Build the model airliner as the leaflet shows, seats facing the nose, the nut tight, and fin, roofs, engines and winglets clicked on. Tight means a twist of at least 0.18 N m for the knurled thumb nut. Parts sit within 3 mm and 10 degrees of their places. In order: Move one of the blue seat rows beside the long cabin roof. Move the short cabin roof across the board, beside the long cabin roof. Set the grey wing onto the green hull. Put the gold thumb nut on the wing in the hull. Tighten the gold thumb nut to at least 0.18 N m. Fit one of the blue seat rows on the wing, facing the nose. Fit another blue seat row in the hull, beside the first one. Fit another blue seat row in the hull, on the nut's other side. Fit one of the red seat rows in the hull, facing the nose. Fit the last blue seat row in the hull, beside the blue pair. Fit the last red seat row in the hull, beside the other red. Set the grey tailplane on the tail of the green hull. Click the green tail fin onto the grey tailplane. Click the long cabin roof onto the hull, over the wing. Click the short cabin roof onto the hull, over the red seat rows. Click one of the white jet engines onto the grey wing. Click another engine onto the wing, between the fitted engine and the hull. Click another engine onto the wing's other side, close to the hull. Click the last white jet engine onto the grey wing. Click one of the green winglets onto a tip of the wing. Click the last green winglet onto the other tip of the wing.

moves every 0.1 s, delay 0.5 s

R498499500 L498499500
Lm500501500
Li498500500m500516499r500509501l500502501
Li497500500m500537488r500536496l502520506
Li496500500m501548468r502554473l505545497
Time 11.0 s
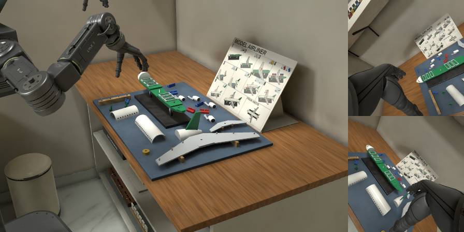C526 R465611572500600500577500564080t513490603i518589604m503590605r489590602l476588586e414598498 L427570650500600500423500436080t513510603i518411604m503410605r489410602l476412586e341534672

Li497500500m502537463r502546457l506552474
Li498500500m502517472r502522461l504535460
Lr501504479
Lm500502494l500501486
Lm500500496r500500498l501500498
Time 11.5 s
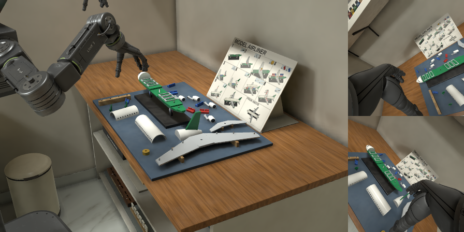C526 R465611572500600500577500564080t513490603i518589604m503590605r489590602l476588586e414598498 L427570650500600500423500436074t513510603i516411604m503436600r489432602l477423590e341534672

Lr500500497l500500498 B501497499
Lm500500498r500499497 B504490495
Lr500500498l500499498 B507480489
Lr500500499 B511470483
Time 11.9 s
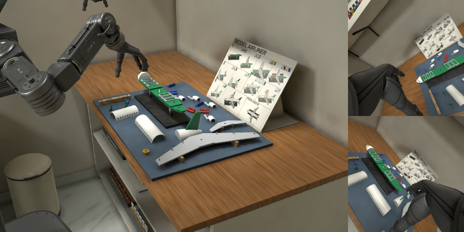C526 R465611572500600500577500564080t513490603i518589604m503590605r489590602l476588586e414598498 L427570650500600500423500436060t513511603i513411604m505463566r492467559l482468553e341534672

B514461479
B516454476
L500500498 B517448473
B519444470
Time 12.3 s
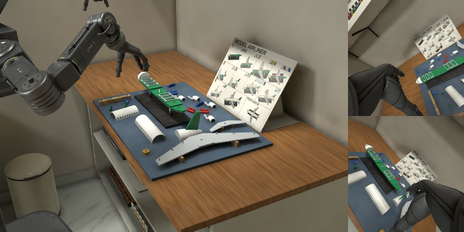C526 R466610570500600500577500563080t513490603i518589604m503590605r489590602l476588586e415598496 L429570648500600500422500437060t513511603i513411604m505463563r492466556l482468551e344534671

B520442469
B519442469
R499499501 B519445471
B518449473
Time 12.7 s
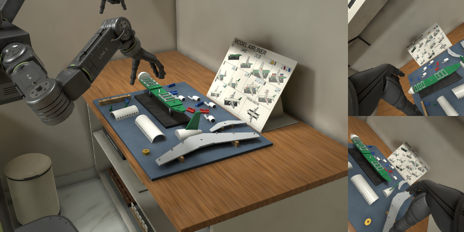C526 R481611550500600500581500558080t513490603i518589604m503590605r489590602l476588586e423598483 L449570631500600500419500442060t513511603i513411604m505464562r492466556l482467550e363534661

B516454476
B513461479
B510470484
B507480489
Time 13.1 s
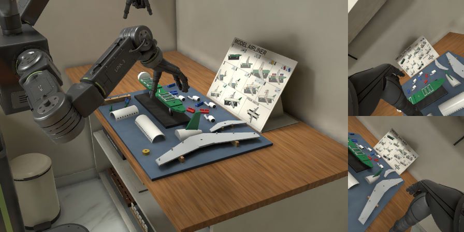C526 R499611522499600500586500550080t513490603i518589604m503590605r489590602l476588586e435598460 L475570605499600500414500450060t513511603i513411604m505464562r492466556l482467550e391534643

B504491495
hold
hold
hold
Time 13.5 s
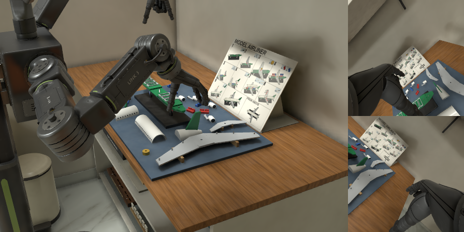C526 R511611499499600500590500544080t513490603i518589604m503590605r489590602l476588586e443598441 L492570583499600500410500456060t513511603i513411604m505464562r492466556l482467550e412534627

hold
hold
hold
hold
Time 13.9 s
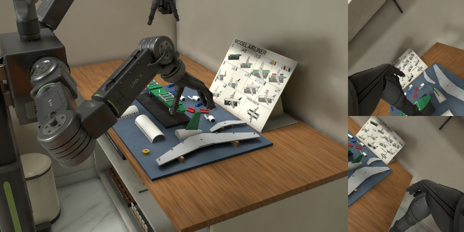C526 R512610495500600500590500543080t513490603i518589604m503590605r489590602l476588586e445598436 L495570580500600500410500457060t513511603i513411604m505464562r492466556l482467550e418534623

hold
hold
hold
L501505504500502500500t500499500i500501500e499499501
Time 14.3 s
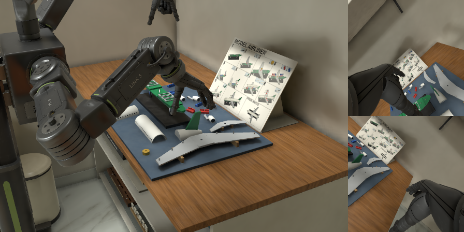C526 R513611495500600500590500543080t513490603i518589604m503590605r489590602l476588586e445598436 L495570579500600500410500457060t513511603i513411604m505464562r492466556l482467550e418534622

L503513510501505500500t500497501i500503501e496498503
L507526520502509501500t500494502i500505502r500500499e494499509
L510537529503513501500t500495501e498505518
L515549538503517501500t500491502i500510502l500500499e504515530
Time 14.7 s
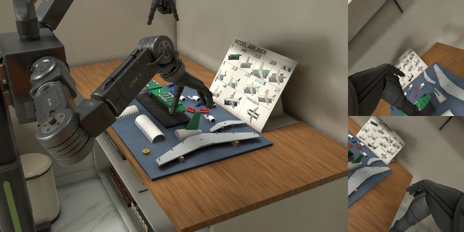C526 R512610495500600500590500543080t513490603i518589604m503590605r489590602l476588586e445598436 L495570580500600500410500457060t513511603i513411604m505464562r492466556l482467550e418534622

L518558544504520501500t500499500i500501500l500501500e509525539
L520564547504522501500t500497499i500501499l500501500e512532542
L520566548505523500500i500497498r500500501l500500501e512536541
L519567548505524500500t500497499i500497498e512540539
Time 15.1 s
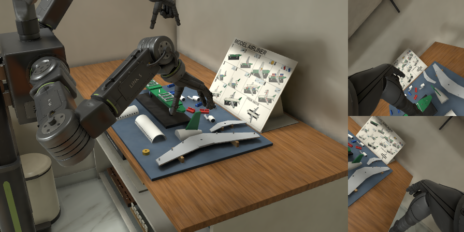C526 R512611495500600500590500543080t513490603i518589604m503590605r489590602l476588586e445598436 L497575583499600502407500463055t513507604i513414605m505464562r492466555l482467550e417533623

L519567548505524499500t499495500i499500498l500499500e511543537
L519567548505524499500t499494500i499503498e511547534
L520567549505523499500t500494500i500496499e510550531
L520567549505523498500t500495500i500491499e510553528
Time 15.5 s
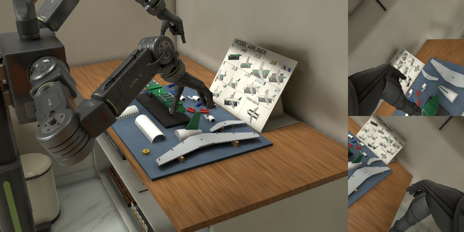C526 R513611495500600500590500543080t513490603i518589604m503590605r489590602l476588586e445598436 L503594598498600506401499485046t513502605i513422607m505464562r492466555l482468550e419540635

L520567549505523498500t500495500e510556524
L520567550504523497500t500496500i500496499e509561521
L520566550504523497500t500496500
L520566550504523496500t500496500
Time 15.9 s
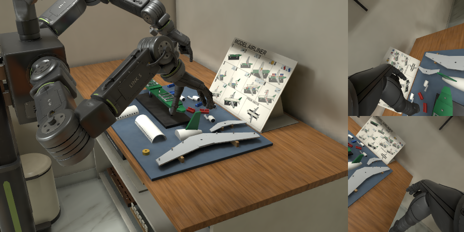C526 R512611495500600500590500543080t513490603i518589604m503590605r489590602l476588586e445598436 L510616613501599512401499512039t512496604i512425606m505464562r492466556l482467550e422553647

L520565550505523496500t500494500
L519562547504521496500t500499500i500501500
L516555541504518497500t501491499i501511502m500500498r500500498l501500499
L511543532502514497500t500502500i500499499m500499500r500500499l501500500
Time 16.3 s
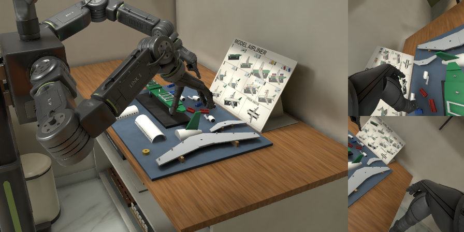C526 R513610495500600500590500543080t513490603i518589604m503590605r489590602l476588586e444598436 L517638629506598516408499538038t512491604i512416605m505464562r492466556l482467550e425571656

L506530522502510497500t500499500i500501498m500500501
L503517512501506498500t500500501i500500498m500500501r500500501
Li500504498
L499502502t500497500i500507499
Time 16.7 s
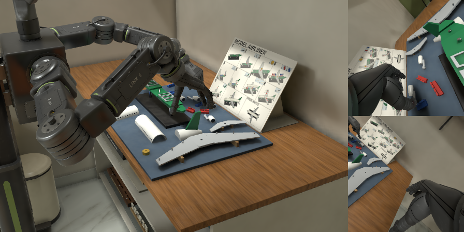C526 R513610495500600500590500543080t513490603i518589604m503590605r489590602l476588586e444598436 L523657644512597519419499558033t512487604i513418606m505464562r492466556l482467550e429595657

Lt500496500i500511500
Lt500497500i500512500
Lt500491498i500509499r500500499
Lt502474492i502524494m500500498r500500498l500500498
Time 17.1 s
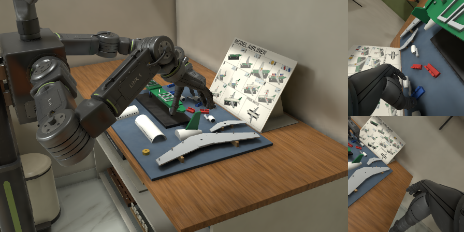C526 R513611495500600500590500543080t513490603i518589604m503590605r489590602l476588586e444598436 L527669653518597519428500569028t513485605i513425606m505464562r492467555l483467550e433608651

Lt500501500i500502500m500500501r500499500l500501500
Lt501492498i501512498m500500499r500500499l500500499
Lt499515504i499490503m500500501r500500501l500500501
Lt499509502i499494501
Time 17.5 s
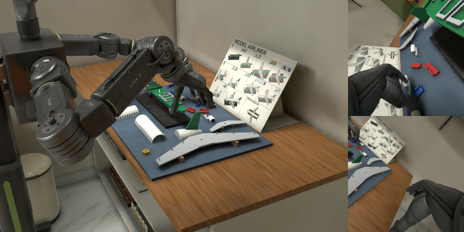C526 R512611495500600500590500543080t513490603i518589604m503590605r489590602l476588586e444598436 L527670653518597519428500569018t513481605i513437606m505464562r492466556l483467550e433609650

hold
hold
hold
hold
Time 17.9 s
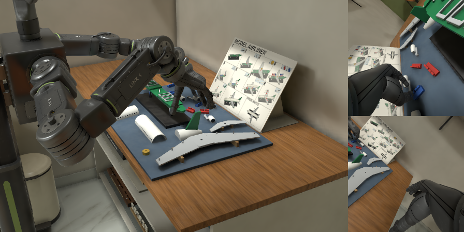C526 R513611495500600500590500543080t513490603i518589604m503590605r489590602l476588586e444598436 L527670653518597519428500569002t513471603i514448604m505464562r492466555l482467549e433609650

hold
L497499500
hold
L497498500
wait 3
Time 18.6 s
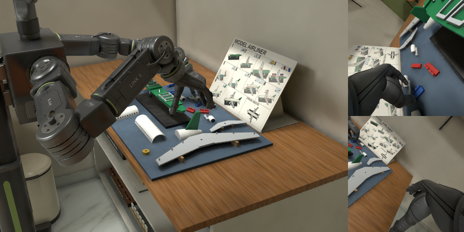C526 R513611495500600500590500543080t513490603i518589604m503590605r489590602l476588586e444598436 L527670653518597519428500569015t512481605i513441605m505464562r492466555l482467550e433609650

L498502501
L498505501
L498510500
L499513500
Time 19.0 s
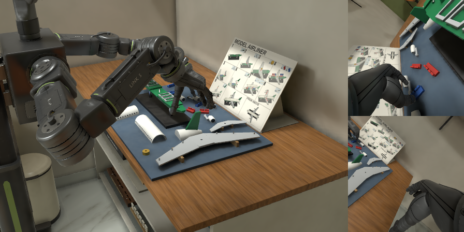C526 R513611495500600500590500543080t513490603i518589604m503590605r489590602l476588586e444598436 L527669653518597519428500569015t512481605i513441605m505464562r492466555l482467550e433609651

L499516499
L498517500499501500500
L498515500
L498511500
hold
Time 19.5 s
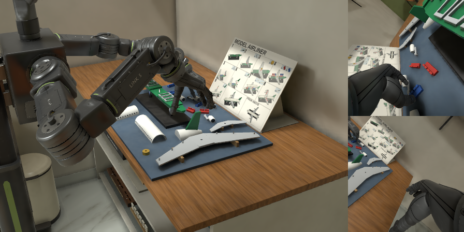C526 R512611495500600500590500543080t513490603i518589604m503590605r489590602l476588586e444598436 L526671653518597519428500569015t512481605i513441605m505464562r492466555l482467550e433610650

hold
L498500500
Lt500495500i500502500
Lt500493500i500508500
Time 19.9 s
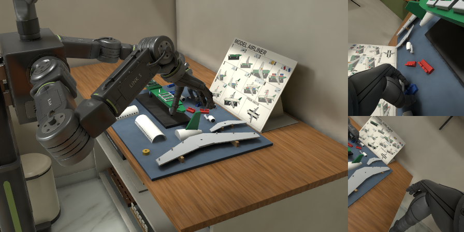C526 R513611495500600500590500543080t513490603i518589604m503590605r489590602l476588586e444598436 L527676653518597518428500570015t512481605i513441605m505464562r492466555l482467550e435613646

Li500511500
Lt500494500i500506500
Lt500495500i500505500
Lt501496499i501503499
Lt501492497i501508497m500500498r500500498l500500498
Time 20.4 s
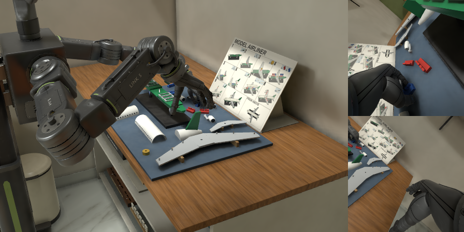C526 R512611495500600500590500543080t513490603i518589604m503590605r489590602l476588586e444598436 L527678653518597518429500570015t512480605i513441605m505464562r492466555l482467550e435615645

Lt501489496i502511496m500500497
Lr500500497l501500498
Lt501488497i502511497m500500497l501500498
Lt501489497m500500497r500500498
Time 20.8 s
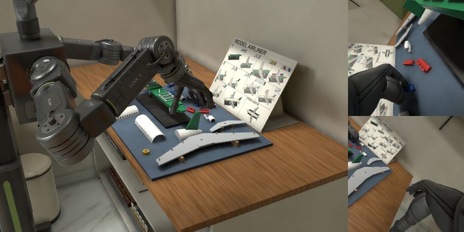C526 R513611495500600500590500543080t513490603i518589604m503590605r489590602l476588586e444598436 L527678653518597518429500570005t512474605i513448606m505464562r492466555l482467550e435615645

Lr500500498l500500498
Lm500500497r500500498l500500498
hold
Lm500500498r500500498l500500498
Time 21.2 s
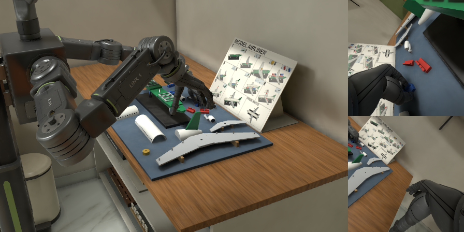C526 R513611495500600500590500543080t513490603i518589604m503590605r489590602l476588586e444598436 L527678653518597518429500570004t513473604i513449605m505463560r492466553l482467548e435615645

L498497500m500500498r500500498
L498493500
L498484500
L498472500m500499499r500499499l500499499e493481515
L496461499500501499500e490474522
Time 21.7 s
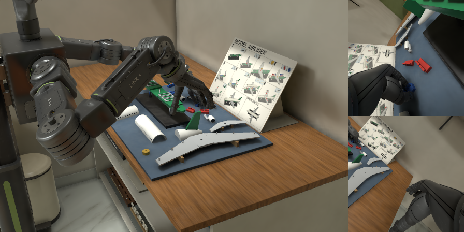C526 R513611495500600500590500543080t513490603i518589604m503590605r489590602l476588586e444598436 L527678653518597518429500570004t513473605i514449606m505463556r492467551l482467546e435615645

L492453496e488468526
L484452490500504500500
L474457481500508500500r499499499l500499499
L461466471500513500500
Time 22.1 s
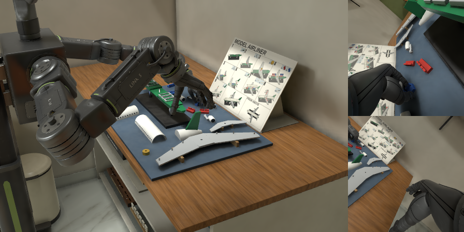C526 R513611495500600500590500543080t513490603i518589604m503590605r489590602l476588586e444598436 L527676653518597518429500570004t513473605i514449606m505463554r492467549l482467544e435614646

L449476461499517501500
L440483454499520501500e463482530
L435488450499521501500e465485525
L433490448499522501500e467488521
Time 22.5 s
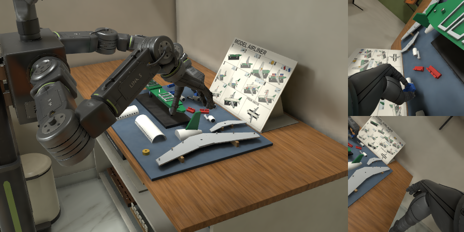C526 R513611495500600500590500543080t513490603i518589604m503590605r489590602l476588586e444598436 L525663651519596518429500571004t513473605i514449606m505462553r492466548l482466543e430604655

L432491447499523501500e472489516
L433491447499523501500
L433491447500523501500
L433490447500523501500
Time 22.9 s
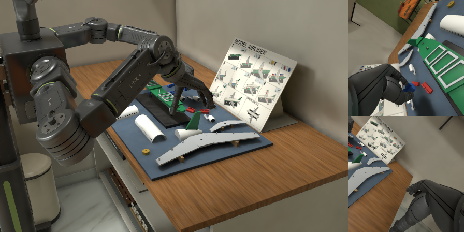C526 R512611495500600500590500543080t513490603i518589604m503590605r489590602l476588586e444598436 L512654640522596515442500581004t513473605i514449606m505462553r491465547l482465543e419596666

L433490447500523501500e487494506
L436494450499522501500e493495503
L441499454499520501500
L450511461499517501500t502489497r500499500
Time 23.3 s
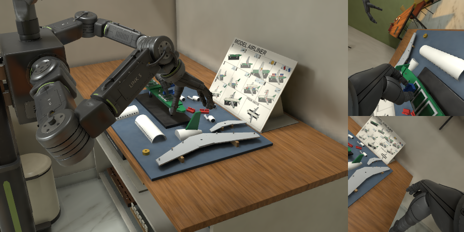C526 R512611495500600500590500543080t513490603i518589604m503590605r489590602l476588586e445599436 L490650622525596510464500593004t513473605i514449606m505462553r491465547l482465543e408591672

L462524470500514501500
L474538480500509501500
L486550489e512523495
L493555496
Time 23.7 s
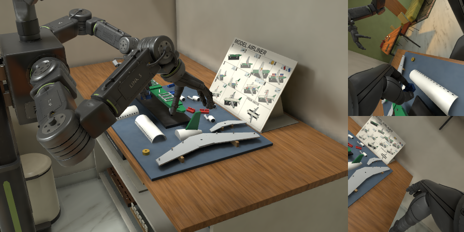C526 R512610495500600500590500543080t513490603i518589604m503590605r489590602l476588586e445598436 L470647605527596504488499599004t513473605i514449606m505462553r491465547l482465543e403589674

L497555499499501500500
L498547500
L498537500
L499525500
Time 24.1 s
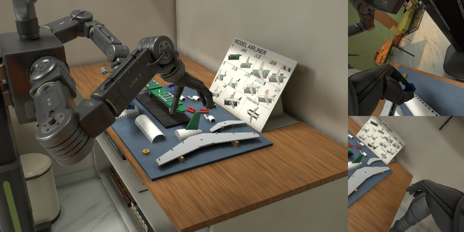C526 R512611495500600500590500543080t513490603i518589604m503590605r489590602l476588586e445598436 L456654593526596500504499600004t513473605i514449606m505462553r491464547l482465542e405592674

L499515501
L499508501
hold
hold
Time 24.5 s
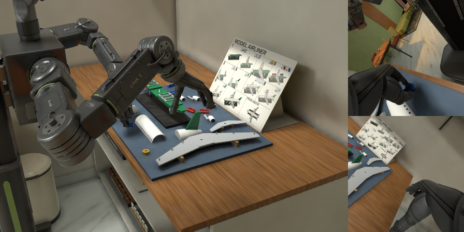C526 R513611495500600500590500543080t513490603i518589604m503590605r489590602l476588586e445599436 L455672592525597499506500600004t513473605i514449606m505462553r491464547l482465542e408601672

hold
L499500500
hold
hold
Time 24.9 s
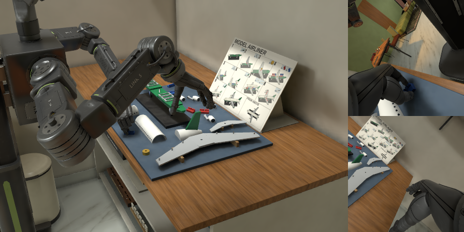C526 R512610495500600500590500543080t513490603i518589604m503590605r489590602l476588586e445599436 L455678592526597498506500600004t513473605i514449606m505462553r491464547l482465542e409605671

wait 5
Lt502489497i501510496
Lt501495499i501505499
L499501501t500501500i500499500
L499502501
Lt500502500i500498500
Lt500502500i500497500
Lt500504500i500496500
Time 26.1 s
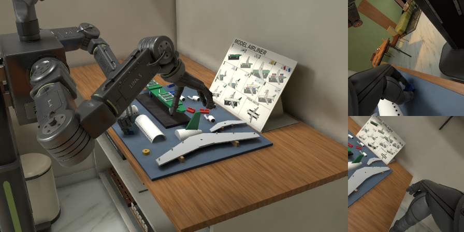C526 R512611495500600500590500543080t513490603i518589604m503590605r489590602l476588586e445599436 L455678592526597498506500600004t513473605i513450606m505462553r491464547l482465542e409605671

Lt500508500i499491500m500500503r500501503l500501501
Lt500509500i499490500m500501506l500502504
Lt500510500i499490500m500501504r500502504l500501503
Li499492500m500502504r500501505l501501505
Lt500507501i499494501m500500504
Lt501499501i500499501r500500504l501501504
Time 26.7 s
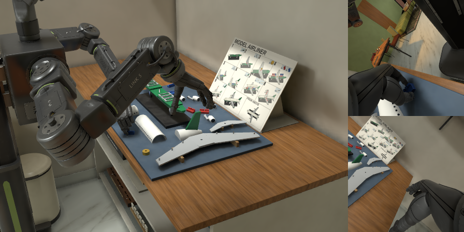C526 R512611495500600500590500543080t513490603i518589604m503590605r489590602l476588586e445599436 L455678592526597498506500600006t513475604i513448605m505462553r491464547l482465542e409605671

Lt501493500i501505500m500499502r500500501l500500501
Lt501488498i501510498m500500498r500500498l500500498
L499501500l501500498
Lt501488497i501508498m500500497l501500498
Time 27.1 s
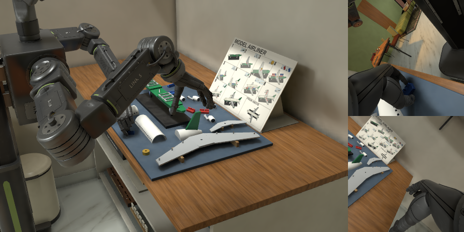C526 R512611495500600500590500543080t513490603i518589604m503590605r489590602l476588586e445599436 L455679592526597498506500600016t512481604i513440604m506464558r492466552l482467546e409605671

L499496499t501505501i499495502m500500502r500500502l500500501
L498489499i499493502m500500502r500500502
L499483500t501509502i499492502
L499480500t500504501i500497501m500500502r500500502l500500502
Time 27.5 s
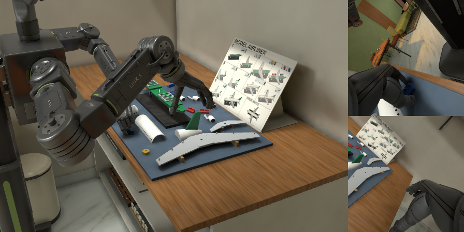C526 R512610495500600500590500543080t513490603i518589604m503590605r489590602l476588586e445599436 L455679592526597499506500600014t512480604i513442605m506463561r492466554l482467549e409605671

L499483501t500501500r500500501
Lt500499500i500501500
hold
L499498500i500501499
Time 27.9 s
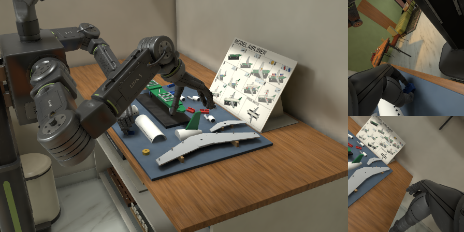C526 R513611495500600500590500543080t513490603i518589604m503590605r489590602l476588586e445599436 L455678592526597499506500600011t513477604i513443605m506464560r492466554l482467548e409605671

hold
hold
hold
Lt500503500i500495501m499500504
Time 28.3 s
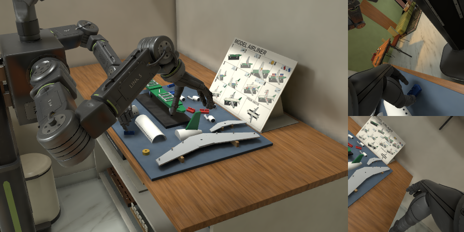C526 R512610495500600500590500543080t513490603i518589604m503590605r489590602l476588586e445599436 L455672592526597499506500600016t513481605i513440606m506464562r492466555l482467550e408602672

Lt499513501i502486502m499497518
Lt500520500i504478501m498474537
Lt500523499i504478499m498455538
Li505482497m500456524
Lt500510499i504490498m502472507
Lt500507499m502486500
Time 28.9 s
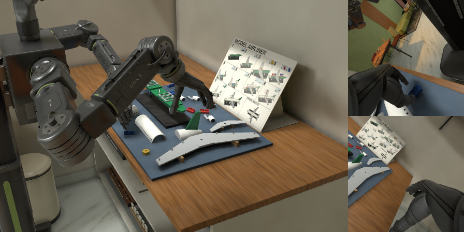C526 R512611495500600500590500543080t513490603i518589604m503590605r489590602l476588586e445599436 L455672592526597498506500600016t513481605i513441605m506464563r492466555l482467550e408602672

Lm501491500
hold
hold
hold
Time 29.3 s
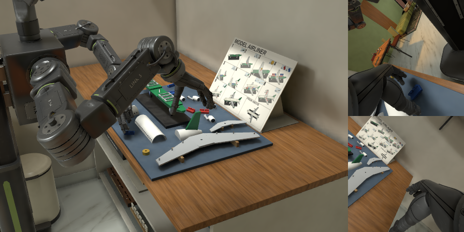C526 R513611495500600500590500543080t513490603i518589604m503590605r489590602l476588586e445599436 L455672592526597498506500600069t513503605i517415606m503427605r492466555l482467550e408602672

hold
L498498507500497501500i500499500
L497497514500494503500t500498501i500501500m500502500
L495495528500488505500
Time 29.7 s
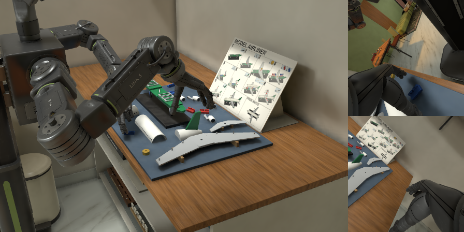C526 R513611495500600500590500543080t513490603i518589604m503590605r489590602l476588586e445599436 L455672592526597498506500600080t513510603i520412605m505411605r492466555l482467550e408602672

L493494541500482507500t500496501i500503501m500502500
L490492555499475510500t500498501i500503501m500502500e452490517
L489490565498471511500t500494501i500505501m500504500r500500499l500500499e442489517
L489490569497469512500t500497500m500505500r500500501l501500500e441491513
L489492568497469512500t500499500i500499500m500501500r500500501e445492509
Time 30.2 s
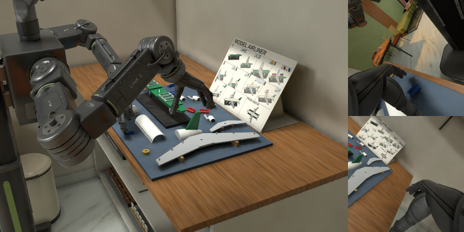C526 R513611495500600500590500543080t513490603i518589604m503590605r489590602l476588586e445599436 L454671595524597499502500600080t513510604i520413605m505411605r492466555l482467550e406601673

L491496559497473510500t500494501i500502500m500504500r500500499l500500499
L492501548497479508500t500499500i500501499m501500500r500500499l500500501
L495504532498486505500t500495501i500501500m500503500l500499500
L496506519499492503500t500502499i500498499r500500501l500500501
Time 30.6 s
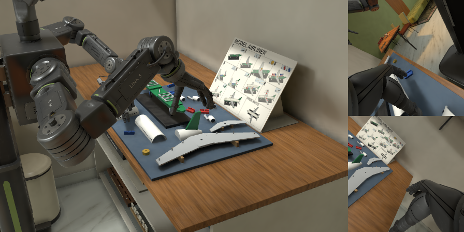C526 R512611495500600500590500543080t513490603i518589604m503590605r489590602l476588586e445599436 L451669613513599503475501597075t513505605i520417606m505415605r492466555l482467550e392599678

L498504509t499500500i501500500
Lt500496500i500504500m500503500r500500499l500500499
Lt500501500i500499500m500501500r500499500l501500500
Lt500496500i500501500m500503500r500500499l500500499
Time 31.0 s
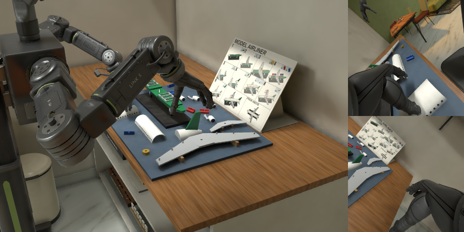C526 R512610495500600500590500543080t513490603i518589604m503590605r489590602l476588586e445599436 L448668631502600501448500585069t513501605i520420606m505418605r492466555l482467550e375597680

Lt500503499i500499500m500499500r500500501l500500501
hold
hold
hold
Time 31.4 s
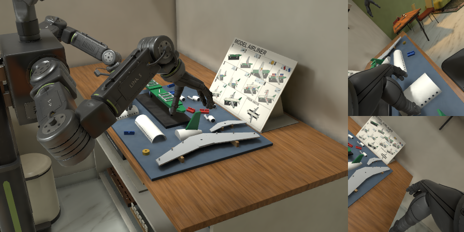C526 R512610495500600500590500543080t513490603i518589604m503590605r489590602l476588586e445599436 L447669635500600500444500583067t513500605i520420606m505420605r492466555l482467550e372598680

hold
hold
hold
L500500500
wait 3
L499502499
L499505499500499500500
L499510499
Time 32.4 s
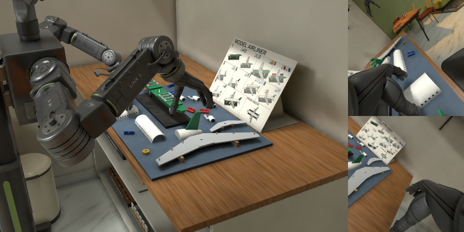C526 R512610495500600500590500543080t513490603i518589604m503590605r489590602l476588586e445599436 L447669635500600500444500583070t513502604i520419606m505420605r492466556l482467550e373598680

L498515499
L499518499
L499519500
L499516500
L499511500
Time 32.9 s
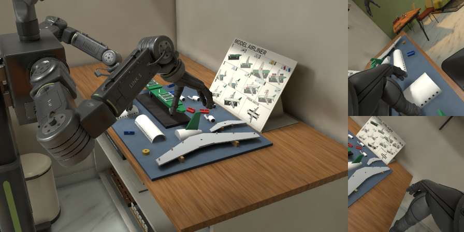C526 R512610495500600500590500543080t513490603i518589604m503590605r489590602l476588586e445599436 L448670635500600501444500583070t513502604i520419606m505420605r492466556l482467550e373598680

hold
L499502500
L499501500
Lt500496500i500502500m500503500
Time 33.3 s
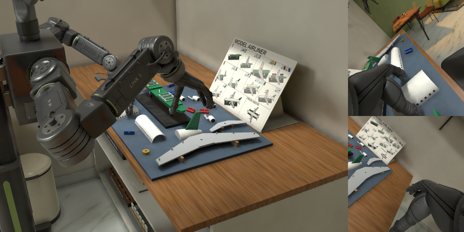C526 R512610495500600500590500543080t513490603i518589604m503590605r489590602l476588586e445599436 L447675634500600500443499582070t513502604i520419606m505420605r492466556l482467550e375600680

Lt500494500i500507500m500505500
Lt500494500i500510500
Lt500494500i500503500m500505500
Lt500495500i500503500m500505500
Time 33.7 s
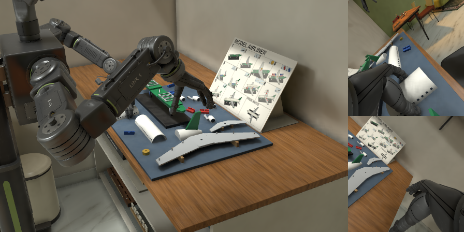C526 R512610495500600500590500543080t513490603i518589604m503590605r489590602l476588586e445599436 L447678634500600500443499582070t513502604i520419606m505420605r492466556l482467550e376601680

Li500502500m500505500
Lm500505500
Lt500497500i500499500m500501500
Lt500492500i500502500m500502500r500500499l500500499
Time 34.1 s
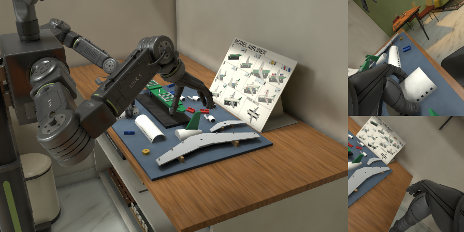C526 R512610495500600500590500543080t513490603i518589604m503590605r489590602l476588586e445599436 L447679634500600500443500582059t513497604i520427606m505422605r492466556l482467550e376601680

Lt501487500i500504500m500504500r500500497l501500498
Li499506500
Lt501488499i499508499m500507499l501500498
Li499508500r500500498l500500498
Lr500500498
Lr500500498l500500498
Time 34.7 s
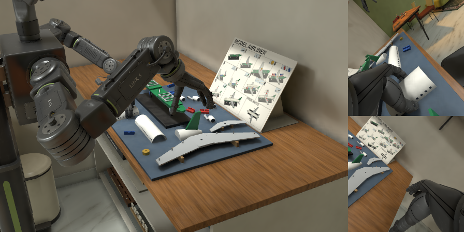C526 R512610495500600500590500543080t513490603i518589604m503590605r489590602l476588586e445599436 L447679634500600500443500582053t513492604i520426606m505426605r492466555l482467550e376601680

hold
Lm500505500r500500498l500499498
L499498500
L499494500
L500488498499498500500r500499498l500499498
L501481493499496500500
L504477483500490500500
L508476470500483500500e512487500
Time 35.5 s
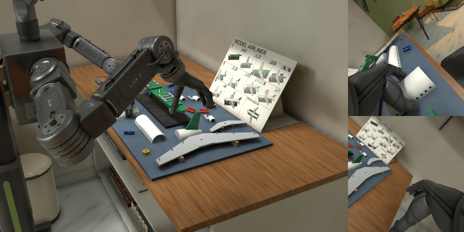C526 R512610495500600500590500543080t513490603i518589604m503590605r489590602l476588586e445599436 L447679634500600501443499582052t513491604i520427606m505427605r492466551l482467546e376601680

L512479457500476500500t500488499i500507500r499499499e520496499
L515485445500471500500e533508497
L517490437500466500500e547523492
L521493431499461499500
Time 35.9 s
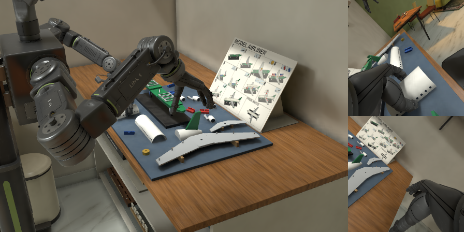C526 R512610495500600500590500543080t513490603i518589604m503590605r489590602l476588586e445599436 L448675634500600500442500581052t513491604i520427606m505427605r492466548l482465544e375600680

L524493426499457498500e581540471
L525493423498455497500e595538453
L524495423498456497500e605518437
L520501429499460498500e608479423
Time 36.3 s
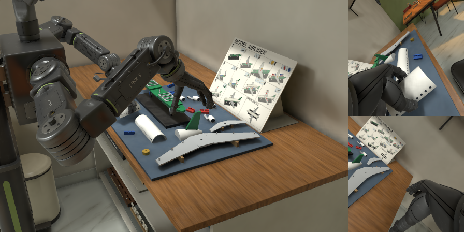C526 R512610495500600500590500543080t513490603i518589604m503590605r489590602l476588586e445598436 L451669622498600501425498566052t513491604i520427606m505427605r491465547l482465543e380598680

L516509441500467498500e597451413
L512517459501475498500e570453424
L508521474501483498500e543471440
L503522488501490499500e524486460
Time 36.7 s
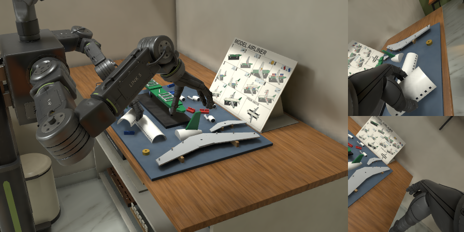C526 R512610495500600500590500543080t513490603i518589604m503590605r489590602l476588586e445598436 L459667599497600501404497527052t512491604i520427606m505427605r491465547l482465543e405609672

L500520495
L499515499
L499508500t502488499m500506499r500499500
hold
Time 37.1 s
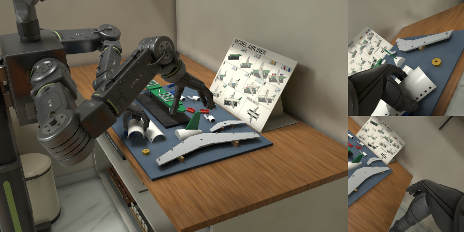C526 R513611495500600500590500543080t513490603i518589604m503590605r489590602l476588586e445598436 L465670578499600499401499487052t512491604i520427606m505427605r491465547l482465543e437601647

L499501500
hold
hold
Lt500492500i499505500m500503500
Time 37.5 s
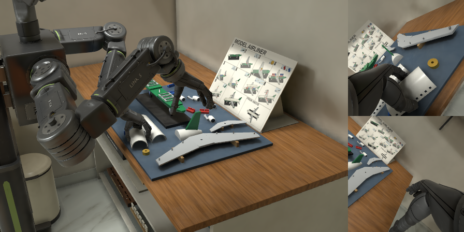C526 R512610495500600500590500543080t513490603i518589604m503590605r489590602l476588586e445599436 L466677575500600500402500479052t512491604i520427606m505427605r491465547l482465543e443598638

Lt500498500i500501500m500501500
Lt500501500i500499500m500499500
Lt500501500i500498500m500498500
Lt500502500i500498500m500498500
Lt500502500i500497500m500497500
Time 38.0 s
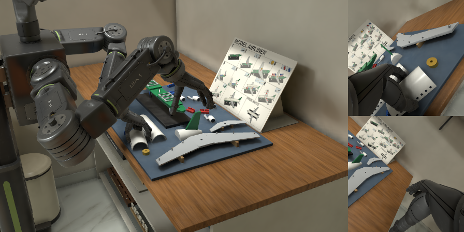C526 R512610495500600500590500543080t513490603i518589604m503590605r489590602l476588586e445599436 L467678575500600500402500479052t513491605i520427606m505427605r491464547l482465543e443599637

Lt500507500i500494500m500493500r500500501l500500501
Li500496500r500500503l500501503
Lr500502505
Lr500501503l501502504
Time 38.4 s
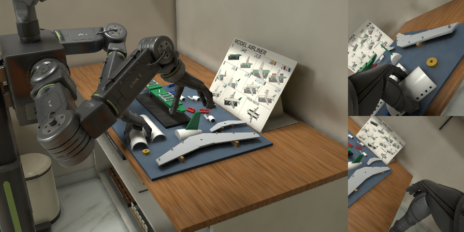C526 R512611495500600500590500543080t513490603i518589604m503590605r489590602l476588586e445599436 L467678574500600500402500479055t513493605i520426606m505426605r491464547l482465543e443599637

Lt499501500r500502503l500500503
Lr500501503
Ll500500501
Ll501501502
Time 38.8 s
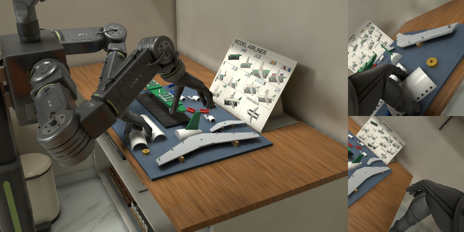C526 R513611495500600500590500543080t513490603i518589604m503590605r489590602l476588586e445599436 L467678575500600500402500479065t513499605i520420606m506420605r491464548l482465544e443599637

Lr500500502
hold
L499498501
L499492501e500493500
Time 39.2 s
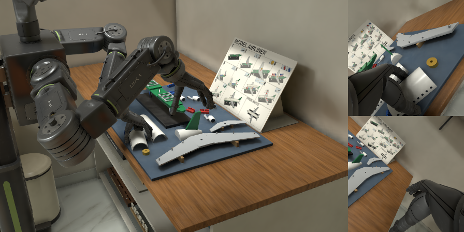C526 R513611495500600500590500543080t513490603i518589604m503590605r489590602l476588586e445599436 L467678575500600500402500479068t513501605i520420606m506419605r491466553l481466548e443599637

Re500497500 L499485501e502480497
L498480500m500502500e502473496
L498481500e502474495
L498486500
hold
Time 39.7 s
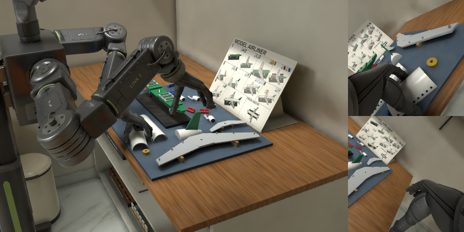C526 R513611495500600500590500543080t513490603i518589604m503590605r489590602l476588586e445599436 L467677575500600500402500479068t512501605i520420606m505419605r491467556l482467550e443599637

hold
L499499501
hold
hold
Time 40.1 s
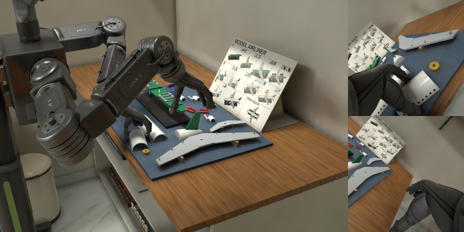C526 R513610495500600500590500543080t513490603i518589604m503590605r489590602l476588586e445598436 L466672574500600499402500479068t512501605i520420606m505420605r491467556l482467550e443592636

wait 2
Lt500502500i498498500m499507499
Lt500505500i496495500m499523491
Lt500508499i494492499m499538474
Lt500508498i494493498m500535462
Lm501520467
hold
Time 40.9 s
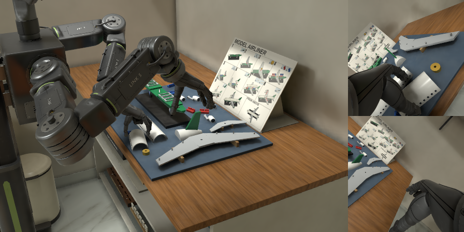C526 R513611495500600500590500543080t513490603i518589604m503590605r489590602l476588586e444597436 L466671575500600500402500479067t512501605i520420606m505420605r491467556l482467550e443590636

Lt500501500
Lm500500498
Lm500500499
hold
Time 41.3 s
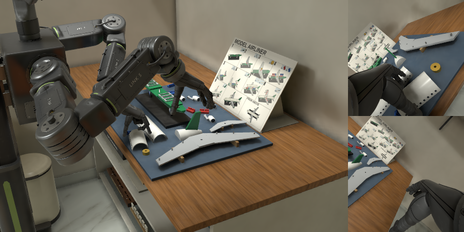C526 R513611495500600500590500543080t513490603i518589604m503590605r489590602l476588586e444597436 L466671575500600500402500479060t512508604i515413605m504457582r491467556l482467550e443590636

hold
Ri499500500m500492500r500497501
Ri497500500m500471494r500480500l501490505
Ri496500500m501453476r501451484l504464503
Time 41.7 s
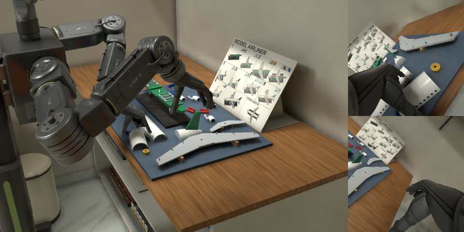C526 R513611495500600500590500543080t513490603i518589604m503590605r489590602l476588586e444597436 L466671575500600500402500479060t512511603i513412604m505463563r491467556l482467550e443590636

Ri496500500m502457464r502448462l506447484
Rm502475466r502465456l505456462
Rr501489470
hold
Rm500500495r500500498
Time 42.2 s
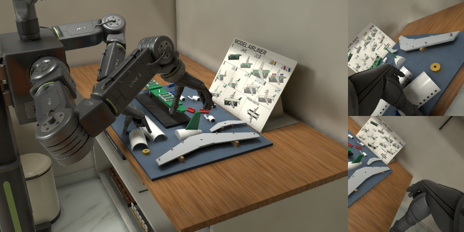C526 R513611495500600500590500543078t513490603i516589604m503571603r489578603l477583588e444597436 L466671575500600500402500479060t512511603i513412604m505463563r491467556l482467550e443590636

Rr500500498 L499498500
Rl500500498 L499493500e500491499
L499484500e499480498
Rr500500498 L499471501e496465497
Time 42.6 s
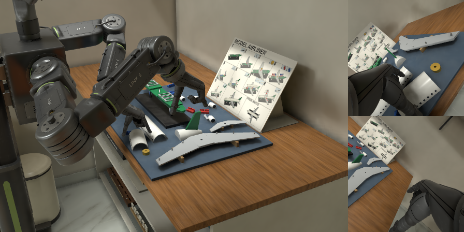C526 R513611495500600500590500543060t513489603i513588604m505537566r491533560l482532555e444597436 L466671575500600500402500479060t512511603i513412604m505463563r491467556l482467550e443590636

Rl500500499 L499459501e492449495
Rl500500499 L499446501e486440496
Rr500501499 L498440500e481442500
Rl500501499 L498441500e477445501
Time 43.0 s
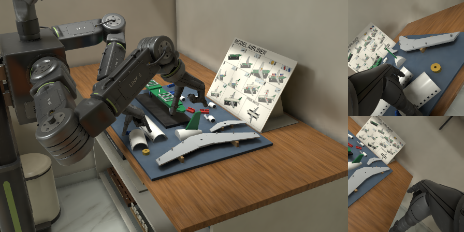C526 R513611495500600500590500543060t513489603i513588604m505537562r491533558l482532552e444598436 L467670575500600500402500479060t512511603i513412604m505463563r491467556l482467550e443589636

L498448501e476449498
L498460501e480461498
L499472500e486475499
L499485500
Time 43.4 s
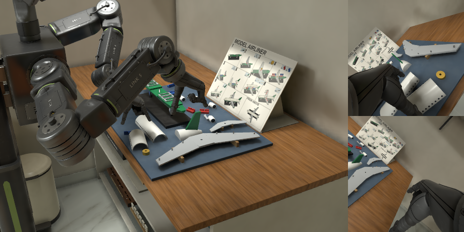C526 R513611495500600500590500543060t513489603i513588604m505537562r491533556l482532551e445598436 L467658575500600499402500479060t512511603i513412604m505463563r491467556l482467550e441575635

hold
hold
hold
hold
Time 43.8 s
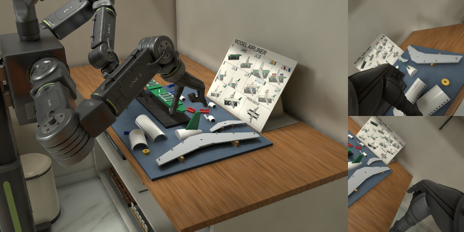C526 R512610495500600500590500543060t513489603i513588604m505537562r491534555l482533550e445598436 L466640575500600499402500479060t512511603i513412604m505463563r491467556l482467550e434558635

hold
hold
L498500501
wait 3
L499499501
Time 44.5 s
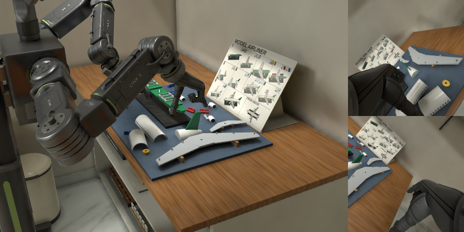C526 R513611495500600500590500543060t513489603i513588604m505537562r491534555l482533550e445598436 L466637575500600499402500479060t512511603i513412604m505463563r491467556l482467550e432555635

L501499498500502501500
L506498493501506502500e504506499
L514498485502511503500e509512498
L522497478502517504500e513520498
L529495472502522505500e516526497
L536492468502527506500e519533496
L541490466501531505500e520538495
L546489467499534504500e520542494
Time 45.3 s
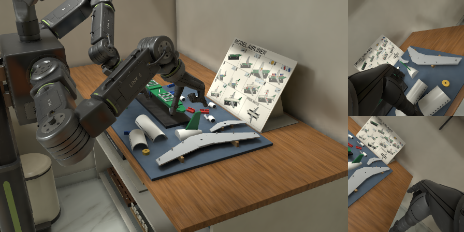C526 R512610495500600500590500543060t513489603i513588604m505537562r491534555l482533550e445598436 L467637574499600500402499481060t512511603i513412604m505463563r491467556l482467550e432556635

L548489472498535501500e518543493
L550490478496534499500e516546493
L549492484495532497500e514544491
L546495491494528495500e511542492
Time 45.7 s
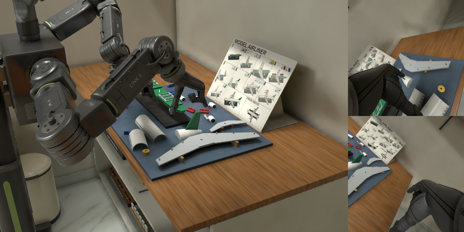C526 R513611495500600500590500543060t513489603i513588604m505537562r491534555l482533550e445598436 L476636566493600504400493503060t512511603i513412604m505463563r491467556l482467550e437563634

L541498496494524494500e508536492
L534501500494519494500e505530494
L525502502496513494500e504522494
L515502503497508496500e502515497
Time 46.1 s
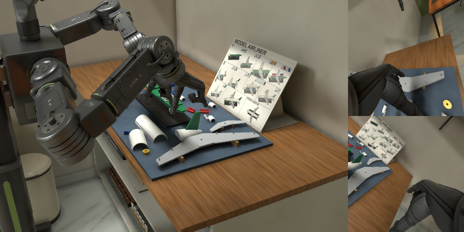C526 R513611495500600500590500543060t513489603i513588604m505537562r491534555l482533550e445598436 L492632556490599506409489540060t512511603i513412604m505463563r491467556l482467550e443576632

L507501502e501508498
Le501504498
hold
L499499501500500499500
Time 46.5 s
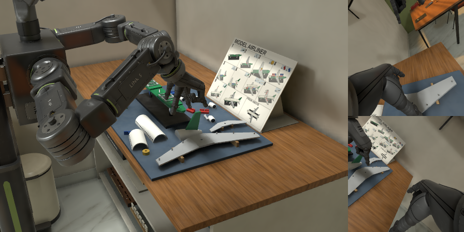C526 R513611495500600500590500543060t513489603i513588604m505537562r491534555l482533550e445598436 L506632554496600502424495565060t512511603i513412604m505463563r491467556l482467550e446588629

hold
hold
hold
R499500499
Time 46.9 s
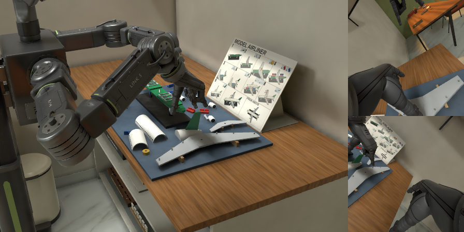C526 R512611495500600500590500543060t513489603i513588604m505537562r491534555l482533550e445598436 L510632554499600500429499571060t512511603i513412604m505463563r491467556l482467550e447592628

R500502498501500501500
R501504495502500502500 L498500500
R502506493504500502500e497509500
R503509491505500503500e497513500
R504512490507499503500e497516501
R505516490508498504500e498518502
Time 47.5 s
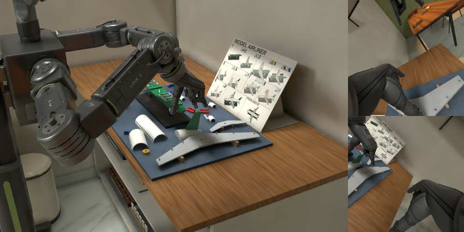C526 R513611495500600500590500543060t513489603i513588604m505537562r491534555l482533550e445598436 L511632554500600500429500571060t512511603i513412604m505463563r491467556l482467550e447592628

R507519491509498504500e499522503
R508523494511497505500e500525504
R509526498513495505500e502528506
R510530503514494505500e505532509
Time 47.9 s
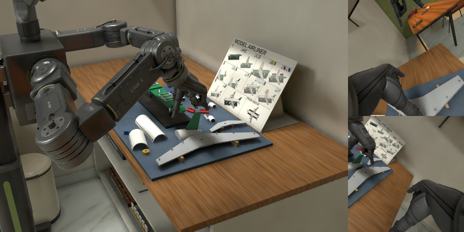C526 R514613493497600504590501543060t513489603i513588604m505537562r491534555l482533550e444601435 L511632554500600500429500571060t512511603i513412604m505463563r491467556l482467550e447592628

R512532511515492504500e509534512
R514534520516490503500e515536517
R515534530517487503500e520536521
R516533541517485502500e525535526
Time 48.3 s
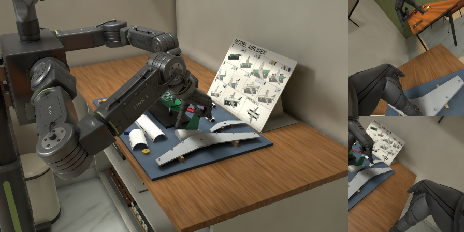C526 R516619490492599514589501545060t513489603i513588604m505537562r491534555l482533550e443607436 L510632554500600500429500571060t512511603i513412604m505463563r491467556l482467550e447592628

R516531553517483501500e531532530
R516527563516481499500e536527534
R515522571514479498500e540522538
R513516577511477497500e544514542
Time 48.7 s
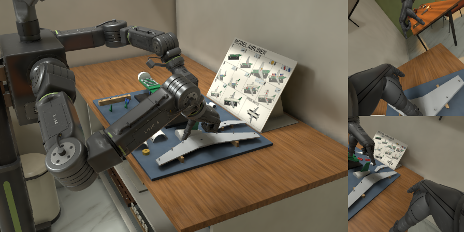C526 R520629493484594529585498553060t513489603i513588604m505537562r491534555l482533550e445618440 L511632554500600500429500571060t512511603i513412604m505463563r491467556l482467550e447592628

R510511581508476495500e546507545
R507506582505475493500e547497545
R505502579503475491500e546489545
R503498574500476489500e544480544
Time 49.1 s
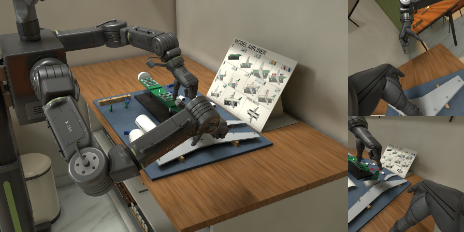C526 R525640509475587542574489567060t513489603i513588604m505537562r491534555l482533550e455628449 L511632554500600500429500571060t512511603i513412604m505463563r491467556l482467550e447592628

R503494567497477488500e541473543
R504491559495479486500e537467540
R505489549493481485500e533463537
R508487540492483484500e528459534
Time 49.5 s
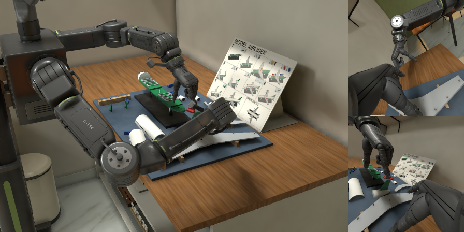C526 R529645535466584543552479583060t513489603i513588604m505537562r491534555l482533550e469632463 L511632554500600500429500571060t512511603i513412604m505463563r491467556l482467550e447592628

R510486530491486484500e523459530
R512484522490488484500e519457527
R514483515490490484500e515459524
R515482509490491484500e511460520
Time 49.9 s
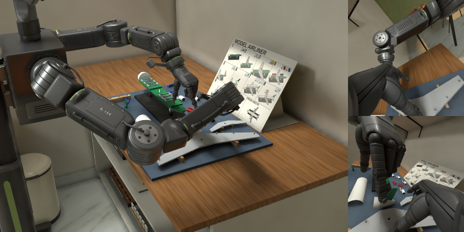C526 R530644557465588531525476594060t513489603i513588604m505537562r491534555l482533550e483624477 L511632554500600500429500571060t512511603i513412604m505463563r491467556l482467550e447592628

R515483504491493486500e508466518
R513484501492495488500e505469513
R512486499493496490500e503475511
R509488498494497491500e502481509
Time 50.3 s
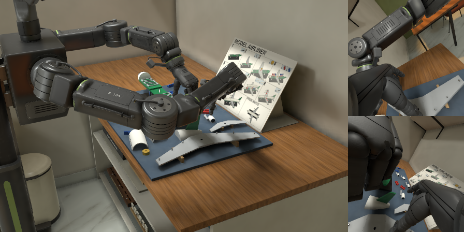C526 R534641568477596517504483598060t513489603i513588604m505537562r491534555l482533550e491611488 L511632554500600500429500571060t512511603i513412604m505463563r491467556l482467550e447592628

R506490498e502486508
R503494499497499496500
hold
hold
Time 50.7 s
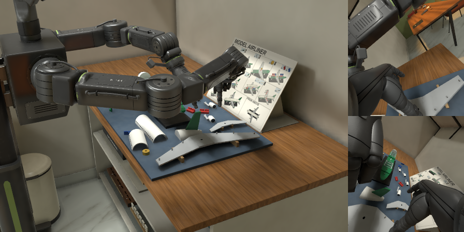C526 R540636570492599506493493600060t513489603i513588604m505537562r491534555l482533550e494599493 L511632554500600500429500571060t512511603i513412604m505463563r491467556l482467550e447592628

hold
hold
hold
hold
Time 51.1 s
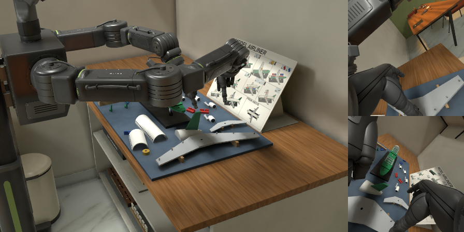C526 R543633569499600501490499599060t513489603i513588604m505537562r491534555l482533550e495593495 L511632554500600500429500571060t512511603i513412604m505463563r491467556l482467550e447592628

R496498501
hold
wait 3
R498505500 L499505501i500499500
R498513500i500499500 L498512501i500501500
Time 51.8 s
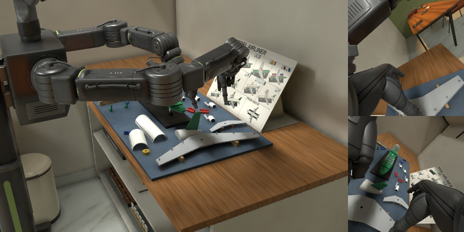C526 R543632569500600500490500599060t513489603i513588604m505537562r491534555l482533550e495593495 L511632554500600500429500571060t512511603i513412604m505463563r491467556l482467550e447592628

R498525500t500501500i500501500 L498525500t500499500i501500500
R499537501t500503501i500499500 L499537500t500498501i500502501
R499550501501500500500t500506502i500497501 L499551500t500497501
R499559501t500503501i500499500 L499559501t500497501
R498560500e498527505 L498560501
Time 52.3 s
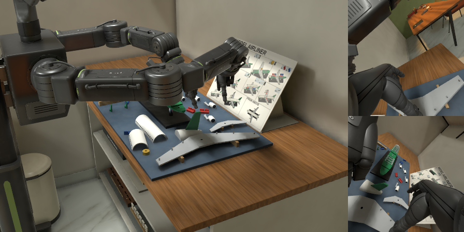C526 R543632569500600500490500599060t513489603i513588604m505537562r491534555l482533550e495593495 L511633554500600500429500571060t512511603i513412604m505463563r491467556l482467550e447592628

R498554500 L498553500i500501500
R498541500 L497540500
R498529500 L497528500
R498516500 L498516500
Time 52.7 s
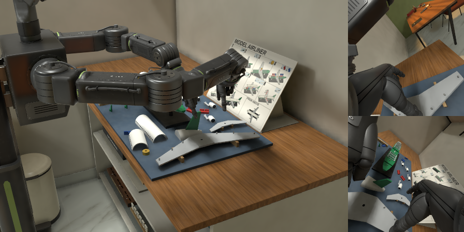C526 R543643569500600500490500599056t513492604i513584606m505537562r491534555l482533550e495598495 L511643554500600500429500571058t512509604i513413605m505463563r491467556l482467550e447598628

L498507500
hold
hold
hold
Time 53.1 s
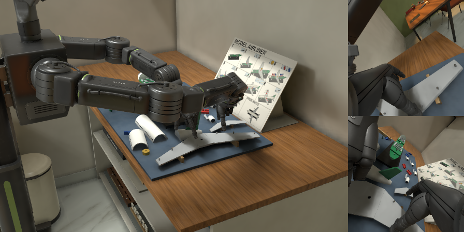C526 R543662569500600501490499599053t513494605i513581606m505537562r491534555l482533550e494606496 L511662554500600500429500571055t512507604i513415605m505463563r491467556l482467550e446608627

hold
hold
R498501500 L499501500e499506498
R498504500 L499504500e498512497
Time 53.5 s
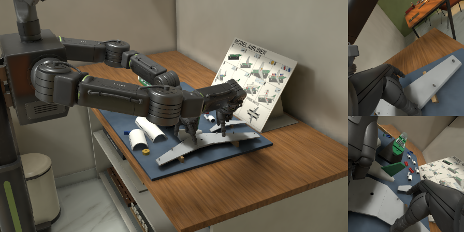C526 R543666569500600501490499599053t513494604i513581606m505537562r491534555l482533550e494609497 L510666554500600500429500571055t512507604i513415605m505463563r491467556l482467550e446611626

R498509500500501500500 L499510500e497518495
R498514500 L499514500
R498517500 L499518500
R498517500 L498518500
R498514500 L498516500
R499509500 L499511500
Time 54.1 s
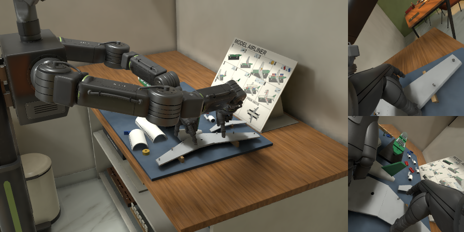C526 R543667569500600501490499599053t513494604i513581606m505537562r491534555l482533550e494609497 L511667554500600500429500571055t512507604i513415605m505463563r491467556l482467550e445612626

R499505500
hold
hold
Rt500502500i500502499 Lt500497500i500504500
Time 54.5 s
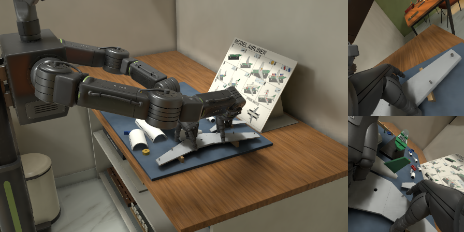C526 R542673569500600501491499600053t513494604i513581606m505537562r491534555l482533550e493611498 L511673554500600500429500571055t512507604i513415605m505463563r491467556l482467550e444617625

Rt500508500i500496499 Lt500491500i500510500
Rt500512500i500493499 Lt500488500i500513500
Rt500511500 Lt500489500i500506500
Rt499500500i500499500 Lt500501500
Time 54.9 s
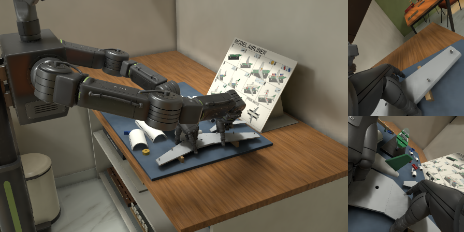C526 R543675569500600501491499600053t513494604i513581606m505537562r491534555l482533550e493613498 L511675554500600500429500571055t512507604i513415605m505463563r491467556l482467550e444619624

Rt500503501i500497501l501500499 Lt500496501i500507501m500500499r500500499l500500499
Rt501509500i500490501m500500497r500500497l501500498 Lt500490500i501514500m500500497r500500498l500500498
Rt501515500i500487500 Lt500484500i501517500r500500497l501500498
Rl501500498 Lm500500497l501500498
Rt501514500i501486500m500500497r500500498l500500498 Lt500483500i501516499m500500497r500500498l501500498
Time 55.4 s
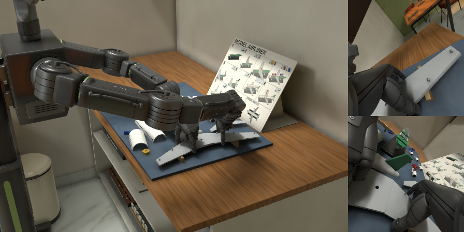C526 R543675569500600501491499600041t513502605i513576605m505537562r491534555l482533550e493613499 L511675554500600500429500571041t513498605i513425605m505463563r491467556l482467550e444619624

Rr500500498 Lr500500498
Rm500500497r500500498l500500498 Lm500500497r500500498l500500498
Rm500500497r500500498 Lt501483500i501515499r500500498l500500498
hold
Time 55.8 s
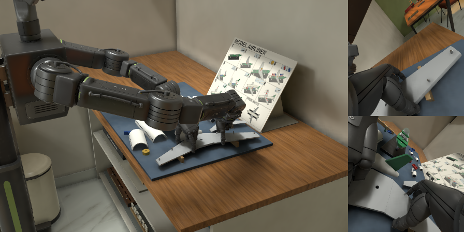C526 R543675569500600501491499600040t513503605i513575606m505537560r491534553l482533548e493613498 L511675554500600500429500571040t513498605i513427605m505463560r492467554l482467549e444619624

Rm500500498r500500498l500501498 Lm500500498r500500498l500499498
R498497501m500500498r500501498 L498497501
R498493501 L498494501
R498486500 L498486501m500499498r500499499l500499499
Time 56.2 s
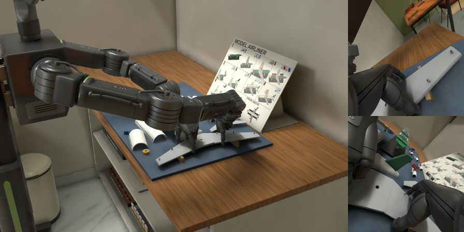C526 R543675569500600501491499600040t513503605i513575606m505537557r492534551l482533546e493613499 L511675554500600500429500571040t512498605i513427605m505463557r492467552l483467547e444619624

R498477500m500501499r500501499l500501499 L498478500
R498468500 L498469500
R498460501e503479495 L499461500
R498458500 L498458501r500499499l500499499
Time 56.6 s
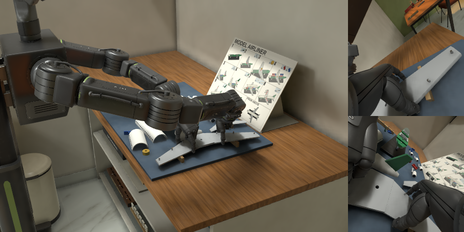C526 R543675569500600501491499600040t513503605i513575606m505537554r492534549l482534544e493613499 L511675554500600500429500571040t513498605i513427606m505463555r492467549l482466544e444619624

R498460501 L499460501
R498467500 L498467500
R498475500 L499475500e503485500
R498483500 L498484500r499499499
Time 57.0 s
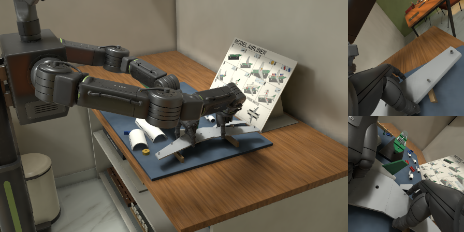C526 R543667569500600501491499600040t513503605i513575606m505538553r492535548l482535543e494610497 L511668554500600500429500571041t513498605i513427606m505462553r492466548l482466544e444616625

hold
L498496501
hold
L499498501
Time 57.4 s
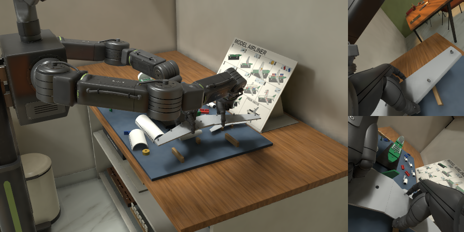C526 R542655569500600501491499600040t513504605i513575606m505538553r492535548l482535543e494604495 L511655554500600500429500571041t513498605i513427606m505462553r492465547l482465543e445610627

hold
B500501500
B500510500
B499524500
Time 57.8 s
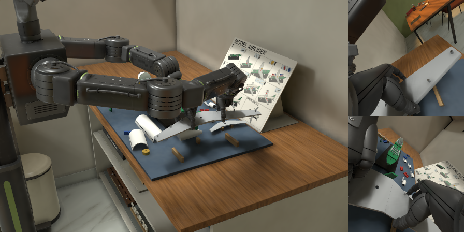C526 R542652569500600501491499600040t513504605i513575606m505538553r492535548l482535543e494602494 L511653554500600500429500571041t513498605i513427606m505462553r491464547l481465543e446607627

B499536500
B499538501
B499531501
B499516500
R502501493500500500500
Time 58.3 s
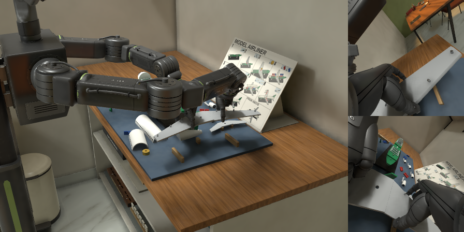C526 R542653571499600501491499600040t513503605i513575606m505538553r492535548l482535543e494602496 L510653555500600501429499571041t513498605i513427606m505462553r491464547l481465543e445607629

hold
hold
hold
R496497504
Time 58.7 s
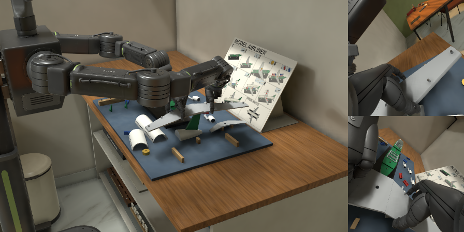C526 R534652587500600500490500600040t513504605i513575606m505538553r492535548l482535543e487602509 L502652571500600499429501570041t513498605i513427606m505462553r491464547l481465543e438607642

hold
hold
hold
hold
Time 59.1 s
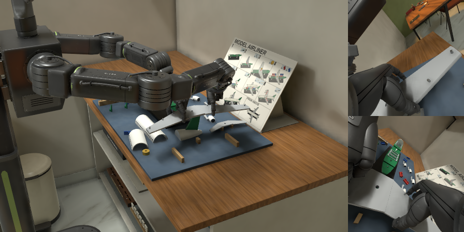C526 R535653584500600500491500600040t513504605i513575606m505538553r492535548l482535543e487602509 L503653568500600501429499571041t513498605i513427606m505462553r491464547l481465543e438607642

L498499501
hold
hold
R496499505 L496499505
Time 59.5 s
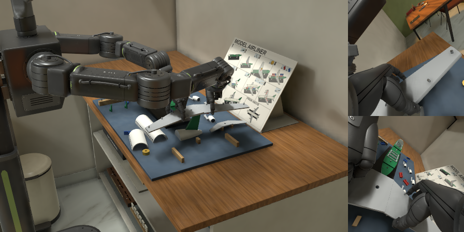C526 R535652584500600500490500600040t513504605i513575606m505538553r492535548l482535543e487602510 L503652569500600500429500571041t513498605i513427606m505462553r491464547l481465543e438607643

R493499511 L493499511
R488499522 L489499523
R484498532 L484499533
R480498543 L480499543
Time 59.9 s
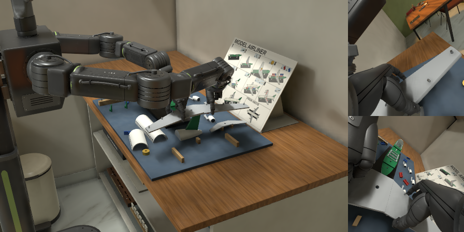C526 R534652585500600500490500600040t513504605i513575606m505538553r492535548l482535543e487602510 L503652569500600500429500571041t513498605i513427606m505462553r491464547l481465543e438607643

R476498550 L477499550
R474499554e503497535 L475499554e472498547
R473499555 L474499556
R473498555 L473499556
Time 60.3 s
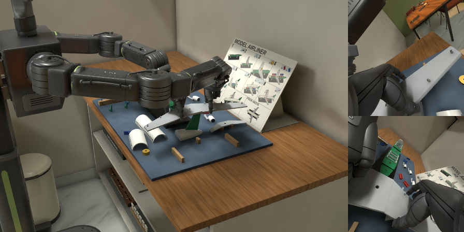C526 R533652589500600500491500600040t513504605i513575606m505538553r492535548l482535543e487602511 L501653573500600500429500571041t513498605i513427606m505462553r491464547l481465543e437607646

R473498555 L473499556
R473498555 L473499556
R473499556e493498547 L474499556
R473499556 L474499556
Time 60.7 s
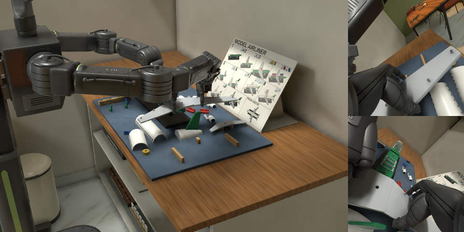C526 R525652605500600500490500600040t513504605i513575606m505538553r492535548l482535543e488602520 L494652589501600500429500570041t513498605i513427606m505462553r491464547l481465543e429608660

R474499555 L474499556
R474499554 L474500555
R475500551 L475501552
R478502543 L479503544
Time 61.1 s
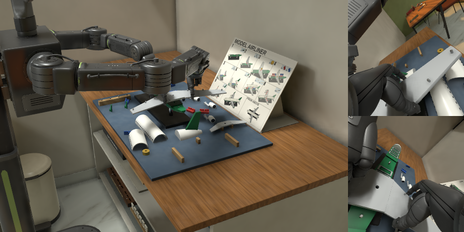C526 R517652623500600500490500600040t513504605i513575606m505538553r492535548l482535543e487601533 L485652607501600500429501570041t513498605i513427606m505462553r491464547l481465543e417608675

R483504534 L483505535e473498512
R489505522 L489506523
R493505512 L493505513
L497503505
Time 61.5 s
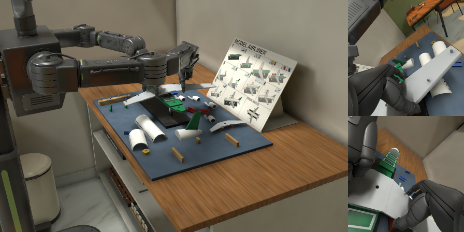C526 R509652641500600499490500600040t513504605i513575606m505538553r492535548l482535543e484601548 L477652626501600500429501570041t513498605i513427606m505462553r491464547l481465543e402607685

R498501500
hold
hold
hold
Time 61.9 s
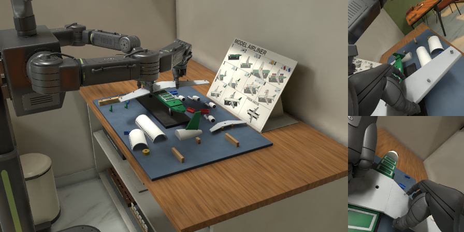C526 R503654652500600500490500600040t513504605i513575606m505538553r492535548l482535543e478602561 L471654637500600500429500571041t513498605i513427606m505462553r491464547l481465543e392607690

hold
hold
hold
hold
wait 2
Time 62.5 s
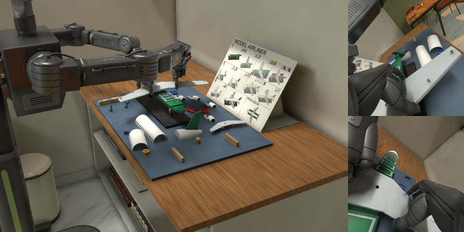C526 R503655653500600500490500600040t513504605i513575606m505538553r492535548l482535543e477603563 L471655638500600500429500571041t513498605i513427606m505462553r491464547l481465543e390607690

R499499497 L500499497
R500499496
L500498497
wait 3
L499500498
R499500497t500514500r500501499 L499501498
R499501497 L499503497
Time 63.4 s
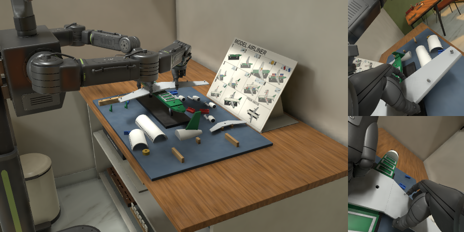C526 R503655653500600500490500600040t513504605i513575606m505538553r492535548l482535543e477603562 L471655637500600500429500571041t513498605i513427606m505462553r491464547l481465543e391607690

R499503497 L500504497
R499505497 L500505498
R499506497 L500506499
R499506498 L499506499
R499506498 L499506499
R498505498 L499506498
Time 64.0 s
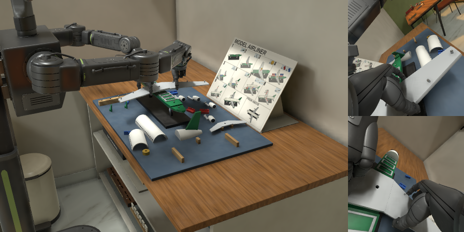C526 R503655653500600500490500600040t513504605i513575606m505538553r492536547l482535543e477603562 L471655637500600500429500571041t513498605i513427606m505462553r491464547l481465543e391607690

R498505498 L499506498
R499505498 L499506498
R499506498 L499506499
R499498498 L500499499
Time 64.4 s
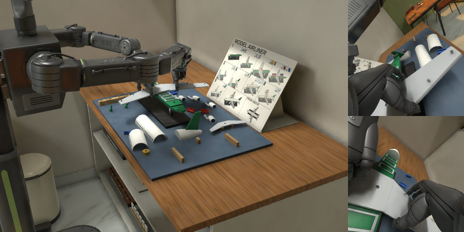C526 R503657652500600500491500600040t513504605i513575606m505538553r492536547l482535543e477604562 L471657637500600500429500571041t513498605i513427606m505462553r491464547l481465543e391608690

hold
hold
hold
hold
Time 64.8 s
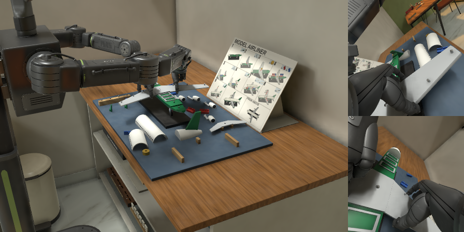C526 R503659652500600500491500600040t512504605i513575606m505538553r492536547l482535543e477605562 L471659637500600500429500571041t513498605i513427605m505462553r491464547l481465543e391609690

hold
R499499498
R499501498 L499501499500500499500
R499503498500500499500 L499503498
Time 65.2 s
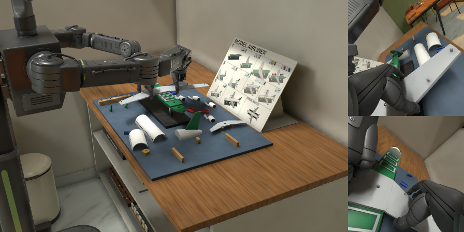C526 R503659652500600500491500600039t512505605i513575606m505538553r492536547l482535543e477605562 L471659637500600500429500571040t513498605i513428605m505462553r491464547l481465543e391609690

R499504498 L499504498
R499504498 L500504498
R499503498 L500503499
R499499498 L500499499
Ri501485500
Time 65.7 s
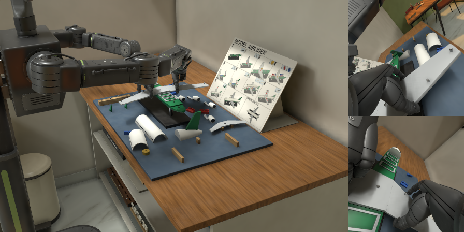C526 R503659652500600500491500600039t512505605i513575606m505538553r492536547l482535543e477605562 L471659637500600500429500571040t513498605i513428605m505462553r491464547l481465543e391609690

hold
hold
hold
hold
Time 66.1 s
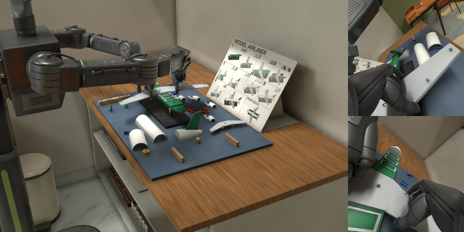C526 R503660652501600500491500600039t512505605i513575606m505538553r492536547l482535543e477606562 L471660637501600500429501571040t513498605i513429605m505462553r491464547l481465543e391610690

Rt502511500i501487500 Lt500486500i501511500
Rt501504500i500495500 Lt500494500i500505500
Rt500499500i500501500 Lt500501500i500499500
Ri500501500 Lt500501500
Rt500498500i500502500 Lt500501500i500498500
Rt500498500i500502500 Lt500502500i500498500
Rt500495500i500504500 Lt500504500i500495500
Rt500494500i500505500m500499504r500499501l500500502 Lt500508499i500490500m500501504r500502502l500501501
Rt500494500m500500505r500498505l500498504 Lt500506500m500502506r500501505l500501503
Rt501496500i500502500m500500505r500499504l501497504 Lt500502500m500502506l500501504
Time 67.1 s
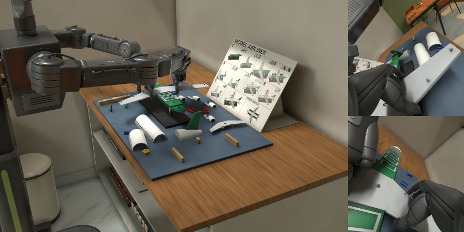C526 R503660652501600500491500600043t512502605i513578606m505538553r492536547l482535543e477606562 L471660637501600500429501571043t513500605i513426605m505462553r491464547l481465543e391610690

Rm500500505r500499503l501498504 Lt500498501m500500505r500500503
Rm500499504r500499505l500500502 Lm500500504r500499503l501501504
Rm500499504l500500502 Lt500499500
Li499500500r500500502
Ll500501502
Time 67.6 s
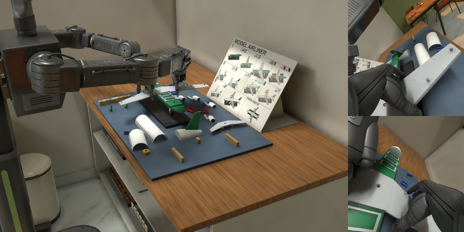C526 R503660652501600500491500600052t512496605i513584606m505538556r492535549l481534546e477606562 L471660637501600500429501571055t513508604i513416605m505464557r491466550l481466544e391610690

Rl500500501 Lr500500501
Lr500500501
R499496498 L499496499
R499492498 L499492499r500501501
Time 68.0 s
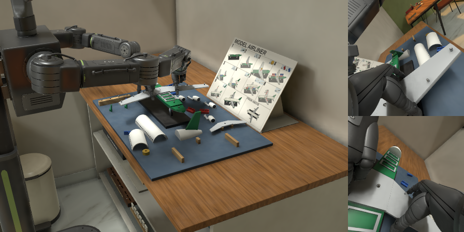C526 R503660652501600500491500600053t513495605i513584606m505537561r492533555l482533549e477606562 L471660637501600500429501571053t513505605i513416605m505464562r491465553l482467549e391610690

R499484498 L499485499
R499478498 L500479498
R499478498 L500478498
R499481498 L500481499
R499487499 L499488499
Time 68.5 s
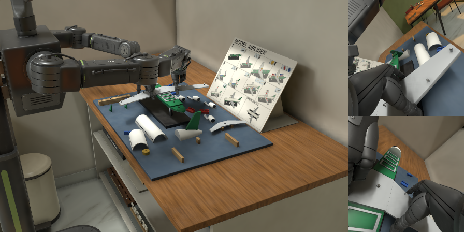C526 R503659652501600500491500600053t513495605i513584606m505537562r492533555l482533550e477606562 L471660637501600500429501571053t513506604i512416605m505464562r491465555l482468550e391610690

hold
L499497498
R499499498
hold
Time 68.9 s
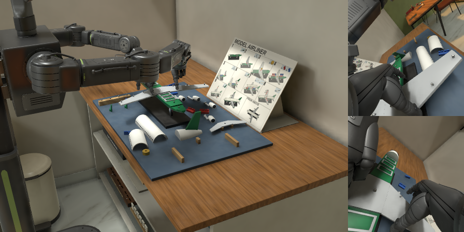C526 R503653652501600500491500600053t513495605i513584606m505537562r492533555l482533550e478603561 L471653637501600500429501571053t513506604i512416605m505464562r491466555l482468550e391608690

hold
hold
hold
hold
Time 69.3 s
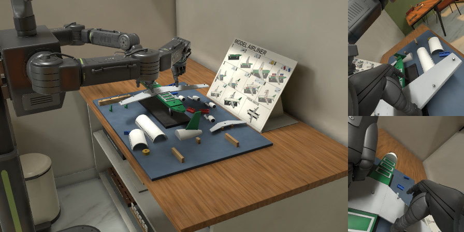C526 R503651652501600500491500600053t513495605i513584606m505537562r492533555l482533550e478601561 L471651637501600500429501571053t513506604i512416605m505464562r491466555l482468550e391607690

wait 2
R498500501 L498500502
R496502505 L496502506
R493504511 L494504512
R491506516 L491506517
R490508517 L491507518
R491508515 L491508516
R494507509 L494507511
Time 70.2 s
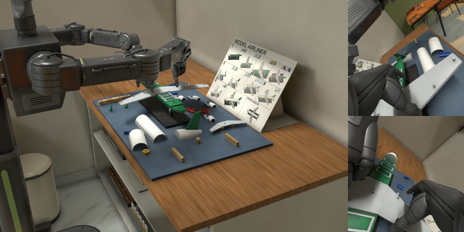C526 R503651652501600500491500600053t513495605i513584606m505537562r492533555l482533550e478601561 L471651637501600500429501571053t513506604i512416605m505464562r491466555l482468550e391607690

R496505504 L496505505
L498503501
hold
hold
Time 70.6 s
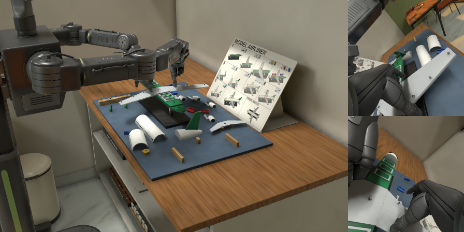C526 R501653657501600500490501600053t513495605i513584606m505537562r492533555l482533550e474603567 L469653642501600500429501571053t513506604i512416605m505464562r491466555l482468550e386607692

hold
hold
R499500498 L500500499
R499502498 L500502499
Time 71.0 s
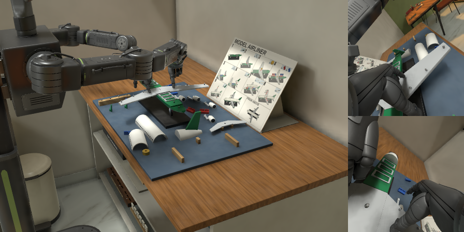C526 R499655660501600500491501600053t513495605i513584606m505537562r492533555l482533550e471604570 L467655645501600500429501571053t513506604i512416605m505464562r491466555l482468550e384608692

R499503499 L500503499
R498503499 L499504499
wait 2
R499499498 L500499499i501501500
L500499499
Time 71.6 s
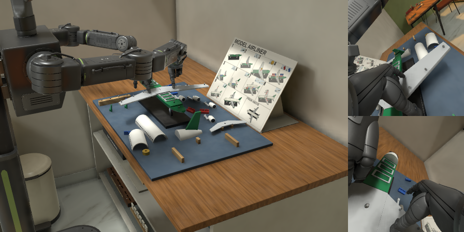C526 R499656660501600500491500600053t513495605i513584606m505537562r492533555l482533550e471604571 L467656645501600500429501571053t513506604i512416605m505464562r491466555l482468550e384608692

hold
Rt501501500
hold
hold
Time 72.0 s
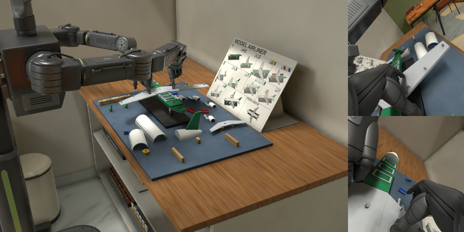C526 R499657660501600499490501600054t512494604i513584606m505537562r492533555l482533550e471605571 L467657645501600500429501571053t513506604i512415605m505464562r491466555l482468550e384608692

hold
hold
R499499498
hold
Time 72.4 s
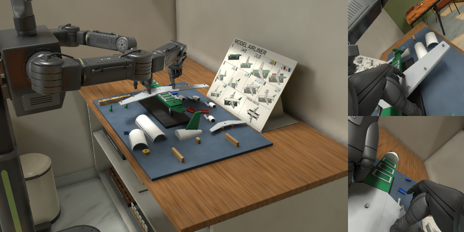C526 R499657660501600499490501600054t512494604i513584606m505537562r492533555l482533550e471605571 L467657645501600500429501571053t513506604i513415605m505464562r491466555l482468550e384608692

R499500498 L499500499
R499501499 L499501500
hold
R498501499 L499501500
hold
R498501498 L499501499
L499501499
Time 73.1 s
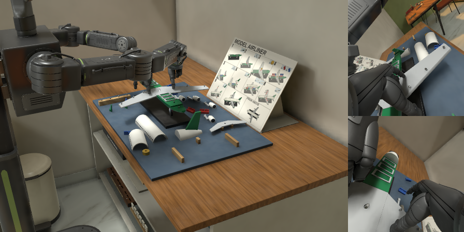C526 R499657660501600500490500600053t513495605i513584606m505537562r492533555l482533550e471605571 L467657645501600500429501571053t513506604i513416605m505464562r491466555l482468550e384608692

R498501499 L499501500
L499501500
hold
R499501498 L499501499
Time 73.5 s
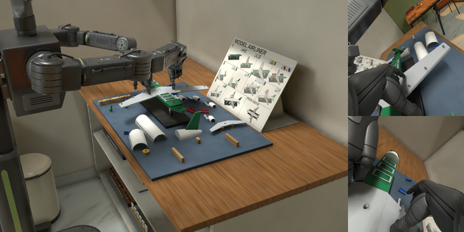C526 R499657661501600500490500600053t513495604i513584606m505537562r492533555l482533550e470605572 L467657646501600500429501571053t513506604i513416605m505464562r491466555l482468550e384609692

R499500498
Rt499500500 L499501499
L500501499
R499500498
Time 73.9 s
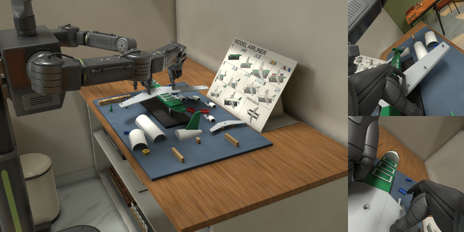C526 R499658661501600500490500600053t513494604i513584606m505537562r492533555l482533550e470606572 L467658646501600500429501571053t513506604i513416605m505464562r491466555l482468550e383609692

Li499501500
hold
Rt500501501
hold
Li500501501
Rt501501500
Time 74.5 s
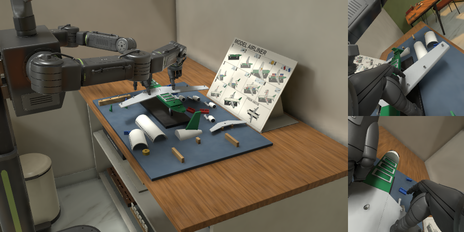C526 R499658661501600499491501600054t512494604i513584606m505537562r492533555l482533550e470606572 L467658646501600500429501571053t513506604i513415605m505464562r491466555l482468550e383609692

R499498498 L499498498
R499494498 L499495498
R499488498 L500488498
R499480498 L500481499
R499477498t500499500 L499477499
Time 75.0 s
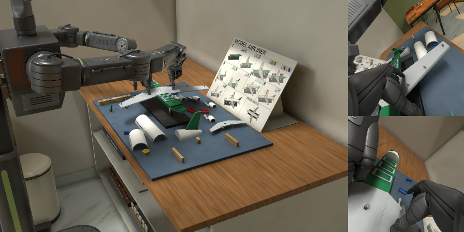C526 R499658661501600499491501600053t512494605i513584606m505537562r492533555l482533550e470606572 L467658646501600500429501571053t513506604i513415605m505464562r491466555l482468550e383609692

R499479498 L499479498i500499500
R498485498 L499485498
hold
R499496498
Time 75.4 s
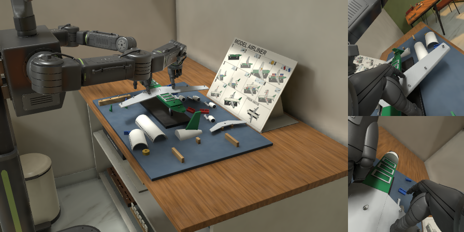C526 R499656661501600499491501600052t513495605i513584606m505537562r492533555l482533550e470605572 L467656646501600500429501571053t513506604i513416606m505464562r491466555l482468550e383609692

hold
hold
hold
Lm500500501
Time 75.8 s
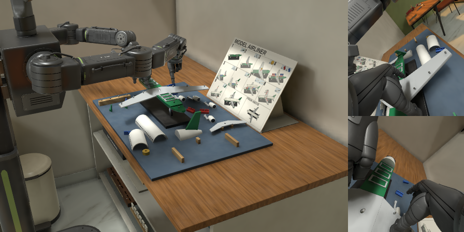C526 R499650661501600500491500600054t513494605i513584606m505537562r492533555l482533550e471602571 L467650646501600500429501571053t513506604i513416605m505464562r491466555l482468550e383606692

Lt500501500i502498500m499499510
Lt500503499i505496499m499492527
Lt500504499i506495499m499468540
Lt500504499i505496499m501449533
Lm501459517
Lm501474502
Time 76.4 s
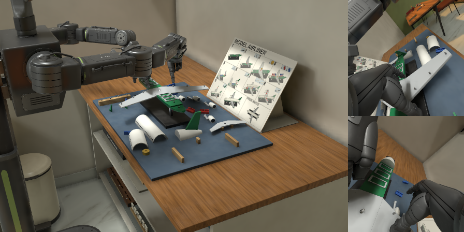C526 R499650661501600500491500600054t513494605i513584606m505537562r492533555l482533550e471601571 L467650646501600500429501571053t513506604i513416605m505464563r491466555l482468550e383606693

Li501500500m500489499
hold
R499499494500501500500 L500498497m500497500
R500498487500503500500 L500495495500499500500
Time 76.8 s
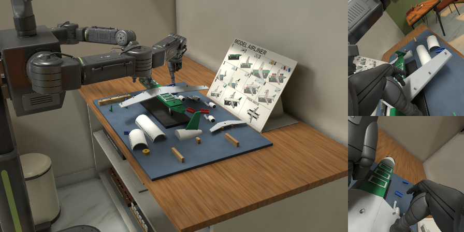C526 R499650661501600500491500600054t513494605i513584606m505537562r492533555l482533550e471601571 L467650646501600500429501571078t513510603i519411604m505428606r491466555l482468550e383606692

R501497474500506500500 L501493487500497500500t500498501i500501500m500501500
R502495458500510500500e531490445 L501493475500494500500t500492502i500504501m500504500r500500499l501500499
R502495441500514500500e535483431 L503498458500489500500t500495501i500504501m500505500r501500500l501500500
R502494427500518501500 L504505442500485500500t500498501i500499500m500501500e531504489
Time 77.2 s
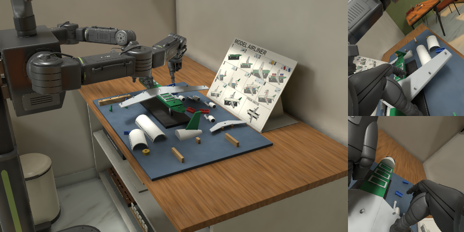C526 R499650661501600500491500600054t513494605i513584606m505537562r492533555l482533550e471601571 L467650646501600500429501571080t513511603i520411604m505411605r491466555l482468550e383606692

R502494418500520502500e524480415 L504512430500482500500t500495501i500499500m500502500r500500499l500500499
R503492414500521502500e515481414 L505516422500480500500t500498500i500500499m500505500r500500501l500499500
R503493413500521501500 L505519419500478500500t500493500i500507499m500505500
R503493413500521501500 L505520417500478499500i500507499m500505500r500500501l500500501
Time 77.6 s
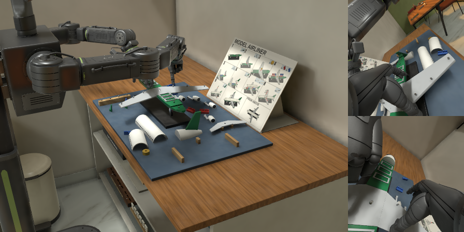C526 R500649653502600499498501600054t513494605i513584606m505537562r492533555l482533550e478600561 L467648641501600500426501567080t513507604i520416606m505413605r491466555l482468550e385606692

R503493414500521501500 L505520416499478499500t500492499i500508499m500505500e564522445
R503493414500521501500 L505520416499478499500t500495499m500505500e566506437
R503493414499522501500 L505520416499477499500t500493499i500506500m500509500e567489428
R503492414499522501500 L505521417500477499500t500496500i500505500m500505500e564477418
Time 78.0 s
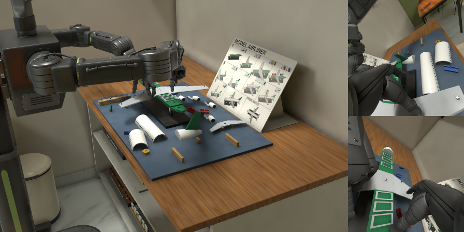C526 R502647627501600500521500598054t513494605i513584606m505537562r492533555l482533550e487593534 L470652619499600501414499551073t513503605i520418606m505417605r492466555l482467550e397608688

R503492415499522501500 L505521420500478499500t500496500i500506500m500509500e554477413
R503493415499521501500 L504520425501480499500t500496500i500505500m500505500e539492413
R503493415499521501500 L503517436500482499500t500496500i500505500m500505500e526496422
R503493416499521501500 L502513449500486499500t500496500m500505500e516496436
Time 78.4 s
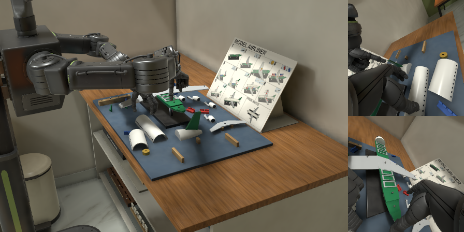C526 R503645599501600501543499590054t513494605i513584606m505537562r492533555l482533550e486590506 L472659592499600500404499528057t513495605i520426605m505423605r492466556l482467550e418615672

R503492416499522501500 L501508466500490499500t500499500i500501500m500501500e509494455
R504492416499522500500 L500504481t500495499i500503500m500503499r500500499l500500499e505494472
R503493419499521500500 Lt500499500i500501500m500501500
R503494426499519500500 Lt500496500i500502500m500503500
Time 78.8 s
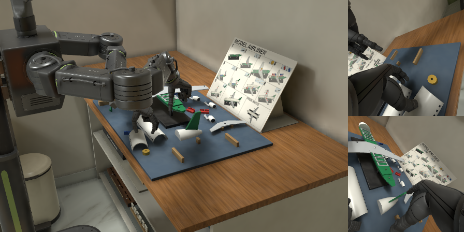C526 R505642571501600501564499577054t513494605i513584606m505537562r492533555l482533550e476590482 L474666566499600500400499504045t513490605i520433605m505432605r492466556l482467550e437609645

R502495439499516501500 Lt500501500i500499500m500500501
R501496455499512501500 L499500500r500500501
R501497471 Ll500500501
R500498484499504500500
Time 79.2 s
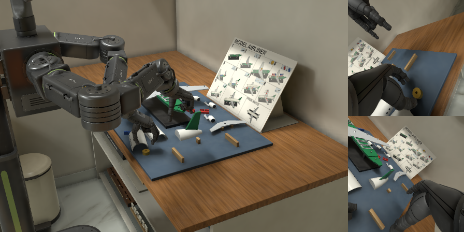C526 R507640543500600501581499559054t513494605i513584606m505537562r492533555l482533550e458593463 L475669554500600500400500493037t513486604i520436605m505435605r492466555l482467550e441607627

hold
hold
hold
R499499501
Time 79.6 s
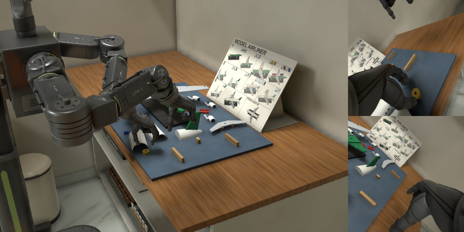C526 R508639524500600501589500545054t513494605i513584606m505537562r492533555l482533550e443597453 L475669554500600500400500493037t513486604i520436605m505435606r492466555l482467550e442607626

hold
hold
hold
hold
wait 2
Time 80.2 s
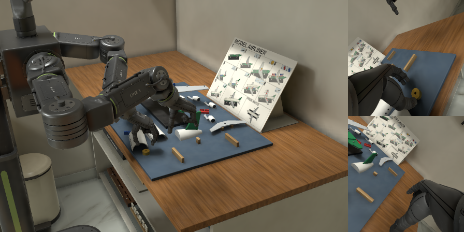C526 R508639521500600500590500543054t513494605i513584606m505537562r492533555l482533550e440597452 L475669554500600500400500493038t513486604i520436605m505435606r492466556l482467550e442607626

R499499502 L499499502
R499499503
L498499502
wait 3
L499502501
L499505501
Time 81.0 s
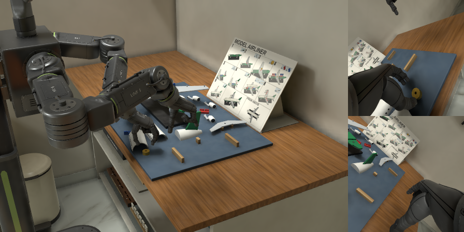C526 R508639522500600500590500543054t513494605i513584606m505537562r492533555l482533550e441597452 L475669554500600500400500493038t513486604i520436605m505435606r492466556l482467550e442607626

L499510501e498511499
L499514500e496519500
L499517500499500501500e495523500
L499518500e494524501
L499515501e495519500
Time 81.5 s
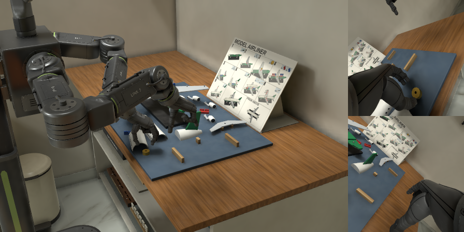C526 R508639522500600500590500543054t513494605i513584606m505537562r492533555l482533550e441597452 L475670555500600500400500493038t513486604i520436605m505435606r492466556l482467550e442607626

L499511501e496515499
hold
hold
hold
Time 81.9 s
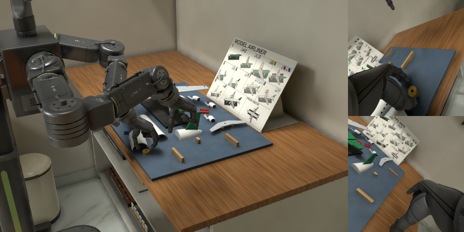C526 R508639522500600500590500543054t513494605i513584606m505537562r492533555l482533550e441597452 L475674554500600500400500493038t513486604i520436605m505435606r492466556l482467550e441612626

Lt500497500i500502500m500504499
Lt500492500i500508500m500509499
Lt500488500i500511500m500511499
Lt500497500i500501500m500501500r500500499l501500499
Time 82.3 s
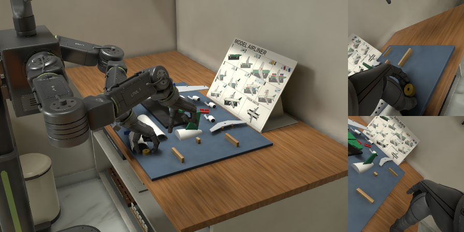C526 R508639522500600500590500543054t513494605i513584606m505537562r492533555l482533550e441597452 L475678555499600500400499493038t513486604i520436605m505435606r492466556l482467550e439617627

Li500501500m500500501l501500500
Lt500501500m500501500
Lt500494499i500505499m500504499l500500499
Lt501488498i500507499m500506498r500500498l500500498
Lt500497500i500504500m500503500r500500501l499500500
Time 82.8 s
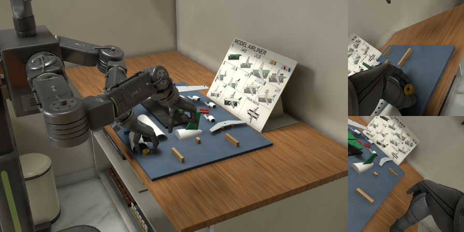C526 R508639522500600500590500543054t513494605i513584606m505537562r492533555l482533550e441597452 L475678555499600500400499493025t513480604i520442605m505443605r492466556l482467550e439617627

Lt500498500i500501500m500501500r500500501
Lt501493498i499503499m500503499r500500499l500500499
Lt501486496i499506498m500506497
Ll501499498
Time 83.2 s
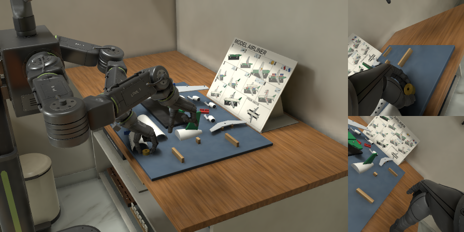C526 R508639522500600500590500543054t513494605i513584606m505537562r492533555l482533550e441597452 L475678555499600500400499493022t513479604i520443605m505444605r492466555l482467550e439617627

Lt501486496i499508498m500507498r500500498l501499498
Lr500500498
Lr500500498l500500498
Lr500500498l500500498
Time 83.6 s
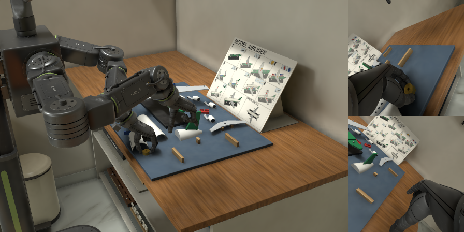C526 R508639522500600500590500543054t513494605i513584606m505537562r492533555l482533550e441597452 L475678555499600500400499493019t513477604i520444605m505445605r492466555l482467550e439617627

hold
Li499507498r500500498l500500498
L498498500
L498494500r500500498l500499498e502494498
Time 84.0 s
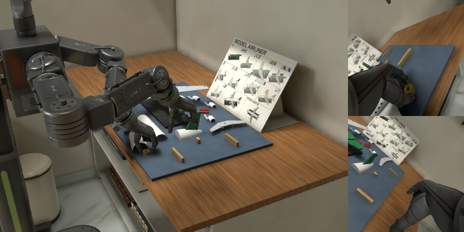C526 R508639522500600500590500543054t513494605i513584606m505537562r492533555l482533550e441597452 L475678555499600500400499493018t513476604i520445605m505446605r492466552l482466547e439617627

L498486501e505484498
L499476501e507472499
L500467506500498500500t502486496r499499499l500499499e508461502
L501462515500495500500e507452506
L502462529501490500500e504449514
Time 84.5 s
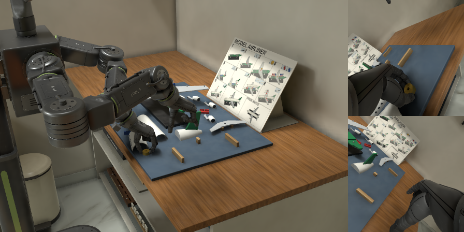C526 R508639522500600500590500543054t513494605i513584606m505537562r492533555l482533550e441597452 L475678554499600500400499493018t513476604i520445605m505446605r492466549l482466544e439617627

R498499501e500500499 L504466544501485500500e500448522
Re500502500 L505472557500480500500r500499499e495451529
L507478568500475500500e491456533
L507482575500473500500e487458535
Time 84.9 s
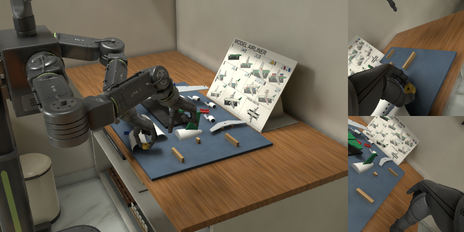C526 R508639522500600500590500543054t513494605i513584606m505537562r492533555l482533550e441597452 L475670555500600499400500492017t513476604i520445605m505446605r492466548l482465543e441610627

L508484579501472501500e483451532
L508485580501472501500e480445524
L508484581501471501500e478449522
L508483580501471500500e477456520
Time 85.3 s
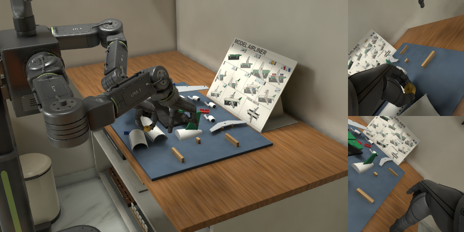C526 R508639522500600500590500543054t513494605i513584606m505537562r492533555l482533550e441597452 L477660569500600499403500475017t513476604i520445605m505447605r491465547l482465542e441593634

L508483581500471500500e477469524
L508484581500471500500e478480527
L508484581500471500500
L507488577501472500500e482491523
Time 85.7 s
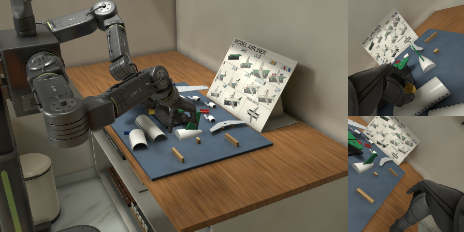C526 R508639522500600500590500543054t513494605i513584606m505537562r492533555l482533550e441597452 L479655595500600499415499447017t513476604i520445605m505447605r491465547l482465542e436578645

L506494571501475500500e487493515
L505501560501479500500e492498510
L504508546501484500500e497506508
L502513532501489500500e501511506
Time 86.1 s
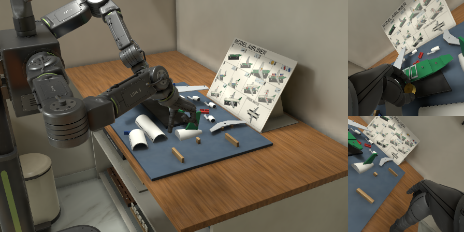C526 R508639522500600500590500543054t513494605i513584606m505537562r492533555l482533550e441597452 L482650620500600499436499423017t513476604i520445605m505447605r491465547l482465542e428566653

L501515518e504511502
L500513508
L499508503
hold
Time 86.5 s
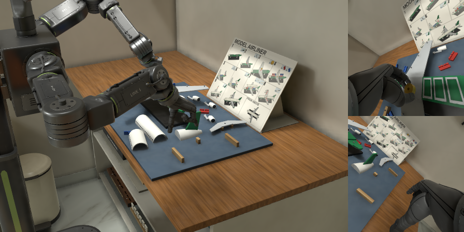C526 R508639522500600500590500543054t513494605i513584606m505537562r492533555l482533550e441597452 L484648643500600499460499409017t513476604i520445605m505447605r491465547l482465542e423563659

hold
hold
hold
hold
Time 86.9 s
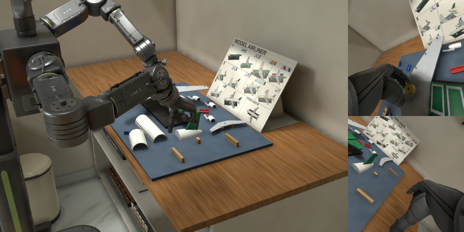C526 R508639522500600500590500543054t513494605i513584606m505537562r492533555l482533550e441597452 L485653649500600499466499406017t513476604i520445605m505447605r491465547l482465542e423566661

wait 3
L498500500
L498501500501499500500
L498503500
L499505501
L499506501
L499506501
L498505500
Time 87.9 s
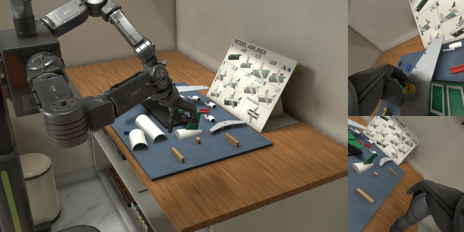C526 R508639522500600500590500543054t513494605i513584606m505537562r492533555l482533550e441597452 L485654649500600500466500406017t513476604i520445605m505447605r491465547l482465542e424567661

L498505500
hold
L499499501
hold
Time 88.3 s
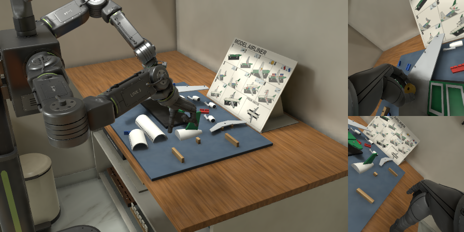C526 R508639522500600500590500543054t513494605i513584606m505537562r492533555l482533550e441597452 L485655649500600501467501406017t513476604i520445605m505447605r491465547l482465542e425568660

hold
hold
hold
hold
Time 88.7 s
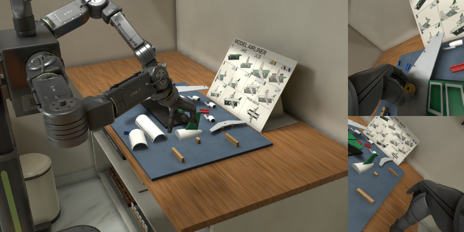C526 R508639522500600500590500543054t513494605i513584606m505537562r492533555l482533550e441597452 L485656649500600501467501406017t513476604i520445605m505447605r491465547l482465542e425569660

L499500501500512500500
L498500501500525500500e487501518
L498500501500540500500e476511535
L499500501500550500500e465524549
L499500501499557499500t499487496r500499500e458533553
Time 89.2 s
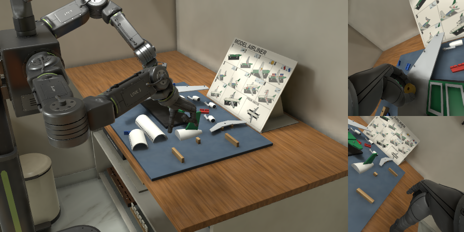C526 R508639522500600500590500543054t513494605i513584606m505537562r492533555l482533550e441597452 L485656649500600501467501406017t513476604i520445605m505447605r491465547l482465542e425569660

L499500501499559499500e455533549
L499500501500560498500
L498500501500560499500e466520528
L498500501500559499500e474518520
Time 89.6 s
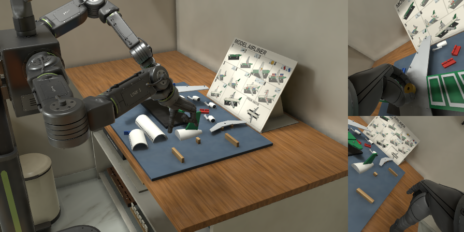C526 R508639522500600500590500543054t513494605i513584606m505537562r492533555l482533550e441597452 L485656649499600501441500419017t514476604i520445605m505447605r491465547l482465542e421569665

L499500501499556499500
L499500502499554498500e488520510
L500500502499552498500e493533508
L500500502499552498500
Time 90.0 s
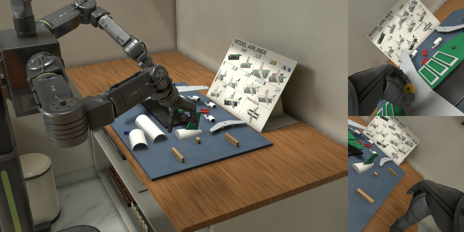C526 R508639522500600500590500543054t513494605i513584606m505537562r492533555l482533550e441598452 L485656649499600501404500472017t513476604i520445605m505447605r492464547l482465542e408578681

L500500501498555499500
L500500501498555499500
L500500500497551499500
L499500500498540499500t500493498i499506498m500504498
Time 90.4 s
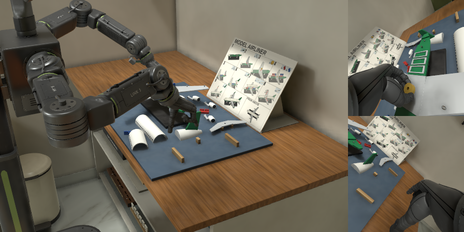C526 R508639522500600500590500543054t513494605i513584606m505537562r492533555l482533550e441597452 L485656649499600501406499535017t512475604i520444605m505446605r492464547l482465542e401583686

L499500500498525499500t500499500i500501500m500501500
Lt500501500i500499500m500499500e509502494
Lt499502500i500499500m500498500
Lt499502500i500498500m500497500
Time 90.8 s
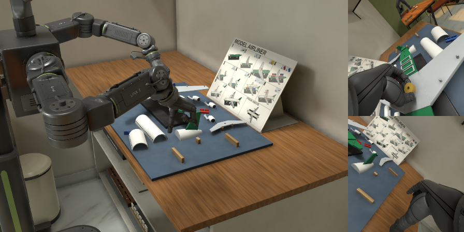C526 R508639522500600500590500543054t513494605i513584606m505537562r492533555l482533550e441598452 L485656649500600501443499582017t514475604i520444605m505446605r492464547l482465542e403595686

Lt500502500i500498500m500497500
Lt500505500i500495500m500494500r500501502l500501502
Li500496500r500501503
Lt499504500i500498500r500503504l501502505
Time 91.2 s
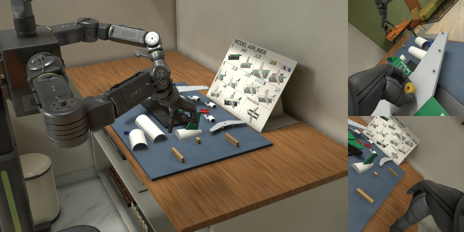C526 R508639522500600500590500543054t513494605i513584606m505537562r492533555l482533550e441598452 L486656649501600499468501595020t514477604i520442605m505445605r492464547l482465542e408600683

Lr500501505l500501503
hold
Lr500500503l500500501
Ll500500501
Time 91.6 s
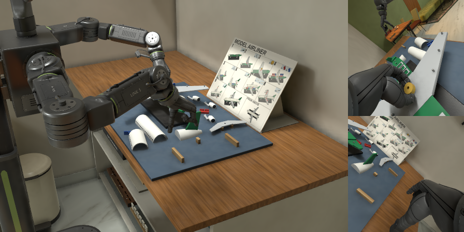C526 R508639522500600500590500543054t513494605i513584606m505537562r492533555l482533550e441598452 L486656649501600499468501595025t514479604i520440605m505442605r492464547l482465543e408600683

Lt500501500r500500502
Ll500500501
Ll500500501
Ll501500501
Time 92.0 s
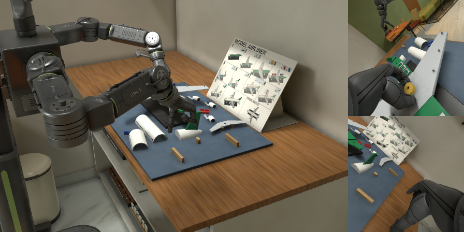C526 R508639522500600500590500543054t513494605i513584606m505537562r492533555l482533550e441598452 L486656649501600499468501595032t513483604i520438605m505438605r492466553l482467547e408600683

L498500500500499500500l501500501
L498501499500495500500
L498502499500478500500l500500501
L498502500501457501500e477482515
L498500501500444501500
L498499500499443500500
L498499499498445499500
L498499498498448499500e496475500
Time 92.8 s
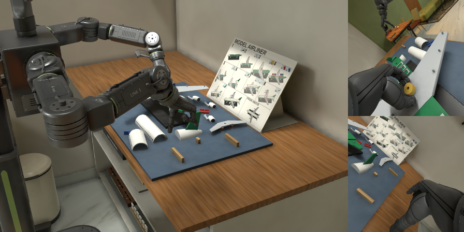C526 R508639522500600500590500543054t513494605i513584606m505537562r492533555l482533550e441598452 L486656649501600499467501594033t513483604i520438605m505438605r492466555l482467549e408600683

L498499498498449499500e498498501
L499499499499446499500
L500499501500439499500i499500500
L501499502500432499500t500497500i499504500
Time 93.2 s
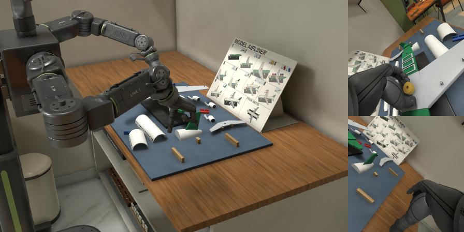C526 R508639522500600500590500543054t513494605i513584606m505537562r492533555l482533550e441598452 L485657650499600501423499564032t513483604i520438605m505438605r492466555l482467550e401592687

L501499501500428499500t500492500i500509500e536504478
L501498500501440499500t500499500i500501500m500501500
L500498500502481499500t500494499i500502499m500505499r500500499e512495492
L499499500502525499500t501487497i499504498m500509498r500500497l500500498
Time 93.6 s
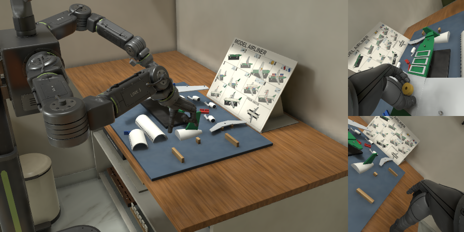C526 R508639522500600500590500543054t513494605i513584606m505537562r492533555l482533550e441597452 L485657649499600499401499511032t513483604i520438605m505438605r492466555l482467550e400588687

L497499501501555499500t502481495i499509498m500511497l501500498e471494518
L497499503500566499500
L498499503500565499500t500484495i499507498m500507498r500500498l501500498
L499499503500560499500i499509498m500508498r500500498
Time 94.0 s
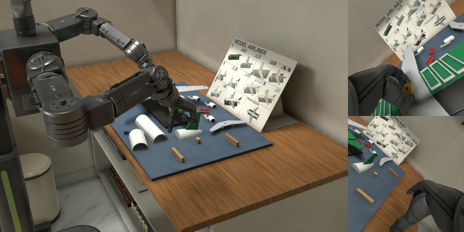C526 R508639522500600500590500543054t513494605i513584606m505537562r492533555l482533550e441597452 L485657649500600498419499441025t513479604i520444605m505438605r492466555l482467550e409590682

L500499503500556498500r500500498l500500498
L501498503500554498500r500500498l500500498
Re501500501 L501499503499554498500e503537500
L501499502499559498500t498485495m499508497r500500498l500500498
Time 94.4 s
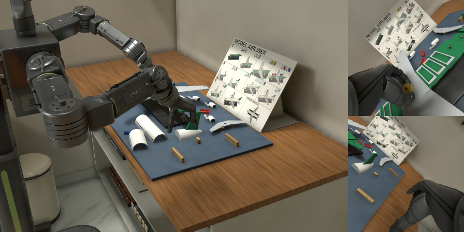C526 R508639522500600500590500543054t513494605i513584606m505537562r492533555l482533550e441597452 L485657648500600499403499477018t515475604i520445605m505444604r492466553l482467548e403589685

L500499502498564499500t498487496i499507498m499507498
L500499501498554498500t499494499i499503499m500503499r500500499l500500499
L500499500497534499500t500501500i500501500m501500500r500500501l500500501
L500499500498499499500t500501500i500499500m501498500
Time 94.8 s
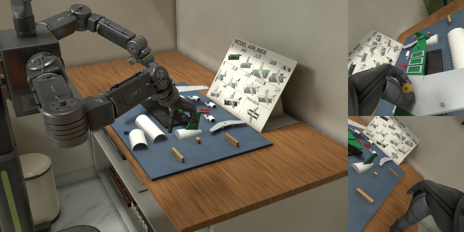C526 R508639522500600500590500543054t513494605i513584606m505537562r492533555l482533550e441597452 L485657649499600501409499542018t515475604i520445605m506444604r492466550l482467546e400589687

L499499500499466500500t499502500i500499500m500497500e481488512
L498499501500447500500t499502500i500498500m500497500
L497499500499441500500t499504500i500496500m500496500
L498499499498441499500t500503500
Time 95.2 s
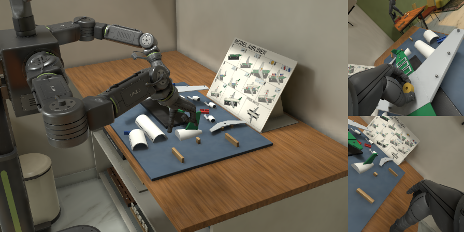C526 R508639522500600500590500543054t513494605i513584606m505537562r492533555l482533550e441597452 L485657649500600501454499589018t516476604i520444605m505444605r492466549l482467544e405600684

L498499498498443499500i499497500e493481503
L499499498498444499500i499497500e500496500
L500499499499440499500
L501498501499434498500t497500500i500499500r500500504l500501503
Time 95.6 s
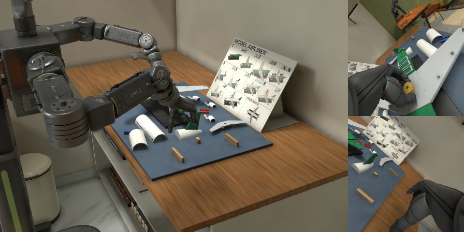C526 R508639522500600500590500543054t513494605i513584606m505537562r492533555l482533550e441598452 L485657650500600501437499578023t516478604i520443605m506442605r492466550l482467545e402598686

L501498501500429498500t497496500i500506500m499506500r500500506l500501505e532508482
L501499500500427499500i500510500m499509500e542492473
Re501499500 L500498500501441499500m500504500e541486472
L500498501502462499500t500497500i500504500m500504500
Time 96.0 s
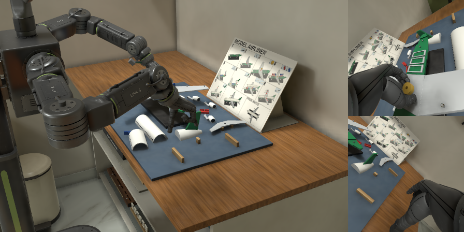C526 R508639522500600500590500543054t513494605i513584606m505537562r492533555l482533550e441598452 L485657649499600500405499531029t515481604i520440605m506439605r492466550l482467545e399591688

L499498501502497500500t501496499i500500499m500501499
L498500502501531500500t501489497i499503499m500505498r500500498l501499498
L497500502501555500500t501487497i499504499m500506498
L497499502500567500500t500486496i499505499m500506498r500500497e463496523
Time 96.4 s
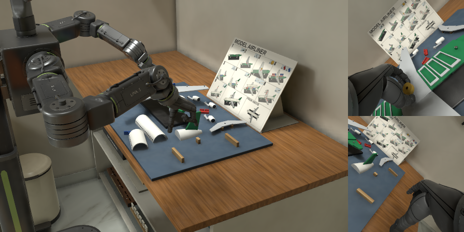C526 R508639522500600500590500543054t513494605i513584606m505537562r492533555l482533550e441598452 L485657649500600498413499451023t513479604i520443605m505443605r492467555l482468549e406593684

L498499501500568499500t499486496i499507498m500507498l500500498
L498499502500564499500t499485495i499508497m499509497r500500498l500500498
L499499502500560498500i499509497r500500498
L500499502500556498500r500500498l500500498
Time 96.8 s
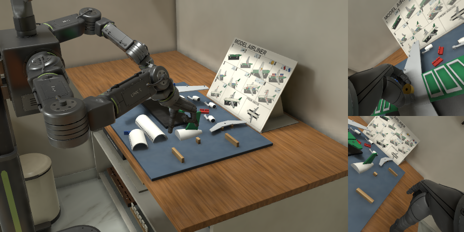C526 R508639522500600500590500543054t513494605i513584606m505537562r492533555l482533550e441597452 L486657649501600499423500436019t513477604i520446605m505445605r492466555l482467550e411590681

L501498502499555498500r500500498e501527501
L501498503499557498500
L500499502498563498500t498485495r500500498l500499498
L500498501497560498500t498492498i499505499m500505498r500500499l500500499
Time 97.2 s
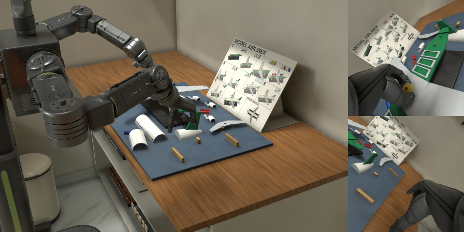C526 R508639522500600500590500543054t513494605i513584606m505537562r492533555l482533550e441597452 L485657649499600500400499505017t514475604i520446605m505445605r492467552l482467547e401589687

L500498501497543498500t499499500i500501500m500501500r500500501l500500501
L500498500498524499500t499501500i500499500m500499500
Lt499501500i500499500m500498500l500500501
Lt498502500i500498500m500498500
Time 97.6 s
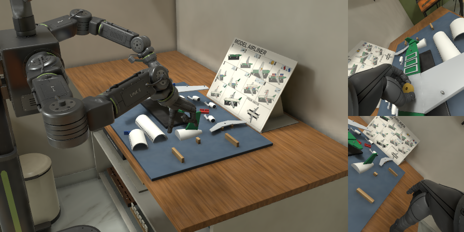C526 R508639522500600500590500543054t513494605i513584606m505537562r492533555l482533550e441598452 L485657649499600502422498563017t515475604i520446605m504445605r492467550l482467545e401594687

Lt499502500i500498500m500497500
Lt498505500i500495500m500495500r500500501l500500501
Lt497506500r500500503l500500502
Lt498504500m501497500
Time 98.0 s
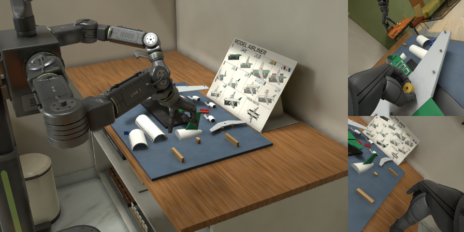C526 R508639522500600500590500543054t513494605i513584606m505537562r492533555l482533550e441598452 L485657649501600500465501594019t516477604i520444605m504445605r492467550l482467545e407602683

L498500501500498500500r500499503l500500502
L498500501500480500500l501501503e489494508
L499500501500458500500r500500502
L498499501500444500500l500500501e474474517
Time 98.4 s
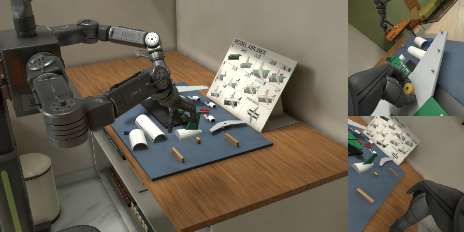C526 R508639522500600500590500543054t513494605i513584606m505537562r492533555l482533550e441598452 L485657649501600500468501595025t515479604i520441605m504441605r492467551l482466546e408602683

L498499500499441499500l500500501
L498499499498442499500i500499500
L498499498498444499500e493482503
L498499497498444499500e497503502
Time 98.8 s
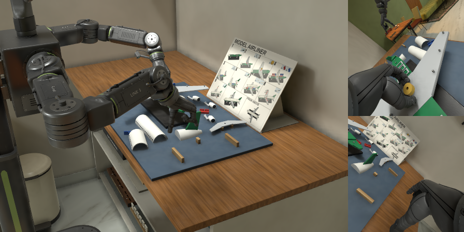C526 R508639522500600500590500543054t513494605i513584606m505537562r492533555l482533550e441598452 L485657649500600500463500593032t513483604i520438605m505438605r492466554l482467548e407601683

L499499499499440499500
L501499501499434498500i499500500m500501500
L501499501500429498500t499494500i500506500m500506500e531510484
L501499500500428499500t499492500i500508500m500508500e542491473
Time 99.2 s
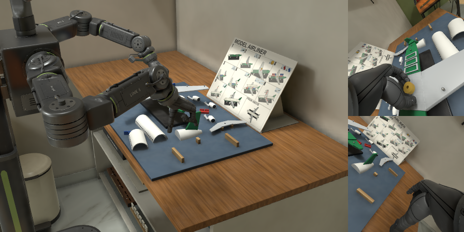C526 R508639522500600500590500543054t513494605i513584606m505537562r492533555l482533550e441597452 L485657650499600501415499552032t513483604i520439605m505438605r492467556l482467550e400592687

Re501501500 L500498500501441499500t500494500i500502500m500502500r499500499l500500499
L500498501502462499500t501488497i499505498m500505498r500500498l500500498
L499498501502497500500t502482495i499507498m499507497r500500497
L498499502501531500500t502482494l501500498
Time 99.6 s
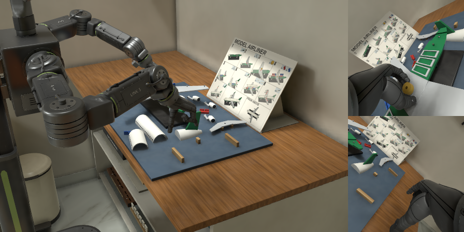C526 R508639522500600500590500543054t513494605i513584606m505537562r492533555l482533550e441597452 L485657649499600499401499488032t513483604i520438605m505439605r492467556l482467550e401594687

L498499502501555500500i499507498m499508497r500500498l501500498
L498499502501567500500t501482494m500508497r500500498e463495523
L498500502500568500500r500500498l500500498
L498499502500565499500t498484495r500500498l500500498
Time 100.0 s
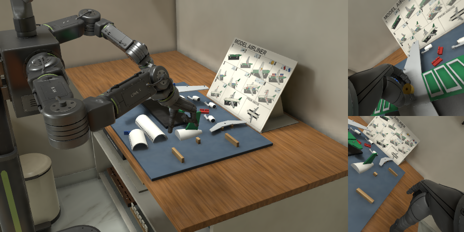C526 R509639522500600500590500543054t513494605i513584606m505537562r492533555l482533550e441598452 L485657649501600499430500429021t512477604i520444605m506443605r492467555l482467550e412591680

L499499502500560498500i499508499r500500498
L500499502500557498500
L501498502499556498500t498485495i499508498m500510497r500499498l500499498e502526501
L501499502499559498500
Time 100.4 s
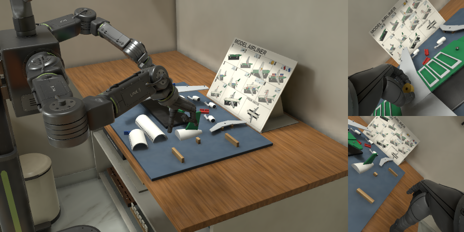C526 R508638522500600500590500543054t513494605i513584606m505537562r492533555l482533550e441597452 L485657649500600499406500467017t515475604i519446604m504445604r492467552l483467547e405591685

L501499502498565498500
L500498501497559498500t498492498i500504499m500504499
L500498501497542498500t499500500i500500501m500499500r500501501l500501501
L500499500498510499500t499501500i500499500
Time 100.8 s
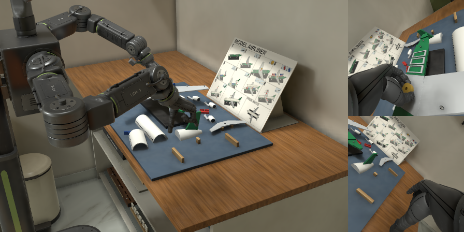C526 R508639522500600500590500543054t513494605i513584606m505537562r492533555l482533550e441597452 L485657649499600501407499536017t514474604i519445605m505444604r492467550l482467545e400589687

L500499500499475500500t499501500i499499500m500498500e488492508
L499499500500451500500t499502500i499498500m500498500
L498499501499441500500t499502500i499498500m500497500
L498499500498440499500t499506500i500495500m500496500r500500502l500500501
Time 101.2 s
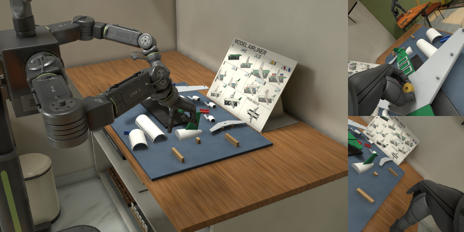C526 R508639522500600500590500543054t513494605i513584606m505537562r492533555l482533550e441598452 L485657649500600501450499587017t515475604i520445605m505444605r492466548l482466544e405600685

L498499498498443499500i500495500
L498499498498444499500t499504500i500495500r499499504l500500503e496493502
L499499498498442499500t499502500i500496500l500500503
L500499500499435499500i501497500r500499503
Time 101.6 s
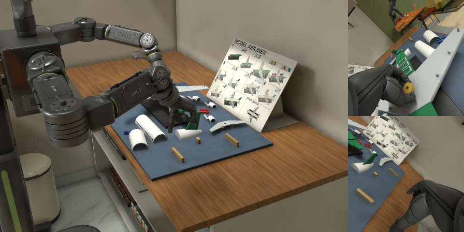C526 R508639522500600500590500543054t513494605i513584606m505537562r492533555l482533550e441597452 L485657649500600501441499581022t514477604i520442605m505442605r492467549l482467545e403599686

L501499501500430498500t499495500i501505500m500504500r500500503l500500503
L501499501500427499500t500493500i500511500m500510500e540498475
L501498501501436499500t500495500i500507500m500505500e544485470
L500498501502455499500t500494499i499501499r500500499l501500500
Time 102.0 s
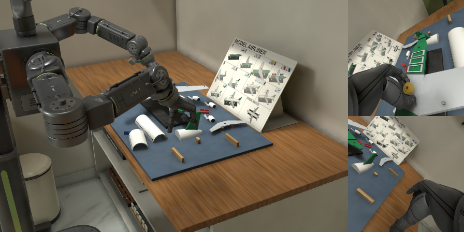C526 R508639522500600500590500543054t513494605i513584606m505537562r492533555l482533550e441597452 L485657649499600500404499528031t514482604i519438605m505439605r492467551l482467546e399591688

L499499501502486500500t501489497i499502499m500504498r500500498l501500498
L498499502501521500500t502481494i499506498m500507497r500500497
L498499502501549500500t503482494l501500498
L498499502501565500500t502482494i499507498m500508497r500500498l501500498e465496522
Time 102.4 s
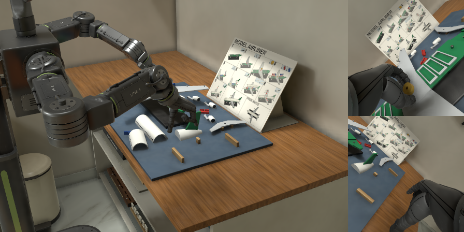C526 R508639522500600500590500543054t513494605i513584606m505537562r492533555l482533550e441597452 L485657649500600498410499456025t513480604i520441605m505442605r492466555l482467550e405594685

L498499501501569500500r500500498
L499499501500566499500r500500498l500500498
L499499501499561499500t500484495i499508498r500500498l500500498
L500498501499557498500i499509498m500509497r500500498
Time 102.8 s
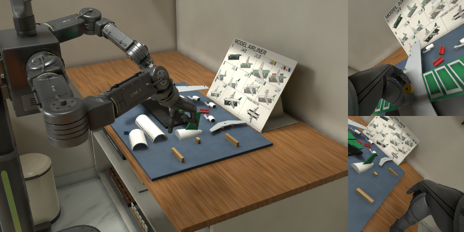C526 R508639522500600500590500543054t513494605i513584606m505537562r492533555l482533550e441597452 L485657649501600499426500433019t512476604i519444605m505445605r492466554l482467549e411590680

L501498502499555498500
L501498501499555498500r500500498l500499498
L500499501499561498500
L500498500498563498500t500488497i499506498m500506498l500500499
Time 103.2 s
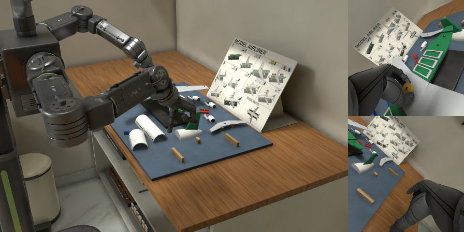C526 R508639522500600500590500543054t513494605i513584606m505537562r492533555l482533550e441598452 L485657649499600500400499500018t514475603i520444605m505444604r492466552l483467547e401589687

L499498500497549498500t499497499i500502499m500501499r500500501l500501501
L499498499497530499500t499501500i500499500m500499500l500500501
Lt499501500i500499500m500498500l500500501
Lt499502500i500498500m500498500
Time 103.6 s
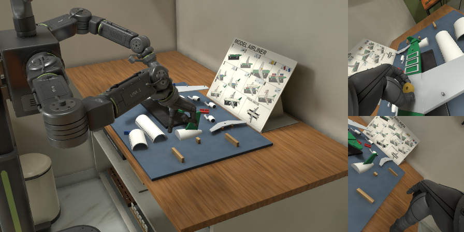C526 R508639522500600500590500543054t513494605i513584606m505537562r492533555l482533550e441598452 L485657649499600501419498559018t514475604i520444605m505445605r492467550l482467545e400593687

L498499500t499502500i500498500m500497500
Lt499504500i500497500m500496500
Lm500497500
Lt499503500m500498500r500500502l500500501
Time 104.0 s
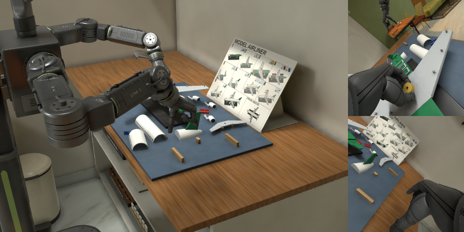C526 R508639522500600500590500543054t513494605i513584606m505537562r492533555l482533550e441598452 L485657649501600500464500593020t515476604i520443605m505444605r492467549l482467544e407601683

L499500500500499500500t499503500i500499500m500499500
L499500500500497500500r500499504l500499503
L499500500500482500500m500499500l500500503
L499500501501461500500i500499500r500499503
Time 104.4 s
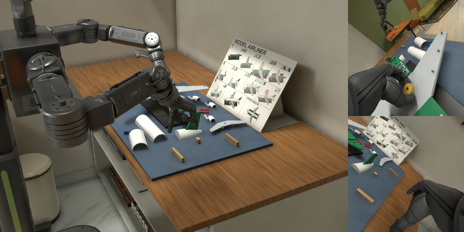C526 R508639522500600500590500543054t513494605i513584606m505537562r492533555l482533550e441598452 L485657649501600499468501595025t514479604i520440605m505441605r492467550l482467545e408601683

L499500501500445500500r500500502l501501502e475476516
L498499500499441499500l500500501
L498499499498442499500i500499501l500500501
L498499498498443499500l500500501e493482503
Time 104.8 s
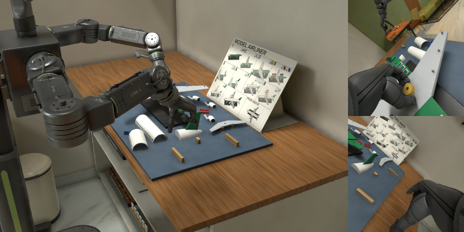C526 R508639522500600500590500543054t513494605i513584606m505537562r492533555l482533550e441598452 L485657649501600499467501594031t513482604i520439605m505439605r492467552l482467546e408601683

L499499498498443499500e498498501
L500499499499440499500
L501499501500434499500
L501499501500429499500t500495500i500505500m500505500e532509482
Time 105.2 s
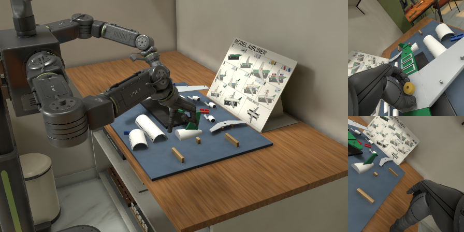C526 R508638522500600500590500543054t513494605i513584606m505537562r492533555l482533550e441597452 L485657650500600501425499566032t513483604i520438605m505438605r492466555l482467549e401595687

L501500500500427499500t500490500m500510500e542493473
L500499500501451498500i500506499
L499499501502495499500t500496500i500506500m500504500e508488494
L498499502502536499500i499501500
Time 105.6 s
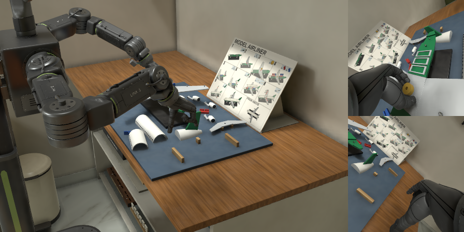C526 R508639522500600500590500543054t513494605i513584606m505537562r492533555l482533550e441597452 L485657649499600499400499508032t513483604i520439605m505438605r492466555l482467550e399592688

L498500502501560500500t503490497i499503499m500503498r500500499l500500499e469492519
L498500502500566500500t502485495i499505498m500506497r500500497l501500498
L498500501500563499500t500484495i499508498m500507497
L499499501500559499500t499483495i499510498m500509497l501500498
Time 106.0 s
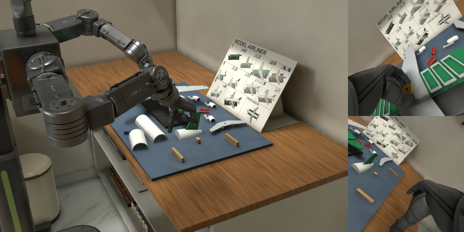C526 R508639522500600500590500543054t513494605i513584606m505537562r492533555l482533550e441597452 L486657649501600498422499438021t511478605i520443605m505445605r492466555l482467550e410591682

L500499501500556498500i499510497r500500498l500500498
L501499501500554498500t499485495r499500498l500500498e499524502
L500499501499555498500r499500498l500500498
L500499501499561499500
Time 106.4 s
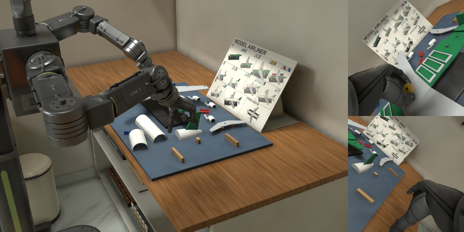C526 R508639522500600500590500543054t513494605i513584606m505537562r492533555l482533550e441597452 L485657649499600500401499483018t515476604i520444605m505445605r492466554l482467549e403589686

L500499500498563499500t498488497i499506499m500505498r500500499
L499498500497549499500t499497499i499502499m500502499r501500500
L499499500497525499500t499501500i499500500m500499500r500500501l500500501
L499499500498488499500t499502500i500499500m500499500r500500501e492496505
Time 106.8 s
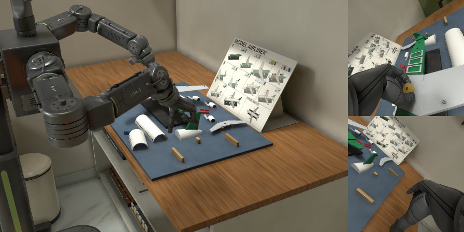C526 R508639522500600500590500543054t513494605i513584606m505537562r492533555l482533550e441597452 L485657649499600501411499546017t514476604i521446605m505446605r492466551l483467547e400590687

L499499500500459500500t499502500i500499500m500498500
L498499500500444500500t499503500i500498500m500497500
L498499500499441500500t500506500i500495500m500494500r500500501l500500501
L498499499498444499500t499505500i499494500r500500502
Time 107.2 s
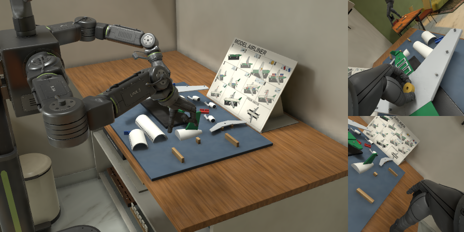C526 R508639522500600500590500543054t513494605i513584606m505537562r492533555l482533550e441597452 L485657649500600501457499590018t515476604i521445605m505446605r492466550l482467545e406600684

L498500498498446499500i499493500l500500501e495484502
L498500498498446499500m501498500r500500502l500500501e500502500
L500499499499441499500i499496500r500500502l500500501
L501499501499434499500t499498500i500499500m501501500r500500502l501500502
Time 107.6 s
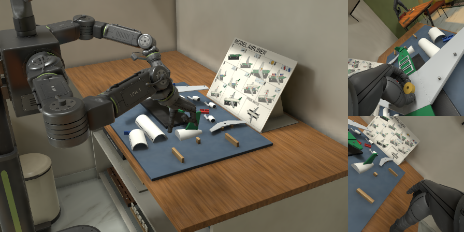C526 R508639522500600500590500543054t513494605i513584606m505537562r492533555l482533550e441597452 L486657649500600501433499575022t514478604i521443605m505443605r492466551l482467546e402597686

L501499501500429499500t499492500i500507500m500507500e532508482
L501499501500428499500t500490500i500511500m500510500e543492472
L500499501501443499500t500496500i500511500m500504500l500500501
L499499501502465499500t500501500i500504500m500499500
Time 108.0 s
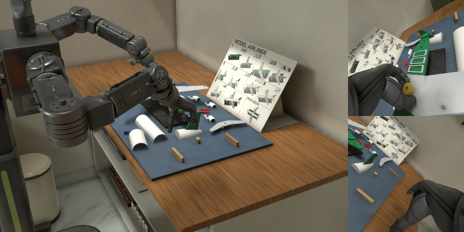C526 R508639522500600500590500543054t513494605i513584606m505537562r492533555l482533550e441597452 L485657649499600500402499522032t513483604i520437605m505439605r492466553l482467548e399590688

L499499501502501499500i500504500
L499499501501534500500t502492498i500501499m499503499e481495513
L498500501501557500500t503485496i499505498m499508498r500500498l500500498
L497500501500567500500t502478494i499507498m499511497l501500498
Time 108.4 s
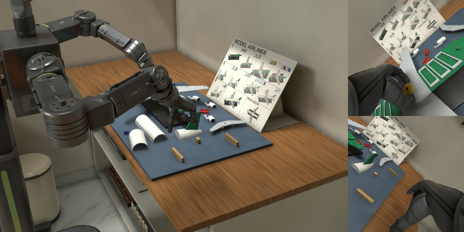C526 R508639522500600500590500543054t513494605i513584606m505537562r492533555l482533550e441597452 L485657649500600498414499449023t512478604i520441605m506444605r492466555l482467549e407593683

L498499501500567499500t500481494i499508498m500509497r500500497e473492515
L498499501500563499500i499509498l501500498
L499499502500558498500t498484494r500500498
L500499502500555498500t498484495i498509497m500510496r500500498l500500498
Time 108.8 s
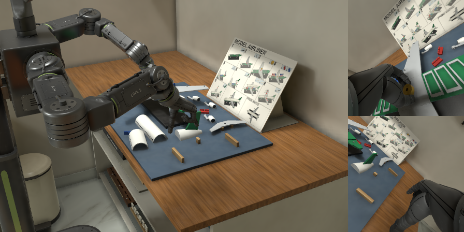C526 R508639522500600500590500543054t513494605i513584606m505537562r492533555l482533550e441597452 L486657649501600499422500437022t512480605i520446605m505443605r492466555l482467550e410590681

L501499502499553498500e501532502
L501499502499556499500r500500498l500500498
L500499502499563499500
L500499501498560498500t498491497i499505498m500505498
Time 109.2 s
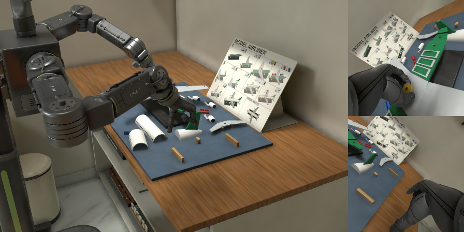C526 R508639522500600500590500543054t513494605i513584606m505537562r492533555l482533550e441598452 L485657649499600500400499506017t514475604i520446605m505445605r492467553l483467548e401588686

L500499501497543498500t499500500i500501500m500501500r500500501l500500501
L500498500497524499500t499502500i500501500m500499500
Lt498502500i500499500m500498500
L498499500t499502500i500499500m500498500
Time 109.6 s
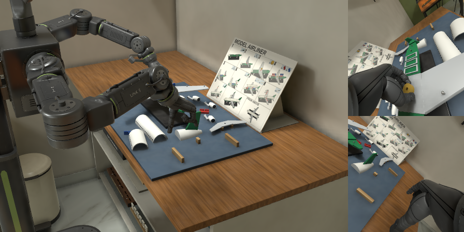C526 R508639522500600500590500543054t513494605i513584606m505537562r492533555l482533550e441598452 L485657649499600501422499563017t514476604i520446605m504446605r492467551l482467546e401594687

Lt499502500i500498500m500497500
L498499500500501500500t499505500i500495500m500495500r500500501l500500501
Lm501495500r500500502
Ll500500501
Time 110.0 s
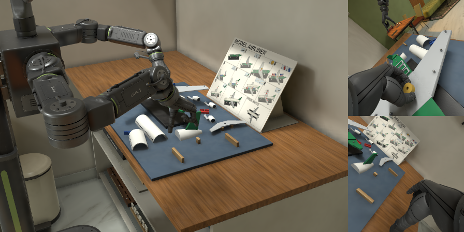C526 R508639522500600500590500543054t513494605i513584606m505537562r492533555l482533550e441598452 L486657649501600500465501594020t515477604i520444605m504445605r492467551l482467546e407602683

L499499500500497500500r500500502l500500501e501496500
L499500501500479500500t499501500l500500501e489491508
L499500501500457500500r500500502l500500501
L498500501500444500500r499499502l500500502
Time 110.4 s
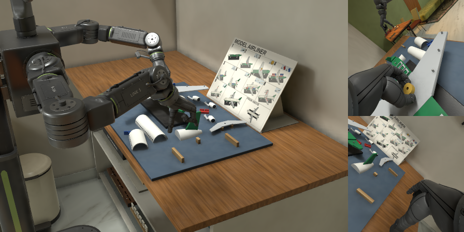C526 R508639522500600500590500543054t513494605i513584606m505537562r492533555l482533550e441598452 L485657649501600499468501595025t514480604i520442605m504442605r492467551l482467546e408602683

L498499500499441499500i500499500
L498499499499442499500
L498500498498444499500e495481502
L499499497498445499500e500500500
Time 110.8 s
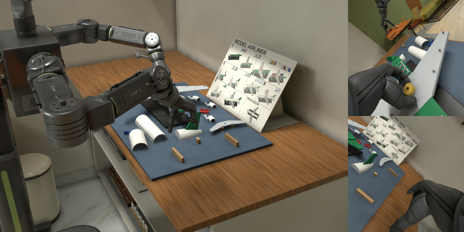C526 R508639522500600500590500543054t513494605i513584606m505537562r492533555l482533550e441597452 L486657649500600500463501593032t513483604i520438605m505438605r492467553l482467548e407601683

L499499499498440499500
L501499501499434499500t500499500
L501499501500429498500t500493500i500506500m500506500e531510483
L501499500500427499500t500491500i500508500m500508500e542492473
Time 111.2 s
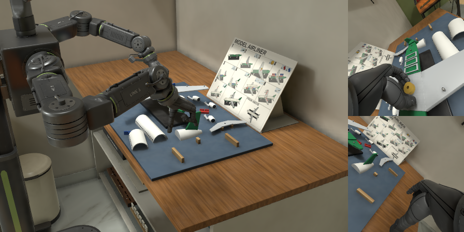C526 R508639522500600500590500543054t513494605i513584606m505537562r492533555l482533550e441597452 L485657650500600501414499552032t513484604i520439605m505438605r491466555l482467549e400593687

L500499500501441499500t501492499i499503500m500503500r500500499e539486473
L499499501502462499500t501485496i499506498m500506498r500500497l501500498
L499499501502497500500t503481494i499507498m500507497
L499499502501531500500i499507498
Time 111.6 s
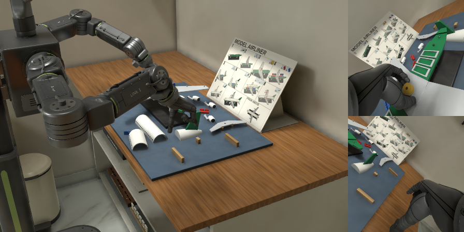C526 R508639522500600500590500543054t513494605i513584606m505537562r492533555l482533550e441598452 L485657649499600499401499489032t513484604i520438605m505438605r491466555l482467549e401593687

L499499502501556500500i499507499m500507498r500500498l501500498
L499499502501568500500t503482494r500500498e465495522
L499499501501568499500t502482494i499507498r500500498l500500498
L499499501500564499500i499508498r500500498l500500498
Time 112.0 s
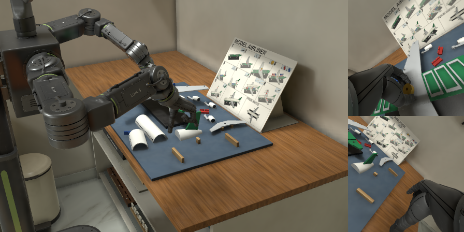C526 R508639522500600500590500543054t513494605i513584606m505537562r492533555l482533550e441598452 L485657649501600498430500429020t511477604i520444605m505444605r491466554l482467549e412591680

L499499501499560499500r500500498
L500499501499556498500
L501499501499555498500t501484495r500499498l500499499e501529501
L501499501499557498500
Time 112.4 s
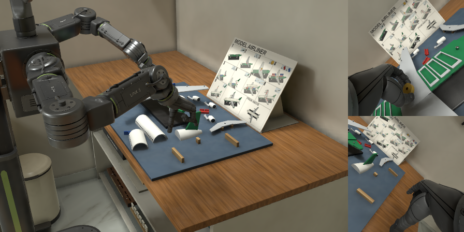C526 R508638522500600500590500543054t513494605i513584606m505537562r492533555l482533550e441598452 L485657649500600499405499468018t513476604i520445605m506445604r491466552l483467547e405590685

L500499500499563498500
L500499500498560498500t500491498i499505499m500504499
L500499499497544499500t500499500i500501500m500501500r500501501l500501500
L499499499498514499500t499501500i500499500m500499500e510505494
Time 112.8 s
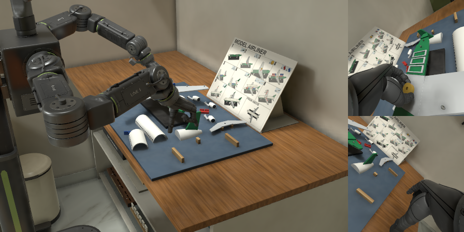C526 R508639522500600500590500543054t513494605i513584606m505537562r492533555l482533550e441597452 L485657649499600500407499536018t512475604i520444605m506445605r492467550l482467545e400589687

L499499500499478500500t499501500i500499500m500498500
L498499501500453500500t499502500i500498500m500497500
Re502499501 L498499500499443500500t499502500i500497500m500497500e477472514
L498499499498442499500t500505500i500494500m500496500r500500501l500500502
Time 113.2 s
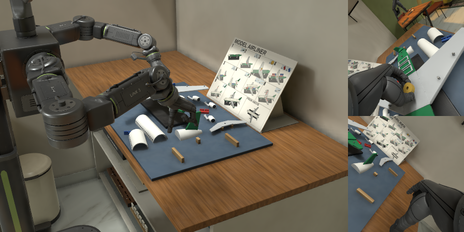C526 R508639522500600500590500543054t513494605i513584606m505537562r492533555l482533550e441598452 L485657649500600501448499586018t514475604i520444605m506445605r492466548l482466544e404600685

L498500498498444499500t500505500i500494500m500496500r500500502l501500503e493472503
L498500498498445499500i500494500r500499504l501501503e496494502
L499499498498443499500i500495500r500500504l501500504
L500499500499436499500t500502500r500499503
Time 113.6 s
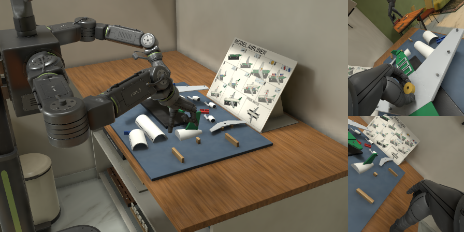C526 R508639522500600500590500543054t513494605i513584606m505537562r492533555l482533550e441597452 L486657649500600501443499582022t513478604i520443605m506443605r492467549l482467544e403599685

L501499502500431499500t500496500i500503500m500503500r500500503
Re501500500 L502499501500427499500t500495500i500510500m500509500l500500501e537503478
L501499501501432499500t500490500i500511500m500509500l500500501e542490472
L500499501501451499500t500496500i500510500m499504500
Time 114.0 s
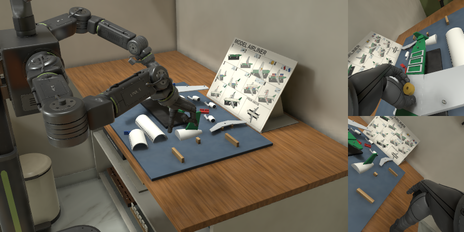C526 R508639522500600500590500543054t513494605i513584606m505537562r492533555l482533550e441597452 L485657649499600500405499531031t513482604i520438605m506439605r492467551l482467547e399591688

L499499501502478499500t500501500i500504500m499498500
L499499501501515500500t502498499i500499500m499501500
L498500502501544500500t502490497i499502499m500505498r500500499l500500499
L497499502501563500500t502484496i499505498m500508498r500500497l500500498e466496522
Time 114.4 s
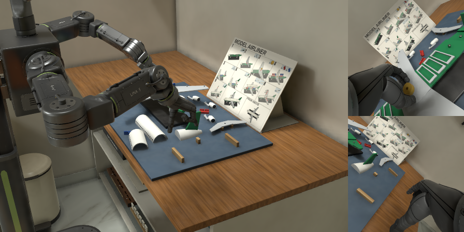C526 R508639522500600500590500543054t513494605i513584606m505537562r492533555l482533550e441597452 L485657649499600498409499460028t513481604i520439605m506441605r492466555l482467549e405594685

L497499502501569500500t501483495i499506498m500508497l501500498
L498499501500566499500t499483495i499507498m500508497l501500498
L499499502500562498500t498483495i499509498m500510497r500500498l501500498
L499499502499558498500r500500498
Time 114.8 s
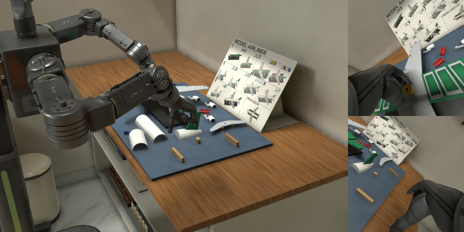C526 R508639522500600500590500543054t513494605i513584606m505537562r492533555l482533550e441598452 L486657649501600499428500431021t512479605i520446605m505444605r492466556l482467550e412591680

L500499503500556498500r500500498l500500498
Re501499500 L501499502499557498500m499510496r500500498l500500498e506532498
L501499502499562498500
L500499502498564498500t498487496i499506498m500507497
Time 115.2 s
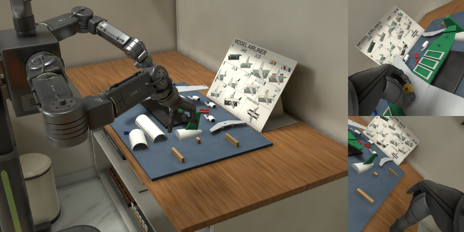C526 R508639522500600500590500543054t513494605i513584606m505537562r492533555l482533550e441597452 L485657649499600500400499496017t515476604i520446605m505445605r492466553l483467548e401589686

L500499501497551498500t499496499i499502499m501502499
L500499501497532499500t499501500i499500500m501499500r500500501l500500501
Lt499502500i500499500m500499500
Lt498502500i500499500m500498500
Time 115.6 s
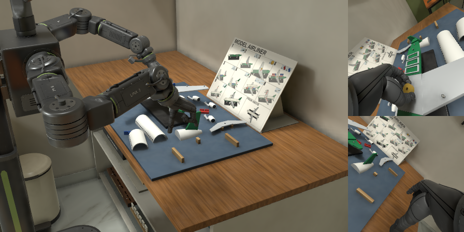C526 R508639522500600500590500543054t513494605i513584606m505537562r492533555l482533550e441597452 L485657649499600501418498557017t515476604i520446605m505445605r492466551l483467546e400593687

L499499500500502500500t498502500i500498500m500497500
Lt499505500i500494500m500494500r500500501l500500501
Lt498506500r500500502
Lt498504500i500496500l500500502
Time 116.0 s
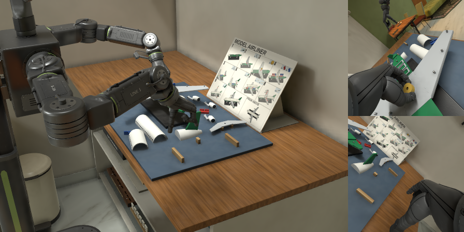C526 R508639522500600500590500543054t513494605i513584606m505537562r492533555l482533550e441597452 L485657649501600500463501593019t517477604i520445605m506445605r492466550l482467545e407602683

Lr500500502l500500502
L498499500500499500500r500500502l500500502
L498499500500497500500
L498499500500484500500l500500501
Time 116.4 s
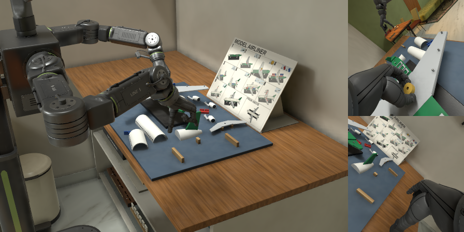C526 R508639522500600500590500543054t513494605i513584606m505537562r492533555l482533550e441597452 L485657649501600499468501595025t515480604i520442606m506441605r492467551l482467546e408602682

L499499500500463500500r500500501l500500501e479485514
L498499500500446500500
L498499500499441500500
L497499499498442499500i499500500
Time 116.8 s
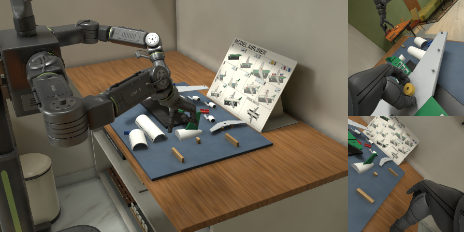C526 R508639522500600500590500543054t513494605i513584606m505537562r492533555l482533550e441597452 L485657649501600499468501595033t513484604i520438606m506438605r492467554l482467549e408602682

L498499498498443499500e492485504
L498499498498443499500
L500499499499440499500
L501499500500435498500
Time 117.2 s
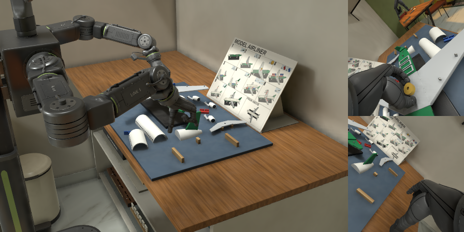C526 R508639522500600500590500543054t513494605i513584606m505537562r492533555l482533550e441597452 L486657649500600501439499579033t513484604i520438605m506438605r492467555l482467550e403598686

L501499501500430498500t500495500i500505500
Re501501500 L501499500500427499500t500489500i500510500e541497474
L500499501500447499500t500496500i500502500m500502500e536488476
Re500503501 L499499501502490499500t501490498i500504499m499508499r500499498l501499499
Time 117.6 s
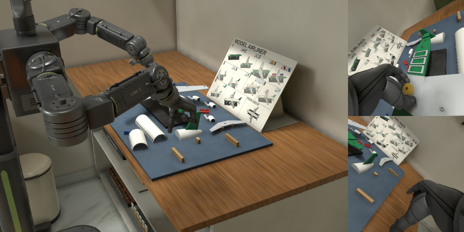C526 R508639522500600500590500543054t513494605i513584606m505537562r492533555l482533550e441597452 L485657649499600500402499518033t513484604i520438605m506438605r492467555l482467550e399592688

L499499501502532499500t501484494i499506497m499512497r500500497l501500498
L498499502501558500500t502482494i499508497m499511497l501500498e469493519
L498499503501567500500t501483494i499507498m500508497r500500498l500500498
L498498502500565499500t499484495r500500498l500500498
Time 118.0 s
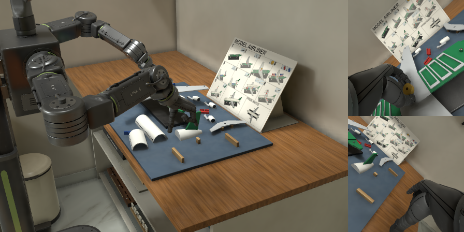C526 R508639522500600500590500543054t513494605i513584606m505537562r492533555l482533550e441597452 L485657649500600498417499444024t513478605i520444606m506438605r492467555l482467550e406594684

L499498502500561498500t498485495i499508498r500500498
L500498502499557498500r500500498l500500498
L501498502499555498500r500500498
L501498502499555498500e507536497
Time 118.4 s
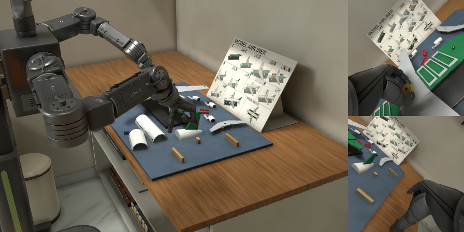C526 R508639522500600500590500543054t513494605i513584606m505537562r492533555l482533550e441597452 L485657648499600499404499471017t515475603i519446604m505444604r492467552l483467548e405591684

L501498502499561498500t498485495r499499498l500499498
L501498501498563498500t498489497i499505499m500505499
L501498500497549498500t499497499i500502499m500501499r500500501l501500500
L501498500497525498500t499501500i500499500m500499500l500500501e513506491
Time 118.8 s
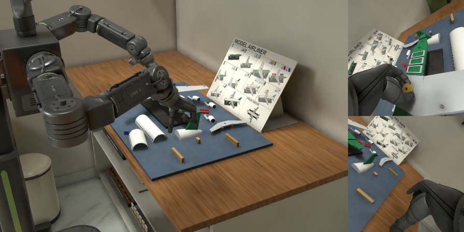C526 R508639522500600500590500543054t513494605i513584606m505537562r492533555l482533550e441597452 L485657649499600500408499539016t515474604i519446604m505444604r492467550l482467546e400589687

L500498500498488499500t499501500m500498500
L500498500500459500500t498501500i500498500m500497500l500500501
L499499500500443500500t498501500i500498500m500497500
L498498499499440500500t499503500i500496500m500497500
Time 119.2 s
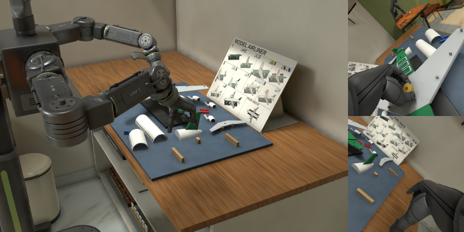C526 R508639522500600500590500543054t513494605i513584606m505537562r492533555l482533550e441597452 L485657649500600501451499587017t516475604i520445605m505444605r491466548l482466544e404599685

L497499498498442499500i499497500
L498499498497444499500i499497500e495486502
L499499498498443499500t499502500
L500498500499438499500i500499500
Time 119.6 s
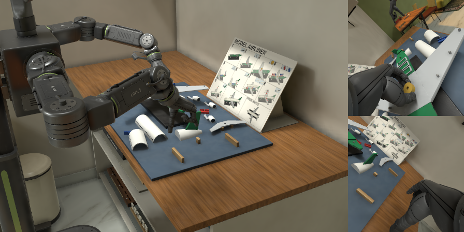C526 R508639522500600500590500543054t513494605i513584606m505537562r492533555l482533550e441597452 L485657649500600501440499580022t516477604i520443605m505442604r492466550l482466545e404599685

L501498501500432498500t498498501i501500501m500501501r500500505l500501505
L502498501500428498500t498496501i501506501m500507501e536505479
L501498500500430498500i501509500m500509500e544492471
Re501498500 L500498501501447499500t499494500i500505500m500505500
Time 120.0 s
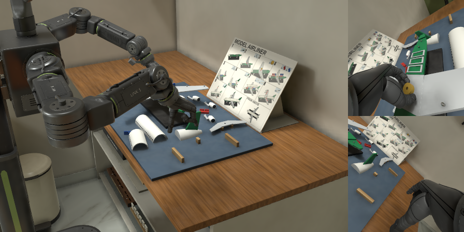C526 R508639522500600500590500543054t513494605i513584606m505537562r492533555l482533550e441597452 L485657649499600500404499527027t515480604i519440605m505440604r492466550l482466545e399591688

L499499501502471500500t500497499i500501500m500501500
L498499501501508500500t501490497i499502499m500504498l500500499
L498499501501539500500t503483495i499506498m500508497r500500498l501500498e477497516
L498499502501560500500t502485496m500507497
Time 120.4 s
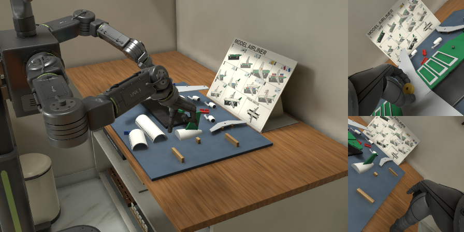C526 R508638522500600500590500543054t513494605i513584606m505537562r492533555l482533550e441598452 L485657649500600498411499454023t513478605i520442606m505443605r492467554l482468550e404593685

L498499501501568500500t501484495m500507497r500500497l501500498e467493520
L498499501500567499500t500483494i499507498m499508496l501500498
L498499501500562498500t499482493m499510496r500500498
L499499502499557498500i499508498r499500498l500500498
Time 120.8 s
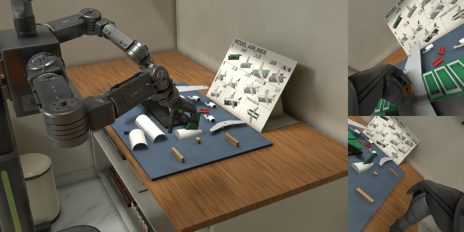C526 R508639522500600500590500543054t513494605i513584606m505537562r492533555l482533550e441597452 L486657648501600499425500434018t512477605i520446605m505444605r492466555l482467550e412591680

L501498502500554498500t499483494r499500498l500500498
L501498502499554498500r500500498l500500498e504528500
L501498502499558498500
L501498501498564498500t498484494r500500498l500500499
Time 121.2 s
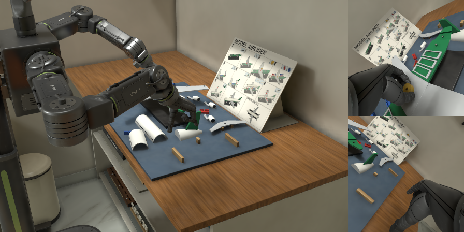C526 R508639522500600500590500543054t513494605i513584606m505537562r492533555l482533550e441597452 L485657648499600500400499501016t515474604i520446605m505444605r492466552l483467547e402589686

L500498500498557498500t499492498i499504499m500504499r500500499
L500498500497539498500t499500500i500501500m499500500r499500501l500500501
L500498500498521499500t499501500i500499500m500499500
Lt499501500i500498500m500498500r500500501
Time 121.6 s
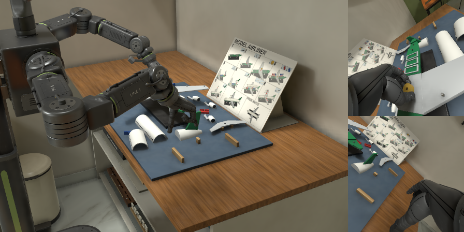C526 R508639522500600500590500543054t513494605i513584606m505537562r492533555l482533550e441597452 L485657649499600501419498559016t515475604i520446605m505445605r492467550l483467545e400591687

Lt498502500i500498500m500497500
Lt499503500i500497500m500496500
Lt498507500i500495500m500495500r500500502l500500501
Lt497507500i499495500m501496500
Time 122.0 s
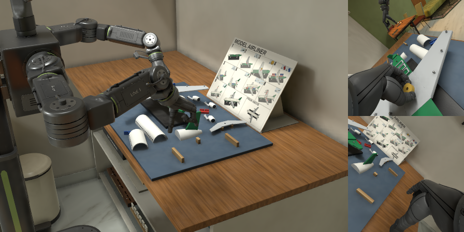C526 R508639522500600500590500543054t513494605i513584606m505537562r492533555l482533550e441597452 L485657649501600500464500593018t516476605i521445605m504444605r492467549l482467545e406601684

Lt498504500m501498500l500501502
L499500500500495500500r500500502l500500501
L499500500500475500500l500500501
L499500500500454500500r500500502l501500501e475483516
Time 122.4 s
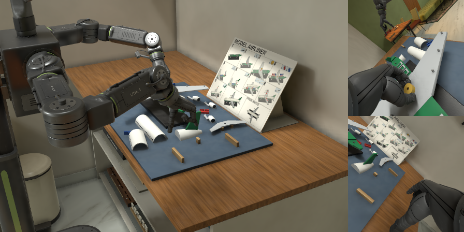C526 R508639522500600500590500543054t513494605i513584606m505537562r492533555l482533550e441597452 L485657649501600499468501595025t515479605i521442605m504441605r492467550l482467546e408602683

L498499500500442500500
L497499500499441500500l501500501
L497499499498443499500r500500501l500500501
L498499498498445499500e495485502
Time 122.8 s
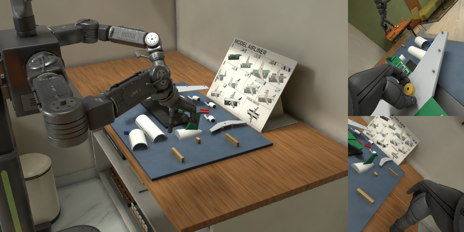C526 R508639522500600500590500543054t513494605i513584606m505537562r492533555l482533550e441597452 L486657649501600500465501594033t513484605i520438605m505438605r492467553l482468547e408602683

L499499498498444499500r500499501e499504501
L500499499499439499500l500499501
L501499501500433498500t499497500i500502500m500502500
Re502499500 L501499501500428498500t499492500i500508500m500508500e534505481
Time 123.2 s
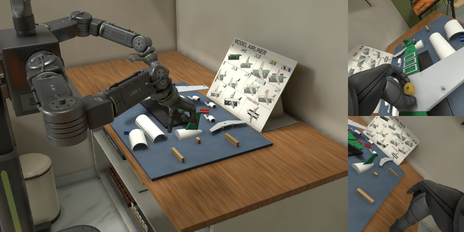C526 R508639522500600500590500543054t513494605i513584606m505537562r492533555l482533550e441597452 L485657649499600501417499556033t513484605i520438605m505438605r492467554l483468549e401594687

L501499500500428499500t500489500i500505500m500510500e544488471
L500498501501445499500t500495500i500505500m500505500
Lt500498500i500505500m500499500
L498499501502504500500t501494498i500504499m500503498
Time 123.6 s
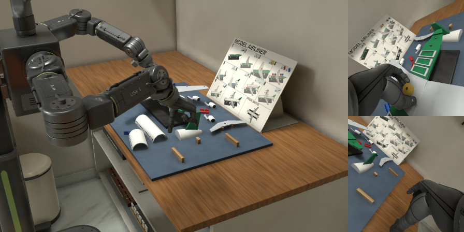C526 R508639522500600500590500543054t513494605i513584606m505537562r492533555l482533550e441597452 L485657649498600499400498495033t513484605i520438605m505438605r492466555l482468550e400592688

L498500501501536500500t502486496i499506498m499507497r500500498l500500498
L497500501501559500500e467498522
L497499501500569500500t501485495i499505498m500507498r500500497l501500498
L498499501500568499500t500484495i499507498m500507498l501500498e473491515
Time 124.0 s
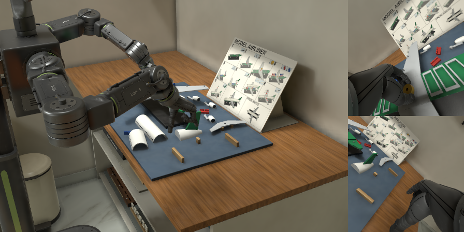C526 R508639522500600500590500543054t513494605i513584606m505537562r492533555l482533550e441597452 L486657649501600498428500430020t512478605i520445605m506444606r492466555l482467550e411591681

L498499502500563499500t499483494i499509497m500509497r500500498
L499499502500559498500r500500498l500500498
L500498502499556498500r500500498l500500498
Re501501501 L501498502499554498500t499485495r500500498e501531501
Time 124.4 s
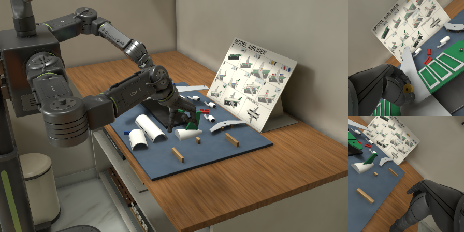C526 R508639522500600500590500543054t513494605i513584606m505537562r492533555l482533550e441597452 L485657648500600499408500462017t514476604i520446605m505445605r492466554l482467548e407591683

L501498502499558498500
L500498501498564498500t498485495i499508498r500500498l500500499
L500498500497557498500t498492498i499504499m500504499r500500499
L500498500497539498500t499500500i499500500m500499500r500500501l500500501
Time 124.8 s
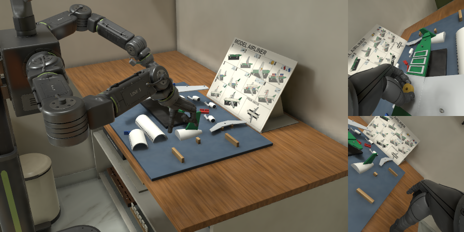C526 R508639522500600500590500543054t513494605i513584606m505537562r492533555l482533550e441597452 L485657649498600501405498532016t514475604i520446605m505445605r492466551l483467546e400588687

L500498500498507499500t499501500i500499500l500500501
L499499500499472500500t499501500i500498500m500498500e484489510
L499499500500449500500t499502500i500498500m500498500
L498499500499441500500t499503500i500497500m500496500
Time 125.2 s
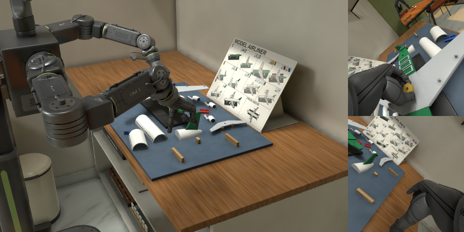C526 R508639522500600500590500543054t513494605i513584606m505537562r492533555l482533550e441597452 L485657649500600502445498583016t515475604i520446605m505445605r492466549l482467545e403598686

L498499500498441499500t498506500i500494500m500495500r500500502l500500501
L498499499498443499500i499494500r500500503l500500503e493478503
L498499498498444499500i499494500r500500503e498496501
L499499498498441499500i499496500r499500503l500500503
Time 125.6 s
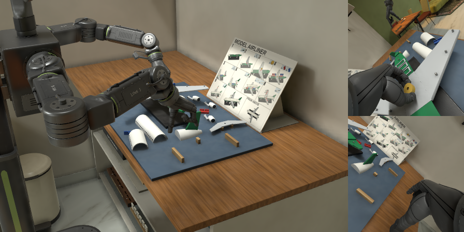C526 R508639522500600500590500543054t513494605i513584606m505537562r492533555l482533550e441597452 L485657649500600501447499585021t515477605i520444605m505443605r492466550l482467546e405601684

L501499500499435499500i500497500
L501498501500429498500t499494500i500505500m500505500e529508484
L501499501500427499500i500511500m500510500r500500501l500500501e543494473
Re501502500 L501498501501437499500i500511500e543486471
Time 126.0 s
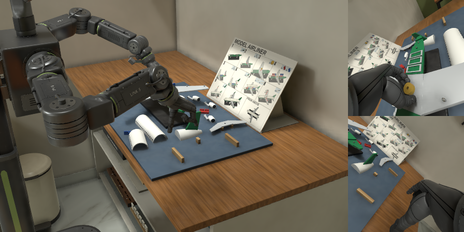C526 R508639522500600500590500543054t513494605i513584606m505537562r492533555l482533550e441597452 L485657649499600501406499534031t514483605i520438605m505438605r492466553l482467547e399591688

L500498501501457499500t500495500i500504500m500504500
L498499501502489500500t501500500i500502500m500501500
L497499501501525500500t501492498i500502499m500504498r500500499l501500499
L497499501501551500500t502485496i499506498m500508497r500500498l501500498
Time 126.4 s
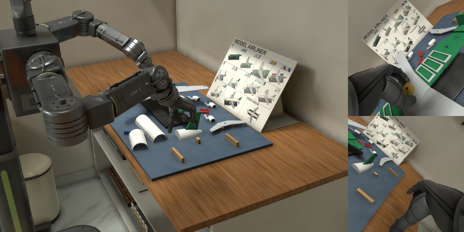C526 R508639522500600500590500543054t513494605i513584606m505537562r492533555l482533550e441597452 L485657649499600498407499463029t513481605i520438605m505440605r491466555l482467549e403594686

L498499501501566500500t502481493i499508497m500511495e465494522
L498499501501568499500t500483494i499508498m500510496r500500497l501500498
L498499501500564499500t499483494i499509497m499511496l500500498
L499499501499559498500r500500498
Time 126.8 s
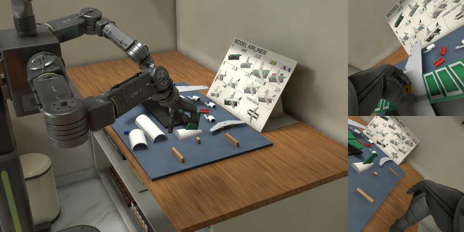C526 R509639522500600500590500543054t513494605i513584606m505537562r492533555l482533550e441597452 L486657649501600499429500430021t512478605i520445605m505444606r492466555l482467550e412590680

L500498502499556498500r500500498l500500498
L500498502500554498500t499484495i499509498m501510497r500500498e500525502
L500498502500555498500t498484495m501511496r500500498l500499498
L500498502499561498500
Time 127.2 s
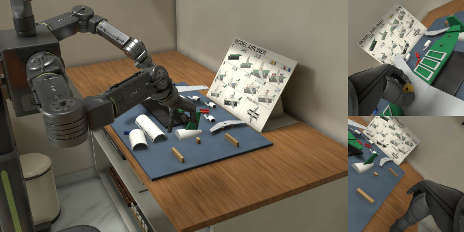C526 R508639522500600500590500543054t513494605i513584606m505537562r492533555l482533550e441598452 L485657649499600500400499492016t515475604i520446605m505445605r492466553l483467548e403589686

L500498501498563499500t498488496i499506498m500508497r500500499l500500499
L500498500497549499500t499497499i499502499m499502499r500500501l500501500
L500498500497530499500t500501500i499500500m499500500l500501501
Lt499501500i500499500m499498500
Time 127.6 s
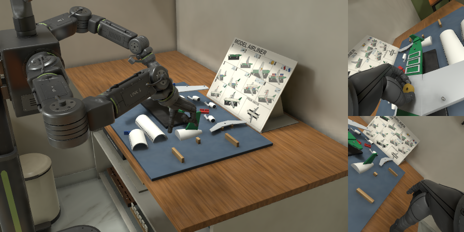C526 R508639522500600500590500543054t513494605i513584606m505537562r492533555l482533550e441598452 L485657649499600501415499552016t515475604i520447605m505445605r492467550l482467546e400590687

Lt499502500i500498500m500498500
Lt499502500i500498500m500497500
Lt499505500i500494500m500494500r500500501l500500501
Lt498506500r500500502
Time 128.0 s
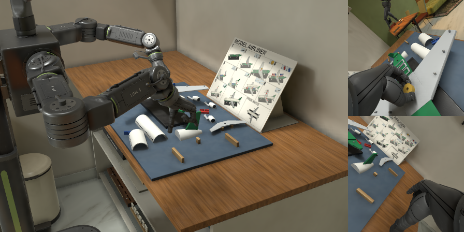C526 R508639522500600500590500543054t513494605i513584606m505537562r492533555l482533550e441597452 L485657649500600501461499592018t516476604i521446605m505445605r492467550l482467545e406600684

Lt498504500m501497500l501501502
Lt498502500r500500502l501501502
L498500500500486500500i499499500r500500502l501500501e492493506
L499500501500464500500l500500501
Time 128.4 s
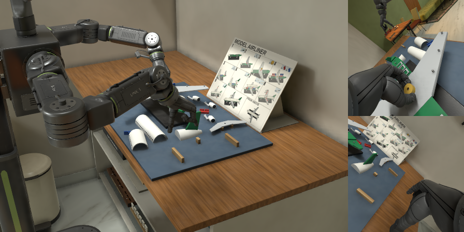C526 R508639522500600500590500543054t513494605i513584606m505537562r492533555l482533550e441597452 L485657649501600499468501595023t515479604i520443605m505442605r492467551l482467546e408602683

L498500501500447500500r500500502l500500501
L498499500499441500500
L497499499499442499500l500500501e486466507
L498499498498444499500r500499501e492473503
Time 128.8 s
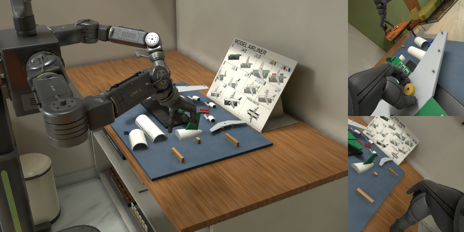C526 R508639522500600500590500543054t513494605i513584606m505537562r492533555l482533550e441597452 L485657649501600499467501594032t513483604i521438605m505438605r492467553l482468548e408602682

L498499497498445499500m499499500e496496502
L499499498498442499500l500499501
L500499500499435499500
L501499502500430498500t500495500i500505500m500505500
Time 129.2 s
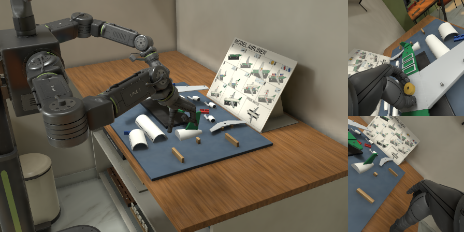C526 R508639522500600500590500543054t513494605i513584606m505537562r492533555l482533550e441597452 L485657649499600501422499562032t513483604i520438605m506438605r492467555l482468549e401596687

L501499501500427499500t500490500i500510500m500511500e539498476
L501498501501436499500t500496500i500502500m500502500r500500499e541486472
L500498501501455499500t500489498i500505499m500504499r500500498l500500498
L499499501502486500500t501484495i499506498m500506497r500500497
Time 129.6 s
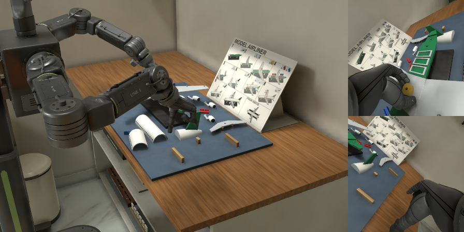C526 R508639522500600500590500543054t513494605i513584606m505537562r492533555l482533550e441598452 L485657648499600499400499504033t513483604i520438605m505438605r492466556l482468550e399591688

L498499501501521500500t502482494i499508498m500508497l501500498
L498499501501549500500t503481494i499508498m500509497r500500498l501499498
L498499501501565500500i499508498r500500498e466496522
L498499501501569499500t501483494r500500498l500500498
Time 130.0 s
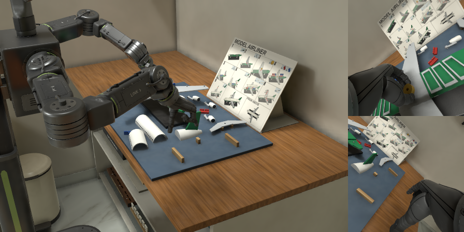C526 R508639522500600500590500543054t513494605i513584606m505537562r492533555l482533550e441597452 L485657649501600498425499434022t513478605i520444605m505443605r492466555l482467550e409592682

L499499501500566499500t500483494r500500498l500500498
L499499501499561499500r500500498
L500498501499557498500
L501498502499555497500t499485495r500500498l500500498e499524502
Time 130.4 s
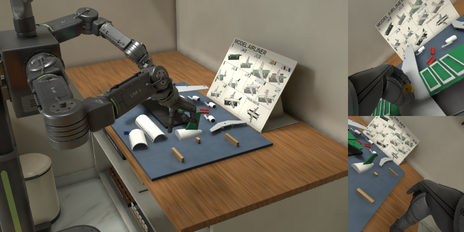C526 R508639522500600500590500543054t513494605i513584606m505537562r492533555l482533550e441598452 L485657649500600499412500453018t514475604i520445605m505444604r492466553l483467547e409591682

L501498502499556498500
L501498501499561498500
L500498500498563498500t497484495r499499499l500499499
L500498500497549498500
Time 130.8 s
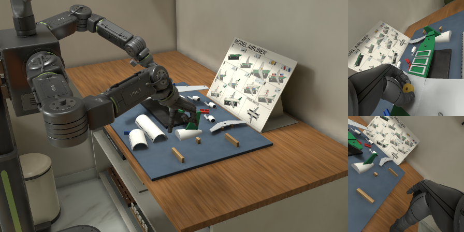C526 R508639522500600500590500543054t513494605i513584606m505537562r492533555l482533550e441597452 L485657649498600500403498525017t514474604i520445605m505444605r492466550l482466545e400588687

L500498499497530499500
Lt495484494r500499499
hold
hold
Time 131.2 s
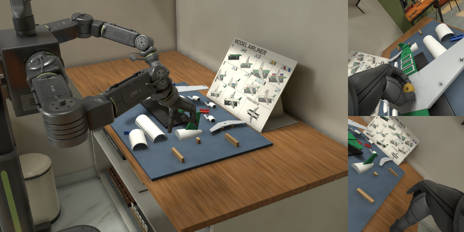C526 R508639522500600500591500543054t513494605i513584606m505537562r492533555l482533550e441597452 L485657649499600502437498578017t516475604i520445605m505444605r492466549l482466544e402596687

L500498500
hold
L499500500500500500500
hold
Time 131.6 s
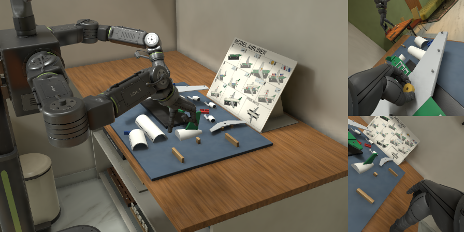C526 R508639522500600500590500543054t513494605i513584606m505537562r492533555l482533550e441597452 L485657649500600500467500594017t515475604i520446605m505445605r491465548l482465543e407602683

hold
hold
L500499500
L500499500499490499500t498491497i500504499m500505498
L501498500499469499500t500499500i500501500m500501500
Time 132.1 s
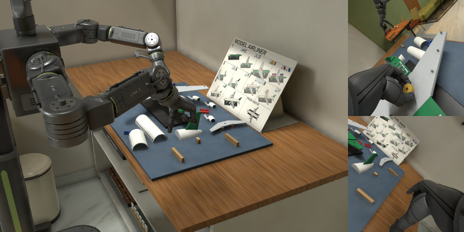C526 R508639522500600500590500543054t513494605i513584606m505537562r492533555l482533550e441597452 L485657649500600500468500595017t514475604i520446605m505444605r492465547l482465543e408602683

L501498500500449500500t500501500i500499500m500499500e475483516
L500498500499440500500t500501500i499498500m500499500
L500499500498440499500t500501500i499497500m500498500e484467509
L499499499498442499500t500502500i499498500m500497500e490475505
L498499498498444499500t500506500i500495500m500496500r500501502l500501502
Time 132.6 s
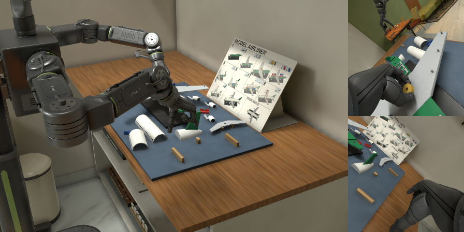C526 R508639522500600500590500543054t513494605i513584606m505537562r492533555l482533550e441597452 L485657649500600500465500594017t513475604i520446605m505444605r492465547l482465543e407602683

L498499499498442499500t499506500i500493500m500496500r500501503l500501504
L500498500499436498500i500493500m500497500
L501498500500431498500t499495500i500503500m500504500r500501507l501501505
L501499500500428499500t500494500i500510500m500510500e539498476
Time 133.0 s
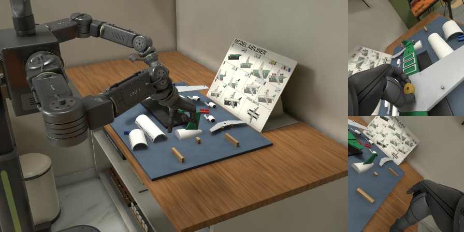C526 R508639522500600500590500543054t513494605i513584606m505537562r492533555l482533550e441597452 L485657649499600502418499558022t514478604i520443605m505443605r492465547l482465543e400595687

L501499500500434499500i500511500e544487470
L500498501501453499500t500495500i500504500m500504500r500500501l500500501
L498498501502482500500i500503500m500498500
L497499501502518500500t501495499m500504499
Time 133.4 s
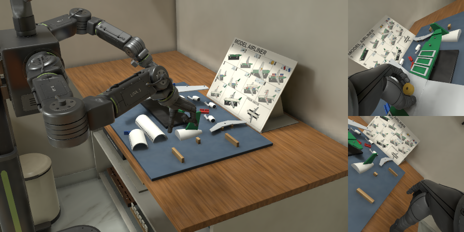C526 R508639522500600500590500543054t513494605i513584606m505537562r492533555l482533550e441597452 L485657649499600499400499496033t513483604i520438605m505438605r492466550l482466546e400592687

L497499501501547500500t502488496i499506498m500508497r500500498l500500498
L498500501501564500500t502484495i498508497m499511496r500500497
L498500501500569500500t500483494i498509497l501500498e468496519
L498499501500565499500t499484495r500500498l501499498
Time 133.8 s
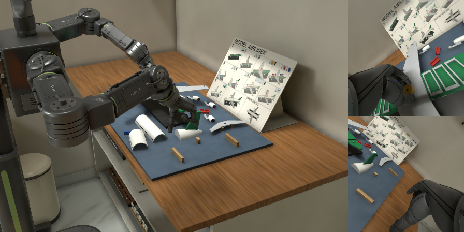C526 R509639522500600500590500543054t513494605i513584606m505537562r492533555l482533550e441597452 L486657649501600498428499431020t513478604i520446605m505445606r492467556l482467550e412590680

L498499501499560498500t498485495r500500498
L499499502499556498500m501510496r500500498l500500498
L500498503500554498500r500500498l500500498
Re501500500 L500498502500554498500e504533499
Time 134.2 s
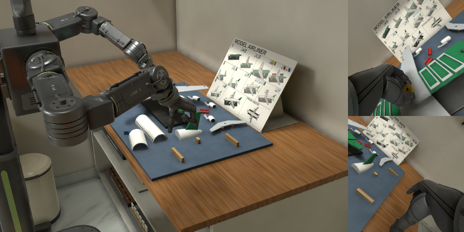C526 R508639522500600500590500543054t513494605i513584606m505537562r492533555l482533550e441597452 L485657649500600499408499460017t515476604i520447605m505445605r492467554l482467548e406589684

L500498502499560498500t498485495i499509497r500500498l500500498
L500499501498564498500
L500498501497552498500
L500498500497534499500t496485495r500499499l500499499
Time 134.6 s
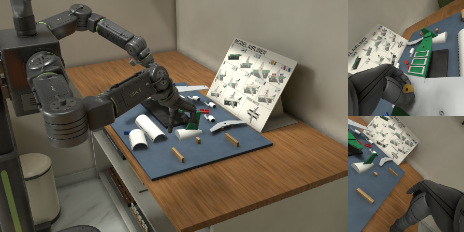C526 R508639522500600500590500543054t513494605i513584606m505537562r492533555l482533550e441597452 L485657648499600500405499530016t514475604i519447605m504445605r492467551l483466546e400588687

hold
hold
hold
Lt495484494m499509496r500499499l500499499
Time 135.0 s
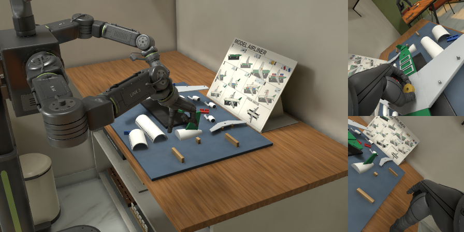C526 R508639522500600500590500543054t513494605i513584606m505537562r492533555l482533550e441597452 L485657649500600502442498581016t515475604i520447605m506445605r492467549l482467544e403598686

hold
Lt494484495
L499499500500500500500
Lr499499499
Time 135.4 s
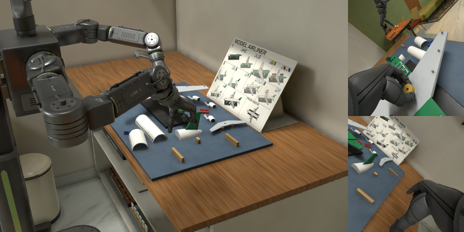C526 R508639522500600500590500543054t513494605i513584606m505537562r492533555l482533550e441597452 L485657649500600500467500595016t516476604i520447605m506446605r492466548l482466543e408602683

hold
hold
L500499501499478499500t496489497i499505499m500506498
L501499501500455499500t499497500i500501500m500501500
L501498502499441499500t500501500i500499500m500499500e472475518
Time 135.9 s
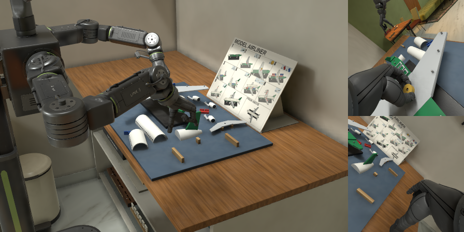C526 R508639522500600500590500543054t513494605i513584606m505537562r492533555l482533550e441597452 L485657649500600500467500595016t514476604i520447605m505446605r492465547l482465542e408602683

L500499502498439499500t501501500i500498500m500499500
L499499501498441499500t502502499i499499499m500499499e488469506
L498499499498443499500t502502500i499499500m500498500e494486503
L498499498498443499500t501506500i499494500m500494500r501501502l500500501
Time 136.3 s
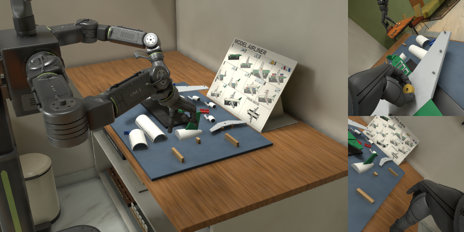C526 R508639522500600500590500543054t513494605i513584606m505537562r492533555l482533550e441597452 L485657649500600501457499590017t513476604i520447605m505445605r491464547l482465542e407601683

L500498499499439498500t500505500i500493500r500501503l500502504
L501499501499433498500t499498500i500498500m500499500r500502509l501503508
L502499501500428498500t499494500i500499500m500499500r500501507e534503480
L501498500500429499500t499495500i500499500e545487470
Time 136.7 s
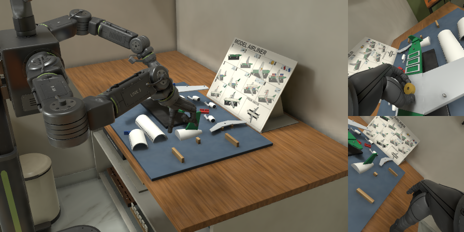C526 R508639522500600500590500543054t513494605i513584606m505537562r492533555l482533550e441597452 L485657649499600501410499543022t513479604i520444605m505444605r491464547l482465542e400593688

L500498500501445499500t499496500
Lt500496500
L499498501502504500500t500498500i500501500m500501500
L498499501501537500500t501492498i500504499m500503499r500500499l500499499
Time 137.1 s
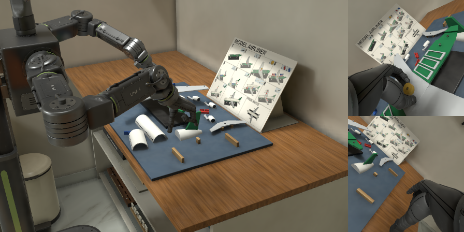C526 R508639522500600500590500543054t513494605i513584606m505537562r492533555l482533550e441597452 L485657649499600499403499475029t514481604i520439605m505439605r492466552l482467548e401593687

L498500502501559500500t502486496i499508499m500507499r500500497l500500498e467497522
L498500501500569499500t502482494i499509499m500508498l501500498
L498499502500567499500i499506499l501500498e473491515
L499498502500562498500t499484495i500506499m500507498r500500498l501500498
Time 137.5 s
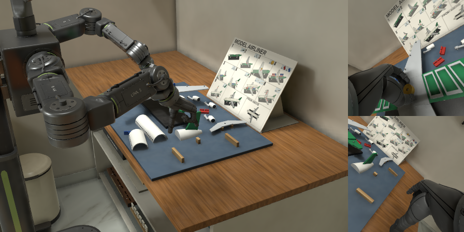C526 R508639522500600500590500543054t513494605i513584606m505537562r492533555l482533550e441597452 L485657648501600499431500427026t512478605i520438605m505439605r492466555l482468550e412590680

L500498502500557498500t496485495i500507498m500508498r500500498l500500498
L501498502499555498500t493487495i500508498r500500498l500500498
L502498502499554498500m500509497r500500498l500500498e501531502
L502498503499558498500t491489496i499504499m500508497r500500498
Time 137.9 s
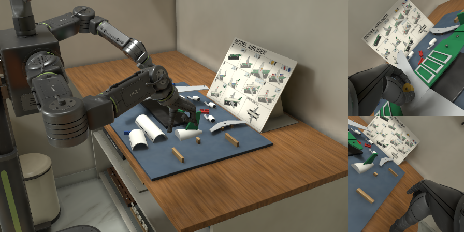C526 R508638522500600500590500543054t513494605i513584606m505537562r492533555l482533550e441597452 L485657648499600500402499481016t517473603i519444605m505443604r492466553l483467548e404589685

L502498504498564498500t494486495i499505499r500500498l500500498
L501497503497558498500
L501497502497541498500
L501497501498523498500r500499499l500499499
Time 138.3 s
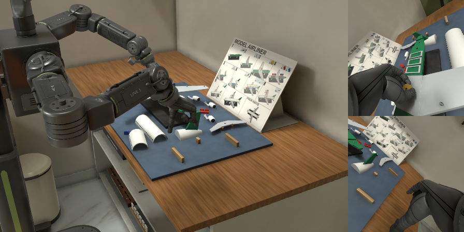C526 R508639522500600500590500543054t513494605i513584606m505537562r492533555l482533550e441597452 L485657648498600501410498544011t520470603i520447604m505444604r492466551l483467546e400588687

L501497501499510499500
Lt490491497i499506498m501508498
hold
Lm500508498r499499499l500499499
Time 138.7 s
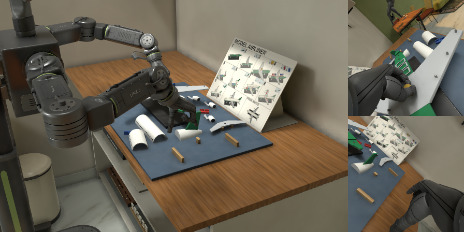C526 R508639522500600500590500543054t513494605i513584606m505537562r492533555l482533550e441597452 L485657649500600501456499590006t525465601i519446604m504445604r492466549l482467544e405600685

Lt490493497i500506498m499508497
L499500501500500500500t490492497m499509497
Li499506499r500499500l500499500
L500500501
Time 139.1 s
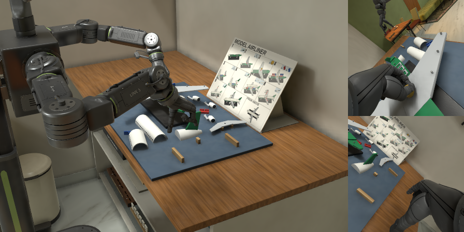C526 R508639522500600500590500543054t513494605i513584606m505537562r492533555l482533550e441598452 L484657648501600500468500595001t525461600i519449604m505445604r492465548l482466543e408602683

hold
Lt494491497
L502499502499497499500t493496499i500502499m500506498r500500501l500501501
L503499503499493499500t492509502i501495500m501499499l501502502
L503498504499483499500t491521503i501488501m501492500r500503505l501502506
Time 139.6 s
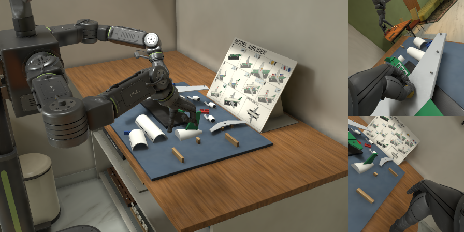C526 R508639522500600500590500543054t513494605i513584606m505537562r492533555l482533550e441597452 L484657648500600500468500595001t524462601i519451604m504446605r492464547l482465543e408602683

L503499504499474499500t490524504i501487502m501491501r500502507l500501504
L502499504500460500500t489527504i500491501m500492501e479486513
Re501499500 L500500505500448500500t487528504m500497501l500500501e479474513
L500500505499441500500t484529503r500500502l500500501
L499500502498441499500t485517500e490473505
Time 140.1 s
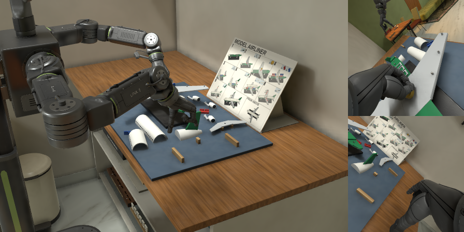C526 R508639522500600500590500543054t513494605i513584606m505537562r492533555l482533550e441598452 L484657648500600500466500594000t524461601i519450604m505446605r492464548l482466544e407602683

L498498498498449498500t497490500i500505500m500505500l501500502e495486502
L499498497498462498500t502484500i500510500m500510500
L500498498499475498500i500512500m500512500
L500498500499486499500t503487500i500505500m500505500
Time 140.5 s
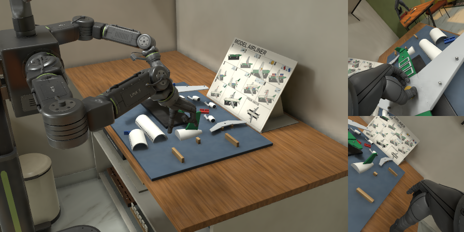C526 R508639521500600500591500543054t513494605i513584606m505537562r492533555l482533550e441597452 L485657648499600501432499573027t521478604i520438605m505437605r492466554l482467548e402598686

Lt502496499m500502499
L498499501500498500500t503484495i499506497m499507496r500500498l500500499
Lt504474490i498513495m499513494l500500498
L499499500500501500500t504470487i497516493m499516492r500500497
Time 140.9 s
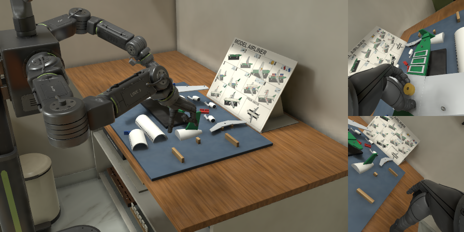C526 R508639522500600500590500543054t513494605i513584606m505537562r492533555l482533550e441598452 L485657649500600500403500523030t510485605i520442605m505442605r492466556l482467550e399591688

L499499500500504500500t504470487i497517494m499516493l500500498
L499499500500508499500t505470487r500500498l501500498
L499499500500511499500r500500498
L499499500500513500500r500500498l500500498
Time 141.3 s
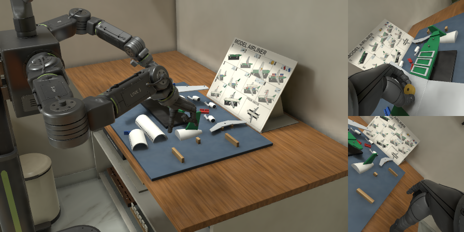C526 R508639522500600500590500543054t513494605i513584606m505537562r492533555l482533550e441598452 L485657649501600499401501511018t512477604i520446605m505446605r492466555l482467550e399592688

L499499500500513500500
L499499500500514500500i498518493r500500498l500500498
L499499500500514499500
L498499499500514500500t501470487r500500498l500499498
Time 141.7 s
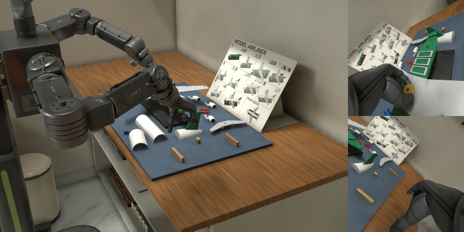C526 R508639522500600500590500543054t513494605i513584606m505537562r492533555l482533550e441598452 L485657649501600499401501516016t511476604i519447605m503448605r492466552l482467547e399592688

L498499499500514500500
L498499499500514500500
L498499499500514499500t499470487m501512494r500499499l500499499
L498499499500515499500
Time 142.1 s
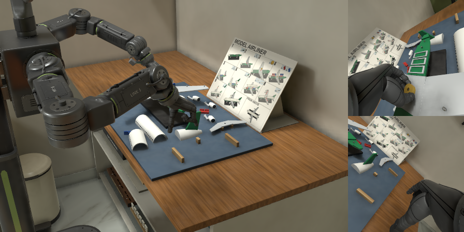C526 R508639522500600500590500543054t513494605i513584606m505537562r492533555l482533550e441598452 L485657649501600499405501531016t514476604i520447605m503449605r492467550l482467545e398592688

L498499499500515500500t497470487
L498499499500515500500
L498499499500514500500r499499499
L498499499500514500500
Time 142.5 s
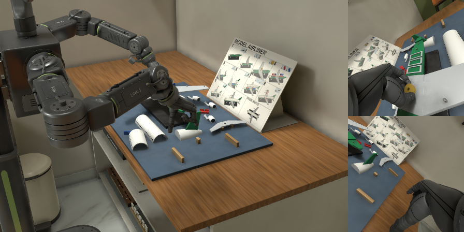C526 R508639522500600500590500543054t513494605i513584606m505537562r492533555l482533550e441598452 L486657649501600499410501544016t515476604i520446605m503450605r492467549l482466544e398593688

L498499499500514500500t496471487m502513494e506504497
L498499499500515500500
L498499499500515500500t495471487r500499499
L498499498500515500500
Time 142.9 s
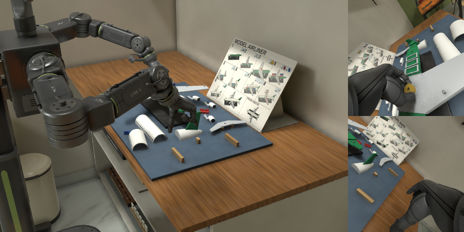C526 R508639522500600500590500543054t513494605i513584606m505537562r492533555l482533550e441598452 L485657649501600499419501559015t515476604i521446606m503450605r492466548l482465543e399596688

L498499498500515500500
L497499498500515500500t494471486i496519492m501512493
L497499498500513500500
L497499498500510500500
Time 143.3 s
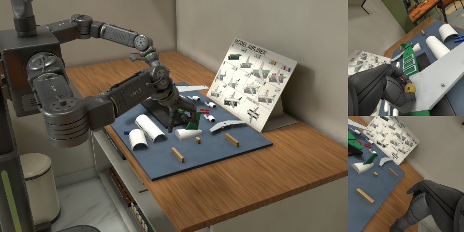C526 R508639522500600500590500543054t513494605i513584606m505537562r492533555l482533550e441598452 L486657649501600499430501571015t515476604i521446606m503450605r491465547l482465543e400597687

Lt492471487i497520492m501512494
L497499498
L497499498501502501500
hold
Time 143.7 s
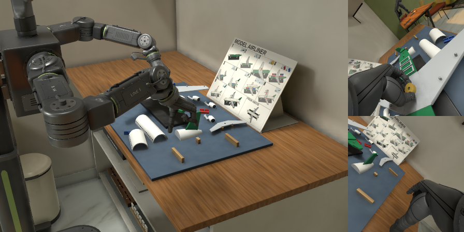C526 R508639522500600500590500543054t513494605i513584606m505537562r492533555l482533550e441598452 L486657649501600499442502581015t515476604i521445606m503450605r491464547l482465543e402600686

hold
hold
L498499500500500500500t492471487
hold
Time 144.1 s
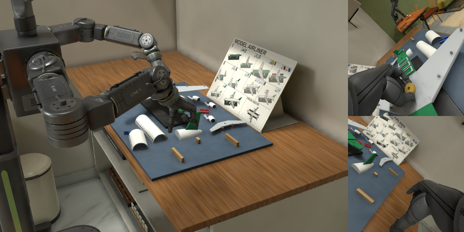C526 R508639522500600500590500543054t513494605i513584606m505537562r492533555l482533550e440598452 L486657649502600499447502585015t514476604i521446606m503450605r491464547l482465543e403601686

hold
hold
L499499500500500500500
hold
Lt504480492i495521491
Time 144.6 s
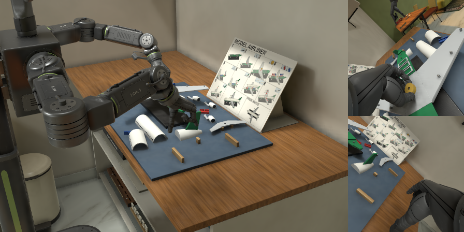C526 R508639522500600500590500543054t513494605i513584606m505537562r492533555l482533550e440598452 L486657649502600500447501585015t514476604i522446606m503450605r491464547l482465543e403601685

Lt513489496i496517494m500513493
L496499504
Lt513488495i496516494
Li495517493m503514493
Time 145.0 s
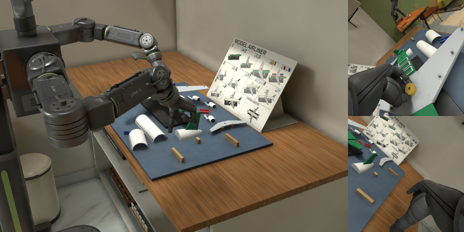C526 R509639522500600500591500543054t513494605i513584606m505537562r492533555l482533550e441598452 L486657649502600499446502584000t500462598i522448605m504453604r491464547l482465543e403601685

Lt513488493
Lt512490495i495515494m503513494r500500501
L495500503500501501500t509503501i498505498m504503498r500500503l501501503
Lt509520506i499493500m505490501r500502507l501503504
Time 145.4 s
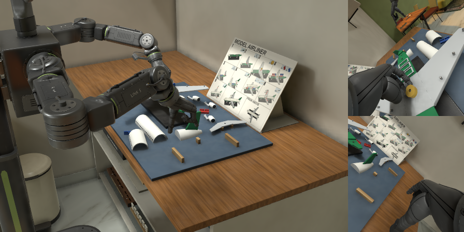C526 R508639522500600500591500542054t513494605i513584606m505537562r492533555l482533550e441598452 L487657648502600499447502585000t502457597i522451605m501453604r491464547l482465543e404601685

Lt507528506i500488499m503484501r500501505l501502506
Lt508532507i500487499
Lt510535508i499491500m501492501r500500502l500500503
Lt511534507i499497501m502498500
L497506502500500501500t511524503i499500500r500500502l500500501
Lt503501501
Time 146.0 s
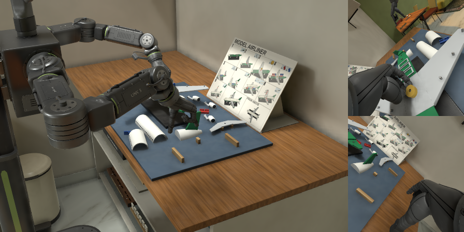C526 R509639522500600500590500543054t513494605i513584606m505537562r492533555l482533550e441597452 L486657648502600499447502585000t503457596i521449606m503451605r491465550l482466545e404601685

Lt498490501m500500499r500500501
Lt495488500
Lt497492500
hold
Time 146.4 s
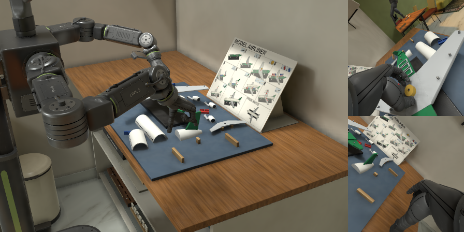C526 R508638522500600500590500543054t513494605i513584606m505537562r492533555l482533550e441598452 L485656649501600499448501585038t512488604i520437605m505438607r491466554l482467549e403601685

Lt500498500
L499496500
L499490500
L499483500
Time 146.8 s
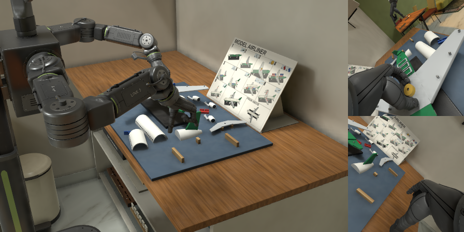C526 R508639522500600500590500543054t513494605i513584606m505537562r492533555l482533550e441598452 L485657649501600499448501585036t514487605i520438605m505438606r492466555l482467550e403601685

L499480501
L499482501
L499488500
hold
hold
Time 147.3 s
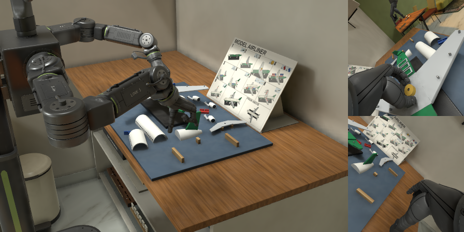C526 R508639522500600500590500543054t513494605i513584606m505537562r492533555l482533550e441598452 L485656649501600499448501585032t513483605i520438605m505438605r492466555l482467550e403600685

hold
hold
Li500499501m500501500
Lt499505501i499493502m499507497
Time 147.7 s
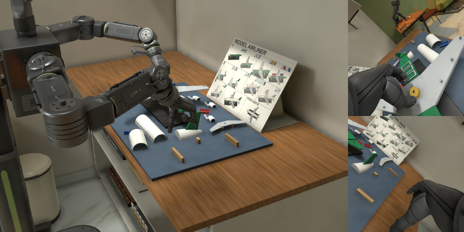C526 R508639522500600500590500543054t513494605i513584606m505537562r492533555l482533550e441598452 L485650649501600499448501585032t513483605i520438605m505438605r492466555l482467550e403598686

Lt499515501i496483501m499521482
Lt500523500i495478499m499523469
Lt500522498i495480497m500517464
hold
Lt500507498i497495498m501502490
Lm501501495
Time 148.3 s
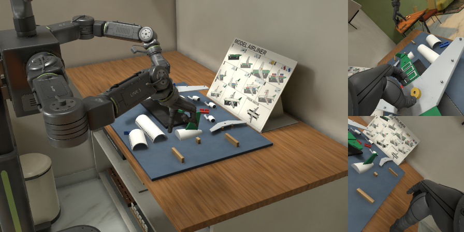C526 R508639522500600500590500543054t513494605i513584606m505537562r492533555l482533550e441598452 L485650649501600499448501585033t513483605i520437606m505438605r492466555l482467550e403598686

Li499500500m500500497
L499497501
L499492501
L499486502500498500500
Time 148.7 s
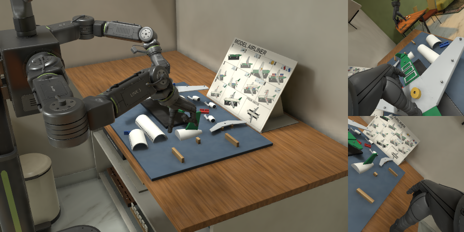C526 R508639522500600500590500543054t513494605i513584606m505537562r492533555l482533550e441598452 L485650649501600499448501585057t512508604i514412604m505463568r492466555l482467550e403598686

L500481506500495500500
L501481513500490500500t500498501i500502501
L503485523500482500500e490488505
L505495534500474500500t500496501i500504501e486490507
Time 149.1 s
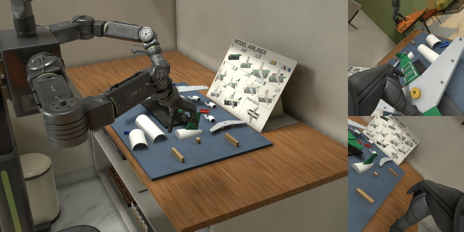C526 R508639522500600500590500543054t513494605i513584606m505537562r492533555l482533550e441598452 L485650649501600499448501585060t513510603i513412604m505464563r492466555l482467550e403598686

L508507544500466500500t500489503i500506502m500500499e485494507
L509517551500461500500t500497501i500503501e488497506
L510523555500458500500t500494501i500506501
L510525556500457500500t500488501i500514502m500500498r500500498l500500498
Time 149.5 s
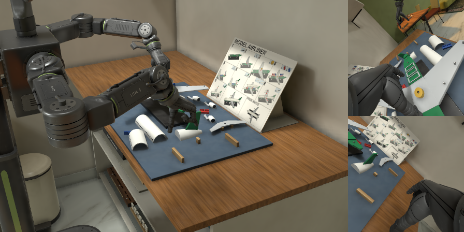C526 R508639522500600500590500543054t513494605i513584606m505537562r492533555l482533550e441598452 L486645651501600499444501583060t513510603i513412604m505463563r492466555l482467550e402596686

L510526556501456500500t500499499i500501499m500500501r500500501l500500501
L510526556501456500500t500501499i500499499m500500501l500500501
L511526556501456499500t500503498i500496498l500500501
L511526556501456499500t500499499i500502499e518502492
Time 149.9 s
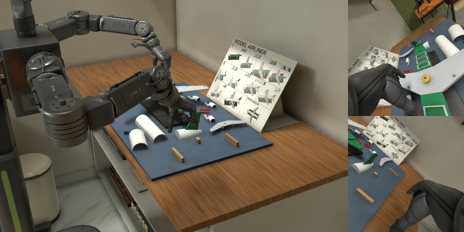C526 R508639522500600500590500543054t513494605i513584606m505537562r492533555l482533550e441597452 L488646663500600499419501559050t513503605i513417606m505463562r492466555l482467550e398593688

L511526556501456499500t500497500i500504500e524504489
L511524554501458500500t500495500i500505500
L510522549501462500500t500496500
L507518541502468500500t500489500i500511500m500500498r500500498l501500499
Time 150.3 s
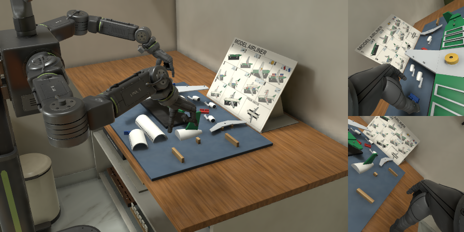C526 R508639522500600500590500543054t513494605i513584606m505537562r492533555l482533550e441597452 L492654682500600499401500513043t513499605i513423606m505463562r492466555l482467550e396593689

L505514530502476500500t500498500i500502500m501500500r500501500l501500500
L503509519502484499500t500493500i500508500r500500499
L501505510501491499500t500502500i500497500m500500501r500500501
hold
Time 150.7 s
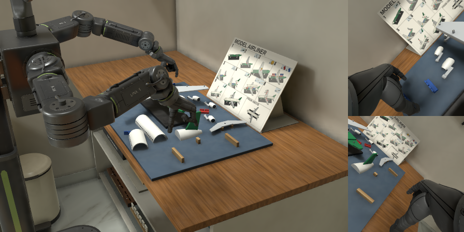C526 R508639522500600500590500543054t513494605i513584606m505537562r492533555l482533550e441597452 L495663700500600499406499465040t513497605i513425605m505463563r492466556l482467550e402595686

L499500501
hold
hold
hold
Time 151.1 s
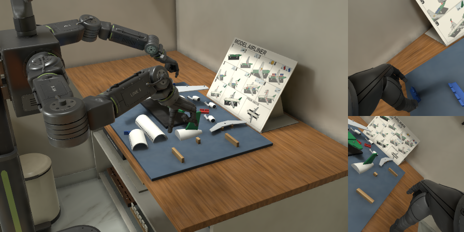C526 R508639522500600500590500543054t513494605i513584606m505537562r492533555l482533550e441598452 L498668711500600499421500438030t513490605i513432605m506463562r492466555l483467550e409599682

hold
hold
hold
L499502500
L499505500
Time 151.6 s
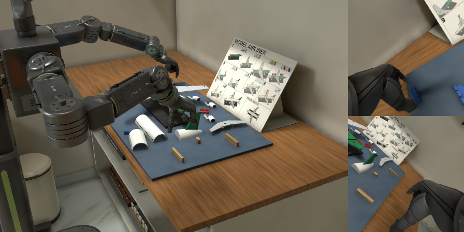C526 R508639522500600500590500543054t513494605i513584606m505537562r492533555l482533550e441598452 L498668713500600500424500436032t513492605i513430605m505463562r492466556l483467550e410599681

L499510500
L499514500
L499517500500500501500
L499517500
L498515500
L498511500
hold
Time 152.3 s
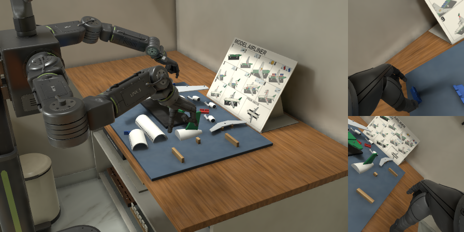C526 R508639522500600500590500543054t513494605i513584606m505537562r492533555l482533550e441597452 L498670713500600500424500436032t513492605i513430605m505463562r492466556l483467550e410600681

hold
L499500500
Lt500497500i500502500
Lt500492500i500508500
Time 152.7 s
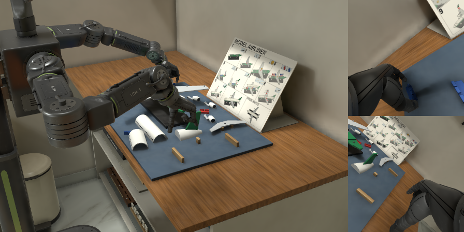C526 R508639522500600500590500543054t513494605i513584606m505537562r492533555l482533550e441598452 L498676713499600500424500436032t513492605i513430605m505463562r492466556l483467550e412604679

Lt500498500i500502500
Lt500494499i500506499m500500499r500500499l500500499
Lt500498500i500503500m501500500r500501500l499500500
Lt500496500i500505500m501500500
Lt500499500i500501500
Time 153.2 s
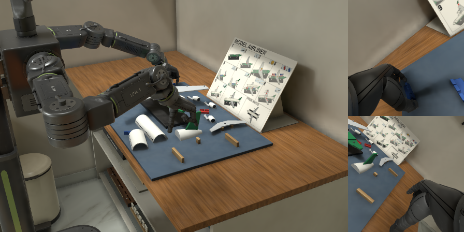C526 R508639522500600500590500543054t513494605i513584606m505537562r492533555l482533550e441598452 L498677713499600500424500436032t513492605i513430605m505463562r492466556l483467550e412605679

Lt500495499i500505499m499500499r500499499l501500499
Lt500490498i501509498m499500497r500500498l501500498
Lt501488498i502511498r500500497
Lm500500497l501500498
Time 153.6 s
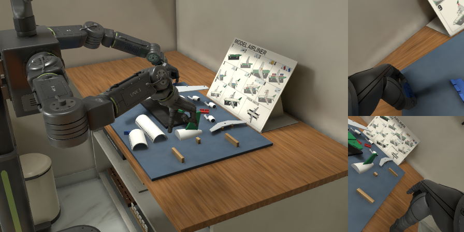C526 R508639522500600500590500543054t513494605i513584606m505537562r492533555l482533550e441598452 L498677713499600500424500436023t513486604i513436605m505463562r492466555l482467550e413605679

Lt501488498i501512498m500500497r500500497l501500498
hold
Lm500500497r500500498l500500498
Lr500500498l500500498
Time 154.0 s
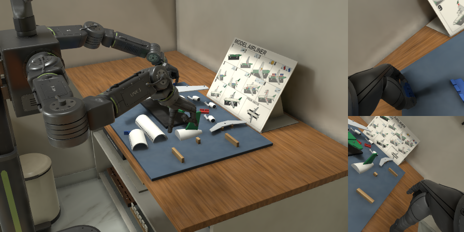C526 R508639522500600500590500543054t513494605i513584606m505537562r492533555l482533550e441598452 L498677713499600500424500436022t513485604i512437605m505463561r492466555l482467549e413605679

hold
Lm500500498r500500498l500499498
L498497500
L498494500
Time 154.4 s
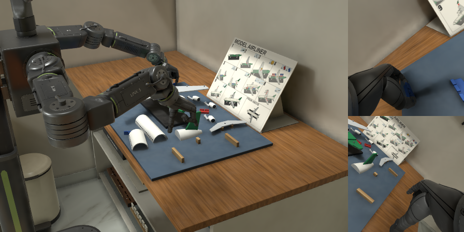C526 R508639522500600500590500543054t513494605i513584606m505537562r492533555l482533550e441598452 L498677713499600500424500436021t513484604i513437605m505463557r492467552l483467547e413605679

L498487497500501500500m500499498r500499499l500499499
L498479493e495483505
L497472483500502500500
L496466471500503500500
L494465457500504500500r500499499l500499499
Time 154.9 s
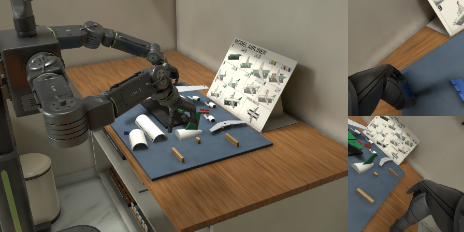C526 R508639522500600500590500543054t513494605i513584606m505537562r492533555l482533550e441598452 L498677713499600500424500436021t513484604i513438605m505463554r492467549l482466544e412605679

L493466443500505500500
L492469433500506500500e491472504
L491470427499507500500e495474501
L491471424499507500500r499499499e500475497
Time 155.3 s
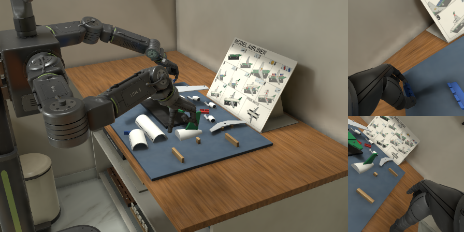C526 R508639522500600500590500543054t513494605i513584606m505537562r492533555l482533550e441598452 L498670710500600500423500437021t513484604i513438605m505462552r492466548l482466543e411600681

L491472424499507501500e504478494
L491472424499507501500e510480490
L492472424499508501500e513480487
L492473425499508500500
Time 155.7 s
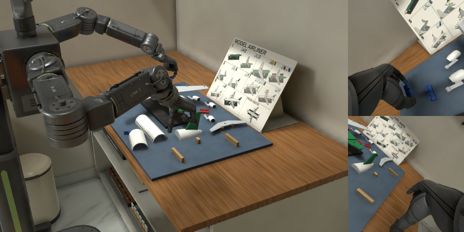C526 R508639522500600500590500543054t513494605i513584606m505537562r492533555l482533550e441598452 L496660691500600501419501441021t513484604i513438605m505462552r492465547l482465542e406591684

L492476427499507500500
L492484434500506500500
L493497445500505501500
L494511460500504501500e518502485
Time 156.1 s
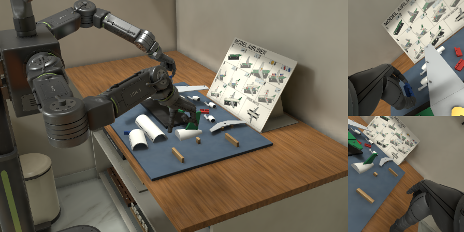C526 R508639522500600500590500543054t513494605i513584606m505537562r492533555l482533550e441598452 L494651667500600501415501448021t513484604i513438605m505462552r491464547l482465542e407583682

L496523475499503501500e515508489
L497527487
L498525494
L498517498
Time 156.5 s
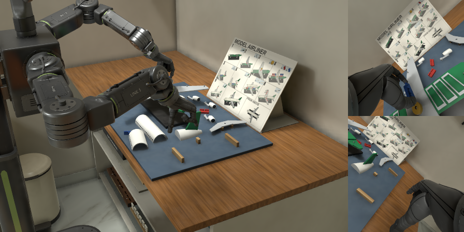C526 R508639522500600500590500543054t513494605i513584606m505537562r492533555l482533550e441598452 L492644644501600501411501454021t513484604i513438605m505462552r491464547l482465542e412578678

hold
hold
hold
hold
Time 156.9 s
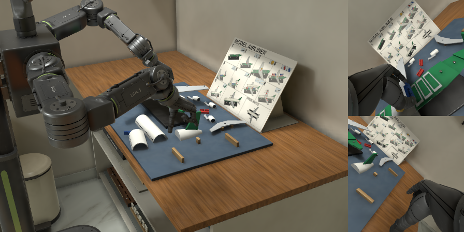C526 R508639522500600500590500543054t513494605i513584606m505537562r492533555l482533550e441598452 L492651635499600501410500457021t513484604i513438605m505462552r491464547l482465542e417579673

hold
hold
hold
hold
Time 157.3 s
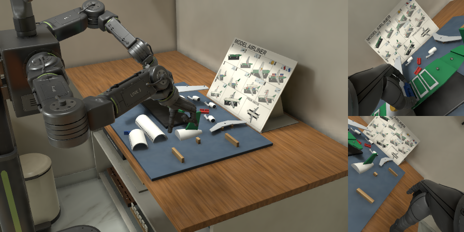C526 R508639522500600500590500543054t513494605i513584606m505537562r492533555l482533550e441598452 L491654635499600500410500457021t513484604i513438605m505462552r491464547l482465542e418582673

hold
L500500501501500499500
L501501501502501499500
L501503501503501499500
L500505501
L499506501
L499506501
hold
L499502500
L499499500
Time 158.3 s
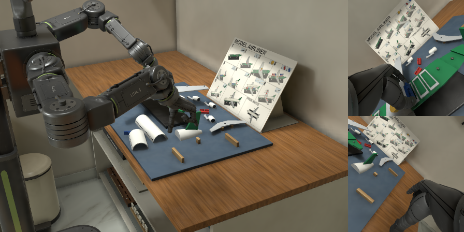C526 R508639522500600500590500543054t513494605i513584606m505537562r492533555l482533550e441598452 L492654635500600502409501458021t513484604i513438605m505462552r491464547l482465542e419582673

hold
hold
hold
hold
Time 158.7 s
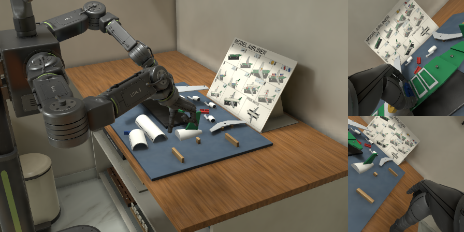C526 R508639522500600500590500543054t513494605i513584606m505537562r492533555l482533550e441598452 L492656635500600503409502458021t513484604i512438605m505462552r491464547l482465542e419583673

hold
Lt501490499i501509499
L499500501t500496500i500504500
Lt500501500i500499500
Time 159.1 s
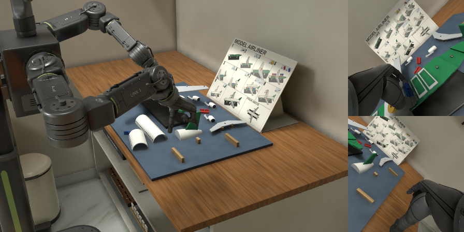C526 R508639522500600500590500543054t513494605i513584606m505537562r492533555l482533550e441598452 L492656635500600503409502458021t513484604i512438605m505462552r491464547l482465542e419583672

Lt500501500i500499500
Lt500502500i500498500
Lt500502500i500498500
Lt500503500i500496500
Li500497500
Lm500501502r500500501l500500501
Lm500500505r500501503l500501503
Lm500500505r500502507l501502505
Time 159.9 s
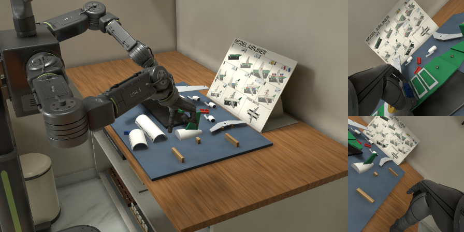C526 R508639522500600500590500543054t513494605i513584606m505537562r492533555l482533550e441598452 L492656635500600503409502458025t512487605i512436605m505462552r491464547l482465542e419583673

Lm500500505l500501503
Li500499500m500500505r500500503l501501504
Lm500501504r500500502l500501503
L498498500r500500502
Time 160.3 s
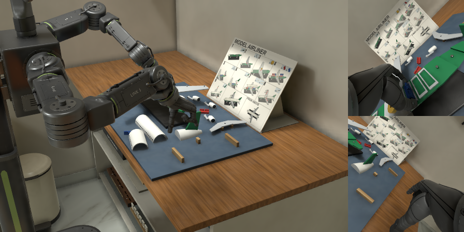C526 R508639522500600500590500543054t513494605i513584606m505537562r492533555l482533550e441598452 L492656635500600503409502458029t512489605i512433605m505462553r491464547l482465542e419583673

L498493500m500500502
L498487500m500500501
L499482501l501500501
L499480501
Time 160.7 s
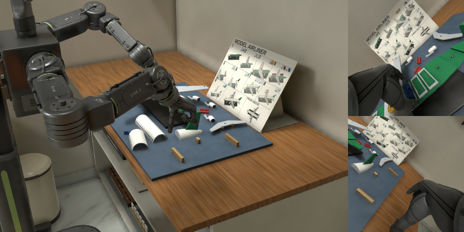C526 R508639522500600500590500543054t513494605i513584606m505537562r492533555l482533550e441598452 L492656635500600503409502458029t512489604i512432605m505463560r491466553l482466547e419583673

L499484501
hold
hold
L498499500
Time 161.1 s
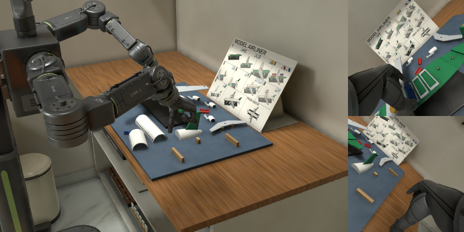C526 R508639522500600500590500543054t513494605i513584606m505537562r492533555l482533550e441598452 L492654635500600503409502458029t512489604i512432605m505463562r491466555l482467549e419582673

hold
hold
L497497499500501500500
L495494496499502499500
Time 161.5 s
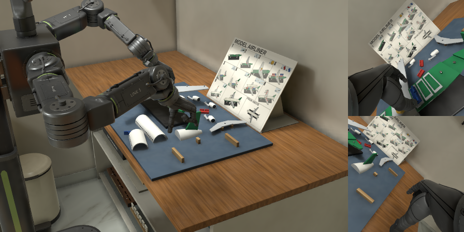C526 R508639522500600500590500543054t513494605i513584606m505537562r492533555l482533550e441598452 L492649635500600503409502458029t512489604i512432605m505463562r491466555l482467550e418580673

L488495488498504499500
L481499479496507498500e495498504
L470508467494511498500e495504506
L462516457491514498500e497511505
L455524450490517498500e499520505
L452529445489518499500e502526504
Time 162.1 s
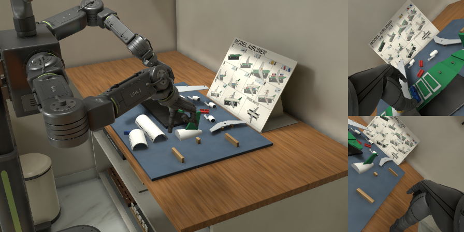C526 R508639522500600500590500543054t513494605i513584606m505537562r492533555l482533550e441598452 L491648634501600503409502459029t512489604i512432605m505463562r491466555l482467550e417579673

L450532444488519499500e504532501
L450532443488519500500e507534498
L454530448489518500500e508535496
L459526454490516500500e508531493
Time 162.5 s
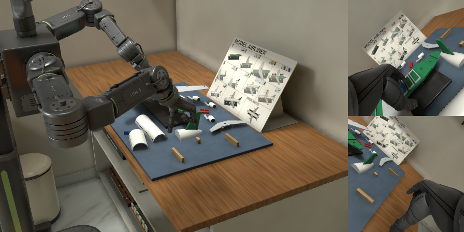C526 R508639522500600500590500543054t513494605i513584606m505537562r492533555l482533550e441597452 L482651623503600496404502471029t512489604i512432605m505463562r491466555l482467550e416580675

L469520464492512500500e506526495
L477514475494508500500
L487508486496505501500
hold
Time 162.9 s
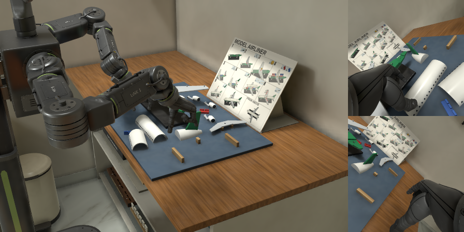C526 R508639522500600500590500543054t513494605i513584606m505537562r492533555l482533550e441598452 L467662604502599483400501491029t512489604i512432605m505463562r491466555l482467550e417589676

hold
L498500500500500500500
hold
hold
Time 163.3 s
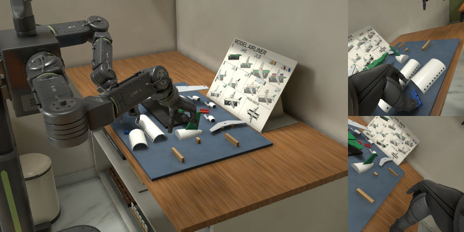C526 R508639522500600500590500543054t513494605i513584606m505537562r492533555l482533550e441597452 L457668592500597475400501504029t512489604i512432605m505463562r491466555l482467550e419598674

hold
hold
hold
L499501500
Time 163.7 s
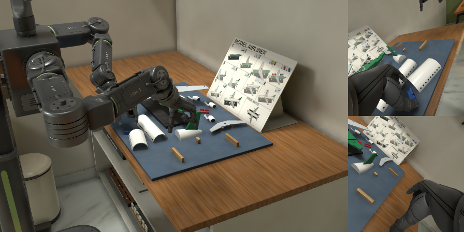C526 R508639522500600500590500543054t513494605i513584606m505537562r492533555l482533550e441597452 L457669591499597474400500506029t512489604i512432605m505463562r491466555l482467550e419600674

L499504500
L499510500
L499514501
L500517501
L500518501
L499515500
L499511500
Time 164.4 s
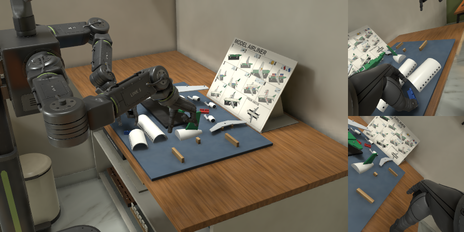C526 R508639522500600500590500543054t513494605i513584606m505537562r492533555l482533550e441597452 L457669591499597474400500506029t512489605i512432605m505463562r491466555l482467550e420600673

hold
hold
L499501501
Lt500497500i500503500
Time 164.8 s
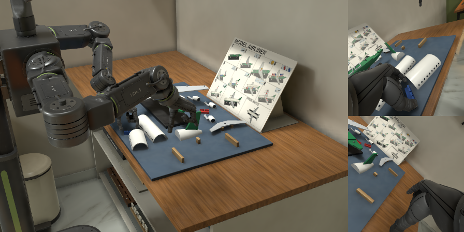C526 R508639522500600500590500543054t513494605i513584606m505537562r492533555l482533550e441597452 L457674591499597474400500506029t512489605i512432605m505463562r491466555l482467550e419605673

Lt500495500i500505500
hold
Lt500495500i500505500
Lt500496500i500505500
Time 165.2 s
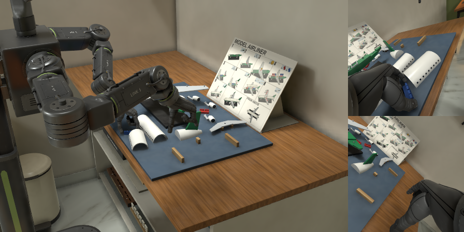C526 R508639522500600500590500543054t513494605i513584606m505537562r492533555l482533550e441597452 L457677591499597474400500506029t512489604i512432605m505463562r491466555l482467550e419607673

Li501504500
Lt501492499i502508499m500500498r500500498l500500498
Lt501488498i502512498m500500497
Lr500500497l501500498
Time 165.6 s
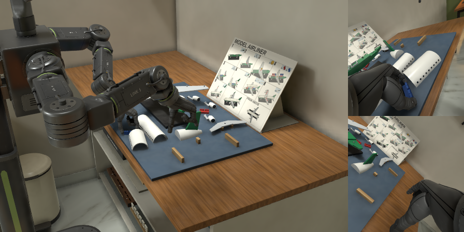C526 R508639522500600500590500543054t513494605i513584606m505537562r492533555l482533550e441597452 L457678591499597474400500506023t512486605i512436605m505463562r491466555l482467550e419607673

Lt501487497i501513497m500500497l501500498
Lm500500497r500500498
Li501513497r500500498l500500498
Lm500500497r500500498l500500498
hold
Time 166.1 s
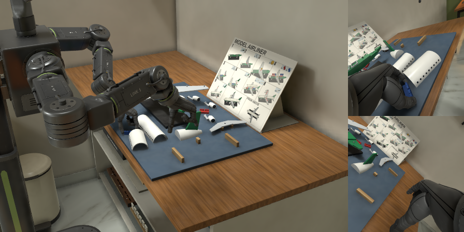C526 R508639522500600500590500543054t513494605i513584606m505537562r492533555l482533550e441597452 L457677591499597474400500506021t513484605i513437606m505463561r491466554l482467549e419607673

Lm500500498r500500498l500499498
L498497500m500500498r500499498e502495500
L498493500
L501485502500499500500
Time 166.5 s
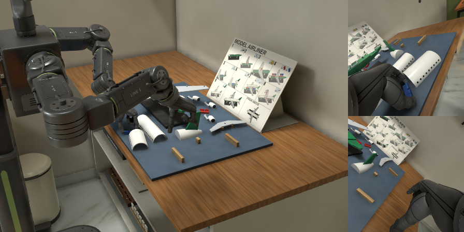C526 R508639522500600500590500543054t513494605i513584606m505537562r492533555l482533550e441597452 L457677591499597474400500506021t513484604i513438605m505463557r492466551l482467546e419607673

L505476507500498500500m500499499r500499499l500499499
L513468515500495500500
L523463525500491500500e493466511
L534461535500487500500e489463511
L544462544500483500500r500499499e487466511
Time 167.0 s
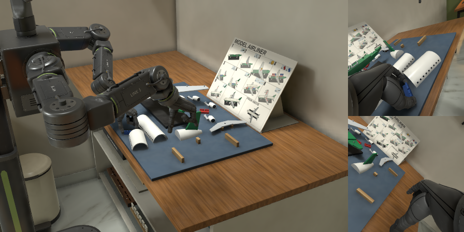C526 R508639522500600500590500543054t513494605i513584606m505537562r492533555l482533550e441597452 L457677591499597474400500506021t513484604i513438605m505463554r492466549l482466544e419606673

L550464550500481500500e488470508
L553466554500479500500e489474507
L552468554500480499500e492478504
L549474551500481499500e497484500
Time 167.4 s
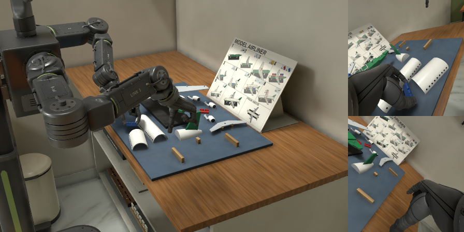C526 R508639522500600500590500543054t513494605i513584606m505537562r492533555l482533550e441598452 L461668595500597474400500501021t513484604i513438605m505462553r492465548l482465543e418599675

L542484544500483499500
L533495535501486499500
L522505524501490499500
L512512513
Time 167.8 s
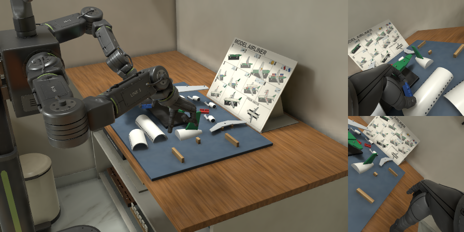C526 R508639522500600500590500543054t513494605i513584606m505537562r492533555l482533550e441598452 L476656610505597475402499480021t513484604i513438605m505462553r492464547l482465543e414588678

L505512506
L501508502
L499504501500500500500
hold
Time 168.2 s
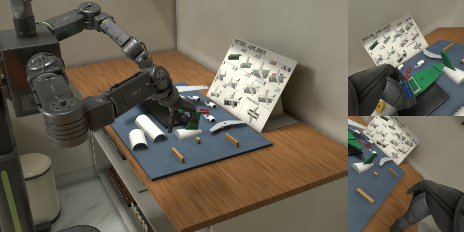C526 R508639522500600500590500543054t513494605i513584606m505537562r492533555l482533550e441597452 L491650626510596476408500461021t513484604i513438605m505462553r492464547l482465543e413584678

Lt502487498
hold
hold
hold
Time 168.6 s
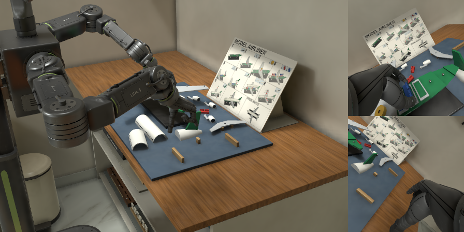C526 R508639522500600500590500543054t513494605i513584606m505537562r492533555l482533550e441597452 L495653629511597477410500457021t513484604i513438605m505462553r492464547l482465543e414587678

hold
hold
L499500501
L499502500500501500500
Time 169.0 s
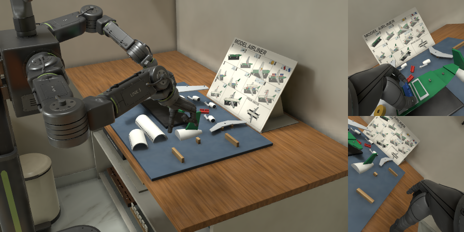C526 R508639522500600500590500543054t513494605i513584606m505537562r492533555l482533550e441597452 L495654629511597477410500457021t513484604i513438605m505462553r492464547l482465543e414587678

L499504500501501500500
L499505500
L499505501
L499505501
L498504501
hold
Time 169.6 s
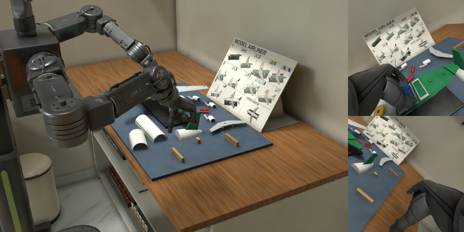C526 R508639522500600500590500543054t513494605i513584606m505537562r492533555l482533550e441597452 L495654629511597477409500458021t514484604i513438605m505462553r492464547l482465543e415588678

L498501500
L499499500
hold
hold
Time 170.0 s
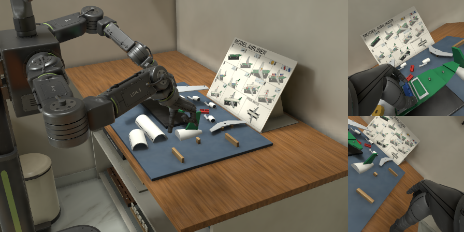C526 R508639522500600500590500543054t513494605i513584606m505537562r492533555l482533550e441597452 L495656629511597478409500458021t514484604i513438605m505462553r492464547l482465543e415589677

hold
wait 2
Lt500493499i500506499
Lt500501500i500501500
Li500499500
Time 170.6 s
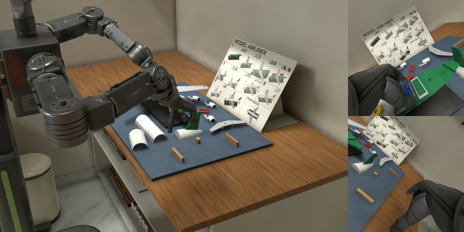C526 R508639522500600500590500543054t513494605i513584606m505537562r492533555l482533550e441597452 L495656629511597478409500458021t514484605i513438605m505462553r492464547l482465543e415589677

Lt500502500i500498500
Lt500502500i500498500
Lt500503500i500497500
Lt500504500i500497500m500500501r500500501l500500501
Lm500501504
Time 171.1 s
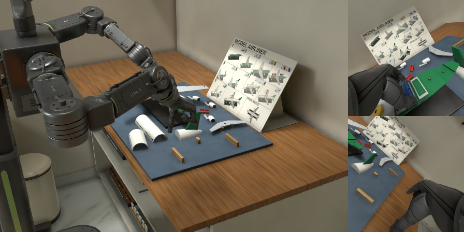C526 R508639522500600500590500543054t513494605i513584606m505537562r492533555l482533550e441597452 L495656629511597478409500458023t514486605i513437605m505462553r492464547l482465543e415589677

Lt499501500m500502506r500502505l500502504
Li500499500m500501506r500501503l500501503
Lm500500505l501502503
Lr500500502l501501502
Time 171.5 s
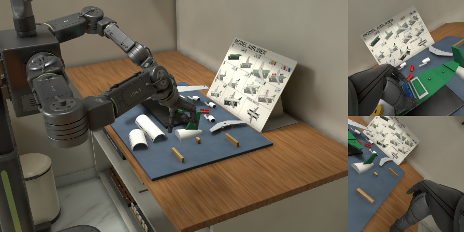C526 R508639522500600500590500543054t513494605i513584606m505537562r492533555l482533550e441597452 L495656629511597478409500458027t514488605i513434605m505462553r492464547l482465543e415589677

Lm500500502l501501502
hold
L498496500m500500501r500500502l500500501
L498490500l500500501
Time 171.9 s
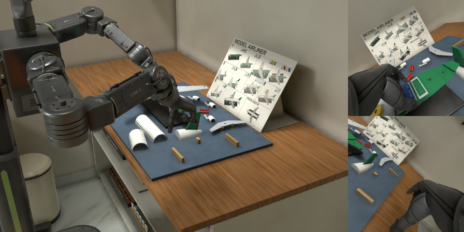C526 R508639522500600500590500543054t513494605i513584606m505537562r492533555l482533550e441597452 L495656629511597478409500458029t513490605i513432605m505464559r492466551l482467547e415589677

L498483501
L499479501r500500502
L499481501l500499501
hold
hold
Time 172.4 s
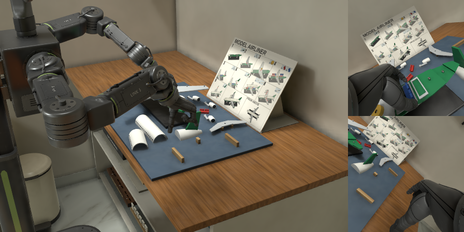C526 R508639522500600500590500543054t513494605i513584606m505537562r492533555l482533550e441597452 L495656629511597478409500458029t513490605i513432605m505464562r492466553l482468549e415589677

hold
hold
L499495500
L499492500
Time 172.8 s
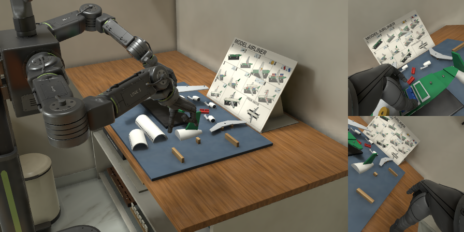C526 R508639522500600500590500543054t513494605i513584606m505537562r492533555l482533550e441597452 L495650629511597478409501458029t513490605i513432605m505464562r492466555l482467550e414586678

L499489500
L499489500
L498492500
hold
hold
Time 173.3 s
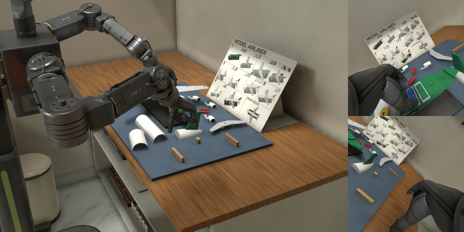C526 R508639522500600500590500543054t513494605i513584606m505537562r492533555l482533550e441597452 L495649629511597478409500458029t513490605i513432605m505464562r492466556l482467550e414585678

L499498501
L499499501
hold
B501503500
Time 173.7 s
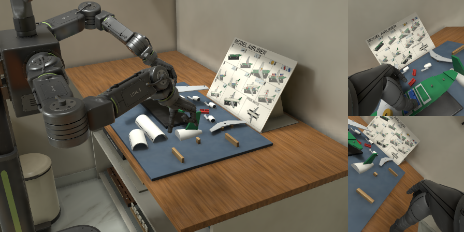C526 R508639522500600500590500543054t513494605i513584606m505537562r492533555l482533550e441597452 L495646629511597478409500458029t513490605i513432605m505464562r492466556l482467550e413584678

B504512500
B508524500
B511536500
B514546501
B517554501
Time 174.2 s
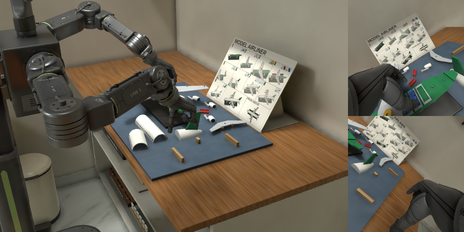C526 R508639522500600500590500543054t513494605i513584606m505537562r492533555l482533550e441597452 L495645629511597478409500458029t513490605i513432605m505464562r492466556l482467550e413583678

B519559500
B519560500
B518558501
B517553501
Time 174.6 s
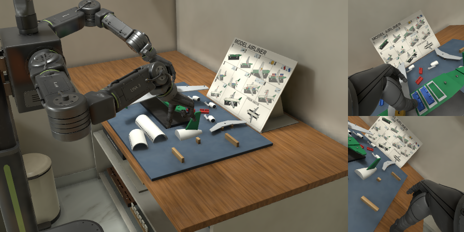C526 R507639534500600500590500543054t513494605i513584606m505537562r492533555l482533550e440597462 L493645641511597478409500458029t513490605i513432605m505464562r492466556l482467550e411584688

B514546500
B511537500
B508526500
B504513500
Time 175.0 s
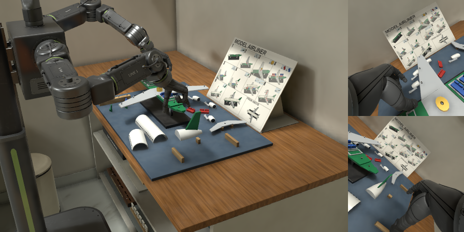C526 R503639561500600500590500543054t513494605i513584606m505537562r492533555l482533550e436597488 L489646668511597477409500458029t513490605i513432605m505464562r492466556l482467550e408584713

hold
hold
hold
hold
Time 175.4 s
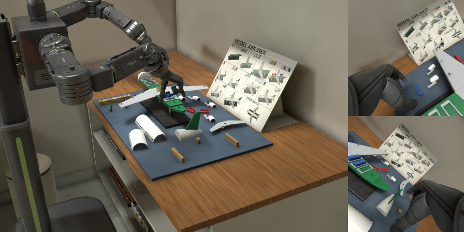C526 R500638581500600500590500543054t513494605i513584606m505537562r492533555l482533550e433598508 L486646688511597477409500458029t513490605i513432605m505464562r492466556l482467550e405583734

hold
hold
hold
hold
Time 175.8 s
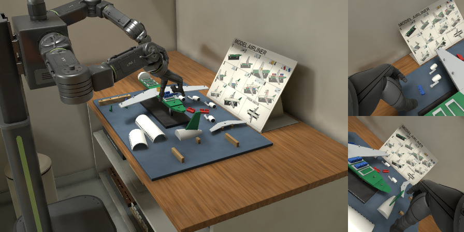C526 R500639581500600500590500543054t513494605i513584606m505537562r492533555l482533550e432598512 L486645688511597478409501458029t513490605i513432605m505464562r492466556l482467550e404583738

R499496503 L493499505
R499493508499500499500t500501500i500499500 L486498513501500500500
R498492520497501499500t500505501i500497501 L474497525502500501500
R498494534496501498500t500502500i500500499 L464495535504500502500
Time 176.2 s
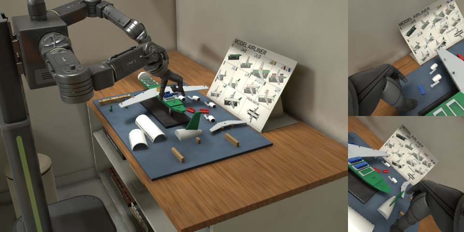C526 R500639582500600500590500543054t513494605i513584606m505537562r492533555l482533550e433597512 L486646689511597477409500458029t513490605i513432605m505464562r492466556l482467550e404583738

R498500552493502497500t500502500i500499500 L452495545505500503500e451494527
R498507567492502496500t500506501i500494501m500500499r500501499l501500499 L444494553505499503500e438494529
R498513578490502495500t500502499i500500499m500500501r500501500l501500500 L439494557505500503500e427496528
R498517584490502495500t500503499i500503498e576482577 L437494559506500503500
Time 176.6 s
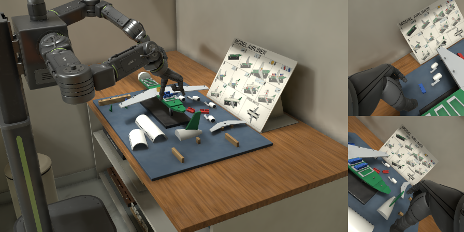C526 R500638583500600500590500543052t513495605i513583606m505537562r492533555l482533550e433597512 L484645691511597478409501458029t513490605i513432605m505464562r492466556l482467550e403583739

R497519586490503495500t500500499i500505498m500500501r500500501e570474590 L437493559506500504500
R497519586490503495500t500502500i500504498e559465605 L437493558506500504500
R498519585489503495500i500504498e544458616 L437493558506500504500
R498519584489502494500t500503500i500501498e527457623 L436494558506499504500
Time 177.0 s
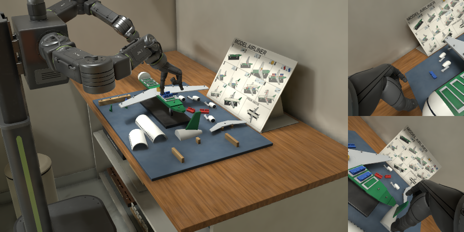C526 R500638600503600492591501541044t513499605i513576607m505537562r492534555l482533550e447594520 L469643706509598483409501457029t513490605i513432605m505464562r492466556l482467550e388582747

R499519583489502494500t500504500i500504499m500500499e508459628 L437494558506499504500
R500519583489503494500t500501500i500505498e492470628 L439494555506500504500
R501518584490503495500t500502500i500500499e482492620 L447495548505500503500
R501519584490503495500t500503500i500495499e475515609 L456495539504500503500
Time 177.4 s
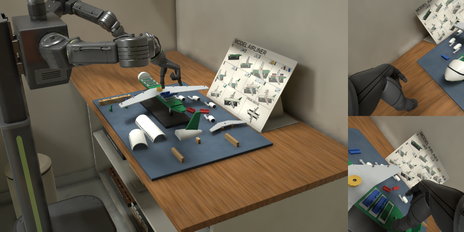C526 R499645627507598480593501538043t513501604i513577607m505537563r492534556l483533550e471586548 L448641725506599490410501457029t513490605i513432605m505464562r492466556l482467550e361584754

R500521581491502495500t500501500i500497500e474539592 L470497526503500502500
R499525574492502496500t500506500i500496501r500500499l500500499e472555578 L482497515
R498528559494501497500t500501500i500497500r499500500l500500501e473558560 L491498507502500501500
R498530543495501498500t500501500l500500501e473553547
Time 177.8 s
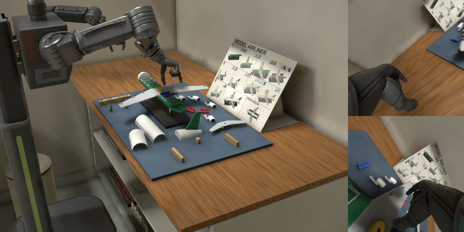C526 R499652655511593466594501535042t513504605i513581606m505537562r492534556l483533550e476573589 L428639744502600496410501457029t513490605i513432605m505464562r492466556l482467550e334593751

R499527525l500500501e479541530
R499522512e487529516
R500514502t500507500i500494500r500500499l500500499e495517507
Rt499500500i500498500r501500500e499509501
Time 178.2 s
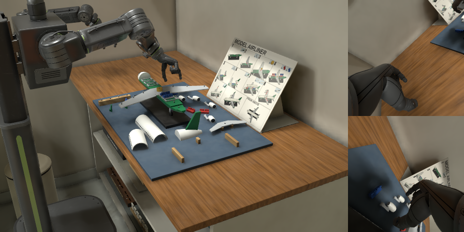C526 R499659681515588456595500532036t513508605i513576606m505537562r492534555l482533550e468582622 L418638753501600499410501457029t513490605i513432605m505464562r492466556l482467550e322601746

R501502498t500504500i500494500
Rt500497500i500501500
hold
hold
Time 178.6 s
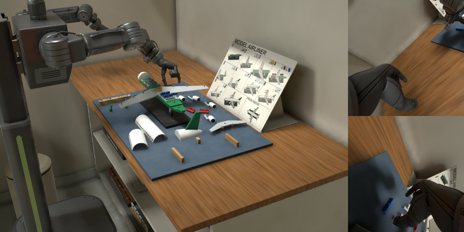C526 R498667690515586452595500531035t513508605i513573605m505537562r491534556l482533551e460597634 L417638754500600500410500457029t513490605i513432605m505464562r492466556l482467550e321601745

hold
hold
hold
hold
L500499498
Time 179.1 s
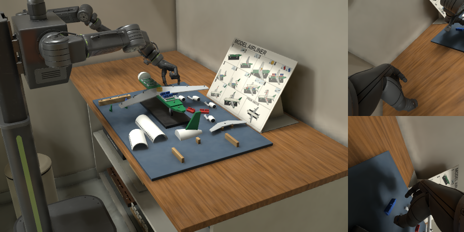C526 R499669690516587453595500531032t513508605i513570605m505537562r492534556l482533550e460599634 L417638754500600500410500457029t513490605i513432605m505464562r492466556l482467550e321601745

R500499497 L500499497
hold
R500499497 L500499497
hold
R500500498
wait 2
R499501499
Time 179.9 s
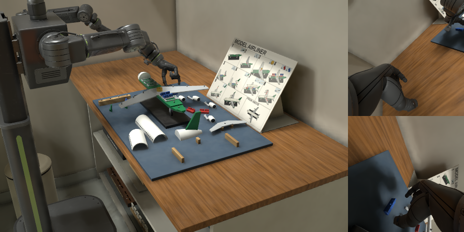C526 R499669690516587453595500531033t513508605i513571605m505537562r492534556l482533550e461598634 L418638753500600500410500457029t513490605i513432605m505464562r492466556l482467550e321601745

R499504499
R499510499
R500514499e497518502
R500517499e497523501
R500518499e496524501
R500515499e495518503
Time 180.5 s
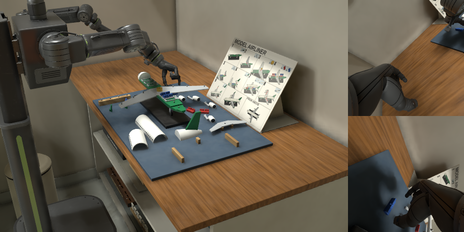C526 R499669690516587453595500531033t513508605i513571605m505537562r492534556l482533550e461599633 L418638753500600500410500457029t513490605i513432605m505464562r492466556l482467550e321601745

R499511499e496514502
hold
hold
hold
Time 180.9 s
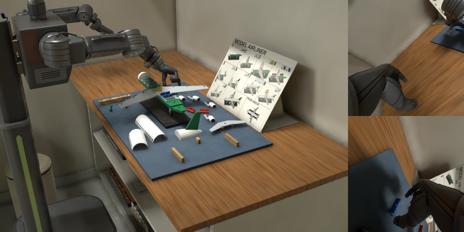C526 R499674690516587452595500531033t513508605i513571605m505537562r492534556l482533550e460603634 L418639753500600500410500457029t513490605i513432605m505464562r492466556l482467550e321601745

Rt500502500i500497500
Rt500508500i500492500
Rt500502500i500498500
Rt500507499i500494499m500500499r499500499
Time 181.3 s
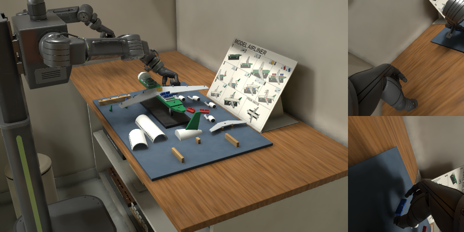C526 R499678690516587452595500531033t513508605i513571605m505537562r492534556l482533550e459608634 L418639753500600500410500457029t513490605i513432605m505464562r492466556l482467550e321601745

Rt500502500i500497500m500500501r499500500
Rt500504500i500495500m500500501
Rt500501500i500499500m500500501
Rt500506499i500495499m500500499r500500499
Rt500510498i501491498m500500497r500500497l501500498
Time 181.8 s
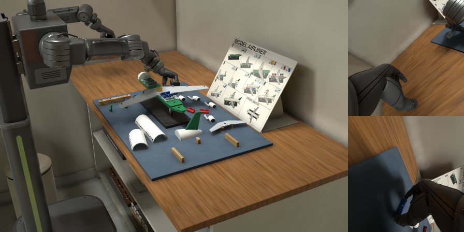C526 R499678690516587453595500531026t513513605i513565605m505537562r492534556l482533550e459608634 L418638753500600500410500457029t513490605i513432605m505464562r492466556l482467550e321601745

hold
Rt500511498i501489498m500500497
Rt501511498m500500497r500500498l501500498
Rr500500498
Ri501489498m500500497r500500498l500500498
Rt501511498i501488498r500500498l500500498
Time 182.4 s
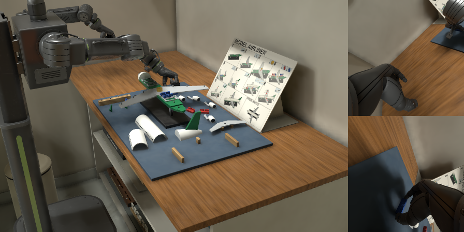C526 R499678690516587453595500531022t513515604i513563605m505537561r491534554l482533549e459608634 L418638753500600500410500457029t513490605i513432605m505464562r492466556l482467550e321601745

Rt501512498m500500497r500500498
Rr500501498l500501498
R500498499
R500495498m500501498r500501498
R500492498
R499489498e501489502
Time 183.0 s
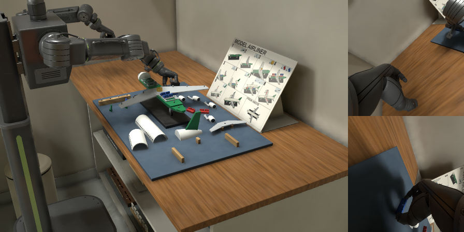C526 R499678690516587453595500531021t513516604i512563605m505537556r492533550l482533545e459608634 L418638753500600500410500457029t513490605i513432605m505464562r492466556l482467550e321601745

R499489499e500489502
R499488499e500489503
R499491499499500500500e498492502
hold
hold
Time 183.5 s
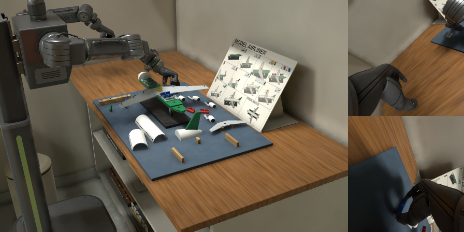C526 R499677690516587453595500531021t513516604i512563605m505537553r492534548l482534544e459607633 L418638753500600500410500457029t513490605i513432605m505464562r492466556l482467550e321601745

hold
hold
R500497498 L499497499
R500492498e500494500 L499492499e502492500
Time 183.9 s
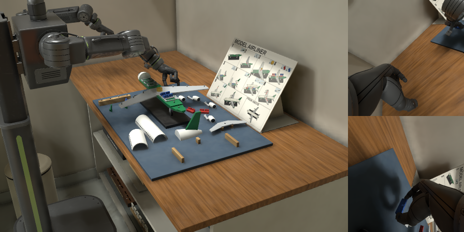C526 R499673690516587452595500531022t513516604i512562605m505538553r492534548l482534544e460603634 L418638753500600500410500457029t513490605i513432605m505464562r492466556l482467550e321601745

R499484498e500486500 L500483499e501485501
R499475499e500479499 L500474498e502479501
R499472499e500476500 L500472498e502476500
R500471499e499475501 L499472498e502475500
R499473498e499475501 L499473499e501474500
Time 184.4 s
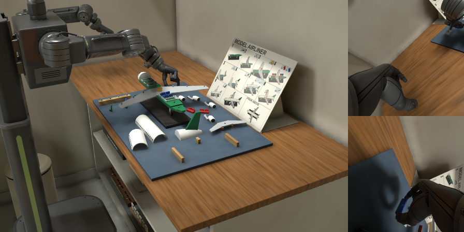C526 R499673690516586452595500531022t513516604i512562605m505538553r492534548l482534544e460603634 L418638753500600500410500457029t513490605i513432605m505464562r492466556l482467550e321601745

R499472498t500512498i502488498r500501499l500501499e499474501 L499472499e501473500
R499472498e499474501 L499472499e501471501
R499473499e499475501 L500473498e502473500
R500475499e499477501 L500475498e502474500
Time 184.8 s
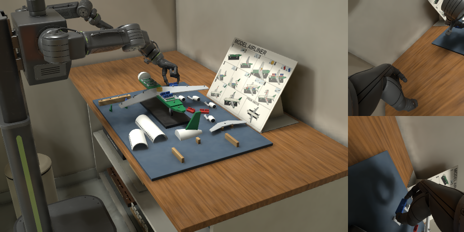C526 R499666690516586452595500531022t513516604i512562605m505538553r492534548l482534544e460597634 L418632753500600500410500457029t513490605i513432605m505464562r492466556l482467550e321596746

R499477499e499479501 L500476498e502476500
R500478499e498481501 L499478499e501478500
R499482498e497482502 L499482499e500477500
Re497488502
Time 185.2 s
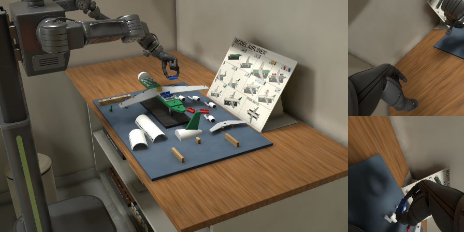C526 R499657690516586452595500531022t512516604i513562605m505538553r492535547l482535543e460588634 L418623753500600500410500457029t513490605i513432605m505464562r492466556l482467550e321587746

hold
hold
hold
R500498499 L500498498
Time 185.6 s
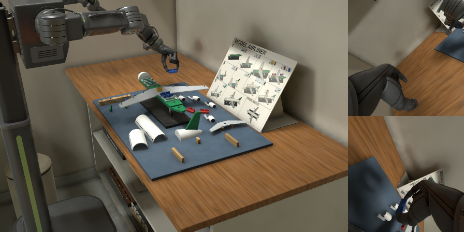C526 R499649690516586452595500531022t512516604i513562605m505538553r492535547l482535543e460580634 L418615753500600500410500457029t513490605i513432605m505464562r492466556l482467550e321579746

hold
hold
R498499497500496500500
R497500496500491500500e510502487
R495500493500482500500e519500476
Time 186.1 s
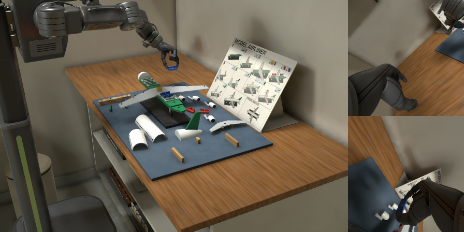C526 R499647690516586452595500531022t512516604i513562605m505538553r492535547l482535543e460577634 L418613753500600500410500457029t513490605i513432605m505464562r492466556l482467550e321575745

R492500491501475500500e525502465
R490500488501466500500
R488500486501460500500
R487500485500456500500e526492449
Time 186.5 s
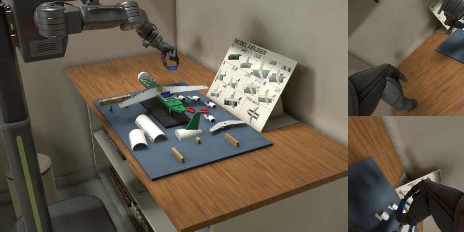C526 R499647690517586452594500533022t512516604i513562605m505538553r492535547l482535543e460577634 L418612753500600500410500457029t513490605i513432605m505464562r492466556l482467550e321575745

R486500484500455501500e522490450 L499499499
R486501484500455501500e518489451
R487501483500454501500e514487452 Le502498501
R487502483500454501500e512487455
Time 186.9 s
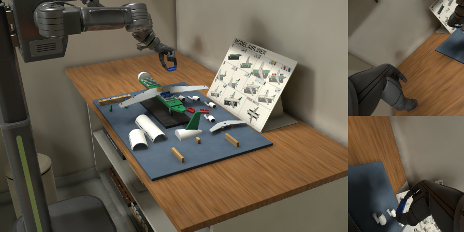C526 R497647688530586459580500560022t512516604i513562605m505538553r492535547l482535543e468576624 L418612753500600500410500457029t513490605i513432605m505464562r492466556l482467550e321575746

R488502483500454501500t502512498r500501500e509488457
R489501483501454501500e506485463
R489501483501454501500e503480473 Le502498501
R490501483501454500500
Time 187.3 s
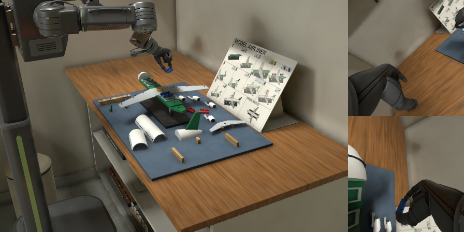C526 R494647684546586479541500591022t512516604i513562605m505538553r492535547l482535543e476573608 L418612753500600500410500457029t513490605i513432605m505464562r492466556l482467550e321574745

R490502483500454500500
R491501483500454500500
R492501483499454501500
R492500484499454501500e497487512
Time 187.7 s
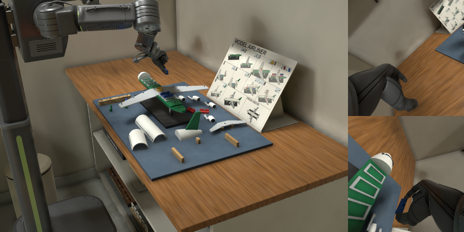C526 R490648680550586505490500600022t513516604i513562605m505538553r492536547l482535543e479569594 L418612753500600500410500457029t513490605i513432605m505464562r492466556l482467550e321575745

R493500484499455501500e499499510
R493501484499454500500e501513505
R493502484499454500500e502522505
R493503484499454500500e502529507
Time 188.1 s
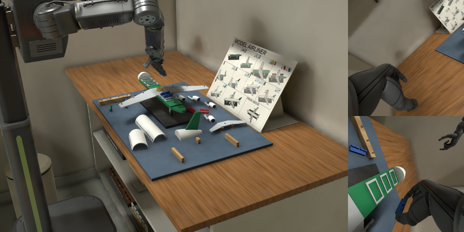C526 R486649676542586530442500581022t513516604i513562605m505538553r492536547l482535543e479561589 L418612753500600500410500457029t513490605i513432605m505464562r492466556l482467550e321575745

R494503484499455500500e501531510
R494504485499456500500e499532514 Le501499501
R494505486499458499500e497527521
R495506489499463499500e495522525 Le502500501
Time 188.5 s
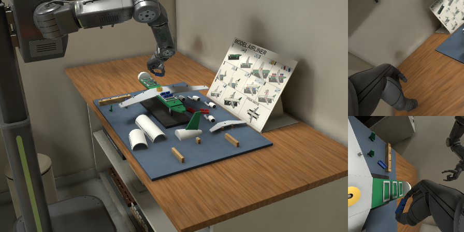C526 R483649672521586547409500542022t513516604i513562605m505538553r492536547l482535543e479559592 L418612753500600500410500457029t513490605i513432605m505464562r492466556l482467550e321575745

R495508492499470500500
R496509495499479500500
R497509497499488500500
hold
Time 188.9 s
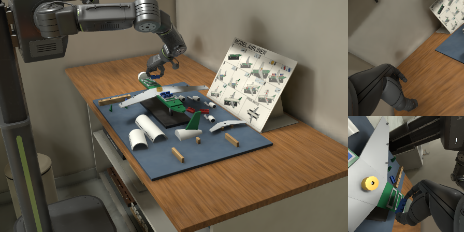C526 R480650667496586551400500492022t513516604i513562605m505538553r492536547l482535543e479568594 L418612753500600500410500457029t513490605i513432605m505464562r492466556l482467550e321575745

R499503498
R500501498500499500500
hold
hold
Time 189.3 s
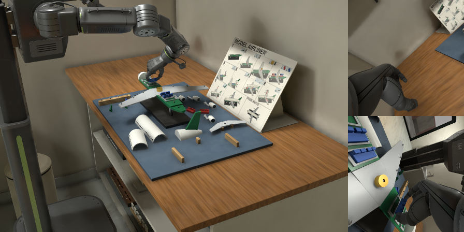C526 R478653665480586546408500460022t513516604i513562605m505538553r492536547l482535543e477575601 L418613753500600500410500457029t513490605i513432605m505464562r492466556l482467550e321575745

R499499499
hold
hold
hold
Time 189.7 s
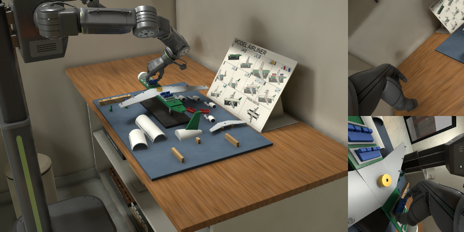C526 R478654665478586545410500457022t513516604i513562605m505538553r492536547l482535543e477576602 L418612753500600500410500457029t513490605i513432605m505464562r492466556l482467550e321575745

R499500498501500500500
R499501496503499501500
R499503496
R499505496503499501500
R499506498
R500506498
R500504499
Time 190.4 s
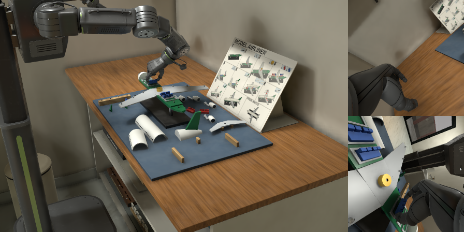C526 R478654665478586545410500457022t513516604i513562605m505538553r492536547l482535543e477576602 L418612753500600500410500457029t513490605i513432605m505464562r492466556l482467550e321575745

hold
R499501499
hold
hold
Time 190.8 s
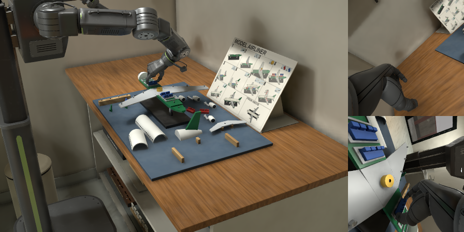C526 R478655664477585548410500456022t513516604i513562605m505538553r492536547l482535543e477578601 L418612753500600500410500457029t513490605i513432605m505464562r492466556l482467550e321575745

Rt500506499i501494499
Rt501500500i501500500
Rt500499500i500501500
Rt500498500i500502500
Rt500498500i500502500
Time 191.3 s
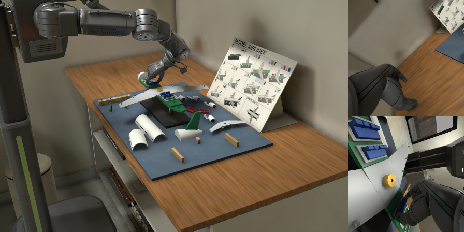C526 R478656664477585548410500456022t513515604i513563605m505538553r492536547l482535543e477579602 L418612753500600500410500457029t513490605i513432605m505464562r492466556l482467550e321575745

Rt500498500i500503500
Rt500497500i500503500
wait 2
Rm500499504r500498502l500500502
Rm500500505r500498505l500499502
Ri500501500m500500506r500500504l500498505
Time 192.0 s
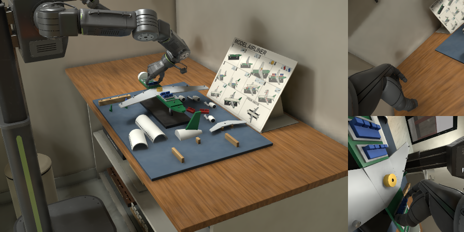C526 R478657664477585548410500456027t513512604i513566605m505538553r492536547l482535543e477579602 L418612753500600500410500457029t513490605i513432605m505464562r492466556l482467550e321575745

Rm500500505r500500503l500499503
Rm500500504r500500502
R499496498m500499503l501500501
R499489498r500500502l501500501
R499483498
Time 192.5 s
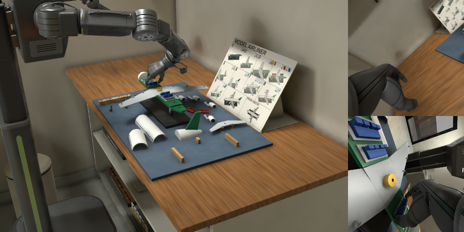C526 R478657664477585548410500456029t513510604i513567605m505537556r492534549l482535544e477579602 L418612753500600500410500457029t513490605i513432605m505464562r492466556l482467550e321575745

R499479499m500500501r500500502l500500501
R499482499l500500501
R500488499l500500501
Rr500499501l500500501
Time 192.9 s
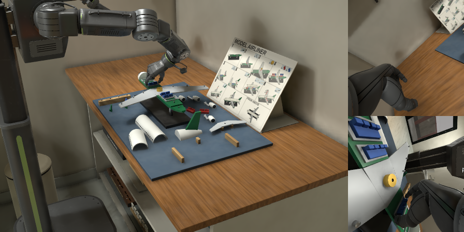C526 R478657664477585548410500456030t513510604i512568605m505537561r492534552l482533547e477579602 L418612753500600500410500457029t513490605i513432605m505464562r492466556l482467550e321575745

Rl500500501
hold
hold
R499496498
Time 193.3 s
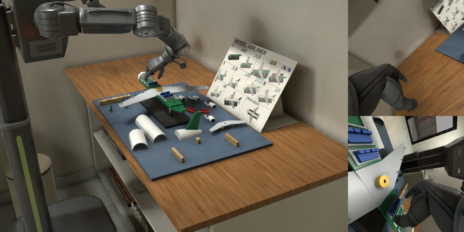C526 R478651664477585548410500456029t513510604i512568605m505536562r492534554l482533548e478575600 L418612753500600500410500457029t513490605i513432605m505464562r492466556l482467550e321575745

R499493498
R499489499
R499489499
R499492499
hold
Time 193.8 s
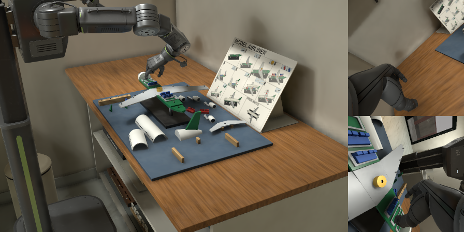C526 R478650664477585548410500456030t513510604i512568605m505536563r492533555l482533550e478574600 L418612753500600500410500457029t513490605i513432605m505464562r492466556l482467550e321575745

hold
hold
hold
B500496500
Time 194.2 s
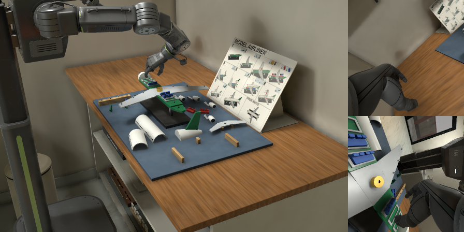C526 R478647664477585548410500456030t513510604i512568605m505536563r492533555l482533550e478572599 L418612753500600500410500457029t513490605i513432605m505464562r492466556l482467550e321575745

B500489500
R500499497 B500481500
B500474500
B500467500
B500460500
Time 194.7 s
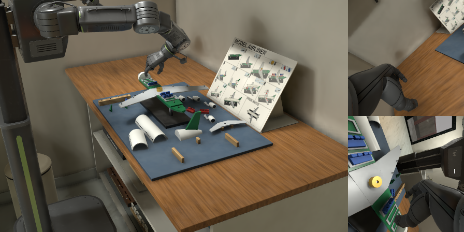C526 R478646664477585548410500456030t513510604i512568605m505536563r492533555l482533550e478572599 L418612753500600500410500457029t513490605i513432605m505464562r492466556l482467550e321575745

B500453500
B500448500
B499443500
B499438500
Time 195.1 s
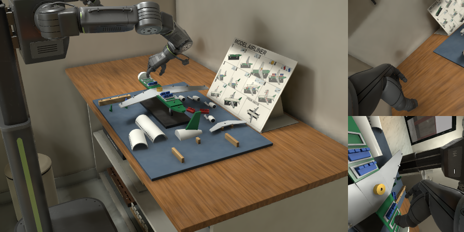C526 R481646658477585548410500456030t513510604i512568605m505536563r492533555l482533550e481572592 L421613747500600500410500457029t513490605i513432605m505464562r492466556l482467550e324575739

B500434500
B500432500
B500430500
B500428501
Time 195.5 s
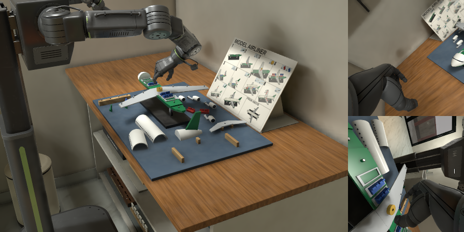C526 R489646640477585548410500456030t513510604i512568605m505536563r492533555l482533550e490572574 L429613729500600500410500457029t513490605i513432605m505464562r492466556l482467550e333575721

B500427501
B499428500
B499430500
B500432500
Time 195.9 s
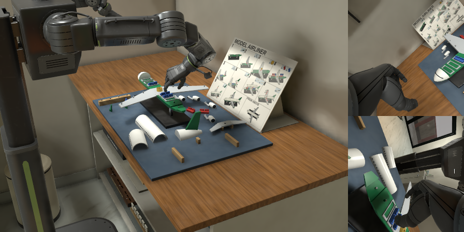C526 R501646614477585548410500456030t513510604i512568605m505536563r492533555l482533550e502572549 L441612704500600500410500457029t513490605i513432605m505464562r492466556l482467550e345575696

B500435500
B500439500
B500443500
B500448500
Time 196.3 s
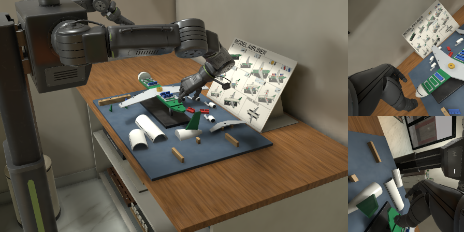C526 R515646586477585548410500456030t513510604i512568605m505536563r492533555l482533550e515572521 L454612675500600500410500457029t513490605i513432605m505464562r492466556l482467550e358575668

B499454500
B500460500
B500467500
B500474500
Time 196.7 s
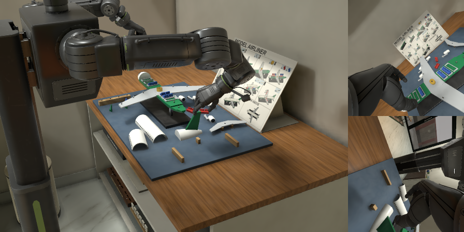C526 R527646561477584548410500456030t513510604i512568605m505536563r492533555l482533550e527572496 L467612650500600500410500457029t513490605i513432605m505464562r492466556l482467550e370575642

B500482500
B500490500
hold
hold
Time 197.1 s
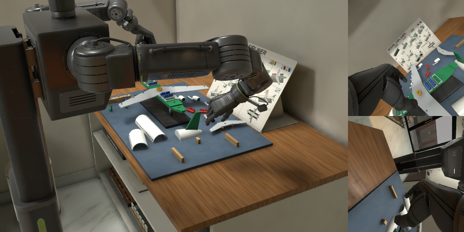C526 R536646542477584548410500456030t513510604i512568605m505536563r492533555l482533550e536572477 L475612631500600500410500457029t513490605i513432605m505464562r492466556l482467550e379575624

hold
hold
hold
R500494497
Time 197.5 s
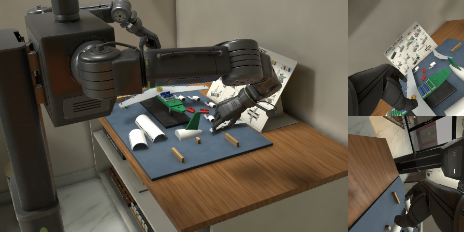C526 R540646534476584548410500456030t513510604i512568605m505536563r492533555l482533550e540572470 L479612623500600500410500457029t513490605i513432605m505464562r492466556l482467550e382575616

R499489498
R499483499
R499481499
R500481499
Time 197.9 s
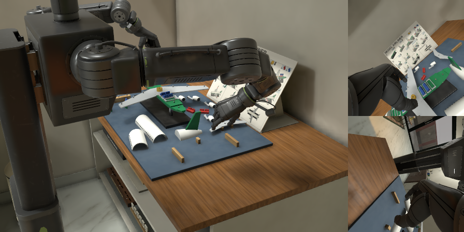C526 R539646535477585548410500456030t513510604i512568605m505536563r492533555l482533550e540572470 L479613624500600500410500457029t513490605i513432605m505464562r492466556l482467550e382575616

R499483498
R499488498
hold
hold
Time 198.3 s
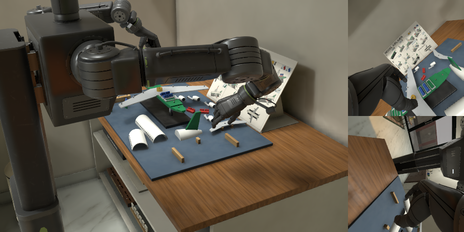C526 R539643535477585548410500456030t513510604i512568605m505536563r492533555l482533550e540570469 L479612624500600500410500457029t513490605i513432605m505464562r492466556l482467550e382575616

hold
hold
R499499499501501500500
R500498501503504501500
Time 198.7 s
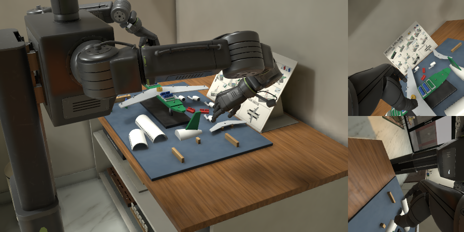C526 R539638535477585548410501456030t513510604i512568605m505536563r492533555l482533550e540566467 L479612624500600500410500457029t513490605i513432605m505464562r492466556l482467550e382575616

R501496505506511503500
R503492510511520506500e503505480
R509486514515530509500e503506468
R518479515519540512500e501508456
R530470512521551515500e501509444
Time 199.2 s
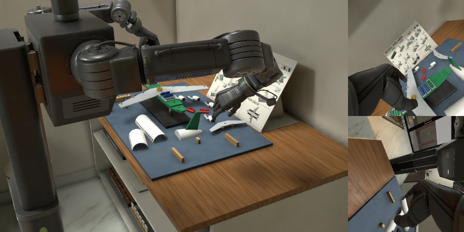C526 R539637535477584548410500456030t513510604i512568605m505536563r492533555l482533550e540566467 L479612624500600500410500457029t513490605i513432605m505464562r492466556l482467550e382575616

R545463503521560518500e496509434
R559458488519568523500e490510427
R571459467516574527500e482511420
R577464443513577532500e474512418
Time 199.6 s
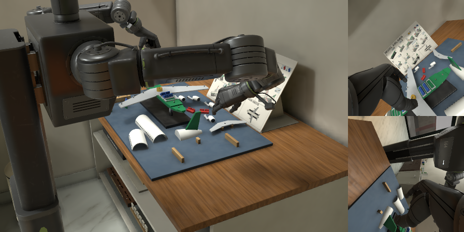C526 R541634539485576563402498479030t513510604i513568605m505536563r492533555l482533550e541567461 L479612624500600500410500457029t513490605i513432605m505464562r492466556l482467550e382575616

R574475419509577536500e465511417
R562486398505575539500
R542499385500571541500
R518508380497566542500e445502433
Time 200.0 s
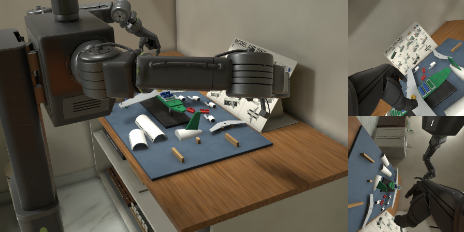C526 R557622542519561577412475541030t513510604i513568605m505536563r492533555l482533550e540570442 L479612624500600500410500457029t513490605i513432605m505464562r492466556l482467550e382575616

R494514382495559542500
R473518390493552541500
R459517403492543538500
R452515420492536534500
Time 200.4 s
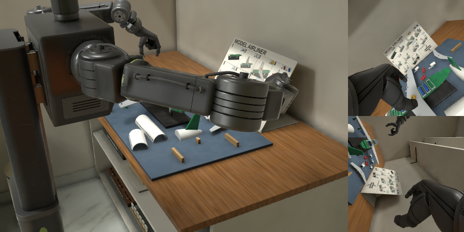C526 R582615515550571550488448585030t513510604i513568605m505536563r492533555l482533550e531572415 L479612624500600500410500457029t513490605i513432605m505464562r492466556l482467550e382575616

R452511437492528529500
R458507453493520523500
R469504469494513516500
R481502482496507510500
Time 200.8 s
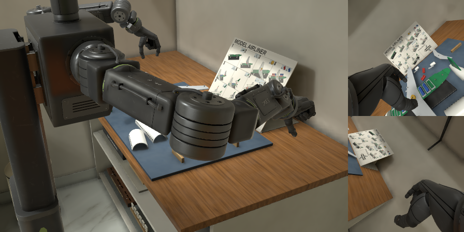C526 R581620477533593516563465569030t513510604i513568605m505536563r492533555l482533550e513572394 L479612624500600500410500457029t513490605i513432605m505464562r492466556l482467550e382575616

hold
hold
hold
hold
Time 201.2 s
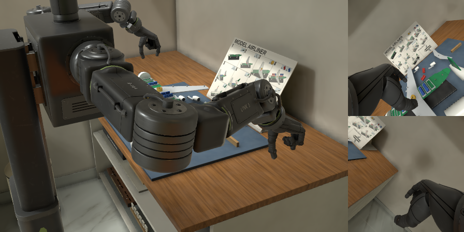C526 R566623456506600503588493547030t513510604i513568605m505536563r492533555l482533550e498570385 L479612624500600500410500457029t513490605i513432605m505464562r492466556l482467550e383575616

hold
hold
R499499501
hold
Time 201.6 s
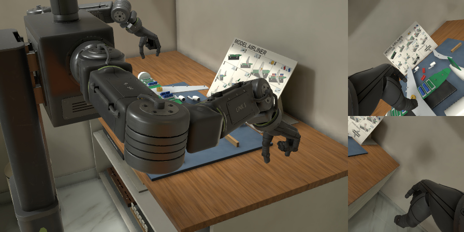C526 R562624453500600500590500543030t513510604i513568605m505536563r492533555l482533550e496570383 L479612624500600500410500457029t513490605i513432605m505464562r492466556l482467550e383575616

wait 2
R498500500 L502503500500496500500
L506507502499492499500
R498500499501501499500 L512515504498484499500
L518523506497477498500
L525531507497469497500
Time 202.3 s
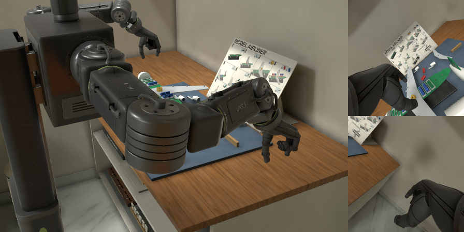C526 R562624453500600500590500543030t513510604i513568605m505536563r492533555l482533550e496570383 L479612624500600500410500457029t513490605i513432605m505464562r492466556l482467550e383575616

R499500500 L529536508496463496500
L533540509497459495500
L534541509497457494500e571484513
L534542509498457494500e577489508
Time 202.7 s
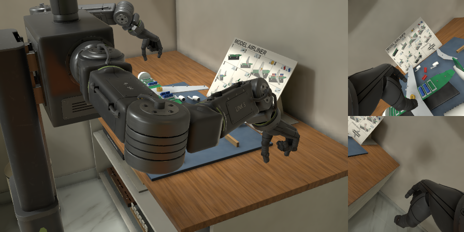C526 R562624453500600500590500543030t513510604i513568605m505536563r492533555l482533550e496570383 L482615625501600499415500447029t513490605i513432605m505464562r492466556l482467550e385574618

L534541509499456494500
L534541509500456494500
L534542509500456493500
L534542509501456493500
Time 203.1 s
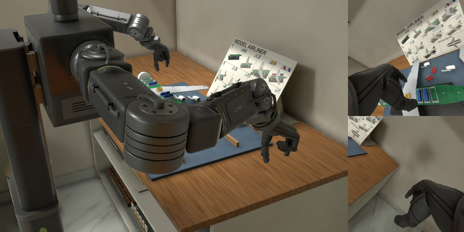C526 R562624453500600501590499543030t513510604i513568605m505536563r492533555l482533550e495570383 L492627628505600495444499417029t513490605i513432605m505464562r492466556l482467550e400568623

L534543508502457493500e573527478
L534543507502457494500e571527471
L533542507503459494500e570530464
L529539506503463495500e561533461
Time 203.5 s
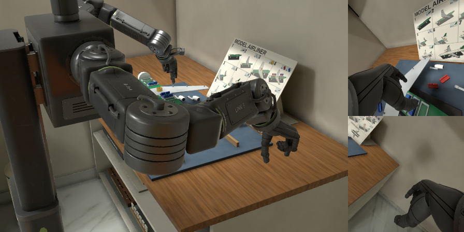C526 R562624453500600500590499543030t513510604i513568605m505536563r492533555l482533550e495570383 L503641631513599498490499401029t513490605i513432605m505464562r492466556l482467550e424566625

L524535504503470496500
L516528502502479497500
L509521501501487498500
L503515501501493499500
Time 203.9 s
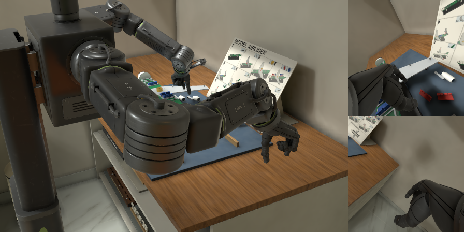C526 R562624453500600501590499543030t513510604i513568605m505536563r492533555l482533550e495570383 L515656635519598508538500407029t513490605i513432605m505464562r492466556l482467550e448573620

L500511500
L496510501
L494511502
L490511504
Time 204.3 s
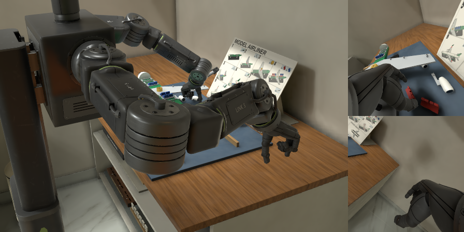C526 R562624453500600501590499543030t513510604i513568605m505536563r492533555l482533550e495570383 L523667637519597517565500424029t513490605i513432605m505464562r492466556l482467550e465584608

L489509504
L488506504
L489503503
L492501503
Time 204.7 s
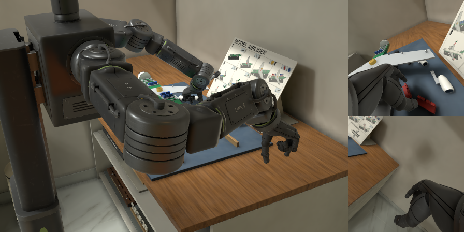C526 R562624453500600501590499543030t513510604i513568605m505536563r492533555l482533550e495570383 L523671637519597518569500427029t513490605i513432605m505464562r492466556l482467550e468588604

hold
hold
hold
hold
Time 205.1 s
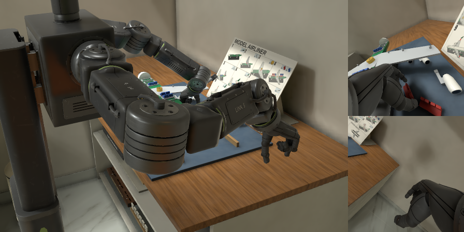C526 R562624453500600501590499543030t513510604i513568605m505536563r492533555l482533550e495570383 L520674638519597518569500427029t513490605i513432605m505464562r492466556l482467550e467590605

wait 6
L498500501
hold
hold
L498503501500500499500
L498506501
L498508501
L498508501499499499500
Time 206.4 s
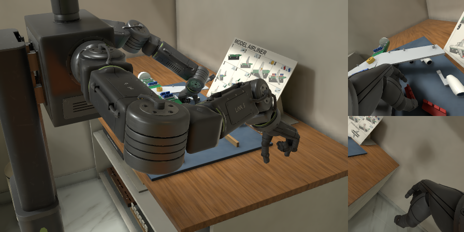C526 R562624453500600501590499543030t513510604i513568605m505536563r492533555l482533550e495570383 L519674639519597518569500427029t513490605i513432605m505464562r492466556l482467550e465590606

hold
L498503500
L498501500500500500500
Lt500497500i500503500
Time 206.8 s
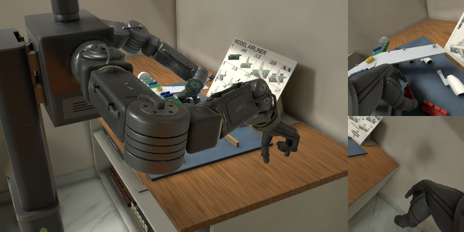C526 R562624453500600501590499543030t513510604i513568605m505536563r492533555l482533550e495570383 L519675639519596518569500427029t513490605i513432605m505464562r492466556l482467550e465590606

Lt500495500i500505500
Li500505500
Lt500495500i500505500
Lt500500499i500501500
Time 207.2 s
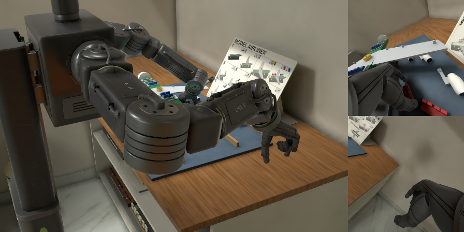C526 R562624453500600501590499543030t513510604i513568605m505536563r492533555l482533550e495570383 L518677639520596517569499428029t513490605i513432605m505464562r492466556l482467550e465592605

Lt500496499i501505499r500500499l500500499
Lt500491499i501509499m500500498r500500497l500500498
Lt500487498i501512498m500500497
Lt501488498l501500498
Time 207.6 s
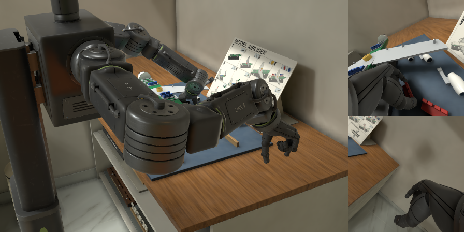C526 R562624453500600501590499543030t513510604i513568605m505536563r492533555l482533550e495570383 L518678639519597518569499428024t513486605i513436605m505464562r492466556l482467550e465592605

Lt501487498i501512498m500500497r500500498l501499498
Lm500500497r500500498
Lr500500498l500500498
Lm500500497r500500498l500500498
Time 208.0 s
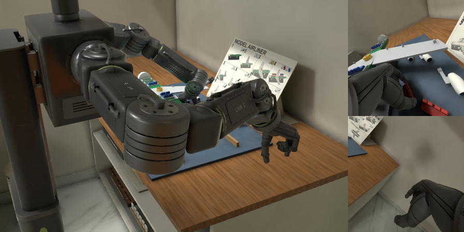C526 R562624453500600501590499543030t513510604i513568605m505536563r492533555l482533550e495570383 L518678639519597518569499428022t513486604i513437605m505464562r492466555l482467549e465592605

hold
Lm500500498r500500498l500500498
L499498500m500500498r499500498
L500496499
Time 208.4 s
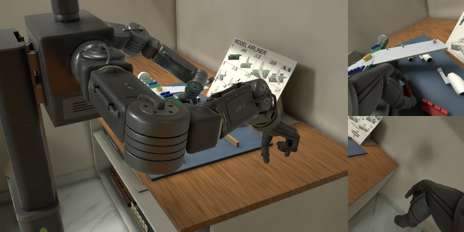C526 R562624453500600501590499543030t513510604i513568605m505536563r492533555l482533550e495570383 L518677639519597518569499428021t513485604i513438605m505464558r492466552l483466547e465592605

L502494496
L504493493m500499499r500499499l500499499
L506493491
L507494491
L506493492
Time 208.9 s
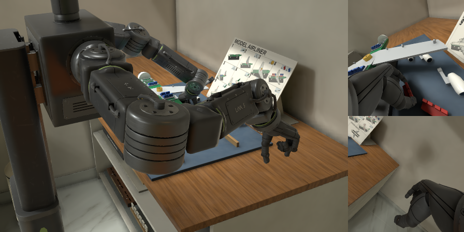C526 R562624453500600501590499543030t513510604i513568605m505536563r492533555l482533550e495570383 L518677639519597518569499428021t513485604i513438605m505464555r492466549l482466544e465592605

L503491495
L501484498e502487503
L499475500r500499499e498481508
L498463501500501500500e498469511
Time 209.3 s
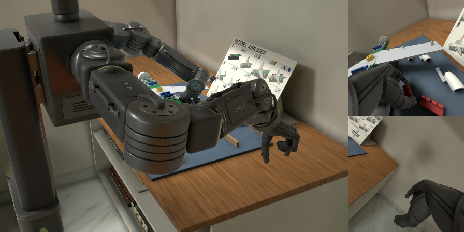C526 R562624453500600501590499543030t513510604i513568605m505536563r492533555l482533550e495570383 L520675637519597518569499428021t513484604i513438605m505463553r492465548l482465543e466591605

L497453501e495462513
L494450504500505500500e489458516
L488453508500511500500e478462521
L481463515500519500500e466466525
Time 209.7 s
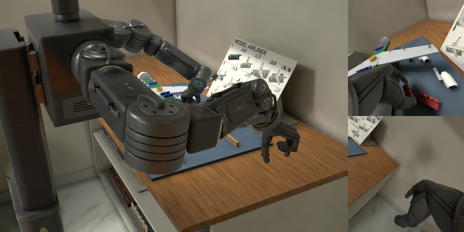C526 R562624453500600501590499543030t513510604i513568605m505536563r492533555l482533550e495570383 L522672636520596518569499428021t513484604i513438605m505463553r492465548l482465543e467589605

L473474521500527501500e452474528
L467484526499534501500e439483530
L464491529499539500500e427494529
L462495530499542500500e419504525
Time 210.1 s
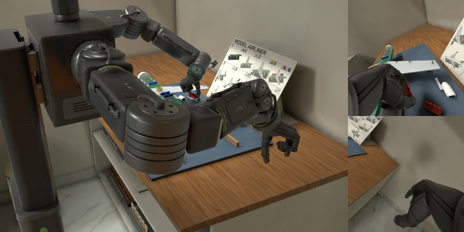C526 R562624453500600501590499543030t513510604i513568605m505536563r492533555l482533550e495570383 L521657636521596517567499425021t513484604i513438605m505463553r492464547l482465543e465578610

Re501503500 L461496530500544499500e415511518
L461495531500544499500e416513509
L460495532501544499500e424510503
L460495533501544499500e435506498
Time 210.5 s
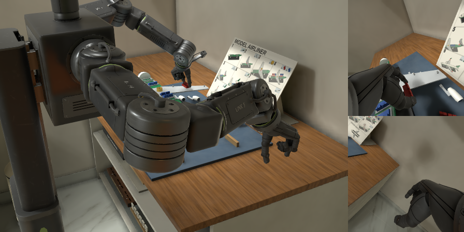C526 R562624453500600501590499543030t513510604i513568605m505536563r492533555l482533550e495569383 L513649643524597510541500409021t513484604i513438605m505463553r492464547l482465543e450568619

L460496532500544499500
L463496531500542499500
L467495529501538498500
L471495528501534498500
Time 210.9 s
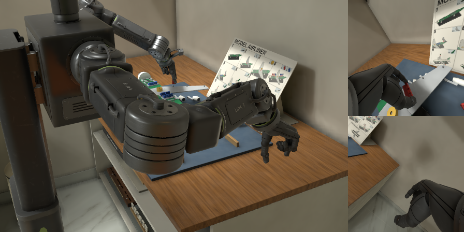C526 R562624453500600501590499543030t513510604i513568605m505536563r492533555l482533550e495570383 L501648652526597496492498400021t513484604i513437605m505463553r492464547l482465543e423570625

L472498527501532498500
L472503526501533499500
L476508521501530498500
L482513516501524497500
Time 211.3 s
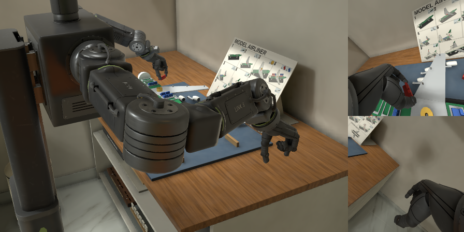C526 R562624453500600501590499543030t513510604i513568605m505536563r492533555l482533550e495570383 L488647661520597484446497416021t513484604i513437605m505463553r492464547l482465543e404571624

L489516510501516497500
L494516505
L497512501
hold
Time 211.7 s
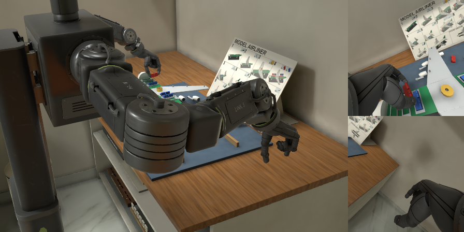C526 R562624453500600501590499543030t513510604i513568605m505536563r492533555l482533550e495570383 L478648670513597478419497441021t513484604i513437605m505463553r492464547l482465543e401572623

hold
hold
hold
hold
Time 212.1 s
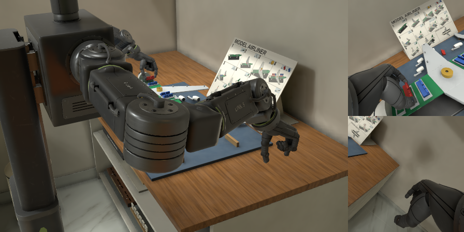C526 R562624453500600501590499543030t513510604i513568605m505536563r492533555l482533550e495570383 L474653674511596476410500456021t513484604i513437605m505463553r492464547l482465543e406576624

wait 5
L500499499
L500499498500501500500t502488498
hold
hold
hold
hold
L499500499499500499500
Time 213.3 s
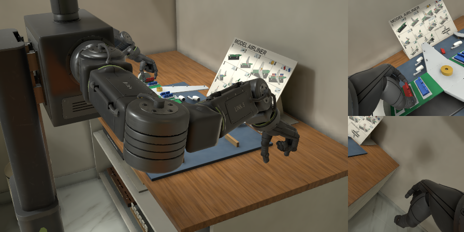C526 R562624453500600501590499543030t513510604i513568605m505536563r492533555l482533550e495570383 L474654674511597476410500457021t513484604i513437605m505463553r492464547l482465543e407577624

L498501499499501498500
L498503499499502497500e499508498
L498504499499501498500
L498505499
L499505499
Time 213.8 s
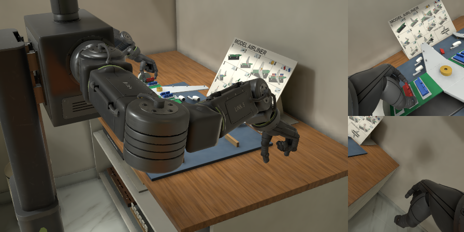C526 R562624453500600501590499543030t513510604i513568605m505536563r492533555l482533550e495570383 L474654673511596476410500457021t514484604i513438605m505463553r492464547l482465543e407577624

L499499499
hold
hold
hold
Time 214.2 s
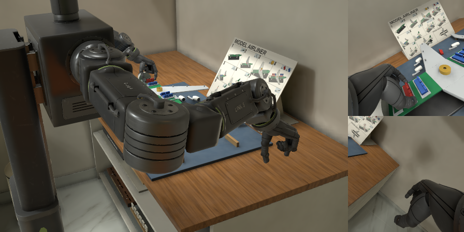C526 R562624453500600501590499543030t513510604i513568605m505536563r492533555l482533550e495570383 L474655673513596475409502459021t514484604i513438605m505463553r492464547l482465543e407579624

hold
Lt499488498
hold
L499498500
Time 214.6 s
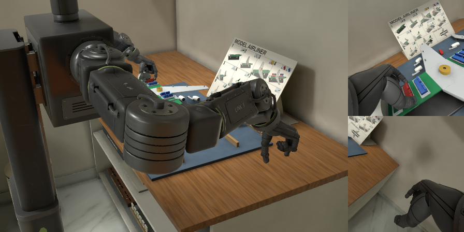C526 R562624453500600501590499543030t513510604i513568605m505536563r492533555l482533550e495570383 L474655673513596475409502458021t514484604i513438605m505463553r492464547l482465543e407580624

L499497500
L499496499500501500500
L499495499
hold
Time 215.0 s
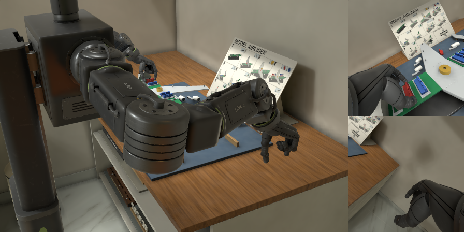C526 R562624453500600501590499543030t513510604i513568605m505536563r492533555l482533550e495570383 L474655673513596475409502458021t514484604i513438605m505463553r492464547l482465543e407580624

hold
hold
hold
L500499499
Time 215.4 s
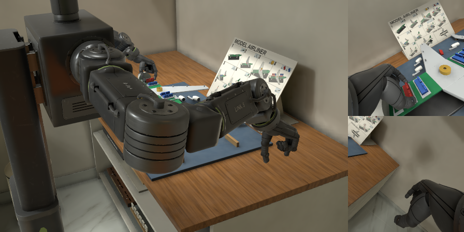C526 R562624453500600501590499543030t513510604i513568605m505536563r492533555l482533550e495570383 L473655673513596475409501459021t512484604i513438605m505463553r492464547l482465543e407579624

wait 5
L499501499501499501500
L499502499502499501500
L499504499
L499505499
L500505500t502488498
L499504500
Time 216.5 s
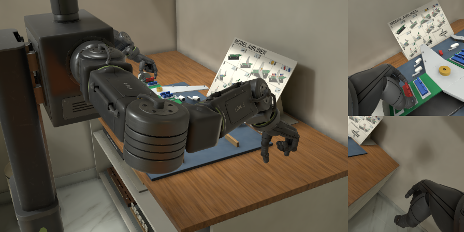C526 R562624453500600501590499543030t513510604i513568605m505536563r492533555l482533550e495570383 L474654673513596474409501459021t512484604i513438605m505463553r492464547l482465543e407579624

hold
L499499499
hold
hold
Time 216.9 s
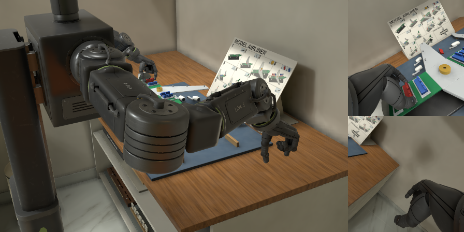C526 R562624453500600501590499543030t513510604i513568605m505536563r492533555l482533550e495570383 L474655673512596476409501458021t512484604i513438605m505463553r492464547l482465543e407579624

hold
hold
hold
Lt500488498
Lt500494499i501506499
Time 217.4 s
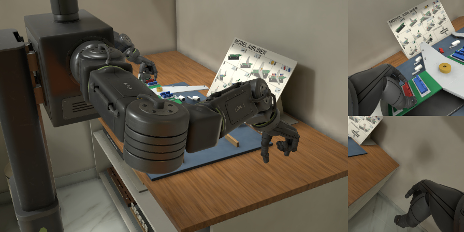C526 R562624453500600501590499543030t513510604i513568605m505536563r492533555l482533550e495570383 L474656673512596476409501458021t514484604i513438605m505463553r492464547l482465543e407580624

Lt500501500i500499500
hold
Lt500502500i500498500
Lt500502500i500498500
Lt500503500i500497500
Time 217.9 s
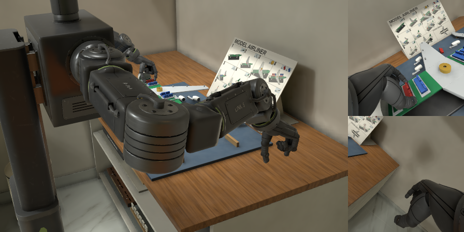C526 R562624453500600501590499543030t513510604i513568605m505536563r492533555l482533550e495570383 L474656673512596476409501458021t513484604i513438605m505463553r492464547l482465543e407580624

Lt500503500i500496500m500501504r500502502l500501503
Li500497500m500501506r500502505
Lm500501506r500502505l501502503
Lt499501500m500500505r500500503l501501504
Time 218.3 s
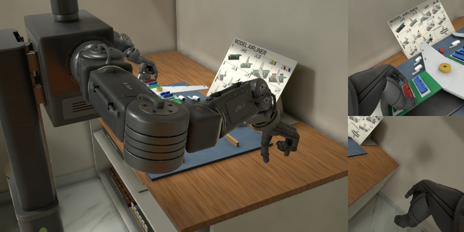C526 R562624453500600501590499543030t513510604i513568605m505536563r492533555l482533550e495570383 L474656673512596476409501458024t513486605i513436605m505463553r492464547l482465543e407580624

Lm500500504r500500502
Lr500500502
hold
Lr500500502l500500501
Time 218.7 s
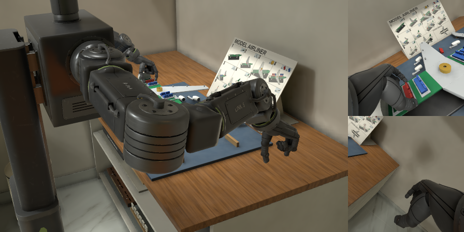C526 R562624453500600501590499543030t513510604i513568605m505536563r492533555l482533550e495570383 L474656673512596476409501458028t513489605i513432605m505464556r492466549l482466545e407580624

L499495499l500500501
L499488499
L499482499r500500501
L500479499
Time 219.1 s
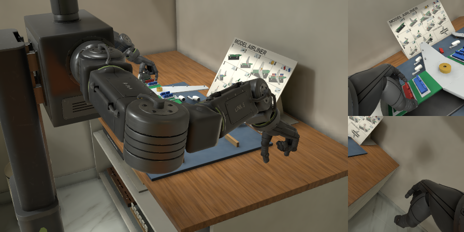C526 R562624453500600501590499543030t513510604i513568605m505536563r492533555l482533550e495570383 L474656673512596476409501458029t512490605i513432605m505464562r492466553l482467549e407580624

L500483499
L499489500
hold
hold
hold
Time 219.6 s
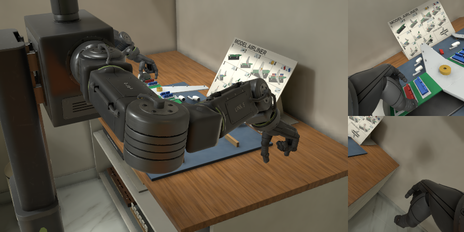C526 R562624453500600501590499543030t513510604i513568605m505536563r492533555l482533550e495570383 L473653673512596476409501458029t512490605i513432605m505464562r492466555l482467550e406578624

L499493499
L498487499t500499500i500501500
L494483497502502500500t500494500i500506500m500500499r500500499
L487486495504505501500t500498500i500502500m500500501r500499500
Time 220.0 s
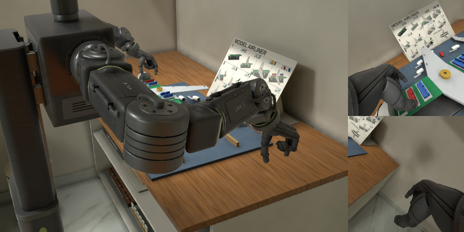C526 R562624453500600501590499543030t513510604i513568605m505536563r492533555l482533550e495570383 L474649673512596476409501458029t512490605i513432605m505464562r492466555l482467550e404577624

L476499492507511503500t500497500i500503500m500499500
L464515489510516504500t501492499i501507499m500500499r500500499l500500499
L454535486512521504500t500496500i500504500m500499500r500500501l500500501
L449548484514524504500t500496500i500505500m500501500r500501500l501500500
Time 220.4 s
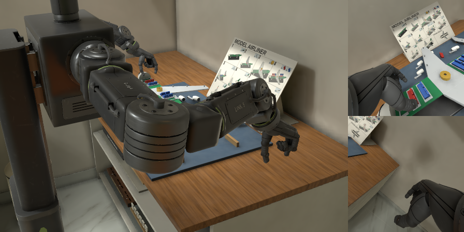C526 R562624453500600501590499543030t513510604i513568605m505536563r492533555l482533550e495570383 L473647673512596476409501459029t512490605i513432605m505464562r492466555l482467550e403576624

L451552485513522503500t499500500i499500500m500500501r500500501l500500501
L458548488512519502500t500498500i500503500
L471537492508513501500t501493499i501507499m500500499r500500498l500500499
L482526495505508501500t500499500i500502500m500499500r499500500l500500499
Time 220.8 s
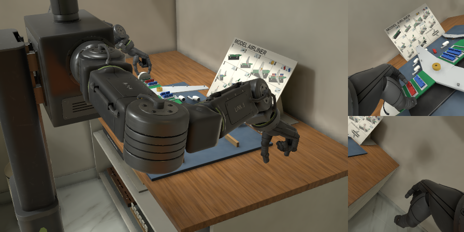C526 R562624453500600501590499543030t513510604i513568605m505536563r492533555l482533550e495570383 L465648671506598483404501470020t513483604i513438605m505463562r492466555l482467550e397574622

L491515497i500499500m500500501l501500500
L496507498m500500501r500500501l500500501
hold
hold
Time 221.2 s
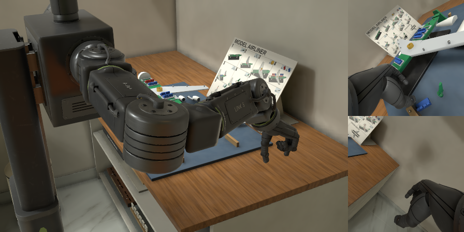C526 R562624453500600501590499543030t513510604i513568605m505536563r492533555l482533550e495570383 L450664667501600497400501494016t513481604i513441605m505464562r492466556l482467550e393576621

hold
hold
hold
hold
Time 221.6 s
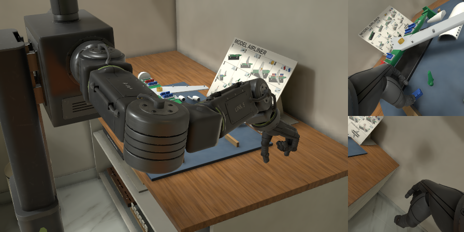C526 R562624453500600501590499543030t513510604i513568605m505536563r492533555l482533550e495570383 L447670666500600500400500499015t513480604i513441605m505463563r491466555l482467550e394578621

hold
L500501499
L500504500
L499510500
L498514500
L498518499
L498518499
L498515499501501500500
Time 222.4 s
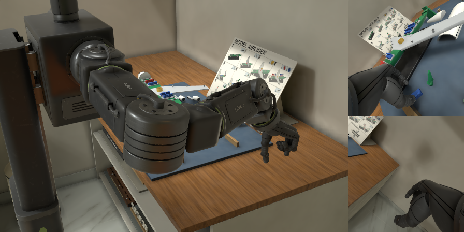C526 R562624453500600501590499543030t513510604i513568605m505536563r492533555l482533550e495570383 L447670666500600500400500499015t513481604i513441605m505463563r492466555l482467550e394578621

L499511499
hold
hold
hold
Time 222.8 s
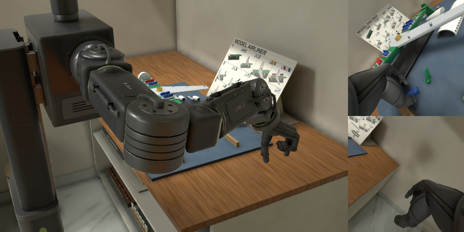C526 R562624453500600501590499543030t513510604i513568605m505536563r492533555l482533550e495570383 L447675666500600499400500499015t513481604i513441605m505463563r492466555l482467550e395581621

Lt500497500i500502500
Lt500492500i500507500
Lt500495500i500506500
Lt500494499i500505499m500500499r500500499l500500499
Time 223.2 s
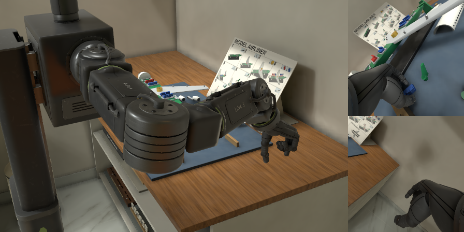C526 R562624453500600501590499543030t513510604i513568605m505536563r492533555l482533550e495570383 L447678666500600500400500500015t513481604i513441605m505463563r492466555l482467550e397585621

Lt500499500i500501500m500500499r499500500
Lt500497500i500504500
Lt500499500i500501500
Lt501494498i501506498m500500499r500500499l501500499
Lt501491497i502509497m500500497r501500497l501500498
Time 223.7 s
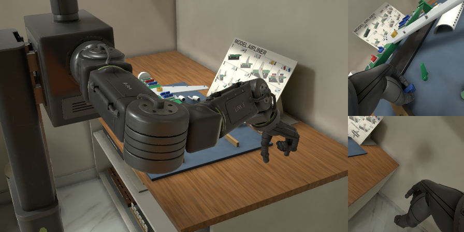C526 R562624453500600501590499543030t513510604i513568605m505536563r492533555l482533550e495570383 L447678666500600500400500500007t513475604i513446605m505464563r492466555l482467550e397585621

Li501509497
Lt501491498m500500497l501500498
Lm500500497r500500498l501500498
Lr500500498
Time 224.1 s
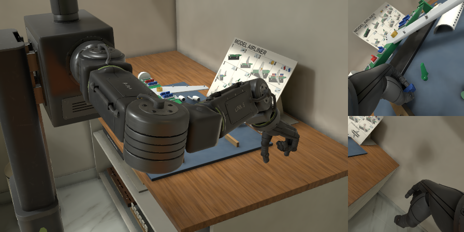C526 R562624453500600501590499543030t513510604i513568605m505536563r492533555l482533550e495570383 L447678666500600500400500500005t513474604i513447605m505464562r491466555l482467550e397585621

Lm500500497r500500498l500500498
hold
L499497499t500491497m500500498r500500498l500500498
L499494499
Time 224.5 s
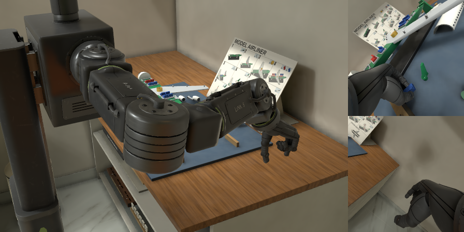C526 R562624453500600501590499543030t513510604i513568605m505536563r492533555l482533550e495570383 L447678666500600500400500500004t513473604i513449605m505463558r492466552l483467547e397585621

L499486499m500499498r500499498l500499499
L499476499500499500500
L498468495500496500500
L497463488500492500500
L495465478500485500500r499499499l500499499
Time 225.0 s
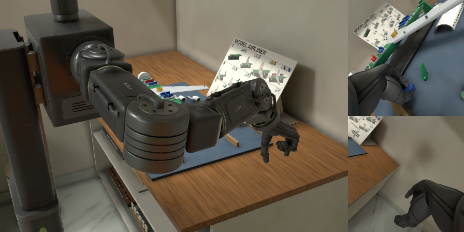C526 R562624453500600501590499543030t513510604i513568605m505536563r492533555l482533550e495570383 L447678666500600500400500500004t513473604i513449605m505463555r492467550l482467545e397585621

L492472467499476500500
L488481456499468500500
L486488448499462499500
L486493445499460499500e500456494
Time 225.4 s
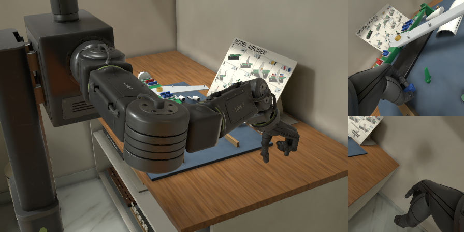C526 R562624453500600500590499543030t513510604i513568605m505536563r492533555l482533550e495570383 L446672666500600501400500499004t512472604i513448605m506462553r492466548l482466544e393580621

L488498446500461499500e513465500
L489507451500466499500e518482505
L490518461500472500500e516503508
L492528472499480500500e512521509
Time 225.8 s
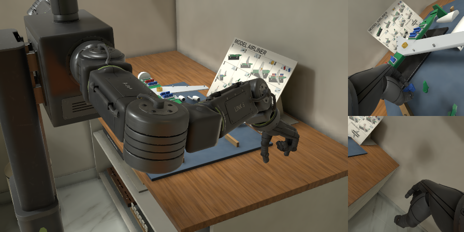C526 R562624453500600500590499543030t513510604i513568605m505536563r492533555l482533550e495570383 L444663657499600500403499475004t512472604i513448605m506462553r491465548l482465543e384566617

L494535484499488500500e506532508
L496535492500494500500
L498530497
L499522498
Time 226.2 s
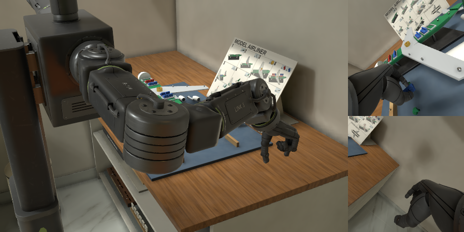C526 R562624453500600501590499543030t513510604i513568605m505536563r492533555l482533550e495570383 L441662639500600500423500436004t512472604i513448605m506462553r491465548l482465543e386554616

L500514499
hold
L499503500
hold
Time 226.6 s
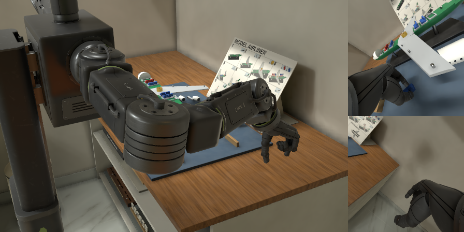C526 R562624453500600501590499543030t513510604i513568605m505536563r492533555l482533550e495570383 L439672632500600499436500423004t512472604i513448605m506462553r491465548l482465543e389562619

hold
hold
Lt501494498i501506498r500499499
Lt500498499i500502499r500499500
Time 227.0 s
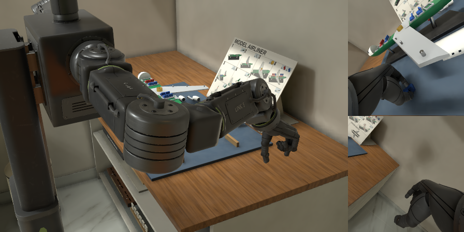C526 R562624453500600501590499543030t513510604i513568605m505536563r492533555l482533550e495570383 L439678632500600500436500423004t512472604i513448605m506462553r491465548l482465543e388568619

Lt500501500i500499500r500501500
Lt500501500i500499500r500501500
Lt500502500i500498500
Lt500502500i500498500
Lt500504500i500496500
Lt500504500m500501503r500500502l500500501
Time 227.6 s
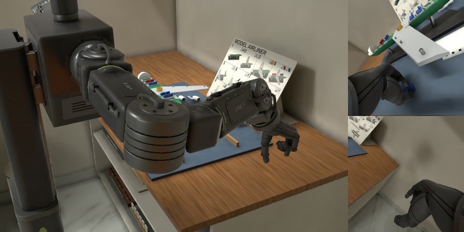C526 R562624453500600501590499543030t513510604i513568605m505536563r492533555l482533550e495570383 L439678632500600500436500423005t512473604i513448605m506462553r491464547l482465543e388569619

Lm500501506r500501505l500501503
Lt501502500i500498500m500501506r500500504l501502504
Lm500500505r500500503l500501504
Lm500500504r500500502
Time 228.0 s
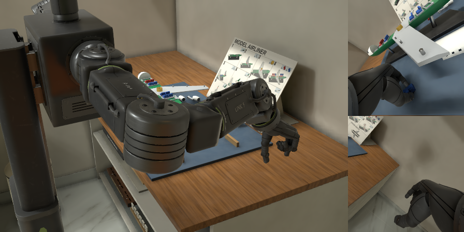C526 R562624453500600501590499543030t513510604i513568605m505536563r492533555l482533550e495570383 L439678632500600500436500423008t512475604i513446605m506462553r491465547l482465543e388569619

Lm500500502l500500502
Lm500500502r500500502
L499498499l500500501
L499493499r500500502l500500501
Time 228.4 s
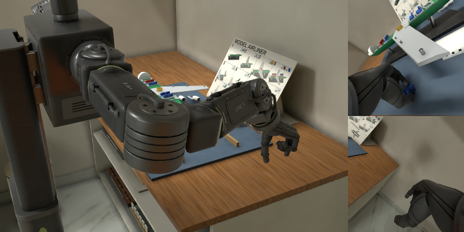C526 R562624453500600501590499543030t513510604i513568605m505536563r492533555l482533550e495570383 L439678632500600500436500423013t512479604i513442605m506464558r492466551l482466546e388569619

L499486499
L499481499
L500480499l501500501
L500485500
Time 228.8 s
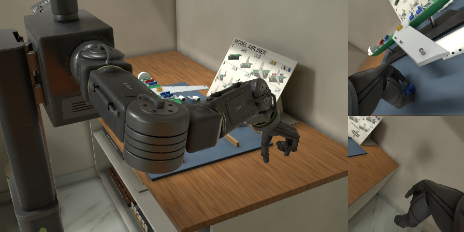C526 R562624453500600501590499543030t513510604i513568605m505536563r492533555l482533550e495570383 L439678632500600500436500423014t513479604i513441605m506464562r492466553l482467549e388569619

hold
L499497500
hold
hold
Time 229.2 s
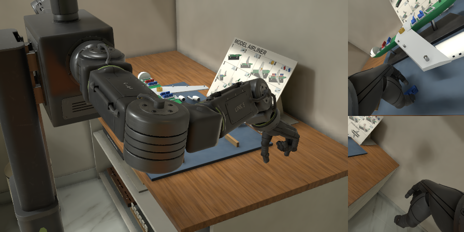C526 R562624453500600501590499543030t513510604i513568605m505536563r492533555l482533550e495570383 L439674632500600500436500423014t513479604i513441605m506464562r492466555l482467549e389565619

hold
L499499499500504500500t500501501
L499499499501509501500t500503501i500498501
L499498499502518502500
L498498499504526503500t500503500i500497500
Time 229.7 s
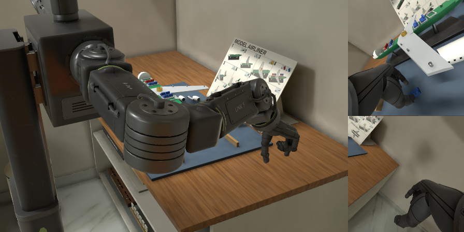C526 R562624453500600501590499543030t513510604i513568605m505536563r492533555l482533550e495570383 L439671632500600500436500423014t513479604i513441605m506464562r492466555l482467550e389561619

L498497499505535503500t500503500i500498500
L498497499506541503500t500501500i500499500
L497497499506543502500t500503500i500497500
L496498499507544502500t500501500i500499500
L495498499508542502500t500505500i500496500
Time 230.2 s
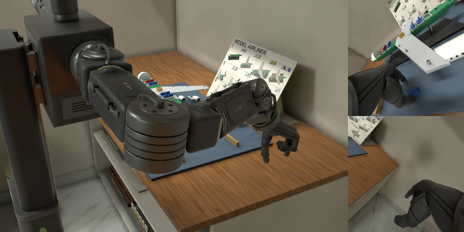C526 R562624453500600501590499543030t513510604i513568605m505536563r492533555l482533550e495570383 L439671632499600501430500429017t513481605i513440606m506464562r492466555l482467550e389561619

L495498499508541501500t500500499i499500500e504496501
L495498499508542500500t500505500i500495500
L495498498507544499500t500499500i500499500
L495498497506543499500t500506500i500495500
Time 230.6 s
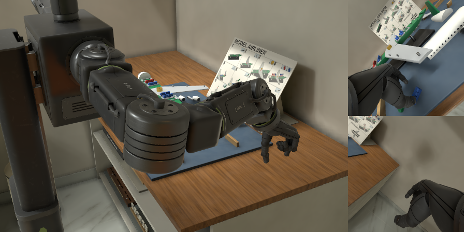C526 R562624453500600501590499543030t513510604i513568605m505536563r492533555l482533550e495570383 L439670632498600508406501465020t513484605i513438606m506464562r492466555l482467550e388558618

L495498496505540499500t500501500i500500499
L495499497504533498500t500505500i500496500
L496499498502525498500
L497499499501516499500
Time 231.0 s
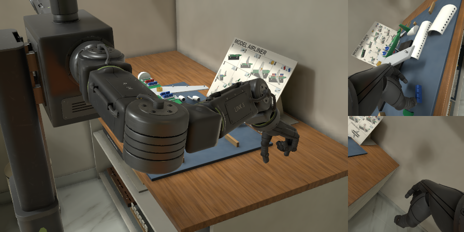C526 R562624453500600501590499543030t513510604i513568605m505536563r492533555l482533550e495570383 L438669632503598517401501511024t513486604i512435605m506464562r492466555l482467550e388558618

hold
hold
hold
hold
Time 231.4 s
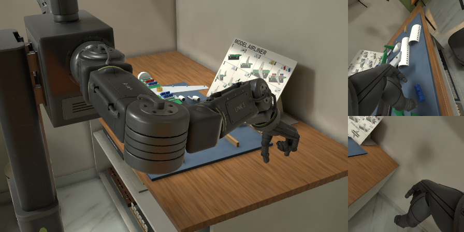C526 R562624453500600501590499543030t513510604i513568605m505536563r492533555l482533550e495570383 L437669632512597520413500550028t512489605i513432605m506464562r492466555l482467550e393557620

hold
hold
hold
hold
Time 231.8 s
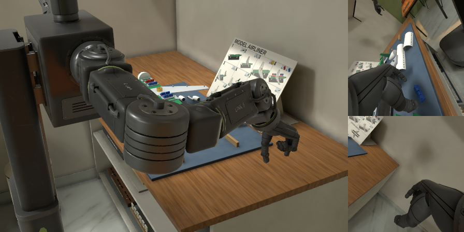C526 R562624453500600501590499543030t513510604i513568605m505536563r492533555l482533550e495570383 L436669632517597519424500565033t512492605i513429606m506464562r492466555l482467550e394558621

L499502499
L499505499
L499510500
L499514500
L499517499501500500500
L499518499
L499515499
L499511499
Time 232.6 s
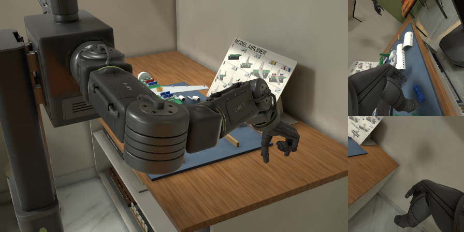C526 R562624453500600501590499543030t513510604i513568605m505536563r492533555l482533550e495570383 L437670632517597519424500565033t512492605i513429606m506464562r492466555l482467550e394558621

hold
hold
hold
Lt500497500i500502500
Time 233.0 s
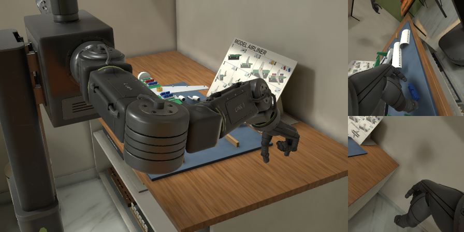C526 R562624453500600501590499543030t513510604i513568605m505536563r492533555l482533550e495570383 L437675632517597520424500565033t512492605i513429606m506464562r492466555l482467550e393564621

Lt500491500i500508500
Lt500498500i500503500
Lt500494499i500506499m500500499r500500499l500500499
Lt500499500i500503500m499500500r500500501l500501500
Lt500496500i500505500
Lt500499500i500501500r500500501
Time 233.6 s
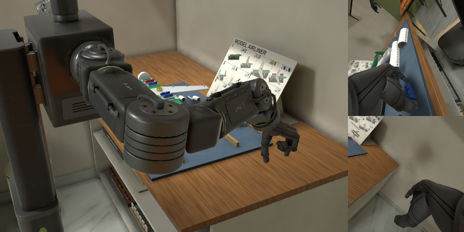C526 R562624453500600501590499543030t513510604i513568605m505536563r492533555l482533550e495570383 L436677632517597520424500565032t512492605i513429606m506464562r492466555l482467550e392567621

Lt500495499i500505499r500500499l500499499
Lt501490498i501509498m501500497r500500497l501500498
Lt501488498i501511498
Ll501500498
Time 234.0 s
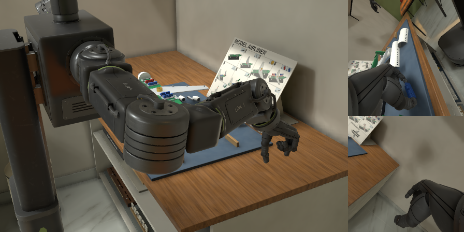C526 R562624453500600501590499543030t513510604i513568605m505536563r492533555l482533550e495570383 L436677632517597520424500565023t512486604i513436605m505464562r492466555l482467550e392567621

Lt501488498i502512498m500500497r500500498l501500498
Lr500500498
Li501512498m500500497r500500498l500500498
hold
Lm500500497r500500498l500500498
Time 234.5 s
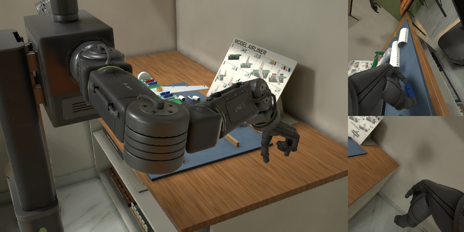C526 R562624453500600501590499543030t513510604i513568605m505536563r492533555l482533550e495570383 L436677632517597520424500565021t513484604i513437605m505464560r492466554l483468549e392567621

hold
L500497500
L500493500m500499498r500499498l500499499
L499484500
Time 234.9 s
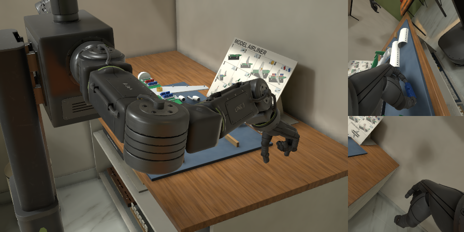C526 R562624453500600501590499543030t513510604i513568605m505536563r492533555l482533550e495570383 L436677632517597520424500565021t513484604i513438605m505464557r492466552l483467546e392567621

L499472499
L501461498500498500500
L507451497500496500500
L517449496500490500500r499499499l500499499
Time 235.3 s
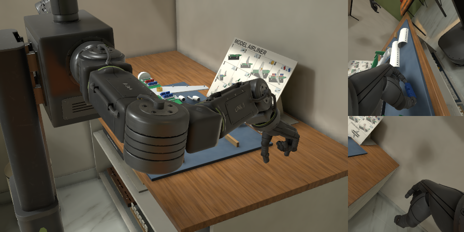C526 R562624453500600501590499543030t513510604i513568605m505536563r492533555l482533550e495570383 L436677632517597520424500565021t513484604i512438605m505464554r492467550l483467545e392567621

L532452494500482499500
L545461492500475499500
L553471490500471499500
L556478489499469500500
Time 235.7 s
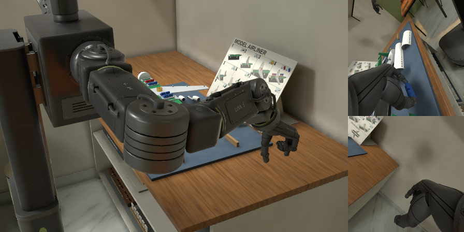C526 R562624453500600500590499543030t513510604i513568605m505536563r492533555l482533550e495570383 L437670632517597520424500565021t513484604i512438605m505463553r492466548l482466544e394558621

L559481487499468500500
L563482486499467500500
L569481486500465499500
L576479488501462499500
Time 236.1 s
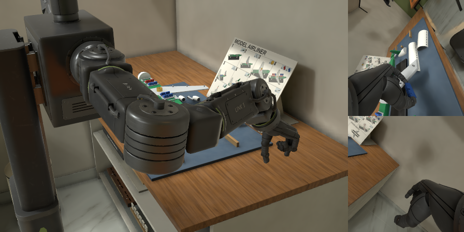C526 R562624453500600501590499543030t513510604i513568605m505536563r492533555l482533550e495570383 L446654631513596523414499551021t513484604i512438605m505463553r491465548l482465543e395545617

L577482489502461498500
L570492490501464498500
L555505491501470498500
L537519493501479499500
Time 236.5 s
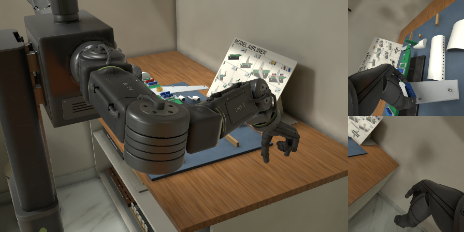C526 R562624453500600501590499543030t513510604i513568605m505536563r492533555l482533550e495570383 L464648627503597525401499517021t513484604i512438605m505463553r491465548l482465543e385555616

L521527495501488499500
L510527497
L503522498
L501513499501499500500
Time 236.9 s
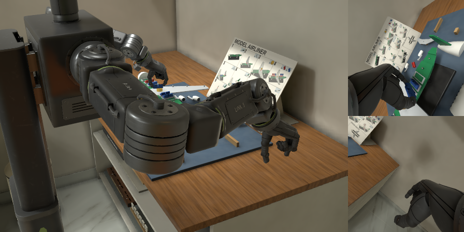C526 R562624453500600500590499543030t513510604i513568605m505536563r492533555l482533550e495570383 L488643624493597524403499475021t513484604i512438605m505463553r491465548l482465543e397580622

L500506500
hold
hold
Lt500488498r500499499
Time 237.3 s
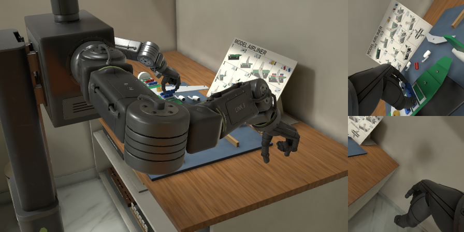C526 R562624453500600501590499543030t513510604i513568605m505536563r492533555l482533550e495570383 L498650622489597523409500458021t513484604i512438605m505463553r491465548l482465543e409594621

hold
hold
hold
hold
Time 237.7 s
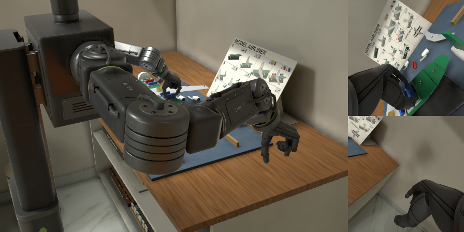C526 R562624453500600501590499543030t513510604i513568605m505536563r492533555l482533550e495570383 L498653622489597523410500457021t513484604i512438605m505463553r491465548l482465543e410596620

hold
hold
hold
L499500501
hold
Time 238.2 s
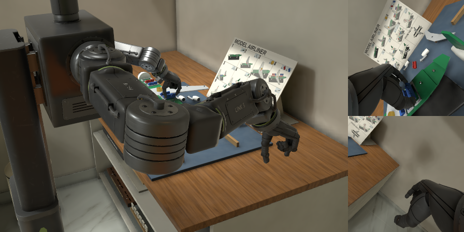C526 R562624453500600501590499543030t513510604i513568605m505536563r492533555l482533550e495570383 L498654622489597524410500457021t512484604i512438605m505463553r491464547l482465543e410596620

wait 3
L499501499
L499503499501501499500
L499505500
L499506500501501499500
L499506500
L499506500
hold
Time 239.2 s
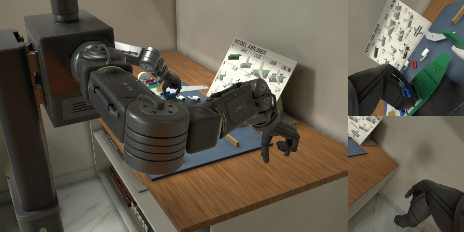C526 R562624453500600501590499543030t513510604i513568605m505536563r492533555l482533550e495570383 L498654622489597524410500457021t512484604i512438605m505463553r491464547l482465543e410596620

hold
L499500500
hold
hold
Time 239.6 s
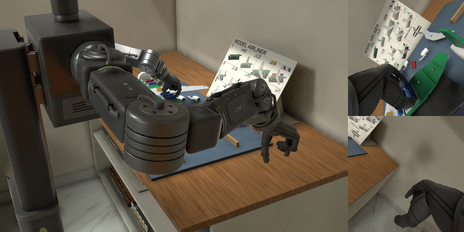C526 R562624453500600501590499543030t513510604i513568605m505536563r492533555l482533550e495570383 L498656622490596525409501458021t512484604i512438605m505463553r491464547l482465543e409597620

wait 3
Lt501491499i501508499
Lt500498500i500502500
Lt500501500i500499500
Lt500501500i500499500
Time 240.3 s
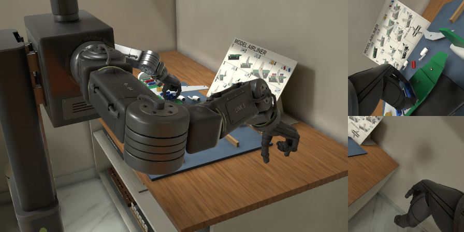C526 R562624453500600501590499543030t513510604i513568605m505536563r492533555l482533550e495570383 L498656622490596525409501458023t512485604i512437605m505463553r491464547l482465543e409597620

Lt500502500i500498500
Lt500502500i500498500
Lt500504500i500496500
Li500497500
Lm500501504r500500501l500501502
Lt501501500m500500505r500502505l500501504
Lt501500500m500500506r500501504l500502505
L499499500m500500505r500503504l500500502
Lm500500504r500502503l501501502
Lm500500503r500501503l501500501
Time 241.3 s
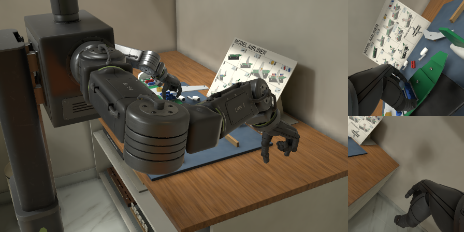C526 R562624453500600501590499543030t513510604i513568605m505536563r492533555l482533550e495570383 L498656622490596525409501458029t512490604i512433605m505463553r491464547l482465543e409597620

L499498500m500500502l501501502
L499492500
L499485500r500499501l500500501
L499480500l500500501
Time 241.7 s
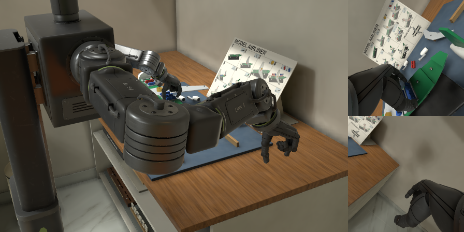C526 R562624453500600501590499543030t513510604i513568605m505536563r492533555l482533550e495570383 L498656622490596525409501458029t512490604i512432605m505463560r491466552l481467547e409597620

L499480499r500499501
L499486499r500500501
hold
hold
hold
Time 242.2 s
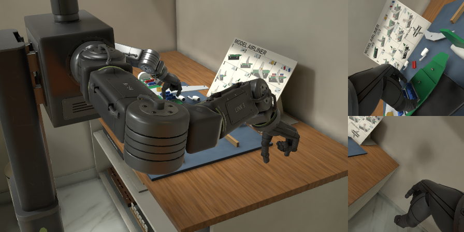C526 R562624453500600501590499543030t513510604i513568605m505536563r492533555l482533550e495570383 L498654622490596525409501458029t512490604i512432605m505463562r491467554l482468549e409596620

L499499500
L499495500
L499489500
L502485502499502499500
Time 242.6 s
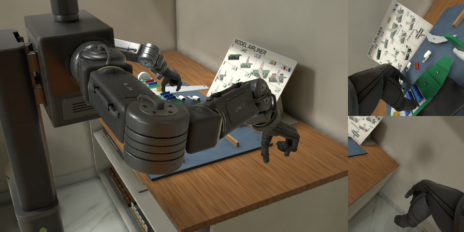C526 R562624453500600501590499543030t513510604i513568605m505536563r492533555l482533550e495570383 L498649622490596525409501458029t512490604i512432605m505463562r492466555l482468550e409594621

L507484504498504499500i500499500
L516490507496509499500
L526500511495514498500t500501500i500498500
L537516515492519498500
L545531519490523498500t500502500
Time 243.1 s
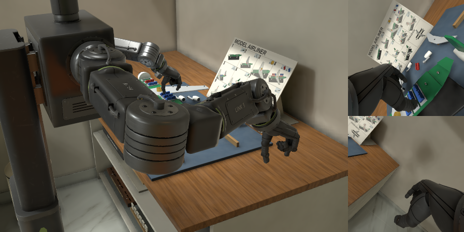C526 R562624453500600501590499543030t513510604i513568605m505536563r492533555l482533550e495570383 L498648622490596525409501458029t512490604i512432605m505463562r492466556l482468550e409594621

L551541521488526498500t500501500
L553545523488527498500t500501500i500499500
L549542521489524498500
L543536519491521498500
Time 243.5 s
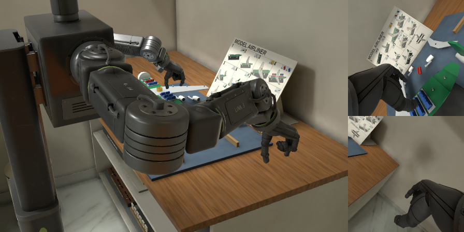C526 R562624453500600501590499543030t513510604i513568605m505536563r492533555l482533550e495570383 L503645624493597522406501466030t512490604i512431605m505463562r492466556l482468550e410593621

L533527513494516498500
L523519508496512499500
L513511503498507499500
hold
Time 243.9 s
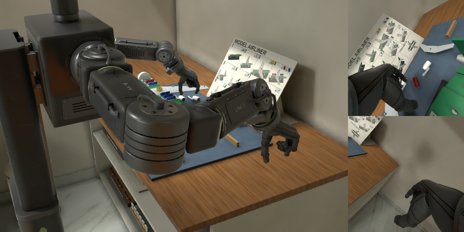C526 R562624453500600501590499543030t513510604i513568605m505536563r492533555l482533550e495570383 L518657630497599510400498493032t512491604i512430605m505463562r492466556l482468550e423600619

hold
hold
hold
hold
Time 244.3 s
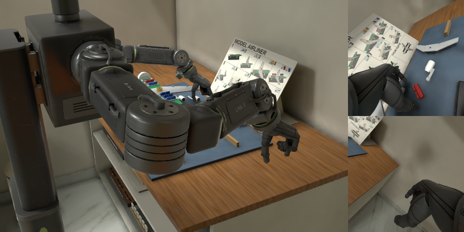C526 R562624453500600501590499543030t513510604i513568605m505536563r492533555l482533550e495570383 L531667636500600501401499514032t512492604i512430605m505463562r492466556l482468550e442605613

hold
hold
hold
L498502500
L498505500
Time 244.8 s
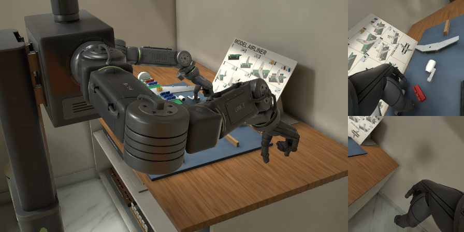C526 R562624453500600501590499543030t513510604i513568605m505536563r492533555l482533550e495570383 L532668636500600500401500516032t512492604i512430605m505463562r492466556l482468550e445606611

L499510499
L499514499
L499517499
L499518499
L499515499
L499511499
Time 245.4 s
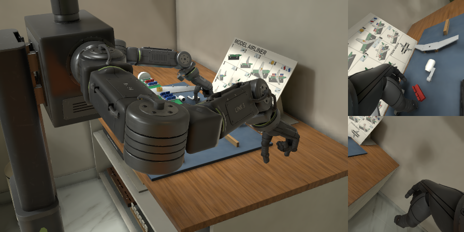C526 R562624453500600501590499543030t513510604i513568605m505536563r492533555l482533550e495570383 L532670636500600500401500517032t512492604i512430605m505463562r492466556l482468550e445606611

L499506500
hold
hold
Lt500497500i500503500
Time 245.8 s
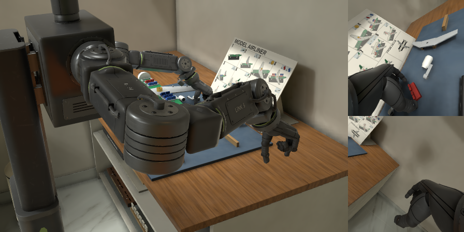C526 R562624453500600501590499543030t513510604i513568605m505536563r492533555l482533550e495570383 L533675636500600500401500516032t512492604i512430605m505463562r492466556l482468550e448608609

Lt500491500i500509500
Lt501497500i501503500
Lt501493500i501507500m500500499r500500499l500499499
Lt500498500i500503500m500500501r500499500l500499500
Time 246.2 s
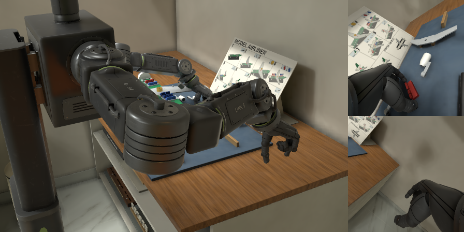C526 R562624453500600501590499543030t513510604i513568605m505536563r492533555l482533550e495570383 L533678636500600500401500517032t512492604i512430605m505463562r492466556l482468550e449609607

Lt500496500i500505500
Lt500498500i500503500
Lt500493499i501507499m500500498r500500499l501500499
Lt501488498i502511498r500500497l501500498
Lm500500497
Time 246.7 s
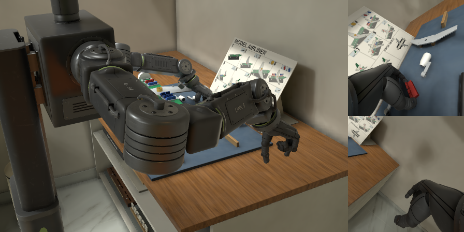C526 R562624453500600501590499543030t513510604i513568605m505536563r492533555l482533550e495570383 L533678636500600500401500516024t513487604i513435605m505463562r492466555l482468550e449609607

Lt501487498i501513498m500500497l500500498
Lr500500498l500500498
Lm500500497r500500498
Li501513497r500500498l501500498
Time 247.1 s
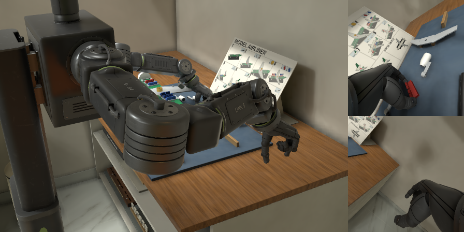C526 R562624453500600501590499543030t513510604i513568605m505536563r492533555l482533550e495570383 L533678636500600500401500516023t513486605i513437606m505463563r492466555l482467550e449609607

hold
Lm500500497r500500498l500499498
hold
L498497500
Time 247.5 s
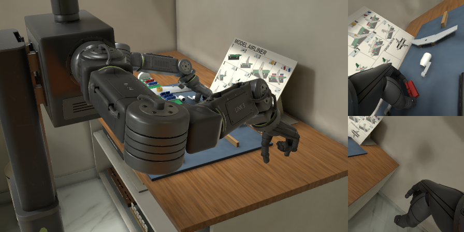C526 R562624453500600501590499543030t513510604i513568605m505536563r492533555l482533550e495570383 L533677636500600500401500516021t513484605i513438606m505463559r492466552l482467547e449609607

L498494499m500499498r500499498l500499499
L498486497500502500500
L498478493500505500500
L496470483500510500500
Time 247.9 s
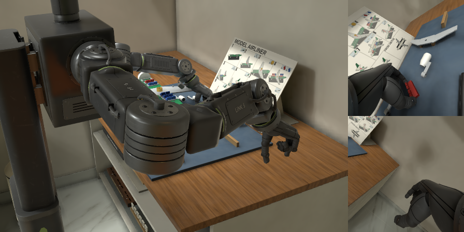C526 R562624453500600501590499543030t513510604i513568605m505536563r492533555l482533550e495570383 L533677636500600500401500516021t513485605i512438605m506463556r492466550l483467545e449609607

L494465471500517500500e482488515
L491463457500526500500r500499499l500500499
L489465444499534500500
L487467435499540500500
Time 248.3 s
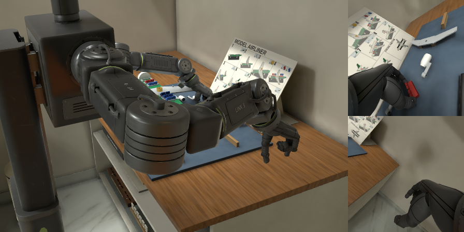C526 R562624453500600501590499543030t513510604i513568605m505536563r492533555l482533550e495570383 L532676636500600500401500517021t513485605i512438605m506462553r492465548l482465544e448609608

L486469430499544500500
L486469429499545500500
L486469428499545501500e515493498
L486469428499545501500e521485499
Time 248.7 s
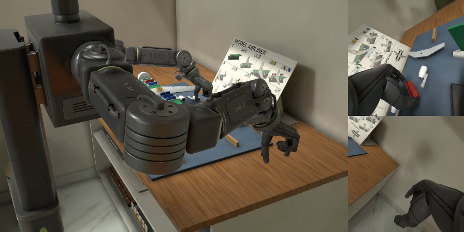C526 R562624453500600501590499543030t513510604i513568605m505536563r492533555l482533550e495570383 L531666628500600501406500533022t513485605i512438605m506462553r492465548l482465543e442605613

L487469428499546501500e528474500
L486469428499546501500e534467499
L486469428499545501500t499487498e540463495
L486473431499543501500e540463491
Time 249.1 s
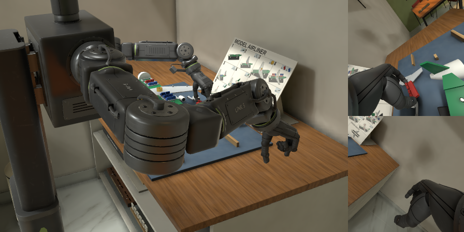C526 R562624453500600501590499543030t513510604i513568605m505536563r492533555l482533550e495570383 L528655606501600501430500572022t513485605i512438605m506462553r492464547l482465542e440603614

L487481437499539501500e541466486
L489495448499533501500e537475483
L491512461499525501500e532484482
L494530475499516501500t502487498i502512498e525494483
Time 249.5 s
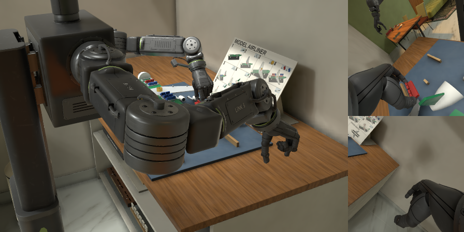C526 R562624453500600501590499543030t513510604i513568605m505536563r492533555l482533550e495570383 L524645582501600501474499597022t513485605i512438605m506462553r492464547l482465542e447597615

L496546487e517507485
L498556495500504500500e511520485
L498561499e506528485
L499560500e506531483
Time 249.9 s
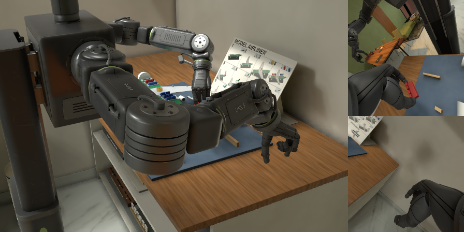C526 R562624453500600501590499543030t513510604i513568605m505536563r492533555l482533550e495570383 L521639561501600501519499598022t511485605i512438605m506462553r492464547l482465542e460586611

L498555500e504529484
L499546500e503525485
L498535500e502519488
L498524500
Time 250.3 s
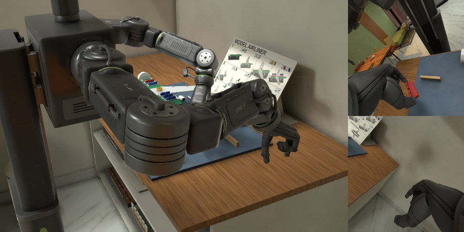C526 R562624453500600501590499543030t513510604i513568605m505536563r492533555l482533550e495570383 L520652555499600500532500595022t512485605i513438605m506462553r492464547l482465542e467586606

L498514500
L499507501
hold
hold
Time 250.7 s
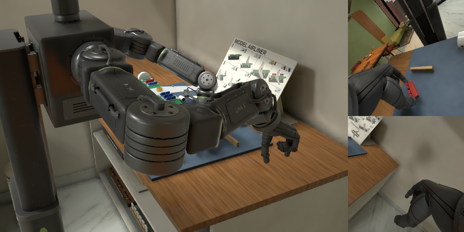C526 R562624453500600501590499543030t513510604i513568605m505536563r492533555l482533550e495570383 L520670555499600500533500594022t512485605i513438605m506462553r492464547l482465542e468596601

hold
Lt502490498i501509498
Lt500497500i500503500
Lt500501500i500499500
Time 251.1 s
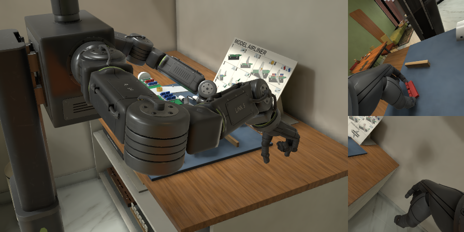C526 R562624453500600501590499543030t513510604i513568605m505536563r492533555l482533550e495570383 L520677554500600500533500594022t512485605i513438605m506462553r492464547l482465542e469599599

L499500500t499502500i500499500
Lt500502500i500498500
Lt500502500i500498500
Lt500505500i500495500m500500501r500501501l500500501
Li500495500m500501505r500502503
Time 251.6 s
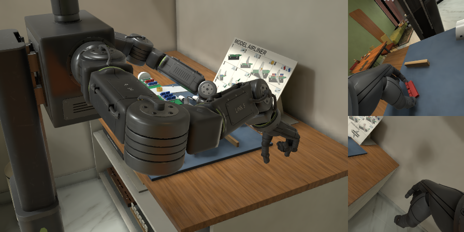C526 R562624453500600501590499543030t513510604i513568605m505536563r492533555l482533550e495570383 L520677555500600500533500594022t513485605i513437605m506462553r492464547l482465542e469600599

Lm500502506r500502505l500501503
Lm500501506l501502505
Lt501500500m500500505
Lr500500502l500500503
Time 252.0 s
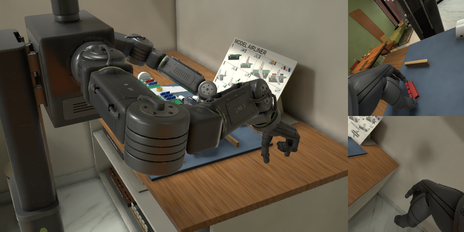C526 R562624453500600501590499543030t513510604i513568605m505536563r492533555l482533550e495570383 L520677555500600500533500594026t512487605i513435606m506462553r492464547l482465542e469600598

Ll500500501
Lr500500502l500500501
Ll500500501
Lr500500502l500500501
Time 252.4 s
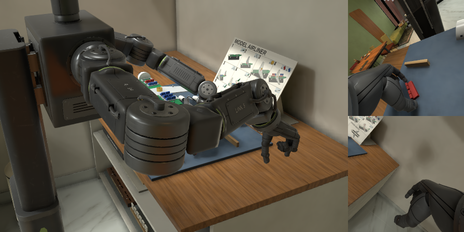C526 R562624453500600501590499543030t513510604i513568605m505536563r492533555l482533550e495570383 L520677555500600500533500594031t512491605i513430606m505464559r492466551l482466545e469600598

L498498500l500500501
L498492500
L499486501
L499481501
L499480501
L499485500
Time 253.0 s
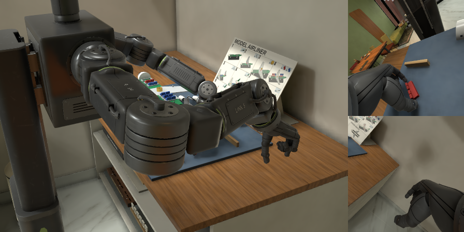C526 R562624453500600501590499543030t513510604i513568605m505536563r492533555l482533550e495570383 L520677555500600500533500594031t513491605i513430606m505463562r492466555l482467549e469600598

hold
hold
hold
hold
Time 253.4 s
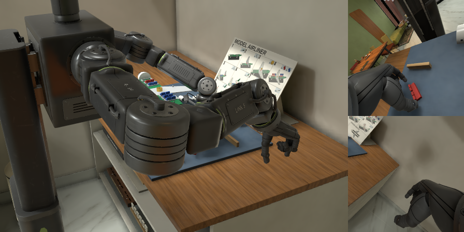C526 R562624453500600501590499543030t513510604i513568605m505536563r492533555l482533550e495570383 L520673555500600500533500594031t513491605i513430606m505463562r492466555l482467550e468598600

L498499501499496499500
L498499501499491499500
L498499501499482498500e488497512
L498499501500474498500
L499499500500466497500
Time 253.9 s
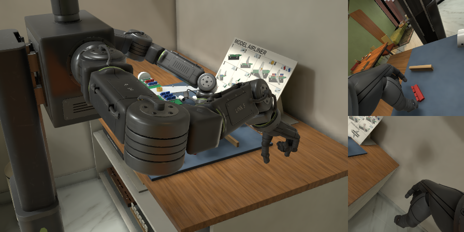C526 R562624453500600501590499543030t513510604i513568605m505536563r492533555l482533550e495570383 L520670555500600500533500594031t513491605i513430606m505463562r492466555l482467550e468596601

L498499500500460497500
L498499500500456496500e477488521
L498498500500455496500
L498498500500455496500
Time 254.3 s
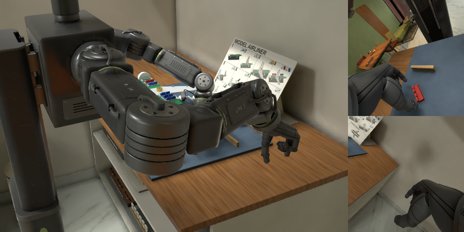C526 R562624453500600501590499543030t513510604i513568605m505536563r492533555l482533550e495570383 L520670555501600500521500598031t513491605i513430606m505463562r492466555l482467550e466596603

L498497498500457496500e486495510
L498497497500457496500
L498497497500456496500t500501500i500499500
L500498499502454496500
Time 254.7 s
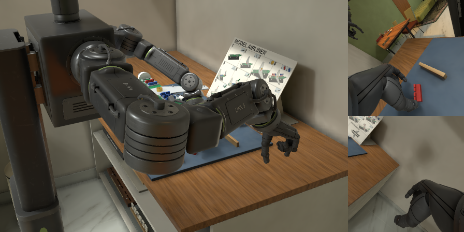C526 R562624453500600501590499543030t513510604i513568605m505536563r492533555l482533550e495570383 L520670555504600503476498597031t513491605i513430606m505463562r492466555l482467550e459594610

L502498501503453496500
L503498502504452497500
L502498502504452497500
L501498501504453498500e507532476
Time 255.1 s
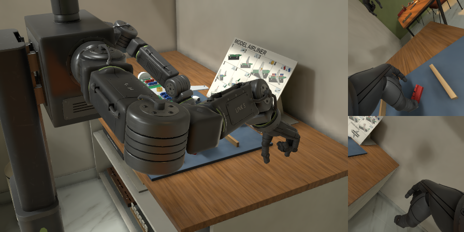C526 R562624453500600501590499543030t513510604i513568605m505536563r492533555l482533550e495570383 L519670554505600507434498575031t513491605i513430606m505463562r492466555l482467550e454591614

L500498500504454499500e515526474
L500499498504460500500e535499480
L499500496503467501500e562456486
L499500500503472501500e577425485
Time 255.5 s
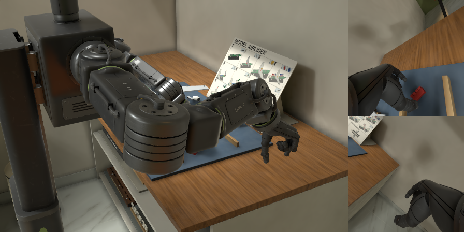C526 R562624453500600501590499543030t513510604i513568605m505536563r492533555l482533550e495570383 L520669554503599512405499532032t513492605i513430606m505463562r492466555l482467550e447604611

L500499505504472502500e578416474
L500499509505466503500e572419457
L500497509506460503500e562432444
L501496508506455503500e550446439
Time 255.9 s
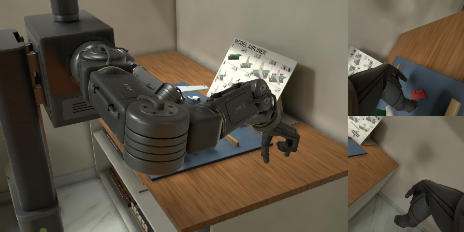C526 R562624453500600501590499543030t513510604i513568605m505536563r492533555l482533550e495570383 L520669553497599515401500484032t513492605i513430606m505463562r492466555l482467550e451612604

L501495506506454503500e536465444
L501495504505457504500e525476452
L500496503503463504500e517485462
L500497502502472503500e511493473
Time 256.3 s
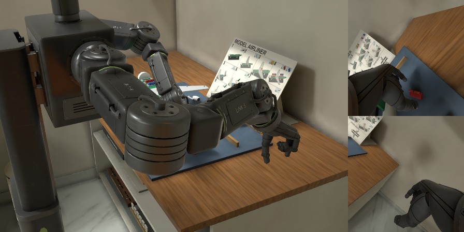C526 R562624453500600501590499543030t513510604i513568605m505536563r492533555l482533550e495570383 L520670553491599515412499453033t513492605i513430606m505463562r492466555l482467550e475589597

L499498500501480502500
Le504499489
L499499500
hold
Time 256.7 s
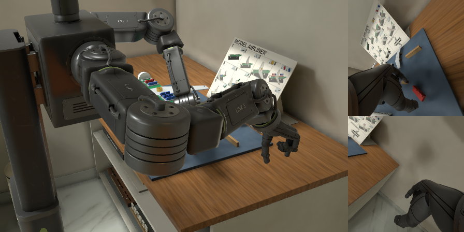C526 R562624453500600501590499543030t513510604i513568605m505536563r492533555l482533550e495570383 L520669554481597512445500417033t513492605i513430606m505463562r492466555l482467550e489575580

hold
hold
hold
hold
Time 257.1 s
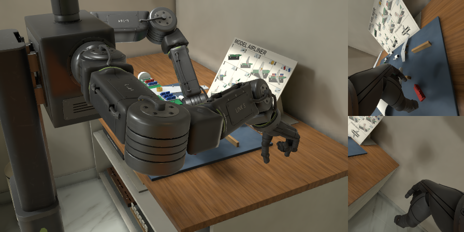C526 R562624453500600501590499543030t513510604i513568605m505536563r492533555l482533550e495570383 L520669554477597509464500407033t513492605i513430606m505463562r492466555l482467550e491573574

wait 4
L498499501
hold
hold
hold
L499502501
L499505501
L499510501501499500500
L499514501
L499517501e499520498
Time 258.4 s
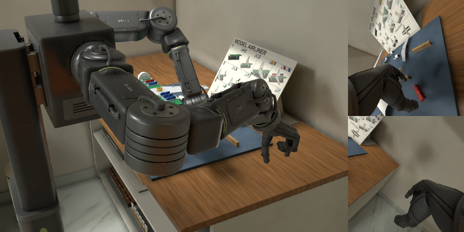C526 R562624453500600501590499543030t513510604i513568605m505536563r492533555l482533550e495570383 L520668555476597509465500406033t513492605i513430606m505463562r492466555l482467550e492572573

L499518501
L499515501500500500500
L499511501
hold
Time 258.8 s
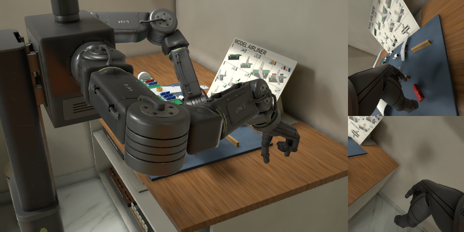C526 R562624453500600501590499543030t513510604i513568605m505536563r492533555l482533550e495570383 L520671555476597509465500406033t513492605i513430606m505463562r492466555l482467550e492574573

hold
hold
Lt500498500i500502500
Lt500492500i500508500
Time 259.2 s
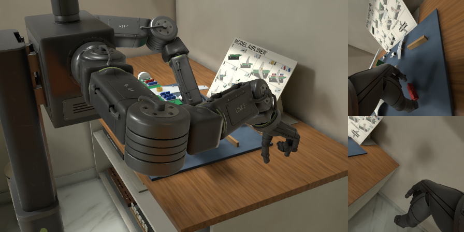C526 R562624453500600501590499543030t513510604i513568605m505536563r492533555l482533550e495570383 L520676555476597509465500406033t513492605i513430606m505463562r492466555l482467550e491580572

Lt500499500i500503500
Lt500494499i500505499m500500499r500500499
Lt500499500i500503500m500500501r500500501
Lt500496500i500505500
Lt500496500i500504500r500500501
Lt500499500i500499500
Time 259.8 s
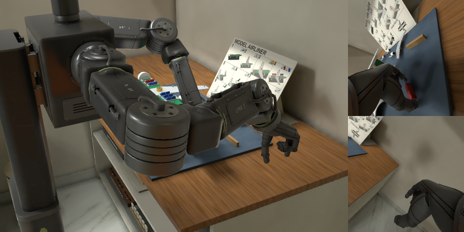C526 R562624453500600501590499543030t513510604i513568605m505536563r492533555l482533550e495570383 L520677555476597509465500406030t513490605i513432606m505463562r492466555l482467550e491581572

Lt500496499i500505499m500500499r500500499
Lt500491498i501510498m500500497r500500498l501500499
Lt501488498i502514497r500500497l501500498
Lm500500497
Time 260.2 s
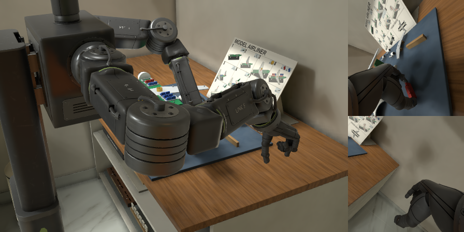C526 R562624453500600501590499543030t513510604i513568605m505536563r492533555l482533550e495570383 L520677555476597509465500406023t513486605i513437606m506463563r492466556l482467550e491581572

Lt501488498m500500497r500500497l500500498
Li501512498l500500498
Lm500500497r500500498
Lr500500498l500500498
hold
L498498501m500500498r500500498l500499498
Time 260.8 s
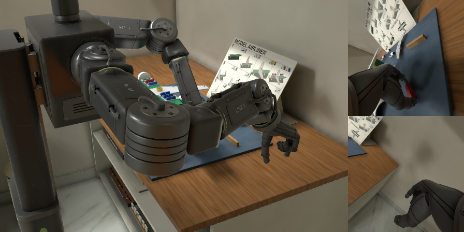C526 R562624453500600501590499543030t513510604i513568605m505536563r492533555l482533550e495570383 L520677555476597509465500406021t513485604i513438605m506463560r492466553l483467548e491581572

L498494501
L498486500e502488499
L499475500m500499498r499499499l500499499e502476501
L498464502e502466502
L497455505500501501500e499458506
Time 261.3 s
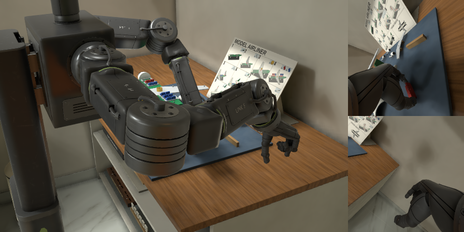C526 R562624453500600501590499543030t513510604i513568605m505536563r492533555l482533550e495570383 L520677555476597509465500406021t513485604i513438605m506463556r492466550l482467545e491581572

L494453513500502501500e495455513
L490457524500505501500r500499499l500500499
L484465539500507500500
L478474554500509500500
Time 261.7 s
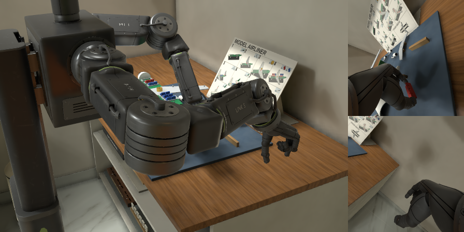C526 R562624453500600501590499543030t513510604i513568605m505536563r492533555l482533550e495570383 L520672555476597509465500406022t513485604i513438605m506463554r492466549l482465544e492577572

L474482565500511500500e468470548
L471486571500512501500e462472549
L470489574500513501500e453481555
L469489574500513501500e439495564
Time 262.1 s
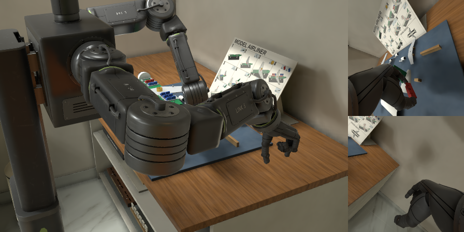C526 R562624453500600501590499543030t513510604i513568605m505536563r492533555l482533550e495570383 L518658560476597510462500407022t513485604i513438605m506462553r491465548l482465543e490563576

L469490575500513500500e424507569
L468491575500513500500e411515566
L469490575501513499500e404519556
L469490575501513499500e401523543
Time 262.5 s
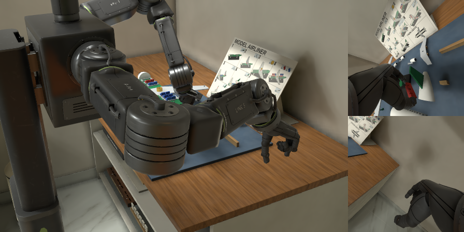C526 R562624453500600501590499543030t513510604i513568605m505536563r492533555l482533550e495570383 L510652581478597513451500413022t513485604i513438605m506462553r491465547l482465543e480552591

L469490575501513499500e400529530
L469491575501513500500e400534519
L469490575501513500500e407538508
L468490576501513500500e420534499
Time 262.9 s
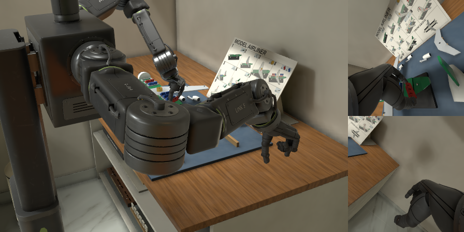C526 R562624453500600501590499543030t513510604i513568605m505536563r492533555l482533550e495570383 L501648605479597515438499422022t513485604i513438605m506462553r491465547l482465543e457552613

L468490578501512500500e436527493
L468489578501513499500
L469490575501513499500
L471492573501513499500
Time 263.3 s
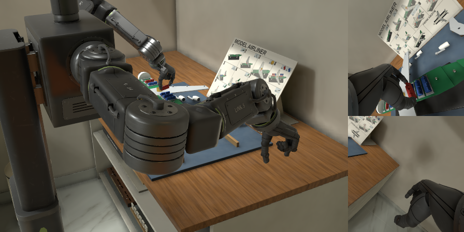C526 R562624453500600501590499543030t513510604i513568605m505536563r492533555l482533550e495570383 L491645630482597518427499432022t513485604i513438605m506462553r491465547l482465543e424560625

L473499565501511500500
L478508555501509500500
L484518541502507499500
L489527526
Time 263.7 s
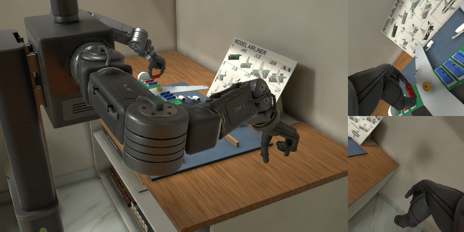C526 R562624453500600501590499543030t513510604i513568605m505536563r492533555l482533550e495571383 L481642655485597520418499443022t513485604i513438605m506462553r491465547l482465543e401570623

L494529514
L497526505501501500500t502488498r500499499
L499518501
L499510499
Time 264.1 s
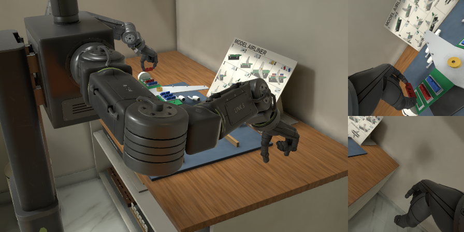C526 R562624453500600501590499543030t513510604i513568605m505536563r492533555l482533550e495571383 L473643676488597522411499454022t513485604i513438605m506462553r491465547l482465543e396572622

hold
hold
hold
hold
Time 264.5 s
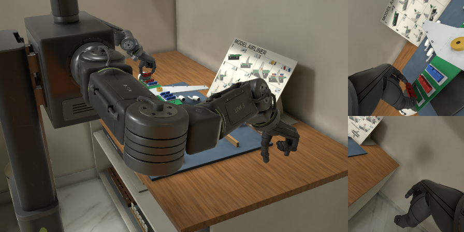C526 R562624453500600501590499543030t513510604i513568605m505536563r492533555l482533550e495571383 L471652681489597523410500456022t513485604i513438605m506462553r492464547l482465543e401572623

hold
hold
hold
hold
hold
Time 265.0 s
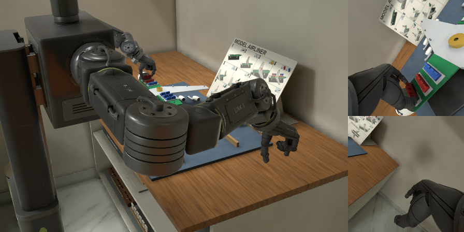C526 R562624453500600501590499543030t513510604i513568605m505536563r492533555l482533550e495571383 L470654681489596524410500457022t514485604i513439605m506462553r492464547l482465543e403573624

hold
L500499499
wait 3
L499499499500501500500
L499500498502502501500t500488498
L498501498503504501500
L498503498
L498505499
L499506499501501500500
L499505499e501504499
L499499499500500500500e500500501
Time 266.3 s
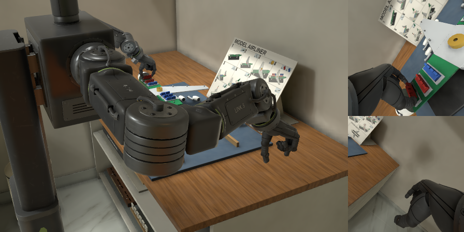C526 R562624453500600501590499543030t513510604i513568605m505536563r492533555l482533550e495571383 L471654681489596524410500457022t514485604i513439605m506462553r492464547l482465543e403573624

hold
hold
hold
hold
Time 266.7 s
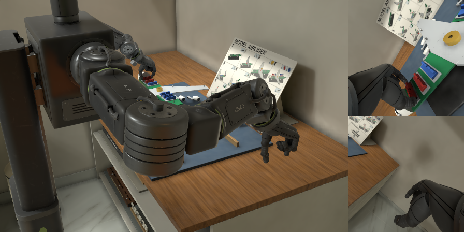C526 R562624453500600501590499543030t513510604i513568605m505536563r492533555l482533550e495571383 L470655681489596527408500460022t513485604i513439605m506462553r492464547l482465543e403573624

hold
hold
L499498500
L499497500501500500500
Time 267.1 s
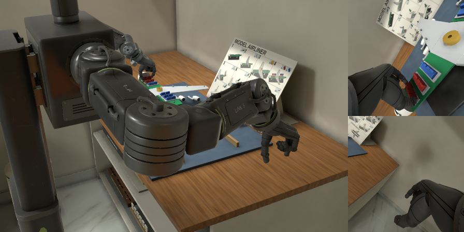C526 R562624453500600501590499543030t513510604i513568605m505536563r492533555l482533550e495571383 L470655681489596527408500460022t513485604i513438605m506462553r492464547l482465543e403573624

L499496500
L499495500
hold
hold
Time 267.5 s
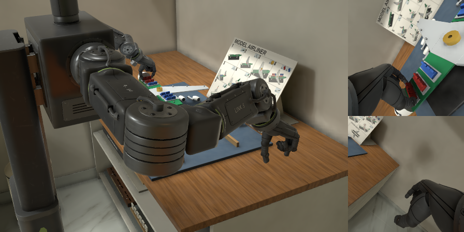C526 R562624453500600501590499543030t513510604i513568605m505536563r492533555l482533550e495571383 L470655681489596527408500460022t513485604i513438605m506462553r492464547l482465543e403573624

hold
hold
hold
hold
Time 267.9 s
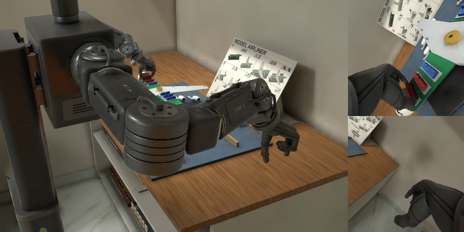C526 R562624453500600501590499543030t513510604i513568605m505536563r492533555l482533550e495571383 L470654681489595528408501460022t513485604i513438605m506462553r492464547l482465543e402573624

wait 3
L499500499501499500500
L499501499502498500500e500504499
L500503498502497500500e499504499
L499505498e500506499
L499505499
L499505500
hold
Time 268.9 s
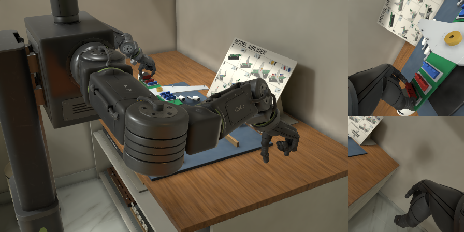C526 R562624453500600501590499543030t513510604i513568605m505536563r492533555l482533550e495571383 L470654681489595528408501460022t513485604i513438605m506462553r492464547l482465543e402573624

L500502499
hold
hold
L499499500
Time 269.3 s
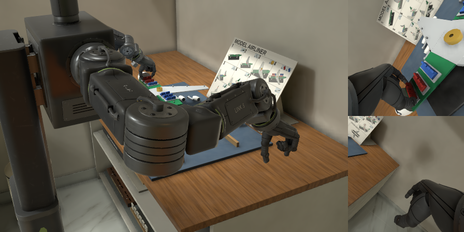C526 R562624453500600501590499543030t513510604i513568605m505536563r492533555l482533550e495571383 L470655681488595529409501458022t513485604i513438605m506462553r492464547l482465543e401575623

hold
hold
hold
hold
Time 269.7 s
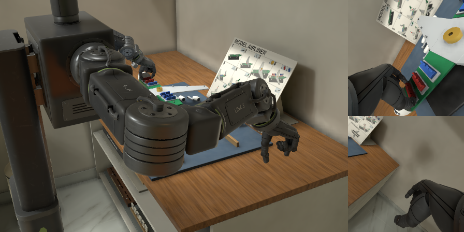C526 R562624453500600501590499543030t513510604i513568605m505536563r492533555l482533550e495571383 L470656681488595529409501457022t512485604i513438605m506462553r492464547l482465543e402575624

hold
L499500499t501491499i501509499
Lt500497500i500503500
Lt500501500i500499500
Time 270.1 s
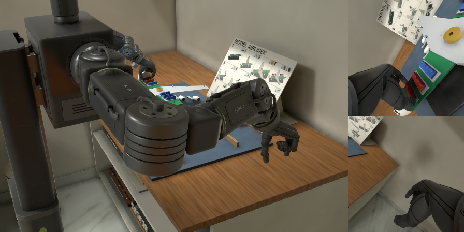C526 R562624453500600501590499543030t513510604i513568605m505536563r492533555l482533550e495571383 L470656681488595529409501458022t513485604i513438605m506462553r492464547l482465543e402575624

Lt500501500i500499500
Lt500502500i500498500
Lt500503500i500498500
Lt500504500i500496500
Li500496500m500500501r500500501l500500501
Lt500501500m500501504r500501503l500501503
Lm500502506r500503504l501502503
Lm500501506r500502505l500501503
Lm500500505r500501503
Lm500499504r500500502l500500501
Lr500500502l500500501
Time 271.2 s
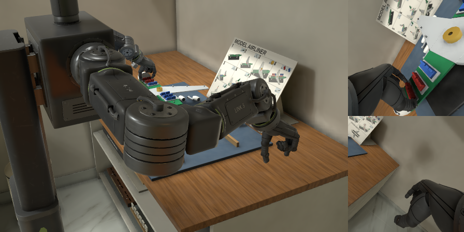C526 R562624453500600501590499543030t513510604i513568605m505536563r492533555l482533550e495571383 L470656681488595529409501458029t512490604i512433606m506462553r492464547l482465543e402575624

L500498499l500500501
L500492499r500500502l500500501
L500486499r500500502l500500501
L499481499l501501503
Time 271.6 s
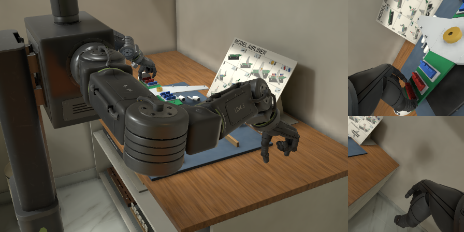C526 R562624453500600501590499543030t513510604i513568605m505536563r492533555l482533550e495571383 L470656681488595529409501458029t512490604i512432606m506464560r492466552l482466546e402575624

L499480500
L499485500
L499491499
hold
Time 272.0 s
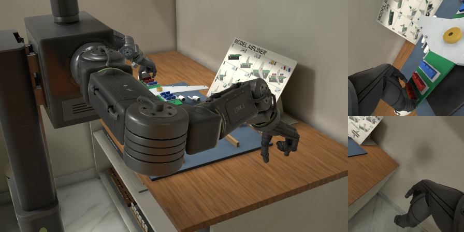C526 R562624453500600501590499543030t513510604i513568605m505536563r492533555l482533550e495571383 L470656681488595529409501457029t512490604i512432606m506463562r492467554l481466547e402575623

hold
hold
L499492500
L499484500
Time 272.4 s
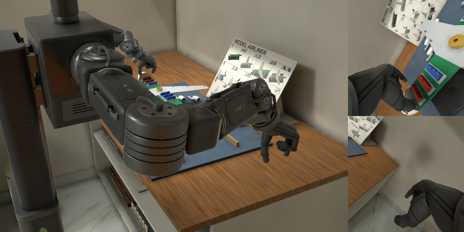C526 R562624453500600501590499543030t513510604i513568605m505536563r492533555l482533550e495571383 L470650681488595529409501458029t512490604i512432606m506463562r492467555l482467550e399574623

L499469499
L500456499
L499446499
L499444499
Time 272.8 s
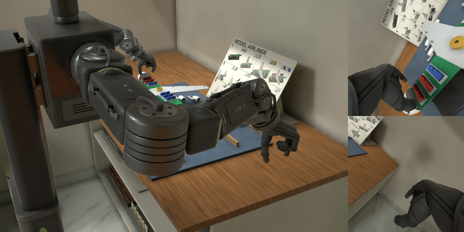C526 R562624453500600501590499543030t513510604i513568605m505536563r492533555l482533550e495571383 L470649681488595529409501458029t512490604i512432606m506463562r492467555l482467550e398574623

L499453499
L499465499
L499480499
hold
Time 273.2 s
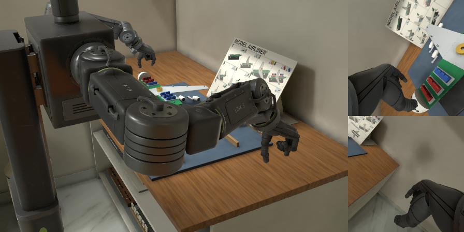C526 R562624453500600501590499543030t513510604i513568605m505536563r492533555l482533550e495571383 L470639681488595529410501457029t512490604i512432606m506463562r492467555l482467550e395573622

L499496500
hold
hold
hold
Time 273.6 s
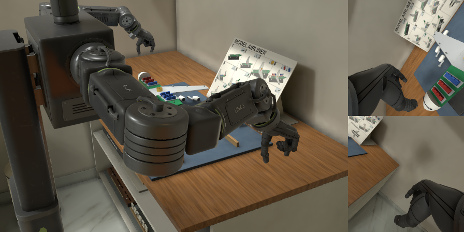C526 R562624453500600501590499543030t513510604i513568605m505536563r492533555l482533550e495571383 L470624681488595529409501458029t512490604i512432606m506463562r492467555l482467550e391572621

Ri500501500
Rt500495501i500506501
Rt500488501i500514501
Rt500482499i500518499
Rt500484498i500514498
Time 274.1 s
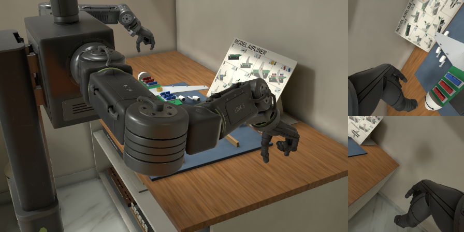C526 R562624453500600501590499543030t513510604i513568605m505536563r492533555l482533550e495571383 L470623681488595529410501457029t512490604i512432606m506463562r492467555l482467550e391572620

hold
hold
hold
hold
hold
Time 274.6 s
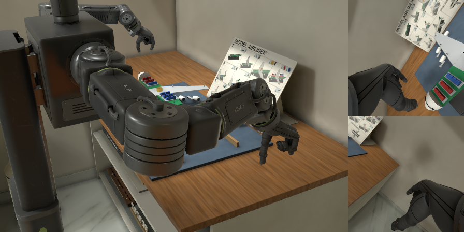C526 R562624453500600501590499543051t513497605i512584605m505536563r492533555l482533550e495571383 L470623681488595529410501457029t512490604i512432606m506463562r492467555l482467550e391572620

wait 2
B500504500
B500516500
B500531499
B499543499
B499550499
B499552500
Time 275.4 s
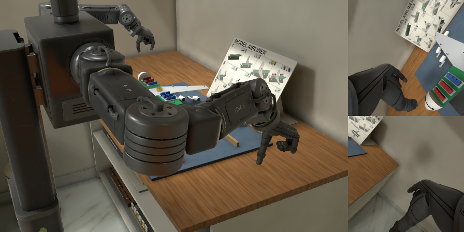C526 R562624453500600501590499543061t513489603i512589604m505536563r492533555l482533550e495571383 L470623681488595529410501457029t512490604i512432606m506463562r492467555l482467550e391572620

B500548500
B500538499
B500524499
B499510500
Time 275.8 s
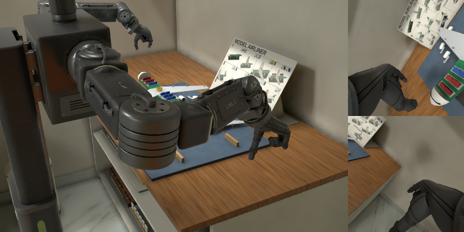C526 R557624462500600501591499542061t513489603i512589604m505536563r492533555l482533550e490571393 L466622690488595529409501458029t512490604i512432606m506463562r492467555l482467550e386572631

hold
hold
hold
hold
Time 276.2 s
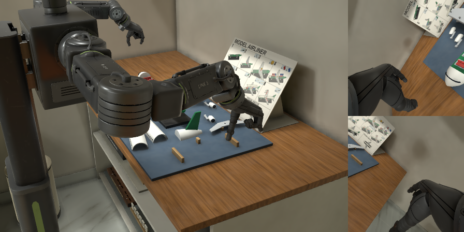C526 R547623483501600500591499542061t513489603i512589604m505536563r492533555l482533550e481571411 L456624710488595528409501458029t512490604i512432606m506463562r492467555l482467550e378572649

hold
hold
hold
hold
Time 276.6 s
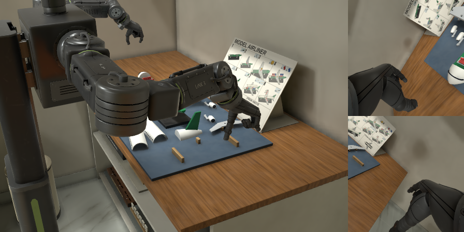C526 R547624483500600501591499542061t513489603i512589604m505536563r492533555l482533550e479571414 L456622711488595529409501458029t512490604i512432606m506463562r492467555l482467550e376572651

hold
hold
hold
hold
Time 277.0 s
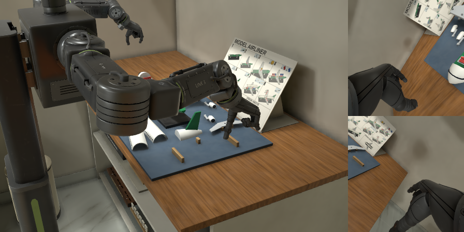C526 R546624484500600500591499542061t513489603i512589604m505536563r492533555l482533550e480571414 L455623712488595529409501458029t512490604i512432606m506463562r492467555l482467550e376572651

hold
hold
hold
hold
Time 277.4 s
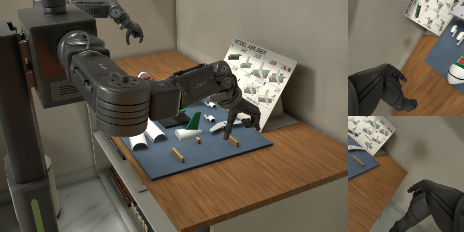C526 R547624483500600501591499542061t513489603i512589604m505536563r492533555l482533550e479571414 L455623711488595529409501458029t512490604i512432606m506463562r492467555l482467550e376572651

R499502499 L499502499
R499507499e500507500 L499507499e500507500
R499514499e500515500 L499514499e500515500
R499521499e501523500 L499521499e501523500
R499528500e501527500 L499527500e501526500
R499532500e502527501 L499531500e501527500
R499531500e501527501 L499531499e501527500
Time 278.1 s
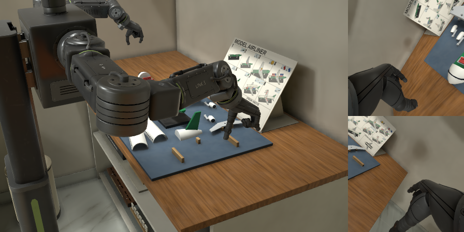C526 R546624483500600501591499542061t513489603i512589604m505536563r492533555l482533550e479571414 L455623711488595529409501458029t512490604i512432606m506463562r492467555l482467550e376572651

R499529499e501527500 L499529499e501527500
R500527499e501527500 L499527499e501527500
R500526499e500527500 L499525499e501527500
R499526499e501527500 L500526499e501527500
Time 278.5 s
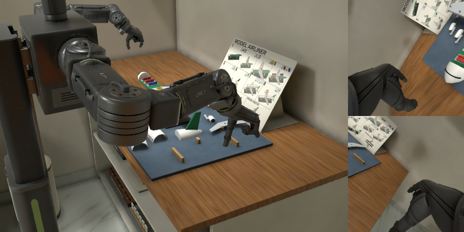C526 R546630483500600500591499542061t513489603i512589604m505536563r492533555l482533550e479577414 L455629711488595529409501458029t512490604i512432606m506463562r492467555l482467550e376578651

R499526499e500527500 L500526499e501527500
R499527499e500527500 L500527499e501527500
R499527499e501527500 L499526499e500527500
R499526499e501527500 L499526499e500527500
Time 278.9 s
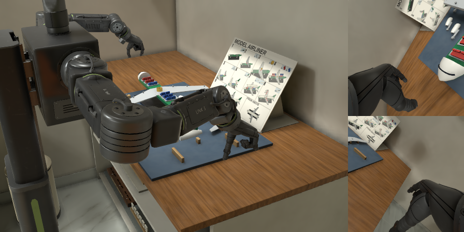C526 R546641484500600501591499542061t513489603i512589604m505536563r492533555l482533550e480586414 L455640711488595529409501458029t512490604i512432606m506463562r492467555l482467550e376586651

R499526500e501527500 L499526500e500527500
R499526500e501527500 L499526500e501527500
R499526500e501527500 L499525500e501527500
R500525499e500527500 L499525499e500527500
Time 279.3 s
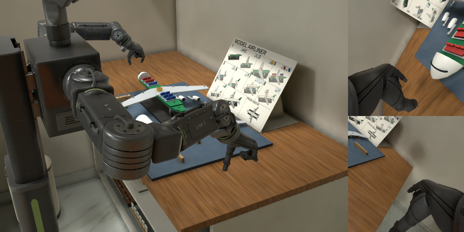C526 R546649483500600501591499542061t513489603i512589604m505536563r492533555l482533550e480595414 L455648711488595529409501458029t512490604i512432606m506463562r492467555l482467550e376595651

R500523499e500527500 L499522499e500527500
R499518499e499525500 L499517499e500524500
L500510499e500516500
hold
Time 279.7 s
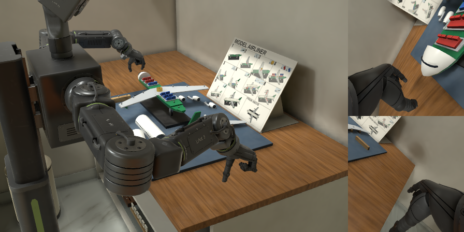C526 R546658483500600501591499542061t513489603i512589604m505536563r492533555l482533550e480603414 L455657711488595529409501458029t512490604i512432606m506463562r492467555l482467550e376604651

hold
hold
L499500500
hold
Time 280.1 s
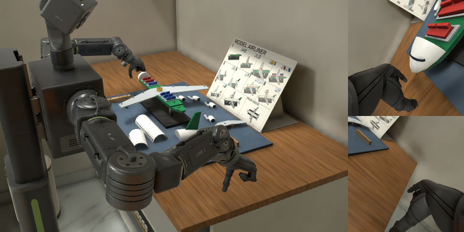C526 R547666483500600500591499542061t513489603i512589604m505536563r492533555l482533550e480612414 L455665711488595529409501458029t512490604i512432606m506463562r492467555l482467550e376613651

hold
hold
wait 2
R500500501t500504501i500497501 L499498499
R500500507500497500500t500501500i500499500 L499493499
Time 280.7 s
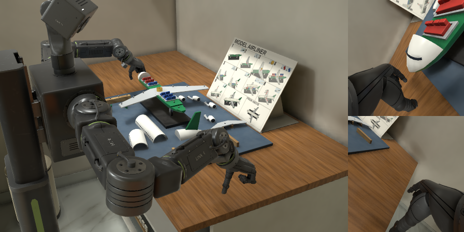C526 R546667483500600501591499542061t513489603i512589604m505536563r492533555l482533550e479614414 L455666711488595529409501458029t512490604i512432606m506463562r492467555l482467550e376615651

R500500517500493500500t500502501i500498501 L500486498
R501501533500486500500 L501476492499500499500
R501501549500480500500t500503501i500497501 L501468484498500499500
R502501565500474500500 L503463469495500498500
R502501576500470500500t500505501i500496501 L505462454493500498500
R502501583501468500500t500504501i500497501 L508464439490500497500
R501501586501466500500t500508502i500492502m500500498r500501498l500500499 L509467428489500496500
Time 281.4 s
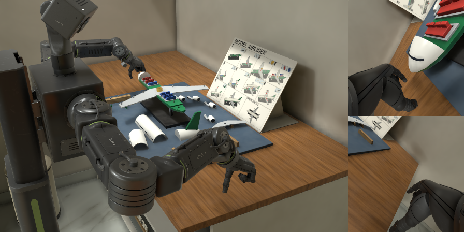C526 R546667486500600500589499545058t513491604i512587604m505536563r492533555l482533550e481614414 L455664711488595529409501458029t512490604i512432606m506463562r492467555l482467550e376615651

R501501587501466499500t500502499i500497498m500500499r499500500l500500501e554502561 L509469422487500495500
R501501587501466499500t500502497i500499498m500501500 L509471420487500495500
R502500587501466499500t500499497i500502496m500500501r500500501 L509474423487500496500
R502500587501466499500t500502494i500498493 L508479429488500496500
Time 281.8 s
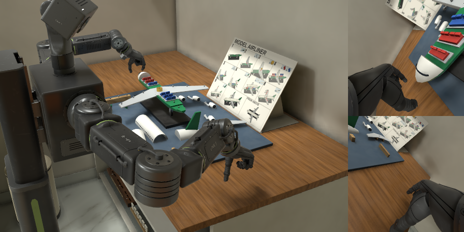C526 R547668505500600500575500567053t513494605i512584605m505536563r492533555l482533550e495616423 L457654703490596525409502458029t512490604i512432606m506463562r492467555l482467550e373615650

R502500587501465499500t500503494i500496494 L506486442490500497500
R502500587501465499500t500504494i500496494 L505493456492500498500
R502500588501466499500t499505493i500496494 L503499472
R502501586501466499500t500505493i500496494 L501502485497500499500
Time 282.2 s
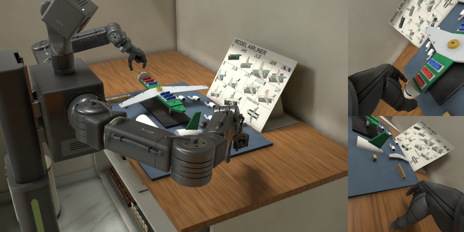C526 R548669533500600500544500590045t513500605i512578605m505537562r491534555l482533550e513617442 L461643679495599513410502457029t512490604i512432606m506463562r492467555l482467550e369615648

R501501580501469499500t500505494i500495495
R500501571501472500500t500504496i500496497
R499500555501479499500t500503499i500498500l500500499
R498500538501485499500t500505500i501496500m500500498r500500498l500500498
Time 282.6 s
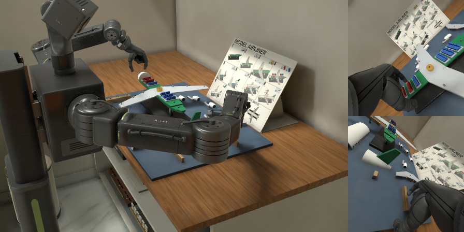C526 R549669562500600499506501600040t513503598i513575598m505537562r492534555l482533550e524620469 L463638658499600503410501457029t512490604i512432606m506463562r492467555l482467550e370614648

R499500520501491499500t500501500i500499500m500499500r499500500l501500500 L500499498
R499499508m500500501r500500501
R500499501m500500501r500500501l500500501
hold
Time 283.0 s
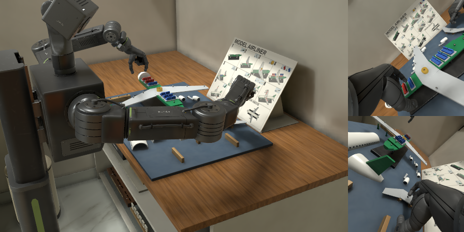C526 R550669589499600499470500595031t513509591i513569592m505537562r492534555l482533550e523624503 L464638655500600500410500457029t512490604i512432606m506463562r492467555l482467550e370614648

hold
hold
hold
hold
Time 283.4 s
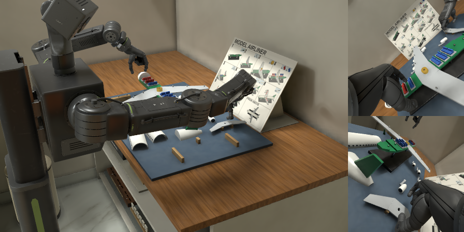C526 R549670599499600500457500590027t513512591i513567592m505536562r491534555l482533550e516623521 L464639655500600500410500457029t512490604i512432606m506463562r492467555l482467550e370614648

hold
hold
hold
R499499497 L500499498
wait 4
R498502498
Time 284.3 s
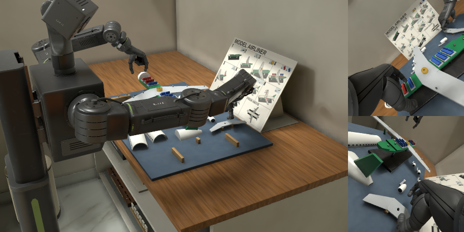C526 R549669599500600500457500590028t513511591i513567592m505536562r492534556l482533550e516623521 L464639655500600500410500457029t512490604i512432606m506463562r492467555l482467550e370614648

R498504497
R498509497
R498513497
R498517498
R498518498
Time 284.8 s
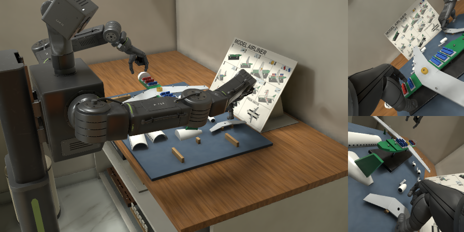C526 R549669599500600500457500590028t513511591i513567592m505536562r492534556l482533550e516623521 L464639655500600500410500457029t512490604i512432606m506463562r492467555l482467550e370614649

R498515499
R499510499
R499506498
hold
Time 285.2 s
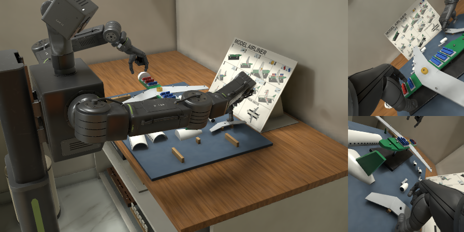C526 R549672598500600500457500590028t513511591i513567592m505536562r492534556l482533550e516624520 L464639655500600500410500457029t512490604i512432606m506463562r492467555l482467550e370614649

hold
Rt500503500i500497500
Rt501509500i501491500
Rt502512500i502488500
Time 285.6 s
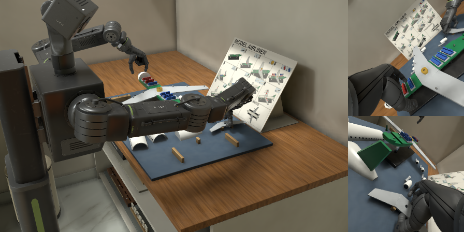C526 R549677598500600500457500590028t513511591i513567592m505536562r492534556l482533550e515627521 L464639655500600500410500457029t512490604i512432606m506463562r492467555l482467550e370614649

Rt501504500i500499499
Rt500501499i500499498m500500498r500500498l501500499
Rt500503498i501496497m500500497l501500498
Rt500502499i501496499r500500497
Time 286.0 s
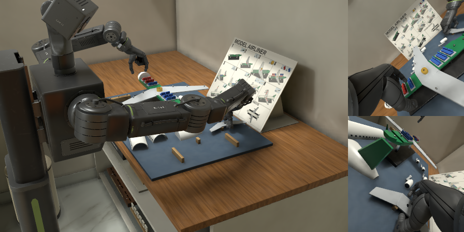C526 R549678598500600500457500590026t513512591i513566592m505536562r492534556l482533550e515627521 L464639655500600500410500457029t512490604i512432606m506463562r492467555l482467550e370614649

Rt500503499i500496500m500500497l500500498
Rt500504499i500496500m500500497r500500498l500500498
Rr500500498l500500498
Rm500500498r500500498l500500498
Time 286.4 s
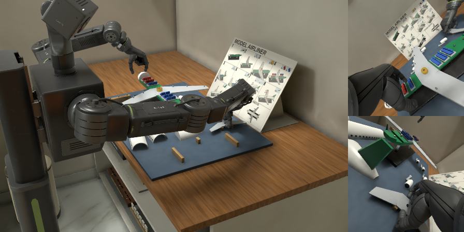C526 R549678598500600500457500590018t514518591i514561591m505537562r492534555l482533550e515627521 L464639655500600500410500457029t512490604i512432606m506463562r492467555l482467550e370614649

Rt501505499i501495499m500501498
hold
R499498499t501507498i501494498m500500498r500501498l500501498
R499496499m500500498
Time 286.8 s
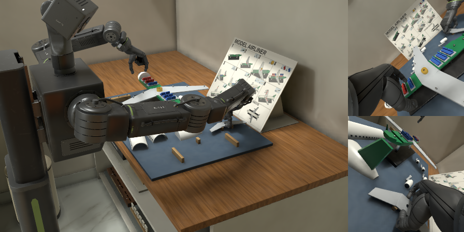C526 R549678598500600500457500590018t513518590i514560591m505537558r492534552l482533547e515627521 L464638655500600500410500457029t512490604i512432606m506463562r492467555l482467550e370614649

R499490499e501492500
R498481498m500501498r500501498l500501499
R499470498 L499499498
R499458498
R499449498
R498442499
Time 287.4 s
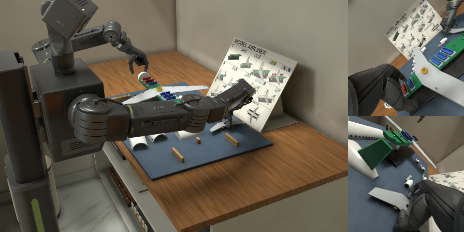C526 R549678598500600500457500590018t514518591i514560591m505537555r492534549l482534544e515627521 L464639655500600500410500457029t512490604i512432606m506463562r492467555l482467550e370614649

R495441499
R490445500e501469497
R479456502e503472489
R465472505e506481485
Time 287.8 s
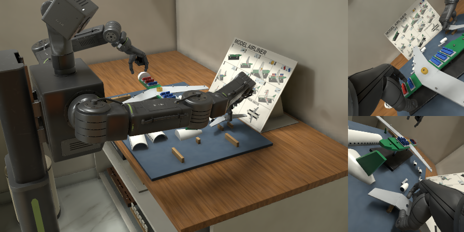C526 R549670598500600500457500590018t514518591i514560591m505538553r492535548l482535543e517623519 L464639655500600500410500457029t512490604i512432606m506463562r492467555l482467550e370614649

R449490507e508490482
R436505510e507499482
R428516511e505505486
R425521512e502508494
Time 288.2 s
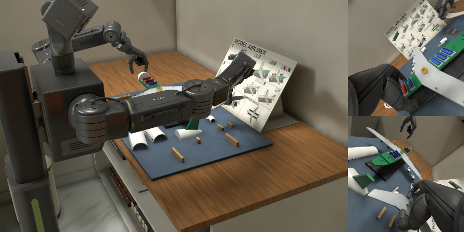C526 R548651599500600500457500590018t514518591i514560591m505538553r492535547l482535543e518613518 L464639655500600500410500457029t512490604i512432606m506463562r492467555l482467550e370614649

R430523510
R441523509
R456520506
R471517503
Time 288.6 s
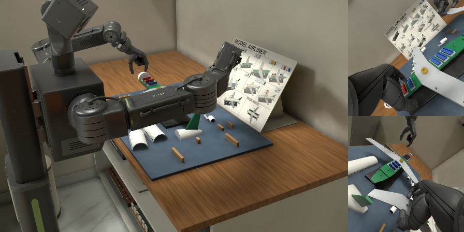C526 R534645601501600500457500590018t514518591i514560591m505538553r492535547l482535543e520608512 L464639655500600500410500457029t512490604i512432606m506463562r492467555l482467550e370614648

R484511501
R493506500
hold
hold
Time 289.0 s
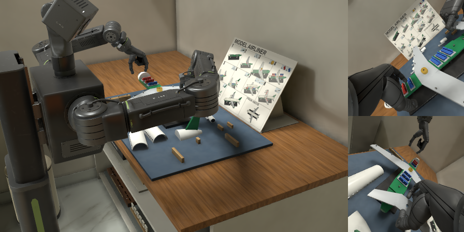C526 R511652605501600500457500590018t514518591i514560591m505538553r492535547l482535543e521610511 L464639655500600500410500457029t512490604i512432606m506463562r492467555l482467550e370615649

hold
hold
hold
hold
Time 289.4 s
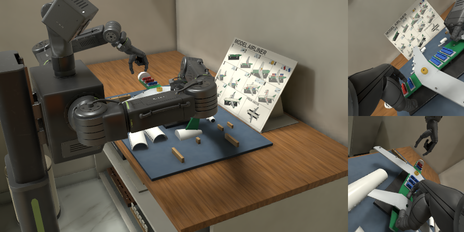C526 R504657606500600500457500590018t514518591i514560591m505538553r492535547l482535543e521612512 L464639655500600500410500457029t512490604i512432606m506463562r492467555l482467550e371615649

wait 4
R499501498t499506498i501494499r499501499l500500499
R499502498
R499504497500499500500
R500505497
R500506497
R500506498
R499506499
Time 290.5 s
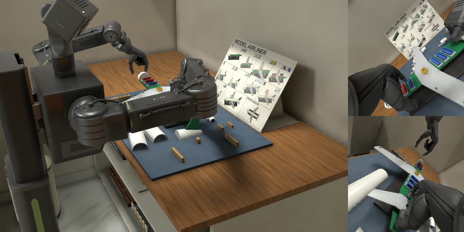C526 R504657606500600500457500590018t514518591i514560591m505538553r492535547l482535543e521612512 L464639655500600500410500457029t512490604i512432606m506463562r492467555l482467550e370615649

R499506499
R499506499
R500499499
hold
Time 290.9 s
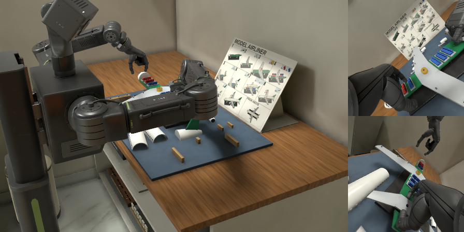C526 R504659606500600500456500590018t513519590i514560592m505538553r491536547l481535542e521613511 L464639655500600500410500457029t512490604i512432606m506463562r492467555l482467550e370615649

hold
hold
hold
R499499499
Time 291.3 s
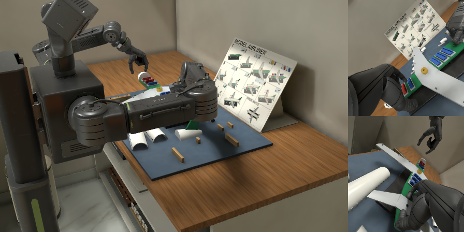C526 R504661606500600500456500590018t513518591i514560592m505538553r491536547l481535542e521614511 L464638654500600500410500457029t512490604i512432606m506463562r492467555l482467550e370615649

Rt500505498i500495498
Rt500502499i500498499
Rt500499500i500501500
hold
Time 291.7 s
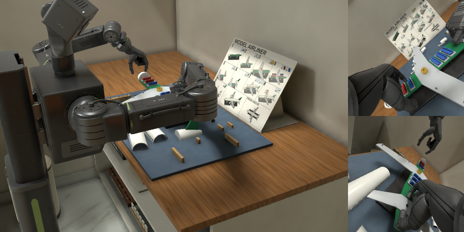C526 R504661606500600500456500590018t513518591i514560592m505538553r491536547l481535542e521614512 L464639655500600500410500457029t512490604i512432606m506463562r492467555l482467550e370615649

Rt499497500i500502500
Ri500504500m500499502r500500501l500500501
Rt500498500m500500505r500498505l501498503
Ri499502500m500500505r500499504l500499504
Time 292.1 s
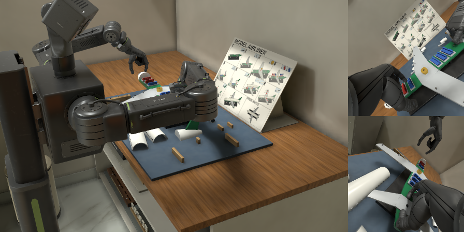C526 R504661606500600500456500590018t514518591i514560592m505538553r491536547l481535542e521614512 L464639655500600500410500457029t512490604i512432606m506463562r492467555l482467550e370615649

Rm500500505r500499506l501498505
Rm500499504
Rm500499504r500499504l501499503
R500494498
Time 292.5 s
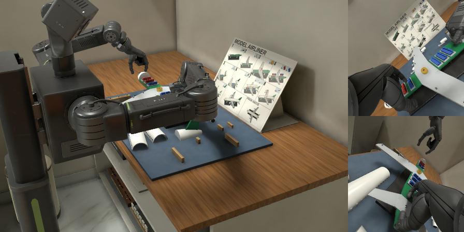C526 R504661606500600500456500590021t513516590i514562592m505538553r491536547l481535543e521614512 L464639655500600500410500457029t512490604i512432606m506463562r492467555l482467550e370615649

R500487498m500500502
R499481499l500500501
R499479499
R499484499
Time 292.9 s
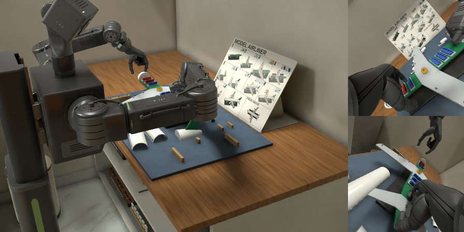C526 R504661606500600500456500590023t513515591i513564592m505537560r491534553l482533548e521614512 L464639655500600500410500457029t512490604i512432606m506463562r492467555l482467550e370615649

hold
hold
hold
hold
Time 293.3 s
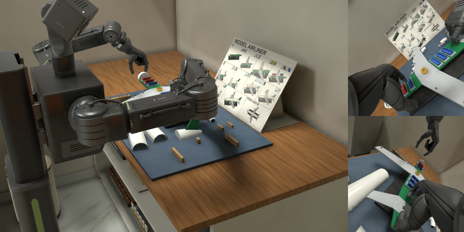C526 R504657606500600500456500590023t513515591i513564592m505537562r491534555l482532550e521613511 L464639655500600500410500457029t512490604i512432606m506463562r492467555l482467550e370615649

hold
Rt500497505i500504506m500500507
Rt501489512i502513512m499506524
Rt501480513i504521512m499528539
Rt500478508i504519506m500548535
Ri505509501
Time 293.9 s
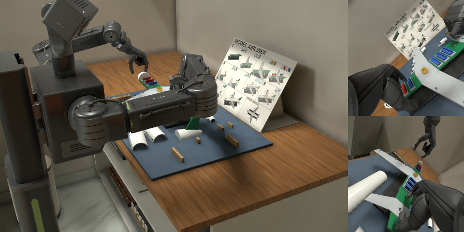C526 R504654606500600500456500590023t513515591i513564592m505537562r491534555l482532550e521611511 L464639655500600500410500457029t512490604i512432606m506463562r492467555l482467550e370615649

Rt499493499i504504499m501530504
Rt499497499m501513499
hold
Rm500503500
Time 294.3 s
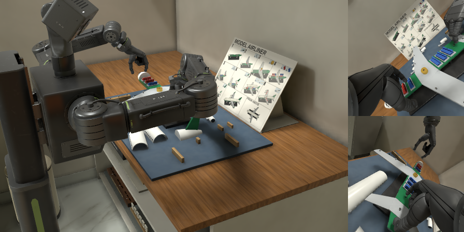C526 R504654606500600500456500590052t514501603i515582605m504549594r491534555l482532550e521611511 L464639655500600500410500457029t512490604i512432606m506463562r492467555l482467550e370615649

hold
hold
hold
hold
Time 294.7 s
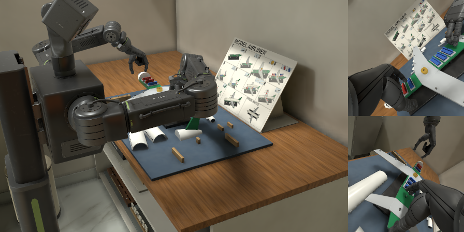C526 R504654606500600500456500590080t513490603i520589604m505588605r491534555l482532550e521611511 L464639655500600500410500457029t512490604i512432606m506463562r492467555l482467550e370615649

hold
R500499497500500499500t500501500i500499500m500498500
R501499496501500498500t500504501i500497501m500497500
R502499493502501496500i500497501m500496500
R503499491503501494500t500507501i500494501
R505499488503501492500m500494500
R506499486504501491500t500505501i500498500m500498500
R506499485504502490500t500508501i500497500m500495500r500500499l500501499e504489482
R506499484505502490500t499505500i500496500m500496500r500500501l501500500e504489480
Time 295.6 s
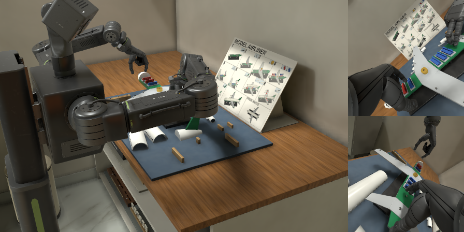C526 R504654605501600501456500590080t513491604i520587605m505588605r491534555l482532550e521611511 L464639655500600500410500457029t512490604i512432606m506463562r492467555l482467550e370615649

R506499484505502490500i500495500m500495500e503488481
R506499484504501490500t500504499i500494500m500493500r500500501
R507500484504502490500i500490500m500489500
R507500484504502489500t500507500i500493500m500488500
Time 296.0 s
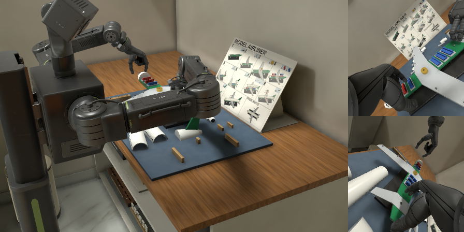C526 R506654602510599505458500591073t513498605i520582605m505583605r491534555l482532550e522609507 L464639655500600500410500457029t512490604i512432606m506463562r492467555l482467550e370615649

R507500484504502489500i500491500m500490500
R506499484504501489500t500508500i500494500
R506499484504501490500t500510500m500495500
R506501484504501490500t500511500i500495500m500495500
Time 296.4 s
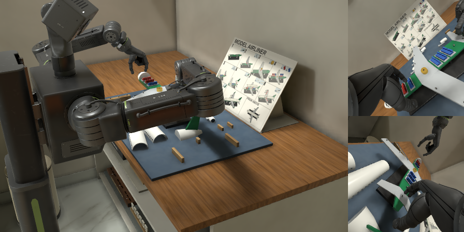C526 R509654597521597509459500591060t513504604i520576605m505577605r491534556l482532550e523605500 L464639655500600500410500457029t512490604i512432606m506463562r492467555l482467550e370615649

R506505485504502491500t500509500i500495500m500495500
R505510487504502491500t500503500i500495500m500495500
R504515490503501493500t500503500i500494500m500495500
R503519492502501495500t500499500i500499500m501500500
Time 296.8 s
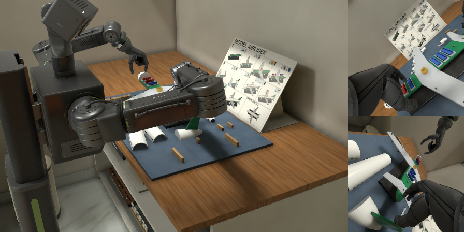C526 R512653593534593514461500592042t513511604i520566605m505565605r491534556l483532550e524603494 L464639655500600500410500457029t512490604i512432606m506463562r492467555l482467550e370615649

R501519495t500505499i500497499m500498499r500500499l500500499e501509500
R500517496t500501500i500497500m500498500l500501500e501508500
R500510498500500499500t500502500i500498500m500498500
Rt500505499i500497500m500497500r500500499l500500499
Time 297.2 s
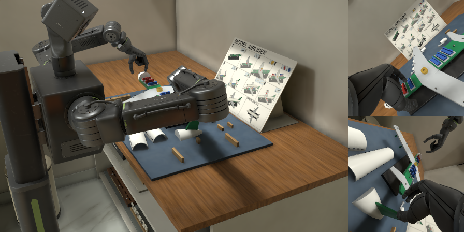C526 R514655588543588517463500593027t513520604i520560605m505559605r491534556l483532550e525604489 L464639655500600500410500457029t512490604i512432606m506463562r492467555l482467550e370615649

Rt500501500i500499500m500499500r500500501l500499500
R499500499t500503500i500498500m500499500r501500500
Rt500498500i500501500r500500501l500500501
Rt500498500
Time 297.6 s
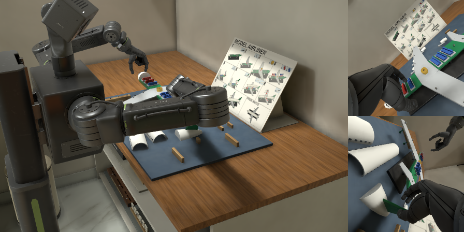C526 R515661587546587518464500593021t513523604i520557605m505557605r491534555l482533550e525607488 L464639655500600500410500457029t512490604i512432606m506463562r492467555l482467550e370615649

Ri500501500
hold
hold
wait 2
R500500499
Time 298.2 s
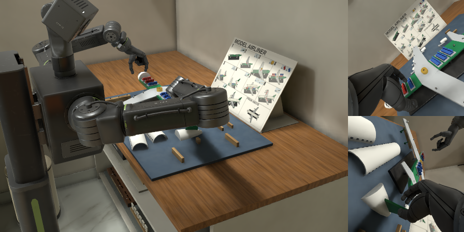C526 R515662587547587518464500593019t513523604i520556605m505555605r492534556l482533550e525608488 L464639655500600500410500457029t512490604i512432606m506463562r492467555l482467550e371616649

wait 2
R500501499
R500504499
R500510499
R499515499
R499518498
R499519498501500500500m500501500
R499519500
R500512500m500503501
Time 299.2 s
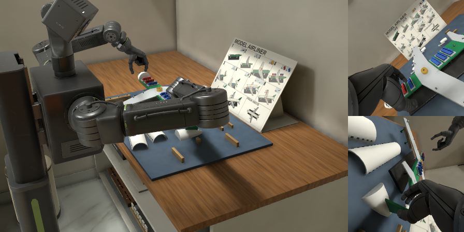C526 R515663587547587518464500593020t513523604i520556605m505555605r491534556l482533550e525608488 L464639655500600500410500457029t512490604i512432606m506463562r492467555l482467550e371616649

R499506500
hold
hold
Rt500502500i500497500m500497500
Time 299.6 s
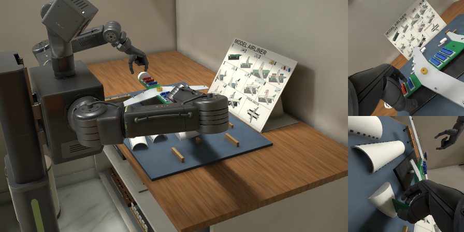C526 R515669587546587519464500593019t513523604i520556605m505554605r491534556l482533550e526612488 L464638654500600500410500457029t512490604i512432606m506463562r492467555l482467550e371616649

Rt500504501i500495500m500495500
Ri500495500m500494500
Rt500504500i500495500m500494500
Rt500505500i500495500m500494500
R500500498t500506500i500495500m500494500
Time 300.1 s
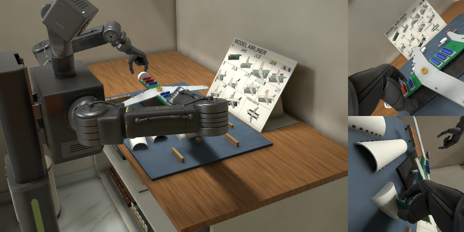C526 R515671587547586519464500593021t513523604i520556605m505556606r491534556l482533550e526615489 L464639655500600500410500457029t512490604i512432606m506463562r492467555l482467550e370616649

Rt500505500i500495500m500494500
Rt500506500i500494500m500495500
Rt500505498i499498499m500497498
Rt501511496i498495497m500494496r500500498l500500498
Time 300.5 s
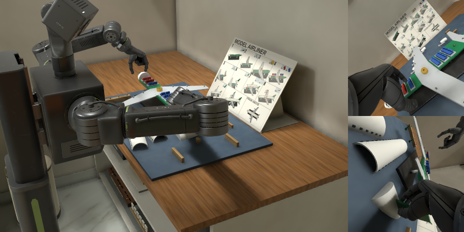C526 R515672587547587518464500593011t513526605i520551605m505551606r491534556l482533550e526615489 L464639655500600500410500457029t512490604i512432606m506463562r492467555l482467550e370616649

Rt502518492i498493496m499492494l501500498
Rt502519492i498492496m499491495r500500497
R499499499m499490495l501501498
Ri498491497r500500498l501500498
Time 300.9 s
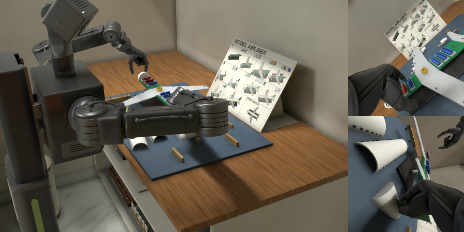C526 R515672587547586519464500593003t513530605i520546606m505546607r491534556l482533550e526615489 L464639655500600500410500457029t512490604i512432606m506463562r492467555l482467550e370616649

Rr500500498
Rr500500498l500500498
hold
Ri498491496r500500498l500500498
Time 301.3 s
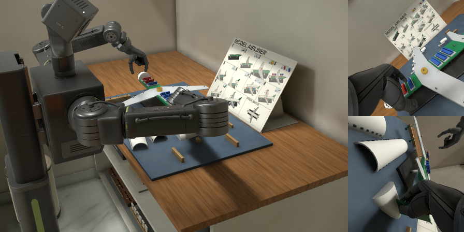C526 R515672587547587518464500593001t513532604i520546605m505545605r491534554l482533548e526615488 L464639655500600500410500457029t512490604i512432606m506463562r492467555l482467550e371616649

hold
R500497499r500501498l500501498 Le499493500
R500494499
R499485499
R499475498
R499461499r500501499l500501499
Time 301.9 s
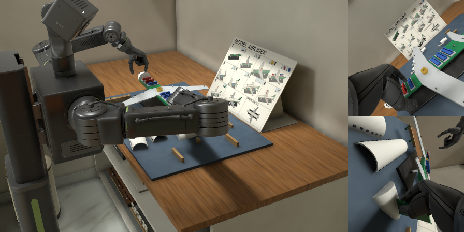C526 R515672587547587518464500593001t513532604i520545605m506545605r492533550l482533545e526615489 L464639655500600500410500457029t512490604i512432606m506463562r492467555l482467550e370616649

R500448499
R499441499
R499441499e494462497
R499450499r500501499e494467497
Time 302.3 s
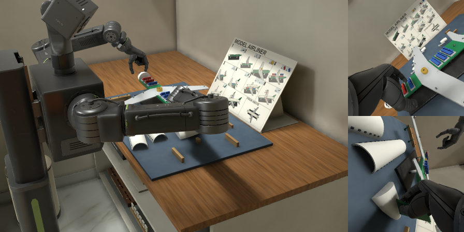C526 R515669587547587519464500593001t513532604i520545605m506545605r492534549l482534543e526613489 L464639655500600500410500457029t512490604i512432606m506463562r492467555l482467550e370614649

R499462499
R499475499
hold
hold
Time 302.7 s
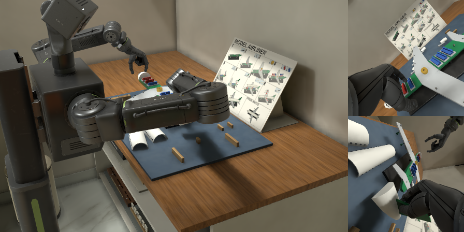C526 R515653587547586519464500593001t513532604i520545605m506545605r492535548l482535543e525604487 L464639655500600500410500457029t512490604i512432606m506463562r492467555l482467550e370614649

hold
hold
B500501500
B500508500
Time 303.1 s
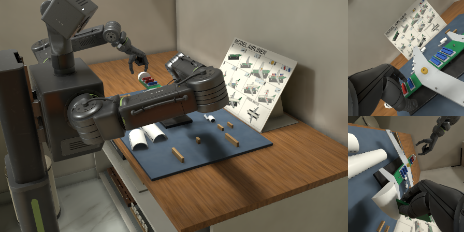C526 R515641587547586519464500593001t513532604i520545605m506545605r492536547l482535543e523595486 L464639655500600500410500457029t512490604i512432606m506463562r492467555l482467550e370614649

B500521500
B499535500
B499545500
B499551500
B500551500
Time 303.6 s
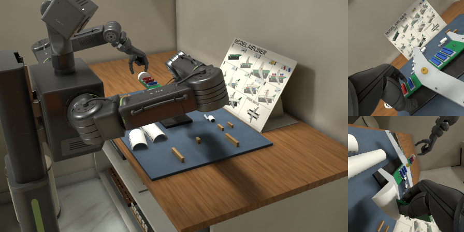C526 R515640587547587519464500593001t513532604i520545605m506545605r492536547l482535543e523594486 L464639655500600500410500457029t512490604i512432606m506463562r492467555l482467550e370614649

B500545500
B499534500
B499521500
hold
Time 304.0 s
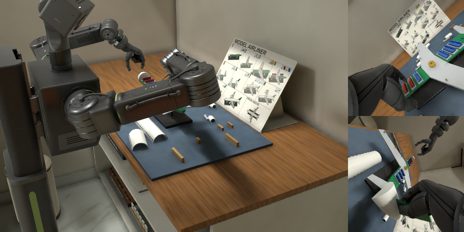C526 R509640599546587519464499593001t513532604i520545605m506545605r492536547l482535543e517594498 L458638666500600500410500457029t512490604i512432606m506463562r492467555l482467550e364614660

hold
hold
hold
hold
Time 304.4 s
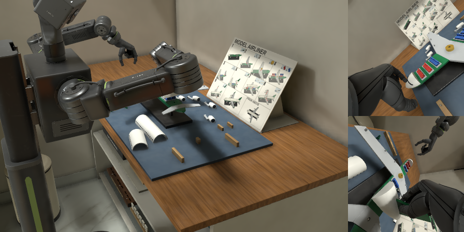C526 R500641617547587518464500593001t513532604i520545605m506545605r492536547l482535543e509594515 L449639685500600500410500457029t512490604i512432606m506463562r492467555l482467550e356614678

hold
hold
hold
hold
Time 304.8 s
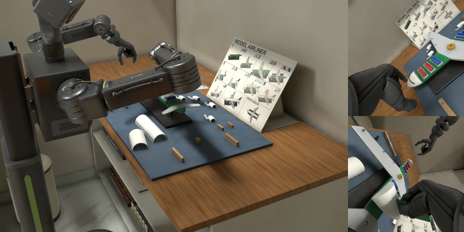C526 R500640617546587519464499593001t513532604i520545605m506545605r492536547l482535543e508594517 L449638685500600500410500457029t512490604i512432606m506463562r492467555l482467550e355614680

hold
R499499499
hold
hold
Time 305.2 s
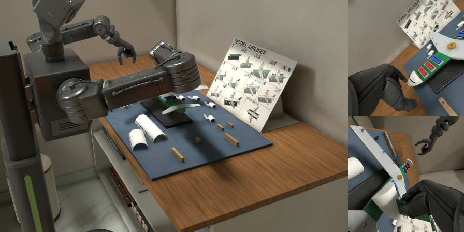C526 R500640618547586518464500593001t513532604i520545605m506545605r492536547l482535543e508594517 L449639686500600500410500457029t512490604i512432606m506463562r492467555l482467550e355614679

R500499498500504500500
R500500497500509500500
R501501496500518500500
R502501494500527500500
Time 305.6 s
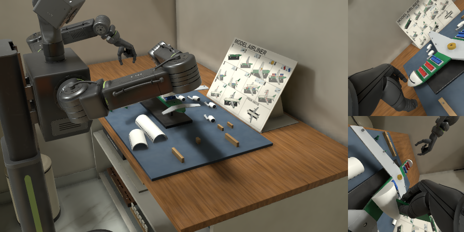C526 R500640618547587518464500593001t513532604i520545605m506545605r492536547l482535543e508594517 L449639686500600500410500457029t512490604i512432606m506463562r492467555l482467550e355614679

R503501492500536500500
R503501491501542500500e492483528
R504501491501545499500e485469535
R505502491500546499500e477457540
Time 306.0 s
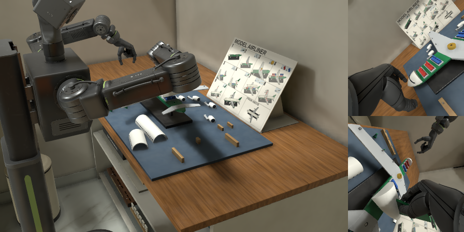C526 R500641618548587516469500595001t513532604i520545605m506545605r492536547l482535543e508594518 L449639685500600500410500457029t512490604i512432606m506463562r492467555l482467550e355614679

R506501490500547499500e469453544
R507501490500547499500e464454545
R507502489500547499500e460459545
R507503489500545499500e458466544
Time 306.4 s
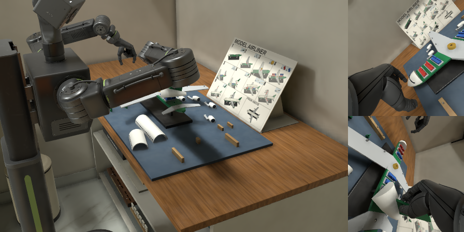C526 R501642615549587496508500600001t513532604i520545605m506545605r492536547l482535543e507592523 L449639685500600500410500457029t512490604i512432606m506463562r492467555l482467550e355614679

R506505490500540499500e465478539
R505507492500533499500e474490532
R503508494500522499500e485498523
R502509496500513500500e492502515
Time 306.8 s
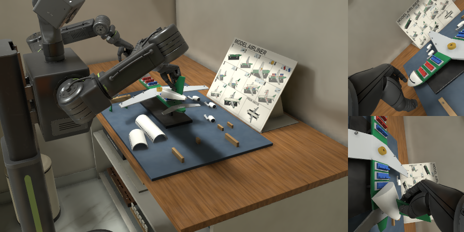C526 R503643611541587472557500582001t513532604i520545605m506545605r492536547l482535543e498578536 L449639686500600500410500457029t512490604i512432606m506463562r492467555l482467550e355614679

hold
R500503498500503500500
hold
hold
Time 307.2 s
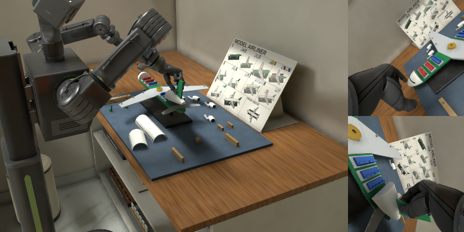C526 R504645608525587457586499550001t513532604i520545605m506545605r492536547l482535543e487569548 L449639686500600500410500457029t512490604i512432606m506463562r492467555l482467550e355614679

hold
hold
hold
hold
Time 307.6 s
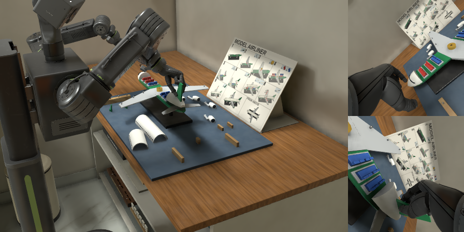C526 R505647608522587455590500543001t513532604i520545605m506545605r492536547l482535543e485570552 L449639685500600500410500457029t512490604i512432606m506463562r492467555l482467550e355614679

hold
R499500498501498500500
R499501497502496499500
R499503497502496499500e506504495
R500505497502497499500
R500506498
R500506499
R499506499e504507502
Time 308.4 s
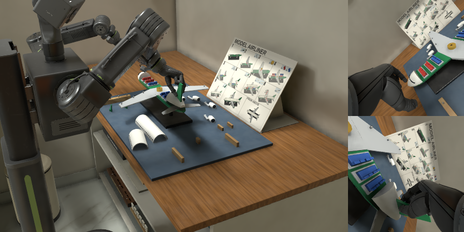C526 R505647608522587456590499544001t513532604i520545605m506545605r492536547l482535543e485570552 L449639685500600500410500457029t512490604i512432606m506463562r492467555l482467550e355614679

R499505499e505507502
R500504498
hold
hold
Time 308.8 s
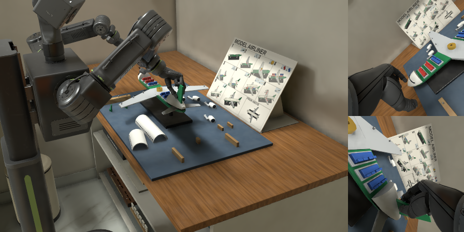C526 R505649607524587458588498547001t513532604i520545605m506545605r492536547l482535543e487571550 L449639685500600500410500457029t512490604i512432606m506463562r492467555l482467550e355614679

R500499499
hold
hold
hold
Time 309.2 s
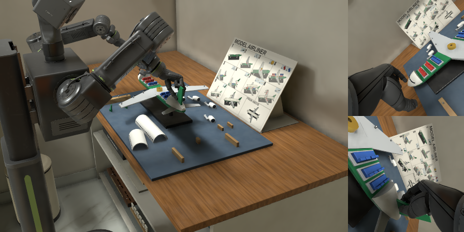C526 R505650608525587458588497547001t513532604i520545605m506545605r492536547l482535543e488572551 L449638685500600500410500457029t512490604i512432606m506463562r492467555l482467550e355614679

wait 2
Rt502511496i499495498m499495497
Rt500502500i500499500m500499500
Rt500499500i500501500m500501500
R499500498t500499500i500502500m500502500
R499500498t500499500i500502500m500502500
Rt500498500i500503500m500503500
Rt500494500i500506500m500507500r500499502l500499502
Rt500495500r500499503l500499503
Rt500497500r500497504l501498504
Rr500499505l501499504
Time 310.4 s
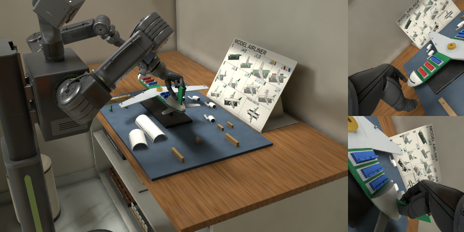C526 R505650608525587458588497547005t513529605i520547605m506547606r492536547l482535543e488573551 L449639685500600500410500457029t512490604i512432606m506463562r492467555l482467550e355614679

Rl500500503
Rr500500503l500500503
hold
Rr500500502
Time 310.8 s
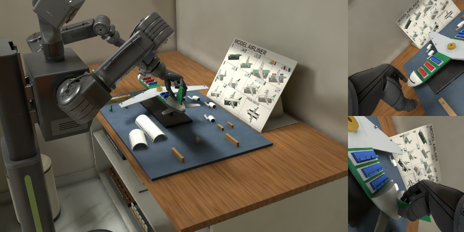C526 R505650607525587458588497547015t513525605i520553605m506553605r492535549l482534545e488573551 L449639685500600500410500457029t512490604i512432606m506463562r492467555l482467550e355614679

Rr499500503
Rl500500501
R500497498
R500491498r500501502
R500485498e495491497
R500480499e493488496
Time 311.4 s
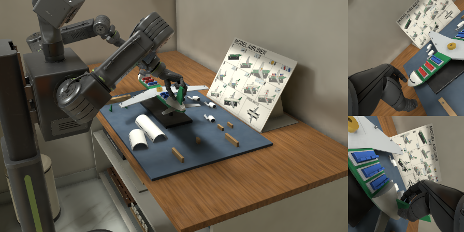C526 R505650608525587458588497547016t513525605i520553605m506554606r492533555l482533549e488573551 L449639685500600500410500457029t512490604i512432606m506463562r492467555l482467550e355614679

R499481499r500500499e493489496
R499487499
hold
hold
hold
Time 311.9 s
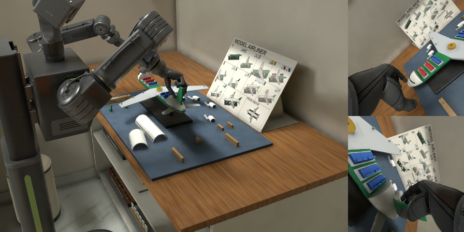C526 R505648607525587458588497547016t513525605i520553605m506554606r491534557l482533550e487571550 L449639685500600500410500457029t512490604i512432606m506463562r492467555l482467550e355614679

hold
R499493499e496495500
R499486499e491489499
R499474499e486482496
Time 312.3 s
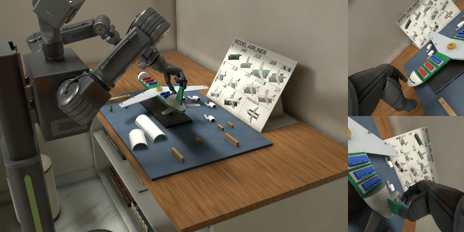C526 R505644607525587458588497547016t513525605i520553605m506554606r491534556l482533550e486568549 L449639685500600500410500457029t512490604i512432606m506463562r492467555l482467550e355614679

R499462498e481476492
R499450499e476472489
R499443498t500499500i500502500m500501500e472470487
R497447498501500500500e471472488
R493458497502500501500t500498500m500502500e474476489
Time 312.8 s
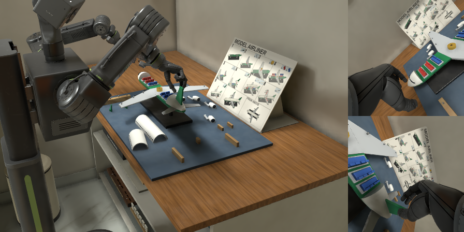C526 R505641608525587458588497547016t513525605i520553605m506554606r491534556l482533550e485567548 L449639685500600500410500457029t512490604i512432606m506463562r492467555l482467550e355614679

R488481497505500503500t500496500i500504500m500504500e483484491
R483504495507501504500t500498500i500501500m500502500
R478528494510501506500t500494500i500506500m500506500
R474544493511501506500t500499500i500501500m500501500
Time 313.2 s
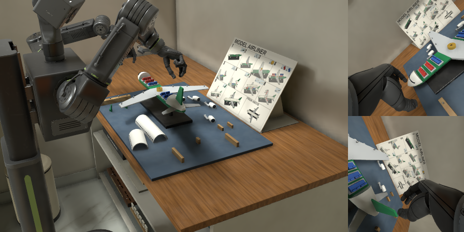C526 R505625607525588458588497547017t513524605i520554605m506554606r491534556l482533550e478558545 L449639685500600500410500457029t512490604i512432606m506463562r492467555l482467550e355614679

R471553493512501507500t500494500i500507500m500506500
R470557492513501508500t500499500i500501500m500501500e518514505
R470558492513501508500t500494500i500506500m500506500e522519507
R470558492513501508500t500499500i500501500m500501500e530528508
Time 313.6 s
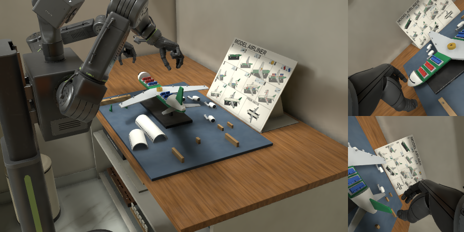C526 R501620607522590463589497546023t513521605i520557605m506557606r491534556l482533550e471552541 L449639685500600500410500457029t512490604i512432606m506463562r492467555l482467550e355614679

R470558492513501508500t500494500i500506500m500506500e528530512
R470557492513501508500t500499500i500501500m500500499e528535515
R472552493512501507500t500494500i500506500m500506500e523534517
R475546493511501506500t500499500i500501500m500501500
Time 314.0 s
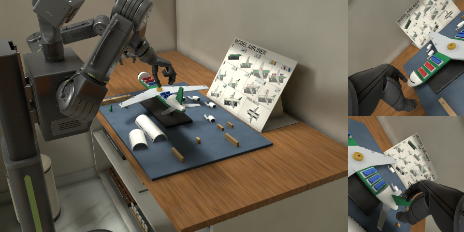C526 R491638605514596476589498545032t512517605i520562606m506562606r491534556l482533550e474554541 L449639685500600500410500457029t512490604i512432606m506463562r492467555l482467550e355614679

R480535495509501505500t500493500i500506500m500506500
R486525496t500489500i500510500m500510500e513523509
R491514497504500502500t500487500i500512500m500512500
hold
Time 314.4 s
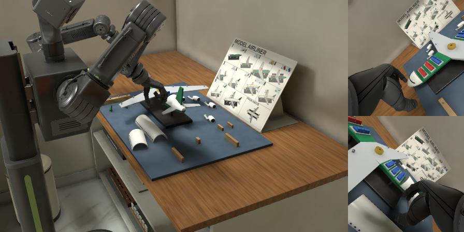C526 R482657604506599490590499544040t512513605i520566606m506566605r491534556l482533550e483563545 L449639685500600500410500457029t512490604i512432606m506463562r492467555l482467550e355614679

hold
R499500499500500500500
R500499499
hold
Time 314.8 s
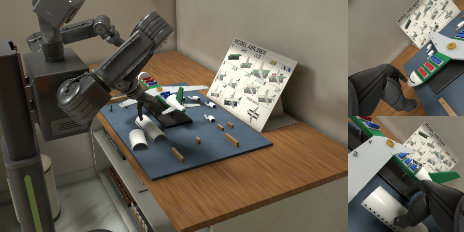C526 R475668603501600499590500543056t512505605i520574606m506574606r491534556l482533550e488572550 L449639685500600500410500457029t512490604i512432606m506463562r492467555l482467550e355614679

hold
hold
hold
R500502499
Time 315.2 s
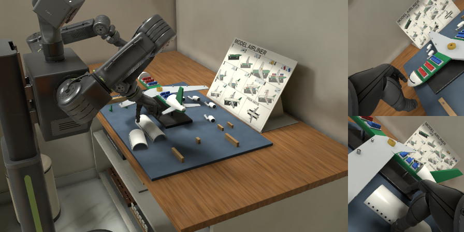C526 R475669602500600500590500543069t512498605i520580606m506580605r491534556l482533550e489574550 L449639685500600500410500457029t512490604i512432606m506463562r492467555l482467550e355614679

R500505499
R500510499e508514503
R500514499e513523502
R500517499
R500518498
R500515498
R500511499
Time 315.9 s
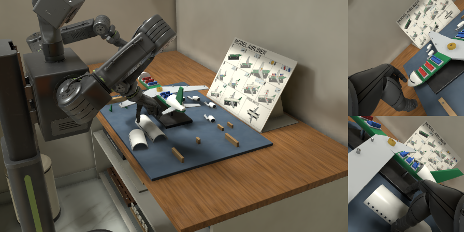C526 R475670602500600500590500543070t512498605i520580606m506580605r491534556l482533550e490575550 L449639685500600500410500457029t512490604i512432606m506463562r492467555l482467550e355614679

hold
R500503499
hold
R499500499t500501500i500499500m500498500
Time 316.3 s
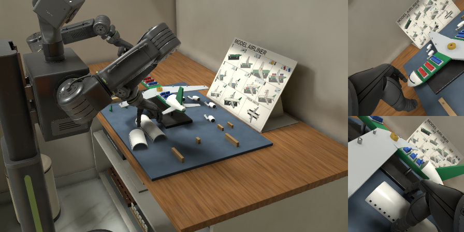C526 R475675602500600500590500543070t512498605i520580606m506580605r491534556l482533550e493581552 L449639685500600500410500457029t512490604i512432606m506463562r492467555l482467550e355614679

Rt500506500i500493500m500492500
Rt500510500i500490500m500495500
Ri500497500m500495500
Rt500502500i500497500m500496500
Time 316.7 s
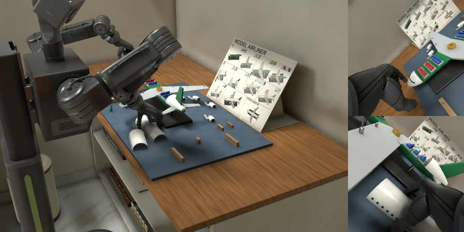C526 R475678602500600500590500543070t512498605i520580606m506580605r491534556l482533550e494584553 L449639685500600500410500457029t512490604i512432606m506463562r492467555l482467550e355614679

Rt500498500i499500500m500499500
Rt500504500i499496500m499497500r500500499l500500499
Rt501510500i499495500m499495499r500500497l501500498
Rt501512500i500494500m500494499
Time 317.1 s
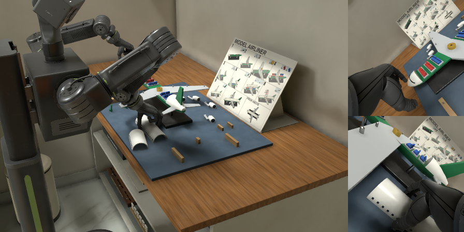C526 R475678603500600500590500543059t512503605i520574606m506575606r491534556l482533550e494584553 L449639685500600500410500457029t512490604i512432606m506463562r492467555l482467550e355614679

Rt501512499i500493499m500493499l501500498
Ri500493499r500500498l501500498
Rt500512499i500493499r500500498
Rr500500498l500500498
Rr500500498l500500498
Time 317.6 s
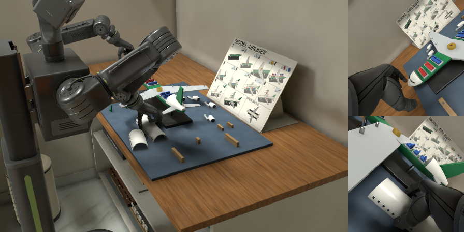C526 R475678603500600500590500543053t512506605i519572606m505572605r491534554l482533549e494584553 L449639685500600500410500457029t512490604i512432606m506463562r492467555l482467550e355614679

hold
R500497498t501513499r500500498l500500498
R500494498
R499489496
R497484494r500501498l500501499
R496477490
R496469488e496476482
R496460488e494470476
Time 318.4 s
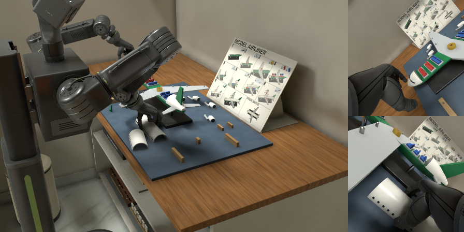C526 R475678602500600500590500543052t512506605i520571605m505571605r492534550l482533545e494584553 L449639685500600500410500457029t512490604i512432606m506463562r492467555l482467550e355614679

R497451491e492466471
R499447498e490468471
R502447509e489472476
R506454524e490481489
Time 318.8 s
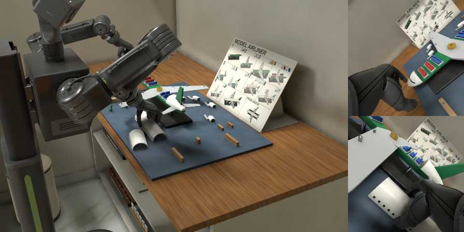C526 R475674601500600500590500543052t512507605i520571605m505571605r492534548l482534543e494581550 L449639685500600500410500457029t512490604i512432606m506463562r492467555l482467550e355614679

R511462539e491491505
R515471554e492501521
R519478566e491509533
R520483572e496523541
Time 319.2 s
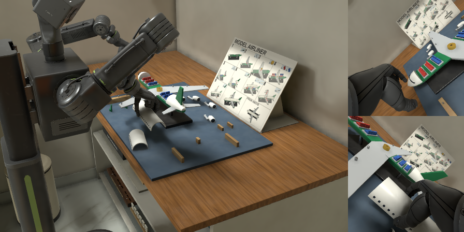C526 R474659598500600500590499543052t512507605i520571605m505571605r492534548l482534543e491570541 L449639685500600500410500457029t512490604i512432606m506463562r492467555l482467550e355614679

R521487574e504541545
R520495568e508553544
R517507557e503550540
R513520541e501545532
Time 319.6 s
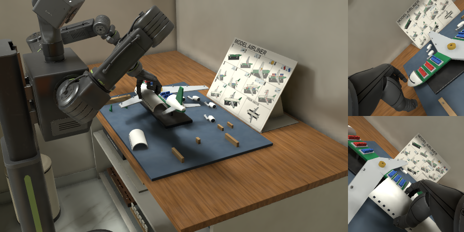C526 R477646609500600499590500543052t512507605i520571605m505571605r492534548l482534543e488566541 L449639685500600500410500457029t512490604i512432606m506463562r492467555l482467550e355614679

R508529526e502541523
R503531514e504536515
R501527505e504528509
R500520501e504520504
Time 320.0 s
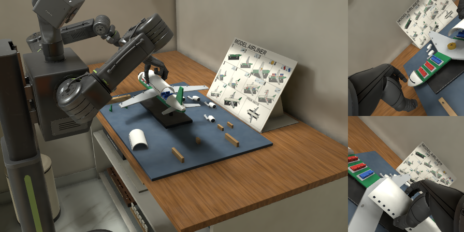C526 R483641634500600499590501543052t513507605i520571605m505571605r492534548l482534543e488576554 L449639686500600500410500457029t512490604i512432606m506463562r492467555l482467550e355614679

Re502511502
hold
hold
hold
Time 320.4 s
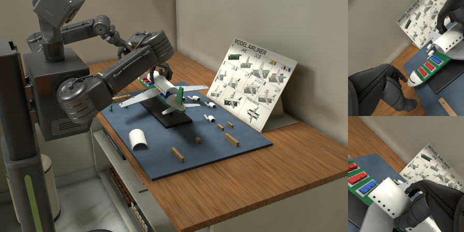C526 R487648645500600499590501543052t513507605i520571605m505571605r492534548l482534543e489590563 L449639686500600500410500457029t512490604i512432606m506463562r492467555l482467550e355614679

hold
hold
hold
hold
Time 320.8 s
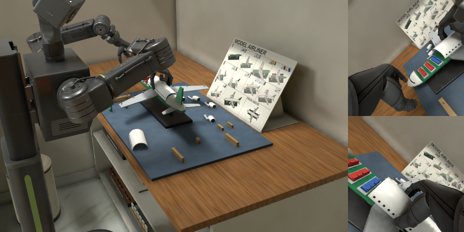C526 R487653646500600500590500543052t513507605i520571605m505571605r492534548l482534543e490595564 L449639685500600500410500457029t512490604i512432606m506463562r492467555l482467550e355614679

hold
R500500499499500500500
R499501500496500498500
R499502500494500498500
R499504500495500498500i499493500m500494499r500501499l500501499
R499505499
R499506499
R500506499
R500506499
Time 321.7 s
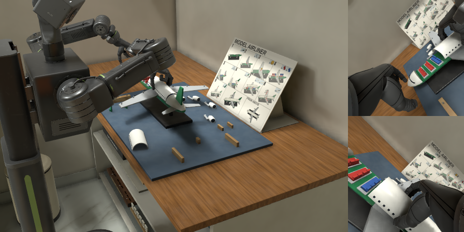C526 R487654646501600498590500543052t513507605i520571605m505571605r492534548l482534543e489595565 L449639685500600500410500457029t512490604i512432606m506463562r492467555l482467550e355614679

R500505499
hold
R499502498
hold
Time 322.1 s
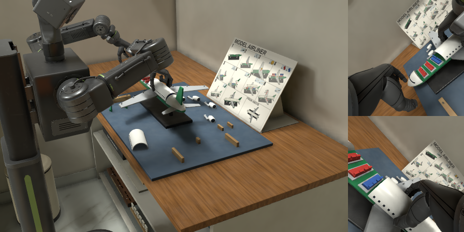C526 R487656646502600494590501543052t513507605i520571605m505571605r492535547l482535542e488596567 L449639686500600500410500457029t512490604i512432606m506463562r492467555l482467550e355614679

hold
R500499499
hold
hold
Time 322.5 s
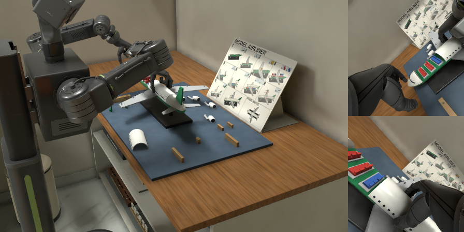C526 R487657646503600494590500543052t513506605i520571605m505571605r492535547l482535542e488597567 L449638685500600500410500457029t512490604i512432606m506463562r492467555l482467550e355614679

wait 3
R499500499t500507500i500496500m500497500
Rt500501500i500499500m500499500
Rt500499500i500501500m500501500
Rt500499500i500502500m500502500
R499500498t500498500i500502500m500502500
Rt500497500i500503500m500503500
Rt500495500i500506500m500505500r500499502l500499501
Rt500497500i500507500m500505500r500499505l501498504
Ri500506500r500499504l500499503
Ri500502500l501499505
Ri500499500r500500502
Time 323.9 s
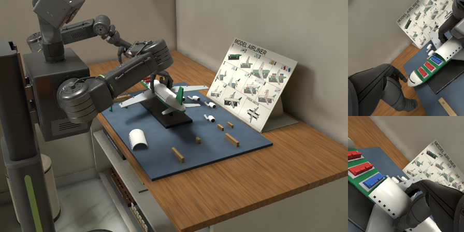C526 R487657646502600494590500543056t512504605i520573605m505573605r492535547l482535542e488597567 L449639685500600500410500457029t512490604i512432606m506463562r492467555l482467550e355614679

Ri500498500l500499503
Rr500500502l500499502
Rr500500502l500500502
R500496499
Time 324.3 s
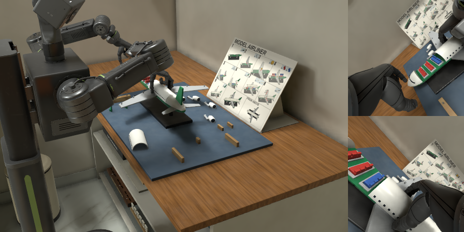C526 R487657646502600494590500543065t512500605i520580605m506577605r492534551l482534545e488597567 L449639685500600500410500457029t512490604i512432606m506463562r492467555l482467550e355614679

R500490499r500500502
R500483499e497489499
R499479499e496486499
R499481499e496486498
R499487498
hold
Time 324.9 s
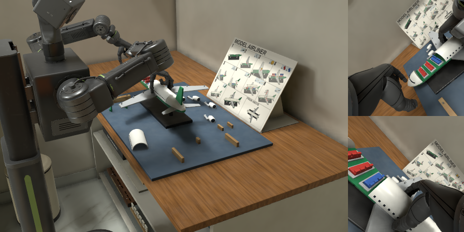C526 R487657646502600494590500543065t512500605i520579605m506578605r492534554l482533550e488597567 L449639685500600500410500457029t512490604i512432606m506463562r492467555l482467550e355614679

hold
R500499499
hold
hold
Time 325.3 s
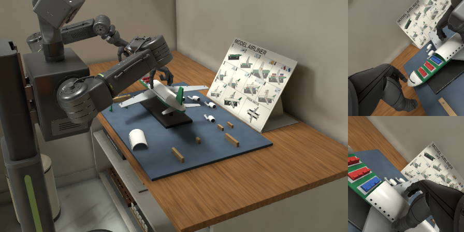C526 R487652646502600494590500543065t512500605i520578605m506578605r492534555l482533550e487593566 L449639685500600500410500457029t512490604i512432606m506463562r492467555l482467550e355614679

Lt500502500i501497500m500501502
Lt500508501i503491501m499497517
Lt500515500i504487500m498482534
Lt500518499i505483499m499460540
Lt501514498i505487498m500456527
Lm502463510
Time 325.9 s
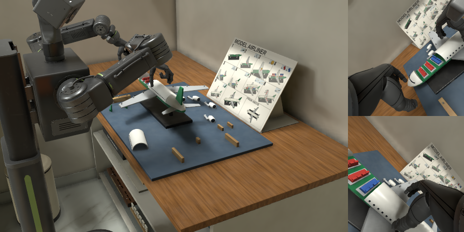C526 R487650646502600494590500543065t512500605i520578605m506578605r492534555l482533550e487592566 L449639685500600500410500457029t512490604i512432606m506463562r492467555l482467550e355614679

Lm501479500
Lt500501500m501490499
hold
R499494498 L500500495500503500500
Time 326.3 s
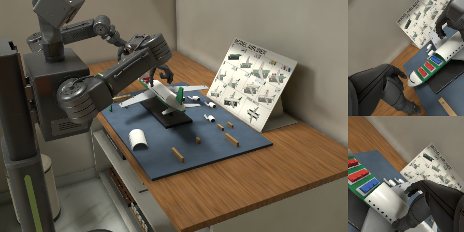C526 R487650646502600494590500543065t512500605i520578605m506578605r492534555l482533550e487592566 L449639685500600500410500457056t512503605i516419606m503449595r492467555l482467550e355614679

R499487498 L501501489501508500500t500499500i500501500m500501500
R499475498e494483498 L502503480501516500500
R500465498e490474497 L503504471502524501500
R500455496e489468493 L505506461503533500500
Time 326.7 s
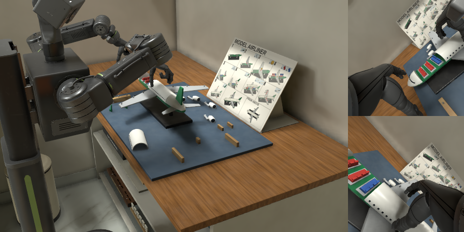C526 R487650646502600494590500543065t512500605i520578605m506578605r492534555l482533550e487592566 L449639685500600500410500457080t513511603i520411604m505411605r492467555l482467550e355614679

R502450491e490466489 L506508454503539500500t500498501i500501501m500501500
R506454479e498467478 L507509449503543500500
R510464466e507471467 L507509448503544500500m500502500
R515479450501500500500e513470453 L507509447503545499500m500501500
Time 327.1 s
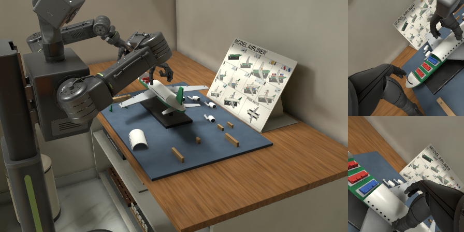C526 R487647646503600494590500543065t512500605i520578605m506578605r492534555l482533550e486590566 L449639683500600501407500464080t513511603i520412604m505411605r492467555l482467550e355614679

R520492436e510463442 L507509447502545499500t500499500i500501500m500501500
R523501426e504459434 L506510447502545498500m500501500
R524505421500500501500e505468429 L506510447502545498500i500501500
R524507419e509482425 L506510447502545497500m500501500
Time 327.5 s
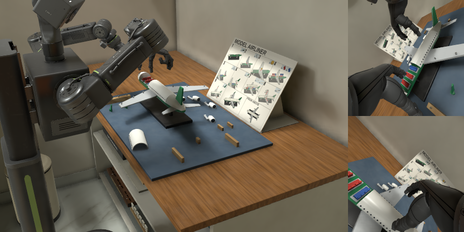C526 R488632644503600494590500543065t512500605i520578605m506578605r492534555l482533550e484579562 L451642670500600504400500504080t513509604i520412605m505412605r492467555l482467550e356614680

R525508418500501502500e513495422 L506510448502545497500t500499500i500501500m500502500
R525508418e512504420 L506510448501545497500
R525508418500500501500e509511418 L506510448501545497500i500502500
R524508419501500501500e503517416 L506510448500545497500i500501500
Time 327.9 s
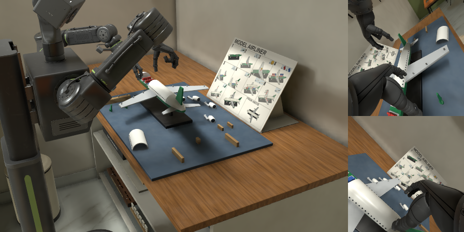C526 R494627626503600496590499543065t512500605i520578605m506578605r492534555l482533550e487567544 L454645653504600507415500552080t513507604i520414605m505413605r492467555l482467550e363612683

R524509419e498524414 L506510448500545497500t500499500i500501500m500501500
R524509419e492532414 L507509448499545497500
R524509419e486540414 L507509449499545497500t500498500i500501500m500502500
R524509420500500501500e483556416 L507509449499545497500
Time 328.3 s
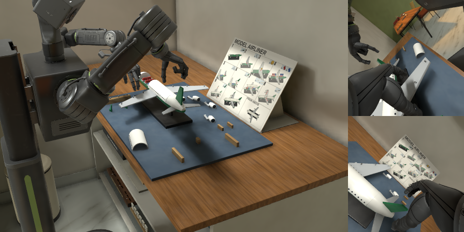C526 R503630600502600497590499543065t512500605i520578605m506578605r492534555l482533550e491563519 L457648636510599506451500587078t513506604i520415605m505415605r492467555l482467550e376610686

R524509419e477567420 L506510449499544496500i500501500
R524510419500500501500e471575428 L506510449498544496500m500501500
R524510419500500500500e465579439 L507510449497544497500t499499500i500501500m500501500
R524510422 L507510450497545498500e568500456
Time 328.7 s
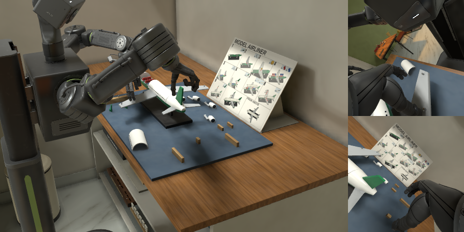C526 R511632574502600498590499543065t512500605i520578605m505578605r492534555l482533550e491569490 L460652619515599500500500600076t513505604i520416605m505416605r492467555l482467550e397609686

R523509426500501500500 L507510450497544498500t500498500e564489450
R519508436 L506513453497542498500t500499500i500501500m500501500e557483447
R514506448e474535485 L505516457497538498500e548483446
R509504465 L504520466497531498500m500501500e538489452
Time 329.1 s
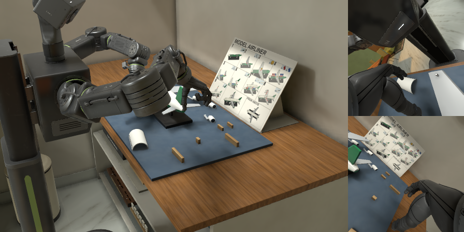C526 R520635548501600500590500543065t512500605i520578605m505578605r492534555l482533550e484589463 L462655602517598491549500587073t513504604i520417605m505417605r492467555l482467550e420610680

R505502480 L503523475498523498500e528493460
R502500491499500500500 L502523485498514499500e517498474
L500520493499508499500e510502484
L499513498e504504494
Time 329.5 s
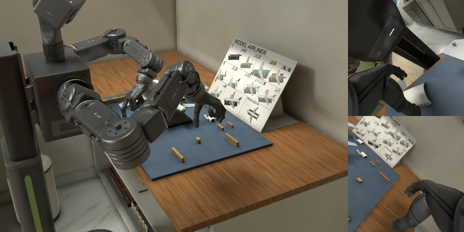C526 R528637524500600501590499543065t512500605i520578605m505578605r492534555l482533550e472613449 L465659585511597480585501552071t513502604i519418605m505418605r492467555l482467550e442609665

hold
hold
L499500500
hold
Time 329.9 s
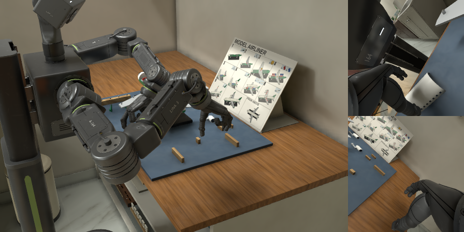C526 R531639515500600501590500543065t512500605i520578605m505578605r492534555l482533550e468618446 L467666575505597475597501524070t513502604i519419605m505419605r492467555l482467550e453606651

hold
hold
hold
hold
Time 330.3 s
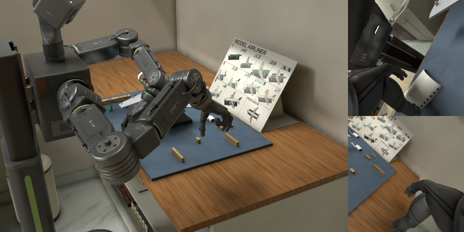C526 R531639514500600500590500543065t512500605i520578605m505578605r492534555l482533550e468618446 L467670575505597475598500521070t513502604i519419605m505419605r492467555l482467550e454607650

hold
hold
R498499502 L499500502
hold
L498500502
R498499501
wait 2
L499501501
L499504501
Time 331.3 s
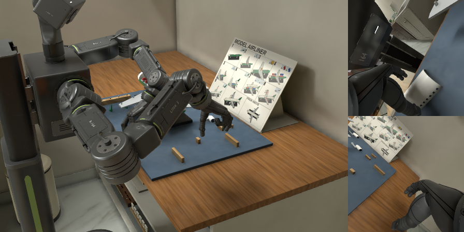C526 R531639515500600500590500543065t512500605i520578605m505578605r492534555l482533550e468618446 L467670575505597475598500521070t513502604i519419605m505419605r492467555l482467550e454607650

L498510500
L498514500500499499500
L498517500
L498518500
L498515500
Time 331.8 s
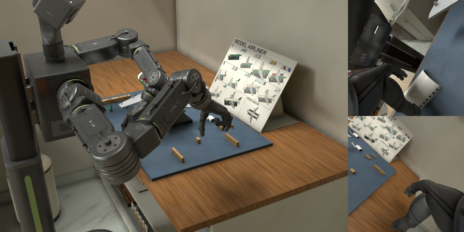C526 R531639515500600500590500543065t512500605i520578605m505578605r492534555l482533550e468618446 L467670575505597475598500521070t513502604i519419605m505419605r492467555l482467550e454607650

L498511500
hold
hold
hold
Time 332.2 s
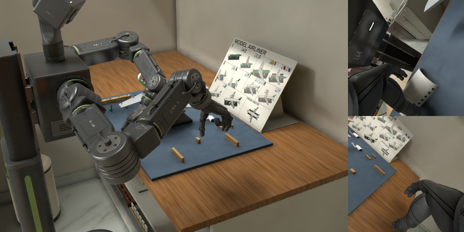C526 R531639515500600500590500543065t512500605i520578605m505578605r492534555l482533550e468618446 L467675575506597475598500522070t513502604i519419605m505419605r492467555l482467550e454610650

L499500500t500496500i500503500m500503500
Lt500494500i500506500m500509500
Lt500494500m500505500
Lt500494500i501506500m500505500
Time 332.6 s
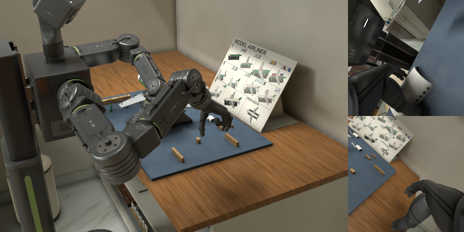C526 R531639515500600500590500543065t512500605i520578605m505578605r492534555l482533550e468618446 L466678575506597475598500522070t513502604i519419605m505419605r492467555l482467550e454612650

Lt500495500i501507500m500504500
hold
Lt500495500i500504501m500502500
Lt500490500i500506501m500504500r500499498l500500498
Lt500487499i499507500m500506499r500500497
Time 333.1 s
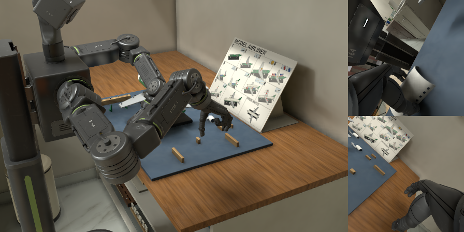C526 R531639515500600500590500543065t512500605i520578605m505578605r492534555l482533550e468618446 L466678575506597475598500522060t513497604i519422605m505425605r492467555l482467550e454612650

Ll501500498
Lt500489499i500509500m500508499r500500498l501499498
Lm500509499r500500498
Li500508500m500508499r500500498l500500498
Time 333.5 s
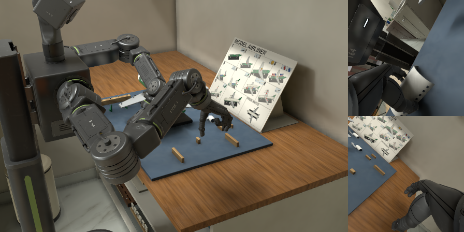C526 R531639515500600500590500543065t512500605i520578605m505578605r492534555l482533550e468618446 L466678575506597475598500522054t513493604i520425605m505428605r492467555l482467550e454612649

Lt500490499i500507500r500500498l500500498
Lt500491499m500507499r500500498
L499498501i500506500m500506499r500500498l500500498
L499495501t500492500r500500498e500495500
L499486501i500505500r500499498l500499499e499489501
L499475500t500492500i500504500m500504500e498484502
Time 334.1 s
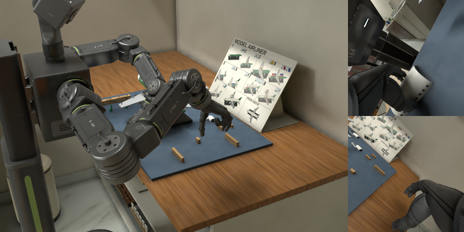C526 R531639515500600500590500543065t512500605i520578605m505578605r492534555l482533550e468618446 L466678575506597475598500522051t513491604i520426605m505428605r492466551l482467546e454612650

L499464501500499500500i500503500e496480504
L498454503500497500500t501489499i500505500m500506499r499499500e493476507
L499453509500492500500t501487499m500507499r499499499l500499499e487476515
L499457516500485500500i499506500e480476523
L499467525499477500500t501488499r500499499e471481533
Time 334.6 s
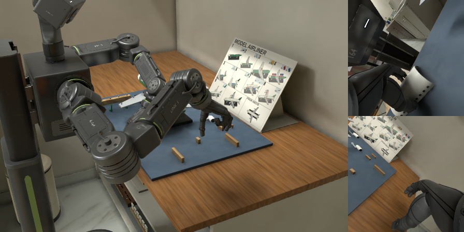C526 R531639515500600500590500543065t512500605i520578605m505578605r492534555l482533550e468617446 L466677575506597475598500522051t513492604i520427605m505429605r492466549l482467544e454611650

L500477533499468501500t501490499i499505500m500506499e462484540
L501484540499462501500t501491499i500504500m500505499e454488544
L501489543500458501500e448490544
L501490544500457501500t500492500i500503500m500504500e444491541
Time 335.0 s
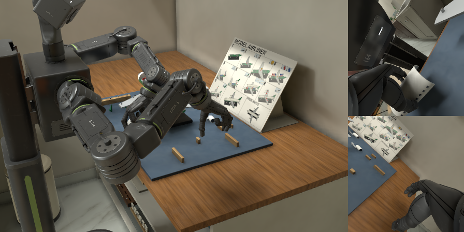C526 R531639515500600500590500543065t512500605i520578605m505578605r492534555l482533550e468618446 L467663576507597475597499525051t513492605i520427605m505429605r491465548l482466544e452603652

L501491544500456501500t500493500m500503500r500500501l500501501e442492536
L501491544500456500500t500494500i500502500r500500502e441493531
L501492545500456500500t500493500i500503500m500504500l501501502e440493526
L502492545500456500500t500489499i500504500m500506499l501500501e442492520
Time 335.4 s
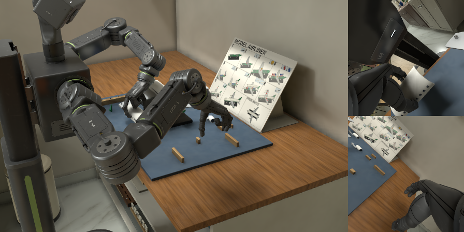C526 R531639515500600500590500543065t512500605i520578605m505578605r492534555l482533550e468618446 L467654585515596478584500555051t513492604i520427605m505429605r491464547l482465543e440597664

L502492545500456500500t500488499i499505500r500500499l500499500
L502491544500456500500l500499499
L502491544500456500500t500490499m500505499
L503491543500456500500t500491499i500504500m500504499l500500499
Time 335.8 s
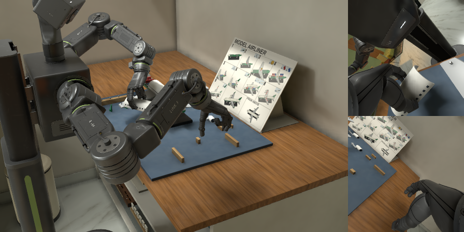C526 R531639515500600500590500543065t512500605i520578605m505578605r492534555l482533550e468618446 L468651600523597488547500588051t513492604i520427605m505428605r491464548l482466544e421595677

L503491544500456500500t500493500i500503500e460505504
L503492544500456500500t500494500m500503500e465512504
L503492544500456500500r500500501l501501501e470513503
L504492545501455500500t500492500m499504500l501501502
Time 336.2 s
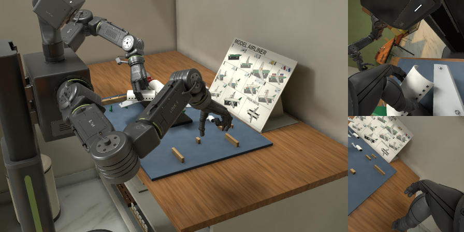C526 R531639515500600500590500543065t512500605i520578605m505578605r492534555l482533550e468618446 L469649616526597500498500600051t513492604i520427605m505429605r492464548l482465544e402593683

L504491545501455500500t500488499i500505500m499506499l501500501
L505491545501455500500t501487499m500507499r500500499l500499499
L505491545501455500500i500506500
L505491546501455500500t501489499m500506499
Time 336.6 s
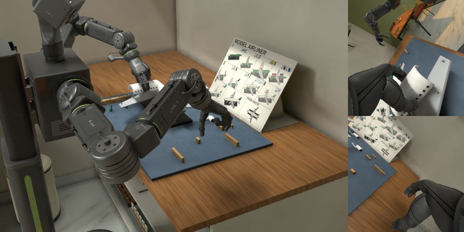C526 R531639515500600500590500543065t512500605i520578605m505578605r492534555l482533550e468618446 L470646631522597512450501587051t513492604i520427605m505428605r492464548l481465543e387594684

L504491546501455500500t500490499i499505500m500505499r500499499
L504491546501456500500t500492499i499504500m500504499
L504493545501457500500t500493500i500503500m500503500
L504500541501461500500r500501501l500500501
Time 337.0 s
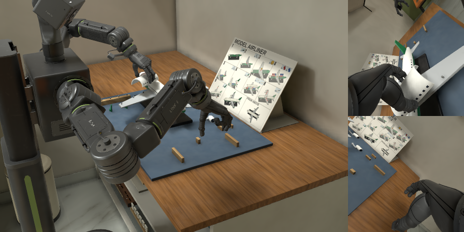C526 R531639515500600500590500543065t512500605i520578605m505578605r492534555l482533550e468618446 L471644646513597521414501552051t513492605i520427605m505429605r492464549l482465544e380597685

L503510534502466501500t500494500l500501501
L502520525502475501500t500492499m500505499r500501502
L501528516502483501500t500488499i499505500m500507499r499500500
L500530509t501487499i499506500r500499499l501499499
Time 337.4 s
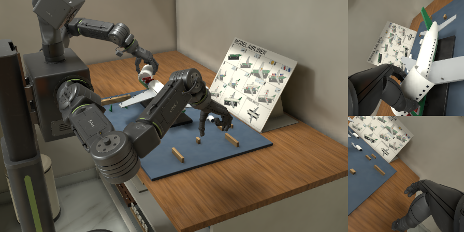C526 R531639515500600500590500543065t512500605i520578605m505578605r492534555l482533550e468618446 L472642661501597524400500504051t513492604i520427605m505429605r492464547l482465543e380597685

L500527504501496500500t501488499i499505500
L499519501t500491499i500504500m500504499l500499499
L499510500t500493500i500503500m500503500
Lt500494500r500501501l500501501
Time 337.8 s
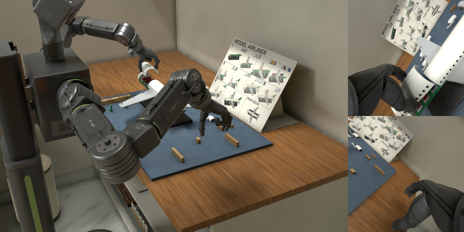C526 R531639515500600500590500543065t512500605i520578605m505578605r492534555l482533550e468618446 L473644673491597522407500464051t513492605i520427605m505428605r492465548l482466544e385595685

Lt500495500i500502500m500502500
Lt500493500i500503500m500504500r500501502l501501502
Lt500489499i500504500m500506499r500500501
Lt500488499i500505500r500500499l500499500
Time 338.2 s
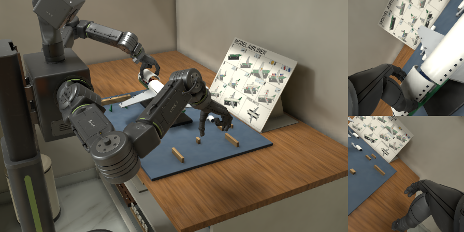C526 R531639515500600500590500543065t512500605i520578605m505578605r492534555l482533550e468618446 L473653675489597523410500457051t513492604i520427605m505429605r492464548l482465543e387598685

Ll500499499
Lt500490499m500505499r500499498
Lt500492500i499504500m500504500l500500499
Lt500493500i499503500m500503500
Lt500494500i500502500r500501501l500501501
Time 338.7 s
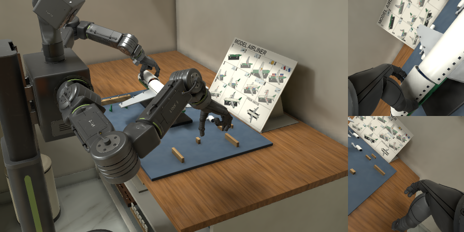C526 R531639515500600500590500543065t512500605i520578605m505578605r492534555l482533550e468618446 L473654675489597523410500457051t513492604i520427605m505429605r492465549l482465545e388598685

Lt500493499i500503500m499504499
Lt501489499i500505500m499506499
Lt501487499m500507499r499499500l500499499
L499500499t501488499m500506499r499499499
L499501498499501500500t500491500i500504500m500504500
L500503498t500493500i500503500m500503500
L499505499t500495500i500502500r500501501l501501501
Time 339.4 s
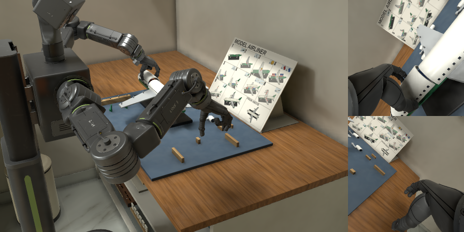C526 R531639515500600500590500543065t512500605i520578605m505578605r492534555l482533550e468618446 L473654675489597523410500457051t513492604i520427605m505429605r492465548l482466544e388598685

L499506500r500501502l501501502
L499506500t500491499i499504500m500505499
L499505500t500489499i499505500m500506499r500499500l501500500
L499504500t500488499r500499498l500499499
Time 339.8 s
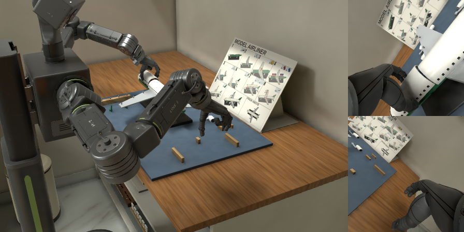C526 R531639515500600500590500543065t512500605i520578605m505578605r492534555l482533550e468618446 L473654675489597522409500458051t513492605i520427605m505429605r491464548l481465543e388598685

L499503500t500490499i500505500m500505499
Lt500492500i500504500m500504500
Lt500493500i500503500m500503500
Lt500494500r500500501l500501500
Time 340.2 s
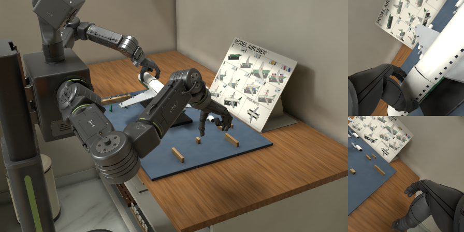C526 R531639515500600500590500543065t512500605i520578605m505578605r492534555l482533550e468618446 L473656674489597522409500458051t513492604i520427605m505429605r491465550l482466545e388599685

Lt501492500m500504500r500501501l501501501
Lt501489499i500504500m500505499
L499500500t501488499i500505500m500506499r500500499l500500499
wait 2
Lr500499499l500499499
Lt500493500i500503500m500503500
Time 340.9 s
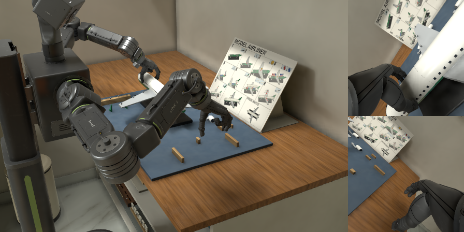C526 R531639515500600500590500543065t512500605i520578605m505578605r492534555l482533550e468618446 L473657674489597522409500458051t512492604i520428605m505429605r491465549l482466545e388599686

L499501500t500499500i500501500m500501500r500500501l500500501
L499502500t500501500i500499500m500499500r500501501l500501501
Lt500501500i500498500m500498500
Lt500502500i500497500m500498500
Lt500502500i500497500m500497500
Lt500506500i500495500m500495500r500500502l501500501
Li500497500r500502503l500500502
Lr500501505l501501503
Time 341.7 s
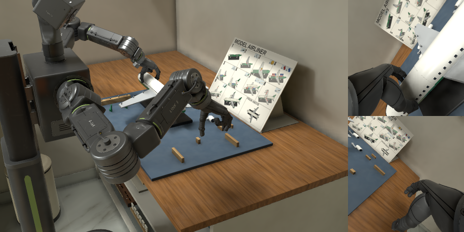C526 R531639515500600500590500543065t512500605i520578605m505578605r492534555l482533550e468618446 L473657674489597522409500458053t512494604i520427605m505428605r492465548l481466544e388599686

Lt500501500
Lr500500503l500500501
Ll500500501
Lr500500502l500500501
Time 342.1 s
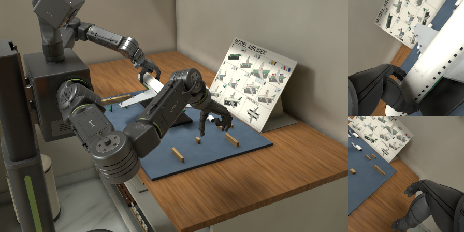C526 R531639515500600500590500543065t512500605i520578605m505578605r492534555l482533550e468618446 L473657674489597522409500458061t512497604i520422605m505424605r492465549l481466544e388599686

hold
L499497500l500500501
L499490500l500500501
L499484500l500500501
L499480500l501500501
L499481500
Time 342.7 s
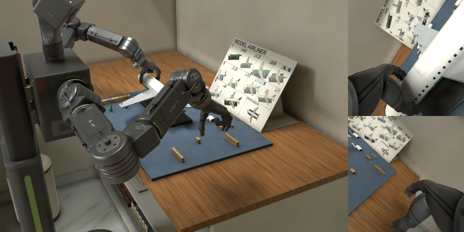C526 R531639515500600500590500543065t512500605i520578605m505578605r492534555l482533550e468618446 L473657674489597522409500458065t512500604i520422605m505422605r492466555l482467548e388599686

L499487500l501500501
hold
hold
hold
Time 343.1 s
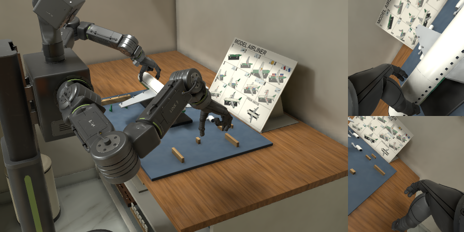C526 R531639515500600500590500543065t512500605i520578605m505578605r492534555l482533550e468618446 L473654674489597522409500458065t512500604i520422605m505422605r492466555l481467549e388599685

hold
hold
Rt500498500i499502500m499491498
Rt500494500i496506500m499473489
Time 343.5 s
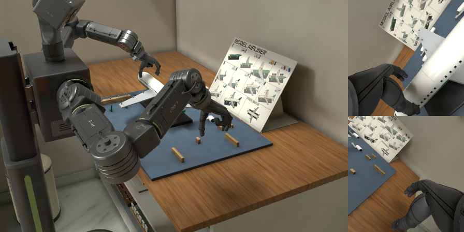C526 R531639515500600500590500543065t512500605i520578605m505578605r492534555l482533550e468618446 L473650674489597522409500458065t512500604i520422605m505422605r492466555l482467550e387597685

Rt500491499i494509499m499461470
Rt500491499i494508499m500468464
Rm501484472
Rm501496487
Rm501498494
Rm500500495
hold
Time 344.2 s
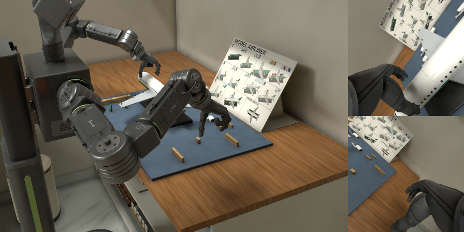C526 R531639515500600500590500543061t512495604i516585605m504552594r492534555l482533550e468618446 L473650674489597522409500458065t512500604i520422605m505422605r492466555l482467550e387597685

hold
hold
hold
hold
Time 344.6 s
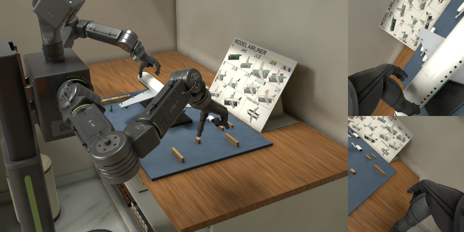C526 R531639515500600500590500543059t512490603i513587604m505536566r492534555l482533550e468618446 L473650674489597522409500458065t512500604i520422605m505422605r492466555l482467550e387597685

hold
R500500507501501501500t500501501i500501500 L493497503499500499500
R501501517502501502500t500504501i500498500 L485493507497500498500
R502502533503502504500 L471486515493499496500
R503502548505503506500 L458480521489499495500
R505504564507505508500t501504501i500496501 L450476526487499494500
R507505574508506509500i500494501 L448476527487500493500
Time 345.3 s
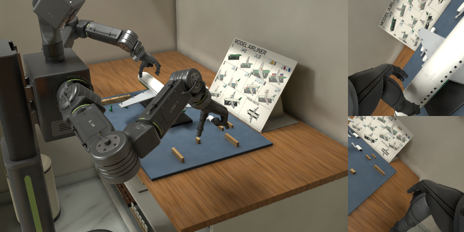C526 R531639515500600500590500543060t512489603i513587604m505537562r492534555l482533550e468618446 L473650674489597522409500458065t512500604i520422605m505422605r492466555l482467550e387597685

R508506581509507509500i500493501e549452553 L455480523489500495500
R508506584510507510500t500504500i500495500e547458560 L466485517491500496500
R508507584510507510500t500509500i500496500e543466564 L480491510
R508507584511507509500i500496500e539476567 L490495504
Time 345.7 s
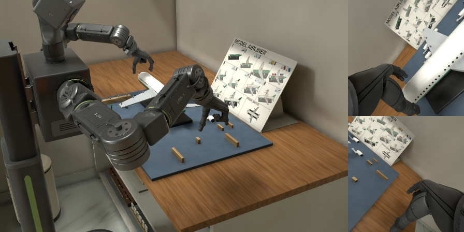C526 R532639526495600504591503541055t512493604i513585605m505537562r492534555l482533550e474611449 L464645679494599514410500457065t512499604i520422605m505422605r492466555l482467550e375603685

R508507584511507509500t500507499i500496500e534484568
R508506584511507509500t500506499i500493500e530492570
R507506584512507509500t500505500i500499500e525497570
R507507583512506508500t500503500i500495500l500500499
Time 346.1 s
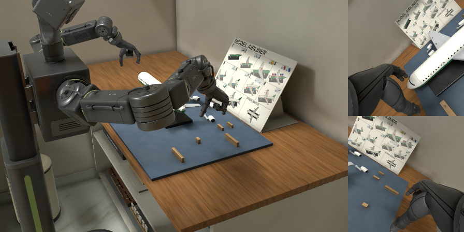C526 R534641553484598513593510534047t513497605i513577606m505537562r492534555l482533550e489596465 L450639686500600502410501457065t512499604i520422605m505422605r492466555l482467550e358616681

R506512576511506507500t499500500i500499500l500499500
R506519567510506506500t500505500i500493500 L499499499
R504530551508505504500t500504500i500496500
R503540535506503503500i500495500e507523535
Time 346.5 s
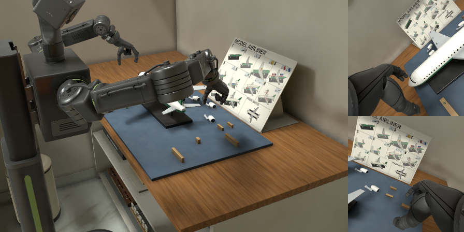C526 R537644581475593525594518528034t513507604i513571606m505537562r492534555l482533550e501589488 L449639686500600501410501457065t512499604i520422605m505422605r492466555l482467550e356618680

R502547519t500504500i500495500l500501500
R501547508t500504500i500496500
R500539501t500503500i500496500
R499529499t500508499i500492499m500500498r500500499l501500499
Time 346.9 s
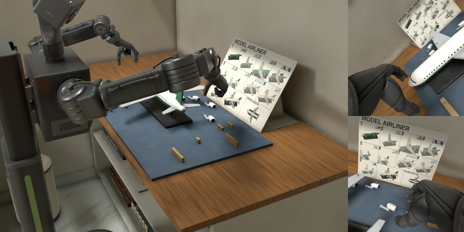C526 R538648606469588537594523525029t513511605i513568606m505537562r492534555l482532550e507591509 L449639686500600501410501457065t512499604i520422605m505422605r492466555l482467550e355618680

R499516498t500501500i500498500m500500501r499500500l501500500
Ri500502500m500500501
Rr500500501
R500500499
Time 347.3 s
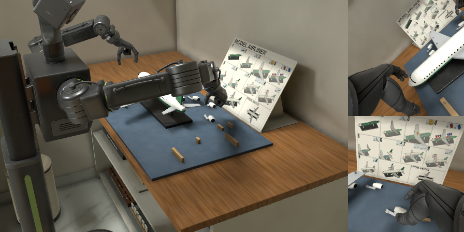C526 R539663613467585540594525524021t513515605i513562606m505537562r492534555l482533550e509599519 L449639686500600500410501457065t512499604i520422605m505422605r492466555l482467550e355618680

hold
hold
hold
hold
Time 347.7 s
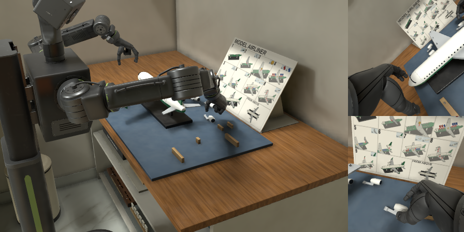C526 R539668613468585541594524524018t513518605i513560605m505536563r491534555l482533550e509603520 L449639686500600500410501457065t512499604i520422605m505422605r492466555l482467550e355618680

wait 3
R500499497 L500499497
hold
hold
R500500498
hold
hold
R500502499
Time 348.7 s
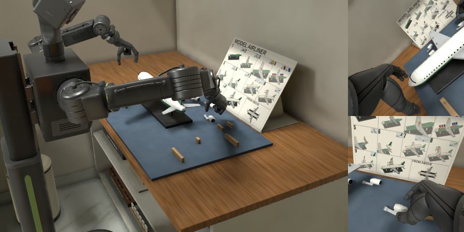C526 R539669613468585541594524524020t513517605i513562606m505537563r492534556l483533550e509603520 L449639686500600500410501457065t512499604i520422605m505422605r492466555l482467550e355618680

R500504499
R500510499501501500500
R500514499
R500518498
R500518499e501509506
R500515498e500505504
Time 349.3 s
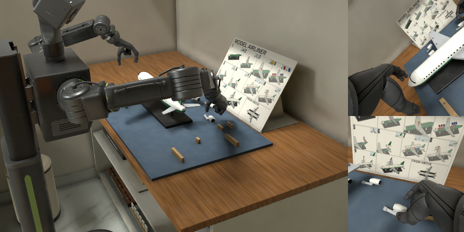C526 R539669612468585541594524524020t513517605i513562606m505537563r492534556l483533550e509603519 L449639686500600500410501457065t512499604i520422605m505422605r492466555l482467550e356618680

R500511499
hold
hold
R499501498
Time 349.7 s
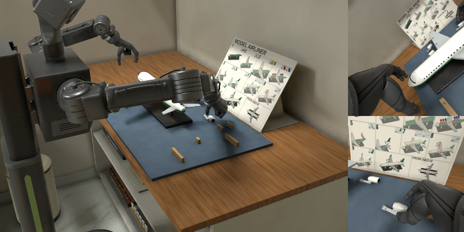C526 R539673613468585542594524523020t513517605i513562606m505537563r492534556l483533550e510605520 L449639686500600500410501457065t512499604i520422605m505422605r492466555l482467550e356618680

Rt500504500i500497500
Rt500506500i500492500
Rt500506500i500489500
Rt499505500i499494500
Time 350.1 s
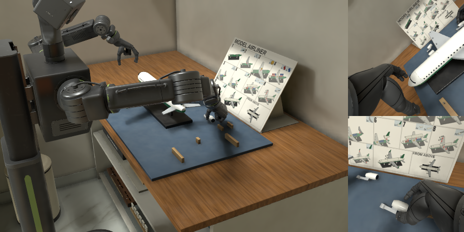C526 R540677613468585542594524523020t513517605i513562605m505537563r492534556l483533550e510607521 L449639686500600500410501457065t512499604i520422605m505422605r492466555l482467550e356618680

Rt500501500i500496500
Rt500505498i500496498m500500499r500500499
Rt501511497i502490497m500500497r500500497l500500498
Rt501515496i502486495
Rt501514496m500500497
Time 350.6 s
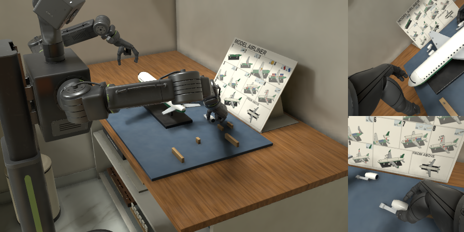C526 R540678612468585542594524523012t513521605i513556606m505537563r492534556l483533550e510607521 L449639686500600500410501457065t512499604i520422605m505422605r492466555l482467550e356618680

Rt501510498i501491497m500500497r500500498l501500498
Rt501506499i501494499r500500498
Rm500500497r500500498l500500498
Rr500500498l500500498
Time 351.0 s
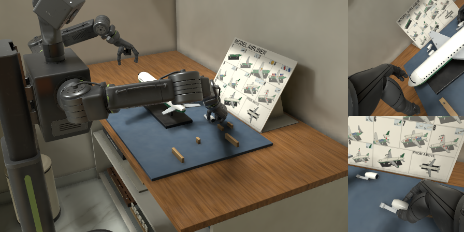C526 R540678612468585542594524523009t513523604i513553605m505537562r492534555l482533550e510607521 L449639686500600500410501457065t512499604i520422605m505422605r492466555l482467550e356618680

Rm500500497r500500498
hold
R499497499
R499493499
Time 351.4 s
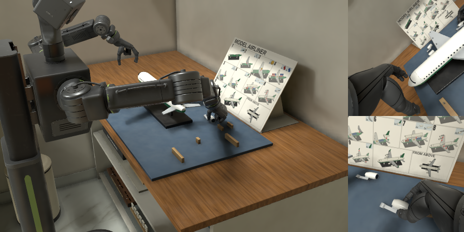C526 R540678612468585542594524523009t513523604i513553605m505537558r492534552l483533547e510607521 L449639686500600500410501457065t512499604i520422605m505422605r492466555l482467550e356618680

R499484499
R499473499
R498462499497497500500
R495453500493492500500
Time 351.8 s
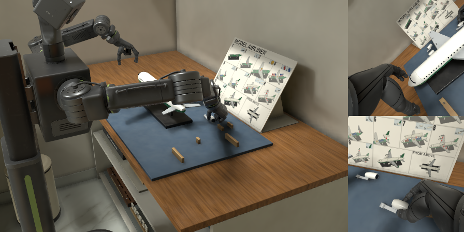C526 R540678612468585542594524523009t513523605i513553606m505537555r492534550l482533545e510607521 L449639686500600500410501457065t512499604i520422605m505422605r492466555l482467550e356618680

R490449502487485499500
R485448503481477498500t501508498i501492497r499501499l500501499e493473519
R480450504476470496500t501509498i501491497m500501499e490472529
R476452505473466494500t500511497i501489496e487472536
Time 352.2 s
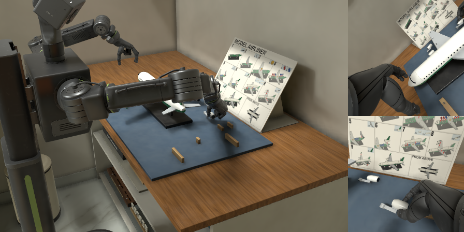C526 R539672612468585542594524523009t513523605i513553606m505537555r492534550l482533545e510605520 L449639686500600500410501457065t512499604i520422605m505422605r492466555l482467550e356618680

R473454505471463491500t501513496i502488496r500501499l500501499e484472539
R472455505471462488500t501514496i502487496m500500499e478465541
R470455504472462485500t501515495i502487495r500501499l500501499e474462538
R468455503473462483500i502486495r500501499e468457534
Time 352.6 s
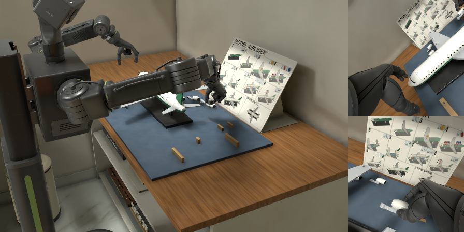C526 R536656613464591522590527535009t513523605i513553605m505537555r492534549l482534545e508598522 L449639686500600501410501457065t512499604i520422605m505422605r492466555l482467550e356618680

R465456500475462480500t501514496l500500499e464453526
R460457497476463478500r500501499e459449518
R455457493478463476500e459450507
R449457490480463475500e454449499
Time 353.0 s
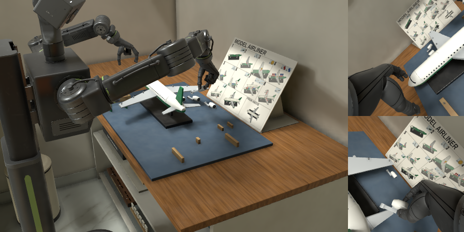C526 R528642613475594479573533560009t513524604i513553605m505538553r492535548l482535544e503588533 L449639686500600501410501457065t512499604i520422605m505422605r492466555l482467550e356617680

R446458487483463474500e449449491
R444459486485463473500e448452484
R443460484488464471500e453459477
R443461484491464471500e461467471
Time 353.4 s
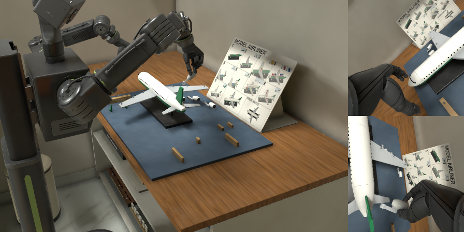C526 R518627613512586450551537577008t513524604i514553605m505538553r492536547l481535543e492572542 L449639686500600500410500457065t512499604i520422605m505422605r492466555l482467550e356617680

R448468484494466472500
R455480485496470475500
R465498488498477480500 L500499498
R475520492499484487500 L501499497500501501500
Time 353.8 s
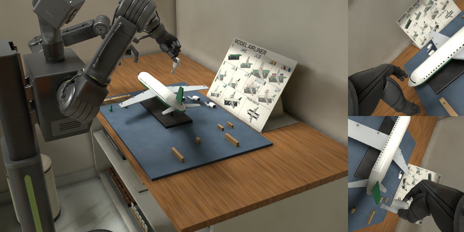C526 R502612609558565451528541587008t513524604i514553605m505538553r492536547l481535543e476555539 L449639686500600500410500457065t512499604i520422605m505422605r492466555l482467550e356617680

R485527495500490493500e501502509 L502499497
R492521497500495497500t502514496e505504509
R497510498 L501499498
Rt502512497i501489496
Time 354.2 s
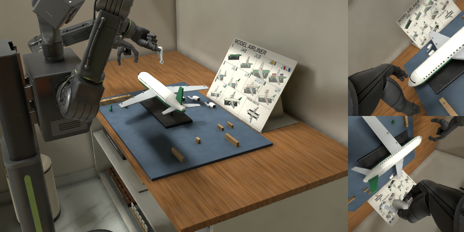C526 R487602605589538475508541591008t513524604i514553605m505538553r492536547l481535543e464545529 L449639686500600500410501457065t512499604i520422605m505422605r492466555l482467550e356617680

Rt502507498i500493498
Rt501506499i500495499
R499503499m500500501r500499501l501500501 L501499497500501500500
R500521499 L507499488499506503500
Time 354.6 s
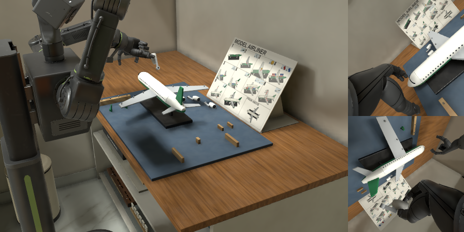C526 R482609604594529486501541591008t513524604i514553605m505538553r492536547l481535543e462544530 L449639686499600500409500458065t512499604i520422605m505422605r492466555l482467550e357616680

R500541498i501493498 L516498477497512506500
R500555498e513518538 L527497461496520511500
R500558498m500500501e527529542 L537496449496527515500e554450512
R500551498t500508498i501491498e533534537 L544496438497532518500e570441507
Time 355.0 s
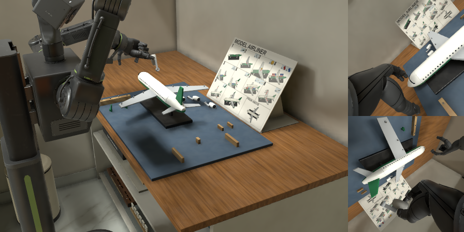C526 R482609604594530486501541591009t514523604i513553605m505538553r492536547l481535543e463544530 L449638685500600500409500458065t512499604i520422605m505422605r492466555l482467550e357617680

R499540498t500510497i502490497m500500499e532534529 L548496432498535519500e583439499
R499526498t500511497i502488496r500501499l500500499e523526519 L548496427500537520500
R498514498t500507498i501493498e515517511 L545496424502537520500t500501500i500499500m500499500
Rt500506498i501494498e508509505 L539496421504537520500e595454465
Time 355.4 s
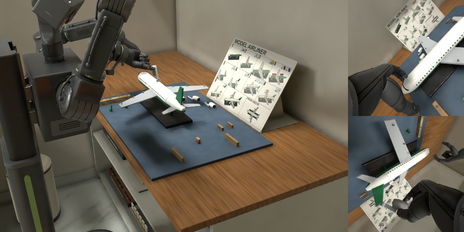C526 R482622604594529485501541591009t514523605i513553605m505537554r492535548l482535544e464547537 L455638677491600498404491472065t512499604i520422605m505422605r492466555l482467550e362611682

R499502499m500500501r500500501l500500501 L533496418506537519500t500502500i500498500m500497500e590454451
L526497415508537518500e583454437
Rt500506499r500499501 L520497413510537517500t501502500i500498500e575457424
L516497412512537516500t501502500i500498500m500498500e568463414
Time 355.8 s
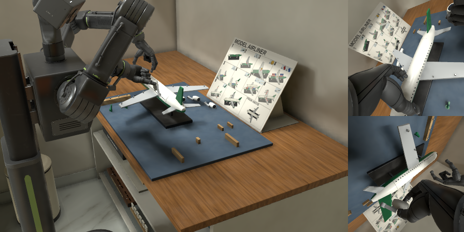C526 R482635604594530485501541591009t514524604i513553605m506537553r492536548l482535543e474557548 L470637657469595504406469510065t512500604i520422605m505422605r492466555l482467550e387592684

L513497413513536515500t500503500i500498500m500498500e561476411
L511497418513533512500t500502500i500498500e550485412
L508499428512529510500t500502500m500498500e538493419
L506499445510523507500i500499500e526498436
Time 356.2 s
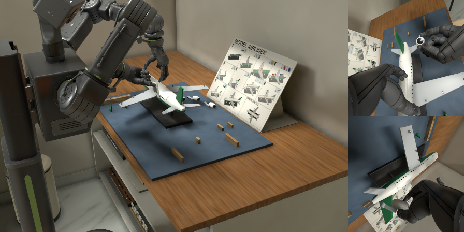C526 R482636604594530485501541591009t513523604i513553605m506537554r492536548l482535544e476559549 L481635631455585527427448543069t512501604i520420605m505419605r492466555l482467550e418576670

L503500462507516504500e516500453
L501499479504509502500e508500473
L500499490
hold
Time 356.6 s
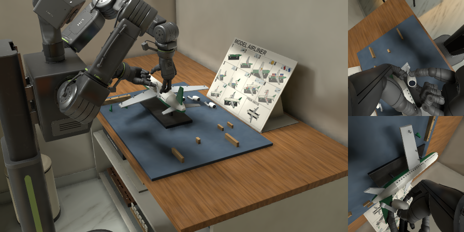C526 R482636604594530486501541591009t513523604i513553605m506537554r492535548l482535544e476559549 L486634605459571556458430558074t512504604i520417605m505418605r492466555l482467550e439566642

L499500499
hold
hold
hold
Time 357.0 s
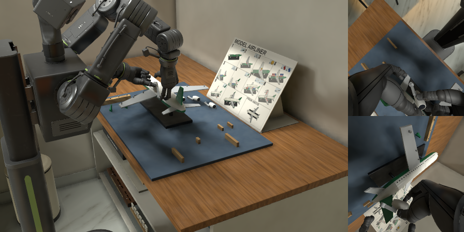C526 R482636603594530486501541591009t513523604i513553605m506537554r492535548l482535544e476560549 L488634593466564569472423558076t513505604i520416605m505416605r492466555l482467550e446565624

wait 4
R498500500 L499499501
hold
hold
hold
L499500500
hold
hold
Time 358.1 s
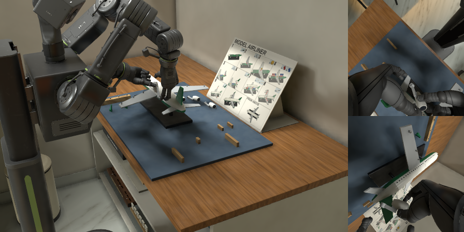C526 R482636604594530486501541591009t513523604i513553605m506537554r492535548l482535544e476559549 L488634592467564569472423558076t513505604i520416605m505416605r492466555l482467550e446565623

L498501501
L497503503501499501500
L496507507
L495510510502498502500
L494511512e503508513
L493510511e503508515
L494507508
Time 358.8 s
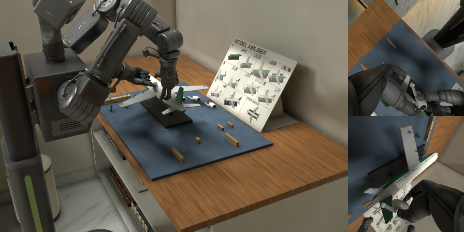C526 R482636604594530486501541591009t513523604i513553605m506537554r492535548l482535544e476560549 L488634593467564569472423558076t513505604i520416605m505416605r492466555l482467550e446565624

L496504505
hold
Rt499507499m500500501
hold
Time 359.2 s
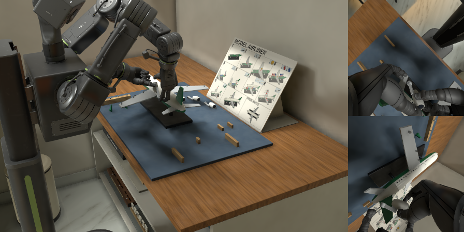C526 R482636604594530486501541591009t513523604i513553605m506537554r492535548l482535544e476560549 L487637596464563569473422556076t513505604i520416605m505416605r492466555l482467550e446566626

Lt500494500i500506500m500505500
Lt500488500i500512500m500511500
Lt500488500m500512500
Lt500496500i500501500m500502500
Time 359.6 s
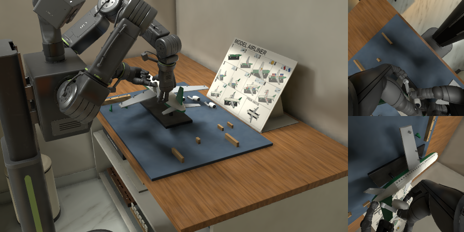C526 R482636604594530486501541591009t513523604i513553605m506537554r492535548l482535544e476559549 L486639598464562569473422556076t513505604i520416605m505416605r492466555l482467550e447567629

Rt500508498 Lt500493501i500500501m500499500r500500498l500500498
Rt500507498i500495499 Lt500491501i499501501m501500500
Lt500489500i500505500m500505499r500500497
Rt500508497i501493498 Lt501489500i500505500l501500498
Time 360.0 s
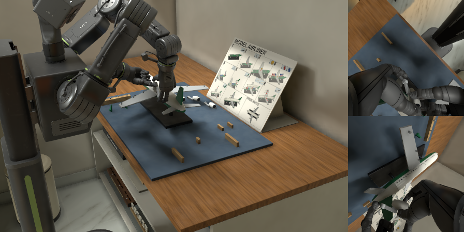C526 R482636604594530486501541591009t512523605i513553605m506537555r492535548l482535544e476559549 L486639598464562569473422556066t513500605i520422605m505421605r492466555l482467550e447567629

Rt500509497i501490497m500500499r500501499 Lr500500498
Rt501511497i502489497l500500499 Lt501489500m500503500r500500498l500500498
Rt501512496i502488496 Li499503500r500500498l500500498
Rt500514496i502487496m500500499 Lr500500498
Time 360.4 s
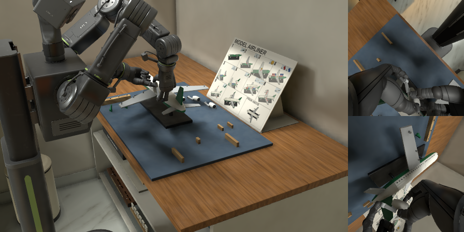C526 R482636604594530486501541591009t513523605i513553605m506537555r492535548l482535544e476559549 L486639598464562569473422556059t513497605i520425606m505424605r492466554l482467548e447567629

Rt500511497i501490497 Lt500489500r500500498l500499498
Rt500504499i500497499
Rt500499500i500501500m500500501
Rt500498500i500502500 Lt499489500r500499498l500499499
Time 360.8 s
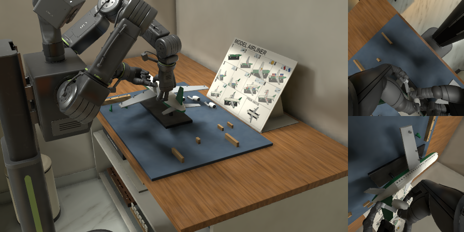C526 R482636604594530486501541591009t513523604i513553605m506537554r492536548l482535543e476559549 L486639598464562569473422556057t513497605i520427606m505426605r492466551l482467546e447567629

Rt500498500i500502500
Rt500498500i500502500 Li499504500m501505500
Rt500496500i500504500
Rt500497500i500504500m500500501r500500501l500500501
Ri500504500m500499504r500498503l501498502 Lt501490500m501507500r500499499
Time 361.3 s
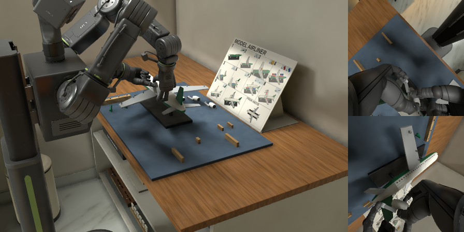C526 R482636604594530486501541591011t514522604i513554605m506537553r492536547l481535543e476559549 L486639598464562569473422556057t513496605i520427606m505425605r492466549l482466544e447567629

Rt499500500m500500505r500499503l501498504
Rt499500500m500500505r500498505l500499503
Rm500500504l500500502
Rm500500503r500500503l500500501
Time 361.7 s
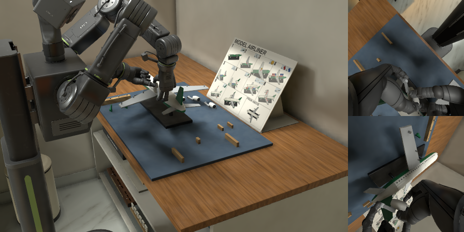C526 R482636604594530486501541591015t514519604i513557605m506537554r492536547l481535543e476559549 L486639598464562569473422556056t512495605i520427606m505424605r492466548l482465543e447567629

Rr500500502l500500501
R498499500l500500501
R494498500m500500501r500500502l500500501
R489496501l500500501e490496504
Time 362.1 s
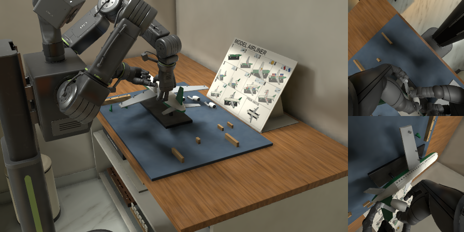C526 R482636604594530486501541591018t513518604i513560605m506537559r492534552l482533547e476559549 L486639598464562569473422556056t513495605i520427606m505425606r492465547l482465543e447567629

R480493503l501500502e482492507
R473491504e476490509
R473492504e477491509
R478494503e481493507
R487496501
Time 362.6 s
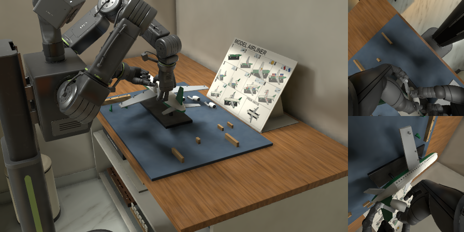C526 R481636604594530486501541591018t513518604i513560605m506537562r492534555l482533548e476559549 L486639598464562569473422556056t513495605i520427606m505425606r492465547l482465543e447567629

L500500499
hold
hold
hold
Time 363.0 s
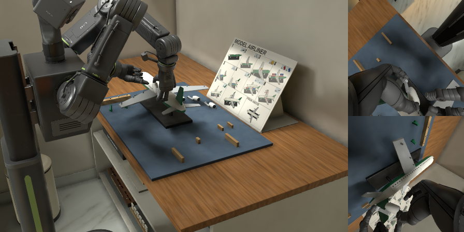C526 R473633605594530486501541591018t513518604i513560605m506537562r492534556l482533550e469556552 L486639598464562569473422556056t513495605i520427606m505425606r492465547l482465543e447567629

L496500505497500498500
R499499500 L491501511493500496500
R499498500 L484502521486500493500
R499496501 L477503531479500490500e462498566
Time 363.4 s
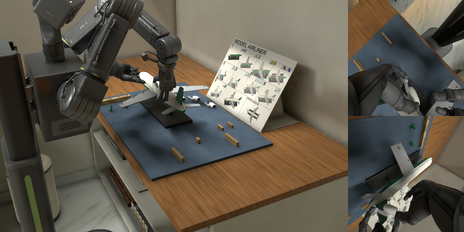C526 R471633605594530486501541591018t513518604i513560605m506537562r492534556l482533550e466555553 L486639598464562569473422556056t513495605i520427606m505425606r492465547l482465543e447568629

R499490500500501500500 L469504542471501486500e443507587
R500483497500502501500 L463505549466501483500e424522599
R505477490501505504500 L459507554463500482500e408543602
R512476481502509507500e507486464 L457508555462500482500e397563592
R522482467503515512500e502481453 L458511554462500482500e391577573
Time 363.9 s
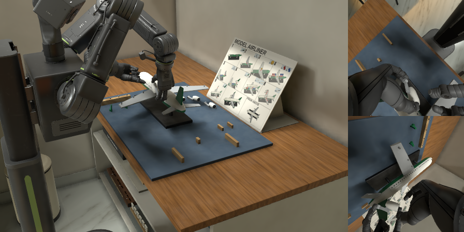C526 R471633605594530486501541591018t513518604i513560605m506537562r492534556l482533550e466555553 L484639601466568565470427561056t513495605i520427606m505425606r492465547l482465543e443567635

R532489453505521517500i500487499e505482443 L459515553464501482500m501505499r499499500e391584551
R546497438507528520500i500459505e520491431 L461523548468501484500
R499500499500499499500t500490500i493434533e500501502 L501499496501500501500
R489500516500493494500i484416551e495503519 L510494483508501504500
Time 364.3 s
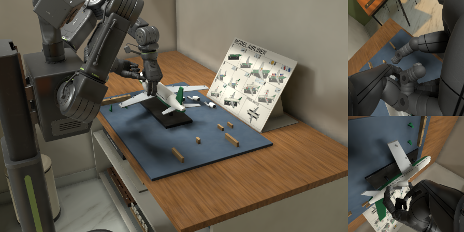C526 R472628604594531484502541591018t513518604i513560605m506537562r492534556l482533550e467553549 L474642615482591537460459582056t513495605i520427606m505425606r492465547l482465543e421572665

Ri499476504 L517487477
Ri499504501
Ri500513501 L500498497500500499500
R497499499500500500500i500508500
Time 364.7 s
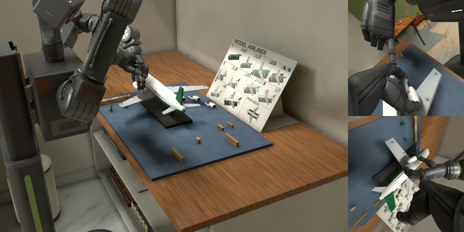C526 R477624594583548472509539592055t513518604i529634552m506537562r492534556l483533550e469548533 L463645630498600500455499589057t513495605i519424605m505424605r491464547l482465543e390594684

hold
hold
Ri500501500 L500499499
hold
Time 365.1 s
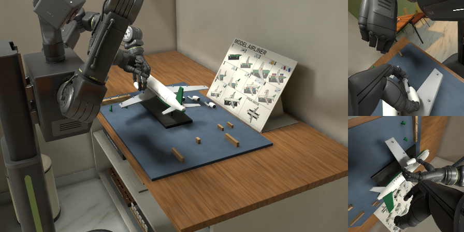C526 R475624598587543477505538592028t513509604i513562605m506537562r492534556l483533550e467549538 L465644626494600507455491589056t513495605i520426606m505424605r491464547l482465543e396589682

R500500498t500503500i500498500
R503500494501502502500t500506500i500494500e498497495 L495502503498500498500t501490500i499504500
R508501487502506504500e496494488 L491506509495500496500
R517502474504512509500t500505500i500495500e504495474 L483514518490500493500
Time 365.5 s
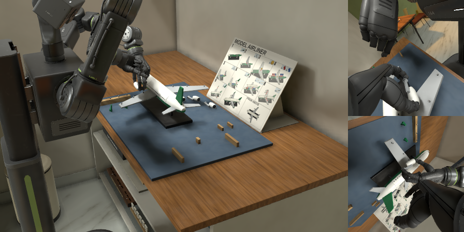C526 R474624598587543477505539592032t513508604i513570605m506537562r492534556l483533550e467549538 L465644626495600506455492589056t513495605i520426606m505424605r491464547l482465543e396589682

R526504461505517514500t500504500i500495500e517500459 L477521525487500491500
R536506448509523519500t500504500e531508441 L475525527486500491500
R544508437511528521500i500497500e537516426 L478525525487500491500
R549509430514531522500t500503500i500496500r500500499e536526413 L485520517491500494500
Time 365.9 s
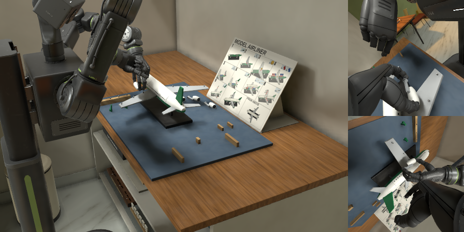C526 R475625598586544476505538592027t513512604i513567605m506537562r492534556l483533550e467549537 L465644627496600505455493589056t513495605i520426606m505424605r491464547l482465543e396589683

R550510427517532522500t500499500i500499500r500499500e534540403 L492513509
R550510426519533521500t500502500i500497500 L496507503
R550511425520533519500t500501500i500501500
R550511425522533517500t500501500
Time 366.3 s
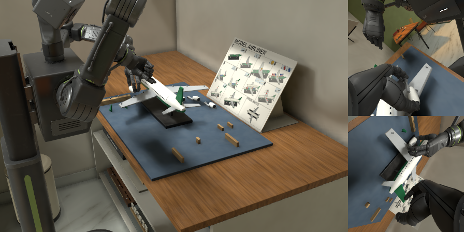C526 R484626585572559464518534592020t513516604i513561605m506537562r492534556l483533550e471548525 L458651635506599491456511589056t514495605i520426606m505424605r491464547l482465543e381601686

R549511425523533514500e491592405
R548512424525532512500e480604416
R548513423525532510500e472607433 L500499499
R545513427524531507500
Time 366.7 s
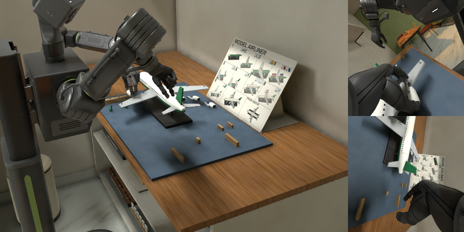C526 R500630562540581458543524587017t513518604i513559605m506537562r492533556l483533550e483559494 L455655638510598485456518588056t514495605i520426606m505424605r491464547l482465543e372608685

R540512432521529505500
R531509445517523502500
R523506460512517501500e477530486
R514504476507511500500e487512493 Li498504500
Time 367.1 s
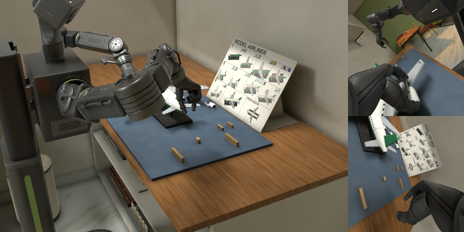C526 R515634539511596474569512571017t513518604i513560605m506537562r492533556l483533550e482587462 L455655638510598485456518588056t514495605i520426606m505424605r491464547l482465543e372609685

R507501487
R502500495
hold
hold
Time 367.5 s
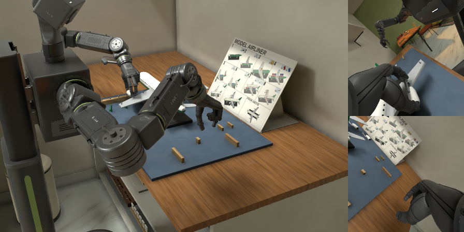C526 R528638519500600496587502549017t513518604i513560605m506537562r492533556l483533550e471614448 L456655638510598485456518588056t514495605i520426606m505424605r491464547l482465543e373608685

hold
hold
hold
hold
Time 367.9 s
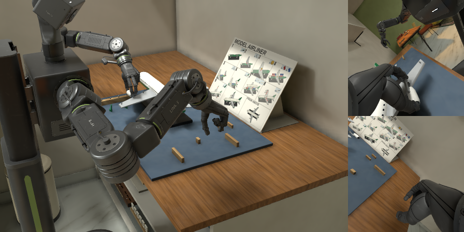C526 R531639515499600501590500543017t513518604i513560605m506537562r492533556l483533550e467617446 L456655638510598485456518588057t514495605i520426606m505424605r491464547l482465543e373608685

L499500500499501500500
L499502500499502501500
L499504500498503502500
L499506500
L499506499
L499507499500501500500
L499507499501501500500
L500506499503500501500
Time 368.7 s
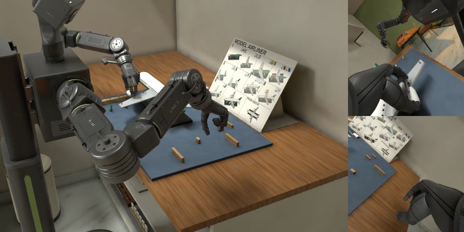C526 R531639515500600500590500543017t513518604i513560605m506537562r492533556l483533550e467617446 L455655638509598484457518588057t514495605i519426606m505424605r491464547l482465543e373608685

L500505500503500501500
L499503500503500501500
L499500500499500500500
hold
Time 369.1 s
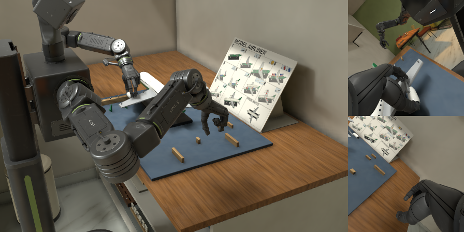C526 R531639515500600500590500543017t513518604i513560605m506537562r492533556l483533550e467617446 L455658638508598483458519589057t514495605i519426606m505424605r491464547l482465543e374608686

hold
hold
hold
hold
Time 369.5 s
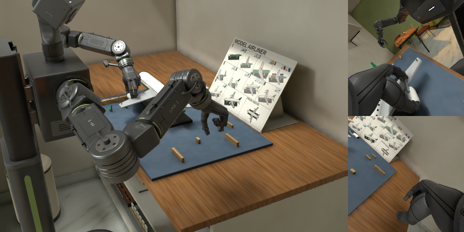C526 R531639515500600500590500543017t513518604i513560605m506537562r492533556l483533550e467617446 L456659637507599485459516590057t514495605i519426605m505424605r491464547l482465543e375608686

Lt500494500i499502500m501504500
L499499499t500499500i500501500m500501500
Lt500501500i500499500m500499500
L500499498t500501500i500498500m500498500
L499498499t500502500i500497500m500497500
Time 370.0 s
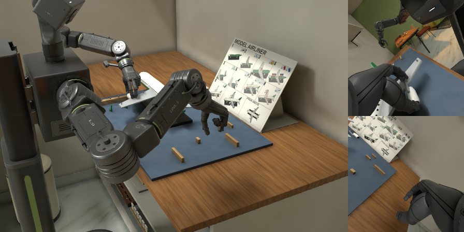C526 R531639515500600500590500543017t513518604i513560605m506537562r492533556l483533550e467617446 L456659637507598484459518589057t514495605i519426605m505424605r491464547l482465543e375608686

L499496501
L498493501
L498490501i500498500r500500501l500500501
L498491501t499501500r500501504
L496495502499500499500t499502500r501503504l500502504
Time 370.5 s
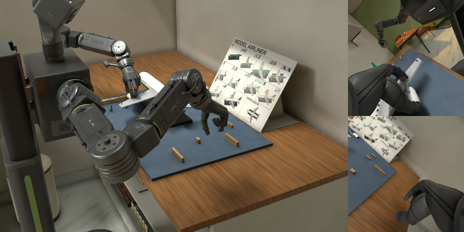C526 R531639515500600500590500543017t513518604i513560605m506537562r492533556l483533550e467617446 L456659637507598484459517589060t514497605i520425605m505422605r491464547l482465543e375608686

L493498504498499498500r500502505l500501503
L490499506496498498500r500500503l501502503
L491499505r500500503l501501503
hold
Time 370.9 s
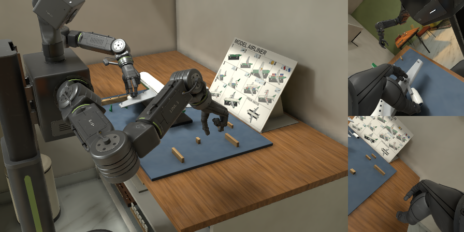C526 R531639515500600500590500543017t513518604i513560605m506537562r492533556l483533550e467617446 L455657638507598484459517589064t514498605i520422605m505421605r491464547l482465543e375608686

L498500501r500500502
Ll500500501
Lr500500501l500500501
hold
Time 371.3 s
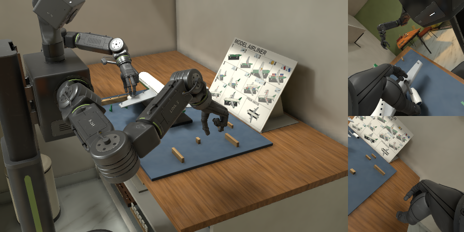C526 R531639515500600500590500543017t513518604i513560605m506537562r492533556l483533550e467617446 L453656639509598481458521588066t513500605i520422605m505421605r491466553l482467547e371610685

hold
L499500500
L499502500
L499504500
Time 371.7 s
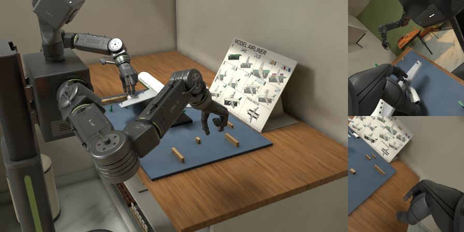C526 R531639515500600500590500543017t513518604i513560605m506537562r492533556l483533550e467617446 L453656639509598480457522588066t513500605i520422605m505421605r492466555l482467549e370611685

L499506500
L499506500
L499506499m501501501
L499505499
L499499500
hold
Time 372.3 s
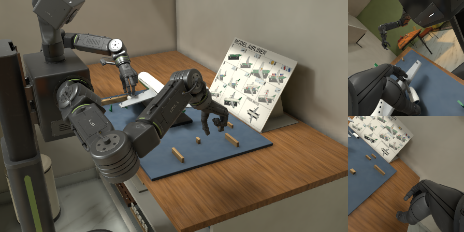C526 R531639515500600500590500543017t513518604i513560605m506537562r492533556l483533550e467617446 L453657639509598481457521588066t513500605i520422605m505421605r492466555l482468550e370611685

Lm501502501
hold
Lm500503501
hold
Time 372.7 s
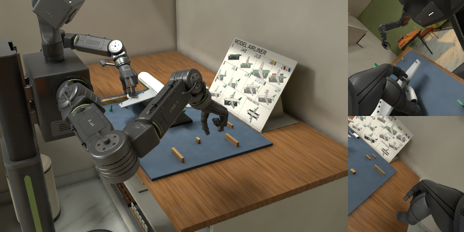C526 R531639515500600500590500543017t513518604i513560605m506537562r492533556l483533550e467617446 L453658639510597480457522588067t513500605i520422605m505420604r492466555l482468550e370611685

L499498499
L499494499m500503500
L499489499500501500500
L498484500m500500499
L498482500m500498500
L499484500m500498500
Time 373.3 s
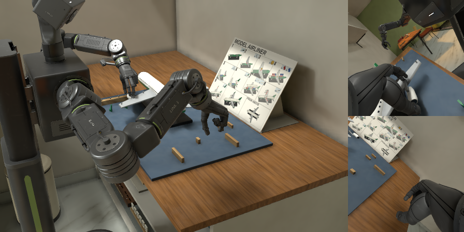C526 R531639515500600500590500543017t513518604i513560605m506537562r492533556l483533550e467617446 L453657639509598480457522588066t513500605i520422605m505420606r492466555l482468550e370611685

L499488499
hold
hold
L499498500
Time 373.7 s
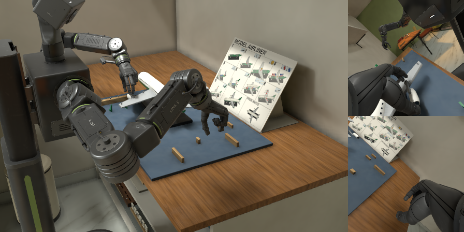C526 R531639515500600500590500543017t513518604i513560605m506537562r492533556l483533550e467617446 L453654639509598480458522588065t513500605i520422605m505423606r492466555l482468550e370610685

hold
hold
B500501500
B500508500
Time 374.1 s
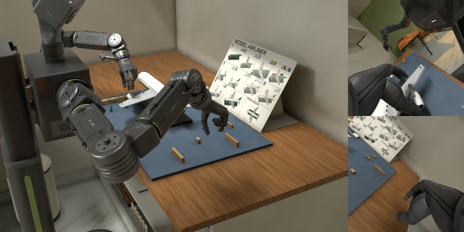C526 R531639515500600500590500543017t513518604i513560605m506537562r492533556l483533550e467617446 L453650639509598480458522588066t513500605i520422605m505421606r492466555l482468550e369610685

L499500500 B500520500
B500534500
B499546500
B499555500
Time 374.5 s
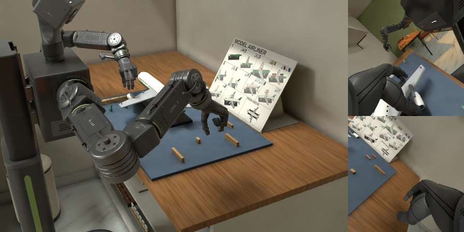C526 R531639515500600500590500543017t513518604i513560605m506537562r492533556l483533550e467617446 L453650639509598480458522588066t513500605i520422605m505421606r492466555l482468550e369610685

B500559500
B500560500
B499557499
B499550499
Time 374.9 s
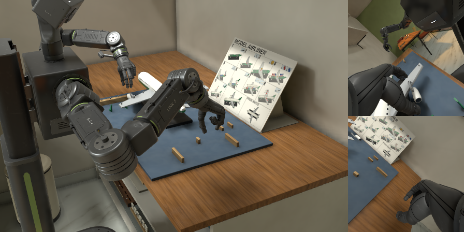C526 R528639521499600501590500543017t513518604i513560605m506537562r492533556l483533550e464617453 L450650645509598481458521588066t513500605i520422605m505421606r492466555l482468550e366610692

B500540500
B500527500
B500513500
hold
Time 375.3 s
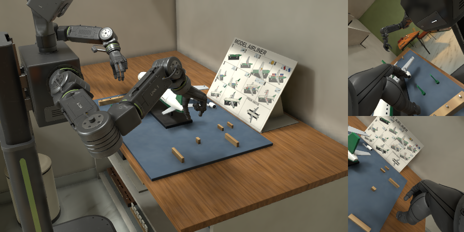C526 R516639544500600500590500543017t513518604i513560605m506537562r492533556l483533550e453617475 L438650669509598480458522588066t513500605i520422605m505421606r492466555l482468550e355610714

hold
hold
hold
hold
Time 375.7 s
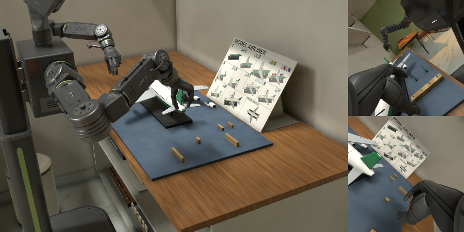C526 R508638561500600500590500543017t513518604i513560605m506537562r492533556l483533550e445617491 L430650685509597480458522588066t513500605i520422605m505421606r492466555l482468550e347610730

hold
hold
R500496501 L499498503501496500500
R501493505 L498497508501492500500
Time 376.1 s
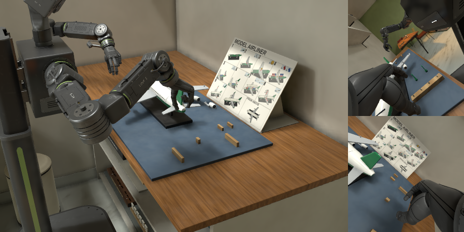C526 R509639560500600501590500543017t513518604i513560605m506537562r492533556l483533550e445617492 L431650684509598480458522588066t513500605i520422605m505421606r492466555l482468550e347610731

R505492516 L497495517502484501500
R510493527 L497494524503476502500
R516499542500501500500 L496492532503468503500
R522504555 L496490538504462503500
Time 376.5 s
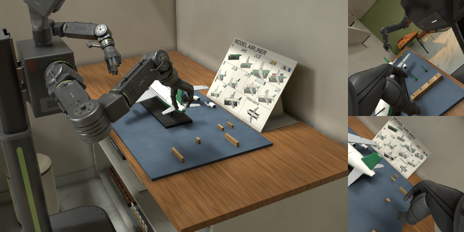C526 R508639561500600500590500543017t513518604i513560605m506537562r492533556l483533550e445617492 L430650685509598480458522588066t513500605i520422605m505421606r492466555l482468550e347610731

R526510565500501499500 L496489542504459504500
R528514571t500499500i500501500e550459553 L496488544504457504500
R529516573500501499500 L496488544503456505500
R529516574 L496488544503456505500
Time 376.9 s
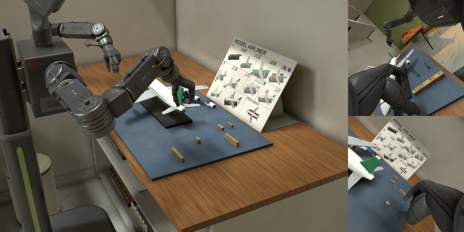C526 R510637565500600500590500543017t513518604i513560605m506537562r492533556l483533550e449613494 L430649689511598484445520581066t513500605i520422605m505421606r492466555l482468550e342612729

R529517574500501498500 L496488544502456506500
R529517575500501498500 L497488544501457506500e501502500
R529517575 L497488543501458506500
R529517575500501499500e526500581 L498489540501461505500
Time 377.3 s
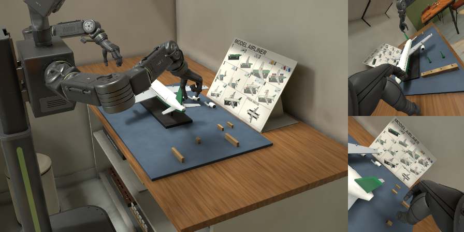C526 R518639584499600499591501542018t513518604i513560605m506537562r492533556l483533550e463600506 L429646703511599493415513550066t513500605i520422605m505421606r492466555l482468550e332617725

R529518573e520507580 L498491533500467504500
R527520569501501498500t500499500i500501500e514512579 L498492525500474503500
R523525559501501498500 L498495516500483502500
R518531548
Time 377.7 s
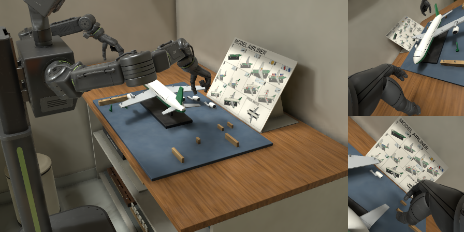C526 R528645608500600498591501541019t513517604i513561605m506537562r492533556l483533550e478592529 L427642718506600499400506503066t513500605i520422605m505421606r492466555l482468550e329618724

R513536532 L499498503501496501500
R508538519
R504533507
R501525502
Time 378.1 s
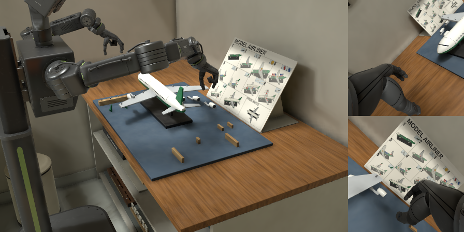C526 R537651633499600497592502540019t513517604i513561605m506537562r492533556l483533550e485593556 L427639730502600500407501464066t513500605i520422605m505421606r492466555l482468550e332617725

R500514499
hold
hold
hold
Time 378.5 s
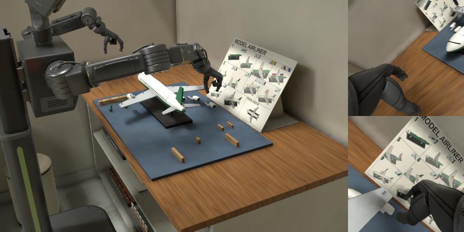C526 R542662646500600498592501539020t513517604i513562605m506537562r492533556l483533550e486601571 L426638732500600500410500457066t513500605i520422605m505421606r492466555l482468550e333617725

hold
hold
hold
hold
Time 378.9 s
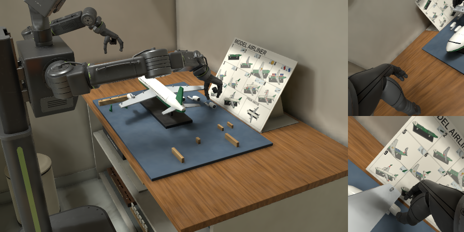C526 R543668647501600498592500539020t513517604i513562605m506537562r492533556l483533550e487605573 L426638732500600500410500457066t513500605i520422605m505421606r492466555l482468550e333617726

hold
hold
hold
R500500498 L500499497
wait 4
R499501499
R499504499
R499510499
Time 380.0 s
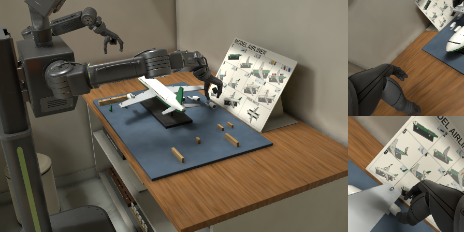C526 R543668647501600498592500539020t513517604i513562605m506537562r492533556l483533550e487605573 L426638732500600500410500457066t513500605i520422605m505421606r492466555l482468550e333616726

R500515498500501500500
R500518498e500508506
R500518499
R499515499
R499511498 L499499499
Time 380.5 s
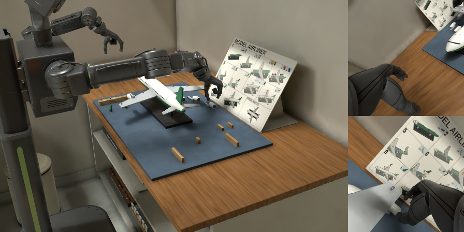C526 R543669647501600498592500539020t513517604i513562605m506537562r492533556l483533550e487605573 L426638732500600500410500457066t513500605i520422605m505421606r492466555l482468550e333616726

hold
R500502499
hold
Rt500503500i500498500
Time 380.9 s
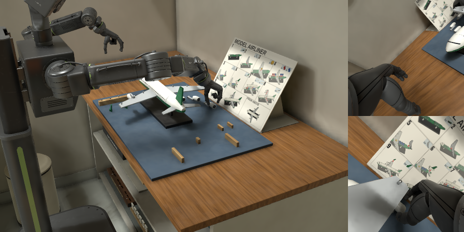C526 R543675647501600498592500539020t513517604i513562605m506537562r492533556l483533550e487608574 L426638732500600500410500457066t513500605i520422605m505421606r492466555l482468550e333616726

R499499499t500508500i500492500
Rt500505500i500494500
Rt500506499i500495499m500500499r500501499
Rt500501500i500498500m499500500r500501500
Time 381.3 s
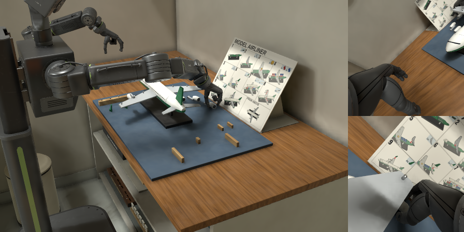C526 R543677646501600498592500539020t513517604i513562605m506537562r492533556l483533550e487609574 L426638732500600500410500457066t513500605i520422605m505421606r492466555l482468550e333616726

Rt500503500i500496500
Rt500501500i500499500
Rt501506498i501494498m500500499r500500499l500500499
Rt501512496i502489496m501500497r500500497l500500498
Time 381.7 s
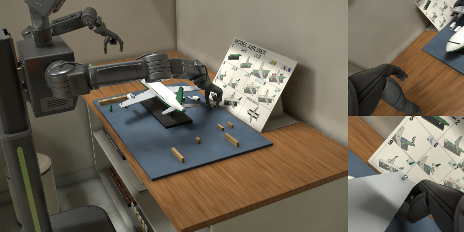C526 R543677646501600498592500539012t513522604i513556605m506537562r492533556l483533550e487609574 L426638732500600500410500457066t513500605i520422605m505421606r492466555l482468550e333616726

Rt501513496i502487496
Rt501513496m500500497l500500498
Rm500500497r500500498l500500498
Rr499500498
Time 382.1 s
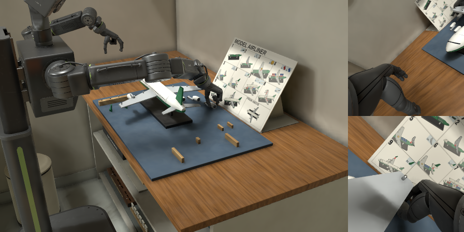C526 R543677646501600498592500539010t513523604i513555605m505537562r492534556l483533550e487609574 L426638732500600500410500457066t513500605i520422605m505421606r492466555l482468550e333616726

Rm500500497r499500498l501500498
hold
Rt501512497m500500498r500500498l500501498
Rm500500498l500500498
R499498498
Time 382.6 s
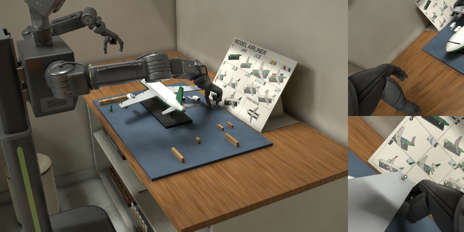C526 R543677646501600498592500539008t513525604i514554605m505537558r492534552l482533547e487609574 L426638732500600500410500457066t513500605i520422605m505421606r492466555l482468550e333616726

R498496497m500501498r500501498l500501499
R497493492
R495491486
R493486480
R491480477
R491471479499499500500
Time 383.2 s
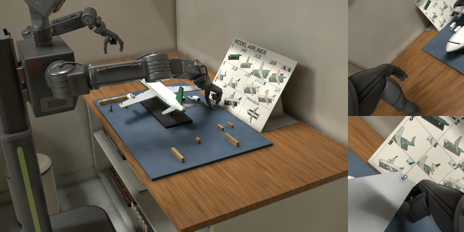C526 R543677646501600498592500539008t513525604i514554605m505537554r492534549l482533544e487609574 L426638732500600500410500457066t513500605i520422605m505421606r492466555l482468550e333616726

R491463484499497501500r500501499l500500499e497477479
R491459489498492502500e496476483
R488460493498486503500
R484466496496477505500
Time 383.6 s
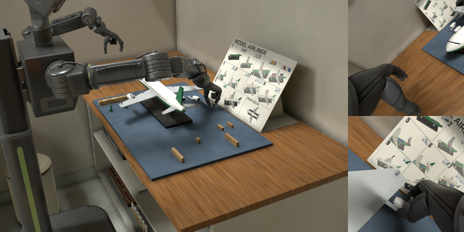C526 R541674642501600498592500539008t513525604i514554605m505538553r492535548l482535543e487607570 L426638732500600500410500457066t513500605i520422605m505421606r492466555l482468550e333616726

R479475497494469506500
R476482498493462507500
R473487498492458506500
R472489498491456506500
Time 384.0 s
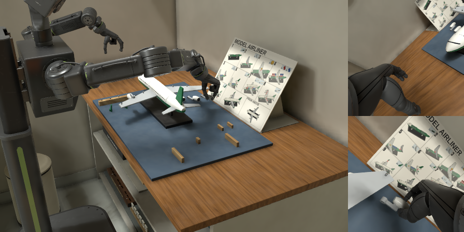C526 R539663637500600497590501543008t513525604i514554605m505538553r492536547l482535543e487600562 L426638732500600500410500457066t513500605i520422605m505421606r492466555l482468550e333616726

R471490498490456505500e500503500
R470490498489456504500e501501507
R470490498489456502500e500499507
R470490498489456501500e500499509
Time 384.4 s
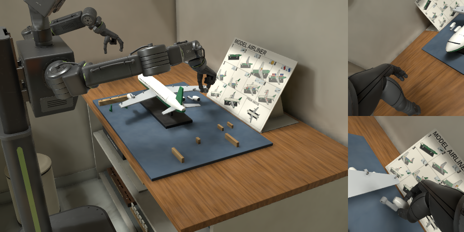C526 R532655636497599489570510571008t513525604i514554605m505538553r492536547l482535543e486597557 L426638732500600500410500457066t513500605i520422605m505421606r492466555l482468550e333616726

R470491497489456499500
R469491497489455498500
R468491497489455497500e497486510
R468491497490455496500e494475511
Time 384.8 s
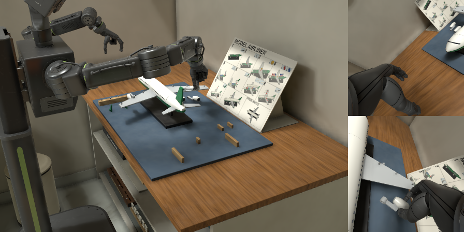C526 R523651635501597477528522593008t513525604i514554605m505538553r492536547l482535543e486598556 L426638732500600500410500457066t513500605i520422605m505421606r492466555l482468550e333616726

R469491496491456494500e491468510
R469491495491456493500t502513496e489468508 L499499498
R468491495492456492500e489471505 L500499497
R474492495494464493500e492480503 L501499497499501500500
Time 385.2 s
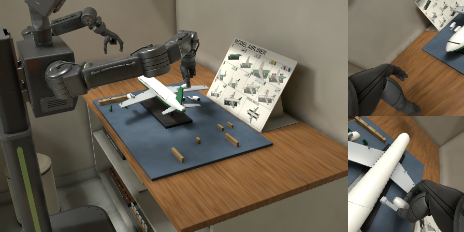C526 R514648634516594469481534592008t513525604i514554605m505538553r492536547l482535543e486597558 L426638732500600500410500457066t513500605i520422605m505421606r492466555l482468550e333616726

R483495496496477496500e496489501
L500499498
hold
hold
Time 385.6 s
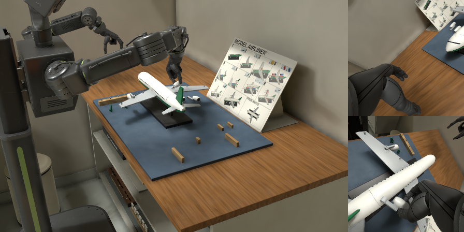C526 R504645634538588473443545568008t513525604i514554605m505538553r492536547l482535543e483588560 L426638732500600500410500457066t513500605i520422605m505421606r492466555l482468550e333616726

hold
R490497497499486497500 L505498489498503499500i500499500
R480494495498472494500e493486496 L511498478496506498500t500501500m500499500
R473492494498462491500e491482492 L521497463492511496500
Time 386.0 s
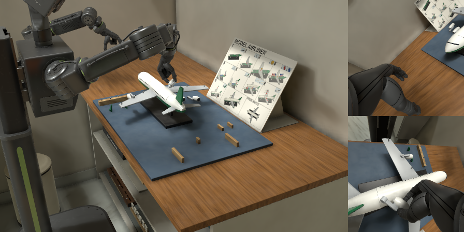C526 R499644633549585481430551550008t513525604i514554605m505538553r492536547l482535543e481583560 L427638731500600499409500458066t513500605i520422605m505421606r492466555l482468550e333616726

R471491493499458490500e491484489 L528497451488515495500t500501500i500499500
R471491493500457489500e494491484 L534496440485518495500
R472492492501456490500e496495481 L538496433483520496500t500501500i500498500m500499500
R472491492503456490500e497499478 L541496429482522497500i500499500
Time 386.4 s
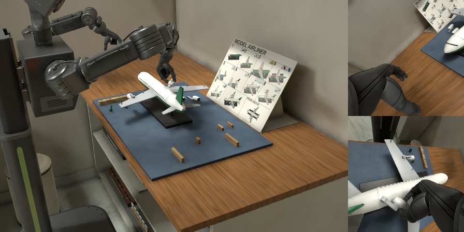C526 R498643633551584484427553544008t513525604i514554605m505538553r492536547l482535543e481583560 L427638730500600498409500459066t513500605i520421605m505421606r492466555l482468550e333616726

R472492492504457491500e497501476 L542496428481522497500t500501500i500499500m500498500
R474494492505459491500 L542497428480522498500
R477498493505463492500 L542496428480522499500t500501500i500499500
R482501494504470494500 L543496428480522501500
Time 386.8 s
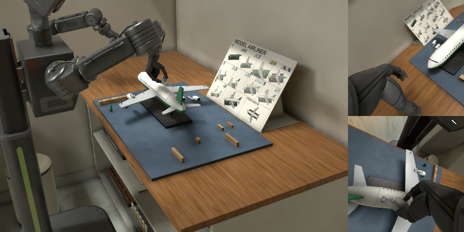C526 R489640632562577511422562507008t513525604i514554605m505538553r492536547l482535543e479578557 L437637714504599485403500475068t513501605i520420605m505420606r492466555l482468550e339612728

R487504496503478496500 L544496428481522502500t500501500i500499500m500499500
R492505497502487498500 L544497428481522503500e580496487
R495505498 L544498427481521504500t500501500i500499500
L544498427481521505500
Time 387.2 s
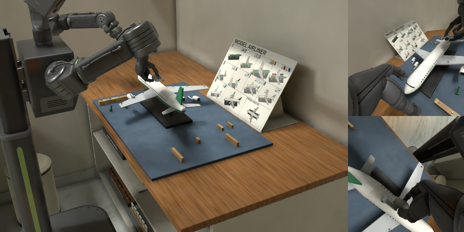C526 R480638631557569544434571474008t513525604i514554605m505538553r492536547l482535543e478578549 L451636691499594465400499500071t513502605i520419605m505419606r492466555l482468550e355604732

R499502499500499501500 L544497427482521505500t500501500m500499500
L540497432483520506500e575523461
L535498440485517506500
L526498453489513505500
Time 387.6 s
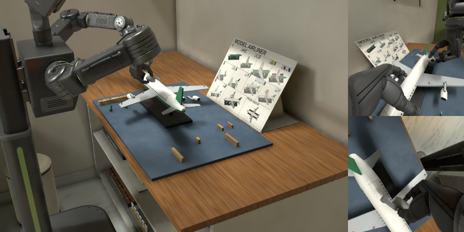C526 R476639630548565559446575462008t513525604i514554605m505538553r492536547l482535543e478581544 L465635667485584448403498525073t513504605i520418605m505418606r492466555l482468550e379600730

L518498467492509503500
R498499500 L510499481
L504499491
hold
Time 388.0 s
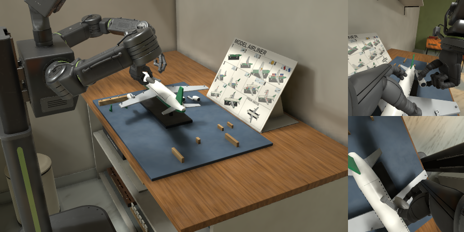C526 R476640630546565560446574461008t513525604i514554605m505538553r492536547l482535543e478581544 L479634645466571439412499548075t512505605i520417605m505417606r492466555l482468550e406605721

hold
L499499500500500500500
hold
hold
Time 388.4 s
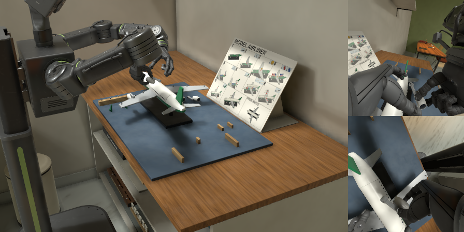C526 R476640630546565560446574461008t513525604i514554605m505538553r492536547l482535543e478581543 L485634634457565437418500557075t512505605i520417605m505417606r492466555l482468550e420609711

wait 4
R498499501 L498500501
R498499501500500499500
hold
hold
hold
L498501499501499499500
L496503497502499499500
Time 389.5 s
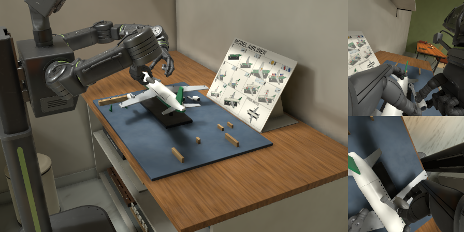C526 R476640630546565560446574461008t513525604i514554605m505538553r492536547l482535543e478581544 L486633634457564437418500557075t512505605i520417605m505417606r492466555l482468550e420610710

L493506494503498498500
L491509491503498498500
L490511489
L491510490501499499500
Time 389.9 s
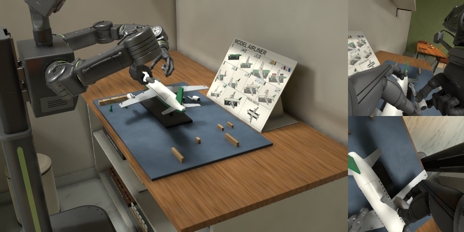C526 R475640630547565560446575461008t513525604i514554605m505538553r492536547l482535543e478581544 L486634634457564437418500557075t512505605i520417605m505417606r492466555l482468550e420610710

L494508493501499500500
L496504496
hold
L498500499
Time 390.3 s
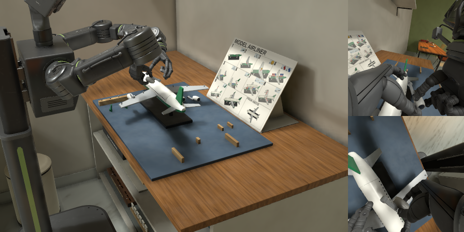C526 R475640630547565560446575461008t513525604i514554605m505538553r492536547l482535543e478581544 L484636632459567438417500555075t512505605i520417605m505417606r492466555l482468550e419609711

hold
Lt500498500i500503500m500502500
Lt500493500i500508500m500507500
Lt500489500i500511500m500511500
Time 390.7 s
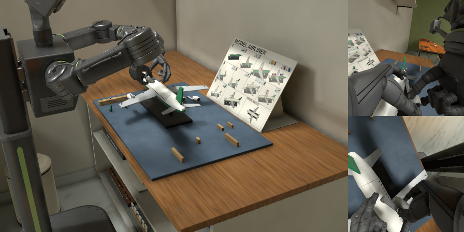C526 R475640630547565560446575461008t513525604i514554605m505538553r492536547l482535543e478581544 L482639630460568438416500554075t512505605i520417605m505417606r492466555l482468550e419610712

Lt500490500i500504500m500510500
Lt500503500i500504500m500504500
Lt500499500i500501500m500500499
Lt500493500i500504500m500501499r500500499l500499499
Lt500488500i500505500m500504499r500500497l501500498
hold
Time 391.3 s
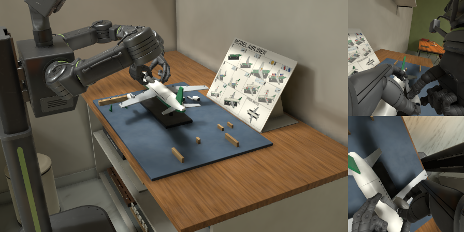C526 R475640630547565560446575461008t514525604i514554605m505538553r492536547l482535543e478581544 L482639630460568438416499554063t513499605i520424605m505423606r492466555l482468550e419610712

Lt501489500i499507500m500506500l501500498
Lr500500498l501500498
Lr500500498
Lm500503499r500500498l500500498
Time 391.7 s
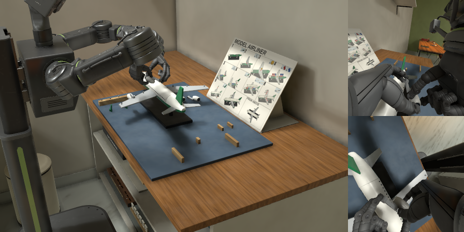C526 R475640630547565560446575461008t514525604i514554605m505538553r492536547l482535543e478581544 L482639630460568438416499554059t513498605i520426605m505426605r492466555l482467549e419610712

hold
Lr500500498l500500498
Rt500506498i500494498
Rt499500500i500499500
R499500500t500499500i500501500 Lm501502500r500499498l500499499
Rt500499500i500502500
Rt500498500i500502500
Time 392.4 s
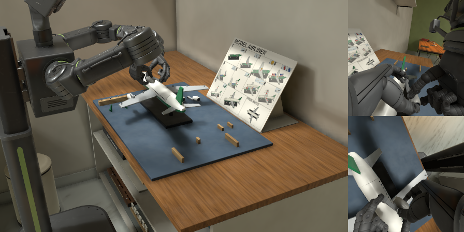C526 R475640630547565560446575461008t514525604i514554605m505538553r492536547l482535543e478581544 L482639630460568438416499554057t513498605i520427605m505429605r492467550l482467545e419610712

Rt500498500i500503500
Rt500498500
Rt500498500m500500501r500499501l500500501 Lr499499499l500499499
Rt500498500i500501500m500499505r500498503l501498502
Rt500498500i500502500m500498506r500499505l500499503
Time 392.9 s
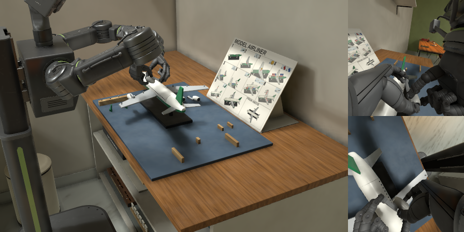C526 R475640630547565560446575461011t513523604i513556605m505538553r492536547l482535543e478581544 L482639630460568438416499554057t512497605i520427605m505429605r492466548l482466544e419610712

Ri499502500m500499506r500499504l501498504
Rm500500505l500500505
Rt499499500r500500502
Rr500500502
R498497498
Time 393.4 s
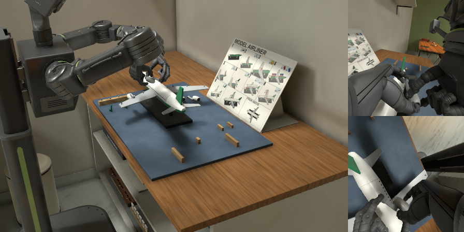C526 R475640630547565560446575461015t513520604i513559605m505537556r492534549l482534544e478581544 L482639630460568438416499554057t513497605i520427605m505428605r491465547l482465543e419610712

R495494495r500500502
R491489490m500500501l501500501
R487484485e492493485
R485482483r500500501e491492484
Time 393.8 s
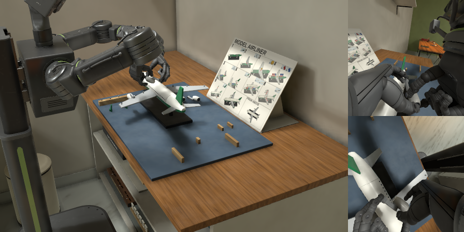C526 R475640630547565560446575461017t513519604i512560605m506536561r492534553l482533549e478581544 L482639630460568438416499554057t513497605i520427605m505428605r491465547l482465543e419610712

R487483485
R491488490
R495494495
hold
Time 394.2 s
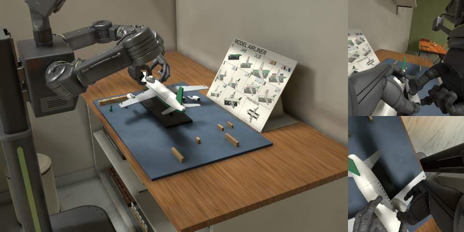C526 R474638628547565560446575461017t512519604i512561605m506536562r492534555l482533550e478581542 L482639630460568438416499554057t513497605i520427605m505428605r491465547l482465543e419610712

hold
hold
R499499498500504501500 L497501502502502497500
R501499495499508501500 L494502505505504494500
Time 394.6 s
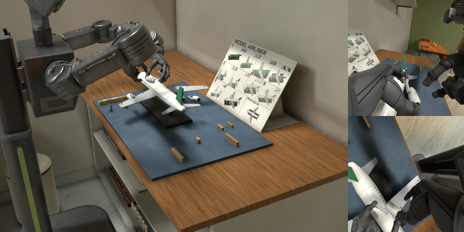C526 R470633623547565560446575461017t512519604i512561605m506536562r492534555l482533550e475578537 L482639630460568438416499554057t513497605i520427605m505428605r491465547l482465543e419610712

R504500491497516503500 L489505510509508489500
R506500487496523504500e493489500 L484508515512511484500
R509501483495532506500e489484500 L479512520516515478500
R511501479494537508500e489485498 L476514524517517473500
R513501477495541509500e493492496 L473515526517519469500
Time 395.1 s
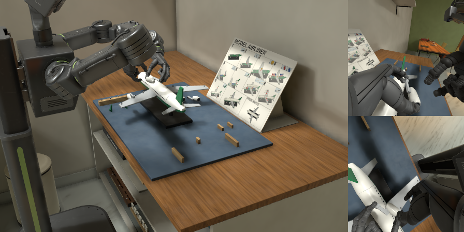C526 R470632623548565559445574462017t512519604i512561605m506536562r492534555l483533550e475578537 L482639630460569440417500555057t513497605i520427605m505428605r491465547l482465543e419610712

R514501476496542510500e496498494 L472517527516519468500
R515501476497543510500e497501491 L473519526513518469500
R516501476498543511500e497503489 L476520523510516472500
R516501476499543511500e496505486 L481519518507513478500
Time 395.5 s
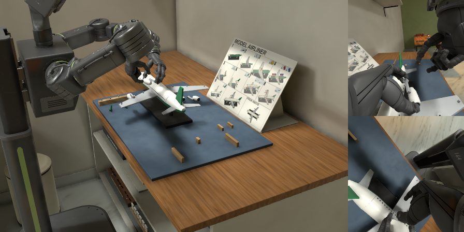C526 R473633618558570542433570476017t512519604i512561605m506536562r492534555l482533550e473576536 L477643635468584455425507566057t513497605i520427605m505428605r491465547l482465543e415608715

R516501476501543511500e496508483 L486517513505510484500
R517501475502543510500e495510480 L492513507
R517501474504543510500e494511477 L496508503
R517502473505543509500e493514476
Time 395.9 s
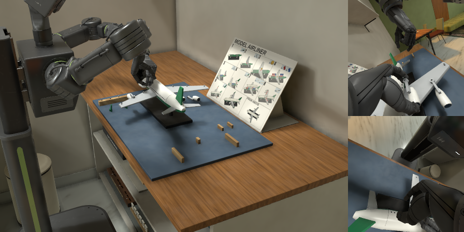C526 R479634609561578509421561508017t512519604i512561605m506536562r492534555l483533550e471574534 L469649645494597475444517581057t513497605i520427605m505428605r491465547l482465543e405608722

R517502473506543509500e492518472
R517502473507542508500e491522471
R518501473508542507500
R518501473508542506500
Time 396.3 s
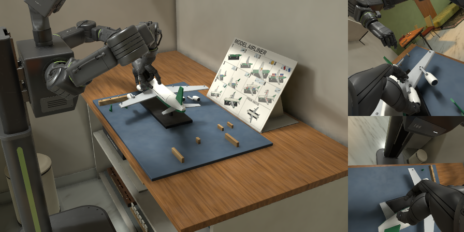C526 R484635600548586482428550547017t512519604i512561605m506536562r492534555l483533550e469576528 L466655649509598481457521588057t513497605i520427605m505428605r491465547l482465543e397612726

R517501473509543505500
R517502472510543503500
R516502472510543502500e482536469
R516502471510542501500
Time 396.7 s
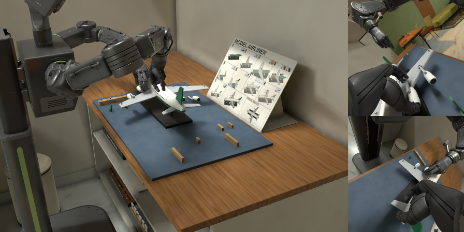C526 R490636591527592470455539580017t512519604i512561605m506536562r492534555l482533550e467582519 L466655649509598481457521588057t513497605i520427605m505428605r491465547l482465543e397613726

R516502471510542500500
R516502471510543498500
R515501471510543496500
R514501472510543495500
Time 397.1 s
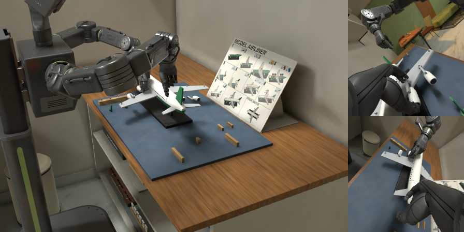C526 R495636582506596472497528596017t512519604i512561605m506536562r492534555l483533550e462591508 L466655649509598481457521588057t513497605i520427605m505428605r491465547l482465543e397613726

R514501472509542494500
R513501474508538494500
R511501478506534494500
R508500483504526495500
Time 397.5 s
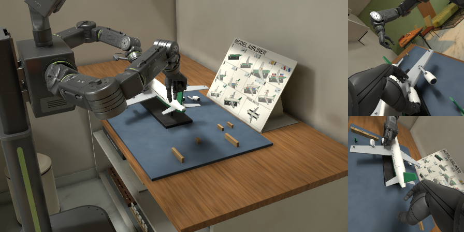C526 R501637573495599484543517589017t512519604i512561605m506536562r492534555l483533550e455603499 L466655649509598481457521588057t513497605i520427605m505428605r491465547l482465543e397613726

R505500489502518496500e494505497
R502500494501510497500e496498497
R500499497e498497500
hold
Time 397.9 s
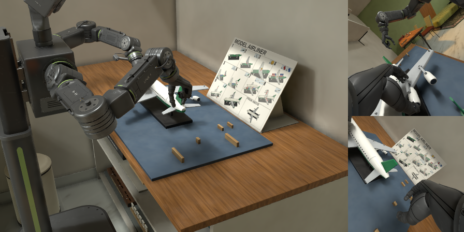C526 R506638564496600497579505561017t512519604i512561605m506536562r492534555l483533550e448615494 L466655649509598481457521588057t513497605i520427605m505428605r491465547l482465543e397613726

hold
hold
hold
hold
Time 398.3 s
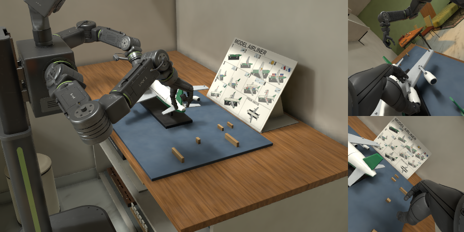C526 R508639561500600500590500544017t512519604i512561605m506536562r492534555l483533550e445618492 L466655649509598481457521588057t513497605i520427605m505428605r491465547l482465543e397613726

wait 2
R502500493
R506500484
R514500469
R520499455
R524499446e489504496
R525499444499501500500
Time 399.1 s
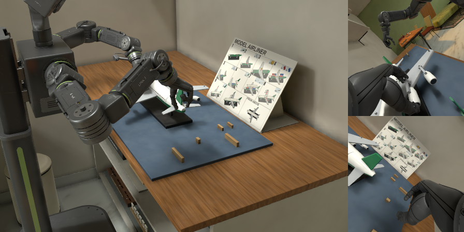C526 R508638560500600500590500543017t512519604i512561605m506536562r492534555l483533550e445618492 L466655649509598481457521588057t513497605i520427605m505428605r491465547l482465543e397613726

R521499452
R515499465
R508499480
R503499491
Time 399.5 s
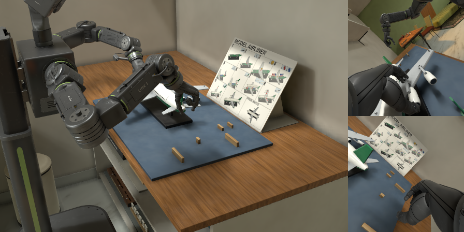C526 R513638550500600501590500543017t512519604i512561605m506536562r492534555l483533550e442620491 L466655649509598481457521588057t513497605i520427605m505428605r491465547l482465543e397613726

hold
hold
hold
hold
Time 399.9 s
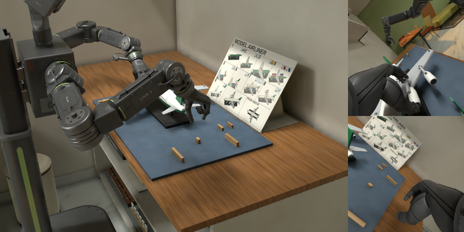C526 R520639535499600500590500543017t512519604i512561605m506536562r492534555l483533550e439621490 L466655649509598481457521588057t513497605i520427605m505428605r491465547l482465543e397613726

L498501500500499500500
L498503501
L498505501500499501500
L498507501501499501500
L499507501
L499507500
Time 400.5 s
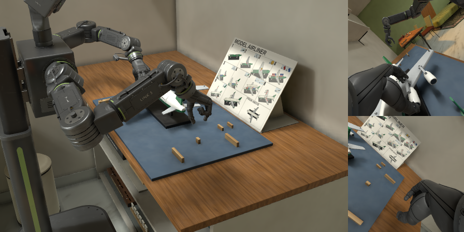C526 R521639533500600500591500542017t512519604i512561605m506536562r492534555l483533550e439621490 L466655649509598481457521588057t513497605i520427605m505428605r491465547l482465543e397613726

L499507500502500501500
L499506500503500501500
L499504500
L499499500499500500500
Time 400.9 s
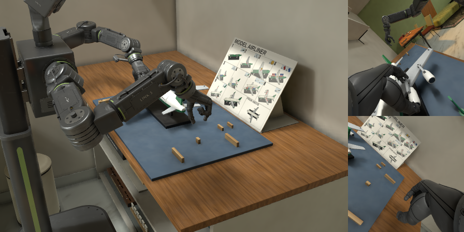C526 R521639534500600500591500542017t512519604i512561605m506536562r492534555l482533550e439621490 L465657649508598481456520587057t513497605i520427605m505428605r491465547l482465543e397613726

L499499501
hold
hold
hold
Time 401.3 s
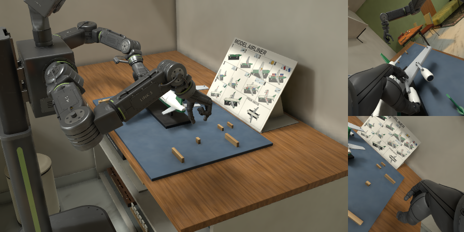C526 R521639534500600500591500542017t512519604i512561605m506536562r492534555l483533550e439621490 L466659649507598483456518588057t513497605i520427605m505428605r491465547l482465543e398613726

hold
Lt501493500i499505500m501502500r500499500
L499499499t500498500i500501500m500501500r500499500
L499499499500500499500t500501500i500499500m500499500r500501500
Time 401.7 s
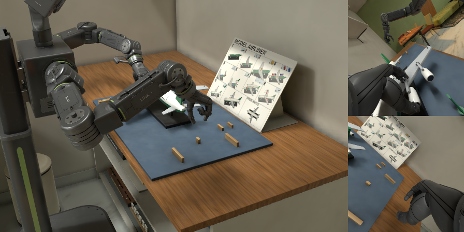C526 R521639534500600500591500542017t512519604i512561605m506536562r492534555l483533550e439621490 L466659649507598482456519587057t513497605i520427605m505428605r491465547l482465543e397614726

L499499498r500501500
Li500499500m500499500
Lt500501500i500498500m500498500
Lt500503500i500496500m500496500
Li500497500
hold
Lt500499500i500499500m500497500r500501502l500500502
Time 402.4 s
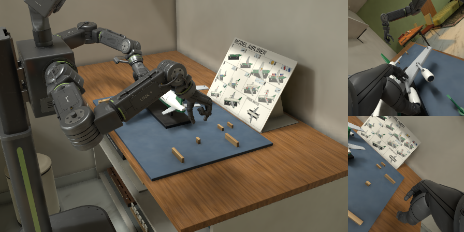C526 R521639534500600500591500543017t512519604i512561605m506536562r492534555l483533550e439621490 L466659649508598482456519587060t512499604i520426605m505428605r491465547l482465543e398614726

L499497502t500498500r500501505l500501502
L498494503r500501504l501502505
L498492503l500501503
L497492502r500499503
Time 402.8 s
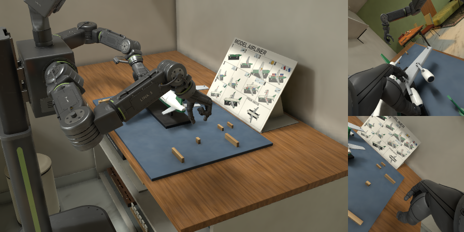C526 R521639534500600500591500542017t512519604i512561605m506536562r492534555l483533550e439621490 L466659649508598482456520587066t512502604i520422605m505424605r491465547l482465543e398614726

L496494502r500499503l500500501
L493496503499500499500l500500501
L490498505499501498500r500500502l500500501
L488499506498502498500l500500501
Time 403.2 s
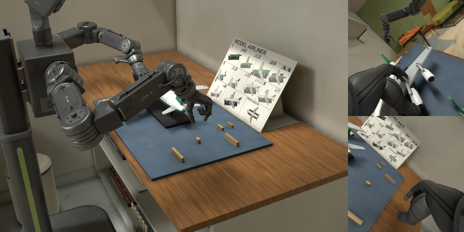C526 R521639534500600500591500542017t512519604i512561605m506536562r492534555l483533550e439621490 L466658649508598482456520587066t513501604i520422605m505422605r492466551l482466545e397614726

L491499505l501500501
Ll501500501
L497500501
Ll500500501
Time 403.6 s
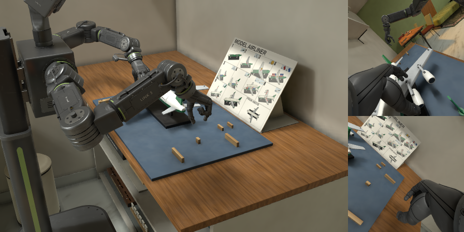C526 R521639534500600500591500542017t512519604i512561605m506536562r492534555l483533550e439621490 L465656650508598482456520587066t513501604i520422605m505421605r492466554l482467548e396613727

hold
hold
hold
L499501501
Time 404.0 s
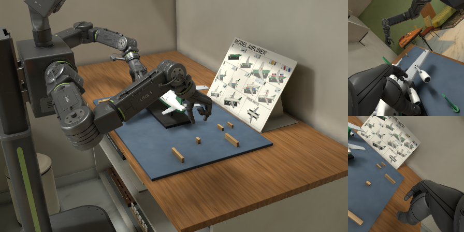C526 R521639534500600500591500543017t512519604i512561605m506536562r492534555l482533550e439621490 L462656651510598480458522588066t513501604i520422605m505421605r492466555l482467549e393614728

L499502501
L499504501
L499505501
L499506501
L499506501
L499499500
hold
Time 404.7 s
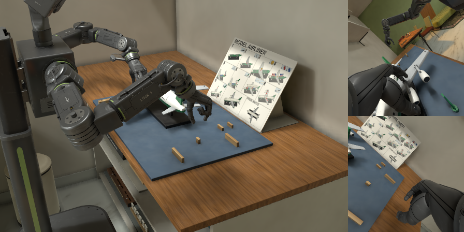C526 R521639534500600500591500543017t512519604i512561605m506536562r492534555l483533550e439621490 L462656651510598480458522588066t513501604i520422605m505421605r492466555l482467550e393614728

Lm500501501
hold
hold
hold
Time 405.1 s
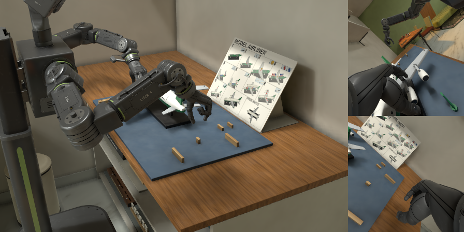C526 R521639534500600500591500543017t512519604i512561605m506536562r492534555l483533550e439621490 L462657651510597480458522588067t513501604i520422605m505420604r492466555l482467550e393615728

R499498508499500499500 L499496501
R499497517498499499500 L498491502500499500500
R499496534497499498500 L496485508500495500500
R499494549495498498500 L492480516501491501500
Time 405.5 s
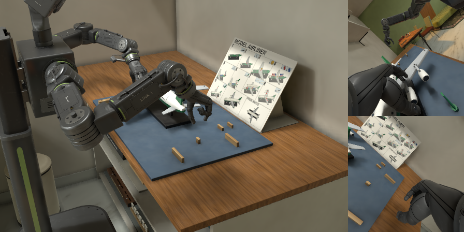C526 R521639534500600500591500542017t512519604i512561605m506536562r492534555l483533550e439621490 L462657651510598480458522588066t513501604i520422605m505421605r492466555l482467550e393615728

R499493565493498497500 L486478531502483501500
R499492577492497496500 L479479545503476502500
R499491583492497495500 L473482558503468503500
R498491586492497495500t500499500e551458541 L468486567503462504500
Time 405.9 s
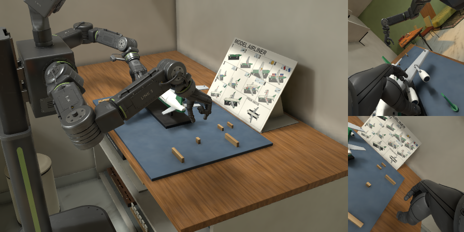C526 R521638537500600499590500543017t512519604i512561605m506536562r492534555l482533550e440620490 L462656652510598480457522588066t513501604i520422605m505421605r492466555l482467550e393615728

R498491586492497495500 L466488573503459505500
R498492586492497495500e548452559 L466489575504458505500
R499492586492497495500e542445569 L466489576503457506500
R500492586492497495500i500501500e535445577 L466489577503457506500
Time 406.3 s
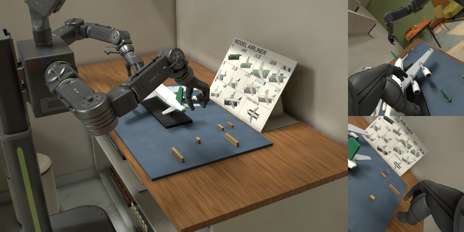C526 R521636557504599490589501545017t512519604i512561605m506536562r492534555l483533550e449613494 L458649662512598485440519578066t513501604i520422605m505421605r492466555l482467550e382611731

R500491585492497494500e526446584 L466489577502457507500
R499491585492497494500e519456589 L466489577501457507500
R499491585492497494500e511463593 L467489574501458507500
R499491585492497494500t500499500e503470595 L469490569500461506500
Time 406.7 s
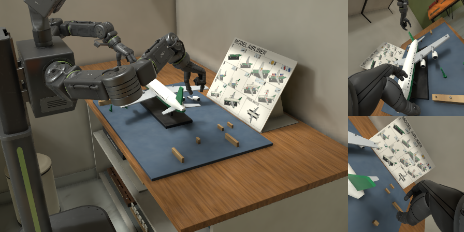C526 R521634585509598481588501548018t512518604i512561605m506536562r492534555l483533550e466599509 L447645686512599494411513543066t513501604i520422605m505421605r492466555l482467550e357610732

R500491585493497494500e498481595 L474491558500467505500
R500491585493497494500e494494594 L480493545500474504500
R500493584493496494500e490505592 L487495528500483503500
R500495581493496494500e485515589 L493497515
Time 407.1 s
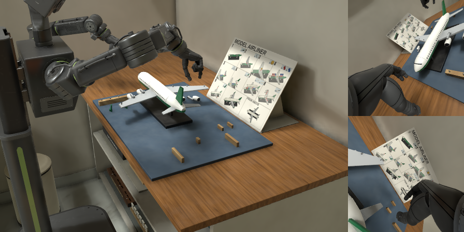C526 R521631613515595472586501551018t512518604i512561605m506537563r492534555l483533550e476581536 L436642711506600499400506497066t513501604i520422605m505421605r492466555l482467550e339613728

R499503571494497495500e484522579
R499513559495497495500e487532566 L498499501501499501500
R499528541e497540545
R501542525e507548527 L500499498
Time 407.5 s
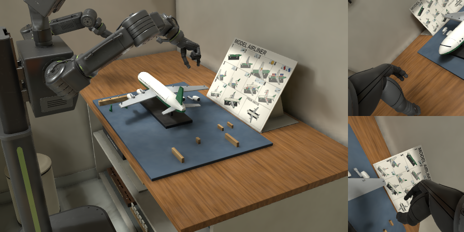C526 R521628641522590463585501553019t512517604i512562605m506537563r492534555l483533550e476574567 L427639730502600499408501461066t513501604i520422605m505421605r492466555l482467550e332614725

R501554511e513549513
R501561503500500499500e512546506
R500564499e510545504
R500562499e507544504
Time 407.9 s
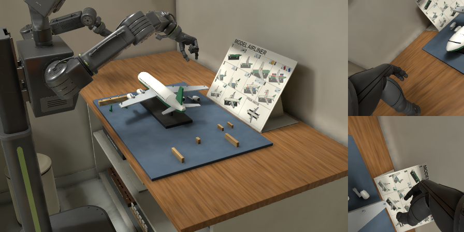C526 R521630665528586457583501556019t512517604i512562605m506537563r492534555l483533550e471580594 L426639733500600499410500457066t513501604i520422605m505421605r492466555l482467550e332614725

R502556498e505542503
R504548496e503536502
R507535495e502529500
R510524494e501520500
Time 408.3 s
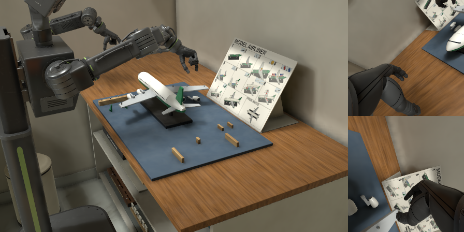C526 R521648669529585457583500556019t512517604i512562605m506537563r492534555l483533550e474595601 L426639732500600500410500457066t513501604i520422605m505421605r492466555l482467550e332614725

R510512494e500508500
R509506494
R506501496
hold
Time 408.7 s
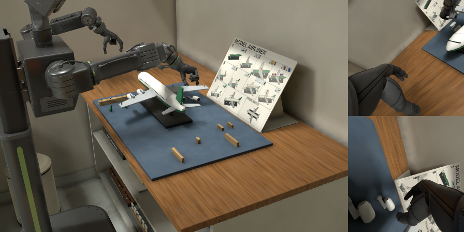C526 R522666669529585457583500556019t512517604i512562605m506537563r492534555l483533550e476608602 L426639733500600500410500457066t513501604i520422605m505421605r492466555l482467550e332614725

hold
hold
hold
hold
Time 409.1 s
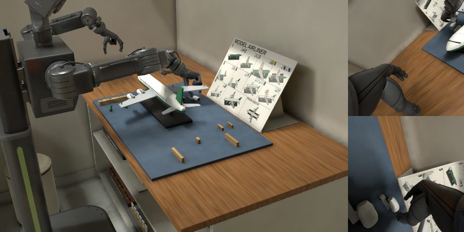C526 R525671668529585457583500556019t512517604i512562605m506537563r492534555l483533550e476612602 L426639733500600500410500457066t513501604i520422605m505421605r492466555l482467550e332615725

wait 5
R499499498 L500498497
hold
R500499498
hold
hold
hold
R499503498
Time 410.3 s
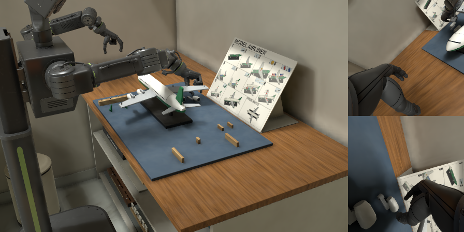C526 R526671667529585457583500556019t512517604i512562605m506537563r492534555l483533550e476612601 L426639732500600500410500457066t513501604i520422605m505421605r492466555l482467550e332615725

R499506498
R500512498501500499500
R500516498
R500516498
R500513498
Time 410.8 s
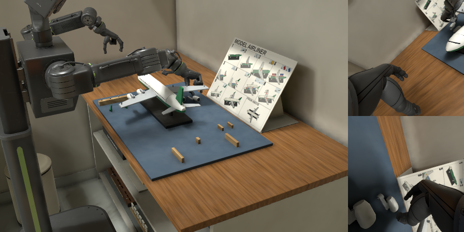C526 R526671667529585457583500556019t512517604i512562605m506537563r492534555l483533550e477612601 L426639732500600500410500457066t513501604i520422605m505421605r492466555l482467550e332615725

R499508498
hold
hold
Rt500502500i500498500
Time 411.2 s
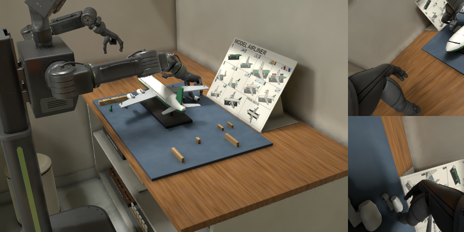C526 R526675667530585457583499556019t512517604i512562605m506537563r492534555l483533550e477614601 L426639732500600500410500457066t513501604i520422605m505421605r492466555l482467550e332615725

Rt500508500i500492500
Rt500504500i500495500
Rt501505499i501495499m500500499r500500499l500500499
Rt501500500i500499500m499500500r499500500l500499500
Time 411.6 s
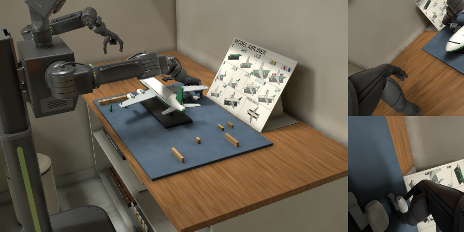C526 R526678667530585457583499556019t512517604i512562605m506537563r492534555l483533550e476616602 L426639732500600500410500457066t513501604i520422605m505421605r492466555l482467550e332615725

Rt500502501i500497501r499500500
Rt500498501i500501501r500500501
Rt501506499i501493498m500500499r500500499l500500499
Rt501513497i502488496m501500497r501500497l501500498
Rt501517495i502484495
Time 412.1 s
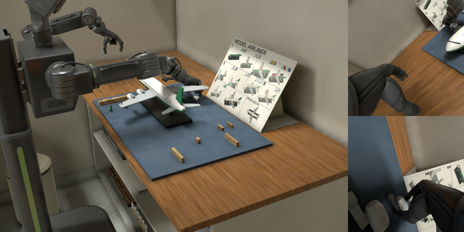C526 R526678667530585457583499556011t512522604i513556605m506537562r492534555l482533550e476616602 L426639732500600500410500457066t513501604i520422605m505421605r492466555l482467550e332615725

Rm500500497l501500498
Rm500500497r500500498l501500498
Rr500500498
Rm500500497r500500498l500500498
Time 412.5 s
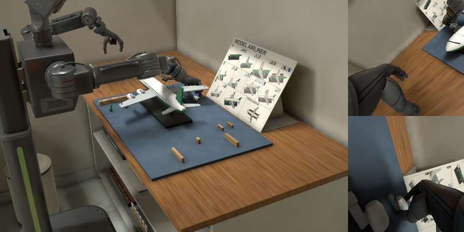C526 R526678667530585458583499556011t513522605i513555605m505536562r491534555l482532550e476616602 L426639732500600500410500457066t513501604i520422605m505421605r492466555l482467550e332615725

hold
Rm500500497r499500498l500500498
hold
R501498499
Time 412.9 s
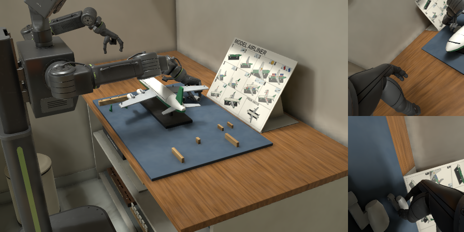C526 R526678667530585457583499556008t512525604i513553605m505537558r492534552l483532547e476616602 L426639732500600500410500457066t513501604i520422605m505421605r492466555l482467550e332615725

R502496499m500501498r500501498l500501499
R504491500
R507485500e499503501 Le501499500
R510477501e499500500
R512468500r500501499l500501499
R509458499500501500500 L501499496500500499500
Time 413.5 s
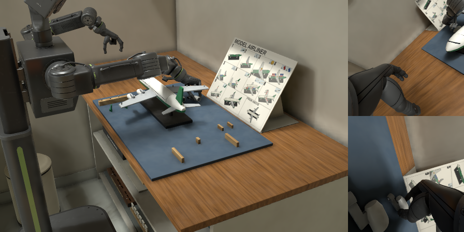C526 R527678667530585457583499556008t512525604i513553605m505537554r492533549l482533545e476616602 L426639732500600500410500457066t513501604i520422605m505421605r492466555l482467550e332615725

R504450498500502501500e498473501 L503498493499501497500
R497446497501505502500 L508496485497503493500i500499500
R490448495503511505500 L514493474495505488500
R482455492505518509500t502514496r499501500l500501500e490463507 L522489461493508482500t500501500i500498500m500499500
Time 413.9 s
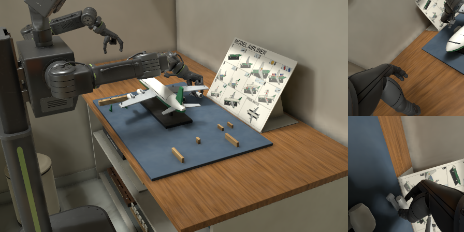C526 R529672668530585458583499556008t512525604i513553605m505538553r492534548l482534544e476616602 L426638732500600500410500457066t513501604i520422605m505421605r492466555l482467550e332615725

R474464489508526513500e483453512 L530486450490510477500
R468469485510533515500e477445512 L535485442487512473500t500502500m500498500
R464473483513538515500e476446508 L538484438484513471500t500501500
R462474481515541515500e478450500 L539484436483513471500t500501500i500499500
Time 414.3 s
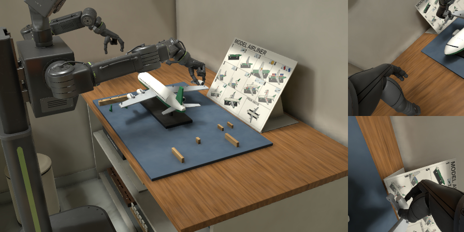C526 R530657667527586457585500553008t512525604i513553605m505538553r492535547l482534543e476609601 L428638730504600498409503458067t513501604i520421605m505421605r492466555l482467550e332615725

R461476480517542514500e483454491 L540484435482513471500m500499500
R461477479518542513500e489459480 L541484435481513471500t500501500i500498500m500499500
R460478479519541511500e495463471 L540485436480514472500t500501500
R460480479520540509500e497465464 L539486435479515474500t500502500m500499500
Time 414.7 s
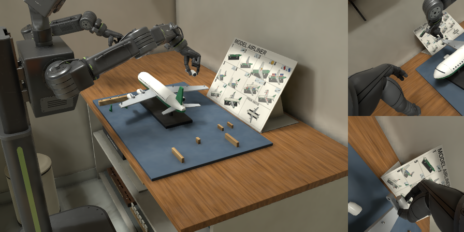C526 R521646664503592461596509528008t513525604i513553605m505538553r491536547l482535543e472595603 L439634714528595486408522467069t512502604i520420605m505420605r492466555l482467550e332615725

R460480480520539507500e496467460 L537488435479515476500t500501500e559520511
R459481480520538505500e492467459 L536488437479515477500t500501500i500499500m500499500
R458480480521539503500e487466457 L534488442478513478500m500499500
R457481480521538502500e488470456 L531488450479510481500
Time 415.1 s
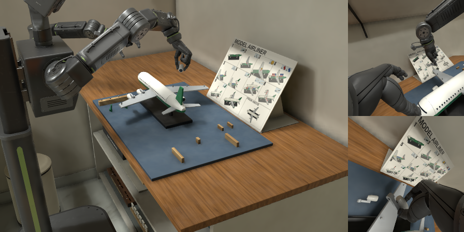C526 R508638659476596485596522486008t513524604i513553605m505538553r491536547l482535543e467578600 L454628693553577464416546472072t512503604i520418605m505418605r492466555l482467550e339613728

R460482481520536500500e488475459 L525490460483508485500
R465485483517531499500 L518492471487505489500
R473489487512523499500 L511495483
R481492492508516499500 L505497492496501496500
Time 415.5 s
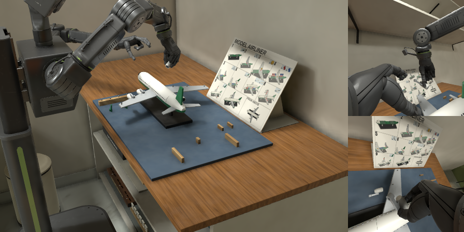C526 R495632654470593520581536453008t513524604i513553605m505538553r491536547l482535543e465566587 L467623673562551441425561474074t512504604i520417605m505417605r492466555l482467550e357616732

R489496496 L502499497
hold
hold
R499499498
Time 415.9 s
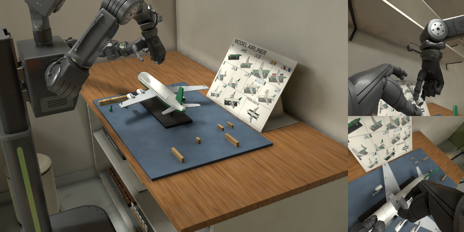C526 R483626649484586549559548435008t513525604i513553605m505538553r491536547l482535543e460556574 L476620660563529428433568469075t512505604i520416605m505417605r492466555l482467550e374634730

hold
hold
hold
Rt500514496
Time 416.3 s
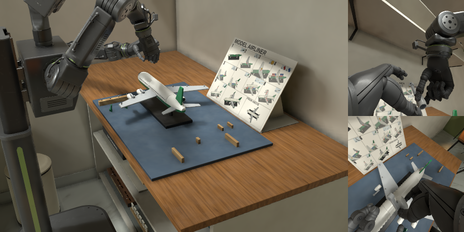C526 R480625648490583554553551432008t513525604i513553605m505538553r491536547l482535543e457553570 L477619659563526427435569468075t512505604i520416605m505417605r492466555l482467550e377638728

hold
hold
L501499497
L503500494500499500500
L506501490499499501500
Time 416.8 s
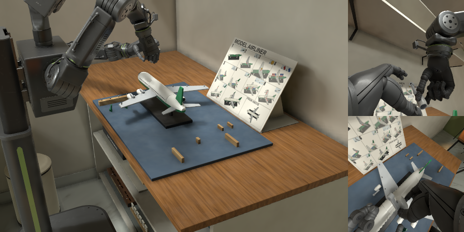C526 R480625648490583554552551432008t513525604i513553605m505538553r491536547l482535543e457553570 L477619659563526427435569468075t512505604i520416605m505417605r492466555l482467550e377638728

L509502487499498501500
L510503486
L509503487
L506502490
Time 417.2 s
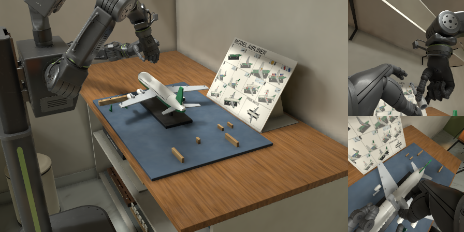C526 R480625648490583554552551432008t512525604i513553605m505538553r491536547l482535543e457553570 L477619658563526427435569468075t512505604i520416605m505417605r492466555l482467550e377638728

L503501493
hold
hold
hold
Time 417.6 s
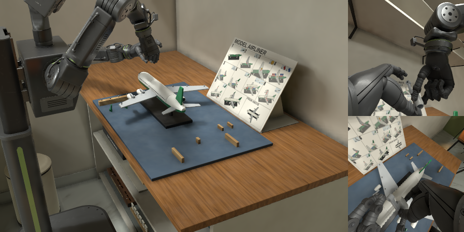C526 R480625648490583554552551432008t512525604i513553605m505538553r491536547l482535543e457553570 L480620655564526427435568466075t512505604i520416605m505417605r492466555l482467550e381639727

L500499499t500494500i499505500m500505500
Lt500488500i499511500m500511500
Li500511500m500511500
Lt500497501i500499500m501500500
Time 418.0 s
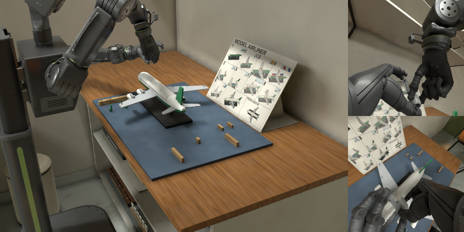C526 R480625648490583554552551432008t512525604i513553605m505538553r491536547l482535543e457553570 L481621653564526428435568466075t512505604i520416605m505417605r492466555l482467550e384640726

R499500499 Lt500494501i500498501m500498500r500500498l500500499
Lt501491501i500499501m500499500l501500498
Lr500500497
Lt501490500i500503500m500503500l501500498
Lt500490500r500500498l500500498
Li500502500m500503500r500500498
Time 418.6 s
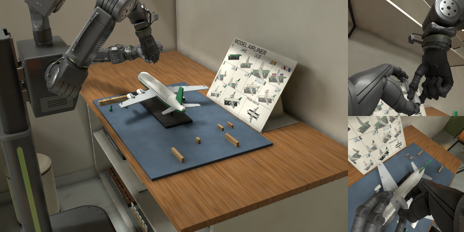C526 R480624648490583554552551432008t512524604i513553605m505538553r491536547l482535543e457553570 L482621653564526428435568466060t512499604i520426606m505426605r492466555l482467550e384640726

Lt500490500i500502500r500500498l500500498
Lr500500498
Rt501511497i502489497 Lt501490500r500500498l500499498
Rt500504499i500496499 Lm500503500r500499498
Rt500499500i500501500 Ll500499498
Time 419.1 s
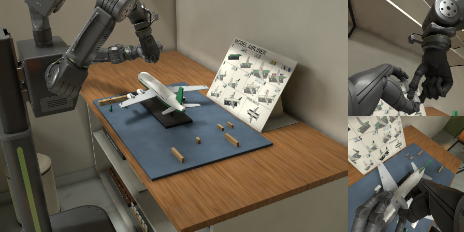C526 R480624648490583554552551432008t513524604i513553605m505538553r491536547l482535543e457553570 L481621653564526428435568466059t512497605i520425606m505425606r492466551l482467546e384640726

Ri500501500 Lr500499498
Rt499498500i500502500 Ll500499499
Rt500498500i500502500 Lt500490500i499502500m500505499r500499499
Rt500495500i500505500m500500501r500499501l500499501 Lm500506499
Rt500496500m500499505r500499504
Rm500498506r500499503l500499503
Rt499499500m500499506r500499506l501498505
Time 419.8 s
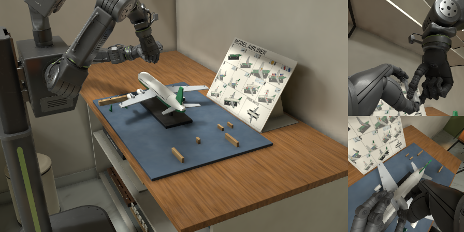C526 R480625648490583554552551432011t513523604i513555605m505538553r491536547l482535543e457553570 L482621653564526428435568466057t513496605i520426606m505424606r492465548l482466543e384640726

Rm500500505
Rl500500502
Rm500500503r500500502l500500501
Rl500500501
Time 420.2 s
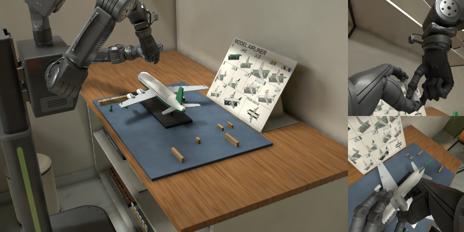C526 R480625648490583554552551432016t513519604i513559605m505537554r491535548l481535544e457553570 L482621653564526428435568466057t513495605i520426606m505424605r492464547l482465543e384640726

Ri499500500m500500501
R500495496
R500490493l501500501
R501482488
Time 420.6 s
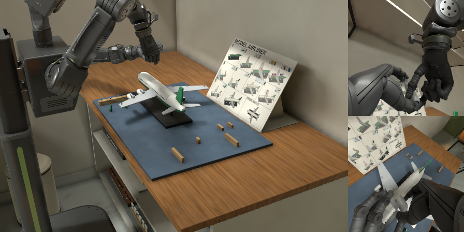C526 R480625648490583554552551432018t512518604i513560605m505536561r491534554l482533548e457553570 L482621653564526428435568466057t513495605i520426606m505424605r492464547l482465543e384640726

R501477484
R502477484
R501481486
hold
hold
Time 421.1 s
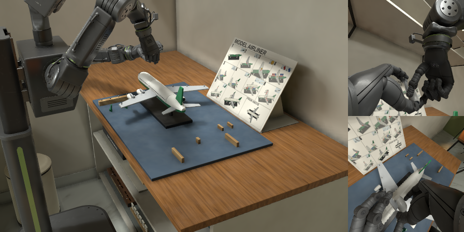C526 R480623648490583554552551432018t512518604i512560605m506536562r491534555l482533549e457553569 L482621653564526428435568466057t513495605i520426606m505424605r492464547l482465543e384640726

hold
hold
R502501493499497500500 L500502500502502501500
R504503486498494499500 L502505501505505503500t499491500m501506500
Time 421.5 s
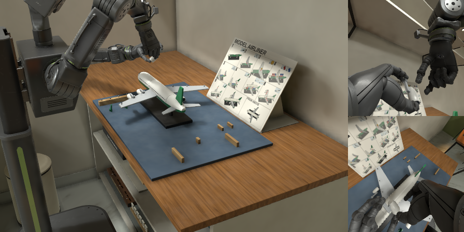C526 R481617643490583555553551432018t512518604i512560605m506536562r491534555l482533550e456552563 L482621653564526428435568466057t513495605i520426606m505424605r492464547l482465543e384640726

R509506473495487498500e505505480 L506510503510510506500
R513510461492481497500e507507470 L509515504515514508500
R518513448490474496500e508512459 L512520506520519510500
R520516438488469495500e509516450 L514523508525522511500
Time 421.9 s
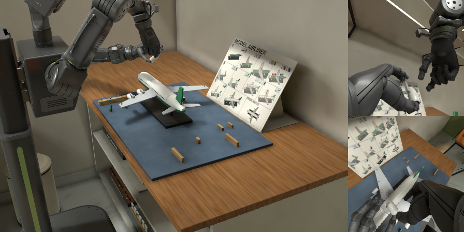C526 R481615642490583554553551432018t512518604i512560605m506536562r491534555l482533550e456552562 L482621653564526428435568466057t513495605i520426606m505424605r492464547l482465543e384640726

R522518432487466493500e507521443 L515525511528524510500
R522519429487464492500e504525439 L516526512530525508500
R522520429488464490500e502535434 L515528512532525506500
R522520429489464489500e501548429 L515528511533525503500e538463480
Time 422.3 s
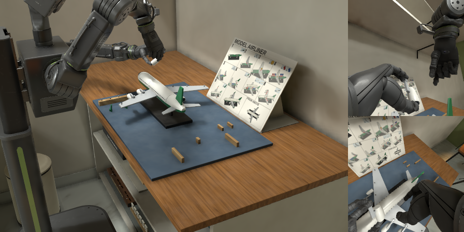C526 R484618633484587547564546438018t512518604i512560605m506536562r491534555l482533550e457553557 L483625654553538424427566482057t512495605i520426606m505424605r492464547l482465543e385634728

R521521429490464488500e500565425 L515529510533525501500
R521521429491463487500e495581424 L514529509533525498500
R520520429493463486500e487597428 L513529508532525496500
R520520430494465485500e476605436 L512528507530524493500
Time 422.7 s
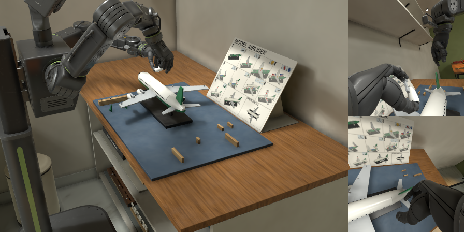C526 R491624611477593528587533462018t512518604i512560605m506536562r491534555l482533550e460559538 L488635657527565429421558522057t512495605i520426606m505424605r492464547l482465543e392613728

R518518435496469486500 L510524506525521493500
R515517442497473487500 L508520505520517493500
R511512455498479490500 L505513504514511494500
R508508469498486493500e476531487 L502508502508507496500e507499493
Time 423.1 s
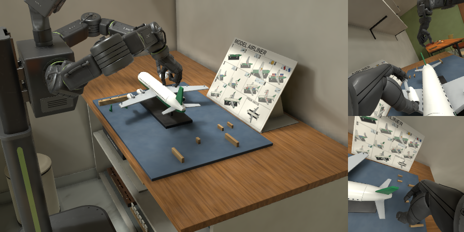C526 R499631587482598509598518499018t512518604i512560605m506536562r491534555l482533550e460578514 L492646661509587452433541562057t512495605i520426606m505424605r492464547l482465543e404603722

R504504483499492496500 L500504501504503498500e505500496
R501502492
hold
hold
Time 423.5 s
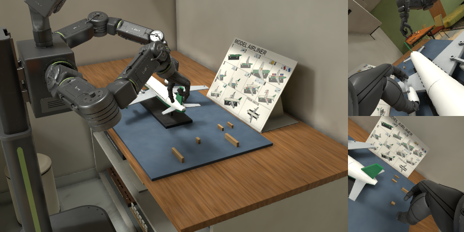C526 R506637567495600502594504534018t512518604i512560605m506536562r491534555l482533550e451610495 L496654664508597476453525585057t512495605i520426606m505424605r492464547l482465543e414602715

R499499500
Lt501491499i499503499m501507499
hold
hold
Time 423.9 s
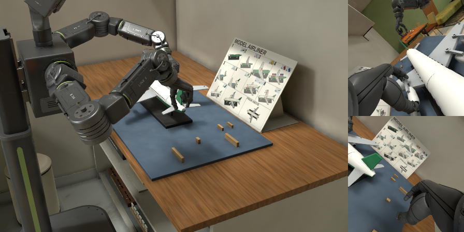C526 R508639560500600501590500543018t512518604i512560605m506536562r491534555l482533550e445618492 L497656664509598481457521588057t512495605i520426606m505424605r492464547l482465543e416601713

hold
hold
hold
hold
R498499501 L498499502
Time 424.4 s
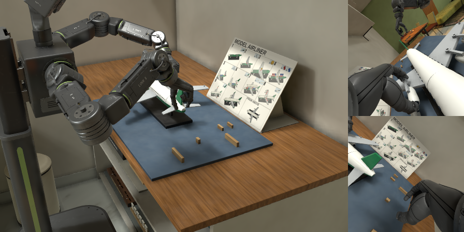C526 R508639560500600501590500543018t512518604i512560605m506536562r491534555l482533550e445618492 L497656664509598481457521588057t512495604i520427605m505424605r492464547l482465543e416601713

R498499502
L498499502
hold
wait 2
R505499498
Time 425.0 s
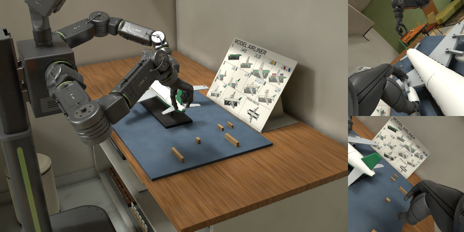C526 R508639560500600501590500543018t512518604i512560605m506536562r491534555l482533550e445618492 L497656664509598481457521588057t513495604i520427605m505424605r492464547l482465543e415601713

R513499494
R526499487
R539499481
R552498475499500499500
R561498471
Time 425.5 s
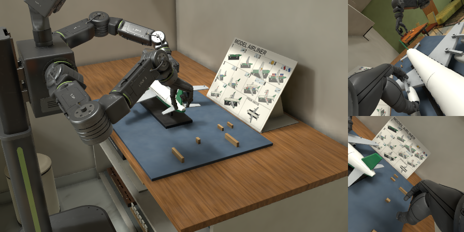C526 R508638561500600501590500543018t512518604i512560605m506536562r491534555l482533550e445618492 L497655665509598481457521588057t513495604i520427605m505424605r492464547l482465543e415601714

R561498471
R556498473
R543498479
R530498485
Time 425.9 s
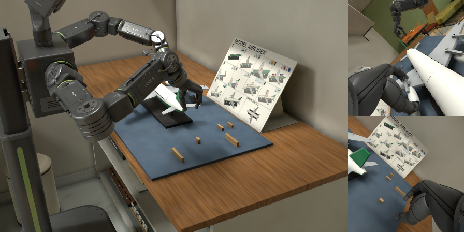C526 R517638556499600501590500543018t512518604i512560605m506536562r491534555l482533550e447616493 L497655665509598481457521588057t513495604i520427605m505424605r492464547l482465543e415601714

R517498492
hold
hold
hold
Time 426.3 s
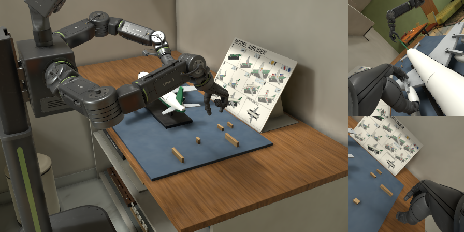C526 R537638547499600500590501543018t512518604i512560605m506536562r491534555l482533550e453609497 L497656665509598481457521588057t513495604i520427605m505424605r492464547l482465543e415601714

hold
hold
L499502501501502499500
L498503502502503499500
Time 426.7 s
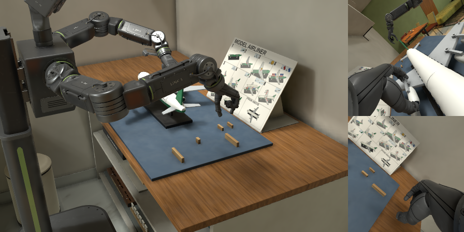C526 R544638544500600500590500543018t512518604i512560605m506536562r491534555l482533550e457606500 L497655665509598481457521588057t513495604i520427605m505424605r492464547l482465543e415601714

L498505502
L498506501502502499500
L499506501502501500500
L499506500
L499506500502500501500
L499506500503500501500
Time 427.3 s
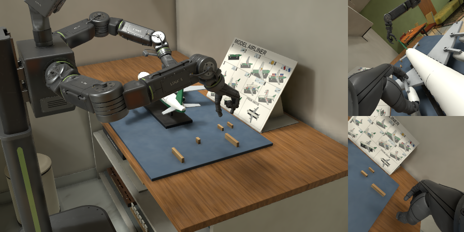C526 R544638544500600500590500543018t512518604i512560605m506536562r491534555l482533550e457606500 L497656665509598482459521589057t513495604i520427605m505424605r492464547l482465543e415602713

hold
L498499500499500500500
hold
hold
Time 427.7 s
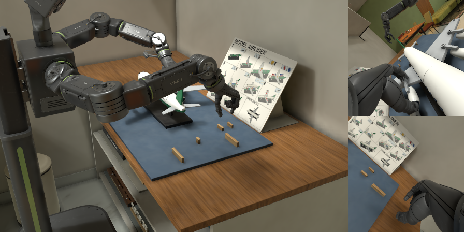C526 R544638544500600500590500543018t512518604i512560605m506536562r491534555l482533550e457606500 L497659665509598483460519590057t513495604i520427605m505424605r492464547l482465543e416602713

hold
hold
L499499501
L499499501500500499500t500494501i500501501m500504500
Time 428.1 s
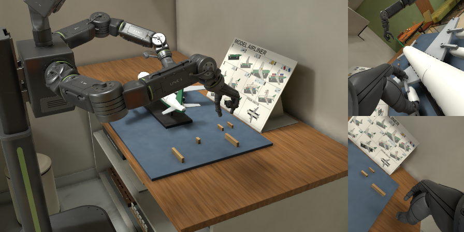C526 R543638544500600500590500543018t512518604i512560605m506536562r491534555l482533550e457606500 L497659665509598484460518590057t513495604i520427605m505424605r492464547l482465543e417602713

Lt500499500i500501500m500501500
L499499499t500501500i500499500m500499500
Lt500501500i500498500m500498500
L500499498t500501500i500498500
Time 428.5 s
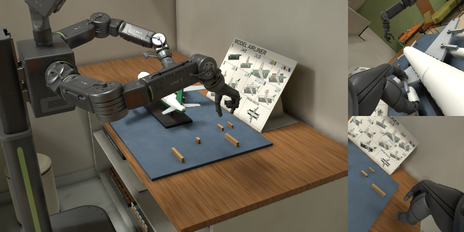C526 R544638544500600500590500543018t512518604i512560605m506536562r491534555l482533550e457606500 L496659665509598484460519590057t513495604i520427605m505424605r492464547l482465543e416602713

L500499498t500502500i500497500m500498500
Lt500504500i500496500m500496500
Lm500498500
L498498501t500503500m501500500
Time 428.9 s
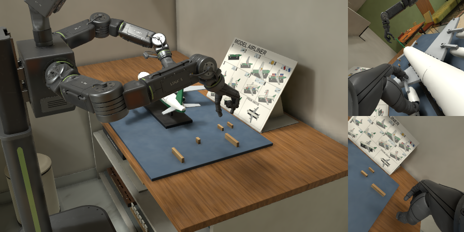C526 R544638544500600500590500543018t512518604i512560605m506536562r491534555l482533550e457606500 L497659665509598484460519590059t513497604i520426605m505423605r492464547l482465543e416602713

L497495503t500501500m500501500r500500502l500502502
L497492504m500501500r500501503l500501502
L497491503t500499500r500502504l501502505
L498492502r500501505
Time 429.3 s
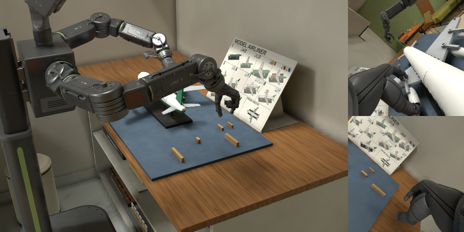C526 R544638544500600500590500543018t512518604i512560605m506536562r491534555l482533550e457606500 L497659664509598484460519590066t513500604i520422606m505420605r492464547l482465543e417602713

L499495504499499500500
L500497507498498500500r500500503
L500499510497498500500l500500502
L500500511497498499500r500500502
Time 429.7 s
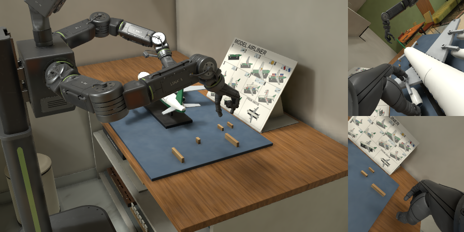C526 R544638544500600500590500543018t512518604i512560605m506536562r491534555l482533550e457606500 L497657665509598484460519590068t512502604i520421606m505420605r492465549l481466545e416602713

hold
hold
L499499501499499500500
hold
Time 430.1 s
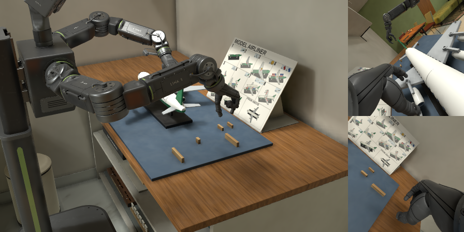C526 R544638544500600500590500543018t512518604i512560605m506536562r491534555l482533550e457606500 L497656666510598483459520589067t513501604i520421606m505420605r492466554l482467548e415601713

hold
L498499501500500500500
hold
hold
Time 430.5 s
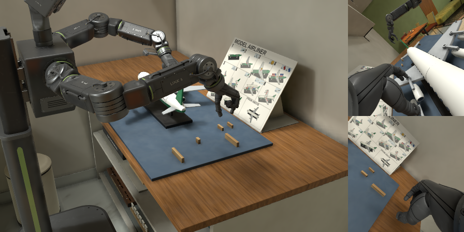C526 R544638544500600500590500543018t512518604i512560605m506536562r491534555l482533550e457606500 L497656668511598481458522588067t513501604i520421606m505420605r492466555l482467550e414603715

hold
L499500500
L499501500
L499503500
L499505500
L499506500
L499506500
L499505500
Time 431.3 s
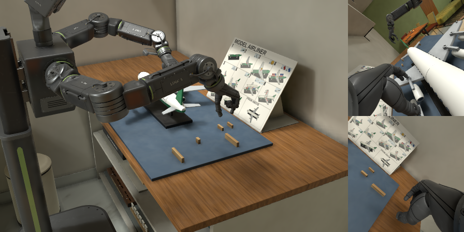C526 R544638544500600500590500543018t512518604i512560605m506536562r491534555l482533550e457606500 L497656669510597480457522588067t513501604i520421606m505420605r492466555l482467550e414603715

hold
L499499500i500501500
L499499500i500502500
hold
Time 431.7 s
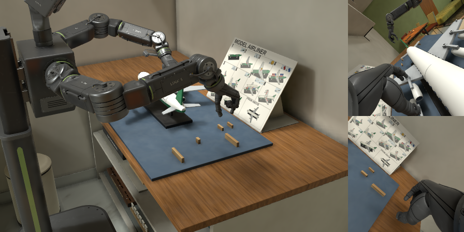C526 R544638544500600500590500543018t512518604i512560605m506536562r491534555l482533550e457606500 L497657668510597480457522588068t513501604i520421605m505420605r492466555l482467550e414603715

hold
hold
hold
L499496500i499502500
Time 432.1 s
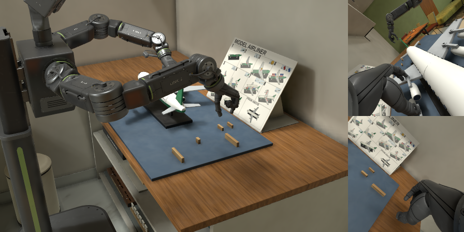C526 R543638544500600500590500543018t512518604i512560605m506536562r491534555l482533550e457606500 L497658668510597479457523587068t513501604i520420605m505420605r492466555l482467550e415604715

L499490500
L499479500
L498467500500500501500i500499500
L498452500
L498441500i501499500
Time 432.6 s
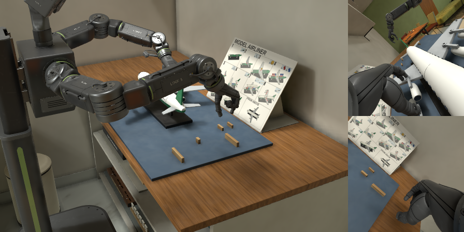C526 R544638544500600500590500543018t512518604i512560605m506536562r491534555l482533550e457606500 L497658668510597480457522588068t513501604i520421605m505420605r492466555l482467550e415604715

L499436500
L498438500500501500500
L498450500
L498464500
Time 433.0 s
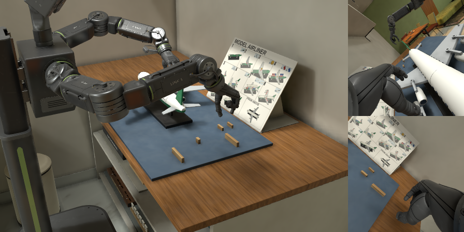C526 R544638544500600500590500543018t512518604i512560605m506536562r491534555l482533550e457606500 L497651668510598480457522588067t513501604i519422605m505420605r492466555l482467550e414601714

L499479501
L499490501
hold
hold
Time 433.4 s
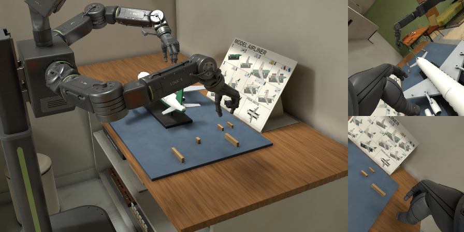C526 R544638544500600500590500543018t512518604i512560605m506536562r491534555l482533550e457606500 L497631668509598480457522588067t513501604i520421605m505420605r492466555l482467550e413592713

hold
L499499500
L500496497496499497500
L502491493489498494500e497505505
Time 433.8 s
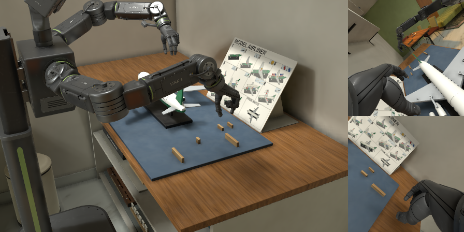C526 R544638544500600500590500543018t512518604i512560605m506536562r491534555l482533550e457606500 L497624668509598480458522588067t513501604i520421605m505420605r492466555l482467550e413588711

L505483489481497489500e493512511
L508472488473493484500e489518516
L511461493466488479500e485525521
L513451505460481477500e478531525
L513445525457472478500e472536528
L511446548456464482500e465539529
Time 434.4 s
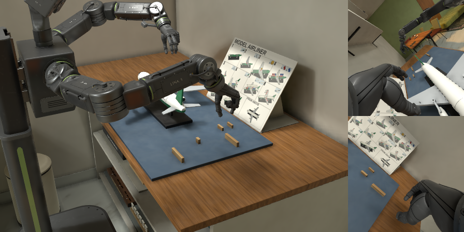C526 R544638544500600500590500543018t512518604i512560605m506536562r491534555l482533550e457606500 L498622667513596474458529586067t513501604i520421605m505420605r492466555l482467550e412588712

L505456572458456490500e457542529
L495475590462451501500e450542527
L481501598468451514500e444537524
Re501499501 L462526597474454526500e436534520
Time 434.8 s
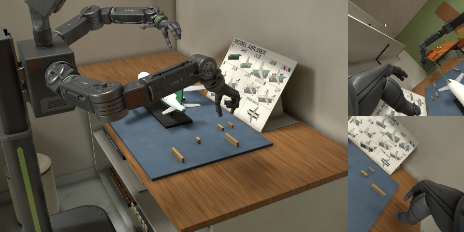C526 R544638544500600500590500543018t512518604i512560605m506536562r491534555l482533550e457606500 L503608664539574445459567561067t513501604i520421605m505420605r492466555l482467550e407595718

Re501499501 L437544595483460535500e424528515
Re501498501 L411547592491466538500e411518509
L391540582499473539500e402503500
L381531564505480539500e401489491
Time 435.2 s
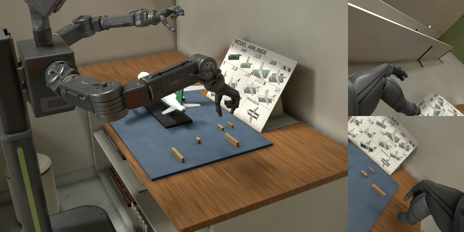C526 R544638544500600500590500543018t512518604i512560605m506536562r491534555l482533550e457606500 L506594686573542447451587502067t513501604i520421605m505420605r492466555l482467550e394607727

L379524541509487539500e409480482
Re501499502 L384519519511493539500e420473476
L394514502511497539500e433467471
L406510491511501537500e447466471
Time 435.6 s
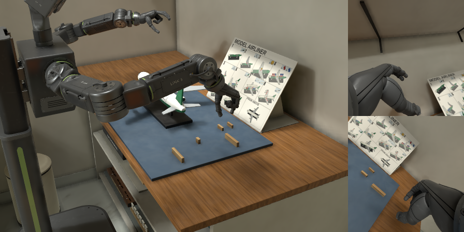C526 R544638545500600500590500543018t512518604i512560605m506536562r491534555l482533550e457606500 L485607719575561472434562458067t513501604i520421605m505420605r492466555l482467550e370617733

L420506484510503535500e460466473
L434503482508504530500e471470476
L450501483506504524500e480475481
L466501488504503517500e488483487
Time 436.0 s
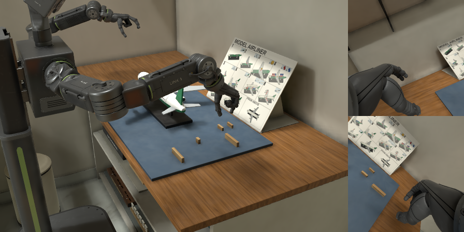C526 R543638545500600500590500543018t512518604i512560605m506536562r491534555l482533550e457606500 L446616733546588489421536451067t513501604i520421605m505420605r492466555l482467550e339612728

L480500493
hold
L496500499500501502500
hold
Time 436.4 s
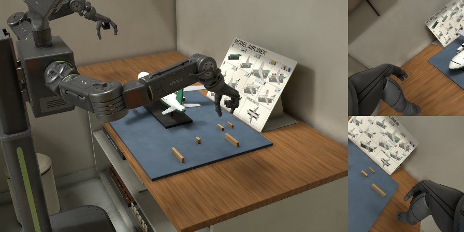C526 R543638544500600500590500543018t512518604i512560605m506536562r491534555l482533550e457606500 L420618728512599498411510455067t513501604i520421605m505420605r492466555l482467550e323600718

hold
R497500506500497500500i500501500 L503505501e502495500
R495500515500494500500t500498500i500502500 L507512504e504492500
R491501530500488500500 L515524507e510496506
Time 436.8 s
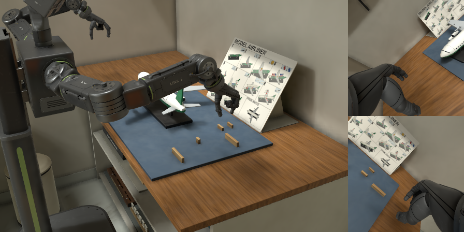C526 R543638544500600500590500543018t512518604i512560605m506536562r491534555l482533550e457606500 L413618726501600500410501457067t513501604i520421605m505420605r492466555l482467550e319596714

R487502544500483500500i500502500 L522534511e518506514
R482503559500476501500t500497500i500503500 L527541512499500500500e523512519
R479504569499472501500t500498500i500502500 L528542513e524517520
R477504575499469501500t500496500i500504500 L522535510e522519517
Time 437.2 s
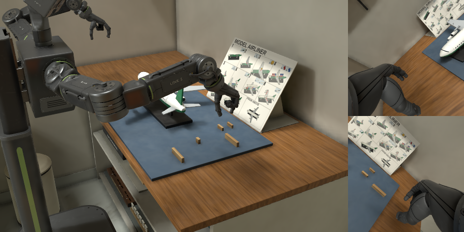C526 R543638545500600500590500544018t512518604i512561606m506536562r491534555l482533550e457606500 L413619726500600500410500457067t513501604i520421605m505420605r492466555l482467550e319596715

R476504577500468501500t500498500i500502500 L516525507e515515512
R475504578500468501500t500496500i500504500 Le510510507
R475504579500468501500t500498500i500501500
R476505579500467501500t500495500i500505500e530487545
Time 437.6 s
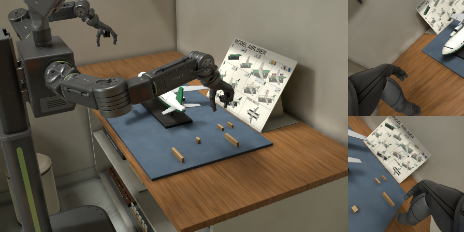C526 R539639560500600499579501561022t512515604i512564606m506536562r491534555l482533550e460604502 L421630730499600500410499457067t513501604i520421605m505420605r492466555l482467550e324596718

R476505579500467501500t500498500i500502500e530488551
R476505579500467501500t500495500i500505500
R476505580500468500500t501498500i500502500 L499500499
R476505580500468500500t501494500i500505500
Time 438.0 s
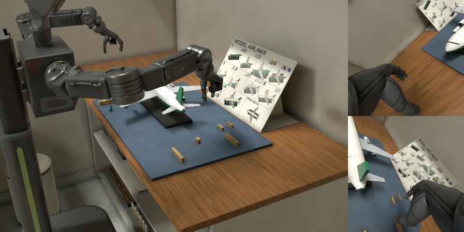C526 R531641585500600497553503585027t512512604i512567606m506536562r491534555l482533550e468600511 L426638732499600499410499457067t513501604i520421605m505420605r492466555l482467550e330601723

R475505580500468500500t500497500i500503500e522505571
R475505579500467500500t500495500i500505500e517507576
R475505579500468500500i500503500e512510582
R476505578500468500500t500495500i500505500e505514587
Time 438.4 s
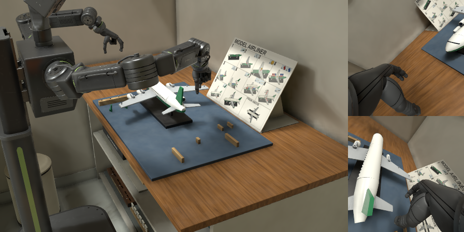C526 R524642611500600496518504598033t512508605i512571606m506536562r491534555l482533550e477595527 L426638732500600499410499457067t513501604i520421605m505420605r492466555l482467550e330602723

R476507577500469500500e496518591
R478513569500472500500t500496500i500504500e488520588
R480520559501476499500e483523579
R485531542501482499500t500498500e483526562
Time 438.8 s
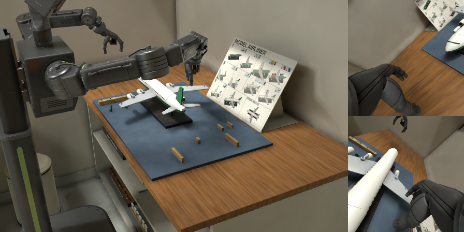C526 R516644637501600495481506598040t512503605i512576606m506536562r491534555l482533550e485596550 L426638732500600499410499457067t513501604i520421605m505420605r492466555l482467550e330602723

R490540528501488499500e485528546
R495545514 L500499498
R498545505500497499500
R499536500
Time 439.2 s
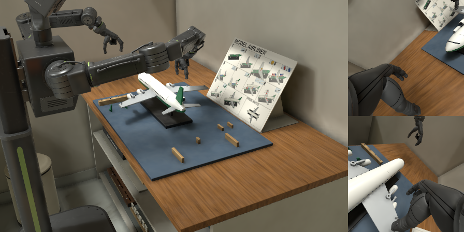C526 R509647662502600494449506586047t512499605i512581606m506536562r491534555l482533550e485601579 L426639732500600499410499457067t513501604i520421605m505420605r492466555l482467550e330601723

R499526499
R499514499 L499499499
hold
hold
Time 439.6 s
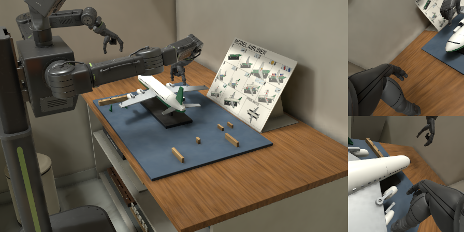C526 R506660672503600495438506578049t512497605i512581606m506536562r491534555l482533550e480610595 L426639732500600499410499457067t513501604i520421605m505420605r492466555l482467550e330601723

R499500498
hold
hold
hold
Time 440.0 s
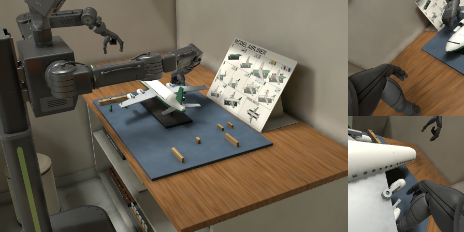C526 R506669672504600495437506578049t512497605i512581606m506536562r491534555l482533550e479616597 L426639732500600499410499457067t513501604i520421605m505420605r492466555l482467550e330601723

hold
hold
hold
hold
R500499497 L500499498
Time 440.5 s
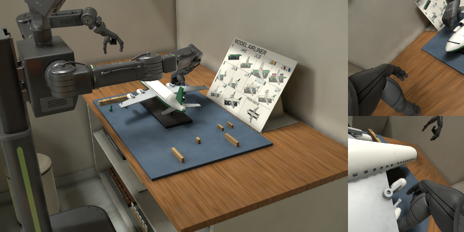C526 R505669672504600495437506578049t512497605i512581606m506536562r491534555l482533550e479616597 L426639732500600499410499457067t513501604i520421605m505420605r492466555l482467550e330601723

hold
L500499497
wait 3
R499502498
R499505498
R499510498
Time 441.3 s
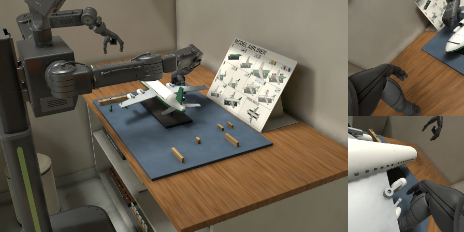C526 R506669671504600495438506578049t512497605i512581606m506536562r491534555l482533550e479616596 L426639732500600499410499457067t513501604i520421605m505420605r492466555l482467550e330602723

R499514498501501500500
R499517498
R499517498
R499514498
R499510499
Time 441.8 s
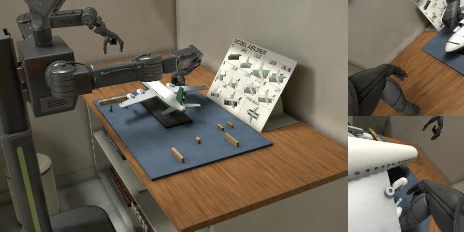C526 R506670671504600495438506578049t512497605i512581606m506536562r491534555l482533550e479616596 L426639732500600499410499457067t513501604i520421605m505420605r492466555l482467550e330602723

R498506499
hold
hold
Rt500503500i500499500
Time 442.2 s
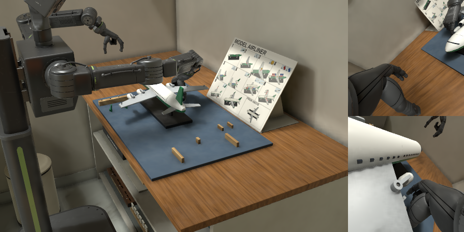C526 R506676671504600496438506578049t512497605i512581606m506536562r491534555l482533550e479619596 L426639732500600499410499457067t513501604i520421605m505420605r492466555l482467550e330602723

Rt500505500i500493500
Ri500496500
Rt500504500i500497500
Rt500501500i500501500
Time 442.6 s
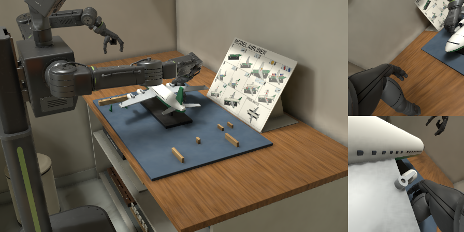C526 R506678671504600496438506578049t512497605i512581606m506536562r491534555l482533550e479621597 L426639732500600499410499457067t513501604i520421605m505420605r492466555l482467550e330602723

Rt501505500i501495500m500500499r500500499l500500499
Rt501509501i501491501m500500497r500500497l500500498
hold
Rt500510500i500491500m500500497l501500498
Rt500509500m500500497r500500498l501500498
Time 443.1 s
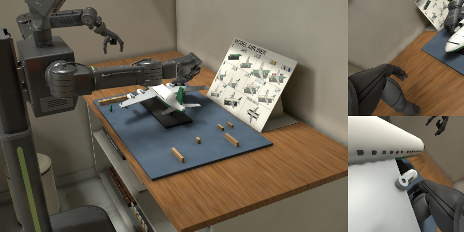C526 R505678671504600496438506578043t512501604i512577606m506536562r491534555l482533550e479621597 L426639732500600499410499457067t513501604i520421605m505420605r492466555l482467550e330602723

Rr500500498
Rm500500497r500500498l500500498
hold
R499497498m500500497r500500498l500500498
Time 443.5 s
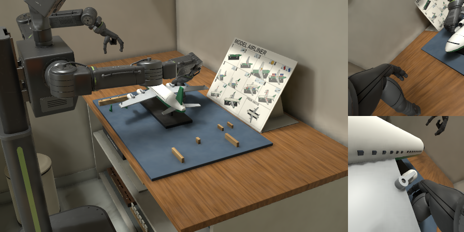C526 R505678671504600496438506578041t513503605i513576606m506536560r491534553l482533548e479621597 L426639732500600499410499457067t513501604i520421605m505420605r492466555l482467550e330602723

R499493498
R500484498
R499473498m500501498r500501498l500501499e502483497
R499461498e503476496
R499450498
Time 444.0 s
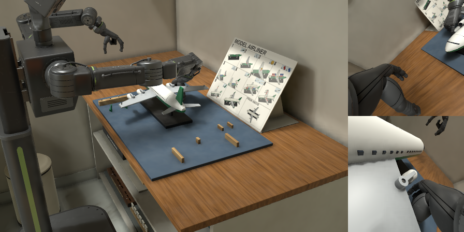C526 R506678671504600496438506578040t513503605i512576605m506536557r491534551l482533546e479621597 L426639732500600499410499457067t513501604i520421605m505420605r492466555l482467550e330602723

R499441498
R499436498
R498435498r500501499l500501499
R497437496500499500500e493466504
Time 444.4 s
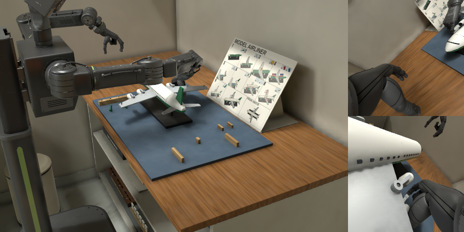C526 R506674671504600496438506578040t513503605i512576605m506537554r492534549l482533544e480619596 L426639732500600499410499457067t513501604i520421605m505420605r492466555l482467550e330602723

R493445491500496500500e494465498
R487456482500491500500e498466486
R478474469500484500500e505471470
R469493456500476500500e511481456
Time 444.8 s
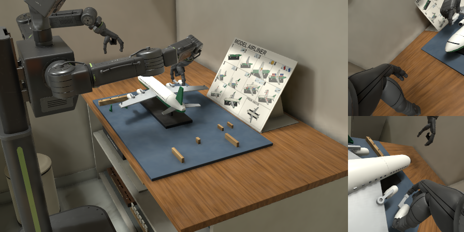C526 R506656671504600496438506578041t513503605i512576605m506537553r492534548l482534544e480609594 L426639732500600499410499457067t513501604i520421605m505420605r492466555l482467550e330602723

R461509446500469501500e513491448
R456519439500465501500e512497446
R453524436500463502500e508496449
R452526434500462502500e504494453
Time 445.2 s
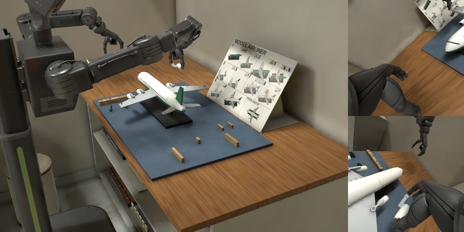C526 R504638669505600496435506576041t513503605i512576605m506537553r492535547l482535543e479597593 L426639732500600499410499457067t513501604i520421605m505420605r492466555l482467550e330602723

R454527434499461502500e500491460
R458528435499460501500e497488467 L499499499
R465529436499458501500e494483476
R472530438499457502500e492480483
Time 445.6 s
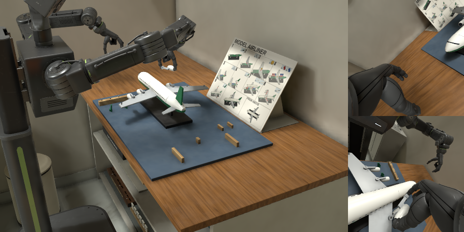C526 R493638654506600498415506553041t513503605i512576605m506537553r492535547l482535543e483592577 L426638732500600499410499457067t513501604i520421605m505420605r492466555l482467550e330602723

R477531439499455502500e491480489
R480531439499455502500e492484491
R483533442499456501500e496493491
R485535447499460501500e500501492
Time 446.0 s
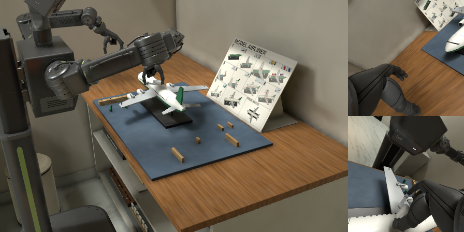C526 R479646633506600501401506512041t513503605i512576605m506537553r492535547l482535543e484589562 L426638732500600499410499457067t513501604i520421605m505420605r492466555l482467550e330602723

R488538456499466501500e504509495
R491539467499474500500e506514500
R494536479499483500500e507516505
R496531489e507516507
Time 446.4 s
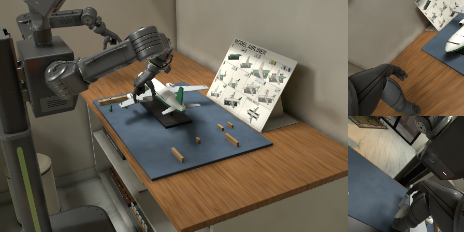C526 R471656613505600504407506464041t513503605i512576605m506537553r492535547l482535543e481582556 L426639732500600499410499457067t513501604i520421605m505420605r492466555l482467550e330602723

R498523495e505512507
R499515497
R500508498
hold
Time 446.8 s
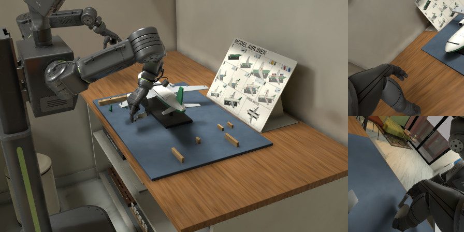C526 R467668598502600504428505430041t513503605i512576605m506537553r492535547l482535543e481584553 L426638732500600499410499457067t513501604i520421605m505420605r492466555l482467550e330601723

hold
hold
hold
hold
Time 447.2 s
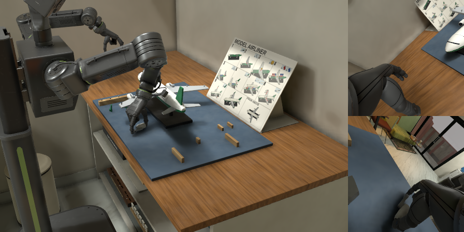C526 R466677596502600503434504425041t513503605i512576605m506537553r492535547l482535543e483588556 L426639732500600499410499457067t513501604i520421605m505420605r492466555l482467550e330602723

R499501500
hold
R500501500
hold
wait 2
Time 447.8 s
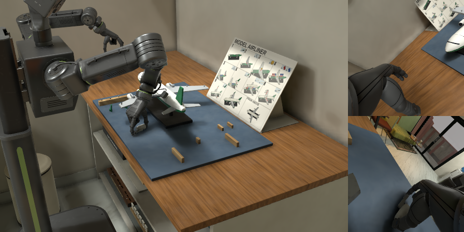C526 R466678596502600504434504425041t513503605i512576605m506537553r492535547l482535543e483589556 L426638732500600499410499457067t513501604i520421605m505420605r492466555l482467550e330602723

Rt500504500i500495500
Rt500499500i500499500
Ri500501500
Rt500498500i500501500
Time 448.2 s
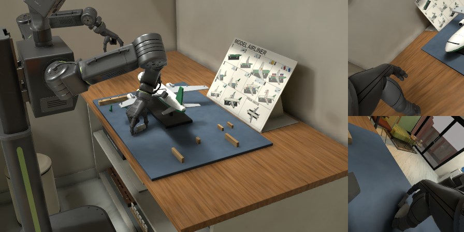C526 R466678596502600504434504425041t513503605i512576605m506537553r492535547l482535543e483589556 L426638732500600499410499457067t513501604i520421605m505420605r492466555l482467550e330602723

Rt500498500i500502500
Rt500497500i500503500
Rt500495500i500507500m500499504r500500502l500499503
Ri500508500m500499506r500499503
Rm500499507r500499506l501498505
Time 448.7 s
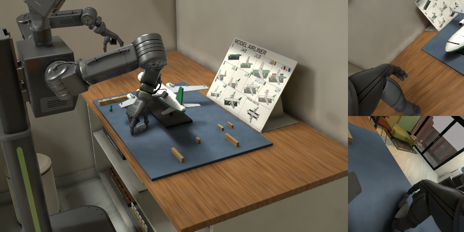C526 R466678596502600504434504425043t513502604i512577605m506537553r492535547l482535543e484589556 L426638732500600499410499457067t513501604i520421605m505420605r492466555l482467550e330602723

Ri501500500m500500505r500499505
Rm500500504l500500502
Ri500498500l500500501
Rr500500502l500500501
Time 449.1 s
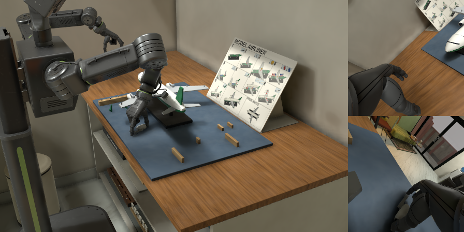C526 R466678596502600503434504425049t513497604i512582605m506537554r492535548l481534544e484589556 L426638732500600499410499457067t513501604i520421605m505420605r492466555l482467550e330602723

hold
R499496499l500500501
R499490499l500500501
R499483499
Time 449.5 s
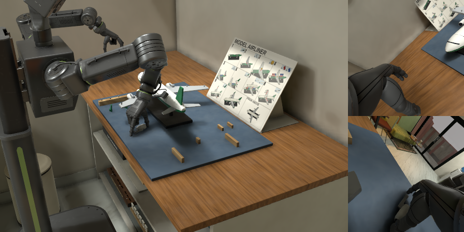C526 R466678596502600504434504425051t513496604i513584605m506536562r492534554l482533548e484589556 L426638732500600499410499457067t513501604i520421605m505420605r492466555l482467550e330602723

R500480499
R500483499
R500489499
hold
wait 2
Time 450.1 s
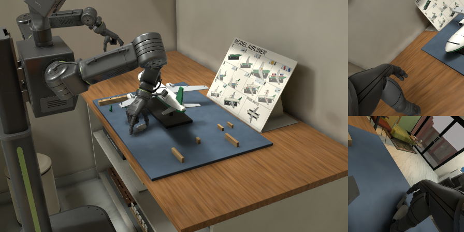C526 R466676596502600504434504425051t513496604i512583605m506536562r492534555l482533550e483588555 L426638732500600499410499457067t513501604i520421605m505420605r492466555l482467550e330602723

R499499499500503500500i500499500e499497502
R500499500500508500500t500503500i500497500
R500499501500517500500t500505501i500494501
R501499501500525501500t500502500i500497500
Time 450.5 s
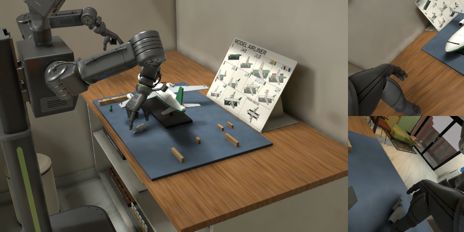C526 R466671596502600504434504425051t513496604i512583605m506536562r492534555l482533550e482586553 L426638732500600499410499457067t513501604i520421605m505420605r492466555l482467550e330602723

R502498502500533501500t500501500e499504482
R502497502500538501500t500505500i501495500m500500499r500500499l501500499
R502497503500542501500t500501500i500498500m500500501r500500501l501500500e497510470
R502497503500543501500t500504500i500495500e497519463
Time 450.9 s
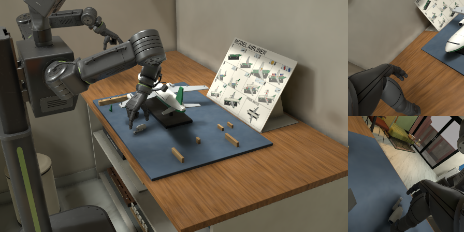C526 R466671596502600503430504429049t513497605i512581605m506536562r492534555l482533550e482585553 L426638732500600499410499457067t513501604i520421605m505420605r492466555l482467550e330602723

R502497504501544501500t500503500i500495500r500500501l500500501e496528457
R502497503501544501500t500506500e493533453
R502497503501544501500t500504500i500495500e490534453
R502497503501544502500t500505500i500495500e487533456
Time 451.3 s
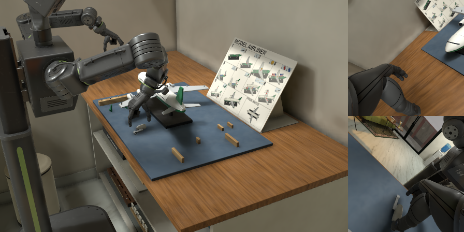C526 R467671597502600502409503459042t513501605i513576605m506536562r492534555l482533549e482586548 L426638732500600499410499457067t513501604i520421605m505420605r492466555l482467550e330602723

R502497503501544501500t500508500i500495500
R502498503501543501500t500509500i500495500
R501498503501540501500t500499500i500499500e483512470
R501497503502535501500t500502499i500493499m500500499r500500499l500500499
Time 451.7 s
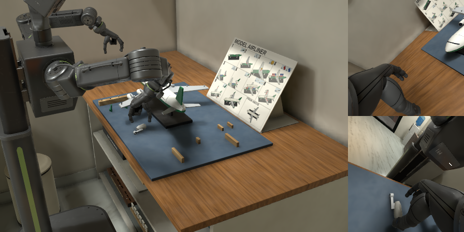C526 R468670599502600501400502508036t513505605i513571605m506536563r492534556l482533550e480594535 L426638732500600499410499457067t513501604i520421605m505420605r492466555l482467550e330602723

R501498502502527501500i500498500l501500500
R500498501501519500500t500504500i500497500l501500500
R500499500501511500500t500502500i500499500l500500501
R499499500t500506500i501493499m500500499r500500499l500500499
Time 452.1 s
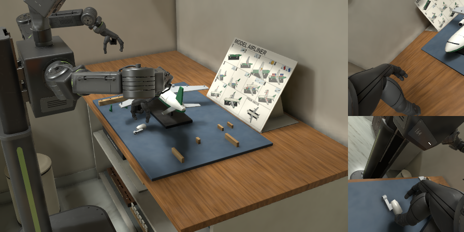C526 R468669600502600501416501554025t513513605i513565605m506536563r492534556l482533550e476602522 L426638732500600499410499457067t513501604i520421605m505420605r492466555l482467550e330602723

Rt500501500i500499500m500501500r500500501l499500500
Rt500505499i500496499r500500499l500500499
Rt499499500i499504501r500500501l500500501
hold
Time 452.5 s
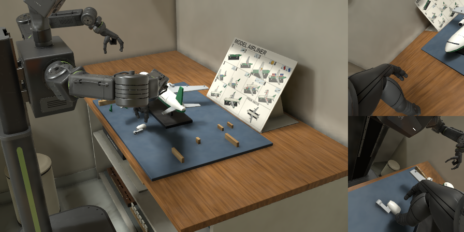C526 R469669601501600501435500576023t513514604i513562605m506536562r492534555l483533550e472605515 L426638732500600499410499457067t513501604i520421605m505420605r492466555l482467550e330602723

hold
Ri500501500
hold
hold
R500502499
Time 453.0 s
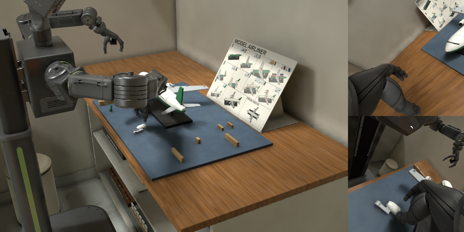C526 R469668601502600502438499579016t513519604i513559605m506537562r492534555l482533550e471605514 L426638732500600499410499457067t513501604i520421605m505420605r492466555l482467550e330602723

R499505499
R499510499499500500500
R499515499
R499518499
R499518499
R499515499
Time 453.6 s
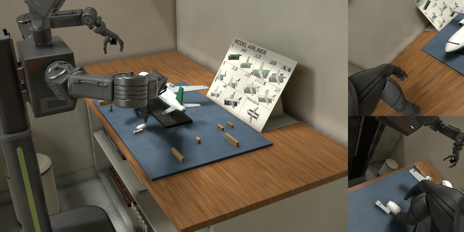C526 R469669601502600502438499579020t512517604i513562605m506537562r492534556l482533550e471605514 L426638732500600499410499457067t513501604i520421605m505420605r492466555l482467550e330602723

R499510500500500499500
R499506500
hold
hold
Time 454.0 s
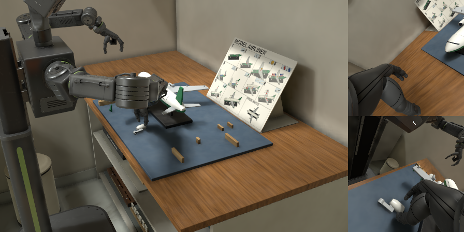C526 R469674601501600501438500579020t512517604i513562605m506537562r492534556l482533550e472606515 L426638732500600499410499457067t513501604i520421605m505420605r492466555l482467550e330602723

Rt500503500i500497500
Rt500509500i500491500
Rt500503500i500496500
Rt501507499i501493499r500500499l500500499
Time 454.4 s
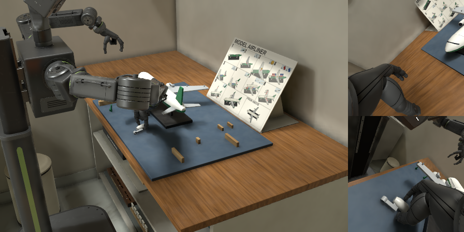C526 R469677601502600501438501579020t512517604i513562605m506537562r492534556l482533550e473607515 L426638732500600499410499457067t513501604i520421605m505420605r492466555l482467550e330602723

Rt500502500i500496500r500500499
Rt500503500i500495500r499500500
Rt500501500i500498499
Rt501507498i501493497m500500499r500500499l500500499
Rt501513496i502488495m500500497r500500497l501500498
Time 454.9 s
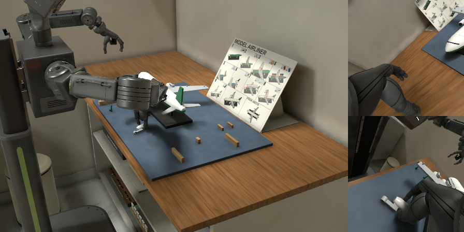C526 R469677601502600501438501579012t512522604i513556606m506537562r492534556l482533550e473607516 L426638732500600499410499457067t513501604i520421605m505420605r492466555l482467550e330602723

Rt501514496i502487496
Rt501514496i502487496m500500497l501501498
Rm500500497r500500498l501500498
Rr500500498
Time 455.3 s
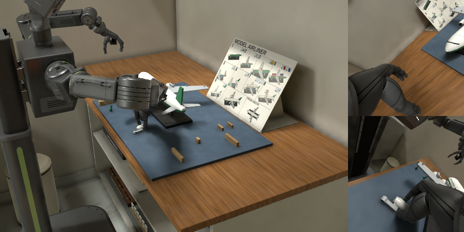C526 R469677601502600501438501579010t512523605i513554606m506537562r491534555l482533550e473607516 L426638732500600499410499457067t513501604i520421605m505420605r492466555l482467550e330602723

Rm500500497r500500498l500500498
hold
Rm500500498r500500498l500500498
Rm500500498r500501498l500500498
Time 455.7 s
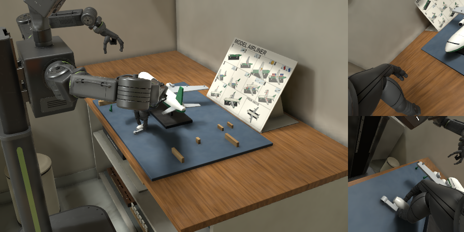C526 R469677601502600501438501579008t513524604i513553605m506537559r491534553l482533547e473607516 L426638732500600499410499457067t513501604i520421605m505420605r492466555l482467550e330602723

L501499496500502500500
L504498489499505499500
R500499499m500501498r500501499l500501499 L509497477497512499500i500499500
R500498499 L516496463495519498500
R500492499 L522496449493527498500t500501500m500499500
R499484499 L528495437491533498500i500499500
R499474501499499499500r500501499l500501500 L532494429489538499500i500498500m500498500e562554520
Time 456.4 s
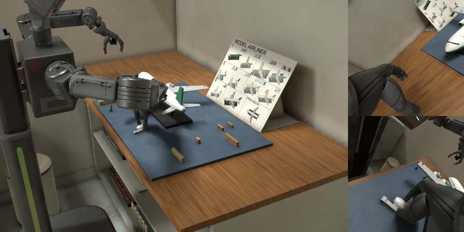C526 R469677601502600501438501579008t513524604i513553605m506537554r492534549l482533544e473607516 L426638732500600499410499457067t513501604i520421605m505420605r492466555l482467550e330602723

R498464504498497498500 L534493424488540500500t500501500i500499500m500499500e576547515
R496459511495493494500 L535493422488541501500t500501500i500499500m500499500e582530509
R494458519491488489500 L536493421489542502500e585512503
R491463528488482482500e521462549 L536493421489542504500t500501500i500499500m500499500e585498498
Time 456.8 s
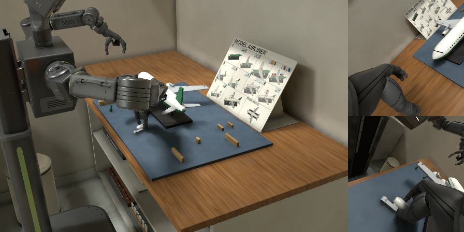C526 R469677601502600501438501579009t513524604i513553605m506538552r492535548l482534543e473607515 L431638721501600495403499475068t513501604i520420605m505420605r492466555l482467550e335608726

R489469536486477476500 L536493421490541505500e586487491
R487474542486474471500 L535493422490541506500t500502500i500498500m500498500e588478482
R486476544487472469500 L535494422491540506500e586471474
R485478544489471467500 L532494427493537507500
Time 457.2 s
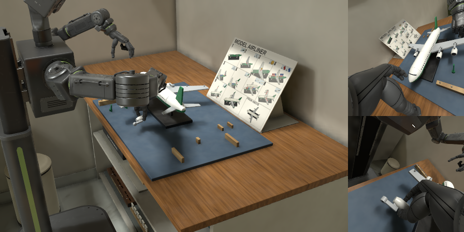C526 R469666602505600499436504577009t512524604i513553605m506538552r492536547l481535543e472603516 L442636698496598483402499518070t512502604i520419605m505419605r492466555l482467550e357623732

R485479543492471466500 L528495436494532506500
R486479542496471465500 L522496450496524505500
R486479542499471465500 L514498465497516503500e532473476
R487480541501471465500 L508499480498509501500e517473486
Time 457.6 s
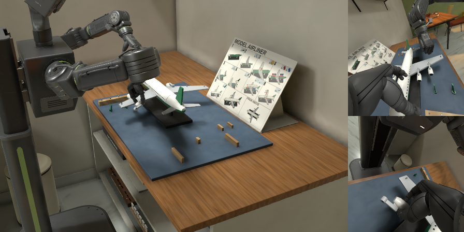C526 R467655612530595488425531558009t512524604i513553605m506538552r492536547l481535543e479589535 L454634672481595477421499561073t512504604i520418605m505418605r492466555l482467550e385621730

R487482540504472466500 L503498491e505479495
R489487536505474469500 L501499497e502494498
R491492530506478474500 L500499499500500500500e501499499
R494498522506483481500 Le501499499
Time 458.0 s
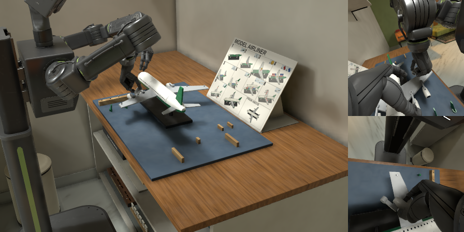C526 R463648627566575495429565528009t512524604i513553605m506538552r492536547l481535543e476574561 L464632651465591480450499586075t512505604i520416605m505417605r492466555l482467550e411616719

R496502513504489488500
R498504507503494494500
hold
hold
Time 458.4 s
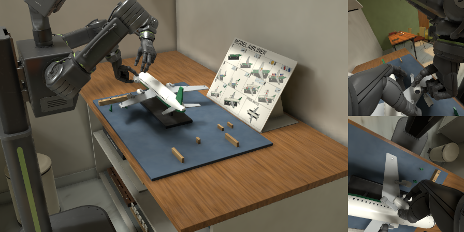C526 R460641641587544521453588511009t512524604i513553605m506538552r492536547l481535543e467564578 L466632646462591482457500590075t512505604i520416605m505417605r492466555l482467550e415609715

R499500499500499500500
hold
hold
hold
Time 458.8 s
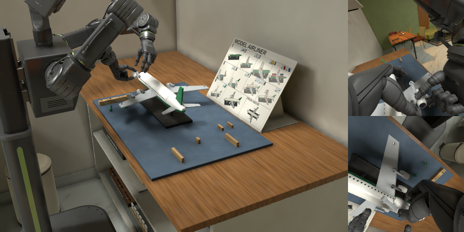C526 R459640648589527537468594510009t512524604i513553605m506538552r492536547l481535543e463562585 L466632646462591482457500590075t512505604i520416605m505417605r492466555l482467550e415608715

hold
hold
hold
L498502498
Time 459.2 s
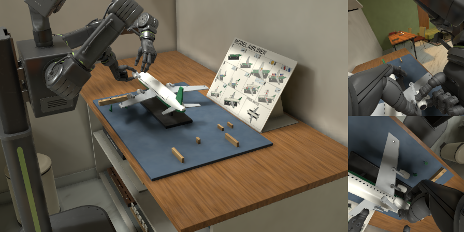C526 R459641648589526538468594510009t512524604i513553605m506538552r492536547l481535543e463563585 L466632646462591482457500590075t512505604i520416605m505417605r492466555l482467550e415608715

L497505498e497497502
L495509497e497494502
L494512496500499500500
L493514496
L493514496
L495510497
L496506498
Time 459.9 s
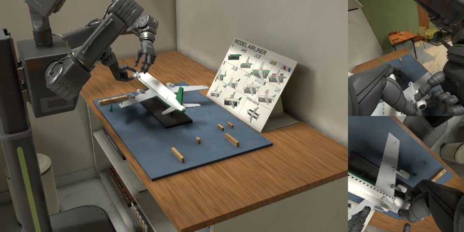C526 R459641648589526538468594510009t512524604i513553605m506538552r492536547l481535543e463563585 L466633646462591482457500590075t512505604i520416605m505417605r492466555l482467550e414608715

hold
hold
hold
Lt500493500i500507500m500506500
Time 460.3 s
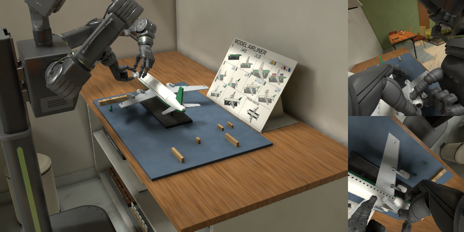C526 R459641648589526538468594510009t512524604i513553605m506538552r492536547l481535543e463563585 L464637645462591482456500590075t512505604i520416605m505417605r492466555l482467550e413608717

Lt500488500i500512500m500512500
Lt500495501i500502501m500502501
Lt500491500i499503500m500504500r500500498l500500498
Lt501489501i499502501m500502500
Li499505500m500504499r500500497l501500498
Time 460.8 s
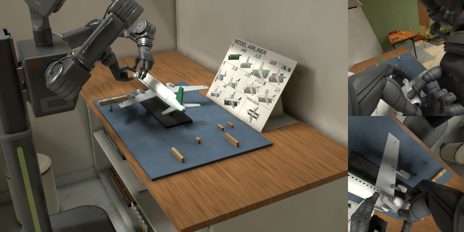C526 R459641648589526538468594510009t512524604i513553605m506538552r492536547l481535543e463563585 L463638645462591481456500590075t512505604i520417605m505417605r492466555l482467550e412609717

Lt501489500i500505500m500504500l501500498
Lr500500498
Lm500504500r500500498l500500498
Lt500489500r500500498l500500498
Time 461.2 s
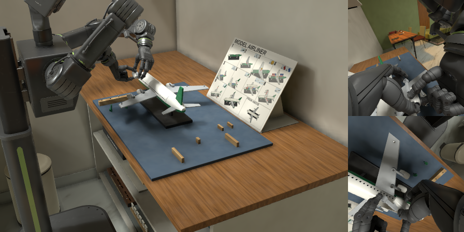C526 R459641648589526538468594510009t513524604i513553605m506538552r492536547l481535543e463563585 L463638645462590481456500590061t512497605i520424606m505424606r492466555l482467549e412609717

Li499503500r500500498
Lr499500498l500500498
hold
Rt500514495i502488496 Lr500499498l500499499
Rt500511497i502491497
Rt500504499i501497499
Rt500499500i499500500
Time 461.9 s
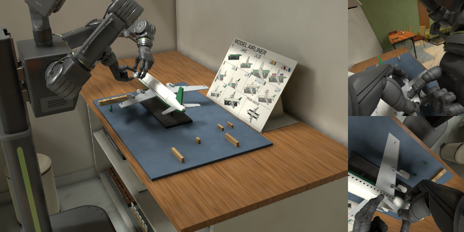C526 R459641648589526538468594510009t513524604i513553605m506538552r492536547l481535543e463563585 L463638645462591482456500590058t512496605i520425606m505425605r492466550l482467545e412609717

Rt500498500i499501500 Lr499499499l500499499
Rt500498500i500502500
Rt500498500i500502500
Rt500497500i500503500
hold
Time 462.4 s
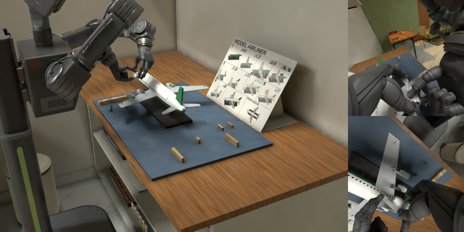C526 R459641648589526538468594510009t513524604i514553605m506538552r492536547l481535543e463563585 L463638645462591482456500590058t512496605i520425606m505425605r492465548l482466544e412609717

Ri500503500m500499504r500500501l501498502
Rm500499505r500498505l500499502
Ri500502500m500498507r500499504l501498505
Rm499499506r500497504l500499503
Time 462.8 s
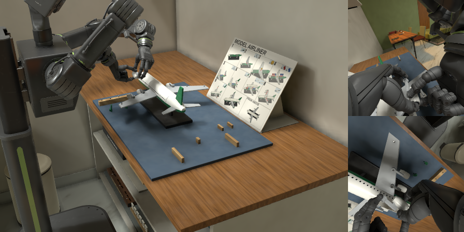C526 R459641648589526538468594510014t513521604i513556605m506538552r492536547l481535543e463563585 L463638645462590481456500590058t512496605i520425605m505425605r491464547l482465543e412609717

Rr500498503
Rm500500503r500499503l500500501
Rl500500501
R495498497
R489497495r500501501l500500501
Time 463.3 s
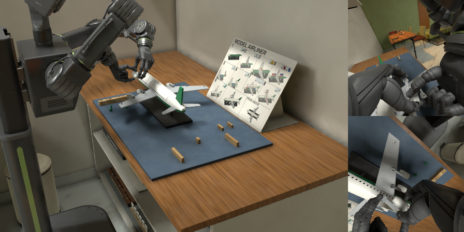C526 R459641648589526538468594510016t513519604i513559605m506537557r492535551l482534545e463563585 L463638645462590481456500590058t512496605i520425605m505425605r491464547l482465543e412609717

R481494491l501500501
R475492489l501500501
R476492489r500500501l500500501
R480494491l500500501
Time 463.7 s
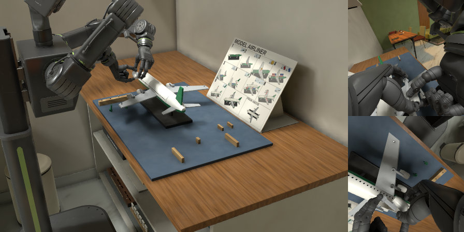C526 R459641648589526538468594510016t513519604i513560605m506536562r492533554l482533548e463563585 L463638645462590481456500590058t512496605i520425605m505425605r491464547l482465543e412609717

R488496494
hold
hold
hold
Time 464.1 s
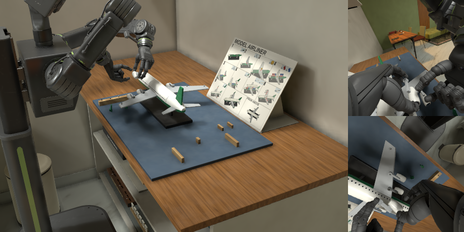C526 R453639646589526538468594510017t513519604i513560605m506536562r492534555l482533549e461561586 L463638645462590481456500590058t512496605i520425605m505425605r491464547l482465543e412609717

hold
hold
R498499500
hold
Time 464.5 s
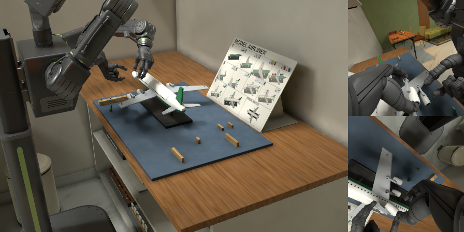C526 R449638644589526538468594510017t513519604i513560605m506536562r492534556l482533550e459559586 L463638645462590481456500590058t512496605i520425605m505425605r491464547l482465543e412609717

Lt500491500i499505501m501504500r500499499
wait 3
R502499496500504501500 L506501501501500498500
R505499491499509503500e501499495 L515502505501500496500
R510499484498516507500e501496488 L529504511500499491500
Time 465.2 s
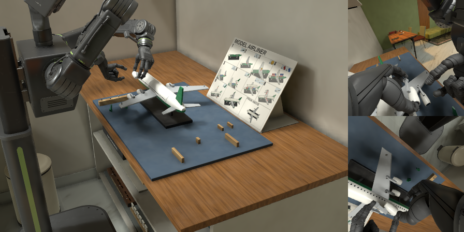C526 R448638644589526538468594510017t513519604i513560605m506536562r492534556l482533550e458559587 L463638645462591481456500590058t512496605i520424606m505425605r491464547l482465543e412609717

R516499478497524511500e498491482 L542506517500499487500
R521498471498531514500e504494474 L556509522500498483500
R526498466499537517500e512500468 L566511526500498480500
R528498463501540518500e513501462 L572513529500498478500
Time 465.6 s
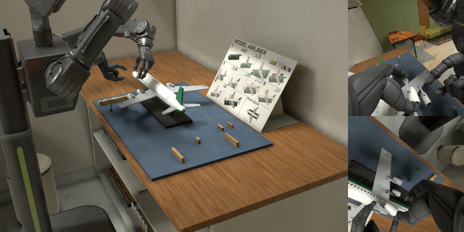C526 R449638644589527536468594510017t513519604i513560605m506536562r492534556l482533550e458559587 L464639645463591482456500590058t512496605i520425606m505425606r491464547l482465543e412609717

R530498461503542519500e511501458 L573514529500498477500
R530497461505542518500e512504453 L565519527500498479500
R530497460507542518500e515510449 L555523523501498481500
R531498460509542517500e515516445 L539526517501498486500
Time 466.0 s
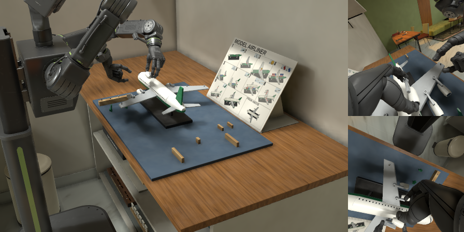C526 R455638636592539510460590518017t513519604i513560605m506536562r492534556l482533550e458557582 L479641651476595481455506589058t512496605i520425606m505425606r491464547l482465543e416611715

R532499459511542516500e512519441 L526525511501499490500
R532498459512542514500e511526437 L513521505
R532498458514542512500 L506514502
R532498457515542510500
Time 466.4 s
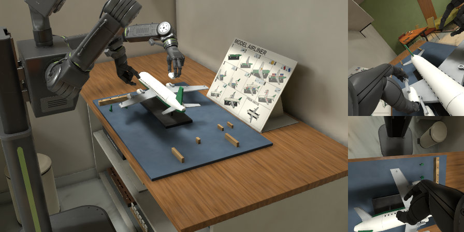C526 R464638622577558472455580541017t513519604i513560605m506536562r492534556l482533550e463558568 L503646661499598480457517588058t512496605i520425606m505425606r491464547l482465543e423615707

R532499457516542508500
R531499456517541506500
R531499456518541504500e486545436
R531499456519541502500e482551439
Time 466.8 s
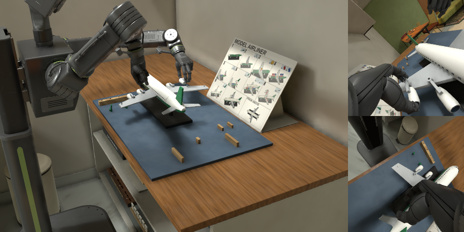C526 R475638608545574450468565569017t513519604i513560605m506536562r492534556l482533550e467563548 L512654664509598481458521588058t512496605i520425606m505425606r491464547l482465543e427620702

R530499455518542500500e479556444
R530499455518542497500e476561450
R529499455517542495500e473561457
R529499455517542493500e471560464
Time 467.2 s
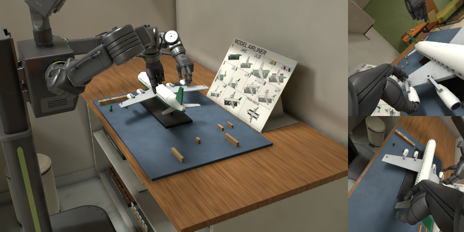C526 R484638594512587452501548588017t513519604i513560605m506536562r492534556l482533550e467575526 L512655664510598481458521588058t512496605i520425606m505425606r491464547l482465543e427621702

R527499456516541491500
R525499458513539490500
R522499463511534489500
R517499472508527491500e481522489 Lt502491500i498505500
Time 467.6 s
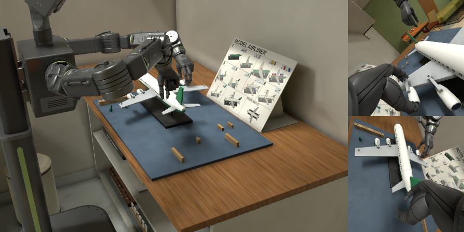C526 R494638580493596472542529586017t513519604i513560605m506536562r492534556l482533550e460593506 L513655664510598481458521588058t512496605i520425606m505425606r491464547l482465543e427621702

R511498481505519492500e487511494
R506498489502511495500
hold
hold
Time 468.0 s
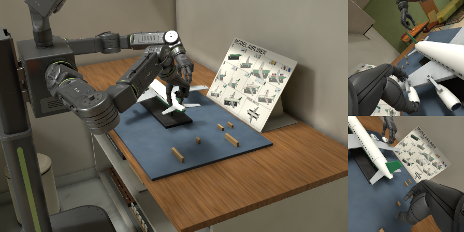C526 R504639566493600494579510561017t513519604i513560605m506536562r492534556l482533550e450612495 L512655664510598481458521588058t512496605i520425606m505425606r491464547l482465543e427621702

Lt499490500
hold
hold
hold
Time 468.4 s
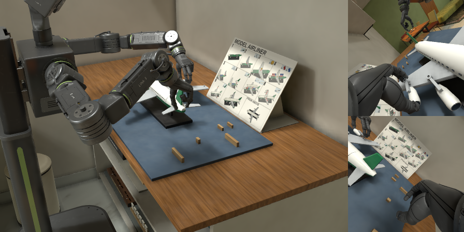C526 R508639560499600501590500544017t513519604i513560605m506536562r492534556l482533550e445618492 L512655664510598481458521588058t513496605i519425606m505425606r491464547l482465543e427621702

hold
hold
hold
hold
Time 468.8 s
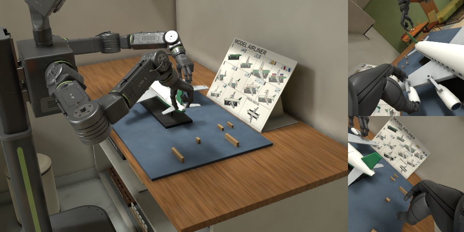C526 R508639560500600501590500543017t513519604i513560605m506536562r492534556l482533550e444618492 L513655664510598481458521588058t513496605i519425606m505425606r491464547l482465543e427621702

R498499502 L497500502
hold
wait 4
L498500501500499499500
L497502501500498497500
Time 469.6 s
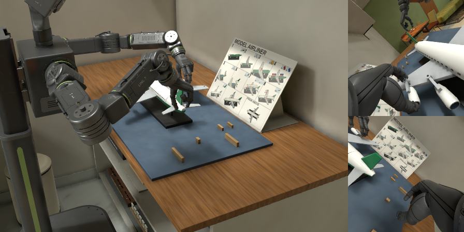C526 R508639560500600501590500543017t513519604i513560605m506536562r492534556l482533550e445618492 L512656665510598481458521588058t512496605i519425606m505425606r491464547l482465543e427621702

L497504501
L498506501
L499506501t499491500i500504500
R499499500 L499506501501500500500
L499506500502500501500
L499505500503500501500
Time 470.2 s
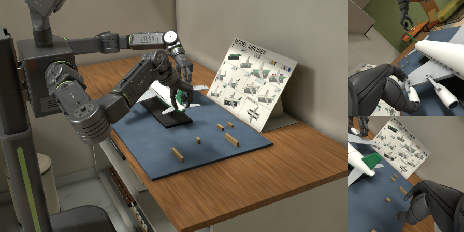C526 R508639560500600501590500543017t513519604i513560605m506536562r492534556l482533550e445618492 L512656665511598482457521588058t512496605i519425606m505425606r491464547l482465543e426621703

hold
hold
hold
L498501500t501493500i499504500m501503500
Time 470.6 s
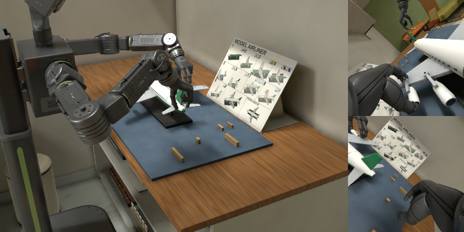C526 R508639560500600501590500543017t513519604i513560605m506536562r492534556l482533550e445618492 L512658665512598482457521588058t511496605i520425606m505425606r491464547l482465543e426623704

Lt500498500i500501500m500501500
Lt500501500i500499500m500499500
Lt500502500i500499500m500498500
Lt500502500i500498500m500498500
Lt500503500i500498500m500498500
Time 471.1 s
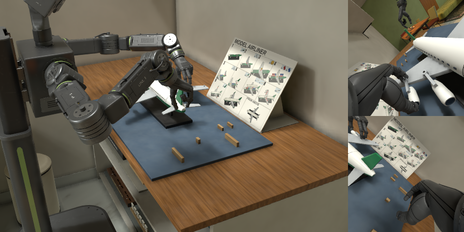C526 R508639560500600501590500543017t513519604i513560605m506536562r492534556l482533550e445618492 L512659665511598484457519588057t511495605i520425606m505425605r491464547l482465543e426622703

Lt500502500i500498500
Li500498500m500498501
L499500500
Lm501498501
L499499500
L499494500i500501500
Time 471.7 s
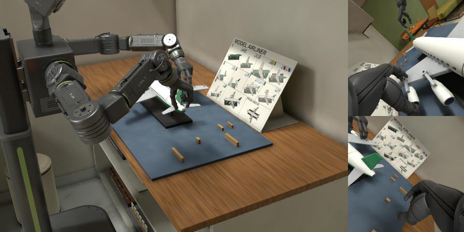C526 R508639560500600501590500543017t513519604i513560605m506536562r492534556l482533550e445618492 L512659665511598484457519588064t511499605i520422606m505422605r491464547l482465543e426622703

L499487500i500502500
L499481500i500501500m500499500r500500501l500500501
L498479500t501501500i500499500r500501504l500501503
L498485500t501502500r500503504
L498491501r500501504l501502505
Ll500500503
Lr500500502
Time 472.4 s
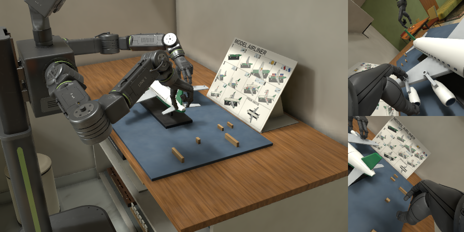C526 R508639560500600501590500543017t513519604i513560605m506536562r492534556l482533550e445618492 L512658665511598484457519588065t511499605i520421606m506420606r491464547l482465543e426622703

Lt501500500r500500502l500500501
Ll501501502
Li499499500m500501499
Lt500503500i498497500m499513497
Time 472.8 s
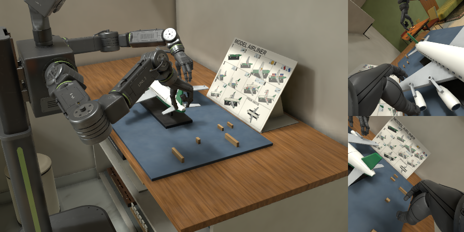C526 R508639560500600501590500543017t513519604i513560605m506536562r492534556l482533550e445618492 L512653665511598484457519588068t512501605i520421606m506420606r491466551l482466546e426619703

Lt500506499i495494499m498531486r500500501
Lt500508499i494492499m499540467
Lt500507498i494494498m500530462
Lt500504499i497496499m501514474r500501501
hold
Lm501501495
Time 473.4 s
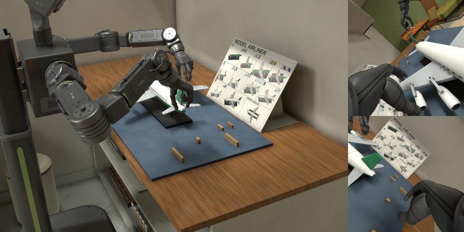C526 R508639560500600501590500543017t513519604i513560605m506536562r492534556l482533550e445618492 L512653665511598484457519588068t513502605i520419606m506423605r491465554l482467550e426619703

hold
L498497500i500501500m500500497
L496493500500502500500
L491489499501505500500t500498501i500502501
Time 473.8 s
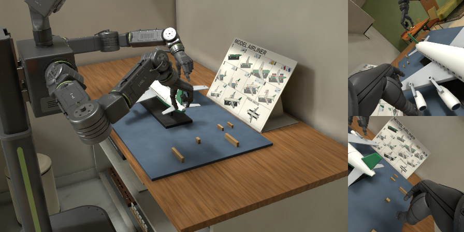C526 R508639560500600501590500543017t513519604i513560605m506536562r492534556l482533550e445618492 L512653665511598484457519588060t513510603i513411604m505463568r492466555l482467550e426619703

L483486497502511499500e497492504
L473486495503518498500t500493502i500507502e496490507
L462488494504525497500t500489502i500512502m500500498r500500499l500500499e492492511
L454492493504531497500t500497500i500506500m501500500r500499500l500499500e490489513
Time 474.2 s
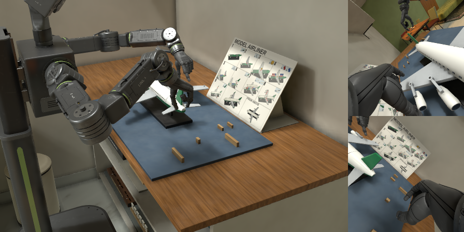C526 R508639560500600501590500543017t513519604i513560605m506536562r492534556l482533550e445618492 L512652665511598484457519588060t512510603i513411604m505463563r492466555l482467550e426619703

Re501498500 L450495492505534496500t500497499i500503499m500500501r500500501l500500501e488484513
L448496492504536496500t500495499i500502499m500500501r500500501l500500501e488476512
L447497492504537495500t500496500i500505500e486476512
L446497492503537495500t500492500i500507500e488476510
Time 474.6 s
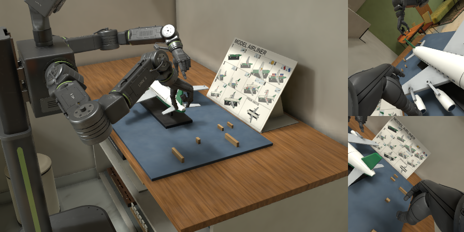C526 R508639560500600501590500543017t513519604i513560605m506536562r492534556l482533550e445618492 L508649664511598485466518592056t512508604i513414605m505463563r492466555l482467550e425617705

L446497492502537495500t500495500i500506500e487477509
L446497492501537495500t500491500i500506500e487473507
L445497492501537495500t500491500i500506500e488468504
L446497492501537494500t500490500i500510500e488463501
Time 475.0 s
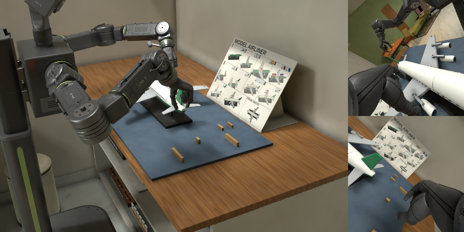C526 R508639560500600500590500543017t513519604i513560605m506536562r492534556l482533550e445618492 L493647661511599487502513599045t513501604i513422605m505463563r492466556l482467550e421612710

L446497492500537494500t500491500i500505500e487461499
L448501493499535495500t500491500i499508500e488467498
L452506494498532496500t500497500e491478499
L461517495498527497500t500497500i500504500e495493501
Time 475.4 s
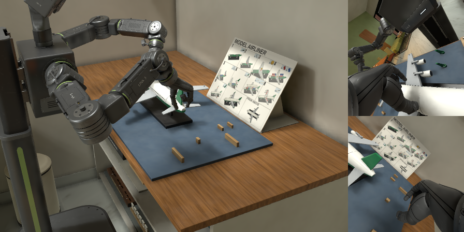C526 R508639560500600501590500543017t513519604i513560605m506536562r492534556l482533550e445618492 L476646658512598486542508590034t513493605i513429605m505463563r492466556l482467550e416604714

L470530497499520498500t500496500i500505500e501506502
L480541498499513498500t500499500i500501500e506515501
L489546499t501495499i501506499m500500499r500500499l500500499e508520501
L494543500t500498500i500502500m499500500e509522500
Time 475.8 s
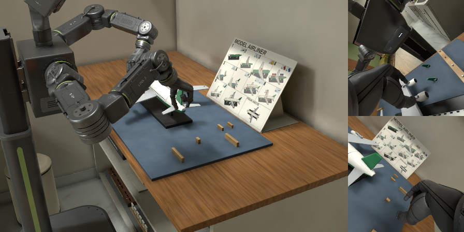C526 R508639560500600501590500543017t513519604i513560605m506536562r492534556l482533550e445618492 L459645655513597482575502566019t513482605i513437605m505463563r492466556l482467550e411592714

L497534500500501500500t500497499i500503499m500500499e508518499
L498523500t500494499i500506499m500500498r500500498l500500499e506513499
Lt500499500i500501500m501500500r500500501l501500500e503505499
Lt500496499i500503499r500499500
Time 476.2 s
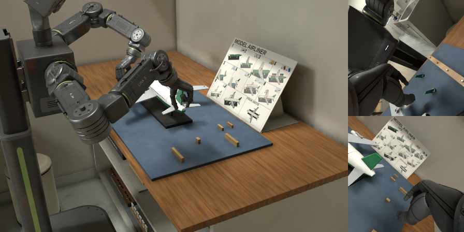C526 R508638560500600501590500543017t513519604i513560605m506536562r492534556l482533550e445618492 L448653653511597477590500544012t513478605i513443605m505463562r492466556l482467550e410592715

Lt500503501i500497501m500500502r500500501
Ll500500501
hold
hold
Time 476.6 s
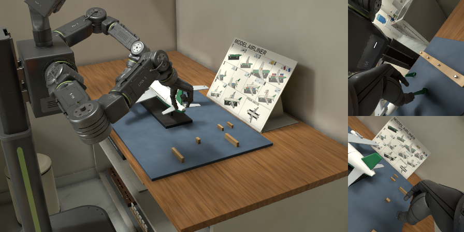C526 R508639560500600501590500543017t513519604i513560605m506536562r492534556l482533550e445618492 L447666653510597477591500542007t513475604i513446604m505463561r492466555l482467549e413598715

hold
hold
hold
L499502501
L499505501
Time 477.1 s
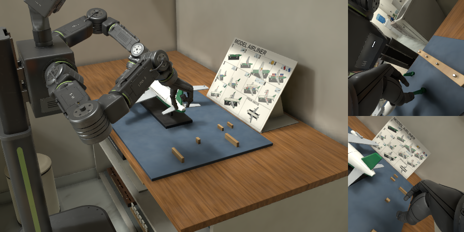C526 R508639560500600501590500543017t513519604i513560605m506536562r492534556l482533550e445618492 L447667653511597477591500542008t513476605i513446605m505464562r492466555l482467550e413598715

L499511501
L499515500
L498518500
L498518500
L499515500
L499511500
L499506501
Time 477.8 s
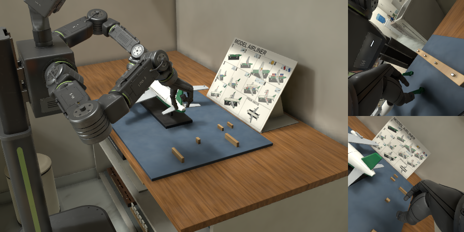C526 R508639560500600501590500543017t513519604i513560605m506536562r492534556l482533550e445618492 L447669653510597477591500542008t513476605i513446605m505464562r492466555l482467550e413599715

hold
hold
L499500500t500496500i500502500
Lt500494500i500504500
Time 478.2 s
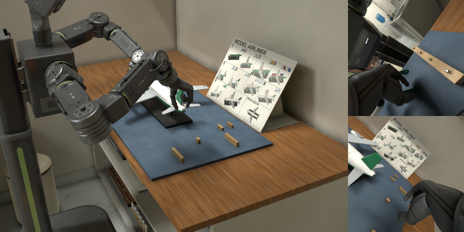C526 R508639560500600501590500543017t513519604i513560605m506536562r492534556l482533550e445618492 L447675653510597477591500542008t513476605i513446605m505464562r492466555l482467550e414602714

Li500505500
Lt500495500i500505500
Lt500499500i500502500
Lt500494498i501505498m500500499r500500499l500500499
Lt499499500i500502500m500499500r500500501l500500499
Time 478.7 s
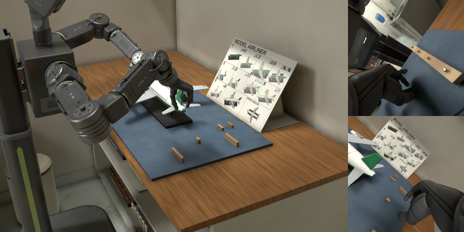C526 R508639560500600501590500543017t513519604i513560605m506536562r492534556l482533550e445618492 L447676653510597477591500542008t513475605i513446605m505464562r492466555l482467550e415603714

Lt500496499i500503499m500500499r500499500
Lt501495499i501505499m500500497r500500498l500500498
Ll501500498
hold
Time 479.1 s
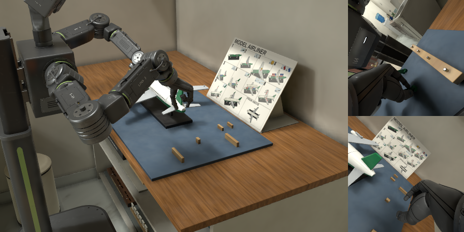C526 R508639560500600501590500543017t513519604i513560605m506536562r492534556l482533550e445618492 L447676653510597477591500542000t513469605i513451605m505464562r492466555l482467550e415603714

Lt500495498i500505498m500500497r500500498l501500498
Lr500500498
L498497501m500500497r500500498l500500498
L498494501r500500498l500499499e499495500
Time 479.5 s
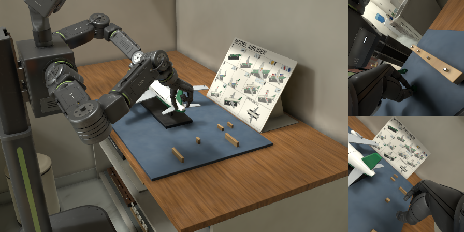C526 R508639560500600501590500543017t513519604i513560605m506536562r492534556l482533550e445618492 L447676653510597477591500542000t513467604i514453605m505463561r492466555l482467549e415603714

L499485501e498491500
L499475500e495485501
L499463500e493480501
L498452500m500500499r500499499l500499499e490475501
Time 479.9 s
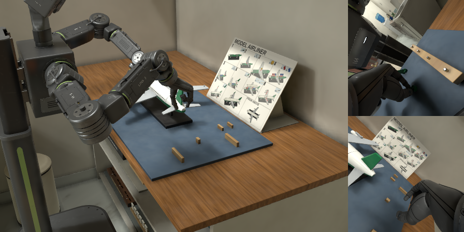C526 R508639560500600501590500543017t513519604i513560605m506536562r492534556l482533550e445618492 L447676653510597477591500542000t513467604i514454605m505463558r492466552l483467547e415603714

L498448497e491474499
L499448491e494475496
L499457479500500500500e502478490
L500469465e513484482
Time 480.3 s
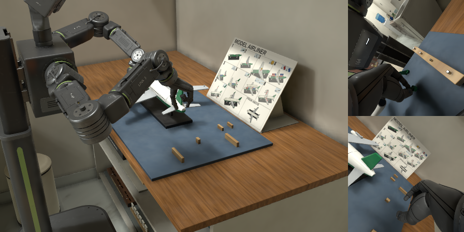C526 R508639560500600501590500543017t513519604i513560605m506536562r492534556l482533550e445618492 L447672653511597477591500542000t513467604i514454605m505463556r492466550l482466546e414601715

L501484449e524489473
L501496436500499500500e533494464
L501504431e536497458
L501508433500499500500
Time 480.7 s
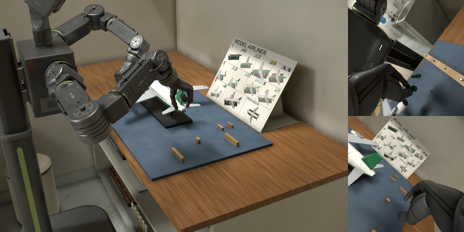C526 R508639560500600501590500543017t513519604i513560605m506536562r492534556l482533550e445618492 L447656652511597477591500542000t513467604i514454605m505463555r492465550l482465545e411592714

L500508444e529510466
L499506458e523517476
L499504474e515517487
L499502487e508512494
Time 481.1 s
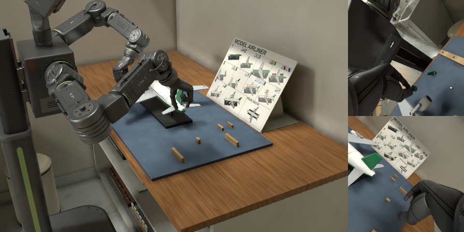C526 R508639560500600500590500543017t513519604i513560605m506536562r492534556l482533550e445618492 L448649637511597477591500542000t513467604i514454605m505463555r492465550l482465545e417588707

L499500495
hold
hold
hold
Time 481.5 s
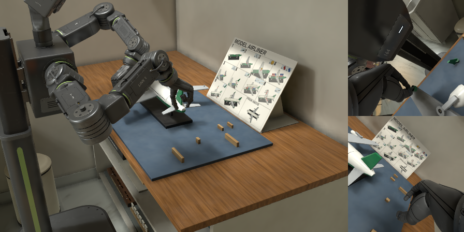C526 R508639560500600501590500543017t513519604i513560605m506536562r492534556l482533550e445618492 L449651618511597478590500543000t513467604i514454605m505463555r492465550l482465545e428589695

hold
hold
hold
hold
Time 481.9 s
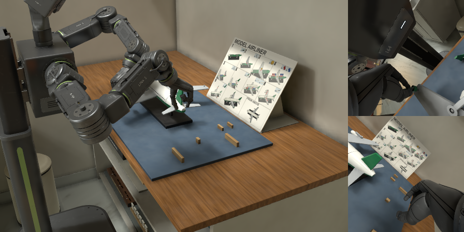C526 R508639560500600501590500543017t513519604i513560605m506536562r492534556l482533550e445618492 L449652614511597478590500543000t513467604i514454605m505463555r492465550l482465545e430592693

R499494500
R498488500
R495481499
R492476498
R490474497e499491499 Le501502499
R488477496e495487498 Le501502499
R487481495e492485496 Le501502499
R486482495e490484496 Le500501500
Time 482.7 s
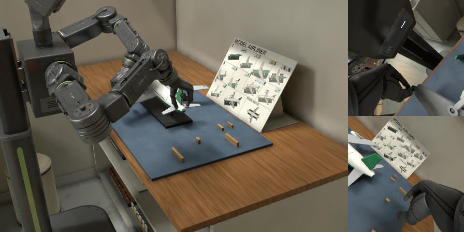C526 R508637560500600501590500543017t513519604i513560605m506536562r492534556l482533550e445617492 L449652614511597478590500543000t513467604i514454605m505463555r492465550l482465545e429592693

R486482495e489484496 Le500500500
R486482495e488484497
R481479493e483481496
R468472487e468476492
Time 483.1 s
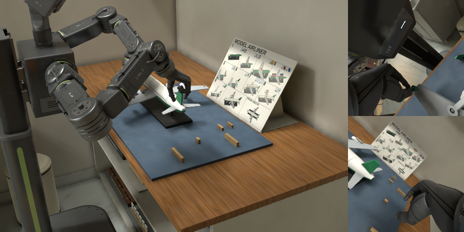C526 R506630559500600501590499543017t513519604i513560605m506536562r492534556l482533550e444615492 L449652614511597478590500543000t513467604i514454605m505463555r492465550l482465545e430592693

R456466482499500500500e453471490
R451465480e444470491
R456469482e445471495
R466477487e454476499
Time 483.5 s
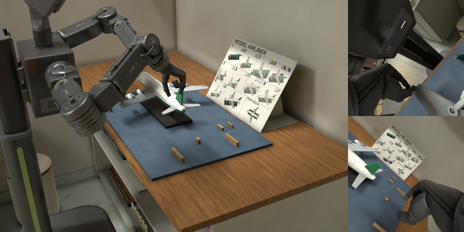C526 R501624557500600501590500543017t513519604i513560605m506536562r492534556l482533550e441610490 L449652614511597478590500543000t513467604i514454605m505463555r492465550l482465545e430592693

R478484491e466482501
R487491495e479488502
R494495498
hold
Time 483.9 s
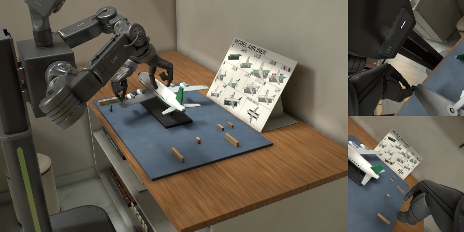C526 R490615552501600500590499543017t513519604i513560605m506536562r492534556l482533550e427602487 L449652614511597478590500543000t513467604i514454605m505463555r492465550l482465545e430592693

hold
hold
L499500500499499501500
L500500500498497503500
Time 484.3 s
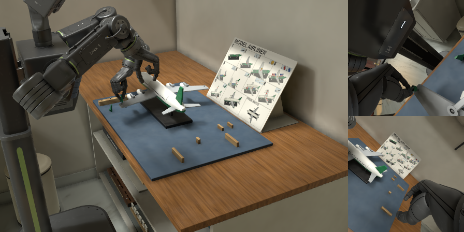C526 R481609548500600500590500543017t513519604i513560605m506536562r492534556l482533550e414595487 L449652615511597478590500543000t513467604i514454605m505463555r492465550l482465545e430593693

L500501500496495504500e501515506
L500502500495494505500
L500504501495495505500e500520509
L499506501e501516505
L499507501
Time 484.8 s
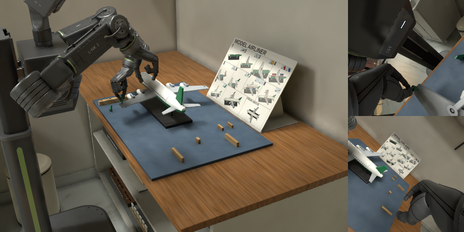C526 R481608548500600500590500543017t513519604i513560605m506536562r492534556l482533550e413594487 L449652614511597477590500543000t513467604i514454605m505463555r492465550l482465545e430593693

L499507500
L499507500500499500500
L499506500
L498505501
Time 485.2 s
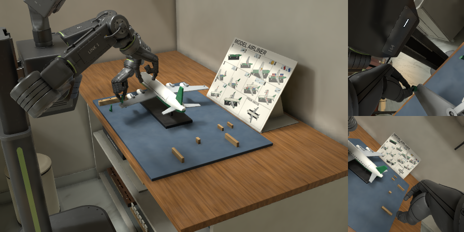C526 R481608548500600500590500543017t513519604i513560605m506536562r492534556l482533550e414594487 L449652614507596473587507548000t513467604i514454605m505463555r492465550l482465545e430597696

L499504501
L499499500
Lt502495499
hold
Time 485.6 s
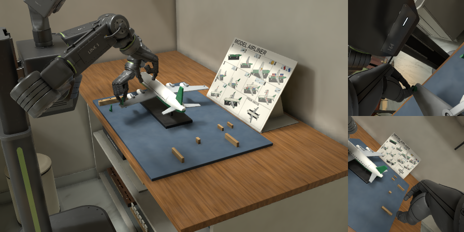C526 R481608548500600500590500543017t513519604i513560605m506536562r492534556l482533550e413594487 L449655614506596472587509549000t513467604i514454605m505463555r492465550l482465545e430600696

hold
hold
hold
Lt501496498i500503499
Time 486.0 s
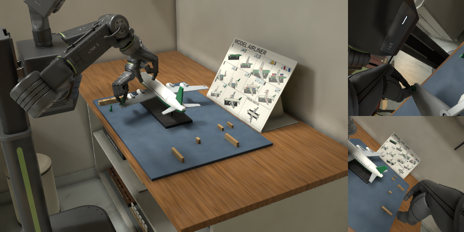C526 R481608548500600500590500543017t513519604i513560605m506536562r492534556l482533550e413594487 L449656614506596472586509550000t512466604i514454605m505463555r492465550l482465545e430601697

Lt500499500i500501500
Lt500501500i500499500
Lt500501500i500499500
Lt500502500i500498500
Lt500503500i499497500
Lt500504500i499496500
Lt500505500m500500502r500500502l500500501
Lt500504500i499497500r500500503l500502502
Lt500503500i500498500l500501502
Li500498500m500500502r500500503
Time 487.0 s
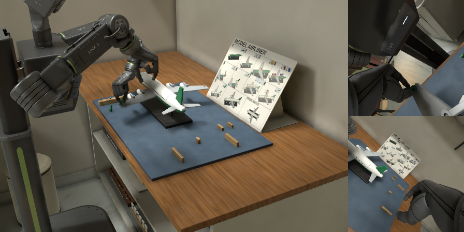C526 R481608548500600500590500543017t513519604i513560605m506536562r492534556l482533550e413594487 L449655614506596472586509550000t513469604i514452605m505463555r492465550l482465545e430601697

Lt500501500l500500501
Lm500500502l500500501
Lm500500502r500500502l500500501
L498499501l500500501
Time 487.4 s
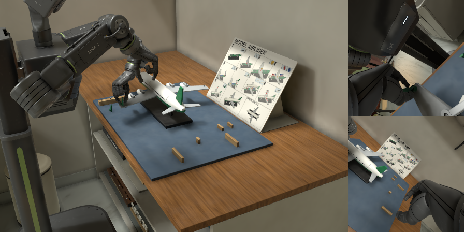C526 R481608548500600500590500543017t513519604i513560605m506536562r492534556l482533550e413594487 L449655614506596472586509550005t512473604i513448605m505463557r492466552l482466546e430601697

L498493501m500500502l500500501
L499486501r500501501l500501502
L499481500m500500502
L499480500
L499485500
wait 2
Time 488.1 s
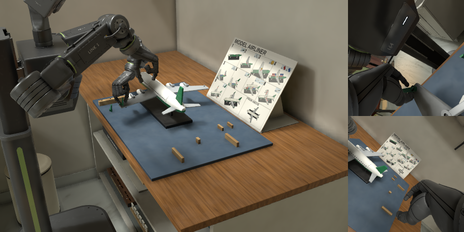C526 R481608548500600500590500543017t513519604i513560605m506536562r492534556l482533550e414594487 L449655614506596472586509550007t512475604i513446605m506463560r492466555l482467548e430601697

hold
hold
L498495500
L498491500e499493499
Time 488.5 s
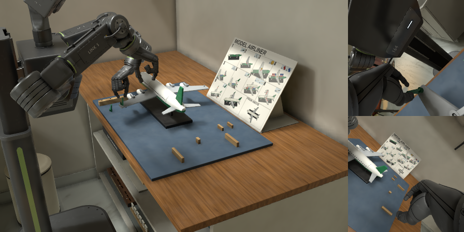C526 R481608548500600500590500543017t513519604i513560605m506536562r492534556l482533550e413594487 L449649614506596472586509550007t512475604i513446605m506463562r492467556l482468550e429598697

L498486501e498490499
L499484501
L499484501
L499485500
hold
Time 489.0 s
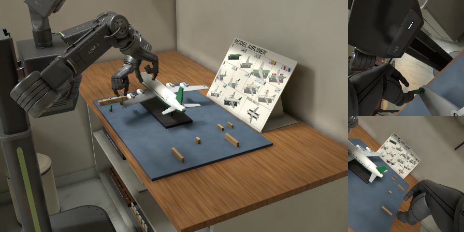C526 R481608548500600500590500543017t513519604i513560605m506536562r492534556l482533550e414594487 L449648614506596472586509550007t512475604i513446605m506463562r492467556l482468550e429598697

L499494500
hold
hold
hold
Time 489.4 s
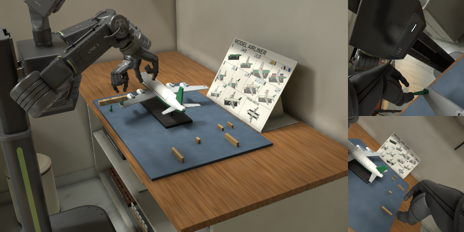C526 R481608548500600500590500543017t513519604i513560605m506536562r492534556l482533550e413594487 L449643614506596472586509550007t512475604i513446605m506463562r492467556l482468550e428595697

hold
B500496500
B500489500
B500480500
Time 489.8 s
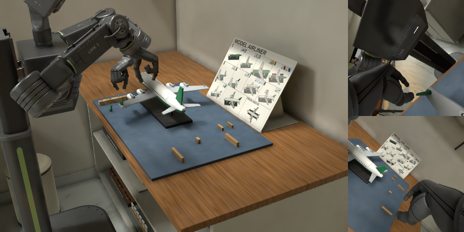C526 R481608548500600500590500543017t513519604i513560605m506536562r492534556l482533550e413594487 L449641614506596472586509550007t512475604i513446605m506463562r492467556l482468550e428594697

B500472500
B500464500
B500458500
B499452500
B499447500
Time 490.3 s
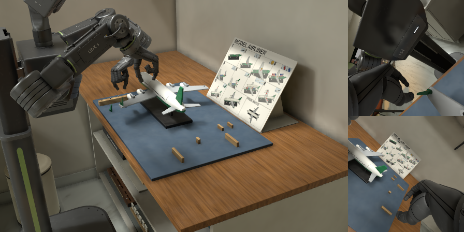C526 R481608547500600499590500543017t513519604i513560605m506536562r492534556l482533550e414594485 L450641613506596472586509550007t512475604i513446605m506463562r492467556l482468550e429594695

B500443500
B500440500
B500437500
B500436500
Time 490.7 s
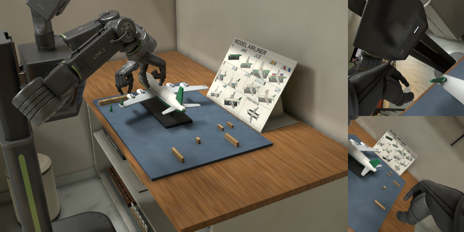C526 R488608533500600500590500543017t513519604i513560605m506536562r492534556l482533550e421594472 L457641599506596472586509550007t512475604i513446605m506463562r492467556l482468550e435594681

B499436500
B499438500
B500440500
B500444500
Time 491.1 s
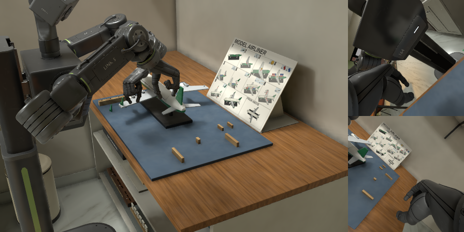C526 R498608511500600500590500543017t513519604i513560605m506536562r492534556l482533550e431594450 L467641577506596472586509550007t512475604i513446605m506463562r492467556l482468550e446594659

L499500502 B499448500
B499454500
B500460500
B500467500
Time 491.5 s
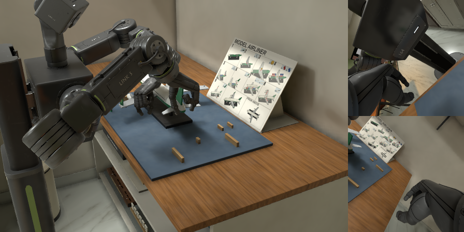C526 R510608486500600500590500543017t513519604i513560605m506536562r492534556l482533550e442594425 L478641552506596472586509550007t512475604i513446605m506463562r492467556l482468550e457594635

B500474500
B500482500
B500491500
hold
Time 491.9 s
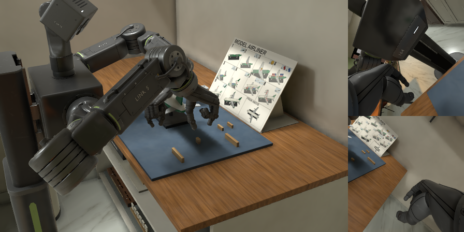C526 R520609465500600500590500543017t513519604i513560605m506536562r492534556l482533550e452594404 L488641531506596472586509550007t512475604i513446605m506463562r492467556l482468550e466594614

hold
hold
hold
hold
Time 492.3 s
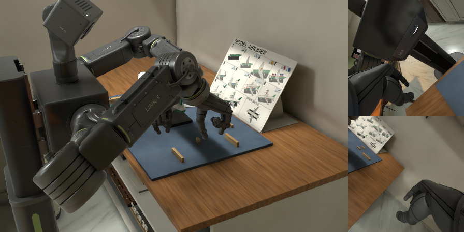C526 R525609454500600500590500543017t513519604i513560605m506536562r492534556l482533550e457594394 L493641521506596472586509550007t512475604i513446605m506463562r492467556l482468550e471594604

L496500505501496500500
L492500513501491500500
L486500526502483501500
L481500536504475502500
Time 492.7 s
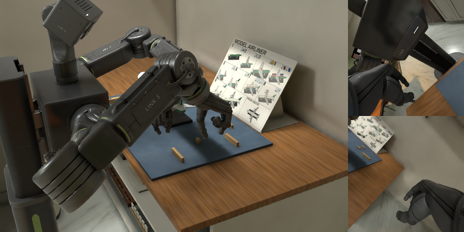C526 R524608455500600500590500543017t513519604i513560605m506536562r492534556l482533550e457594393 L493641521506596472586509550007t512475604i513446605m506463562r492467556l482468550e472594603

L475500548505467504500e448497552
L471501555506461505500t500501500e434495555
L469501560505458506500e422496554
L468501562505457507500e414497547
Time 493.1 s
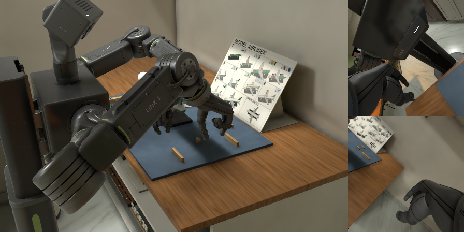C526 R525608454500600500590500543017t513519604i513560605m506536562r492534556l482533550e457594393 L493641522507596473584508553007t512475604i513446605m506463562r492467556l482468550e470594605

L468501562504456507500e408502539
L468501562503456508500e403510531
L468501562502456508500
L469501562501456508500
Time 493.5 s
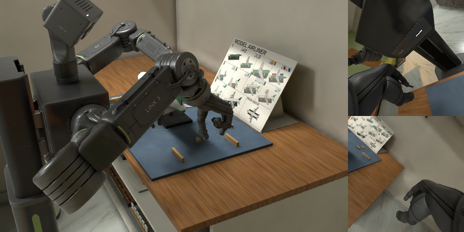C526 R525608454500600500590500543017t513519604i513560605m506536562r492534556l482533550e457594393 L487641534512597480566507574007t512475604i513446605m506463562r492467556l482468550e455592621

L469501562500456509500
L469502562500456509500
L469502563499456509500
L469502564498456509500
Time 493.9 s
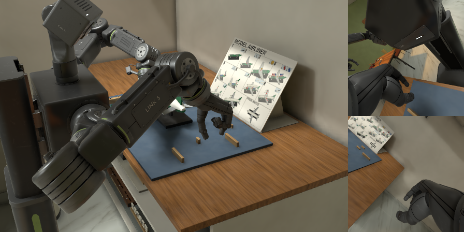C526 R525608454500600500590500543017t513519604i513560605m506536562r492534556l482533550e457594393 L476642557511599492516506599008t512476604i513446605m506463562r492467556l482468550e425592635

L470502565497456508500
L469502565496455508500i499499500
L469502565496455507500e448527463
L468502566495455507500i500499500e452510463
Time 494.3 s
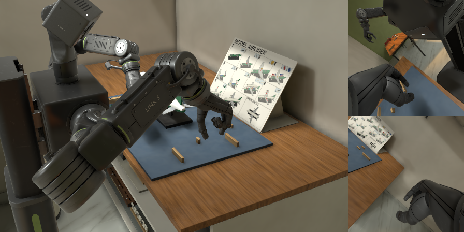C526 R525608454500600500590500543017t513519604i513560605m506536562r492534556l482533550e457594393 L465642577505600495466506594008t512476604i513446605m506463562r492467556l482468550e393606637

L468502566494456506500e456494464
L467502566494456505500e462484466
L467502566494456504500e466477468
L468503565494456503500e473479472
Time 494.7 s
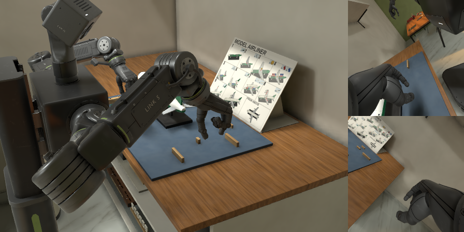C526 R524608454500600500590500543017t513519604i513560605m506536562r492534556l482533550e457594393 L455643598500600492424505565008t512476604i513446605m506463562r492467556l482468550e370623628

L471508560494460502500e479486477
L474515552495465501500e486493482
L480528540496474501500e489498486
L486539528498482500500e494501490
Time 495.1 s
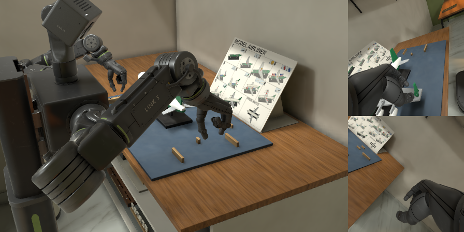C526 R524608454500600500590500543017t513519604i513560605m506536562r492534556l482533550e457594393 L445644619500599483402504520008t512475604i513445605m506463562r492467556l482468550e355625615

L492546516499489500500e496503493
L497546508e498504496
L499539503
L500528501
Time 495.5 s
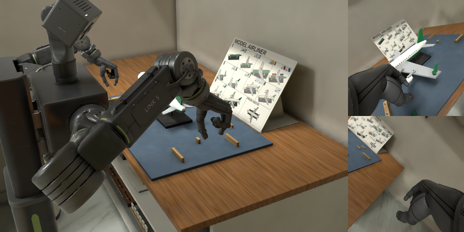C526 R524608454500600500590500543017t513519604i513560605m506536562r492534556l482533550e458594393 L435646638507597477404501474008t512475604i513445605m506463562r492467556l482468550e347620607

L500516500
hold
hold
hold
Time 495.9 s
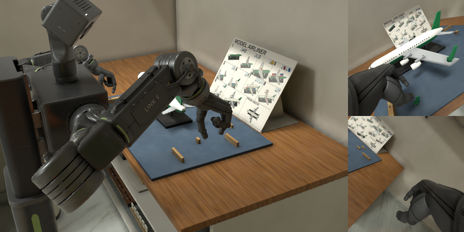C526 R524608454500600500590500543017t513519604i513560605m506536562r492534556l482533550e457594393 L432660645511596476409500458008t512475604i513445605m506463562r492467556l482468550e345621604

hold
hold
hold
hold
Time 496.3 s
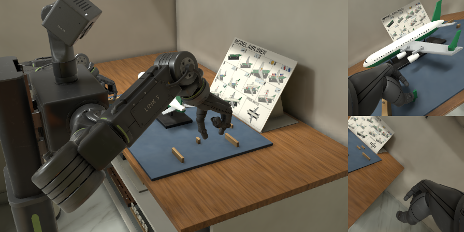C526 R524608454500600500590500543017t513519604i513560605m506536562r492534556l482533550e457594393 L432667645511596476409500458008t512475604i513445605m506463562r492467556l482468550e345621604

hold
hold
hold
L501500499
hold
hold
L501500500
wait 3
L500502500
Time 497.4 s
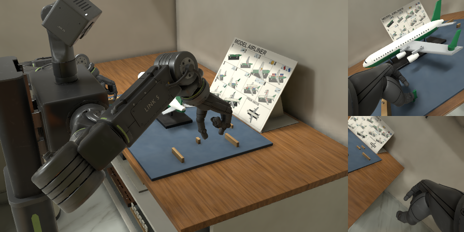C526 R524608454500600500590500543017t513519604i513560605m506536562r492534556l482533550e457594393 L432667645511597476409500458008t512475604i513445605m506463562r492467556l482468550e345621604

L499505500
L499510500
L499515500
L499518500
L499518501
L499515501
L500511501
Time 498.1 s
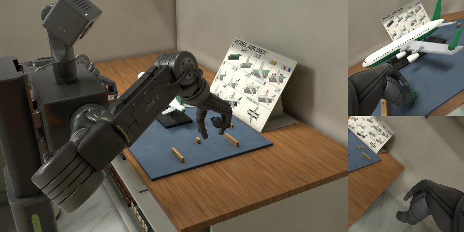C526 R524608454500600500590500543017t513519604i513560605m506536562r492534556l482533550e457594393 L432668645511597476409500458008t512475604i513445605m506463562r492467556l482468550e345621604

hold
hold
hold
L500500499t501498500i500501500
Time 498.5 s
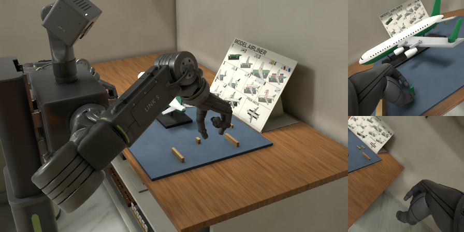C526 R524608454500600500590500543017t513519604i513560605m506536562r492534556l482533550e457594393 L432673645511596476409500458008t512475604i513445605m506463562r492467556l482468550e346622605

Lt500496500i500503500
hold
Lt500496500i500503500
Lt500496500i500504500
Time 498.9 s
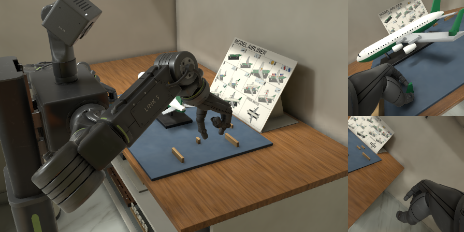C526 R524608454500600500590500543017t513519604i513560605m506536562r492534556l482533550e457594393 L432676645511597476409500458008t512475604i513445605m506463562r492467556l482468550e346622605

hold
Lt500497500i500504500
Lt500498499r500500499
Lt501494498i501505498m500500498r500500498l501499498
Lt500501500i500501500m499500500r499500500l501500500
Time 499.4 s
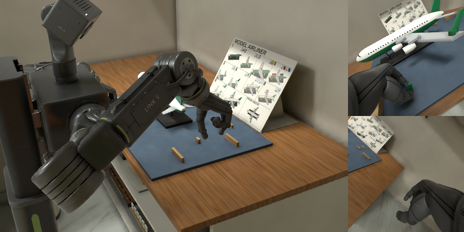C526 R524608454500600500590500543017t513519604i513560605m506536562r492534556l482533550e457594393 L432676645511597476409500458002t513471604i513448605m506463562r492467556l482468550e346622605

Lt500496499i501504499m500500499r500500499
Lt500496499i501504499m500500498r500500498l500499499
Ll500500498
Lt500495499m500500497r500500497
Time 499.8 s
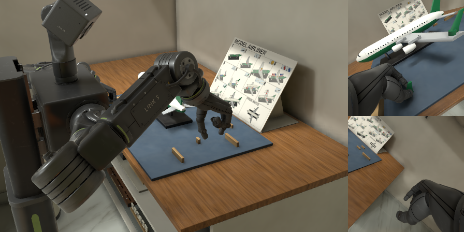C526 R524608454500600500590500543017t513519604i513560605m506536562r492534556l482533550e457594393 L432676645511597476409500458000t513468604i513452605m506463562r492467556l482468550e346622605

Lm500500497l500500498
Li500504499r500500498
Lm500500497r500499498l500499498
Lt501495498i501505498
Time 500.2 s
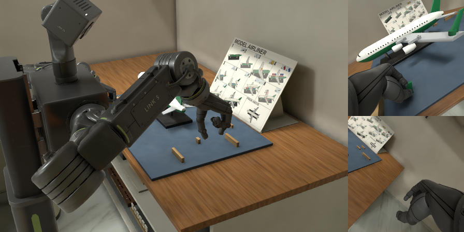C526 R524608454500600500590500543017t513519604i513560605m506536562r492534556l482533550e457594393 L432676645511597476409500458000t513467604i514454605m505463560r492467554l482467549e346622605

hold
L500498500
L500493500r500499499
L500488500
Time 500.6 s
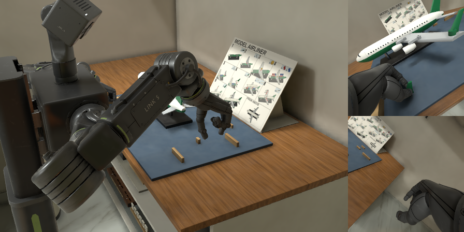C526 R524608454500600500590500543017t513519604i513560605m506536562r492534556l482533550e457594393 L432676645511597476409500458000t513466604i514453605m505463557r492467551l482467546e346622605

L500482500e499502498
L500480500
L500481500
L500485500
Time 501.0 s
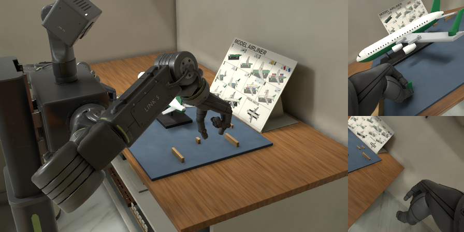C526 R524608454500600500590500543017t513519604i513560605m506536562r492534556l482533550e457594393 L432676645511597476409500458000t513466604i514454605m505463555r492466550l482466545e346622605

hold
hold
hold
hold
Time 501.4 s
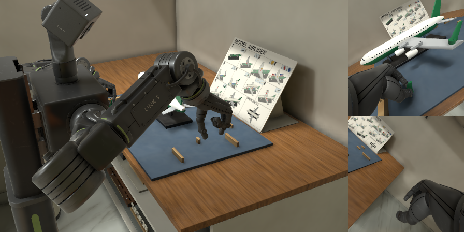C526 R524608454500600500590500543017t513519604i513560605m506536562r492534556l482533550e458594393 L432670645511597477409500458000t513466604i514454605m505463555r492465549l482466545e345622604

hold
B505499500
B512497500
L502500500 B512497500
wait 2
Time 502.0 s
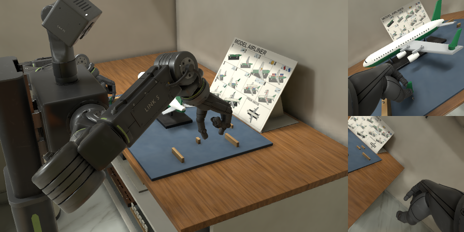C526 R524608454500600500590500543017t513519604i513560605m506536562r492534556l482533550e458594393 L432667645511597476409500458000t513466604i514454605m505463555r492465549l482466545e345621604

hold
hold
hold
hold
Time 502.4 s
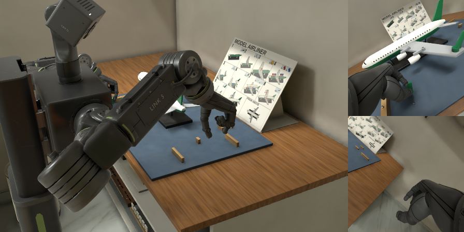C526 R528608455500600500590500543017t513519604i513560605m506536562r492534556l482533550e461594394 L435667646511597476409500458000t513466604i514454605m505463555r492465549l482466545e349621605

hold
hold
L499494500
L500487500
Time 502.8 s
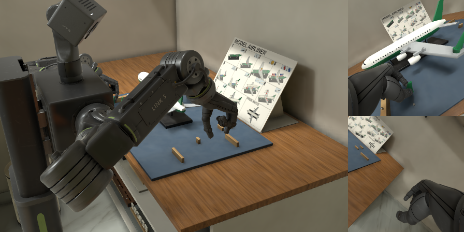C526 R527608455500600500590500543017t513519604i513560605m506536562r492534556l482533550e461594394 L435667646511597476409500458000t513466604i514454605m505463555r492465549l482466545e349621605

L502474500
L505465500
L516459501
L529460502
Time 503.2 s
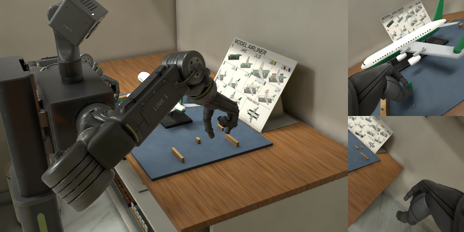C526 R528608455500600500590500543017t513519604i513560605m506536562r492534556l482533550e461594394 L435667646511597476409500458000t513466604i514454605m505463555r492465549l482466545e349621605

L547466503t502495499i500505499e530493537
L563474505
L575481506
L581486506
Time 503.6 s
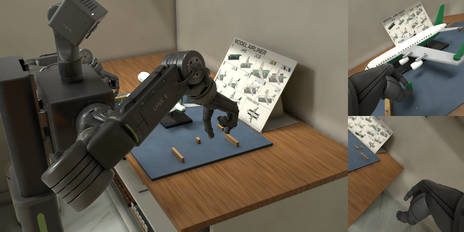C526 R528608455500600500590500543017t513519604i513560605m506536562r492534556l482533550e461594394 L436661646511597477409500458000t513466604i514454605m505463555r492465549l482466545e349620605

L584488506
L585489506t501496499i501504499
L585489506t500497499i500503499m500500501r500500501
L585488505502499499500t500498499i500502499m500500502l500500501
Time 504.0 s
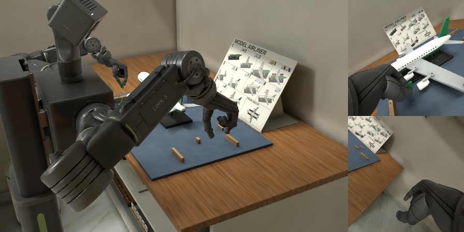C526 R528608455500600500590500543017t513519604i513560605m506536562r492534556l482533550e461594394 L449649647511597476409500458000t514466604i514453605m505463555r492465549l482466545e357617616

L585488505m500500503r500501502
L585489506t500499500i500501500l500500502e584491511
L584490506t500496499i501504499e585490504
L581492506t500494498i501506498l501500500e582489496
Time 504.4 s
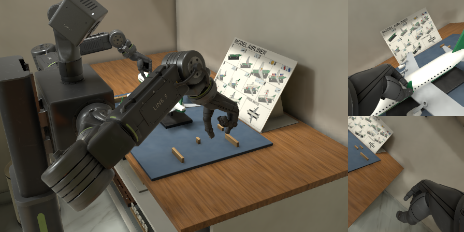C526 R528608455500600500590500543017t513519604i513560605m506536562r492534556l482533550e461594394 L475644650510596476409499458000t514467604i514453605m505463555r492465549l482466545e378614632

L571500505m500500499r499499499
L558511504t500496499i500504499
L540522503
L524531503t501495498i501505498
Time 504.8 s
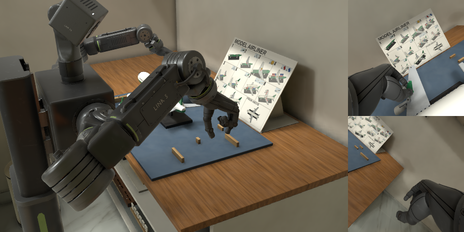C526 R528608455500600500590500543017t513519604i513560605m506536562r492534556l482533550e461594394 L504641653510597476409499458000t514467604i513453605m505463558r492466551l482466546e405611640

L511531502501499500500t501495498i501505498l500500499
L504525502t500497499i500503499
L501515501t500496499i500504499l500500501
L499508500t500494498i501505498l501500500
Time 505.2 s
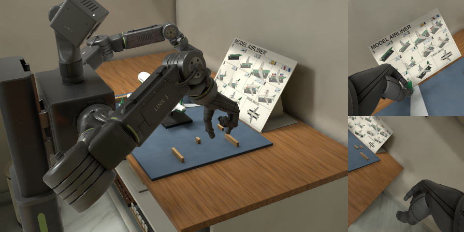C526 R528608455500600500590500543017t513519604i513560605m506536562r492534556l482533550e461595394 L528640655510597476409499458000t513466604i514454605m505463557r491465551l482466546e430609638

Lm500500499
Lt501496499i501504499l500500499
Lt501495499i501505499
Li501506498
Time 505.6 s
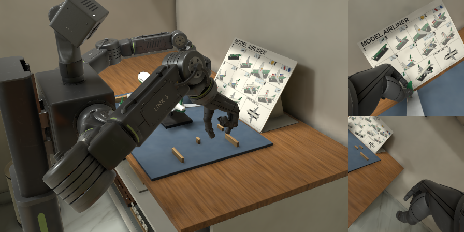C526 R528608455500600500590500543017t513519604i513560605m506536562r492534556l482533550e461595394 L535650655510597477410499457000t513467604i514454605m506463557r491465550l482466546e437613637

Li500505498r500500499
Lt500496499i500504499
Lt500497499i500502499m500500501r500500501l501500501
Lt500498499m500500502
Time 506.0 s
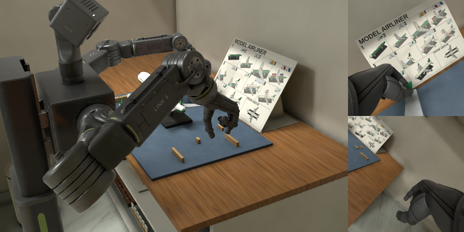C526 R528608455500600500590500543017t513519604i513560605m506536562r492534556l482533550e461595394 L535652655510597477410500457000t513466604i514453605m506463557r491465551l482466546e436613637

Li500502499r500501502l501500502
Lt500499500m500500502r500501502
Lt500497499i500503499
Lt501495498i501505498
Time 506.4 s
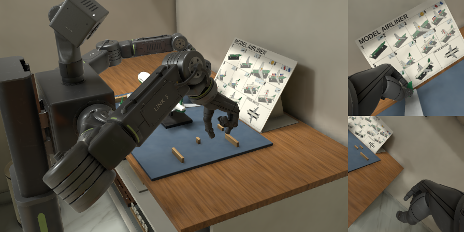C526 R528608455500600500590500543017t513519604i513560605m506536562r492534556l482533550e461595394 L535652655510597477410500457000t513466604i514453605m506463556r491465550l482466545e436613637

Li501504499m500500499r500500499l500500499
Lt500496499
Lt501495499i501505499
L498499500i501506498m500500498r500499498l500500499
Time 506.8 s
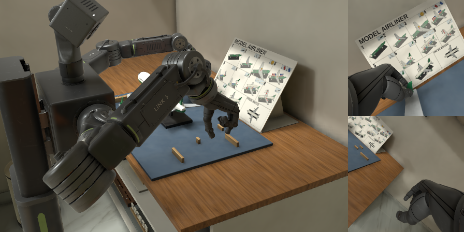C526 R528608455500600500590500543017t513519604i513560605m506536562r492534556l482533550e461595394 L535652655510597477410500457000t513467604i513453605m506463558r491466552l482466547e436613637

hold
Lt500496499i500504499
Lt500497499i500502499
Lm500500501r500500501l501500501
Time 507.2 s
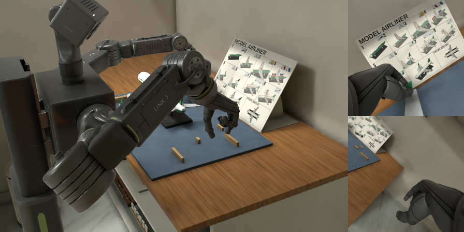C526 R528608455500600500590500543017t513519604i513560605m506536562r492534556l482533550e461595394 L535652655510597477410500457000t513466604i514453605m506463558r491466552l482466547e436613637

Lt500498499i500502499m500500502r500501502
L499499500500498498500t500499500i500501500m500500503l501500502
L498500500500496496500r500501502
L498501500500495494500t500497499i500504499r500500501
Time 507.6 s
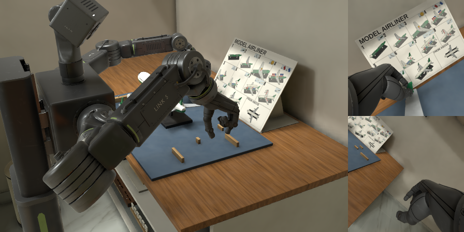C526 R528608455500600500590500543017t513519604i513560605m506536562r492534556l482533550e461595394 L534652656510597477410500457000t513467604i514454605m506463556r491465550l482466546e436613637

L497502500500495494500t500497499i500503499
L498504500499496495500
L498506500t500498499
L499507500m500500501r500500501
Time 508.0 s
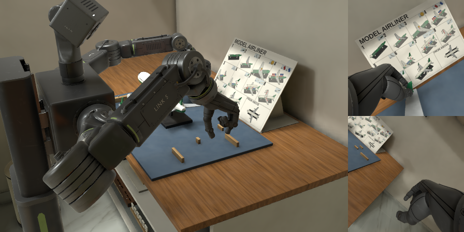C526 R528608455500600500590500543017t513519604i513560605m506536562r492534556l482533550e461595394 L534652656511597478410500457000t513467604i513453605m506463558r492466552l482466547e436613637

L499507500
L499506500t500498500i500502500l500501501
L499506499i500503499
Lt501496499
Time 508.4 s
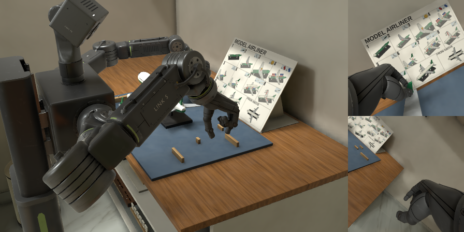C526 R528608455500600500590500543017t513519604i513560605m506536562r492534556l482533550e461595394 L534652656518596478413506452000t513467604i513453605m506463559r492466553l482466548e433614638

Lt501497499r500500499l500500499
L499502500
Lt500498500i500502500
Lt500499500
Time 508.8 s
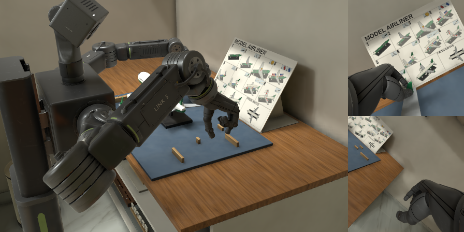C526 R528608455500600500590500543017t513519604i513560605m506536562r492534556l482533550e461595394 L534655656519596478413506451000t513467604i513453606m506463560r492466554l482467548e432615638

Lr500500501l500500501
Li500501499
Lt500499500i500501500r500500501l500500501
Lt500501500i500499500r500500499l500500499
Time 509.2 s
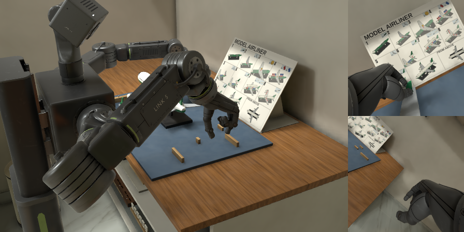C526 R528608455500600500590500543017t513519604i513560605m506536562r492534556l482533550e461595394 L534656656519596478413506451000t513467604i514453605m506463560r492466553l482467548e432616638

Li500498500r500500499
Lt500502500i500498500
Lt500503500i500497500
Lt500507500i499494500l500500501
Lt499507500m500500501r500500502
hold
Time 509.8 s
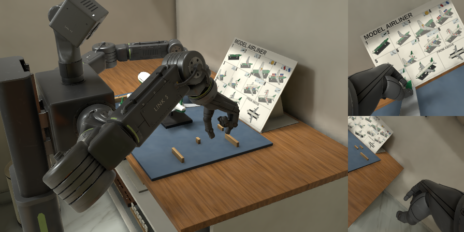C526 R528608455500600500590500543017t513519604i513560605m506536562r492534556l482533550e461595394 L534656656519596478413506451000t513467605i513453606m506463560r492466554l482467549e432616638

Lt500502500i500499500m500500501l501500501
Lm500500501r500500501l501500501
Lr500500501
Ll500500501
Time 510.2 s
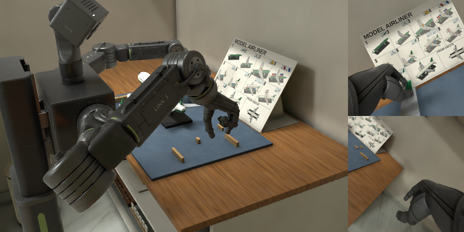C526 R528608455500600500590500543017t513519604i513560605m506536562r492534556l482533550e461595394 L534656656519596478413506451001t513471605i513450606m506463560r492466553l482467548e432616638

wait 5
L499498499
L499492499
L499486500
L499481500
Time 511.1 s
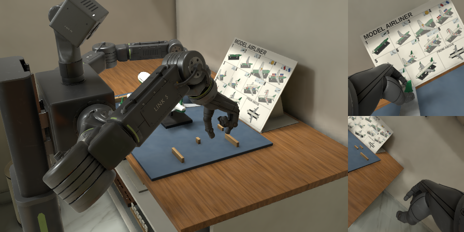C526 R528608455500600500590500543017t513519604i513560605m506536562r492534556l482533550e461595394 L534656656519596478413506451008t513475605i513446606m506463562r492466555l482467550e432616638

L499480500
L499484499
hold
hold
hold
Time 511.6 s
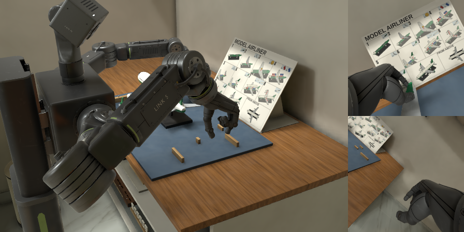C526 R528608455500600500590500543017t513519604i513560605m506536562r492534556l482533550e461595394 L534654656519596478413506451008t513475605i513446606m506463562r492466555l482467550e432615638

hold
L498496500501500500500
L495492499t500501500i500498500
L486488496502500501500t500502500e489491503
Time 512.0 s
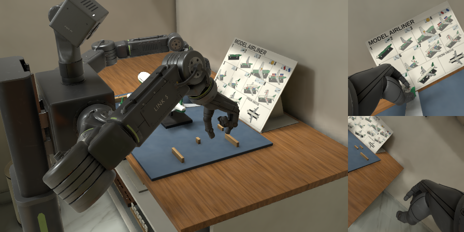C526 R528608455500600500590500543017t513519604i513560605m506536562r492534556l482533550e461595394 L534649656519596478413506451008t513475605i513446606m506463562r492466555l482467550e432614638

L476485493503500502500t500501500
L462485490504501503500t500505500i500495500
L451486487505501505500t500501500i500499500
L442488485506502506500t500506500i500494500
L436490483507502506500t500501500i500499500
L433492482507502507500t500506500i500494500
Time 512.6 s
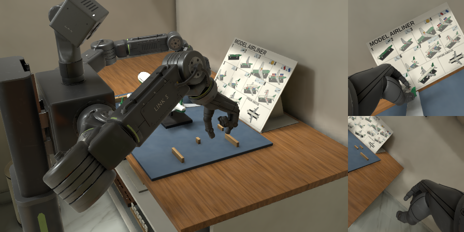C526 R528608455500600500590500543017t513519604i513560605m506536562r492534556l482533550e461595394 L533647655519596479413506451009t513476605i513445606m506463562r492466555l482467550e431613638

L432493481507502507500t500501500i499500500
L433493481507503507500t500506500i500494500
L434494481507503507500t500501500i500500499
L440495483506502507500t500506500i500494500
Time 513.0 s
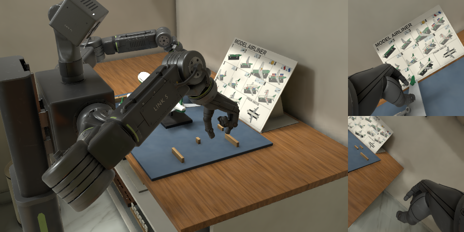C526 R528608455500600500590500543017t513519604i513560605m506536562r492534556l482533550e461594394 L519643652515598484412506452013t513479605i513442606m506463562r492466555l482467550e417610640

L447495485505502506500t500500499i500500499
L460496489504501505500t500506499i500494500
L471497492t500510500i500490500
L483498495501501502500t500511500
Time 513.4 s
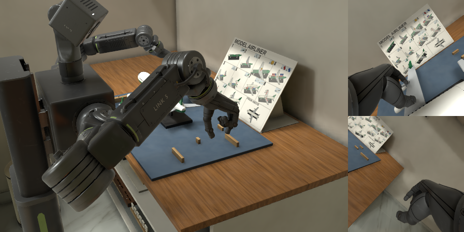C526 R528608455500600500590500543017t513519604i513560605m506536562r492534556l482533550e461594394 L497640646508599493411504454019t513483605i513438606m506463562r492466555l482467550e398611639

Li500493500
hold
hold
hold
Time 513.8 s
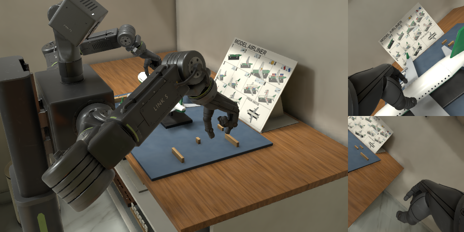C526 R528608455500600500590500543017t513519604i513560605m506536562r492534556l482533550e461594394 L479639641502600500410502456024t513486604i513435605m506463562r492466555l482467550e384613634

hold
hold
L499495502
L497489505
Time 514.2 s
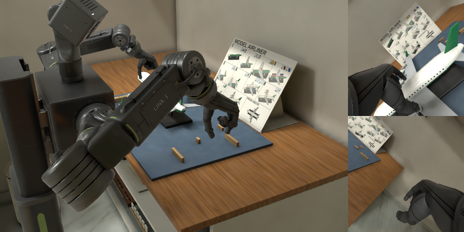C526 R528608455500600500590500543017t513519604i513560605m506536562r492534556l482533550e461594394 L475638640501600500410501457040t512497604i513425605m506463562r492466555l482467550e381613633

L495479511
L492471515
L492469515
L492471514
L493474513
L494478512e504495501
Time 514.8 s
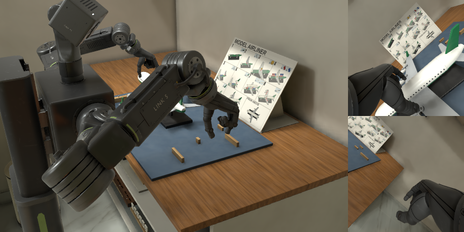C526 R528608455500600500590500543017t513519604i513560605m506536562r492534556l482533550e461594394 L475636641501600500410501457040t512497604i513425605m506463562r492466555l482467550e381613633

L495482510e504496501
L497487506e503497500
Le502498500
Le501499500
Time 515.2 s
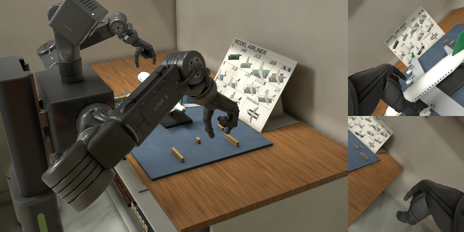C526 R528608455500600500590500543017t513519604i513560605m506536562r492534556l482533550e461594394 L472627646501600500410501457040t512497604i513425605m506463562r492466555l482467550e382612633

Le501499499
Le501499499
Le500499499
Le500499499
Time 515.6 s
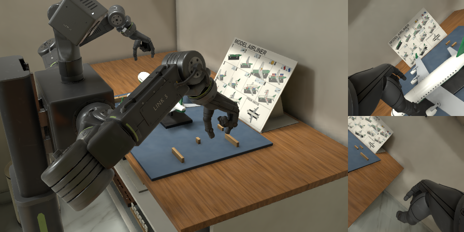C526 R528608455500600500590500543017t513519604i513560605m506536562r492534556l482533550e461594394 L471621649501600500410501457040t512497604i513425605m506463562r492466555l482467550e383611634

Le500499499
Le500499499
Le500499499
Le500499499
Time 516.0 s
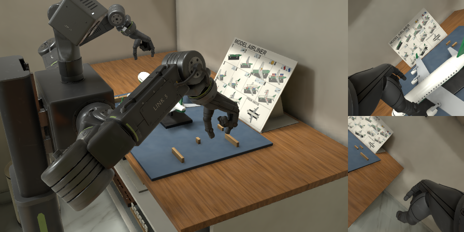C526 R528608455500600500590500543017t513519604i513560605m506536562r492534556l482533550e461594394 L471621649500600500410500457040t512497604i513425605m506463562r492466555l482467550e383611634

Le500499499
hold
hold
hold
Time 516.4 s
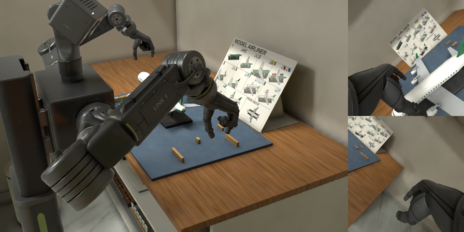C526 R528608455500600500590500543017t513519604i513560605m506536562r492534556l482533550e461594394 L471621649500600500410500457040t512497604i513425605m506463562r492466555l482467550e383610634

hold
hold
hold
hold
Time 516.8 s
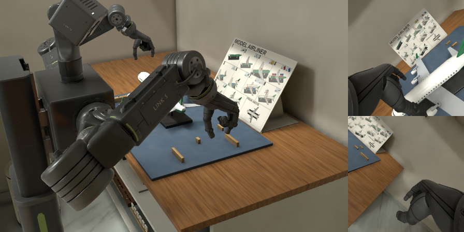C526 R528608455500600500590500543017t513519604i513560605m506536562r492534556l482533550e461594394 L471621649500600500410500457040t512497604i513425605m506463562r492466555l482467550e383610634

hold
hold
hold
hold
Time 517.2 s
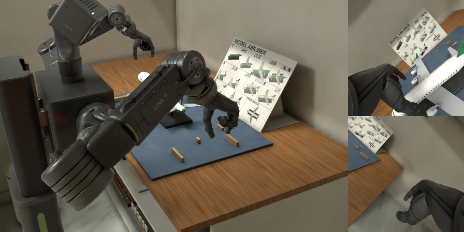C526 R528608455500600500590500543017t513519604i513560605m506536562r492534556l482533550e461594394 L471621649500600500410500457040t512497604i513425605m506463562r492466555l482467550e383610634

hold
hold
hold
hold
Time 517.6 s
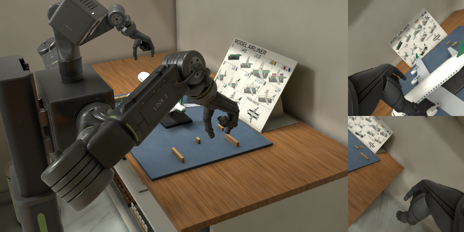C526 R528608455500600500590500543017t513519604i513560605m506536562r492534556l482533550e461594394 L471621649500600500410500457040t512497604i513425605m506463562r492466555l482467550e383610634

done
